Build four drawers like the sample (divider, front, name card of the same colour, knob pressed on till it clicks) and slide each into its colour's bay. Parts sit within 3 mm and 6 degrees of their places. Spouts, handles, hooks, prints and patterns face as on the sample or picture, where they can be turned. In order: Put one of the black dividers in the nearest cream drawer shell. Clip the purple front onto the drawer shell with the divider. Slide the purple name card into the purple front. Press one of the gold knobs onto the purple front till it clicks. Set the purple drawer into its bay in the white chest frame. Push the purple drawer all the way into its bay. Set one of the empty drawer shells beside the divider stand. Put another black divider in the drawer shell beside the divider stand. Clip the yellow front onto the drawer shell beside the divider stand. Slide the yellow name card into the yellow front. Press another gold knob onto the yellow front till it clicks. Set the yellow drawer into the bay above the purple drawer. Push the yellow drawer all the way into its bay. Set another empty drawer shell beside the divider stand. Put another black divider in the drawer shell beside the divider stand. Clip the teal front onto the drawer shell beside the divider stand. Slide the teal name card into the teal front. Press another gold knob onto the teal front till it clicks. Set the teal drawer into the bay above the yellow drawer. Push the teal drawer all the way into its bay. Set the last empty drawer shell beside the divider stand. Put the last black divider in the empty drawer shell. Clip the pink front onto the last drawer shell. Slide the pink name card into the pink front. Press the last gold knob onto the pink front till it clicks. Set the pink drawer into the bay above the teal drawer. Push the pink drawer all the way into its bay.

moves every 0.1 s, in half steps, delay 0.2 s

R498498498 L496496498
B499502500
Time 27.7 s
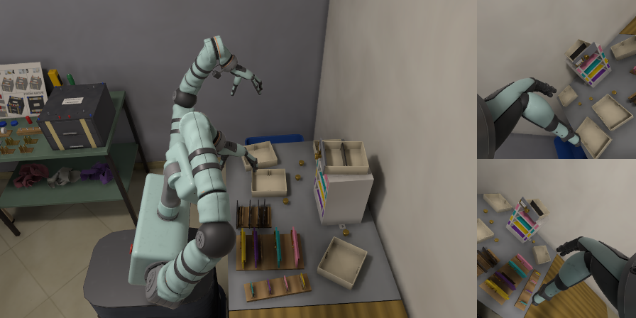C546 R493699433500600500600500504081t513490603i518589604m503590605e481685365 L500701530500600500400500496081t513510603i518411604m503410605e438717547

B496508500
L496498498 B491517500
R492496505 B486526500
B483533500
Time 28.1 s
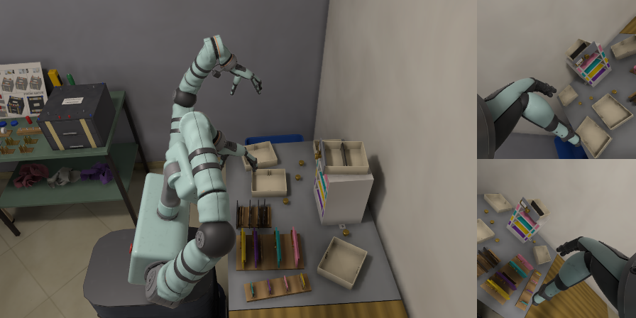C546 R492699434499600500600501504081t513490603i518589604m503590605e480685366 L499701531500600500400500496081t513510603i518411604m503410605e437717549

B479540500
B476546501
B473551501
B471555500
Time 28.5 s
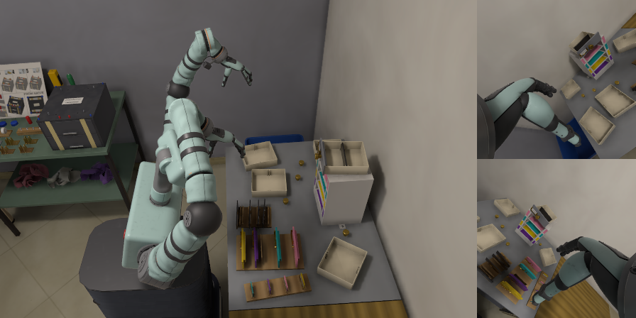C546 R482699450500600500600500504081t513490603i518589604m503590605e472685380 L490701547500600500400500496081t513510603i518411604m503410605e429717563

B470558500
B469559501
B469560501
B469560500
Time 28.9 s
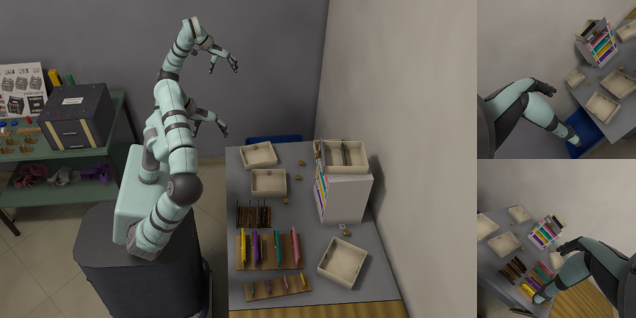C546 R468699474500600500600500504081t513490603i518589604m503590605e459685403 L475701572500600500400500496081t513510603i518411604m503410605e416717586

B470557500
B471554501
B473550501
B476545500
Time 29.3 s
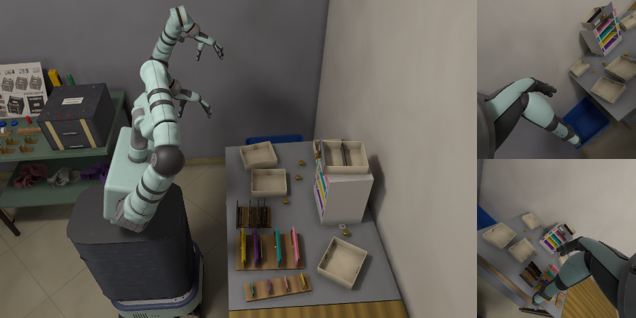C546 R454699500500600499600500505081t513490603i518589604m503590605e444685429 L461701597500600500400500495081t513510603i518411604m503410605e401717611

B480539500
B484532500
B488524500
B491516500
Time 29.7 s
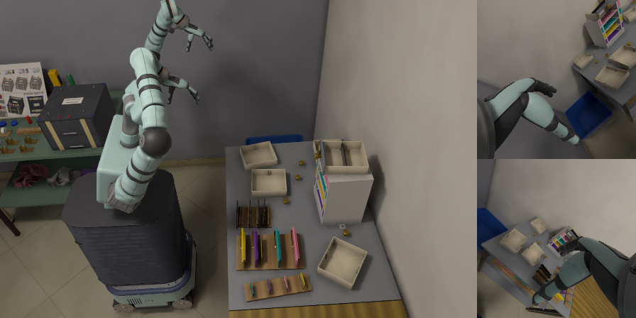C546 R443699519500600499600500505081t513490603i518589604m503590605e433685448 L449701616500600500400500495081t513510603i518411604m503410605e389716631

B496508500
hold
hold
hold
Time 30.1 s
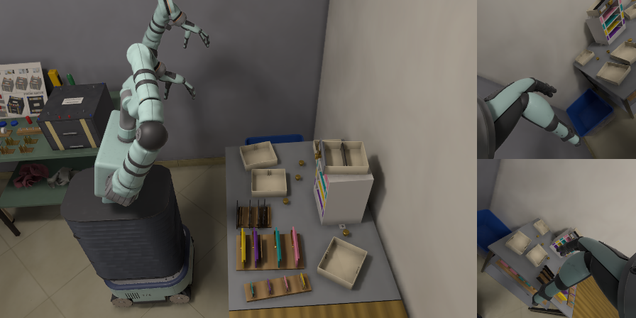C546 R439699525500600499600500505081t513490603i518589604m503590605e428686456 L446701622500600500400500495081t513510603i518411604m503410605e385716639

hold
hold
hold
hold
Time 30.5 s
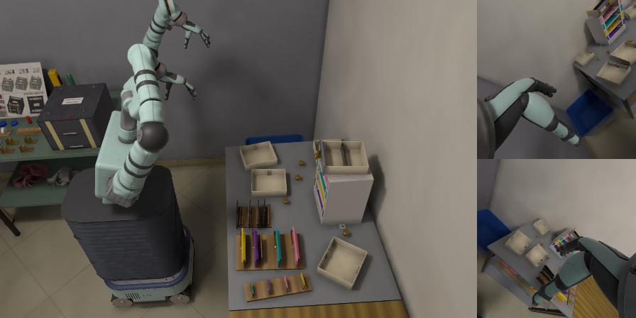C546 R440699524500600500600500505081t513490603i518589604m503590605e428685456 L447701621500600500400500495081t513510603i518411604m503410605e385717639

hold
hold
L500500502498496500500
L507510511494490499500
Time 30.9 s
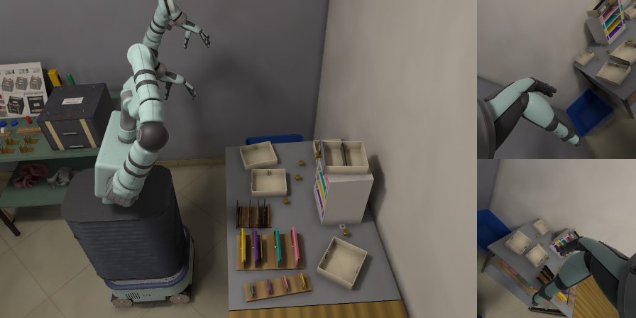C546 R440699524500600500600500505081t513490603i518589604m503590605e428685456 L447701621500600500400500495081t513510603i518411604m503410605e385717639

L518522518488484499500
L529534525482478500500
L542548532478470500500
L556562532476466499500
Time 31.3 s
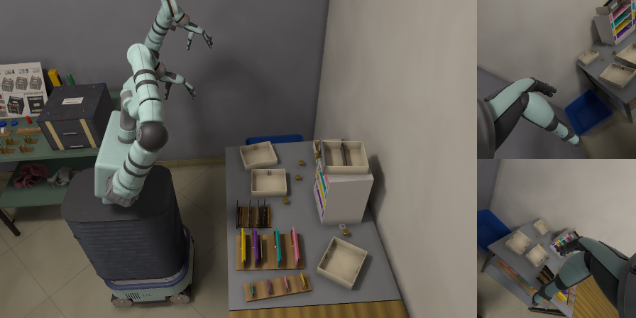C546 R440699524500600500600500505081t513490603i518589604m503590605e428685456 L450705624501600493401500486081t513510603i518411604m503410605e386719640

L567574529476466499500e516546520
L581584520474466499500e530552519
L595594504476468497500e542556516
L605602485479472496500e551554509
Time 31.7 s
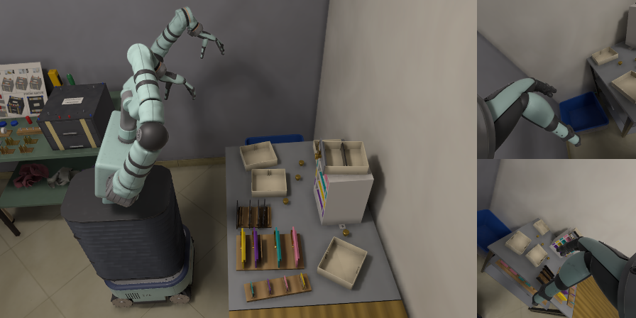C546 R440699524500600500600500505081t513490603i518589604m503590605e428685456 L464721631505597475408495462081t513510603i518411604m503410605e388728644

L609606462481476494500e561558504
L612602434485484492500e572552494
L607596408491492489500e577544486
L597588389495500487500e578534478
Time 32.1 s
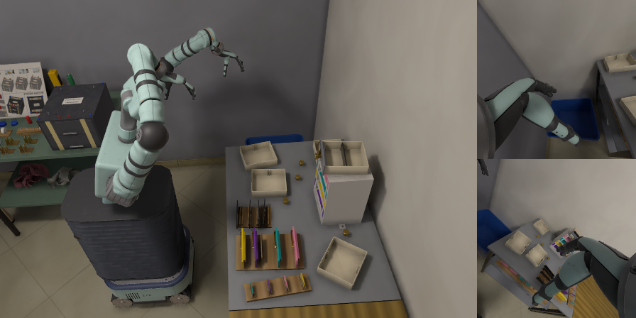C546 R440699524500600500600500505081t513490603i518589604m503590605e428685456 L488744627513591461417489446081t513510603i518411604m503410605e399739647

L583576373496506484500e573522472
L566564364498512484500e573512466
L548552364500516484500e565506465
L533542372502520484500e558502464
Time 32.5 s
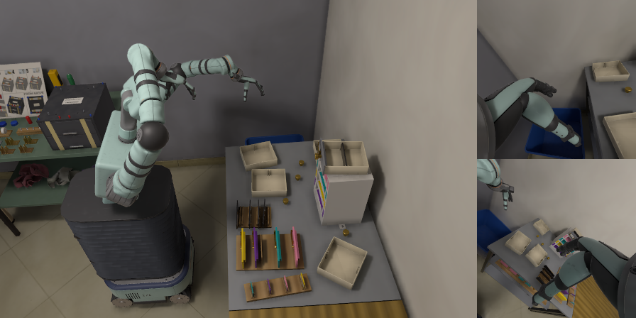C546 R440699524500600500600500505081t513490603i518589604m503590605e428685456 L509763602520588458415495447081t513510603i518411604m503410605e415747643

L520534385502520486500e549498467
L508526405501518490500e541496469
L502518425501514492500e530496477
L499510450501510494500e522498482
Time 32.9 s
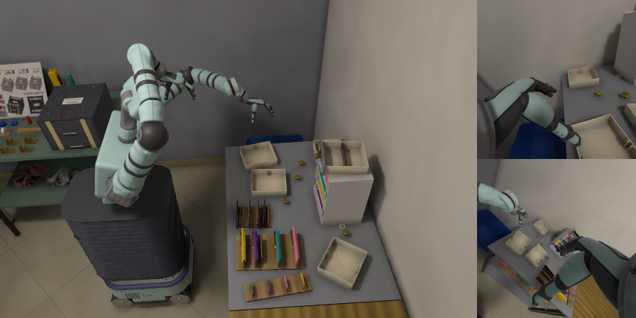C546 R440699524500600500600500505081t513490603i518589604m503590605e428685456 L517773576523587456409504460081t513510603i518411604m503410605e428747635

L497504474500506496500e511500491
hold
hold
L498496498
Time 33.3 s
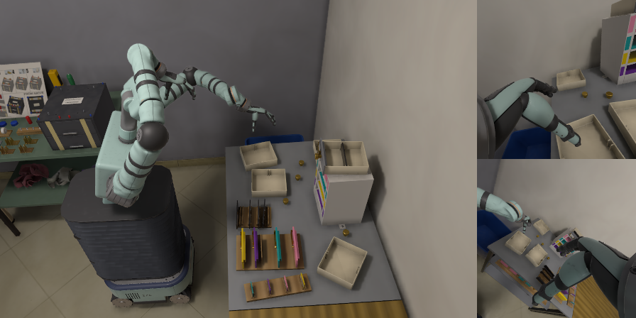C546 R440699524500600500600500505081t513490603i518589604m503590605e428685456 L517776567524586455406508466081t513510603i518411604m503410605e432746632

hold
hold
L496494496
L496492496
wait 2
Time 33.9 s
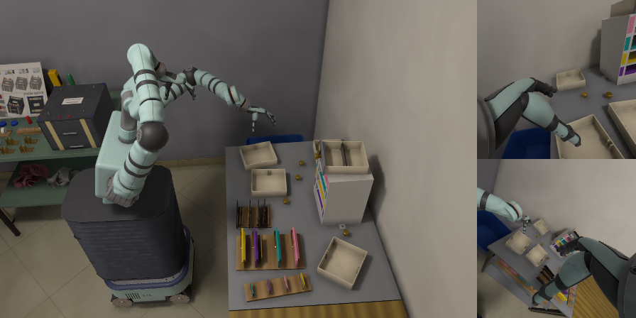C546 R440699524500600500600500505081t513490603i518589604m503590605e428685456 L517776567524586455406508466081t513510603i518411604m503410605e432745632

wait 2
R500500498502500500500
R502502500504500502500e510506497
R506506503508500503500e513508493
R509510505513498505500e517512490
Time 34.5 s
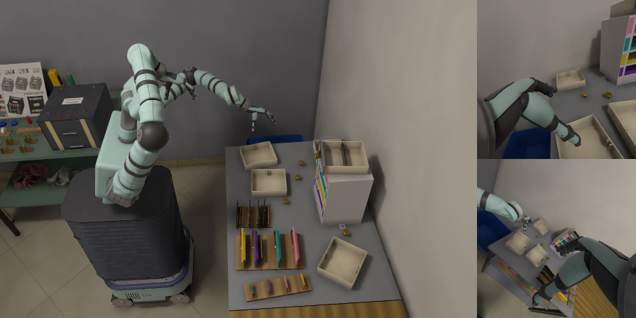C546 R440699524500600500600500505081t513490603i518589604m503590605e428686456 L517775567524586455406508466081t513510603i518411604m503410605e432745632

R509514509515498508500e521516486
R509518513519498512500e523518486
R508520519526500517500e526520481 L498496498
R503524526533500523500e530526477
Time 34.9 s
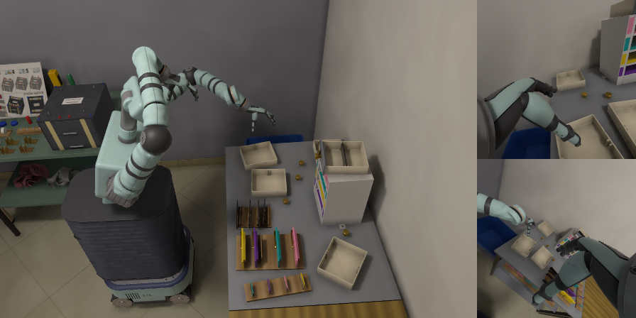C546 R442702526495600508600504506081t513490603i518589604m503590605e431687454 L517775567523586455406508466081t513510603i518411604m503410605e432745632

R497522530539502528500e531530473
R489520533544504538500e531532471
R480514536551508549500e531536469
R472506539555514563500e531538467
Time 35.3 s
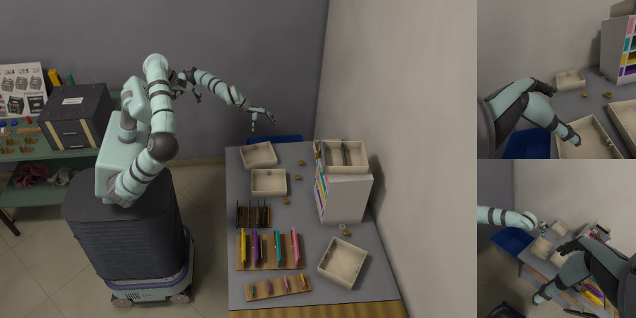C546 R442707533479593531598520508081t513490603i518589604m503590605e437692450 L517775567524586455406508466081t513510603i518411604m503410605e432745632

R468494536556518574500e530542465
R467478532558524588500e530546461
R472462525557530605500e528548461
R488446515555532617500e524548459
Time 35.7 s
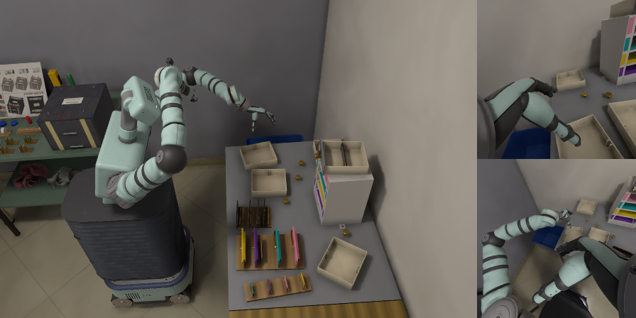C546 R436708543449556565581557514081t513490603i518589604m503590605e443699443 L517775567524586455406508466081t513510603i518411604m503410605e432745632

R510438503550534629500e522552457
R535436490547536642500e519556456
R564442477542536648500e518558458
R591458466541534655500e514558458
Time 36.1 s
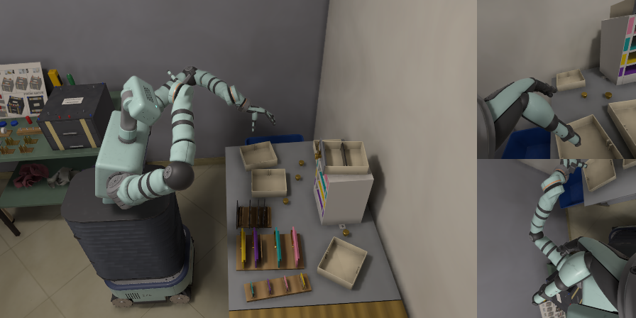C546 R434695548454477586515593533081t513490603i518589604m503590605e447709434 L517775567524586455406508466081t513510603i518411604m503410605e432745632

R612482454541532659500
R627514444541532661500
R630546434543532656500
R625576426544536650500
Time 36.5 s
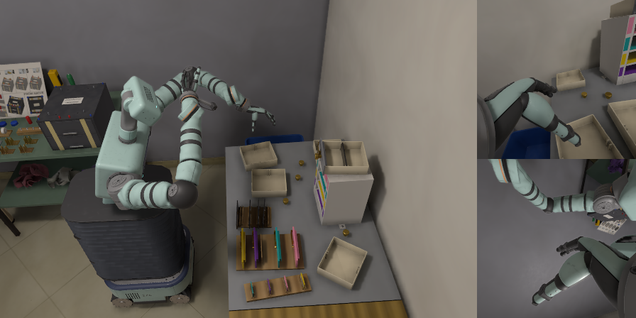C546 R456685542533443575437545563081t513490603i518589604m503590605e449720425 L517775567523586455406508466081t513510603i518411604m503410605e432745632

R612604420543540644500e492542465
R593626414542544634500e486536461
R569636410541550622500e486534467
R547642409536554609500e487532471
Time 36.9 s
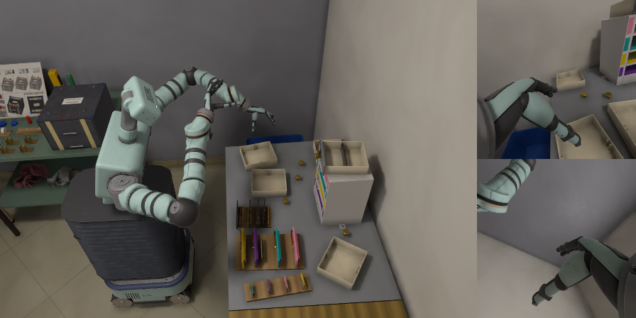C546 R486704526588502547460451578081t513490603i518589604m503590605e448730416 L517775567523586455406508466081t513510603i518411604m503410605e432745632

R525638409532556597500e485528471
R504632409525558586500e485526473
R489618413518556573500e486524477
R475604420513554561500e488520483
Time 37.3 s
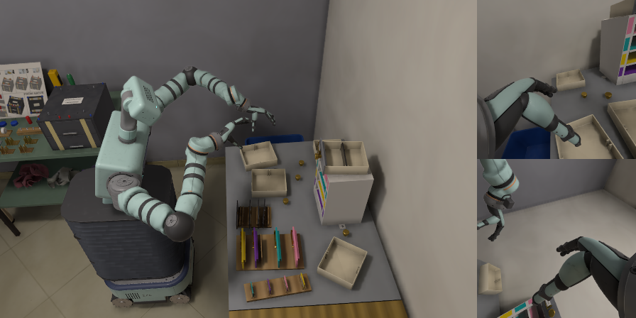C546 R497737505572565524543431558081t513490603i518589604m503590605e445737408 L517775567523586455406508466081t513510603i518411604m503410605e432745632

R470590427507550550500e490520485
R469574435504544540500e491516489
R470558443501538532500e491510491
R471544453499530526500e493510493
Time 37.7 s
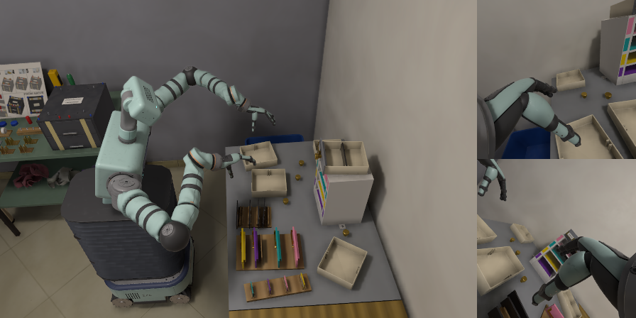C546 R493762487540591509588459525081t513490603i518589604m503590605e441742403 L517775567524586455406508466081t513510603i518411604m503410605e432745632

R474532465496524519500e497508494
R481520474497518512500e500508498
R488510485499510508500
R493504493498504504500
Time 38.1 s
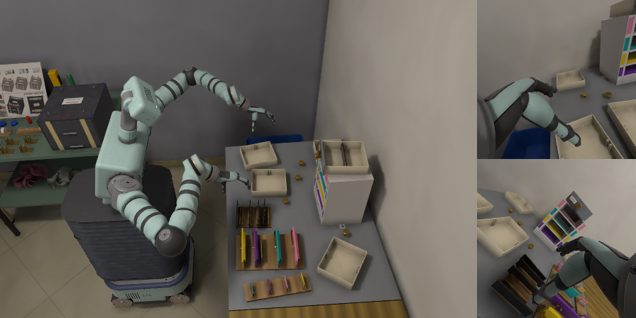C546 R486774476523597501597477502081t513490603i518589604m503590605e439744401 L517775567524586455406508466081t513510603i518411604m503410605e432745632

hold
hold
hold
hold
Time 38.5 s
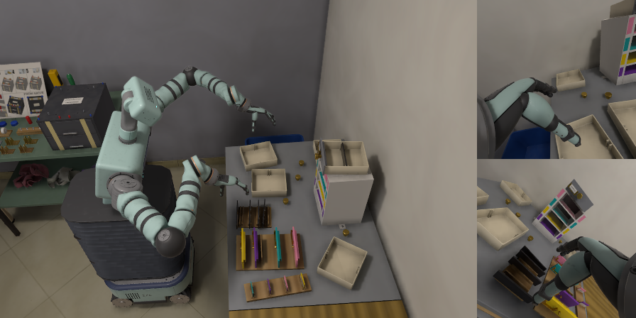C546 R485776473519598500598481498081t513490603i518589604m503590605e438744400 L517775567524586455406508466081t513510603i518411604m503410605e432745632

hold
R498494502
hold
R496496500
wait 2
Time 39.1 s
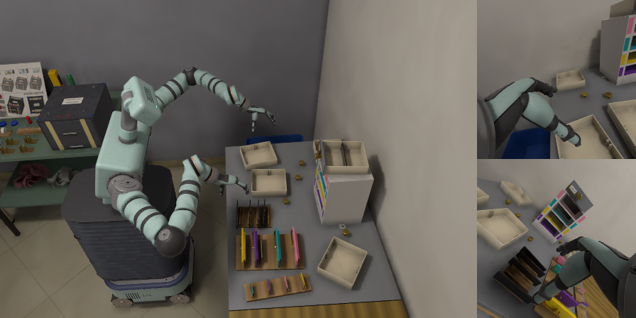C546 R485775474519598500598481498081t513490603i518589604m503590605e439743401 L517775567524586455406508466081t513510603i518411604m503410605e432745632

R500514502t500503501i500497501m500497500
R502534504t500509501i500491501m500491500
R502552504t500512501i500489501m500488500
R502564504t500512500i500488500m500488500
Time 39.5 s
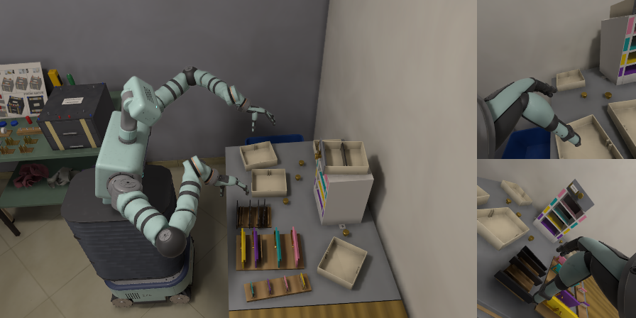C546 R485778474519598500598481498081t513491604i518587605m503588605e439744401 L517775567524586455406508466081t513510603i518411604m503410605e432745632

R504570504t500511500i500489500m500488500
R505568506t500511500i500489500m500488500
R502556504t500513500i500489500m500488500
R500540502t500512500i500489500m500488500
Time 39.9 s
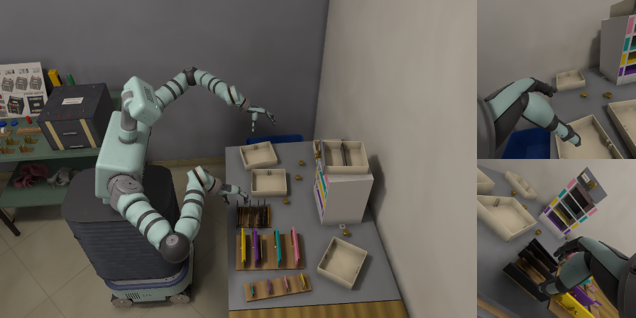C546 R486793475519598500598481498053t513506605i518572606m503572605e440753401 L517775567524586455406508466081t513510603i518411604m503410605e432745632

R498520500t500510500i500488500m500488500
Rt500510500m500489500
Rt500506500i500493500m500495500
Rt500504500m500497500
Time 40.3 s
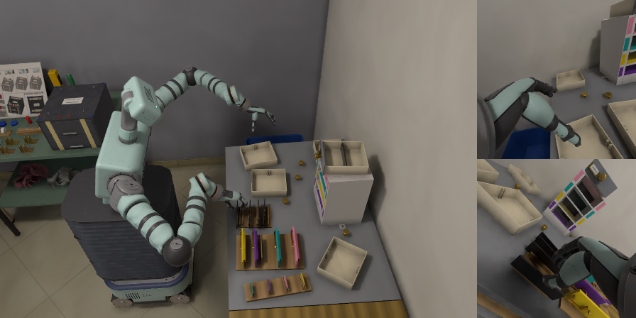C546 R487800475519598500598481498025t513519605i518558606m504557605e441760402 L517775567524586455406508466081t513510603i518411604m503410605e432745632

R498498500t500501499i500498499
R496502500t501509497i500493497m500495498
R492514499t500501500i500499500m500499500
R490526497t501508498i500495499m500497499
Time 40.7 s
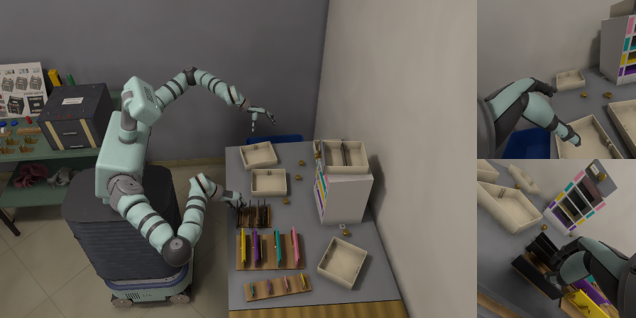C546 R487801475519598500598481498015t513525604i518552605m504553605e441760402 L517775567524586455406508466081t513510603i518411604m503410605e432745632

R492534497t499498501i500501501m500498501
R496530498t499501501i500497501m500496501
R498516498t499500501m500496500
Rt500503501i500495500m500494500
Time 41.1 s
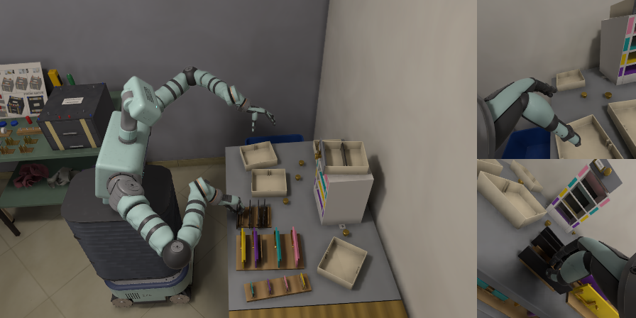C546 R485807475519598500598481498007t513529604i518549605m504549605e440763401 L517775567524586455406508466081t513510603i518411604m503410605e432745632

Rt500504500i500494500m500494500
Rt500505500
Rt501513495i499492496m500496497
Rt504529485i498482490m501491494
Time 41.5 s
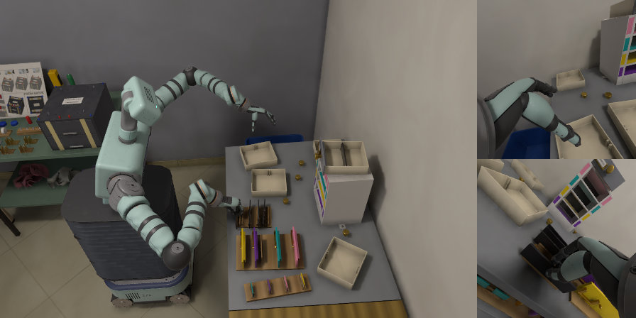C546 R485809475519598500598481498001t513530605i518545606m503544606e440765401 L517775567524586455406508466081t513510603i518411604m503410605e432745632

Rt507540472i498474482m501486490
Rt507539472
R498490500t506539473i497473482m500484490
R498470502
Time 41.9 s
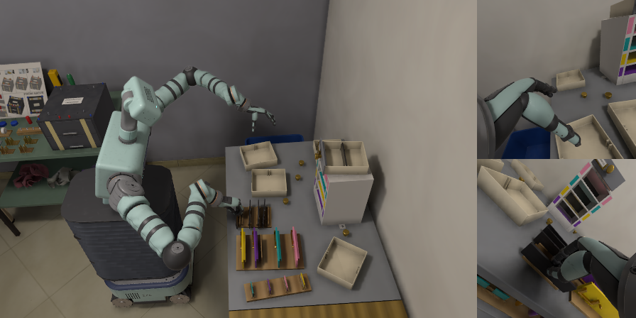C546 R485809474519598500598481498000t513534604i518543605m504544605e440765401 L517775567523586455406508466081t513510603i518411604m503410605e432745632

R503450508
R519440526
R537442544
R549458561
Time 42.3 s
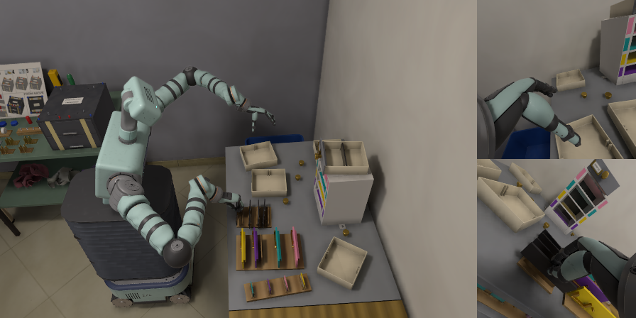C546 R486801476519598500598481498000t513534604i518543605m504544605e441762402 L517775567524586455406508466081t513510603i518411604m503410605e432745632

R558474572
R563488578
R563496578
R563498578
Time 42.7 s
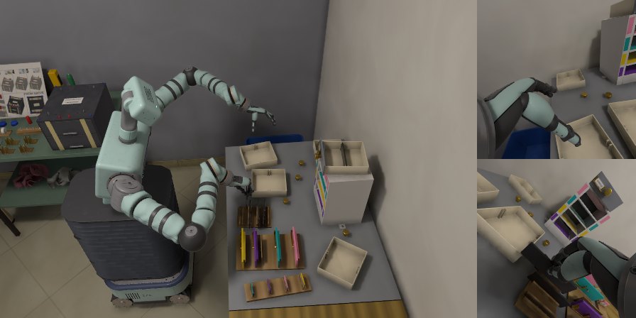C546 R498794490518598499598482498000t513534604i518543605m504544605e452760415 L517775567524586455406508466081t513510603i518411604m503410605e432745632

R561500578
R560502574
R556506569502498498500
R544512554
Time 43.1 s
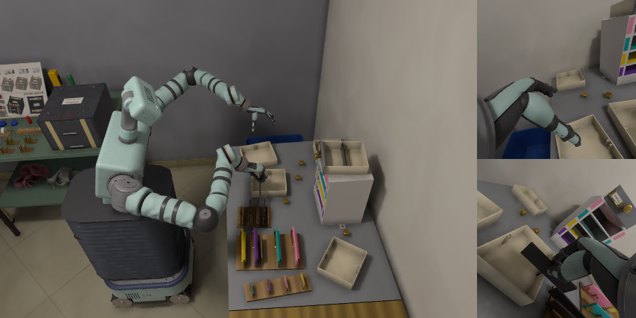C546 R512794508518598499598482498000t513534604i518543605m504544605e461763434 L517775567524586455406508466081t513510603i518411604m503410605e432745632

R530514535e507506544
R514508515
hold
hold
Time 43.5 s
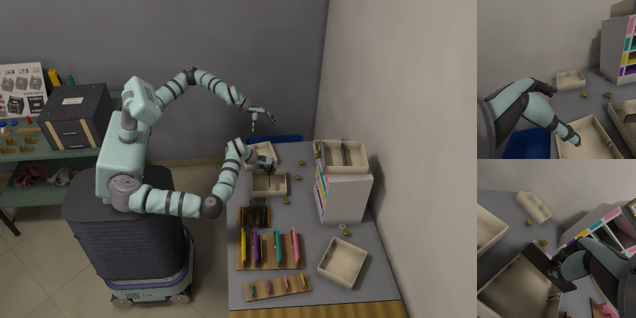C546 R521797518518598499598482498000t513534604i518543605m504544605e464764448 L517775567524586455406508466081t513510603i518411604m503410605e432745632

hold
hold
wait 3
R495502492498500504500
R493506489497500508500
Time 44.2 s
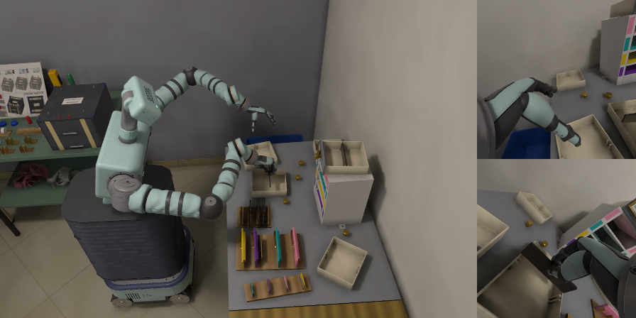C546 R521798518519598500598481499000t513534604i518543605m504544605e464764448 L517775567524586455406508466081t513510603i518411604m503410605e432745632

R493506491
R495506494
R498510498
R498516498
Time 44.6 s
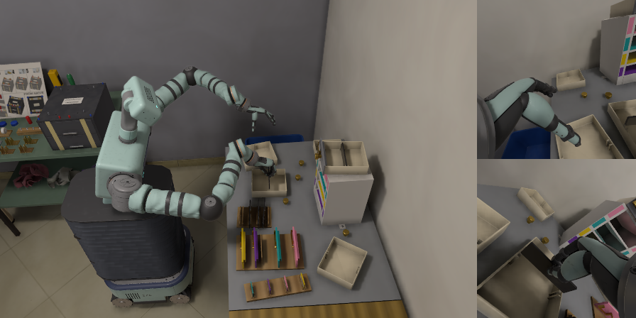C546 R520799517515599498599485499000t513534604i518543605m504544605e464764447 L517775567524586455406508466081t513510603i518411604m503410605e432745632

R498518498
R498518498
R498520498
R498520498
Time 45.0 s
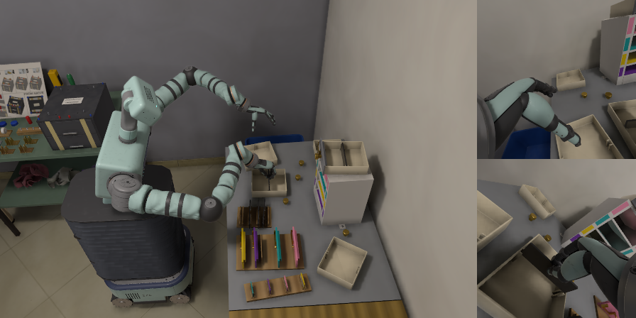C546 R520803517515599498599485499000t513534604i518543605m504544605e463766447 L517775567524586455406508466081t513510603i518411604m503410605e432745632

R498520498
R498520498
R498520498
R498518498
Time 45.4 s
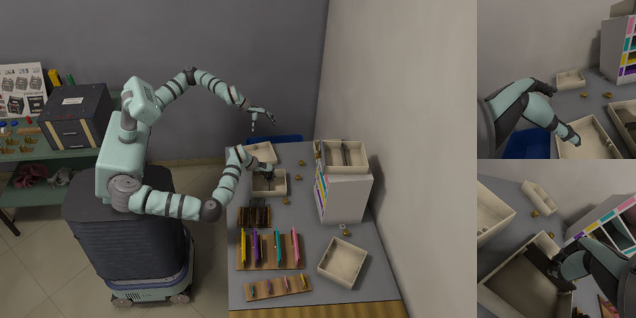C546 R520807517515599498599485499000t513534604i518543605m504544605e463769447 L517775567524586455406508466081t513510603i518411604m503410605e432745632

R498512498
hold
hold
Rt507538474m501483489
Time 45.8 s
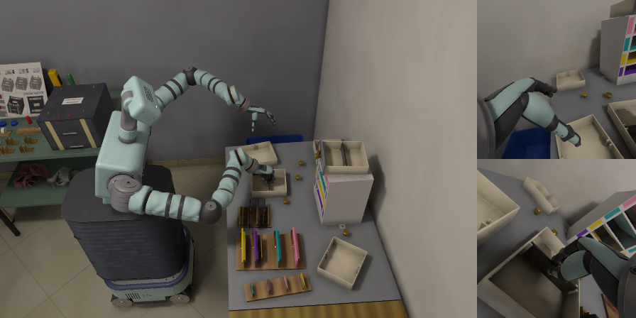C546 R520810517516599498599484499000t513534604i518543605m504544605e463771447 L517775567524586455406508466081t513510603i518411604m503410605e432745632

Rt505530483i498479488m500487492
R498500498t501511496i499492497m500495498
R498496498t500499500i500501500m500501500
Rt500499500i500501500
Rt500499500i500502500m500502500
Rt500499500i500502500m500502500
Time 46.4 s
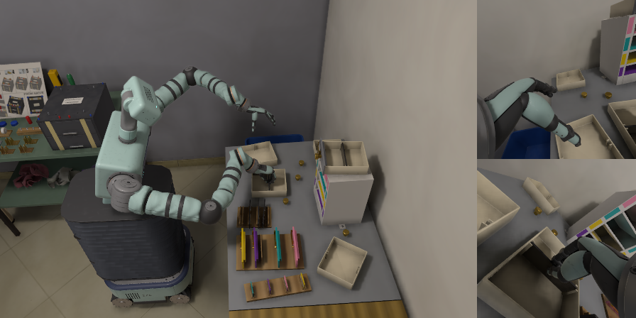C546 R520810517515599498599485499000t513532604i518545605m504545606e463770447 L517775567523586455406508466081t513510603i518411604m503410605e432745632

R498492498t500495500i500506500m500506500
R497474494t500492500i500507500m500507500
R494458485t500497500i500503500m500503500
R487458453t500495500i500506500m500505500e495476456
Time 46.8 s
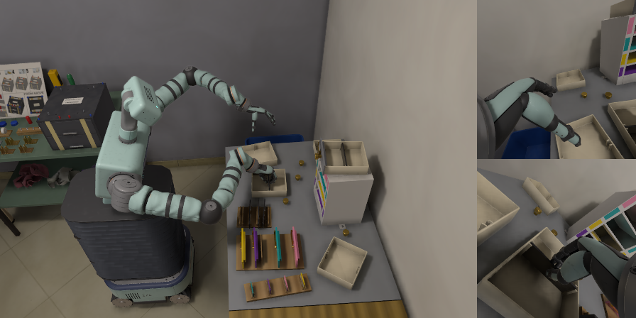C546 R520809517515599498599485499008t513529604i518549605m504549605e463770447 L517775567524586455406508466081t513510603i518411604m503410605e432745632

R480466422t500495500i500506500m500506500
R478474404
R477482400
R475486400
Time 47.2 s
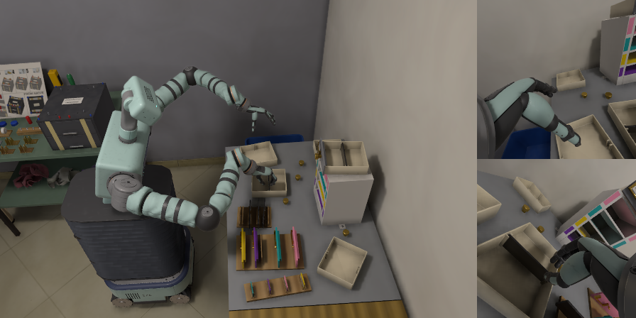C546 R518801505516599499599484499021t512522604i518556605m504556605e461766437 L517775567524586455406508466081t513510603i518411604m503410605e432745632

R475488398500498502500
R477488398
R477488398500500500500e441476422
R475488400
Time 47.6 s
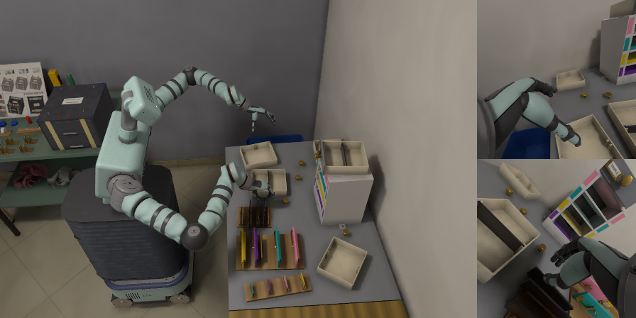C546 R513799483515599499599485500024t512521604i518558605m504558606e453763417 L517775567524586455406508466081t513510603i518411604m503410605e432745632

R476488402
R478488402
R478488402
R478490402502500500500
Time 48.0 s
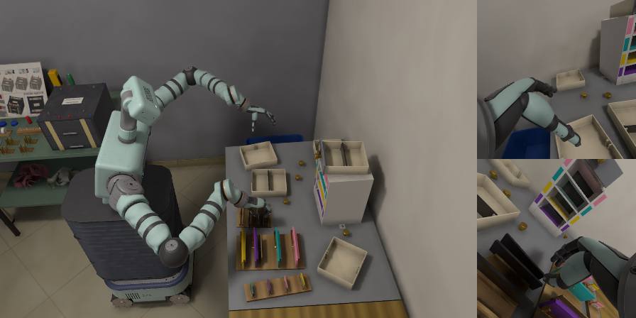C546 R509797460516599499599484500024t512521604i518558605m504558606e439757400 L517775567524586455406508466081t513510603i518411604m503410605e432745632

R478494406
R480500424
R486504445
R493502473
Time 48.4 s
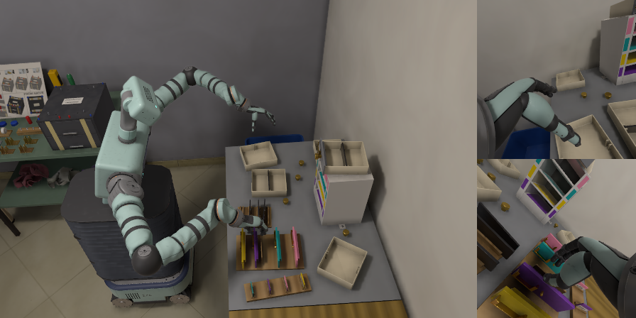C546 R505795439516599500599484500024t512521604i518558605m504558606e421749389 L517775567524586455406508466081t513510603i518411604m503410605e432745632

R497500492
R498498500
hold
hold
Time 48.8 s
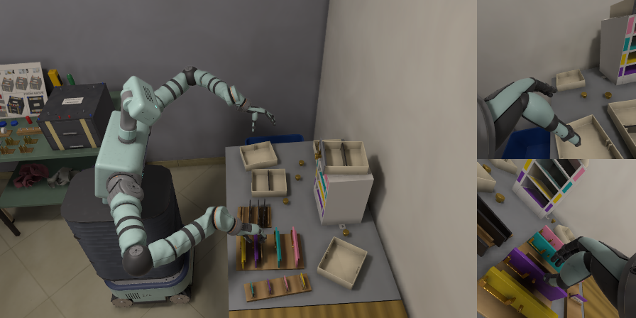C546 R504797434516599500599484500024t512521604i518558605m504558606e416745387 L517775567523586455406508466081t513510603i518411604m503410605e432745632

R498496500500498500500
R496498500500498496500
R494502501499500488500
R494514501499500486500t500504501i500494500m500494500
R494532501501500490500
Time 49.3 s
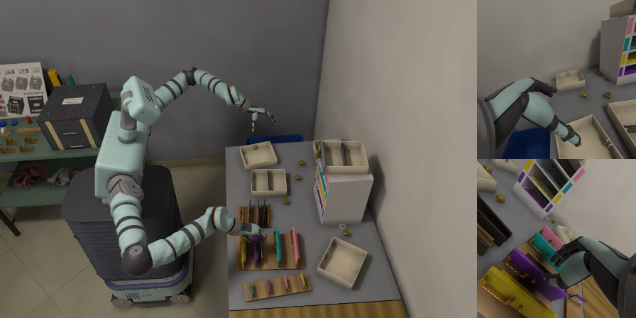C546 R503797434517599500599483501024t512521604i518558605m504558606e415745387 L517775567524586455406508466081t513510603i518411604m503410605e432745632

R496532502t500505500i500494500m500494500
R498514502t500506500i500494500m500494500
R498500500t500506500i500494500m500494500
Rt500506500i500494500m500494500
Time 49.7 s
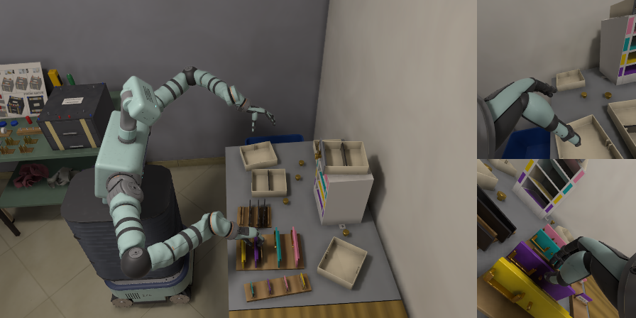C546 R503802434524597500597476501015t512524605i518552606m504552606e414748386 L517775567524586455406508466081t513510603i518411604m503410605e432745632

Rt500506500i500493500m500494500
Rt500504499i500497499m500498499
Rt501509497i499496498m500497498
Rt501514494i499493496m500495496
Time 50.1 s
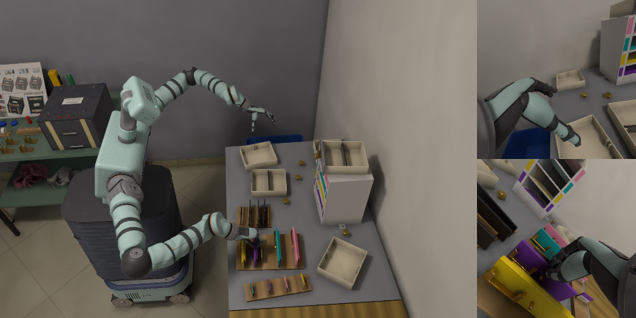C546 R503803434524597500597476500005t513529605i518546606m504547607e414748386 L517775567524586455406508466081t513510603i518411604m503410605e432745632

R498498500t501515494i499492496
Rt501513495m500493496
hold
hold
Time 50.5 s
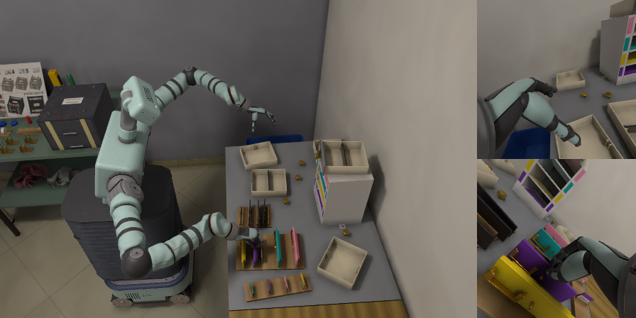C546 R503803434524597500597476500003t513531604i518546605m504548606e414748386 L517775567523586455406508466081t513510603i518411604m503410605e432745632

hold
R498496502
hold
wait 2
R498474500
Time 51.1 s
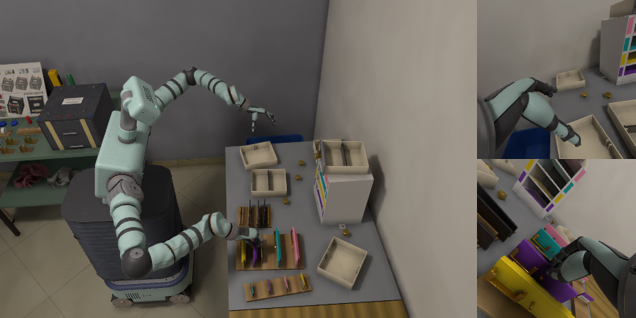C546 R503803434524597500597476500003t513531604i517546605m503548606e414748386 L517775567524586455406508466081t513510603i518411604m503410605e432745632

R498452502
R498442504
R498440514
R495452545
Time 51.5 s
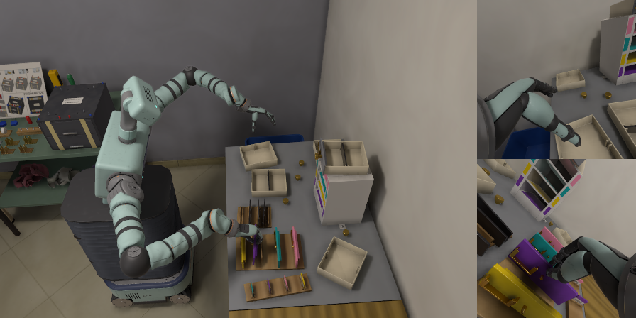C546 R503796435524597500597476500003t513531604i517546605m503548606e414746386 L517775567524586455406508466081t513510603i518411604m503410605e432745632

R494468579500500498500e554522518
R494482599
R493488607500500498500
R493490607500500498500
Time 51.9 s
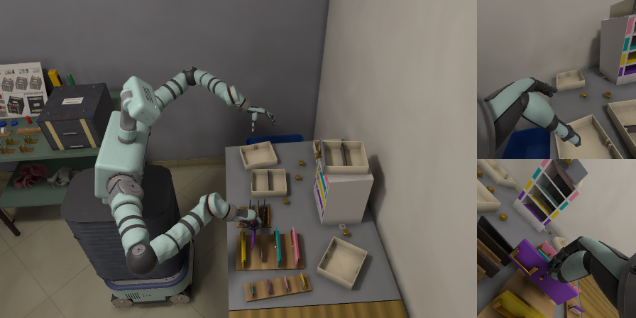C546 R502788447525597500597475500003t513531604i517546605m503548606e419746388 L517775567524586455406508466081t513510603i518411604m503410605e432745632

R493492605500502496500
R491492606
R493492605500500498500
R493494605500500498500
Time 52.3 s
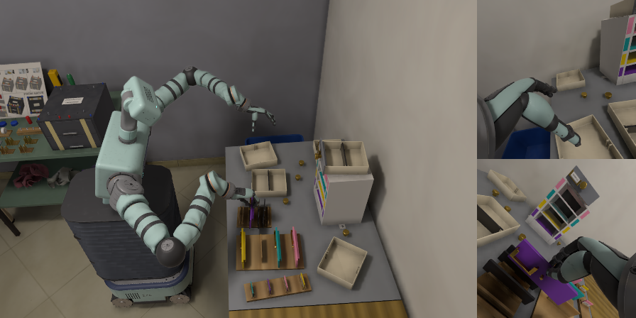C546 R501787470526596500596474499003t513531604i517546605m503548606e437754398 L517775567524586455406508466081t513510603i518411604m503410605e432745632

R493494605
R493494605500500498500t500512496
R491500604502500496500e551502599
R490512600
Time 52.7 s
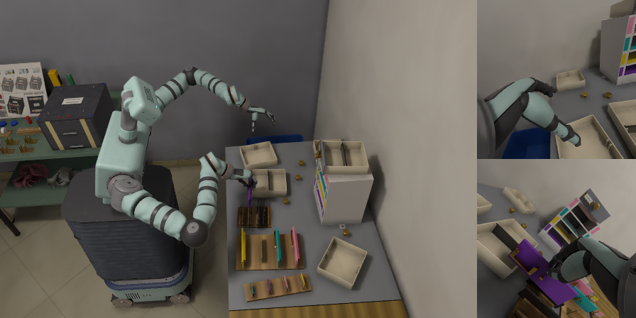C546 R500786494527596499596473499003t513531604i517546605m503548606e453758417 L517775567524586455406508466081t513510603i518411604m503410605e432745632

R494524591500500498500
R495538563
R495542533
R497526510502500500500
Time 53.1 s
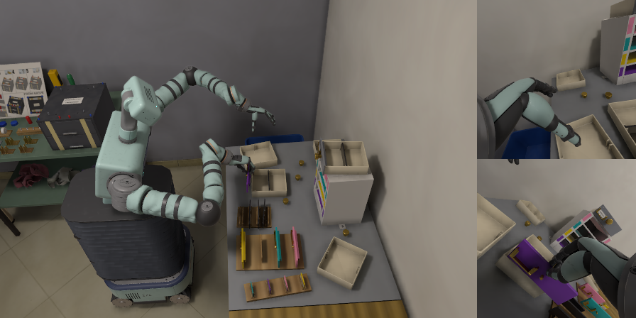C546 R498790515529596499596471499003t512531604i517546605m503548606e462760439 L517775567524586455406508466081t513510603i518411604m503410605e432745632

hold
hold
hold
hold
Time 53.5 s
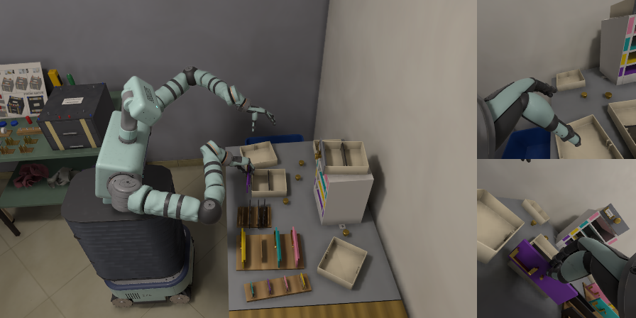C546 R498796518529596499596471499003t512531604i517546605m503548606e463764443 L517775567524586455406508466081t513510603i518411604m503410605e432745632

hold
R498496496
hold
R496498496
hold
R498496498
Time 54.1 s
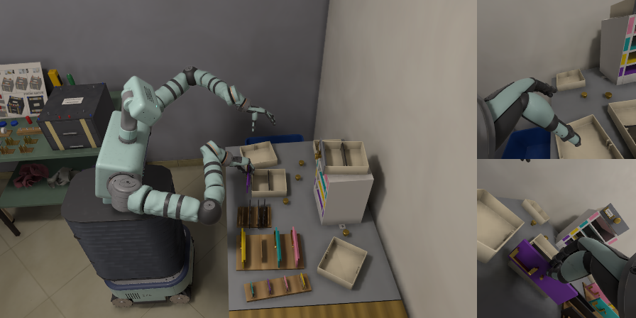C546 R498796517529596500596471499003t512531604i517546605m503548606e463764443 L517775567524586455406508466081t513510603i518411604m503410605e432745632

hold
R502500498502498498500
R506504495503492494500t499512496i500492497m501492496
R508508495501490492500
R506508497
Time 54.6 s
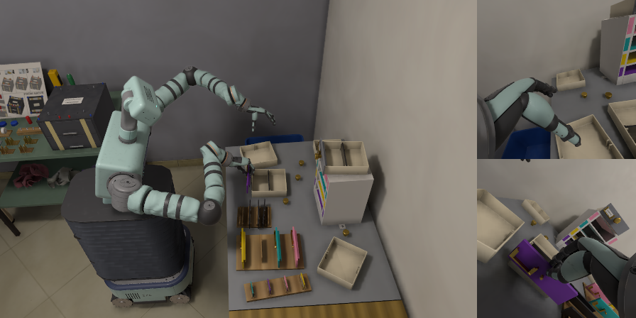C546 R498796517530596500596470499003t512531604i517546605m503548606e463765442 L517775567524586455406508466081t513510603i518411604m503410605e432745632

R504506498
R504504500
R502506500
R500510498
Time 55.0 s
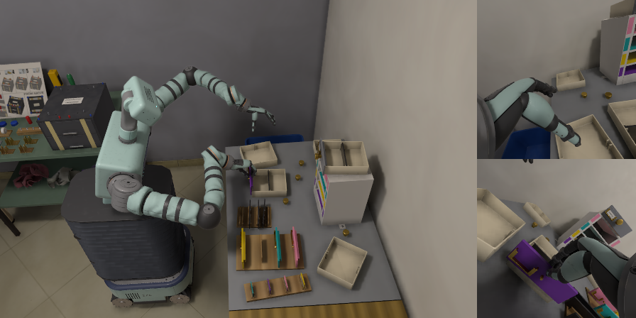C546 R500798517533594502594467503003t512531604i518545605m504548606e462767440 L517775567524586455406508466081t513510603i518411604m503410605e432745632

R498512498
R496514498
R498516498
R498518498
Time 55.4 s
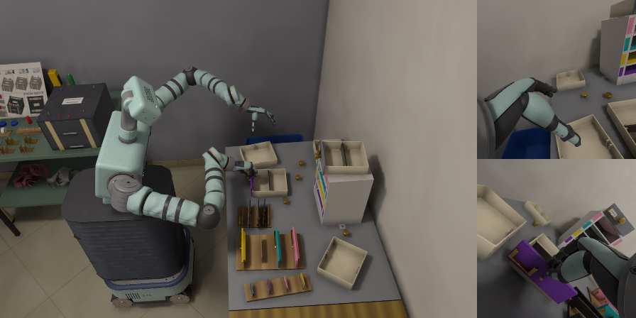C546 R501801517533594502594467503003t512531604i518545605m504548606e462768440 L517775567524586455406508466081t513510603i518411604m503410605e432745632

R498520498
R498524498
R498522498
hold
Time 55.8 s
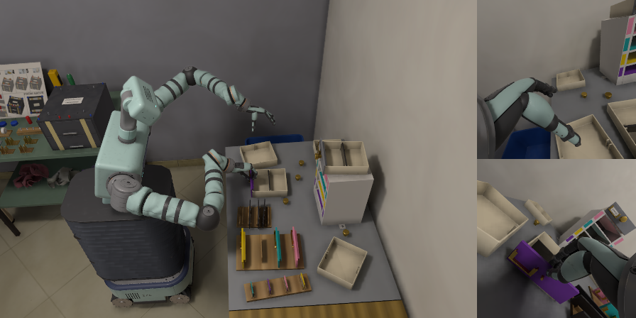C546 R501803517534594502594466503003t512531604i518545605m504548606e461770440 L517775567524586455406508466081t513510603i518411604m503410605e432745632

Rt501512495i499493497
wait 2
R500506498t500506499i500496499m500495498
R500500498t500500501i501500500m500500501
R498498498t500499500i500501500m500501500
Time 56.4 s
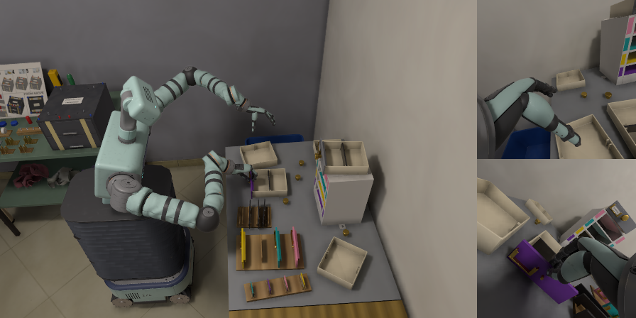C546 R501805517534594502594466503003t512531604i518546605m504548606e461771440 L517775567524586455406508466081t513510603i518411604m503410605e432745632

Rt500499500i500502500m500503500
Rt500498500i500502500m500504500
R498494498t500497500i500503500m500504500
R498474498t500491500i500509500m500508500
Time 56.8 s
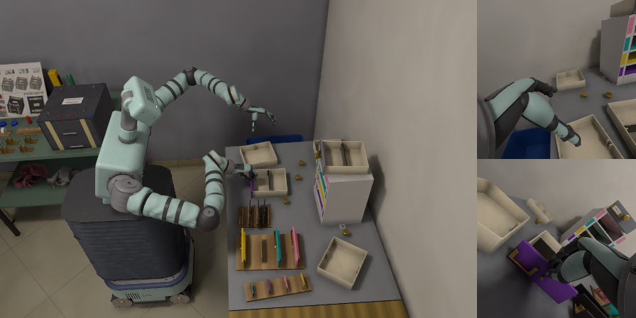C546 R501805517533594502594467503006t512529605i518547605m504549606e461771440 L517775567523586455406508466081t513510603i518411604m503410605e432745632

R499454490t501498500i500503500m500501500e503470490
R501456456500498502500t501498500i500504500m500501500
R505470417501498506500
R507484397501498506500
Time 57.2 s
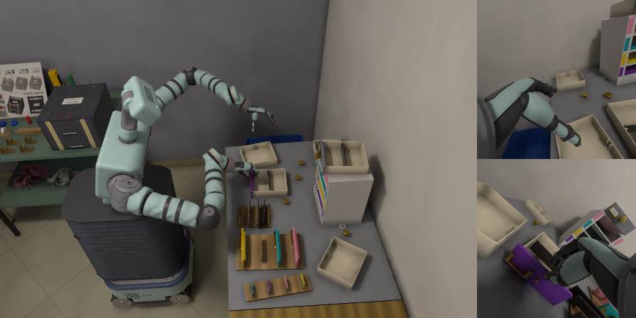C546 R501800516533594502594467503018t512524605i518554605m504555606e462768439 L517775567524586455406508466081t513510603i518411604m503410605e432745632

R509492392499498506500
R509496394499498506500
R509498396499496506500e443474416
R507500397499496506500e438470424
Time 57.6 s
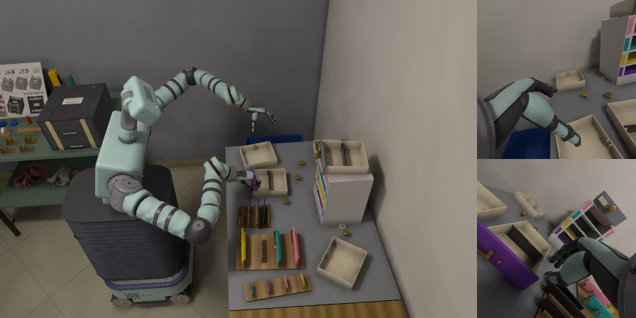C546 R503796496529596503596471505018t513524605i518555605m504554606e454763419 L517775567524586455406508466081t513510603i518411604m503410605e432745632

R509500394499498506500
R509498394499498506500
R507500395499498506500
R509500396499498506500
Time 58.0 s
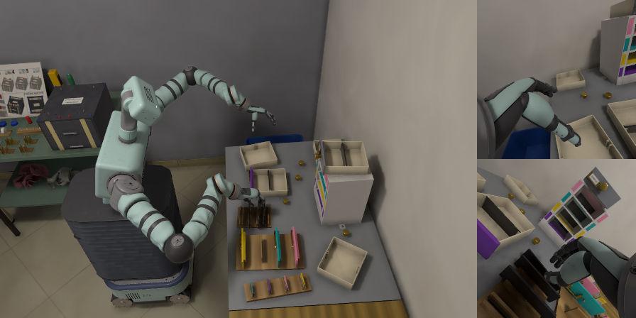C546 R506797473524597503597476508018t513524605i518555605m504554606e440756401 L517775567524586455406508466081t513510603i518411604m503410605e432745632

R509498396499498506500
R507498397499496506500
R507498397499496506500
R509500396499498506500
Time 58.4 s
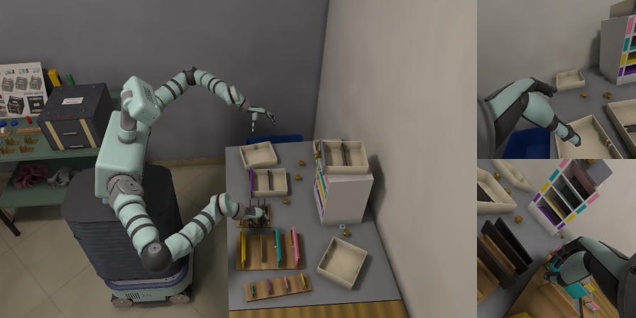C546 R508797449520598502598480510018t513524605i518555605m504554606e426750391 L517775567524586455406508466081t513510603i518411604m503410605e432745632

R509500396499498506500
R507500397499498506500
R507498399499498506500
R507500399499496506500
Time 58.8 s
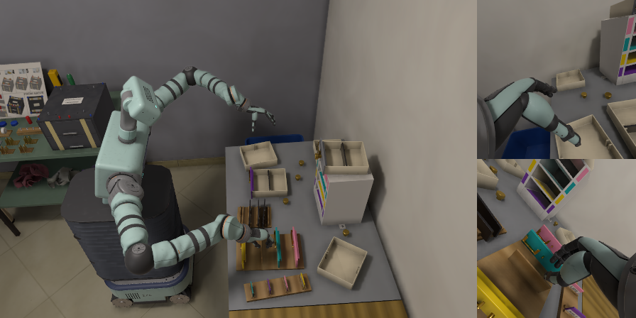C546 R511798426515599502598485512018t513524605i518555605m504554606e417744387 L517775567524586455406508466081t513510603i518411604m503410605e432745632

R508504403498496504500
R506510423498498504500
R502512445
R501506472
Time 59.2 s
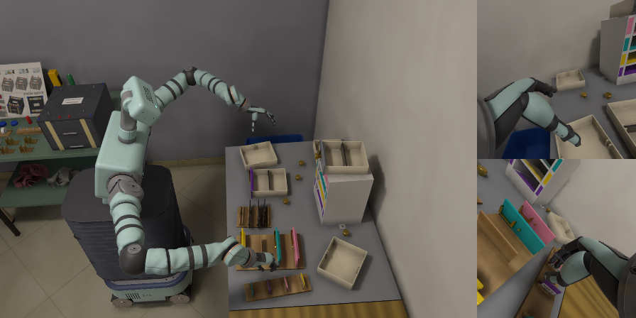C546 R513799404510599502598489515018t513524605i518555605m504554606e414744386 L517775567524586455406508466081t513510603i518411604m503410605e432745632

R499498492498498500500
hold
hold
hold
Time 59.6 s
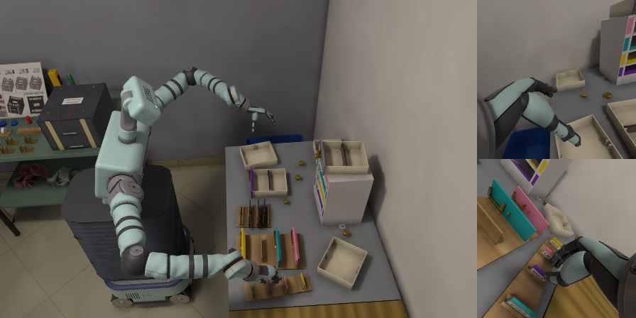C546 R514801396509600502598491516018t513524605i518555605m504554606e415745386 L517775567524586455406508466081t513510603i518411604m503410605e432745632

hold
R498496504
R499496506
hold
hold
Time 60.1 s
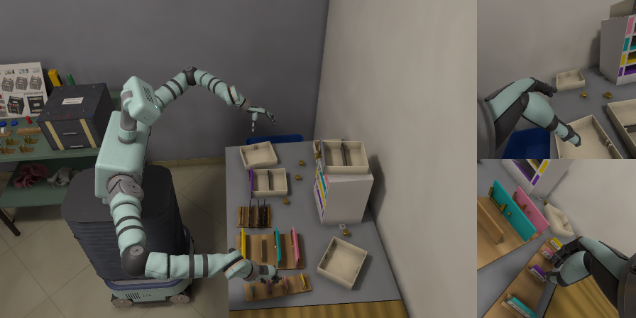C546 R514801396509600501598491516018t513524605i518555605m504554606e415745386 L517775567524586455406508466081t513510603i518411604m503410605e432745632

hold
R496522500t500506500i499495500m499494499e510506503 Le504504498
R496544500500502500500
R498530502t500506500i500495500m500494500
Rt500505500i500495500m500495500
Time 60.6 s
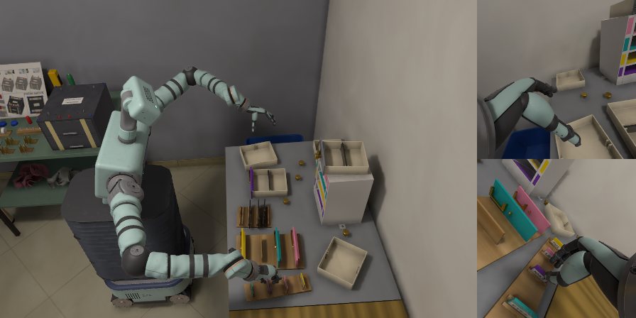C546 R514803396509600501598491516016t513525605i518554605m504553606e415745387 L517775567524586455406508466081t513510603i518411604m503410605e432745632

Rt500505500i500495500m500495500
R496496500t500505500i500494500m500495500
Ri500494500m500498500
Rt500505498i500498499m500499499
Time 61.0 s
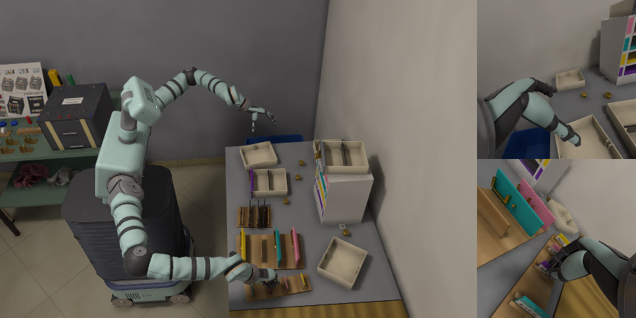C546 R514807397509600502598491515002t513532605i518547606m503546605e416747387 L517775567524586455406508466081t513510603i518411604m503410605e432745632

Rt501509496i499496497m500498498
Rt501511496i499496497m501497498
Ri500494497m501495498
hold
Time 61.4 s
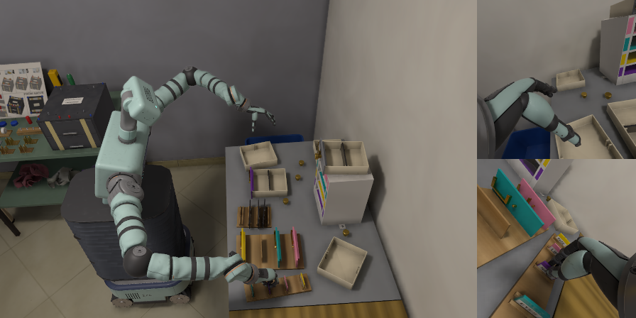C546 R514807397509600501598491515000t513533605i518545606m503545605e416747387 L517775567524586455406508466081t513510603i518411604m503410605e432745632

R498492502
R498470504i499494498
R498448514
R493440543
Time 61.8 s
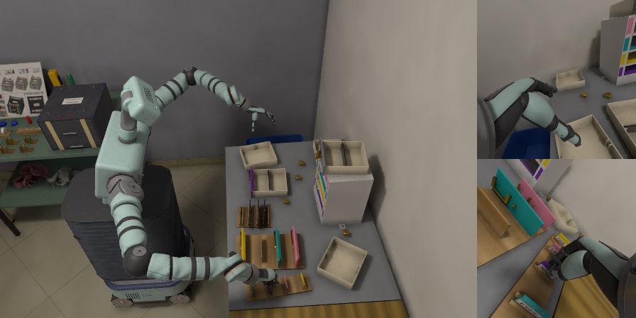C546 R514807397509600501598491515000t513534605i518545605m504545605e416747387 L517775567524586455406508466081t513510603i518411604m503410605e432745632

R488442572502502498500
R486458592504504498500
R487476604504504498500
R487488606504504498500
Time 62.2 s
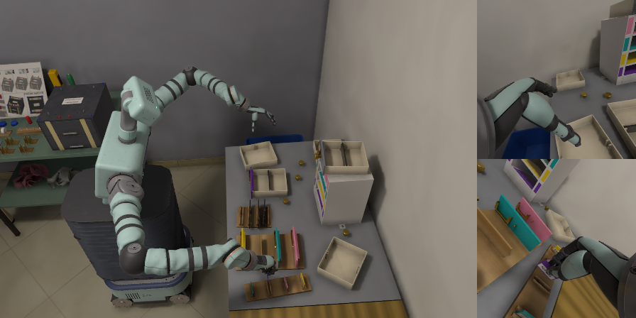C546 R512796405509600502599491514000t513534605i518545605m504545605e414742387 L517775567524586455406508466081t513510603i518411604m503410605e432745632

R485492606504504498500
R485494606504504498500
R485494608
R485496608504502498500
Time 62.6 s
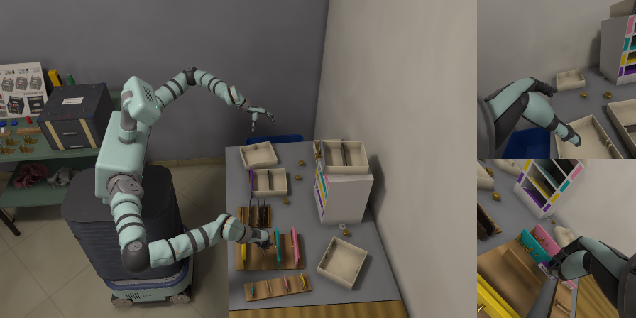C546 R509793428511599503599488511000t513534605i518545605m504545605e417742388 L517775567523586455406508466081t513510603i518411604m503410605e432745632

R485496608506504497500e555520524
R485494606506504499500
R485494606504504498500
R485496608504504498500
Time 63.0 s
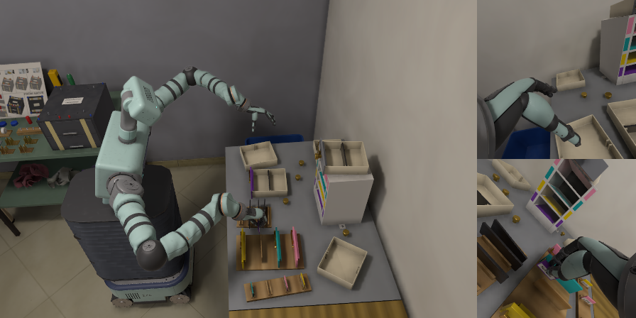C546 R506792452513599506599486508000t513534605i518545605m504545605e427746392 L517775567524586455406508466081t513510603i518411604m503410605e432745632

R485496606504504498500
R483496606504504498500
R483494606504502498500
R485494606504502498500e565508584
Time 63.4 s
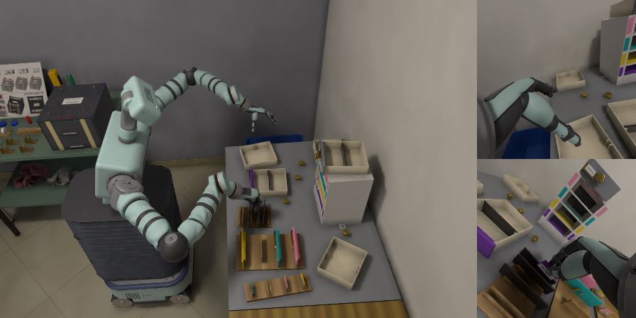C546 R503792475515599508599485504000t513534605i518545605m504545605e442751403 L517775567524586455406508466081t513510603i518411604m503410605e432745632

R485496606504504498500
R485496606504504498500
R485498604504504498500
R485504602504504498500
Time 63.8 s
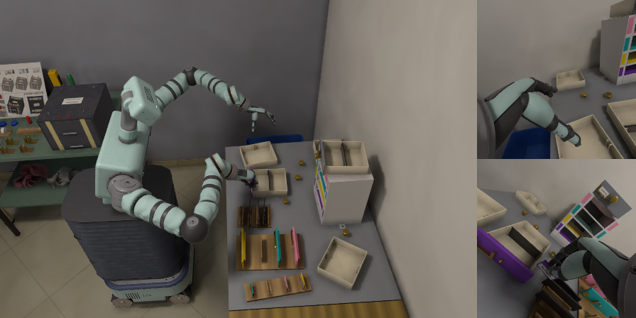C546 R500792499517598510599483501000t513534605i518545605m504545605e456753421 L517775567524586455406508466081t513510603i518411604m503410605e432745632

R484510596
R488522574502502498500
R491530545
R494520519
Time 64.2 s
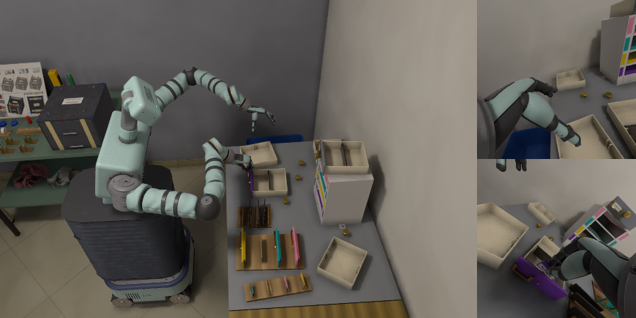C546 R497793522518598511598482498000t513534605i518545605m504545605e464755442 L517775567524586455406508466081t513510603i518411604m503410605e432745632

hold
R498496498502500500500
hold
hold
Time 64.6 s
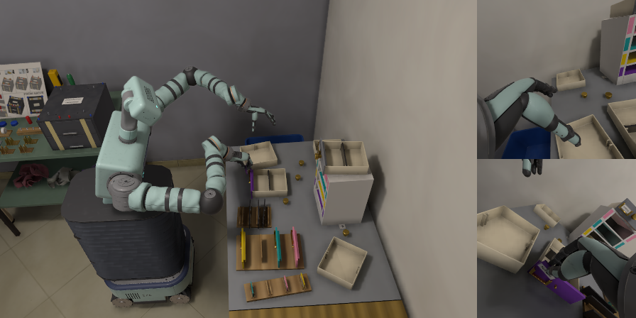C546 R496798528519598511598481498000t513534605i518545605m504545605e465758449 L517775567524586455406508466081t513510603i518411604m503410605e432745632

hold
R497498494
hold
R498496496
hold
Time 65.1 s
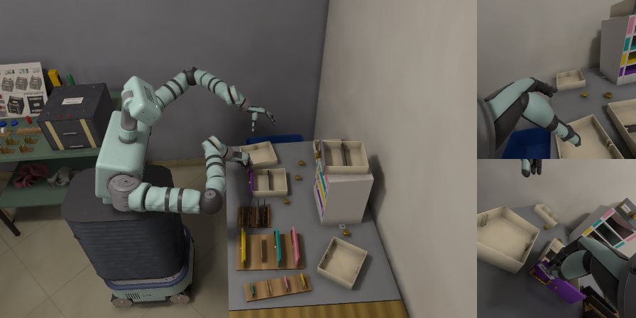C546 R496798528519597512598481497000t513534605i518545605m504545605e464758449 L517775567524586455406508466081t513510603i518411604m503410605e432745632

R498496498
hold
R500498498500498498500
R502500498498492498500
R502500498496488498500
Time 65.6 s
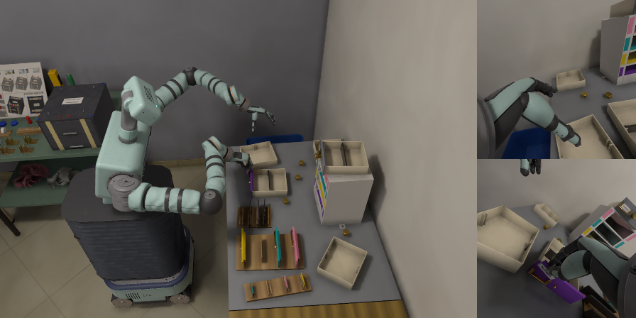C546 R496798528519597512598481498000t513534605i518545605m504545605e464758448 L517775567524586455406508466081t513510603i518411604m503410605e432745632

R502500498496486498500
R504502498498488498500
R508502497
R508506497500496500500
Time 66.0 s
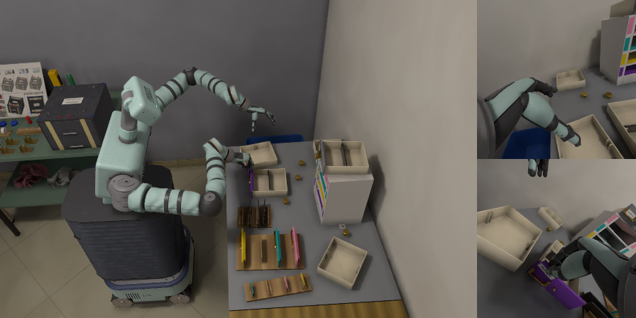C546 R497798528519598511598480507000t513534605i518545605m504545605e464759447 L517775567524586455406508466081t513510603i518411604m503410605e432745632

R504510498
R500508496500500500500
R497502492500504500500
R497498492498506500500
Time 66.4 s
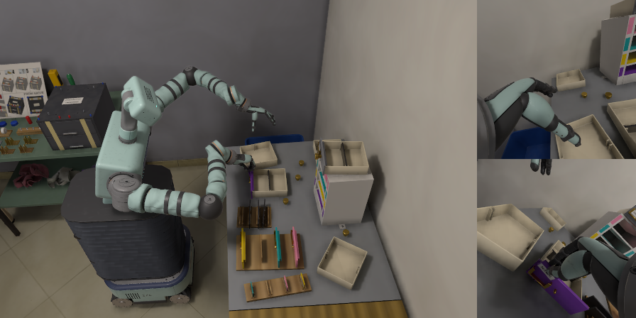C546 R498801528519598511597480510000t513534605i518545605m504545605e464760445 L517775567524586455406508466081t513510603i518411604m503410605e432745632

R500498496492510501500
R500500502488510499500
R498500504486506499500
R498502504486504499500
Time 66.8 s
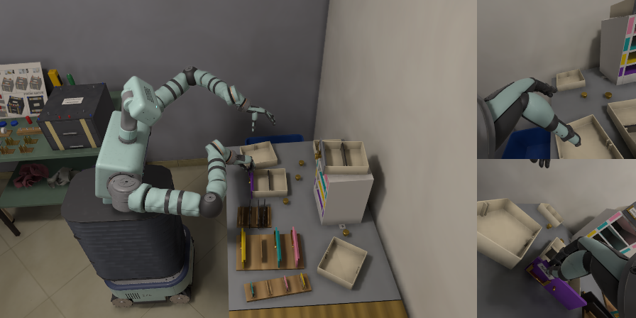C546 R499801527519598506598480505000t513534605i518545605m504545606e464760447 L517775567524586455406508466081t513510603i518411604m503410605e432745632

R498502504488502499500
R498500502490502501500i500495498m500495497
hold
hold
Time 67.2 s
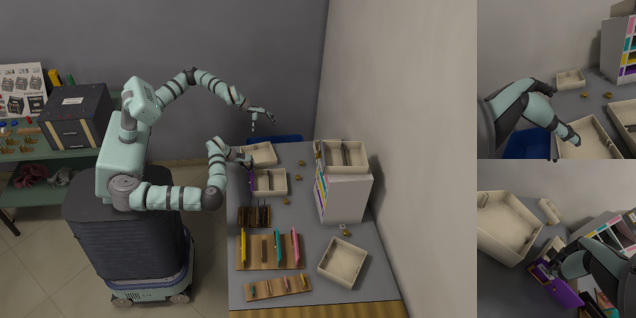C546 R499802528520598496598481504000t513534605i518545605m504545605e465759453 L517775567524586455406508466081t513510603i518411604m503410605e432745632

hold
Rt500505498i500498499m500498499 L510506483t500495501i500505501m500506500
Rt499500500i499500500m500500501 L523516467t500489501i500511501m500511500
Rt500499500i500501500m500501500 L537526450t500489501i500512501m500512500
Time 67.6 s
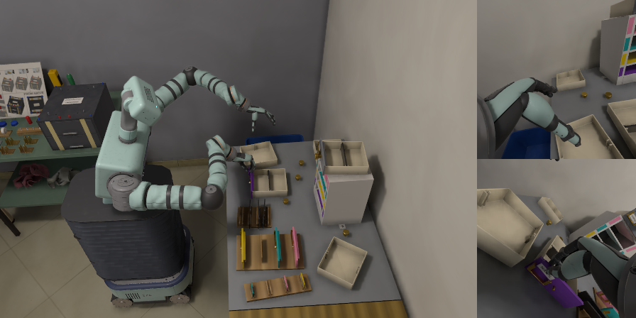C546 R499802528519598494598481504000t513534605i518546605m504544605e465758454 L517775567524586455406508466081t513510603i518411604m503411605e432745632

Rt500499500i500502500m500502500 L546534439t500488500i500511500m500512500
Rt500498500i500502500m500503500 L551538434t500489500i500511500m500512500
R498496498t500497500i500503500m500503500 L551538432t500488500i500511500m500512500
R497478494500496500500t500494500i500507501m500507500 L551538430t500495500i500502500m500501500
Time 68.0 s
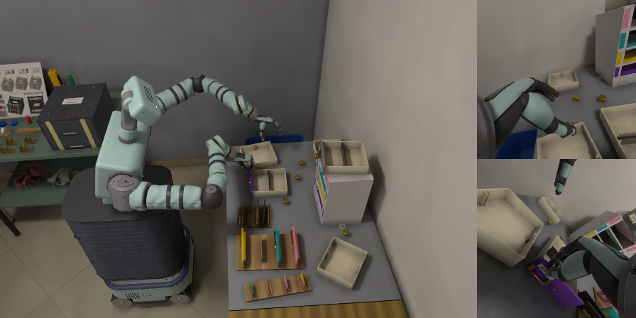C546 R499802528519598494598481504002t513532605i518547605m504546605e465758454 L527783556523586455406507466058t513496605i518426606m504426605e441750624

R499460490500492500500t500504500i500499501m500497500 L551536430t501481497i500511499m500506499
R498462482500480502500t500507500i500496500e496482462 L551536430500498498500t500498500i500504500m500504500
R499474472500470504500i500493500 L551538432t500495499i500505499m500504499
R500484466500466504500t500503499i500494499m500499499 L549540434t499505501i500498500m500501500
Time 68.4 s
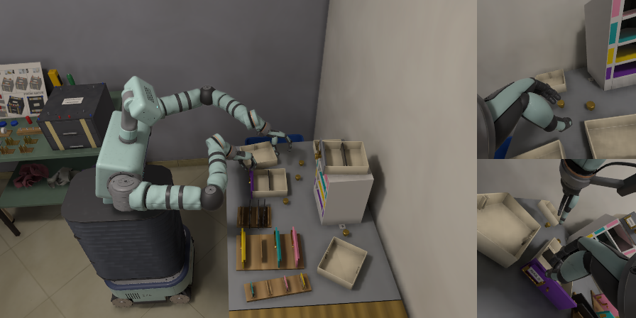C546 R499798526519598495598482509006t513530605i518550606m504548606e465756452 L539792541523586455406507466034t513482604i518437605m504434605e452757608

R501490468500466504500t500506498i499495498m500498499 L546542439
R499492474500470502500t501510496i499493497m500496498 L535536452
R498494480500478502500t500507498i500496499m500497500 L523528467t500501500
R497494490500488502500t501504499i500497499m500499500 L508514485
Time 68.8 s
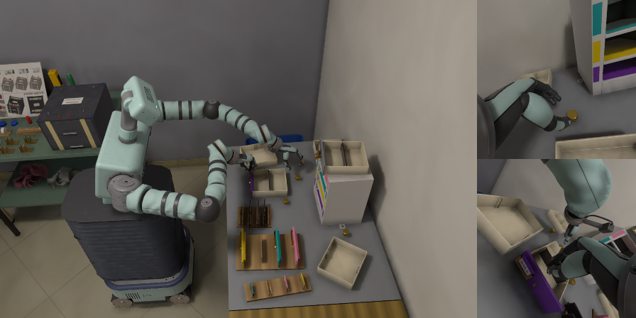C546 R499795520517599500593484533000t513536604i518544605m504544605e463756439 L550802527523586455406507466036t512485605i518437605m504436605e458763588

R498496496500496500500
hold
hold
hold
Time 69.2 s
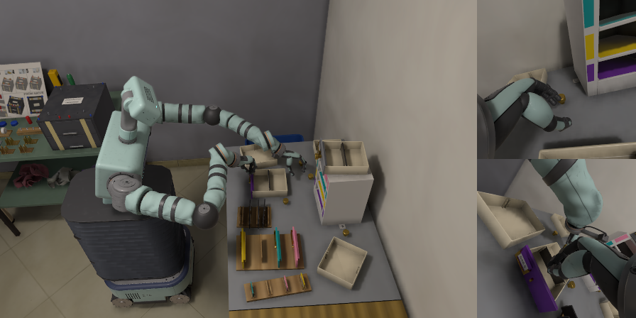C546 R499795518516599501590485541000t512536604i518544605m504543605e461756433 L552805525524586455407507465036t512485605i518436605m504436605e459765580

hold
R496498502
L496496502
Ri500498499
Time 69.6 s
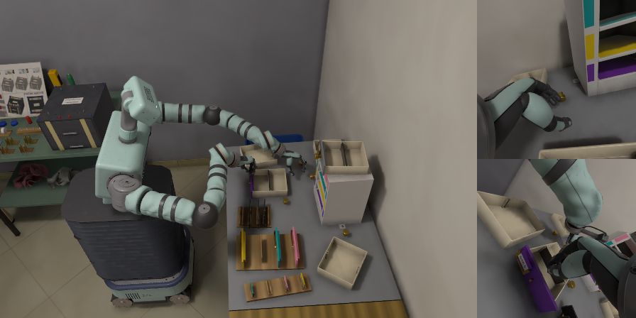C546 R499795518516599501590485541000t512536604i518544605m504543605e461756433 L552805524524586455407508465036t512485604i518436605m504436605e459765580

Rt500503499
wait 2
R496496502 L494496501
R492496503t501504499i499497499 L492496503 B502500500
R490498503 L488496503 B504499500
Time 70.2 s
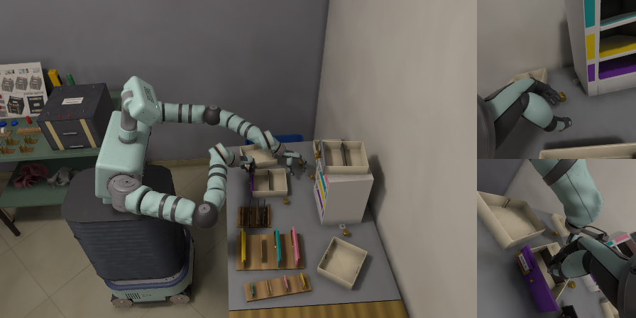C546 R499795518516599501590485541000t512537604i518544605m504543605e461756434 L553805525524586455407508465037t512485604i518436605m504436605e459765580

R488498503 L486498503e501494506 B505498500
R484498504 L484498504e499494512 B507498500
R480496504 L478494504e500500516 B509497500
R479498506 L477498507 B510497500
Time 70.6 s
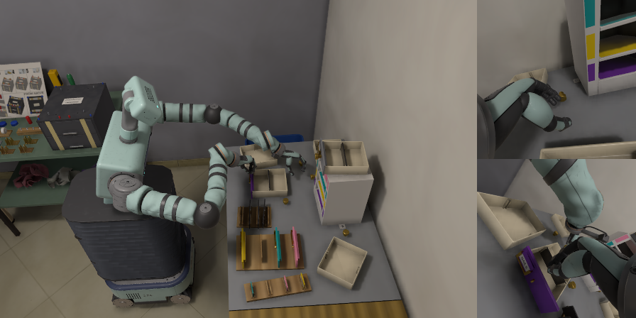C546 R499795518516599501590485541000t512537604i517545605m504543605e463756434 L552805525524586455407508465037t512485604i518436605m504436605e460764582

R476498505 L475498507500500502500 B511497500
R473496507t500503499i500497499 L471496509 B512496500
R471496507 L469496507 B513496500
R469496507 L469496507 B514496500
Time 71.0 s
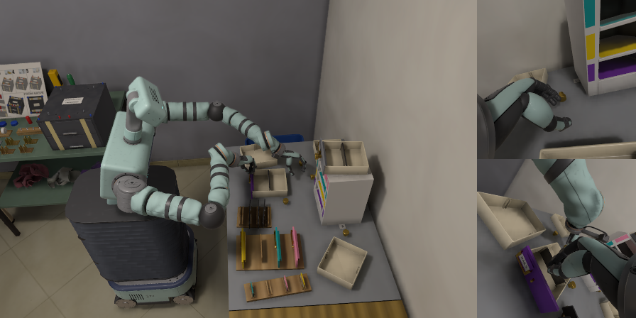C546 R499795518516599501590485541000t512537604i517545605m504543605e467756433 L552805525524586455407507465037t512485604i518436605m504436605e463764586

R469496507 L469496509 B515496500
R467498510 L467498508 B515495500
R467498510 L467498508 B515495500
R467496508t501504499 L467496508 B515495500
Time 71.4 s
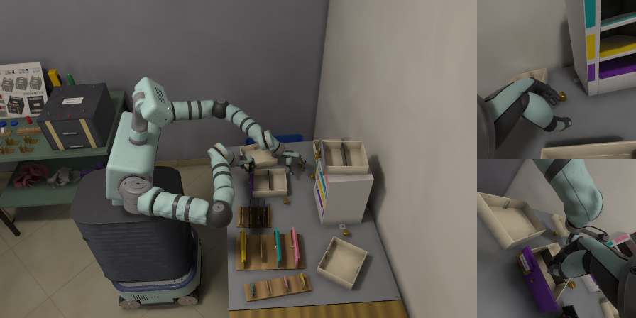C546 R499795518517599501590484541000t512537604i518545605m504543605e474755433 L552805525524586455407507465037t512485604i518436605m504436605e468764591

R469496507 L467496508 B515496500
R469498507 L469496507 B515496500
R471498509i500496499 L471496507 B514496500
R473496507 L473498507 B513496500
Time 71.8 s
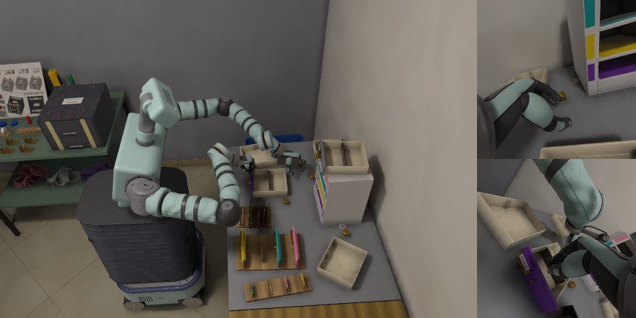C546 R499795518517599501590484541000t512537605i518545605m504543605e481754434 L552805525524586455407507465037t512485604i518436605m504436605e473765596

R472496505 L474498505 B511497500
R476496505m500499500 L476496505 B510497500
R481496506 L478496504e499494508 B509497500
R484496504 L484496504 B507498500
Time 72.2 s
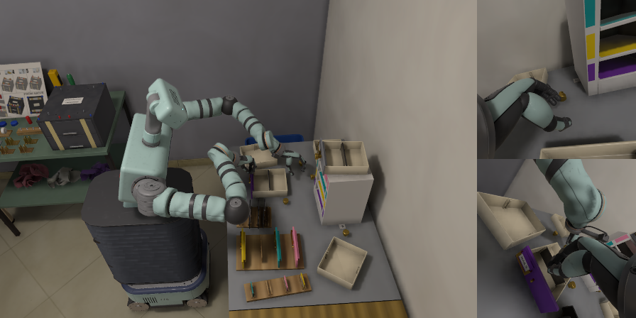C546 R499795518516599501590485541000t512537605i518544606m504543605e488753435 L552805525523586455407507465037t512485604i518436605m504436605e477765598

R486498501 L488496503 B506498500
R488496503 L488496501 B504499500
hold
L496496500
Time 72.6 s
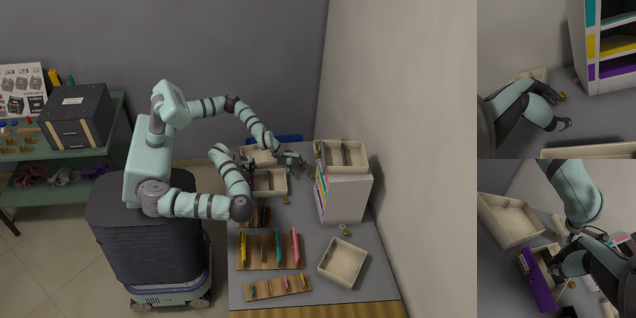C546 R499795518516599501590485541000t512537605i518544606m503543605e492752436 L552805525523586455407507465037t512485604i518436605m504436605e479764600

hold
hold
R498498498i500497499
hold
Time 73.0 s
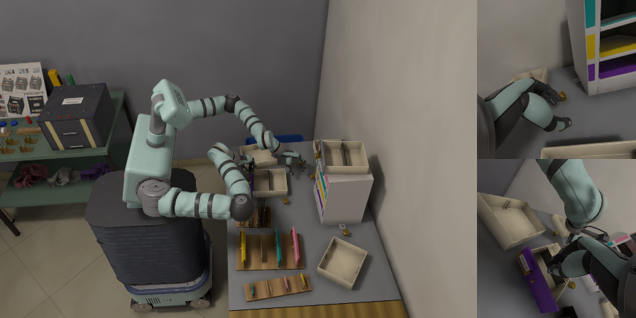C546 R499795518516599501590485541000t512537605i518544606m503543605e492752437 L552804525523586455407507465037t512485604i518436605m504436605e480764600

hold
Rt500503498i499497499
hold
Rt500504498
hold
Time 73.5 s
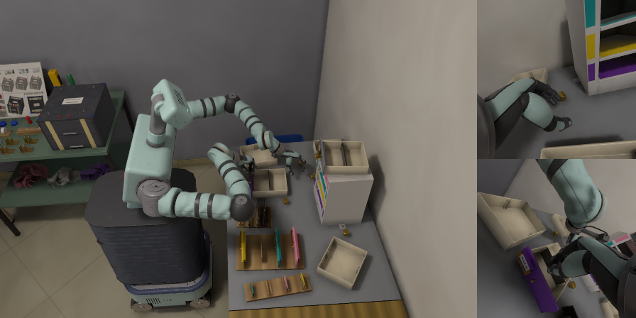C546 R499795518516599501590485541000t512537604i518544606m503543605e492752437 L552805525523586455407507465037t512485604i518436605m504436605e480764600

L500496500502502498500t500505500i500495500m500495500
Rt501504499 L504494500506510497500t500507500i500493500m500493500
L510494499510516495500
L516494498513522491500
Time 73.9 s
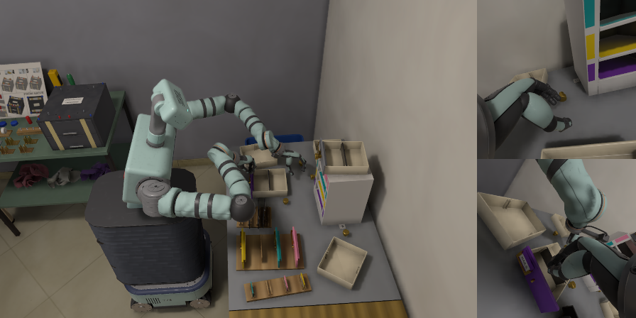C546 R499795518516599501590485541000t512537604i518544606m503543605e492752437 L552805525523587456406508467041t512487605i518434605m504434605e480764600

L520492498515528488500
L520492500517528490500
L518492500515524490500
L514494499511520493500
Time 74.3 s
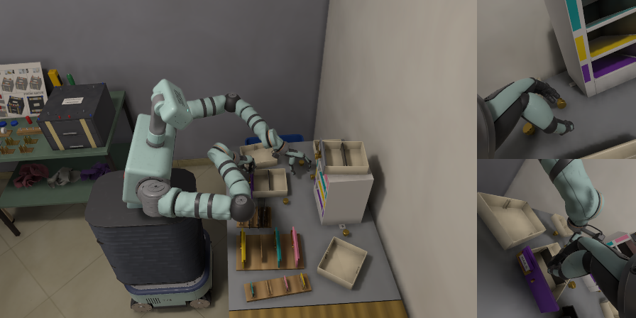C546 R499795518516599501590485541000t512537604i518544606m503543605e492752437 L556804525521590461402517486050t512492605i518430605m504429605e480763600

L508494499508514495500
hold
hold
L496496498500500500500
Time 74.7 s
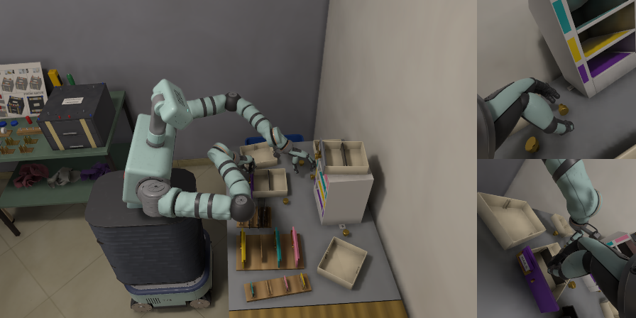C546 R499795518516599501590485541000t512537604i518544606m503543605e492752437 L559803525520592466402522500050t512492605i518430605m504429605e481761599

hold
Li500499500
Lt500504501i499495501m500509497
Lt500511500i497489500m500524486
Lt500515499i496485499m501530470
Lt500514498i496487498m502522466
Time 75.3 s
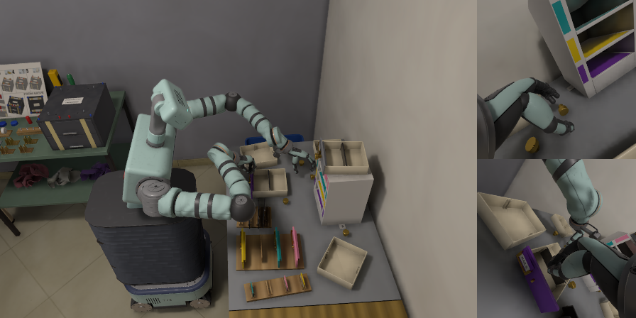C546 R499795518516599501590485541000t512537604i518544606m503543605e492752437 L559803525520592466402521500052t512494605i517426606m504435603e481761599

Lm501511476
hold
Lm500502494
Lm500500496
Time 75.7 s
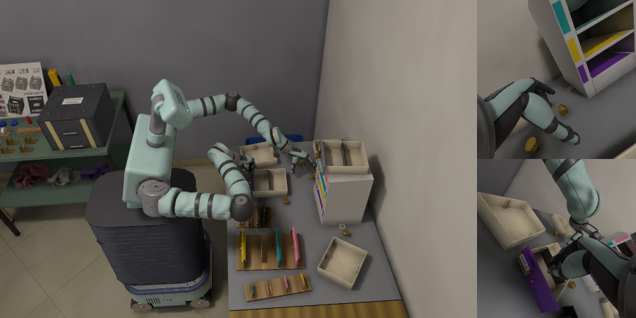C546 R499795518516599501590485541000t512537604i518544606m503543605e492752437 L559803525520592465402521500060t512509603i513411604m505463567e481761599

hold
Lt500495501i500502500
L500498500504506498500t500488501i500507501
L502498500508514495500t500484501i500512501
L502496498513522493500t500487500i500510500
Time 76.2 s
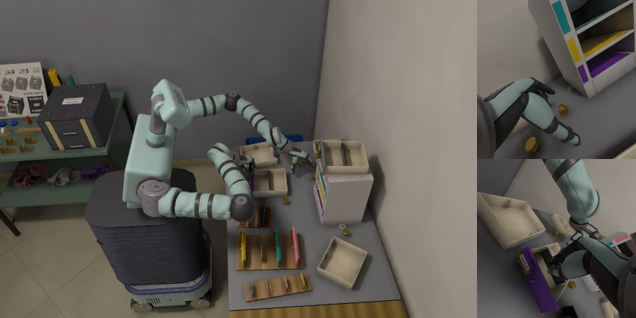C546 R499795518516599501590485541000t512537604i518544606m503543605e492752437 L559803525520592465402521500059t512509603i513412604m505463563e481761599

L504496498517528490500t500488500i500507499
L504498500517530488500t500494500i500507499e505484493
L506496499517530488500
L504496498519532488500t501490499i501508500m500500499
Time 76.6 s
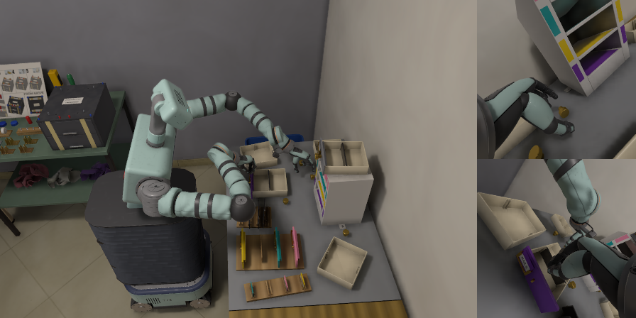C546 R499795518516599501590485541000t512537604i518544606m503543605e492752437 L560804525520594471405526518035t512492604i513426606m505463563e481760598

L504496498519532488500t500501500i500501500
L504498498519530488500t500498500i500504500
L504498500519530488500t501482497i501520496m500500498
L504498500519532490500t500499500i500501500m500500501
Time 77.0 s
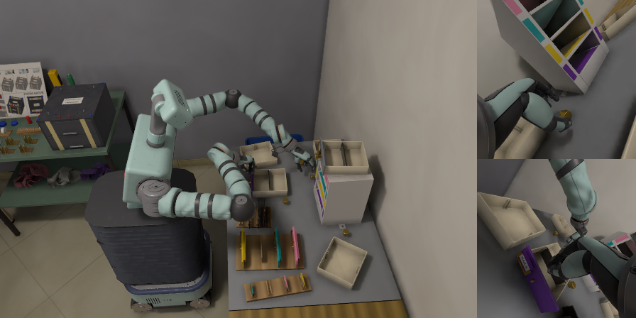C546 R499795518516599501590485541000t512537604i518544606m503543605e492752437 L562804525522595479415529543024t513485604i513433605m505463562e482755597

L502496498519532490500i499496500m500500501
L502498496519532488500i499491501
L502498498519532488500
L502498500519532488500
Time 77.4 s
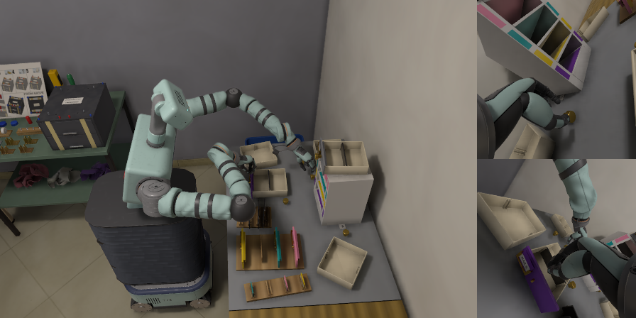C546 R499795518516599501590485541000t512537604i518544606m503543605e492752437 L564804525526596487430528566018t513482604i513438605m505463562e483753595

L504498498519532488500
L504498498519532488500
L502498500519530488500
L502498500519530488500
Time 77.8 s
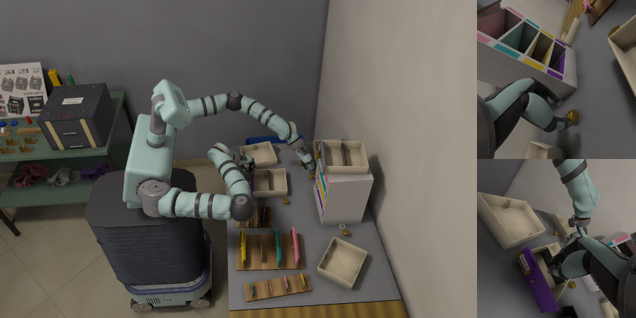C546 R499795518516599501590485541000t512537604i518544606m503543605e492752437 L565804525532595494451522584024t512485604i513435605m505463562e484757593

L502498500519532488500
L502500498519532490500
L504500498519530490500
L502500500515526490500
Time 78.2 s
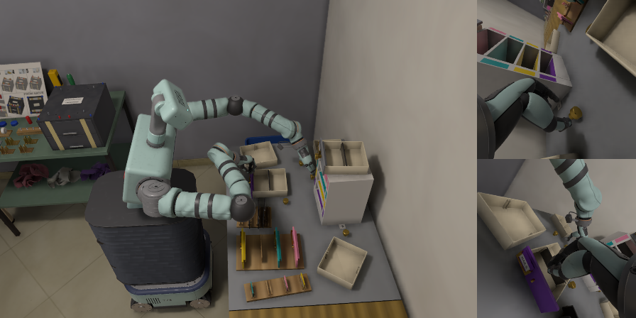C546 R499795518516599501590485541000t512537604i518544606m503543605e492752437 L567804525539592498474513596024t512485604i513435605m505463562e485760589

L500500500511520491500
L500500500508510495500
hold
hold
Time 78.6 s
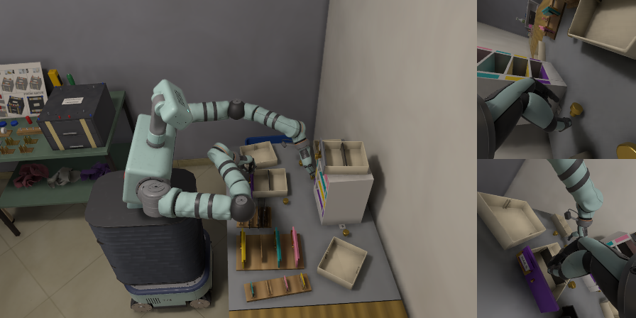C546 R499795518516599501590485541000t512537604i518544606m503543605e492752437 L568805525545589501494502600024t512485604i513435605m505463562e486762584

L496512500500502496500
L496530500501504492500t500497500i500502500
L496538498t500494500i500504500
L496532498500500498500i500504500
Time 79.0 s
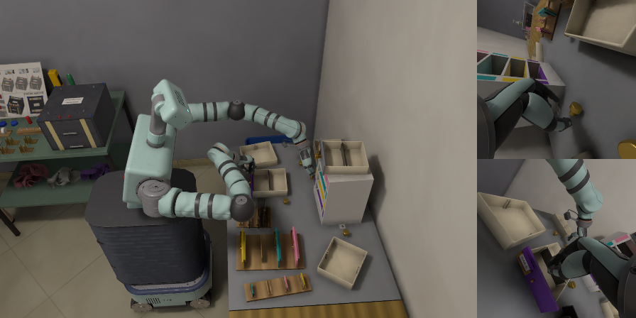C546 R499795518516599501590485541000t512537604i518544606m503543605e492752437 L568807525546589501496501600024t512485604i513435605m505463562e486763584

L496518500t500496500i500504500
Lt500496500i500504500
Li500504500
Lt500496500i500504500
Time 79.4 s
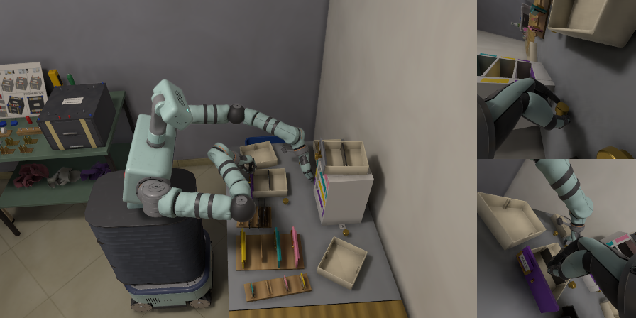C546 R499795518516599501590485541000t512537604i518544606m503543605e492752437 L568814525549587501497501600016t513480604i513439605m505463562e485767584

Lt500496500i500504500
Lt500496500i500504500
Lt500498499i500503499
Lt501493498i501507498m500500498
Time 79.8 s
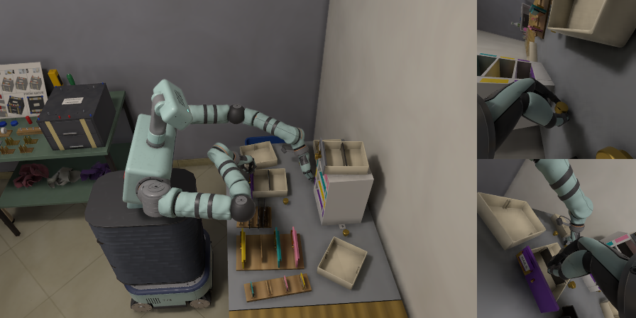C546 R499795518516599501590485541000t512537604i518544606m503543605e492752437 L568814525549587501497501600011t513476605i513443605m505463562e485767584

Lt501488496i502512496m500500497
Lt501487496
R498498500500498500500 L496492498i501512497m500500497
R502500498500490500500 L496472498i501512497e504484496
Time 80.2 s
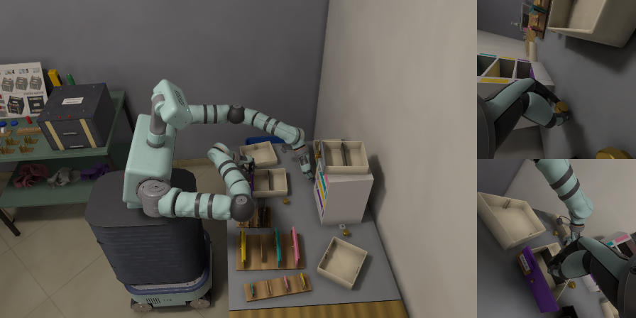C546 R499795518516599501590485541000t512537604i518544606m503543605e492752437 L568814525549587501497501600009t513475604i513444605m505463560e485767584

R508504497500482502500 L496446500m500500497e504470500
R512508497500474504500 L492420503e503460506
R516512496500466504500 L485406506e500452516
R520512496500462504500 L458418517502500502500m500500498
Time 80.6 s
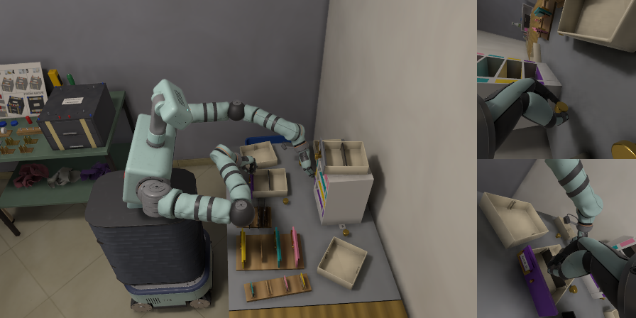C546 R500796518515599502586486549000t512537604i518544606m503543605e492755434 L568806525549587501497501600009t513475604i513444605m505463557e485764585

R520512496500462504500 L429440528504502502500
R520512496500462502500 L411466538504502502500
R518514496500462502500 L402486541m500499498
R518516496498462504500 L400500541504502504500
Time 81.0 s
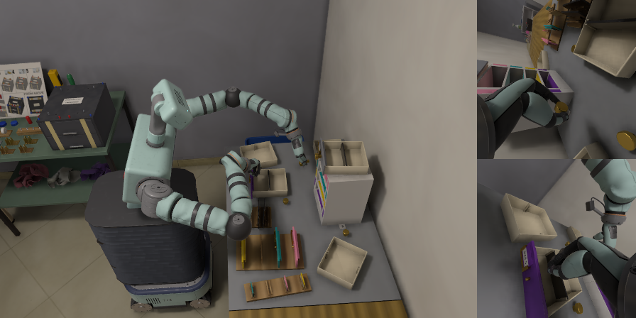C546 R505799517510599506569489571000t512537604i518544606m503543605e489761425 L557791529549587502498499600009t513475604i513444605m505463555e482753596

R520518498498464504500 L400506541e455482567
R516524496500468504500 L402508539504502504500e450482564
R512530497500474502500 L400508539505502506500e450484556
R508534497500480500500i500498499 L399506537505502506500e447482550
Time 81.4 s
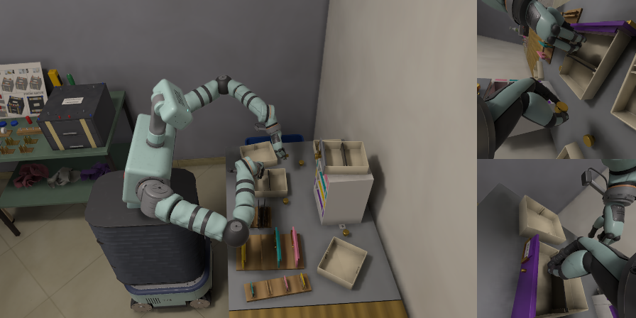C546 R509804517505600507547491588000t512537604i518544606m503543605e486764420 L536791538548588504498496600009t513475604i513444605m505462553e472748614

R504536500500486500500 L399508531504502504500
R502534498500492500500 L396512521506502503500
R500532498 L396518507507502505500
R500518500 L402520484509502505500
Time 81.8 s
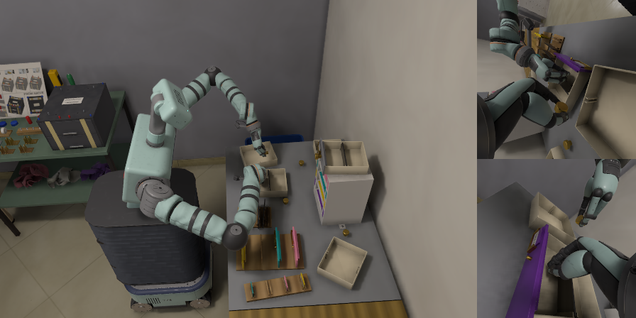C546 R511812517503600508535491593000t512537604i518544605m503543605e485768420 L514793545547588507499493600009t513475604i513444605m505462553e459743626

L409524461509502505500
Rt501507497i499494498m500497499 L433528435507502505500
Rt501512495i499491497m500496498 L455528414506502503500
R500506498 L472530404506502503500
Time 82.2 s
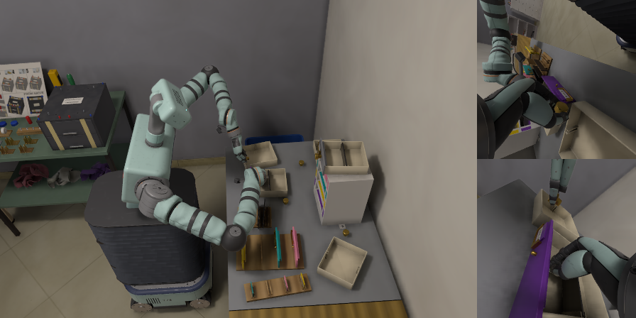C546 R511814517504600508534491594000t512537604i518545605m503543605e485771420 L493799540544589511501487599009t513475604i513444605m505462553e456743628

Ri499491496 L486532409504502504500
L499534432504502502500
L510534459
L508520481
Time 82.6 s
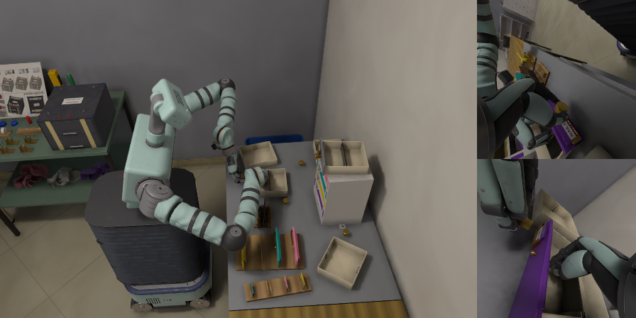C546 R511814517503600509534491594000t512539603i518543605m503542605e485771420 L489806520542589515502482598009t513475604i513444605m505462553e474750611

Rt502511496 L502504496
hold
hold
Ri498491496
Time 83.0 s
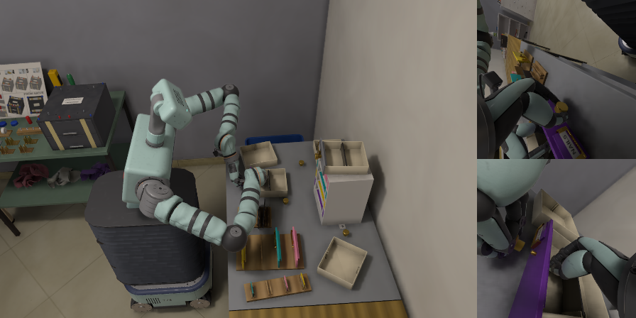C546 R511814517503600509534491594000t512539603i519543605m503542605e485771420 L490810517542589515503482598009t513475604i513444605m505462553e478754604

hold
L502498500
hold
hold
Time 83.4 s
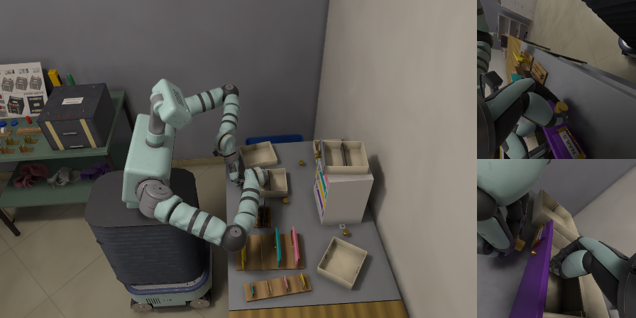C546 R511814517503600509534491594000t511540603i517544605m503542605e485771420 L490810517542589515503482598009t513475604i513444605m505462553e478754605

hold
L508498499500504498500
L518498500500508496500
L516498500
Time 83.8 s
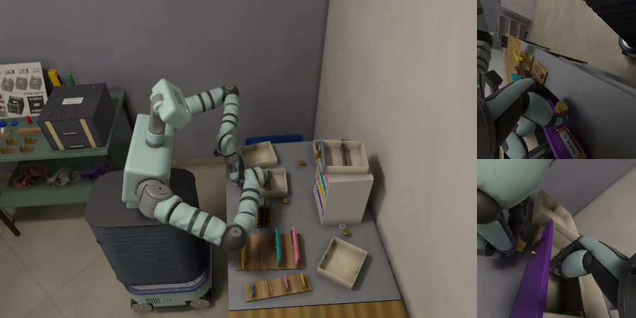C546 R511814517503600509534491594000t511540603i517544605m503542605e485771420 L491810517543589515503482598009t513475604i513444605m505462553e478754605

L510498501
L508498499
L508496499
L504496500
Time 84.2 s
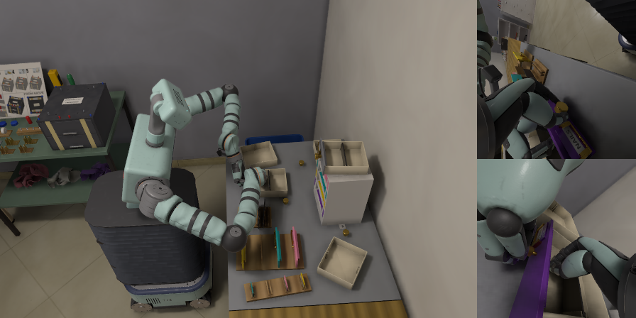C546 R511814517503600509534491594000t511540603i517544605m503542605e485771420 L494811517544589514506482598009t513475604i513444605m505462553e478754605

hold
L500498500
hold
hold
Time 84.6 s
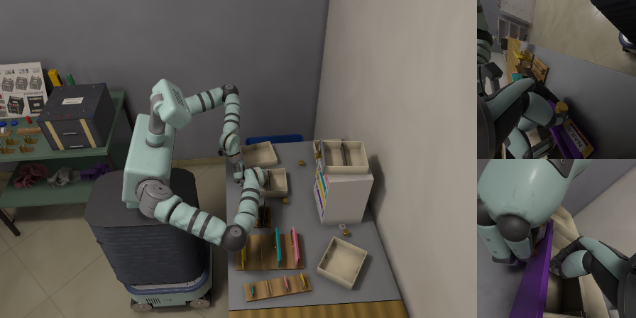C546 R511814517503600509534491594000t511540603i517544605m503542605e485771420 L495810517544589514506482598009t513475604i513444605m505462553e478754605

hold
L500498500t500491498i501510498
Lt500497499i501503499
L500498500t500501500i500499500
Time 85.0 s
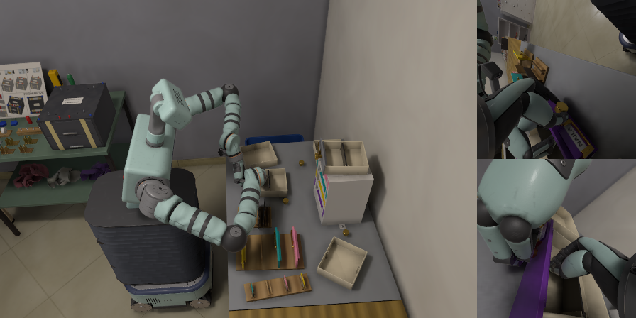C546 R511814517503600509534491594000t511540603i517544605m503542605e485771420 L495810517544589514506482598009t513475604i513444605m505462553e478754605

Lt500501500i500499500
Lt500502500i500498500
Lt500502500i500498500
Lt500507500i500494500m500500501
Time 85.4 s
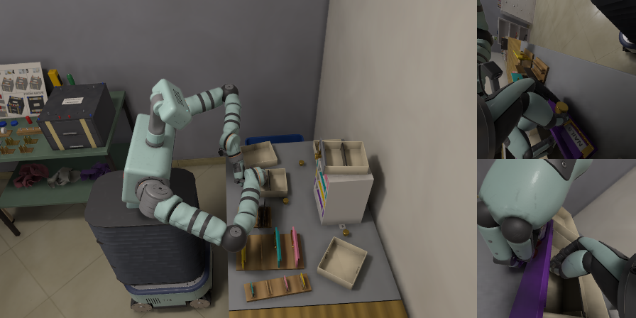C546 R511814517503600509534491594000t511540603i517544605m503542605e485771420 L496810517544589514506482598012t513477604i513442605m505462553e478754605

Lm500501505
Li500497500m500500505
Lt500503500i500499500m500500505
Lm500500505
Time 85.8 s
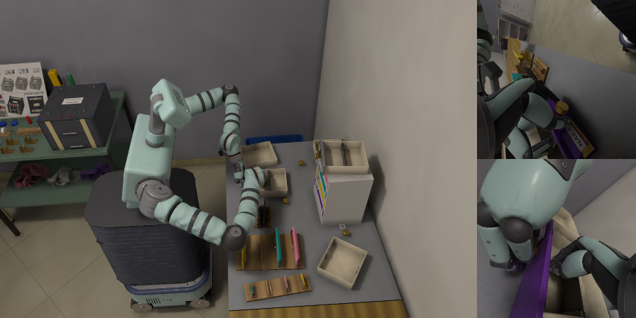C546 R511814517503600509534491594000t511540603i517544605m503542605e485771420 L496810517544589514506482598020t512483604i513437605m505463556e478754605

hold
R500502500
R500482500t502505498i500495498m500500499
R498456498t502499500i500498499m500501500
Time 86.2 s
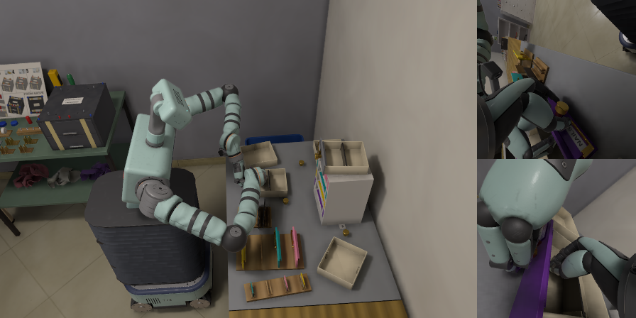C546 R511814517503600509534491594000t511540603i517544605m503542605e485771420 L496810517544589514506482598022t512484604i513436605m505463561e478754605

R494428501500508500500t501489501i500507500m500508500
R490418501500516500500t501483501i500513500m500512500 L494494499
R486436499500524498500t501480500i500517500m501518500 L478486500
R484464500502532498500t500480500i500518500m501518501 L466474506
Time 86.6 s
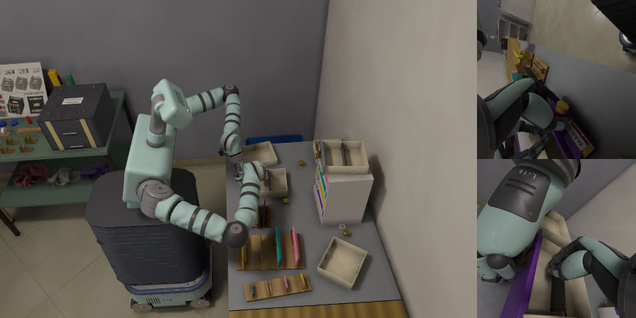C546 R511804517504600508538491592001t512534604i517547605m503547605e486765420 L496810517544589514506482598022t512485604i513436605m505463562e478754605

R486484499502534498500t500484500i500515500m500516501 L470446521
R486494499502534498500 L478422539t500498500i500503500
R484496502502536498500 L484420562t500495500i500505500
R484498502502536498500 L489432582i500505500
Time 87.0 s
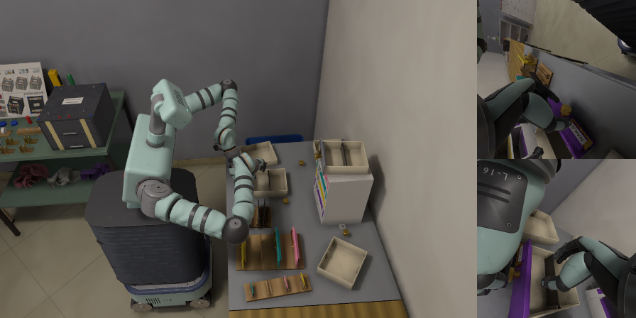C546 R508797516507599508558489581044t512511605i518568605m503568606e487759420 L490802520545588513506482598022t512484604i513436605m505463562e476749607

R484498504500536498500 L492446593t500496500i500505500
R484498502500536498500 L495456601t500497500i500505500
R484500500502534498500 L497464605t500497500
R484500500502534498500 L497470603i500504499
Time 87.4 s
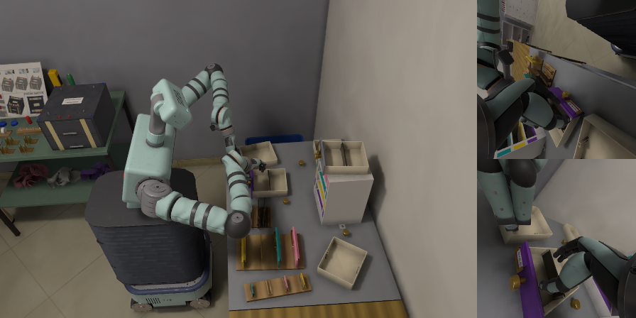C546 R506797517511599506578487562049t512508605i518570605m503571606e488758424 L488788538545588513506482598015t513480604i513442605m505463562e460737623

R484498500502536498500 L496488597t501493499i501508498m500500499
R486498499502536498500 L497510587t500501500i500501500m500500501
R486498499502536498500 L498534553t500497499i500503499m500501500
R486500499502536498500 L498546516t499502501i499496501m500500501
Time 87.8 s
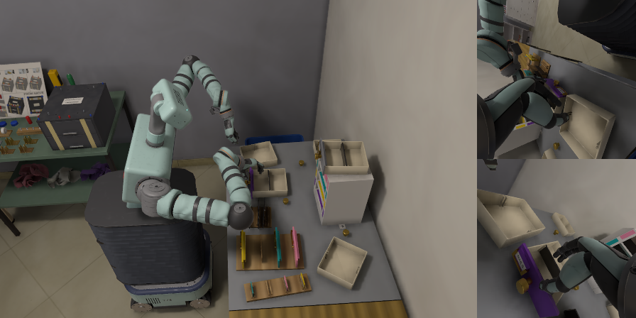C546 R503797517514599505591485539049t512508605i518570605m503571606e491756431 L487785560545589513506483598007t513475604i513449604m505463561e434733637

R486502499502534498500 L500532500t500501501
R486502499502532498500
R486506499500528498500
R490510499500522500500 Li500499500
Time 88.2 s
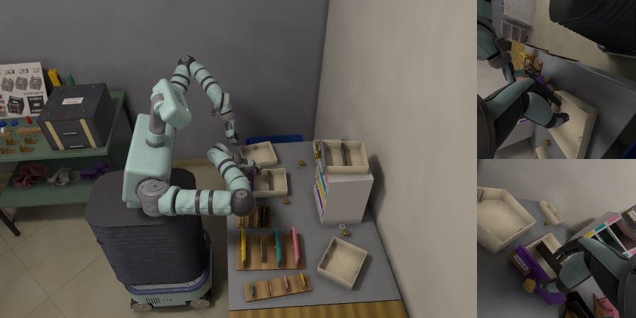C546 R500798517517599502598483513049t512508605i518570605m503571606e493751441 L487793564544589513506482598010t513477605i513446605m505463562e428734638

R494506499
hold
hold
hold
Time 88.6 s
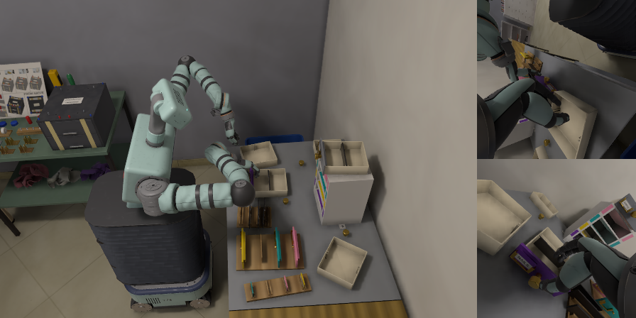C546 R499800517517599500599483501049t512508605i518570605m503571606e493747448 L487792564544589513506482598010t513477605i513445605m505463563e428734638

hold
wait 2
L496498496
hold
L498496498
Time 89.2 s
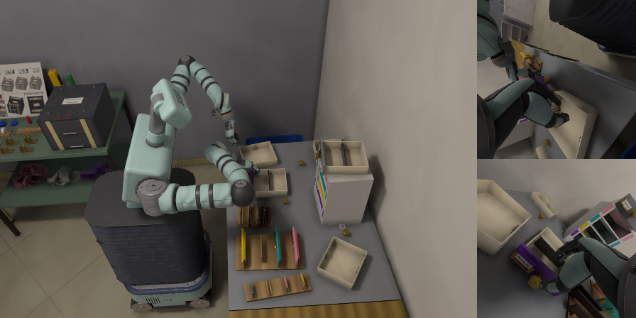C546 R499800517517599500599483501049t512508605i518570605m503571606e493747448 L487792564544589514506482598010t513477605i513445605m505463563e428734638

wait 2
Lt500501500i500498501
Lt500508501i500490502m500501508
Lt500520501i500480501m499490527
Lt500525500i502475500m497465540
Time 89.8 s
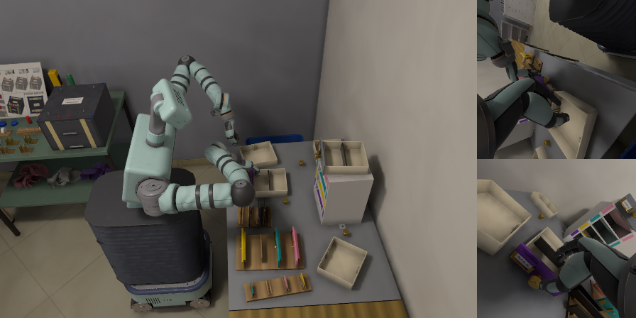C546 R499800517517599500599483501049t512508605i518570605m503571606e493747448 L486792564544589513506482598012t513477605i513444606m505463563e428734638

Lt500525498i504481499m498454533
Lt500517497i503488498m500463515
Li503492498m501481502
Lm500488499
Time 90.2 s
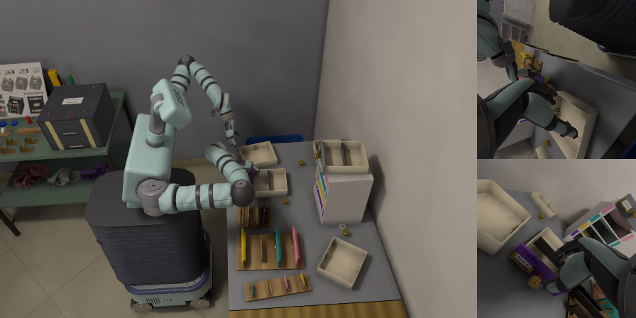C546 R499800517517599500599483501049t512508605i518570605m503571606e493747448 L486792564544589513506482598070t513505605i515417606m503427606e428734638

Lm500492499
hold
R498500496
R498514496
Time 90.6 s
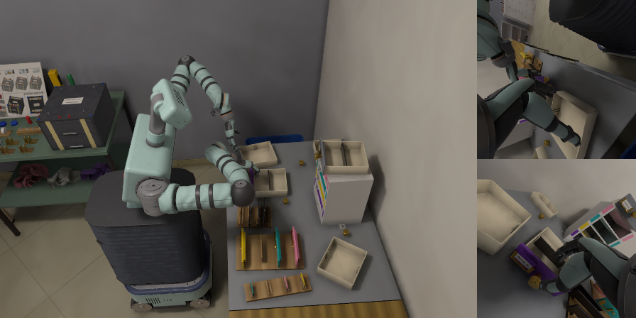C546 R499800517517599500599483501049t512508605i518570605m503571606e493747448 L486792564544589513506482598081t513510603i517411604m503411605e428734638

R498530498t500504500i500498500m500497500
R498536498t500506500i500495500m500495500
R498536498t500506500i500495500m500494500
R498522498502502498500t500505500i500495500m500494500
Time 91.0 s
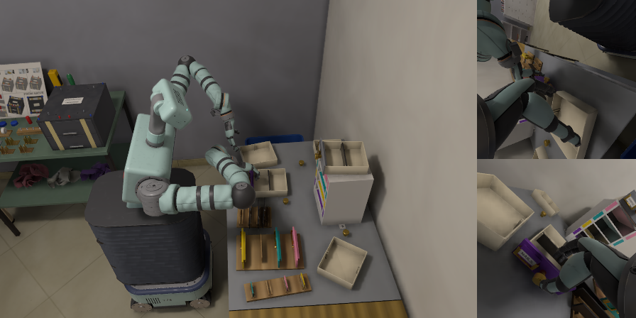C546 R499805517517599500599483501047t513510605i518569605m503569606e493749448 L486792564544589513506482598081t513511603i518411604m503410605e428734638

R498506498t500504500i500495500m500494500
R498498498500500500500t500499500i500495500m500494500
Ri500495500m500499499
Rt501510498i500495499m500496498
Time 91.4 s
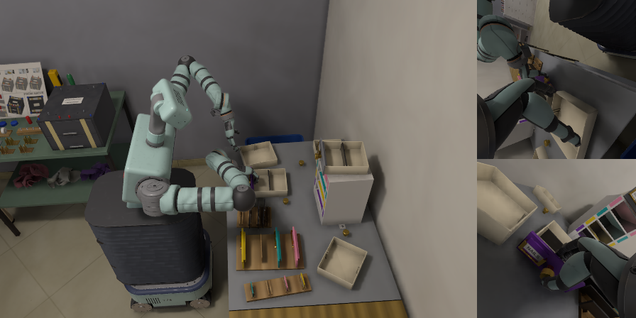C546 R499809517518598500598482500036t512514605i518563605m503563606e493754448 L486792564544589513506482598081t513511603i518411604m503410605e428734638

Rt502527493i500487496m501492497
Rt504540484i499477492m501487496
Rt505543480i499473489m501484494
Rt505542480i499471489m500482494
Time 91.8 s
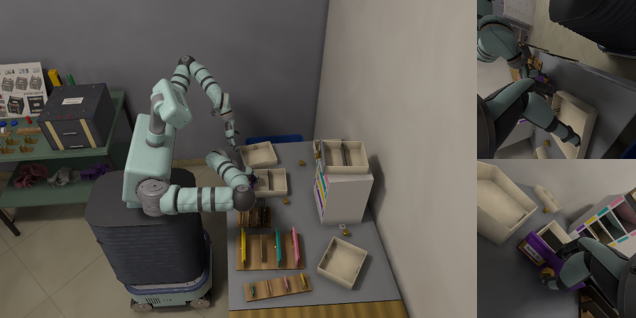C546 R499809517517599500599483500032t513517604i518561605m504562605e493754448 L486792564544589513506482598081t513511603i518411604m503410605e428734638

Ri501471488
hold
hold
Rt505542479i503471489
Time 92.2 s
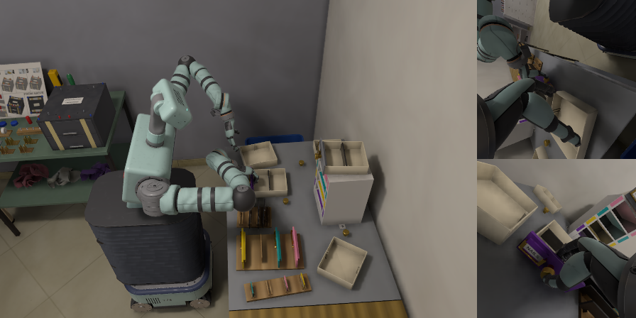C546 R499809517517599500599483500030t512518604i515560605m503561605e493754448 L486792564544589513506482598081t513511603i518411604m503410605e428734638

Rm502484494
hold
hold
R498476498t503540481i499474490m500485494 L514498497498492500500t500491501i500505501m500505500
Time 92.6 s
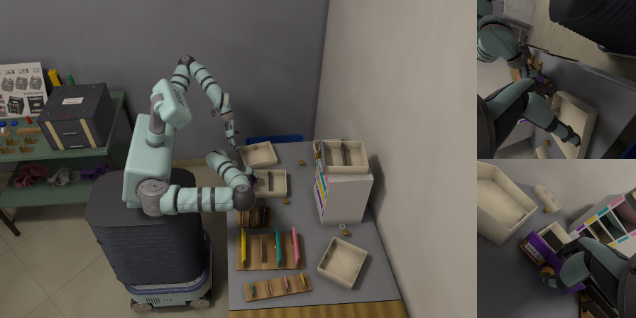C546 R499809516517599500599483500030t514518604i518560605m503560605e493754448 L486792564544589513506482598081t513511603i518411604m503410605e428734638

R499454494t501534487i499478493m500487496 L533500492494484501500t500485501i500510501m500511500
R508436481500500498500t501528491i497483495m500489497 L547500489490476501500t500485501i500512501m500512500
R518430464500502496500t503524493i496487496m500490497 L559500490486470501500t500488500i500511500m500512500e543510487
R528444443t504521495i498488497 L565500489486466501500t500488500i500511500m500512500
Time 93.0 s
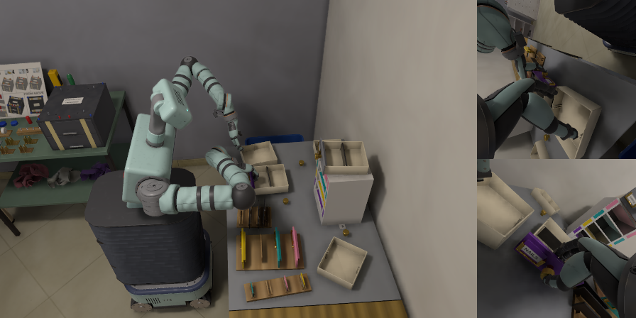C546 R499803516517599500599483501030t510518604i521560605m504562606e493750448 L492793564543589514498485599069t513500605i517419606m504418605e431735638

R539466428500504496500t504519496i499489497m500491497 L565500487486464501500t500487500i500511500m500512500
R544486421501504494500t504518496i499490497 L565500487486466499500t500487500i500511500m500512500
R546498419499504492500t503517496m500492497 L567500489486466499500t500489500i500512500m500512500
R548504422499504494500t502516497i500491498m500493498 L567500489486466499500t500500499i500502500m500501500
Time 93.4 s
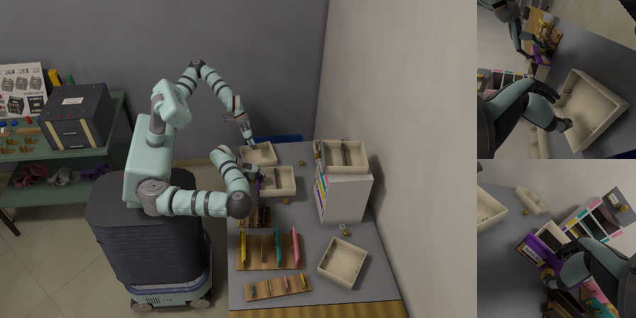C546 R507794503519598500598481498032t512516604i518560605m504561606e491744433 L506794562537592515473496596040t513485605i517433606m504433605e440738635

R549504430499504494500i500491498 L567500489486466499500t500495499i500505499m500502500
R545502451t501515497m500494498 L565500491486464501500t500498500i500505500m500504500
R537498470 L565500491486464501500t500498500i500504500m500502500
R521496486 L567502491486466499500t501493499i500506499m500503499
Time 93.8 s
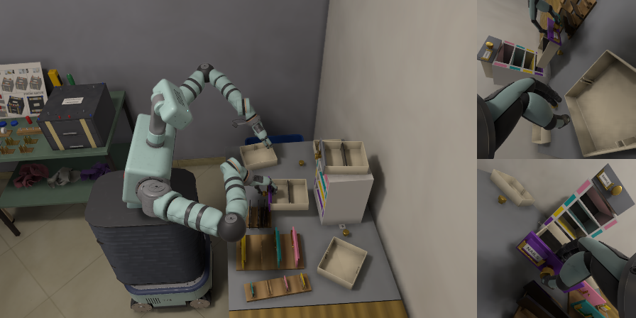C546 R518795487522598499597478496032t513516605i518561605m504561606e485749415 L521795560532594514449505586026t513478604i517441605m504439605e450742632

Rt501514497 L567500491486466499500t500501500i500501500m500501500
Ri499491498 L565500491486466499500t500497499i500503499m500502499
L565500491486464499500t500502500i500499500m500501500
Ri500492498 L567502491488464499500t500499500i500501500
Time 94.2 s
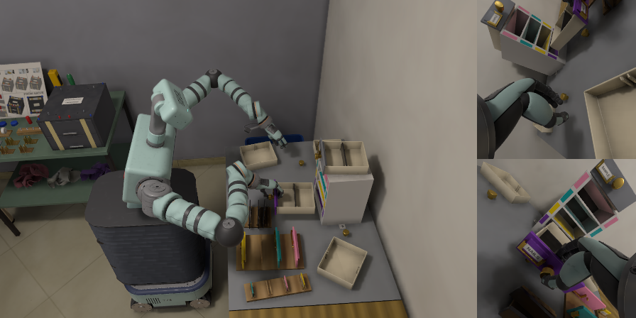C546 R523796485522597499597478496032t513516604i518561605m504561606e483750411 L536796558528595511429513569019t513475604i517446605m504443605e459746626

L567500491488466499500t500494499i500504499m500501500e544516455
L565500491486466499500t501489497i500508498m500503499e541514453
L565500491486464499500t500503501i500498501m500501501
L565500491486464499500
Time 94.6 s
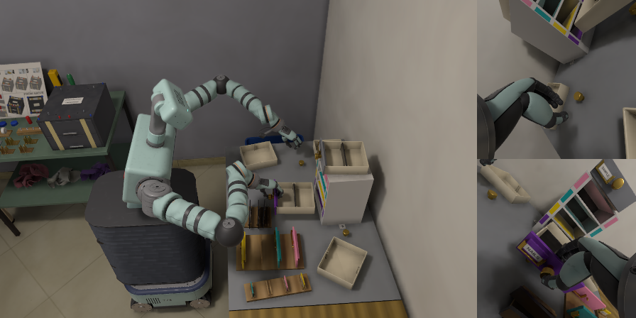C546 R523796485523597499597477496032t513516604i518561605m503561606e483750412 L551797556524597508413518546013t513472603i517449604m504444605e468750618

L565500491486466499500
L565502491486466499500
L563504491488466499500
L551510493490472499500
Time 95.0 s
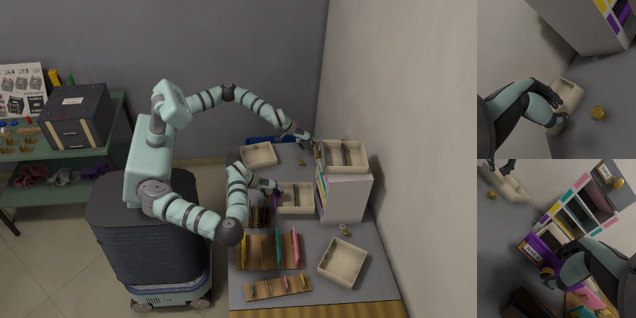C546 R523796485523597499597477496032t513516604i518561605m504561606e483750412 L566798554521598503404520520018t513476604i517446606m504444606e476753607

L536512494492480499500
L518506498496490498500
hold
hold
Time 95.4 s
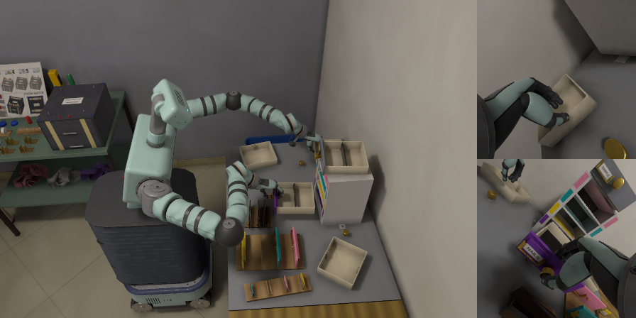C546 R523796484522597499597478496032t513516604i518561605m504561606e483750412 L577801553520598500402520501019t513476605i517445606m504444606e482757596

hold
R498496500500500498500
hold
hold
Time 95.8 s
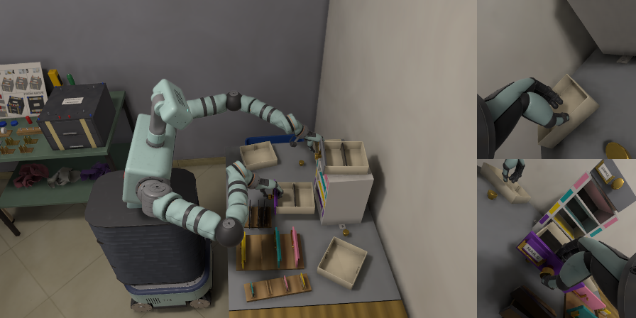C546 R523796485523597499597477496032t513516604i518561605m504561606e483750412 L577801553521598500402521500019t513476605i517445606m504444606e483757595

R511500505500502500500
R523504506502502502500
R524502503
R518498502
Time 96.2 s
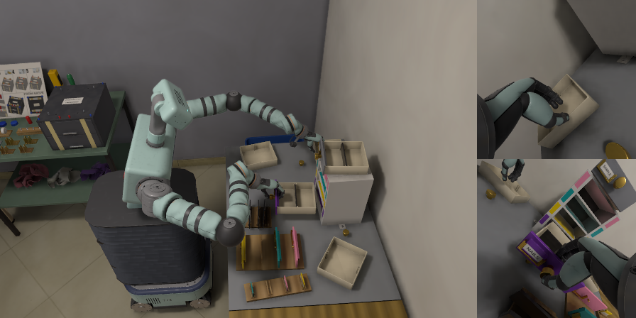C546 R525797485522598499597478495032t513516604i518561605m504561606e483750412 L577801553521598500402521500019t513476605i517445606m504444606e483757595

R511496509
R505494513
R503494512t500514497
R505494508
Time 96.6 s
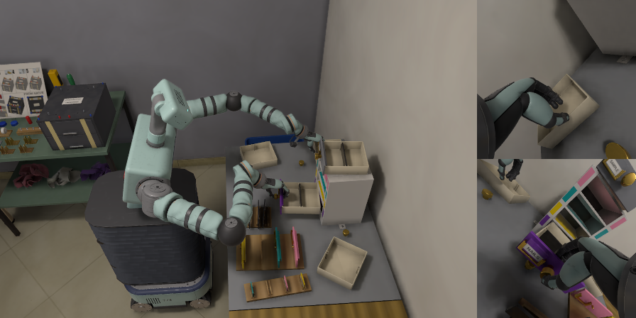C546 R529797487521598500598479495032t513516604i518561605m504561606e484752414 L577801553521598500402521500019t513476605i517445606m504444606e483757595

R512494503500498498500
R520494498500496498500
R514496497
hold
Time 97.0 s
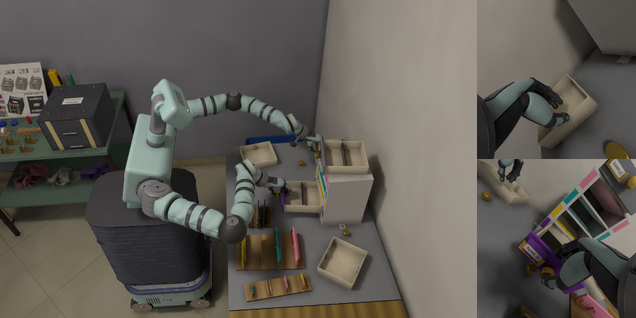C546 R531797488521598500598479496032t513516604i518561605m503561606e485752415 L577801553521598500402521500019t513476605i517445606m504444606e483757595

R498494500
hold
hold
R511494493500496500500
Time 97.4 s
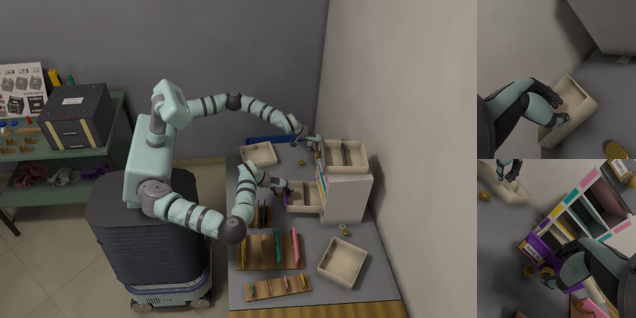C546 R533797488522598500598478496032t513516604i518561605m503561606e485752415 L577801553521598500402521500019t513476605i517445606m504444606e483757595

R527496485500492500500
R532496480500490498500
R532494482500490498500
R535494488500492498500
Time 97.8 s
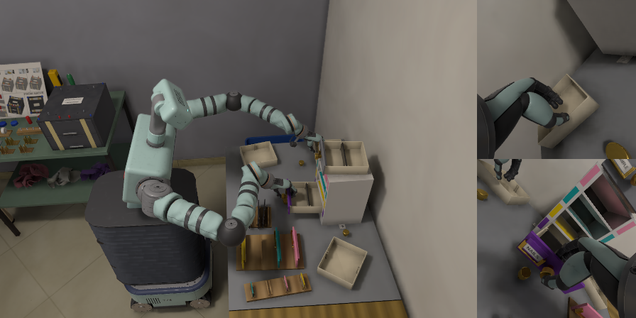C546 R537797486521598501598479500032t513516604i518561605m503561606e484753414 L577801553521598500402521500019t513476605i517445606m504444606e483757595

R538496494
R538496498500498498500
R536494500t500510499i500493499m500495499
R536496502t500504500i500498500m500498500
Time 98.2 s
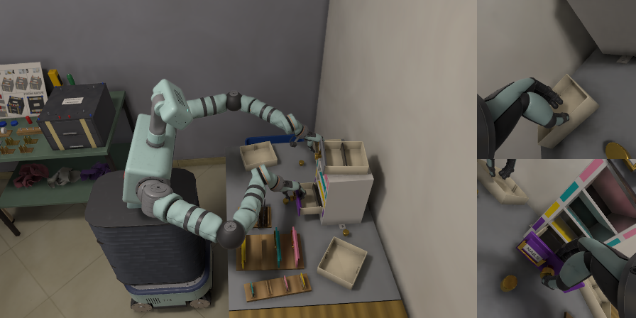C546 R546798483521598501598479505032t513516604i518561605m503561606e483754412 L577801553521598500402521500019t513476605i517445606m504444606e483757595

R532498503t500499500i500501500m500501500
R518498500t500499500i500502500m500501500
R502492500t500499500i500502500m500502500
R496472502500500502500t500498500i500503500m500503500
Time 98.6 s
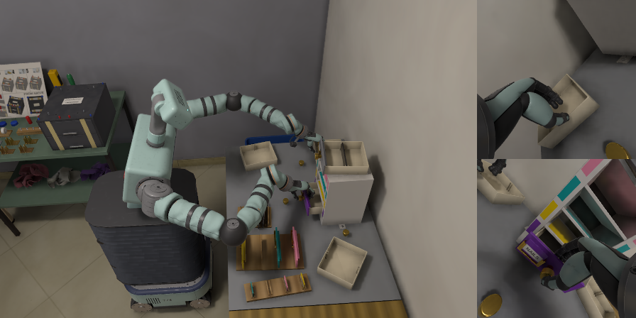C546 R554798484521598501598479505035t512514605i518562605m503562606e485755416 L577801553521598500402521500019t513476605i517445606m504444606e483757595

R492454503501502506500t500495500i500505500m500507500
R478458502m500505499
R464470502500500498500t500498500
R456488501499500494500i500502500e492490485
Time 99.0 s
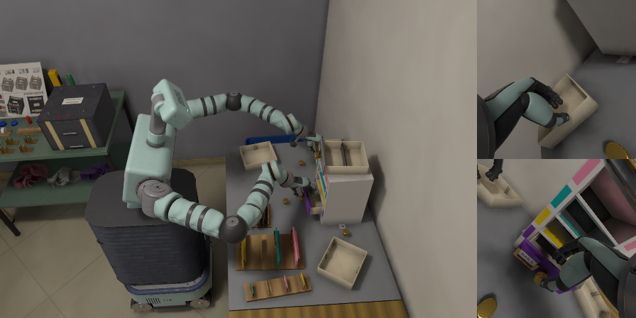C546 R553792484519598502598481504043t512511605i518566605m503567606e485752416 L577801553521598500402521500019t513476605i517445606m504444606e483757595

R450504501
R450518499500500496500
R454530501500500496500
R468542501500500496500
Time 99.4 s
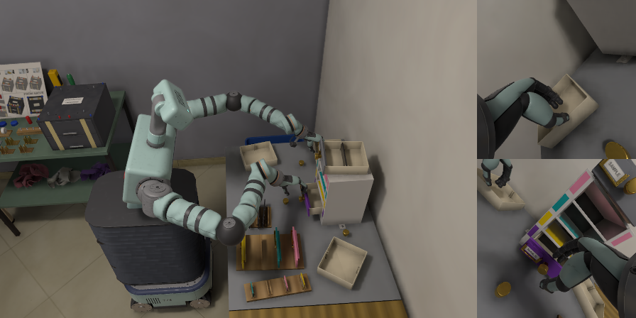C546 R543791484522597501597478504046t512510605i518569605m503569605e483750413 L577801553521598500402521500019t513476605i517445606m504444606e483758595

R486544501
R512528503500500498500
R536508502
R548500501
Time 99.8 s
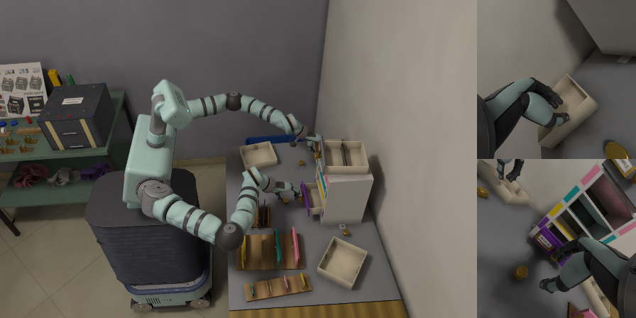C546 R538800484525597501597475504046t512510605i518569605m503569605e482755411 L577801553521598500402521500019t513476605i517445606m504444606e483758595

R550500501
R540498502502500498500
R528496501
R518498500e505498512
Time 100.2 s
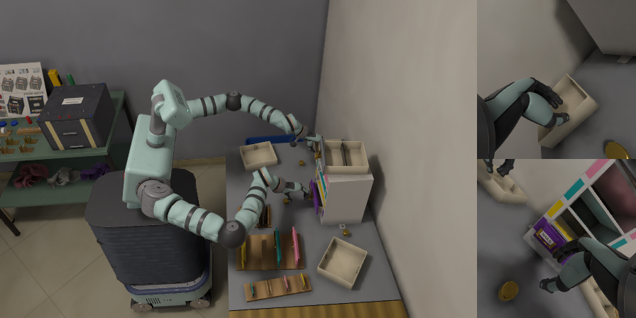C546 R549801485525597501597475504046t512510605i518569605m503568605e484757414 L577801553521598500402521500019t513476605i517445606m504444606e483758595

R512498501
Rm500503501
R502500500m500505501
Rm501506501
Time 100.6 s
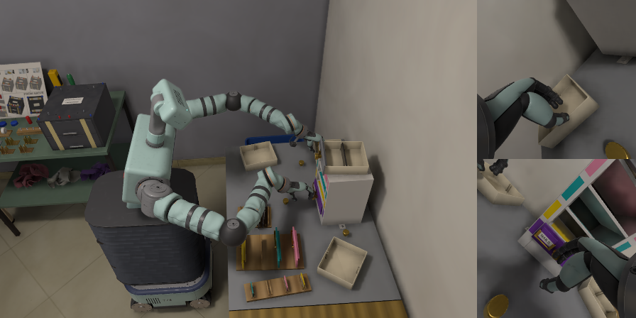C546 R553800485527596502596473504044t512510605i518569605m503565604e485756416 L577801553521598500402521500019t513476605i517445606m504444606e483757595

Rm501507501
Rm501508502 L498500500
L498518500
Rm500509501 L500536500t500497500i500504500m500504500
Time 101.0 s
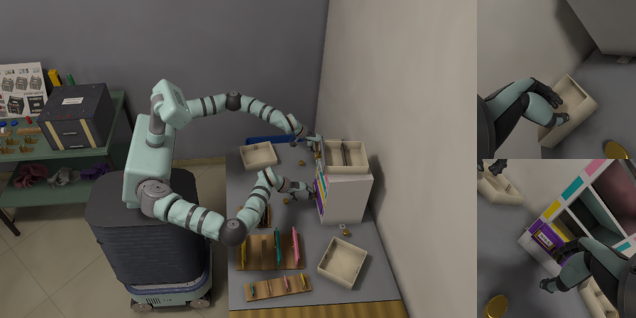C546 R553800485527596502596473504044t512510605i518569605m503565605e485756416 L577801553521598500402521500019t513476605i517445606m504444606e483758595

Rm500509501 L500544500500498500500t500495500i500506500m500506500
Rm500510501 L498544502t500495500i500507500m500506500e503518488
L498526500500500500500t500495500i500507500m500506500
Rm501511501 Lt500495500i500507500m500506500
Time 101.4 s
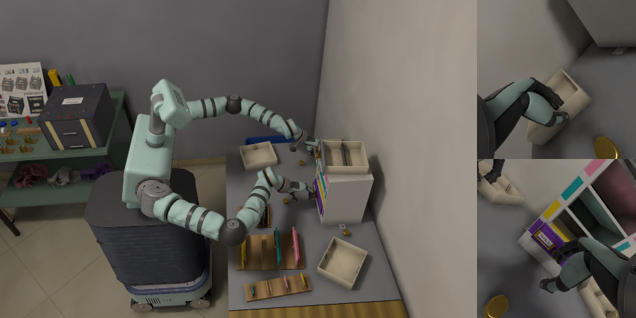C546 R553800485527596502596473504044t512510605i518569605m503566605e485756416 L577809553521598500402521500012t513473605i517450606m504449606e483761594

Lt500495500i500506499m500506499
Rm501512501 Lt500495500m500505499
Lt500492497i500507497m500503498
Rm500513500 Lt503476488i498517492m500508496
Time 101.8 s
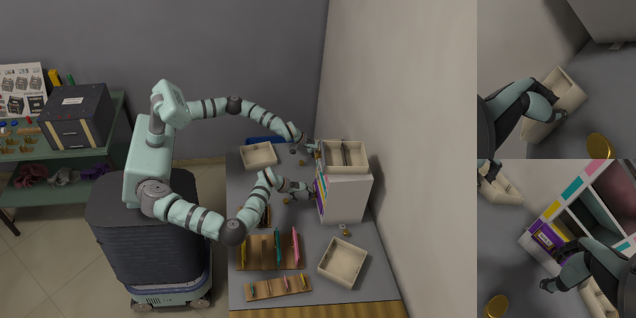C546 R553800485527596502596473504044t512510605i518569605m504566605e485756416 L577811553521598500402521500000t513469605i518456606m504456606e483762593

Lt506463475i497527484m501513492
Rm500513500 Lt507460472i496529482m501514491
Rm501514501 Li496530481m502515491
Lt506462473
L500498502
Rm501515501
hold
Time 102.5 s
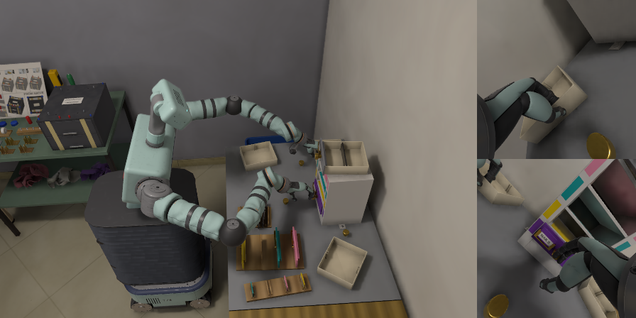C546 R553800485527596502596473504045t512510605i518569605m503567605e485756416 L577811553521598500402521500000t513466604i518457606m503457605e483762593

hold
R490492501m500515500 L496472500500502500500
R478480500t500503500i499497500m500505501 L490446499500506500500
R474454501t500508500i499492500m500490500 L467438491500518500500
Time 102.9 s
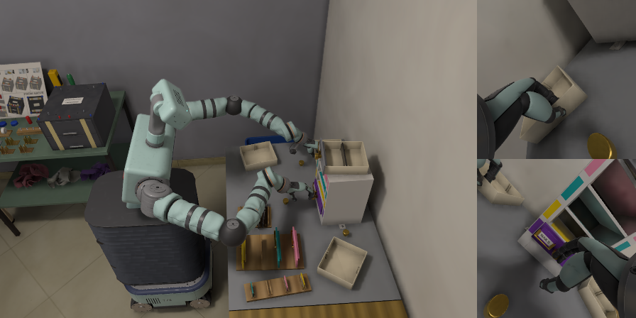C546 R552800485527596502596473504046t512510605i518569605m504569606e485756416 L577811553521598500402521500000t513466604i518457606m503457605e483762593

R472434501t500512500i500488500m500489500 L444442486500530500500
R478434500t500511500i500488500m500489499 L434458483500536500500
R486448499t500510500i500494500m500489499 L434480481500538500500
R494472499t500504500i500495500m500488500 L435496479500538500500
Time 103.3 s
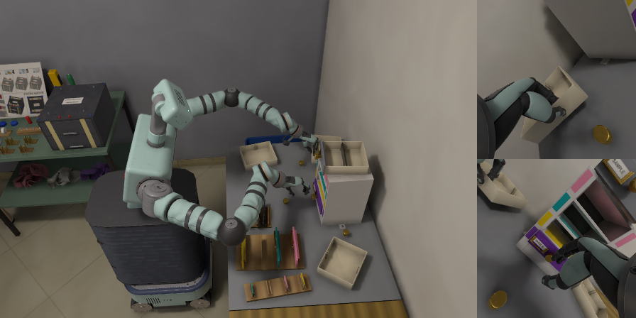C546 R548790485527596502596473504031t512519605i518559606m504565606e484752414 L570799551520598497403521516000t513466604i518457606m503457605e480756601

R498490500t500503500m500494500 L435500479498540500500
R498498500i500498500m500499500 L435498479498540500500
Rt501508498i500495499m500498499 L435498479500538500500e483494526
Rt500501500i500499500 L433498479500538500500
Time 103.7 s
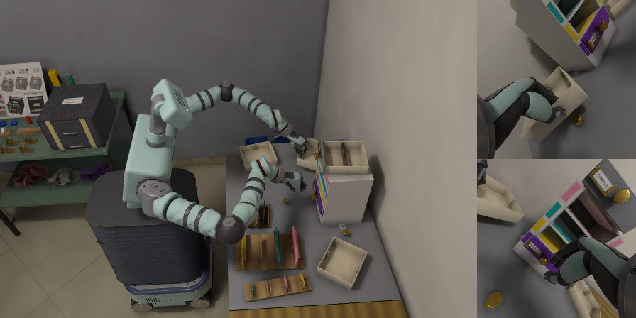C546 R547786485526596502596474504016t512525605i518553606m504554606e483748413 L556799546519598491412521543000t513466604i518457606m503456605e474755611

Rm500498500 L433498479498540500500
L435498479498540502500
L435498479500540502500
L435498477500540500500
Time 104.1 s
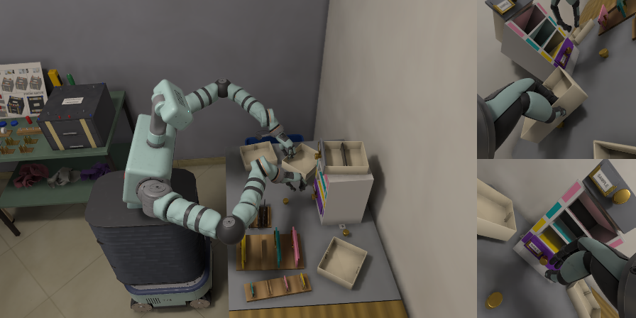C546 R546786485526596502596474504012t513527605i518551605m504553605e484749413 L542799541516598486428521566000t513466604i518457606m503456605e469754617

L435498479500540500500
L435498479498540500500
L435498479498538500500
L435500479500538500500
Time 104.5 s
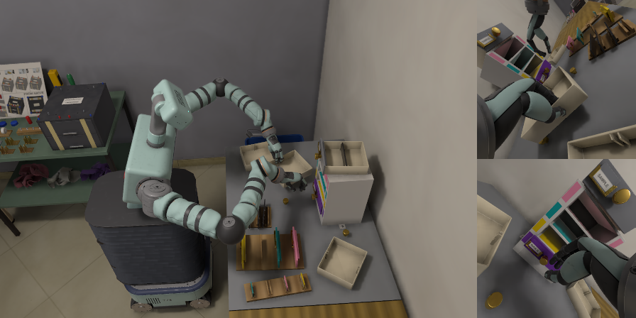C546 R546786485526596502596474504013t513527605i518552606m504552605e484749413 L528799536511598483451520585000t513466604i518457606m503456605e467755620

L435500477500540500500
L435506477498540502500
L439516478498536502500
L452530483498528500500
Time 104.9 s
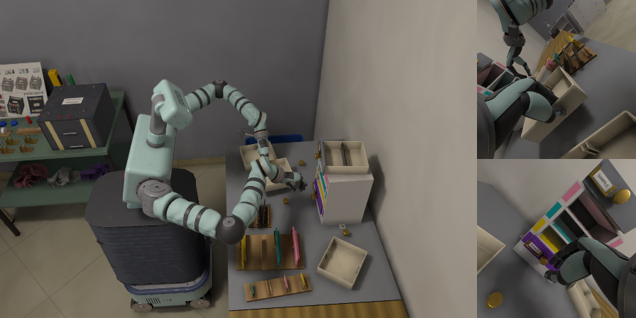C546 R546786485526596502596474504013t513527605i518552606m504552605e484749413 L514800531505598480477520595000t513466604i518457606m503456605e465758621

L467540489500520500500
L483540496e503524492
L494534499e501520494
L498518498e500514496
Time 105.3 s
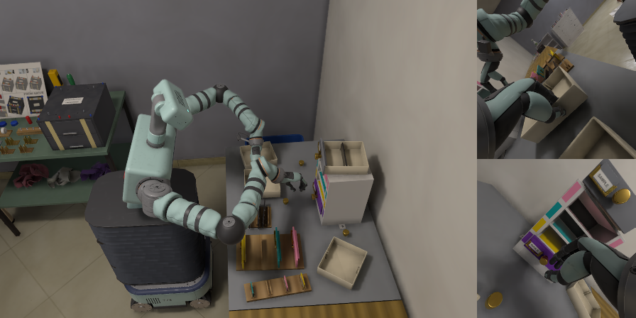C546 R547786485526596502596474504013t513527605i518552606m504552605e484749413 L505808528501598480495520598000t513466604i518457606m503456605e465764620

hold
hold
hold
L498496500
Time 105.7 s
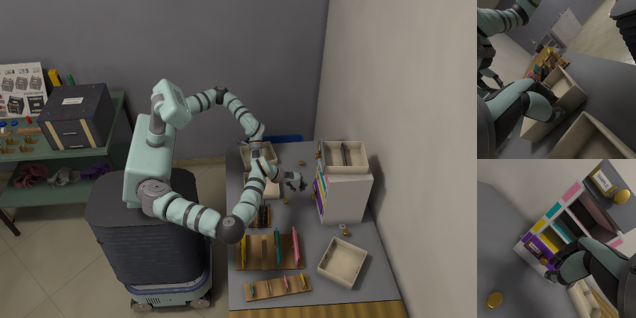C546 R546786485526596502596474504013t513527605i518552606m504552605e483748413 L505811528501598479495521598000t513466604i518457606m503456605e465766620

hold
Lt503478490i498517492m501508496
Lt501500500i500501500m500501500
Lt500501500i500499500m500499500
Lt500501500i499499500m500498500
Lt500500499i500497500m500498499
Lt500500499i500496500m500497500
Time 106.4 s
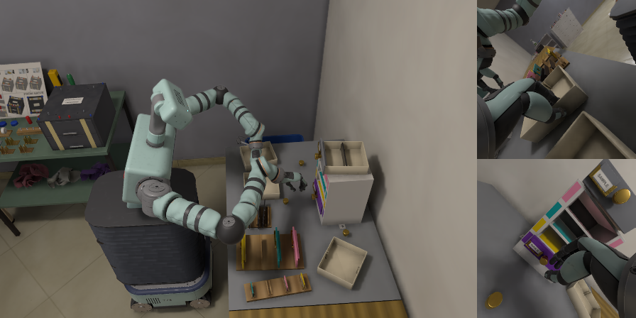C546 R546786485526596502596474504013t513527605i518552606m504552605e483748413 L505811528501598480495521598000t513469604i518456606m503456606e465766620

Lt500506499i500488499m500491500
Lt500508500i500485498
Lt500506500i500489498
Lt500501501i500497500
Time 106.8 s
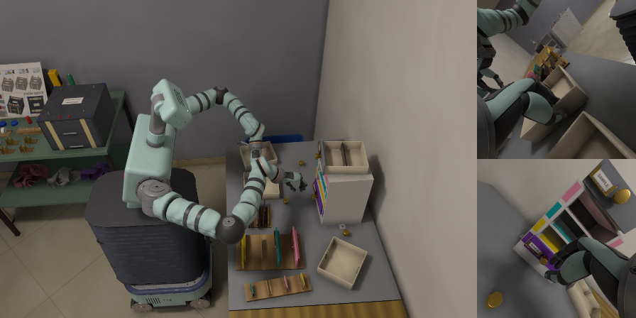C546 R546786485526596502596474504013t513527605i518552606m504552605e483748413 L505811528501598479495521598007t512471604i517454607m503451605e465766620

hold
hold
hold
hold
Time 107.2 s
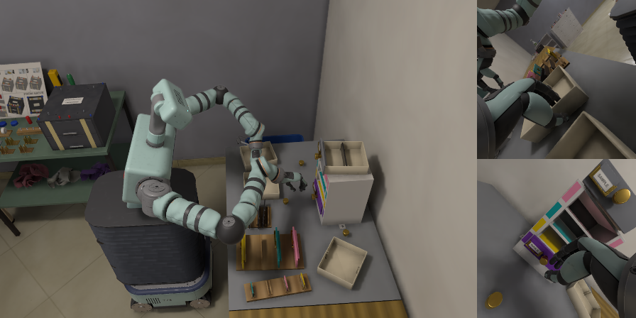C546 R546786485526596502596474504013t513527605i518552606m504552605e483748413 L505811528501598479495521598019t512476605i517445605m503446605e465766620

L498484498
L498462498
L504450498498492502500t500505500i500495500m500495500
L517456494495478507500t500509500i500491500m500491500
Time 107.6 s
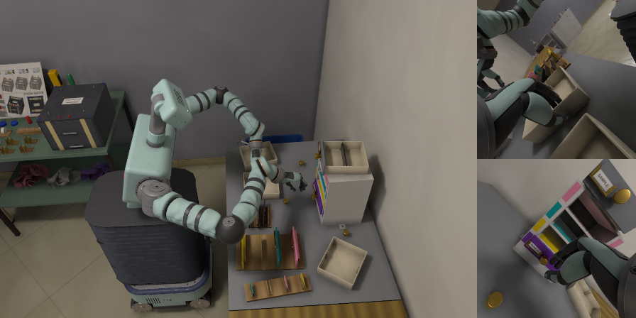C546 R547786485526596502596474504013t513527605i518552606m504552605e483748413 L505809528501598479495521598018t512476605i517446605m503446605e465765620

L525466489493470511500
L527478489493468511500
L529484489493466511500
L529486487491466511500
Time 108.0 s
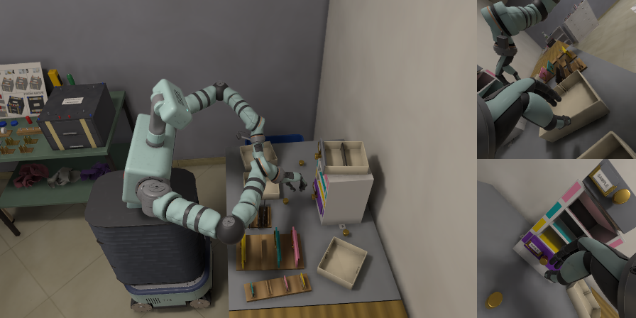C546 R546786485526596502596474504013t513527605i518552606m504552605e483748413 L510801527499597476478523595034t512483605i517437605m503437605e466761620

L527488487491466509500
L525486489493466509500
L525486489493466511500e511480489
L527488487493466511500
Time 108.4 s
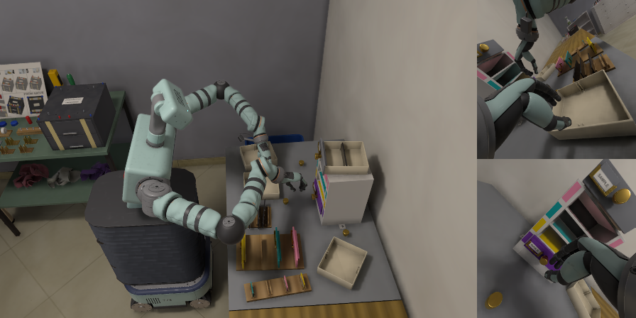C546 R546786485526596502596474504013t513527605i518552606m504552605e483748413 L517799524498595469452526584035t512484605i517437605m503437605e467758619

L527488487493466511500
L527486489491466511500
L527486489491464509500
L527488489493464509500
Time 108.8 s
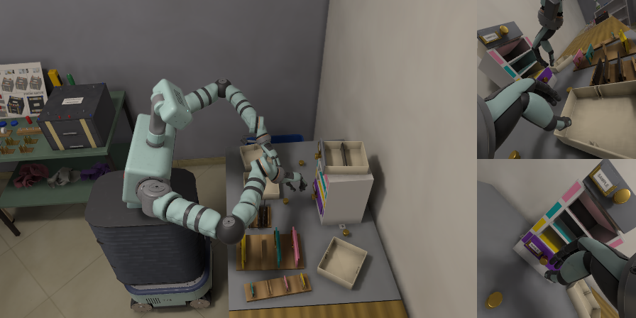C546 R547786485526596502596474504013t513527605i518552606m504552605e483748413 L523796521499593464430525567035t512484605i517437605m503437605e470754616

L527488487493466511500
L527486487493466511500
L525486489493466511500
L525488489491466511500
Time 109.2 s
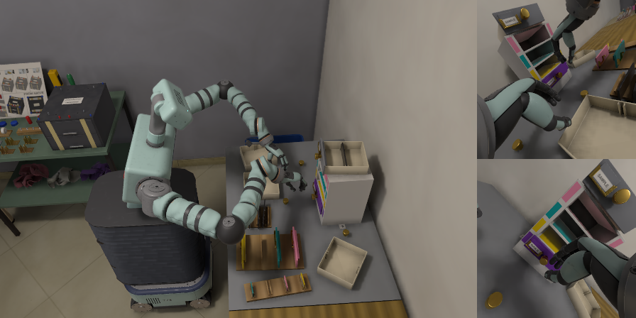C546 R546786485526596502596474504013t513527605i518552606m504552605e483748413 L530794519501591458413522545035t512484605i517437605m503437605e472754613

L527488489491466511500
L527488487493464511500
L525486487493464511500
L525486487493466509500
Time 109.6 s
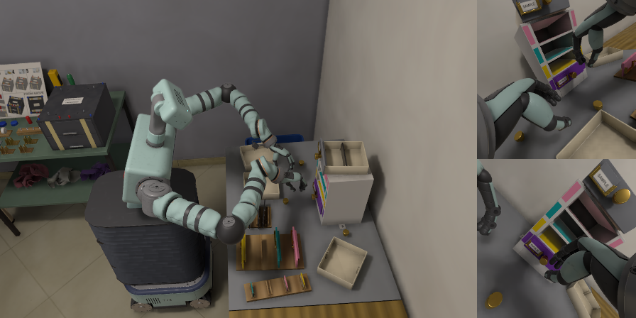C546 R546786485526596502596474504013t513527605i518552606m504552605e483748413 L536792516505588454403516520035t512484605i517437605m503437605e476755608

L523488490495470509500
L517490492495476507500
L510492495496486504500
L502494498498494502500
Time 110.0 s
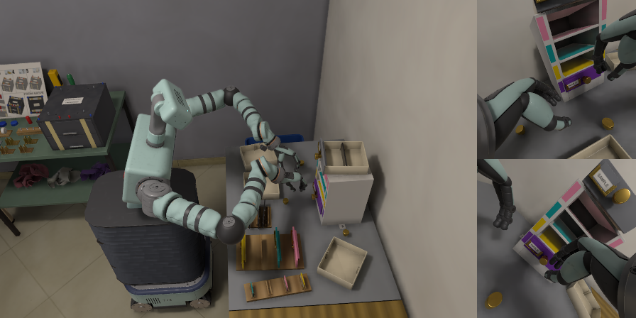C546 R547786485526596502596474504013t513527605i518552606m504552605e483748413 L542790514510587451400509495035t512484605i517437605m503437605e480755602

hold
hold
hold
hold
B496501500
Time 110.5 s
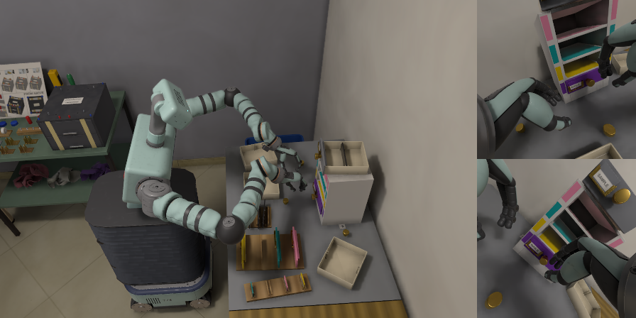C546 R546786485526596502596474504013t513527605i518552606m504552605e483748413 L543789513511586451401507490035t512484605i517437605m503437605e481755600

B485505500
B470511499
B458515498
R487486505498500498500 B453517498
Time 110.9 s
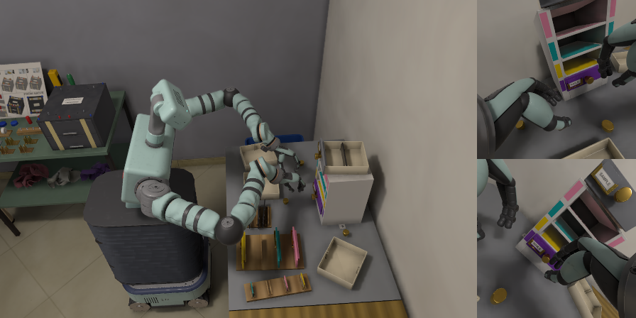C546 R543787485525597502597475504013t513527605i518552606m504552605e481748414 L540791514510586451401506491035t512484605i517437605m503437605e478755600

B455516499
L504504500500500500500 B464513499
B478508500
hold
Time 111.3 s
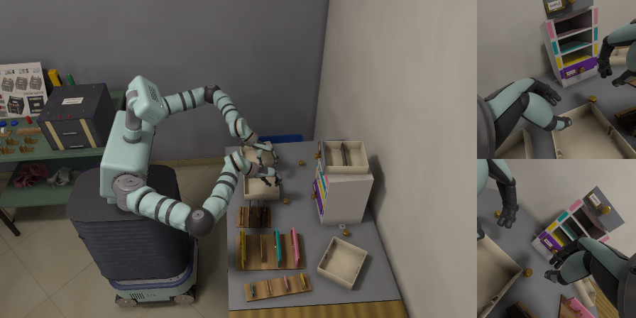C546 R521785491527596501596473504013t513527605i518552606m504552605e461748419 L517788520511586450401508491035t512484605i517437605m503437605e459755606

hold
hold
hold
hold
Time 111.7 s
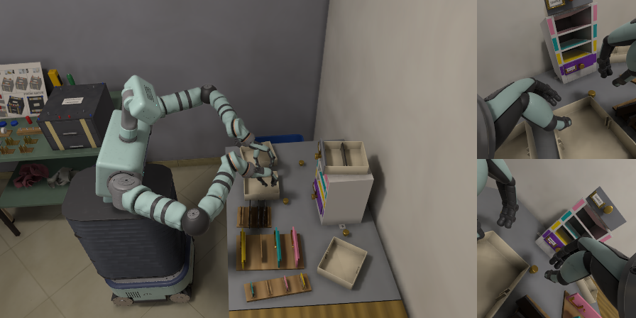C546 R519787492526597501597474504013t513527605i518552606m504552605e455749422 L516790521511586451401507491035t512484605i517437605m503437605e453755608

hold
hold
hold
hold
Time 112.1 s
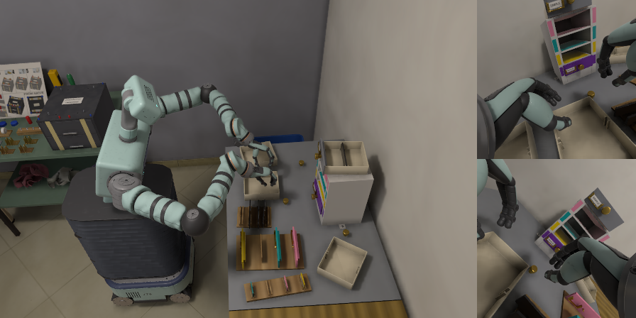C546 R518785492526596501596474504013t513527605i518552606m504552605e455748421 L515789521511586450401508491035t512484605i517437605m503437605e453755608

hold
R481504488500502500500 L516492516
R465514476500504502500 L540488536
R454524461501506506500 L560486550
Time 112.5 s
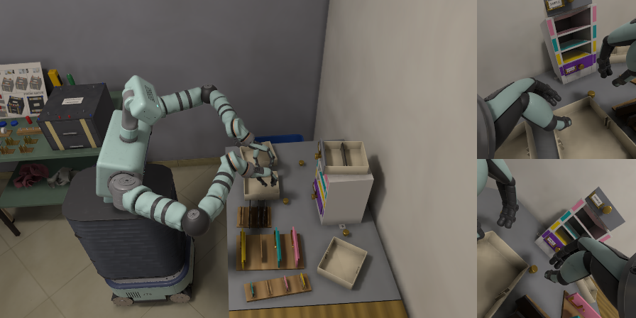C546 R518786492526597501596474504013t513527605i518552606m504552605e455748421 L516789522511586451401508491035t512484605i517437605m503437605e453755608

R443532454501506506500 L571484559
R438536450499506506500 L564484552
R440538450499508508500 L548484539
R452536461 L525490524
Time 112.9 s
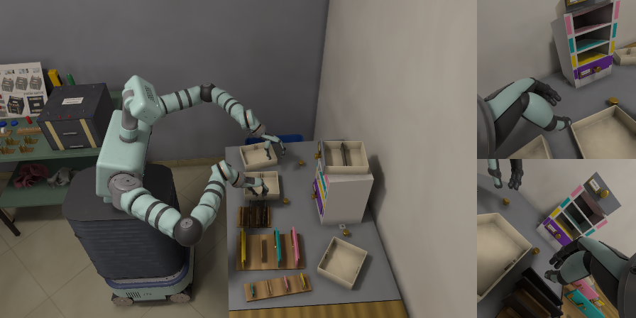C546 R508793483523597500597477500013t513527605i518552606m504552605e450749413 L530787533511586451401507491035t512484605i517437605m503437605e452754610

R465528474500504504500 L505496508
R481514488
hold
R498498500
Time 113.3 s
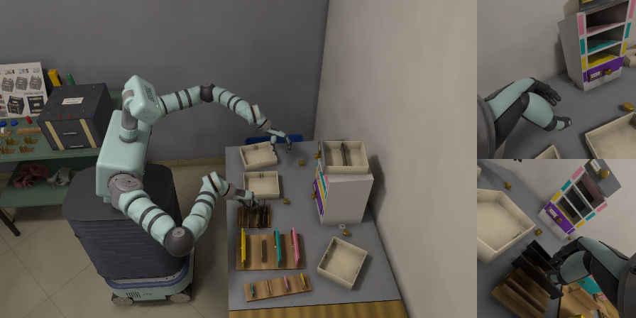C546 R499800475520598500598480496013t513527605i518552606m504552605e443751406 L535786537511586450401507491035t512484605i517437605m503437605e453754609

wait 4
L496496500
hold
hold
R498512500
R498528498t500504500i500496500m500497500
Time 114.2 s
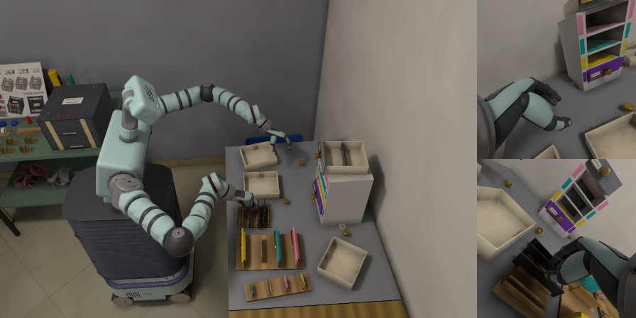C546 R498800475519598499598481496013t513527605i518552606m504552605e443751405 L535786537511586451401508491035t512484605i517437605m503437605e453754609

R498534498t500506500i500494500m500495500
R498530500t500506500i500494500m500495500
R496518502t500506500i500493500m500494500
Rt500506500m500494500
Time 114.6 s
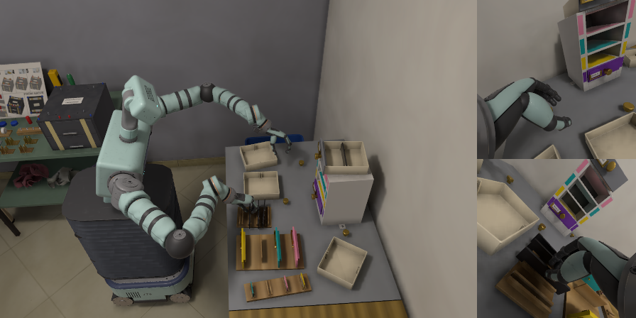C546 R498806475519598499598481496007t513530605i518549606m504550606e443754405 L535786537511586451401508491035t512484605i517437605m503437605e453754609

Rt500503499i500497499m500498499
Rt502519492i499487494m500495497
R500498500t505534480i498477487m501490493
Rt508542469i496471481m501486491
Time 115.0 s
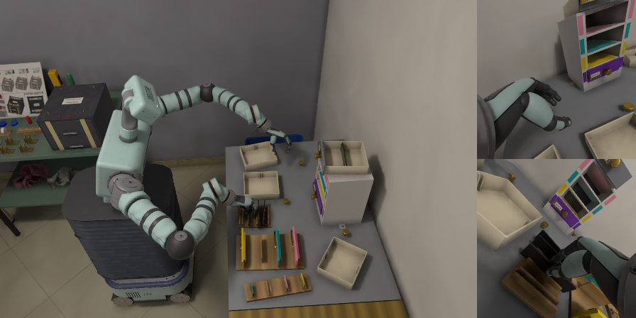C546 R498808475519598499598481496001t512532606i518545606m503546606e443756406 L535786537511586451401508491035t512484605i517437605m503437605e453754609

Rt507541470
Rm500485491
Rt507539471
hold
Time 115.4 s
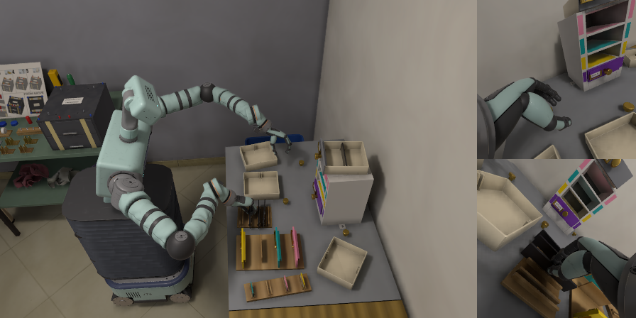C546 R498809475519598499598481496000t512535604i518545606m503546605e443756406 L535786537511586451401508491035t512484605i517437605m503437605e453754609

R498486500e505488506
R498464500
R501442510
R505428524
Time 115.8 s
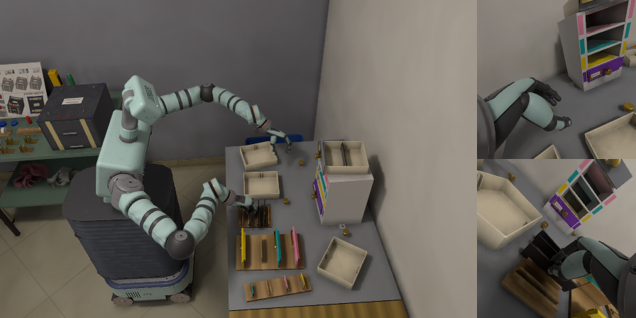C546 R498808475519598499598481496000t512535604i518545606m503546605e444755406 L535786537511586451401508491035t512484605i517437605m503437605e453754609

R513432545500498500500
R524450570500496500500
R529474585500496500500
R530494591500496500500
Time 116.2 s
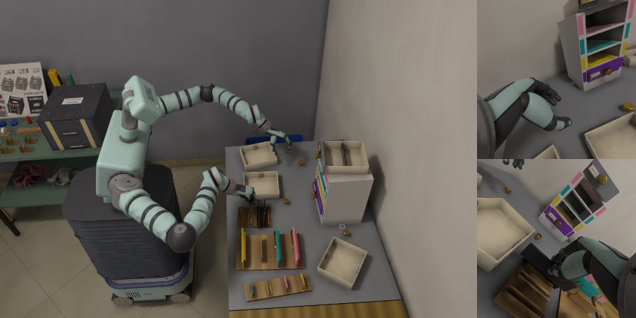C546 R500794480519598500598481496000t512535604i518545606m503546605e447749409 L535785537511586451401508491035t512484605i517437605m503437605e453754609

R530506591500494500500
R530514589
R526518576500496498500e530518573
R518520556
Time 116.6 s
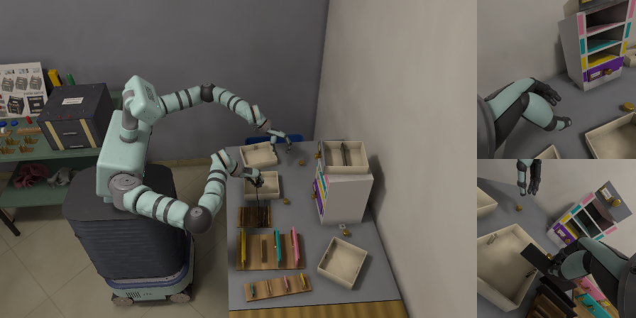C546 R507792499518598500598482500000t512535604i518545606m503546605e458750426 L535786537511586451401508491035t512484605i517437605m503437605e453754609

R510518533502498498500
R503510512
R498500502
Rt508539472i497470480
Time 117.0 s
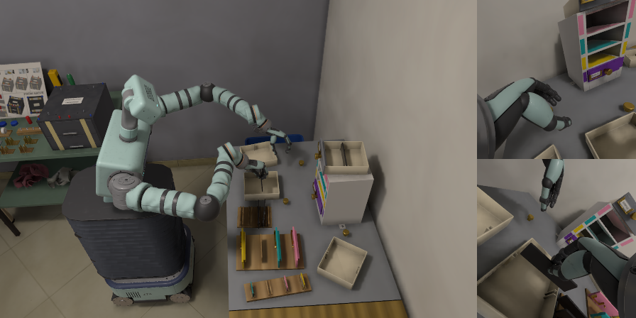C546 R511797512519598500598481502000t512535604i518545606m503546605e462753439 L535786537511586450401508491035t512484605i517437605m503437605e452754609

hold
R498498500502502502500
R496504500502506504500
R496506500502506502500
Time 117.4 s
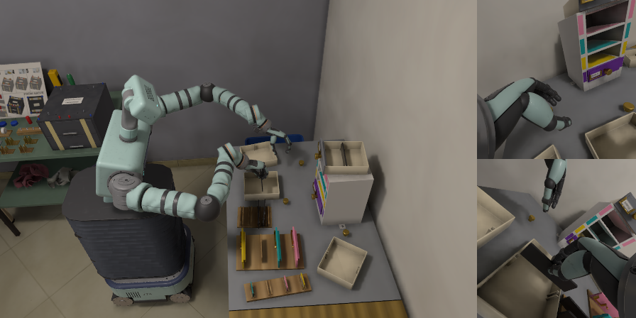C546 R511797513519598500598481502000t512535604i518545606m503546605e463754439 L535786537511586451401508491035t512484605i517437605m503437605e452754609

R498506502
R498510500
R496514500
R496516500
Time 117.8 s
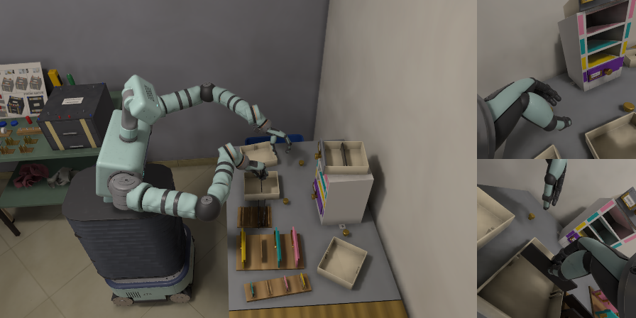C546 R511799513518598501598482498000t512535604i518545606m503546605e463755440 L535786537511586451401508491035t512484605i517437605m503437605e452754609

R498518498
R498518498
R498520500
R498520500500500502500
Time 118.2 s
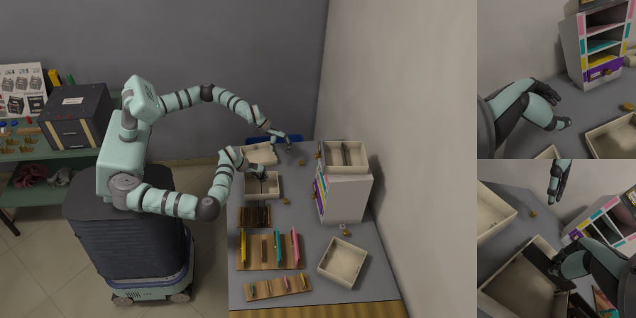C546 R511803513518598501598482498000t512535604i518545606m503546605e463757440 L535786537511586451401508491035t512484605i517437605m503437605e452754609

R498520500
R498520498
R498520498
R498516498
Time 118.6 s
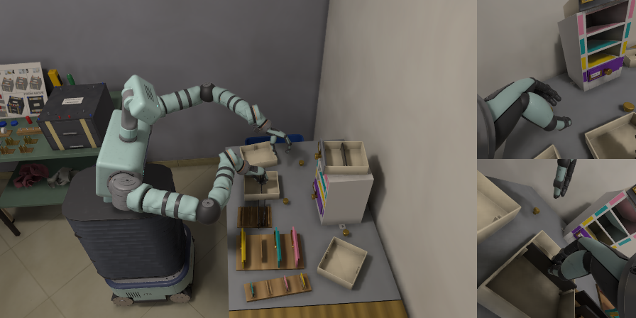C546 R511807513517599502599483499000t512535604i518545606m503546605e463760440 L535786537511586451401508491035t512484605i517437605m503437605e452754609

hold
hold
hold
R498500500t504522489i499483492m501492496
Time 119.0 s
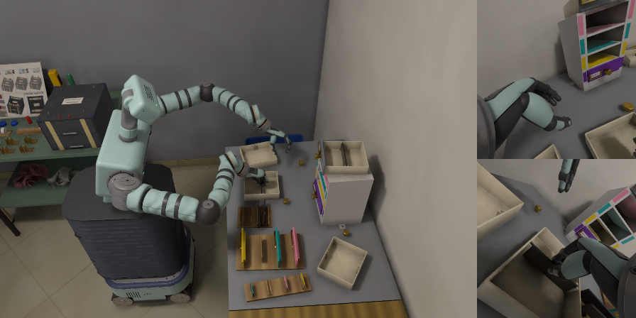C546 R511810513517598502598483499000t512535604i518545606m503546605e462762440 L534785537511586450401508491035t512484605i517437605m503437605e452754609

R498496500t500501500i500499500m500499500
Rt500499500i501501500m500501500
Rt500499500i501501500m499502500
Rt500499499i500502499m500502499
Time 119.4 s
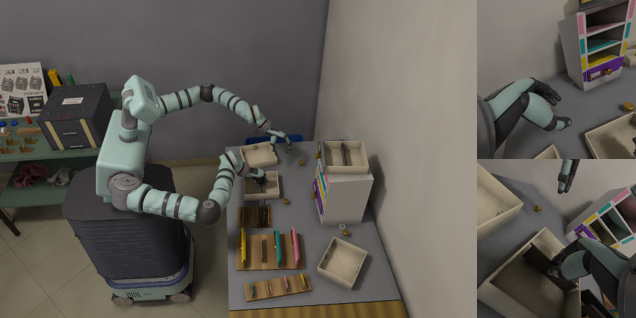C546 R511810513517599501599483499000t512533605i517546606m504546606e462761440 L535786537511586451401508491035t512484605i517437605m503437605e453754609

R498494498t500498499i500502499m500502499
R497476494t501492500i500508499m500507500
R495456487t501496501i500504500m500503501
R485456457t501492500i500507500m500507500e490470461
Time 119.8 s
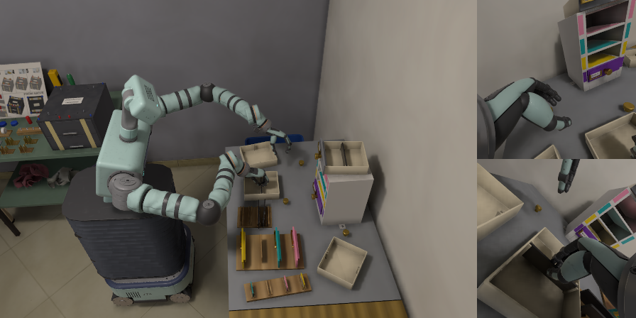C546 R511809513517599501599483499005t512531604i518548605m503549605e462761440 L535786537511586451401508491035t512484605i517437605m503437605e452754609

R478466426t500493500i500506500m500506500
R474476408m500505500
R474482404
R474486402498500502500
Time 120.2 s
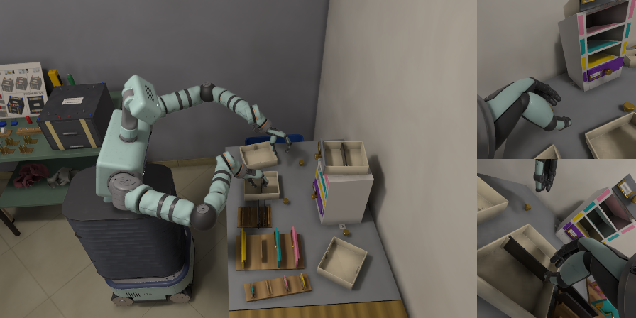C546 R508801502517598502598483499021t513523604i518557605m503557605e460755431 L535786537511586450401508491035t512484605i517437605m503437605e452754609

R474488402
R474488404
R474488404498500500500
R474486404e425472434
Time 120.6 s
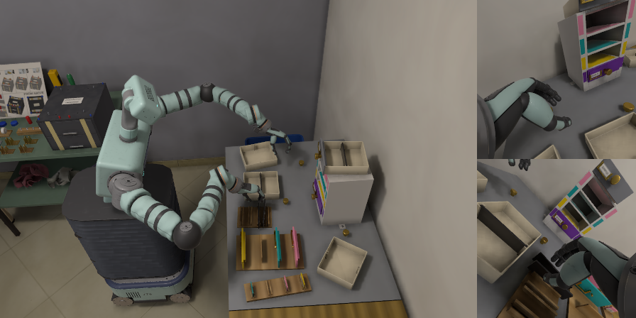C546 R503799480517599501599483499025t512521604i518558605m503558605e449752412 L535786537511586451401508491035t512484605i517437605m503437605e452754609

R474488404498498502500e422466444
R474488404e416464451
R474488404
R474488406
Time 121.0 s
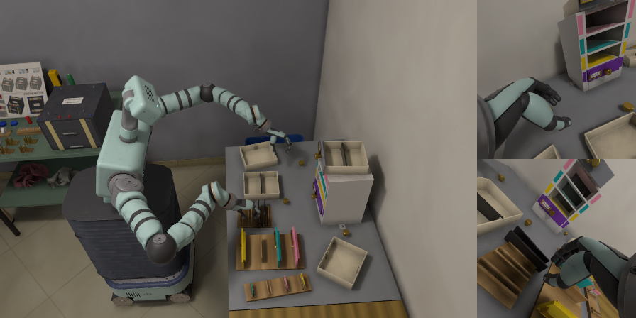C546 R498797459516599501599484500025t512521604i518558605m503558605e432745396 L535786537511586451401508491035t512484605i517437605m503437605e453754609

R475494412
R478500430
R485504449
R493502473498500500500
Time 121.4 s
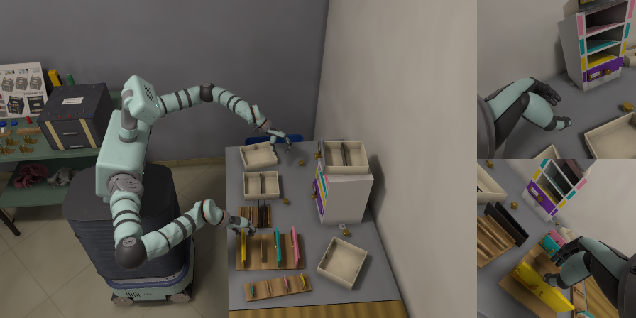C546 R493795439516599501599484500025t512521604i518558605m503558605e412737388 L535786537511586451401508491035t512484605i517437605m503437605e453754609

hold
R498498500
hold
R496500502
R496514502
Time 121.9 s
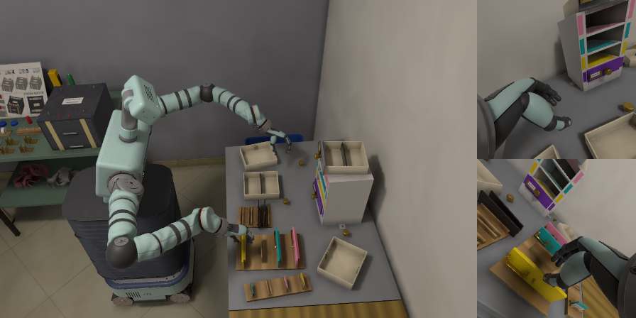C546 R492796433516599500599484500025t512521604i518558605m503558605e406735387 L535786537511586451401508491035t512484605i517437605m503437605e453754609

R498530502500500502500t500503500i500498500m500497500
R498536502t500505500i500496500m500495500
R498534502t500505500i500496500m500495500
R498520502t500504500i500496500m500495500
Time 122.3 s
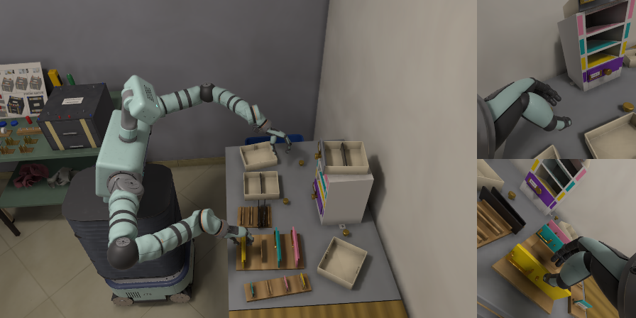C546 R492800433515599500599485500024t512521604i518558605m503558605e408736387 L535786537511586451401508491035t512484605i517437605m503437605e453754609

Rt500504500i500496500m500495500
Rt500504500i500496500m500495500
Rt500499500i500495500m500499500
Ri500495500
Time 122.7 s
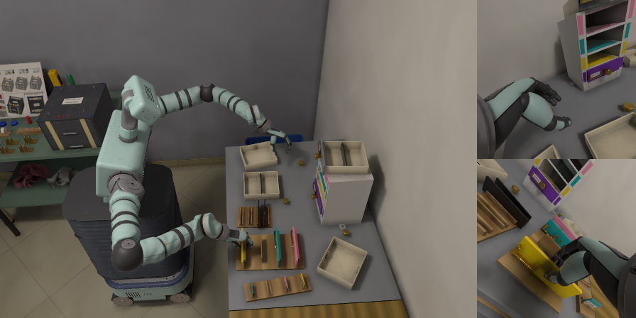C546 R492806434515599500599485500013t513526604i518553605m503551605e409738387 L535786537511586451401508491035t512484605i517437605m503437605e453754609

Rt501505499i500498499m500497499
Rt501514496i499494497m500494498
Rt502521492i499490495m500492496
Rt502520492i499488495
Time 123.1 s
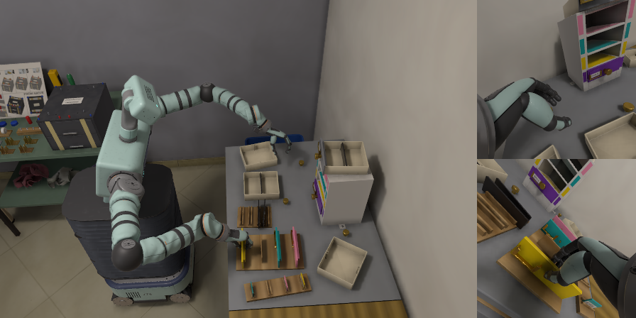C546 R492805434515599500599485500011t513526604i518550606m503551606e409738387 L535786537511586451401508491035t512484605i517437605m503437605e453754609

Rm501492496
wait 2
R498496502
R498494504
hold
R498496502
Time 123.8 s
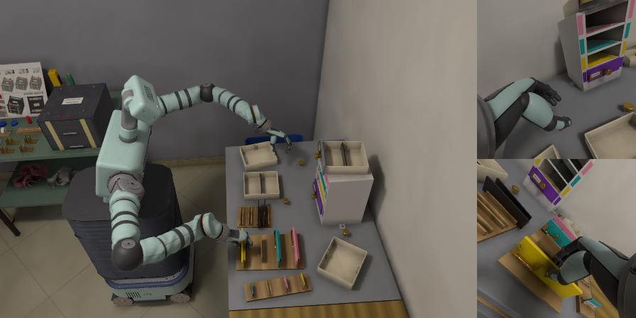C546 R492805434515599500599485500008t512529604i517550605m504550605e409738387 L535786537511586451401508491035t512484605i517437605m503437605e453754609

hold
hold
R498476500
R498454500
R498442504
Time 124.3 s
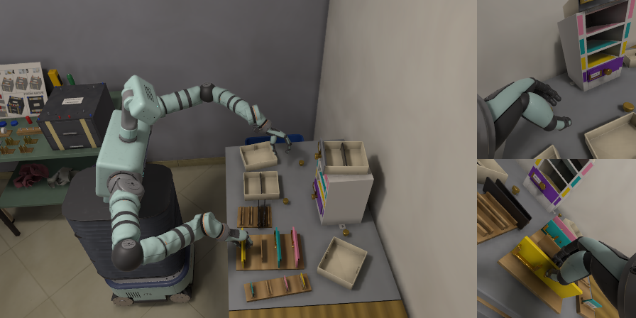C546 R492805434515599500599485500008t512529604i517550605m504550605e410739387 L535786537511586451401508491035t512484605i517437605m503437605e453754609

R497440512
R498452542
R500468574
R500480595500500502500
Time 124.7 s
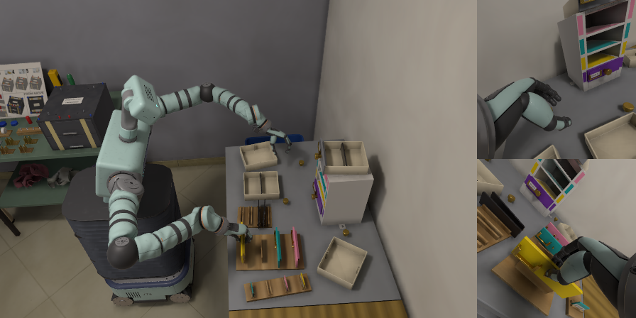C546 R492795435515599500599485500008t513529604i517550605m504550605e407735387 L535786537511586451401508491035t512484605i517437605m503437605e453754609

R499486603e588524531
R497488605
R497490605500500502500
R497492603
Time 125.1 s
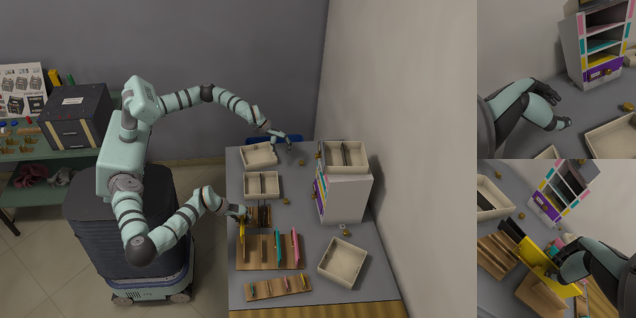C546 R492790454514599500599486500008t513529604i517550605m504550605e421739391 L535786537511586451401508491035t512484605i517437605m503437605e453754609

R497494603500498502500
R497492603
R497492603
R497496603500500502500
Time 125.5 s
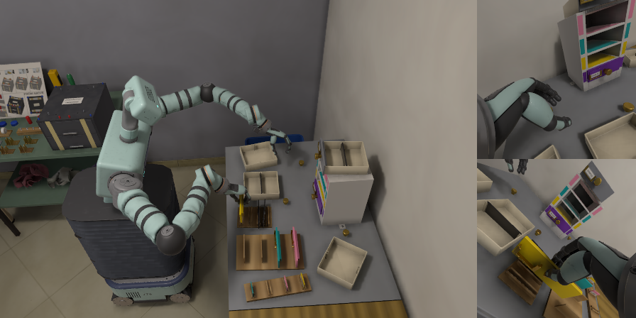C546 R491789476512599500599487500008t513529604i517550605m504550605e441743404 L535786537511586451401508491035t512484605i517437605m503437605e453754609

R497500603
R496512597
R497526587500498502500
R498536559
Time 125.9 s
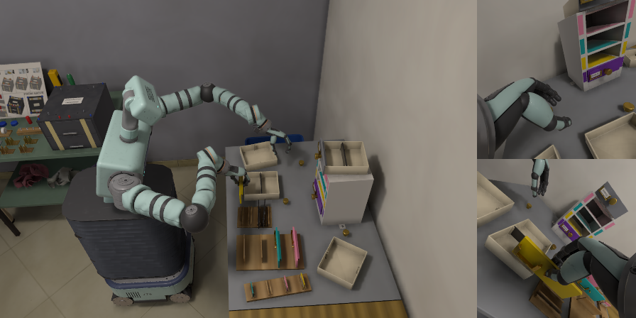C546 R491789499511599500599489500008t513529604i517550605m504550605e456743424 L535786537511586451401508491035t512484605i517437605m503437605e453754609

R497540530502500500500
R497526510
hold
hold
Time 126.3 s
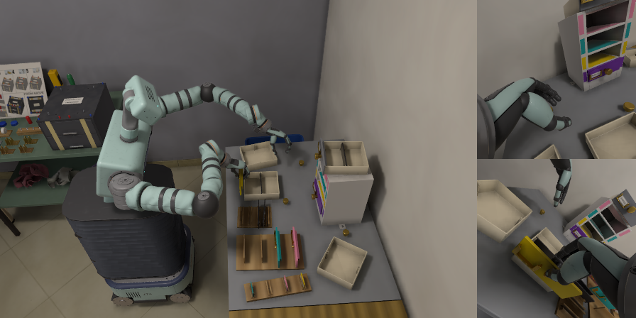C546 R491797513510599500599490501008t513529604i517550605m504550605e462748438 L535786537511586450401508491035t512484605i517437605m503437605e453754609

hold
hold
hold
R498498498
hold
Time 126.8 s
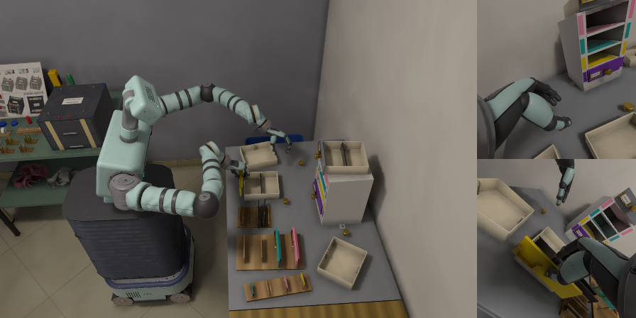C546 R490798513510599500599490501008t513529604i517550605m504550605e462749438 L535786537511586451401508491035t512484605i517437605m503437605e453754609

hold
R498496498
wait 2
R502502498500498500500
R508508497500496500500t501518493m500492497
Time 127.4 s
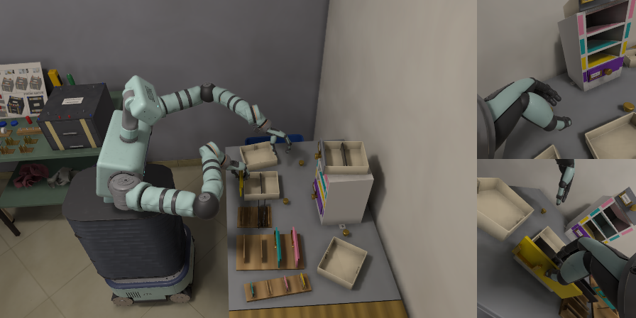C546 R491798513510599500599490501008t513529604i517550605m504550605e462749438 L535786537511586451401508491035t512484605i517437605m503437605e453754609

R510510497500496500500
R506508499
R504506500
R502504500
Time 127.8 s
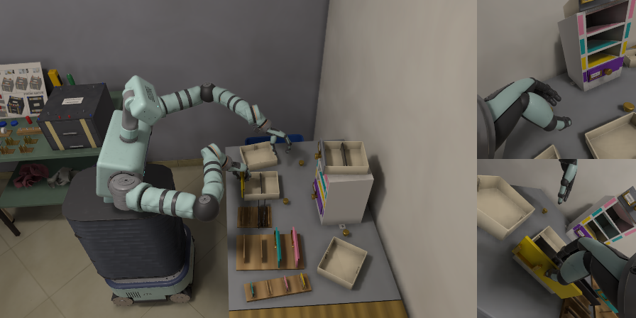C546 R492800513510599500599490503008t513529604i517550605m503550605e462751437 L535786537511586451401508491035t512484605i517437605m503437605e453754609

R500508500
R498512500
R498512498
R498514498
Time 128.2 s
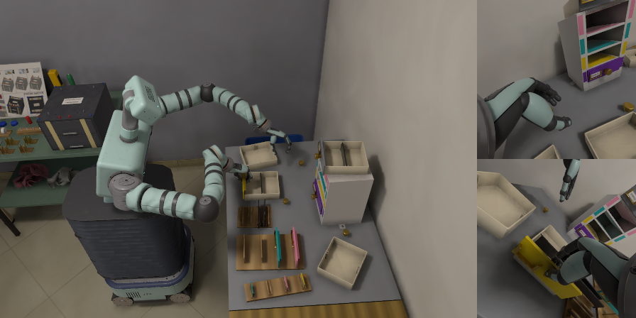C546 R493803513510599500599490503008t512529604i517550605m503550606e462753437 L535786537511586451401508491035t512484605i517437605m503437605e453754609

R500518498
R500520500
R500522500
R500524498
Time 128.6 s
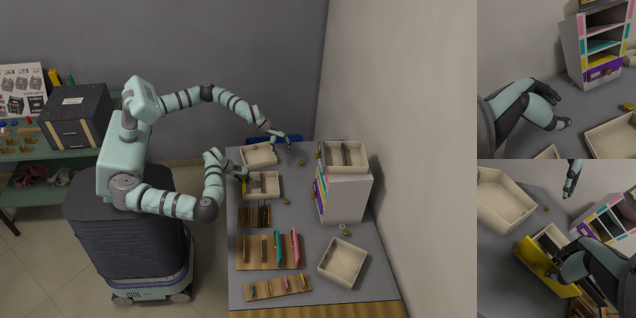C546 R493805513510599501599490503008t512529604i517550605m503550606e462755437 L534785537511586451401508491035t512484605i517437605m503437605e453754609

R498516498
Rt503519493
hold
hold
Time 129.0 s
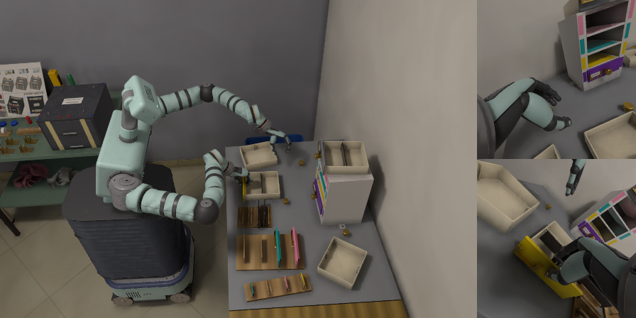C546 R493808513511599501599489503007t512530604i517550605m503550605e462757437 L534786537511586451401508491035t512484605i517437605m503437605e453754609

R498504498t501509497i500494498m500496498
R498498498t499500500i500499500m500499500
Rt500499500i500501500m500501500
Rt500499500i500502500m500502500
Rt500498500i500502500m500502500
R498494500t500498500i500503500m500503500
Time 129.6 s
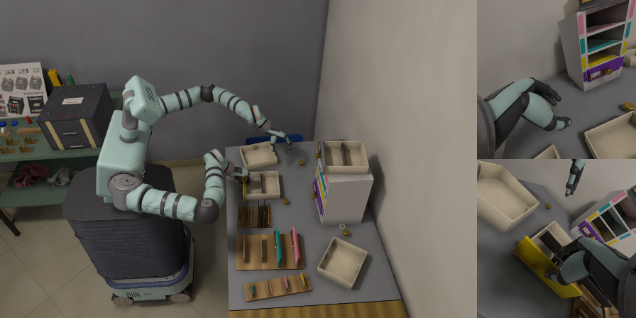C546 R493808513510599501599490503010t512528604i517551605m503550606e462756437 L535786537511586450401507491035t512484605i517437605m503437605e453754609

R498472500t500495500i500505500m500506500
R501448492t500498500i500502500m500502500
R514442462
R527448433500498500500
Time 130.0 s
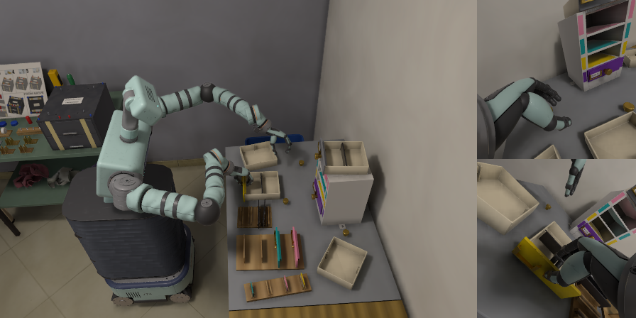C546 R493806513510599501599490503017t512525604i517554605m503554606e462755437 L535786537511586451401508491035t512484605i517437605m503437605e453754609

R535466412500496500500i501499500e461484420
R540482401
R540492399500498500500
R540496401500496502500
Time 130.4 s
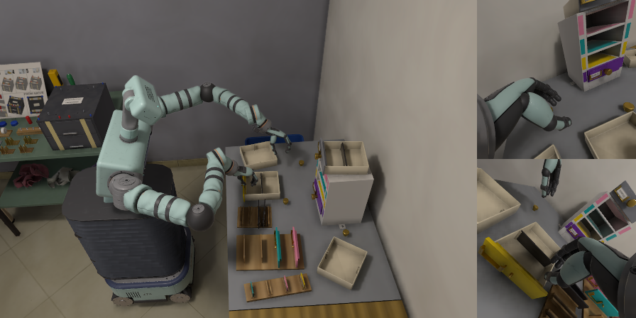C546 R499796500510599501599490505018t512524604i517555605m503555606e457749424 L535786537511586450401508491035t512484605i517437605m503437605e453754609

R542496401
R542496401498498500500
R540496401
R540498401500498500500
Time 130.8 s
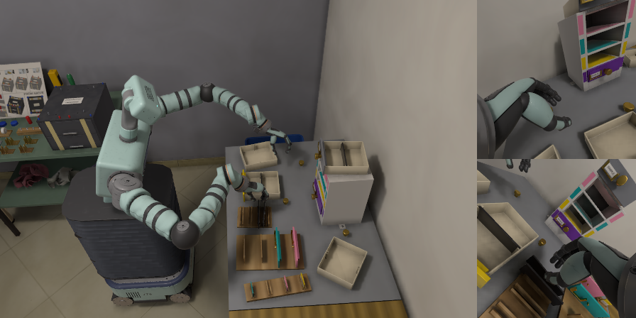C546 R509795478509600501599491507018t512524604i518554605m503555606e446749409 L535786537511586451401508491035t512484605i517437605m503437605e452754609

R542496401500496500500
R542496401500496498500
R540496401
R540496401498498500500
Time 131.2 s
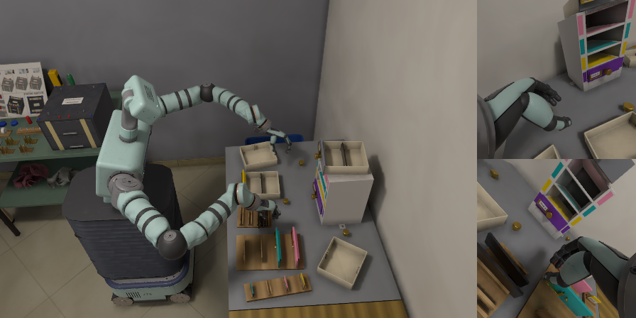C546 R519795456508600501599492509018t512524604i518554605m503555606e438749401 L535786537511586451401508491035t512484605i517437605m503437605e452754609

R540496401498496500500e498502498
R540498403
R540496403498498498500
R540496403498496500500
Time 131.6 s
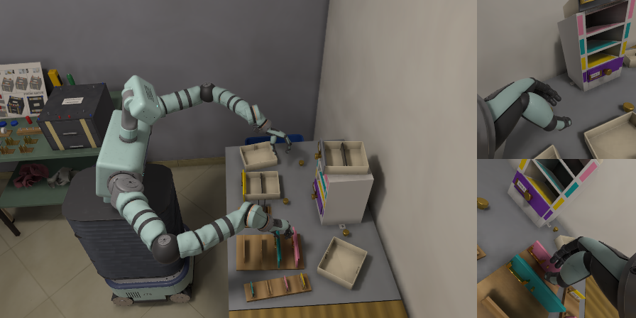C546 R529795434508600502599492512018t512524604i518554605m503555606e435749398 L535786537511586451401508491035t512484605i517437605m503437605e453754609

R540504403
R537512410498498498500
R527524433498498498500
R516530458498498500500
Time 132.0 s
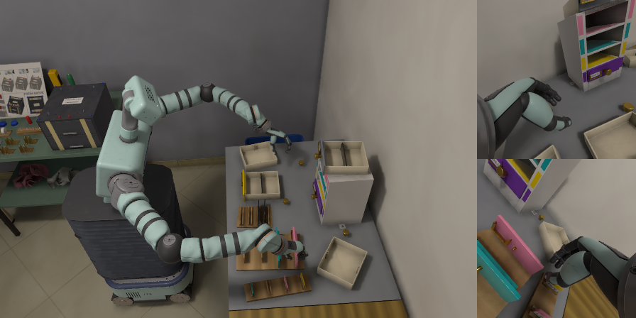C546 R539795412508600502599492514018t512524604i518554605m503555606e439752401 L535786537511586451401508491035t512484605i517437605m503437605e453754609

R506518483
R500504500
hold
hold
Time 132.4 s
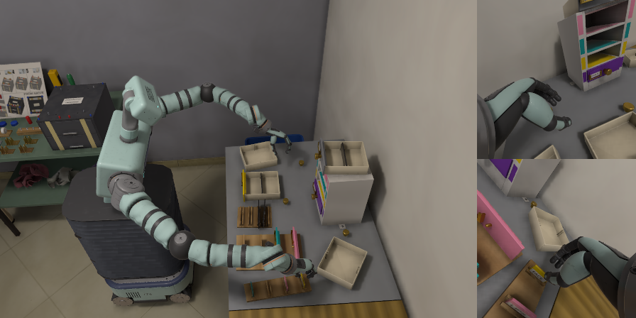C546 R544800401508600502599492515018t512524604i518554605m503555606e445758407 L535786537511586451401508491035t512484605i517437605m503437605e453754609

hold
hold
R494496505
R493494507
R495494507
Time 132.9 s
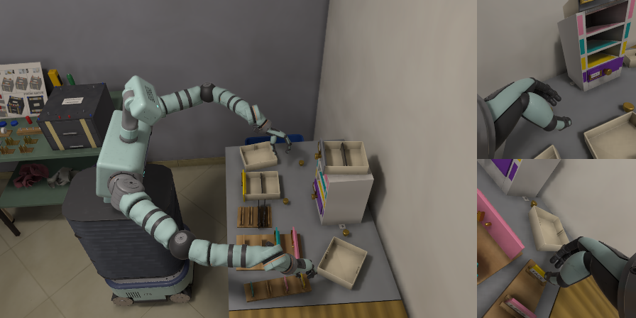C546 R544801401508600501599492515018t512524604i518554605m503555606e445758407 L535786537511586451401508491035t512484605i517437605m503437605e453754609

hold
hold
R496520502m501498499
R496542502t500504500i500496500m501494499
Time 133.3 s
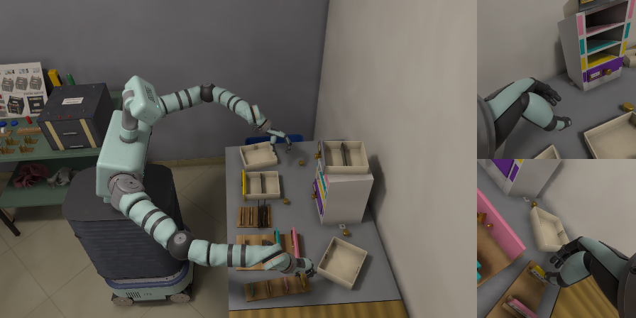C546 R544801401508600501599492515018t512524604i518554605m503555606e445758407 L535786537511586451401508491035t512484605i517437605m503437605e453754609

R496530502
R496508502t500504500i500496500m500496500
R494496503500498498500t500504500i500496500m500496500
Ri500496500m500496500
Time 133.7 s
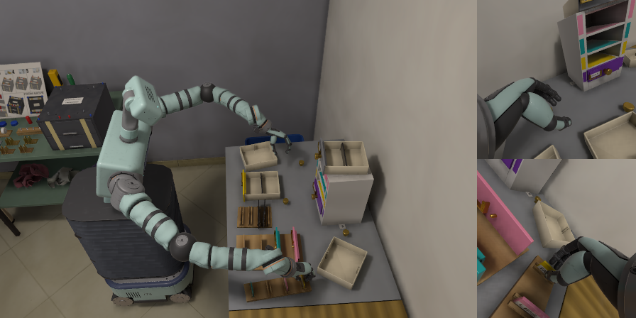C546 R544807401508600501599492515010t512527604i518551605m504550605e445761407 L535786537511586451401508491035t512484605i517437605m503437605e453754609

R496494502500500500500t500504500i500496500m500496500
Rt500504500i500495500m500496500
Rt500504500i500495500m500496500
Rt500501500i500498500m499500500
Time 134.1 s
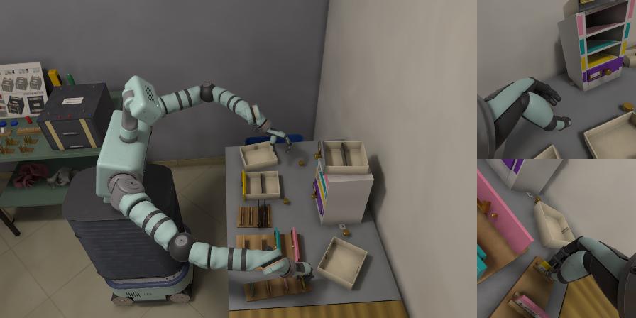C546 R544807401509600501598491516002t513531604i518547605m504545605e445761407 L535786537511586451401508491035t512484605i517437605m503437605e453754609

Rt501505498i499498499m500499499
Rt501509496i499496497m500498498
R496492502
R496472504t501509497i500495498m500496498
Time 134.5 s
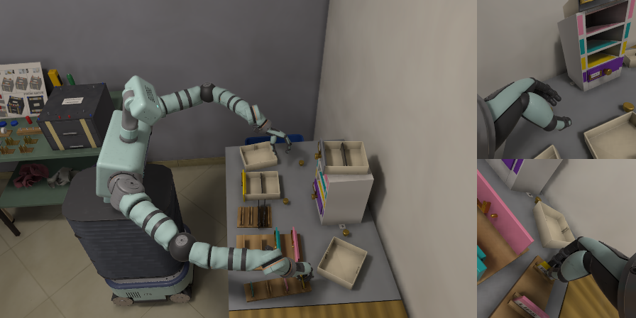C546 R544807401508600501598491516000t513532604i518545605m503545605e445761407 L535786537511586451401508491035t512484605i517437605m503437605e453754609

R493448509
R485428526t501508498e489462487
R477420547502502498500i499494498
R467436570
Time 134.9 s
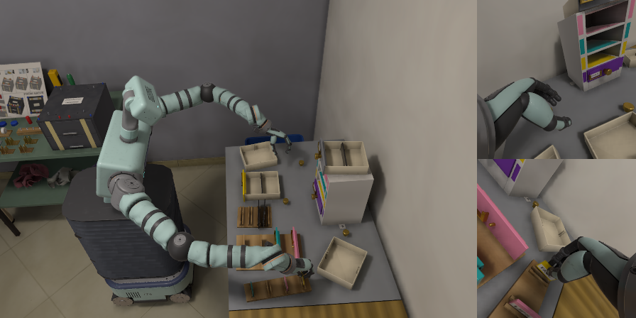C546 R543800403508600501598491516000t513533604i518545605m503544605e444758406 L535786537511586451401508491035t512484605i517437605m503437605e453754609

R459458587504502500500
R456476593504502498500
R454490597504502498500
R454496599504502500500
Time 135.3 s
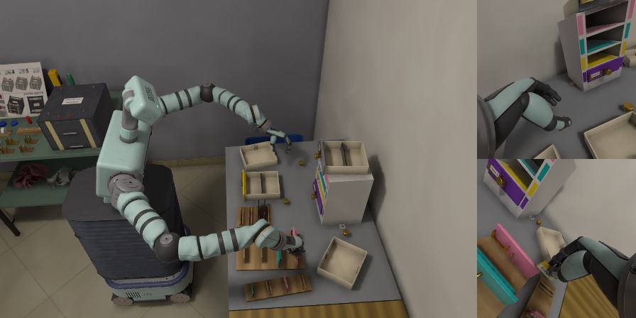C546 R536788418510599503599490514000t513533604i518545605m503544605e437749399 L535786537511586451401508491035t512484605i517437605m503437605e453754609

R454496599504502500500
R456496599504504498500
R456496599504504498500
R456496597504502500500e520498514
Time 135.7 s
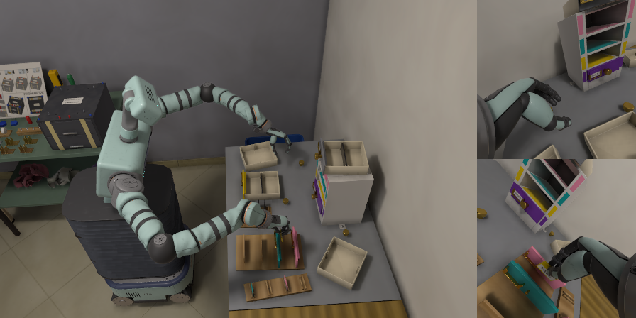C546 R526788439512599504599488511000t513533604i518545605m503544605e433746397 L535786537511586451401508491035t512484605i517437605m503437605e453754609

R454496597504502500500e524498518
R454494597504502498500e528502521
R456496597504502498500e537504530
R456496597504502500500t500508497m501497499
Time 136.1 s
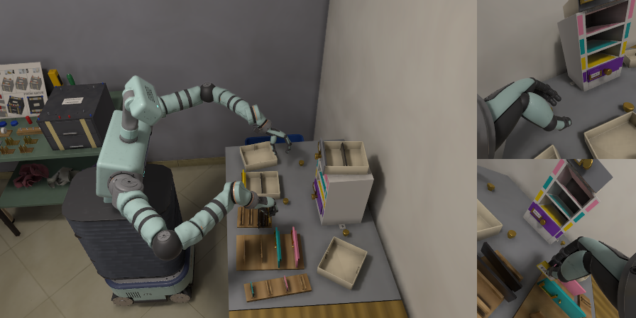C546 R516788460514599506599486508000t513533604i518545605m503544605e436745399 L535786537511586451401508491035t512484605i517437605m503437605e453754609

R456496597504502500500
R456496595504502498500
R456496597504502498500
R456496597504504500500
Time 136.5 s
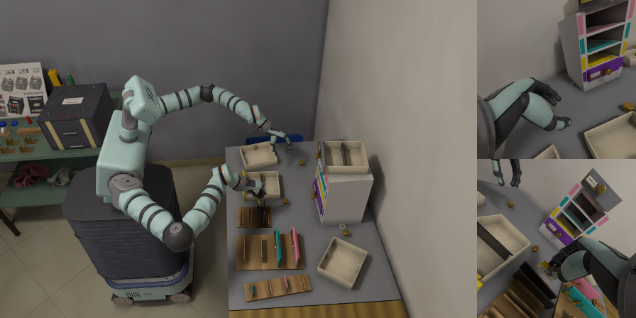C546 R506788482515598509599484506000t513533604i518545605m504544605e444746406 L535786537511586451401508491035t512484605i517437605m503437605e453754609

R454496595504504500500
R454498595502502498500
R456504595502502498500
R457516591504502498500
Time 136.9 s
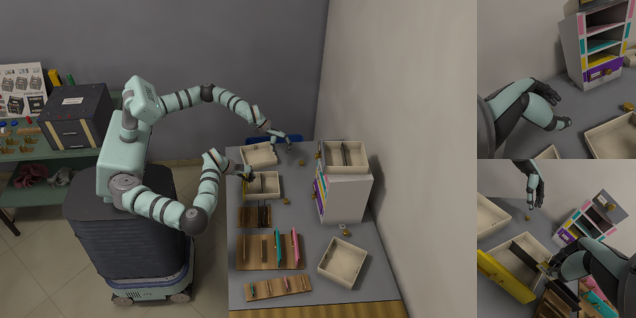C546 R496787503517598510598483503000t512533604i518545605m504544605e455746421 L535786537511586451401508491035t512484605i517437605m503437605e453754609

R461528583504502498500
R472538555
R485542528502502500500
R491526511
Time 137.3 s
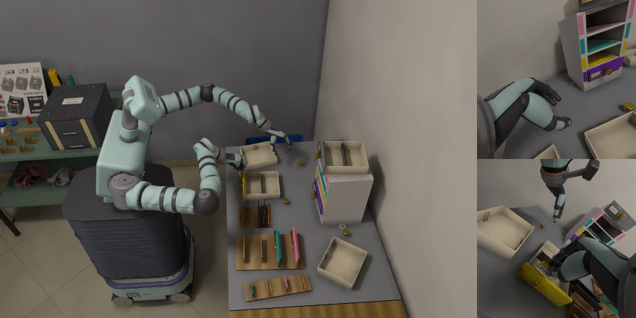C546 R488793522519597512598481502000t512533604i518545605m504544605e463747440 L535786537511586451401508491035t512484605i517437605m503437605e453754609

hold
R498498498
hold
R500496500500498498500
R504500500499496494500
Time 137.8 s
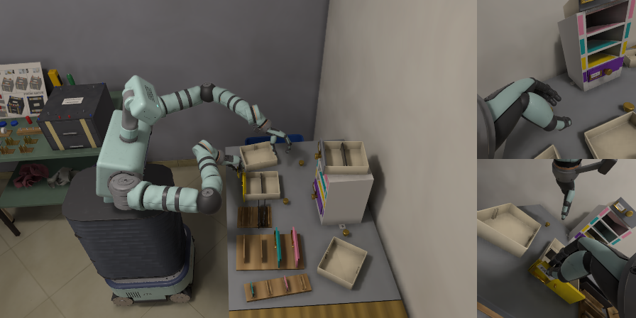C546 R487798524519597512598481501000t512533604i518545605m504544605e464751445 L535786537511586451401508491035t512484605i517437605m503437605e453754609

R510506499499494490500
R512506499499492492500
R510504497
R504506498
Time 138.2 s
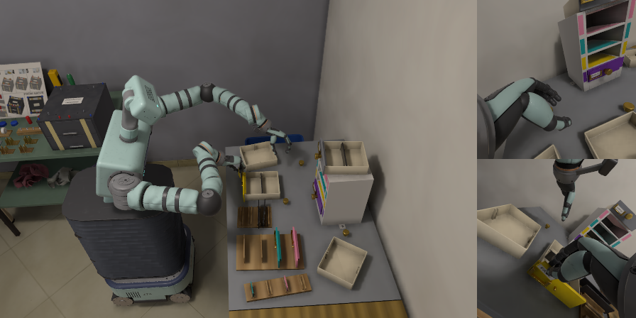C546 R488798524523597512597477503000t512533604i518545605m504544605e464753444 L535786537511586450401508491035t512484605i517437605m503437605e453754609

R500510498
R498506496
R499500492500504500500e500498496
R499498494496508500500e503492510
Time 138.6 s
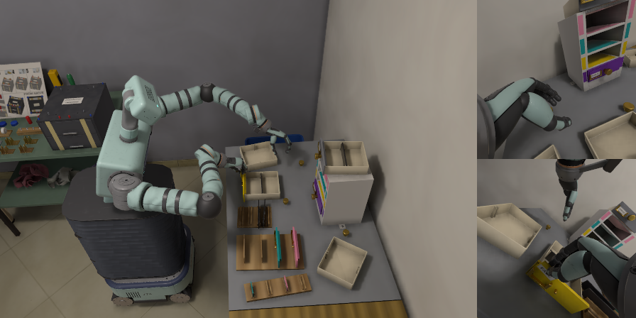C546 R490801524524596513597476506000t512533604i518545605m504544605e464755443 L535786537511586451401508491035t512484605i517437605m503437605e453754609

R500498500490510499500
R498500504486508499500
R499502506486504499500
R499502506486504499500
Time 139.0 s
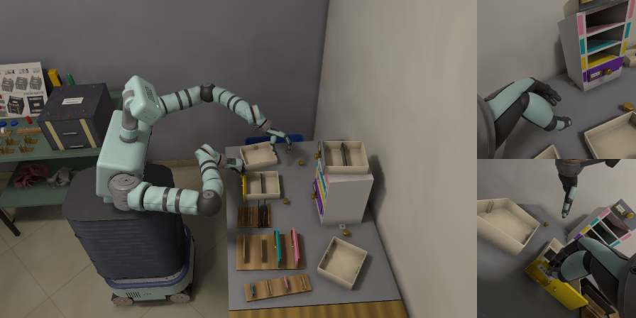C546 R490801523524597508597476502000t513533604i518544605m504544605e464754445 L535786537511586451401508491035t512484605i517437605m503437605e453754609

R498500504488504501500
hold
R498498500498500500500
hold
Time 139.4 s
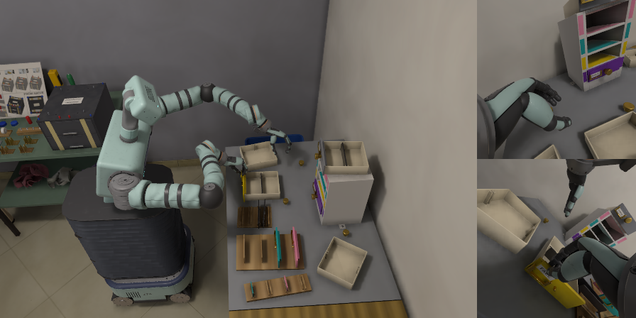C546 R491802524524597497597476501000t512533604i518544605m504544605e465752451 L535786537511586451401508491035t512484605i517437605m503437605e453754609

hold
Rt500504499i500498499m500498499
Rt500501500i500499500m500499500
Rt500499500i500501500m500501500
Rt500499500i500502500m500502500
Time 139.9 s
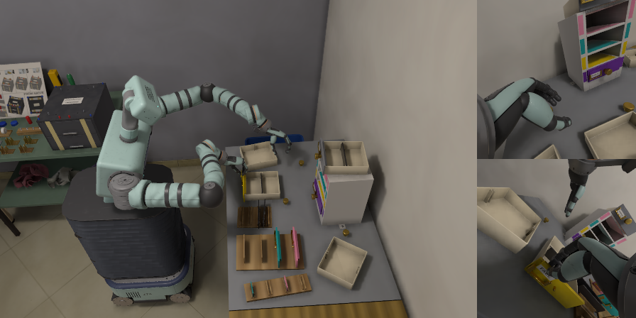C546 R491802524524597496597476501000t512533604i518545605m504544605e465752452 L535786537511586450401508491035t512484605i517437605m503437605e453754609

Rt500498500i500503500m500503500
Rt500497500i500503500m500504500
Rt500495500i500506500m500507500
Rt500497500m500505500
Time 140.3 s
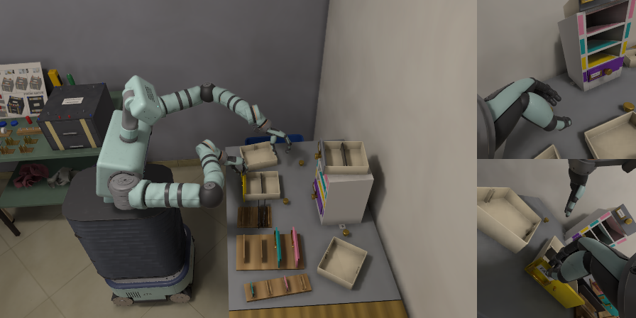C546 R491803524524597496597476501003t512531604i518546605m504546605e465752452 L535786537511586450401508491035t512484605i517437605m503437605e453754609

Ri500503500
hold
hold
hold
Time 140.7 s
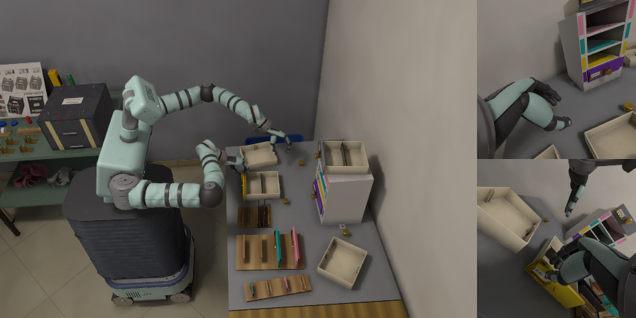C546 R491803524524597496597476501012t512527604i518552605m504552605e465752452 L535786537511586450401508491035t512484605i517437605m503437605e453754609

L497500488
L497504470
R496486496500498500500 L498510448
R493468493500494500500 L498516428
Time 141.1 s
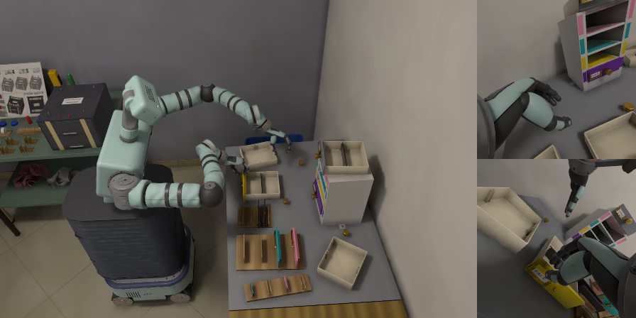C546 R491803524524597496597476501012t512527604i518552605m504552605e465752452 L535786536511586450401508491035t512484605i517437605m503437605e453754609

R490462485500486502500t500505500i500496500m499495500 L499520416e523510429
R485470475498474504500 L498520410e520508421
R479480468498466504500t500505500i500495500m500495500 L498520410
R478486466498464504500t500505500i500495500m500495500 L499524412
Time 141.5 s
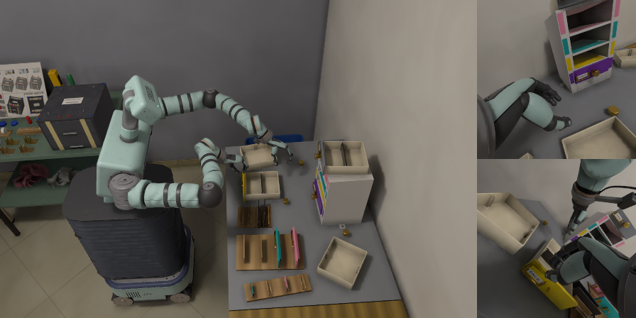C546 R490798522523597497597477507011t512528605i518551605m504551605e464749448 L535790522511586450401507491035t512484605i517437605m503437605e457756598

R480492468498464504500t500505500i500495500m500495500 L497528414
R479494468498464504500i500496500m500497500 L498532420
R479492468499464506500t501505498i500496499m500498499 L497536436
R479492468497464506500t501509497i499493498m500497499 L498536458
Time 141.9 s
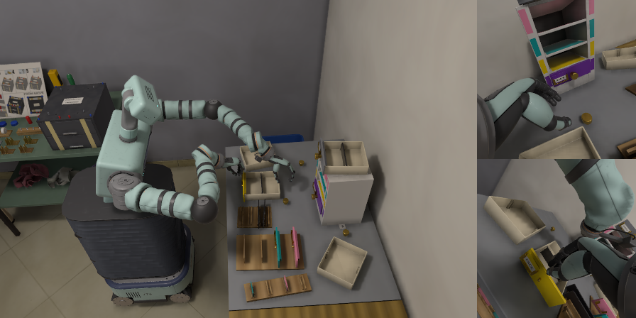C546 R486795515521598502592480533000t512534605i518545606m503544605e460750433 L536796502511586451401507491035t512484605i517437605m503437605e460759580

R479494470496464504500t501507498i499495498 L498526480
R481494470498464504500t501504499i499497499m500499500 L497510494
R481494474499466506500i500497499
R484492478498472504500
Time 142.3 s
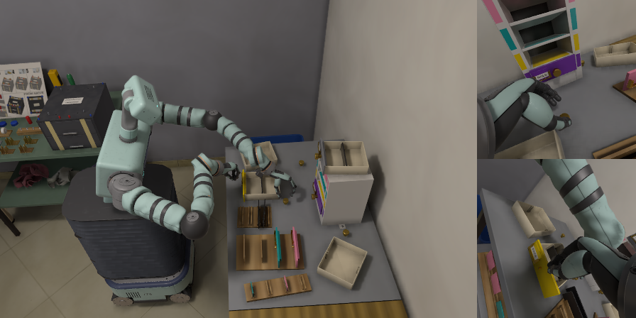C546 R481794508516599505581484557000t512537604i518543606m503542605e453749418 L536804492511586451401507491035t512484605i517437605m503437605e459764569

R488494485498482502500
hold
hold
hold
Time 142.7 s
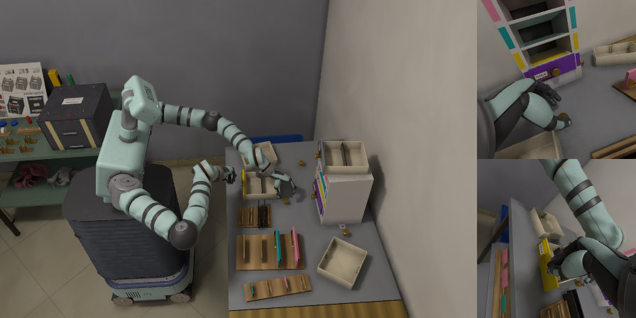C546 R478793503512599507567486573000t512536604i518544606m503542605e447748409 L536804491511586451401508491035t512484605i517437605m503437605e459764568

hold
hold
R498498500 L496494504
hold
hold
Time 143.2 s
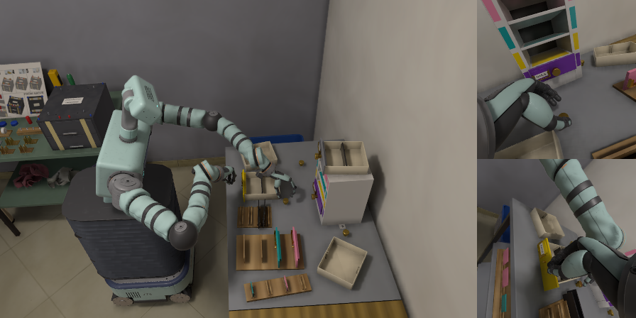C546 R478793503512599507567487573000t512536604i518544606m503542605e447748409 L536804491511586451401508491035t512484605i517437605m503437605e459764568

hold
hold
L496512502
L498528502t500495500i500503500m500503500
L498534502t500493500i500505500m500505500
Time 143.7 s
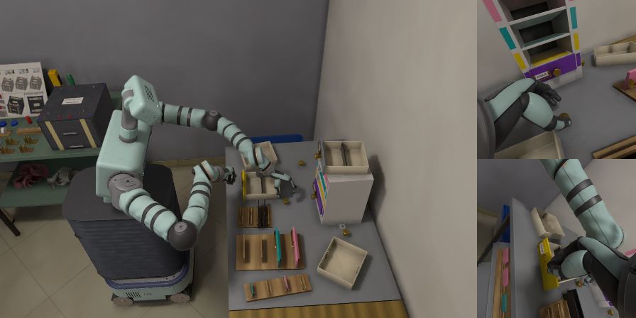C546 R478793503512599507567487573000t512536604i518544606m503542605e446748409 L536805492511586451401508491035t512484605i517437605m503437605e459764569

Ri500497499 L496530500t500493500i500505500m500505500
L496516502t500494500i500505500m500506500
Lt500495500i500505500m500506500
Rt500503499 Lt500495500i500505500m500506500
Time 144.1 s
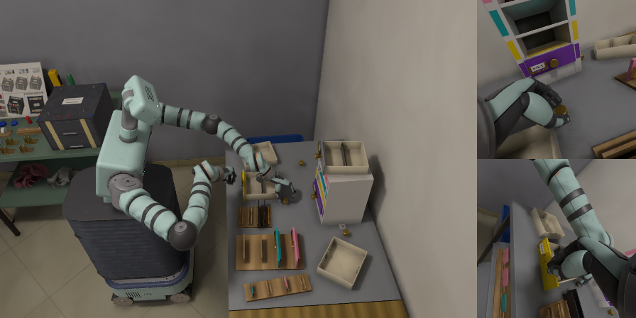C546 R478793503512599507567487573000t512536604i518544606m503542605e446748409 L537812492511586451401508491024t512478605i517441605m503441605e459768567

Lt500499500i500506500m500501500
Lt500495498i500502499m501502499
Lt501489496i500505498m501503498
Lt501487496
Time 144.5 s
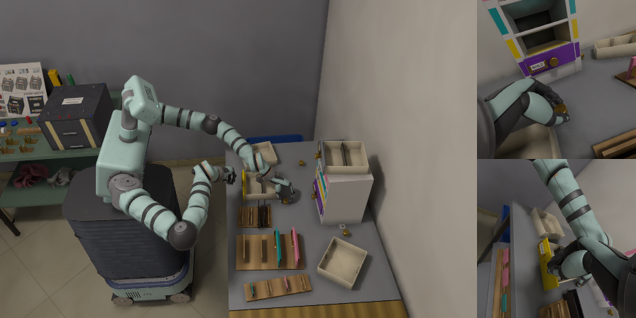C546 R478793503512599507567487573000t512536604i519544606m503542605e446748409 L536812492511586451401508491019t513477605i517446606m503445606e459768567

Lt501489497
R498498498t501504499 L496492502i500506498m500504498
R498496482 L496472502e504482500
R498492460i499497499 L492446503502502498500
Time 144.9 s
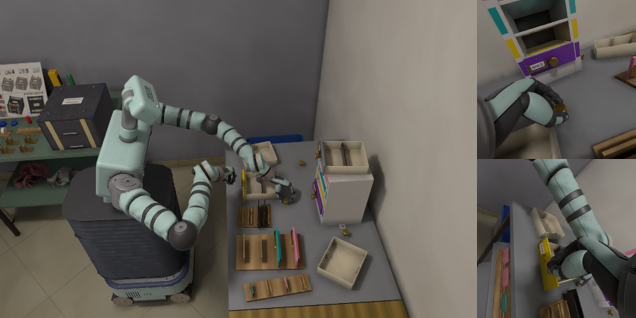C546 R478793503512599507567487573000t512536604i519544606m503542605e446748409 L536812492511586451401508491017t513475604i518445605m504445605e459768567

R497488436m500499500 L485426506509508493500
R500486420 L473420507515516488500
R501486415t501503499 L467440512521520486500
R501486417 L465468514522522484500t501488497i499507499m500505499
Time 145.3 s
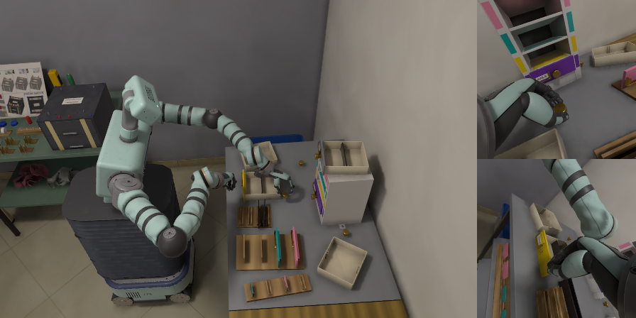C546 R479792491512599507567487573000t512536605i518544606m503542605e439746402 L535801492512588454401512496017t513475604i518446605m503445605e460762570

R501488432 L465488514522524484500t501487496i499507498
R501490452 L465496512522524484500t501486496i499508498
R501494474 L463498512522524484500t501490497i500506498
L463498512524524483500e500484520
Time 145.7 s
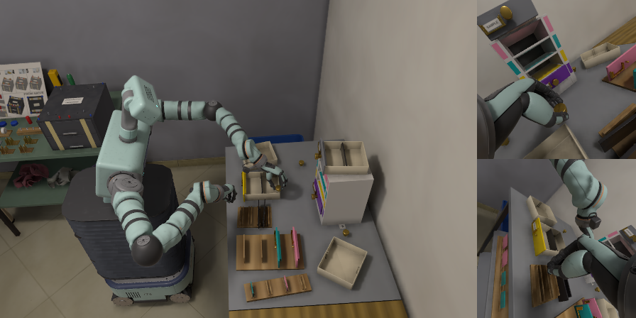C546 R479790475512599507567486573000t512536605i518544606m503542606e423740392 L527795495517593467404523515017t513474604i518446605m503445605e460757578

L463498512524524483500
L463496512522522484500
L463498512522522484500m500504499
L463500512522524484500
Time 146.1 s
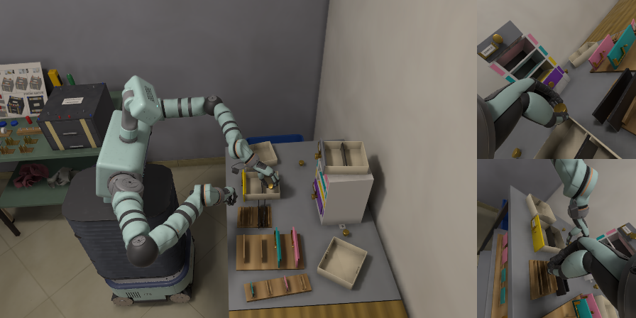C546 R480790473512599507567487573000t512536605i518544606m503542606e420739391 L520795497525595481412530537017t513475604i518446605m503445605e460754583

L463498514522524484500
L463498512524524483500
L463498512524522483500
L463498512522522484500
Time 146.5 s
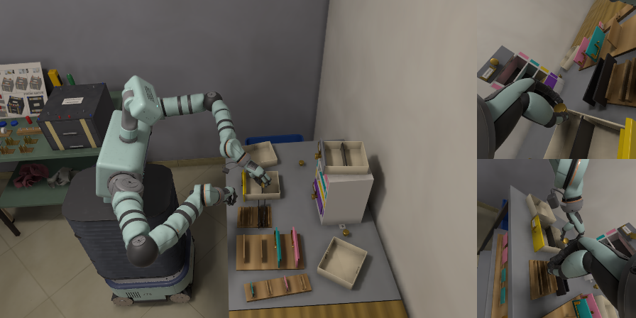C546 R480790473512599507567487573000t512536605i518544606m503542606e420739391 L512795500535593493425533558017t513475604i518446605m503445606e460752588

L463500514522524484500
L463500514522524484500e497480508
L463500514522522484500
L463500512524522483500
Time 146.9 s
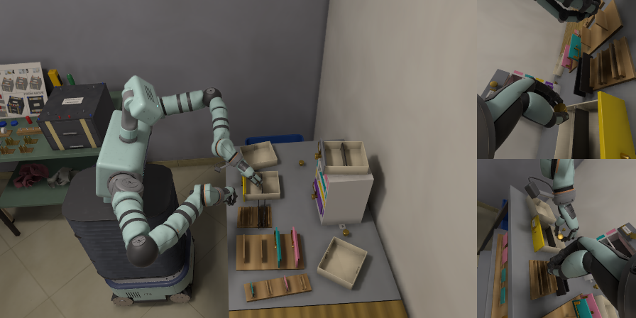C546 R480790473512599507567487573000t512536605i518544606m503542606e420739391 L505796503546589502441529575017t513475604i518446605m503445606e459749592

L463500512524524483500
L463498514522524484500
L463500514522522484500
L463500514524522483500
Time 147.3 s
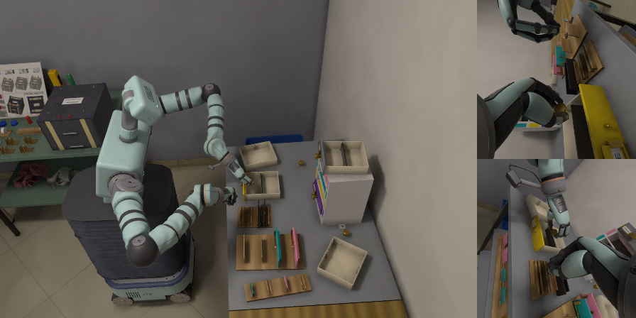C546 R480790473512599507567487573000t512536605i518544606m503542606e420739391 L498796505559581508459521589017t513475604i518446605m503445606e458745594

L463500514524522483500
L463500514522522484500
L463500514522524484500
L463502514524524483500
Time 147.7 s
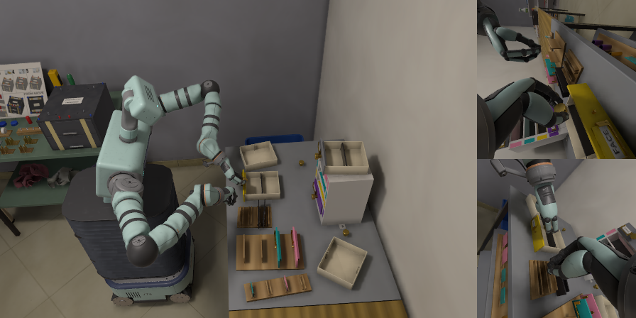C546 R480790473512599507567487573000t512536605i518544606m503542606e420739391 L490797508570571511477508597017t513475604i518446605m503445606e457741596

L465504514522522484500
L467510516522522484500e498486498
L471530515522522484500
L479550512521520486500
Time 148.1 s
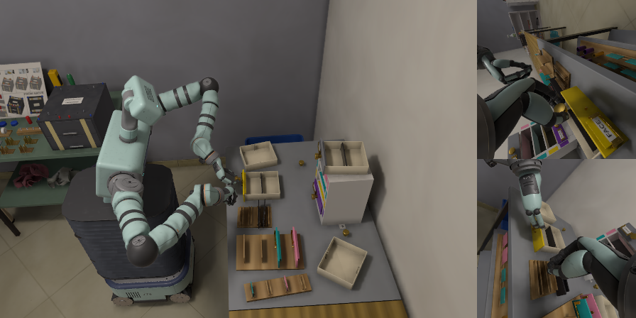C546 R480790473512599507567487573000t512536605i518544606m503542606e420739391 L483798511580559509495492600017t513475604i518446605m503445606e456739597

L495556509515514490500
Rt500503499 L505550506508506495500
L502530504
L498508502
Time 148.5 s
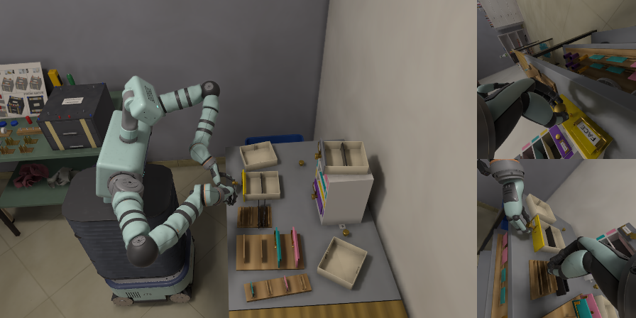C546 R480790473512599507567487573000t512536605i518544606m503542606e420739391 L481808513586550506506479597017t513475604i518446605m503445606e457743596

hold
hold
hold
Lt500491498m501505498
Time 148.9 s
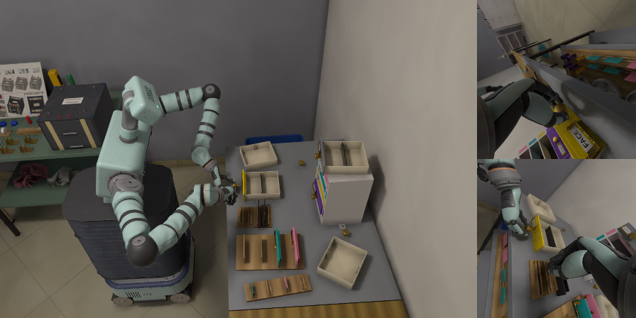C546 R480790473512599507567487573000t512536605i518543606m503542606e420739391 L481811513586550506506478597017t513475604i518446605m503445606e458746596

L500498502
hold
hold
hold
hold
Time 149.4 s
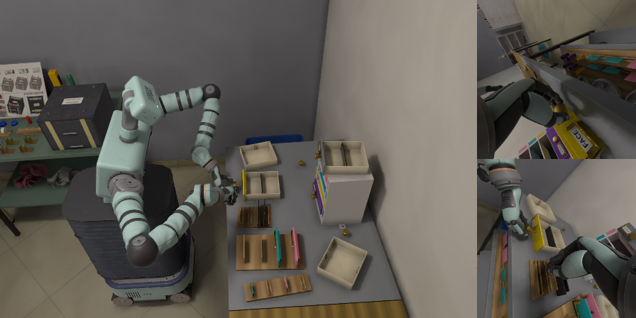C546 R480790473512599507567487573000t512536605i518543606m503542606e420739391 L481811513586550506506478597017t513475605i518446605m504445605e458746596

hold
R510502521500494502500e532506515
R525508544500488502500
R537516564498482502500t501504499 L500498500
R547520580498478502500
R551520587498476502500
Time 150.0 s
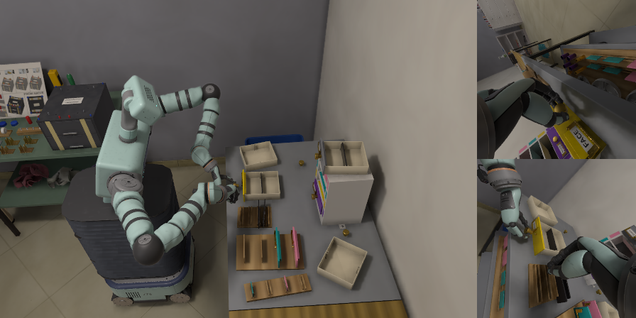C546 R482791477510599508564487576000t512536605i518543606m503542606e426741393 L481811513586550506506478597017t513475605i518446605m504445605e457746596

R551522587500476502500t501503499
R547526582500476502500 L496496502
R542532574500480500500
R532532557500484500500
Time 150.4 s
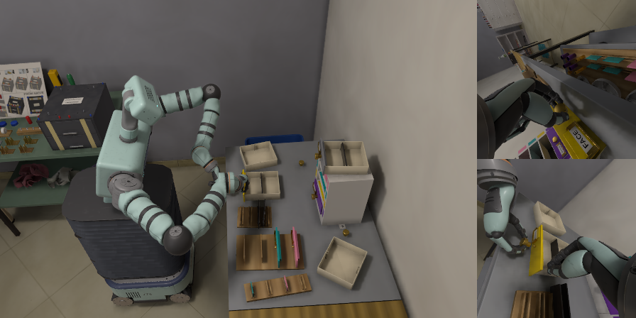C546 R493796495506600508550490586000t512536605i518543606m503542606e445749407 L482811513586550506506478597017t513475605i518446605m504445605e458746595

R522530540500490500500
R515528527500494500500m501499499
R508530519500494500500
R506530515t501504499
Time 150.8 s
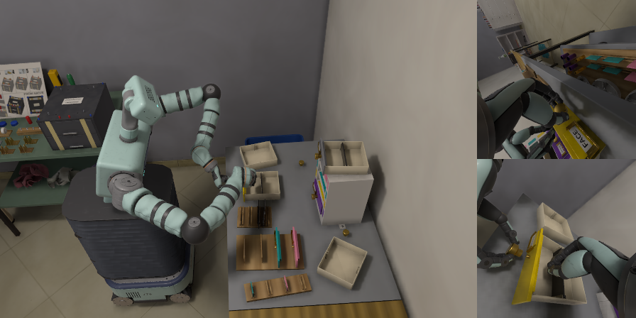C546 R501804508503600508539491592000t512536605i518543606m503542606e454756420 L481811513586550506506478597017t513475605i518446605m504445605e458746596

R505530512500498498500 Lt501489497i499505499
R503532508500498498500
R501528506
R500514502
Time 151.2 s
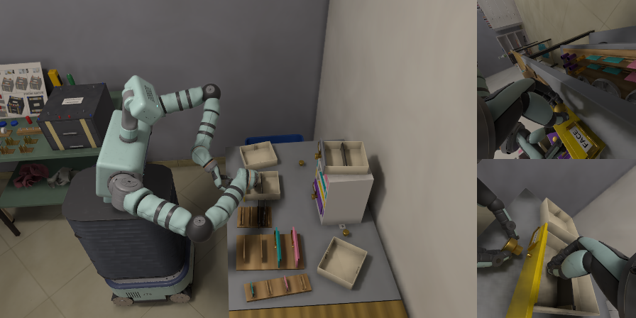C546 R503811511503600508536492593000t512536605i518543606m504542605e456762424 L481811513586550506506478597017t513475605i518446605m504445605e458746596

Rt500505498i500496499m500498500
R498508500t501509496i499493497m500496498
Rt501510496i499492497
Rt501511496i499492497m500496498
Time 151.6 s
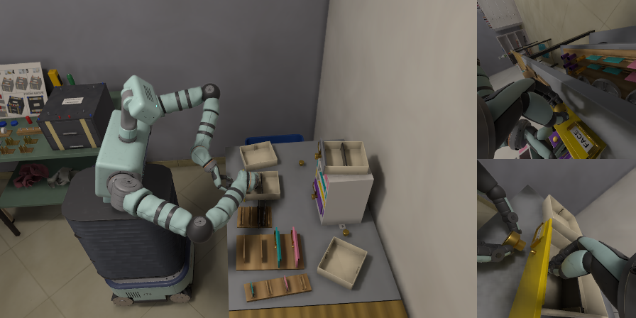C546 R503814512504600508535491593000t512537604i518544606m504542605e457764425 L481811513586550506506478597017t513475605i517446605m504445605e458746596

Rt502513495i499491496m500496498
hold
L506498499500498496500
Ri498490496 L512500499499496492500
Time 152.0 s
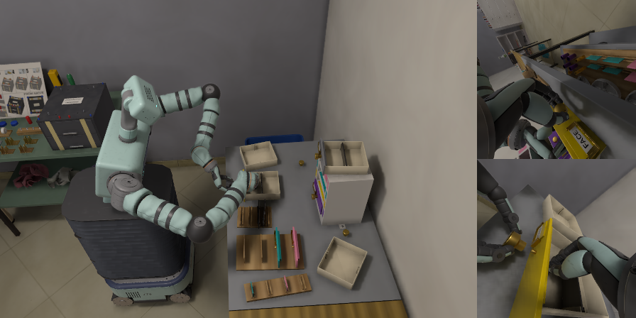C546 R503814512503600508535491593000t512538604i518543606m504541605e457764425 L481811513586550506506478597017t513475605i517446605m504445605e458746596

L512498501
Ri499490496 L510496501500498498500
L510496501
Rt502511496i500490496 L508498501
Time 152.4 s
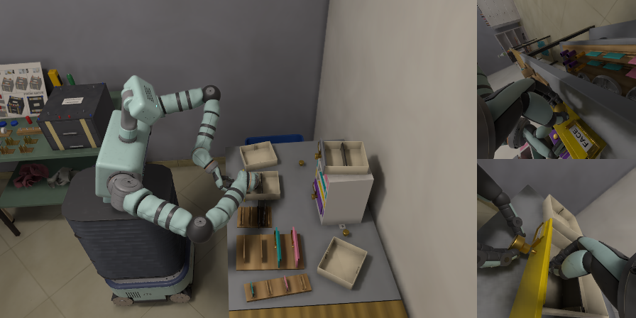C546 R503814512503600508535491593000t512538604i517543606m503541605e457764425 L483811513588547507504478598017t513475605i517445605m504445605e458748595

hold
hold
Rt502510496i499492496m500497498
Ri499492497 L502496500
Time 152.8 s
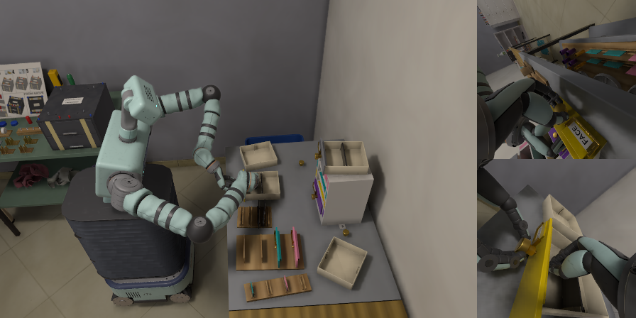C546 R503814512503600508535491593000t512539604i518543606m503541605e457764425 L485811513588547508503478598017t513475605i517445605m504445605e458748595

L506496501t500492498i500504499m500503499
Rt502511495i498491496m501496498 L504498502t500497500i500501500m500501500
Rt502510496 Lt500501500i500499500m500499500
Lt500501500i500499500m500499500
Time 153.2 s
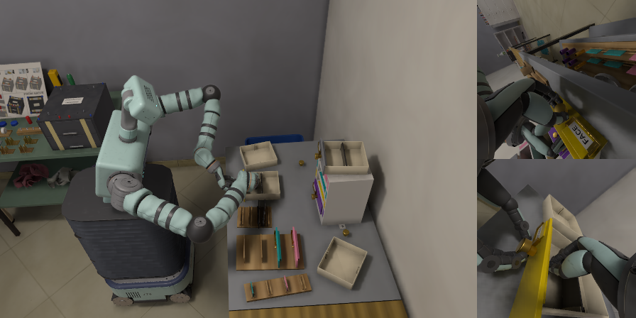C546 R503814512503600508535491593000t512539604i519543606m503541605e457764425 L486811513588547508503478598017t513475605i517445605m504445605e458747595

Rt502511495i499491496 Lt500502500i500498500m500498500
Lt500502500i500497500m500497500
Lt500506500i500494500m500494500
Rt502511496 Lt500508500i500493500m500493500
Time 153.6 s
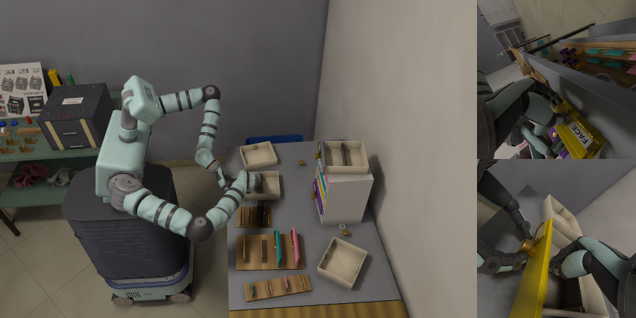C546 R503814512503600508535491593000t512539603i518543605m504541605e457764425 L486811513588547508503478598021t513477605i518444605m504444606e458748595

Li500495500m500495500
Li500498500
hold
Rt502510496
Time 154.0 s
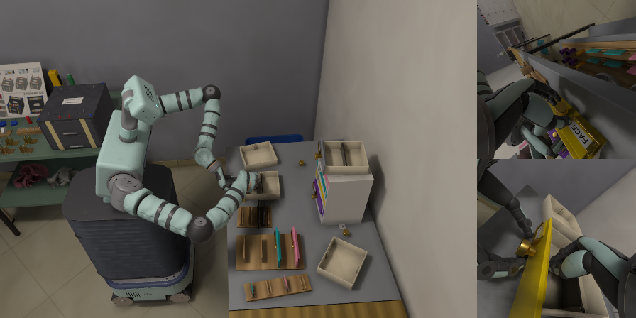C546 R503814512504600508535491593000t512540603i519542605m504541605e457764425 L486811513588547508503478598035t513484605i518437606m504437606e458748595

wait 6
L496496500
L480488502e500492498
L468476503498498500500t500495500i500503500m500504500e498486500
L475458513490488503500t500493500i500506500m500506500e495482513
L491444525485480506500t500493500m500506500
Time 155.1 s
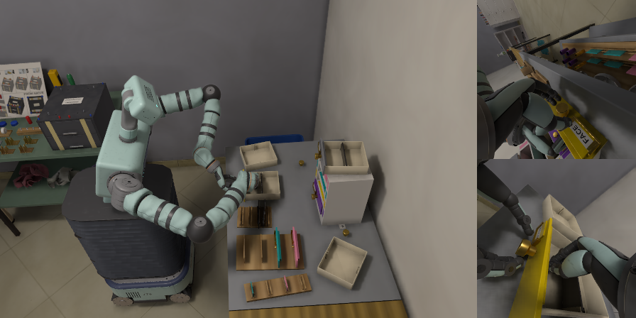C546 R503814512504600508535491593000t512540603i519542605m504541605e457764425 L484810513588547508503478598037t513485605i518436606m504436606e458747595

L508454533481474508500t500495500i500506500m500506500
R498502500t502509496i498492497 L516472535479470508500t500495498i500503499m500502499
R498484500t502504498i498495498m500500499 L520486534479470508500t500498500i500502500m500502500
R496458500t501495500i498503500m500506500 L520490536479472506500i500501500m500501500
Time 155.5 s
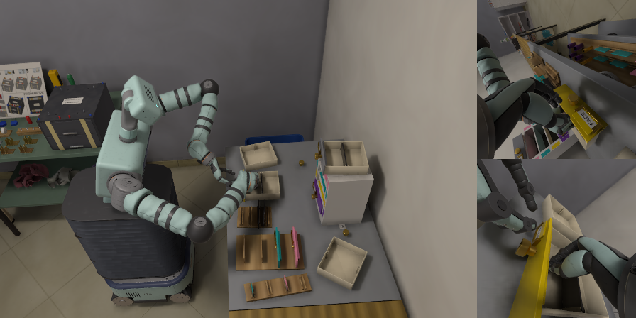C546 R503814512504600508535491593000t512540603i519542605m504541605e457764425 L482801518584552514491488599023t513478605i518443606m504443606e456743600

R494428501500506500500t501489501i499508500m500509500e502454496 L520490536479470506500
R490416501500516500500t501494501i500502500m500503501 L518490536477470509500
R486436501500524498500t500492501i500506500m500505501 L518492534477472509500e488508523
R486464501502532498500t500489500i500510500m500509500 L520494534479470506500
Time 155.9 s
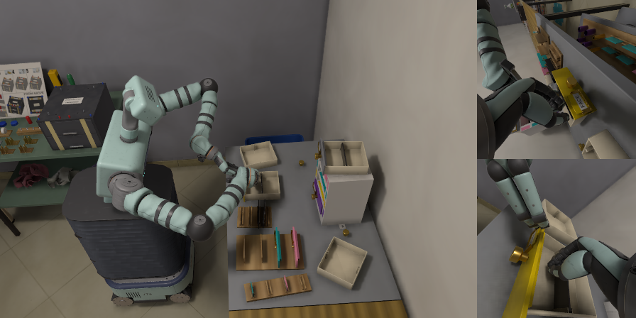C546 R503806512503600508537491592000t512535604i518546605m504546605e457758424 L486799526577560523469504595019t513476605i518445605m504445605e453746607

R486482499502534498500t500485500i499515500m500515500 L522492534479470506500
R484492500502534498500t500482500i500517500m500517500 L522492536479472508500
R484496502502536498500t500485500i500514500m500514500 L520492536479472508500
R484498502502536498500 L520492536479470508500
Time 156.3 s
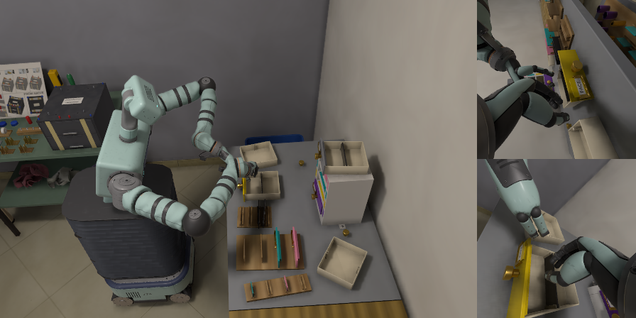C546 R501797512507599508556490582021t513523604i518556606m504556605e456750422 L490798534567569528448517584019t513476605i518445605m504445605e451748612

R484498502502534498500 L520490536479470508500
R484498502502534498500 L520492536479472506500e490498515
R484498502502536498500 L520492536479470506500
R484498502502536500500 L520492536479470508500
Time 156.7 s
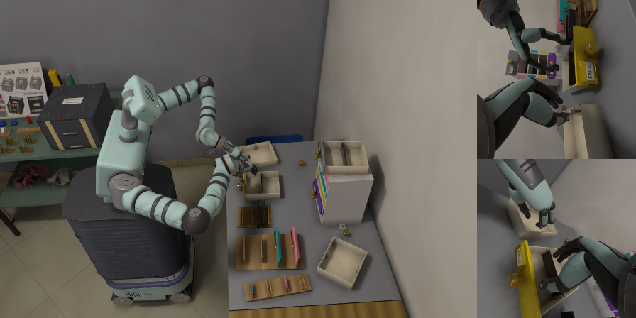C546 R498797512511599507576488564049t513509604i518570606m504570605e456749423 L495797542556578529430526566019t513476605i518445605m504445605e448749617

R484498502502534500500 L520492536479472508500
R484498502502534498500 L520490536479472508500
R482498502502536498500 L522490536479470508500
R484498502502536498500 L520492536479470508500
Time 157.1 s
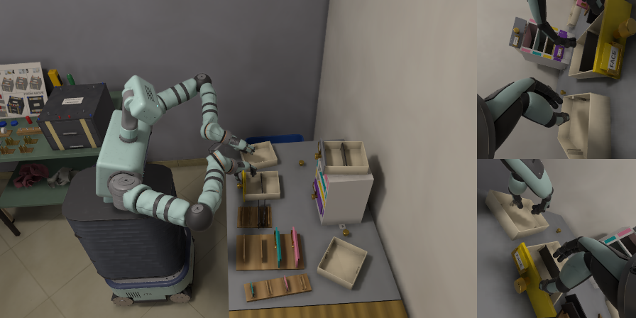C546 R495797512513599505590486542049t513508604i518570606m504570605e458748426 L499796550545585527416530544019t513476605i518445605m504445605e445748621

R484500502500534498500 L520492536479472506500
R486504501500532498500 L520492536479472506500
R488508501502528498500 L515492531483476506500
R490510501502520498500 L512492523487482505500
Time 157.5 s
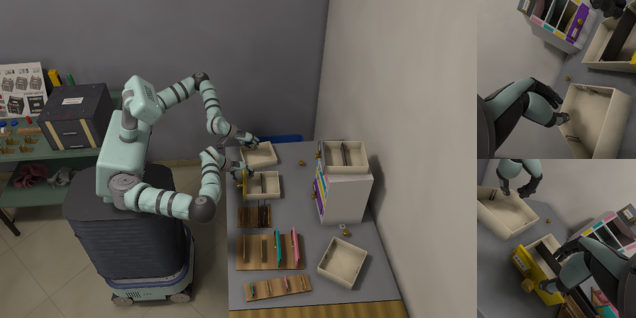C546 R492797513516599502597484516049t513508604i518570606m504570605e461747434 L504795558534592520407530519019t513476605i518445605m504445605e443748624

R494506501500510500500 L505494512492490503500
L500496502
R498498498
hold
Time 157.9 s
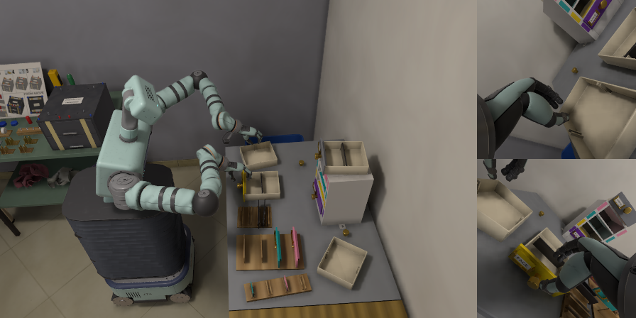C546 R490800513517598500598483501049t513508604i518570606m504570605e462746439 L507794564528595514404528502019t513476605i518445605m504445605e441747626

hold
hold
L498498496
R498496496
hold
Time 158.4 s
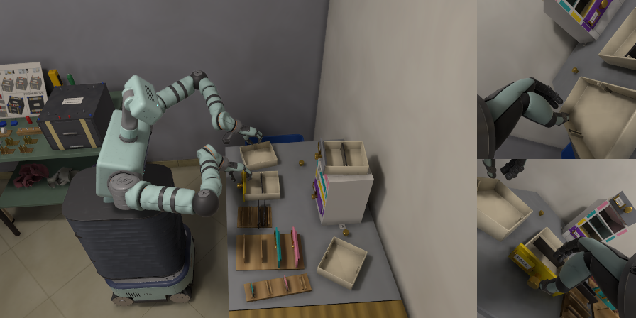C546 R490800513517599500599483501049t513508604i518570606m504570605e462746439 L507795564528595515404528502019t513476605i518445605m504445605e441747626

L496496498
hold
hold
R498516500
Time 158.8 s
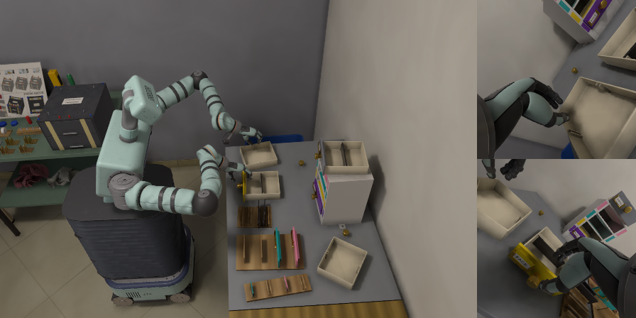C546 R490800512517599500599483501049t513508604i518570606m504570605e462746438 L507795563528595515404528502019t513476605i518445605m504445605e441747625

R498536502t500504500i500498500m500497500e503522508
R498542500t500506500i500495500m500495500
R498538498t500506500m500495500
R498524498t500505500i500495500m500495500
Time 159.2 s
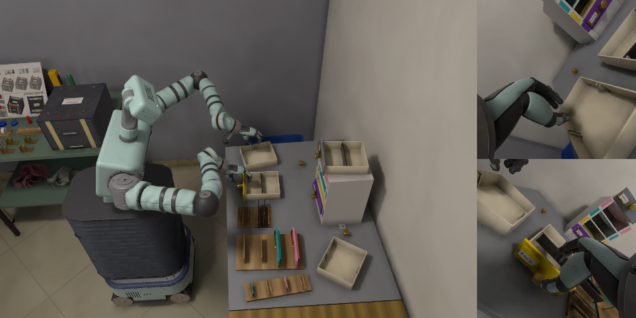C546 R491805513517599500599483501047t513510604i518569606m504569605e462748439 L507794563528595515404528502019t513476605i518445605m504445605e441747625

Rt500504500i500495500m500495500
Rt500499500i500494500m500495500
Rt500499500i500499500m500499500
Rt501512498i500493498m500497499
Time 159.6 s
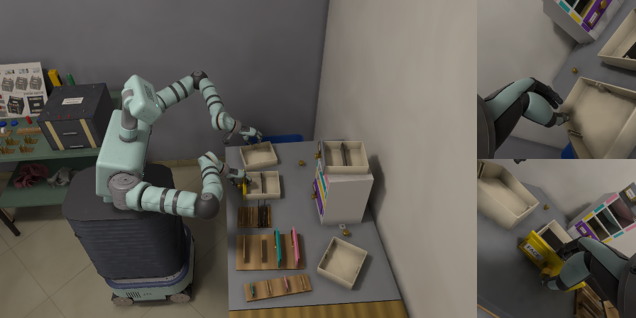C546 R491810513517599500599483501036t513514605i518563606m504563605e463752440 L507795563528595515404528502019t513476605i518445605m504445605e441747625

Rt502529492i499484495m500493497
Rt504541483i499474491m500487495
Rt505542480i499472489m500485494
Rt505542480i499470488m500483494
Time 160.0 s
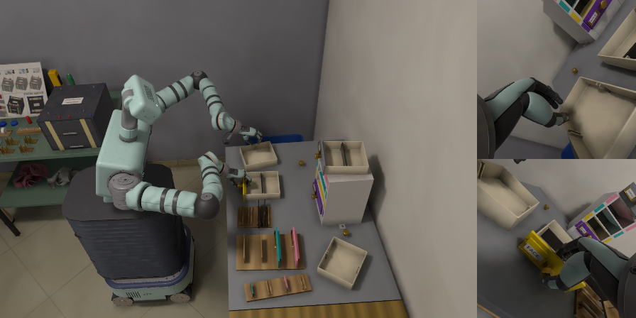C546 R490810513517599500599483501032t513517604i518561605m504562605e463752440 L507795563528595515404528502019t513476605i518445605m504445605e441747625

Ri498470488
hold
hold
Rt506542479
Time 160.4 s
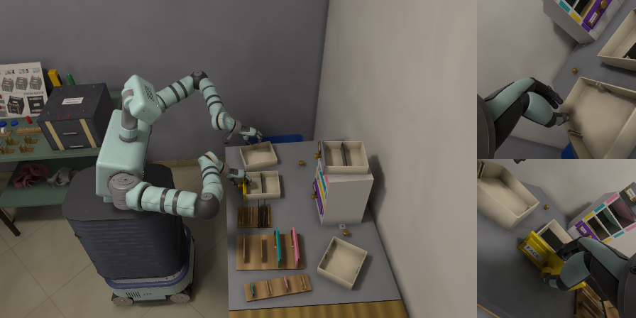C546 R491810513517599500599483501030t512518604i518560605m503561605e463752440 L507795563528595515404528502019t513476605i518445605m504445605e441747625

hold
hold
R496494500
R496474500t505536485i499475491m501486496
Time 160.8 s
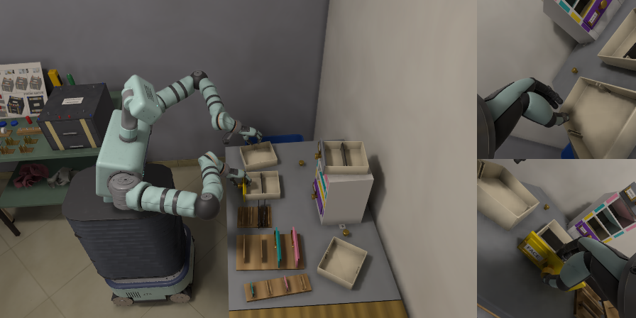C546 R491810513517599500599483501030t512518604i518560605m503561605e463752439 L507795563528595515404528502019t513476605i518445605m504445605e441747625

R500448498t503530490i499479494m501489497
R509424487t503525492i500483495m500491497
R521414474500502496500t502521494i501484496m500492497 L496496496500498500500
R540426456t501519495i501486497m500492498 L483500490496494502500
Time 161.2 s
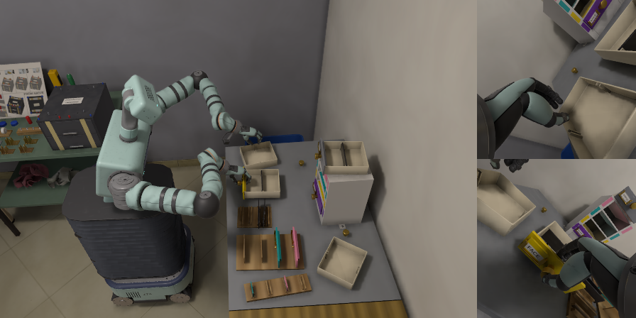C546 R491803512517599500599483501031t513518604i516561605m504561605e462749439 L507795563528595515404528502019t513476605i518445605m504445605e441747625

R556446438499502494500t501518496i500487497m501493498 L466506482490488503500
R565460427499504494500t501517496i499489497 L451512475487480505500e514502484
R567468427499504494500t501516497m500494498 L441516470483476508500e518502478
R569472430501504494500t502515497i500490498 L447520473485480506500
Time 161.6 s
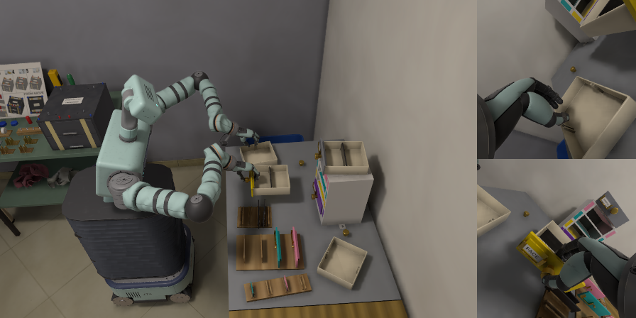C546 R501789502519598500598481500032t512517604i518561606m504561606e458741430 L502796560525596511404526494019t513476605i518445605m504445605e442748624

R568474436501504494500i500490498 L460520480488484503500
R559482453499504494500i500491498 L477512490
R549488473t501514497m500495498 L492502497498498502500
R527492489
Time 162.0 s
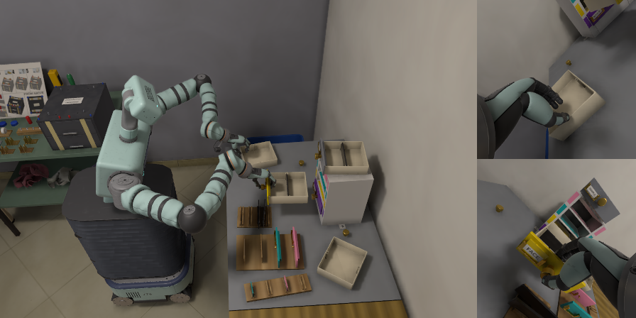C546 R517784487522598500598478496032t513517604i518561606m503561605e454742420 L492801555521598505405522478019t513476605i518445605m504445605e445749621

hold
hold
hold
hold
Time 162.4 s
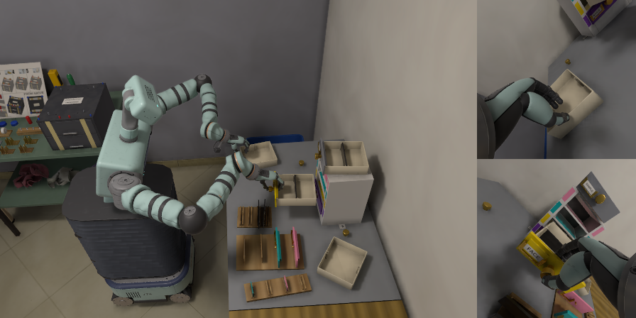C546 R523783485522597499597478496032t513517604i518561606m503561605e454743420 L492801555520598504405521478019t513476605i518445605m504445605e446749620

hold
R510496503502500500500
R523496504504502502500
R522496502502502502500
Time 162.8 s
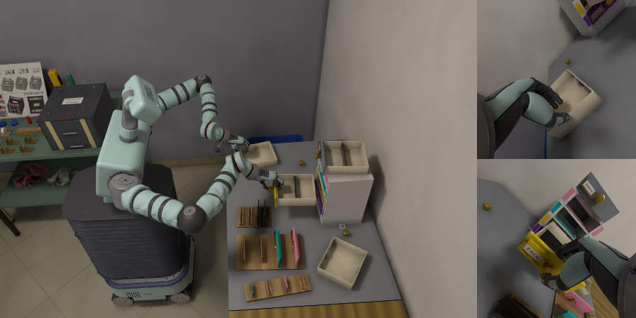C546 R523783485522597499597478496032t513517604i518561606m503561605e454743420 L492801555520598504405521478019t513476605i518445605m504445605e446749620

R518496502e510500515
R513494509
R505494513
R501492514
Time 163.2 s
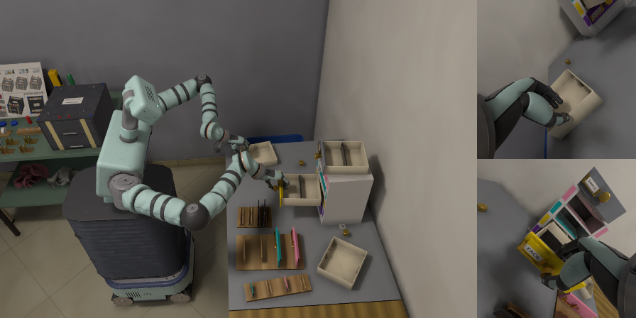C546 R528784486521598500598480495032t513517604i518561606m503561605e455743423 L492801555520598504405521478019t513476605i518445605m504445605e446749620

R505494508
R514494501500498498500
R520496496500496498500t500514498
R514496497
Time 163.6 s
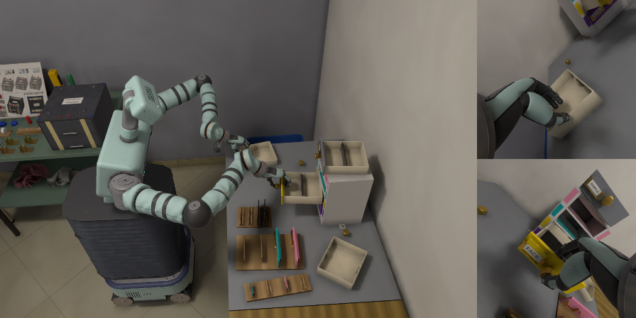C546 R530784488521598500598479495032t513517604i518561606m503561605e457743425 L492801555520598504405521478019t513476605i518445605m504445605e446749620

hold
Rm501495499
hold
R496494500t499514497
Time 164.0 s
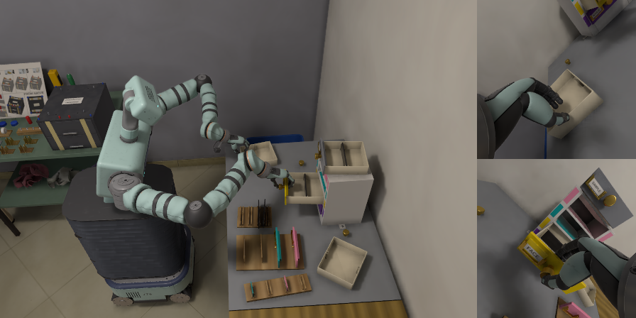C546 R533784487521598501598479496032t513517605i518561606m503561605e457744426 L492801555520598504405521478019t513476605i518445605m504445605e446749620

R502494498500498500500
R515494490500494500500
R527496485500490498500
R532496482500490498500
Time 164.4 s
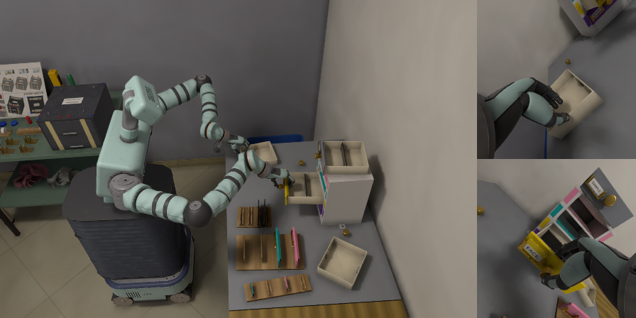C546 R534784487520598501598480497032t513517605i518561606m504561606e457744426 L492801555520598504405521478019t513476605i518445605m504445605e446749620

R535494484500490498500m500495498
R535494490
R536496496502496498500
R536496500t501514497
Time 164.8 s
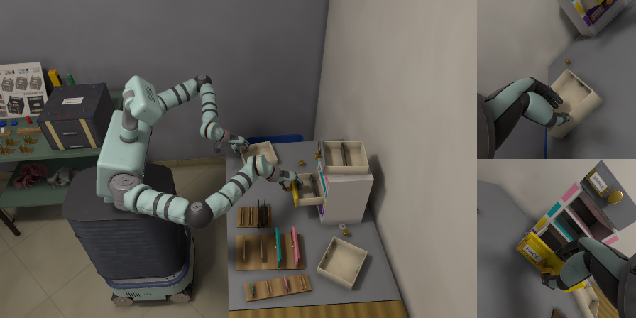C546 R542784484520598502598480504032t512517605i518561606m504562606e458746427 L492801555520598504405521478019t513476605i518445605m504445605e446749620

R536494502t500508499i500494499m500497499
R536496502t500501500i500499500m500499500
R528498501t500499500i500501500m500501500
R512496501t500499500i500502500m500502500
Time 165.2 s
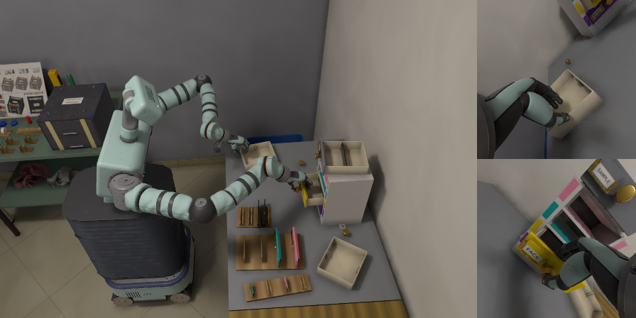C546 R551784484520598503598480505033t512516605i518561606m504562605e460748432 L492801555520598504405521478019t513476605i518445605m504445605e446749620

R500488500t500499500i500502500m500503500
R494468501496502498500t500498500i500503500m500503500
R488454501t500494500i500506500m500505500e499474506
R474462503499500494500t500496500
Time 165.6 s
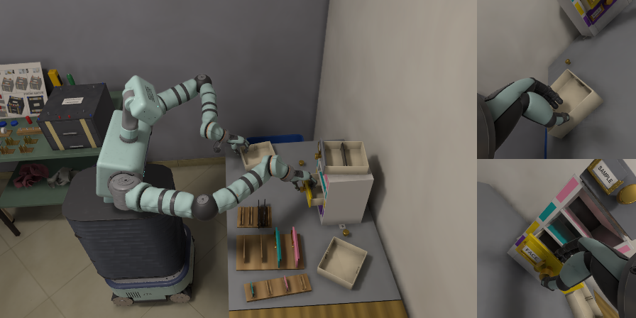C546 R554783484521598503598479505037t512514605i518563606m504564606e462748436 L492801555520598504405521478019t513476605i518445605m504445605e446749620

R460476502501500488500
R451496497501500486500t501500500
R447514498501500486500
R448528502501500488500
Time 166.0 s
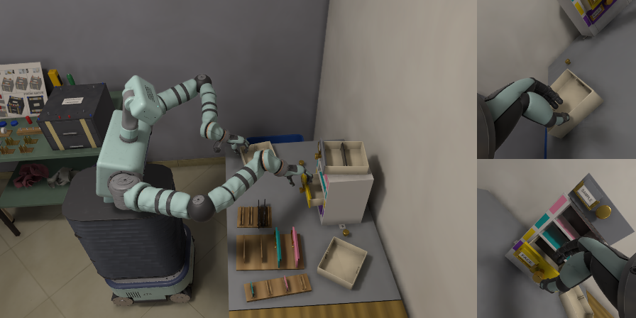C546 R548776484527596502596473505046t512510605i518569606m504569606e460744432 L492801555520598504405521478019t513476605i518445605m504445605e446749620

R456538503501500488500
R472546501501500490500
R494542503501500492500
R522522502499500494500
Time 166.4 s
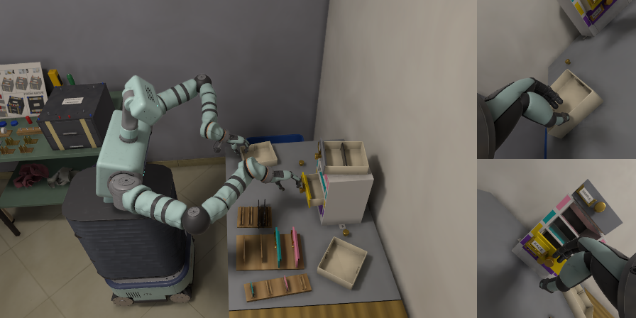C546 R538783484537593502593463505046t513510605i518569606m504569606e456747422 L492801555520598504405521478019t513476605i518445605m504445605e446749620

R540506502500500496500
R548500501500500496500e518506534
R546498501500500496500e516504535
R534496500500500496500e513506529
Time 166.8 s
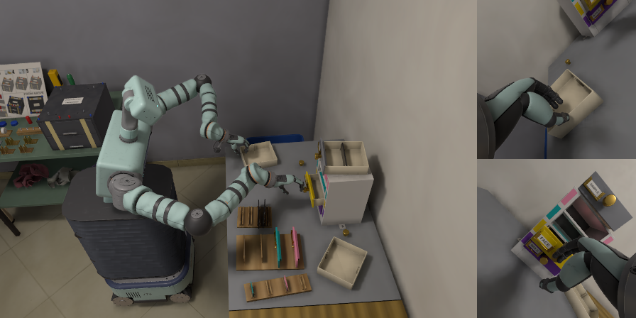C546 R544788485541591502591459505046t513510605i518569606m504568605e457752424 L492801555520598504405521478019t513476605i518445605m504445605e446749620

R522496502
R516496500
R510496501
R504498502m500501500
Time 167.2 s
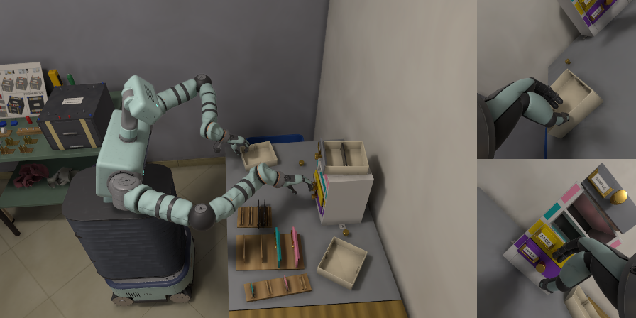C546 R552788485542591502591458505046t513510605i518569606m503568605e459752429 L492801555520598504405521478019t513476605i518445605m504445605e446749620

Rm500503500
Rm500504500
Rm500505500
hold
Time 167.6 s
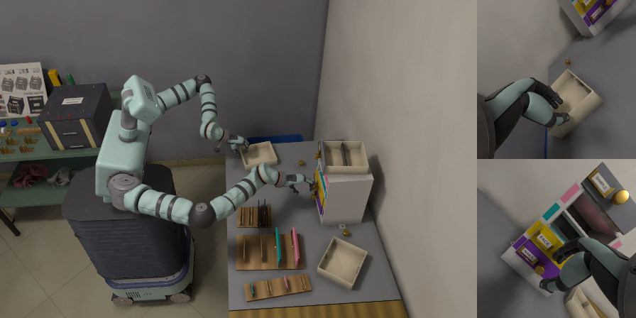C546 R553788485543590502590457504044t513510605i518569606m503566605e460753431 L491801555520598504405521478019t513476605i518445605m504445605e446749620

Ri500500499m501506501
Rm501507501 L500508500
L502528500
Rm501507501 L502542502t500493500i500505500m500505500
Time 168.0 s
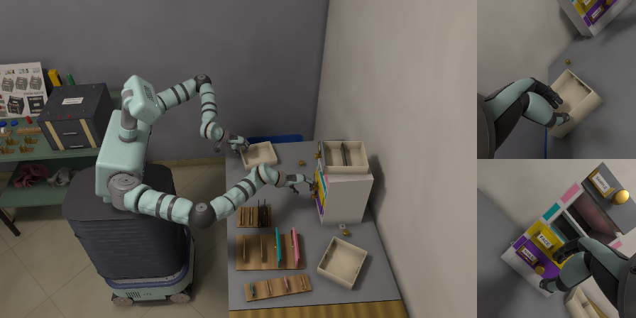C546 R553788485543590502590457504044t513510605i518569605m503566604e460753431 L491801555520598504405521478019t513476605i518445605m504445605e446749620

Rm501508502 L500546502
L498534500t500493500i500505500m500506500
Rm501509501 L498514500t500493500i500505500m500506500
Lt500494500i500505500m500506500
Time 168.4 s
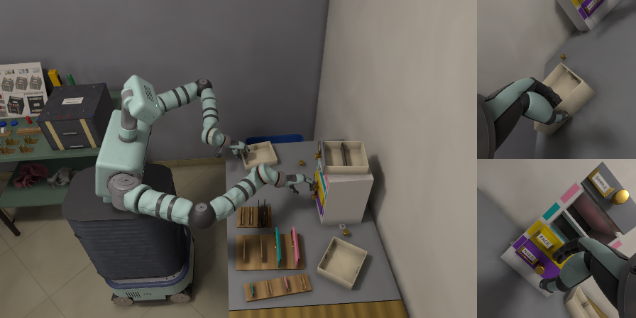C546 R553788485543590502590457504045t513510605i518569605m503566605e460753430 L492810555520598504405521478010t513471605i518449605m504449606e446755620

Lt500495500i500506500m500506500
Rm501510501 Lt500499499i500506500m500501499
Lt501481492i499511495m500506496
L500498500t504465480i498520488m501511493
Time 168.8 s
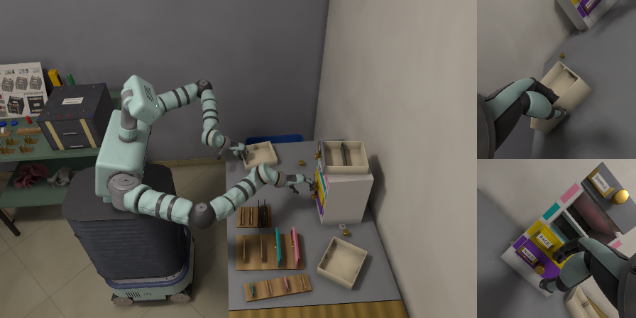C546 R553788485543590502590457504045t513510605i518569605m503567605e460753430 L492812555520598504405521478000t513467606i518454606m504454606e446756620

Rm501511501 Lt507456468i498526482m501515491
R500498500500498500500 Lt507458469
Lt507459471
R502498502m500511500 Lt507460471m501516491
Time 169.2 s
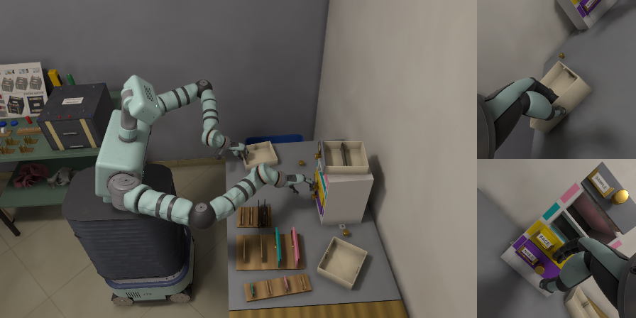C546 R553788485543590502590457504045t513510605i518569605m503567605e460753430 L492812555520598504405521478000t513464604i518455605m504454605e446756620

Rm500512500
hold
hold
hold
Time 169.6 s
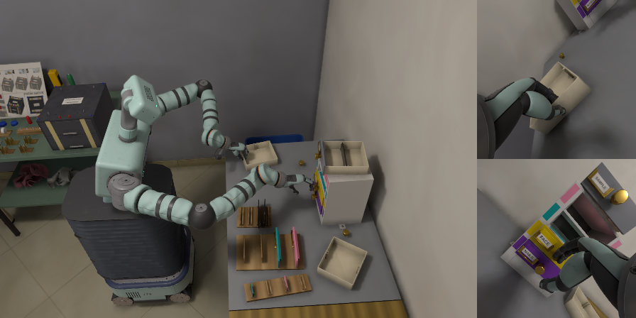C546 R553788485543590502590457505045t513510605i518569605m503567605e460753430 L492812555520598504405521478000t513463604i517455605m503455605e446756620

Rm501513501 L500498502
hold
Rm501514501 L500498502
hold
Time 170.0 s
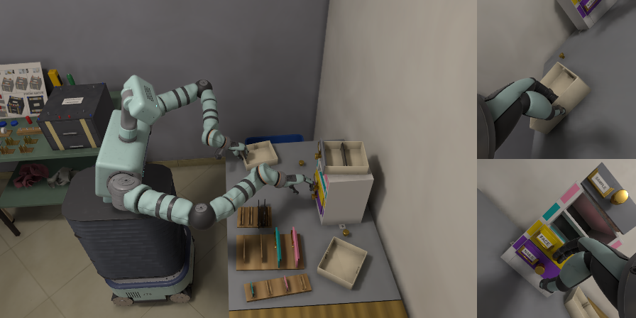C546 R553788485543590502590457505045t513510605i518569605m503567605e460753430 L492812555520598504405521478000t513463604i517455605m503455605e446756620

Rm501514500
R498498500m501515500 L500494500
R483496496 L502476496
R468494485t500503500i500497501m500504501 L506458485500502500500
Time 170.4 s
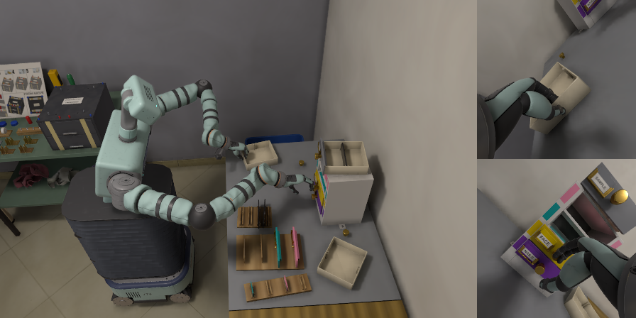C546 R553788485543590502590457504045t513510605i518569605m503568605e460753430 L492812555520598504405521478000t513463604i517455605m503455605e446756620

R469486459t500508500i500491501m500490500 L516454458500506500500
R477480436t500512500i500488501m499489500 L529456431500508498500i498528481e534482442
R487482435t500511500i500487500m500489499 L535468414502510498500
R495484448t500510499i500492499m500488499 L539480409502510498500
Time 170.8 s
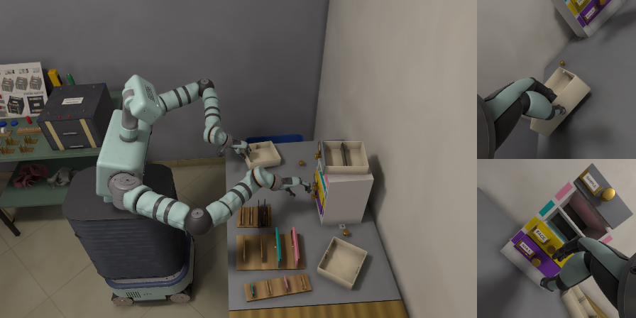C546 R548787479543590502590457505039t513515605i518563606m504570606e457752424 L496804549520598504404520481000t513463604i517454605m502455605e448753617

R499490472t500504500i500495500m500487500 L541488411500512498500
Rt500503500i500498500m500493500 L541494411498512498500
Rm500495500 L539502413498510498500
Rt501507498i500494498m500497499 L536512418500510498500
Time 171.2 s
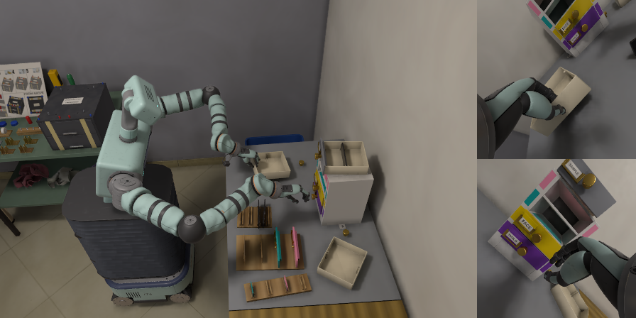C546 R548785469543590502590457505017t513525605i518553606m504556606e452750417 L505801529520598503403520489000t513463604i518454605m502454605e456752601

Rt500501500i500500499m500498500 L526524439500508498500
Ri500501500 L515532466498506498500t506461472m502516490
L505536487e500522484
L500534498
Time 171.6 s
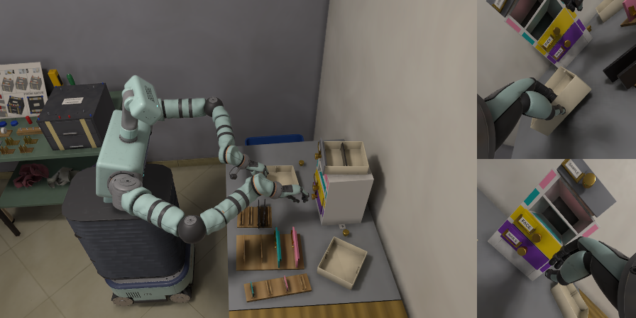C546 R548785469543590502590457505011t513528604i518550605m504552605e452750417 L513805514520598502402520495000t513463604i518454605m502454606e460757585

L498518502
hold
L498498502
hold
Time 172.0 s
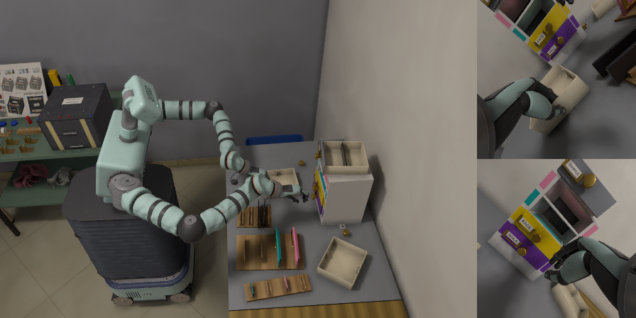C546 R548785469543590502590457505013t513527605i518552605m504552605e452750417 L513811513521598501402521495000t513463604i518454605m503455605e460760583

R496496502
hold
L496496502
hold
L496494502
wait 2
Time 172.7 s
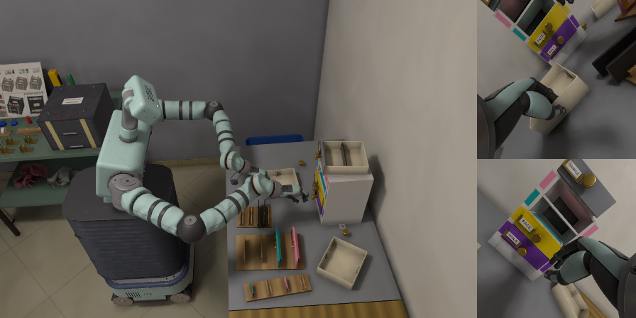C546 R548785469543590502590457505013t513527605i518552605m504552605e452750416 L513812513521598501402521495000t513463604i518454605m503455605e460761583

hold
Lt502478489i499516492m501509495
Lt500499500i500501500m500501500
Lt500501500i501499500m500499500
Lt500501500i501498500m499498500
Lt500501499i500498499m500498499
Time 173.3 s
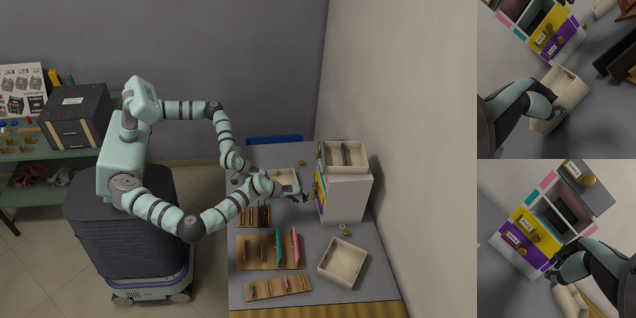C546 R548785469543590502590457505013t513527605i518552605m504552605e452750416 L513811513521598501402521495000t513465605i517453605m504454606e460760583

Lt500501499i500498499m500497499
Lt500509499i500492500m500493500
hold
Lt500507500i500496500m500496500
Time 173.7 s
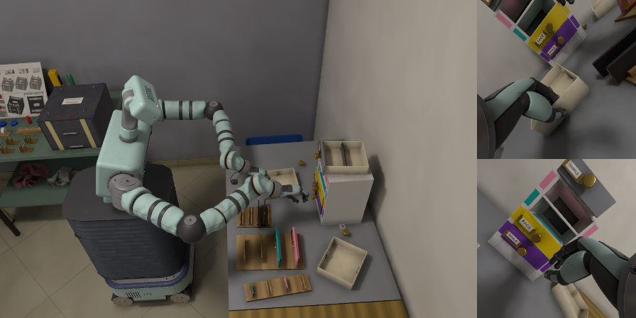C546 R548785469543590502590457505013t513527605i518552605m504552605e452750416 L513811513521598501402521495004t513467604i518450605m504451605e460760583

Li500501500m500499500
L496498500i500501500
hold
hold
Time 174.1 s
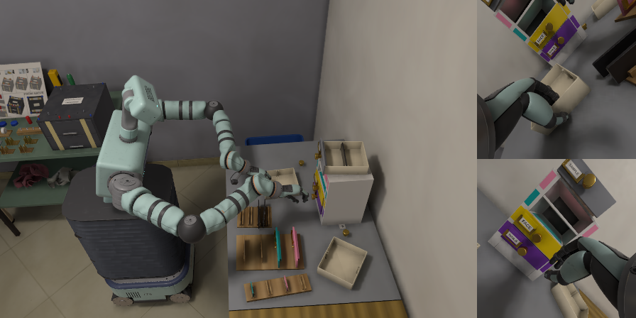C546 R548785469543590502590457505013t513527605i518552605m504552605e452750416 L513811513521598501402521495017t513475604i518446605m504446605e460760583

L498496502
L498484502
L498460502
R486498503e500496500 L511440511496496498500t499507500i500493500m500493500
R464506506500502498500 L531432527490490499500t499510500i500491500m500491500
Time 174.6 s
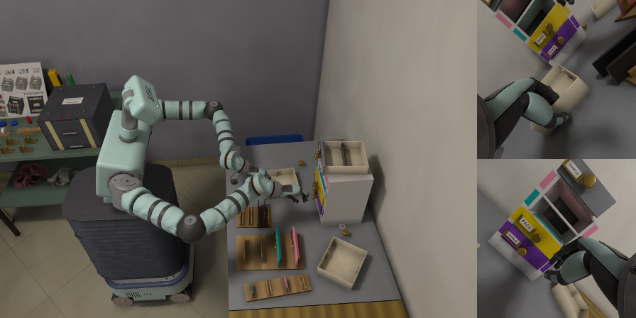C546 R548785470543590502590457505013t513527605i518552605m504552605e452750417 L513810513521598501402521495017t513475604i518446605m504446605e460760583

R441514510500504498500 L553444543482484500500m500492500
R421520514500506498500 L570470555476478499500
R411526513500506498500 L577492564474476497500
R405528516500506498500e482514478 L579504564474476497500e496516521
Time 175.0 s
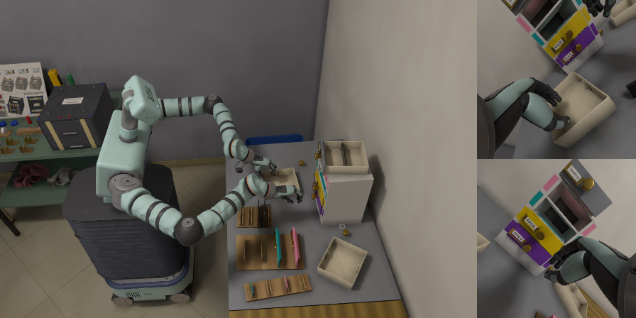C546 R541787470544590502590456504013t513527605i518552605m504552605e450750413 L520798518521598495403520487033t512483604i518438605m504438605e460755587

R405528516500506498500e486514483 L579510564472476497500e497516510
R407530516500506498500e489520489 L579510562472476497500
R417530513500506498500e493522495 L579512562473474495500
R437530509500504498500e498524498 L577516562473474495500
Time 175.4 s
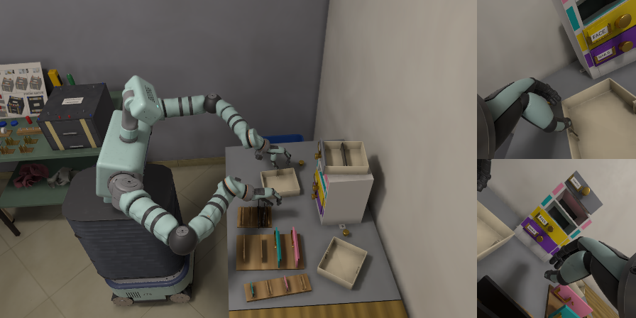C546 R521793473546589500589454499013t513527605i518552605m504552605e445753407 L538799531525595479408516466036t512485604i518437605m504436605e459757592

R462522506 L566518555476478497500
R484510504498502500500 L551520543482484498500
R494500503 L531516525490490497500
L509506509
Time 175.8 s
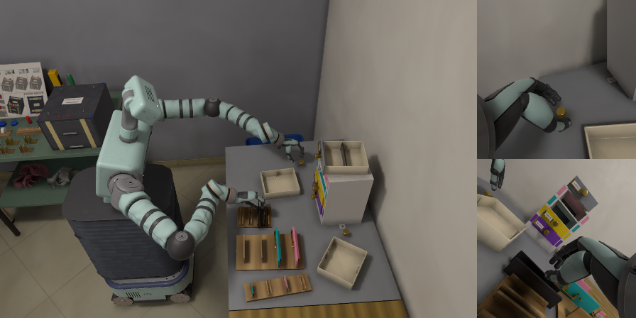C546 R507799475548588499588452497013t513527605i518552605m504552605e444757406 L555802544532588466416509447036t512485604i518437605m504436605e459762589

L498498502498498498500
hold
hold
hold
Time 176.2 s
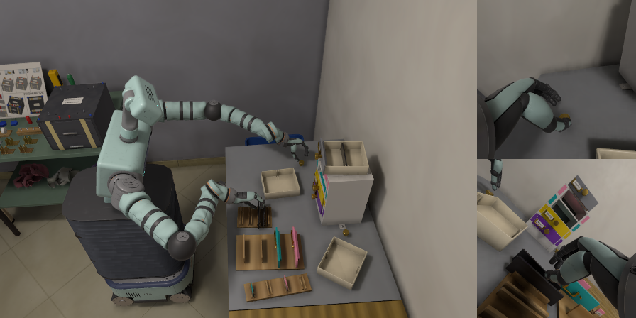C546 R507800475548588498588452496013t513527605i518552605m504552605e444758406 L559804547534586463419507443036t512485604i518437605m504436605e459763587

hold
R498498502 L494496501
hold
hold
hold
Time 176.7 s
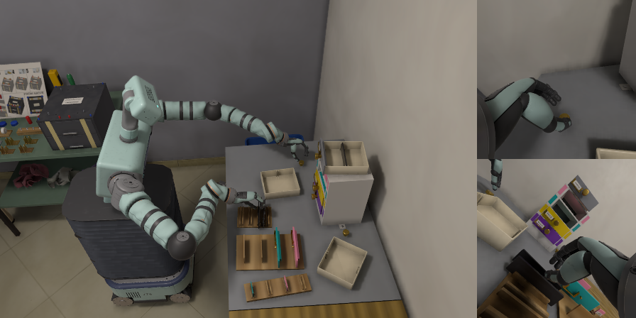C546 R507800475548588498588452496013t513527605i518552605m504552605e444758406 L559805547534586463419507442036t512485604i518437605m504436605e459763587

R498512498
R498528498t500503500i500497500m500497500
R498532498t500506500i500495500m500495500
R498530498i500495500m500495500
R498518500t500506500i500495500m500494500
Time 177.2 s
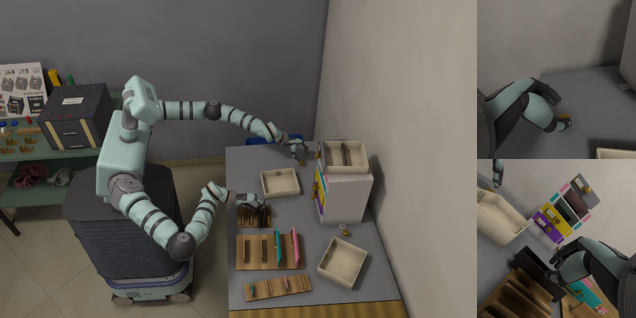C546 R507803475548588498588452496012t513527605i518552605m504552605e444760406 L559805547534586463419507442036t512485604i518437605m504436605e459764587

Rt500502500i500494500m500494500
R498498502500498502500t500508497i499494498m500497498
Rt503524488i498484492m500492495 L496498500
R500498500500500500500t506538476i498476485m501488492
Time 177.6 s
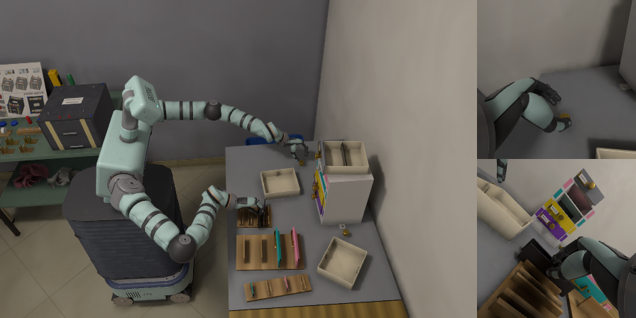C546 R507808475548588498588452496002t513532605i518547606m503547606e444763406 L559804547534586463419507442036t512485604i518437605m504436605e459763587

Rt507539471i499474482m501486491
Rt507538472i500473482m500485491
Rt506537473
Rt506536474i498472482
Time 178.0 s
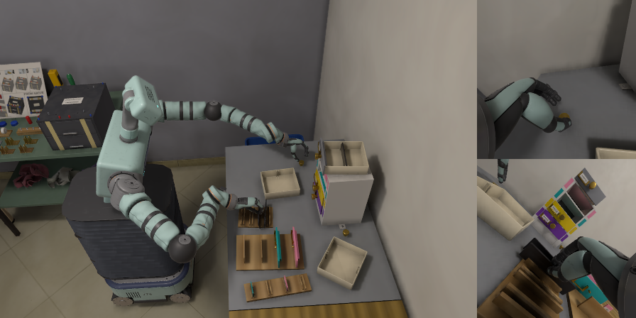C546 R507808474547588498588453497000t513535603i517545605m506546605e444762406 L559805547534586463419507442036t512485604i518437605m504436605e459764587

hold
hold
R493474507
R492450515e509474507
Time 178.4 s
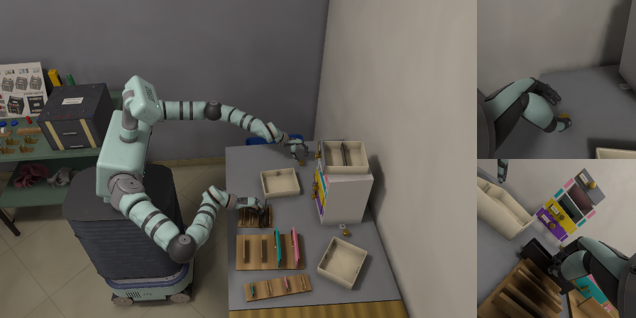C546 R507808474547588498588453497000t513536603i518546605m504546605e444762406 L559805547534586463419507442036t512485604i518437605m504436605e459764587

R498436538500498504500
R509434563501496508500
R531448581499492510500
R551464587499490512500
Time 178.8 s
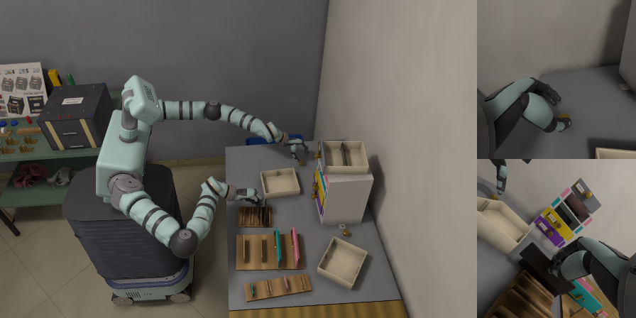C546 R507798480545589499589455498000t513536603i518546605m504546605e446758408 L559804547534586463419508442036t512485604i518437605m504436605e459763586

R563476586499490512500e551488579
R569484583501490512500e545490584
R571494581501490512500
R566504575501490512500
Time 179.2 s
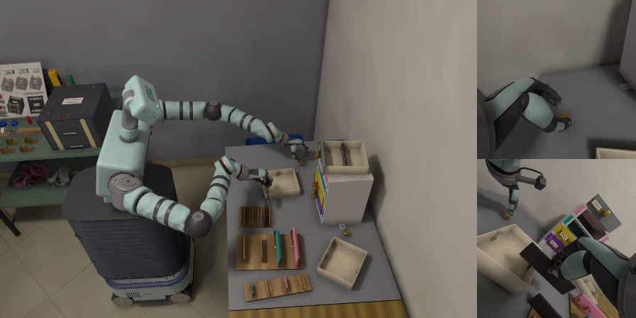C546 R518792499536593501593464504000t513536603i518546605m504546605e457755424 L559805547534586463419507442036t512485604i518437605m504436605e459763586

R551518559501492508500
R532528537500494504500
R514520517
hold
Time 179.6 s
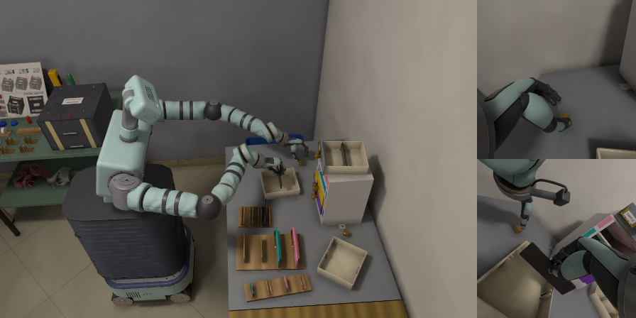C546 R531794514528596503595472510000t513536603i518546605m504546605e463755441 L559805547534586463419507442036t512485604i518437605m504436605e459763587

R498498498
hold
hold
hold
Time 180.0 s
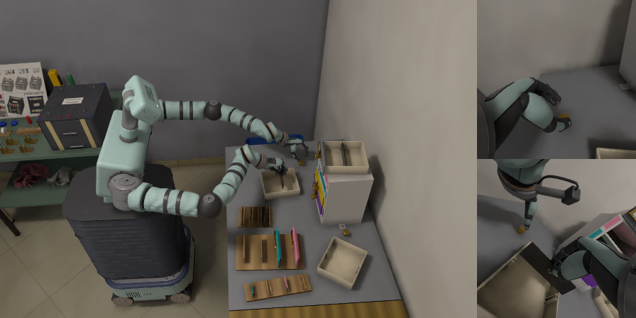C546 R532796515528596503595472511000t513536603i518546605m504546605e464757444 L559805547534586463419507442036t512485604i518437605m504436605e459763587

hold
R498496498
hold
Rt506536475m501484490
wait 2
R494504501498500496500
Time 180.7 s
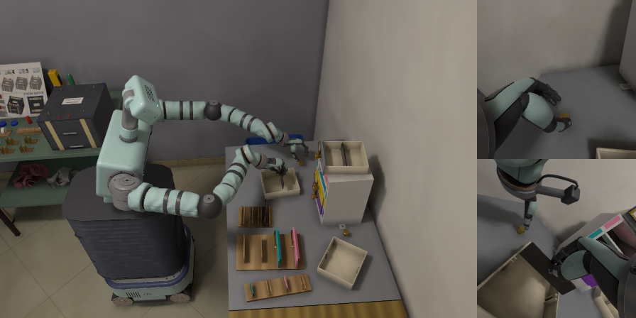C546 R532796515528596503595472511000t513536603i518546605m503546605e464757444 L559805547534586463419507442036t512485604i518437605m504436605e459763587

R492510501495498492500
R494510503497498492500
R496508500
R496512500
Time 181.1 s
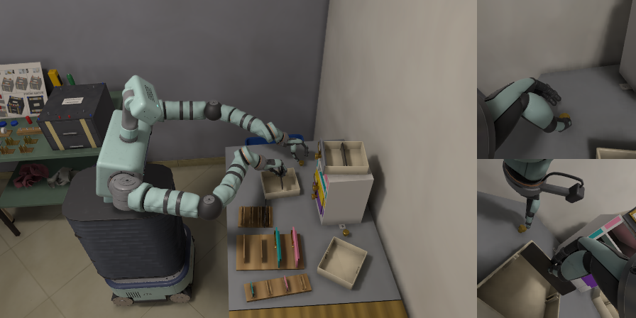C546 R532798515531595502594469512000t513536603i518546605m502546605e464758444 L559805547534586463419507442036t512485604i518437605m504436605e459763587

R496516500
R498516500
R498518500
R498522500
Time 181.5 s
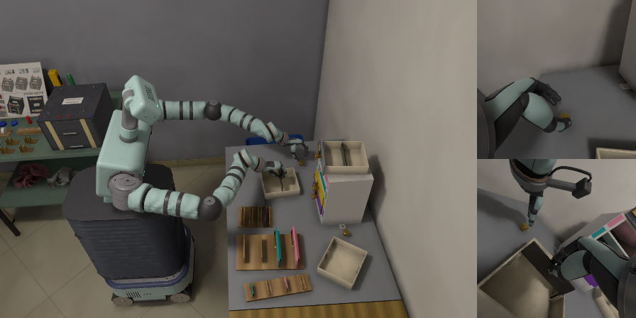C546 R531801515532595502594468512000t513536603i518546605m502546605e463760444 L559805547534586463419507442036t512485604i518437605m504436605e459763587

R498526500e501510508
R498530502
R498532502t507537474i498472483m502485492
R500540502
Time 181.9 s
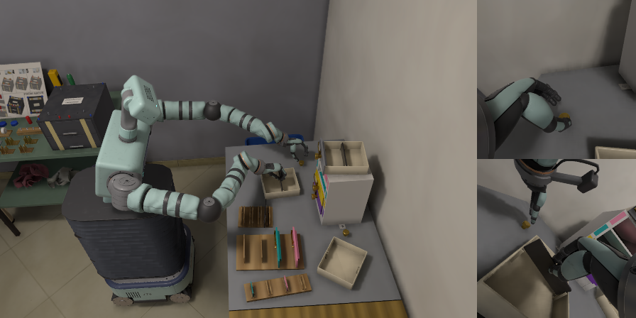C546 R531804515533594502594467512000t512537603i518546605m502546605e463762444 L559804547534586463419508442036t512485604i518437605m504436605e459763586

R500544500
R502532500
hold
hold
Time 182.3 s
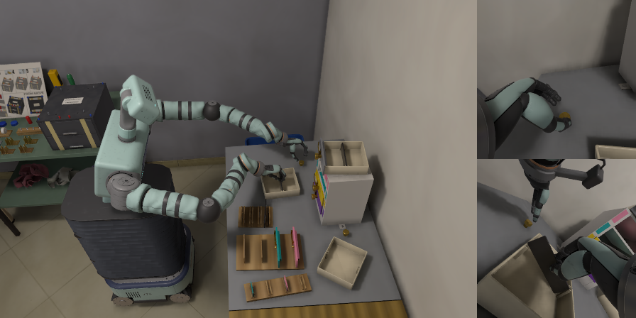C546 R531806515534594503593466512000t512540601i518549606m503549606e463764444 L558804547535586463419508442036t512485604i518437605m504436605e459764586

hold
R500520500
R500510500498498502500
R498500500498498498500
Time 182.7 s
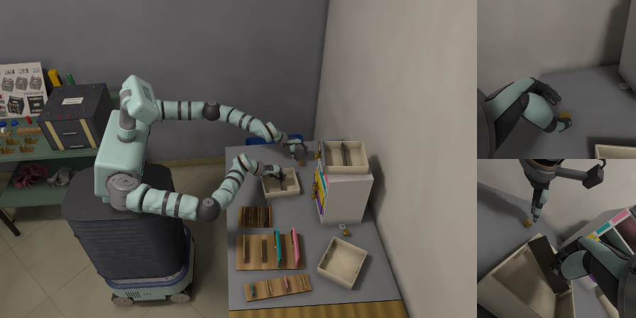C546 R531806515534594502593466512000t512541601i518549606m503549606e463764444 L558804547534586463419508442036t512485604i518437605m504436605e459764586

R496490500496498496500
R496486500492498499500
R496484500488498499500 L494492501
R494484499486500498500
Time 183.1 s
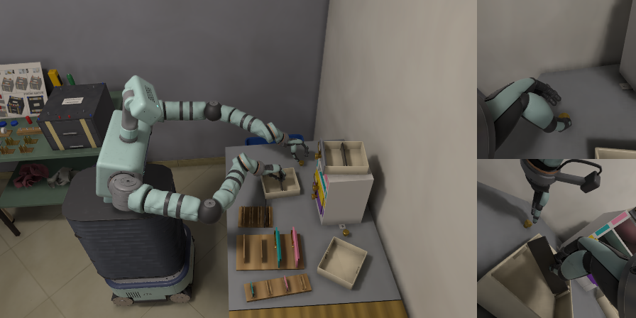C546 R531805515535594501593465514000t513540602i518549606m504549607e463763443 L560805547534586463419507442036t512485604i518437605m504436605e459764586

R496486498486500498500
R498486500484500498500
R498488502482500498500e507484523
R496492502488500499500
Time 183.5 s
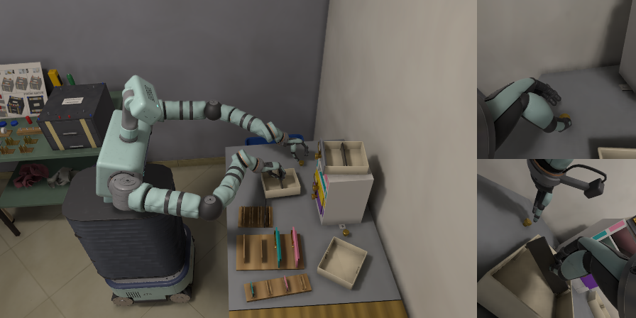C546 R531803515536593491592466518000t513540602i518549606m504549607e464761445 L559804547534586463419508442036t512485604i518437605m504436605e459763587

R496494500
hold
R498496498
hold
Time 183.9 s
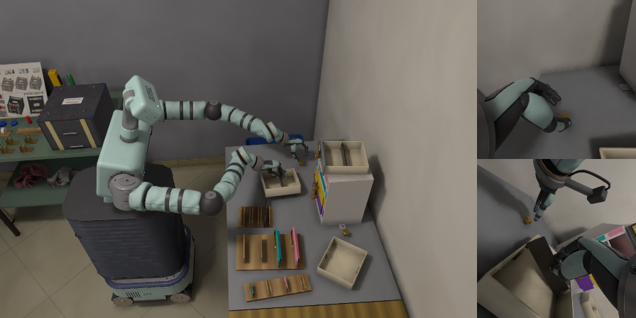C546 R531802515537592485592466520000t513540602i518549606m504549607e464759448 L559804547534586462419507442036t512485604i518437605m504436605e459763587

R498498498502500500500
R497500494508500501500
R499502490514500502500
R499504488516500502500
R499504488516500500500
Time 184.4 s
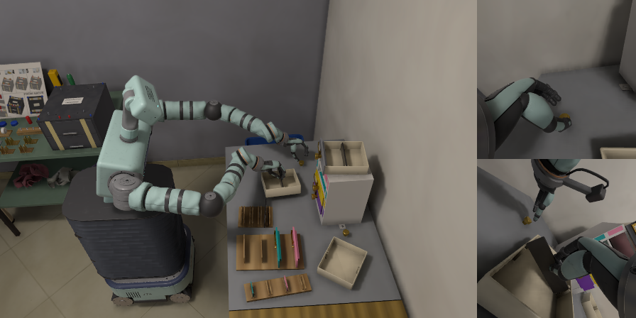C546 R531802515536592487592466519000t513540602i518549606m504549607e464759446 L559804547534586462419507442036t512485604i518437605m504436605e459763587

R497504490516500500500
R497504492514500502500
R499504492514500502500
R499504492514500501500
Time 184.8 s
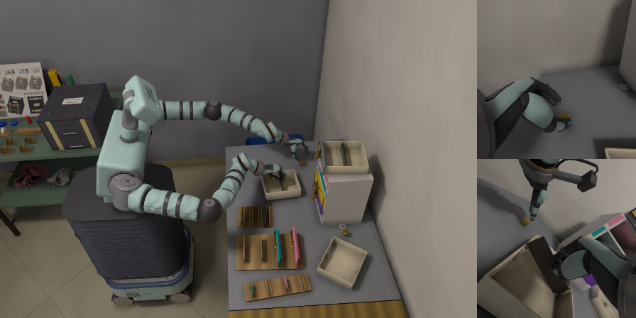C546 R531804513535594499593465515000t513540602i518549606m504549607e463761441 L559805547534586463419507442036t512485604i518437605m504436605e459763587

R497498494512500499500
R498494496512502499500
R498492498512502499500
R498494500508502499500
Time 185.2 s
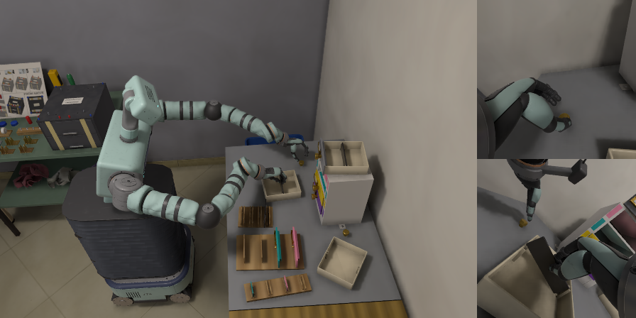C546 R531805511534594509593465511000t513540602i518549606m504549607e462763437 L559805547534586463419507442036t512485604i518437605m504436605e459763587

R497498510498502498500
R496500517490500499500
R495498511490500499500
R496498504
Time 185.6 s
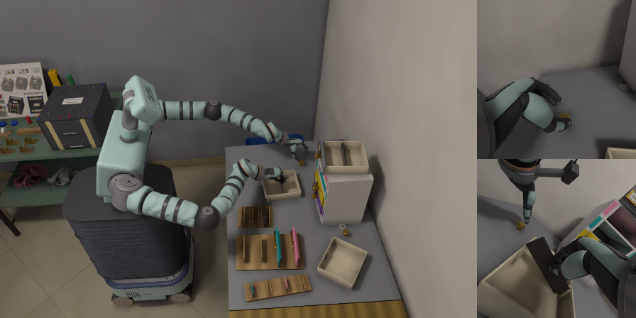C546 R531804512535593513593464508000t513540602i518549606m504549607e461764437 L559804547534586463419507442036t512485604i518437605m504436605e459763587

R498498500500500500500
hold
hold
hold
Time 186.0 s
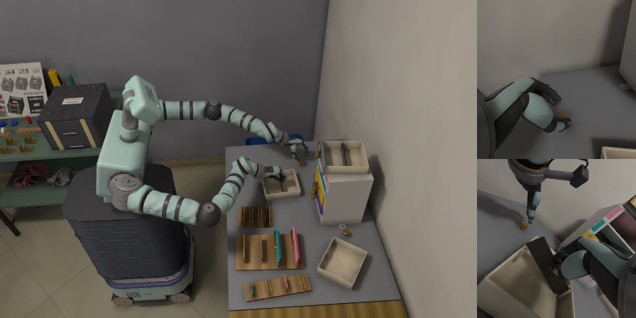C546 R531805513535593509593464510000t513540602i518549606m504549607e462764439 L559805547534586463419507442036t512485604i518437605m504436605e459763587

R498494498508500501500
R497490494516500500500e495498487
R499486490522500502500
R499486490526498503500
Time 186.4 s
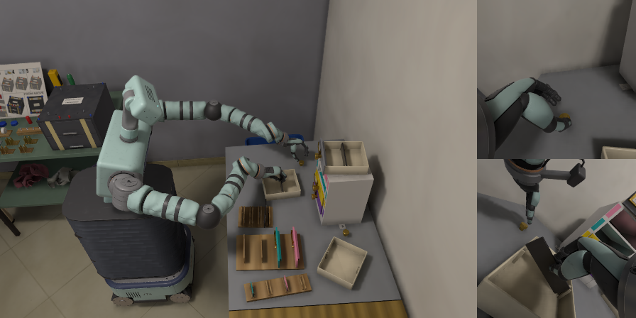C546 R531805513534593513593464508000t513540602i518549606m504549607e462765439 L559805547534586462419507442036t512485604i518437605m504436605e459763587

R499488492524500503500
R499490494520500502500
R498500496
R496508500
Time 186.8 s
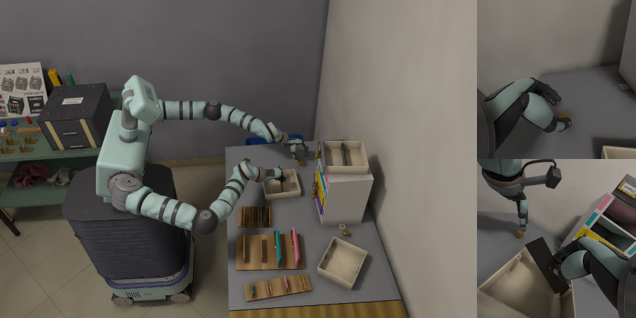C546 R532802512532590530594466502000t513540602i518549606m504549607e460765433 L559805547534586463419507442036t512485604i518437605m504436605e459763586

R496508504496500498500
R499506506490500499500
R499504508486500499500
R497504510484500498500
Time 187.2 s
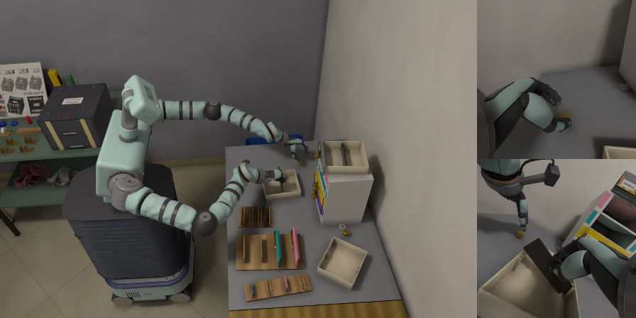C546 R531804512533590530594465502000t513540602i518549606m504549607e459767432 L559805547534586463419507442036t512485604i518437605m504436605e459763586

R495502511484500498500
R497500510486500499500
R497500510486500499500
R497500508488500499500
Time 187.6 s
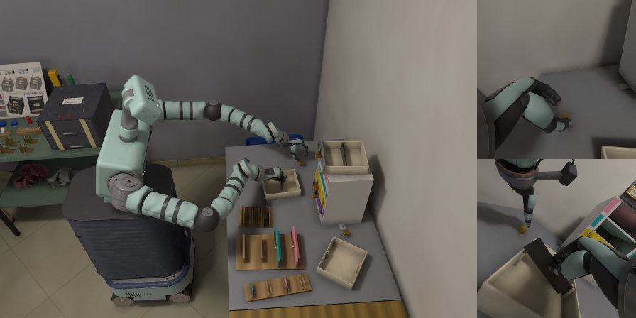C546 R531805514534592519593465506000t513540602i518549606m504549607e461766436 L559805547534586463419507442036t512485604i518437605m504436605e459763586

R496500504492500499500
hold
hold
hold
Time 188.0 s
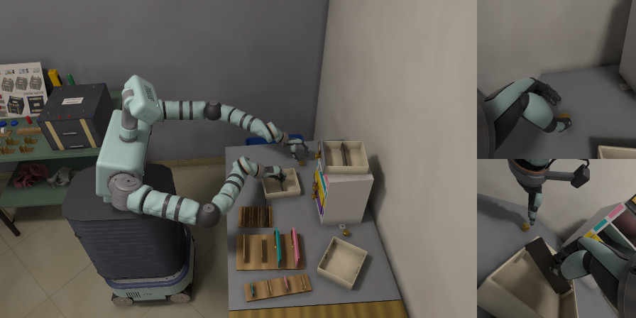C546 R531806515535593512593464509000t513540602i518549606m504549607e462765440 L559804547534586463419507442036t512485604i518437605m504436605e459763586

L492496497504508500500t501506500i500494500m500494500
L485494496506518501500t501511500i500488500m500489500
L479492494506526503500t500516500i500484500m500484500
L477492490508532503500t500514500i500486500m500486500
L477494488510534503500
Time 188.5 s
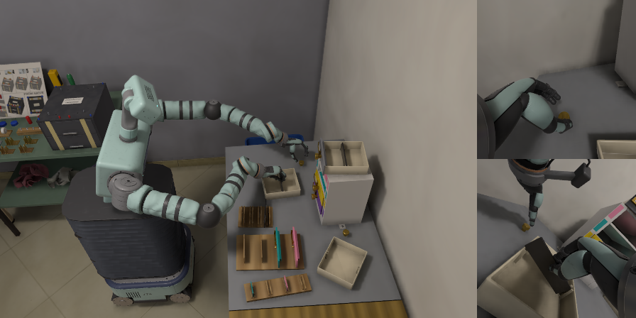C546 R531806515535593512593464509000t513540602i518549606m504549607e462765440 L558804546532587463415509448047t513490604i518431605m504431605e459763588

L475494489510536503500
L475492489510536503500
L475492489510536503500
L475492489510536503500
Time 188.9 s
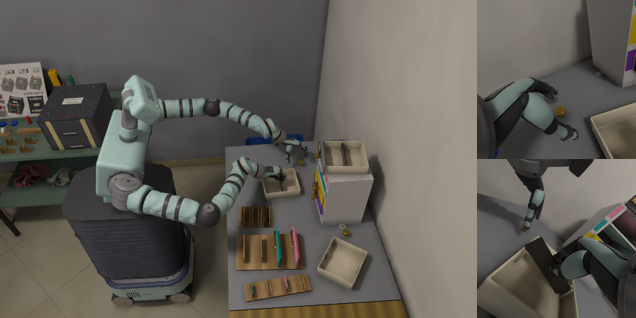C546 R531806515535593512593464509000t513540602i518549606m504549607e462765440 L553804544520591463405509472074t513504604i518417605m503417605e458763593

L475492489510536503500
L476494486510536503500
L476494486510536503500
L474494487510536503500
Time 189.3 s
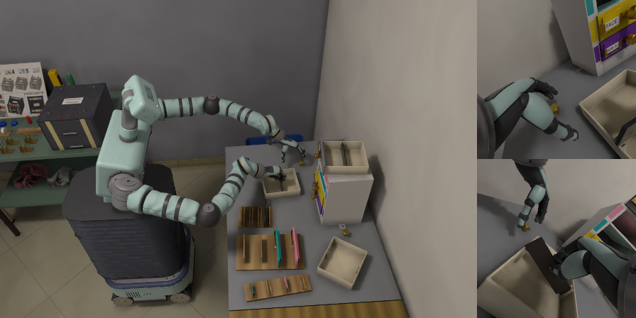C546 R531806515535593512593464509000t513540602i518549606m504549607e462765440 L548803541508594467400508500075t513504604i518417605m503417605e457762596

L474492487510536503500
L474492487510536503500
L474492487510534503500
L474494487512534503500
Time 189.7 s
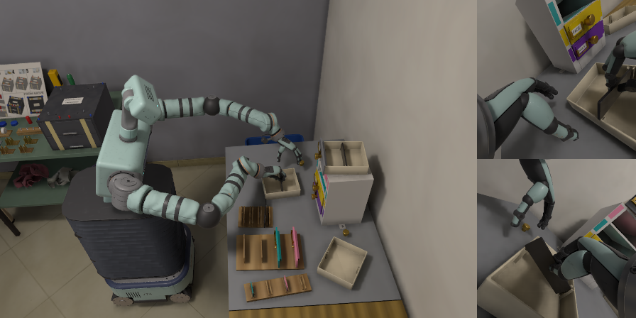C546 R531806515535593512593464509000t513540602i518549606m504549607e462765440 L543802539498596473404505527075t513504604i518417605m503417605e457762595

L474494487512536503500
L477492488510534503500
L477496488508532501500
L481506490506524501500
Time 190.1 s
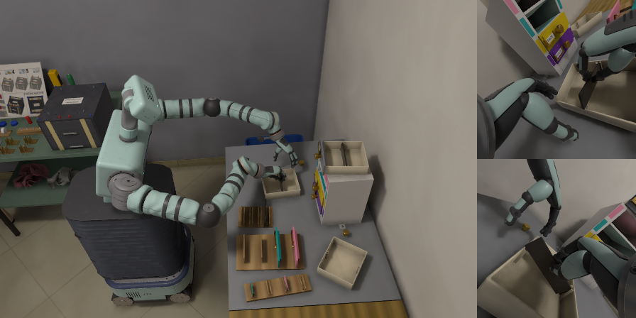C546 R531806515535593512593464509000t513540602i518549606m504549607e462765440 L538802536490598484415500552075t513504604i518417605m503417605e458762591

L487516495504516502500
L492526497504508502500e502508484
Re502496504 L494530501e501510490
L496530502
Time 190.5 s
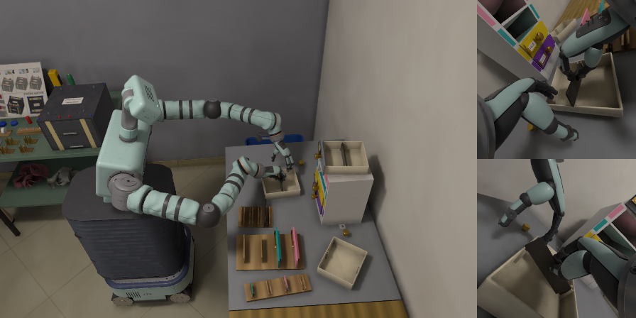C546 R531806515535593512593464509000t513540602i518549606m504549607e462765440 L534803534486599491426496568075t513504604i518417605m503417605e459763588

L496532500
L496532498
L498526498
L498514500
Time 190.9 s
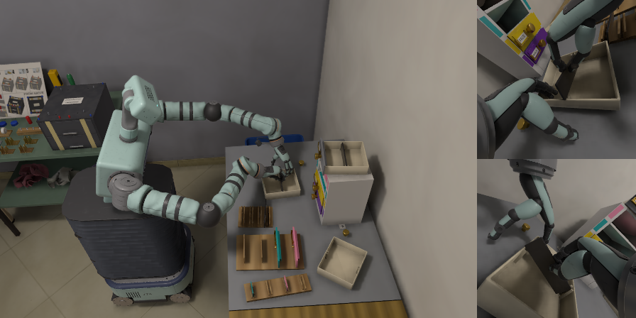C546 R531806515535593512593464509000t513540602i518549606m504549607e462764440 L534811534486599492427495568075t513504604i518417605m503417605e459766587

hold
Lm499498501
hold
R500498500
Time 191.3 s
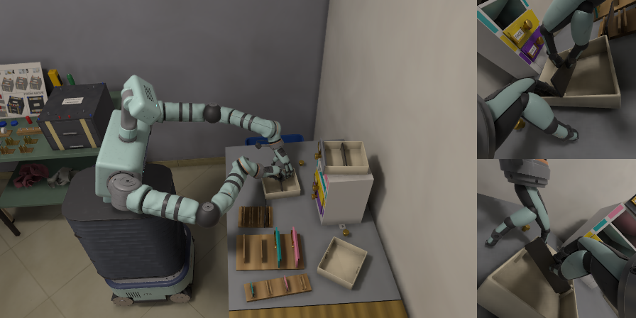C546 R531806515535593512593464509000t513540602i518549606m504549607e462764440 L534814534487599491427496568074t513504604i518417605m504418604e458768587

R499496506
R497492510
R497488512498500498500 Lm499496502
R497486510494502499500
R499486506490502497500 Lm499495502
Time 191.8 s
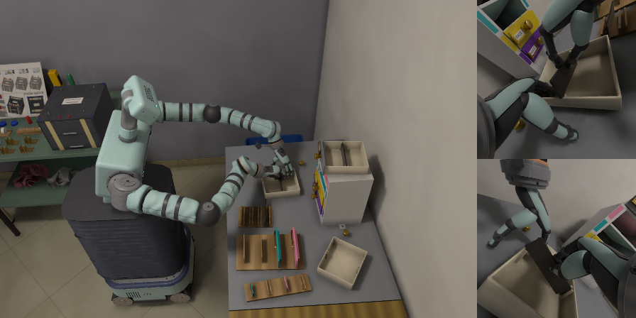C546 R531805516534593512593464509000t513540602i518548606m504549607e462764441 L534814534487599491427497568074t513504604i518417605m504419604e458768587

R500486500486502498500 Lm499494501
R502486498486502498500
R502486500488502499500
R500486500486500499500 Lm498494501
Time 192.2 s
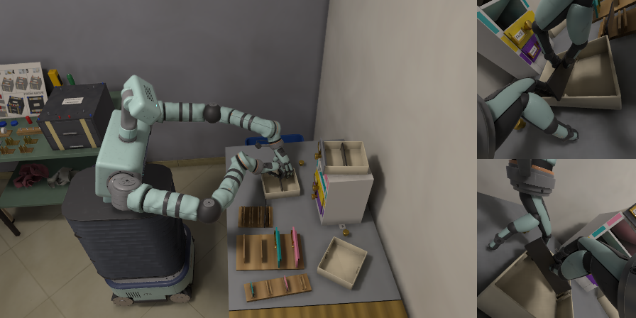C546 R530803517536593504592463511000t513540602i518548606m504549607e463763444 L534813534487599491427497568074t513504604i518417605m504418605e458768587

R500484500482500498500
R500486500484500498500 Lm498493501
R500488500488500499500
hold
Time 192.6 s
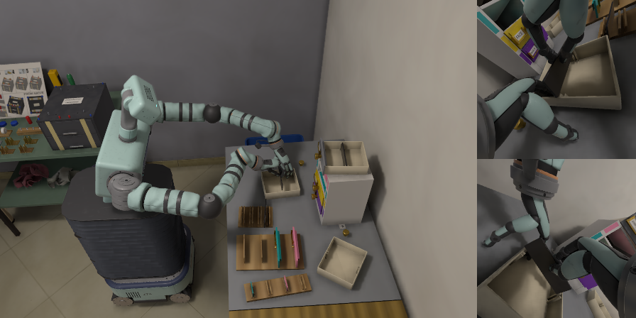C546 R531800517538592494592463514000t513540602i518548606m504549607e464760447 L534813534487599491427497568074t513504604i518417605m504418605e458768587

R500496498498500500500
Lm498492500
hold
hold
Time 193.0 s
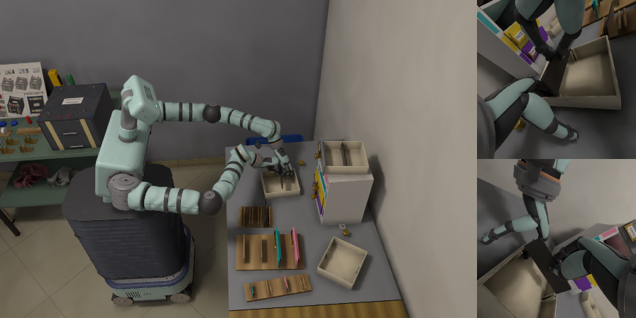C546 R531798516538592488592464517000t513540602i518548606m504549607e464759448 L534813534488599491427497568074t513504604i518417605m504418605e458768587

Lm498492500
R500500500
R502500500
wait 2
Lm499496501
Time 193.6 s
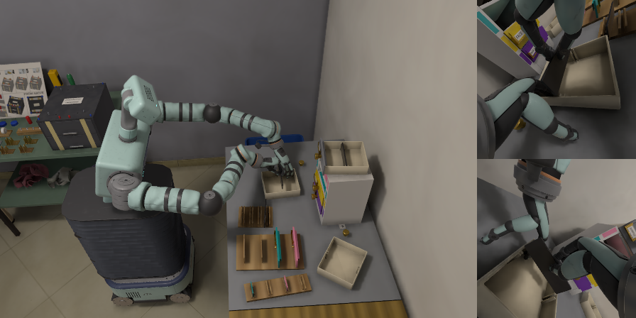C546 R531799516538592488592464517000t513540602i518548606m504549607e464759448 L534814534487599491427497568076t513504604i518417605m503414605e458768587

hold
R500502496t506534474i498470482m501482489 Lm499497501
R499510492500500498500
R501512490 Lm499498501
R501506490
R501504494498502500500 Lm499499501
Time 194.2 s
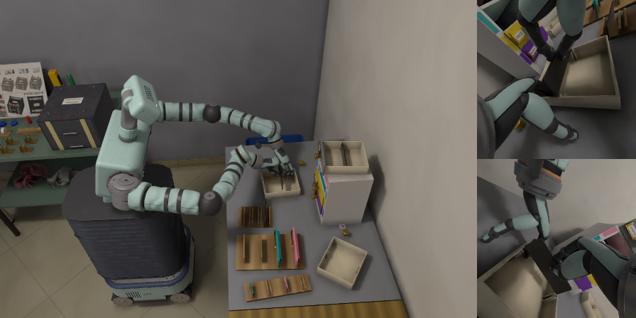C546 R531800516539591488592463517000t513540602i518549606m503548606e464760448 L534813534488599491427497568076t513504604i518417605m503414605e458768587

R500506500494502499500
R500510502490500499500
R498514502490500499500 Lm499500501
R498512502e501500514
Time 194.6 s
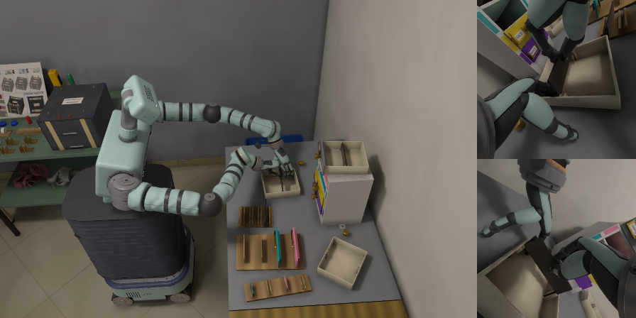C546 R531801515540591486591463517000t512540602i518549606m503549606e464761448 L534813534488599491427497568076t513504604i518417605m503415605e458768587

R500506500498500500500 Lm500501501
hold
Lm500501501
Lm499502501
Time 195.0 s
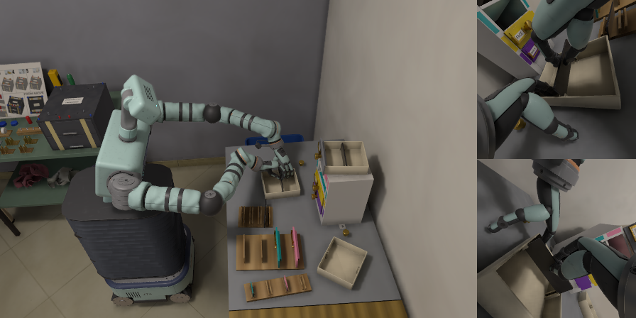C546 R531803515540590482591463519000t512540602i518549606m503549606e464760450 L534813534488599491427497568076t513504604i518417605m503415605e458768587

R500502498502500500500
R500504496506500501500
R500504496510498501500 Lm499503502
R500504496512498501500
R500510496510498501500
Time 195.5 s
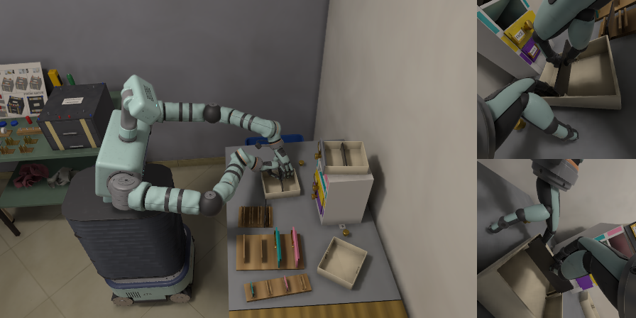C546 R531804515540590484591463518000t512540602i518549606m503549606e464761449 L534814534488599491427497568076t513504604i518417605m503415605e458768587

R500520498504500500500 Lm500504501
R500520500498500500500 Lm500504501
hold
hold
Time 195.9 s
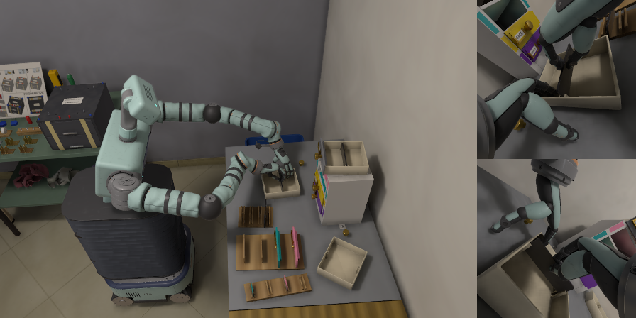C546 R531806515540591489591462517000t512540602i518549606m502549606e464763447 L534813534488599491427497568075t513504604i518417605m503415605e458768587

hold
R500510498502500500500 Lm500505501
R500518498504498502500
R500520498
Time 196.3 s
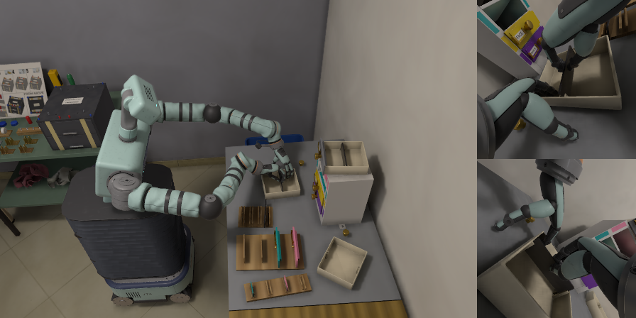C546 R531807515540591488591462518000t512540602i518549606m502549606e464763448 L534813534488599491427497568075t513504604i518417605m503416605e458768587

R500520498504498502500 Lm500505502
hold
Lm500506502
hold
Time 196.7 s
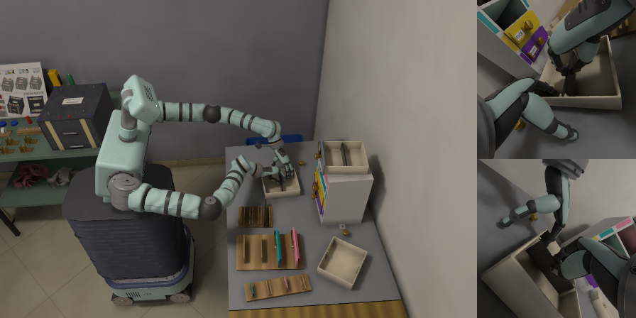C546 R531810515540591491591462518000t512540602i517549606m502549606e463765447 L534813534488599491427497568075t513504604i518417605m503415605e458768587

hold
R500504498t502519489i499483493m501491496 L494486503m500507501
R500500498500500500500t500499500i500499500m500499500 L494460503502500504500
R500498498i500501500m500501500 L501436508498494502500m500502500
Rt500499500i501501500m500501500 L504430516496488500500t500496500i500503500m500501499
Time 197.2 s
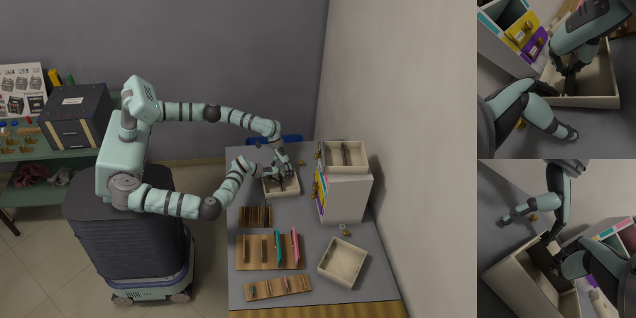C546 R531810515540591491591462518000t512540602i517549606m502549606e463765447 L534812534487599491427496568073t513504604i518417605m503420606e458767587

Rt500499500i500501500m500502500 L508452519494478499500t500490500i500509500m500506499
R498494500t500498500i500502499m500502499 L516478518492468499500t500487500i500512500m500498499
R498476498t500490502i500504499m500505499 L520494516490466499500t500487500i500512500
R497454492i500501499m501501499e503474494 L519500512490466497500t500497500i500504500m500501500
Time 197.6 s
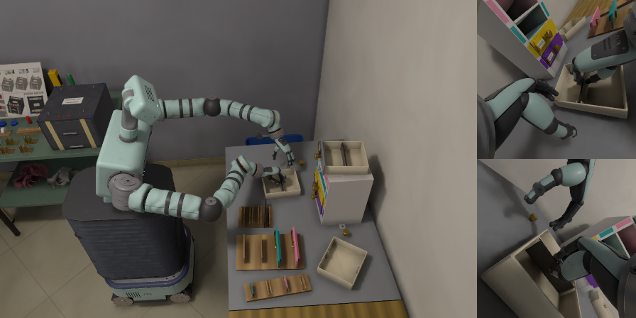C546 R531810515540591491591462518002t512538602i517552607m502552607e463765446 L536800537489598486419499558061t513498604i518423605m503424605e458761592

R492446465502502504500t501488502i500505500m501505500e499464468 L517500510490464497500t500490500i500506500m500510500
R491450433503504506500t501490501m501504500e488468443 L517498510490464497500t500499500i500502500m500502500e499496506
R491462412505504508500e478474428 L517500508490466497500t500497500i500505500m500504500
R490476403505506510500e472480425 L517500508490466497500t500499500m500505500
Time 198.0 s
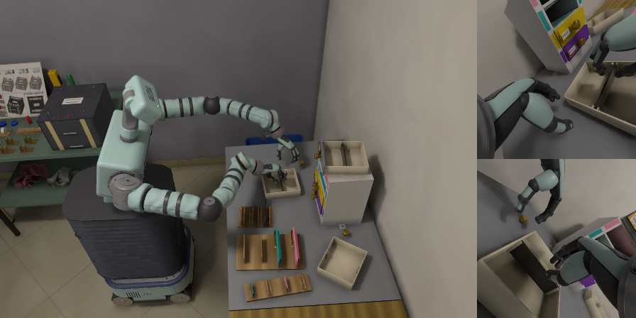C546 R531801510538592492592463517017t512526604i517556606m503556606e463760442 L542801540495597476406504534045t513487604i518433605m503427605e458762595

R489488399505506510500e468484425 L517500510490464497500t500498500m500509500
R489492399505506510500e462484428 L519502510489464495500m500505500
R489492399505506510500 L519500510489464495500i500501500
R489490399505506510500 L517500510490464497500t501483497i500512498m500505499
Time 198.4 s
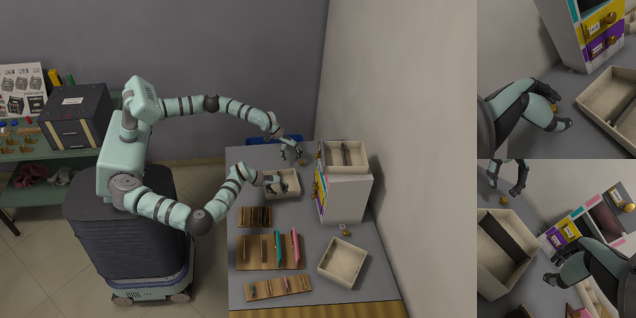C546 R529797488532594494594469512024t513521604i517558606m503558606e457754425 L547801542505595468401507507039t513486604i518436605m503433605e457760597

R489492399503506510500 L517502508490466497500t500499500i500501500m500503500
R489492401503504510500 L517500508490466497500t500503500i500497500
R489492401505504508500 L517500510490464497500
R489492401505506508500 L517500510490464497500
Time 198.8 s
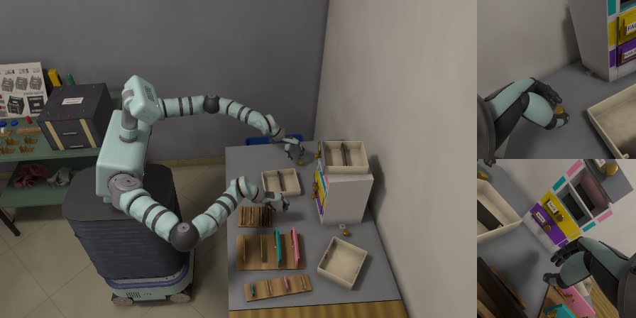C546 R527796466525597496597475507024t513521604i517558606m503559606e447751410 L552801544516592463402509480028t513479604i518441605m503437605e457760595

R489494401505506510500e460482468 L517502510490464497500
R490498407505506510500e463482474 L517504510490466497500
R492502424503504506500 L513510509492472497500
R492506447502504504500 L509512505494480497500
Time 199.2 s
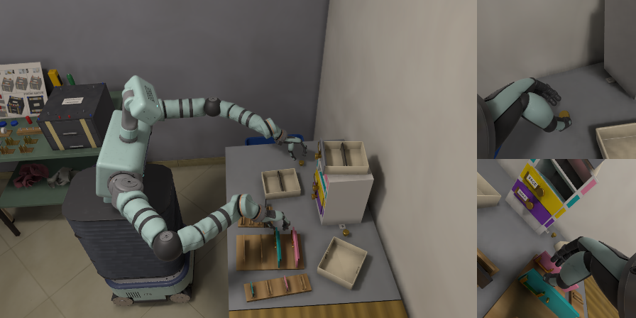C546 R525795443519598499598481503024t513521604i517558606m503559606e436746399 L557802546528588462412508454036t513485604i518436605m503436605e459761591

R495506472 L502510504496490498500
hold
hold
hold
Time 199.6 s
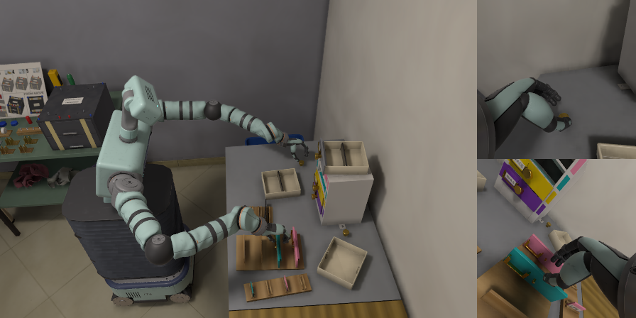C546 R525797433516599501599484500024t513521604i517558606m503559606e431745396 L559805547534586462418507443036t513485604i518436605m503436605e459763587

hold
hold
R494496505
hold
hold
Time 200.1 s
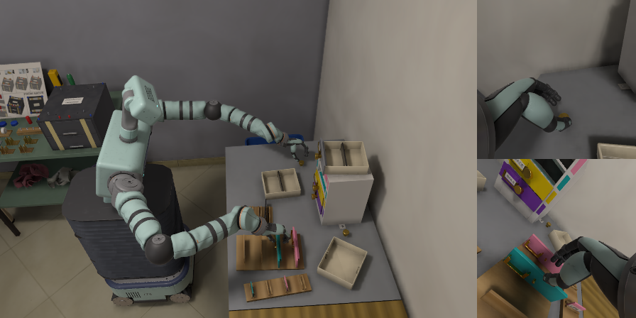C546 R525797434516599500599484500024t513521604i517558606m503559606e431745396 L559804547534586462418508443036t513485604i518436605m503436605e459763587

R498496502
hold
R498498502
R498512502
R498528500498502502500t500502500i500496499m500497499
R498534500t500505500i500493499m500494499
R498534502500500500500i500494500m500495500
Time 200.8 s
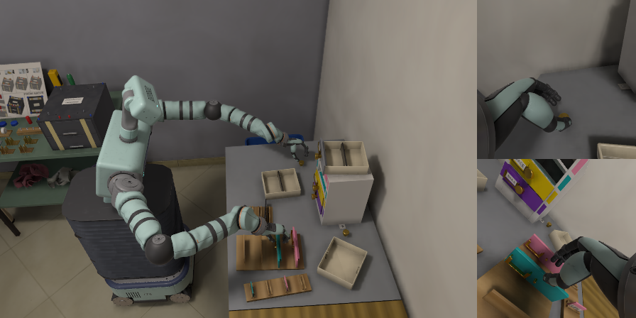C546 R525798434516599500599484500024t513521604i517558606m503559606e431745396 L559804547534586462418508443036t513485604i518436605m503436605e459763587

R496522502t500504500i500496500m500496500
Rt500504500i500495500m500496500
Ri500494500m500495500
Rt500504500i500499500m500495500
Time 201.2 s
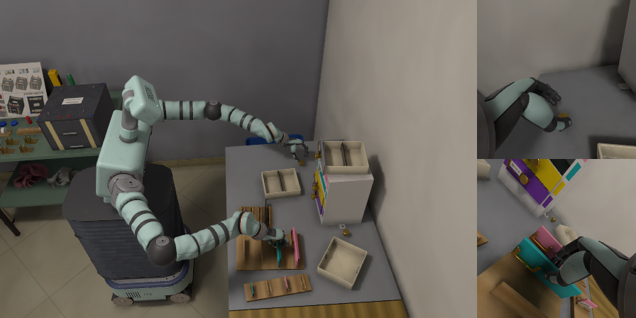C546 R525805434515599500599485499014t513526604i517552605m503553605e432749396 L559805547534586462418507443036t513485604i518436605m503436605e459763587

Rt500503499i500497498m500499499
Rt501511496i500492497m500498498
Rt502518493i499487495m500496497
Rt502519492i499487495m500494497
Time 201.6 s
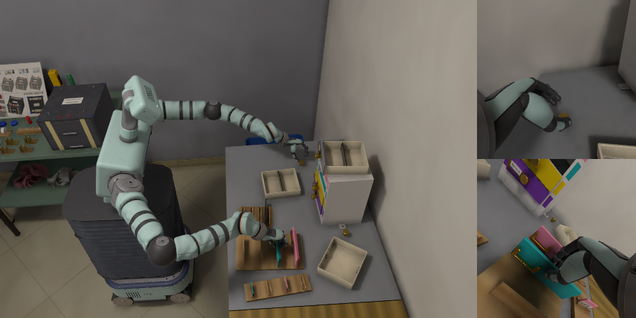C546 R524805434515599500599485499010t513527605i518550606m503550606e432748396 L559805547534586462418508443036t513485604i518436605m503436605e459763587

Rt502519493i499486495
hold
hold
hold
R498474502
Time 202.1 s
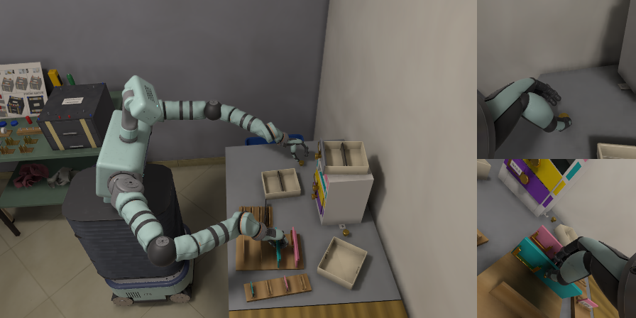C546 R524805434515599500599485499008t513529604i517549606m503550605e432749396 L559805547534586462418508443036t513485604i518436605m503436605e459763587

R498452502
R498440504
R497436510
R492440537
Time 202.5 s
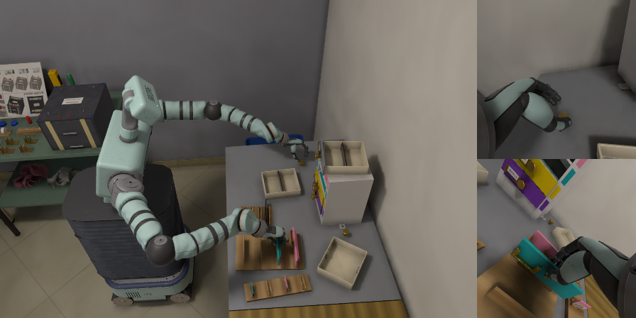C546 R524799434515599500599485499008t513529604i517549606m503550604e431747396 L559805547534586462418508443036t513485604i518436605m503436605e459763587

R487452570500498500500
R486468592500496502500e537490528
R485482602500496502500
R483492604498496502500
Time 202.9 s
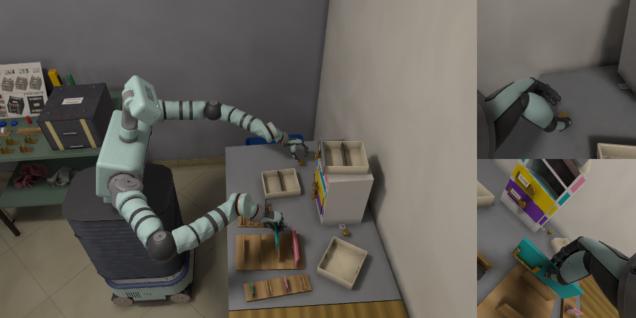C546 R523788444515599500599485500008t513529604i517549606m503550604e433743397 L559805547534586462418507443036t513485604i518436605m503436605e459763587

R481496607500494502500
R483496606500494502500 L496496502
R483498604500496502500
R483496604500496502500e553500563
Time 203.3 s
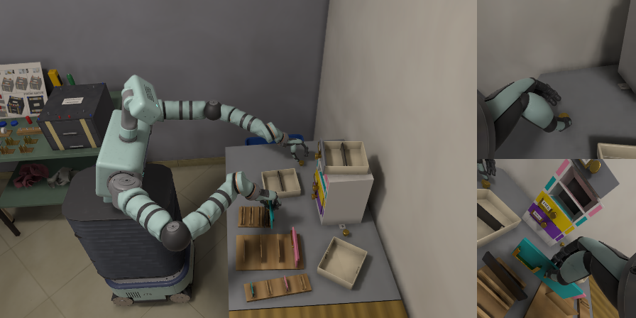C546 R519787467513599500599487504008t513529604i517549606m503550604e442743405 L559805547534586462418507443036t513485604i518436605m503436605e459763586

R481498607500496502500e549498565
R483500604500496502500e548502573
R483502602500496502500
R482516598502496502500
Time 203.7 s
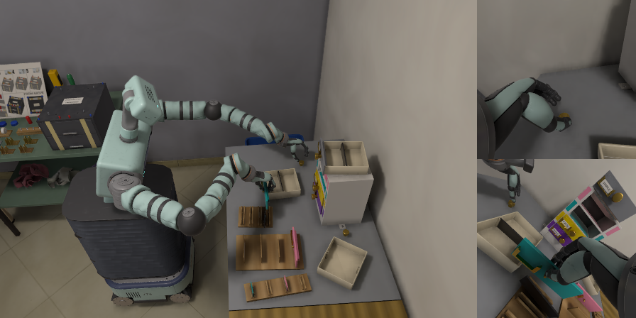C546 R515788490512599500599488507008t513529604i517549606m503550604e453743418 L559805547534586462418507443036t513485604i518436605m503436605e459763587

R483530588502496502500
R488542562500496500500
R493542533
R495524513
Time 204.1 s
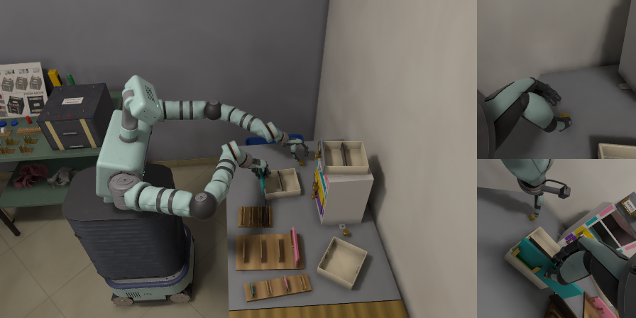C546 R512793510510599501599490510008t513529604i517549606m503550604e461745435 L559805547534586462418507443036t513485604i518436605m503436605e459763587

R496506502
hold
hold
hold
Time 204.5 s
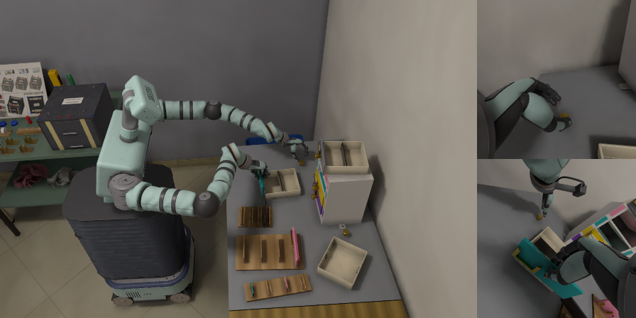C546 R511798513511599501599489510008t513529604i517549606m503550604e462748438 L559805547534586462418507443036t513485604i518436605m503436605e459763587

hold
R498496498
R498496496
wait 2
Rt501519493i499486494m501495499
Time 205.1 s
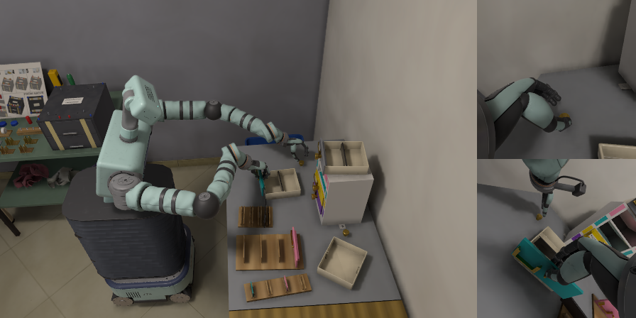C546 R512798513511599501599489510008t513529604i517549606m503550604e462748438 L559805547534586462418507443036t513485604i518436605m503436605e459763587

hold
R502498500502500500500
R508504499506500499500
R510508499508500497500
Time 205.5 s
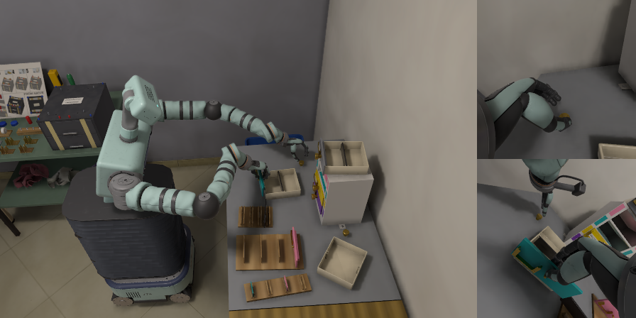C546 R512798513511599501599489510008t512529604i517549605m504550605e462749438 L559805547534586462418507443036t513485604i518436605m503436605e459763587

R508508499
R506508499
R504506502
R502504502
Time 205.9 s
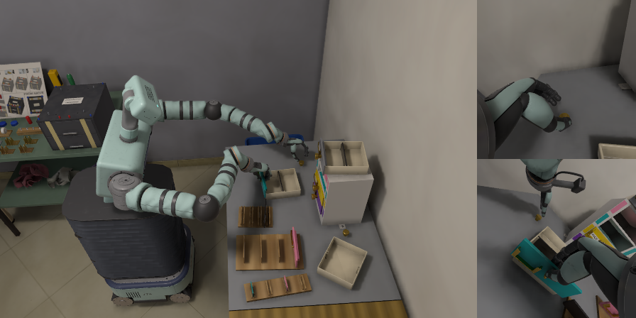C546 R514800513511599505599488510008t512529604i516549605m504550605e462751437 L559805547534586462418507443036t513485604i518436605m503436605e459763587

R498508500
R498512498
R498514498
R498518500
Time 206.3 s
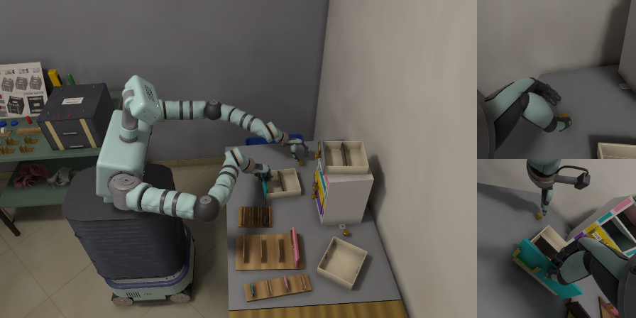C546 R515803513512599505599488510008t512529604i516549605m504550605e462753438 L559805547534586462418507443036t513485604i518436605m503436605e459763587

R498520500
R498524500
R498526500
R498522498t503519493m500495498
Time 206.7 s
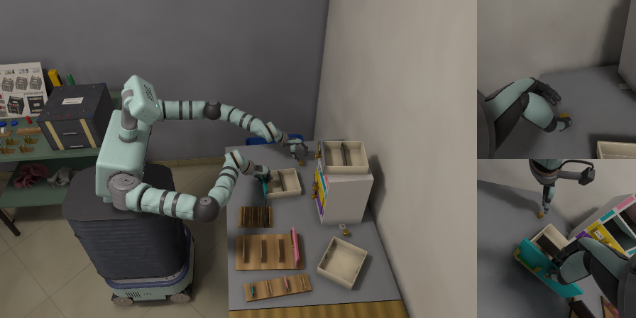C546 R515805513512599505599488510008t512529604i516549605m504550605e462754438 L559804547534586462418508443036t513485604i518436605m503436605e459763587

hold
hold
hold
R498504500t502510497i500493498m500497499
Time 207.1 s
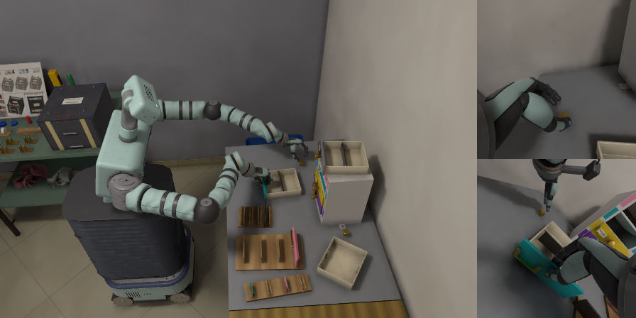C546 R515808513512599505599488510008t512529604i516549605m504550605e462756438 L559805547534586462418507443036t513485604i518436605m503436605e459763587

R498498500t500499500i500499500m500499500
R498496500i500501500m500501500
Rt500499500i500502500m500502500
Rt500499500i500502500m500503500
R498494498t500498500i500503500m500503500
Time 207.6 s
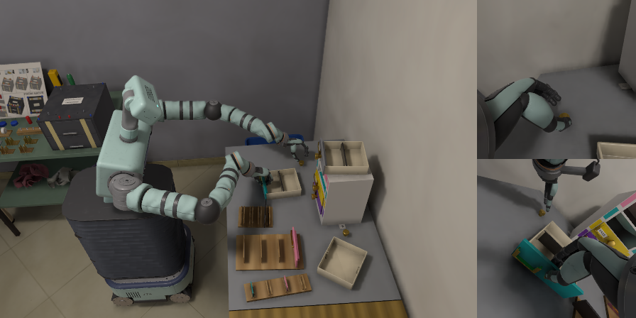C546 R515807513512599505599488510011t512526604i516550606m504551605e462756438 L559805547534586462418507443036t513485604i518436605m503436605e459763587

R498474498t501494500i500506500m500505500
R497454492t501498500i501503500m500502500e497470494
R492456459
R486468421498498500500
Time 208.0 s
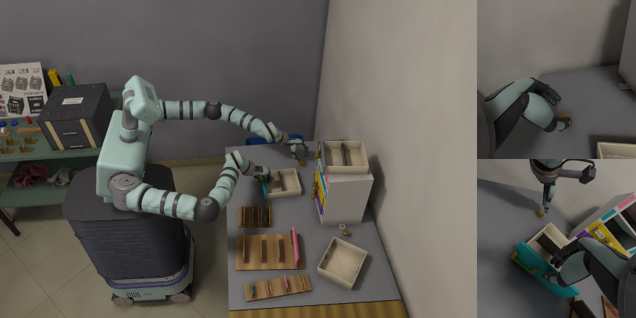C546 R515804512511599505599488510019t512523604i516555606m504555605e462755437 L559805547534586462418507443036t513485604i518436605m503436605e459763587

R483482401
R483490397
R483494397498498502500
R483496397
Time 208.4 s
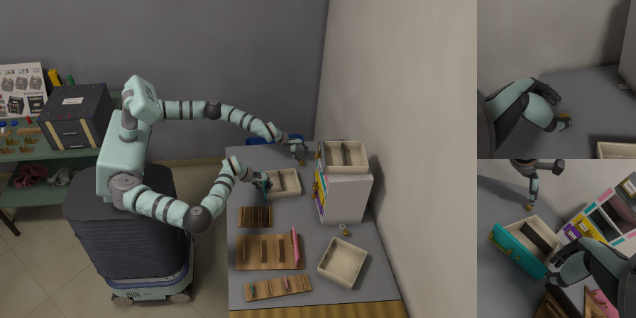C546 R513799495512599505599488511019t513524604i517555606m504555605e457749424 L559805547534586462418507443036t513485604i518436605m503436605e459763587

R481498399
R483498399498500502500
R483496397e436480446
R483496399
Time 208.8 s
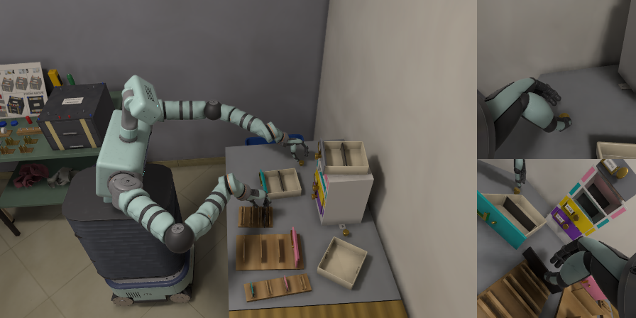C546 R509798472511599504599489512019t513524604i517555606m504555605e444747406 L559805547534586462418507443036t513485604i518436605m503436605e459763587

R483496399498498502500
R483496399
R483496399
R483496399498500500500
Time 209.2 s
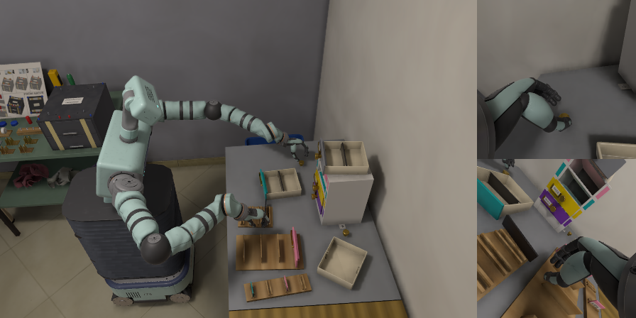C546 R506798449510599503599490513019t513524604i517555606m504555605e428742394 L559804547534586462418508443036t513485604i518436605m503436605e459763587

R483496399
R483496399498498502500
R481496399
R481498401
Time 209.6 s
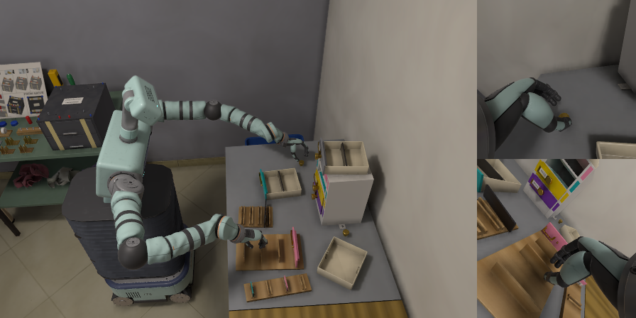C546 R503798426510600503599490513019t513524604i517555606m504555605e414738389 L559805547534586462418508443036t513485604i518436605m503436605e459763587

R483498401
R484500405496498500500
R486506423
R490510445
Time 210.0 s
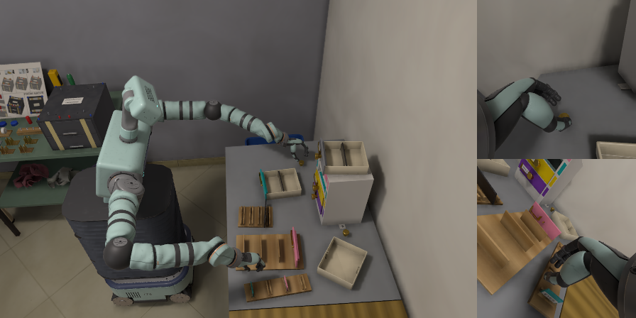C546 R500798404509600503599491514019t513524604i517555606m504555605e405735387 L559804547534586462418508443036t513485604i518436605m503436605e459763587

R493506475
R497500494
hold
hold
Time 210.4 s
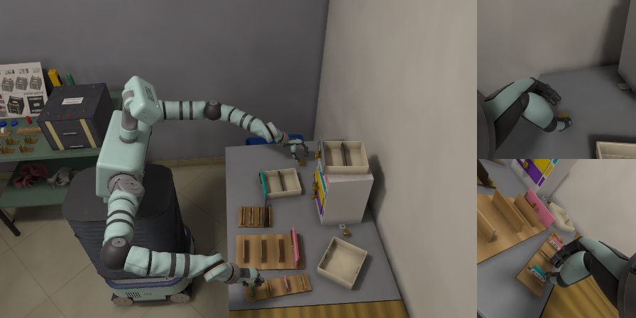C546 R499800394509600502598491515019t513524604i517555606m504555605e403735387 L559805547534586462418507443036t513485604i518436605m503436605e459763587

hold
hold
R496496504
R497496506
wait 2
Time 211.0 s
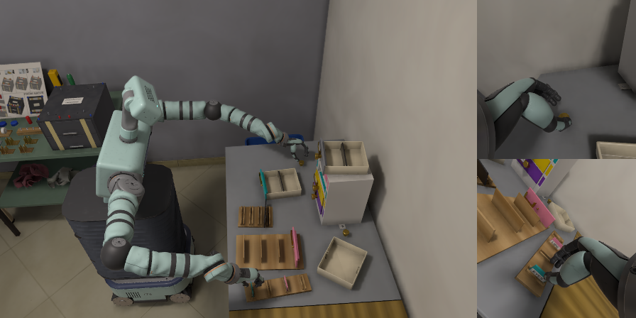C546 R499801394509600501598491515019t513524604i517555606m504555605e403735387 L559805547534586462418508443036t513485604i518436605m503436605e459763587

hold
R498522502t500505500i500494500m500495500
R498542502
R498530502t500505500i500493500m500494500
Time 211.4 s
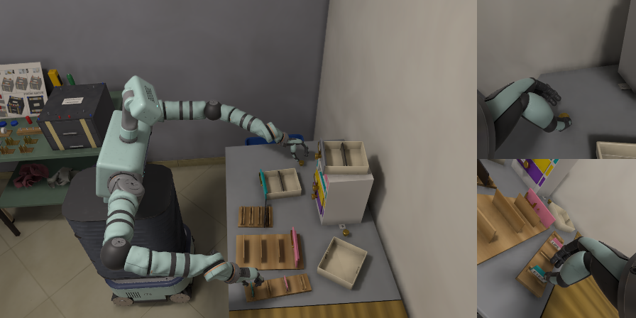C546 R499801394509600501598491515018t513524604i517555606m504555605e403735387 L559805547534586462418508443036t513485604i518436605m503436605e459763587

Rt500505500i500493500m500494500
Rt500504500i500493500m500494500
Rt500504500i500494499m500494500
Rt500505500
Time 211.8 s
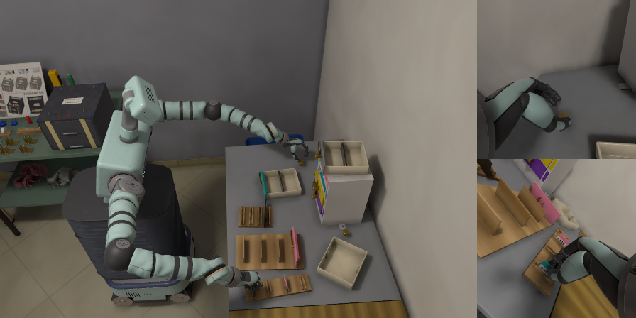C546 R499807394508600501598491515004t513530605i517546606m504547606e404737387 L559805547534586462418507443036t513485604i518436605m503436605e459763587

Rt500503499i500496499m500499499
Rt501508497i500495498m500499498
Rt501511496i500494498m500498498
hold
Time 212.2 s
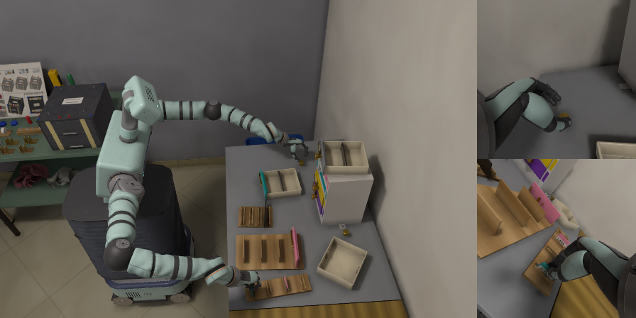C546 R499807394509600501598491515000t513531605i518543606m504544606e404736387 L559805547534586462418507443036t513485604i518436605m503436605e459763587

Ri499492497m500496499
R498492502
R499474506
R500456516
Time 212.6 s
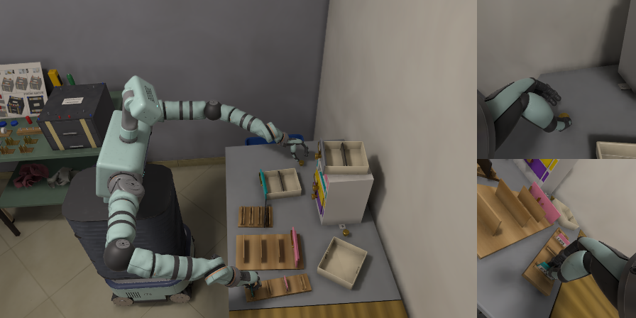C546 R499807394508600501598491515000t513532604i518543606m503544605e404736387 L559805547534586462418508443036t513485604i518436605m503436605e459763587

R501452546502500500500
R504460578
R506474596502500498500
R507484602504500498500
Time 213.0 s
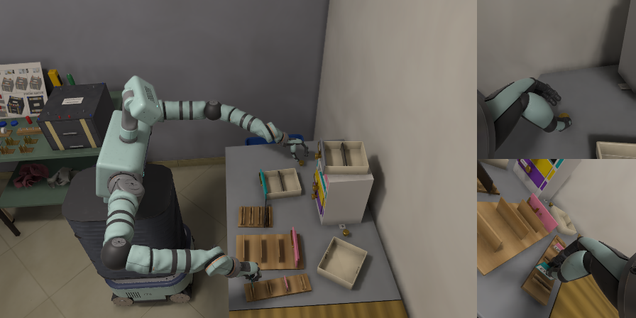C546 R499799401509600502599491515000t513532605i518542606m503544606e403735387 L559804547534586462418508443036t513485604i518436605m503436605e459763587

R505490602504502498500
R505494602504502498500e543510507
R505494604504500498500
R505494604504500498500
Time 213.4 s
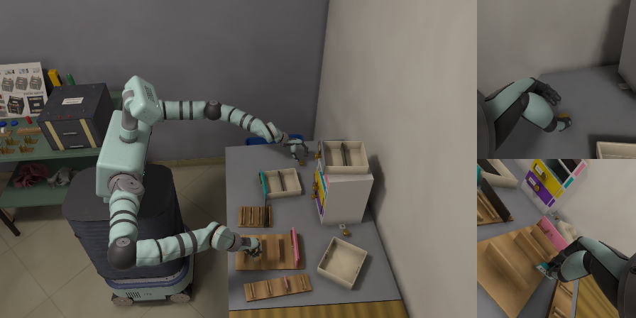C546 R501797423510599504598489514000t513532605i518542606m503544606e407736387 L559805547534586462418507443036t513485604i518436605m503436605e459763587

R507496602504500498500
R507496604506500497500
R505494604
R505494602504502498500
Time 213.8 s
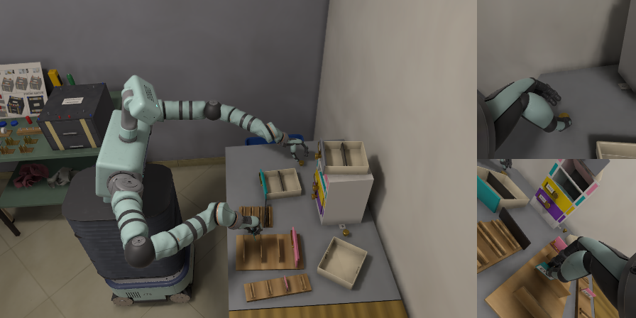C546 R502796446512599506598487514000t513532605i518542606m503544606e418739390 L559805547534586462418507443036t513485604i518436605m503436605e459763586

R505494602504502498500e577518546
R507494602504500498500
R507494602504500498500
R507494602504500498500
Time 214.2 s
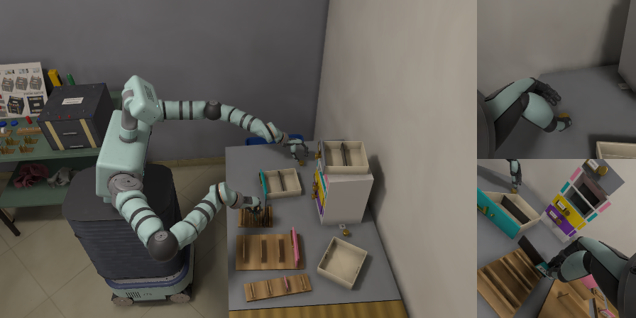C546 R504796468513599509598486512000t513532605i518542606m503544606e433744398 L559805547534586463418508443036t513485604i518436605m503436605e459763587

R505494602504500498500
R505496602504500498500
R505496602504500496500
R505496602e553508587
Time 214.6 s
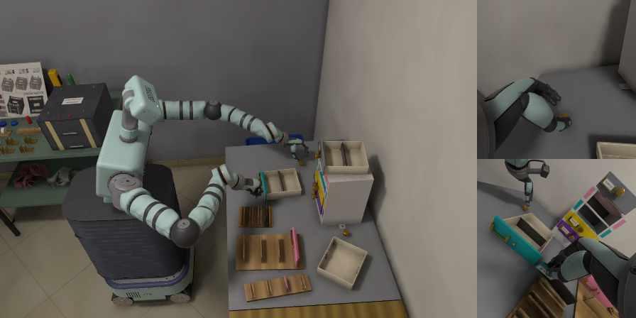C546 R505795491515598511598484512000t513532605i518542606m503544606e448747411 L559805547534586462418508443036t513485604i518436605m503436605e459763587

R507498600504502498500
R506502594504502498500
R502506576
R500510554502500498500
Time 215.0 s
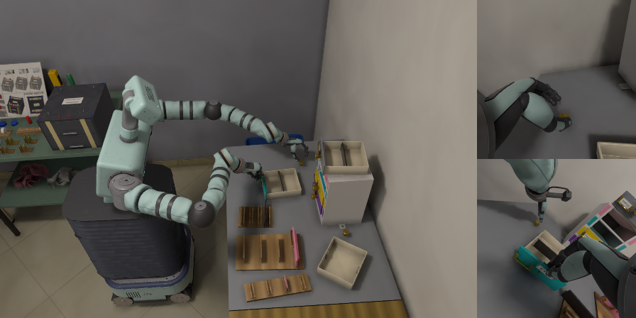C546 R507796513516598513598482510000t513532605i518542606m503544606e459750430 L559805547534586462418507443036t513485604i518436605m503436605e459763587

R499508526
hold
hold
hold
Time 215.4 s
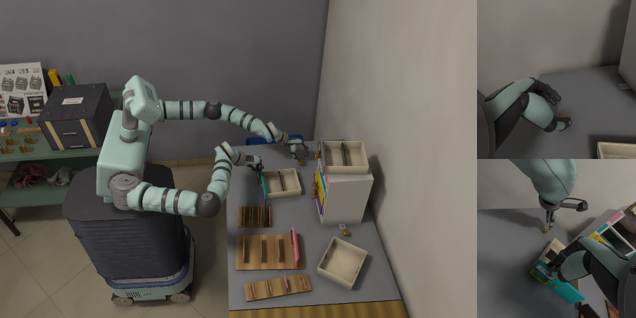C546 R507798523517598514598481510000t513532605i518542606m503544606e463752441 L559805547534586462418507443036t513485604i518436605m503436605e459763587

R498496500
hold
R498496498
hold
R498496498
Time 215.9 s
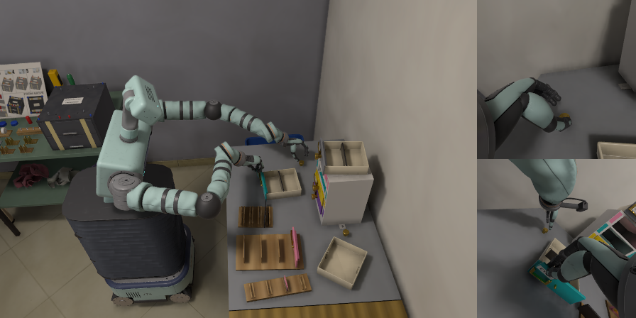C546 R507798523517598514598481510000t513532605i518542606m503544606e463752441 L559805547534586462418507443036t513485604i518436605m503436605e459763587

Rt502511496i499493497
hold
hold
R506500499502502498500
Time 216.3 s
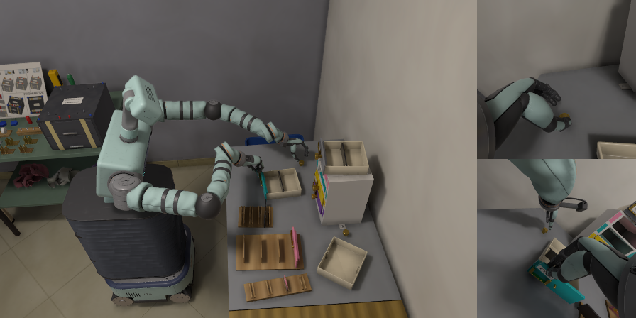C546 R507798523517598514598481510000t513532604i518543606m503544606e463752441 L559805547534586462418507443036t513485604i518436605m503436605e459763587

R512504501502504498500
R512506501
R510504501500498500500
R506506499
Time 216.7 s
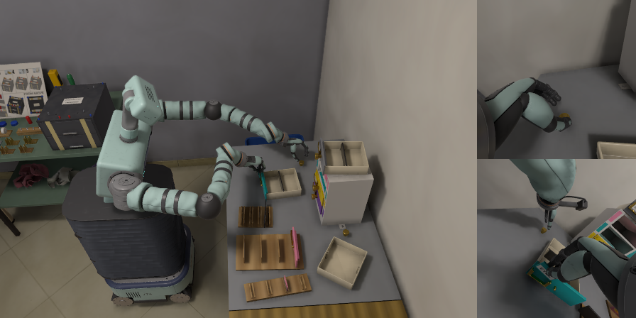C546 R509799523518597515598481508000t513532604i518543606m503544606e463753441 L559805547534586462418507443036t513485604i518436605m503436605e459763587

R500510498
R497506494
R499500492500504498500
R500498496496508498500
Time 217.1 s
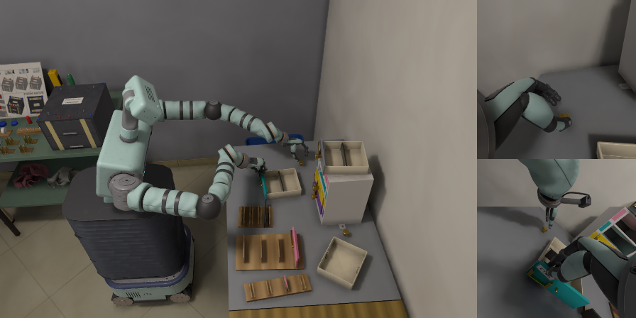C546 R511801523518597515598481509000t513532604i518543606m503544606e463755441 L559805547534586462418507443036t513485604i518436605m503436605e459763587

R500498502490510499500
R498500504486508499500m501496497
R499500506486504499500
R499500506486504498500
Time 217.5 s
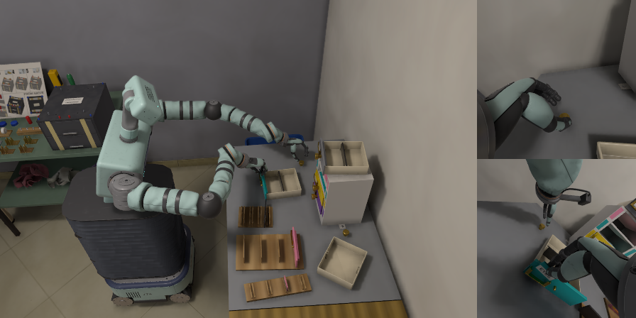C546 R511801522519598509598480505000t513532604i518543606m503544606e464755443 L559805547534586462418507443036t513485604i518436605m503436605e459763587

R498500504488504497500
R496500502
R498498500498500500500
hold
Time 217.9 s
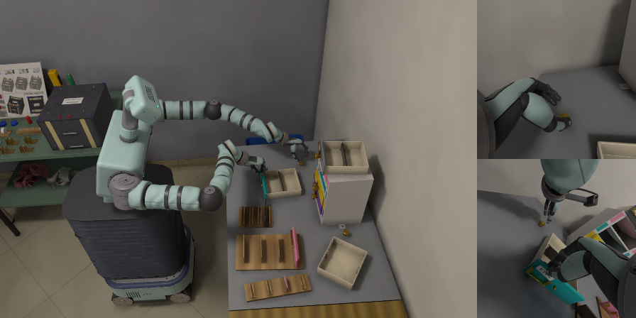C546 R511802523521598499598479504000t513532604i518543606m504544605e465754449 L559805547534586462418507443036t513485604i518436605m503436605e459763587

hold
hold
hold
hold
R498498498
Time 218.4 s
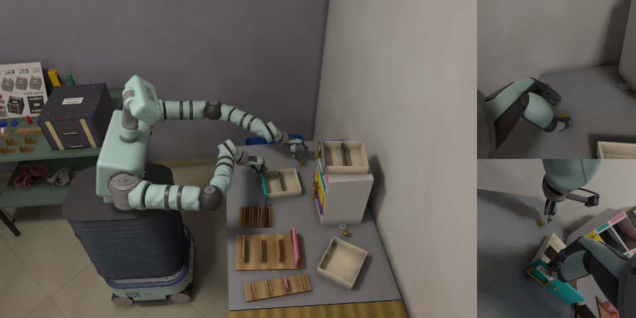C546 R511802523520598499598480504000t513532604i518543606m504544605e465754449 L559805547534586462418507443036t513485604i518436605m503436605e459763587

hold
hold
Rt500505498i500496499m500498499 L496512498500498500500
Rt500499500i500499500m500499500 L498528498t500498500i500502500m500503500
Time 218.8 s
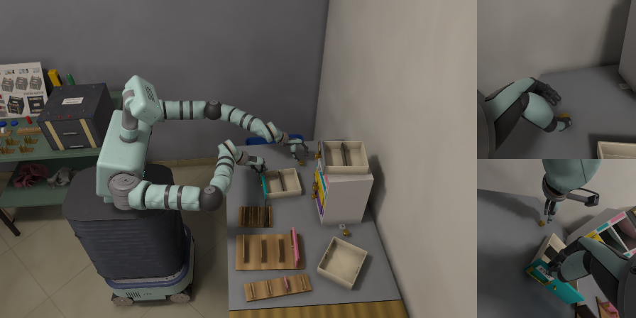C546 R511802523520598499598480504000t513532604i518543606m504544605e465754449 L559805547534586462418507443036t513485604i518436605m503436605e459763587

Ri500501500m500501500 L498532498t500495500i500504500m500505500
Rt500499500i500502500m500502500 L496530498i500504500m500505500
Rt500499500i500505501m500503500 L496516500i500504500m500505500
Rt500498500i500505500m500504500 L496502500t500497500i500504500m500505500
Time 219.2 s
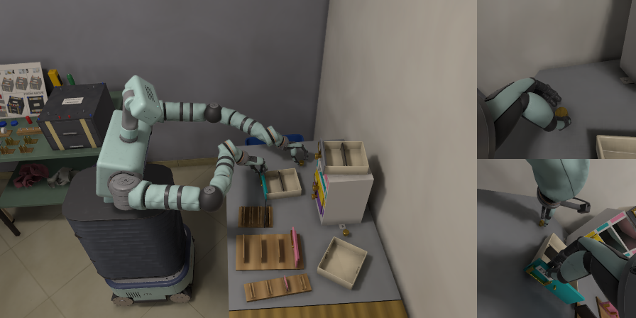C546 R511802523520598499598480504001t513530605i518543606m504544605e465754449 L559811547534586462419507442030t513482604i518439605m503440605e459766585

Rt500495499i500512499m500508500 Lt500497500i500504500m500505500
Ri500514498m500506500 Lt500497500i500504500m500505500
Rt500498500i500514497 Lt500497500i500504500m500506499
Rt500501501i500504500m499501501 Lt500502500i500504500m500500499
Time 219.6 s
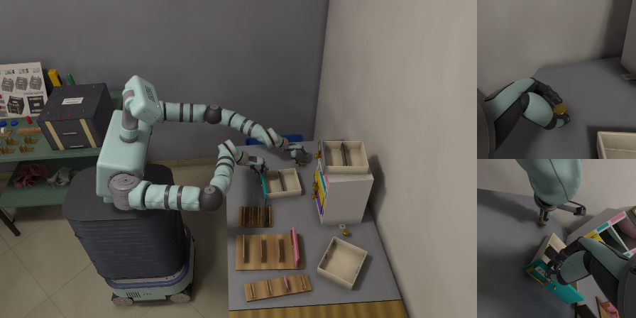C546 R511802523520598499598480504010t513527604i518548606m504550605e465754449 L560813547534586463419507442022t513479604i518444605m504446606e459767584

Ri500498501 Li500504500
Rt500501500i500495501 Li500504500
hold
Lt500495499i500502499m500501500
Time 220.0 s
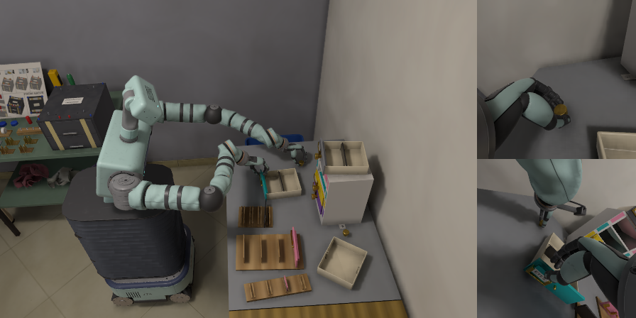C546 R512803523520598499598480504015t513526605i518555605m504553606e465754449 L560813547534586463419507442021t513481604i518448605m503446605e459767584

R498492500 Lt500492499i500502499m500502500
R498476498500496500500e500484498
R500462496500490500500t500503500i500497500m500496499 Li500503499
R505472493498478502500t500504500i500496500m500494499 Lt500493499i500505498m500502499
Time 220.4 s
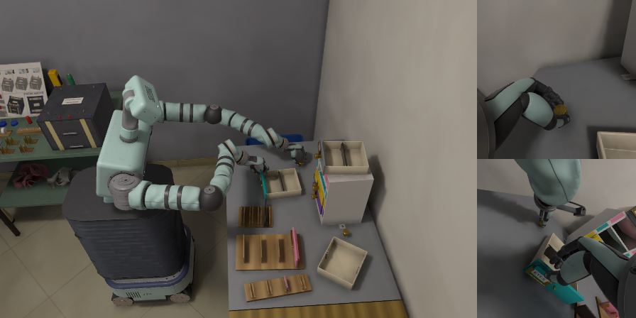C546 R512802523520598499598480505013t513527604i518552605m503553606e465754449 L560813547534586463419507442019t513479604i518449605m503447605e459767584

R509486491498468504500t500504500i500496500 Lt501492498i499506498m500503499
R511498489498464504500t500504500i500495500m500495500
R511502489498464502500t500504500i500495500m500496500 Lt501491498i499506498m500504499
R511504489498464502500t500504500i500495500m500496500
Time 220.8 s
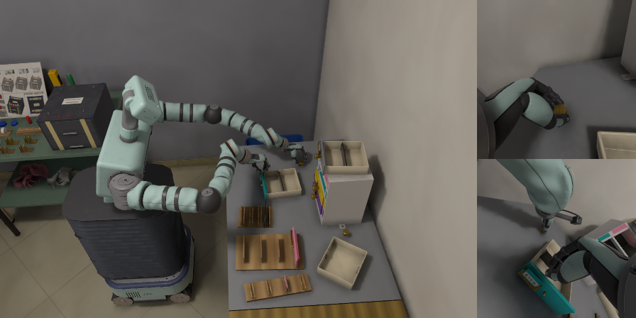C546 R513797522518598501596482523005t513530604i518548605m503547605e464750444 L560813547534586463419507442018t513478604i518449605m503447605e459767584

R511504489498464502500t499505500i500496500m500497500 L494496501
R511504491500464504500t500502499i500498499m500499500
R511506489500464504500t500507497i499494498m500498499
R511506489498464502500t501512495i499491496m500496498
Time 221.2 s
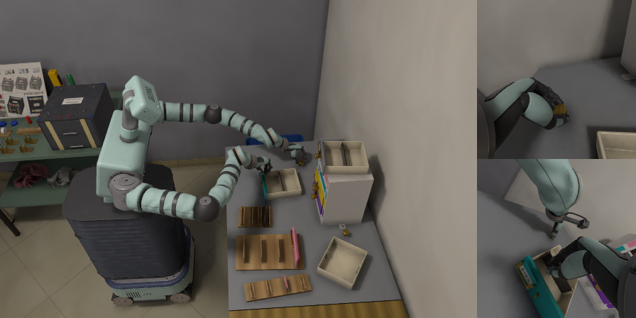C546 R516799520516599505586484549000t513534605i518544606m503543605e462753437 L559813547534586463419507442018t513478604i517449605m503447605e459767585

R511504491498464502500t500504499i500496499m500498500
R511504491498462504500i500497499
R511506491498462502500
R511506491498464502500t501504499
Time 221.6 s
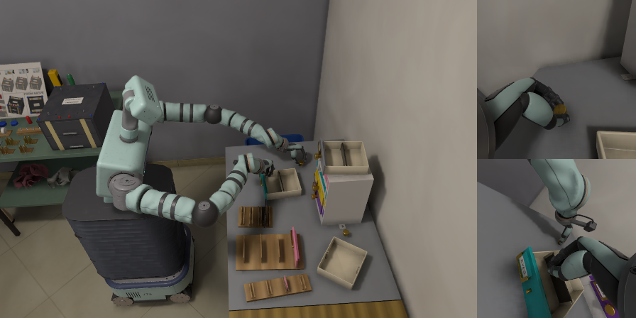C546 R519800517511599507570487570000t512536604i518543605m503541605e461754434 L559813547534586463419507442018t513478604i517449605m503447605e459767585

R511506491498464502500 L494492501502502500500
R509508489498464502500 L486478499506504497500
R509512491498464502500 L474466499510508497500e499482526
R507520493498468502500 L459468494515516494500e496480539
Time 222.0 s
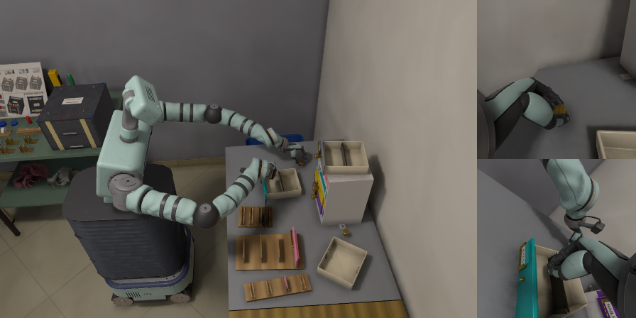C546 R522803515506599509548489587000t512535604i518543605m503541605e461758435 L559812547534587463418508443018t513478604i517449605m503447605e459767585

R504526496498474502500 L447478494523522491500
R502532496498482500500 L441488494525526493500t501489497i500507498m500504498
R502532496498488500500 L439492492525526493500t501487497i500508498m500505498
R502532498500494500500 L441494492527526491500
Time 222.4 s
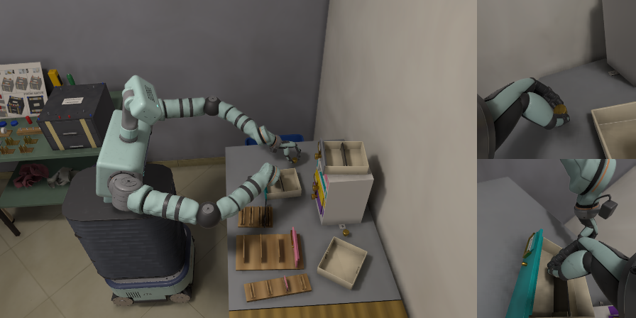C546 R524808514502600509528491596000t512535604i518543605m503541605e462764440 L550807546535589471412520456017t513478604i517449605m503447605e457763595

R500528500500498500500 L441494492527526491500
R498514498 L441494490525526493500i500508497e491486527
R496506498t501506498i500496499m500499499 L441494490525526493500m501505498
Rt501510496i499492497m500497498 L443496492527526493500
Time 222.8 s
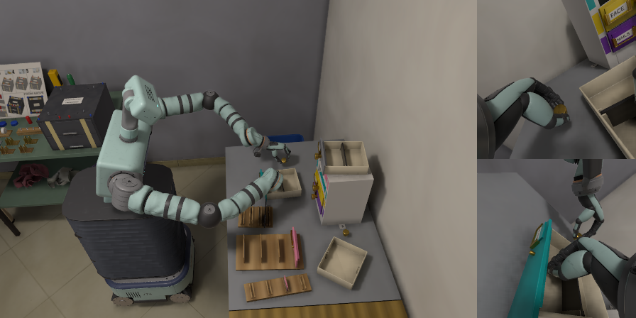C546 R525814513502600509524491597000t512536604i518543605m503541605e462769443 L537805544536592483408532479017t513478604i518449605m503448605e454762604

Rt502512495i499490496m501496498 L449498493523522493500
L470498497514514497500
L490498499
hold
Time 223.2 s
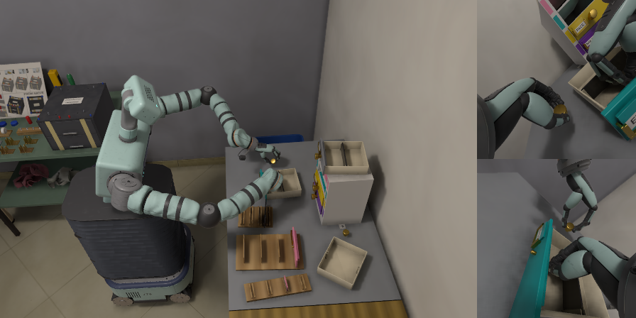C546 R525814513502600509524491597000t512538603i519542605m504541605e462769443 L526805542539592493408539501017t513478604i518450605m504448605e452759610

hold
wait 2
L500496500
L502496500
hold
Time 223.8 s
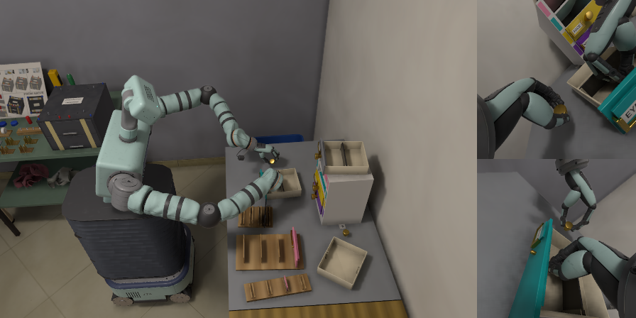C546 R525814513502600509524491597000t512538603i519542605m504541605e462769443 L526805542539592493408539503017t513478604i518450605m504448605e452759611

hold
L494498501502502498500
L474496497512510495500
L453494493521520494500e495486511
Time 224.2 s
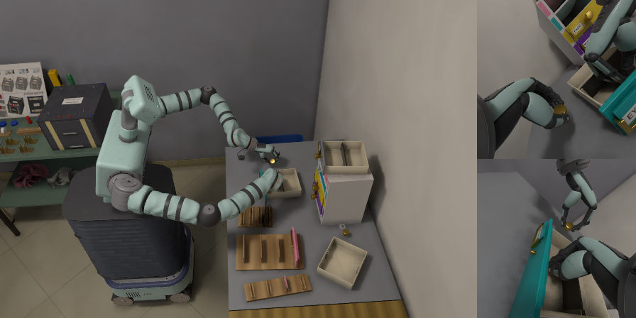C546 R525814513502600509524491597000t512538603i519542605m504541605e462769443 L526805542538592493408539503017t513478604i518450605m504448605e452759610

L445494492525524491500e493482513
L445494492527524491500
L447496492527526493500
L452498487525526493500
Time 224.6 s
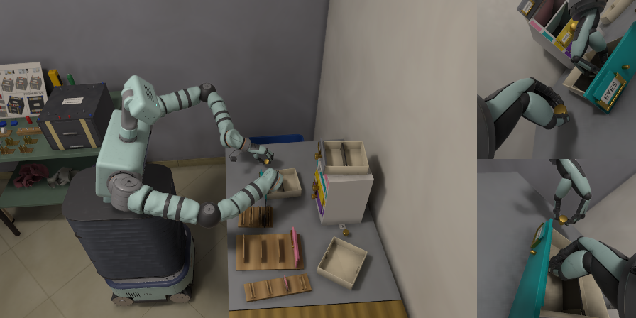C546 R525814513502600509524491597000t512538603i519542605m504541605e462769443 L518804541543590500411542519017t513478604i518450605m504448605e450756613

L458498484525524491500
L462498484525524491500
L466500483525526491500e505484491
L470502481525526491500
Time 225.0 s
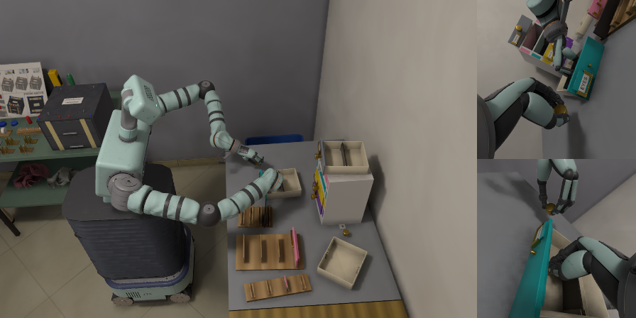C546 R525814513502600509524491597000t512538603i519542605m504541605e462769444 L508804538549586510420541544017t513478604i518450605m504448605e450754614

L476500478527524493500
L481500476527524493500
L485504473525524491500
L489504471525526491500t502486496i499507498
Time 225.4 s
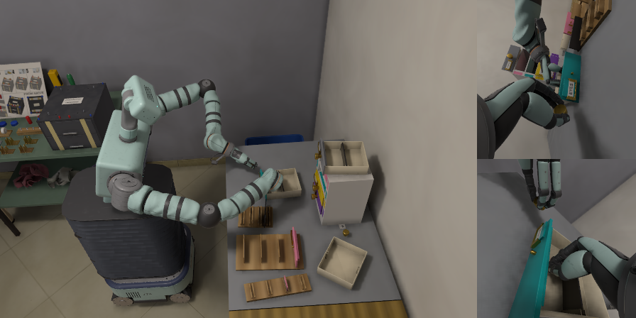C546 R525814513502600509524491597000t512538603i519542605m504541605e462769443 L502804534557580517433534566017t513478604i518450605m504448605e451751612

L493506471525526491500
L495506470525524491500
L497504470525524491500
L497506470525524493500e512478464
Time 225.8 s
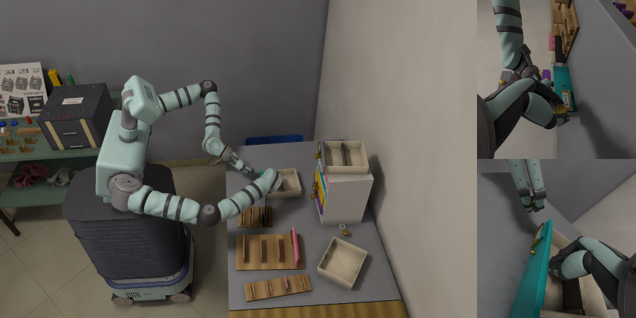C546 R525814513502600509524491597000t512538603i519542605m504541605e462769443 L500806528566572520450523583017t514478604i518449605m504448605e453749607

L497506468525526493500
L497504470525526491500
L497504472525524491500
L499506470525524491500
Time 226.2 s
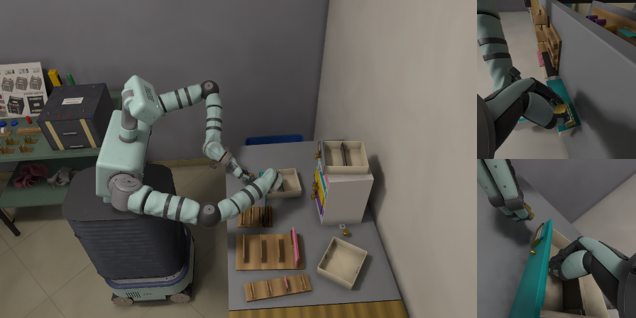C546 R525814513502600509524491597000t512538603i519542605m504541605e462769443 L499807521574564520468507594017t514477604i518449605m504448605e456745600

L501508470525524491500
L505508473525524491500
L512508481519520494500
L519508486514514497500e503490472
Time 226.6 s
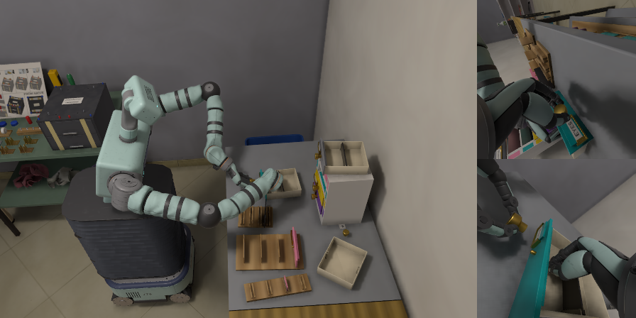C546 R525814513502600509524491597000t512538603i519542605m504541605e462769443 L500809515582555518486490598017t514477604i518449605m504448605e458742592

Lt500491498i499506498m500504498
L504498500502502500500
hold
L498498500
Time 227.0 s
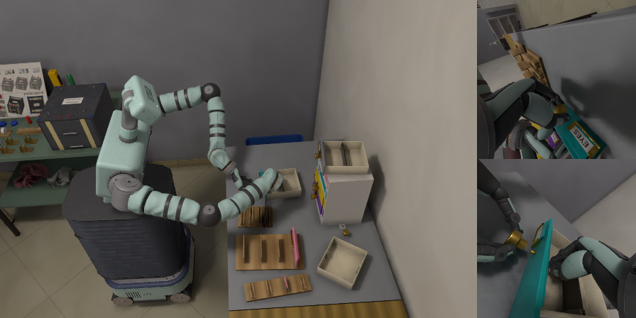C546 R525814513502600509524491597000t512538603i519542605m504541605e462769443 L503811511585550514496479598017t514478604i518449605m504448605e459739587

L500498500
L506502499500498496500
L512506497501496494500
L512504499502498496500
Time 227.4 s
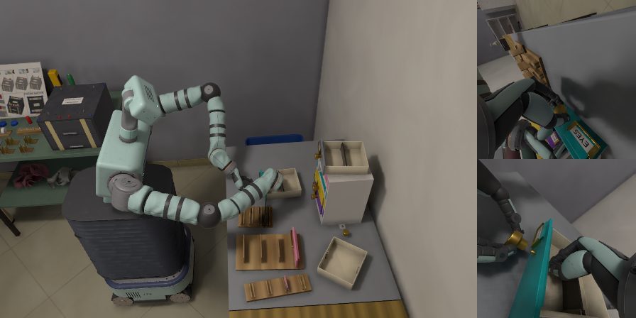C546 R525814513502600509524491597000t512538603i519542605m504541605e462769443 L503811511585551514497478598017t514478604i517449605m503448604e459739587

L510500501
L508498501500500498500
L508496501
Lt499490497i500505498m500503499
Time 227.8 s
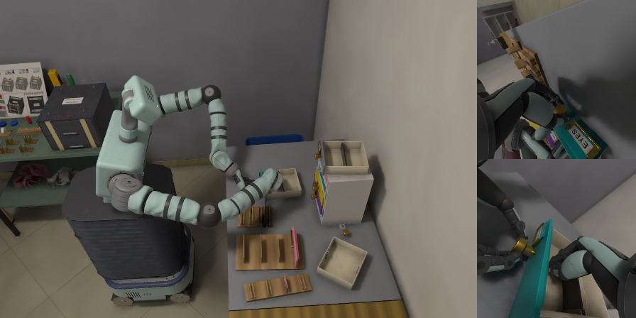C546 R525814513502600509524491597000t512538603i519542605m504541605e462769443 L506812511586548516494478597017t514478604i517449605m503448604e459741585

hold
hold
L500498502
R496500500 L502498502t500493499i500504499m500503499
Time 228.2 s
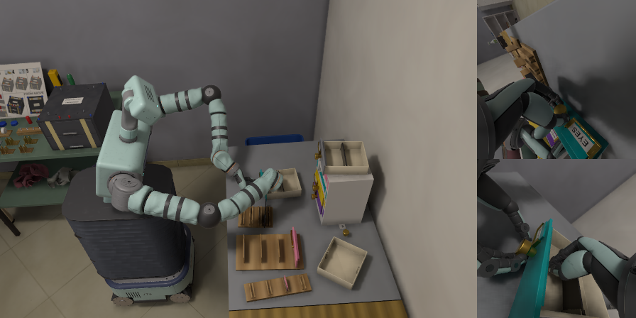C546 R525814513502600509524491597000t512538603i519542605m504541605e462769443 L507812511587547516494478597017t513478604i517449605m503448605e459741585

R496478500t501505498i498496498m500500499 Lt500498500i500501500m500501500
R498454498t501500500i499499499m500503500 Lt500501500i500499500m500499500
R501442488500512498500t501490501i499508500m499510500e500464482 Lt500501500i500499500
R501446476500526498500t500486501i500513500m499512500e494462466 Lt500502500i500498500m500498500
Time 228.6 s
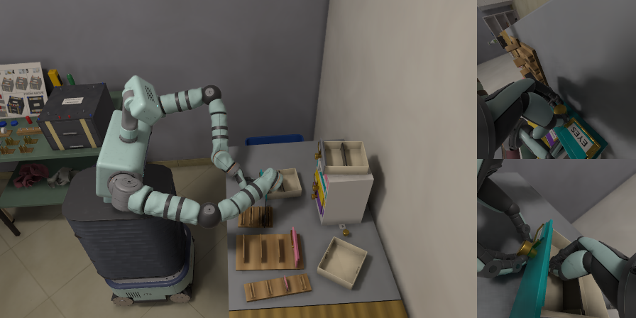C546 R525813513502600508524491597000t512538603i519542605m504541605e462768443 L508812511587547516494478597018t513479604i518449605m503447605e459741586

R503460468502534498500i500511500m499510501e490470461 Lt500502500i500497500m500497500
R506476463502536498500i499507500 Lt500505500i500493500m500493500
R506484463502536498500 Lt500506500i500491500m500492500
R506486463500536498500 L494498501t500503500i500492500
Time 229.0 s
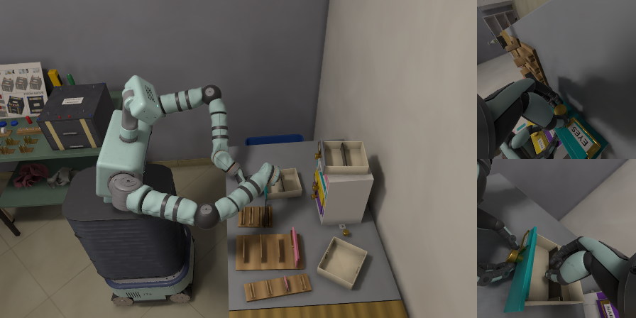C546 R526803509505600508539491591014t512526604i518553605m503553605e461760435 L508812511587547516494478597023t513481604i518446605m503445605e459741586

R506484463500536496500 L476492501498498500500m500496500
R506484463502538496500 L460486500496494502500
R506484465502538498500 L460480506490486505500t500506500i500493500m500493500
R506484465500536498500 L469476513483478508500t500507500i500493500m500493500e499504510
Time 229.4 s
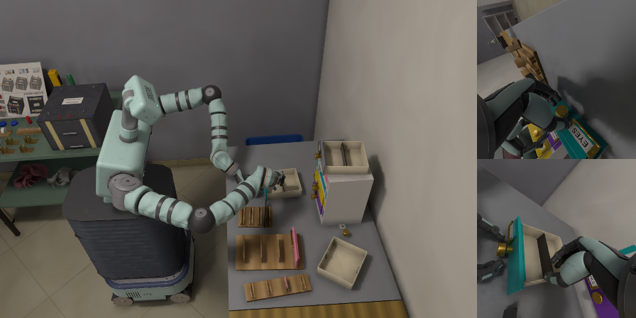C546 R528800500509599507563489577019t512523604i517555605m503555606e458755427 L506811511587547516494478597036t513485604i518437605m503437605e459741586

R506486465500536498500 L478482518479474508500e499506512
R506486465502536498500 L484484518477472509500
R506484463502538498500 L486486518477472509500
R506486465500538498500 L488488519479472508500
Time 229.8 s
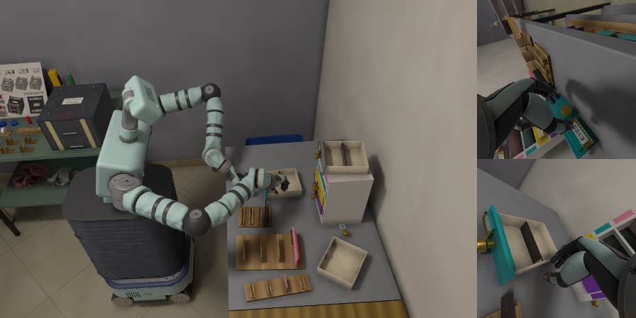C546 R530797492513599505582487556019t512523604i517555605m503555606e456750422 L499808513581554523480489597048t512491604i518430605m503430605e459741589

R506484465500536498500 L488488519479472508500
R506484465500536498500 L486486520479472508500
R506486465500538496500 L488488521479472508500
R506486465500538496500 L488488521479472508500
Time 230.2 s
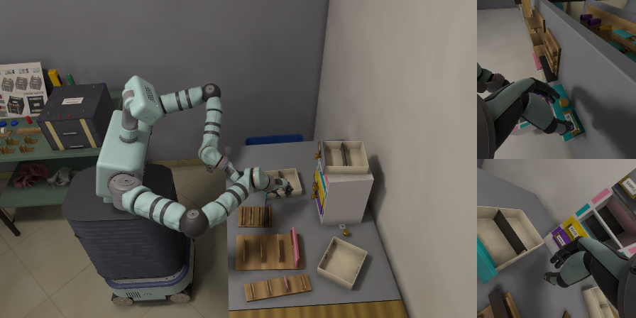C546 R533794484515599502594485531019t512523604i517555605m503555606e454747420 L496806518572564529460504591050t512492604i518430605m503430605e458744592

R506484465500538498500e503488508 L488488519477472509500e497504512
R506484465502536498500e505486512 L488488519477474509500
R506484465502536496500 L486486520479474508500
R506484465500538496500 L486488520479472510500
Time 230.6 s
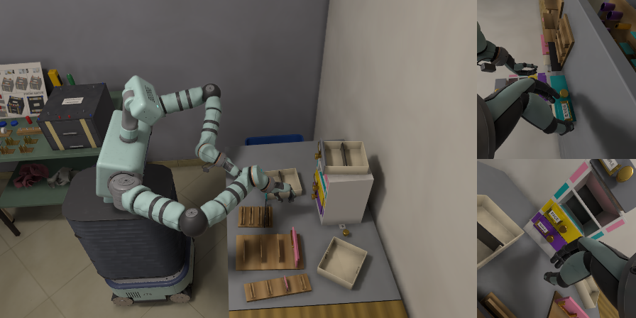C546 R535792476517598498598483503019t512523604i517555605m503555606e454745420 L493804522560573531441515579050t512492604i518430605m503430605e457746596

R508486465500538498500 L488488519479472510500
R508486465500536498500 L488488521479472508500
R506486465500536498500 L488486521479472508500
R507484467500534498500 L486486522479472508500
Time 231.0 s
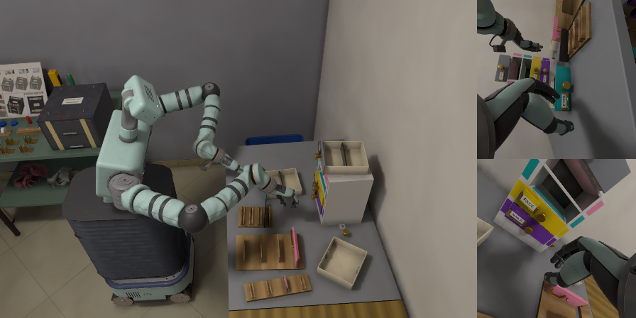C546 R537789467518598494595481475019t512523604i517555605m503555606e455743421 L490802526548583529425522562050t512492604i518430605m503430605e457747599

R505486473500528498500 L486488522479472508500
R502490480500522498500 L488488521479472508500
R501494490500512498500 L488488521479472510500e494492517
R498496498 L486488522479474510500e494490515
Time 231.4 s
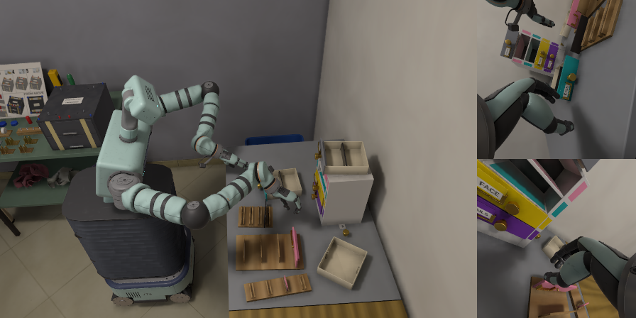C546 R539786460517598490585480452019t512523604i517555605m503555606e456742424 L487800531537590524412526540050t512492604i518430605m503430605e455747602

L486488522479474508500e494492515
L486488522479472508500
L488486521479472508500
L488488519479474508500
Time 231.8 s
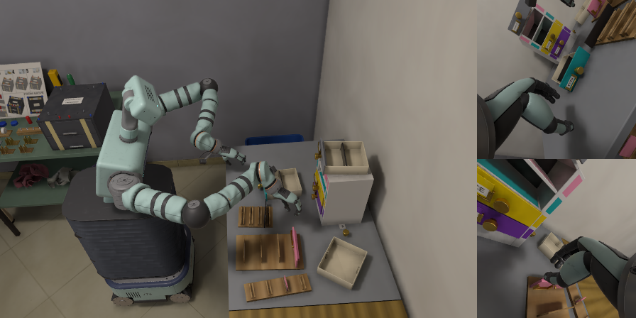C546 R539786458518598489583479447019t512523604i517555605m503555606e456742425 L485798535527595515404524517050t512492604i518430605m503430605e454745606

L488490517483478508500
L491492513488484505500
L495494507494492503500
hold
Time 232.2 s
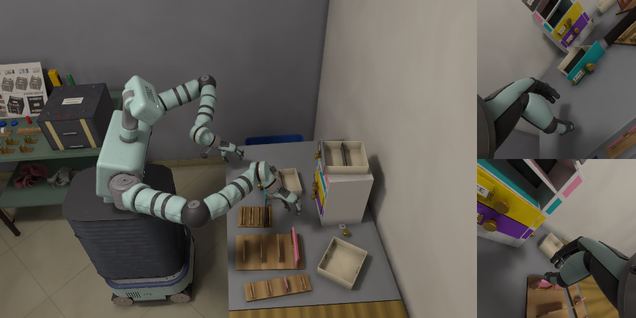C546 R539786458518598489583479448019t512523604i517555605m503555606e456742425 L482796539519598504402519494050t512492604i518430605m503430605e452743609

R498496500
L498498500500500500500
hold
hold
L496498500
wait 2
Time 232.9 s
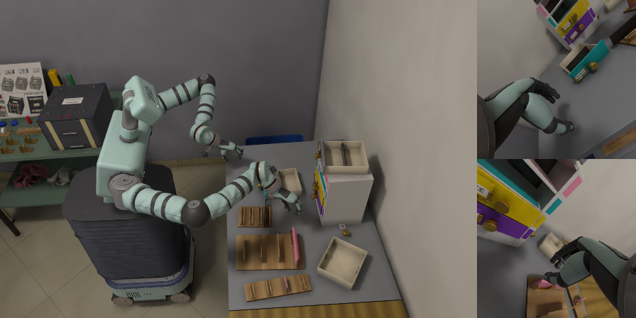C546 R540786458518598489583479448019t512523604i517555605m503555606e456742425 L482796540518598502402518490050t512492604i518430605m503430605e451742610

hold
B502497500
B510490501
B520479501
B529470502
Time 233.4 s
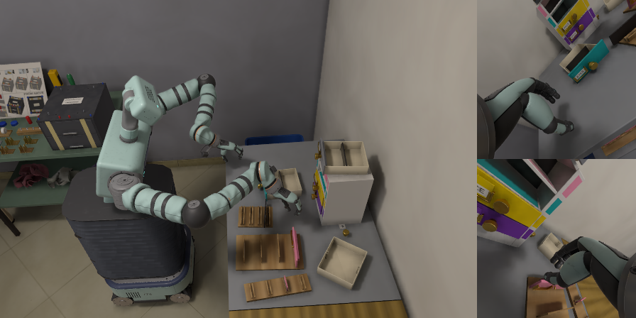C546 R540786458518598489583479448019t512523604i517555605m503555606e457742424 L482796540518598502402518490050t512492604i518430605m503430605e452742610

B536463502
R500500496 B539460502
B538460502
B535464502
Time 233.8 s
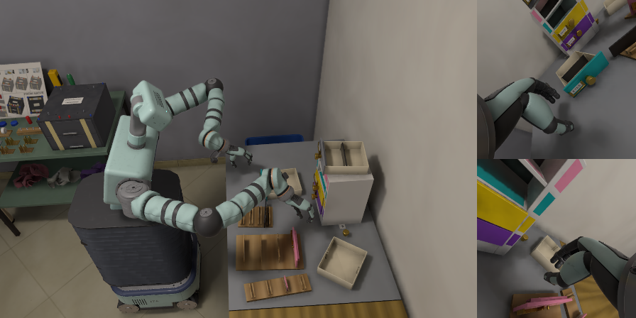C546 R553786447518598489583479448019t512523604i517555605m503555606e470742413 L494796528517598502402517489050t512492604i518430605m503430605e464743598

B529471502
B519480501
B509490500
hold
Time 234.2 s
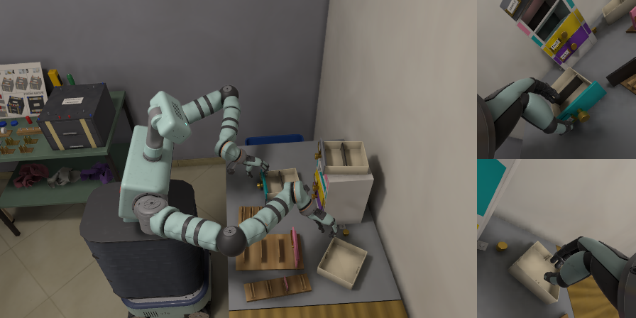C546 R569787433518598490583480448019t512523604i517555605m503555606e486742399 L510796513517598502402517489050t512492604i518430605m503430605e479742584

hold
hold
hold
hold
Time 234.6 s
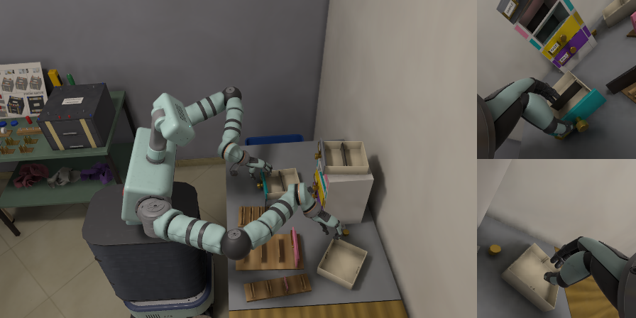C546 R571785432518598489583479449019t512523604i517555605m503555606e488741396 L512796512518598502402518489050t512492604i518430605m503430605e481742582

hold
hold
hold
hold
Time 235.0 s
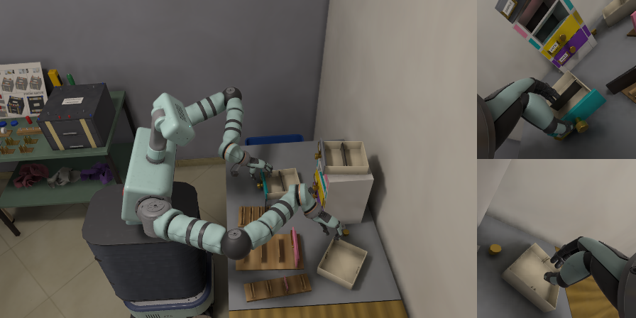C546 R571786431518598489583479449019t512523604i517555605m503555606e488742396 L513796512517598502402517489050t512492604i518430605m503430605e481742582

R499498486 L496510502
R499498468 L494522505
R499496456 L494516505
R499496450
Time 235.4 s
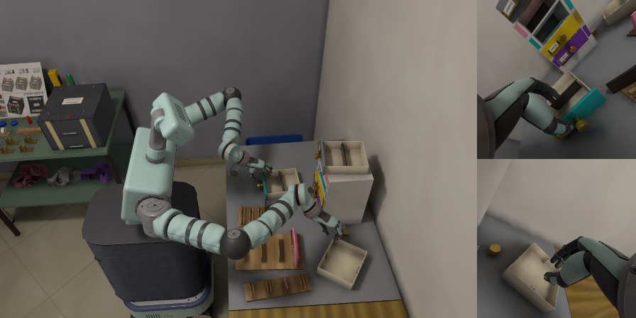C546 R571786430518598489583479449019t512523604i517555605m503555606e488742396 L512797512517598502402517489050t512492604i518430605m503430605e481743582

R497496454
R498496464
R498496480
hold
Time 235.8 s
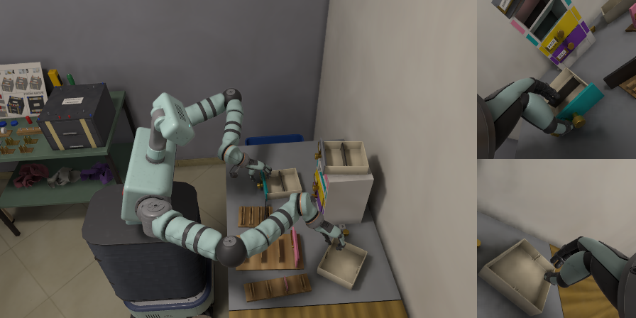C546 R572786420518598489583479449019t512523604i517555605m503555606e485742390 L512800513517598502402518489050t512492604i518430605m503430605e481745582

R498496500
hold
L498500500
L500514498
L504532498t500496500i500503500m500503500
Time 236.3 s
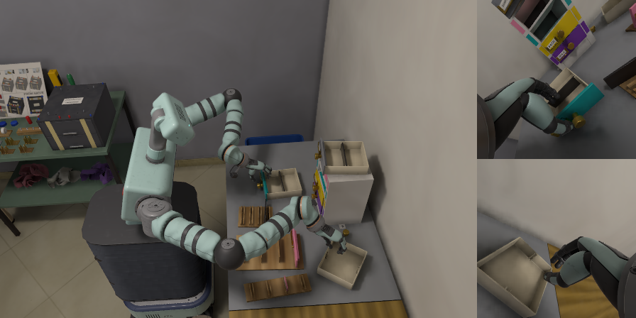C546 R572786417518598489583479449019t512523604i517555605m503555606e484742388 L512800513517598502402518489050t512492604i518430605m503430605e481745582

L502540500t500494500i500505500m500505500
L498538500i500505500
L498522500t500495500i500505500m500505500
Lt500501500i500505500m500505500
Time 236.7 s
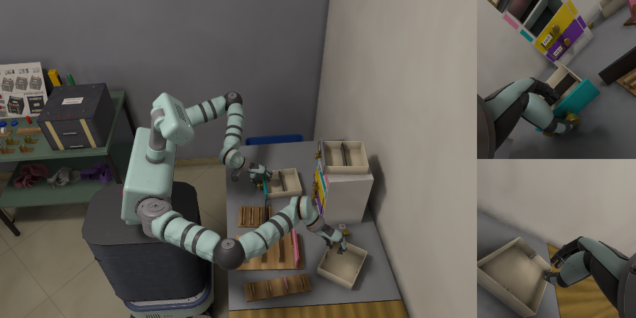C546 R572786417518598489583479449019t512523604i517555605m503555606e484742388 L513806512517598502402518489044t513489604i518432605m503432605e482750582

Lt500502500i500505500m500505500
Lt500501500i500501500m501500500
Lt501488498i500506499m501502499
Lt502472493i499516496m500507498
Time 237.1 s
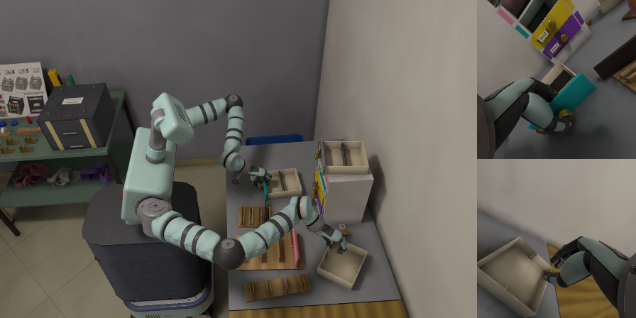C546 R572786417518598489583479449019t512523604i517555605m503555606e484742388 L513809512517598502402518489038t512488605i518438605m503438605e482752581

Lt504459484i499526491m500513496
Lt505459481i499528488m500515495
Lt506458480i500531487m501517494
hold
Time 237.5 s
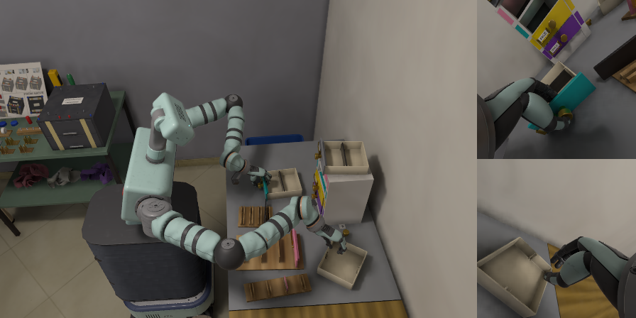C546 R572786417518598489583479449019t512523604i517555605m503555606e484742388 L513809512517598502402517489031t512482604i517439605m503439605e482752581

L496496500500500500500m500518494
Lt507458479m500517494
Lm500516494
hold
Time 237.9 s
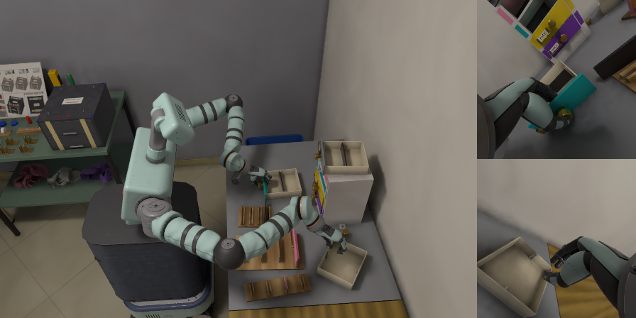C546 R572786417518598489583479449019t512523604i517555605m503555606e484742388 L512809512517599502402517489030t512483604i516440605m504440605e482752581

hold
hold
L498492500
L498472500t505463484i501525491m500513496
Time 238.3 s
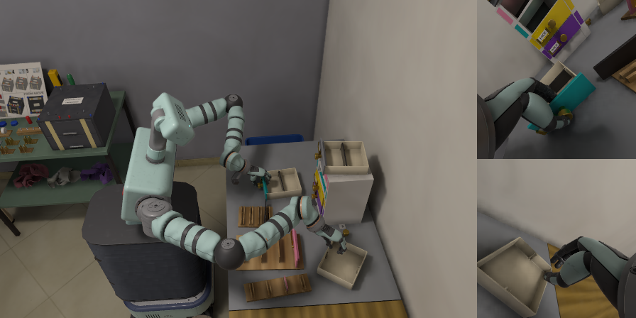C546 R572786417518598489583479449019t512523604i517555605m503555606e484742388 L512809512517599502402517489030t512483604i516440605m504440605e482752582

L500444498t503470489i501520494m500510497
R496496500 L499418490t502475492i500517495m500509497
L500402480t502478494i499515496m500509497
L502398466500498496500t502481495i499514496m500508497
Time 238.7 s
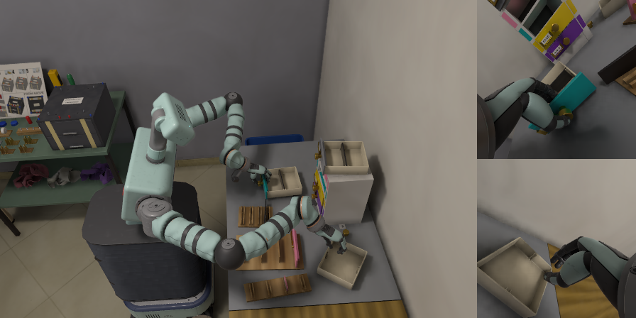C546 R572786417518598489583479449019t512523604i517555605m503555606e484742388 L513804512517599502402517489031t513483604i519440605m504439605e482748582

L507402451t502482496i499512497m500507498
L509414433502500496500t501483496
L510426421501500494500t501484496i500512497m500506498
L515438414501498492500t501484497i500511497
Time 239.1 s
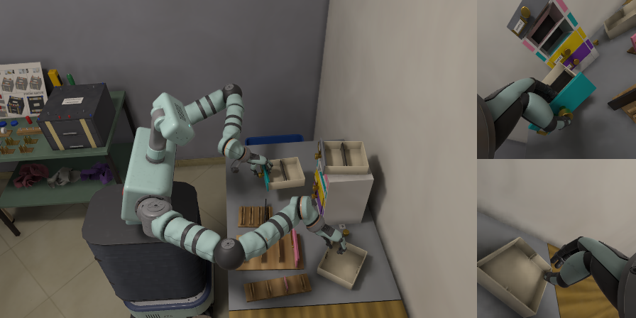C546 R572786417518598489583479449019t512523604i517555605m503555606e484742388 L514783505518598502402518488032t513484604i517440605m503439605e482734575

L521450413t501485497
L527472433499500494500
L532492458i500510498m501505498
L522498484t501485497
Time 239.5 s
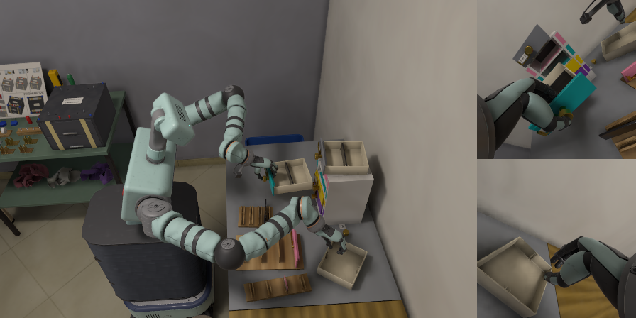C546 R572786417518598489583479449019t512523604i517555605m503555606e484742388 L518770486520598503403521487032t513484604i518440605m503439605e485724556

L506498499
hold
hold
hold
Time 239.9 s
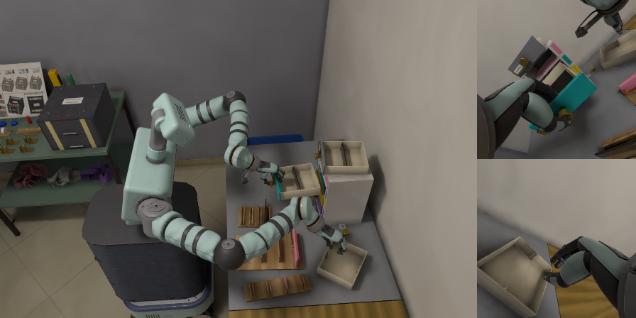C546 R572786417518598489583479449019t512523604i517555605m503555606e484742388 L523769480522598503403522487032t513484604i518440605m504439605e486726551

L500496502t501486498
L510496501500496500500
L520496500498494500500
L522496500
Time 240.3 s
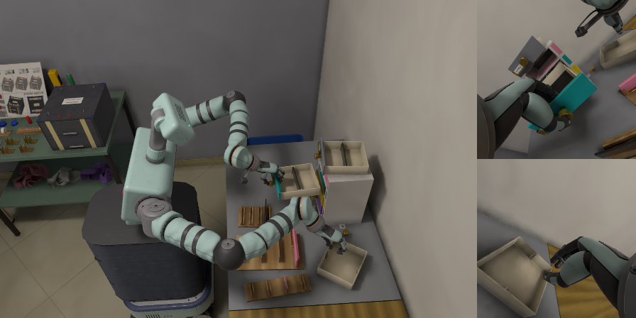C546 R572786417518598489583479449019t512523604i517555605m503555606e484742388 L523769480522598503403522487032t513484604i518440605m504439605e486726551

L520494500
L512494497i499509498
L505496489
L503496490
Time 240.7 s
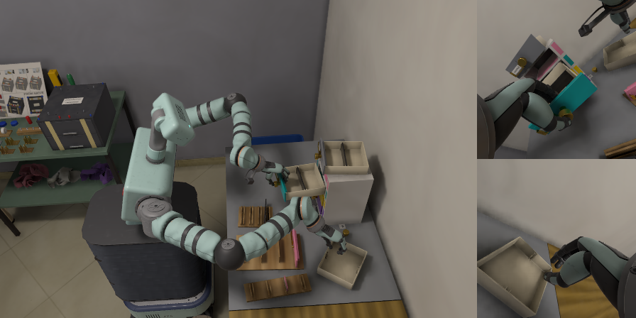C546 R572786417518598489583479449019t512523604i517555605m503555606e484742388 L528770480521598503404521484032t512484605i518440605m504439605e487728550

L506494495
L514494502500502500500
L519494506500504500500
L513494507
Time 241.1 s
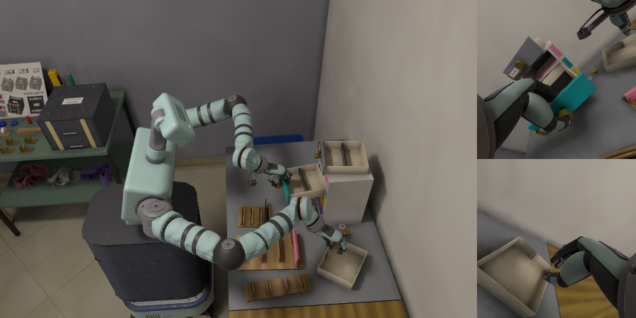C546 R572786417518598489583479449019t512523604i517555605m503555606e484742388 L530770478521598503404521484032t513484605i517440606m504439605e487729548

hold
Lt500486497
hold
hold
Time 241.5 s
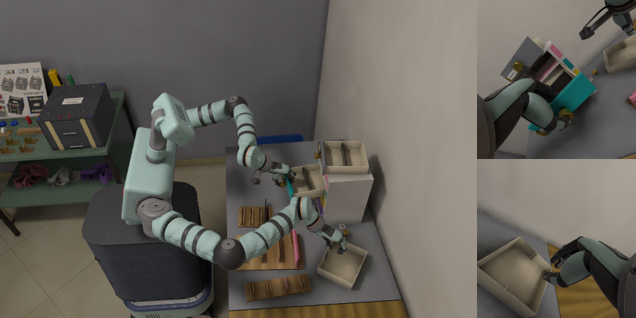C546 R572786417518598489583479449019t512523604i517555605m503555606e484742388 L534770479520598503403521486032t513484605i517440606m504439605e488731548

L509496511500504498500
L524496518500508498500
L530496521500510498500
L530496521500510498500
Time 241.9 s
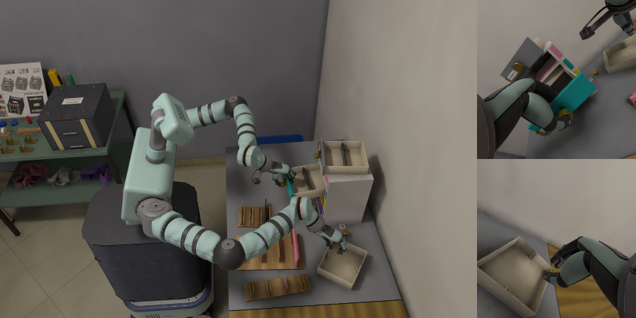C546 R572786417518598489583479449019t512523604i517555605m503555606e484742388 L535770479521598502403521487032t513484604i517440606m504439605e488731549

L532494517500508498500
L533494511
L535496506500502498500
L537498504t501489498i500508498m500504499
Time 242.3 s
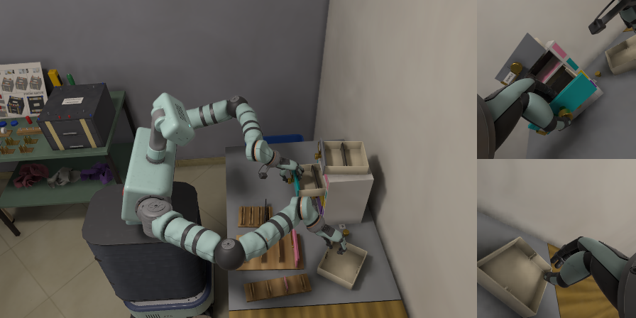C546 R572786417518598489583479449019t512523604i517555605m503555606e484742388 L542770483521598501402521494032t512484604i517440606m504439605e489735554

L536498502t500496500i500503500m500501500
L530498503t500501500i500499500m500499500
L516496502t500501500i500499500m500499500
L502492504t500501500i500498500m500498500
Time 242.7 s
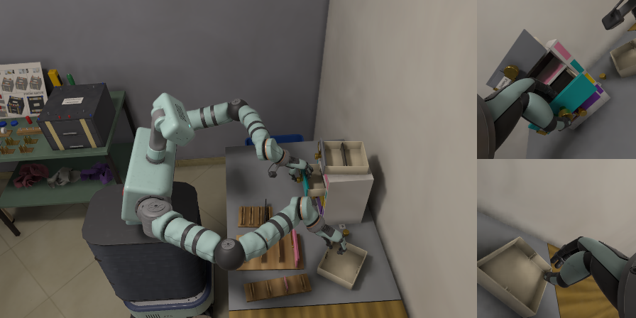C546 R572786417518598489583479449019t512523604i517555605m503555606e484742388 L551770484521598501402521495033t512485604i518439606m504439605e489738552

L496474502500500500500t500502500i500497500m500497500
L492456501t500505500i500493500m500494500
L478458500500502496500
L464472500501502490500t501502500
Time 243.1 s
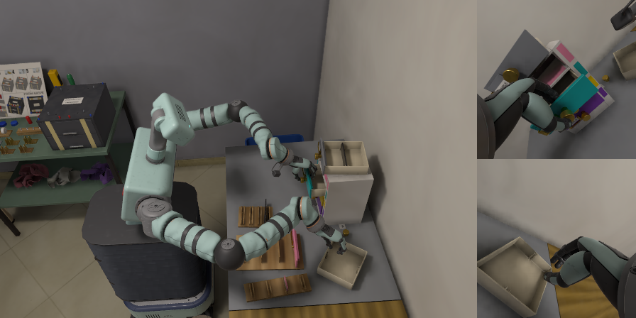C546 R572786417518598489583479449019t512523604i517555605m503555606e484742388 L553768484521598501402521495038t512487605i518437606m504436605e489737551

L454490499501500486500
L447508498501500486500
L447524498501500488500
L453534497501500488500
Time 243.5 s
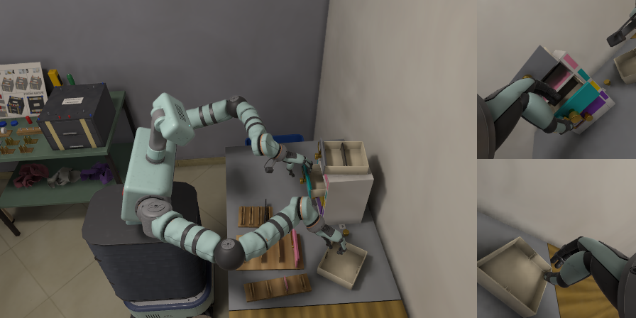C546 R572786417518598489583479449019t512523604i517555605m503555606e484742388 L547762484528596501404528496047t512490605i518431606m504431605e488734553

L468544497501500488500
L486544499499500490500
L514528502499500494500
L539510504500498496500
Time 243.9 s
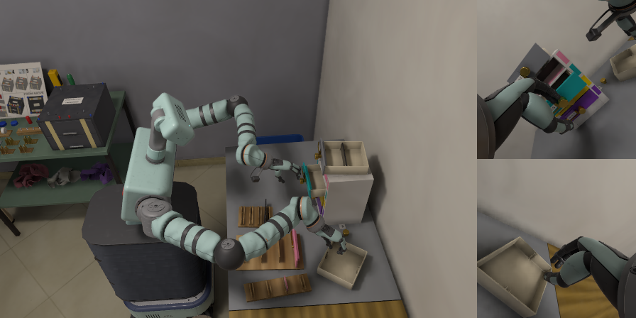C546 R572786417518598489583479449019t512523604i517555605m503555606e484742388 L538770482537593502407537496047t513490605i518431606m504431605e489736555

L549502503500500496500
L551500503502500496500
L541498504500500496500
L529498505
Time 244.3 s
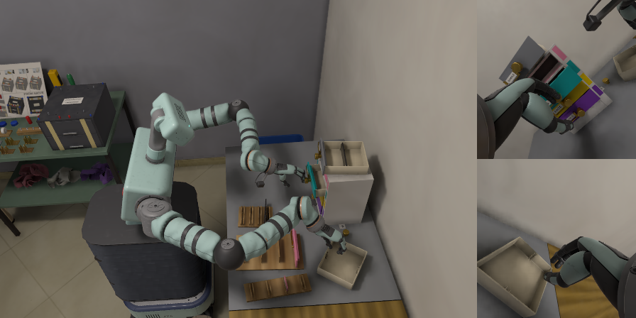C546 R572786417518598489583479449019t512523604i517555605m503555606e484742388 L545774483541591502409541496046t513490605i518431606m504432605e490741555

L519498504m499499500
L512496503
L506498501
L502500502500500500500
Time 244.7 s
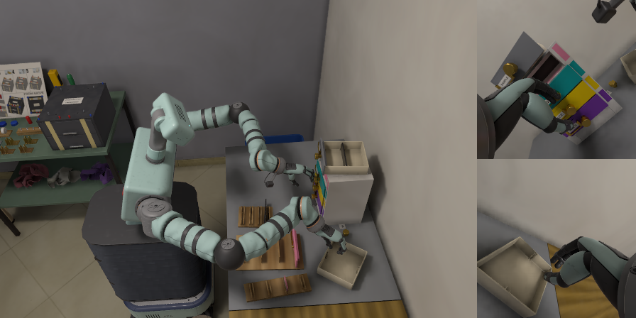C546 R572786417518598489583479449019t512523604i517555605m503555606e484742388 L553774483542591502410542496046t513490605i518431606m504433605e490742554

Lm500495501
hold
Li500500499m500494501
hold
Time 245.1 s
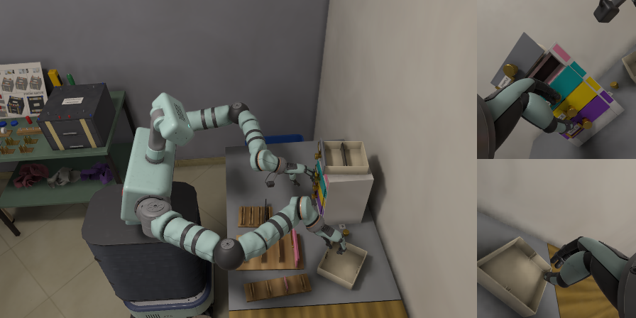C546 R572786417518598489583479449019t512523604i517555605m503555606e484742388 L553774483543590502410543496045t513490605i518431606m503434605e490743553

Lm501493501
Lm501492501
hold
Lm501491501
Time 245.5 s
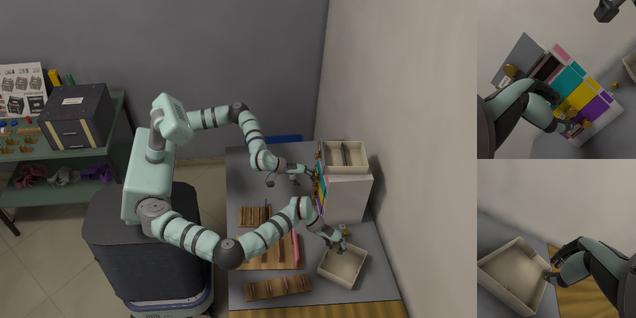C546 R572786417518598489583479449019t512523604i517555605m503555606e484742388 L553774483543590502410543496045t513490605i518432605m503434605e490743553

R496502504 L494500501m500491501
R489518509 L474500501500502502500m500490501
R482534516 L450496503501504506500t500495500i500505501m500503501e497488512
R474542521 L425490510501506510500t500490500i500510501m500512500e493478529
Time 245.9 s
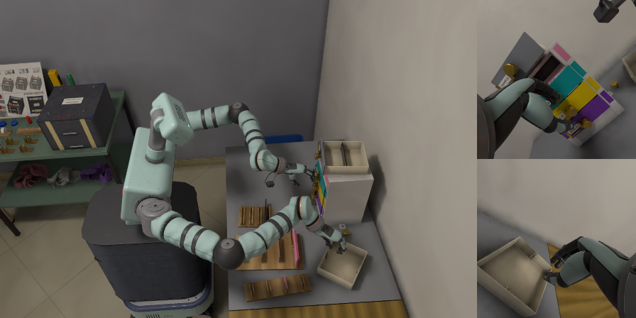C546 R571786417518598489583479449019t512523604i517555605m503555606e484743388 L553774483543590502410543495046t513490605i518431605m504432605e490743553

R472546523 L409484518501508514500t500488500i500512500m500512499e491476533
R478544518 L404484520500510518500t500489500i500512500m500512499e490476535
R485532514 L406486522500510520500t500494500i500506500m500506500e488474536
R493514507 L408486522502510520500t500496500i500504500m500505500
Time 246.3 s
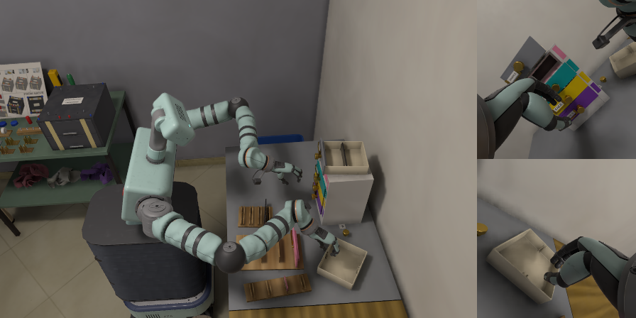C546 R567796421518598489583479449019t512523604i517555605m503555606e484746388 L538773485538593500407538500031t513482605i518440606m504437606e489739559

L414486519502510520500t500501500m500501500
R498496502500502500500 L429488516502508516500t500496499i500505499m500502499
L451490511501506512500t500498500i500501500m500504500
L475494507t500495499i500503499m500502500
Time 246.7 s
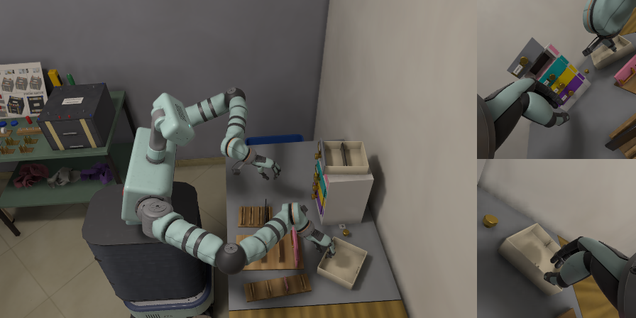C546 R565801423518598489583479449019t512523604i517555605m503555606e484748388 L519771488525597498403525507018t513476605i518447606m504444605e485732566

Lt499500500i500498500
R498496500 Lt499500500m500501500
Lt500501500
R498502500
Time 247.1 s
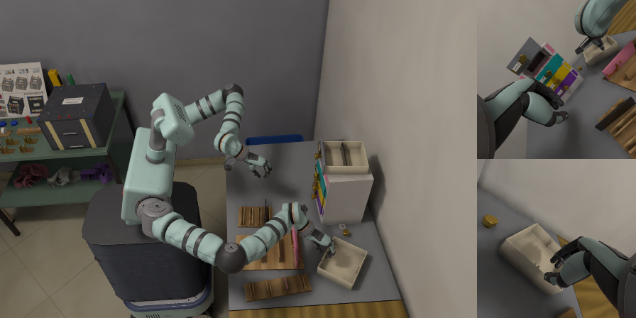C546 R566801423518598489583479448019t512523604i517555605m503555606e485748388 L512771490520598498402520510012t513473604i518450605m504447605e484729568

R498522502
R496540502t500505500i500496500m500495500
R496546502i500495500m500494500e507522509
R498536502t500505500i500495500m500494499e507516511
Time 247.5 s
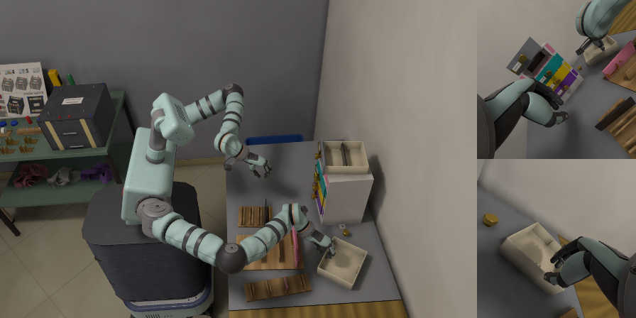C546 R566803423518598489583479448019t512523604i517555605m503555606e485749389 L512770490519598498402520510014t513474604i518448605m504448605e484729568

R498516500t500505500i500495500m500494499
R496502500t500504500i500495500m500494500
Rt500504500i500495500
Rt500505500i500494500m501500500
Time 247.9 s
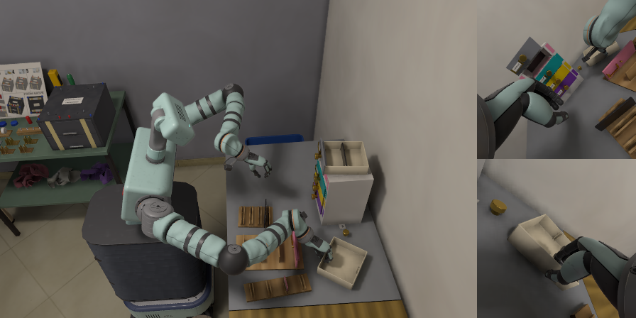C546 R566812423518598489583479448007t512529604i517550605m503548605e486752390 L512771490519598498402520510014t513474604i518448605m504448605e484729568

Rt501504499i500495499m501498499
Rt503520491i499487494m501492496
Rt505534479i498478486m501486492
Rt507539472i499474482m501484490
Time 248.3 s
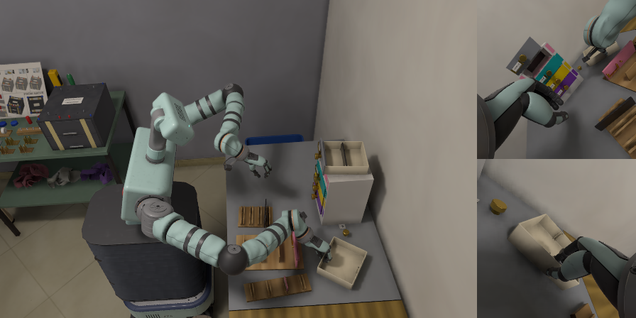C546 R565812423518598489583479448000t513532605i517545606m504546606e486752389 L512771490519598498402520510014t513474604i518448605m504448605e484729568

R498486500t506537473 L498492500
R496462500500498500500t506537473m502483490 L498478500
R488442503500492500500t506537474i498473482 L496472500
R471428507500480500500 L496480502
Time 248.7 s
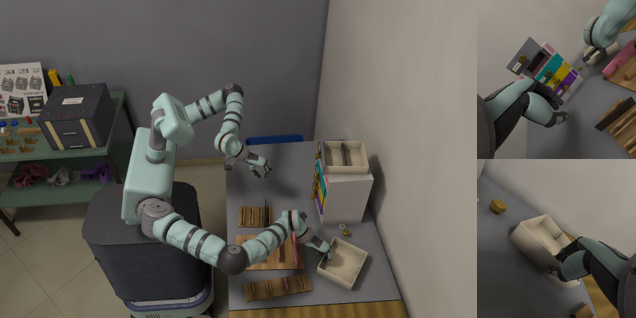C546 R566811423518598489583479448000t513535603i517544605m503544605e485752389 L512770490519598498402519510014t513474604i518448605m504448605e484729568

R459428508500472498500 L496492502
R453446511500466500500
R453462511500464500500
R453470511500462500500
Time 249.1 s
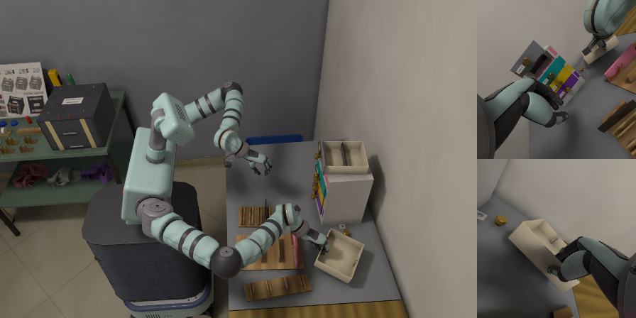C546 R560798424519598491589479459000t513536603i518545605m504544606e480745383 L512767490519598498402520510014t513474604i518448605m504448605e483727568

R451474511500462500500
R451474511500464500500
R451474511500464500500
R451476511500462500500
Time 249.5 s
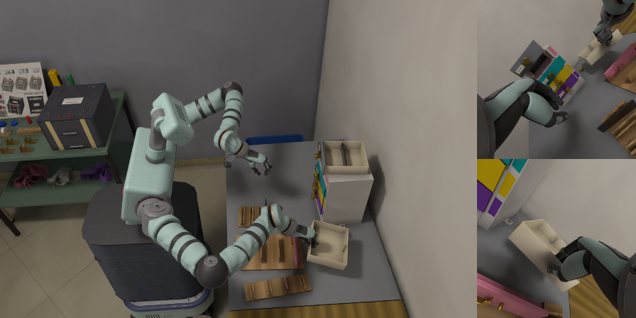C546 R550791426521598497597479486000t513536603i518545605m504544606e470741373 L512767490519598498402519510014t513474604i518448605m504448605e483727568

R451474511500462500500
R451474511500462500500
R451476511502462500500
R453476515502464500500
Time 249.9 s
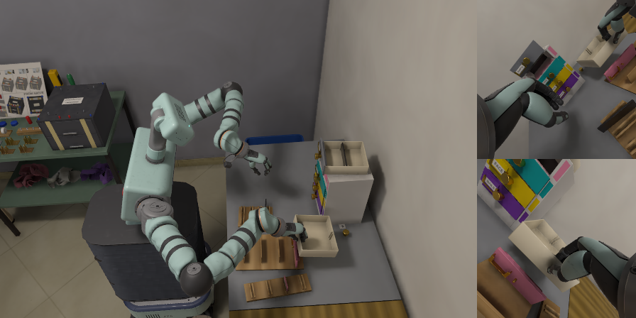C546 R540787428521598502597479513000t513536603i518545605m504544606e460738367 L512767490519598498402519510014t513474604i518448605m504448605e483727568

R458476519500464500500t505536475m501482488
R464480524500462500500
R471484529502462500500
R478488537502462500500
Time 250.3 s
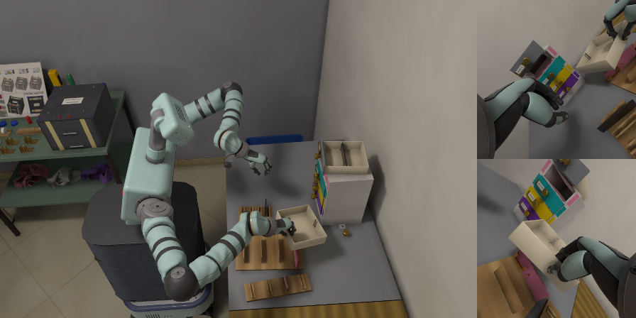C546 R530782431519598508590479539000t513536603i518545605m504544606e452735363 L512767490519598498402519510014t513474604i518448605m504448605e483727568

R485490544500462500500e521498510
R491494551500462500500
R498498559502464500500
R505502564502464502500
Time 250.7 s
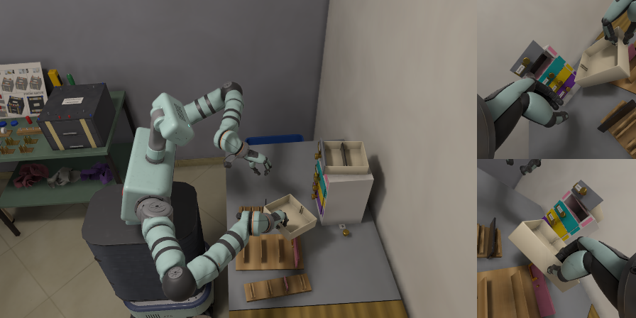C546 R525780438516598513575479563000t513536603i518545605m504544605e452735363 L512767490519598498402519510014t513474604i518448605m504448605e483727568

R512504571500464500500
R518508578500464500500
R525512584502464500500
R530512589502464498500
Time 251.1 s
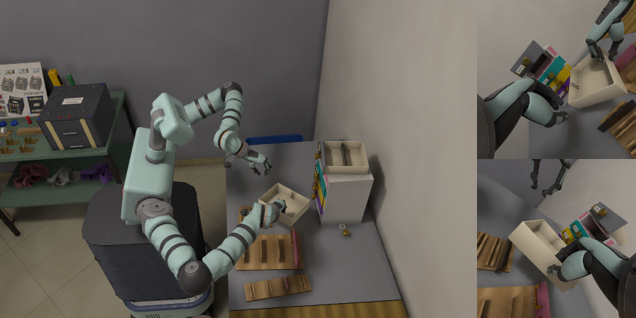C546 R526781452511598517554480581000t513536603i518545605m504544605e463737369 L512767490519598498402520510014t513474604i518448605m504448605e483727568

R532514591500464498500e578536576
R534516593500464498500e573538585
R534520593502464498500e571546597
R534528593502464500500e562550606
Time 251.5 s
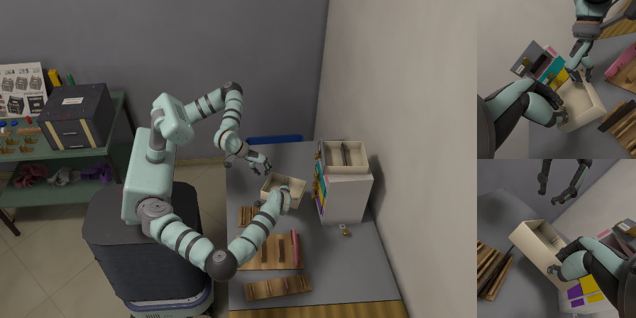C546 R533785471506598519530480593000t513536603i518545605m504544605e480745383 L512767490519598498402519510014t513474604i518448605m504448605e483727568

R531538585502468500500
R523558568500474498500
R515568545500484498500
R506566519500494498500
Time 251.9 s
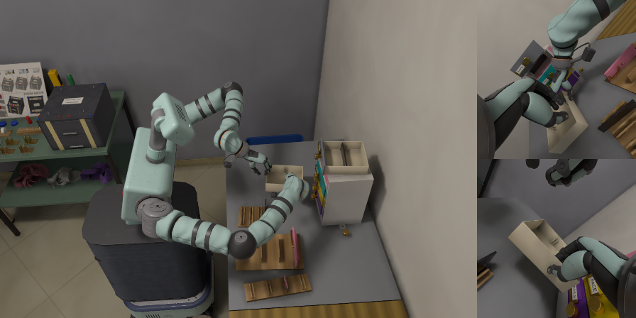C546 R540792492500598521503479598000t513536603i518545605m504544605e493754405 L512767490519598498402520510014t513474604i518448605m504448605e483727568

R500554502
R498542496
R498530498t505535476m501481488
R498514500
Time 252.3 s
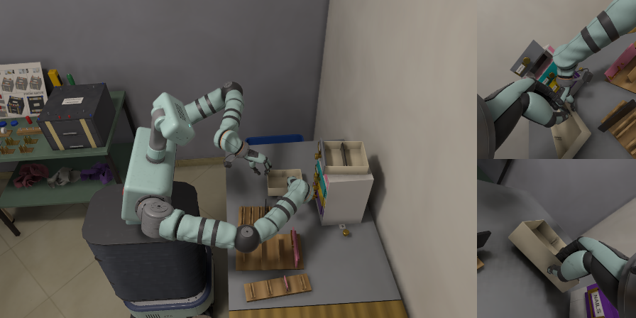C546 R542807498499598520496480598000t513536603i518545605m504544605e495764414 L512767490519598498402520510014t513474604i518448605m504448605e483727568

hold
hold
hold
Rt502524488i498482491m501489494
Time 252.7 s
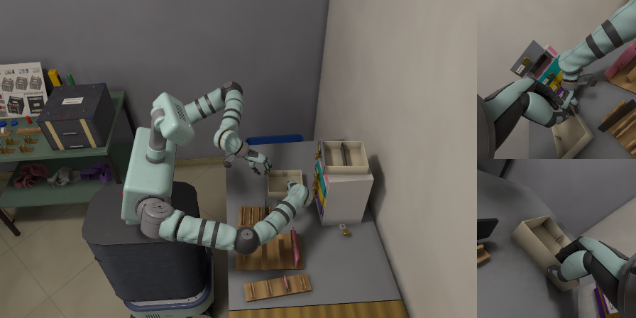C546 R542812498499598520496480598000t513535603i518544605m504544605e494767415 L512767490519598498402520510014t513474604i518448605m504448605e483727568

Rt500504499i500497499m500498499
Rt500499500i500501500m501501500
Rt500500499i499502500m502502500
Rt500499499i500502500m501502500
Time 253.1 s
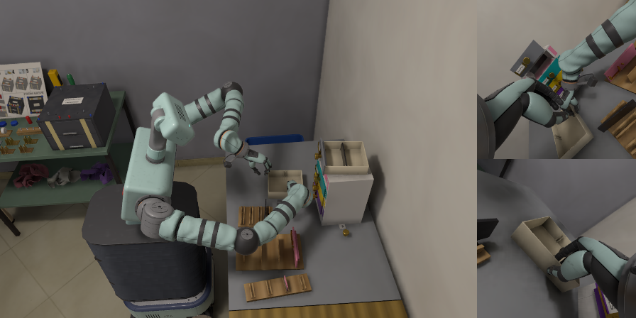C546 R542812498499598520496480598000t513534604i518544605m501543605e494767415 L512767490519598498402520510014t513474604i518448605m504448605e483727568

Ri500502500m500502500
Rt500493500i500507500m500508500
Rt500492501
Rt500494501m500506500
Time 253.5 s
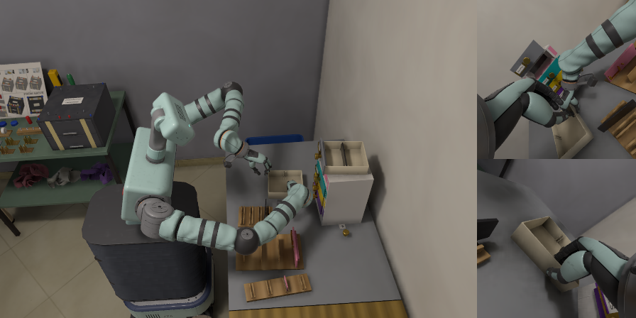C546 R542811498499598520496480598002t513532603i518547605m503546606e494767415 L512767490519598498402520510014t513474604i518448605m504448605e483727568

hold
hold
hold
hold
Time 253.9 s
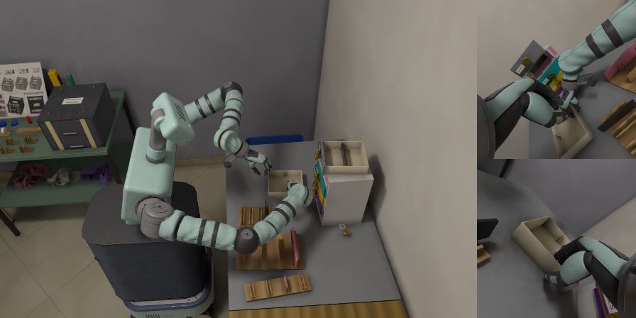C546 R542811498499598520496480598017t513525604i518554605m503554606e494767415 L512767490519598498402520510014t513474604i518448605m504448605e483727568

Rt499500500
R498488500
R498466498e504480502
R497450490500506500500t500496500i500504500m500504500e501470488 L498506496
R495454472500520500500e494470460 L499526486
R495466456500530500500e486470443 L499550472
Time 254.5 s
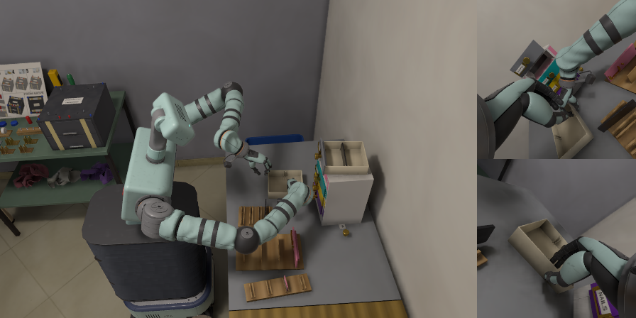C546 R542807497499598520497480598017t512524604i518554605m503554606e495765414 L512767490519598498402520510014t513474604i518448605m504448605e483727568

R495478450500534500500 L500576462
R495486450500536502500 L499588456
R495490450498536502500 L497594456
R495490452498536502500 L498586462
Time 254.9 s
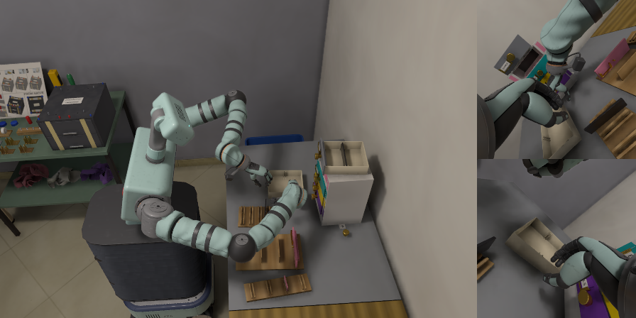C546 R542801488504598520519480596024t513521604i518558605m503558606e492757402 L513781483519598498402519510014t513474604i518448605m504448605e487733562

R495490452498536500500 L497570472
R495490454498534500500 L498548482
R496490462500528502500e484466480 L497522492
R497492476500520502500e491476491
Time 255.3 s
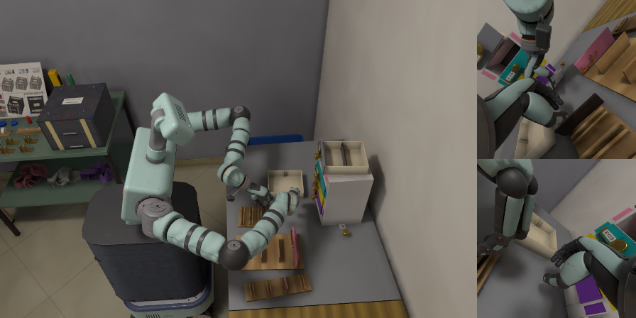C546 R542800477508598517545481587024t513521604i518558605m503558606e487749391 L513799475519598498402519510014t513474604i518448605m504448605e490746552

R497494490498510500500
hold
R496498502500500500500
hold
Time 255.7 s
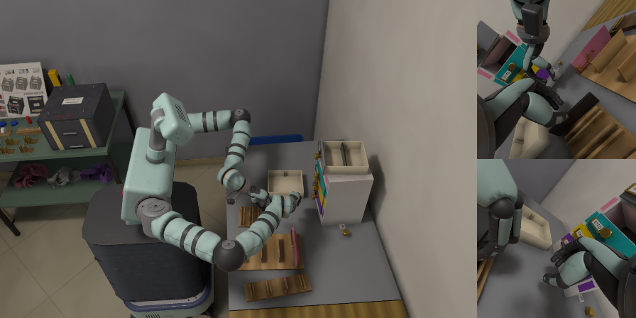C546 R542799472510598516555481581024t513521604i518558605m503558606e483743388 L513801475519598498402520510014t513474604i518448605m504448605e491748551

hold
L502512502
L506528503t500498500i500502500m500503500
R498498502 L504534502t500496500i500504500m500505500
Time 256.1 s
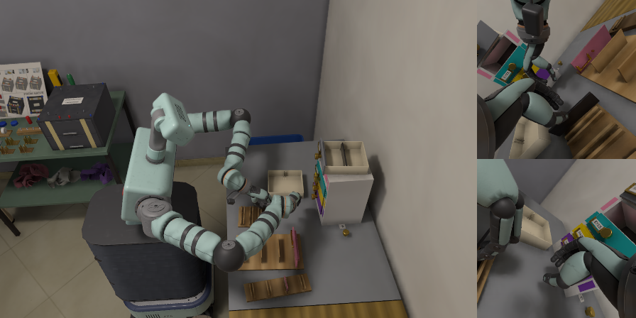C546 R542799472510598516555481581024t513521604i518558605m503558606e483743387 L513801475519598498402520510014t513474604i518448605m504448605e491748551

L500530502i500505500m500505500
L498516502t500496500i500505500m500505500
L496504500t500496500i500505500m500505500
Li500505500m500505500
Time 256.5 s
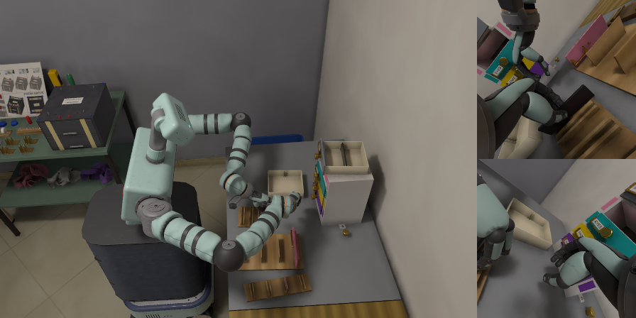C546 R542799472510598516555481581024t513521604i518558605m503558606e483743388 L514808475519598498402519510006t513470604i518452605m504453605e491754551

Lt500500499i500503500m500501499
Lt502484493i499510495m500505496
Lt505468482i498519488m500510493
Lt507460473i498525483m501514492
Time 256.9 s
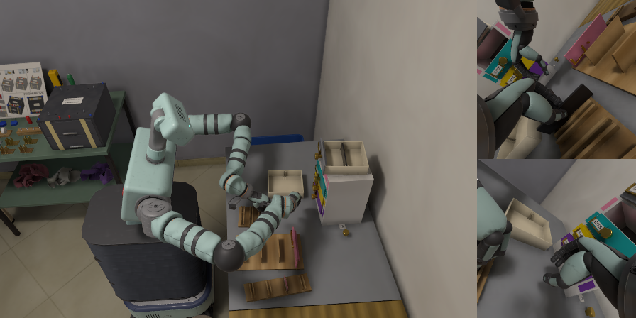C546 R542799472510598516555481581024t513521604i518558605m503558606e483743388 L514808475519598498402520510002t513469604i518456606m504455605e491754551

L498496502t506462474
hold
Lm502514492
R498496496500504500500 L498484502t506464475
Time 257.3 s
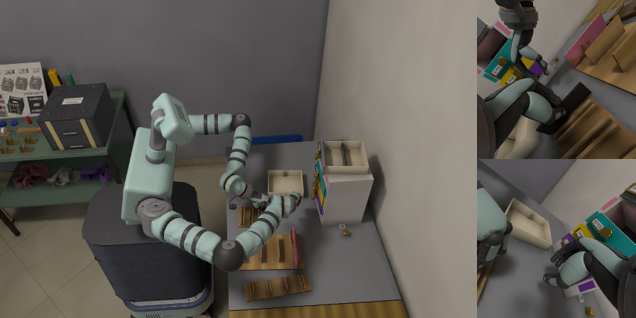C546 R542799472510598516555481581024t513521604i518558605m503558606e483743388 L514809475519598498402519510000t513466603i518456605m502456605e491754551

R496494484500512500500 L498462502
R495492472498522500500 L506444515
R494492462498530500500 L518434536500498500500
R495492456498534500500 L532440559500496500500
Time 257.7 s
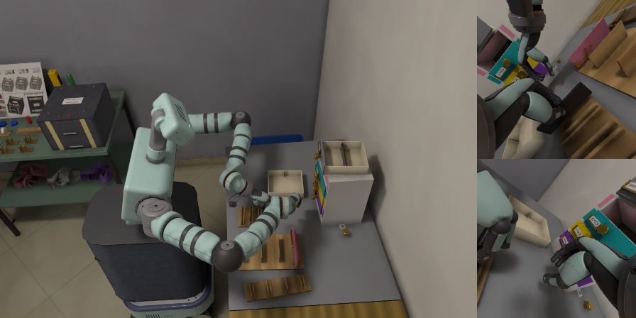C546 R542799469510598516561481577024t513521604i518558605m503558606e482742386 L515804475519598498402520510000t513466603i518456605m504456605e491752551

R495492454498536502500 L544456578500496500500
R497490454498536502500 L551474587500494500500
R497490454498536500500 L554486589500494500500
R495490454500536500500 L552494589500496500500
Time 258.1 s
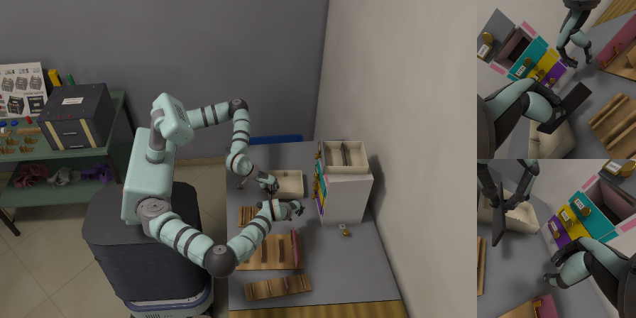C546 R541797459513598512579483559024t513521604i518558605m503558606e478739381 L523793489519598498402519507000t513466603i518456605m504456605e488746564

R495490452500536500500 L549502587500496498500
R495490452498536500500 L542514574502494498500
R497490454498536502500 L530526553
R497492454498536502500 L515524529
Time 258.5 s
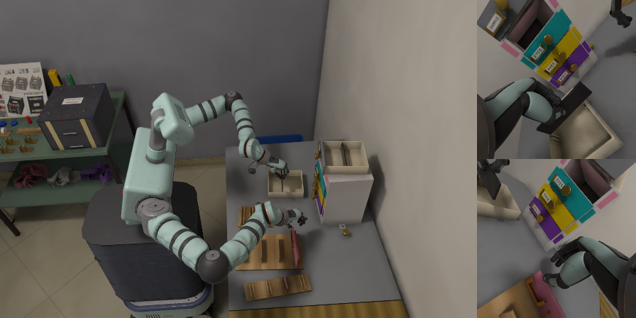C546 R541796448516598507592483536024t513521604i518558605m503558606e473738376 L534793508520598499402520504000t513466603i518456605m504456605e482747581

R497494452498536500500 L505510512
R496498458498532500500
R495504468498524500500
R498506480500514500500 Lm501515490
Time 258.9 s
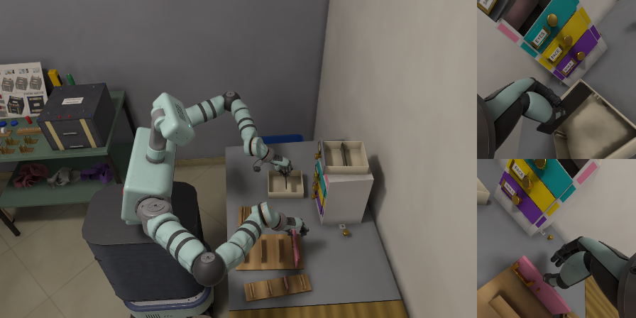C546 R541795437516599502598484510024t513521604i518558605m503558606e470737374 L538797514520598500402520503000t513466603i518456605m504456605e480751585

R499502492500506500500
L498498500
hold
hold
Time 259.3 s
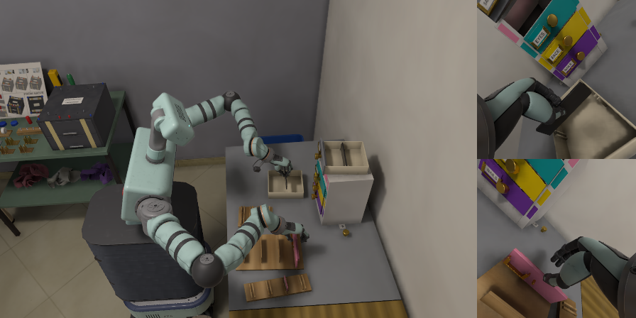C546 R541796434516599500599484501024t513521604i518558605m503558606e469738373 L538797514520598500402520503000t513466603i517456605m503456604e480751585

L500502498500506502500
L502508498502512502500
L502510498502508502500
L500508500
L498510500
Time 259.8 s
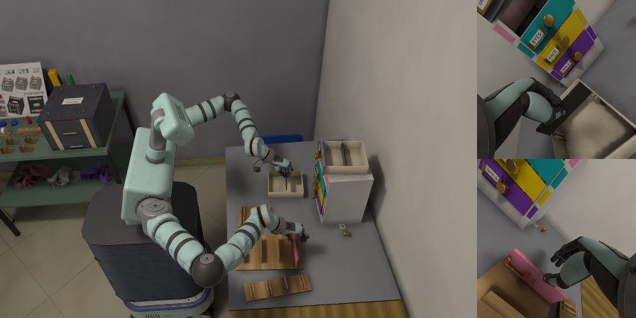C546 R541796434516599500599484501024t513521604i518558605m503558606e469738373 L538799514519598500402519507000t513466603i517456605m503456604e480751586

L496514500
L498518500e502508498
L498520500
L498520500
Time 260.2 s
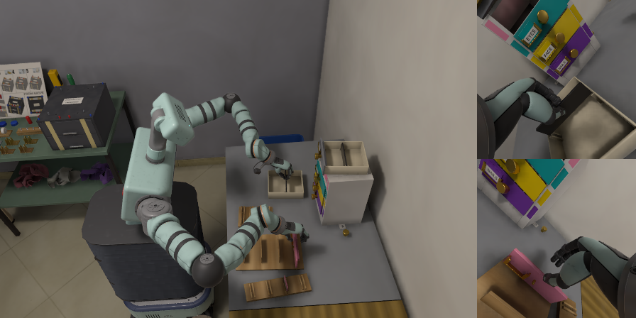C546 R541796434516599500599484501024t513521604i518558605m503558606e469738373 L538802513518598500402518508000t513466603i517456605m503456604e480753585

L498520500
L498520500
L498520502
L498520502
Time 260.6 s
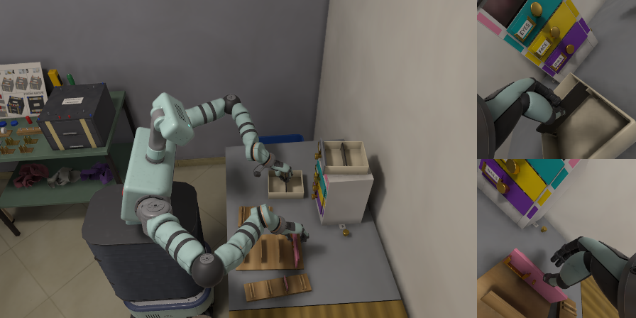C546 R541796434516599500599484501024t513521604i518558605m503558606e469738373 L538806513518598500402518508000t513466603i517456605m503456604e480755585

L498520500
L498512500
hold
Lt505465476i498526483m502515491
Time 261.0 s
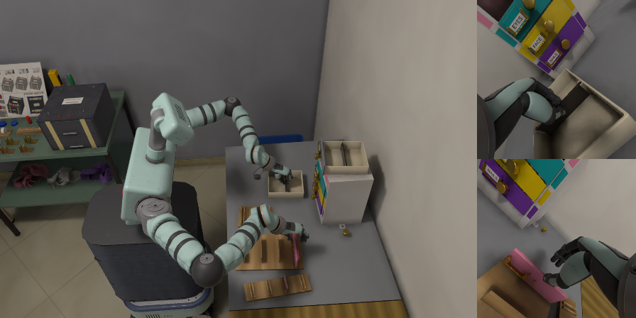C546 R541796434516599500599484501024t513521604i518558605m503558606e469738373 L538810513518598500402518508000t513466603i517456605m503456604e480758585

hold
R498500500e505496506 Lt503472484i498521488m502511494
R496516500500502500500 L498502502t501490496i499507497m500504498
R496530500t500503500i500497500m500496500 L498498502t500501500i500499500m501500500
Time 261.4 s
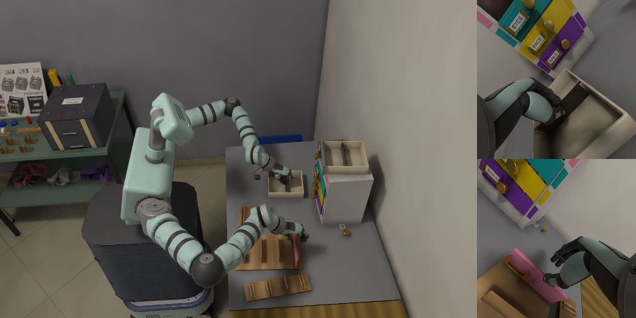C546 R541796434516599500599484501024t513521604i518558605m503558606e469738373 L538810513519598500402518508000t513466603i518456605m503456604e480758585

R498536500t500505500i500495500m500494500 Li500499500m501499500
R498534500t500505500i500495500m500494500 Lt500501500i500499500m501498500
R496520500t500504500i500495500m500494500 Lt500501500i500498500m500498500
Rt500504500i500495500m500494500 Lt500505500i500494500m500493500
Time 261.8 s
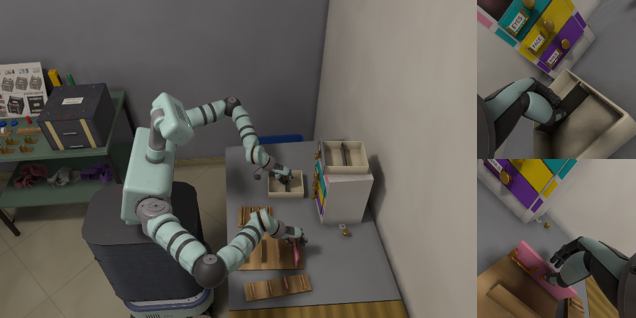C546 R541804434516599500599484500017t513524604i518554605m503554606e471740374 L538810513518598500402518508002t513468603i517454605m502454605e480758585

Rt500504500i500494500m500494500 Lt500507501i500493500m500493500
Rt500501500i500499500m500498499 Li500495500m501495500
Rt501508498i500495498m501496498 L498496500t500503501
Rt502516494i499491496m501494496
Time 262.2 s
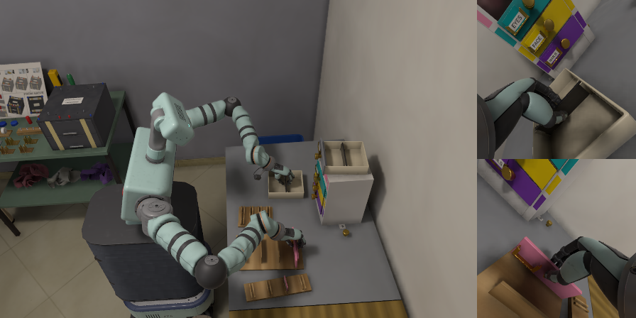C546 R541805434516599500599484500011t513526605i518550606m503550607e471741374 L538810514518598500402518508013t512473604i517448605m502448605e480758585

Rt502521492i499488495m501492496
Rt502519492i499488495
Rt502519492i499487495m500491496
hold
R498492502t502519493i500487495 L498494500500502500500
R498474502 L498474500
R498454502 L498454502500506500500
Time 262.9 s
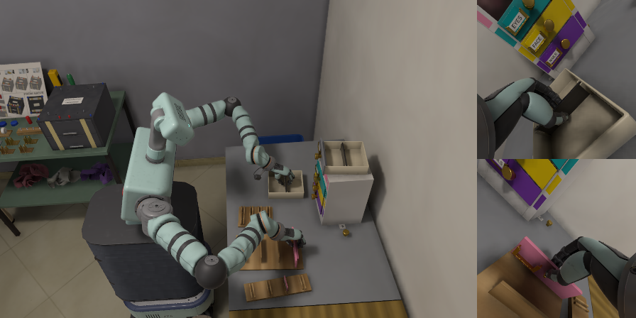C546 R540805433516599500599484500008t513528604i516549605m504549606e471741374 L538810513518598500402518508016t512475604i517447605m503447605e480758585

R496442504 L502452504500518502500
R494440515 L508460503502528502500
R485454548500502502500 L510470503502534502500
R478470581e545482547 L510478503500536502500
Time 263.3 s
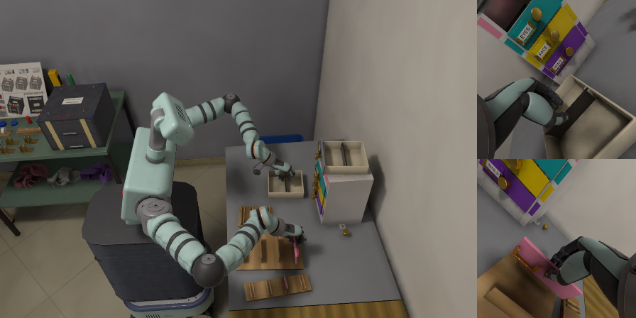C546 R540798434516599500599484500008t513528604i518548605m504549605e469738373 L539803514517598499403517515016t512475604i517447605m503447605e479753587

R474480599498502502500e557482564 L511480505500536502500
R471488604e558486570 L511480505500536504500
R469490604500500502500 L508478503500536504500
R469492604 L508478501502536502500
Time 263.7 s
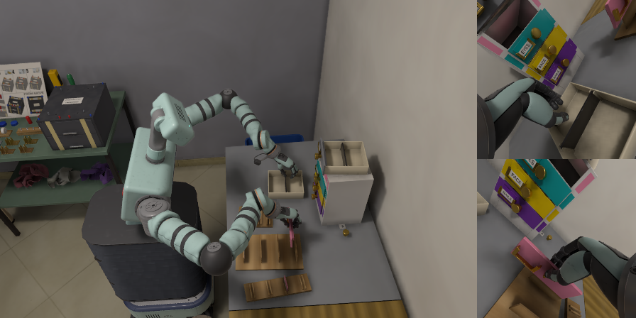C546 R536791449514599500599485498008t513528604i518548605m504548605e477734382 L541798514515599496410515541016t512475604i517447605m503447605e477750590

R469492604500502502500 L510478501502536502500
R471494604 L510480501500536502500
R471494604502502502500 L510480503500536502500
R471494602 L510480503502536502500
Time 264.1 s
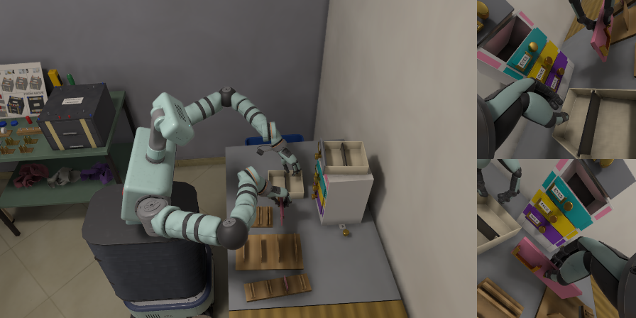C546 R529789472513599499599487498008t513528604i518548605m504548605e488730401 L544794514511599494424512564016t512475604i517447605m503447605e476748591

R469494602500500502500 L510480501502536502500e516508478
R468498600500500502500 L510480499502536502500
R470512596502502502500 L508480499502534502500
R473526587 L508480499502534502500
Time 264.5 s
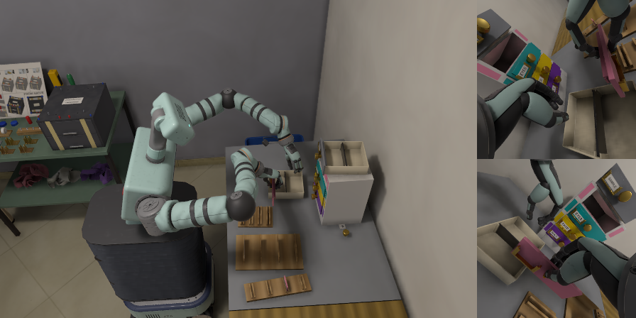C546 R523789495512599499599488496008t513528604i518548605m504548605e493728424 L547790515507599492444511582016t512475604i517447605m503447605e478750588

R482536560 L506484499500528502500
R489542531 L504488498500520500500
R495526511 L502492498502512500500
R498506500 L498494496
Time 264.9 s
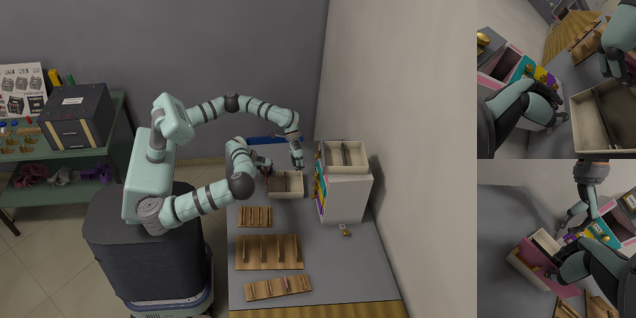C546 R517795513511599499599489495008t513528604i518548605m504548605e493731443 L549787515503600491466509593016t512475604i517447605m503447605e482751583

hold
R498496498500500500500
R498496498
hold
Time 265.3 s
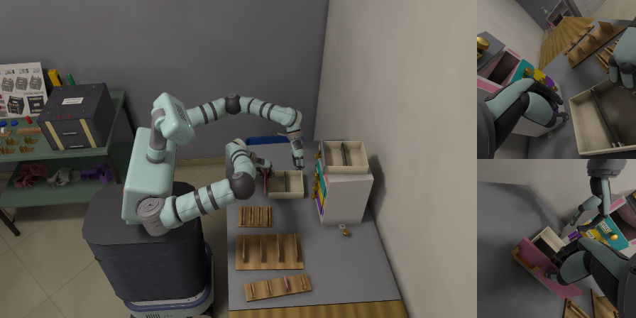C546 R517799515511599500599489495008t513528604i518548605m504548605e493733445 L549786515503600492471509595016t512475604i517447605m503447605e482752581

Rt502520492i499488495m500493497
R500496496
R499496494 L498496496
hold
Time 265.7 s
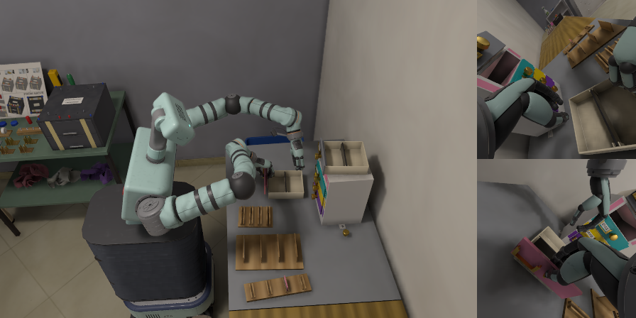C546 R517799515511599499599489495008t513528604i518548605m503549605e493733445 L549786515503600492471509595016t512475604i517447605m503447605e482752581

hold
hold
R504502496
R510508495502498500500
R510508495
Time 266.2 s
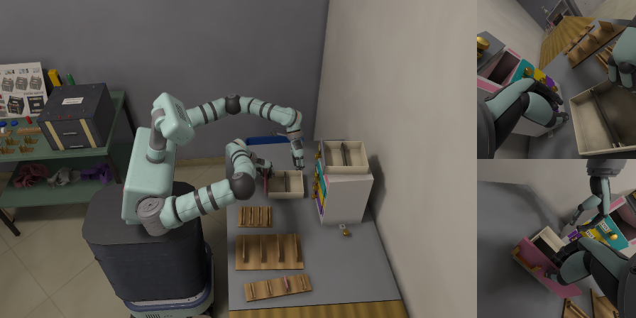C546 R517799515511599499599489495008t513528604i518548605m503549606e493733445 L549786515503600492470509595016t512475604i517447605m503447605e483752581

R506508497
R504506498
R502504498
R502506498
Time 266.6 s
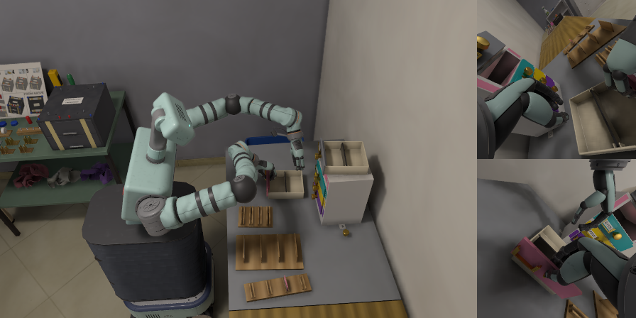C546 R519801514511599500599490496008t513528604i518548605m503549606e494736444 L549786515503600492470509595016t512475604i517447605m503447605e483752581

R500510498
R498514498
R498514498
R498514498
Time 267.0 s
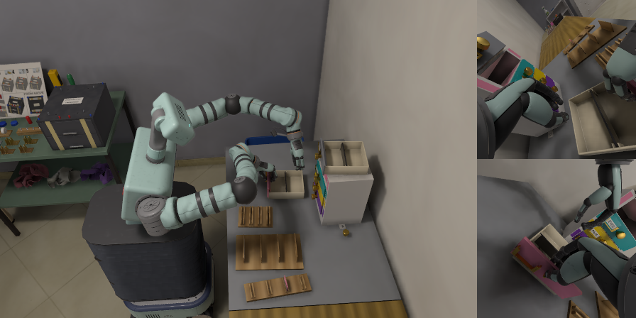C546 R520803514511599500599489496008t513528604i518548605m503549606e494737444 L549786515503600492470509595016t512475604i517447605m503447605e483752581

R498512498
R498512498
R498512498
R498512498
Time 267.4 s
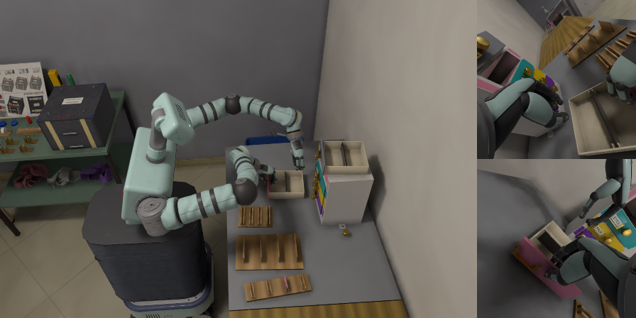C546 R520807514511599500599489496008t513528604i518548605m503549606e495740444 L549786515503600492470509595016t512475604i517447605m503447605e483752581

hold
hold
hold
R498506498t501514495i499490496m500494497
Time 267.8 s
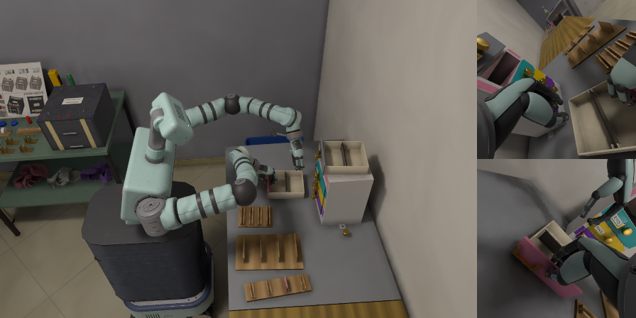C546 R520808514511599501599489496007t513529604i518549605m503549606e495741445 L549786515503600492470509595016t512475604i517447605m503447605e483752581

R498500498t500505499i500497499m500498499
R498498498t500499500i500501500m500501500
Rt500499500i500501500m500501500
Rt500499500i500502500m500502500
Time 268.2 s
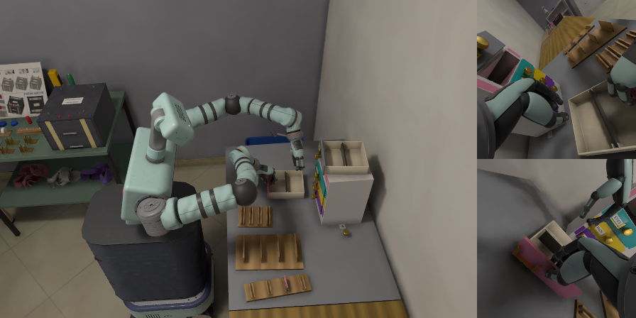C546 R520808514510599501599490496009t513528604i519549605m503549606e495740444 L549786515502600492470509595016t512475604i517447605m503447605e483752581

R498496498t500498500i500502500m500503500
R498476496t500494500i500506500m500507500
R499452490t500496500i500503500m500503500
R500444464500498500500t500499500
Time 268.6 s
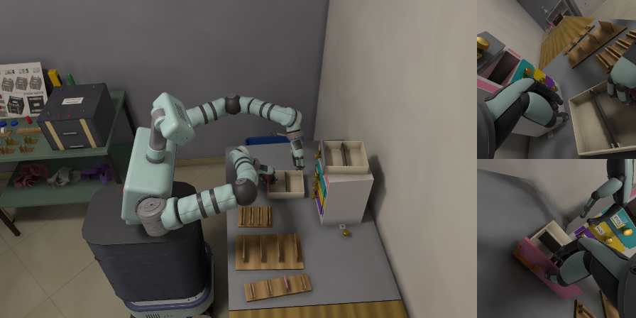C546 R520807514510599500599490496014t513526604i519552605m503553606e495740444 L549786515503600492470509595016t512475604i517447605m503447605e483752581

R501450434500496500500i499500500
R503466411500496500500
R504484401500496500500
R505494397500496502500e487496397
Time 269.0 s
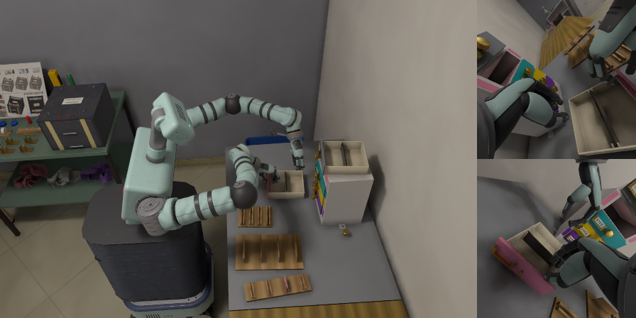C546 R521797504511599501599489498019t513523604i518555605m503555606e494733435 L549786515503600492470509595016t512475604i517447605m503447605e483752581

R505498395498496502500
R503500395498496500500
R503500397498496500500
R503500397498496502500
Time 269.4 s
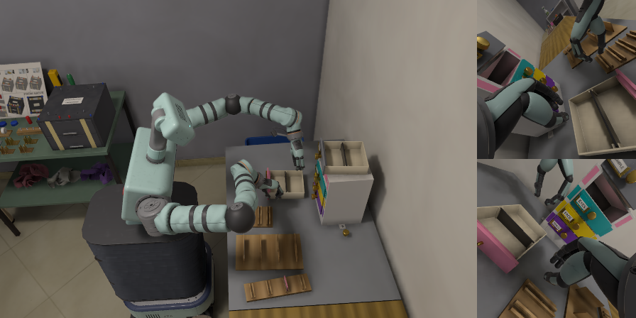C546 R523796482510599501599490502018t513524604i518555605m503555606e492731412 L549786515503600492470509595016t512475604i517447605m503447605e483752581

R505500397498496502500
R505500399498496500500
R505500399500496500500
R503500399500496500500
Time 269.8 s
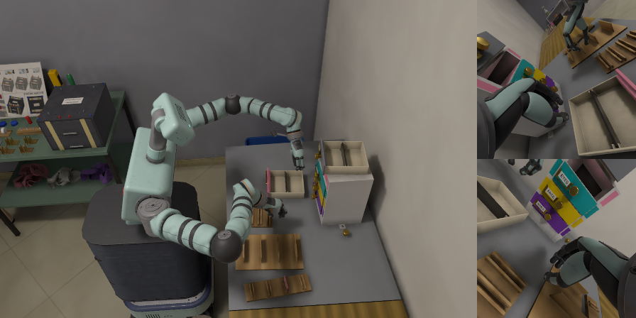C546 R524796459510600501599490505018t513524604i518555605m503555606e482734389 L549786515503600492470509595016t512475604i517447605m503447605e483752581

R503500399498496500500e427500437
R503500399498496502500e426496446
R505500399498496502500e429498455
R505500399498496500500
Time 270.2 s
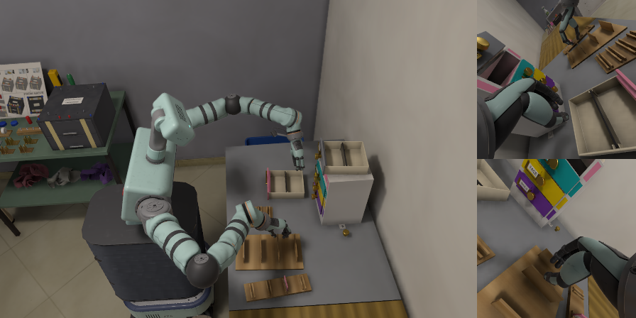C546 R526797436509600501599490509018t513524604i518555605m503555606e466735372 L549786515503600492470509595016t512475604i517447605m503447605e483752581

R503500399500496500500
R504500401500496500500
R504504407498496500500
R502510425498496500500
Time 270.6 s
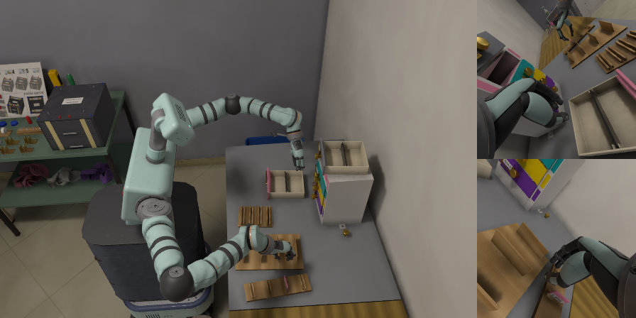C546 R528798414509600502599491512018t513524604i518555605m503555606e449734362 L549786515503600492470509595016t512475604i517447605m503447605e483752581

R502512445
R501506472
hold
hold
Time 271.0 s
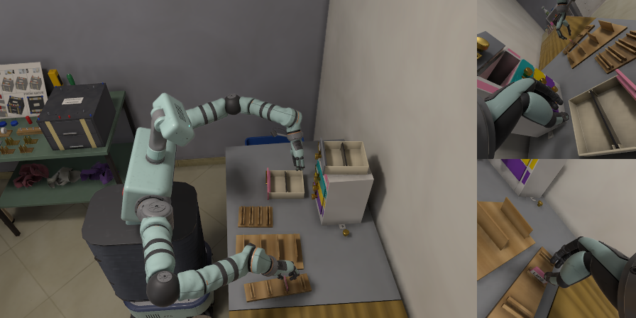C546 R529800399509600501599491514018t513524604i518555605m503555606e441735359 L549786515503600492470509595016t512475604i517447605m503447605e483752581

R496496502
R496502502t500502501i500497500m501496500
R496522502500498500500t500504501i500495500m501494500
R496540502t500504500i500495500m500494500
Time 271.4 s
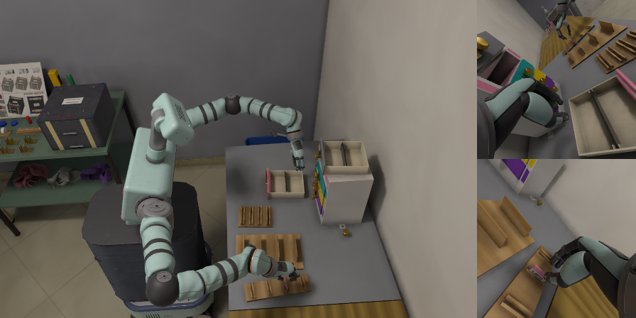C546 R529800398509600501599491514018t513524604i518555605m503555606e441735359 L549786515503600492470509595016t512475604i517447605m503447605e483752581

R498530502t500506500i500494500m500494500
Rt500506500i500494500m500494500
Rt500505500i500494500m500494500
Rt500506499i500494499m500495499
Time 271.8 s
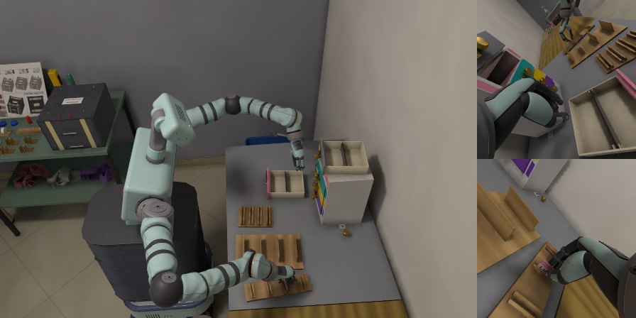C546 R529807398508600501598492515006t513529605i518548606m504547606e443736359 L549786515503600492470508595016t512475604i517447605m503447605e483752581

Rt500503499i500498499m500498499
Rt501507497i500497498m500498498
Rt501511496i499495498m500497498
Ri499494498
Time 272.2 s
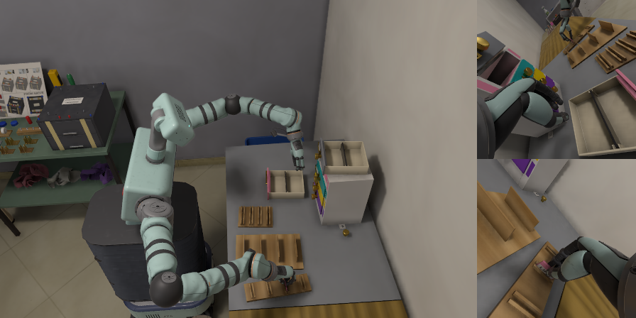C546 R529807399508600501598491515000t513532605i518544605m503544606e443736359 L549786515503600492470509595016t512475604i517447605m503447605e483752581

hold
Rt501509497
hold
hold
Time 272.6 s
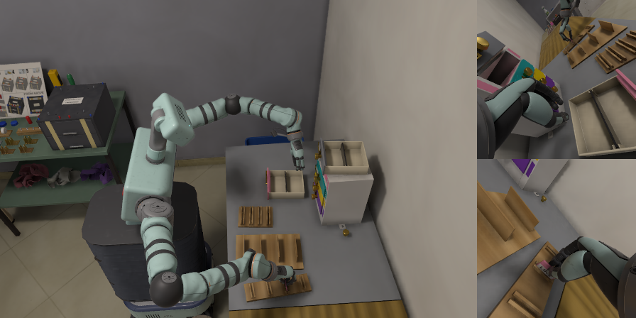C546 R529807399508600501598491515000t513533604i517544605m503544605e443736359 L549786515503600492470509595016t512475604i517447605m503447605e483752581

R498496504
R499496506
hold
hold
hold
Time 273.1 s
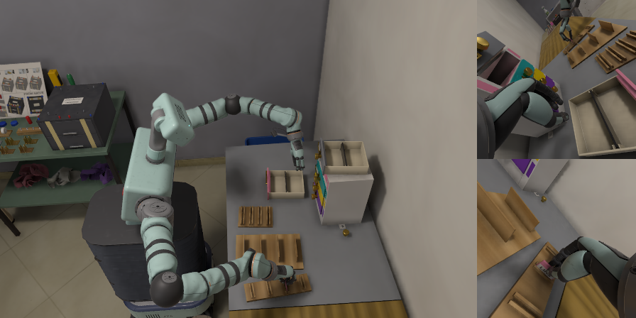C546 R529807399508600501599491515000t513533604i517544605m503544605e443736359 L549786515503600492470509595016t512475604i517447605m503447605e483752581

R496472504
R495450513
R494440539
R491442567502502498500
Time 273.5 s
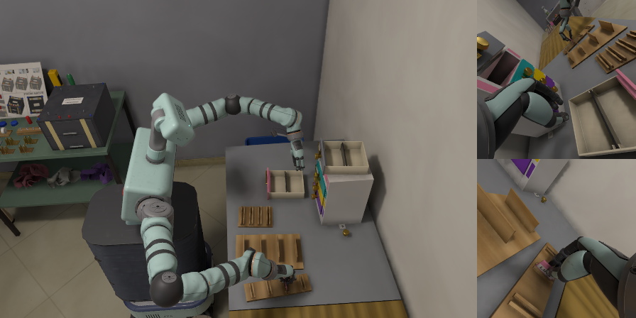C546 R529805399508600501598491515000t513533604i517544605m503544605e442736359 L549786515503600492470508595016t512475604i517447605m503447605e483752581

R491458587504504498500
R490476600504504498500e557492522
R489486604502504498500e567494527
R487490604502504498500t500509497
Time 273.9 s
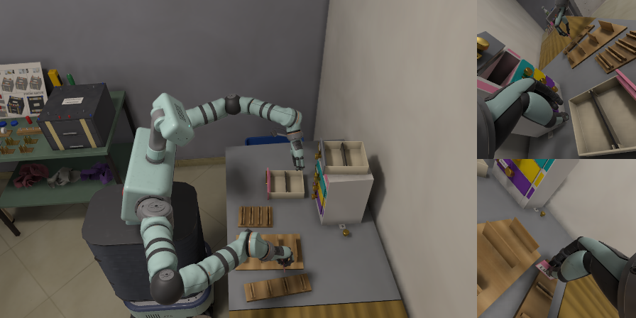C546 R527794412510600502599490513000t513533604i517544605m503544605e445734361 L549786515503600492470509595016t512475604i517447605m503447605e483752581

R487496604504504498500
R487496604506504497500
R487496604504504498500
R487494604504504498500e584496574
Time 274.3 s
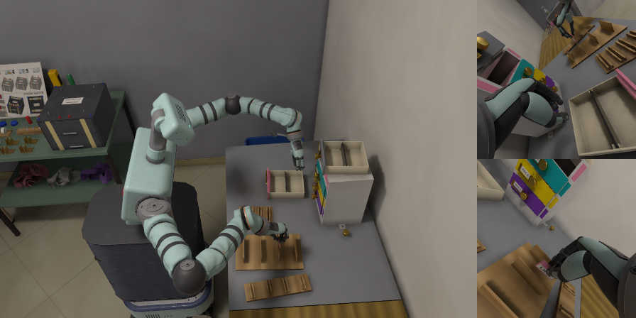C546 R525793435511599504599488510000t513533604i517544605m503544605e460733368 L549786515503600492470508595016t512475604i517447605m503447605e483752581

R487494604504504498500e579494582
R487494604504504498500e574496589
R487496602504504498500e566498596
R487496602504504498500e557494599
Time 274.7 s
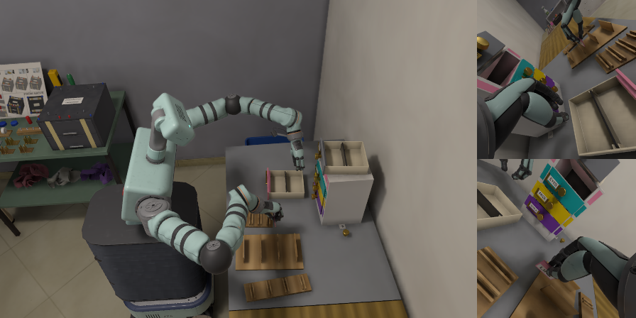C546 R522792458513599506599486506000t512533604i517544605m503544605e477732383 L549786515503600492470509595016t512475604i517447605m503447605e483752581

R487494604504504498500
R487494602504504498500
R487496602504504498500
R487496602504504496500
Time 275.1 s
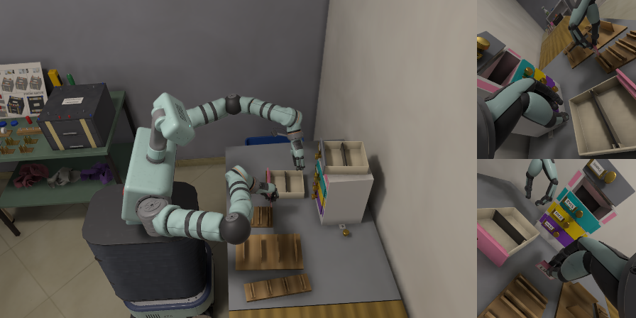C546 R519792481515599507599485503000t512533604i517544605m503544605e489730405 L549786515503600492470509595016t512475604i517447605m503447605e483751581

R487496602504504496500
R487498602504504498500
R486504600506504497500
R488512592
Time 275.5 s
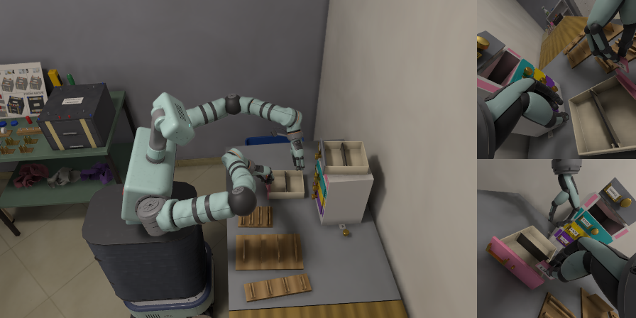C546 R517792504517598509599483499000t512533604i517544605m503544605e494730429 L549786515503600492470509595016t512475604i517447605m503447605e483752581

R491522567504502498500
R494528541
R496520517
hold
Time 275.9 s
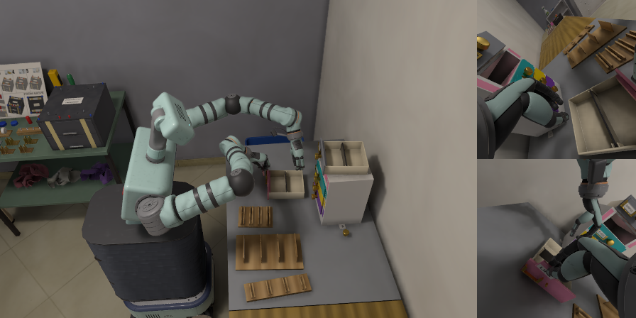C546 R514795524519598510598482496000t512533604i517544605m503544605e492733450 L549786515503600492470509595016t512475604i517447605m503447605e483752581

hold
hold
hold
hold
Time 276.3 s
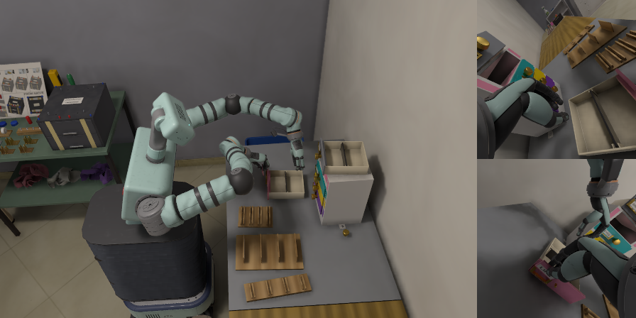C546 R514798526519598511598481495000t512533604i517544605m503544605e492735452 L549786515503600492470509595016t512475604i517447605m503447605e483752581

R500496496
hold
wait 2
R506502495504500496500
R511506493505498491500
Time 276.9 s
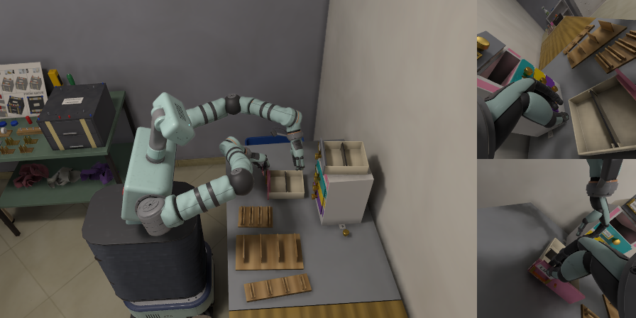C546 R514798526519598511598481496000t512533604i517544605m503544605e492735452 L549786515503600492470509595016t512475604i517447605m503447605e483752581

R513506493
R512506495502496498500
R506508497
R500508498
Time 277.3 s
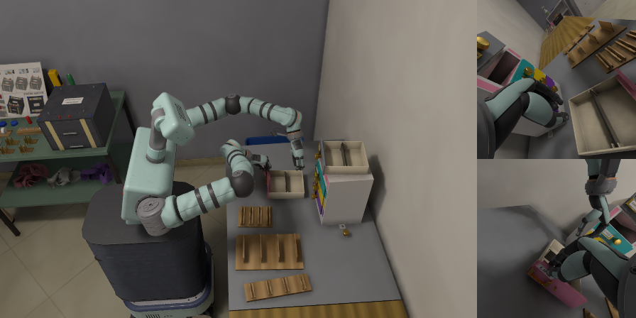C546 R516799525522597513597478496000t512533604i517544605m503544605e493737450 L549786515503600492470509595016t512475604i517447605m503447605e483752581

R497504494500502500500
R497500488498504500500
R499498492494508501500
R500498500490510501500
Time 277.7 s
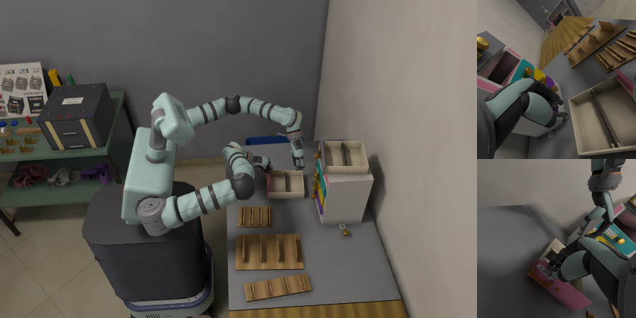C546 R517801525523596514597478497000t512533604i517544605m503544605e493739450 L549786515503600492470509595016t512475604i517447605m503447605e483752581

R498500504488508501500t499508497i500494497m501496498
R498500504486504501500
R498498502486504501500
R498498502488504501500
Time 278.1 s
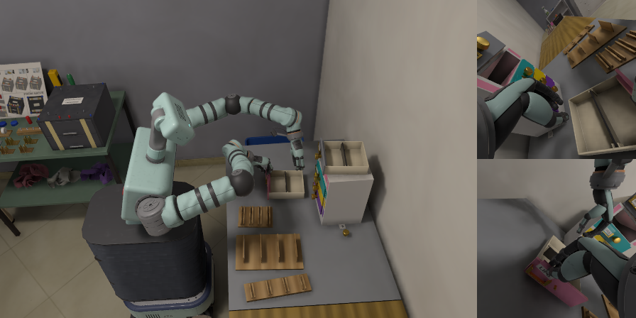C546 R518802524522597506597478493000t512533604i517544605m503544606e492738454 L549786515503600492470509595016t512475604i517447605m503447605e483752581

hold
R498498498
hold
hold
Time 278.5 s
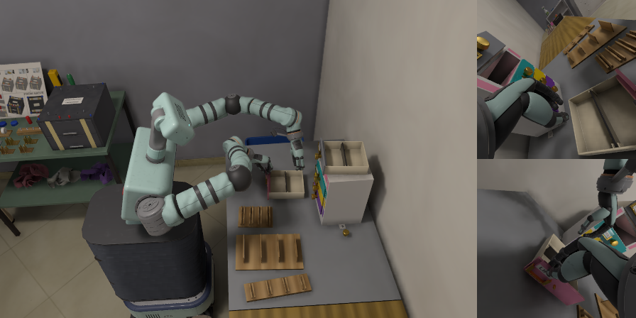C546 R518802525522598497597478492000t512532604i518543605m504544605e490738458 L549786515503600492470509595016t512475604i517447605m503447605e483752581

Rt500505499i500498499m500498499
Rt500501500i500500501m500499500
Rt500499500i500501500m500501500
Rt500498500i500501500m500502500
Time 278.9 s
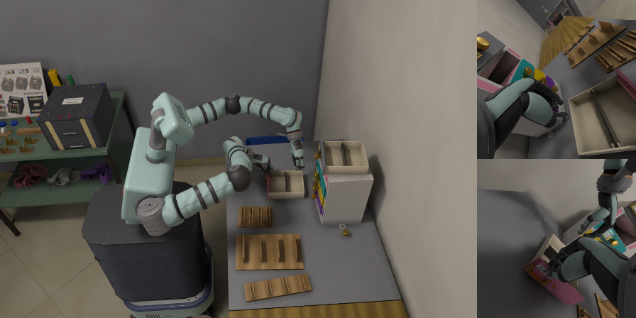C546 R518802525522598497597478492000t512532604i518544605m504544605e490738458 L549786515503600492470509595016t512475604i517447605m503447605e483752581

Rt500498499i500502499m500503500
Rt500497499i500503499m500504500
Rt500496500i500506500m500508500
Rm500507500 L498496498
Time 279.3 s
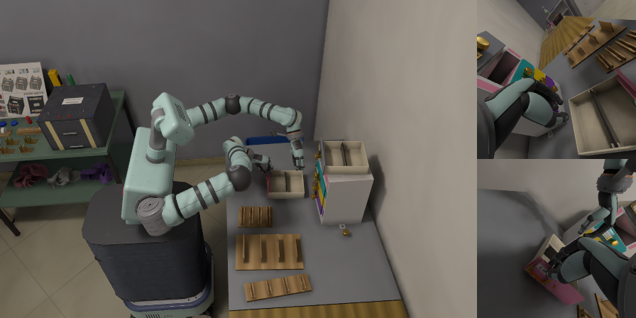C546 R518802525522598497597478492003t512530604i518546605m504546605e490738458 L549786515503600492470509595016t512475604i517447605m503447605e483752581

Ri500504501m500504500
hold
Rm499499500
hold
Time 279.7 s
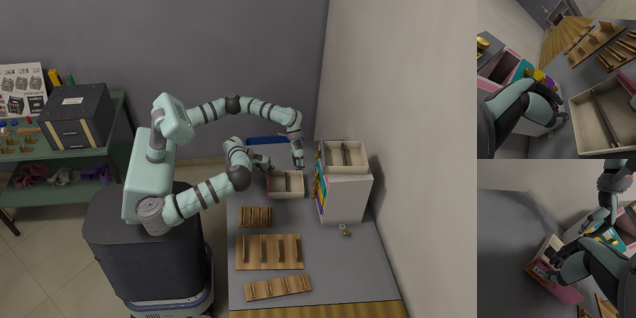C546 R518802525522598497597478492013t512526604i518551605m504553605e490738458 L549786515503600492470509595016t512475604i517447605m503447605e483752581

hold
hold
R501486494
R504468485
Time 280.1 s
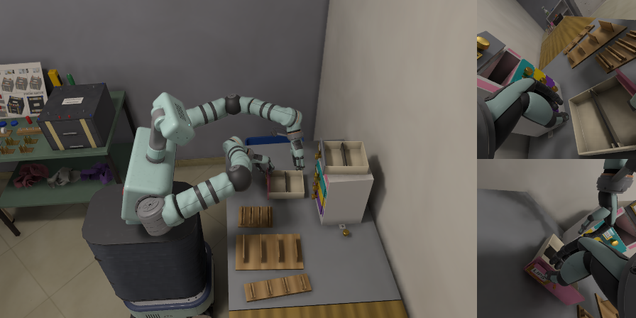C546 R518802525522598497597478492013t512526604i518552605m503552605e490738458 L549786515503600492470509595016t512475604i517447605m503447605e483752581

R514466460504498500500t501495500i500506500m500506500
R526480427506498501500t501489500i500512500m500511500
R536492406508498503500m500511500 L485504496t500494500i500504500m500504500
R540500399510496503500t500493500 L465518496
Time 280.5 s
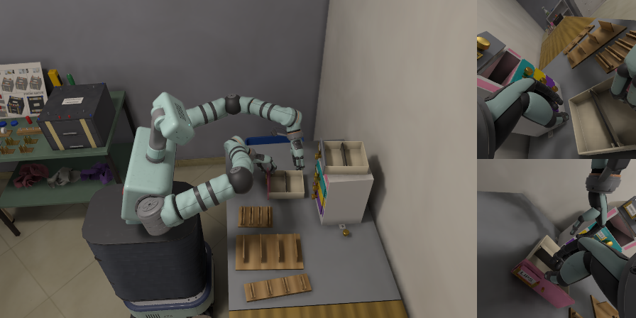C546 R521797519522598500597478493018t513524605i518555605m503555605e492735452 L549786515503600492470509595016t512475604i517447605m503447605e483752581

R540504399510498501500 L443532498t500494500i500504500m500504500
R538506399508498501500 L425546498t500495500i500504500m500504500
R540506401508498503500e489516393 L425548498t500495500i500504500m500504500e472516541
R542506401510498503500e479516398 L439546498t500495500i500504500m500504500
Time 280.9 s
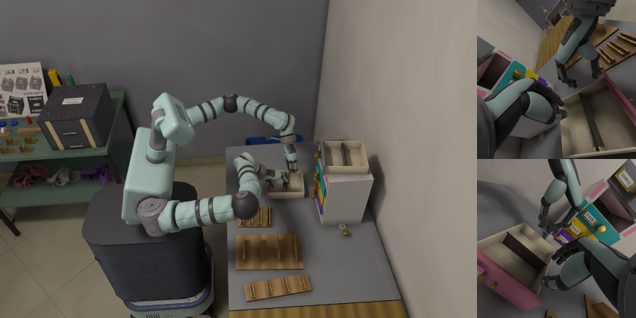C546 R530798497520598507598481493036t513515605i518563605m503564605e495736428 L541792515503600492470509595006t513469605i517451605m503451605e479753586

R546506401510498501500e474520404 L461532496t500496500i500505500m500505500
R550506404510496501500e468518411 L484514498t500498500m500502500
R557506409512496503500 L496500498t501493498i500504499m500502500
R566502417514496502500 Lt501486494i499509496m500504498
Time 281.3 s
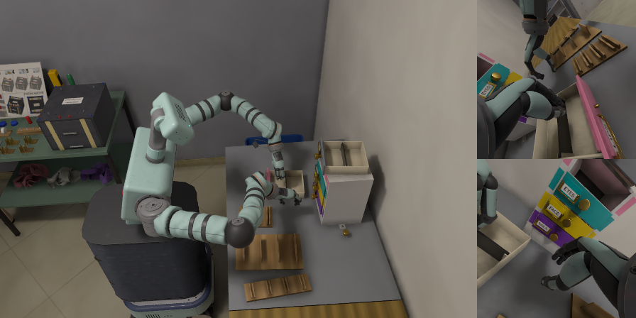C546 R540800476518597515598483494036t513515605i518564605m503564605e491739404 L530801514503600492470509595000t513465605i518455606m503456605e474756594

R572502424516496502500 L498496500500498500500t502485494
R581502433519496504500 Lt501495499i500503499m500501500
R589502448519494504500 Lt501497499i501502499
R596500462521494504500 Lt501497499
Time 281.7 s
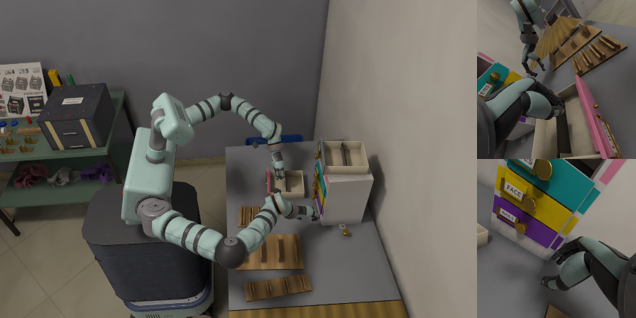C546 R556802459514595527599487496036t513515605i518564605m503564605e485743390 L530801514503600492470509595000t512462604i517456605m503458605e474756594

R600498473521494504500 Lt501497498
R603498483520496502500
R591502490520496500500
R568510495516496500500
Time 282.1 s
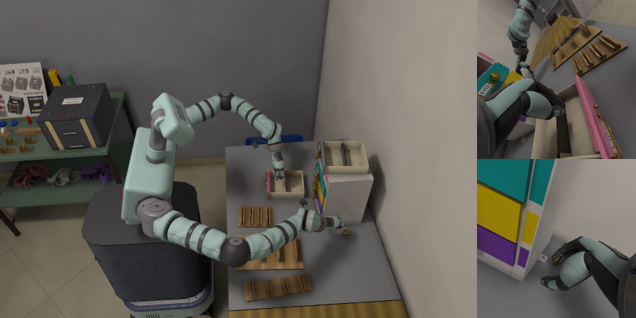C546 R578802451508591541600491499036t513515605i518564605m503564605e488748393 L530801514503600492470509595000t512463604i518456605m503457605e474756594

R538512500510498501500
R511508505
hold
hold
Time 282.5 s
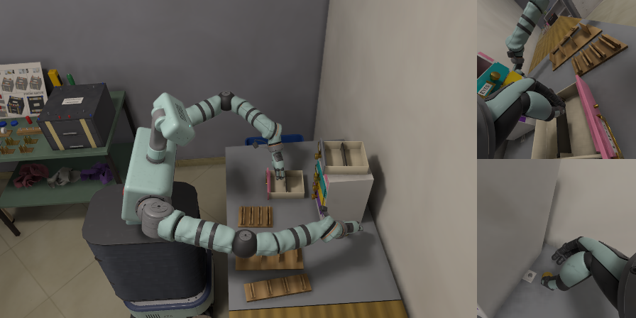C546 R592804450506586550600493500036t513515605i518564605m503564605e494760408 L530801514503600492470509595000t512463604i518456605m503458605e474756594

hold
hold
hold
R492494505 L498498500
R490494505
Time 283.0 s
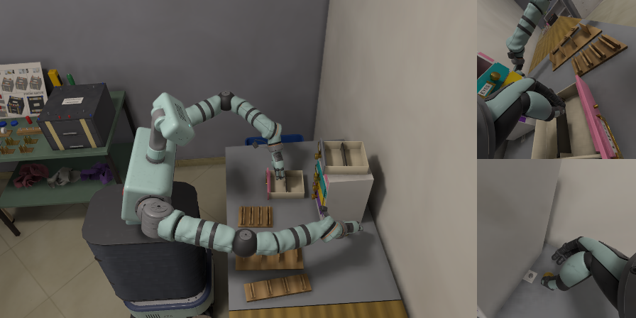C546 R592805450507586550600492500036t513515605i518564605m503564605e494761409 L530801514503600492470509595000t512463604i518456605m503458605e474756594

hold
hold
hold
R494512501
R494526499t500504500i500497500m500497500 Li499503499
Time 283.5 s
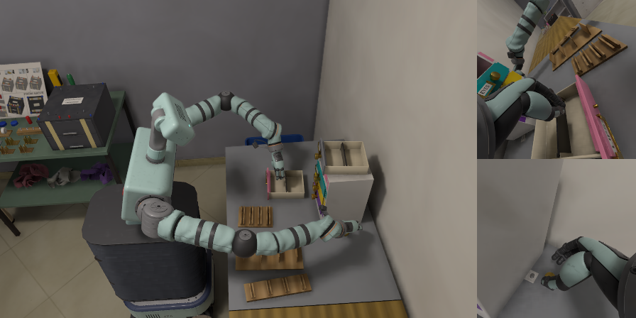C546 R591805451507586550600492500036t513515605i518564605m503564605e494760408 L530801514503600492470509595000t512463604i518456605m503458605e474756594

R496532498t500506500i500495500m500495500
R496530498i500495500
R494516501t500505500i500495500m500495500
Rt500504500i500495500m500495500
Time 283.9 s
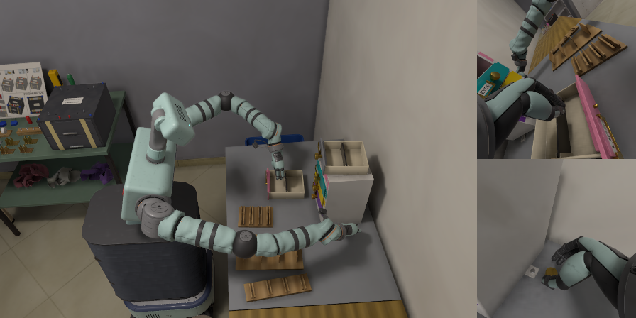C546 R591810451507586550600492500031t513518605i518561605m503562605e494764410 L530801514503600492470509595000t512463604i518456605m503458605e474756594

Rt500504500i500495500m500495500 L496496500
Rt500504500i500495500m500495500
R494496501t500499500i500495500m500497500
Rt500503499i500498499m501499499
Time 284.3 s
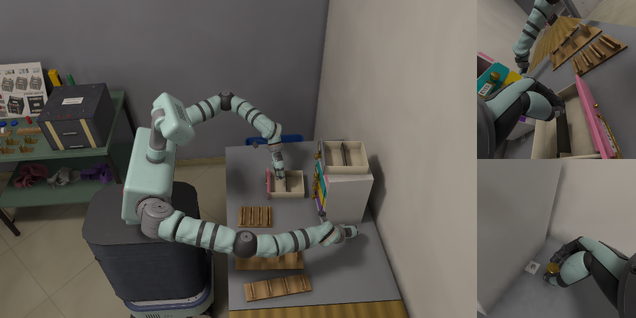C546 R591813451507586550600492500020t513523605i518555605m503556605e494765411 L530801514503600492470509595000t512463604i518456605m503458605e474756594

Rt500509498i500496499m501498499
Rt501515496i499494498m500497499
Rt501515496i499493498m500496499
Rt501514496i499491497m500494498
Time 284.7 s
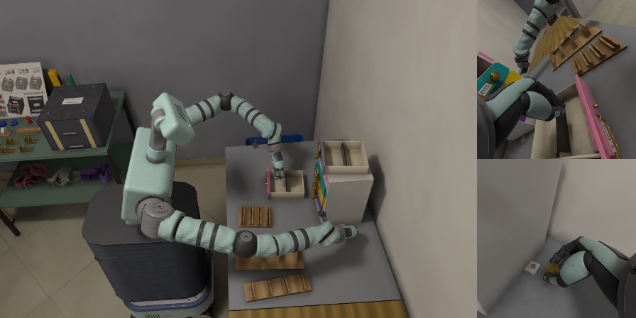C546 R591813451507586550600492500018t513523605i518553605m504554605e494766411 L530801514503600492470509595000t512463604i518456605m503458605e474756594

hold
R494494499
Rt500509497i500494498m500496498
hold
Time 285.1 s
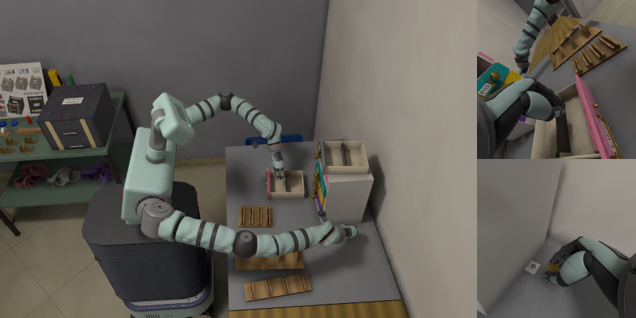C546 R591813451507586550600492500016t513525604i518553605m503554605e494765411 L530801514503600492470509595000t512463604i518456605m503458605e474756594

hold
hold
R494470501 L498520500
R492444501 L500542500
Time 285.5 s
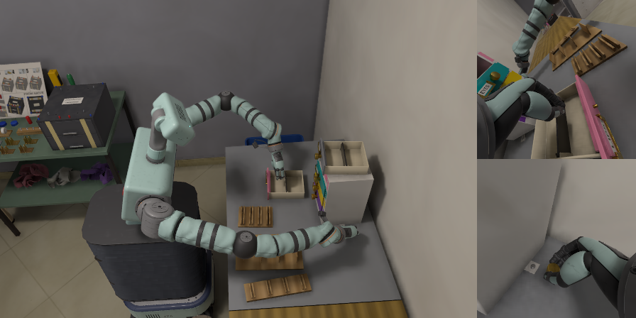C546 R591812450507586550600492500016t513524604i518552605m503554605e494765410 L530801514503600492470509595000t512463604i518456605m503458605e474756594

R480426502496494496500e495454474 L498546500
R466420504489488491500e487442457 L498540500
R450440505483484488500t501512497 L498536498i500502499
R438470507478480484500t501513497i499493498m501495499 L496532498
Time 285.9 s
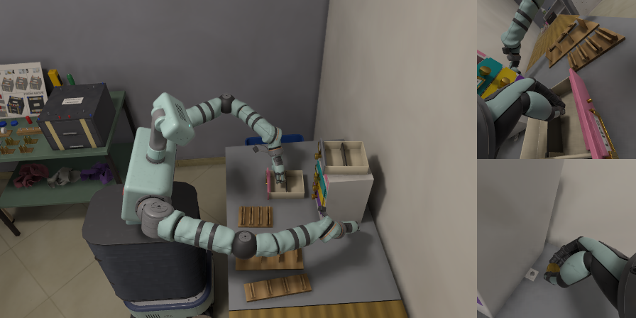C546 R590803451507587549600491502016t513524604i518552605m503554605e493759406 L530808514503600492470509595000t512463604i518456605m503458605e474760594

R434488507476476482500t501514496i499492498 L498518500
R433494509476476484500
R435500509476476484500 Lt501492498i499506499m501502499
R437502509476476482500 Lt502487496i499509497m501504498
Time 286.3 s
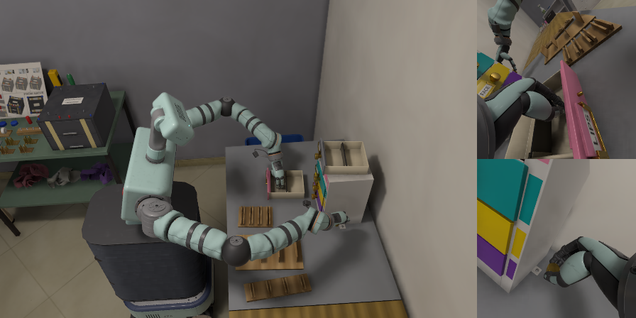C546 R578795451512592536596481518016t513524604i518552605m504554605e488748393 L530814514503600492470509595000t512463603i518455605m503458605e474764593

R437502509476476482500 Lt502487495
R435502509476476484500 Li499510496
R435502509476478484500
R435500509478478484500
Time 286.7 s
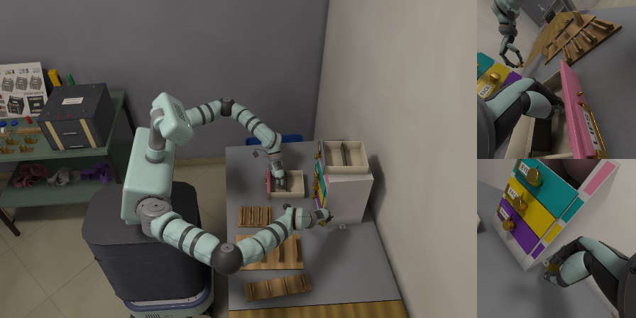C546 R565796452520596522588473538016t513524604i518552605m504554606e482745385 L530814514503600492470509595000t512461604i518456606m504458605e474764593

R437502509476476484500
R437502509476476482500
R437502509476476482500e482492484
R437502509476478484500
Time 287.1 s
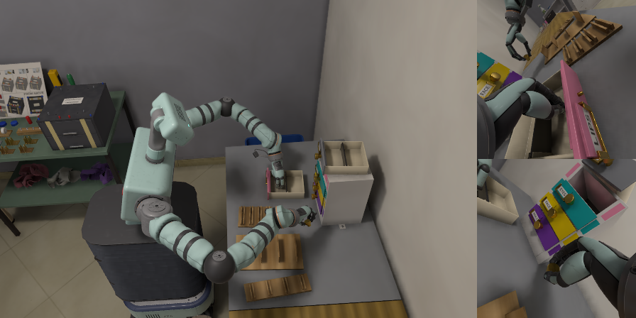C546 R551797453529595509576471557016t513524604i518552605m504554606e476744378 L530814514503600491470509595000t512461603i519457606m504458605e474764593

R437502509476478484500
R437504511476478484500
R439504515476478484500
R442504522476476484500
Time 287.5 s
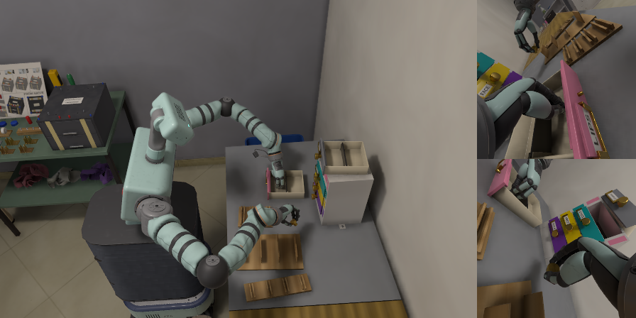C546 R537797454542591499561473575016t513525604i518552605m504554606e472743374 L530814514503600491470509595000t512461603i519457606m504458605e474764593

R445504532476476482500t501511497i500493498m500495498
R448506542478478482500t501509498i500494498
R451508551478478484500
R454508559476478484500m500496498e547510547
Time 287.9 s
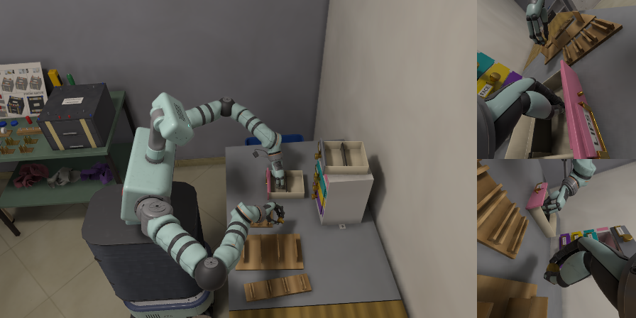C546 R525798459555583491543481588016t513524604i518552606m504554606e472744374 L530814514503600491470509595000t512461603i519457606m504458605e474764593

R457508571476478484500i500495498e557512564
R460510581476478482500e565514580
R463512590476478482500
R470512598478478484500
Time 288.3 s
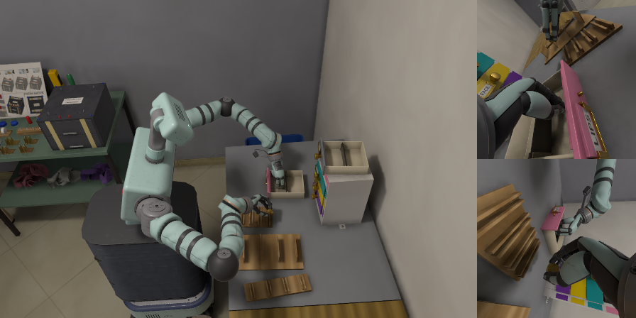C546 R515800471567573488526492596016t513524605i518552605m503554605e481747384 L530814514503600491470509595000t512461603i519457606m504458605e474764593

R475510601480478486500
R477514603480480486500t500511497m500496499e537514619
R481518601480480484500t501512497i499494499e525512622
R486522594482482486500t501514496i499493498m500495499e515514607
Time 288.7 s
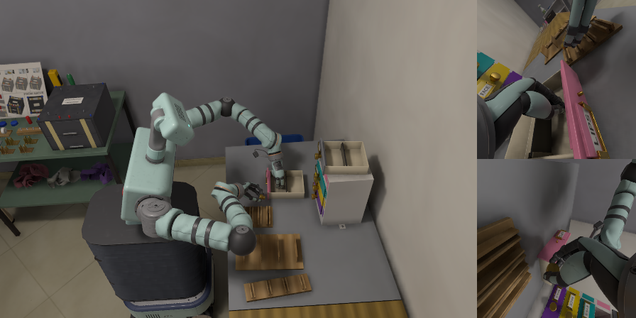C546 R509803492578562488509507599016t513524605i518552605m503554605e494751407 L530814514503600491470509595000t512461603i519457606m504458605e474764593

R499528570487486489500m500495498e506518576
R509530545491490495500i499492497
R508518521
R502504504500498500500
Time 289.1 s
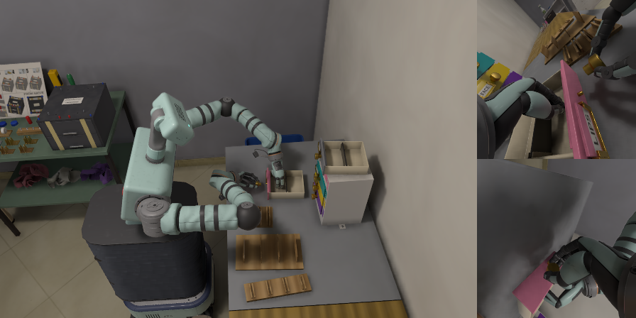C546 R506808512585552491499520598016t514525604i518552605m503554605e497754431 L530814514503600491470509595000t512460603i519456606m504458605e474764593

Rt500511497i500493498
Rt500509498i500495499m501496499
hold
hold
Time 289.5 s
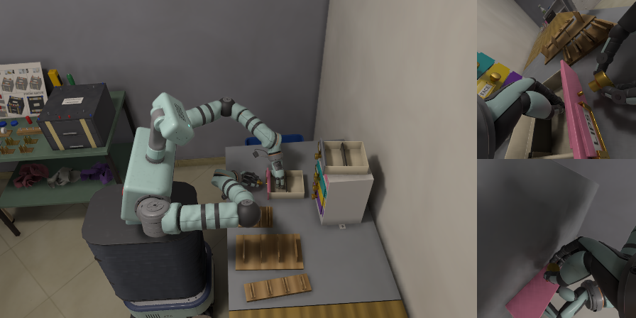C546 R507811515586551492496522598016t513524604i518552605m503554605e497755433 L530814514503600491470509595000t512460603i519457606m504458605e474764593

R500498498
R502500498
R504500498
hold
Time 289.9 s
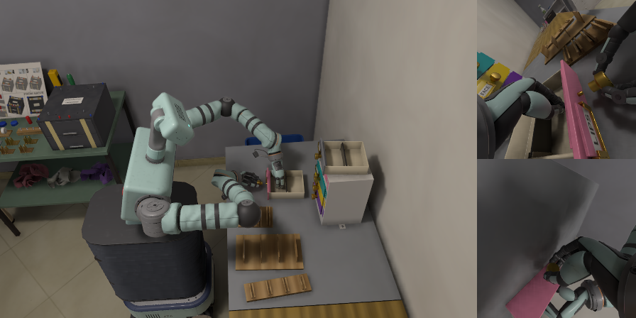C546 R507811515586551492496521598016t513524605i518552605m503554605e497755433 L530814514503600491470509595000t512460603i519457606m504458605e474764593

hold
hold
R504500498499500492500
R510502497499500486500
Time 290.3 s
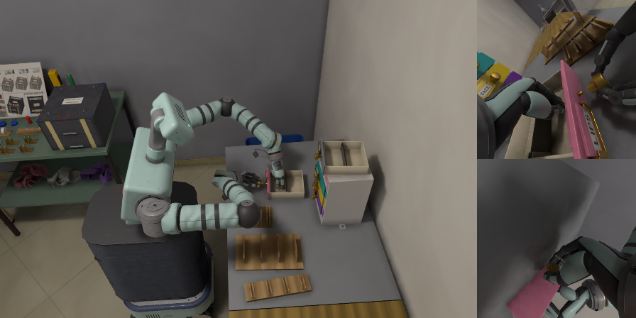C546 R508811515586551492496521598016t513524605i518552605m503554605e497755433 L530814514503600491470509595000t512460603i519457606m504458605e474764593

R512502499499500490500
R510498499
R508496499
R508496499
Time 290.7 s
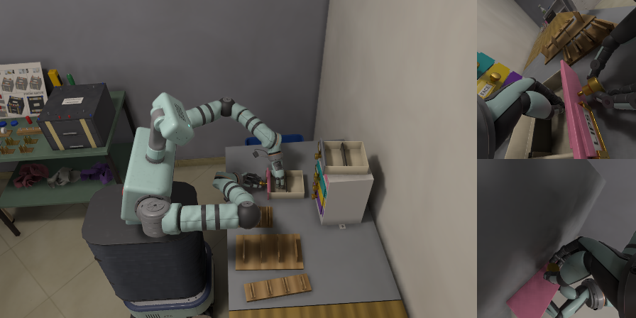C546 R510812515589545492498522597016t513524605i518552605m503554605e497757433 L530814514503600491470509595000t512460603i519457606m504458605e474764593

hold
R500498498
hold
hold
R500498500
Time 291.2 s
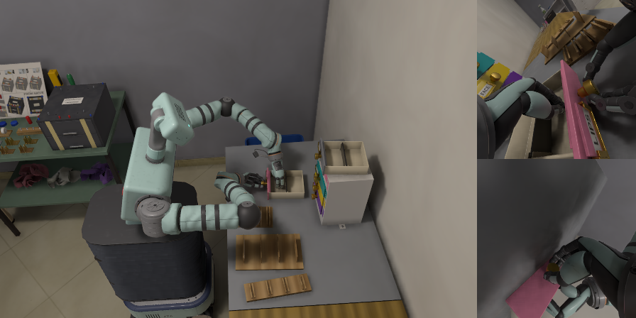C546 R512812515589545492498522597016t513524605i518552605m503554605e497757433 L530814514503600491470509595000t512460603i519457606m504458605e474764593

R502498500t500507498i500496499m500497499
Rt500503500i500499500m500499500
Rt500499500i500501500m500501500
R500496498t500499500i500501500m500501500
Rt500498500i500502500m500502500
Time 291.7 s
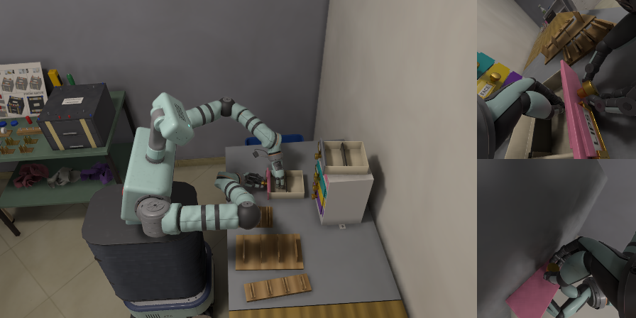C546 R512812515589545492498522597017t513524605i518553606m503554606e497757433 L530814514503600491470509595000t512460603i519457606m504458605e474764593

Rt500498500i500503500m500503500
Rt500495500i500507500m500506500
Rt500493500i500509500m500507500
hold
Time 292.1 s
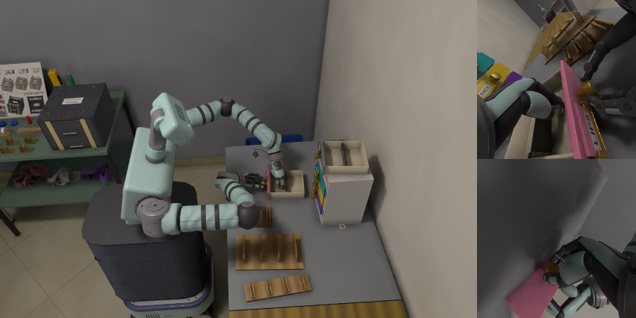C546 R512812515589545492498522597022t513521605i518555606m503557606e497756432 L530814514503600491470509595000t512460603i519457606m504458605e474764593

hold
hold
hold
hold
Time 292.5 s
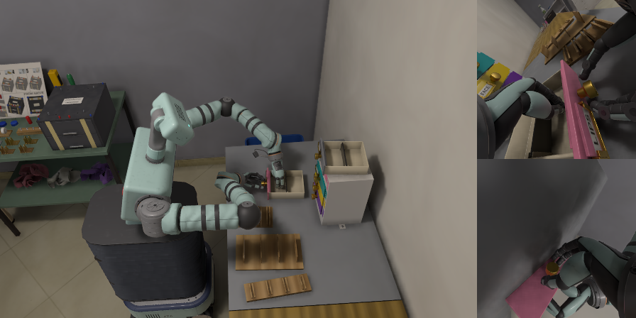C546 R512812515589545492498522597036t513515605i518564606m503564606e497756432 L530814514503600491470509595000t512460603i519457606m504458605e474764593

hold
L498502500t502489496i498509496m500503498
L498482500t501494498i499505497m500500499
L498456500t501501500i499502499m500499500
L494428501500494500500t501511501i500493500m500492501
L490418499500484498500t501517501i500488500m500486501
L488436499500474498500t500520500i501483500m500482500
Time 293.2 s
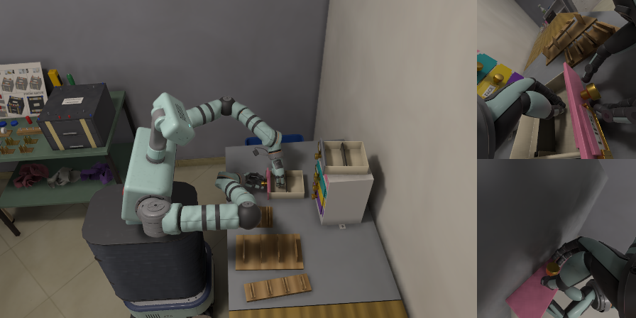C546 R513812515589545492498522597036t513515605i518564606m503564606e497756432 L530810514503600492470509595000t512461604i518456605m504457605e474762594

R494496499 L486464498498468498500t500520500i500481500m500482500
R482490498 L486484498498466498500t500516500i499484500m500485500e489470511
R469474495m500501499 L484492500498466498500
R477446476t500494499i499506499m500507499e500462480 L484496500498464498500
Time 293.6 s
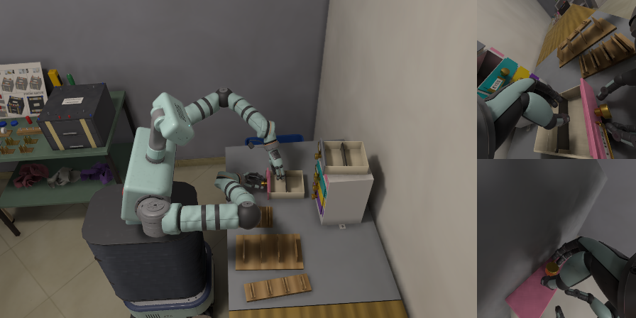C546 R512812515589545492498522597036t513515605i518564606m503564606e497756433 L528798514506599492453510588030t513482605i519439606m504439605e472752597

R493428452t500493500e499442450 L484498498498464498500i500499500
R508434427e491444418 L484500498498464498500
R520456407i500502500e483458393 L484500498498464498500
R529474396e471470382 L486498498500464500500
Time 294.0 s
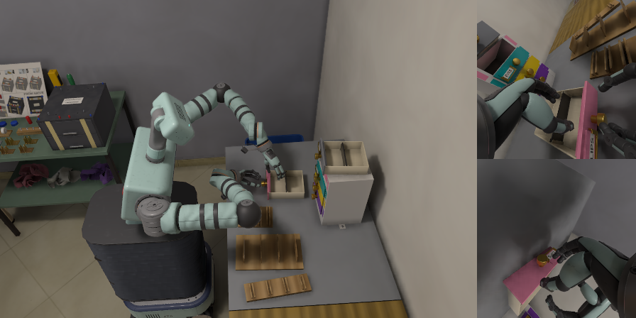C546 R508802510589545492497522597045t513511605i518568605m503569605e497749428 L525797515510599492432512572050t513491605i518429605m504430606e469748599

R531486392e459480382 L486498498500464500500
R531492394e450484385 L484498498498466498500
R531494394e438486392 L484498498498466496500
R531494396e431488399 L484500500498464498500
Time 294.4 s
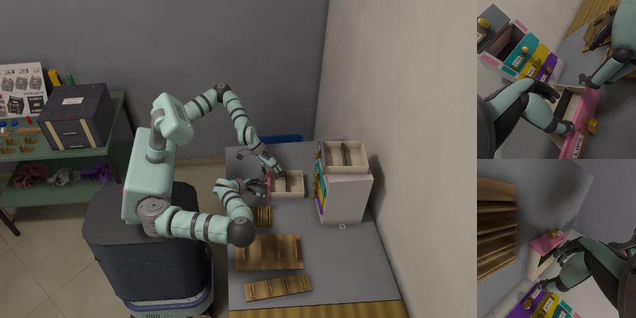C546 R514795488589545492497522598050t513508605i518570605m503571605e491741403 L522797515512599494415514551050t513492605i518429605m504430606e470748598

R531494396e424486408 L484498500498464498500
R531496396e421488420 L486502499500464498500
R530494400e425486434 L486502499500466498500
R525494417e439490456 L488508499498472498500
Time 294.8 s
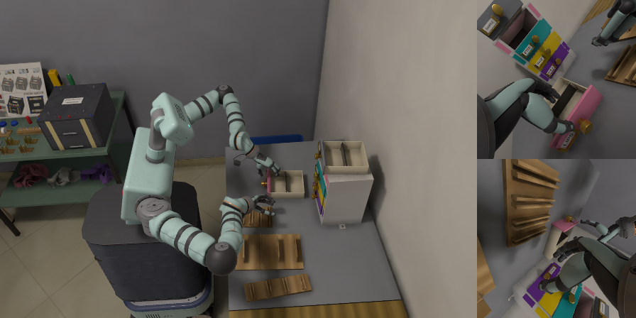C546 R522795465589545492497522598050t513508605i518570605m503571605e476738380 L519798515516599496405516526050t513492605i518429605m504430606e473748595

R520494440e457494470 L492512501498480500500
R511496469e481498488 L494506501500490500500
hold
hold
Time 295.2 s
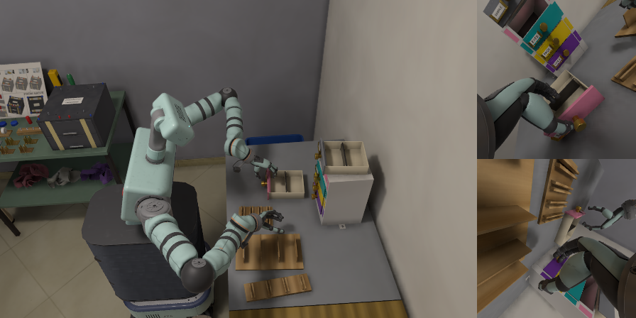C546 R528794447589545492497522598050t513508605i518570605m503571605e462736368 L517799514517598499402517505050t513492605i518429605m504430606e477749590

hold
hold
L498498500
R496496502
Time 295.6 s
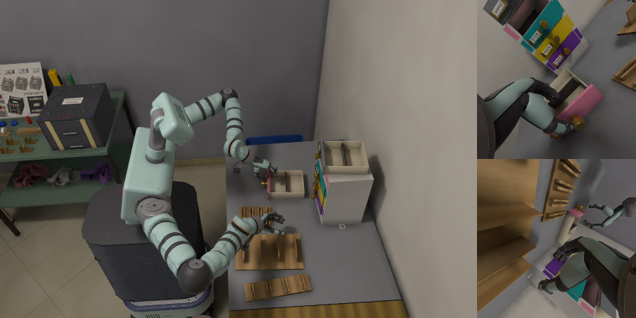C546 R528794446589545492498522597050t513508605i518570605m503571605e461736368 L517800514517598499402517504050t513492605i518429605m504430606e477749589

R496496504
hold
hold
hold
L498516502
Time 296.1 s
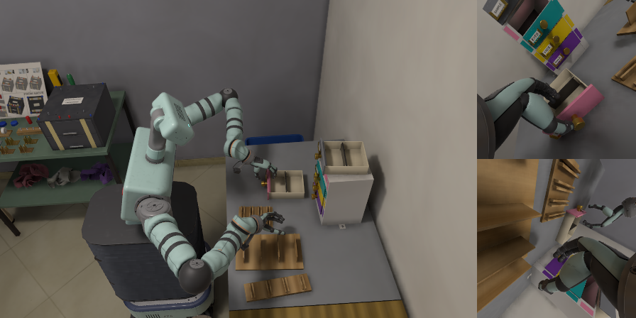C546 R528794446589545492498522597050t513508605i518570605m503571605e461736368 L517800514517598499402517504050t513492605i518429605m504430606e477749589

L498534502t500497500i500503500m500503500
L498540500t500495500i500505500m500505500
L498536500m500505500
L498520500t500496500i500505500m500506500
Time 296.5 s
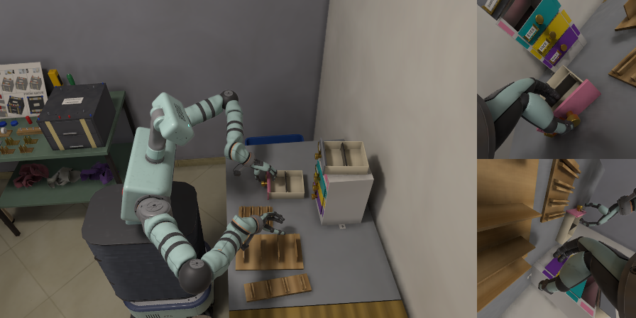C546 R528794446589545492498522597050t513508605i518570605m503571605e461736368 L517805514517598499402517504047t513490605i518431605m504431606e477752589

L498506500t500496500i500505500m500506500
Lt500501500i500505500m500506500
Li500506500m500503500
Lt500496499i500503499m500502499
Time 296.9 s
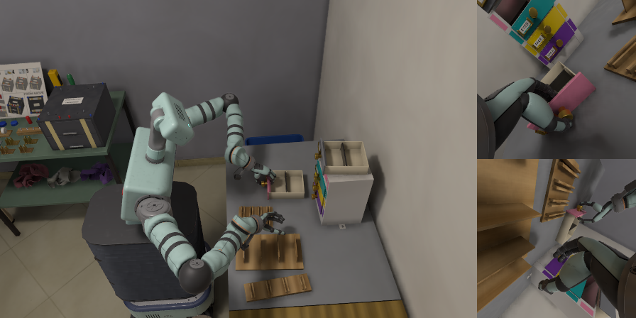C546 R528794446589545492498522597050t513508605i518570605m503571605e461736368 L517810514517598499402517504037t513487605i518437605m504438606e478756589

Lt501480496i500510498m500506498
Lt503464489i499519494m500511496
Lt505456480i499528489m500516494
Lt505458481
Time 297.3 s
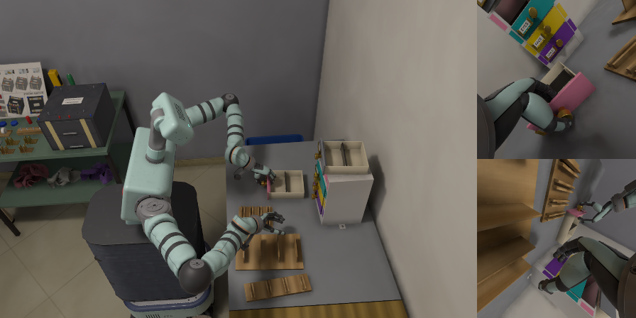C546 R528794446589545492498522597050t513508605i518570605m503571605e461736368 L517810514517598499402517504033t513485604i518440605m504439605e478756589

Lt505458480i499530487m501519493
Lm501519493
hold
hold
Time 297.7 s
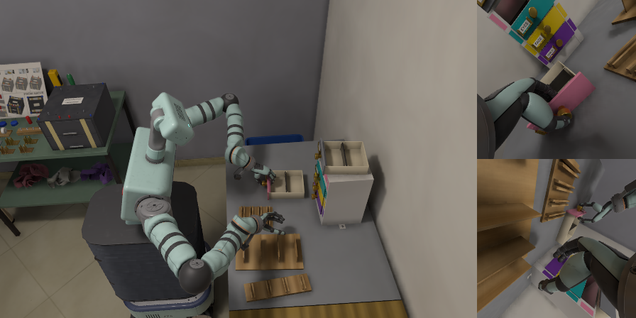C546 R528794446589545492498522597050t513508605i518570605m503571605e461736368 L517810514517599499402517504030t513482604i519440605m504440605e478756589

Lt506457479
hold
hold
L495474494500498498500t505460481i497527489m499517494
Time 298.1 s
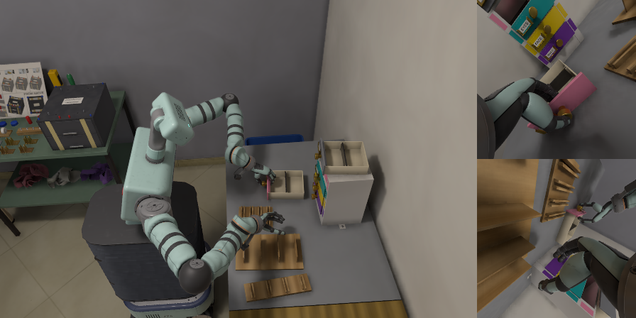C546 R528794446589545492498522597050t513508605i518570605m503571605e461736368 L517810514517599499402517504030t513483604i520441605m504440605e478756589

L494448485t504466487i497523492m499514495
L493426469500496498500t504472491i497519494m500512496e519452468
L489414455500494496500t504476493i498516495m500510496
L486408445502492496500t502479495i500515496m500510497
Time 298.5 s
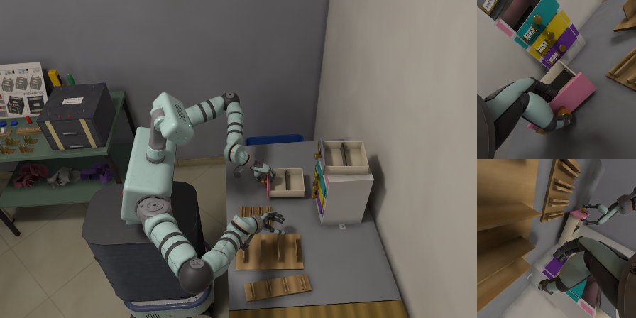C546 R528794446589545492498522597050t513508605i518570605m503571605e461736368 L517803512517598499402517503031t513483604i518440605m503440606e479753588

L486408441502492496500t501481495i500514496m500509497
L484410439500492496500t500482496i500512497m501508498
L485410439500490496500t500483496m501507498
L488410441500490496500t500484497i500511498
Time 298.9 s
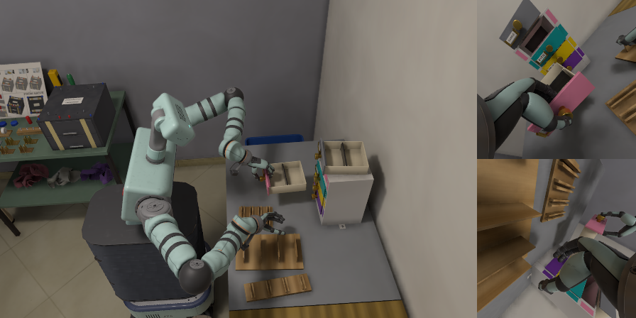C546 R528794446589545492498522597050t513508605i518570605m503571605e461736368 L515784500519598501402519497032t514484604i518440605m503441606e484739575

L494410442499492494500t500484497
L510414445499494494500i499510498m500507498
L529424451500494496500t500484497m500506498
L543448469500496498500t500485497
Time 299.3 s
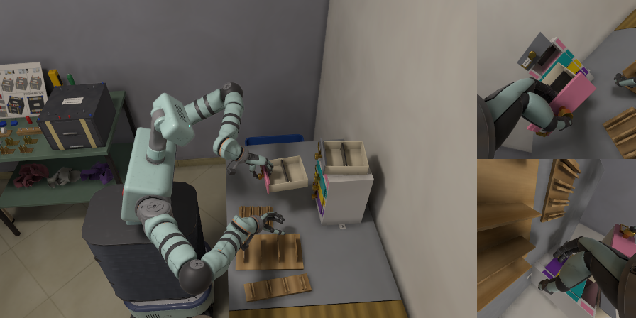C546 R528794446589545492498522597050t513508605i518570605m503571605e461736368 L514765486522598502403522490032t514485605i518440606m504440606e484722559

L545472489500498496500
L528488501
L508494503
L498494502500500498500
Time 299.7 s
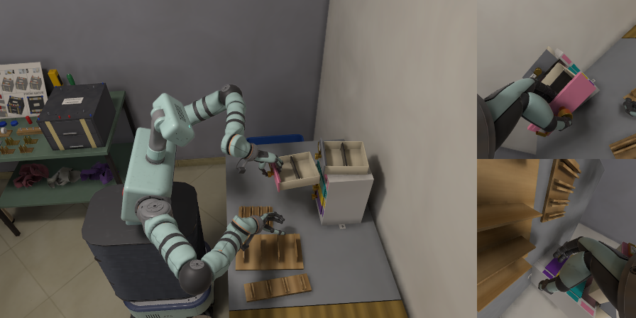C546 R528794446589545492498522597050t513508605i518570605m503571605e461736368 L523756480522597503403522487032t513485604i517440606m504440606e483719551

Lt500485497
hold
hold
hold
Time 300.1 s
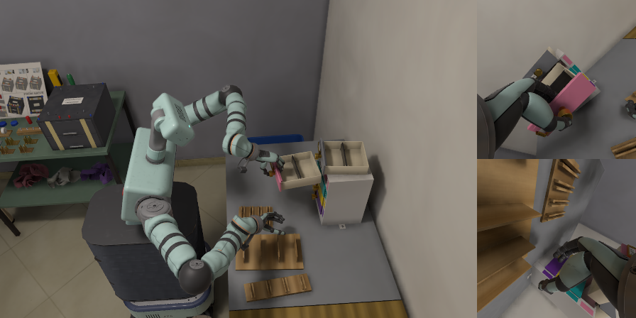C546 R528794446589545492498522598050t513508605i518570605m503571605e461736368 L523756480523597503403523487032t513485604i517440606m504440606e483719551

L510496501500502502500
L524498499499502506500
L526498499
L520496500500500502500
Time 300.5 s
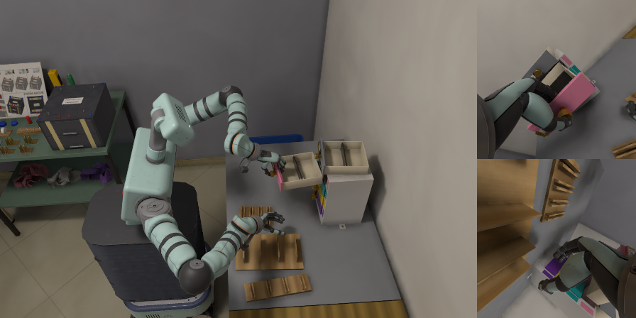C546 R528794446589545492498522597050t513508605i518570605m503571605e461736368 L525756480521598503403521488032t513485604i517440606m504440606e484720551

L512494495
L505494489
L503494492
L506496495e506516495
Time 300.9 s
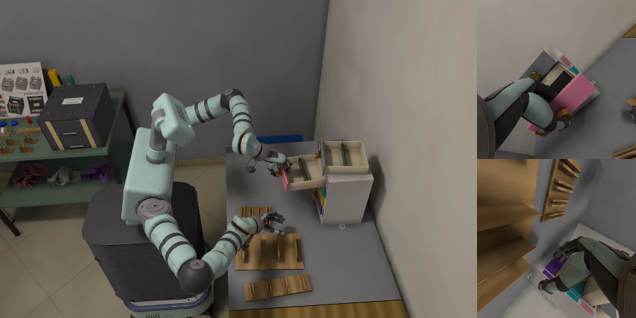C546 R528794446589545492498522597050t513508605i518570605m503571605e461736368 L530756479518598503402518488032t513485604i517440606m504440606e485722549

L512496501500504498500e508522501
L519496506t499485497
L513494507500502498500i501509497
L502494504
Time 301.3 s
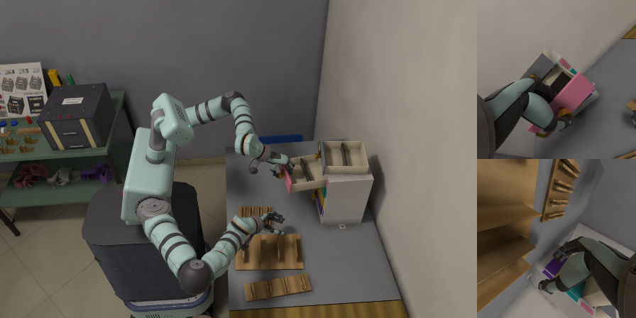C546 R528794446589545492498522597050t513508605i518570605m503571605e461736368 L532756478518598503402519489032t514485604i517440606m503440606e486725548

hold
Li500510498
hold
L500496504500502498500
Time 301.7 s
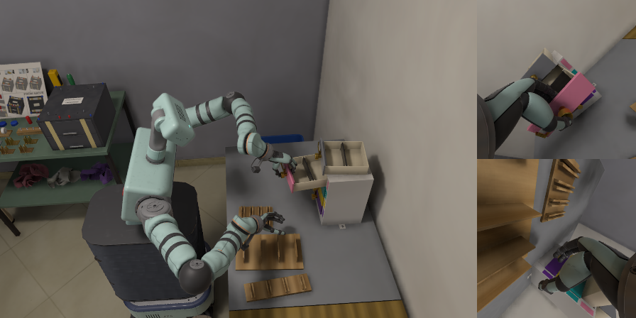C546 R528794446589545492498522597050t513508605i518570605m503571605e461736368 L534756478519598502402519489032t514485604i518440605m503440606e486725548

L513496511500506498500
L524496518500510498500
L528496521500510498500t498486497
L530496521500510498500
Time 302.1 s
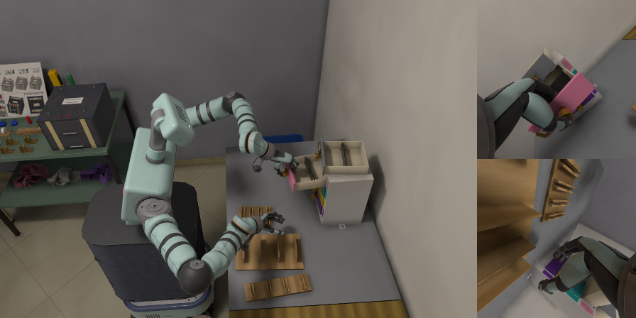C546 R528794446589545492498522598050t513508605i518570605m503571605e461736368 L536756480519598502402519492032t514485604i518440606m503440606e487727549

L532496515
L533496509500504498500t499491499i500506499m500504499
L533498505t500498500i500501500m500501500
L526498503t501501500i500499500m500499500
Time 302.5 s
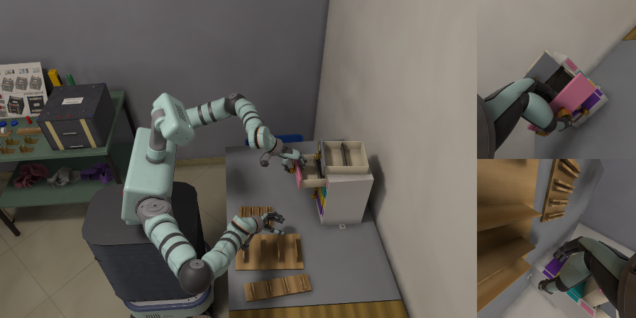C546 R528794446589545492498522597050t513508605i518570605m503571605e461736368 L544756483519598501402519498032t512485604i518440606m504440606e488731553

Lt501501500i500498500m500498500
L498488502t500501500i500498500m500498500
L492468503499496494500t500502500i500497500m500497500
L488458503499494490500t500506500i500493500m500492500
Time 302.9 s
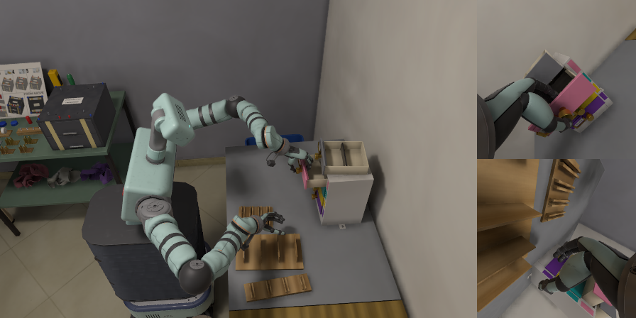C546 R528794446589545492498522597050t513508605i518570605m503571605e461736368 L549756484519598501402519498036t513487605i518438606m503439606e488733551

L484470502499496488500t500504500m500493499
L480484500499500486500t500501500m500496499
L478488500501500486500
L476492501501500488500
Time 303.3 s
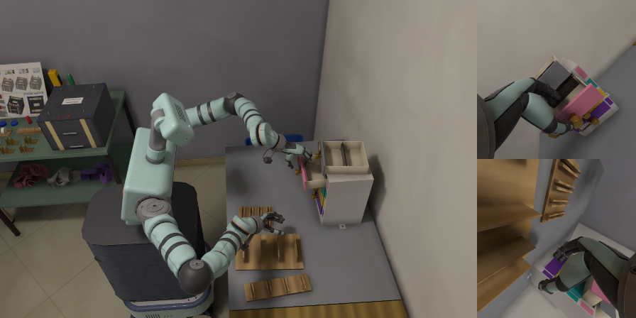C546 R528794446589545492498522598050t513508605i518570605m503571605e461736368 L547750483527596501404527495048t513492605i518432606m503432606e487729551

L474498501501500488500
L472504501501500486500
L472506501501500486500
L472510499501500488500
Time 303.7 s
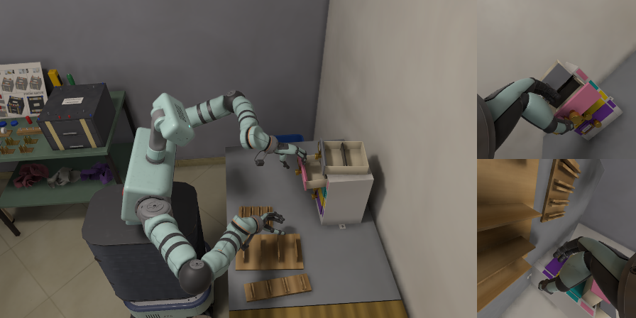C546 R528794446589545492498522597050t513508605i518570605m503571605e461736368 L542749483537593501407537496047t513491605i518431606m503431605e487728554

L472514501501500488500
L474518501501500486500
L476518501501500486500
L478520500501500488500
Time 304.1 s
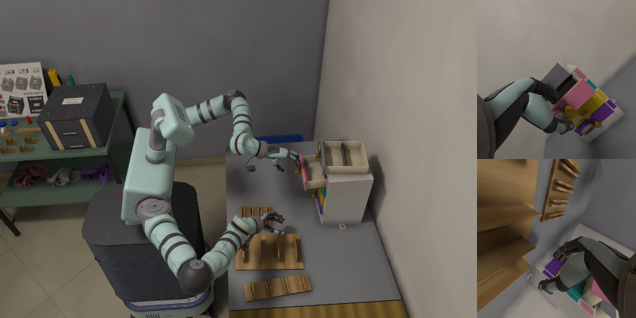C546 R528794446589545492498522598050t513508605i518570605m503571605e461736368 L537752483546589502411546496047t513491605i518431606m503431605e487729556

L484526500501500490500
L490530499499500490500
L494532501499500490500
L502526502501500490500
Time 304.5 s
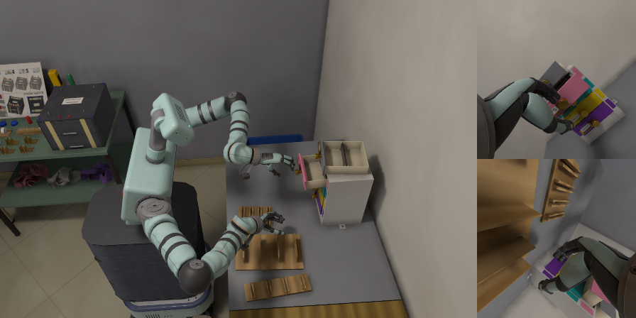C546 R528794446589545492498522597050t513508605i518570605m503571605e461736368 L533758482554584502416555497047t513491605i518431606m503431605e487731556

L522512502501500492500
L540500502499498494500
L549496505499498494500
L553498504499500494500e502508498
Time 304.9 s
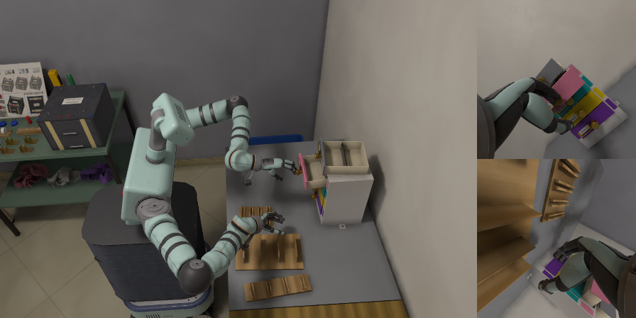C546 R528794446589545492498522597050t513508605i518570605m503571605e461736368 L537763482560580503420560497047t513491605i518431606m503432605e489735555

L553496504499502494500e502506496
L545494505501502494500e502506496
L533496505500500496500e502506496
L522496502500500496500
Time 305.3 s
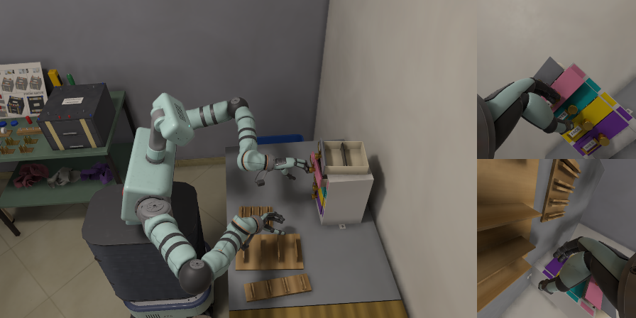C546 R528794446589545492498522597050t513508605i518570605m503571605e461736368 L549763483563578503423563497047t513491605i518431606m503432605e489737555

L514496501
L508496503
hold
Lm500498500
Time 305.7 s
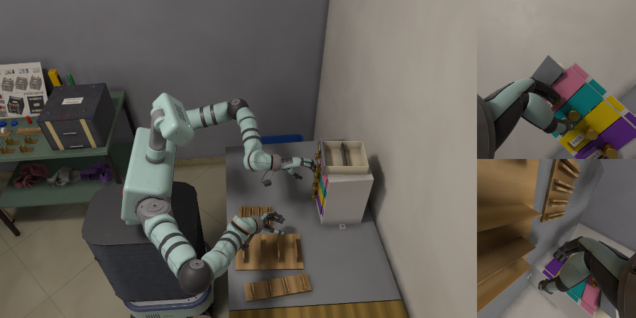C546 R528794446589545492498522597050t513508605i518570605m503571605e461736368 L554762483565576503424565497046t513491605i518432606m503432605e489738554

L500498502i500499499
hold
L490498501m500497501
L466496502i499499500
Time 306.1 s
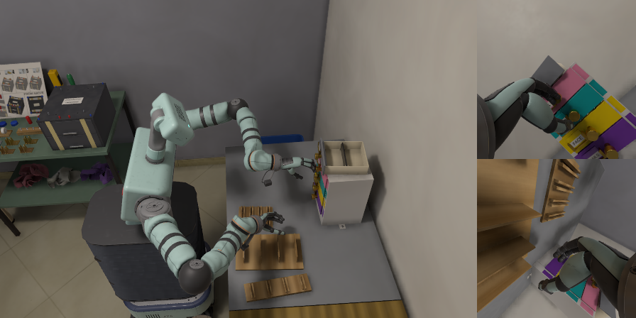C546 R528794446589545492498522597050t513508605i518570605m503571605e461736368 L554762483565576503424565497046t513491605i518432605m503433605e489738554

L440492500t500504500i500496500m500495500e499494506
L415488499t500507500i500493501m500494500e497488506
L407486500t500506500e498492502
L420486500i500497500e498490500
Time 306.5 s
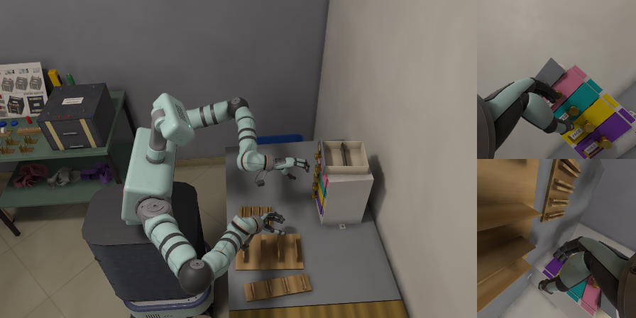C546 R528794446589545492498522597050t513508605i518570605m503571605e461736368 L545762483565576503424565497051t513492605i518429605m503428606e489737555

L442492500e499494494
L470492501
hold
hold
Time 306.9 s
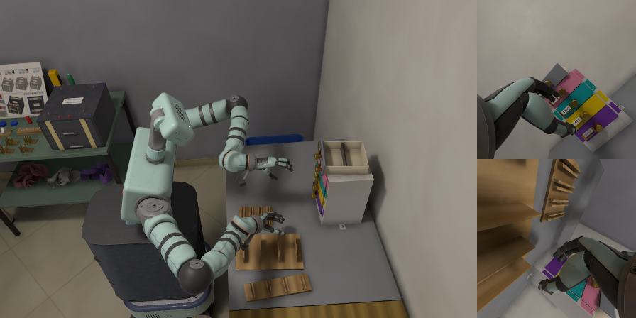C546 R528794446589545492498522597050t513508605i518570605m503571605e461736368 L531760482565576503424565497060t513497605i518425605m503425606e488735555

hold
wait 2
L494496503
hold
hold
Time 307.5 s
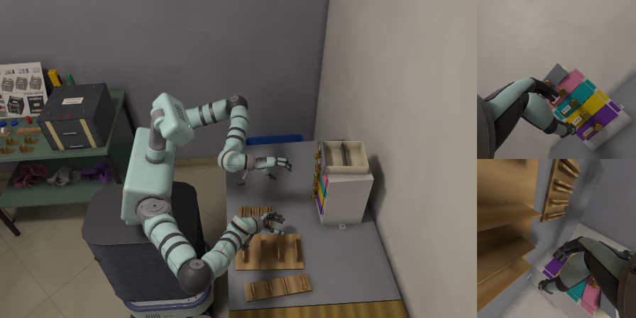C546 R528794446589545492498522597050t513508605i518570605m503571605e461736368 L530760482565576503424565497060t513497605i518425605m503425606e488735555

hold
hold
hold
hold
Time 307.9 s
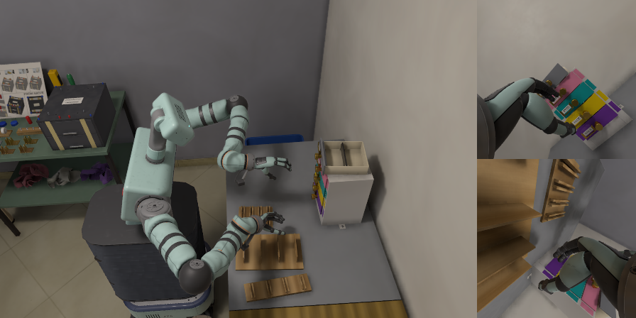C546 R528794446589545492498522597050t513508605i518570605m503571605e461736368 L530760482565576503424565497060t513497605i518425605m503425606e488735555

hold
hold
hold
hold
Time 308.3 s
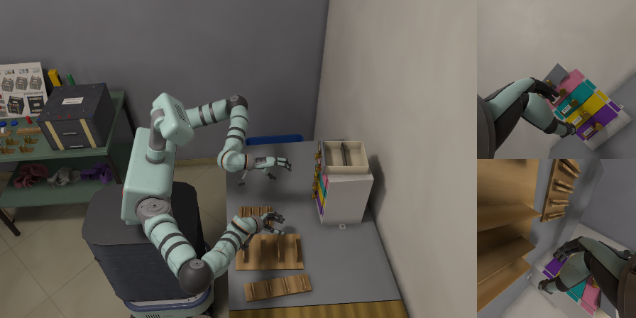C546 R528794446589545492498522597050t513508605i518570605m503571605e461736368 L530760482565576503424565497060t513497605i518425605m503425606e488735555

done
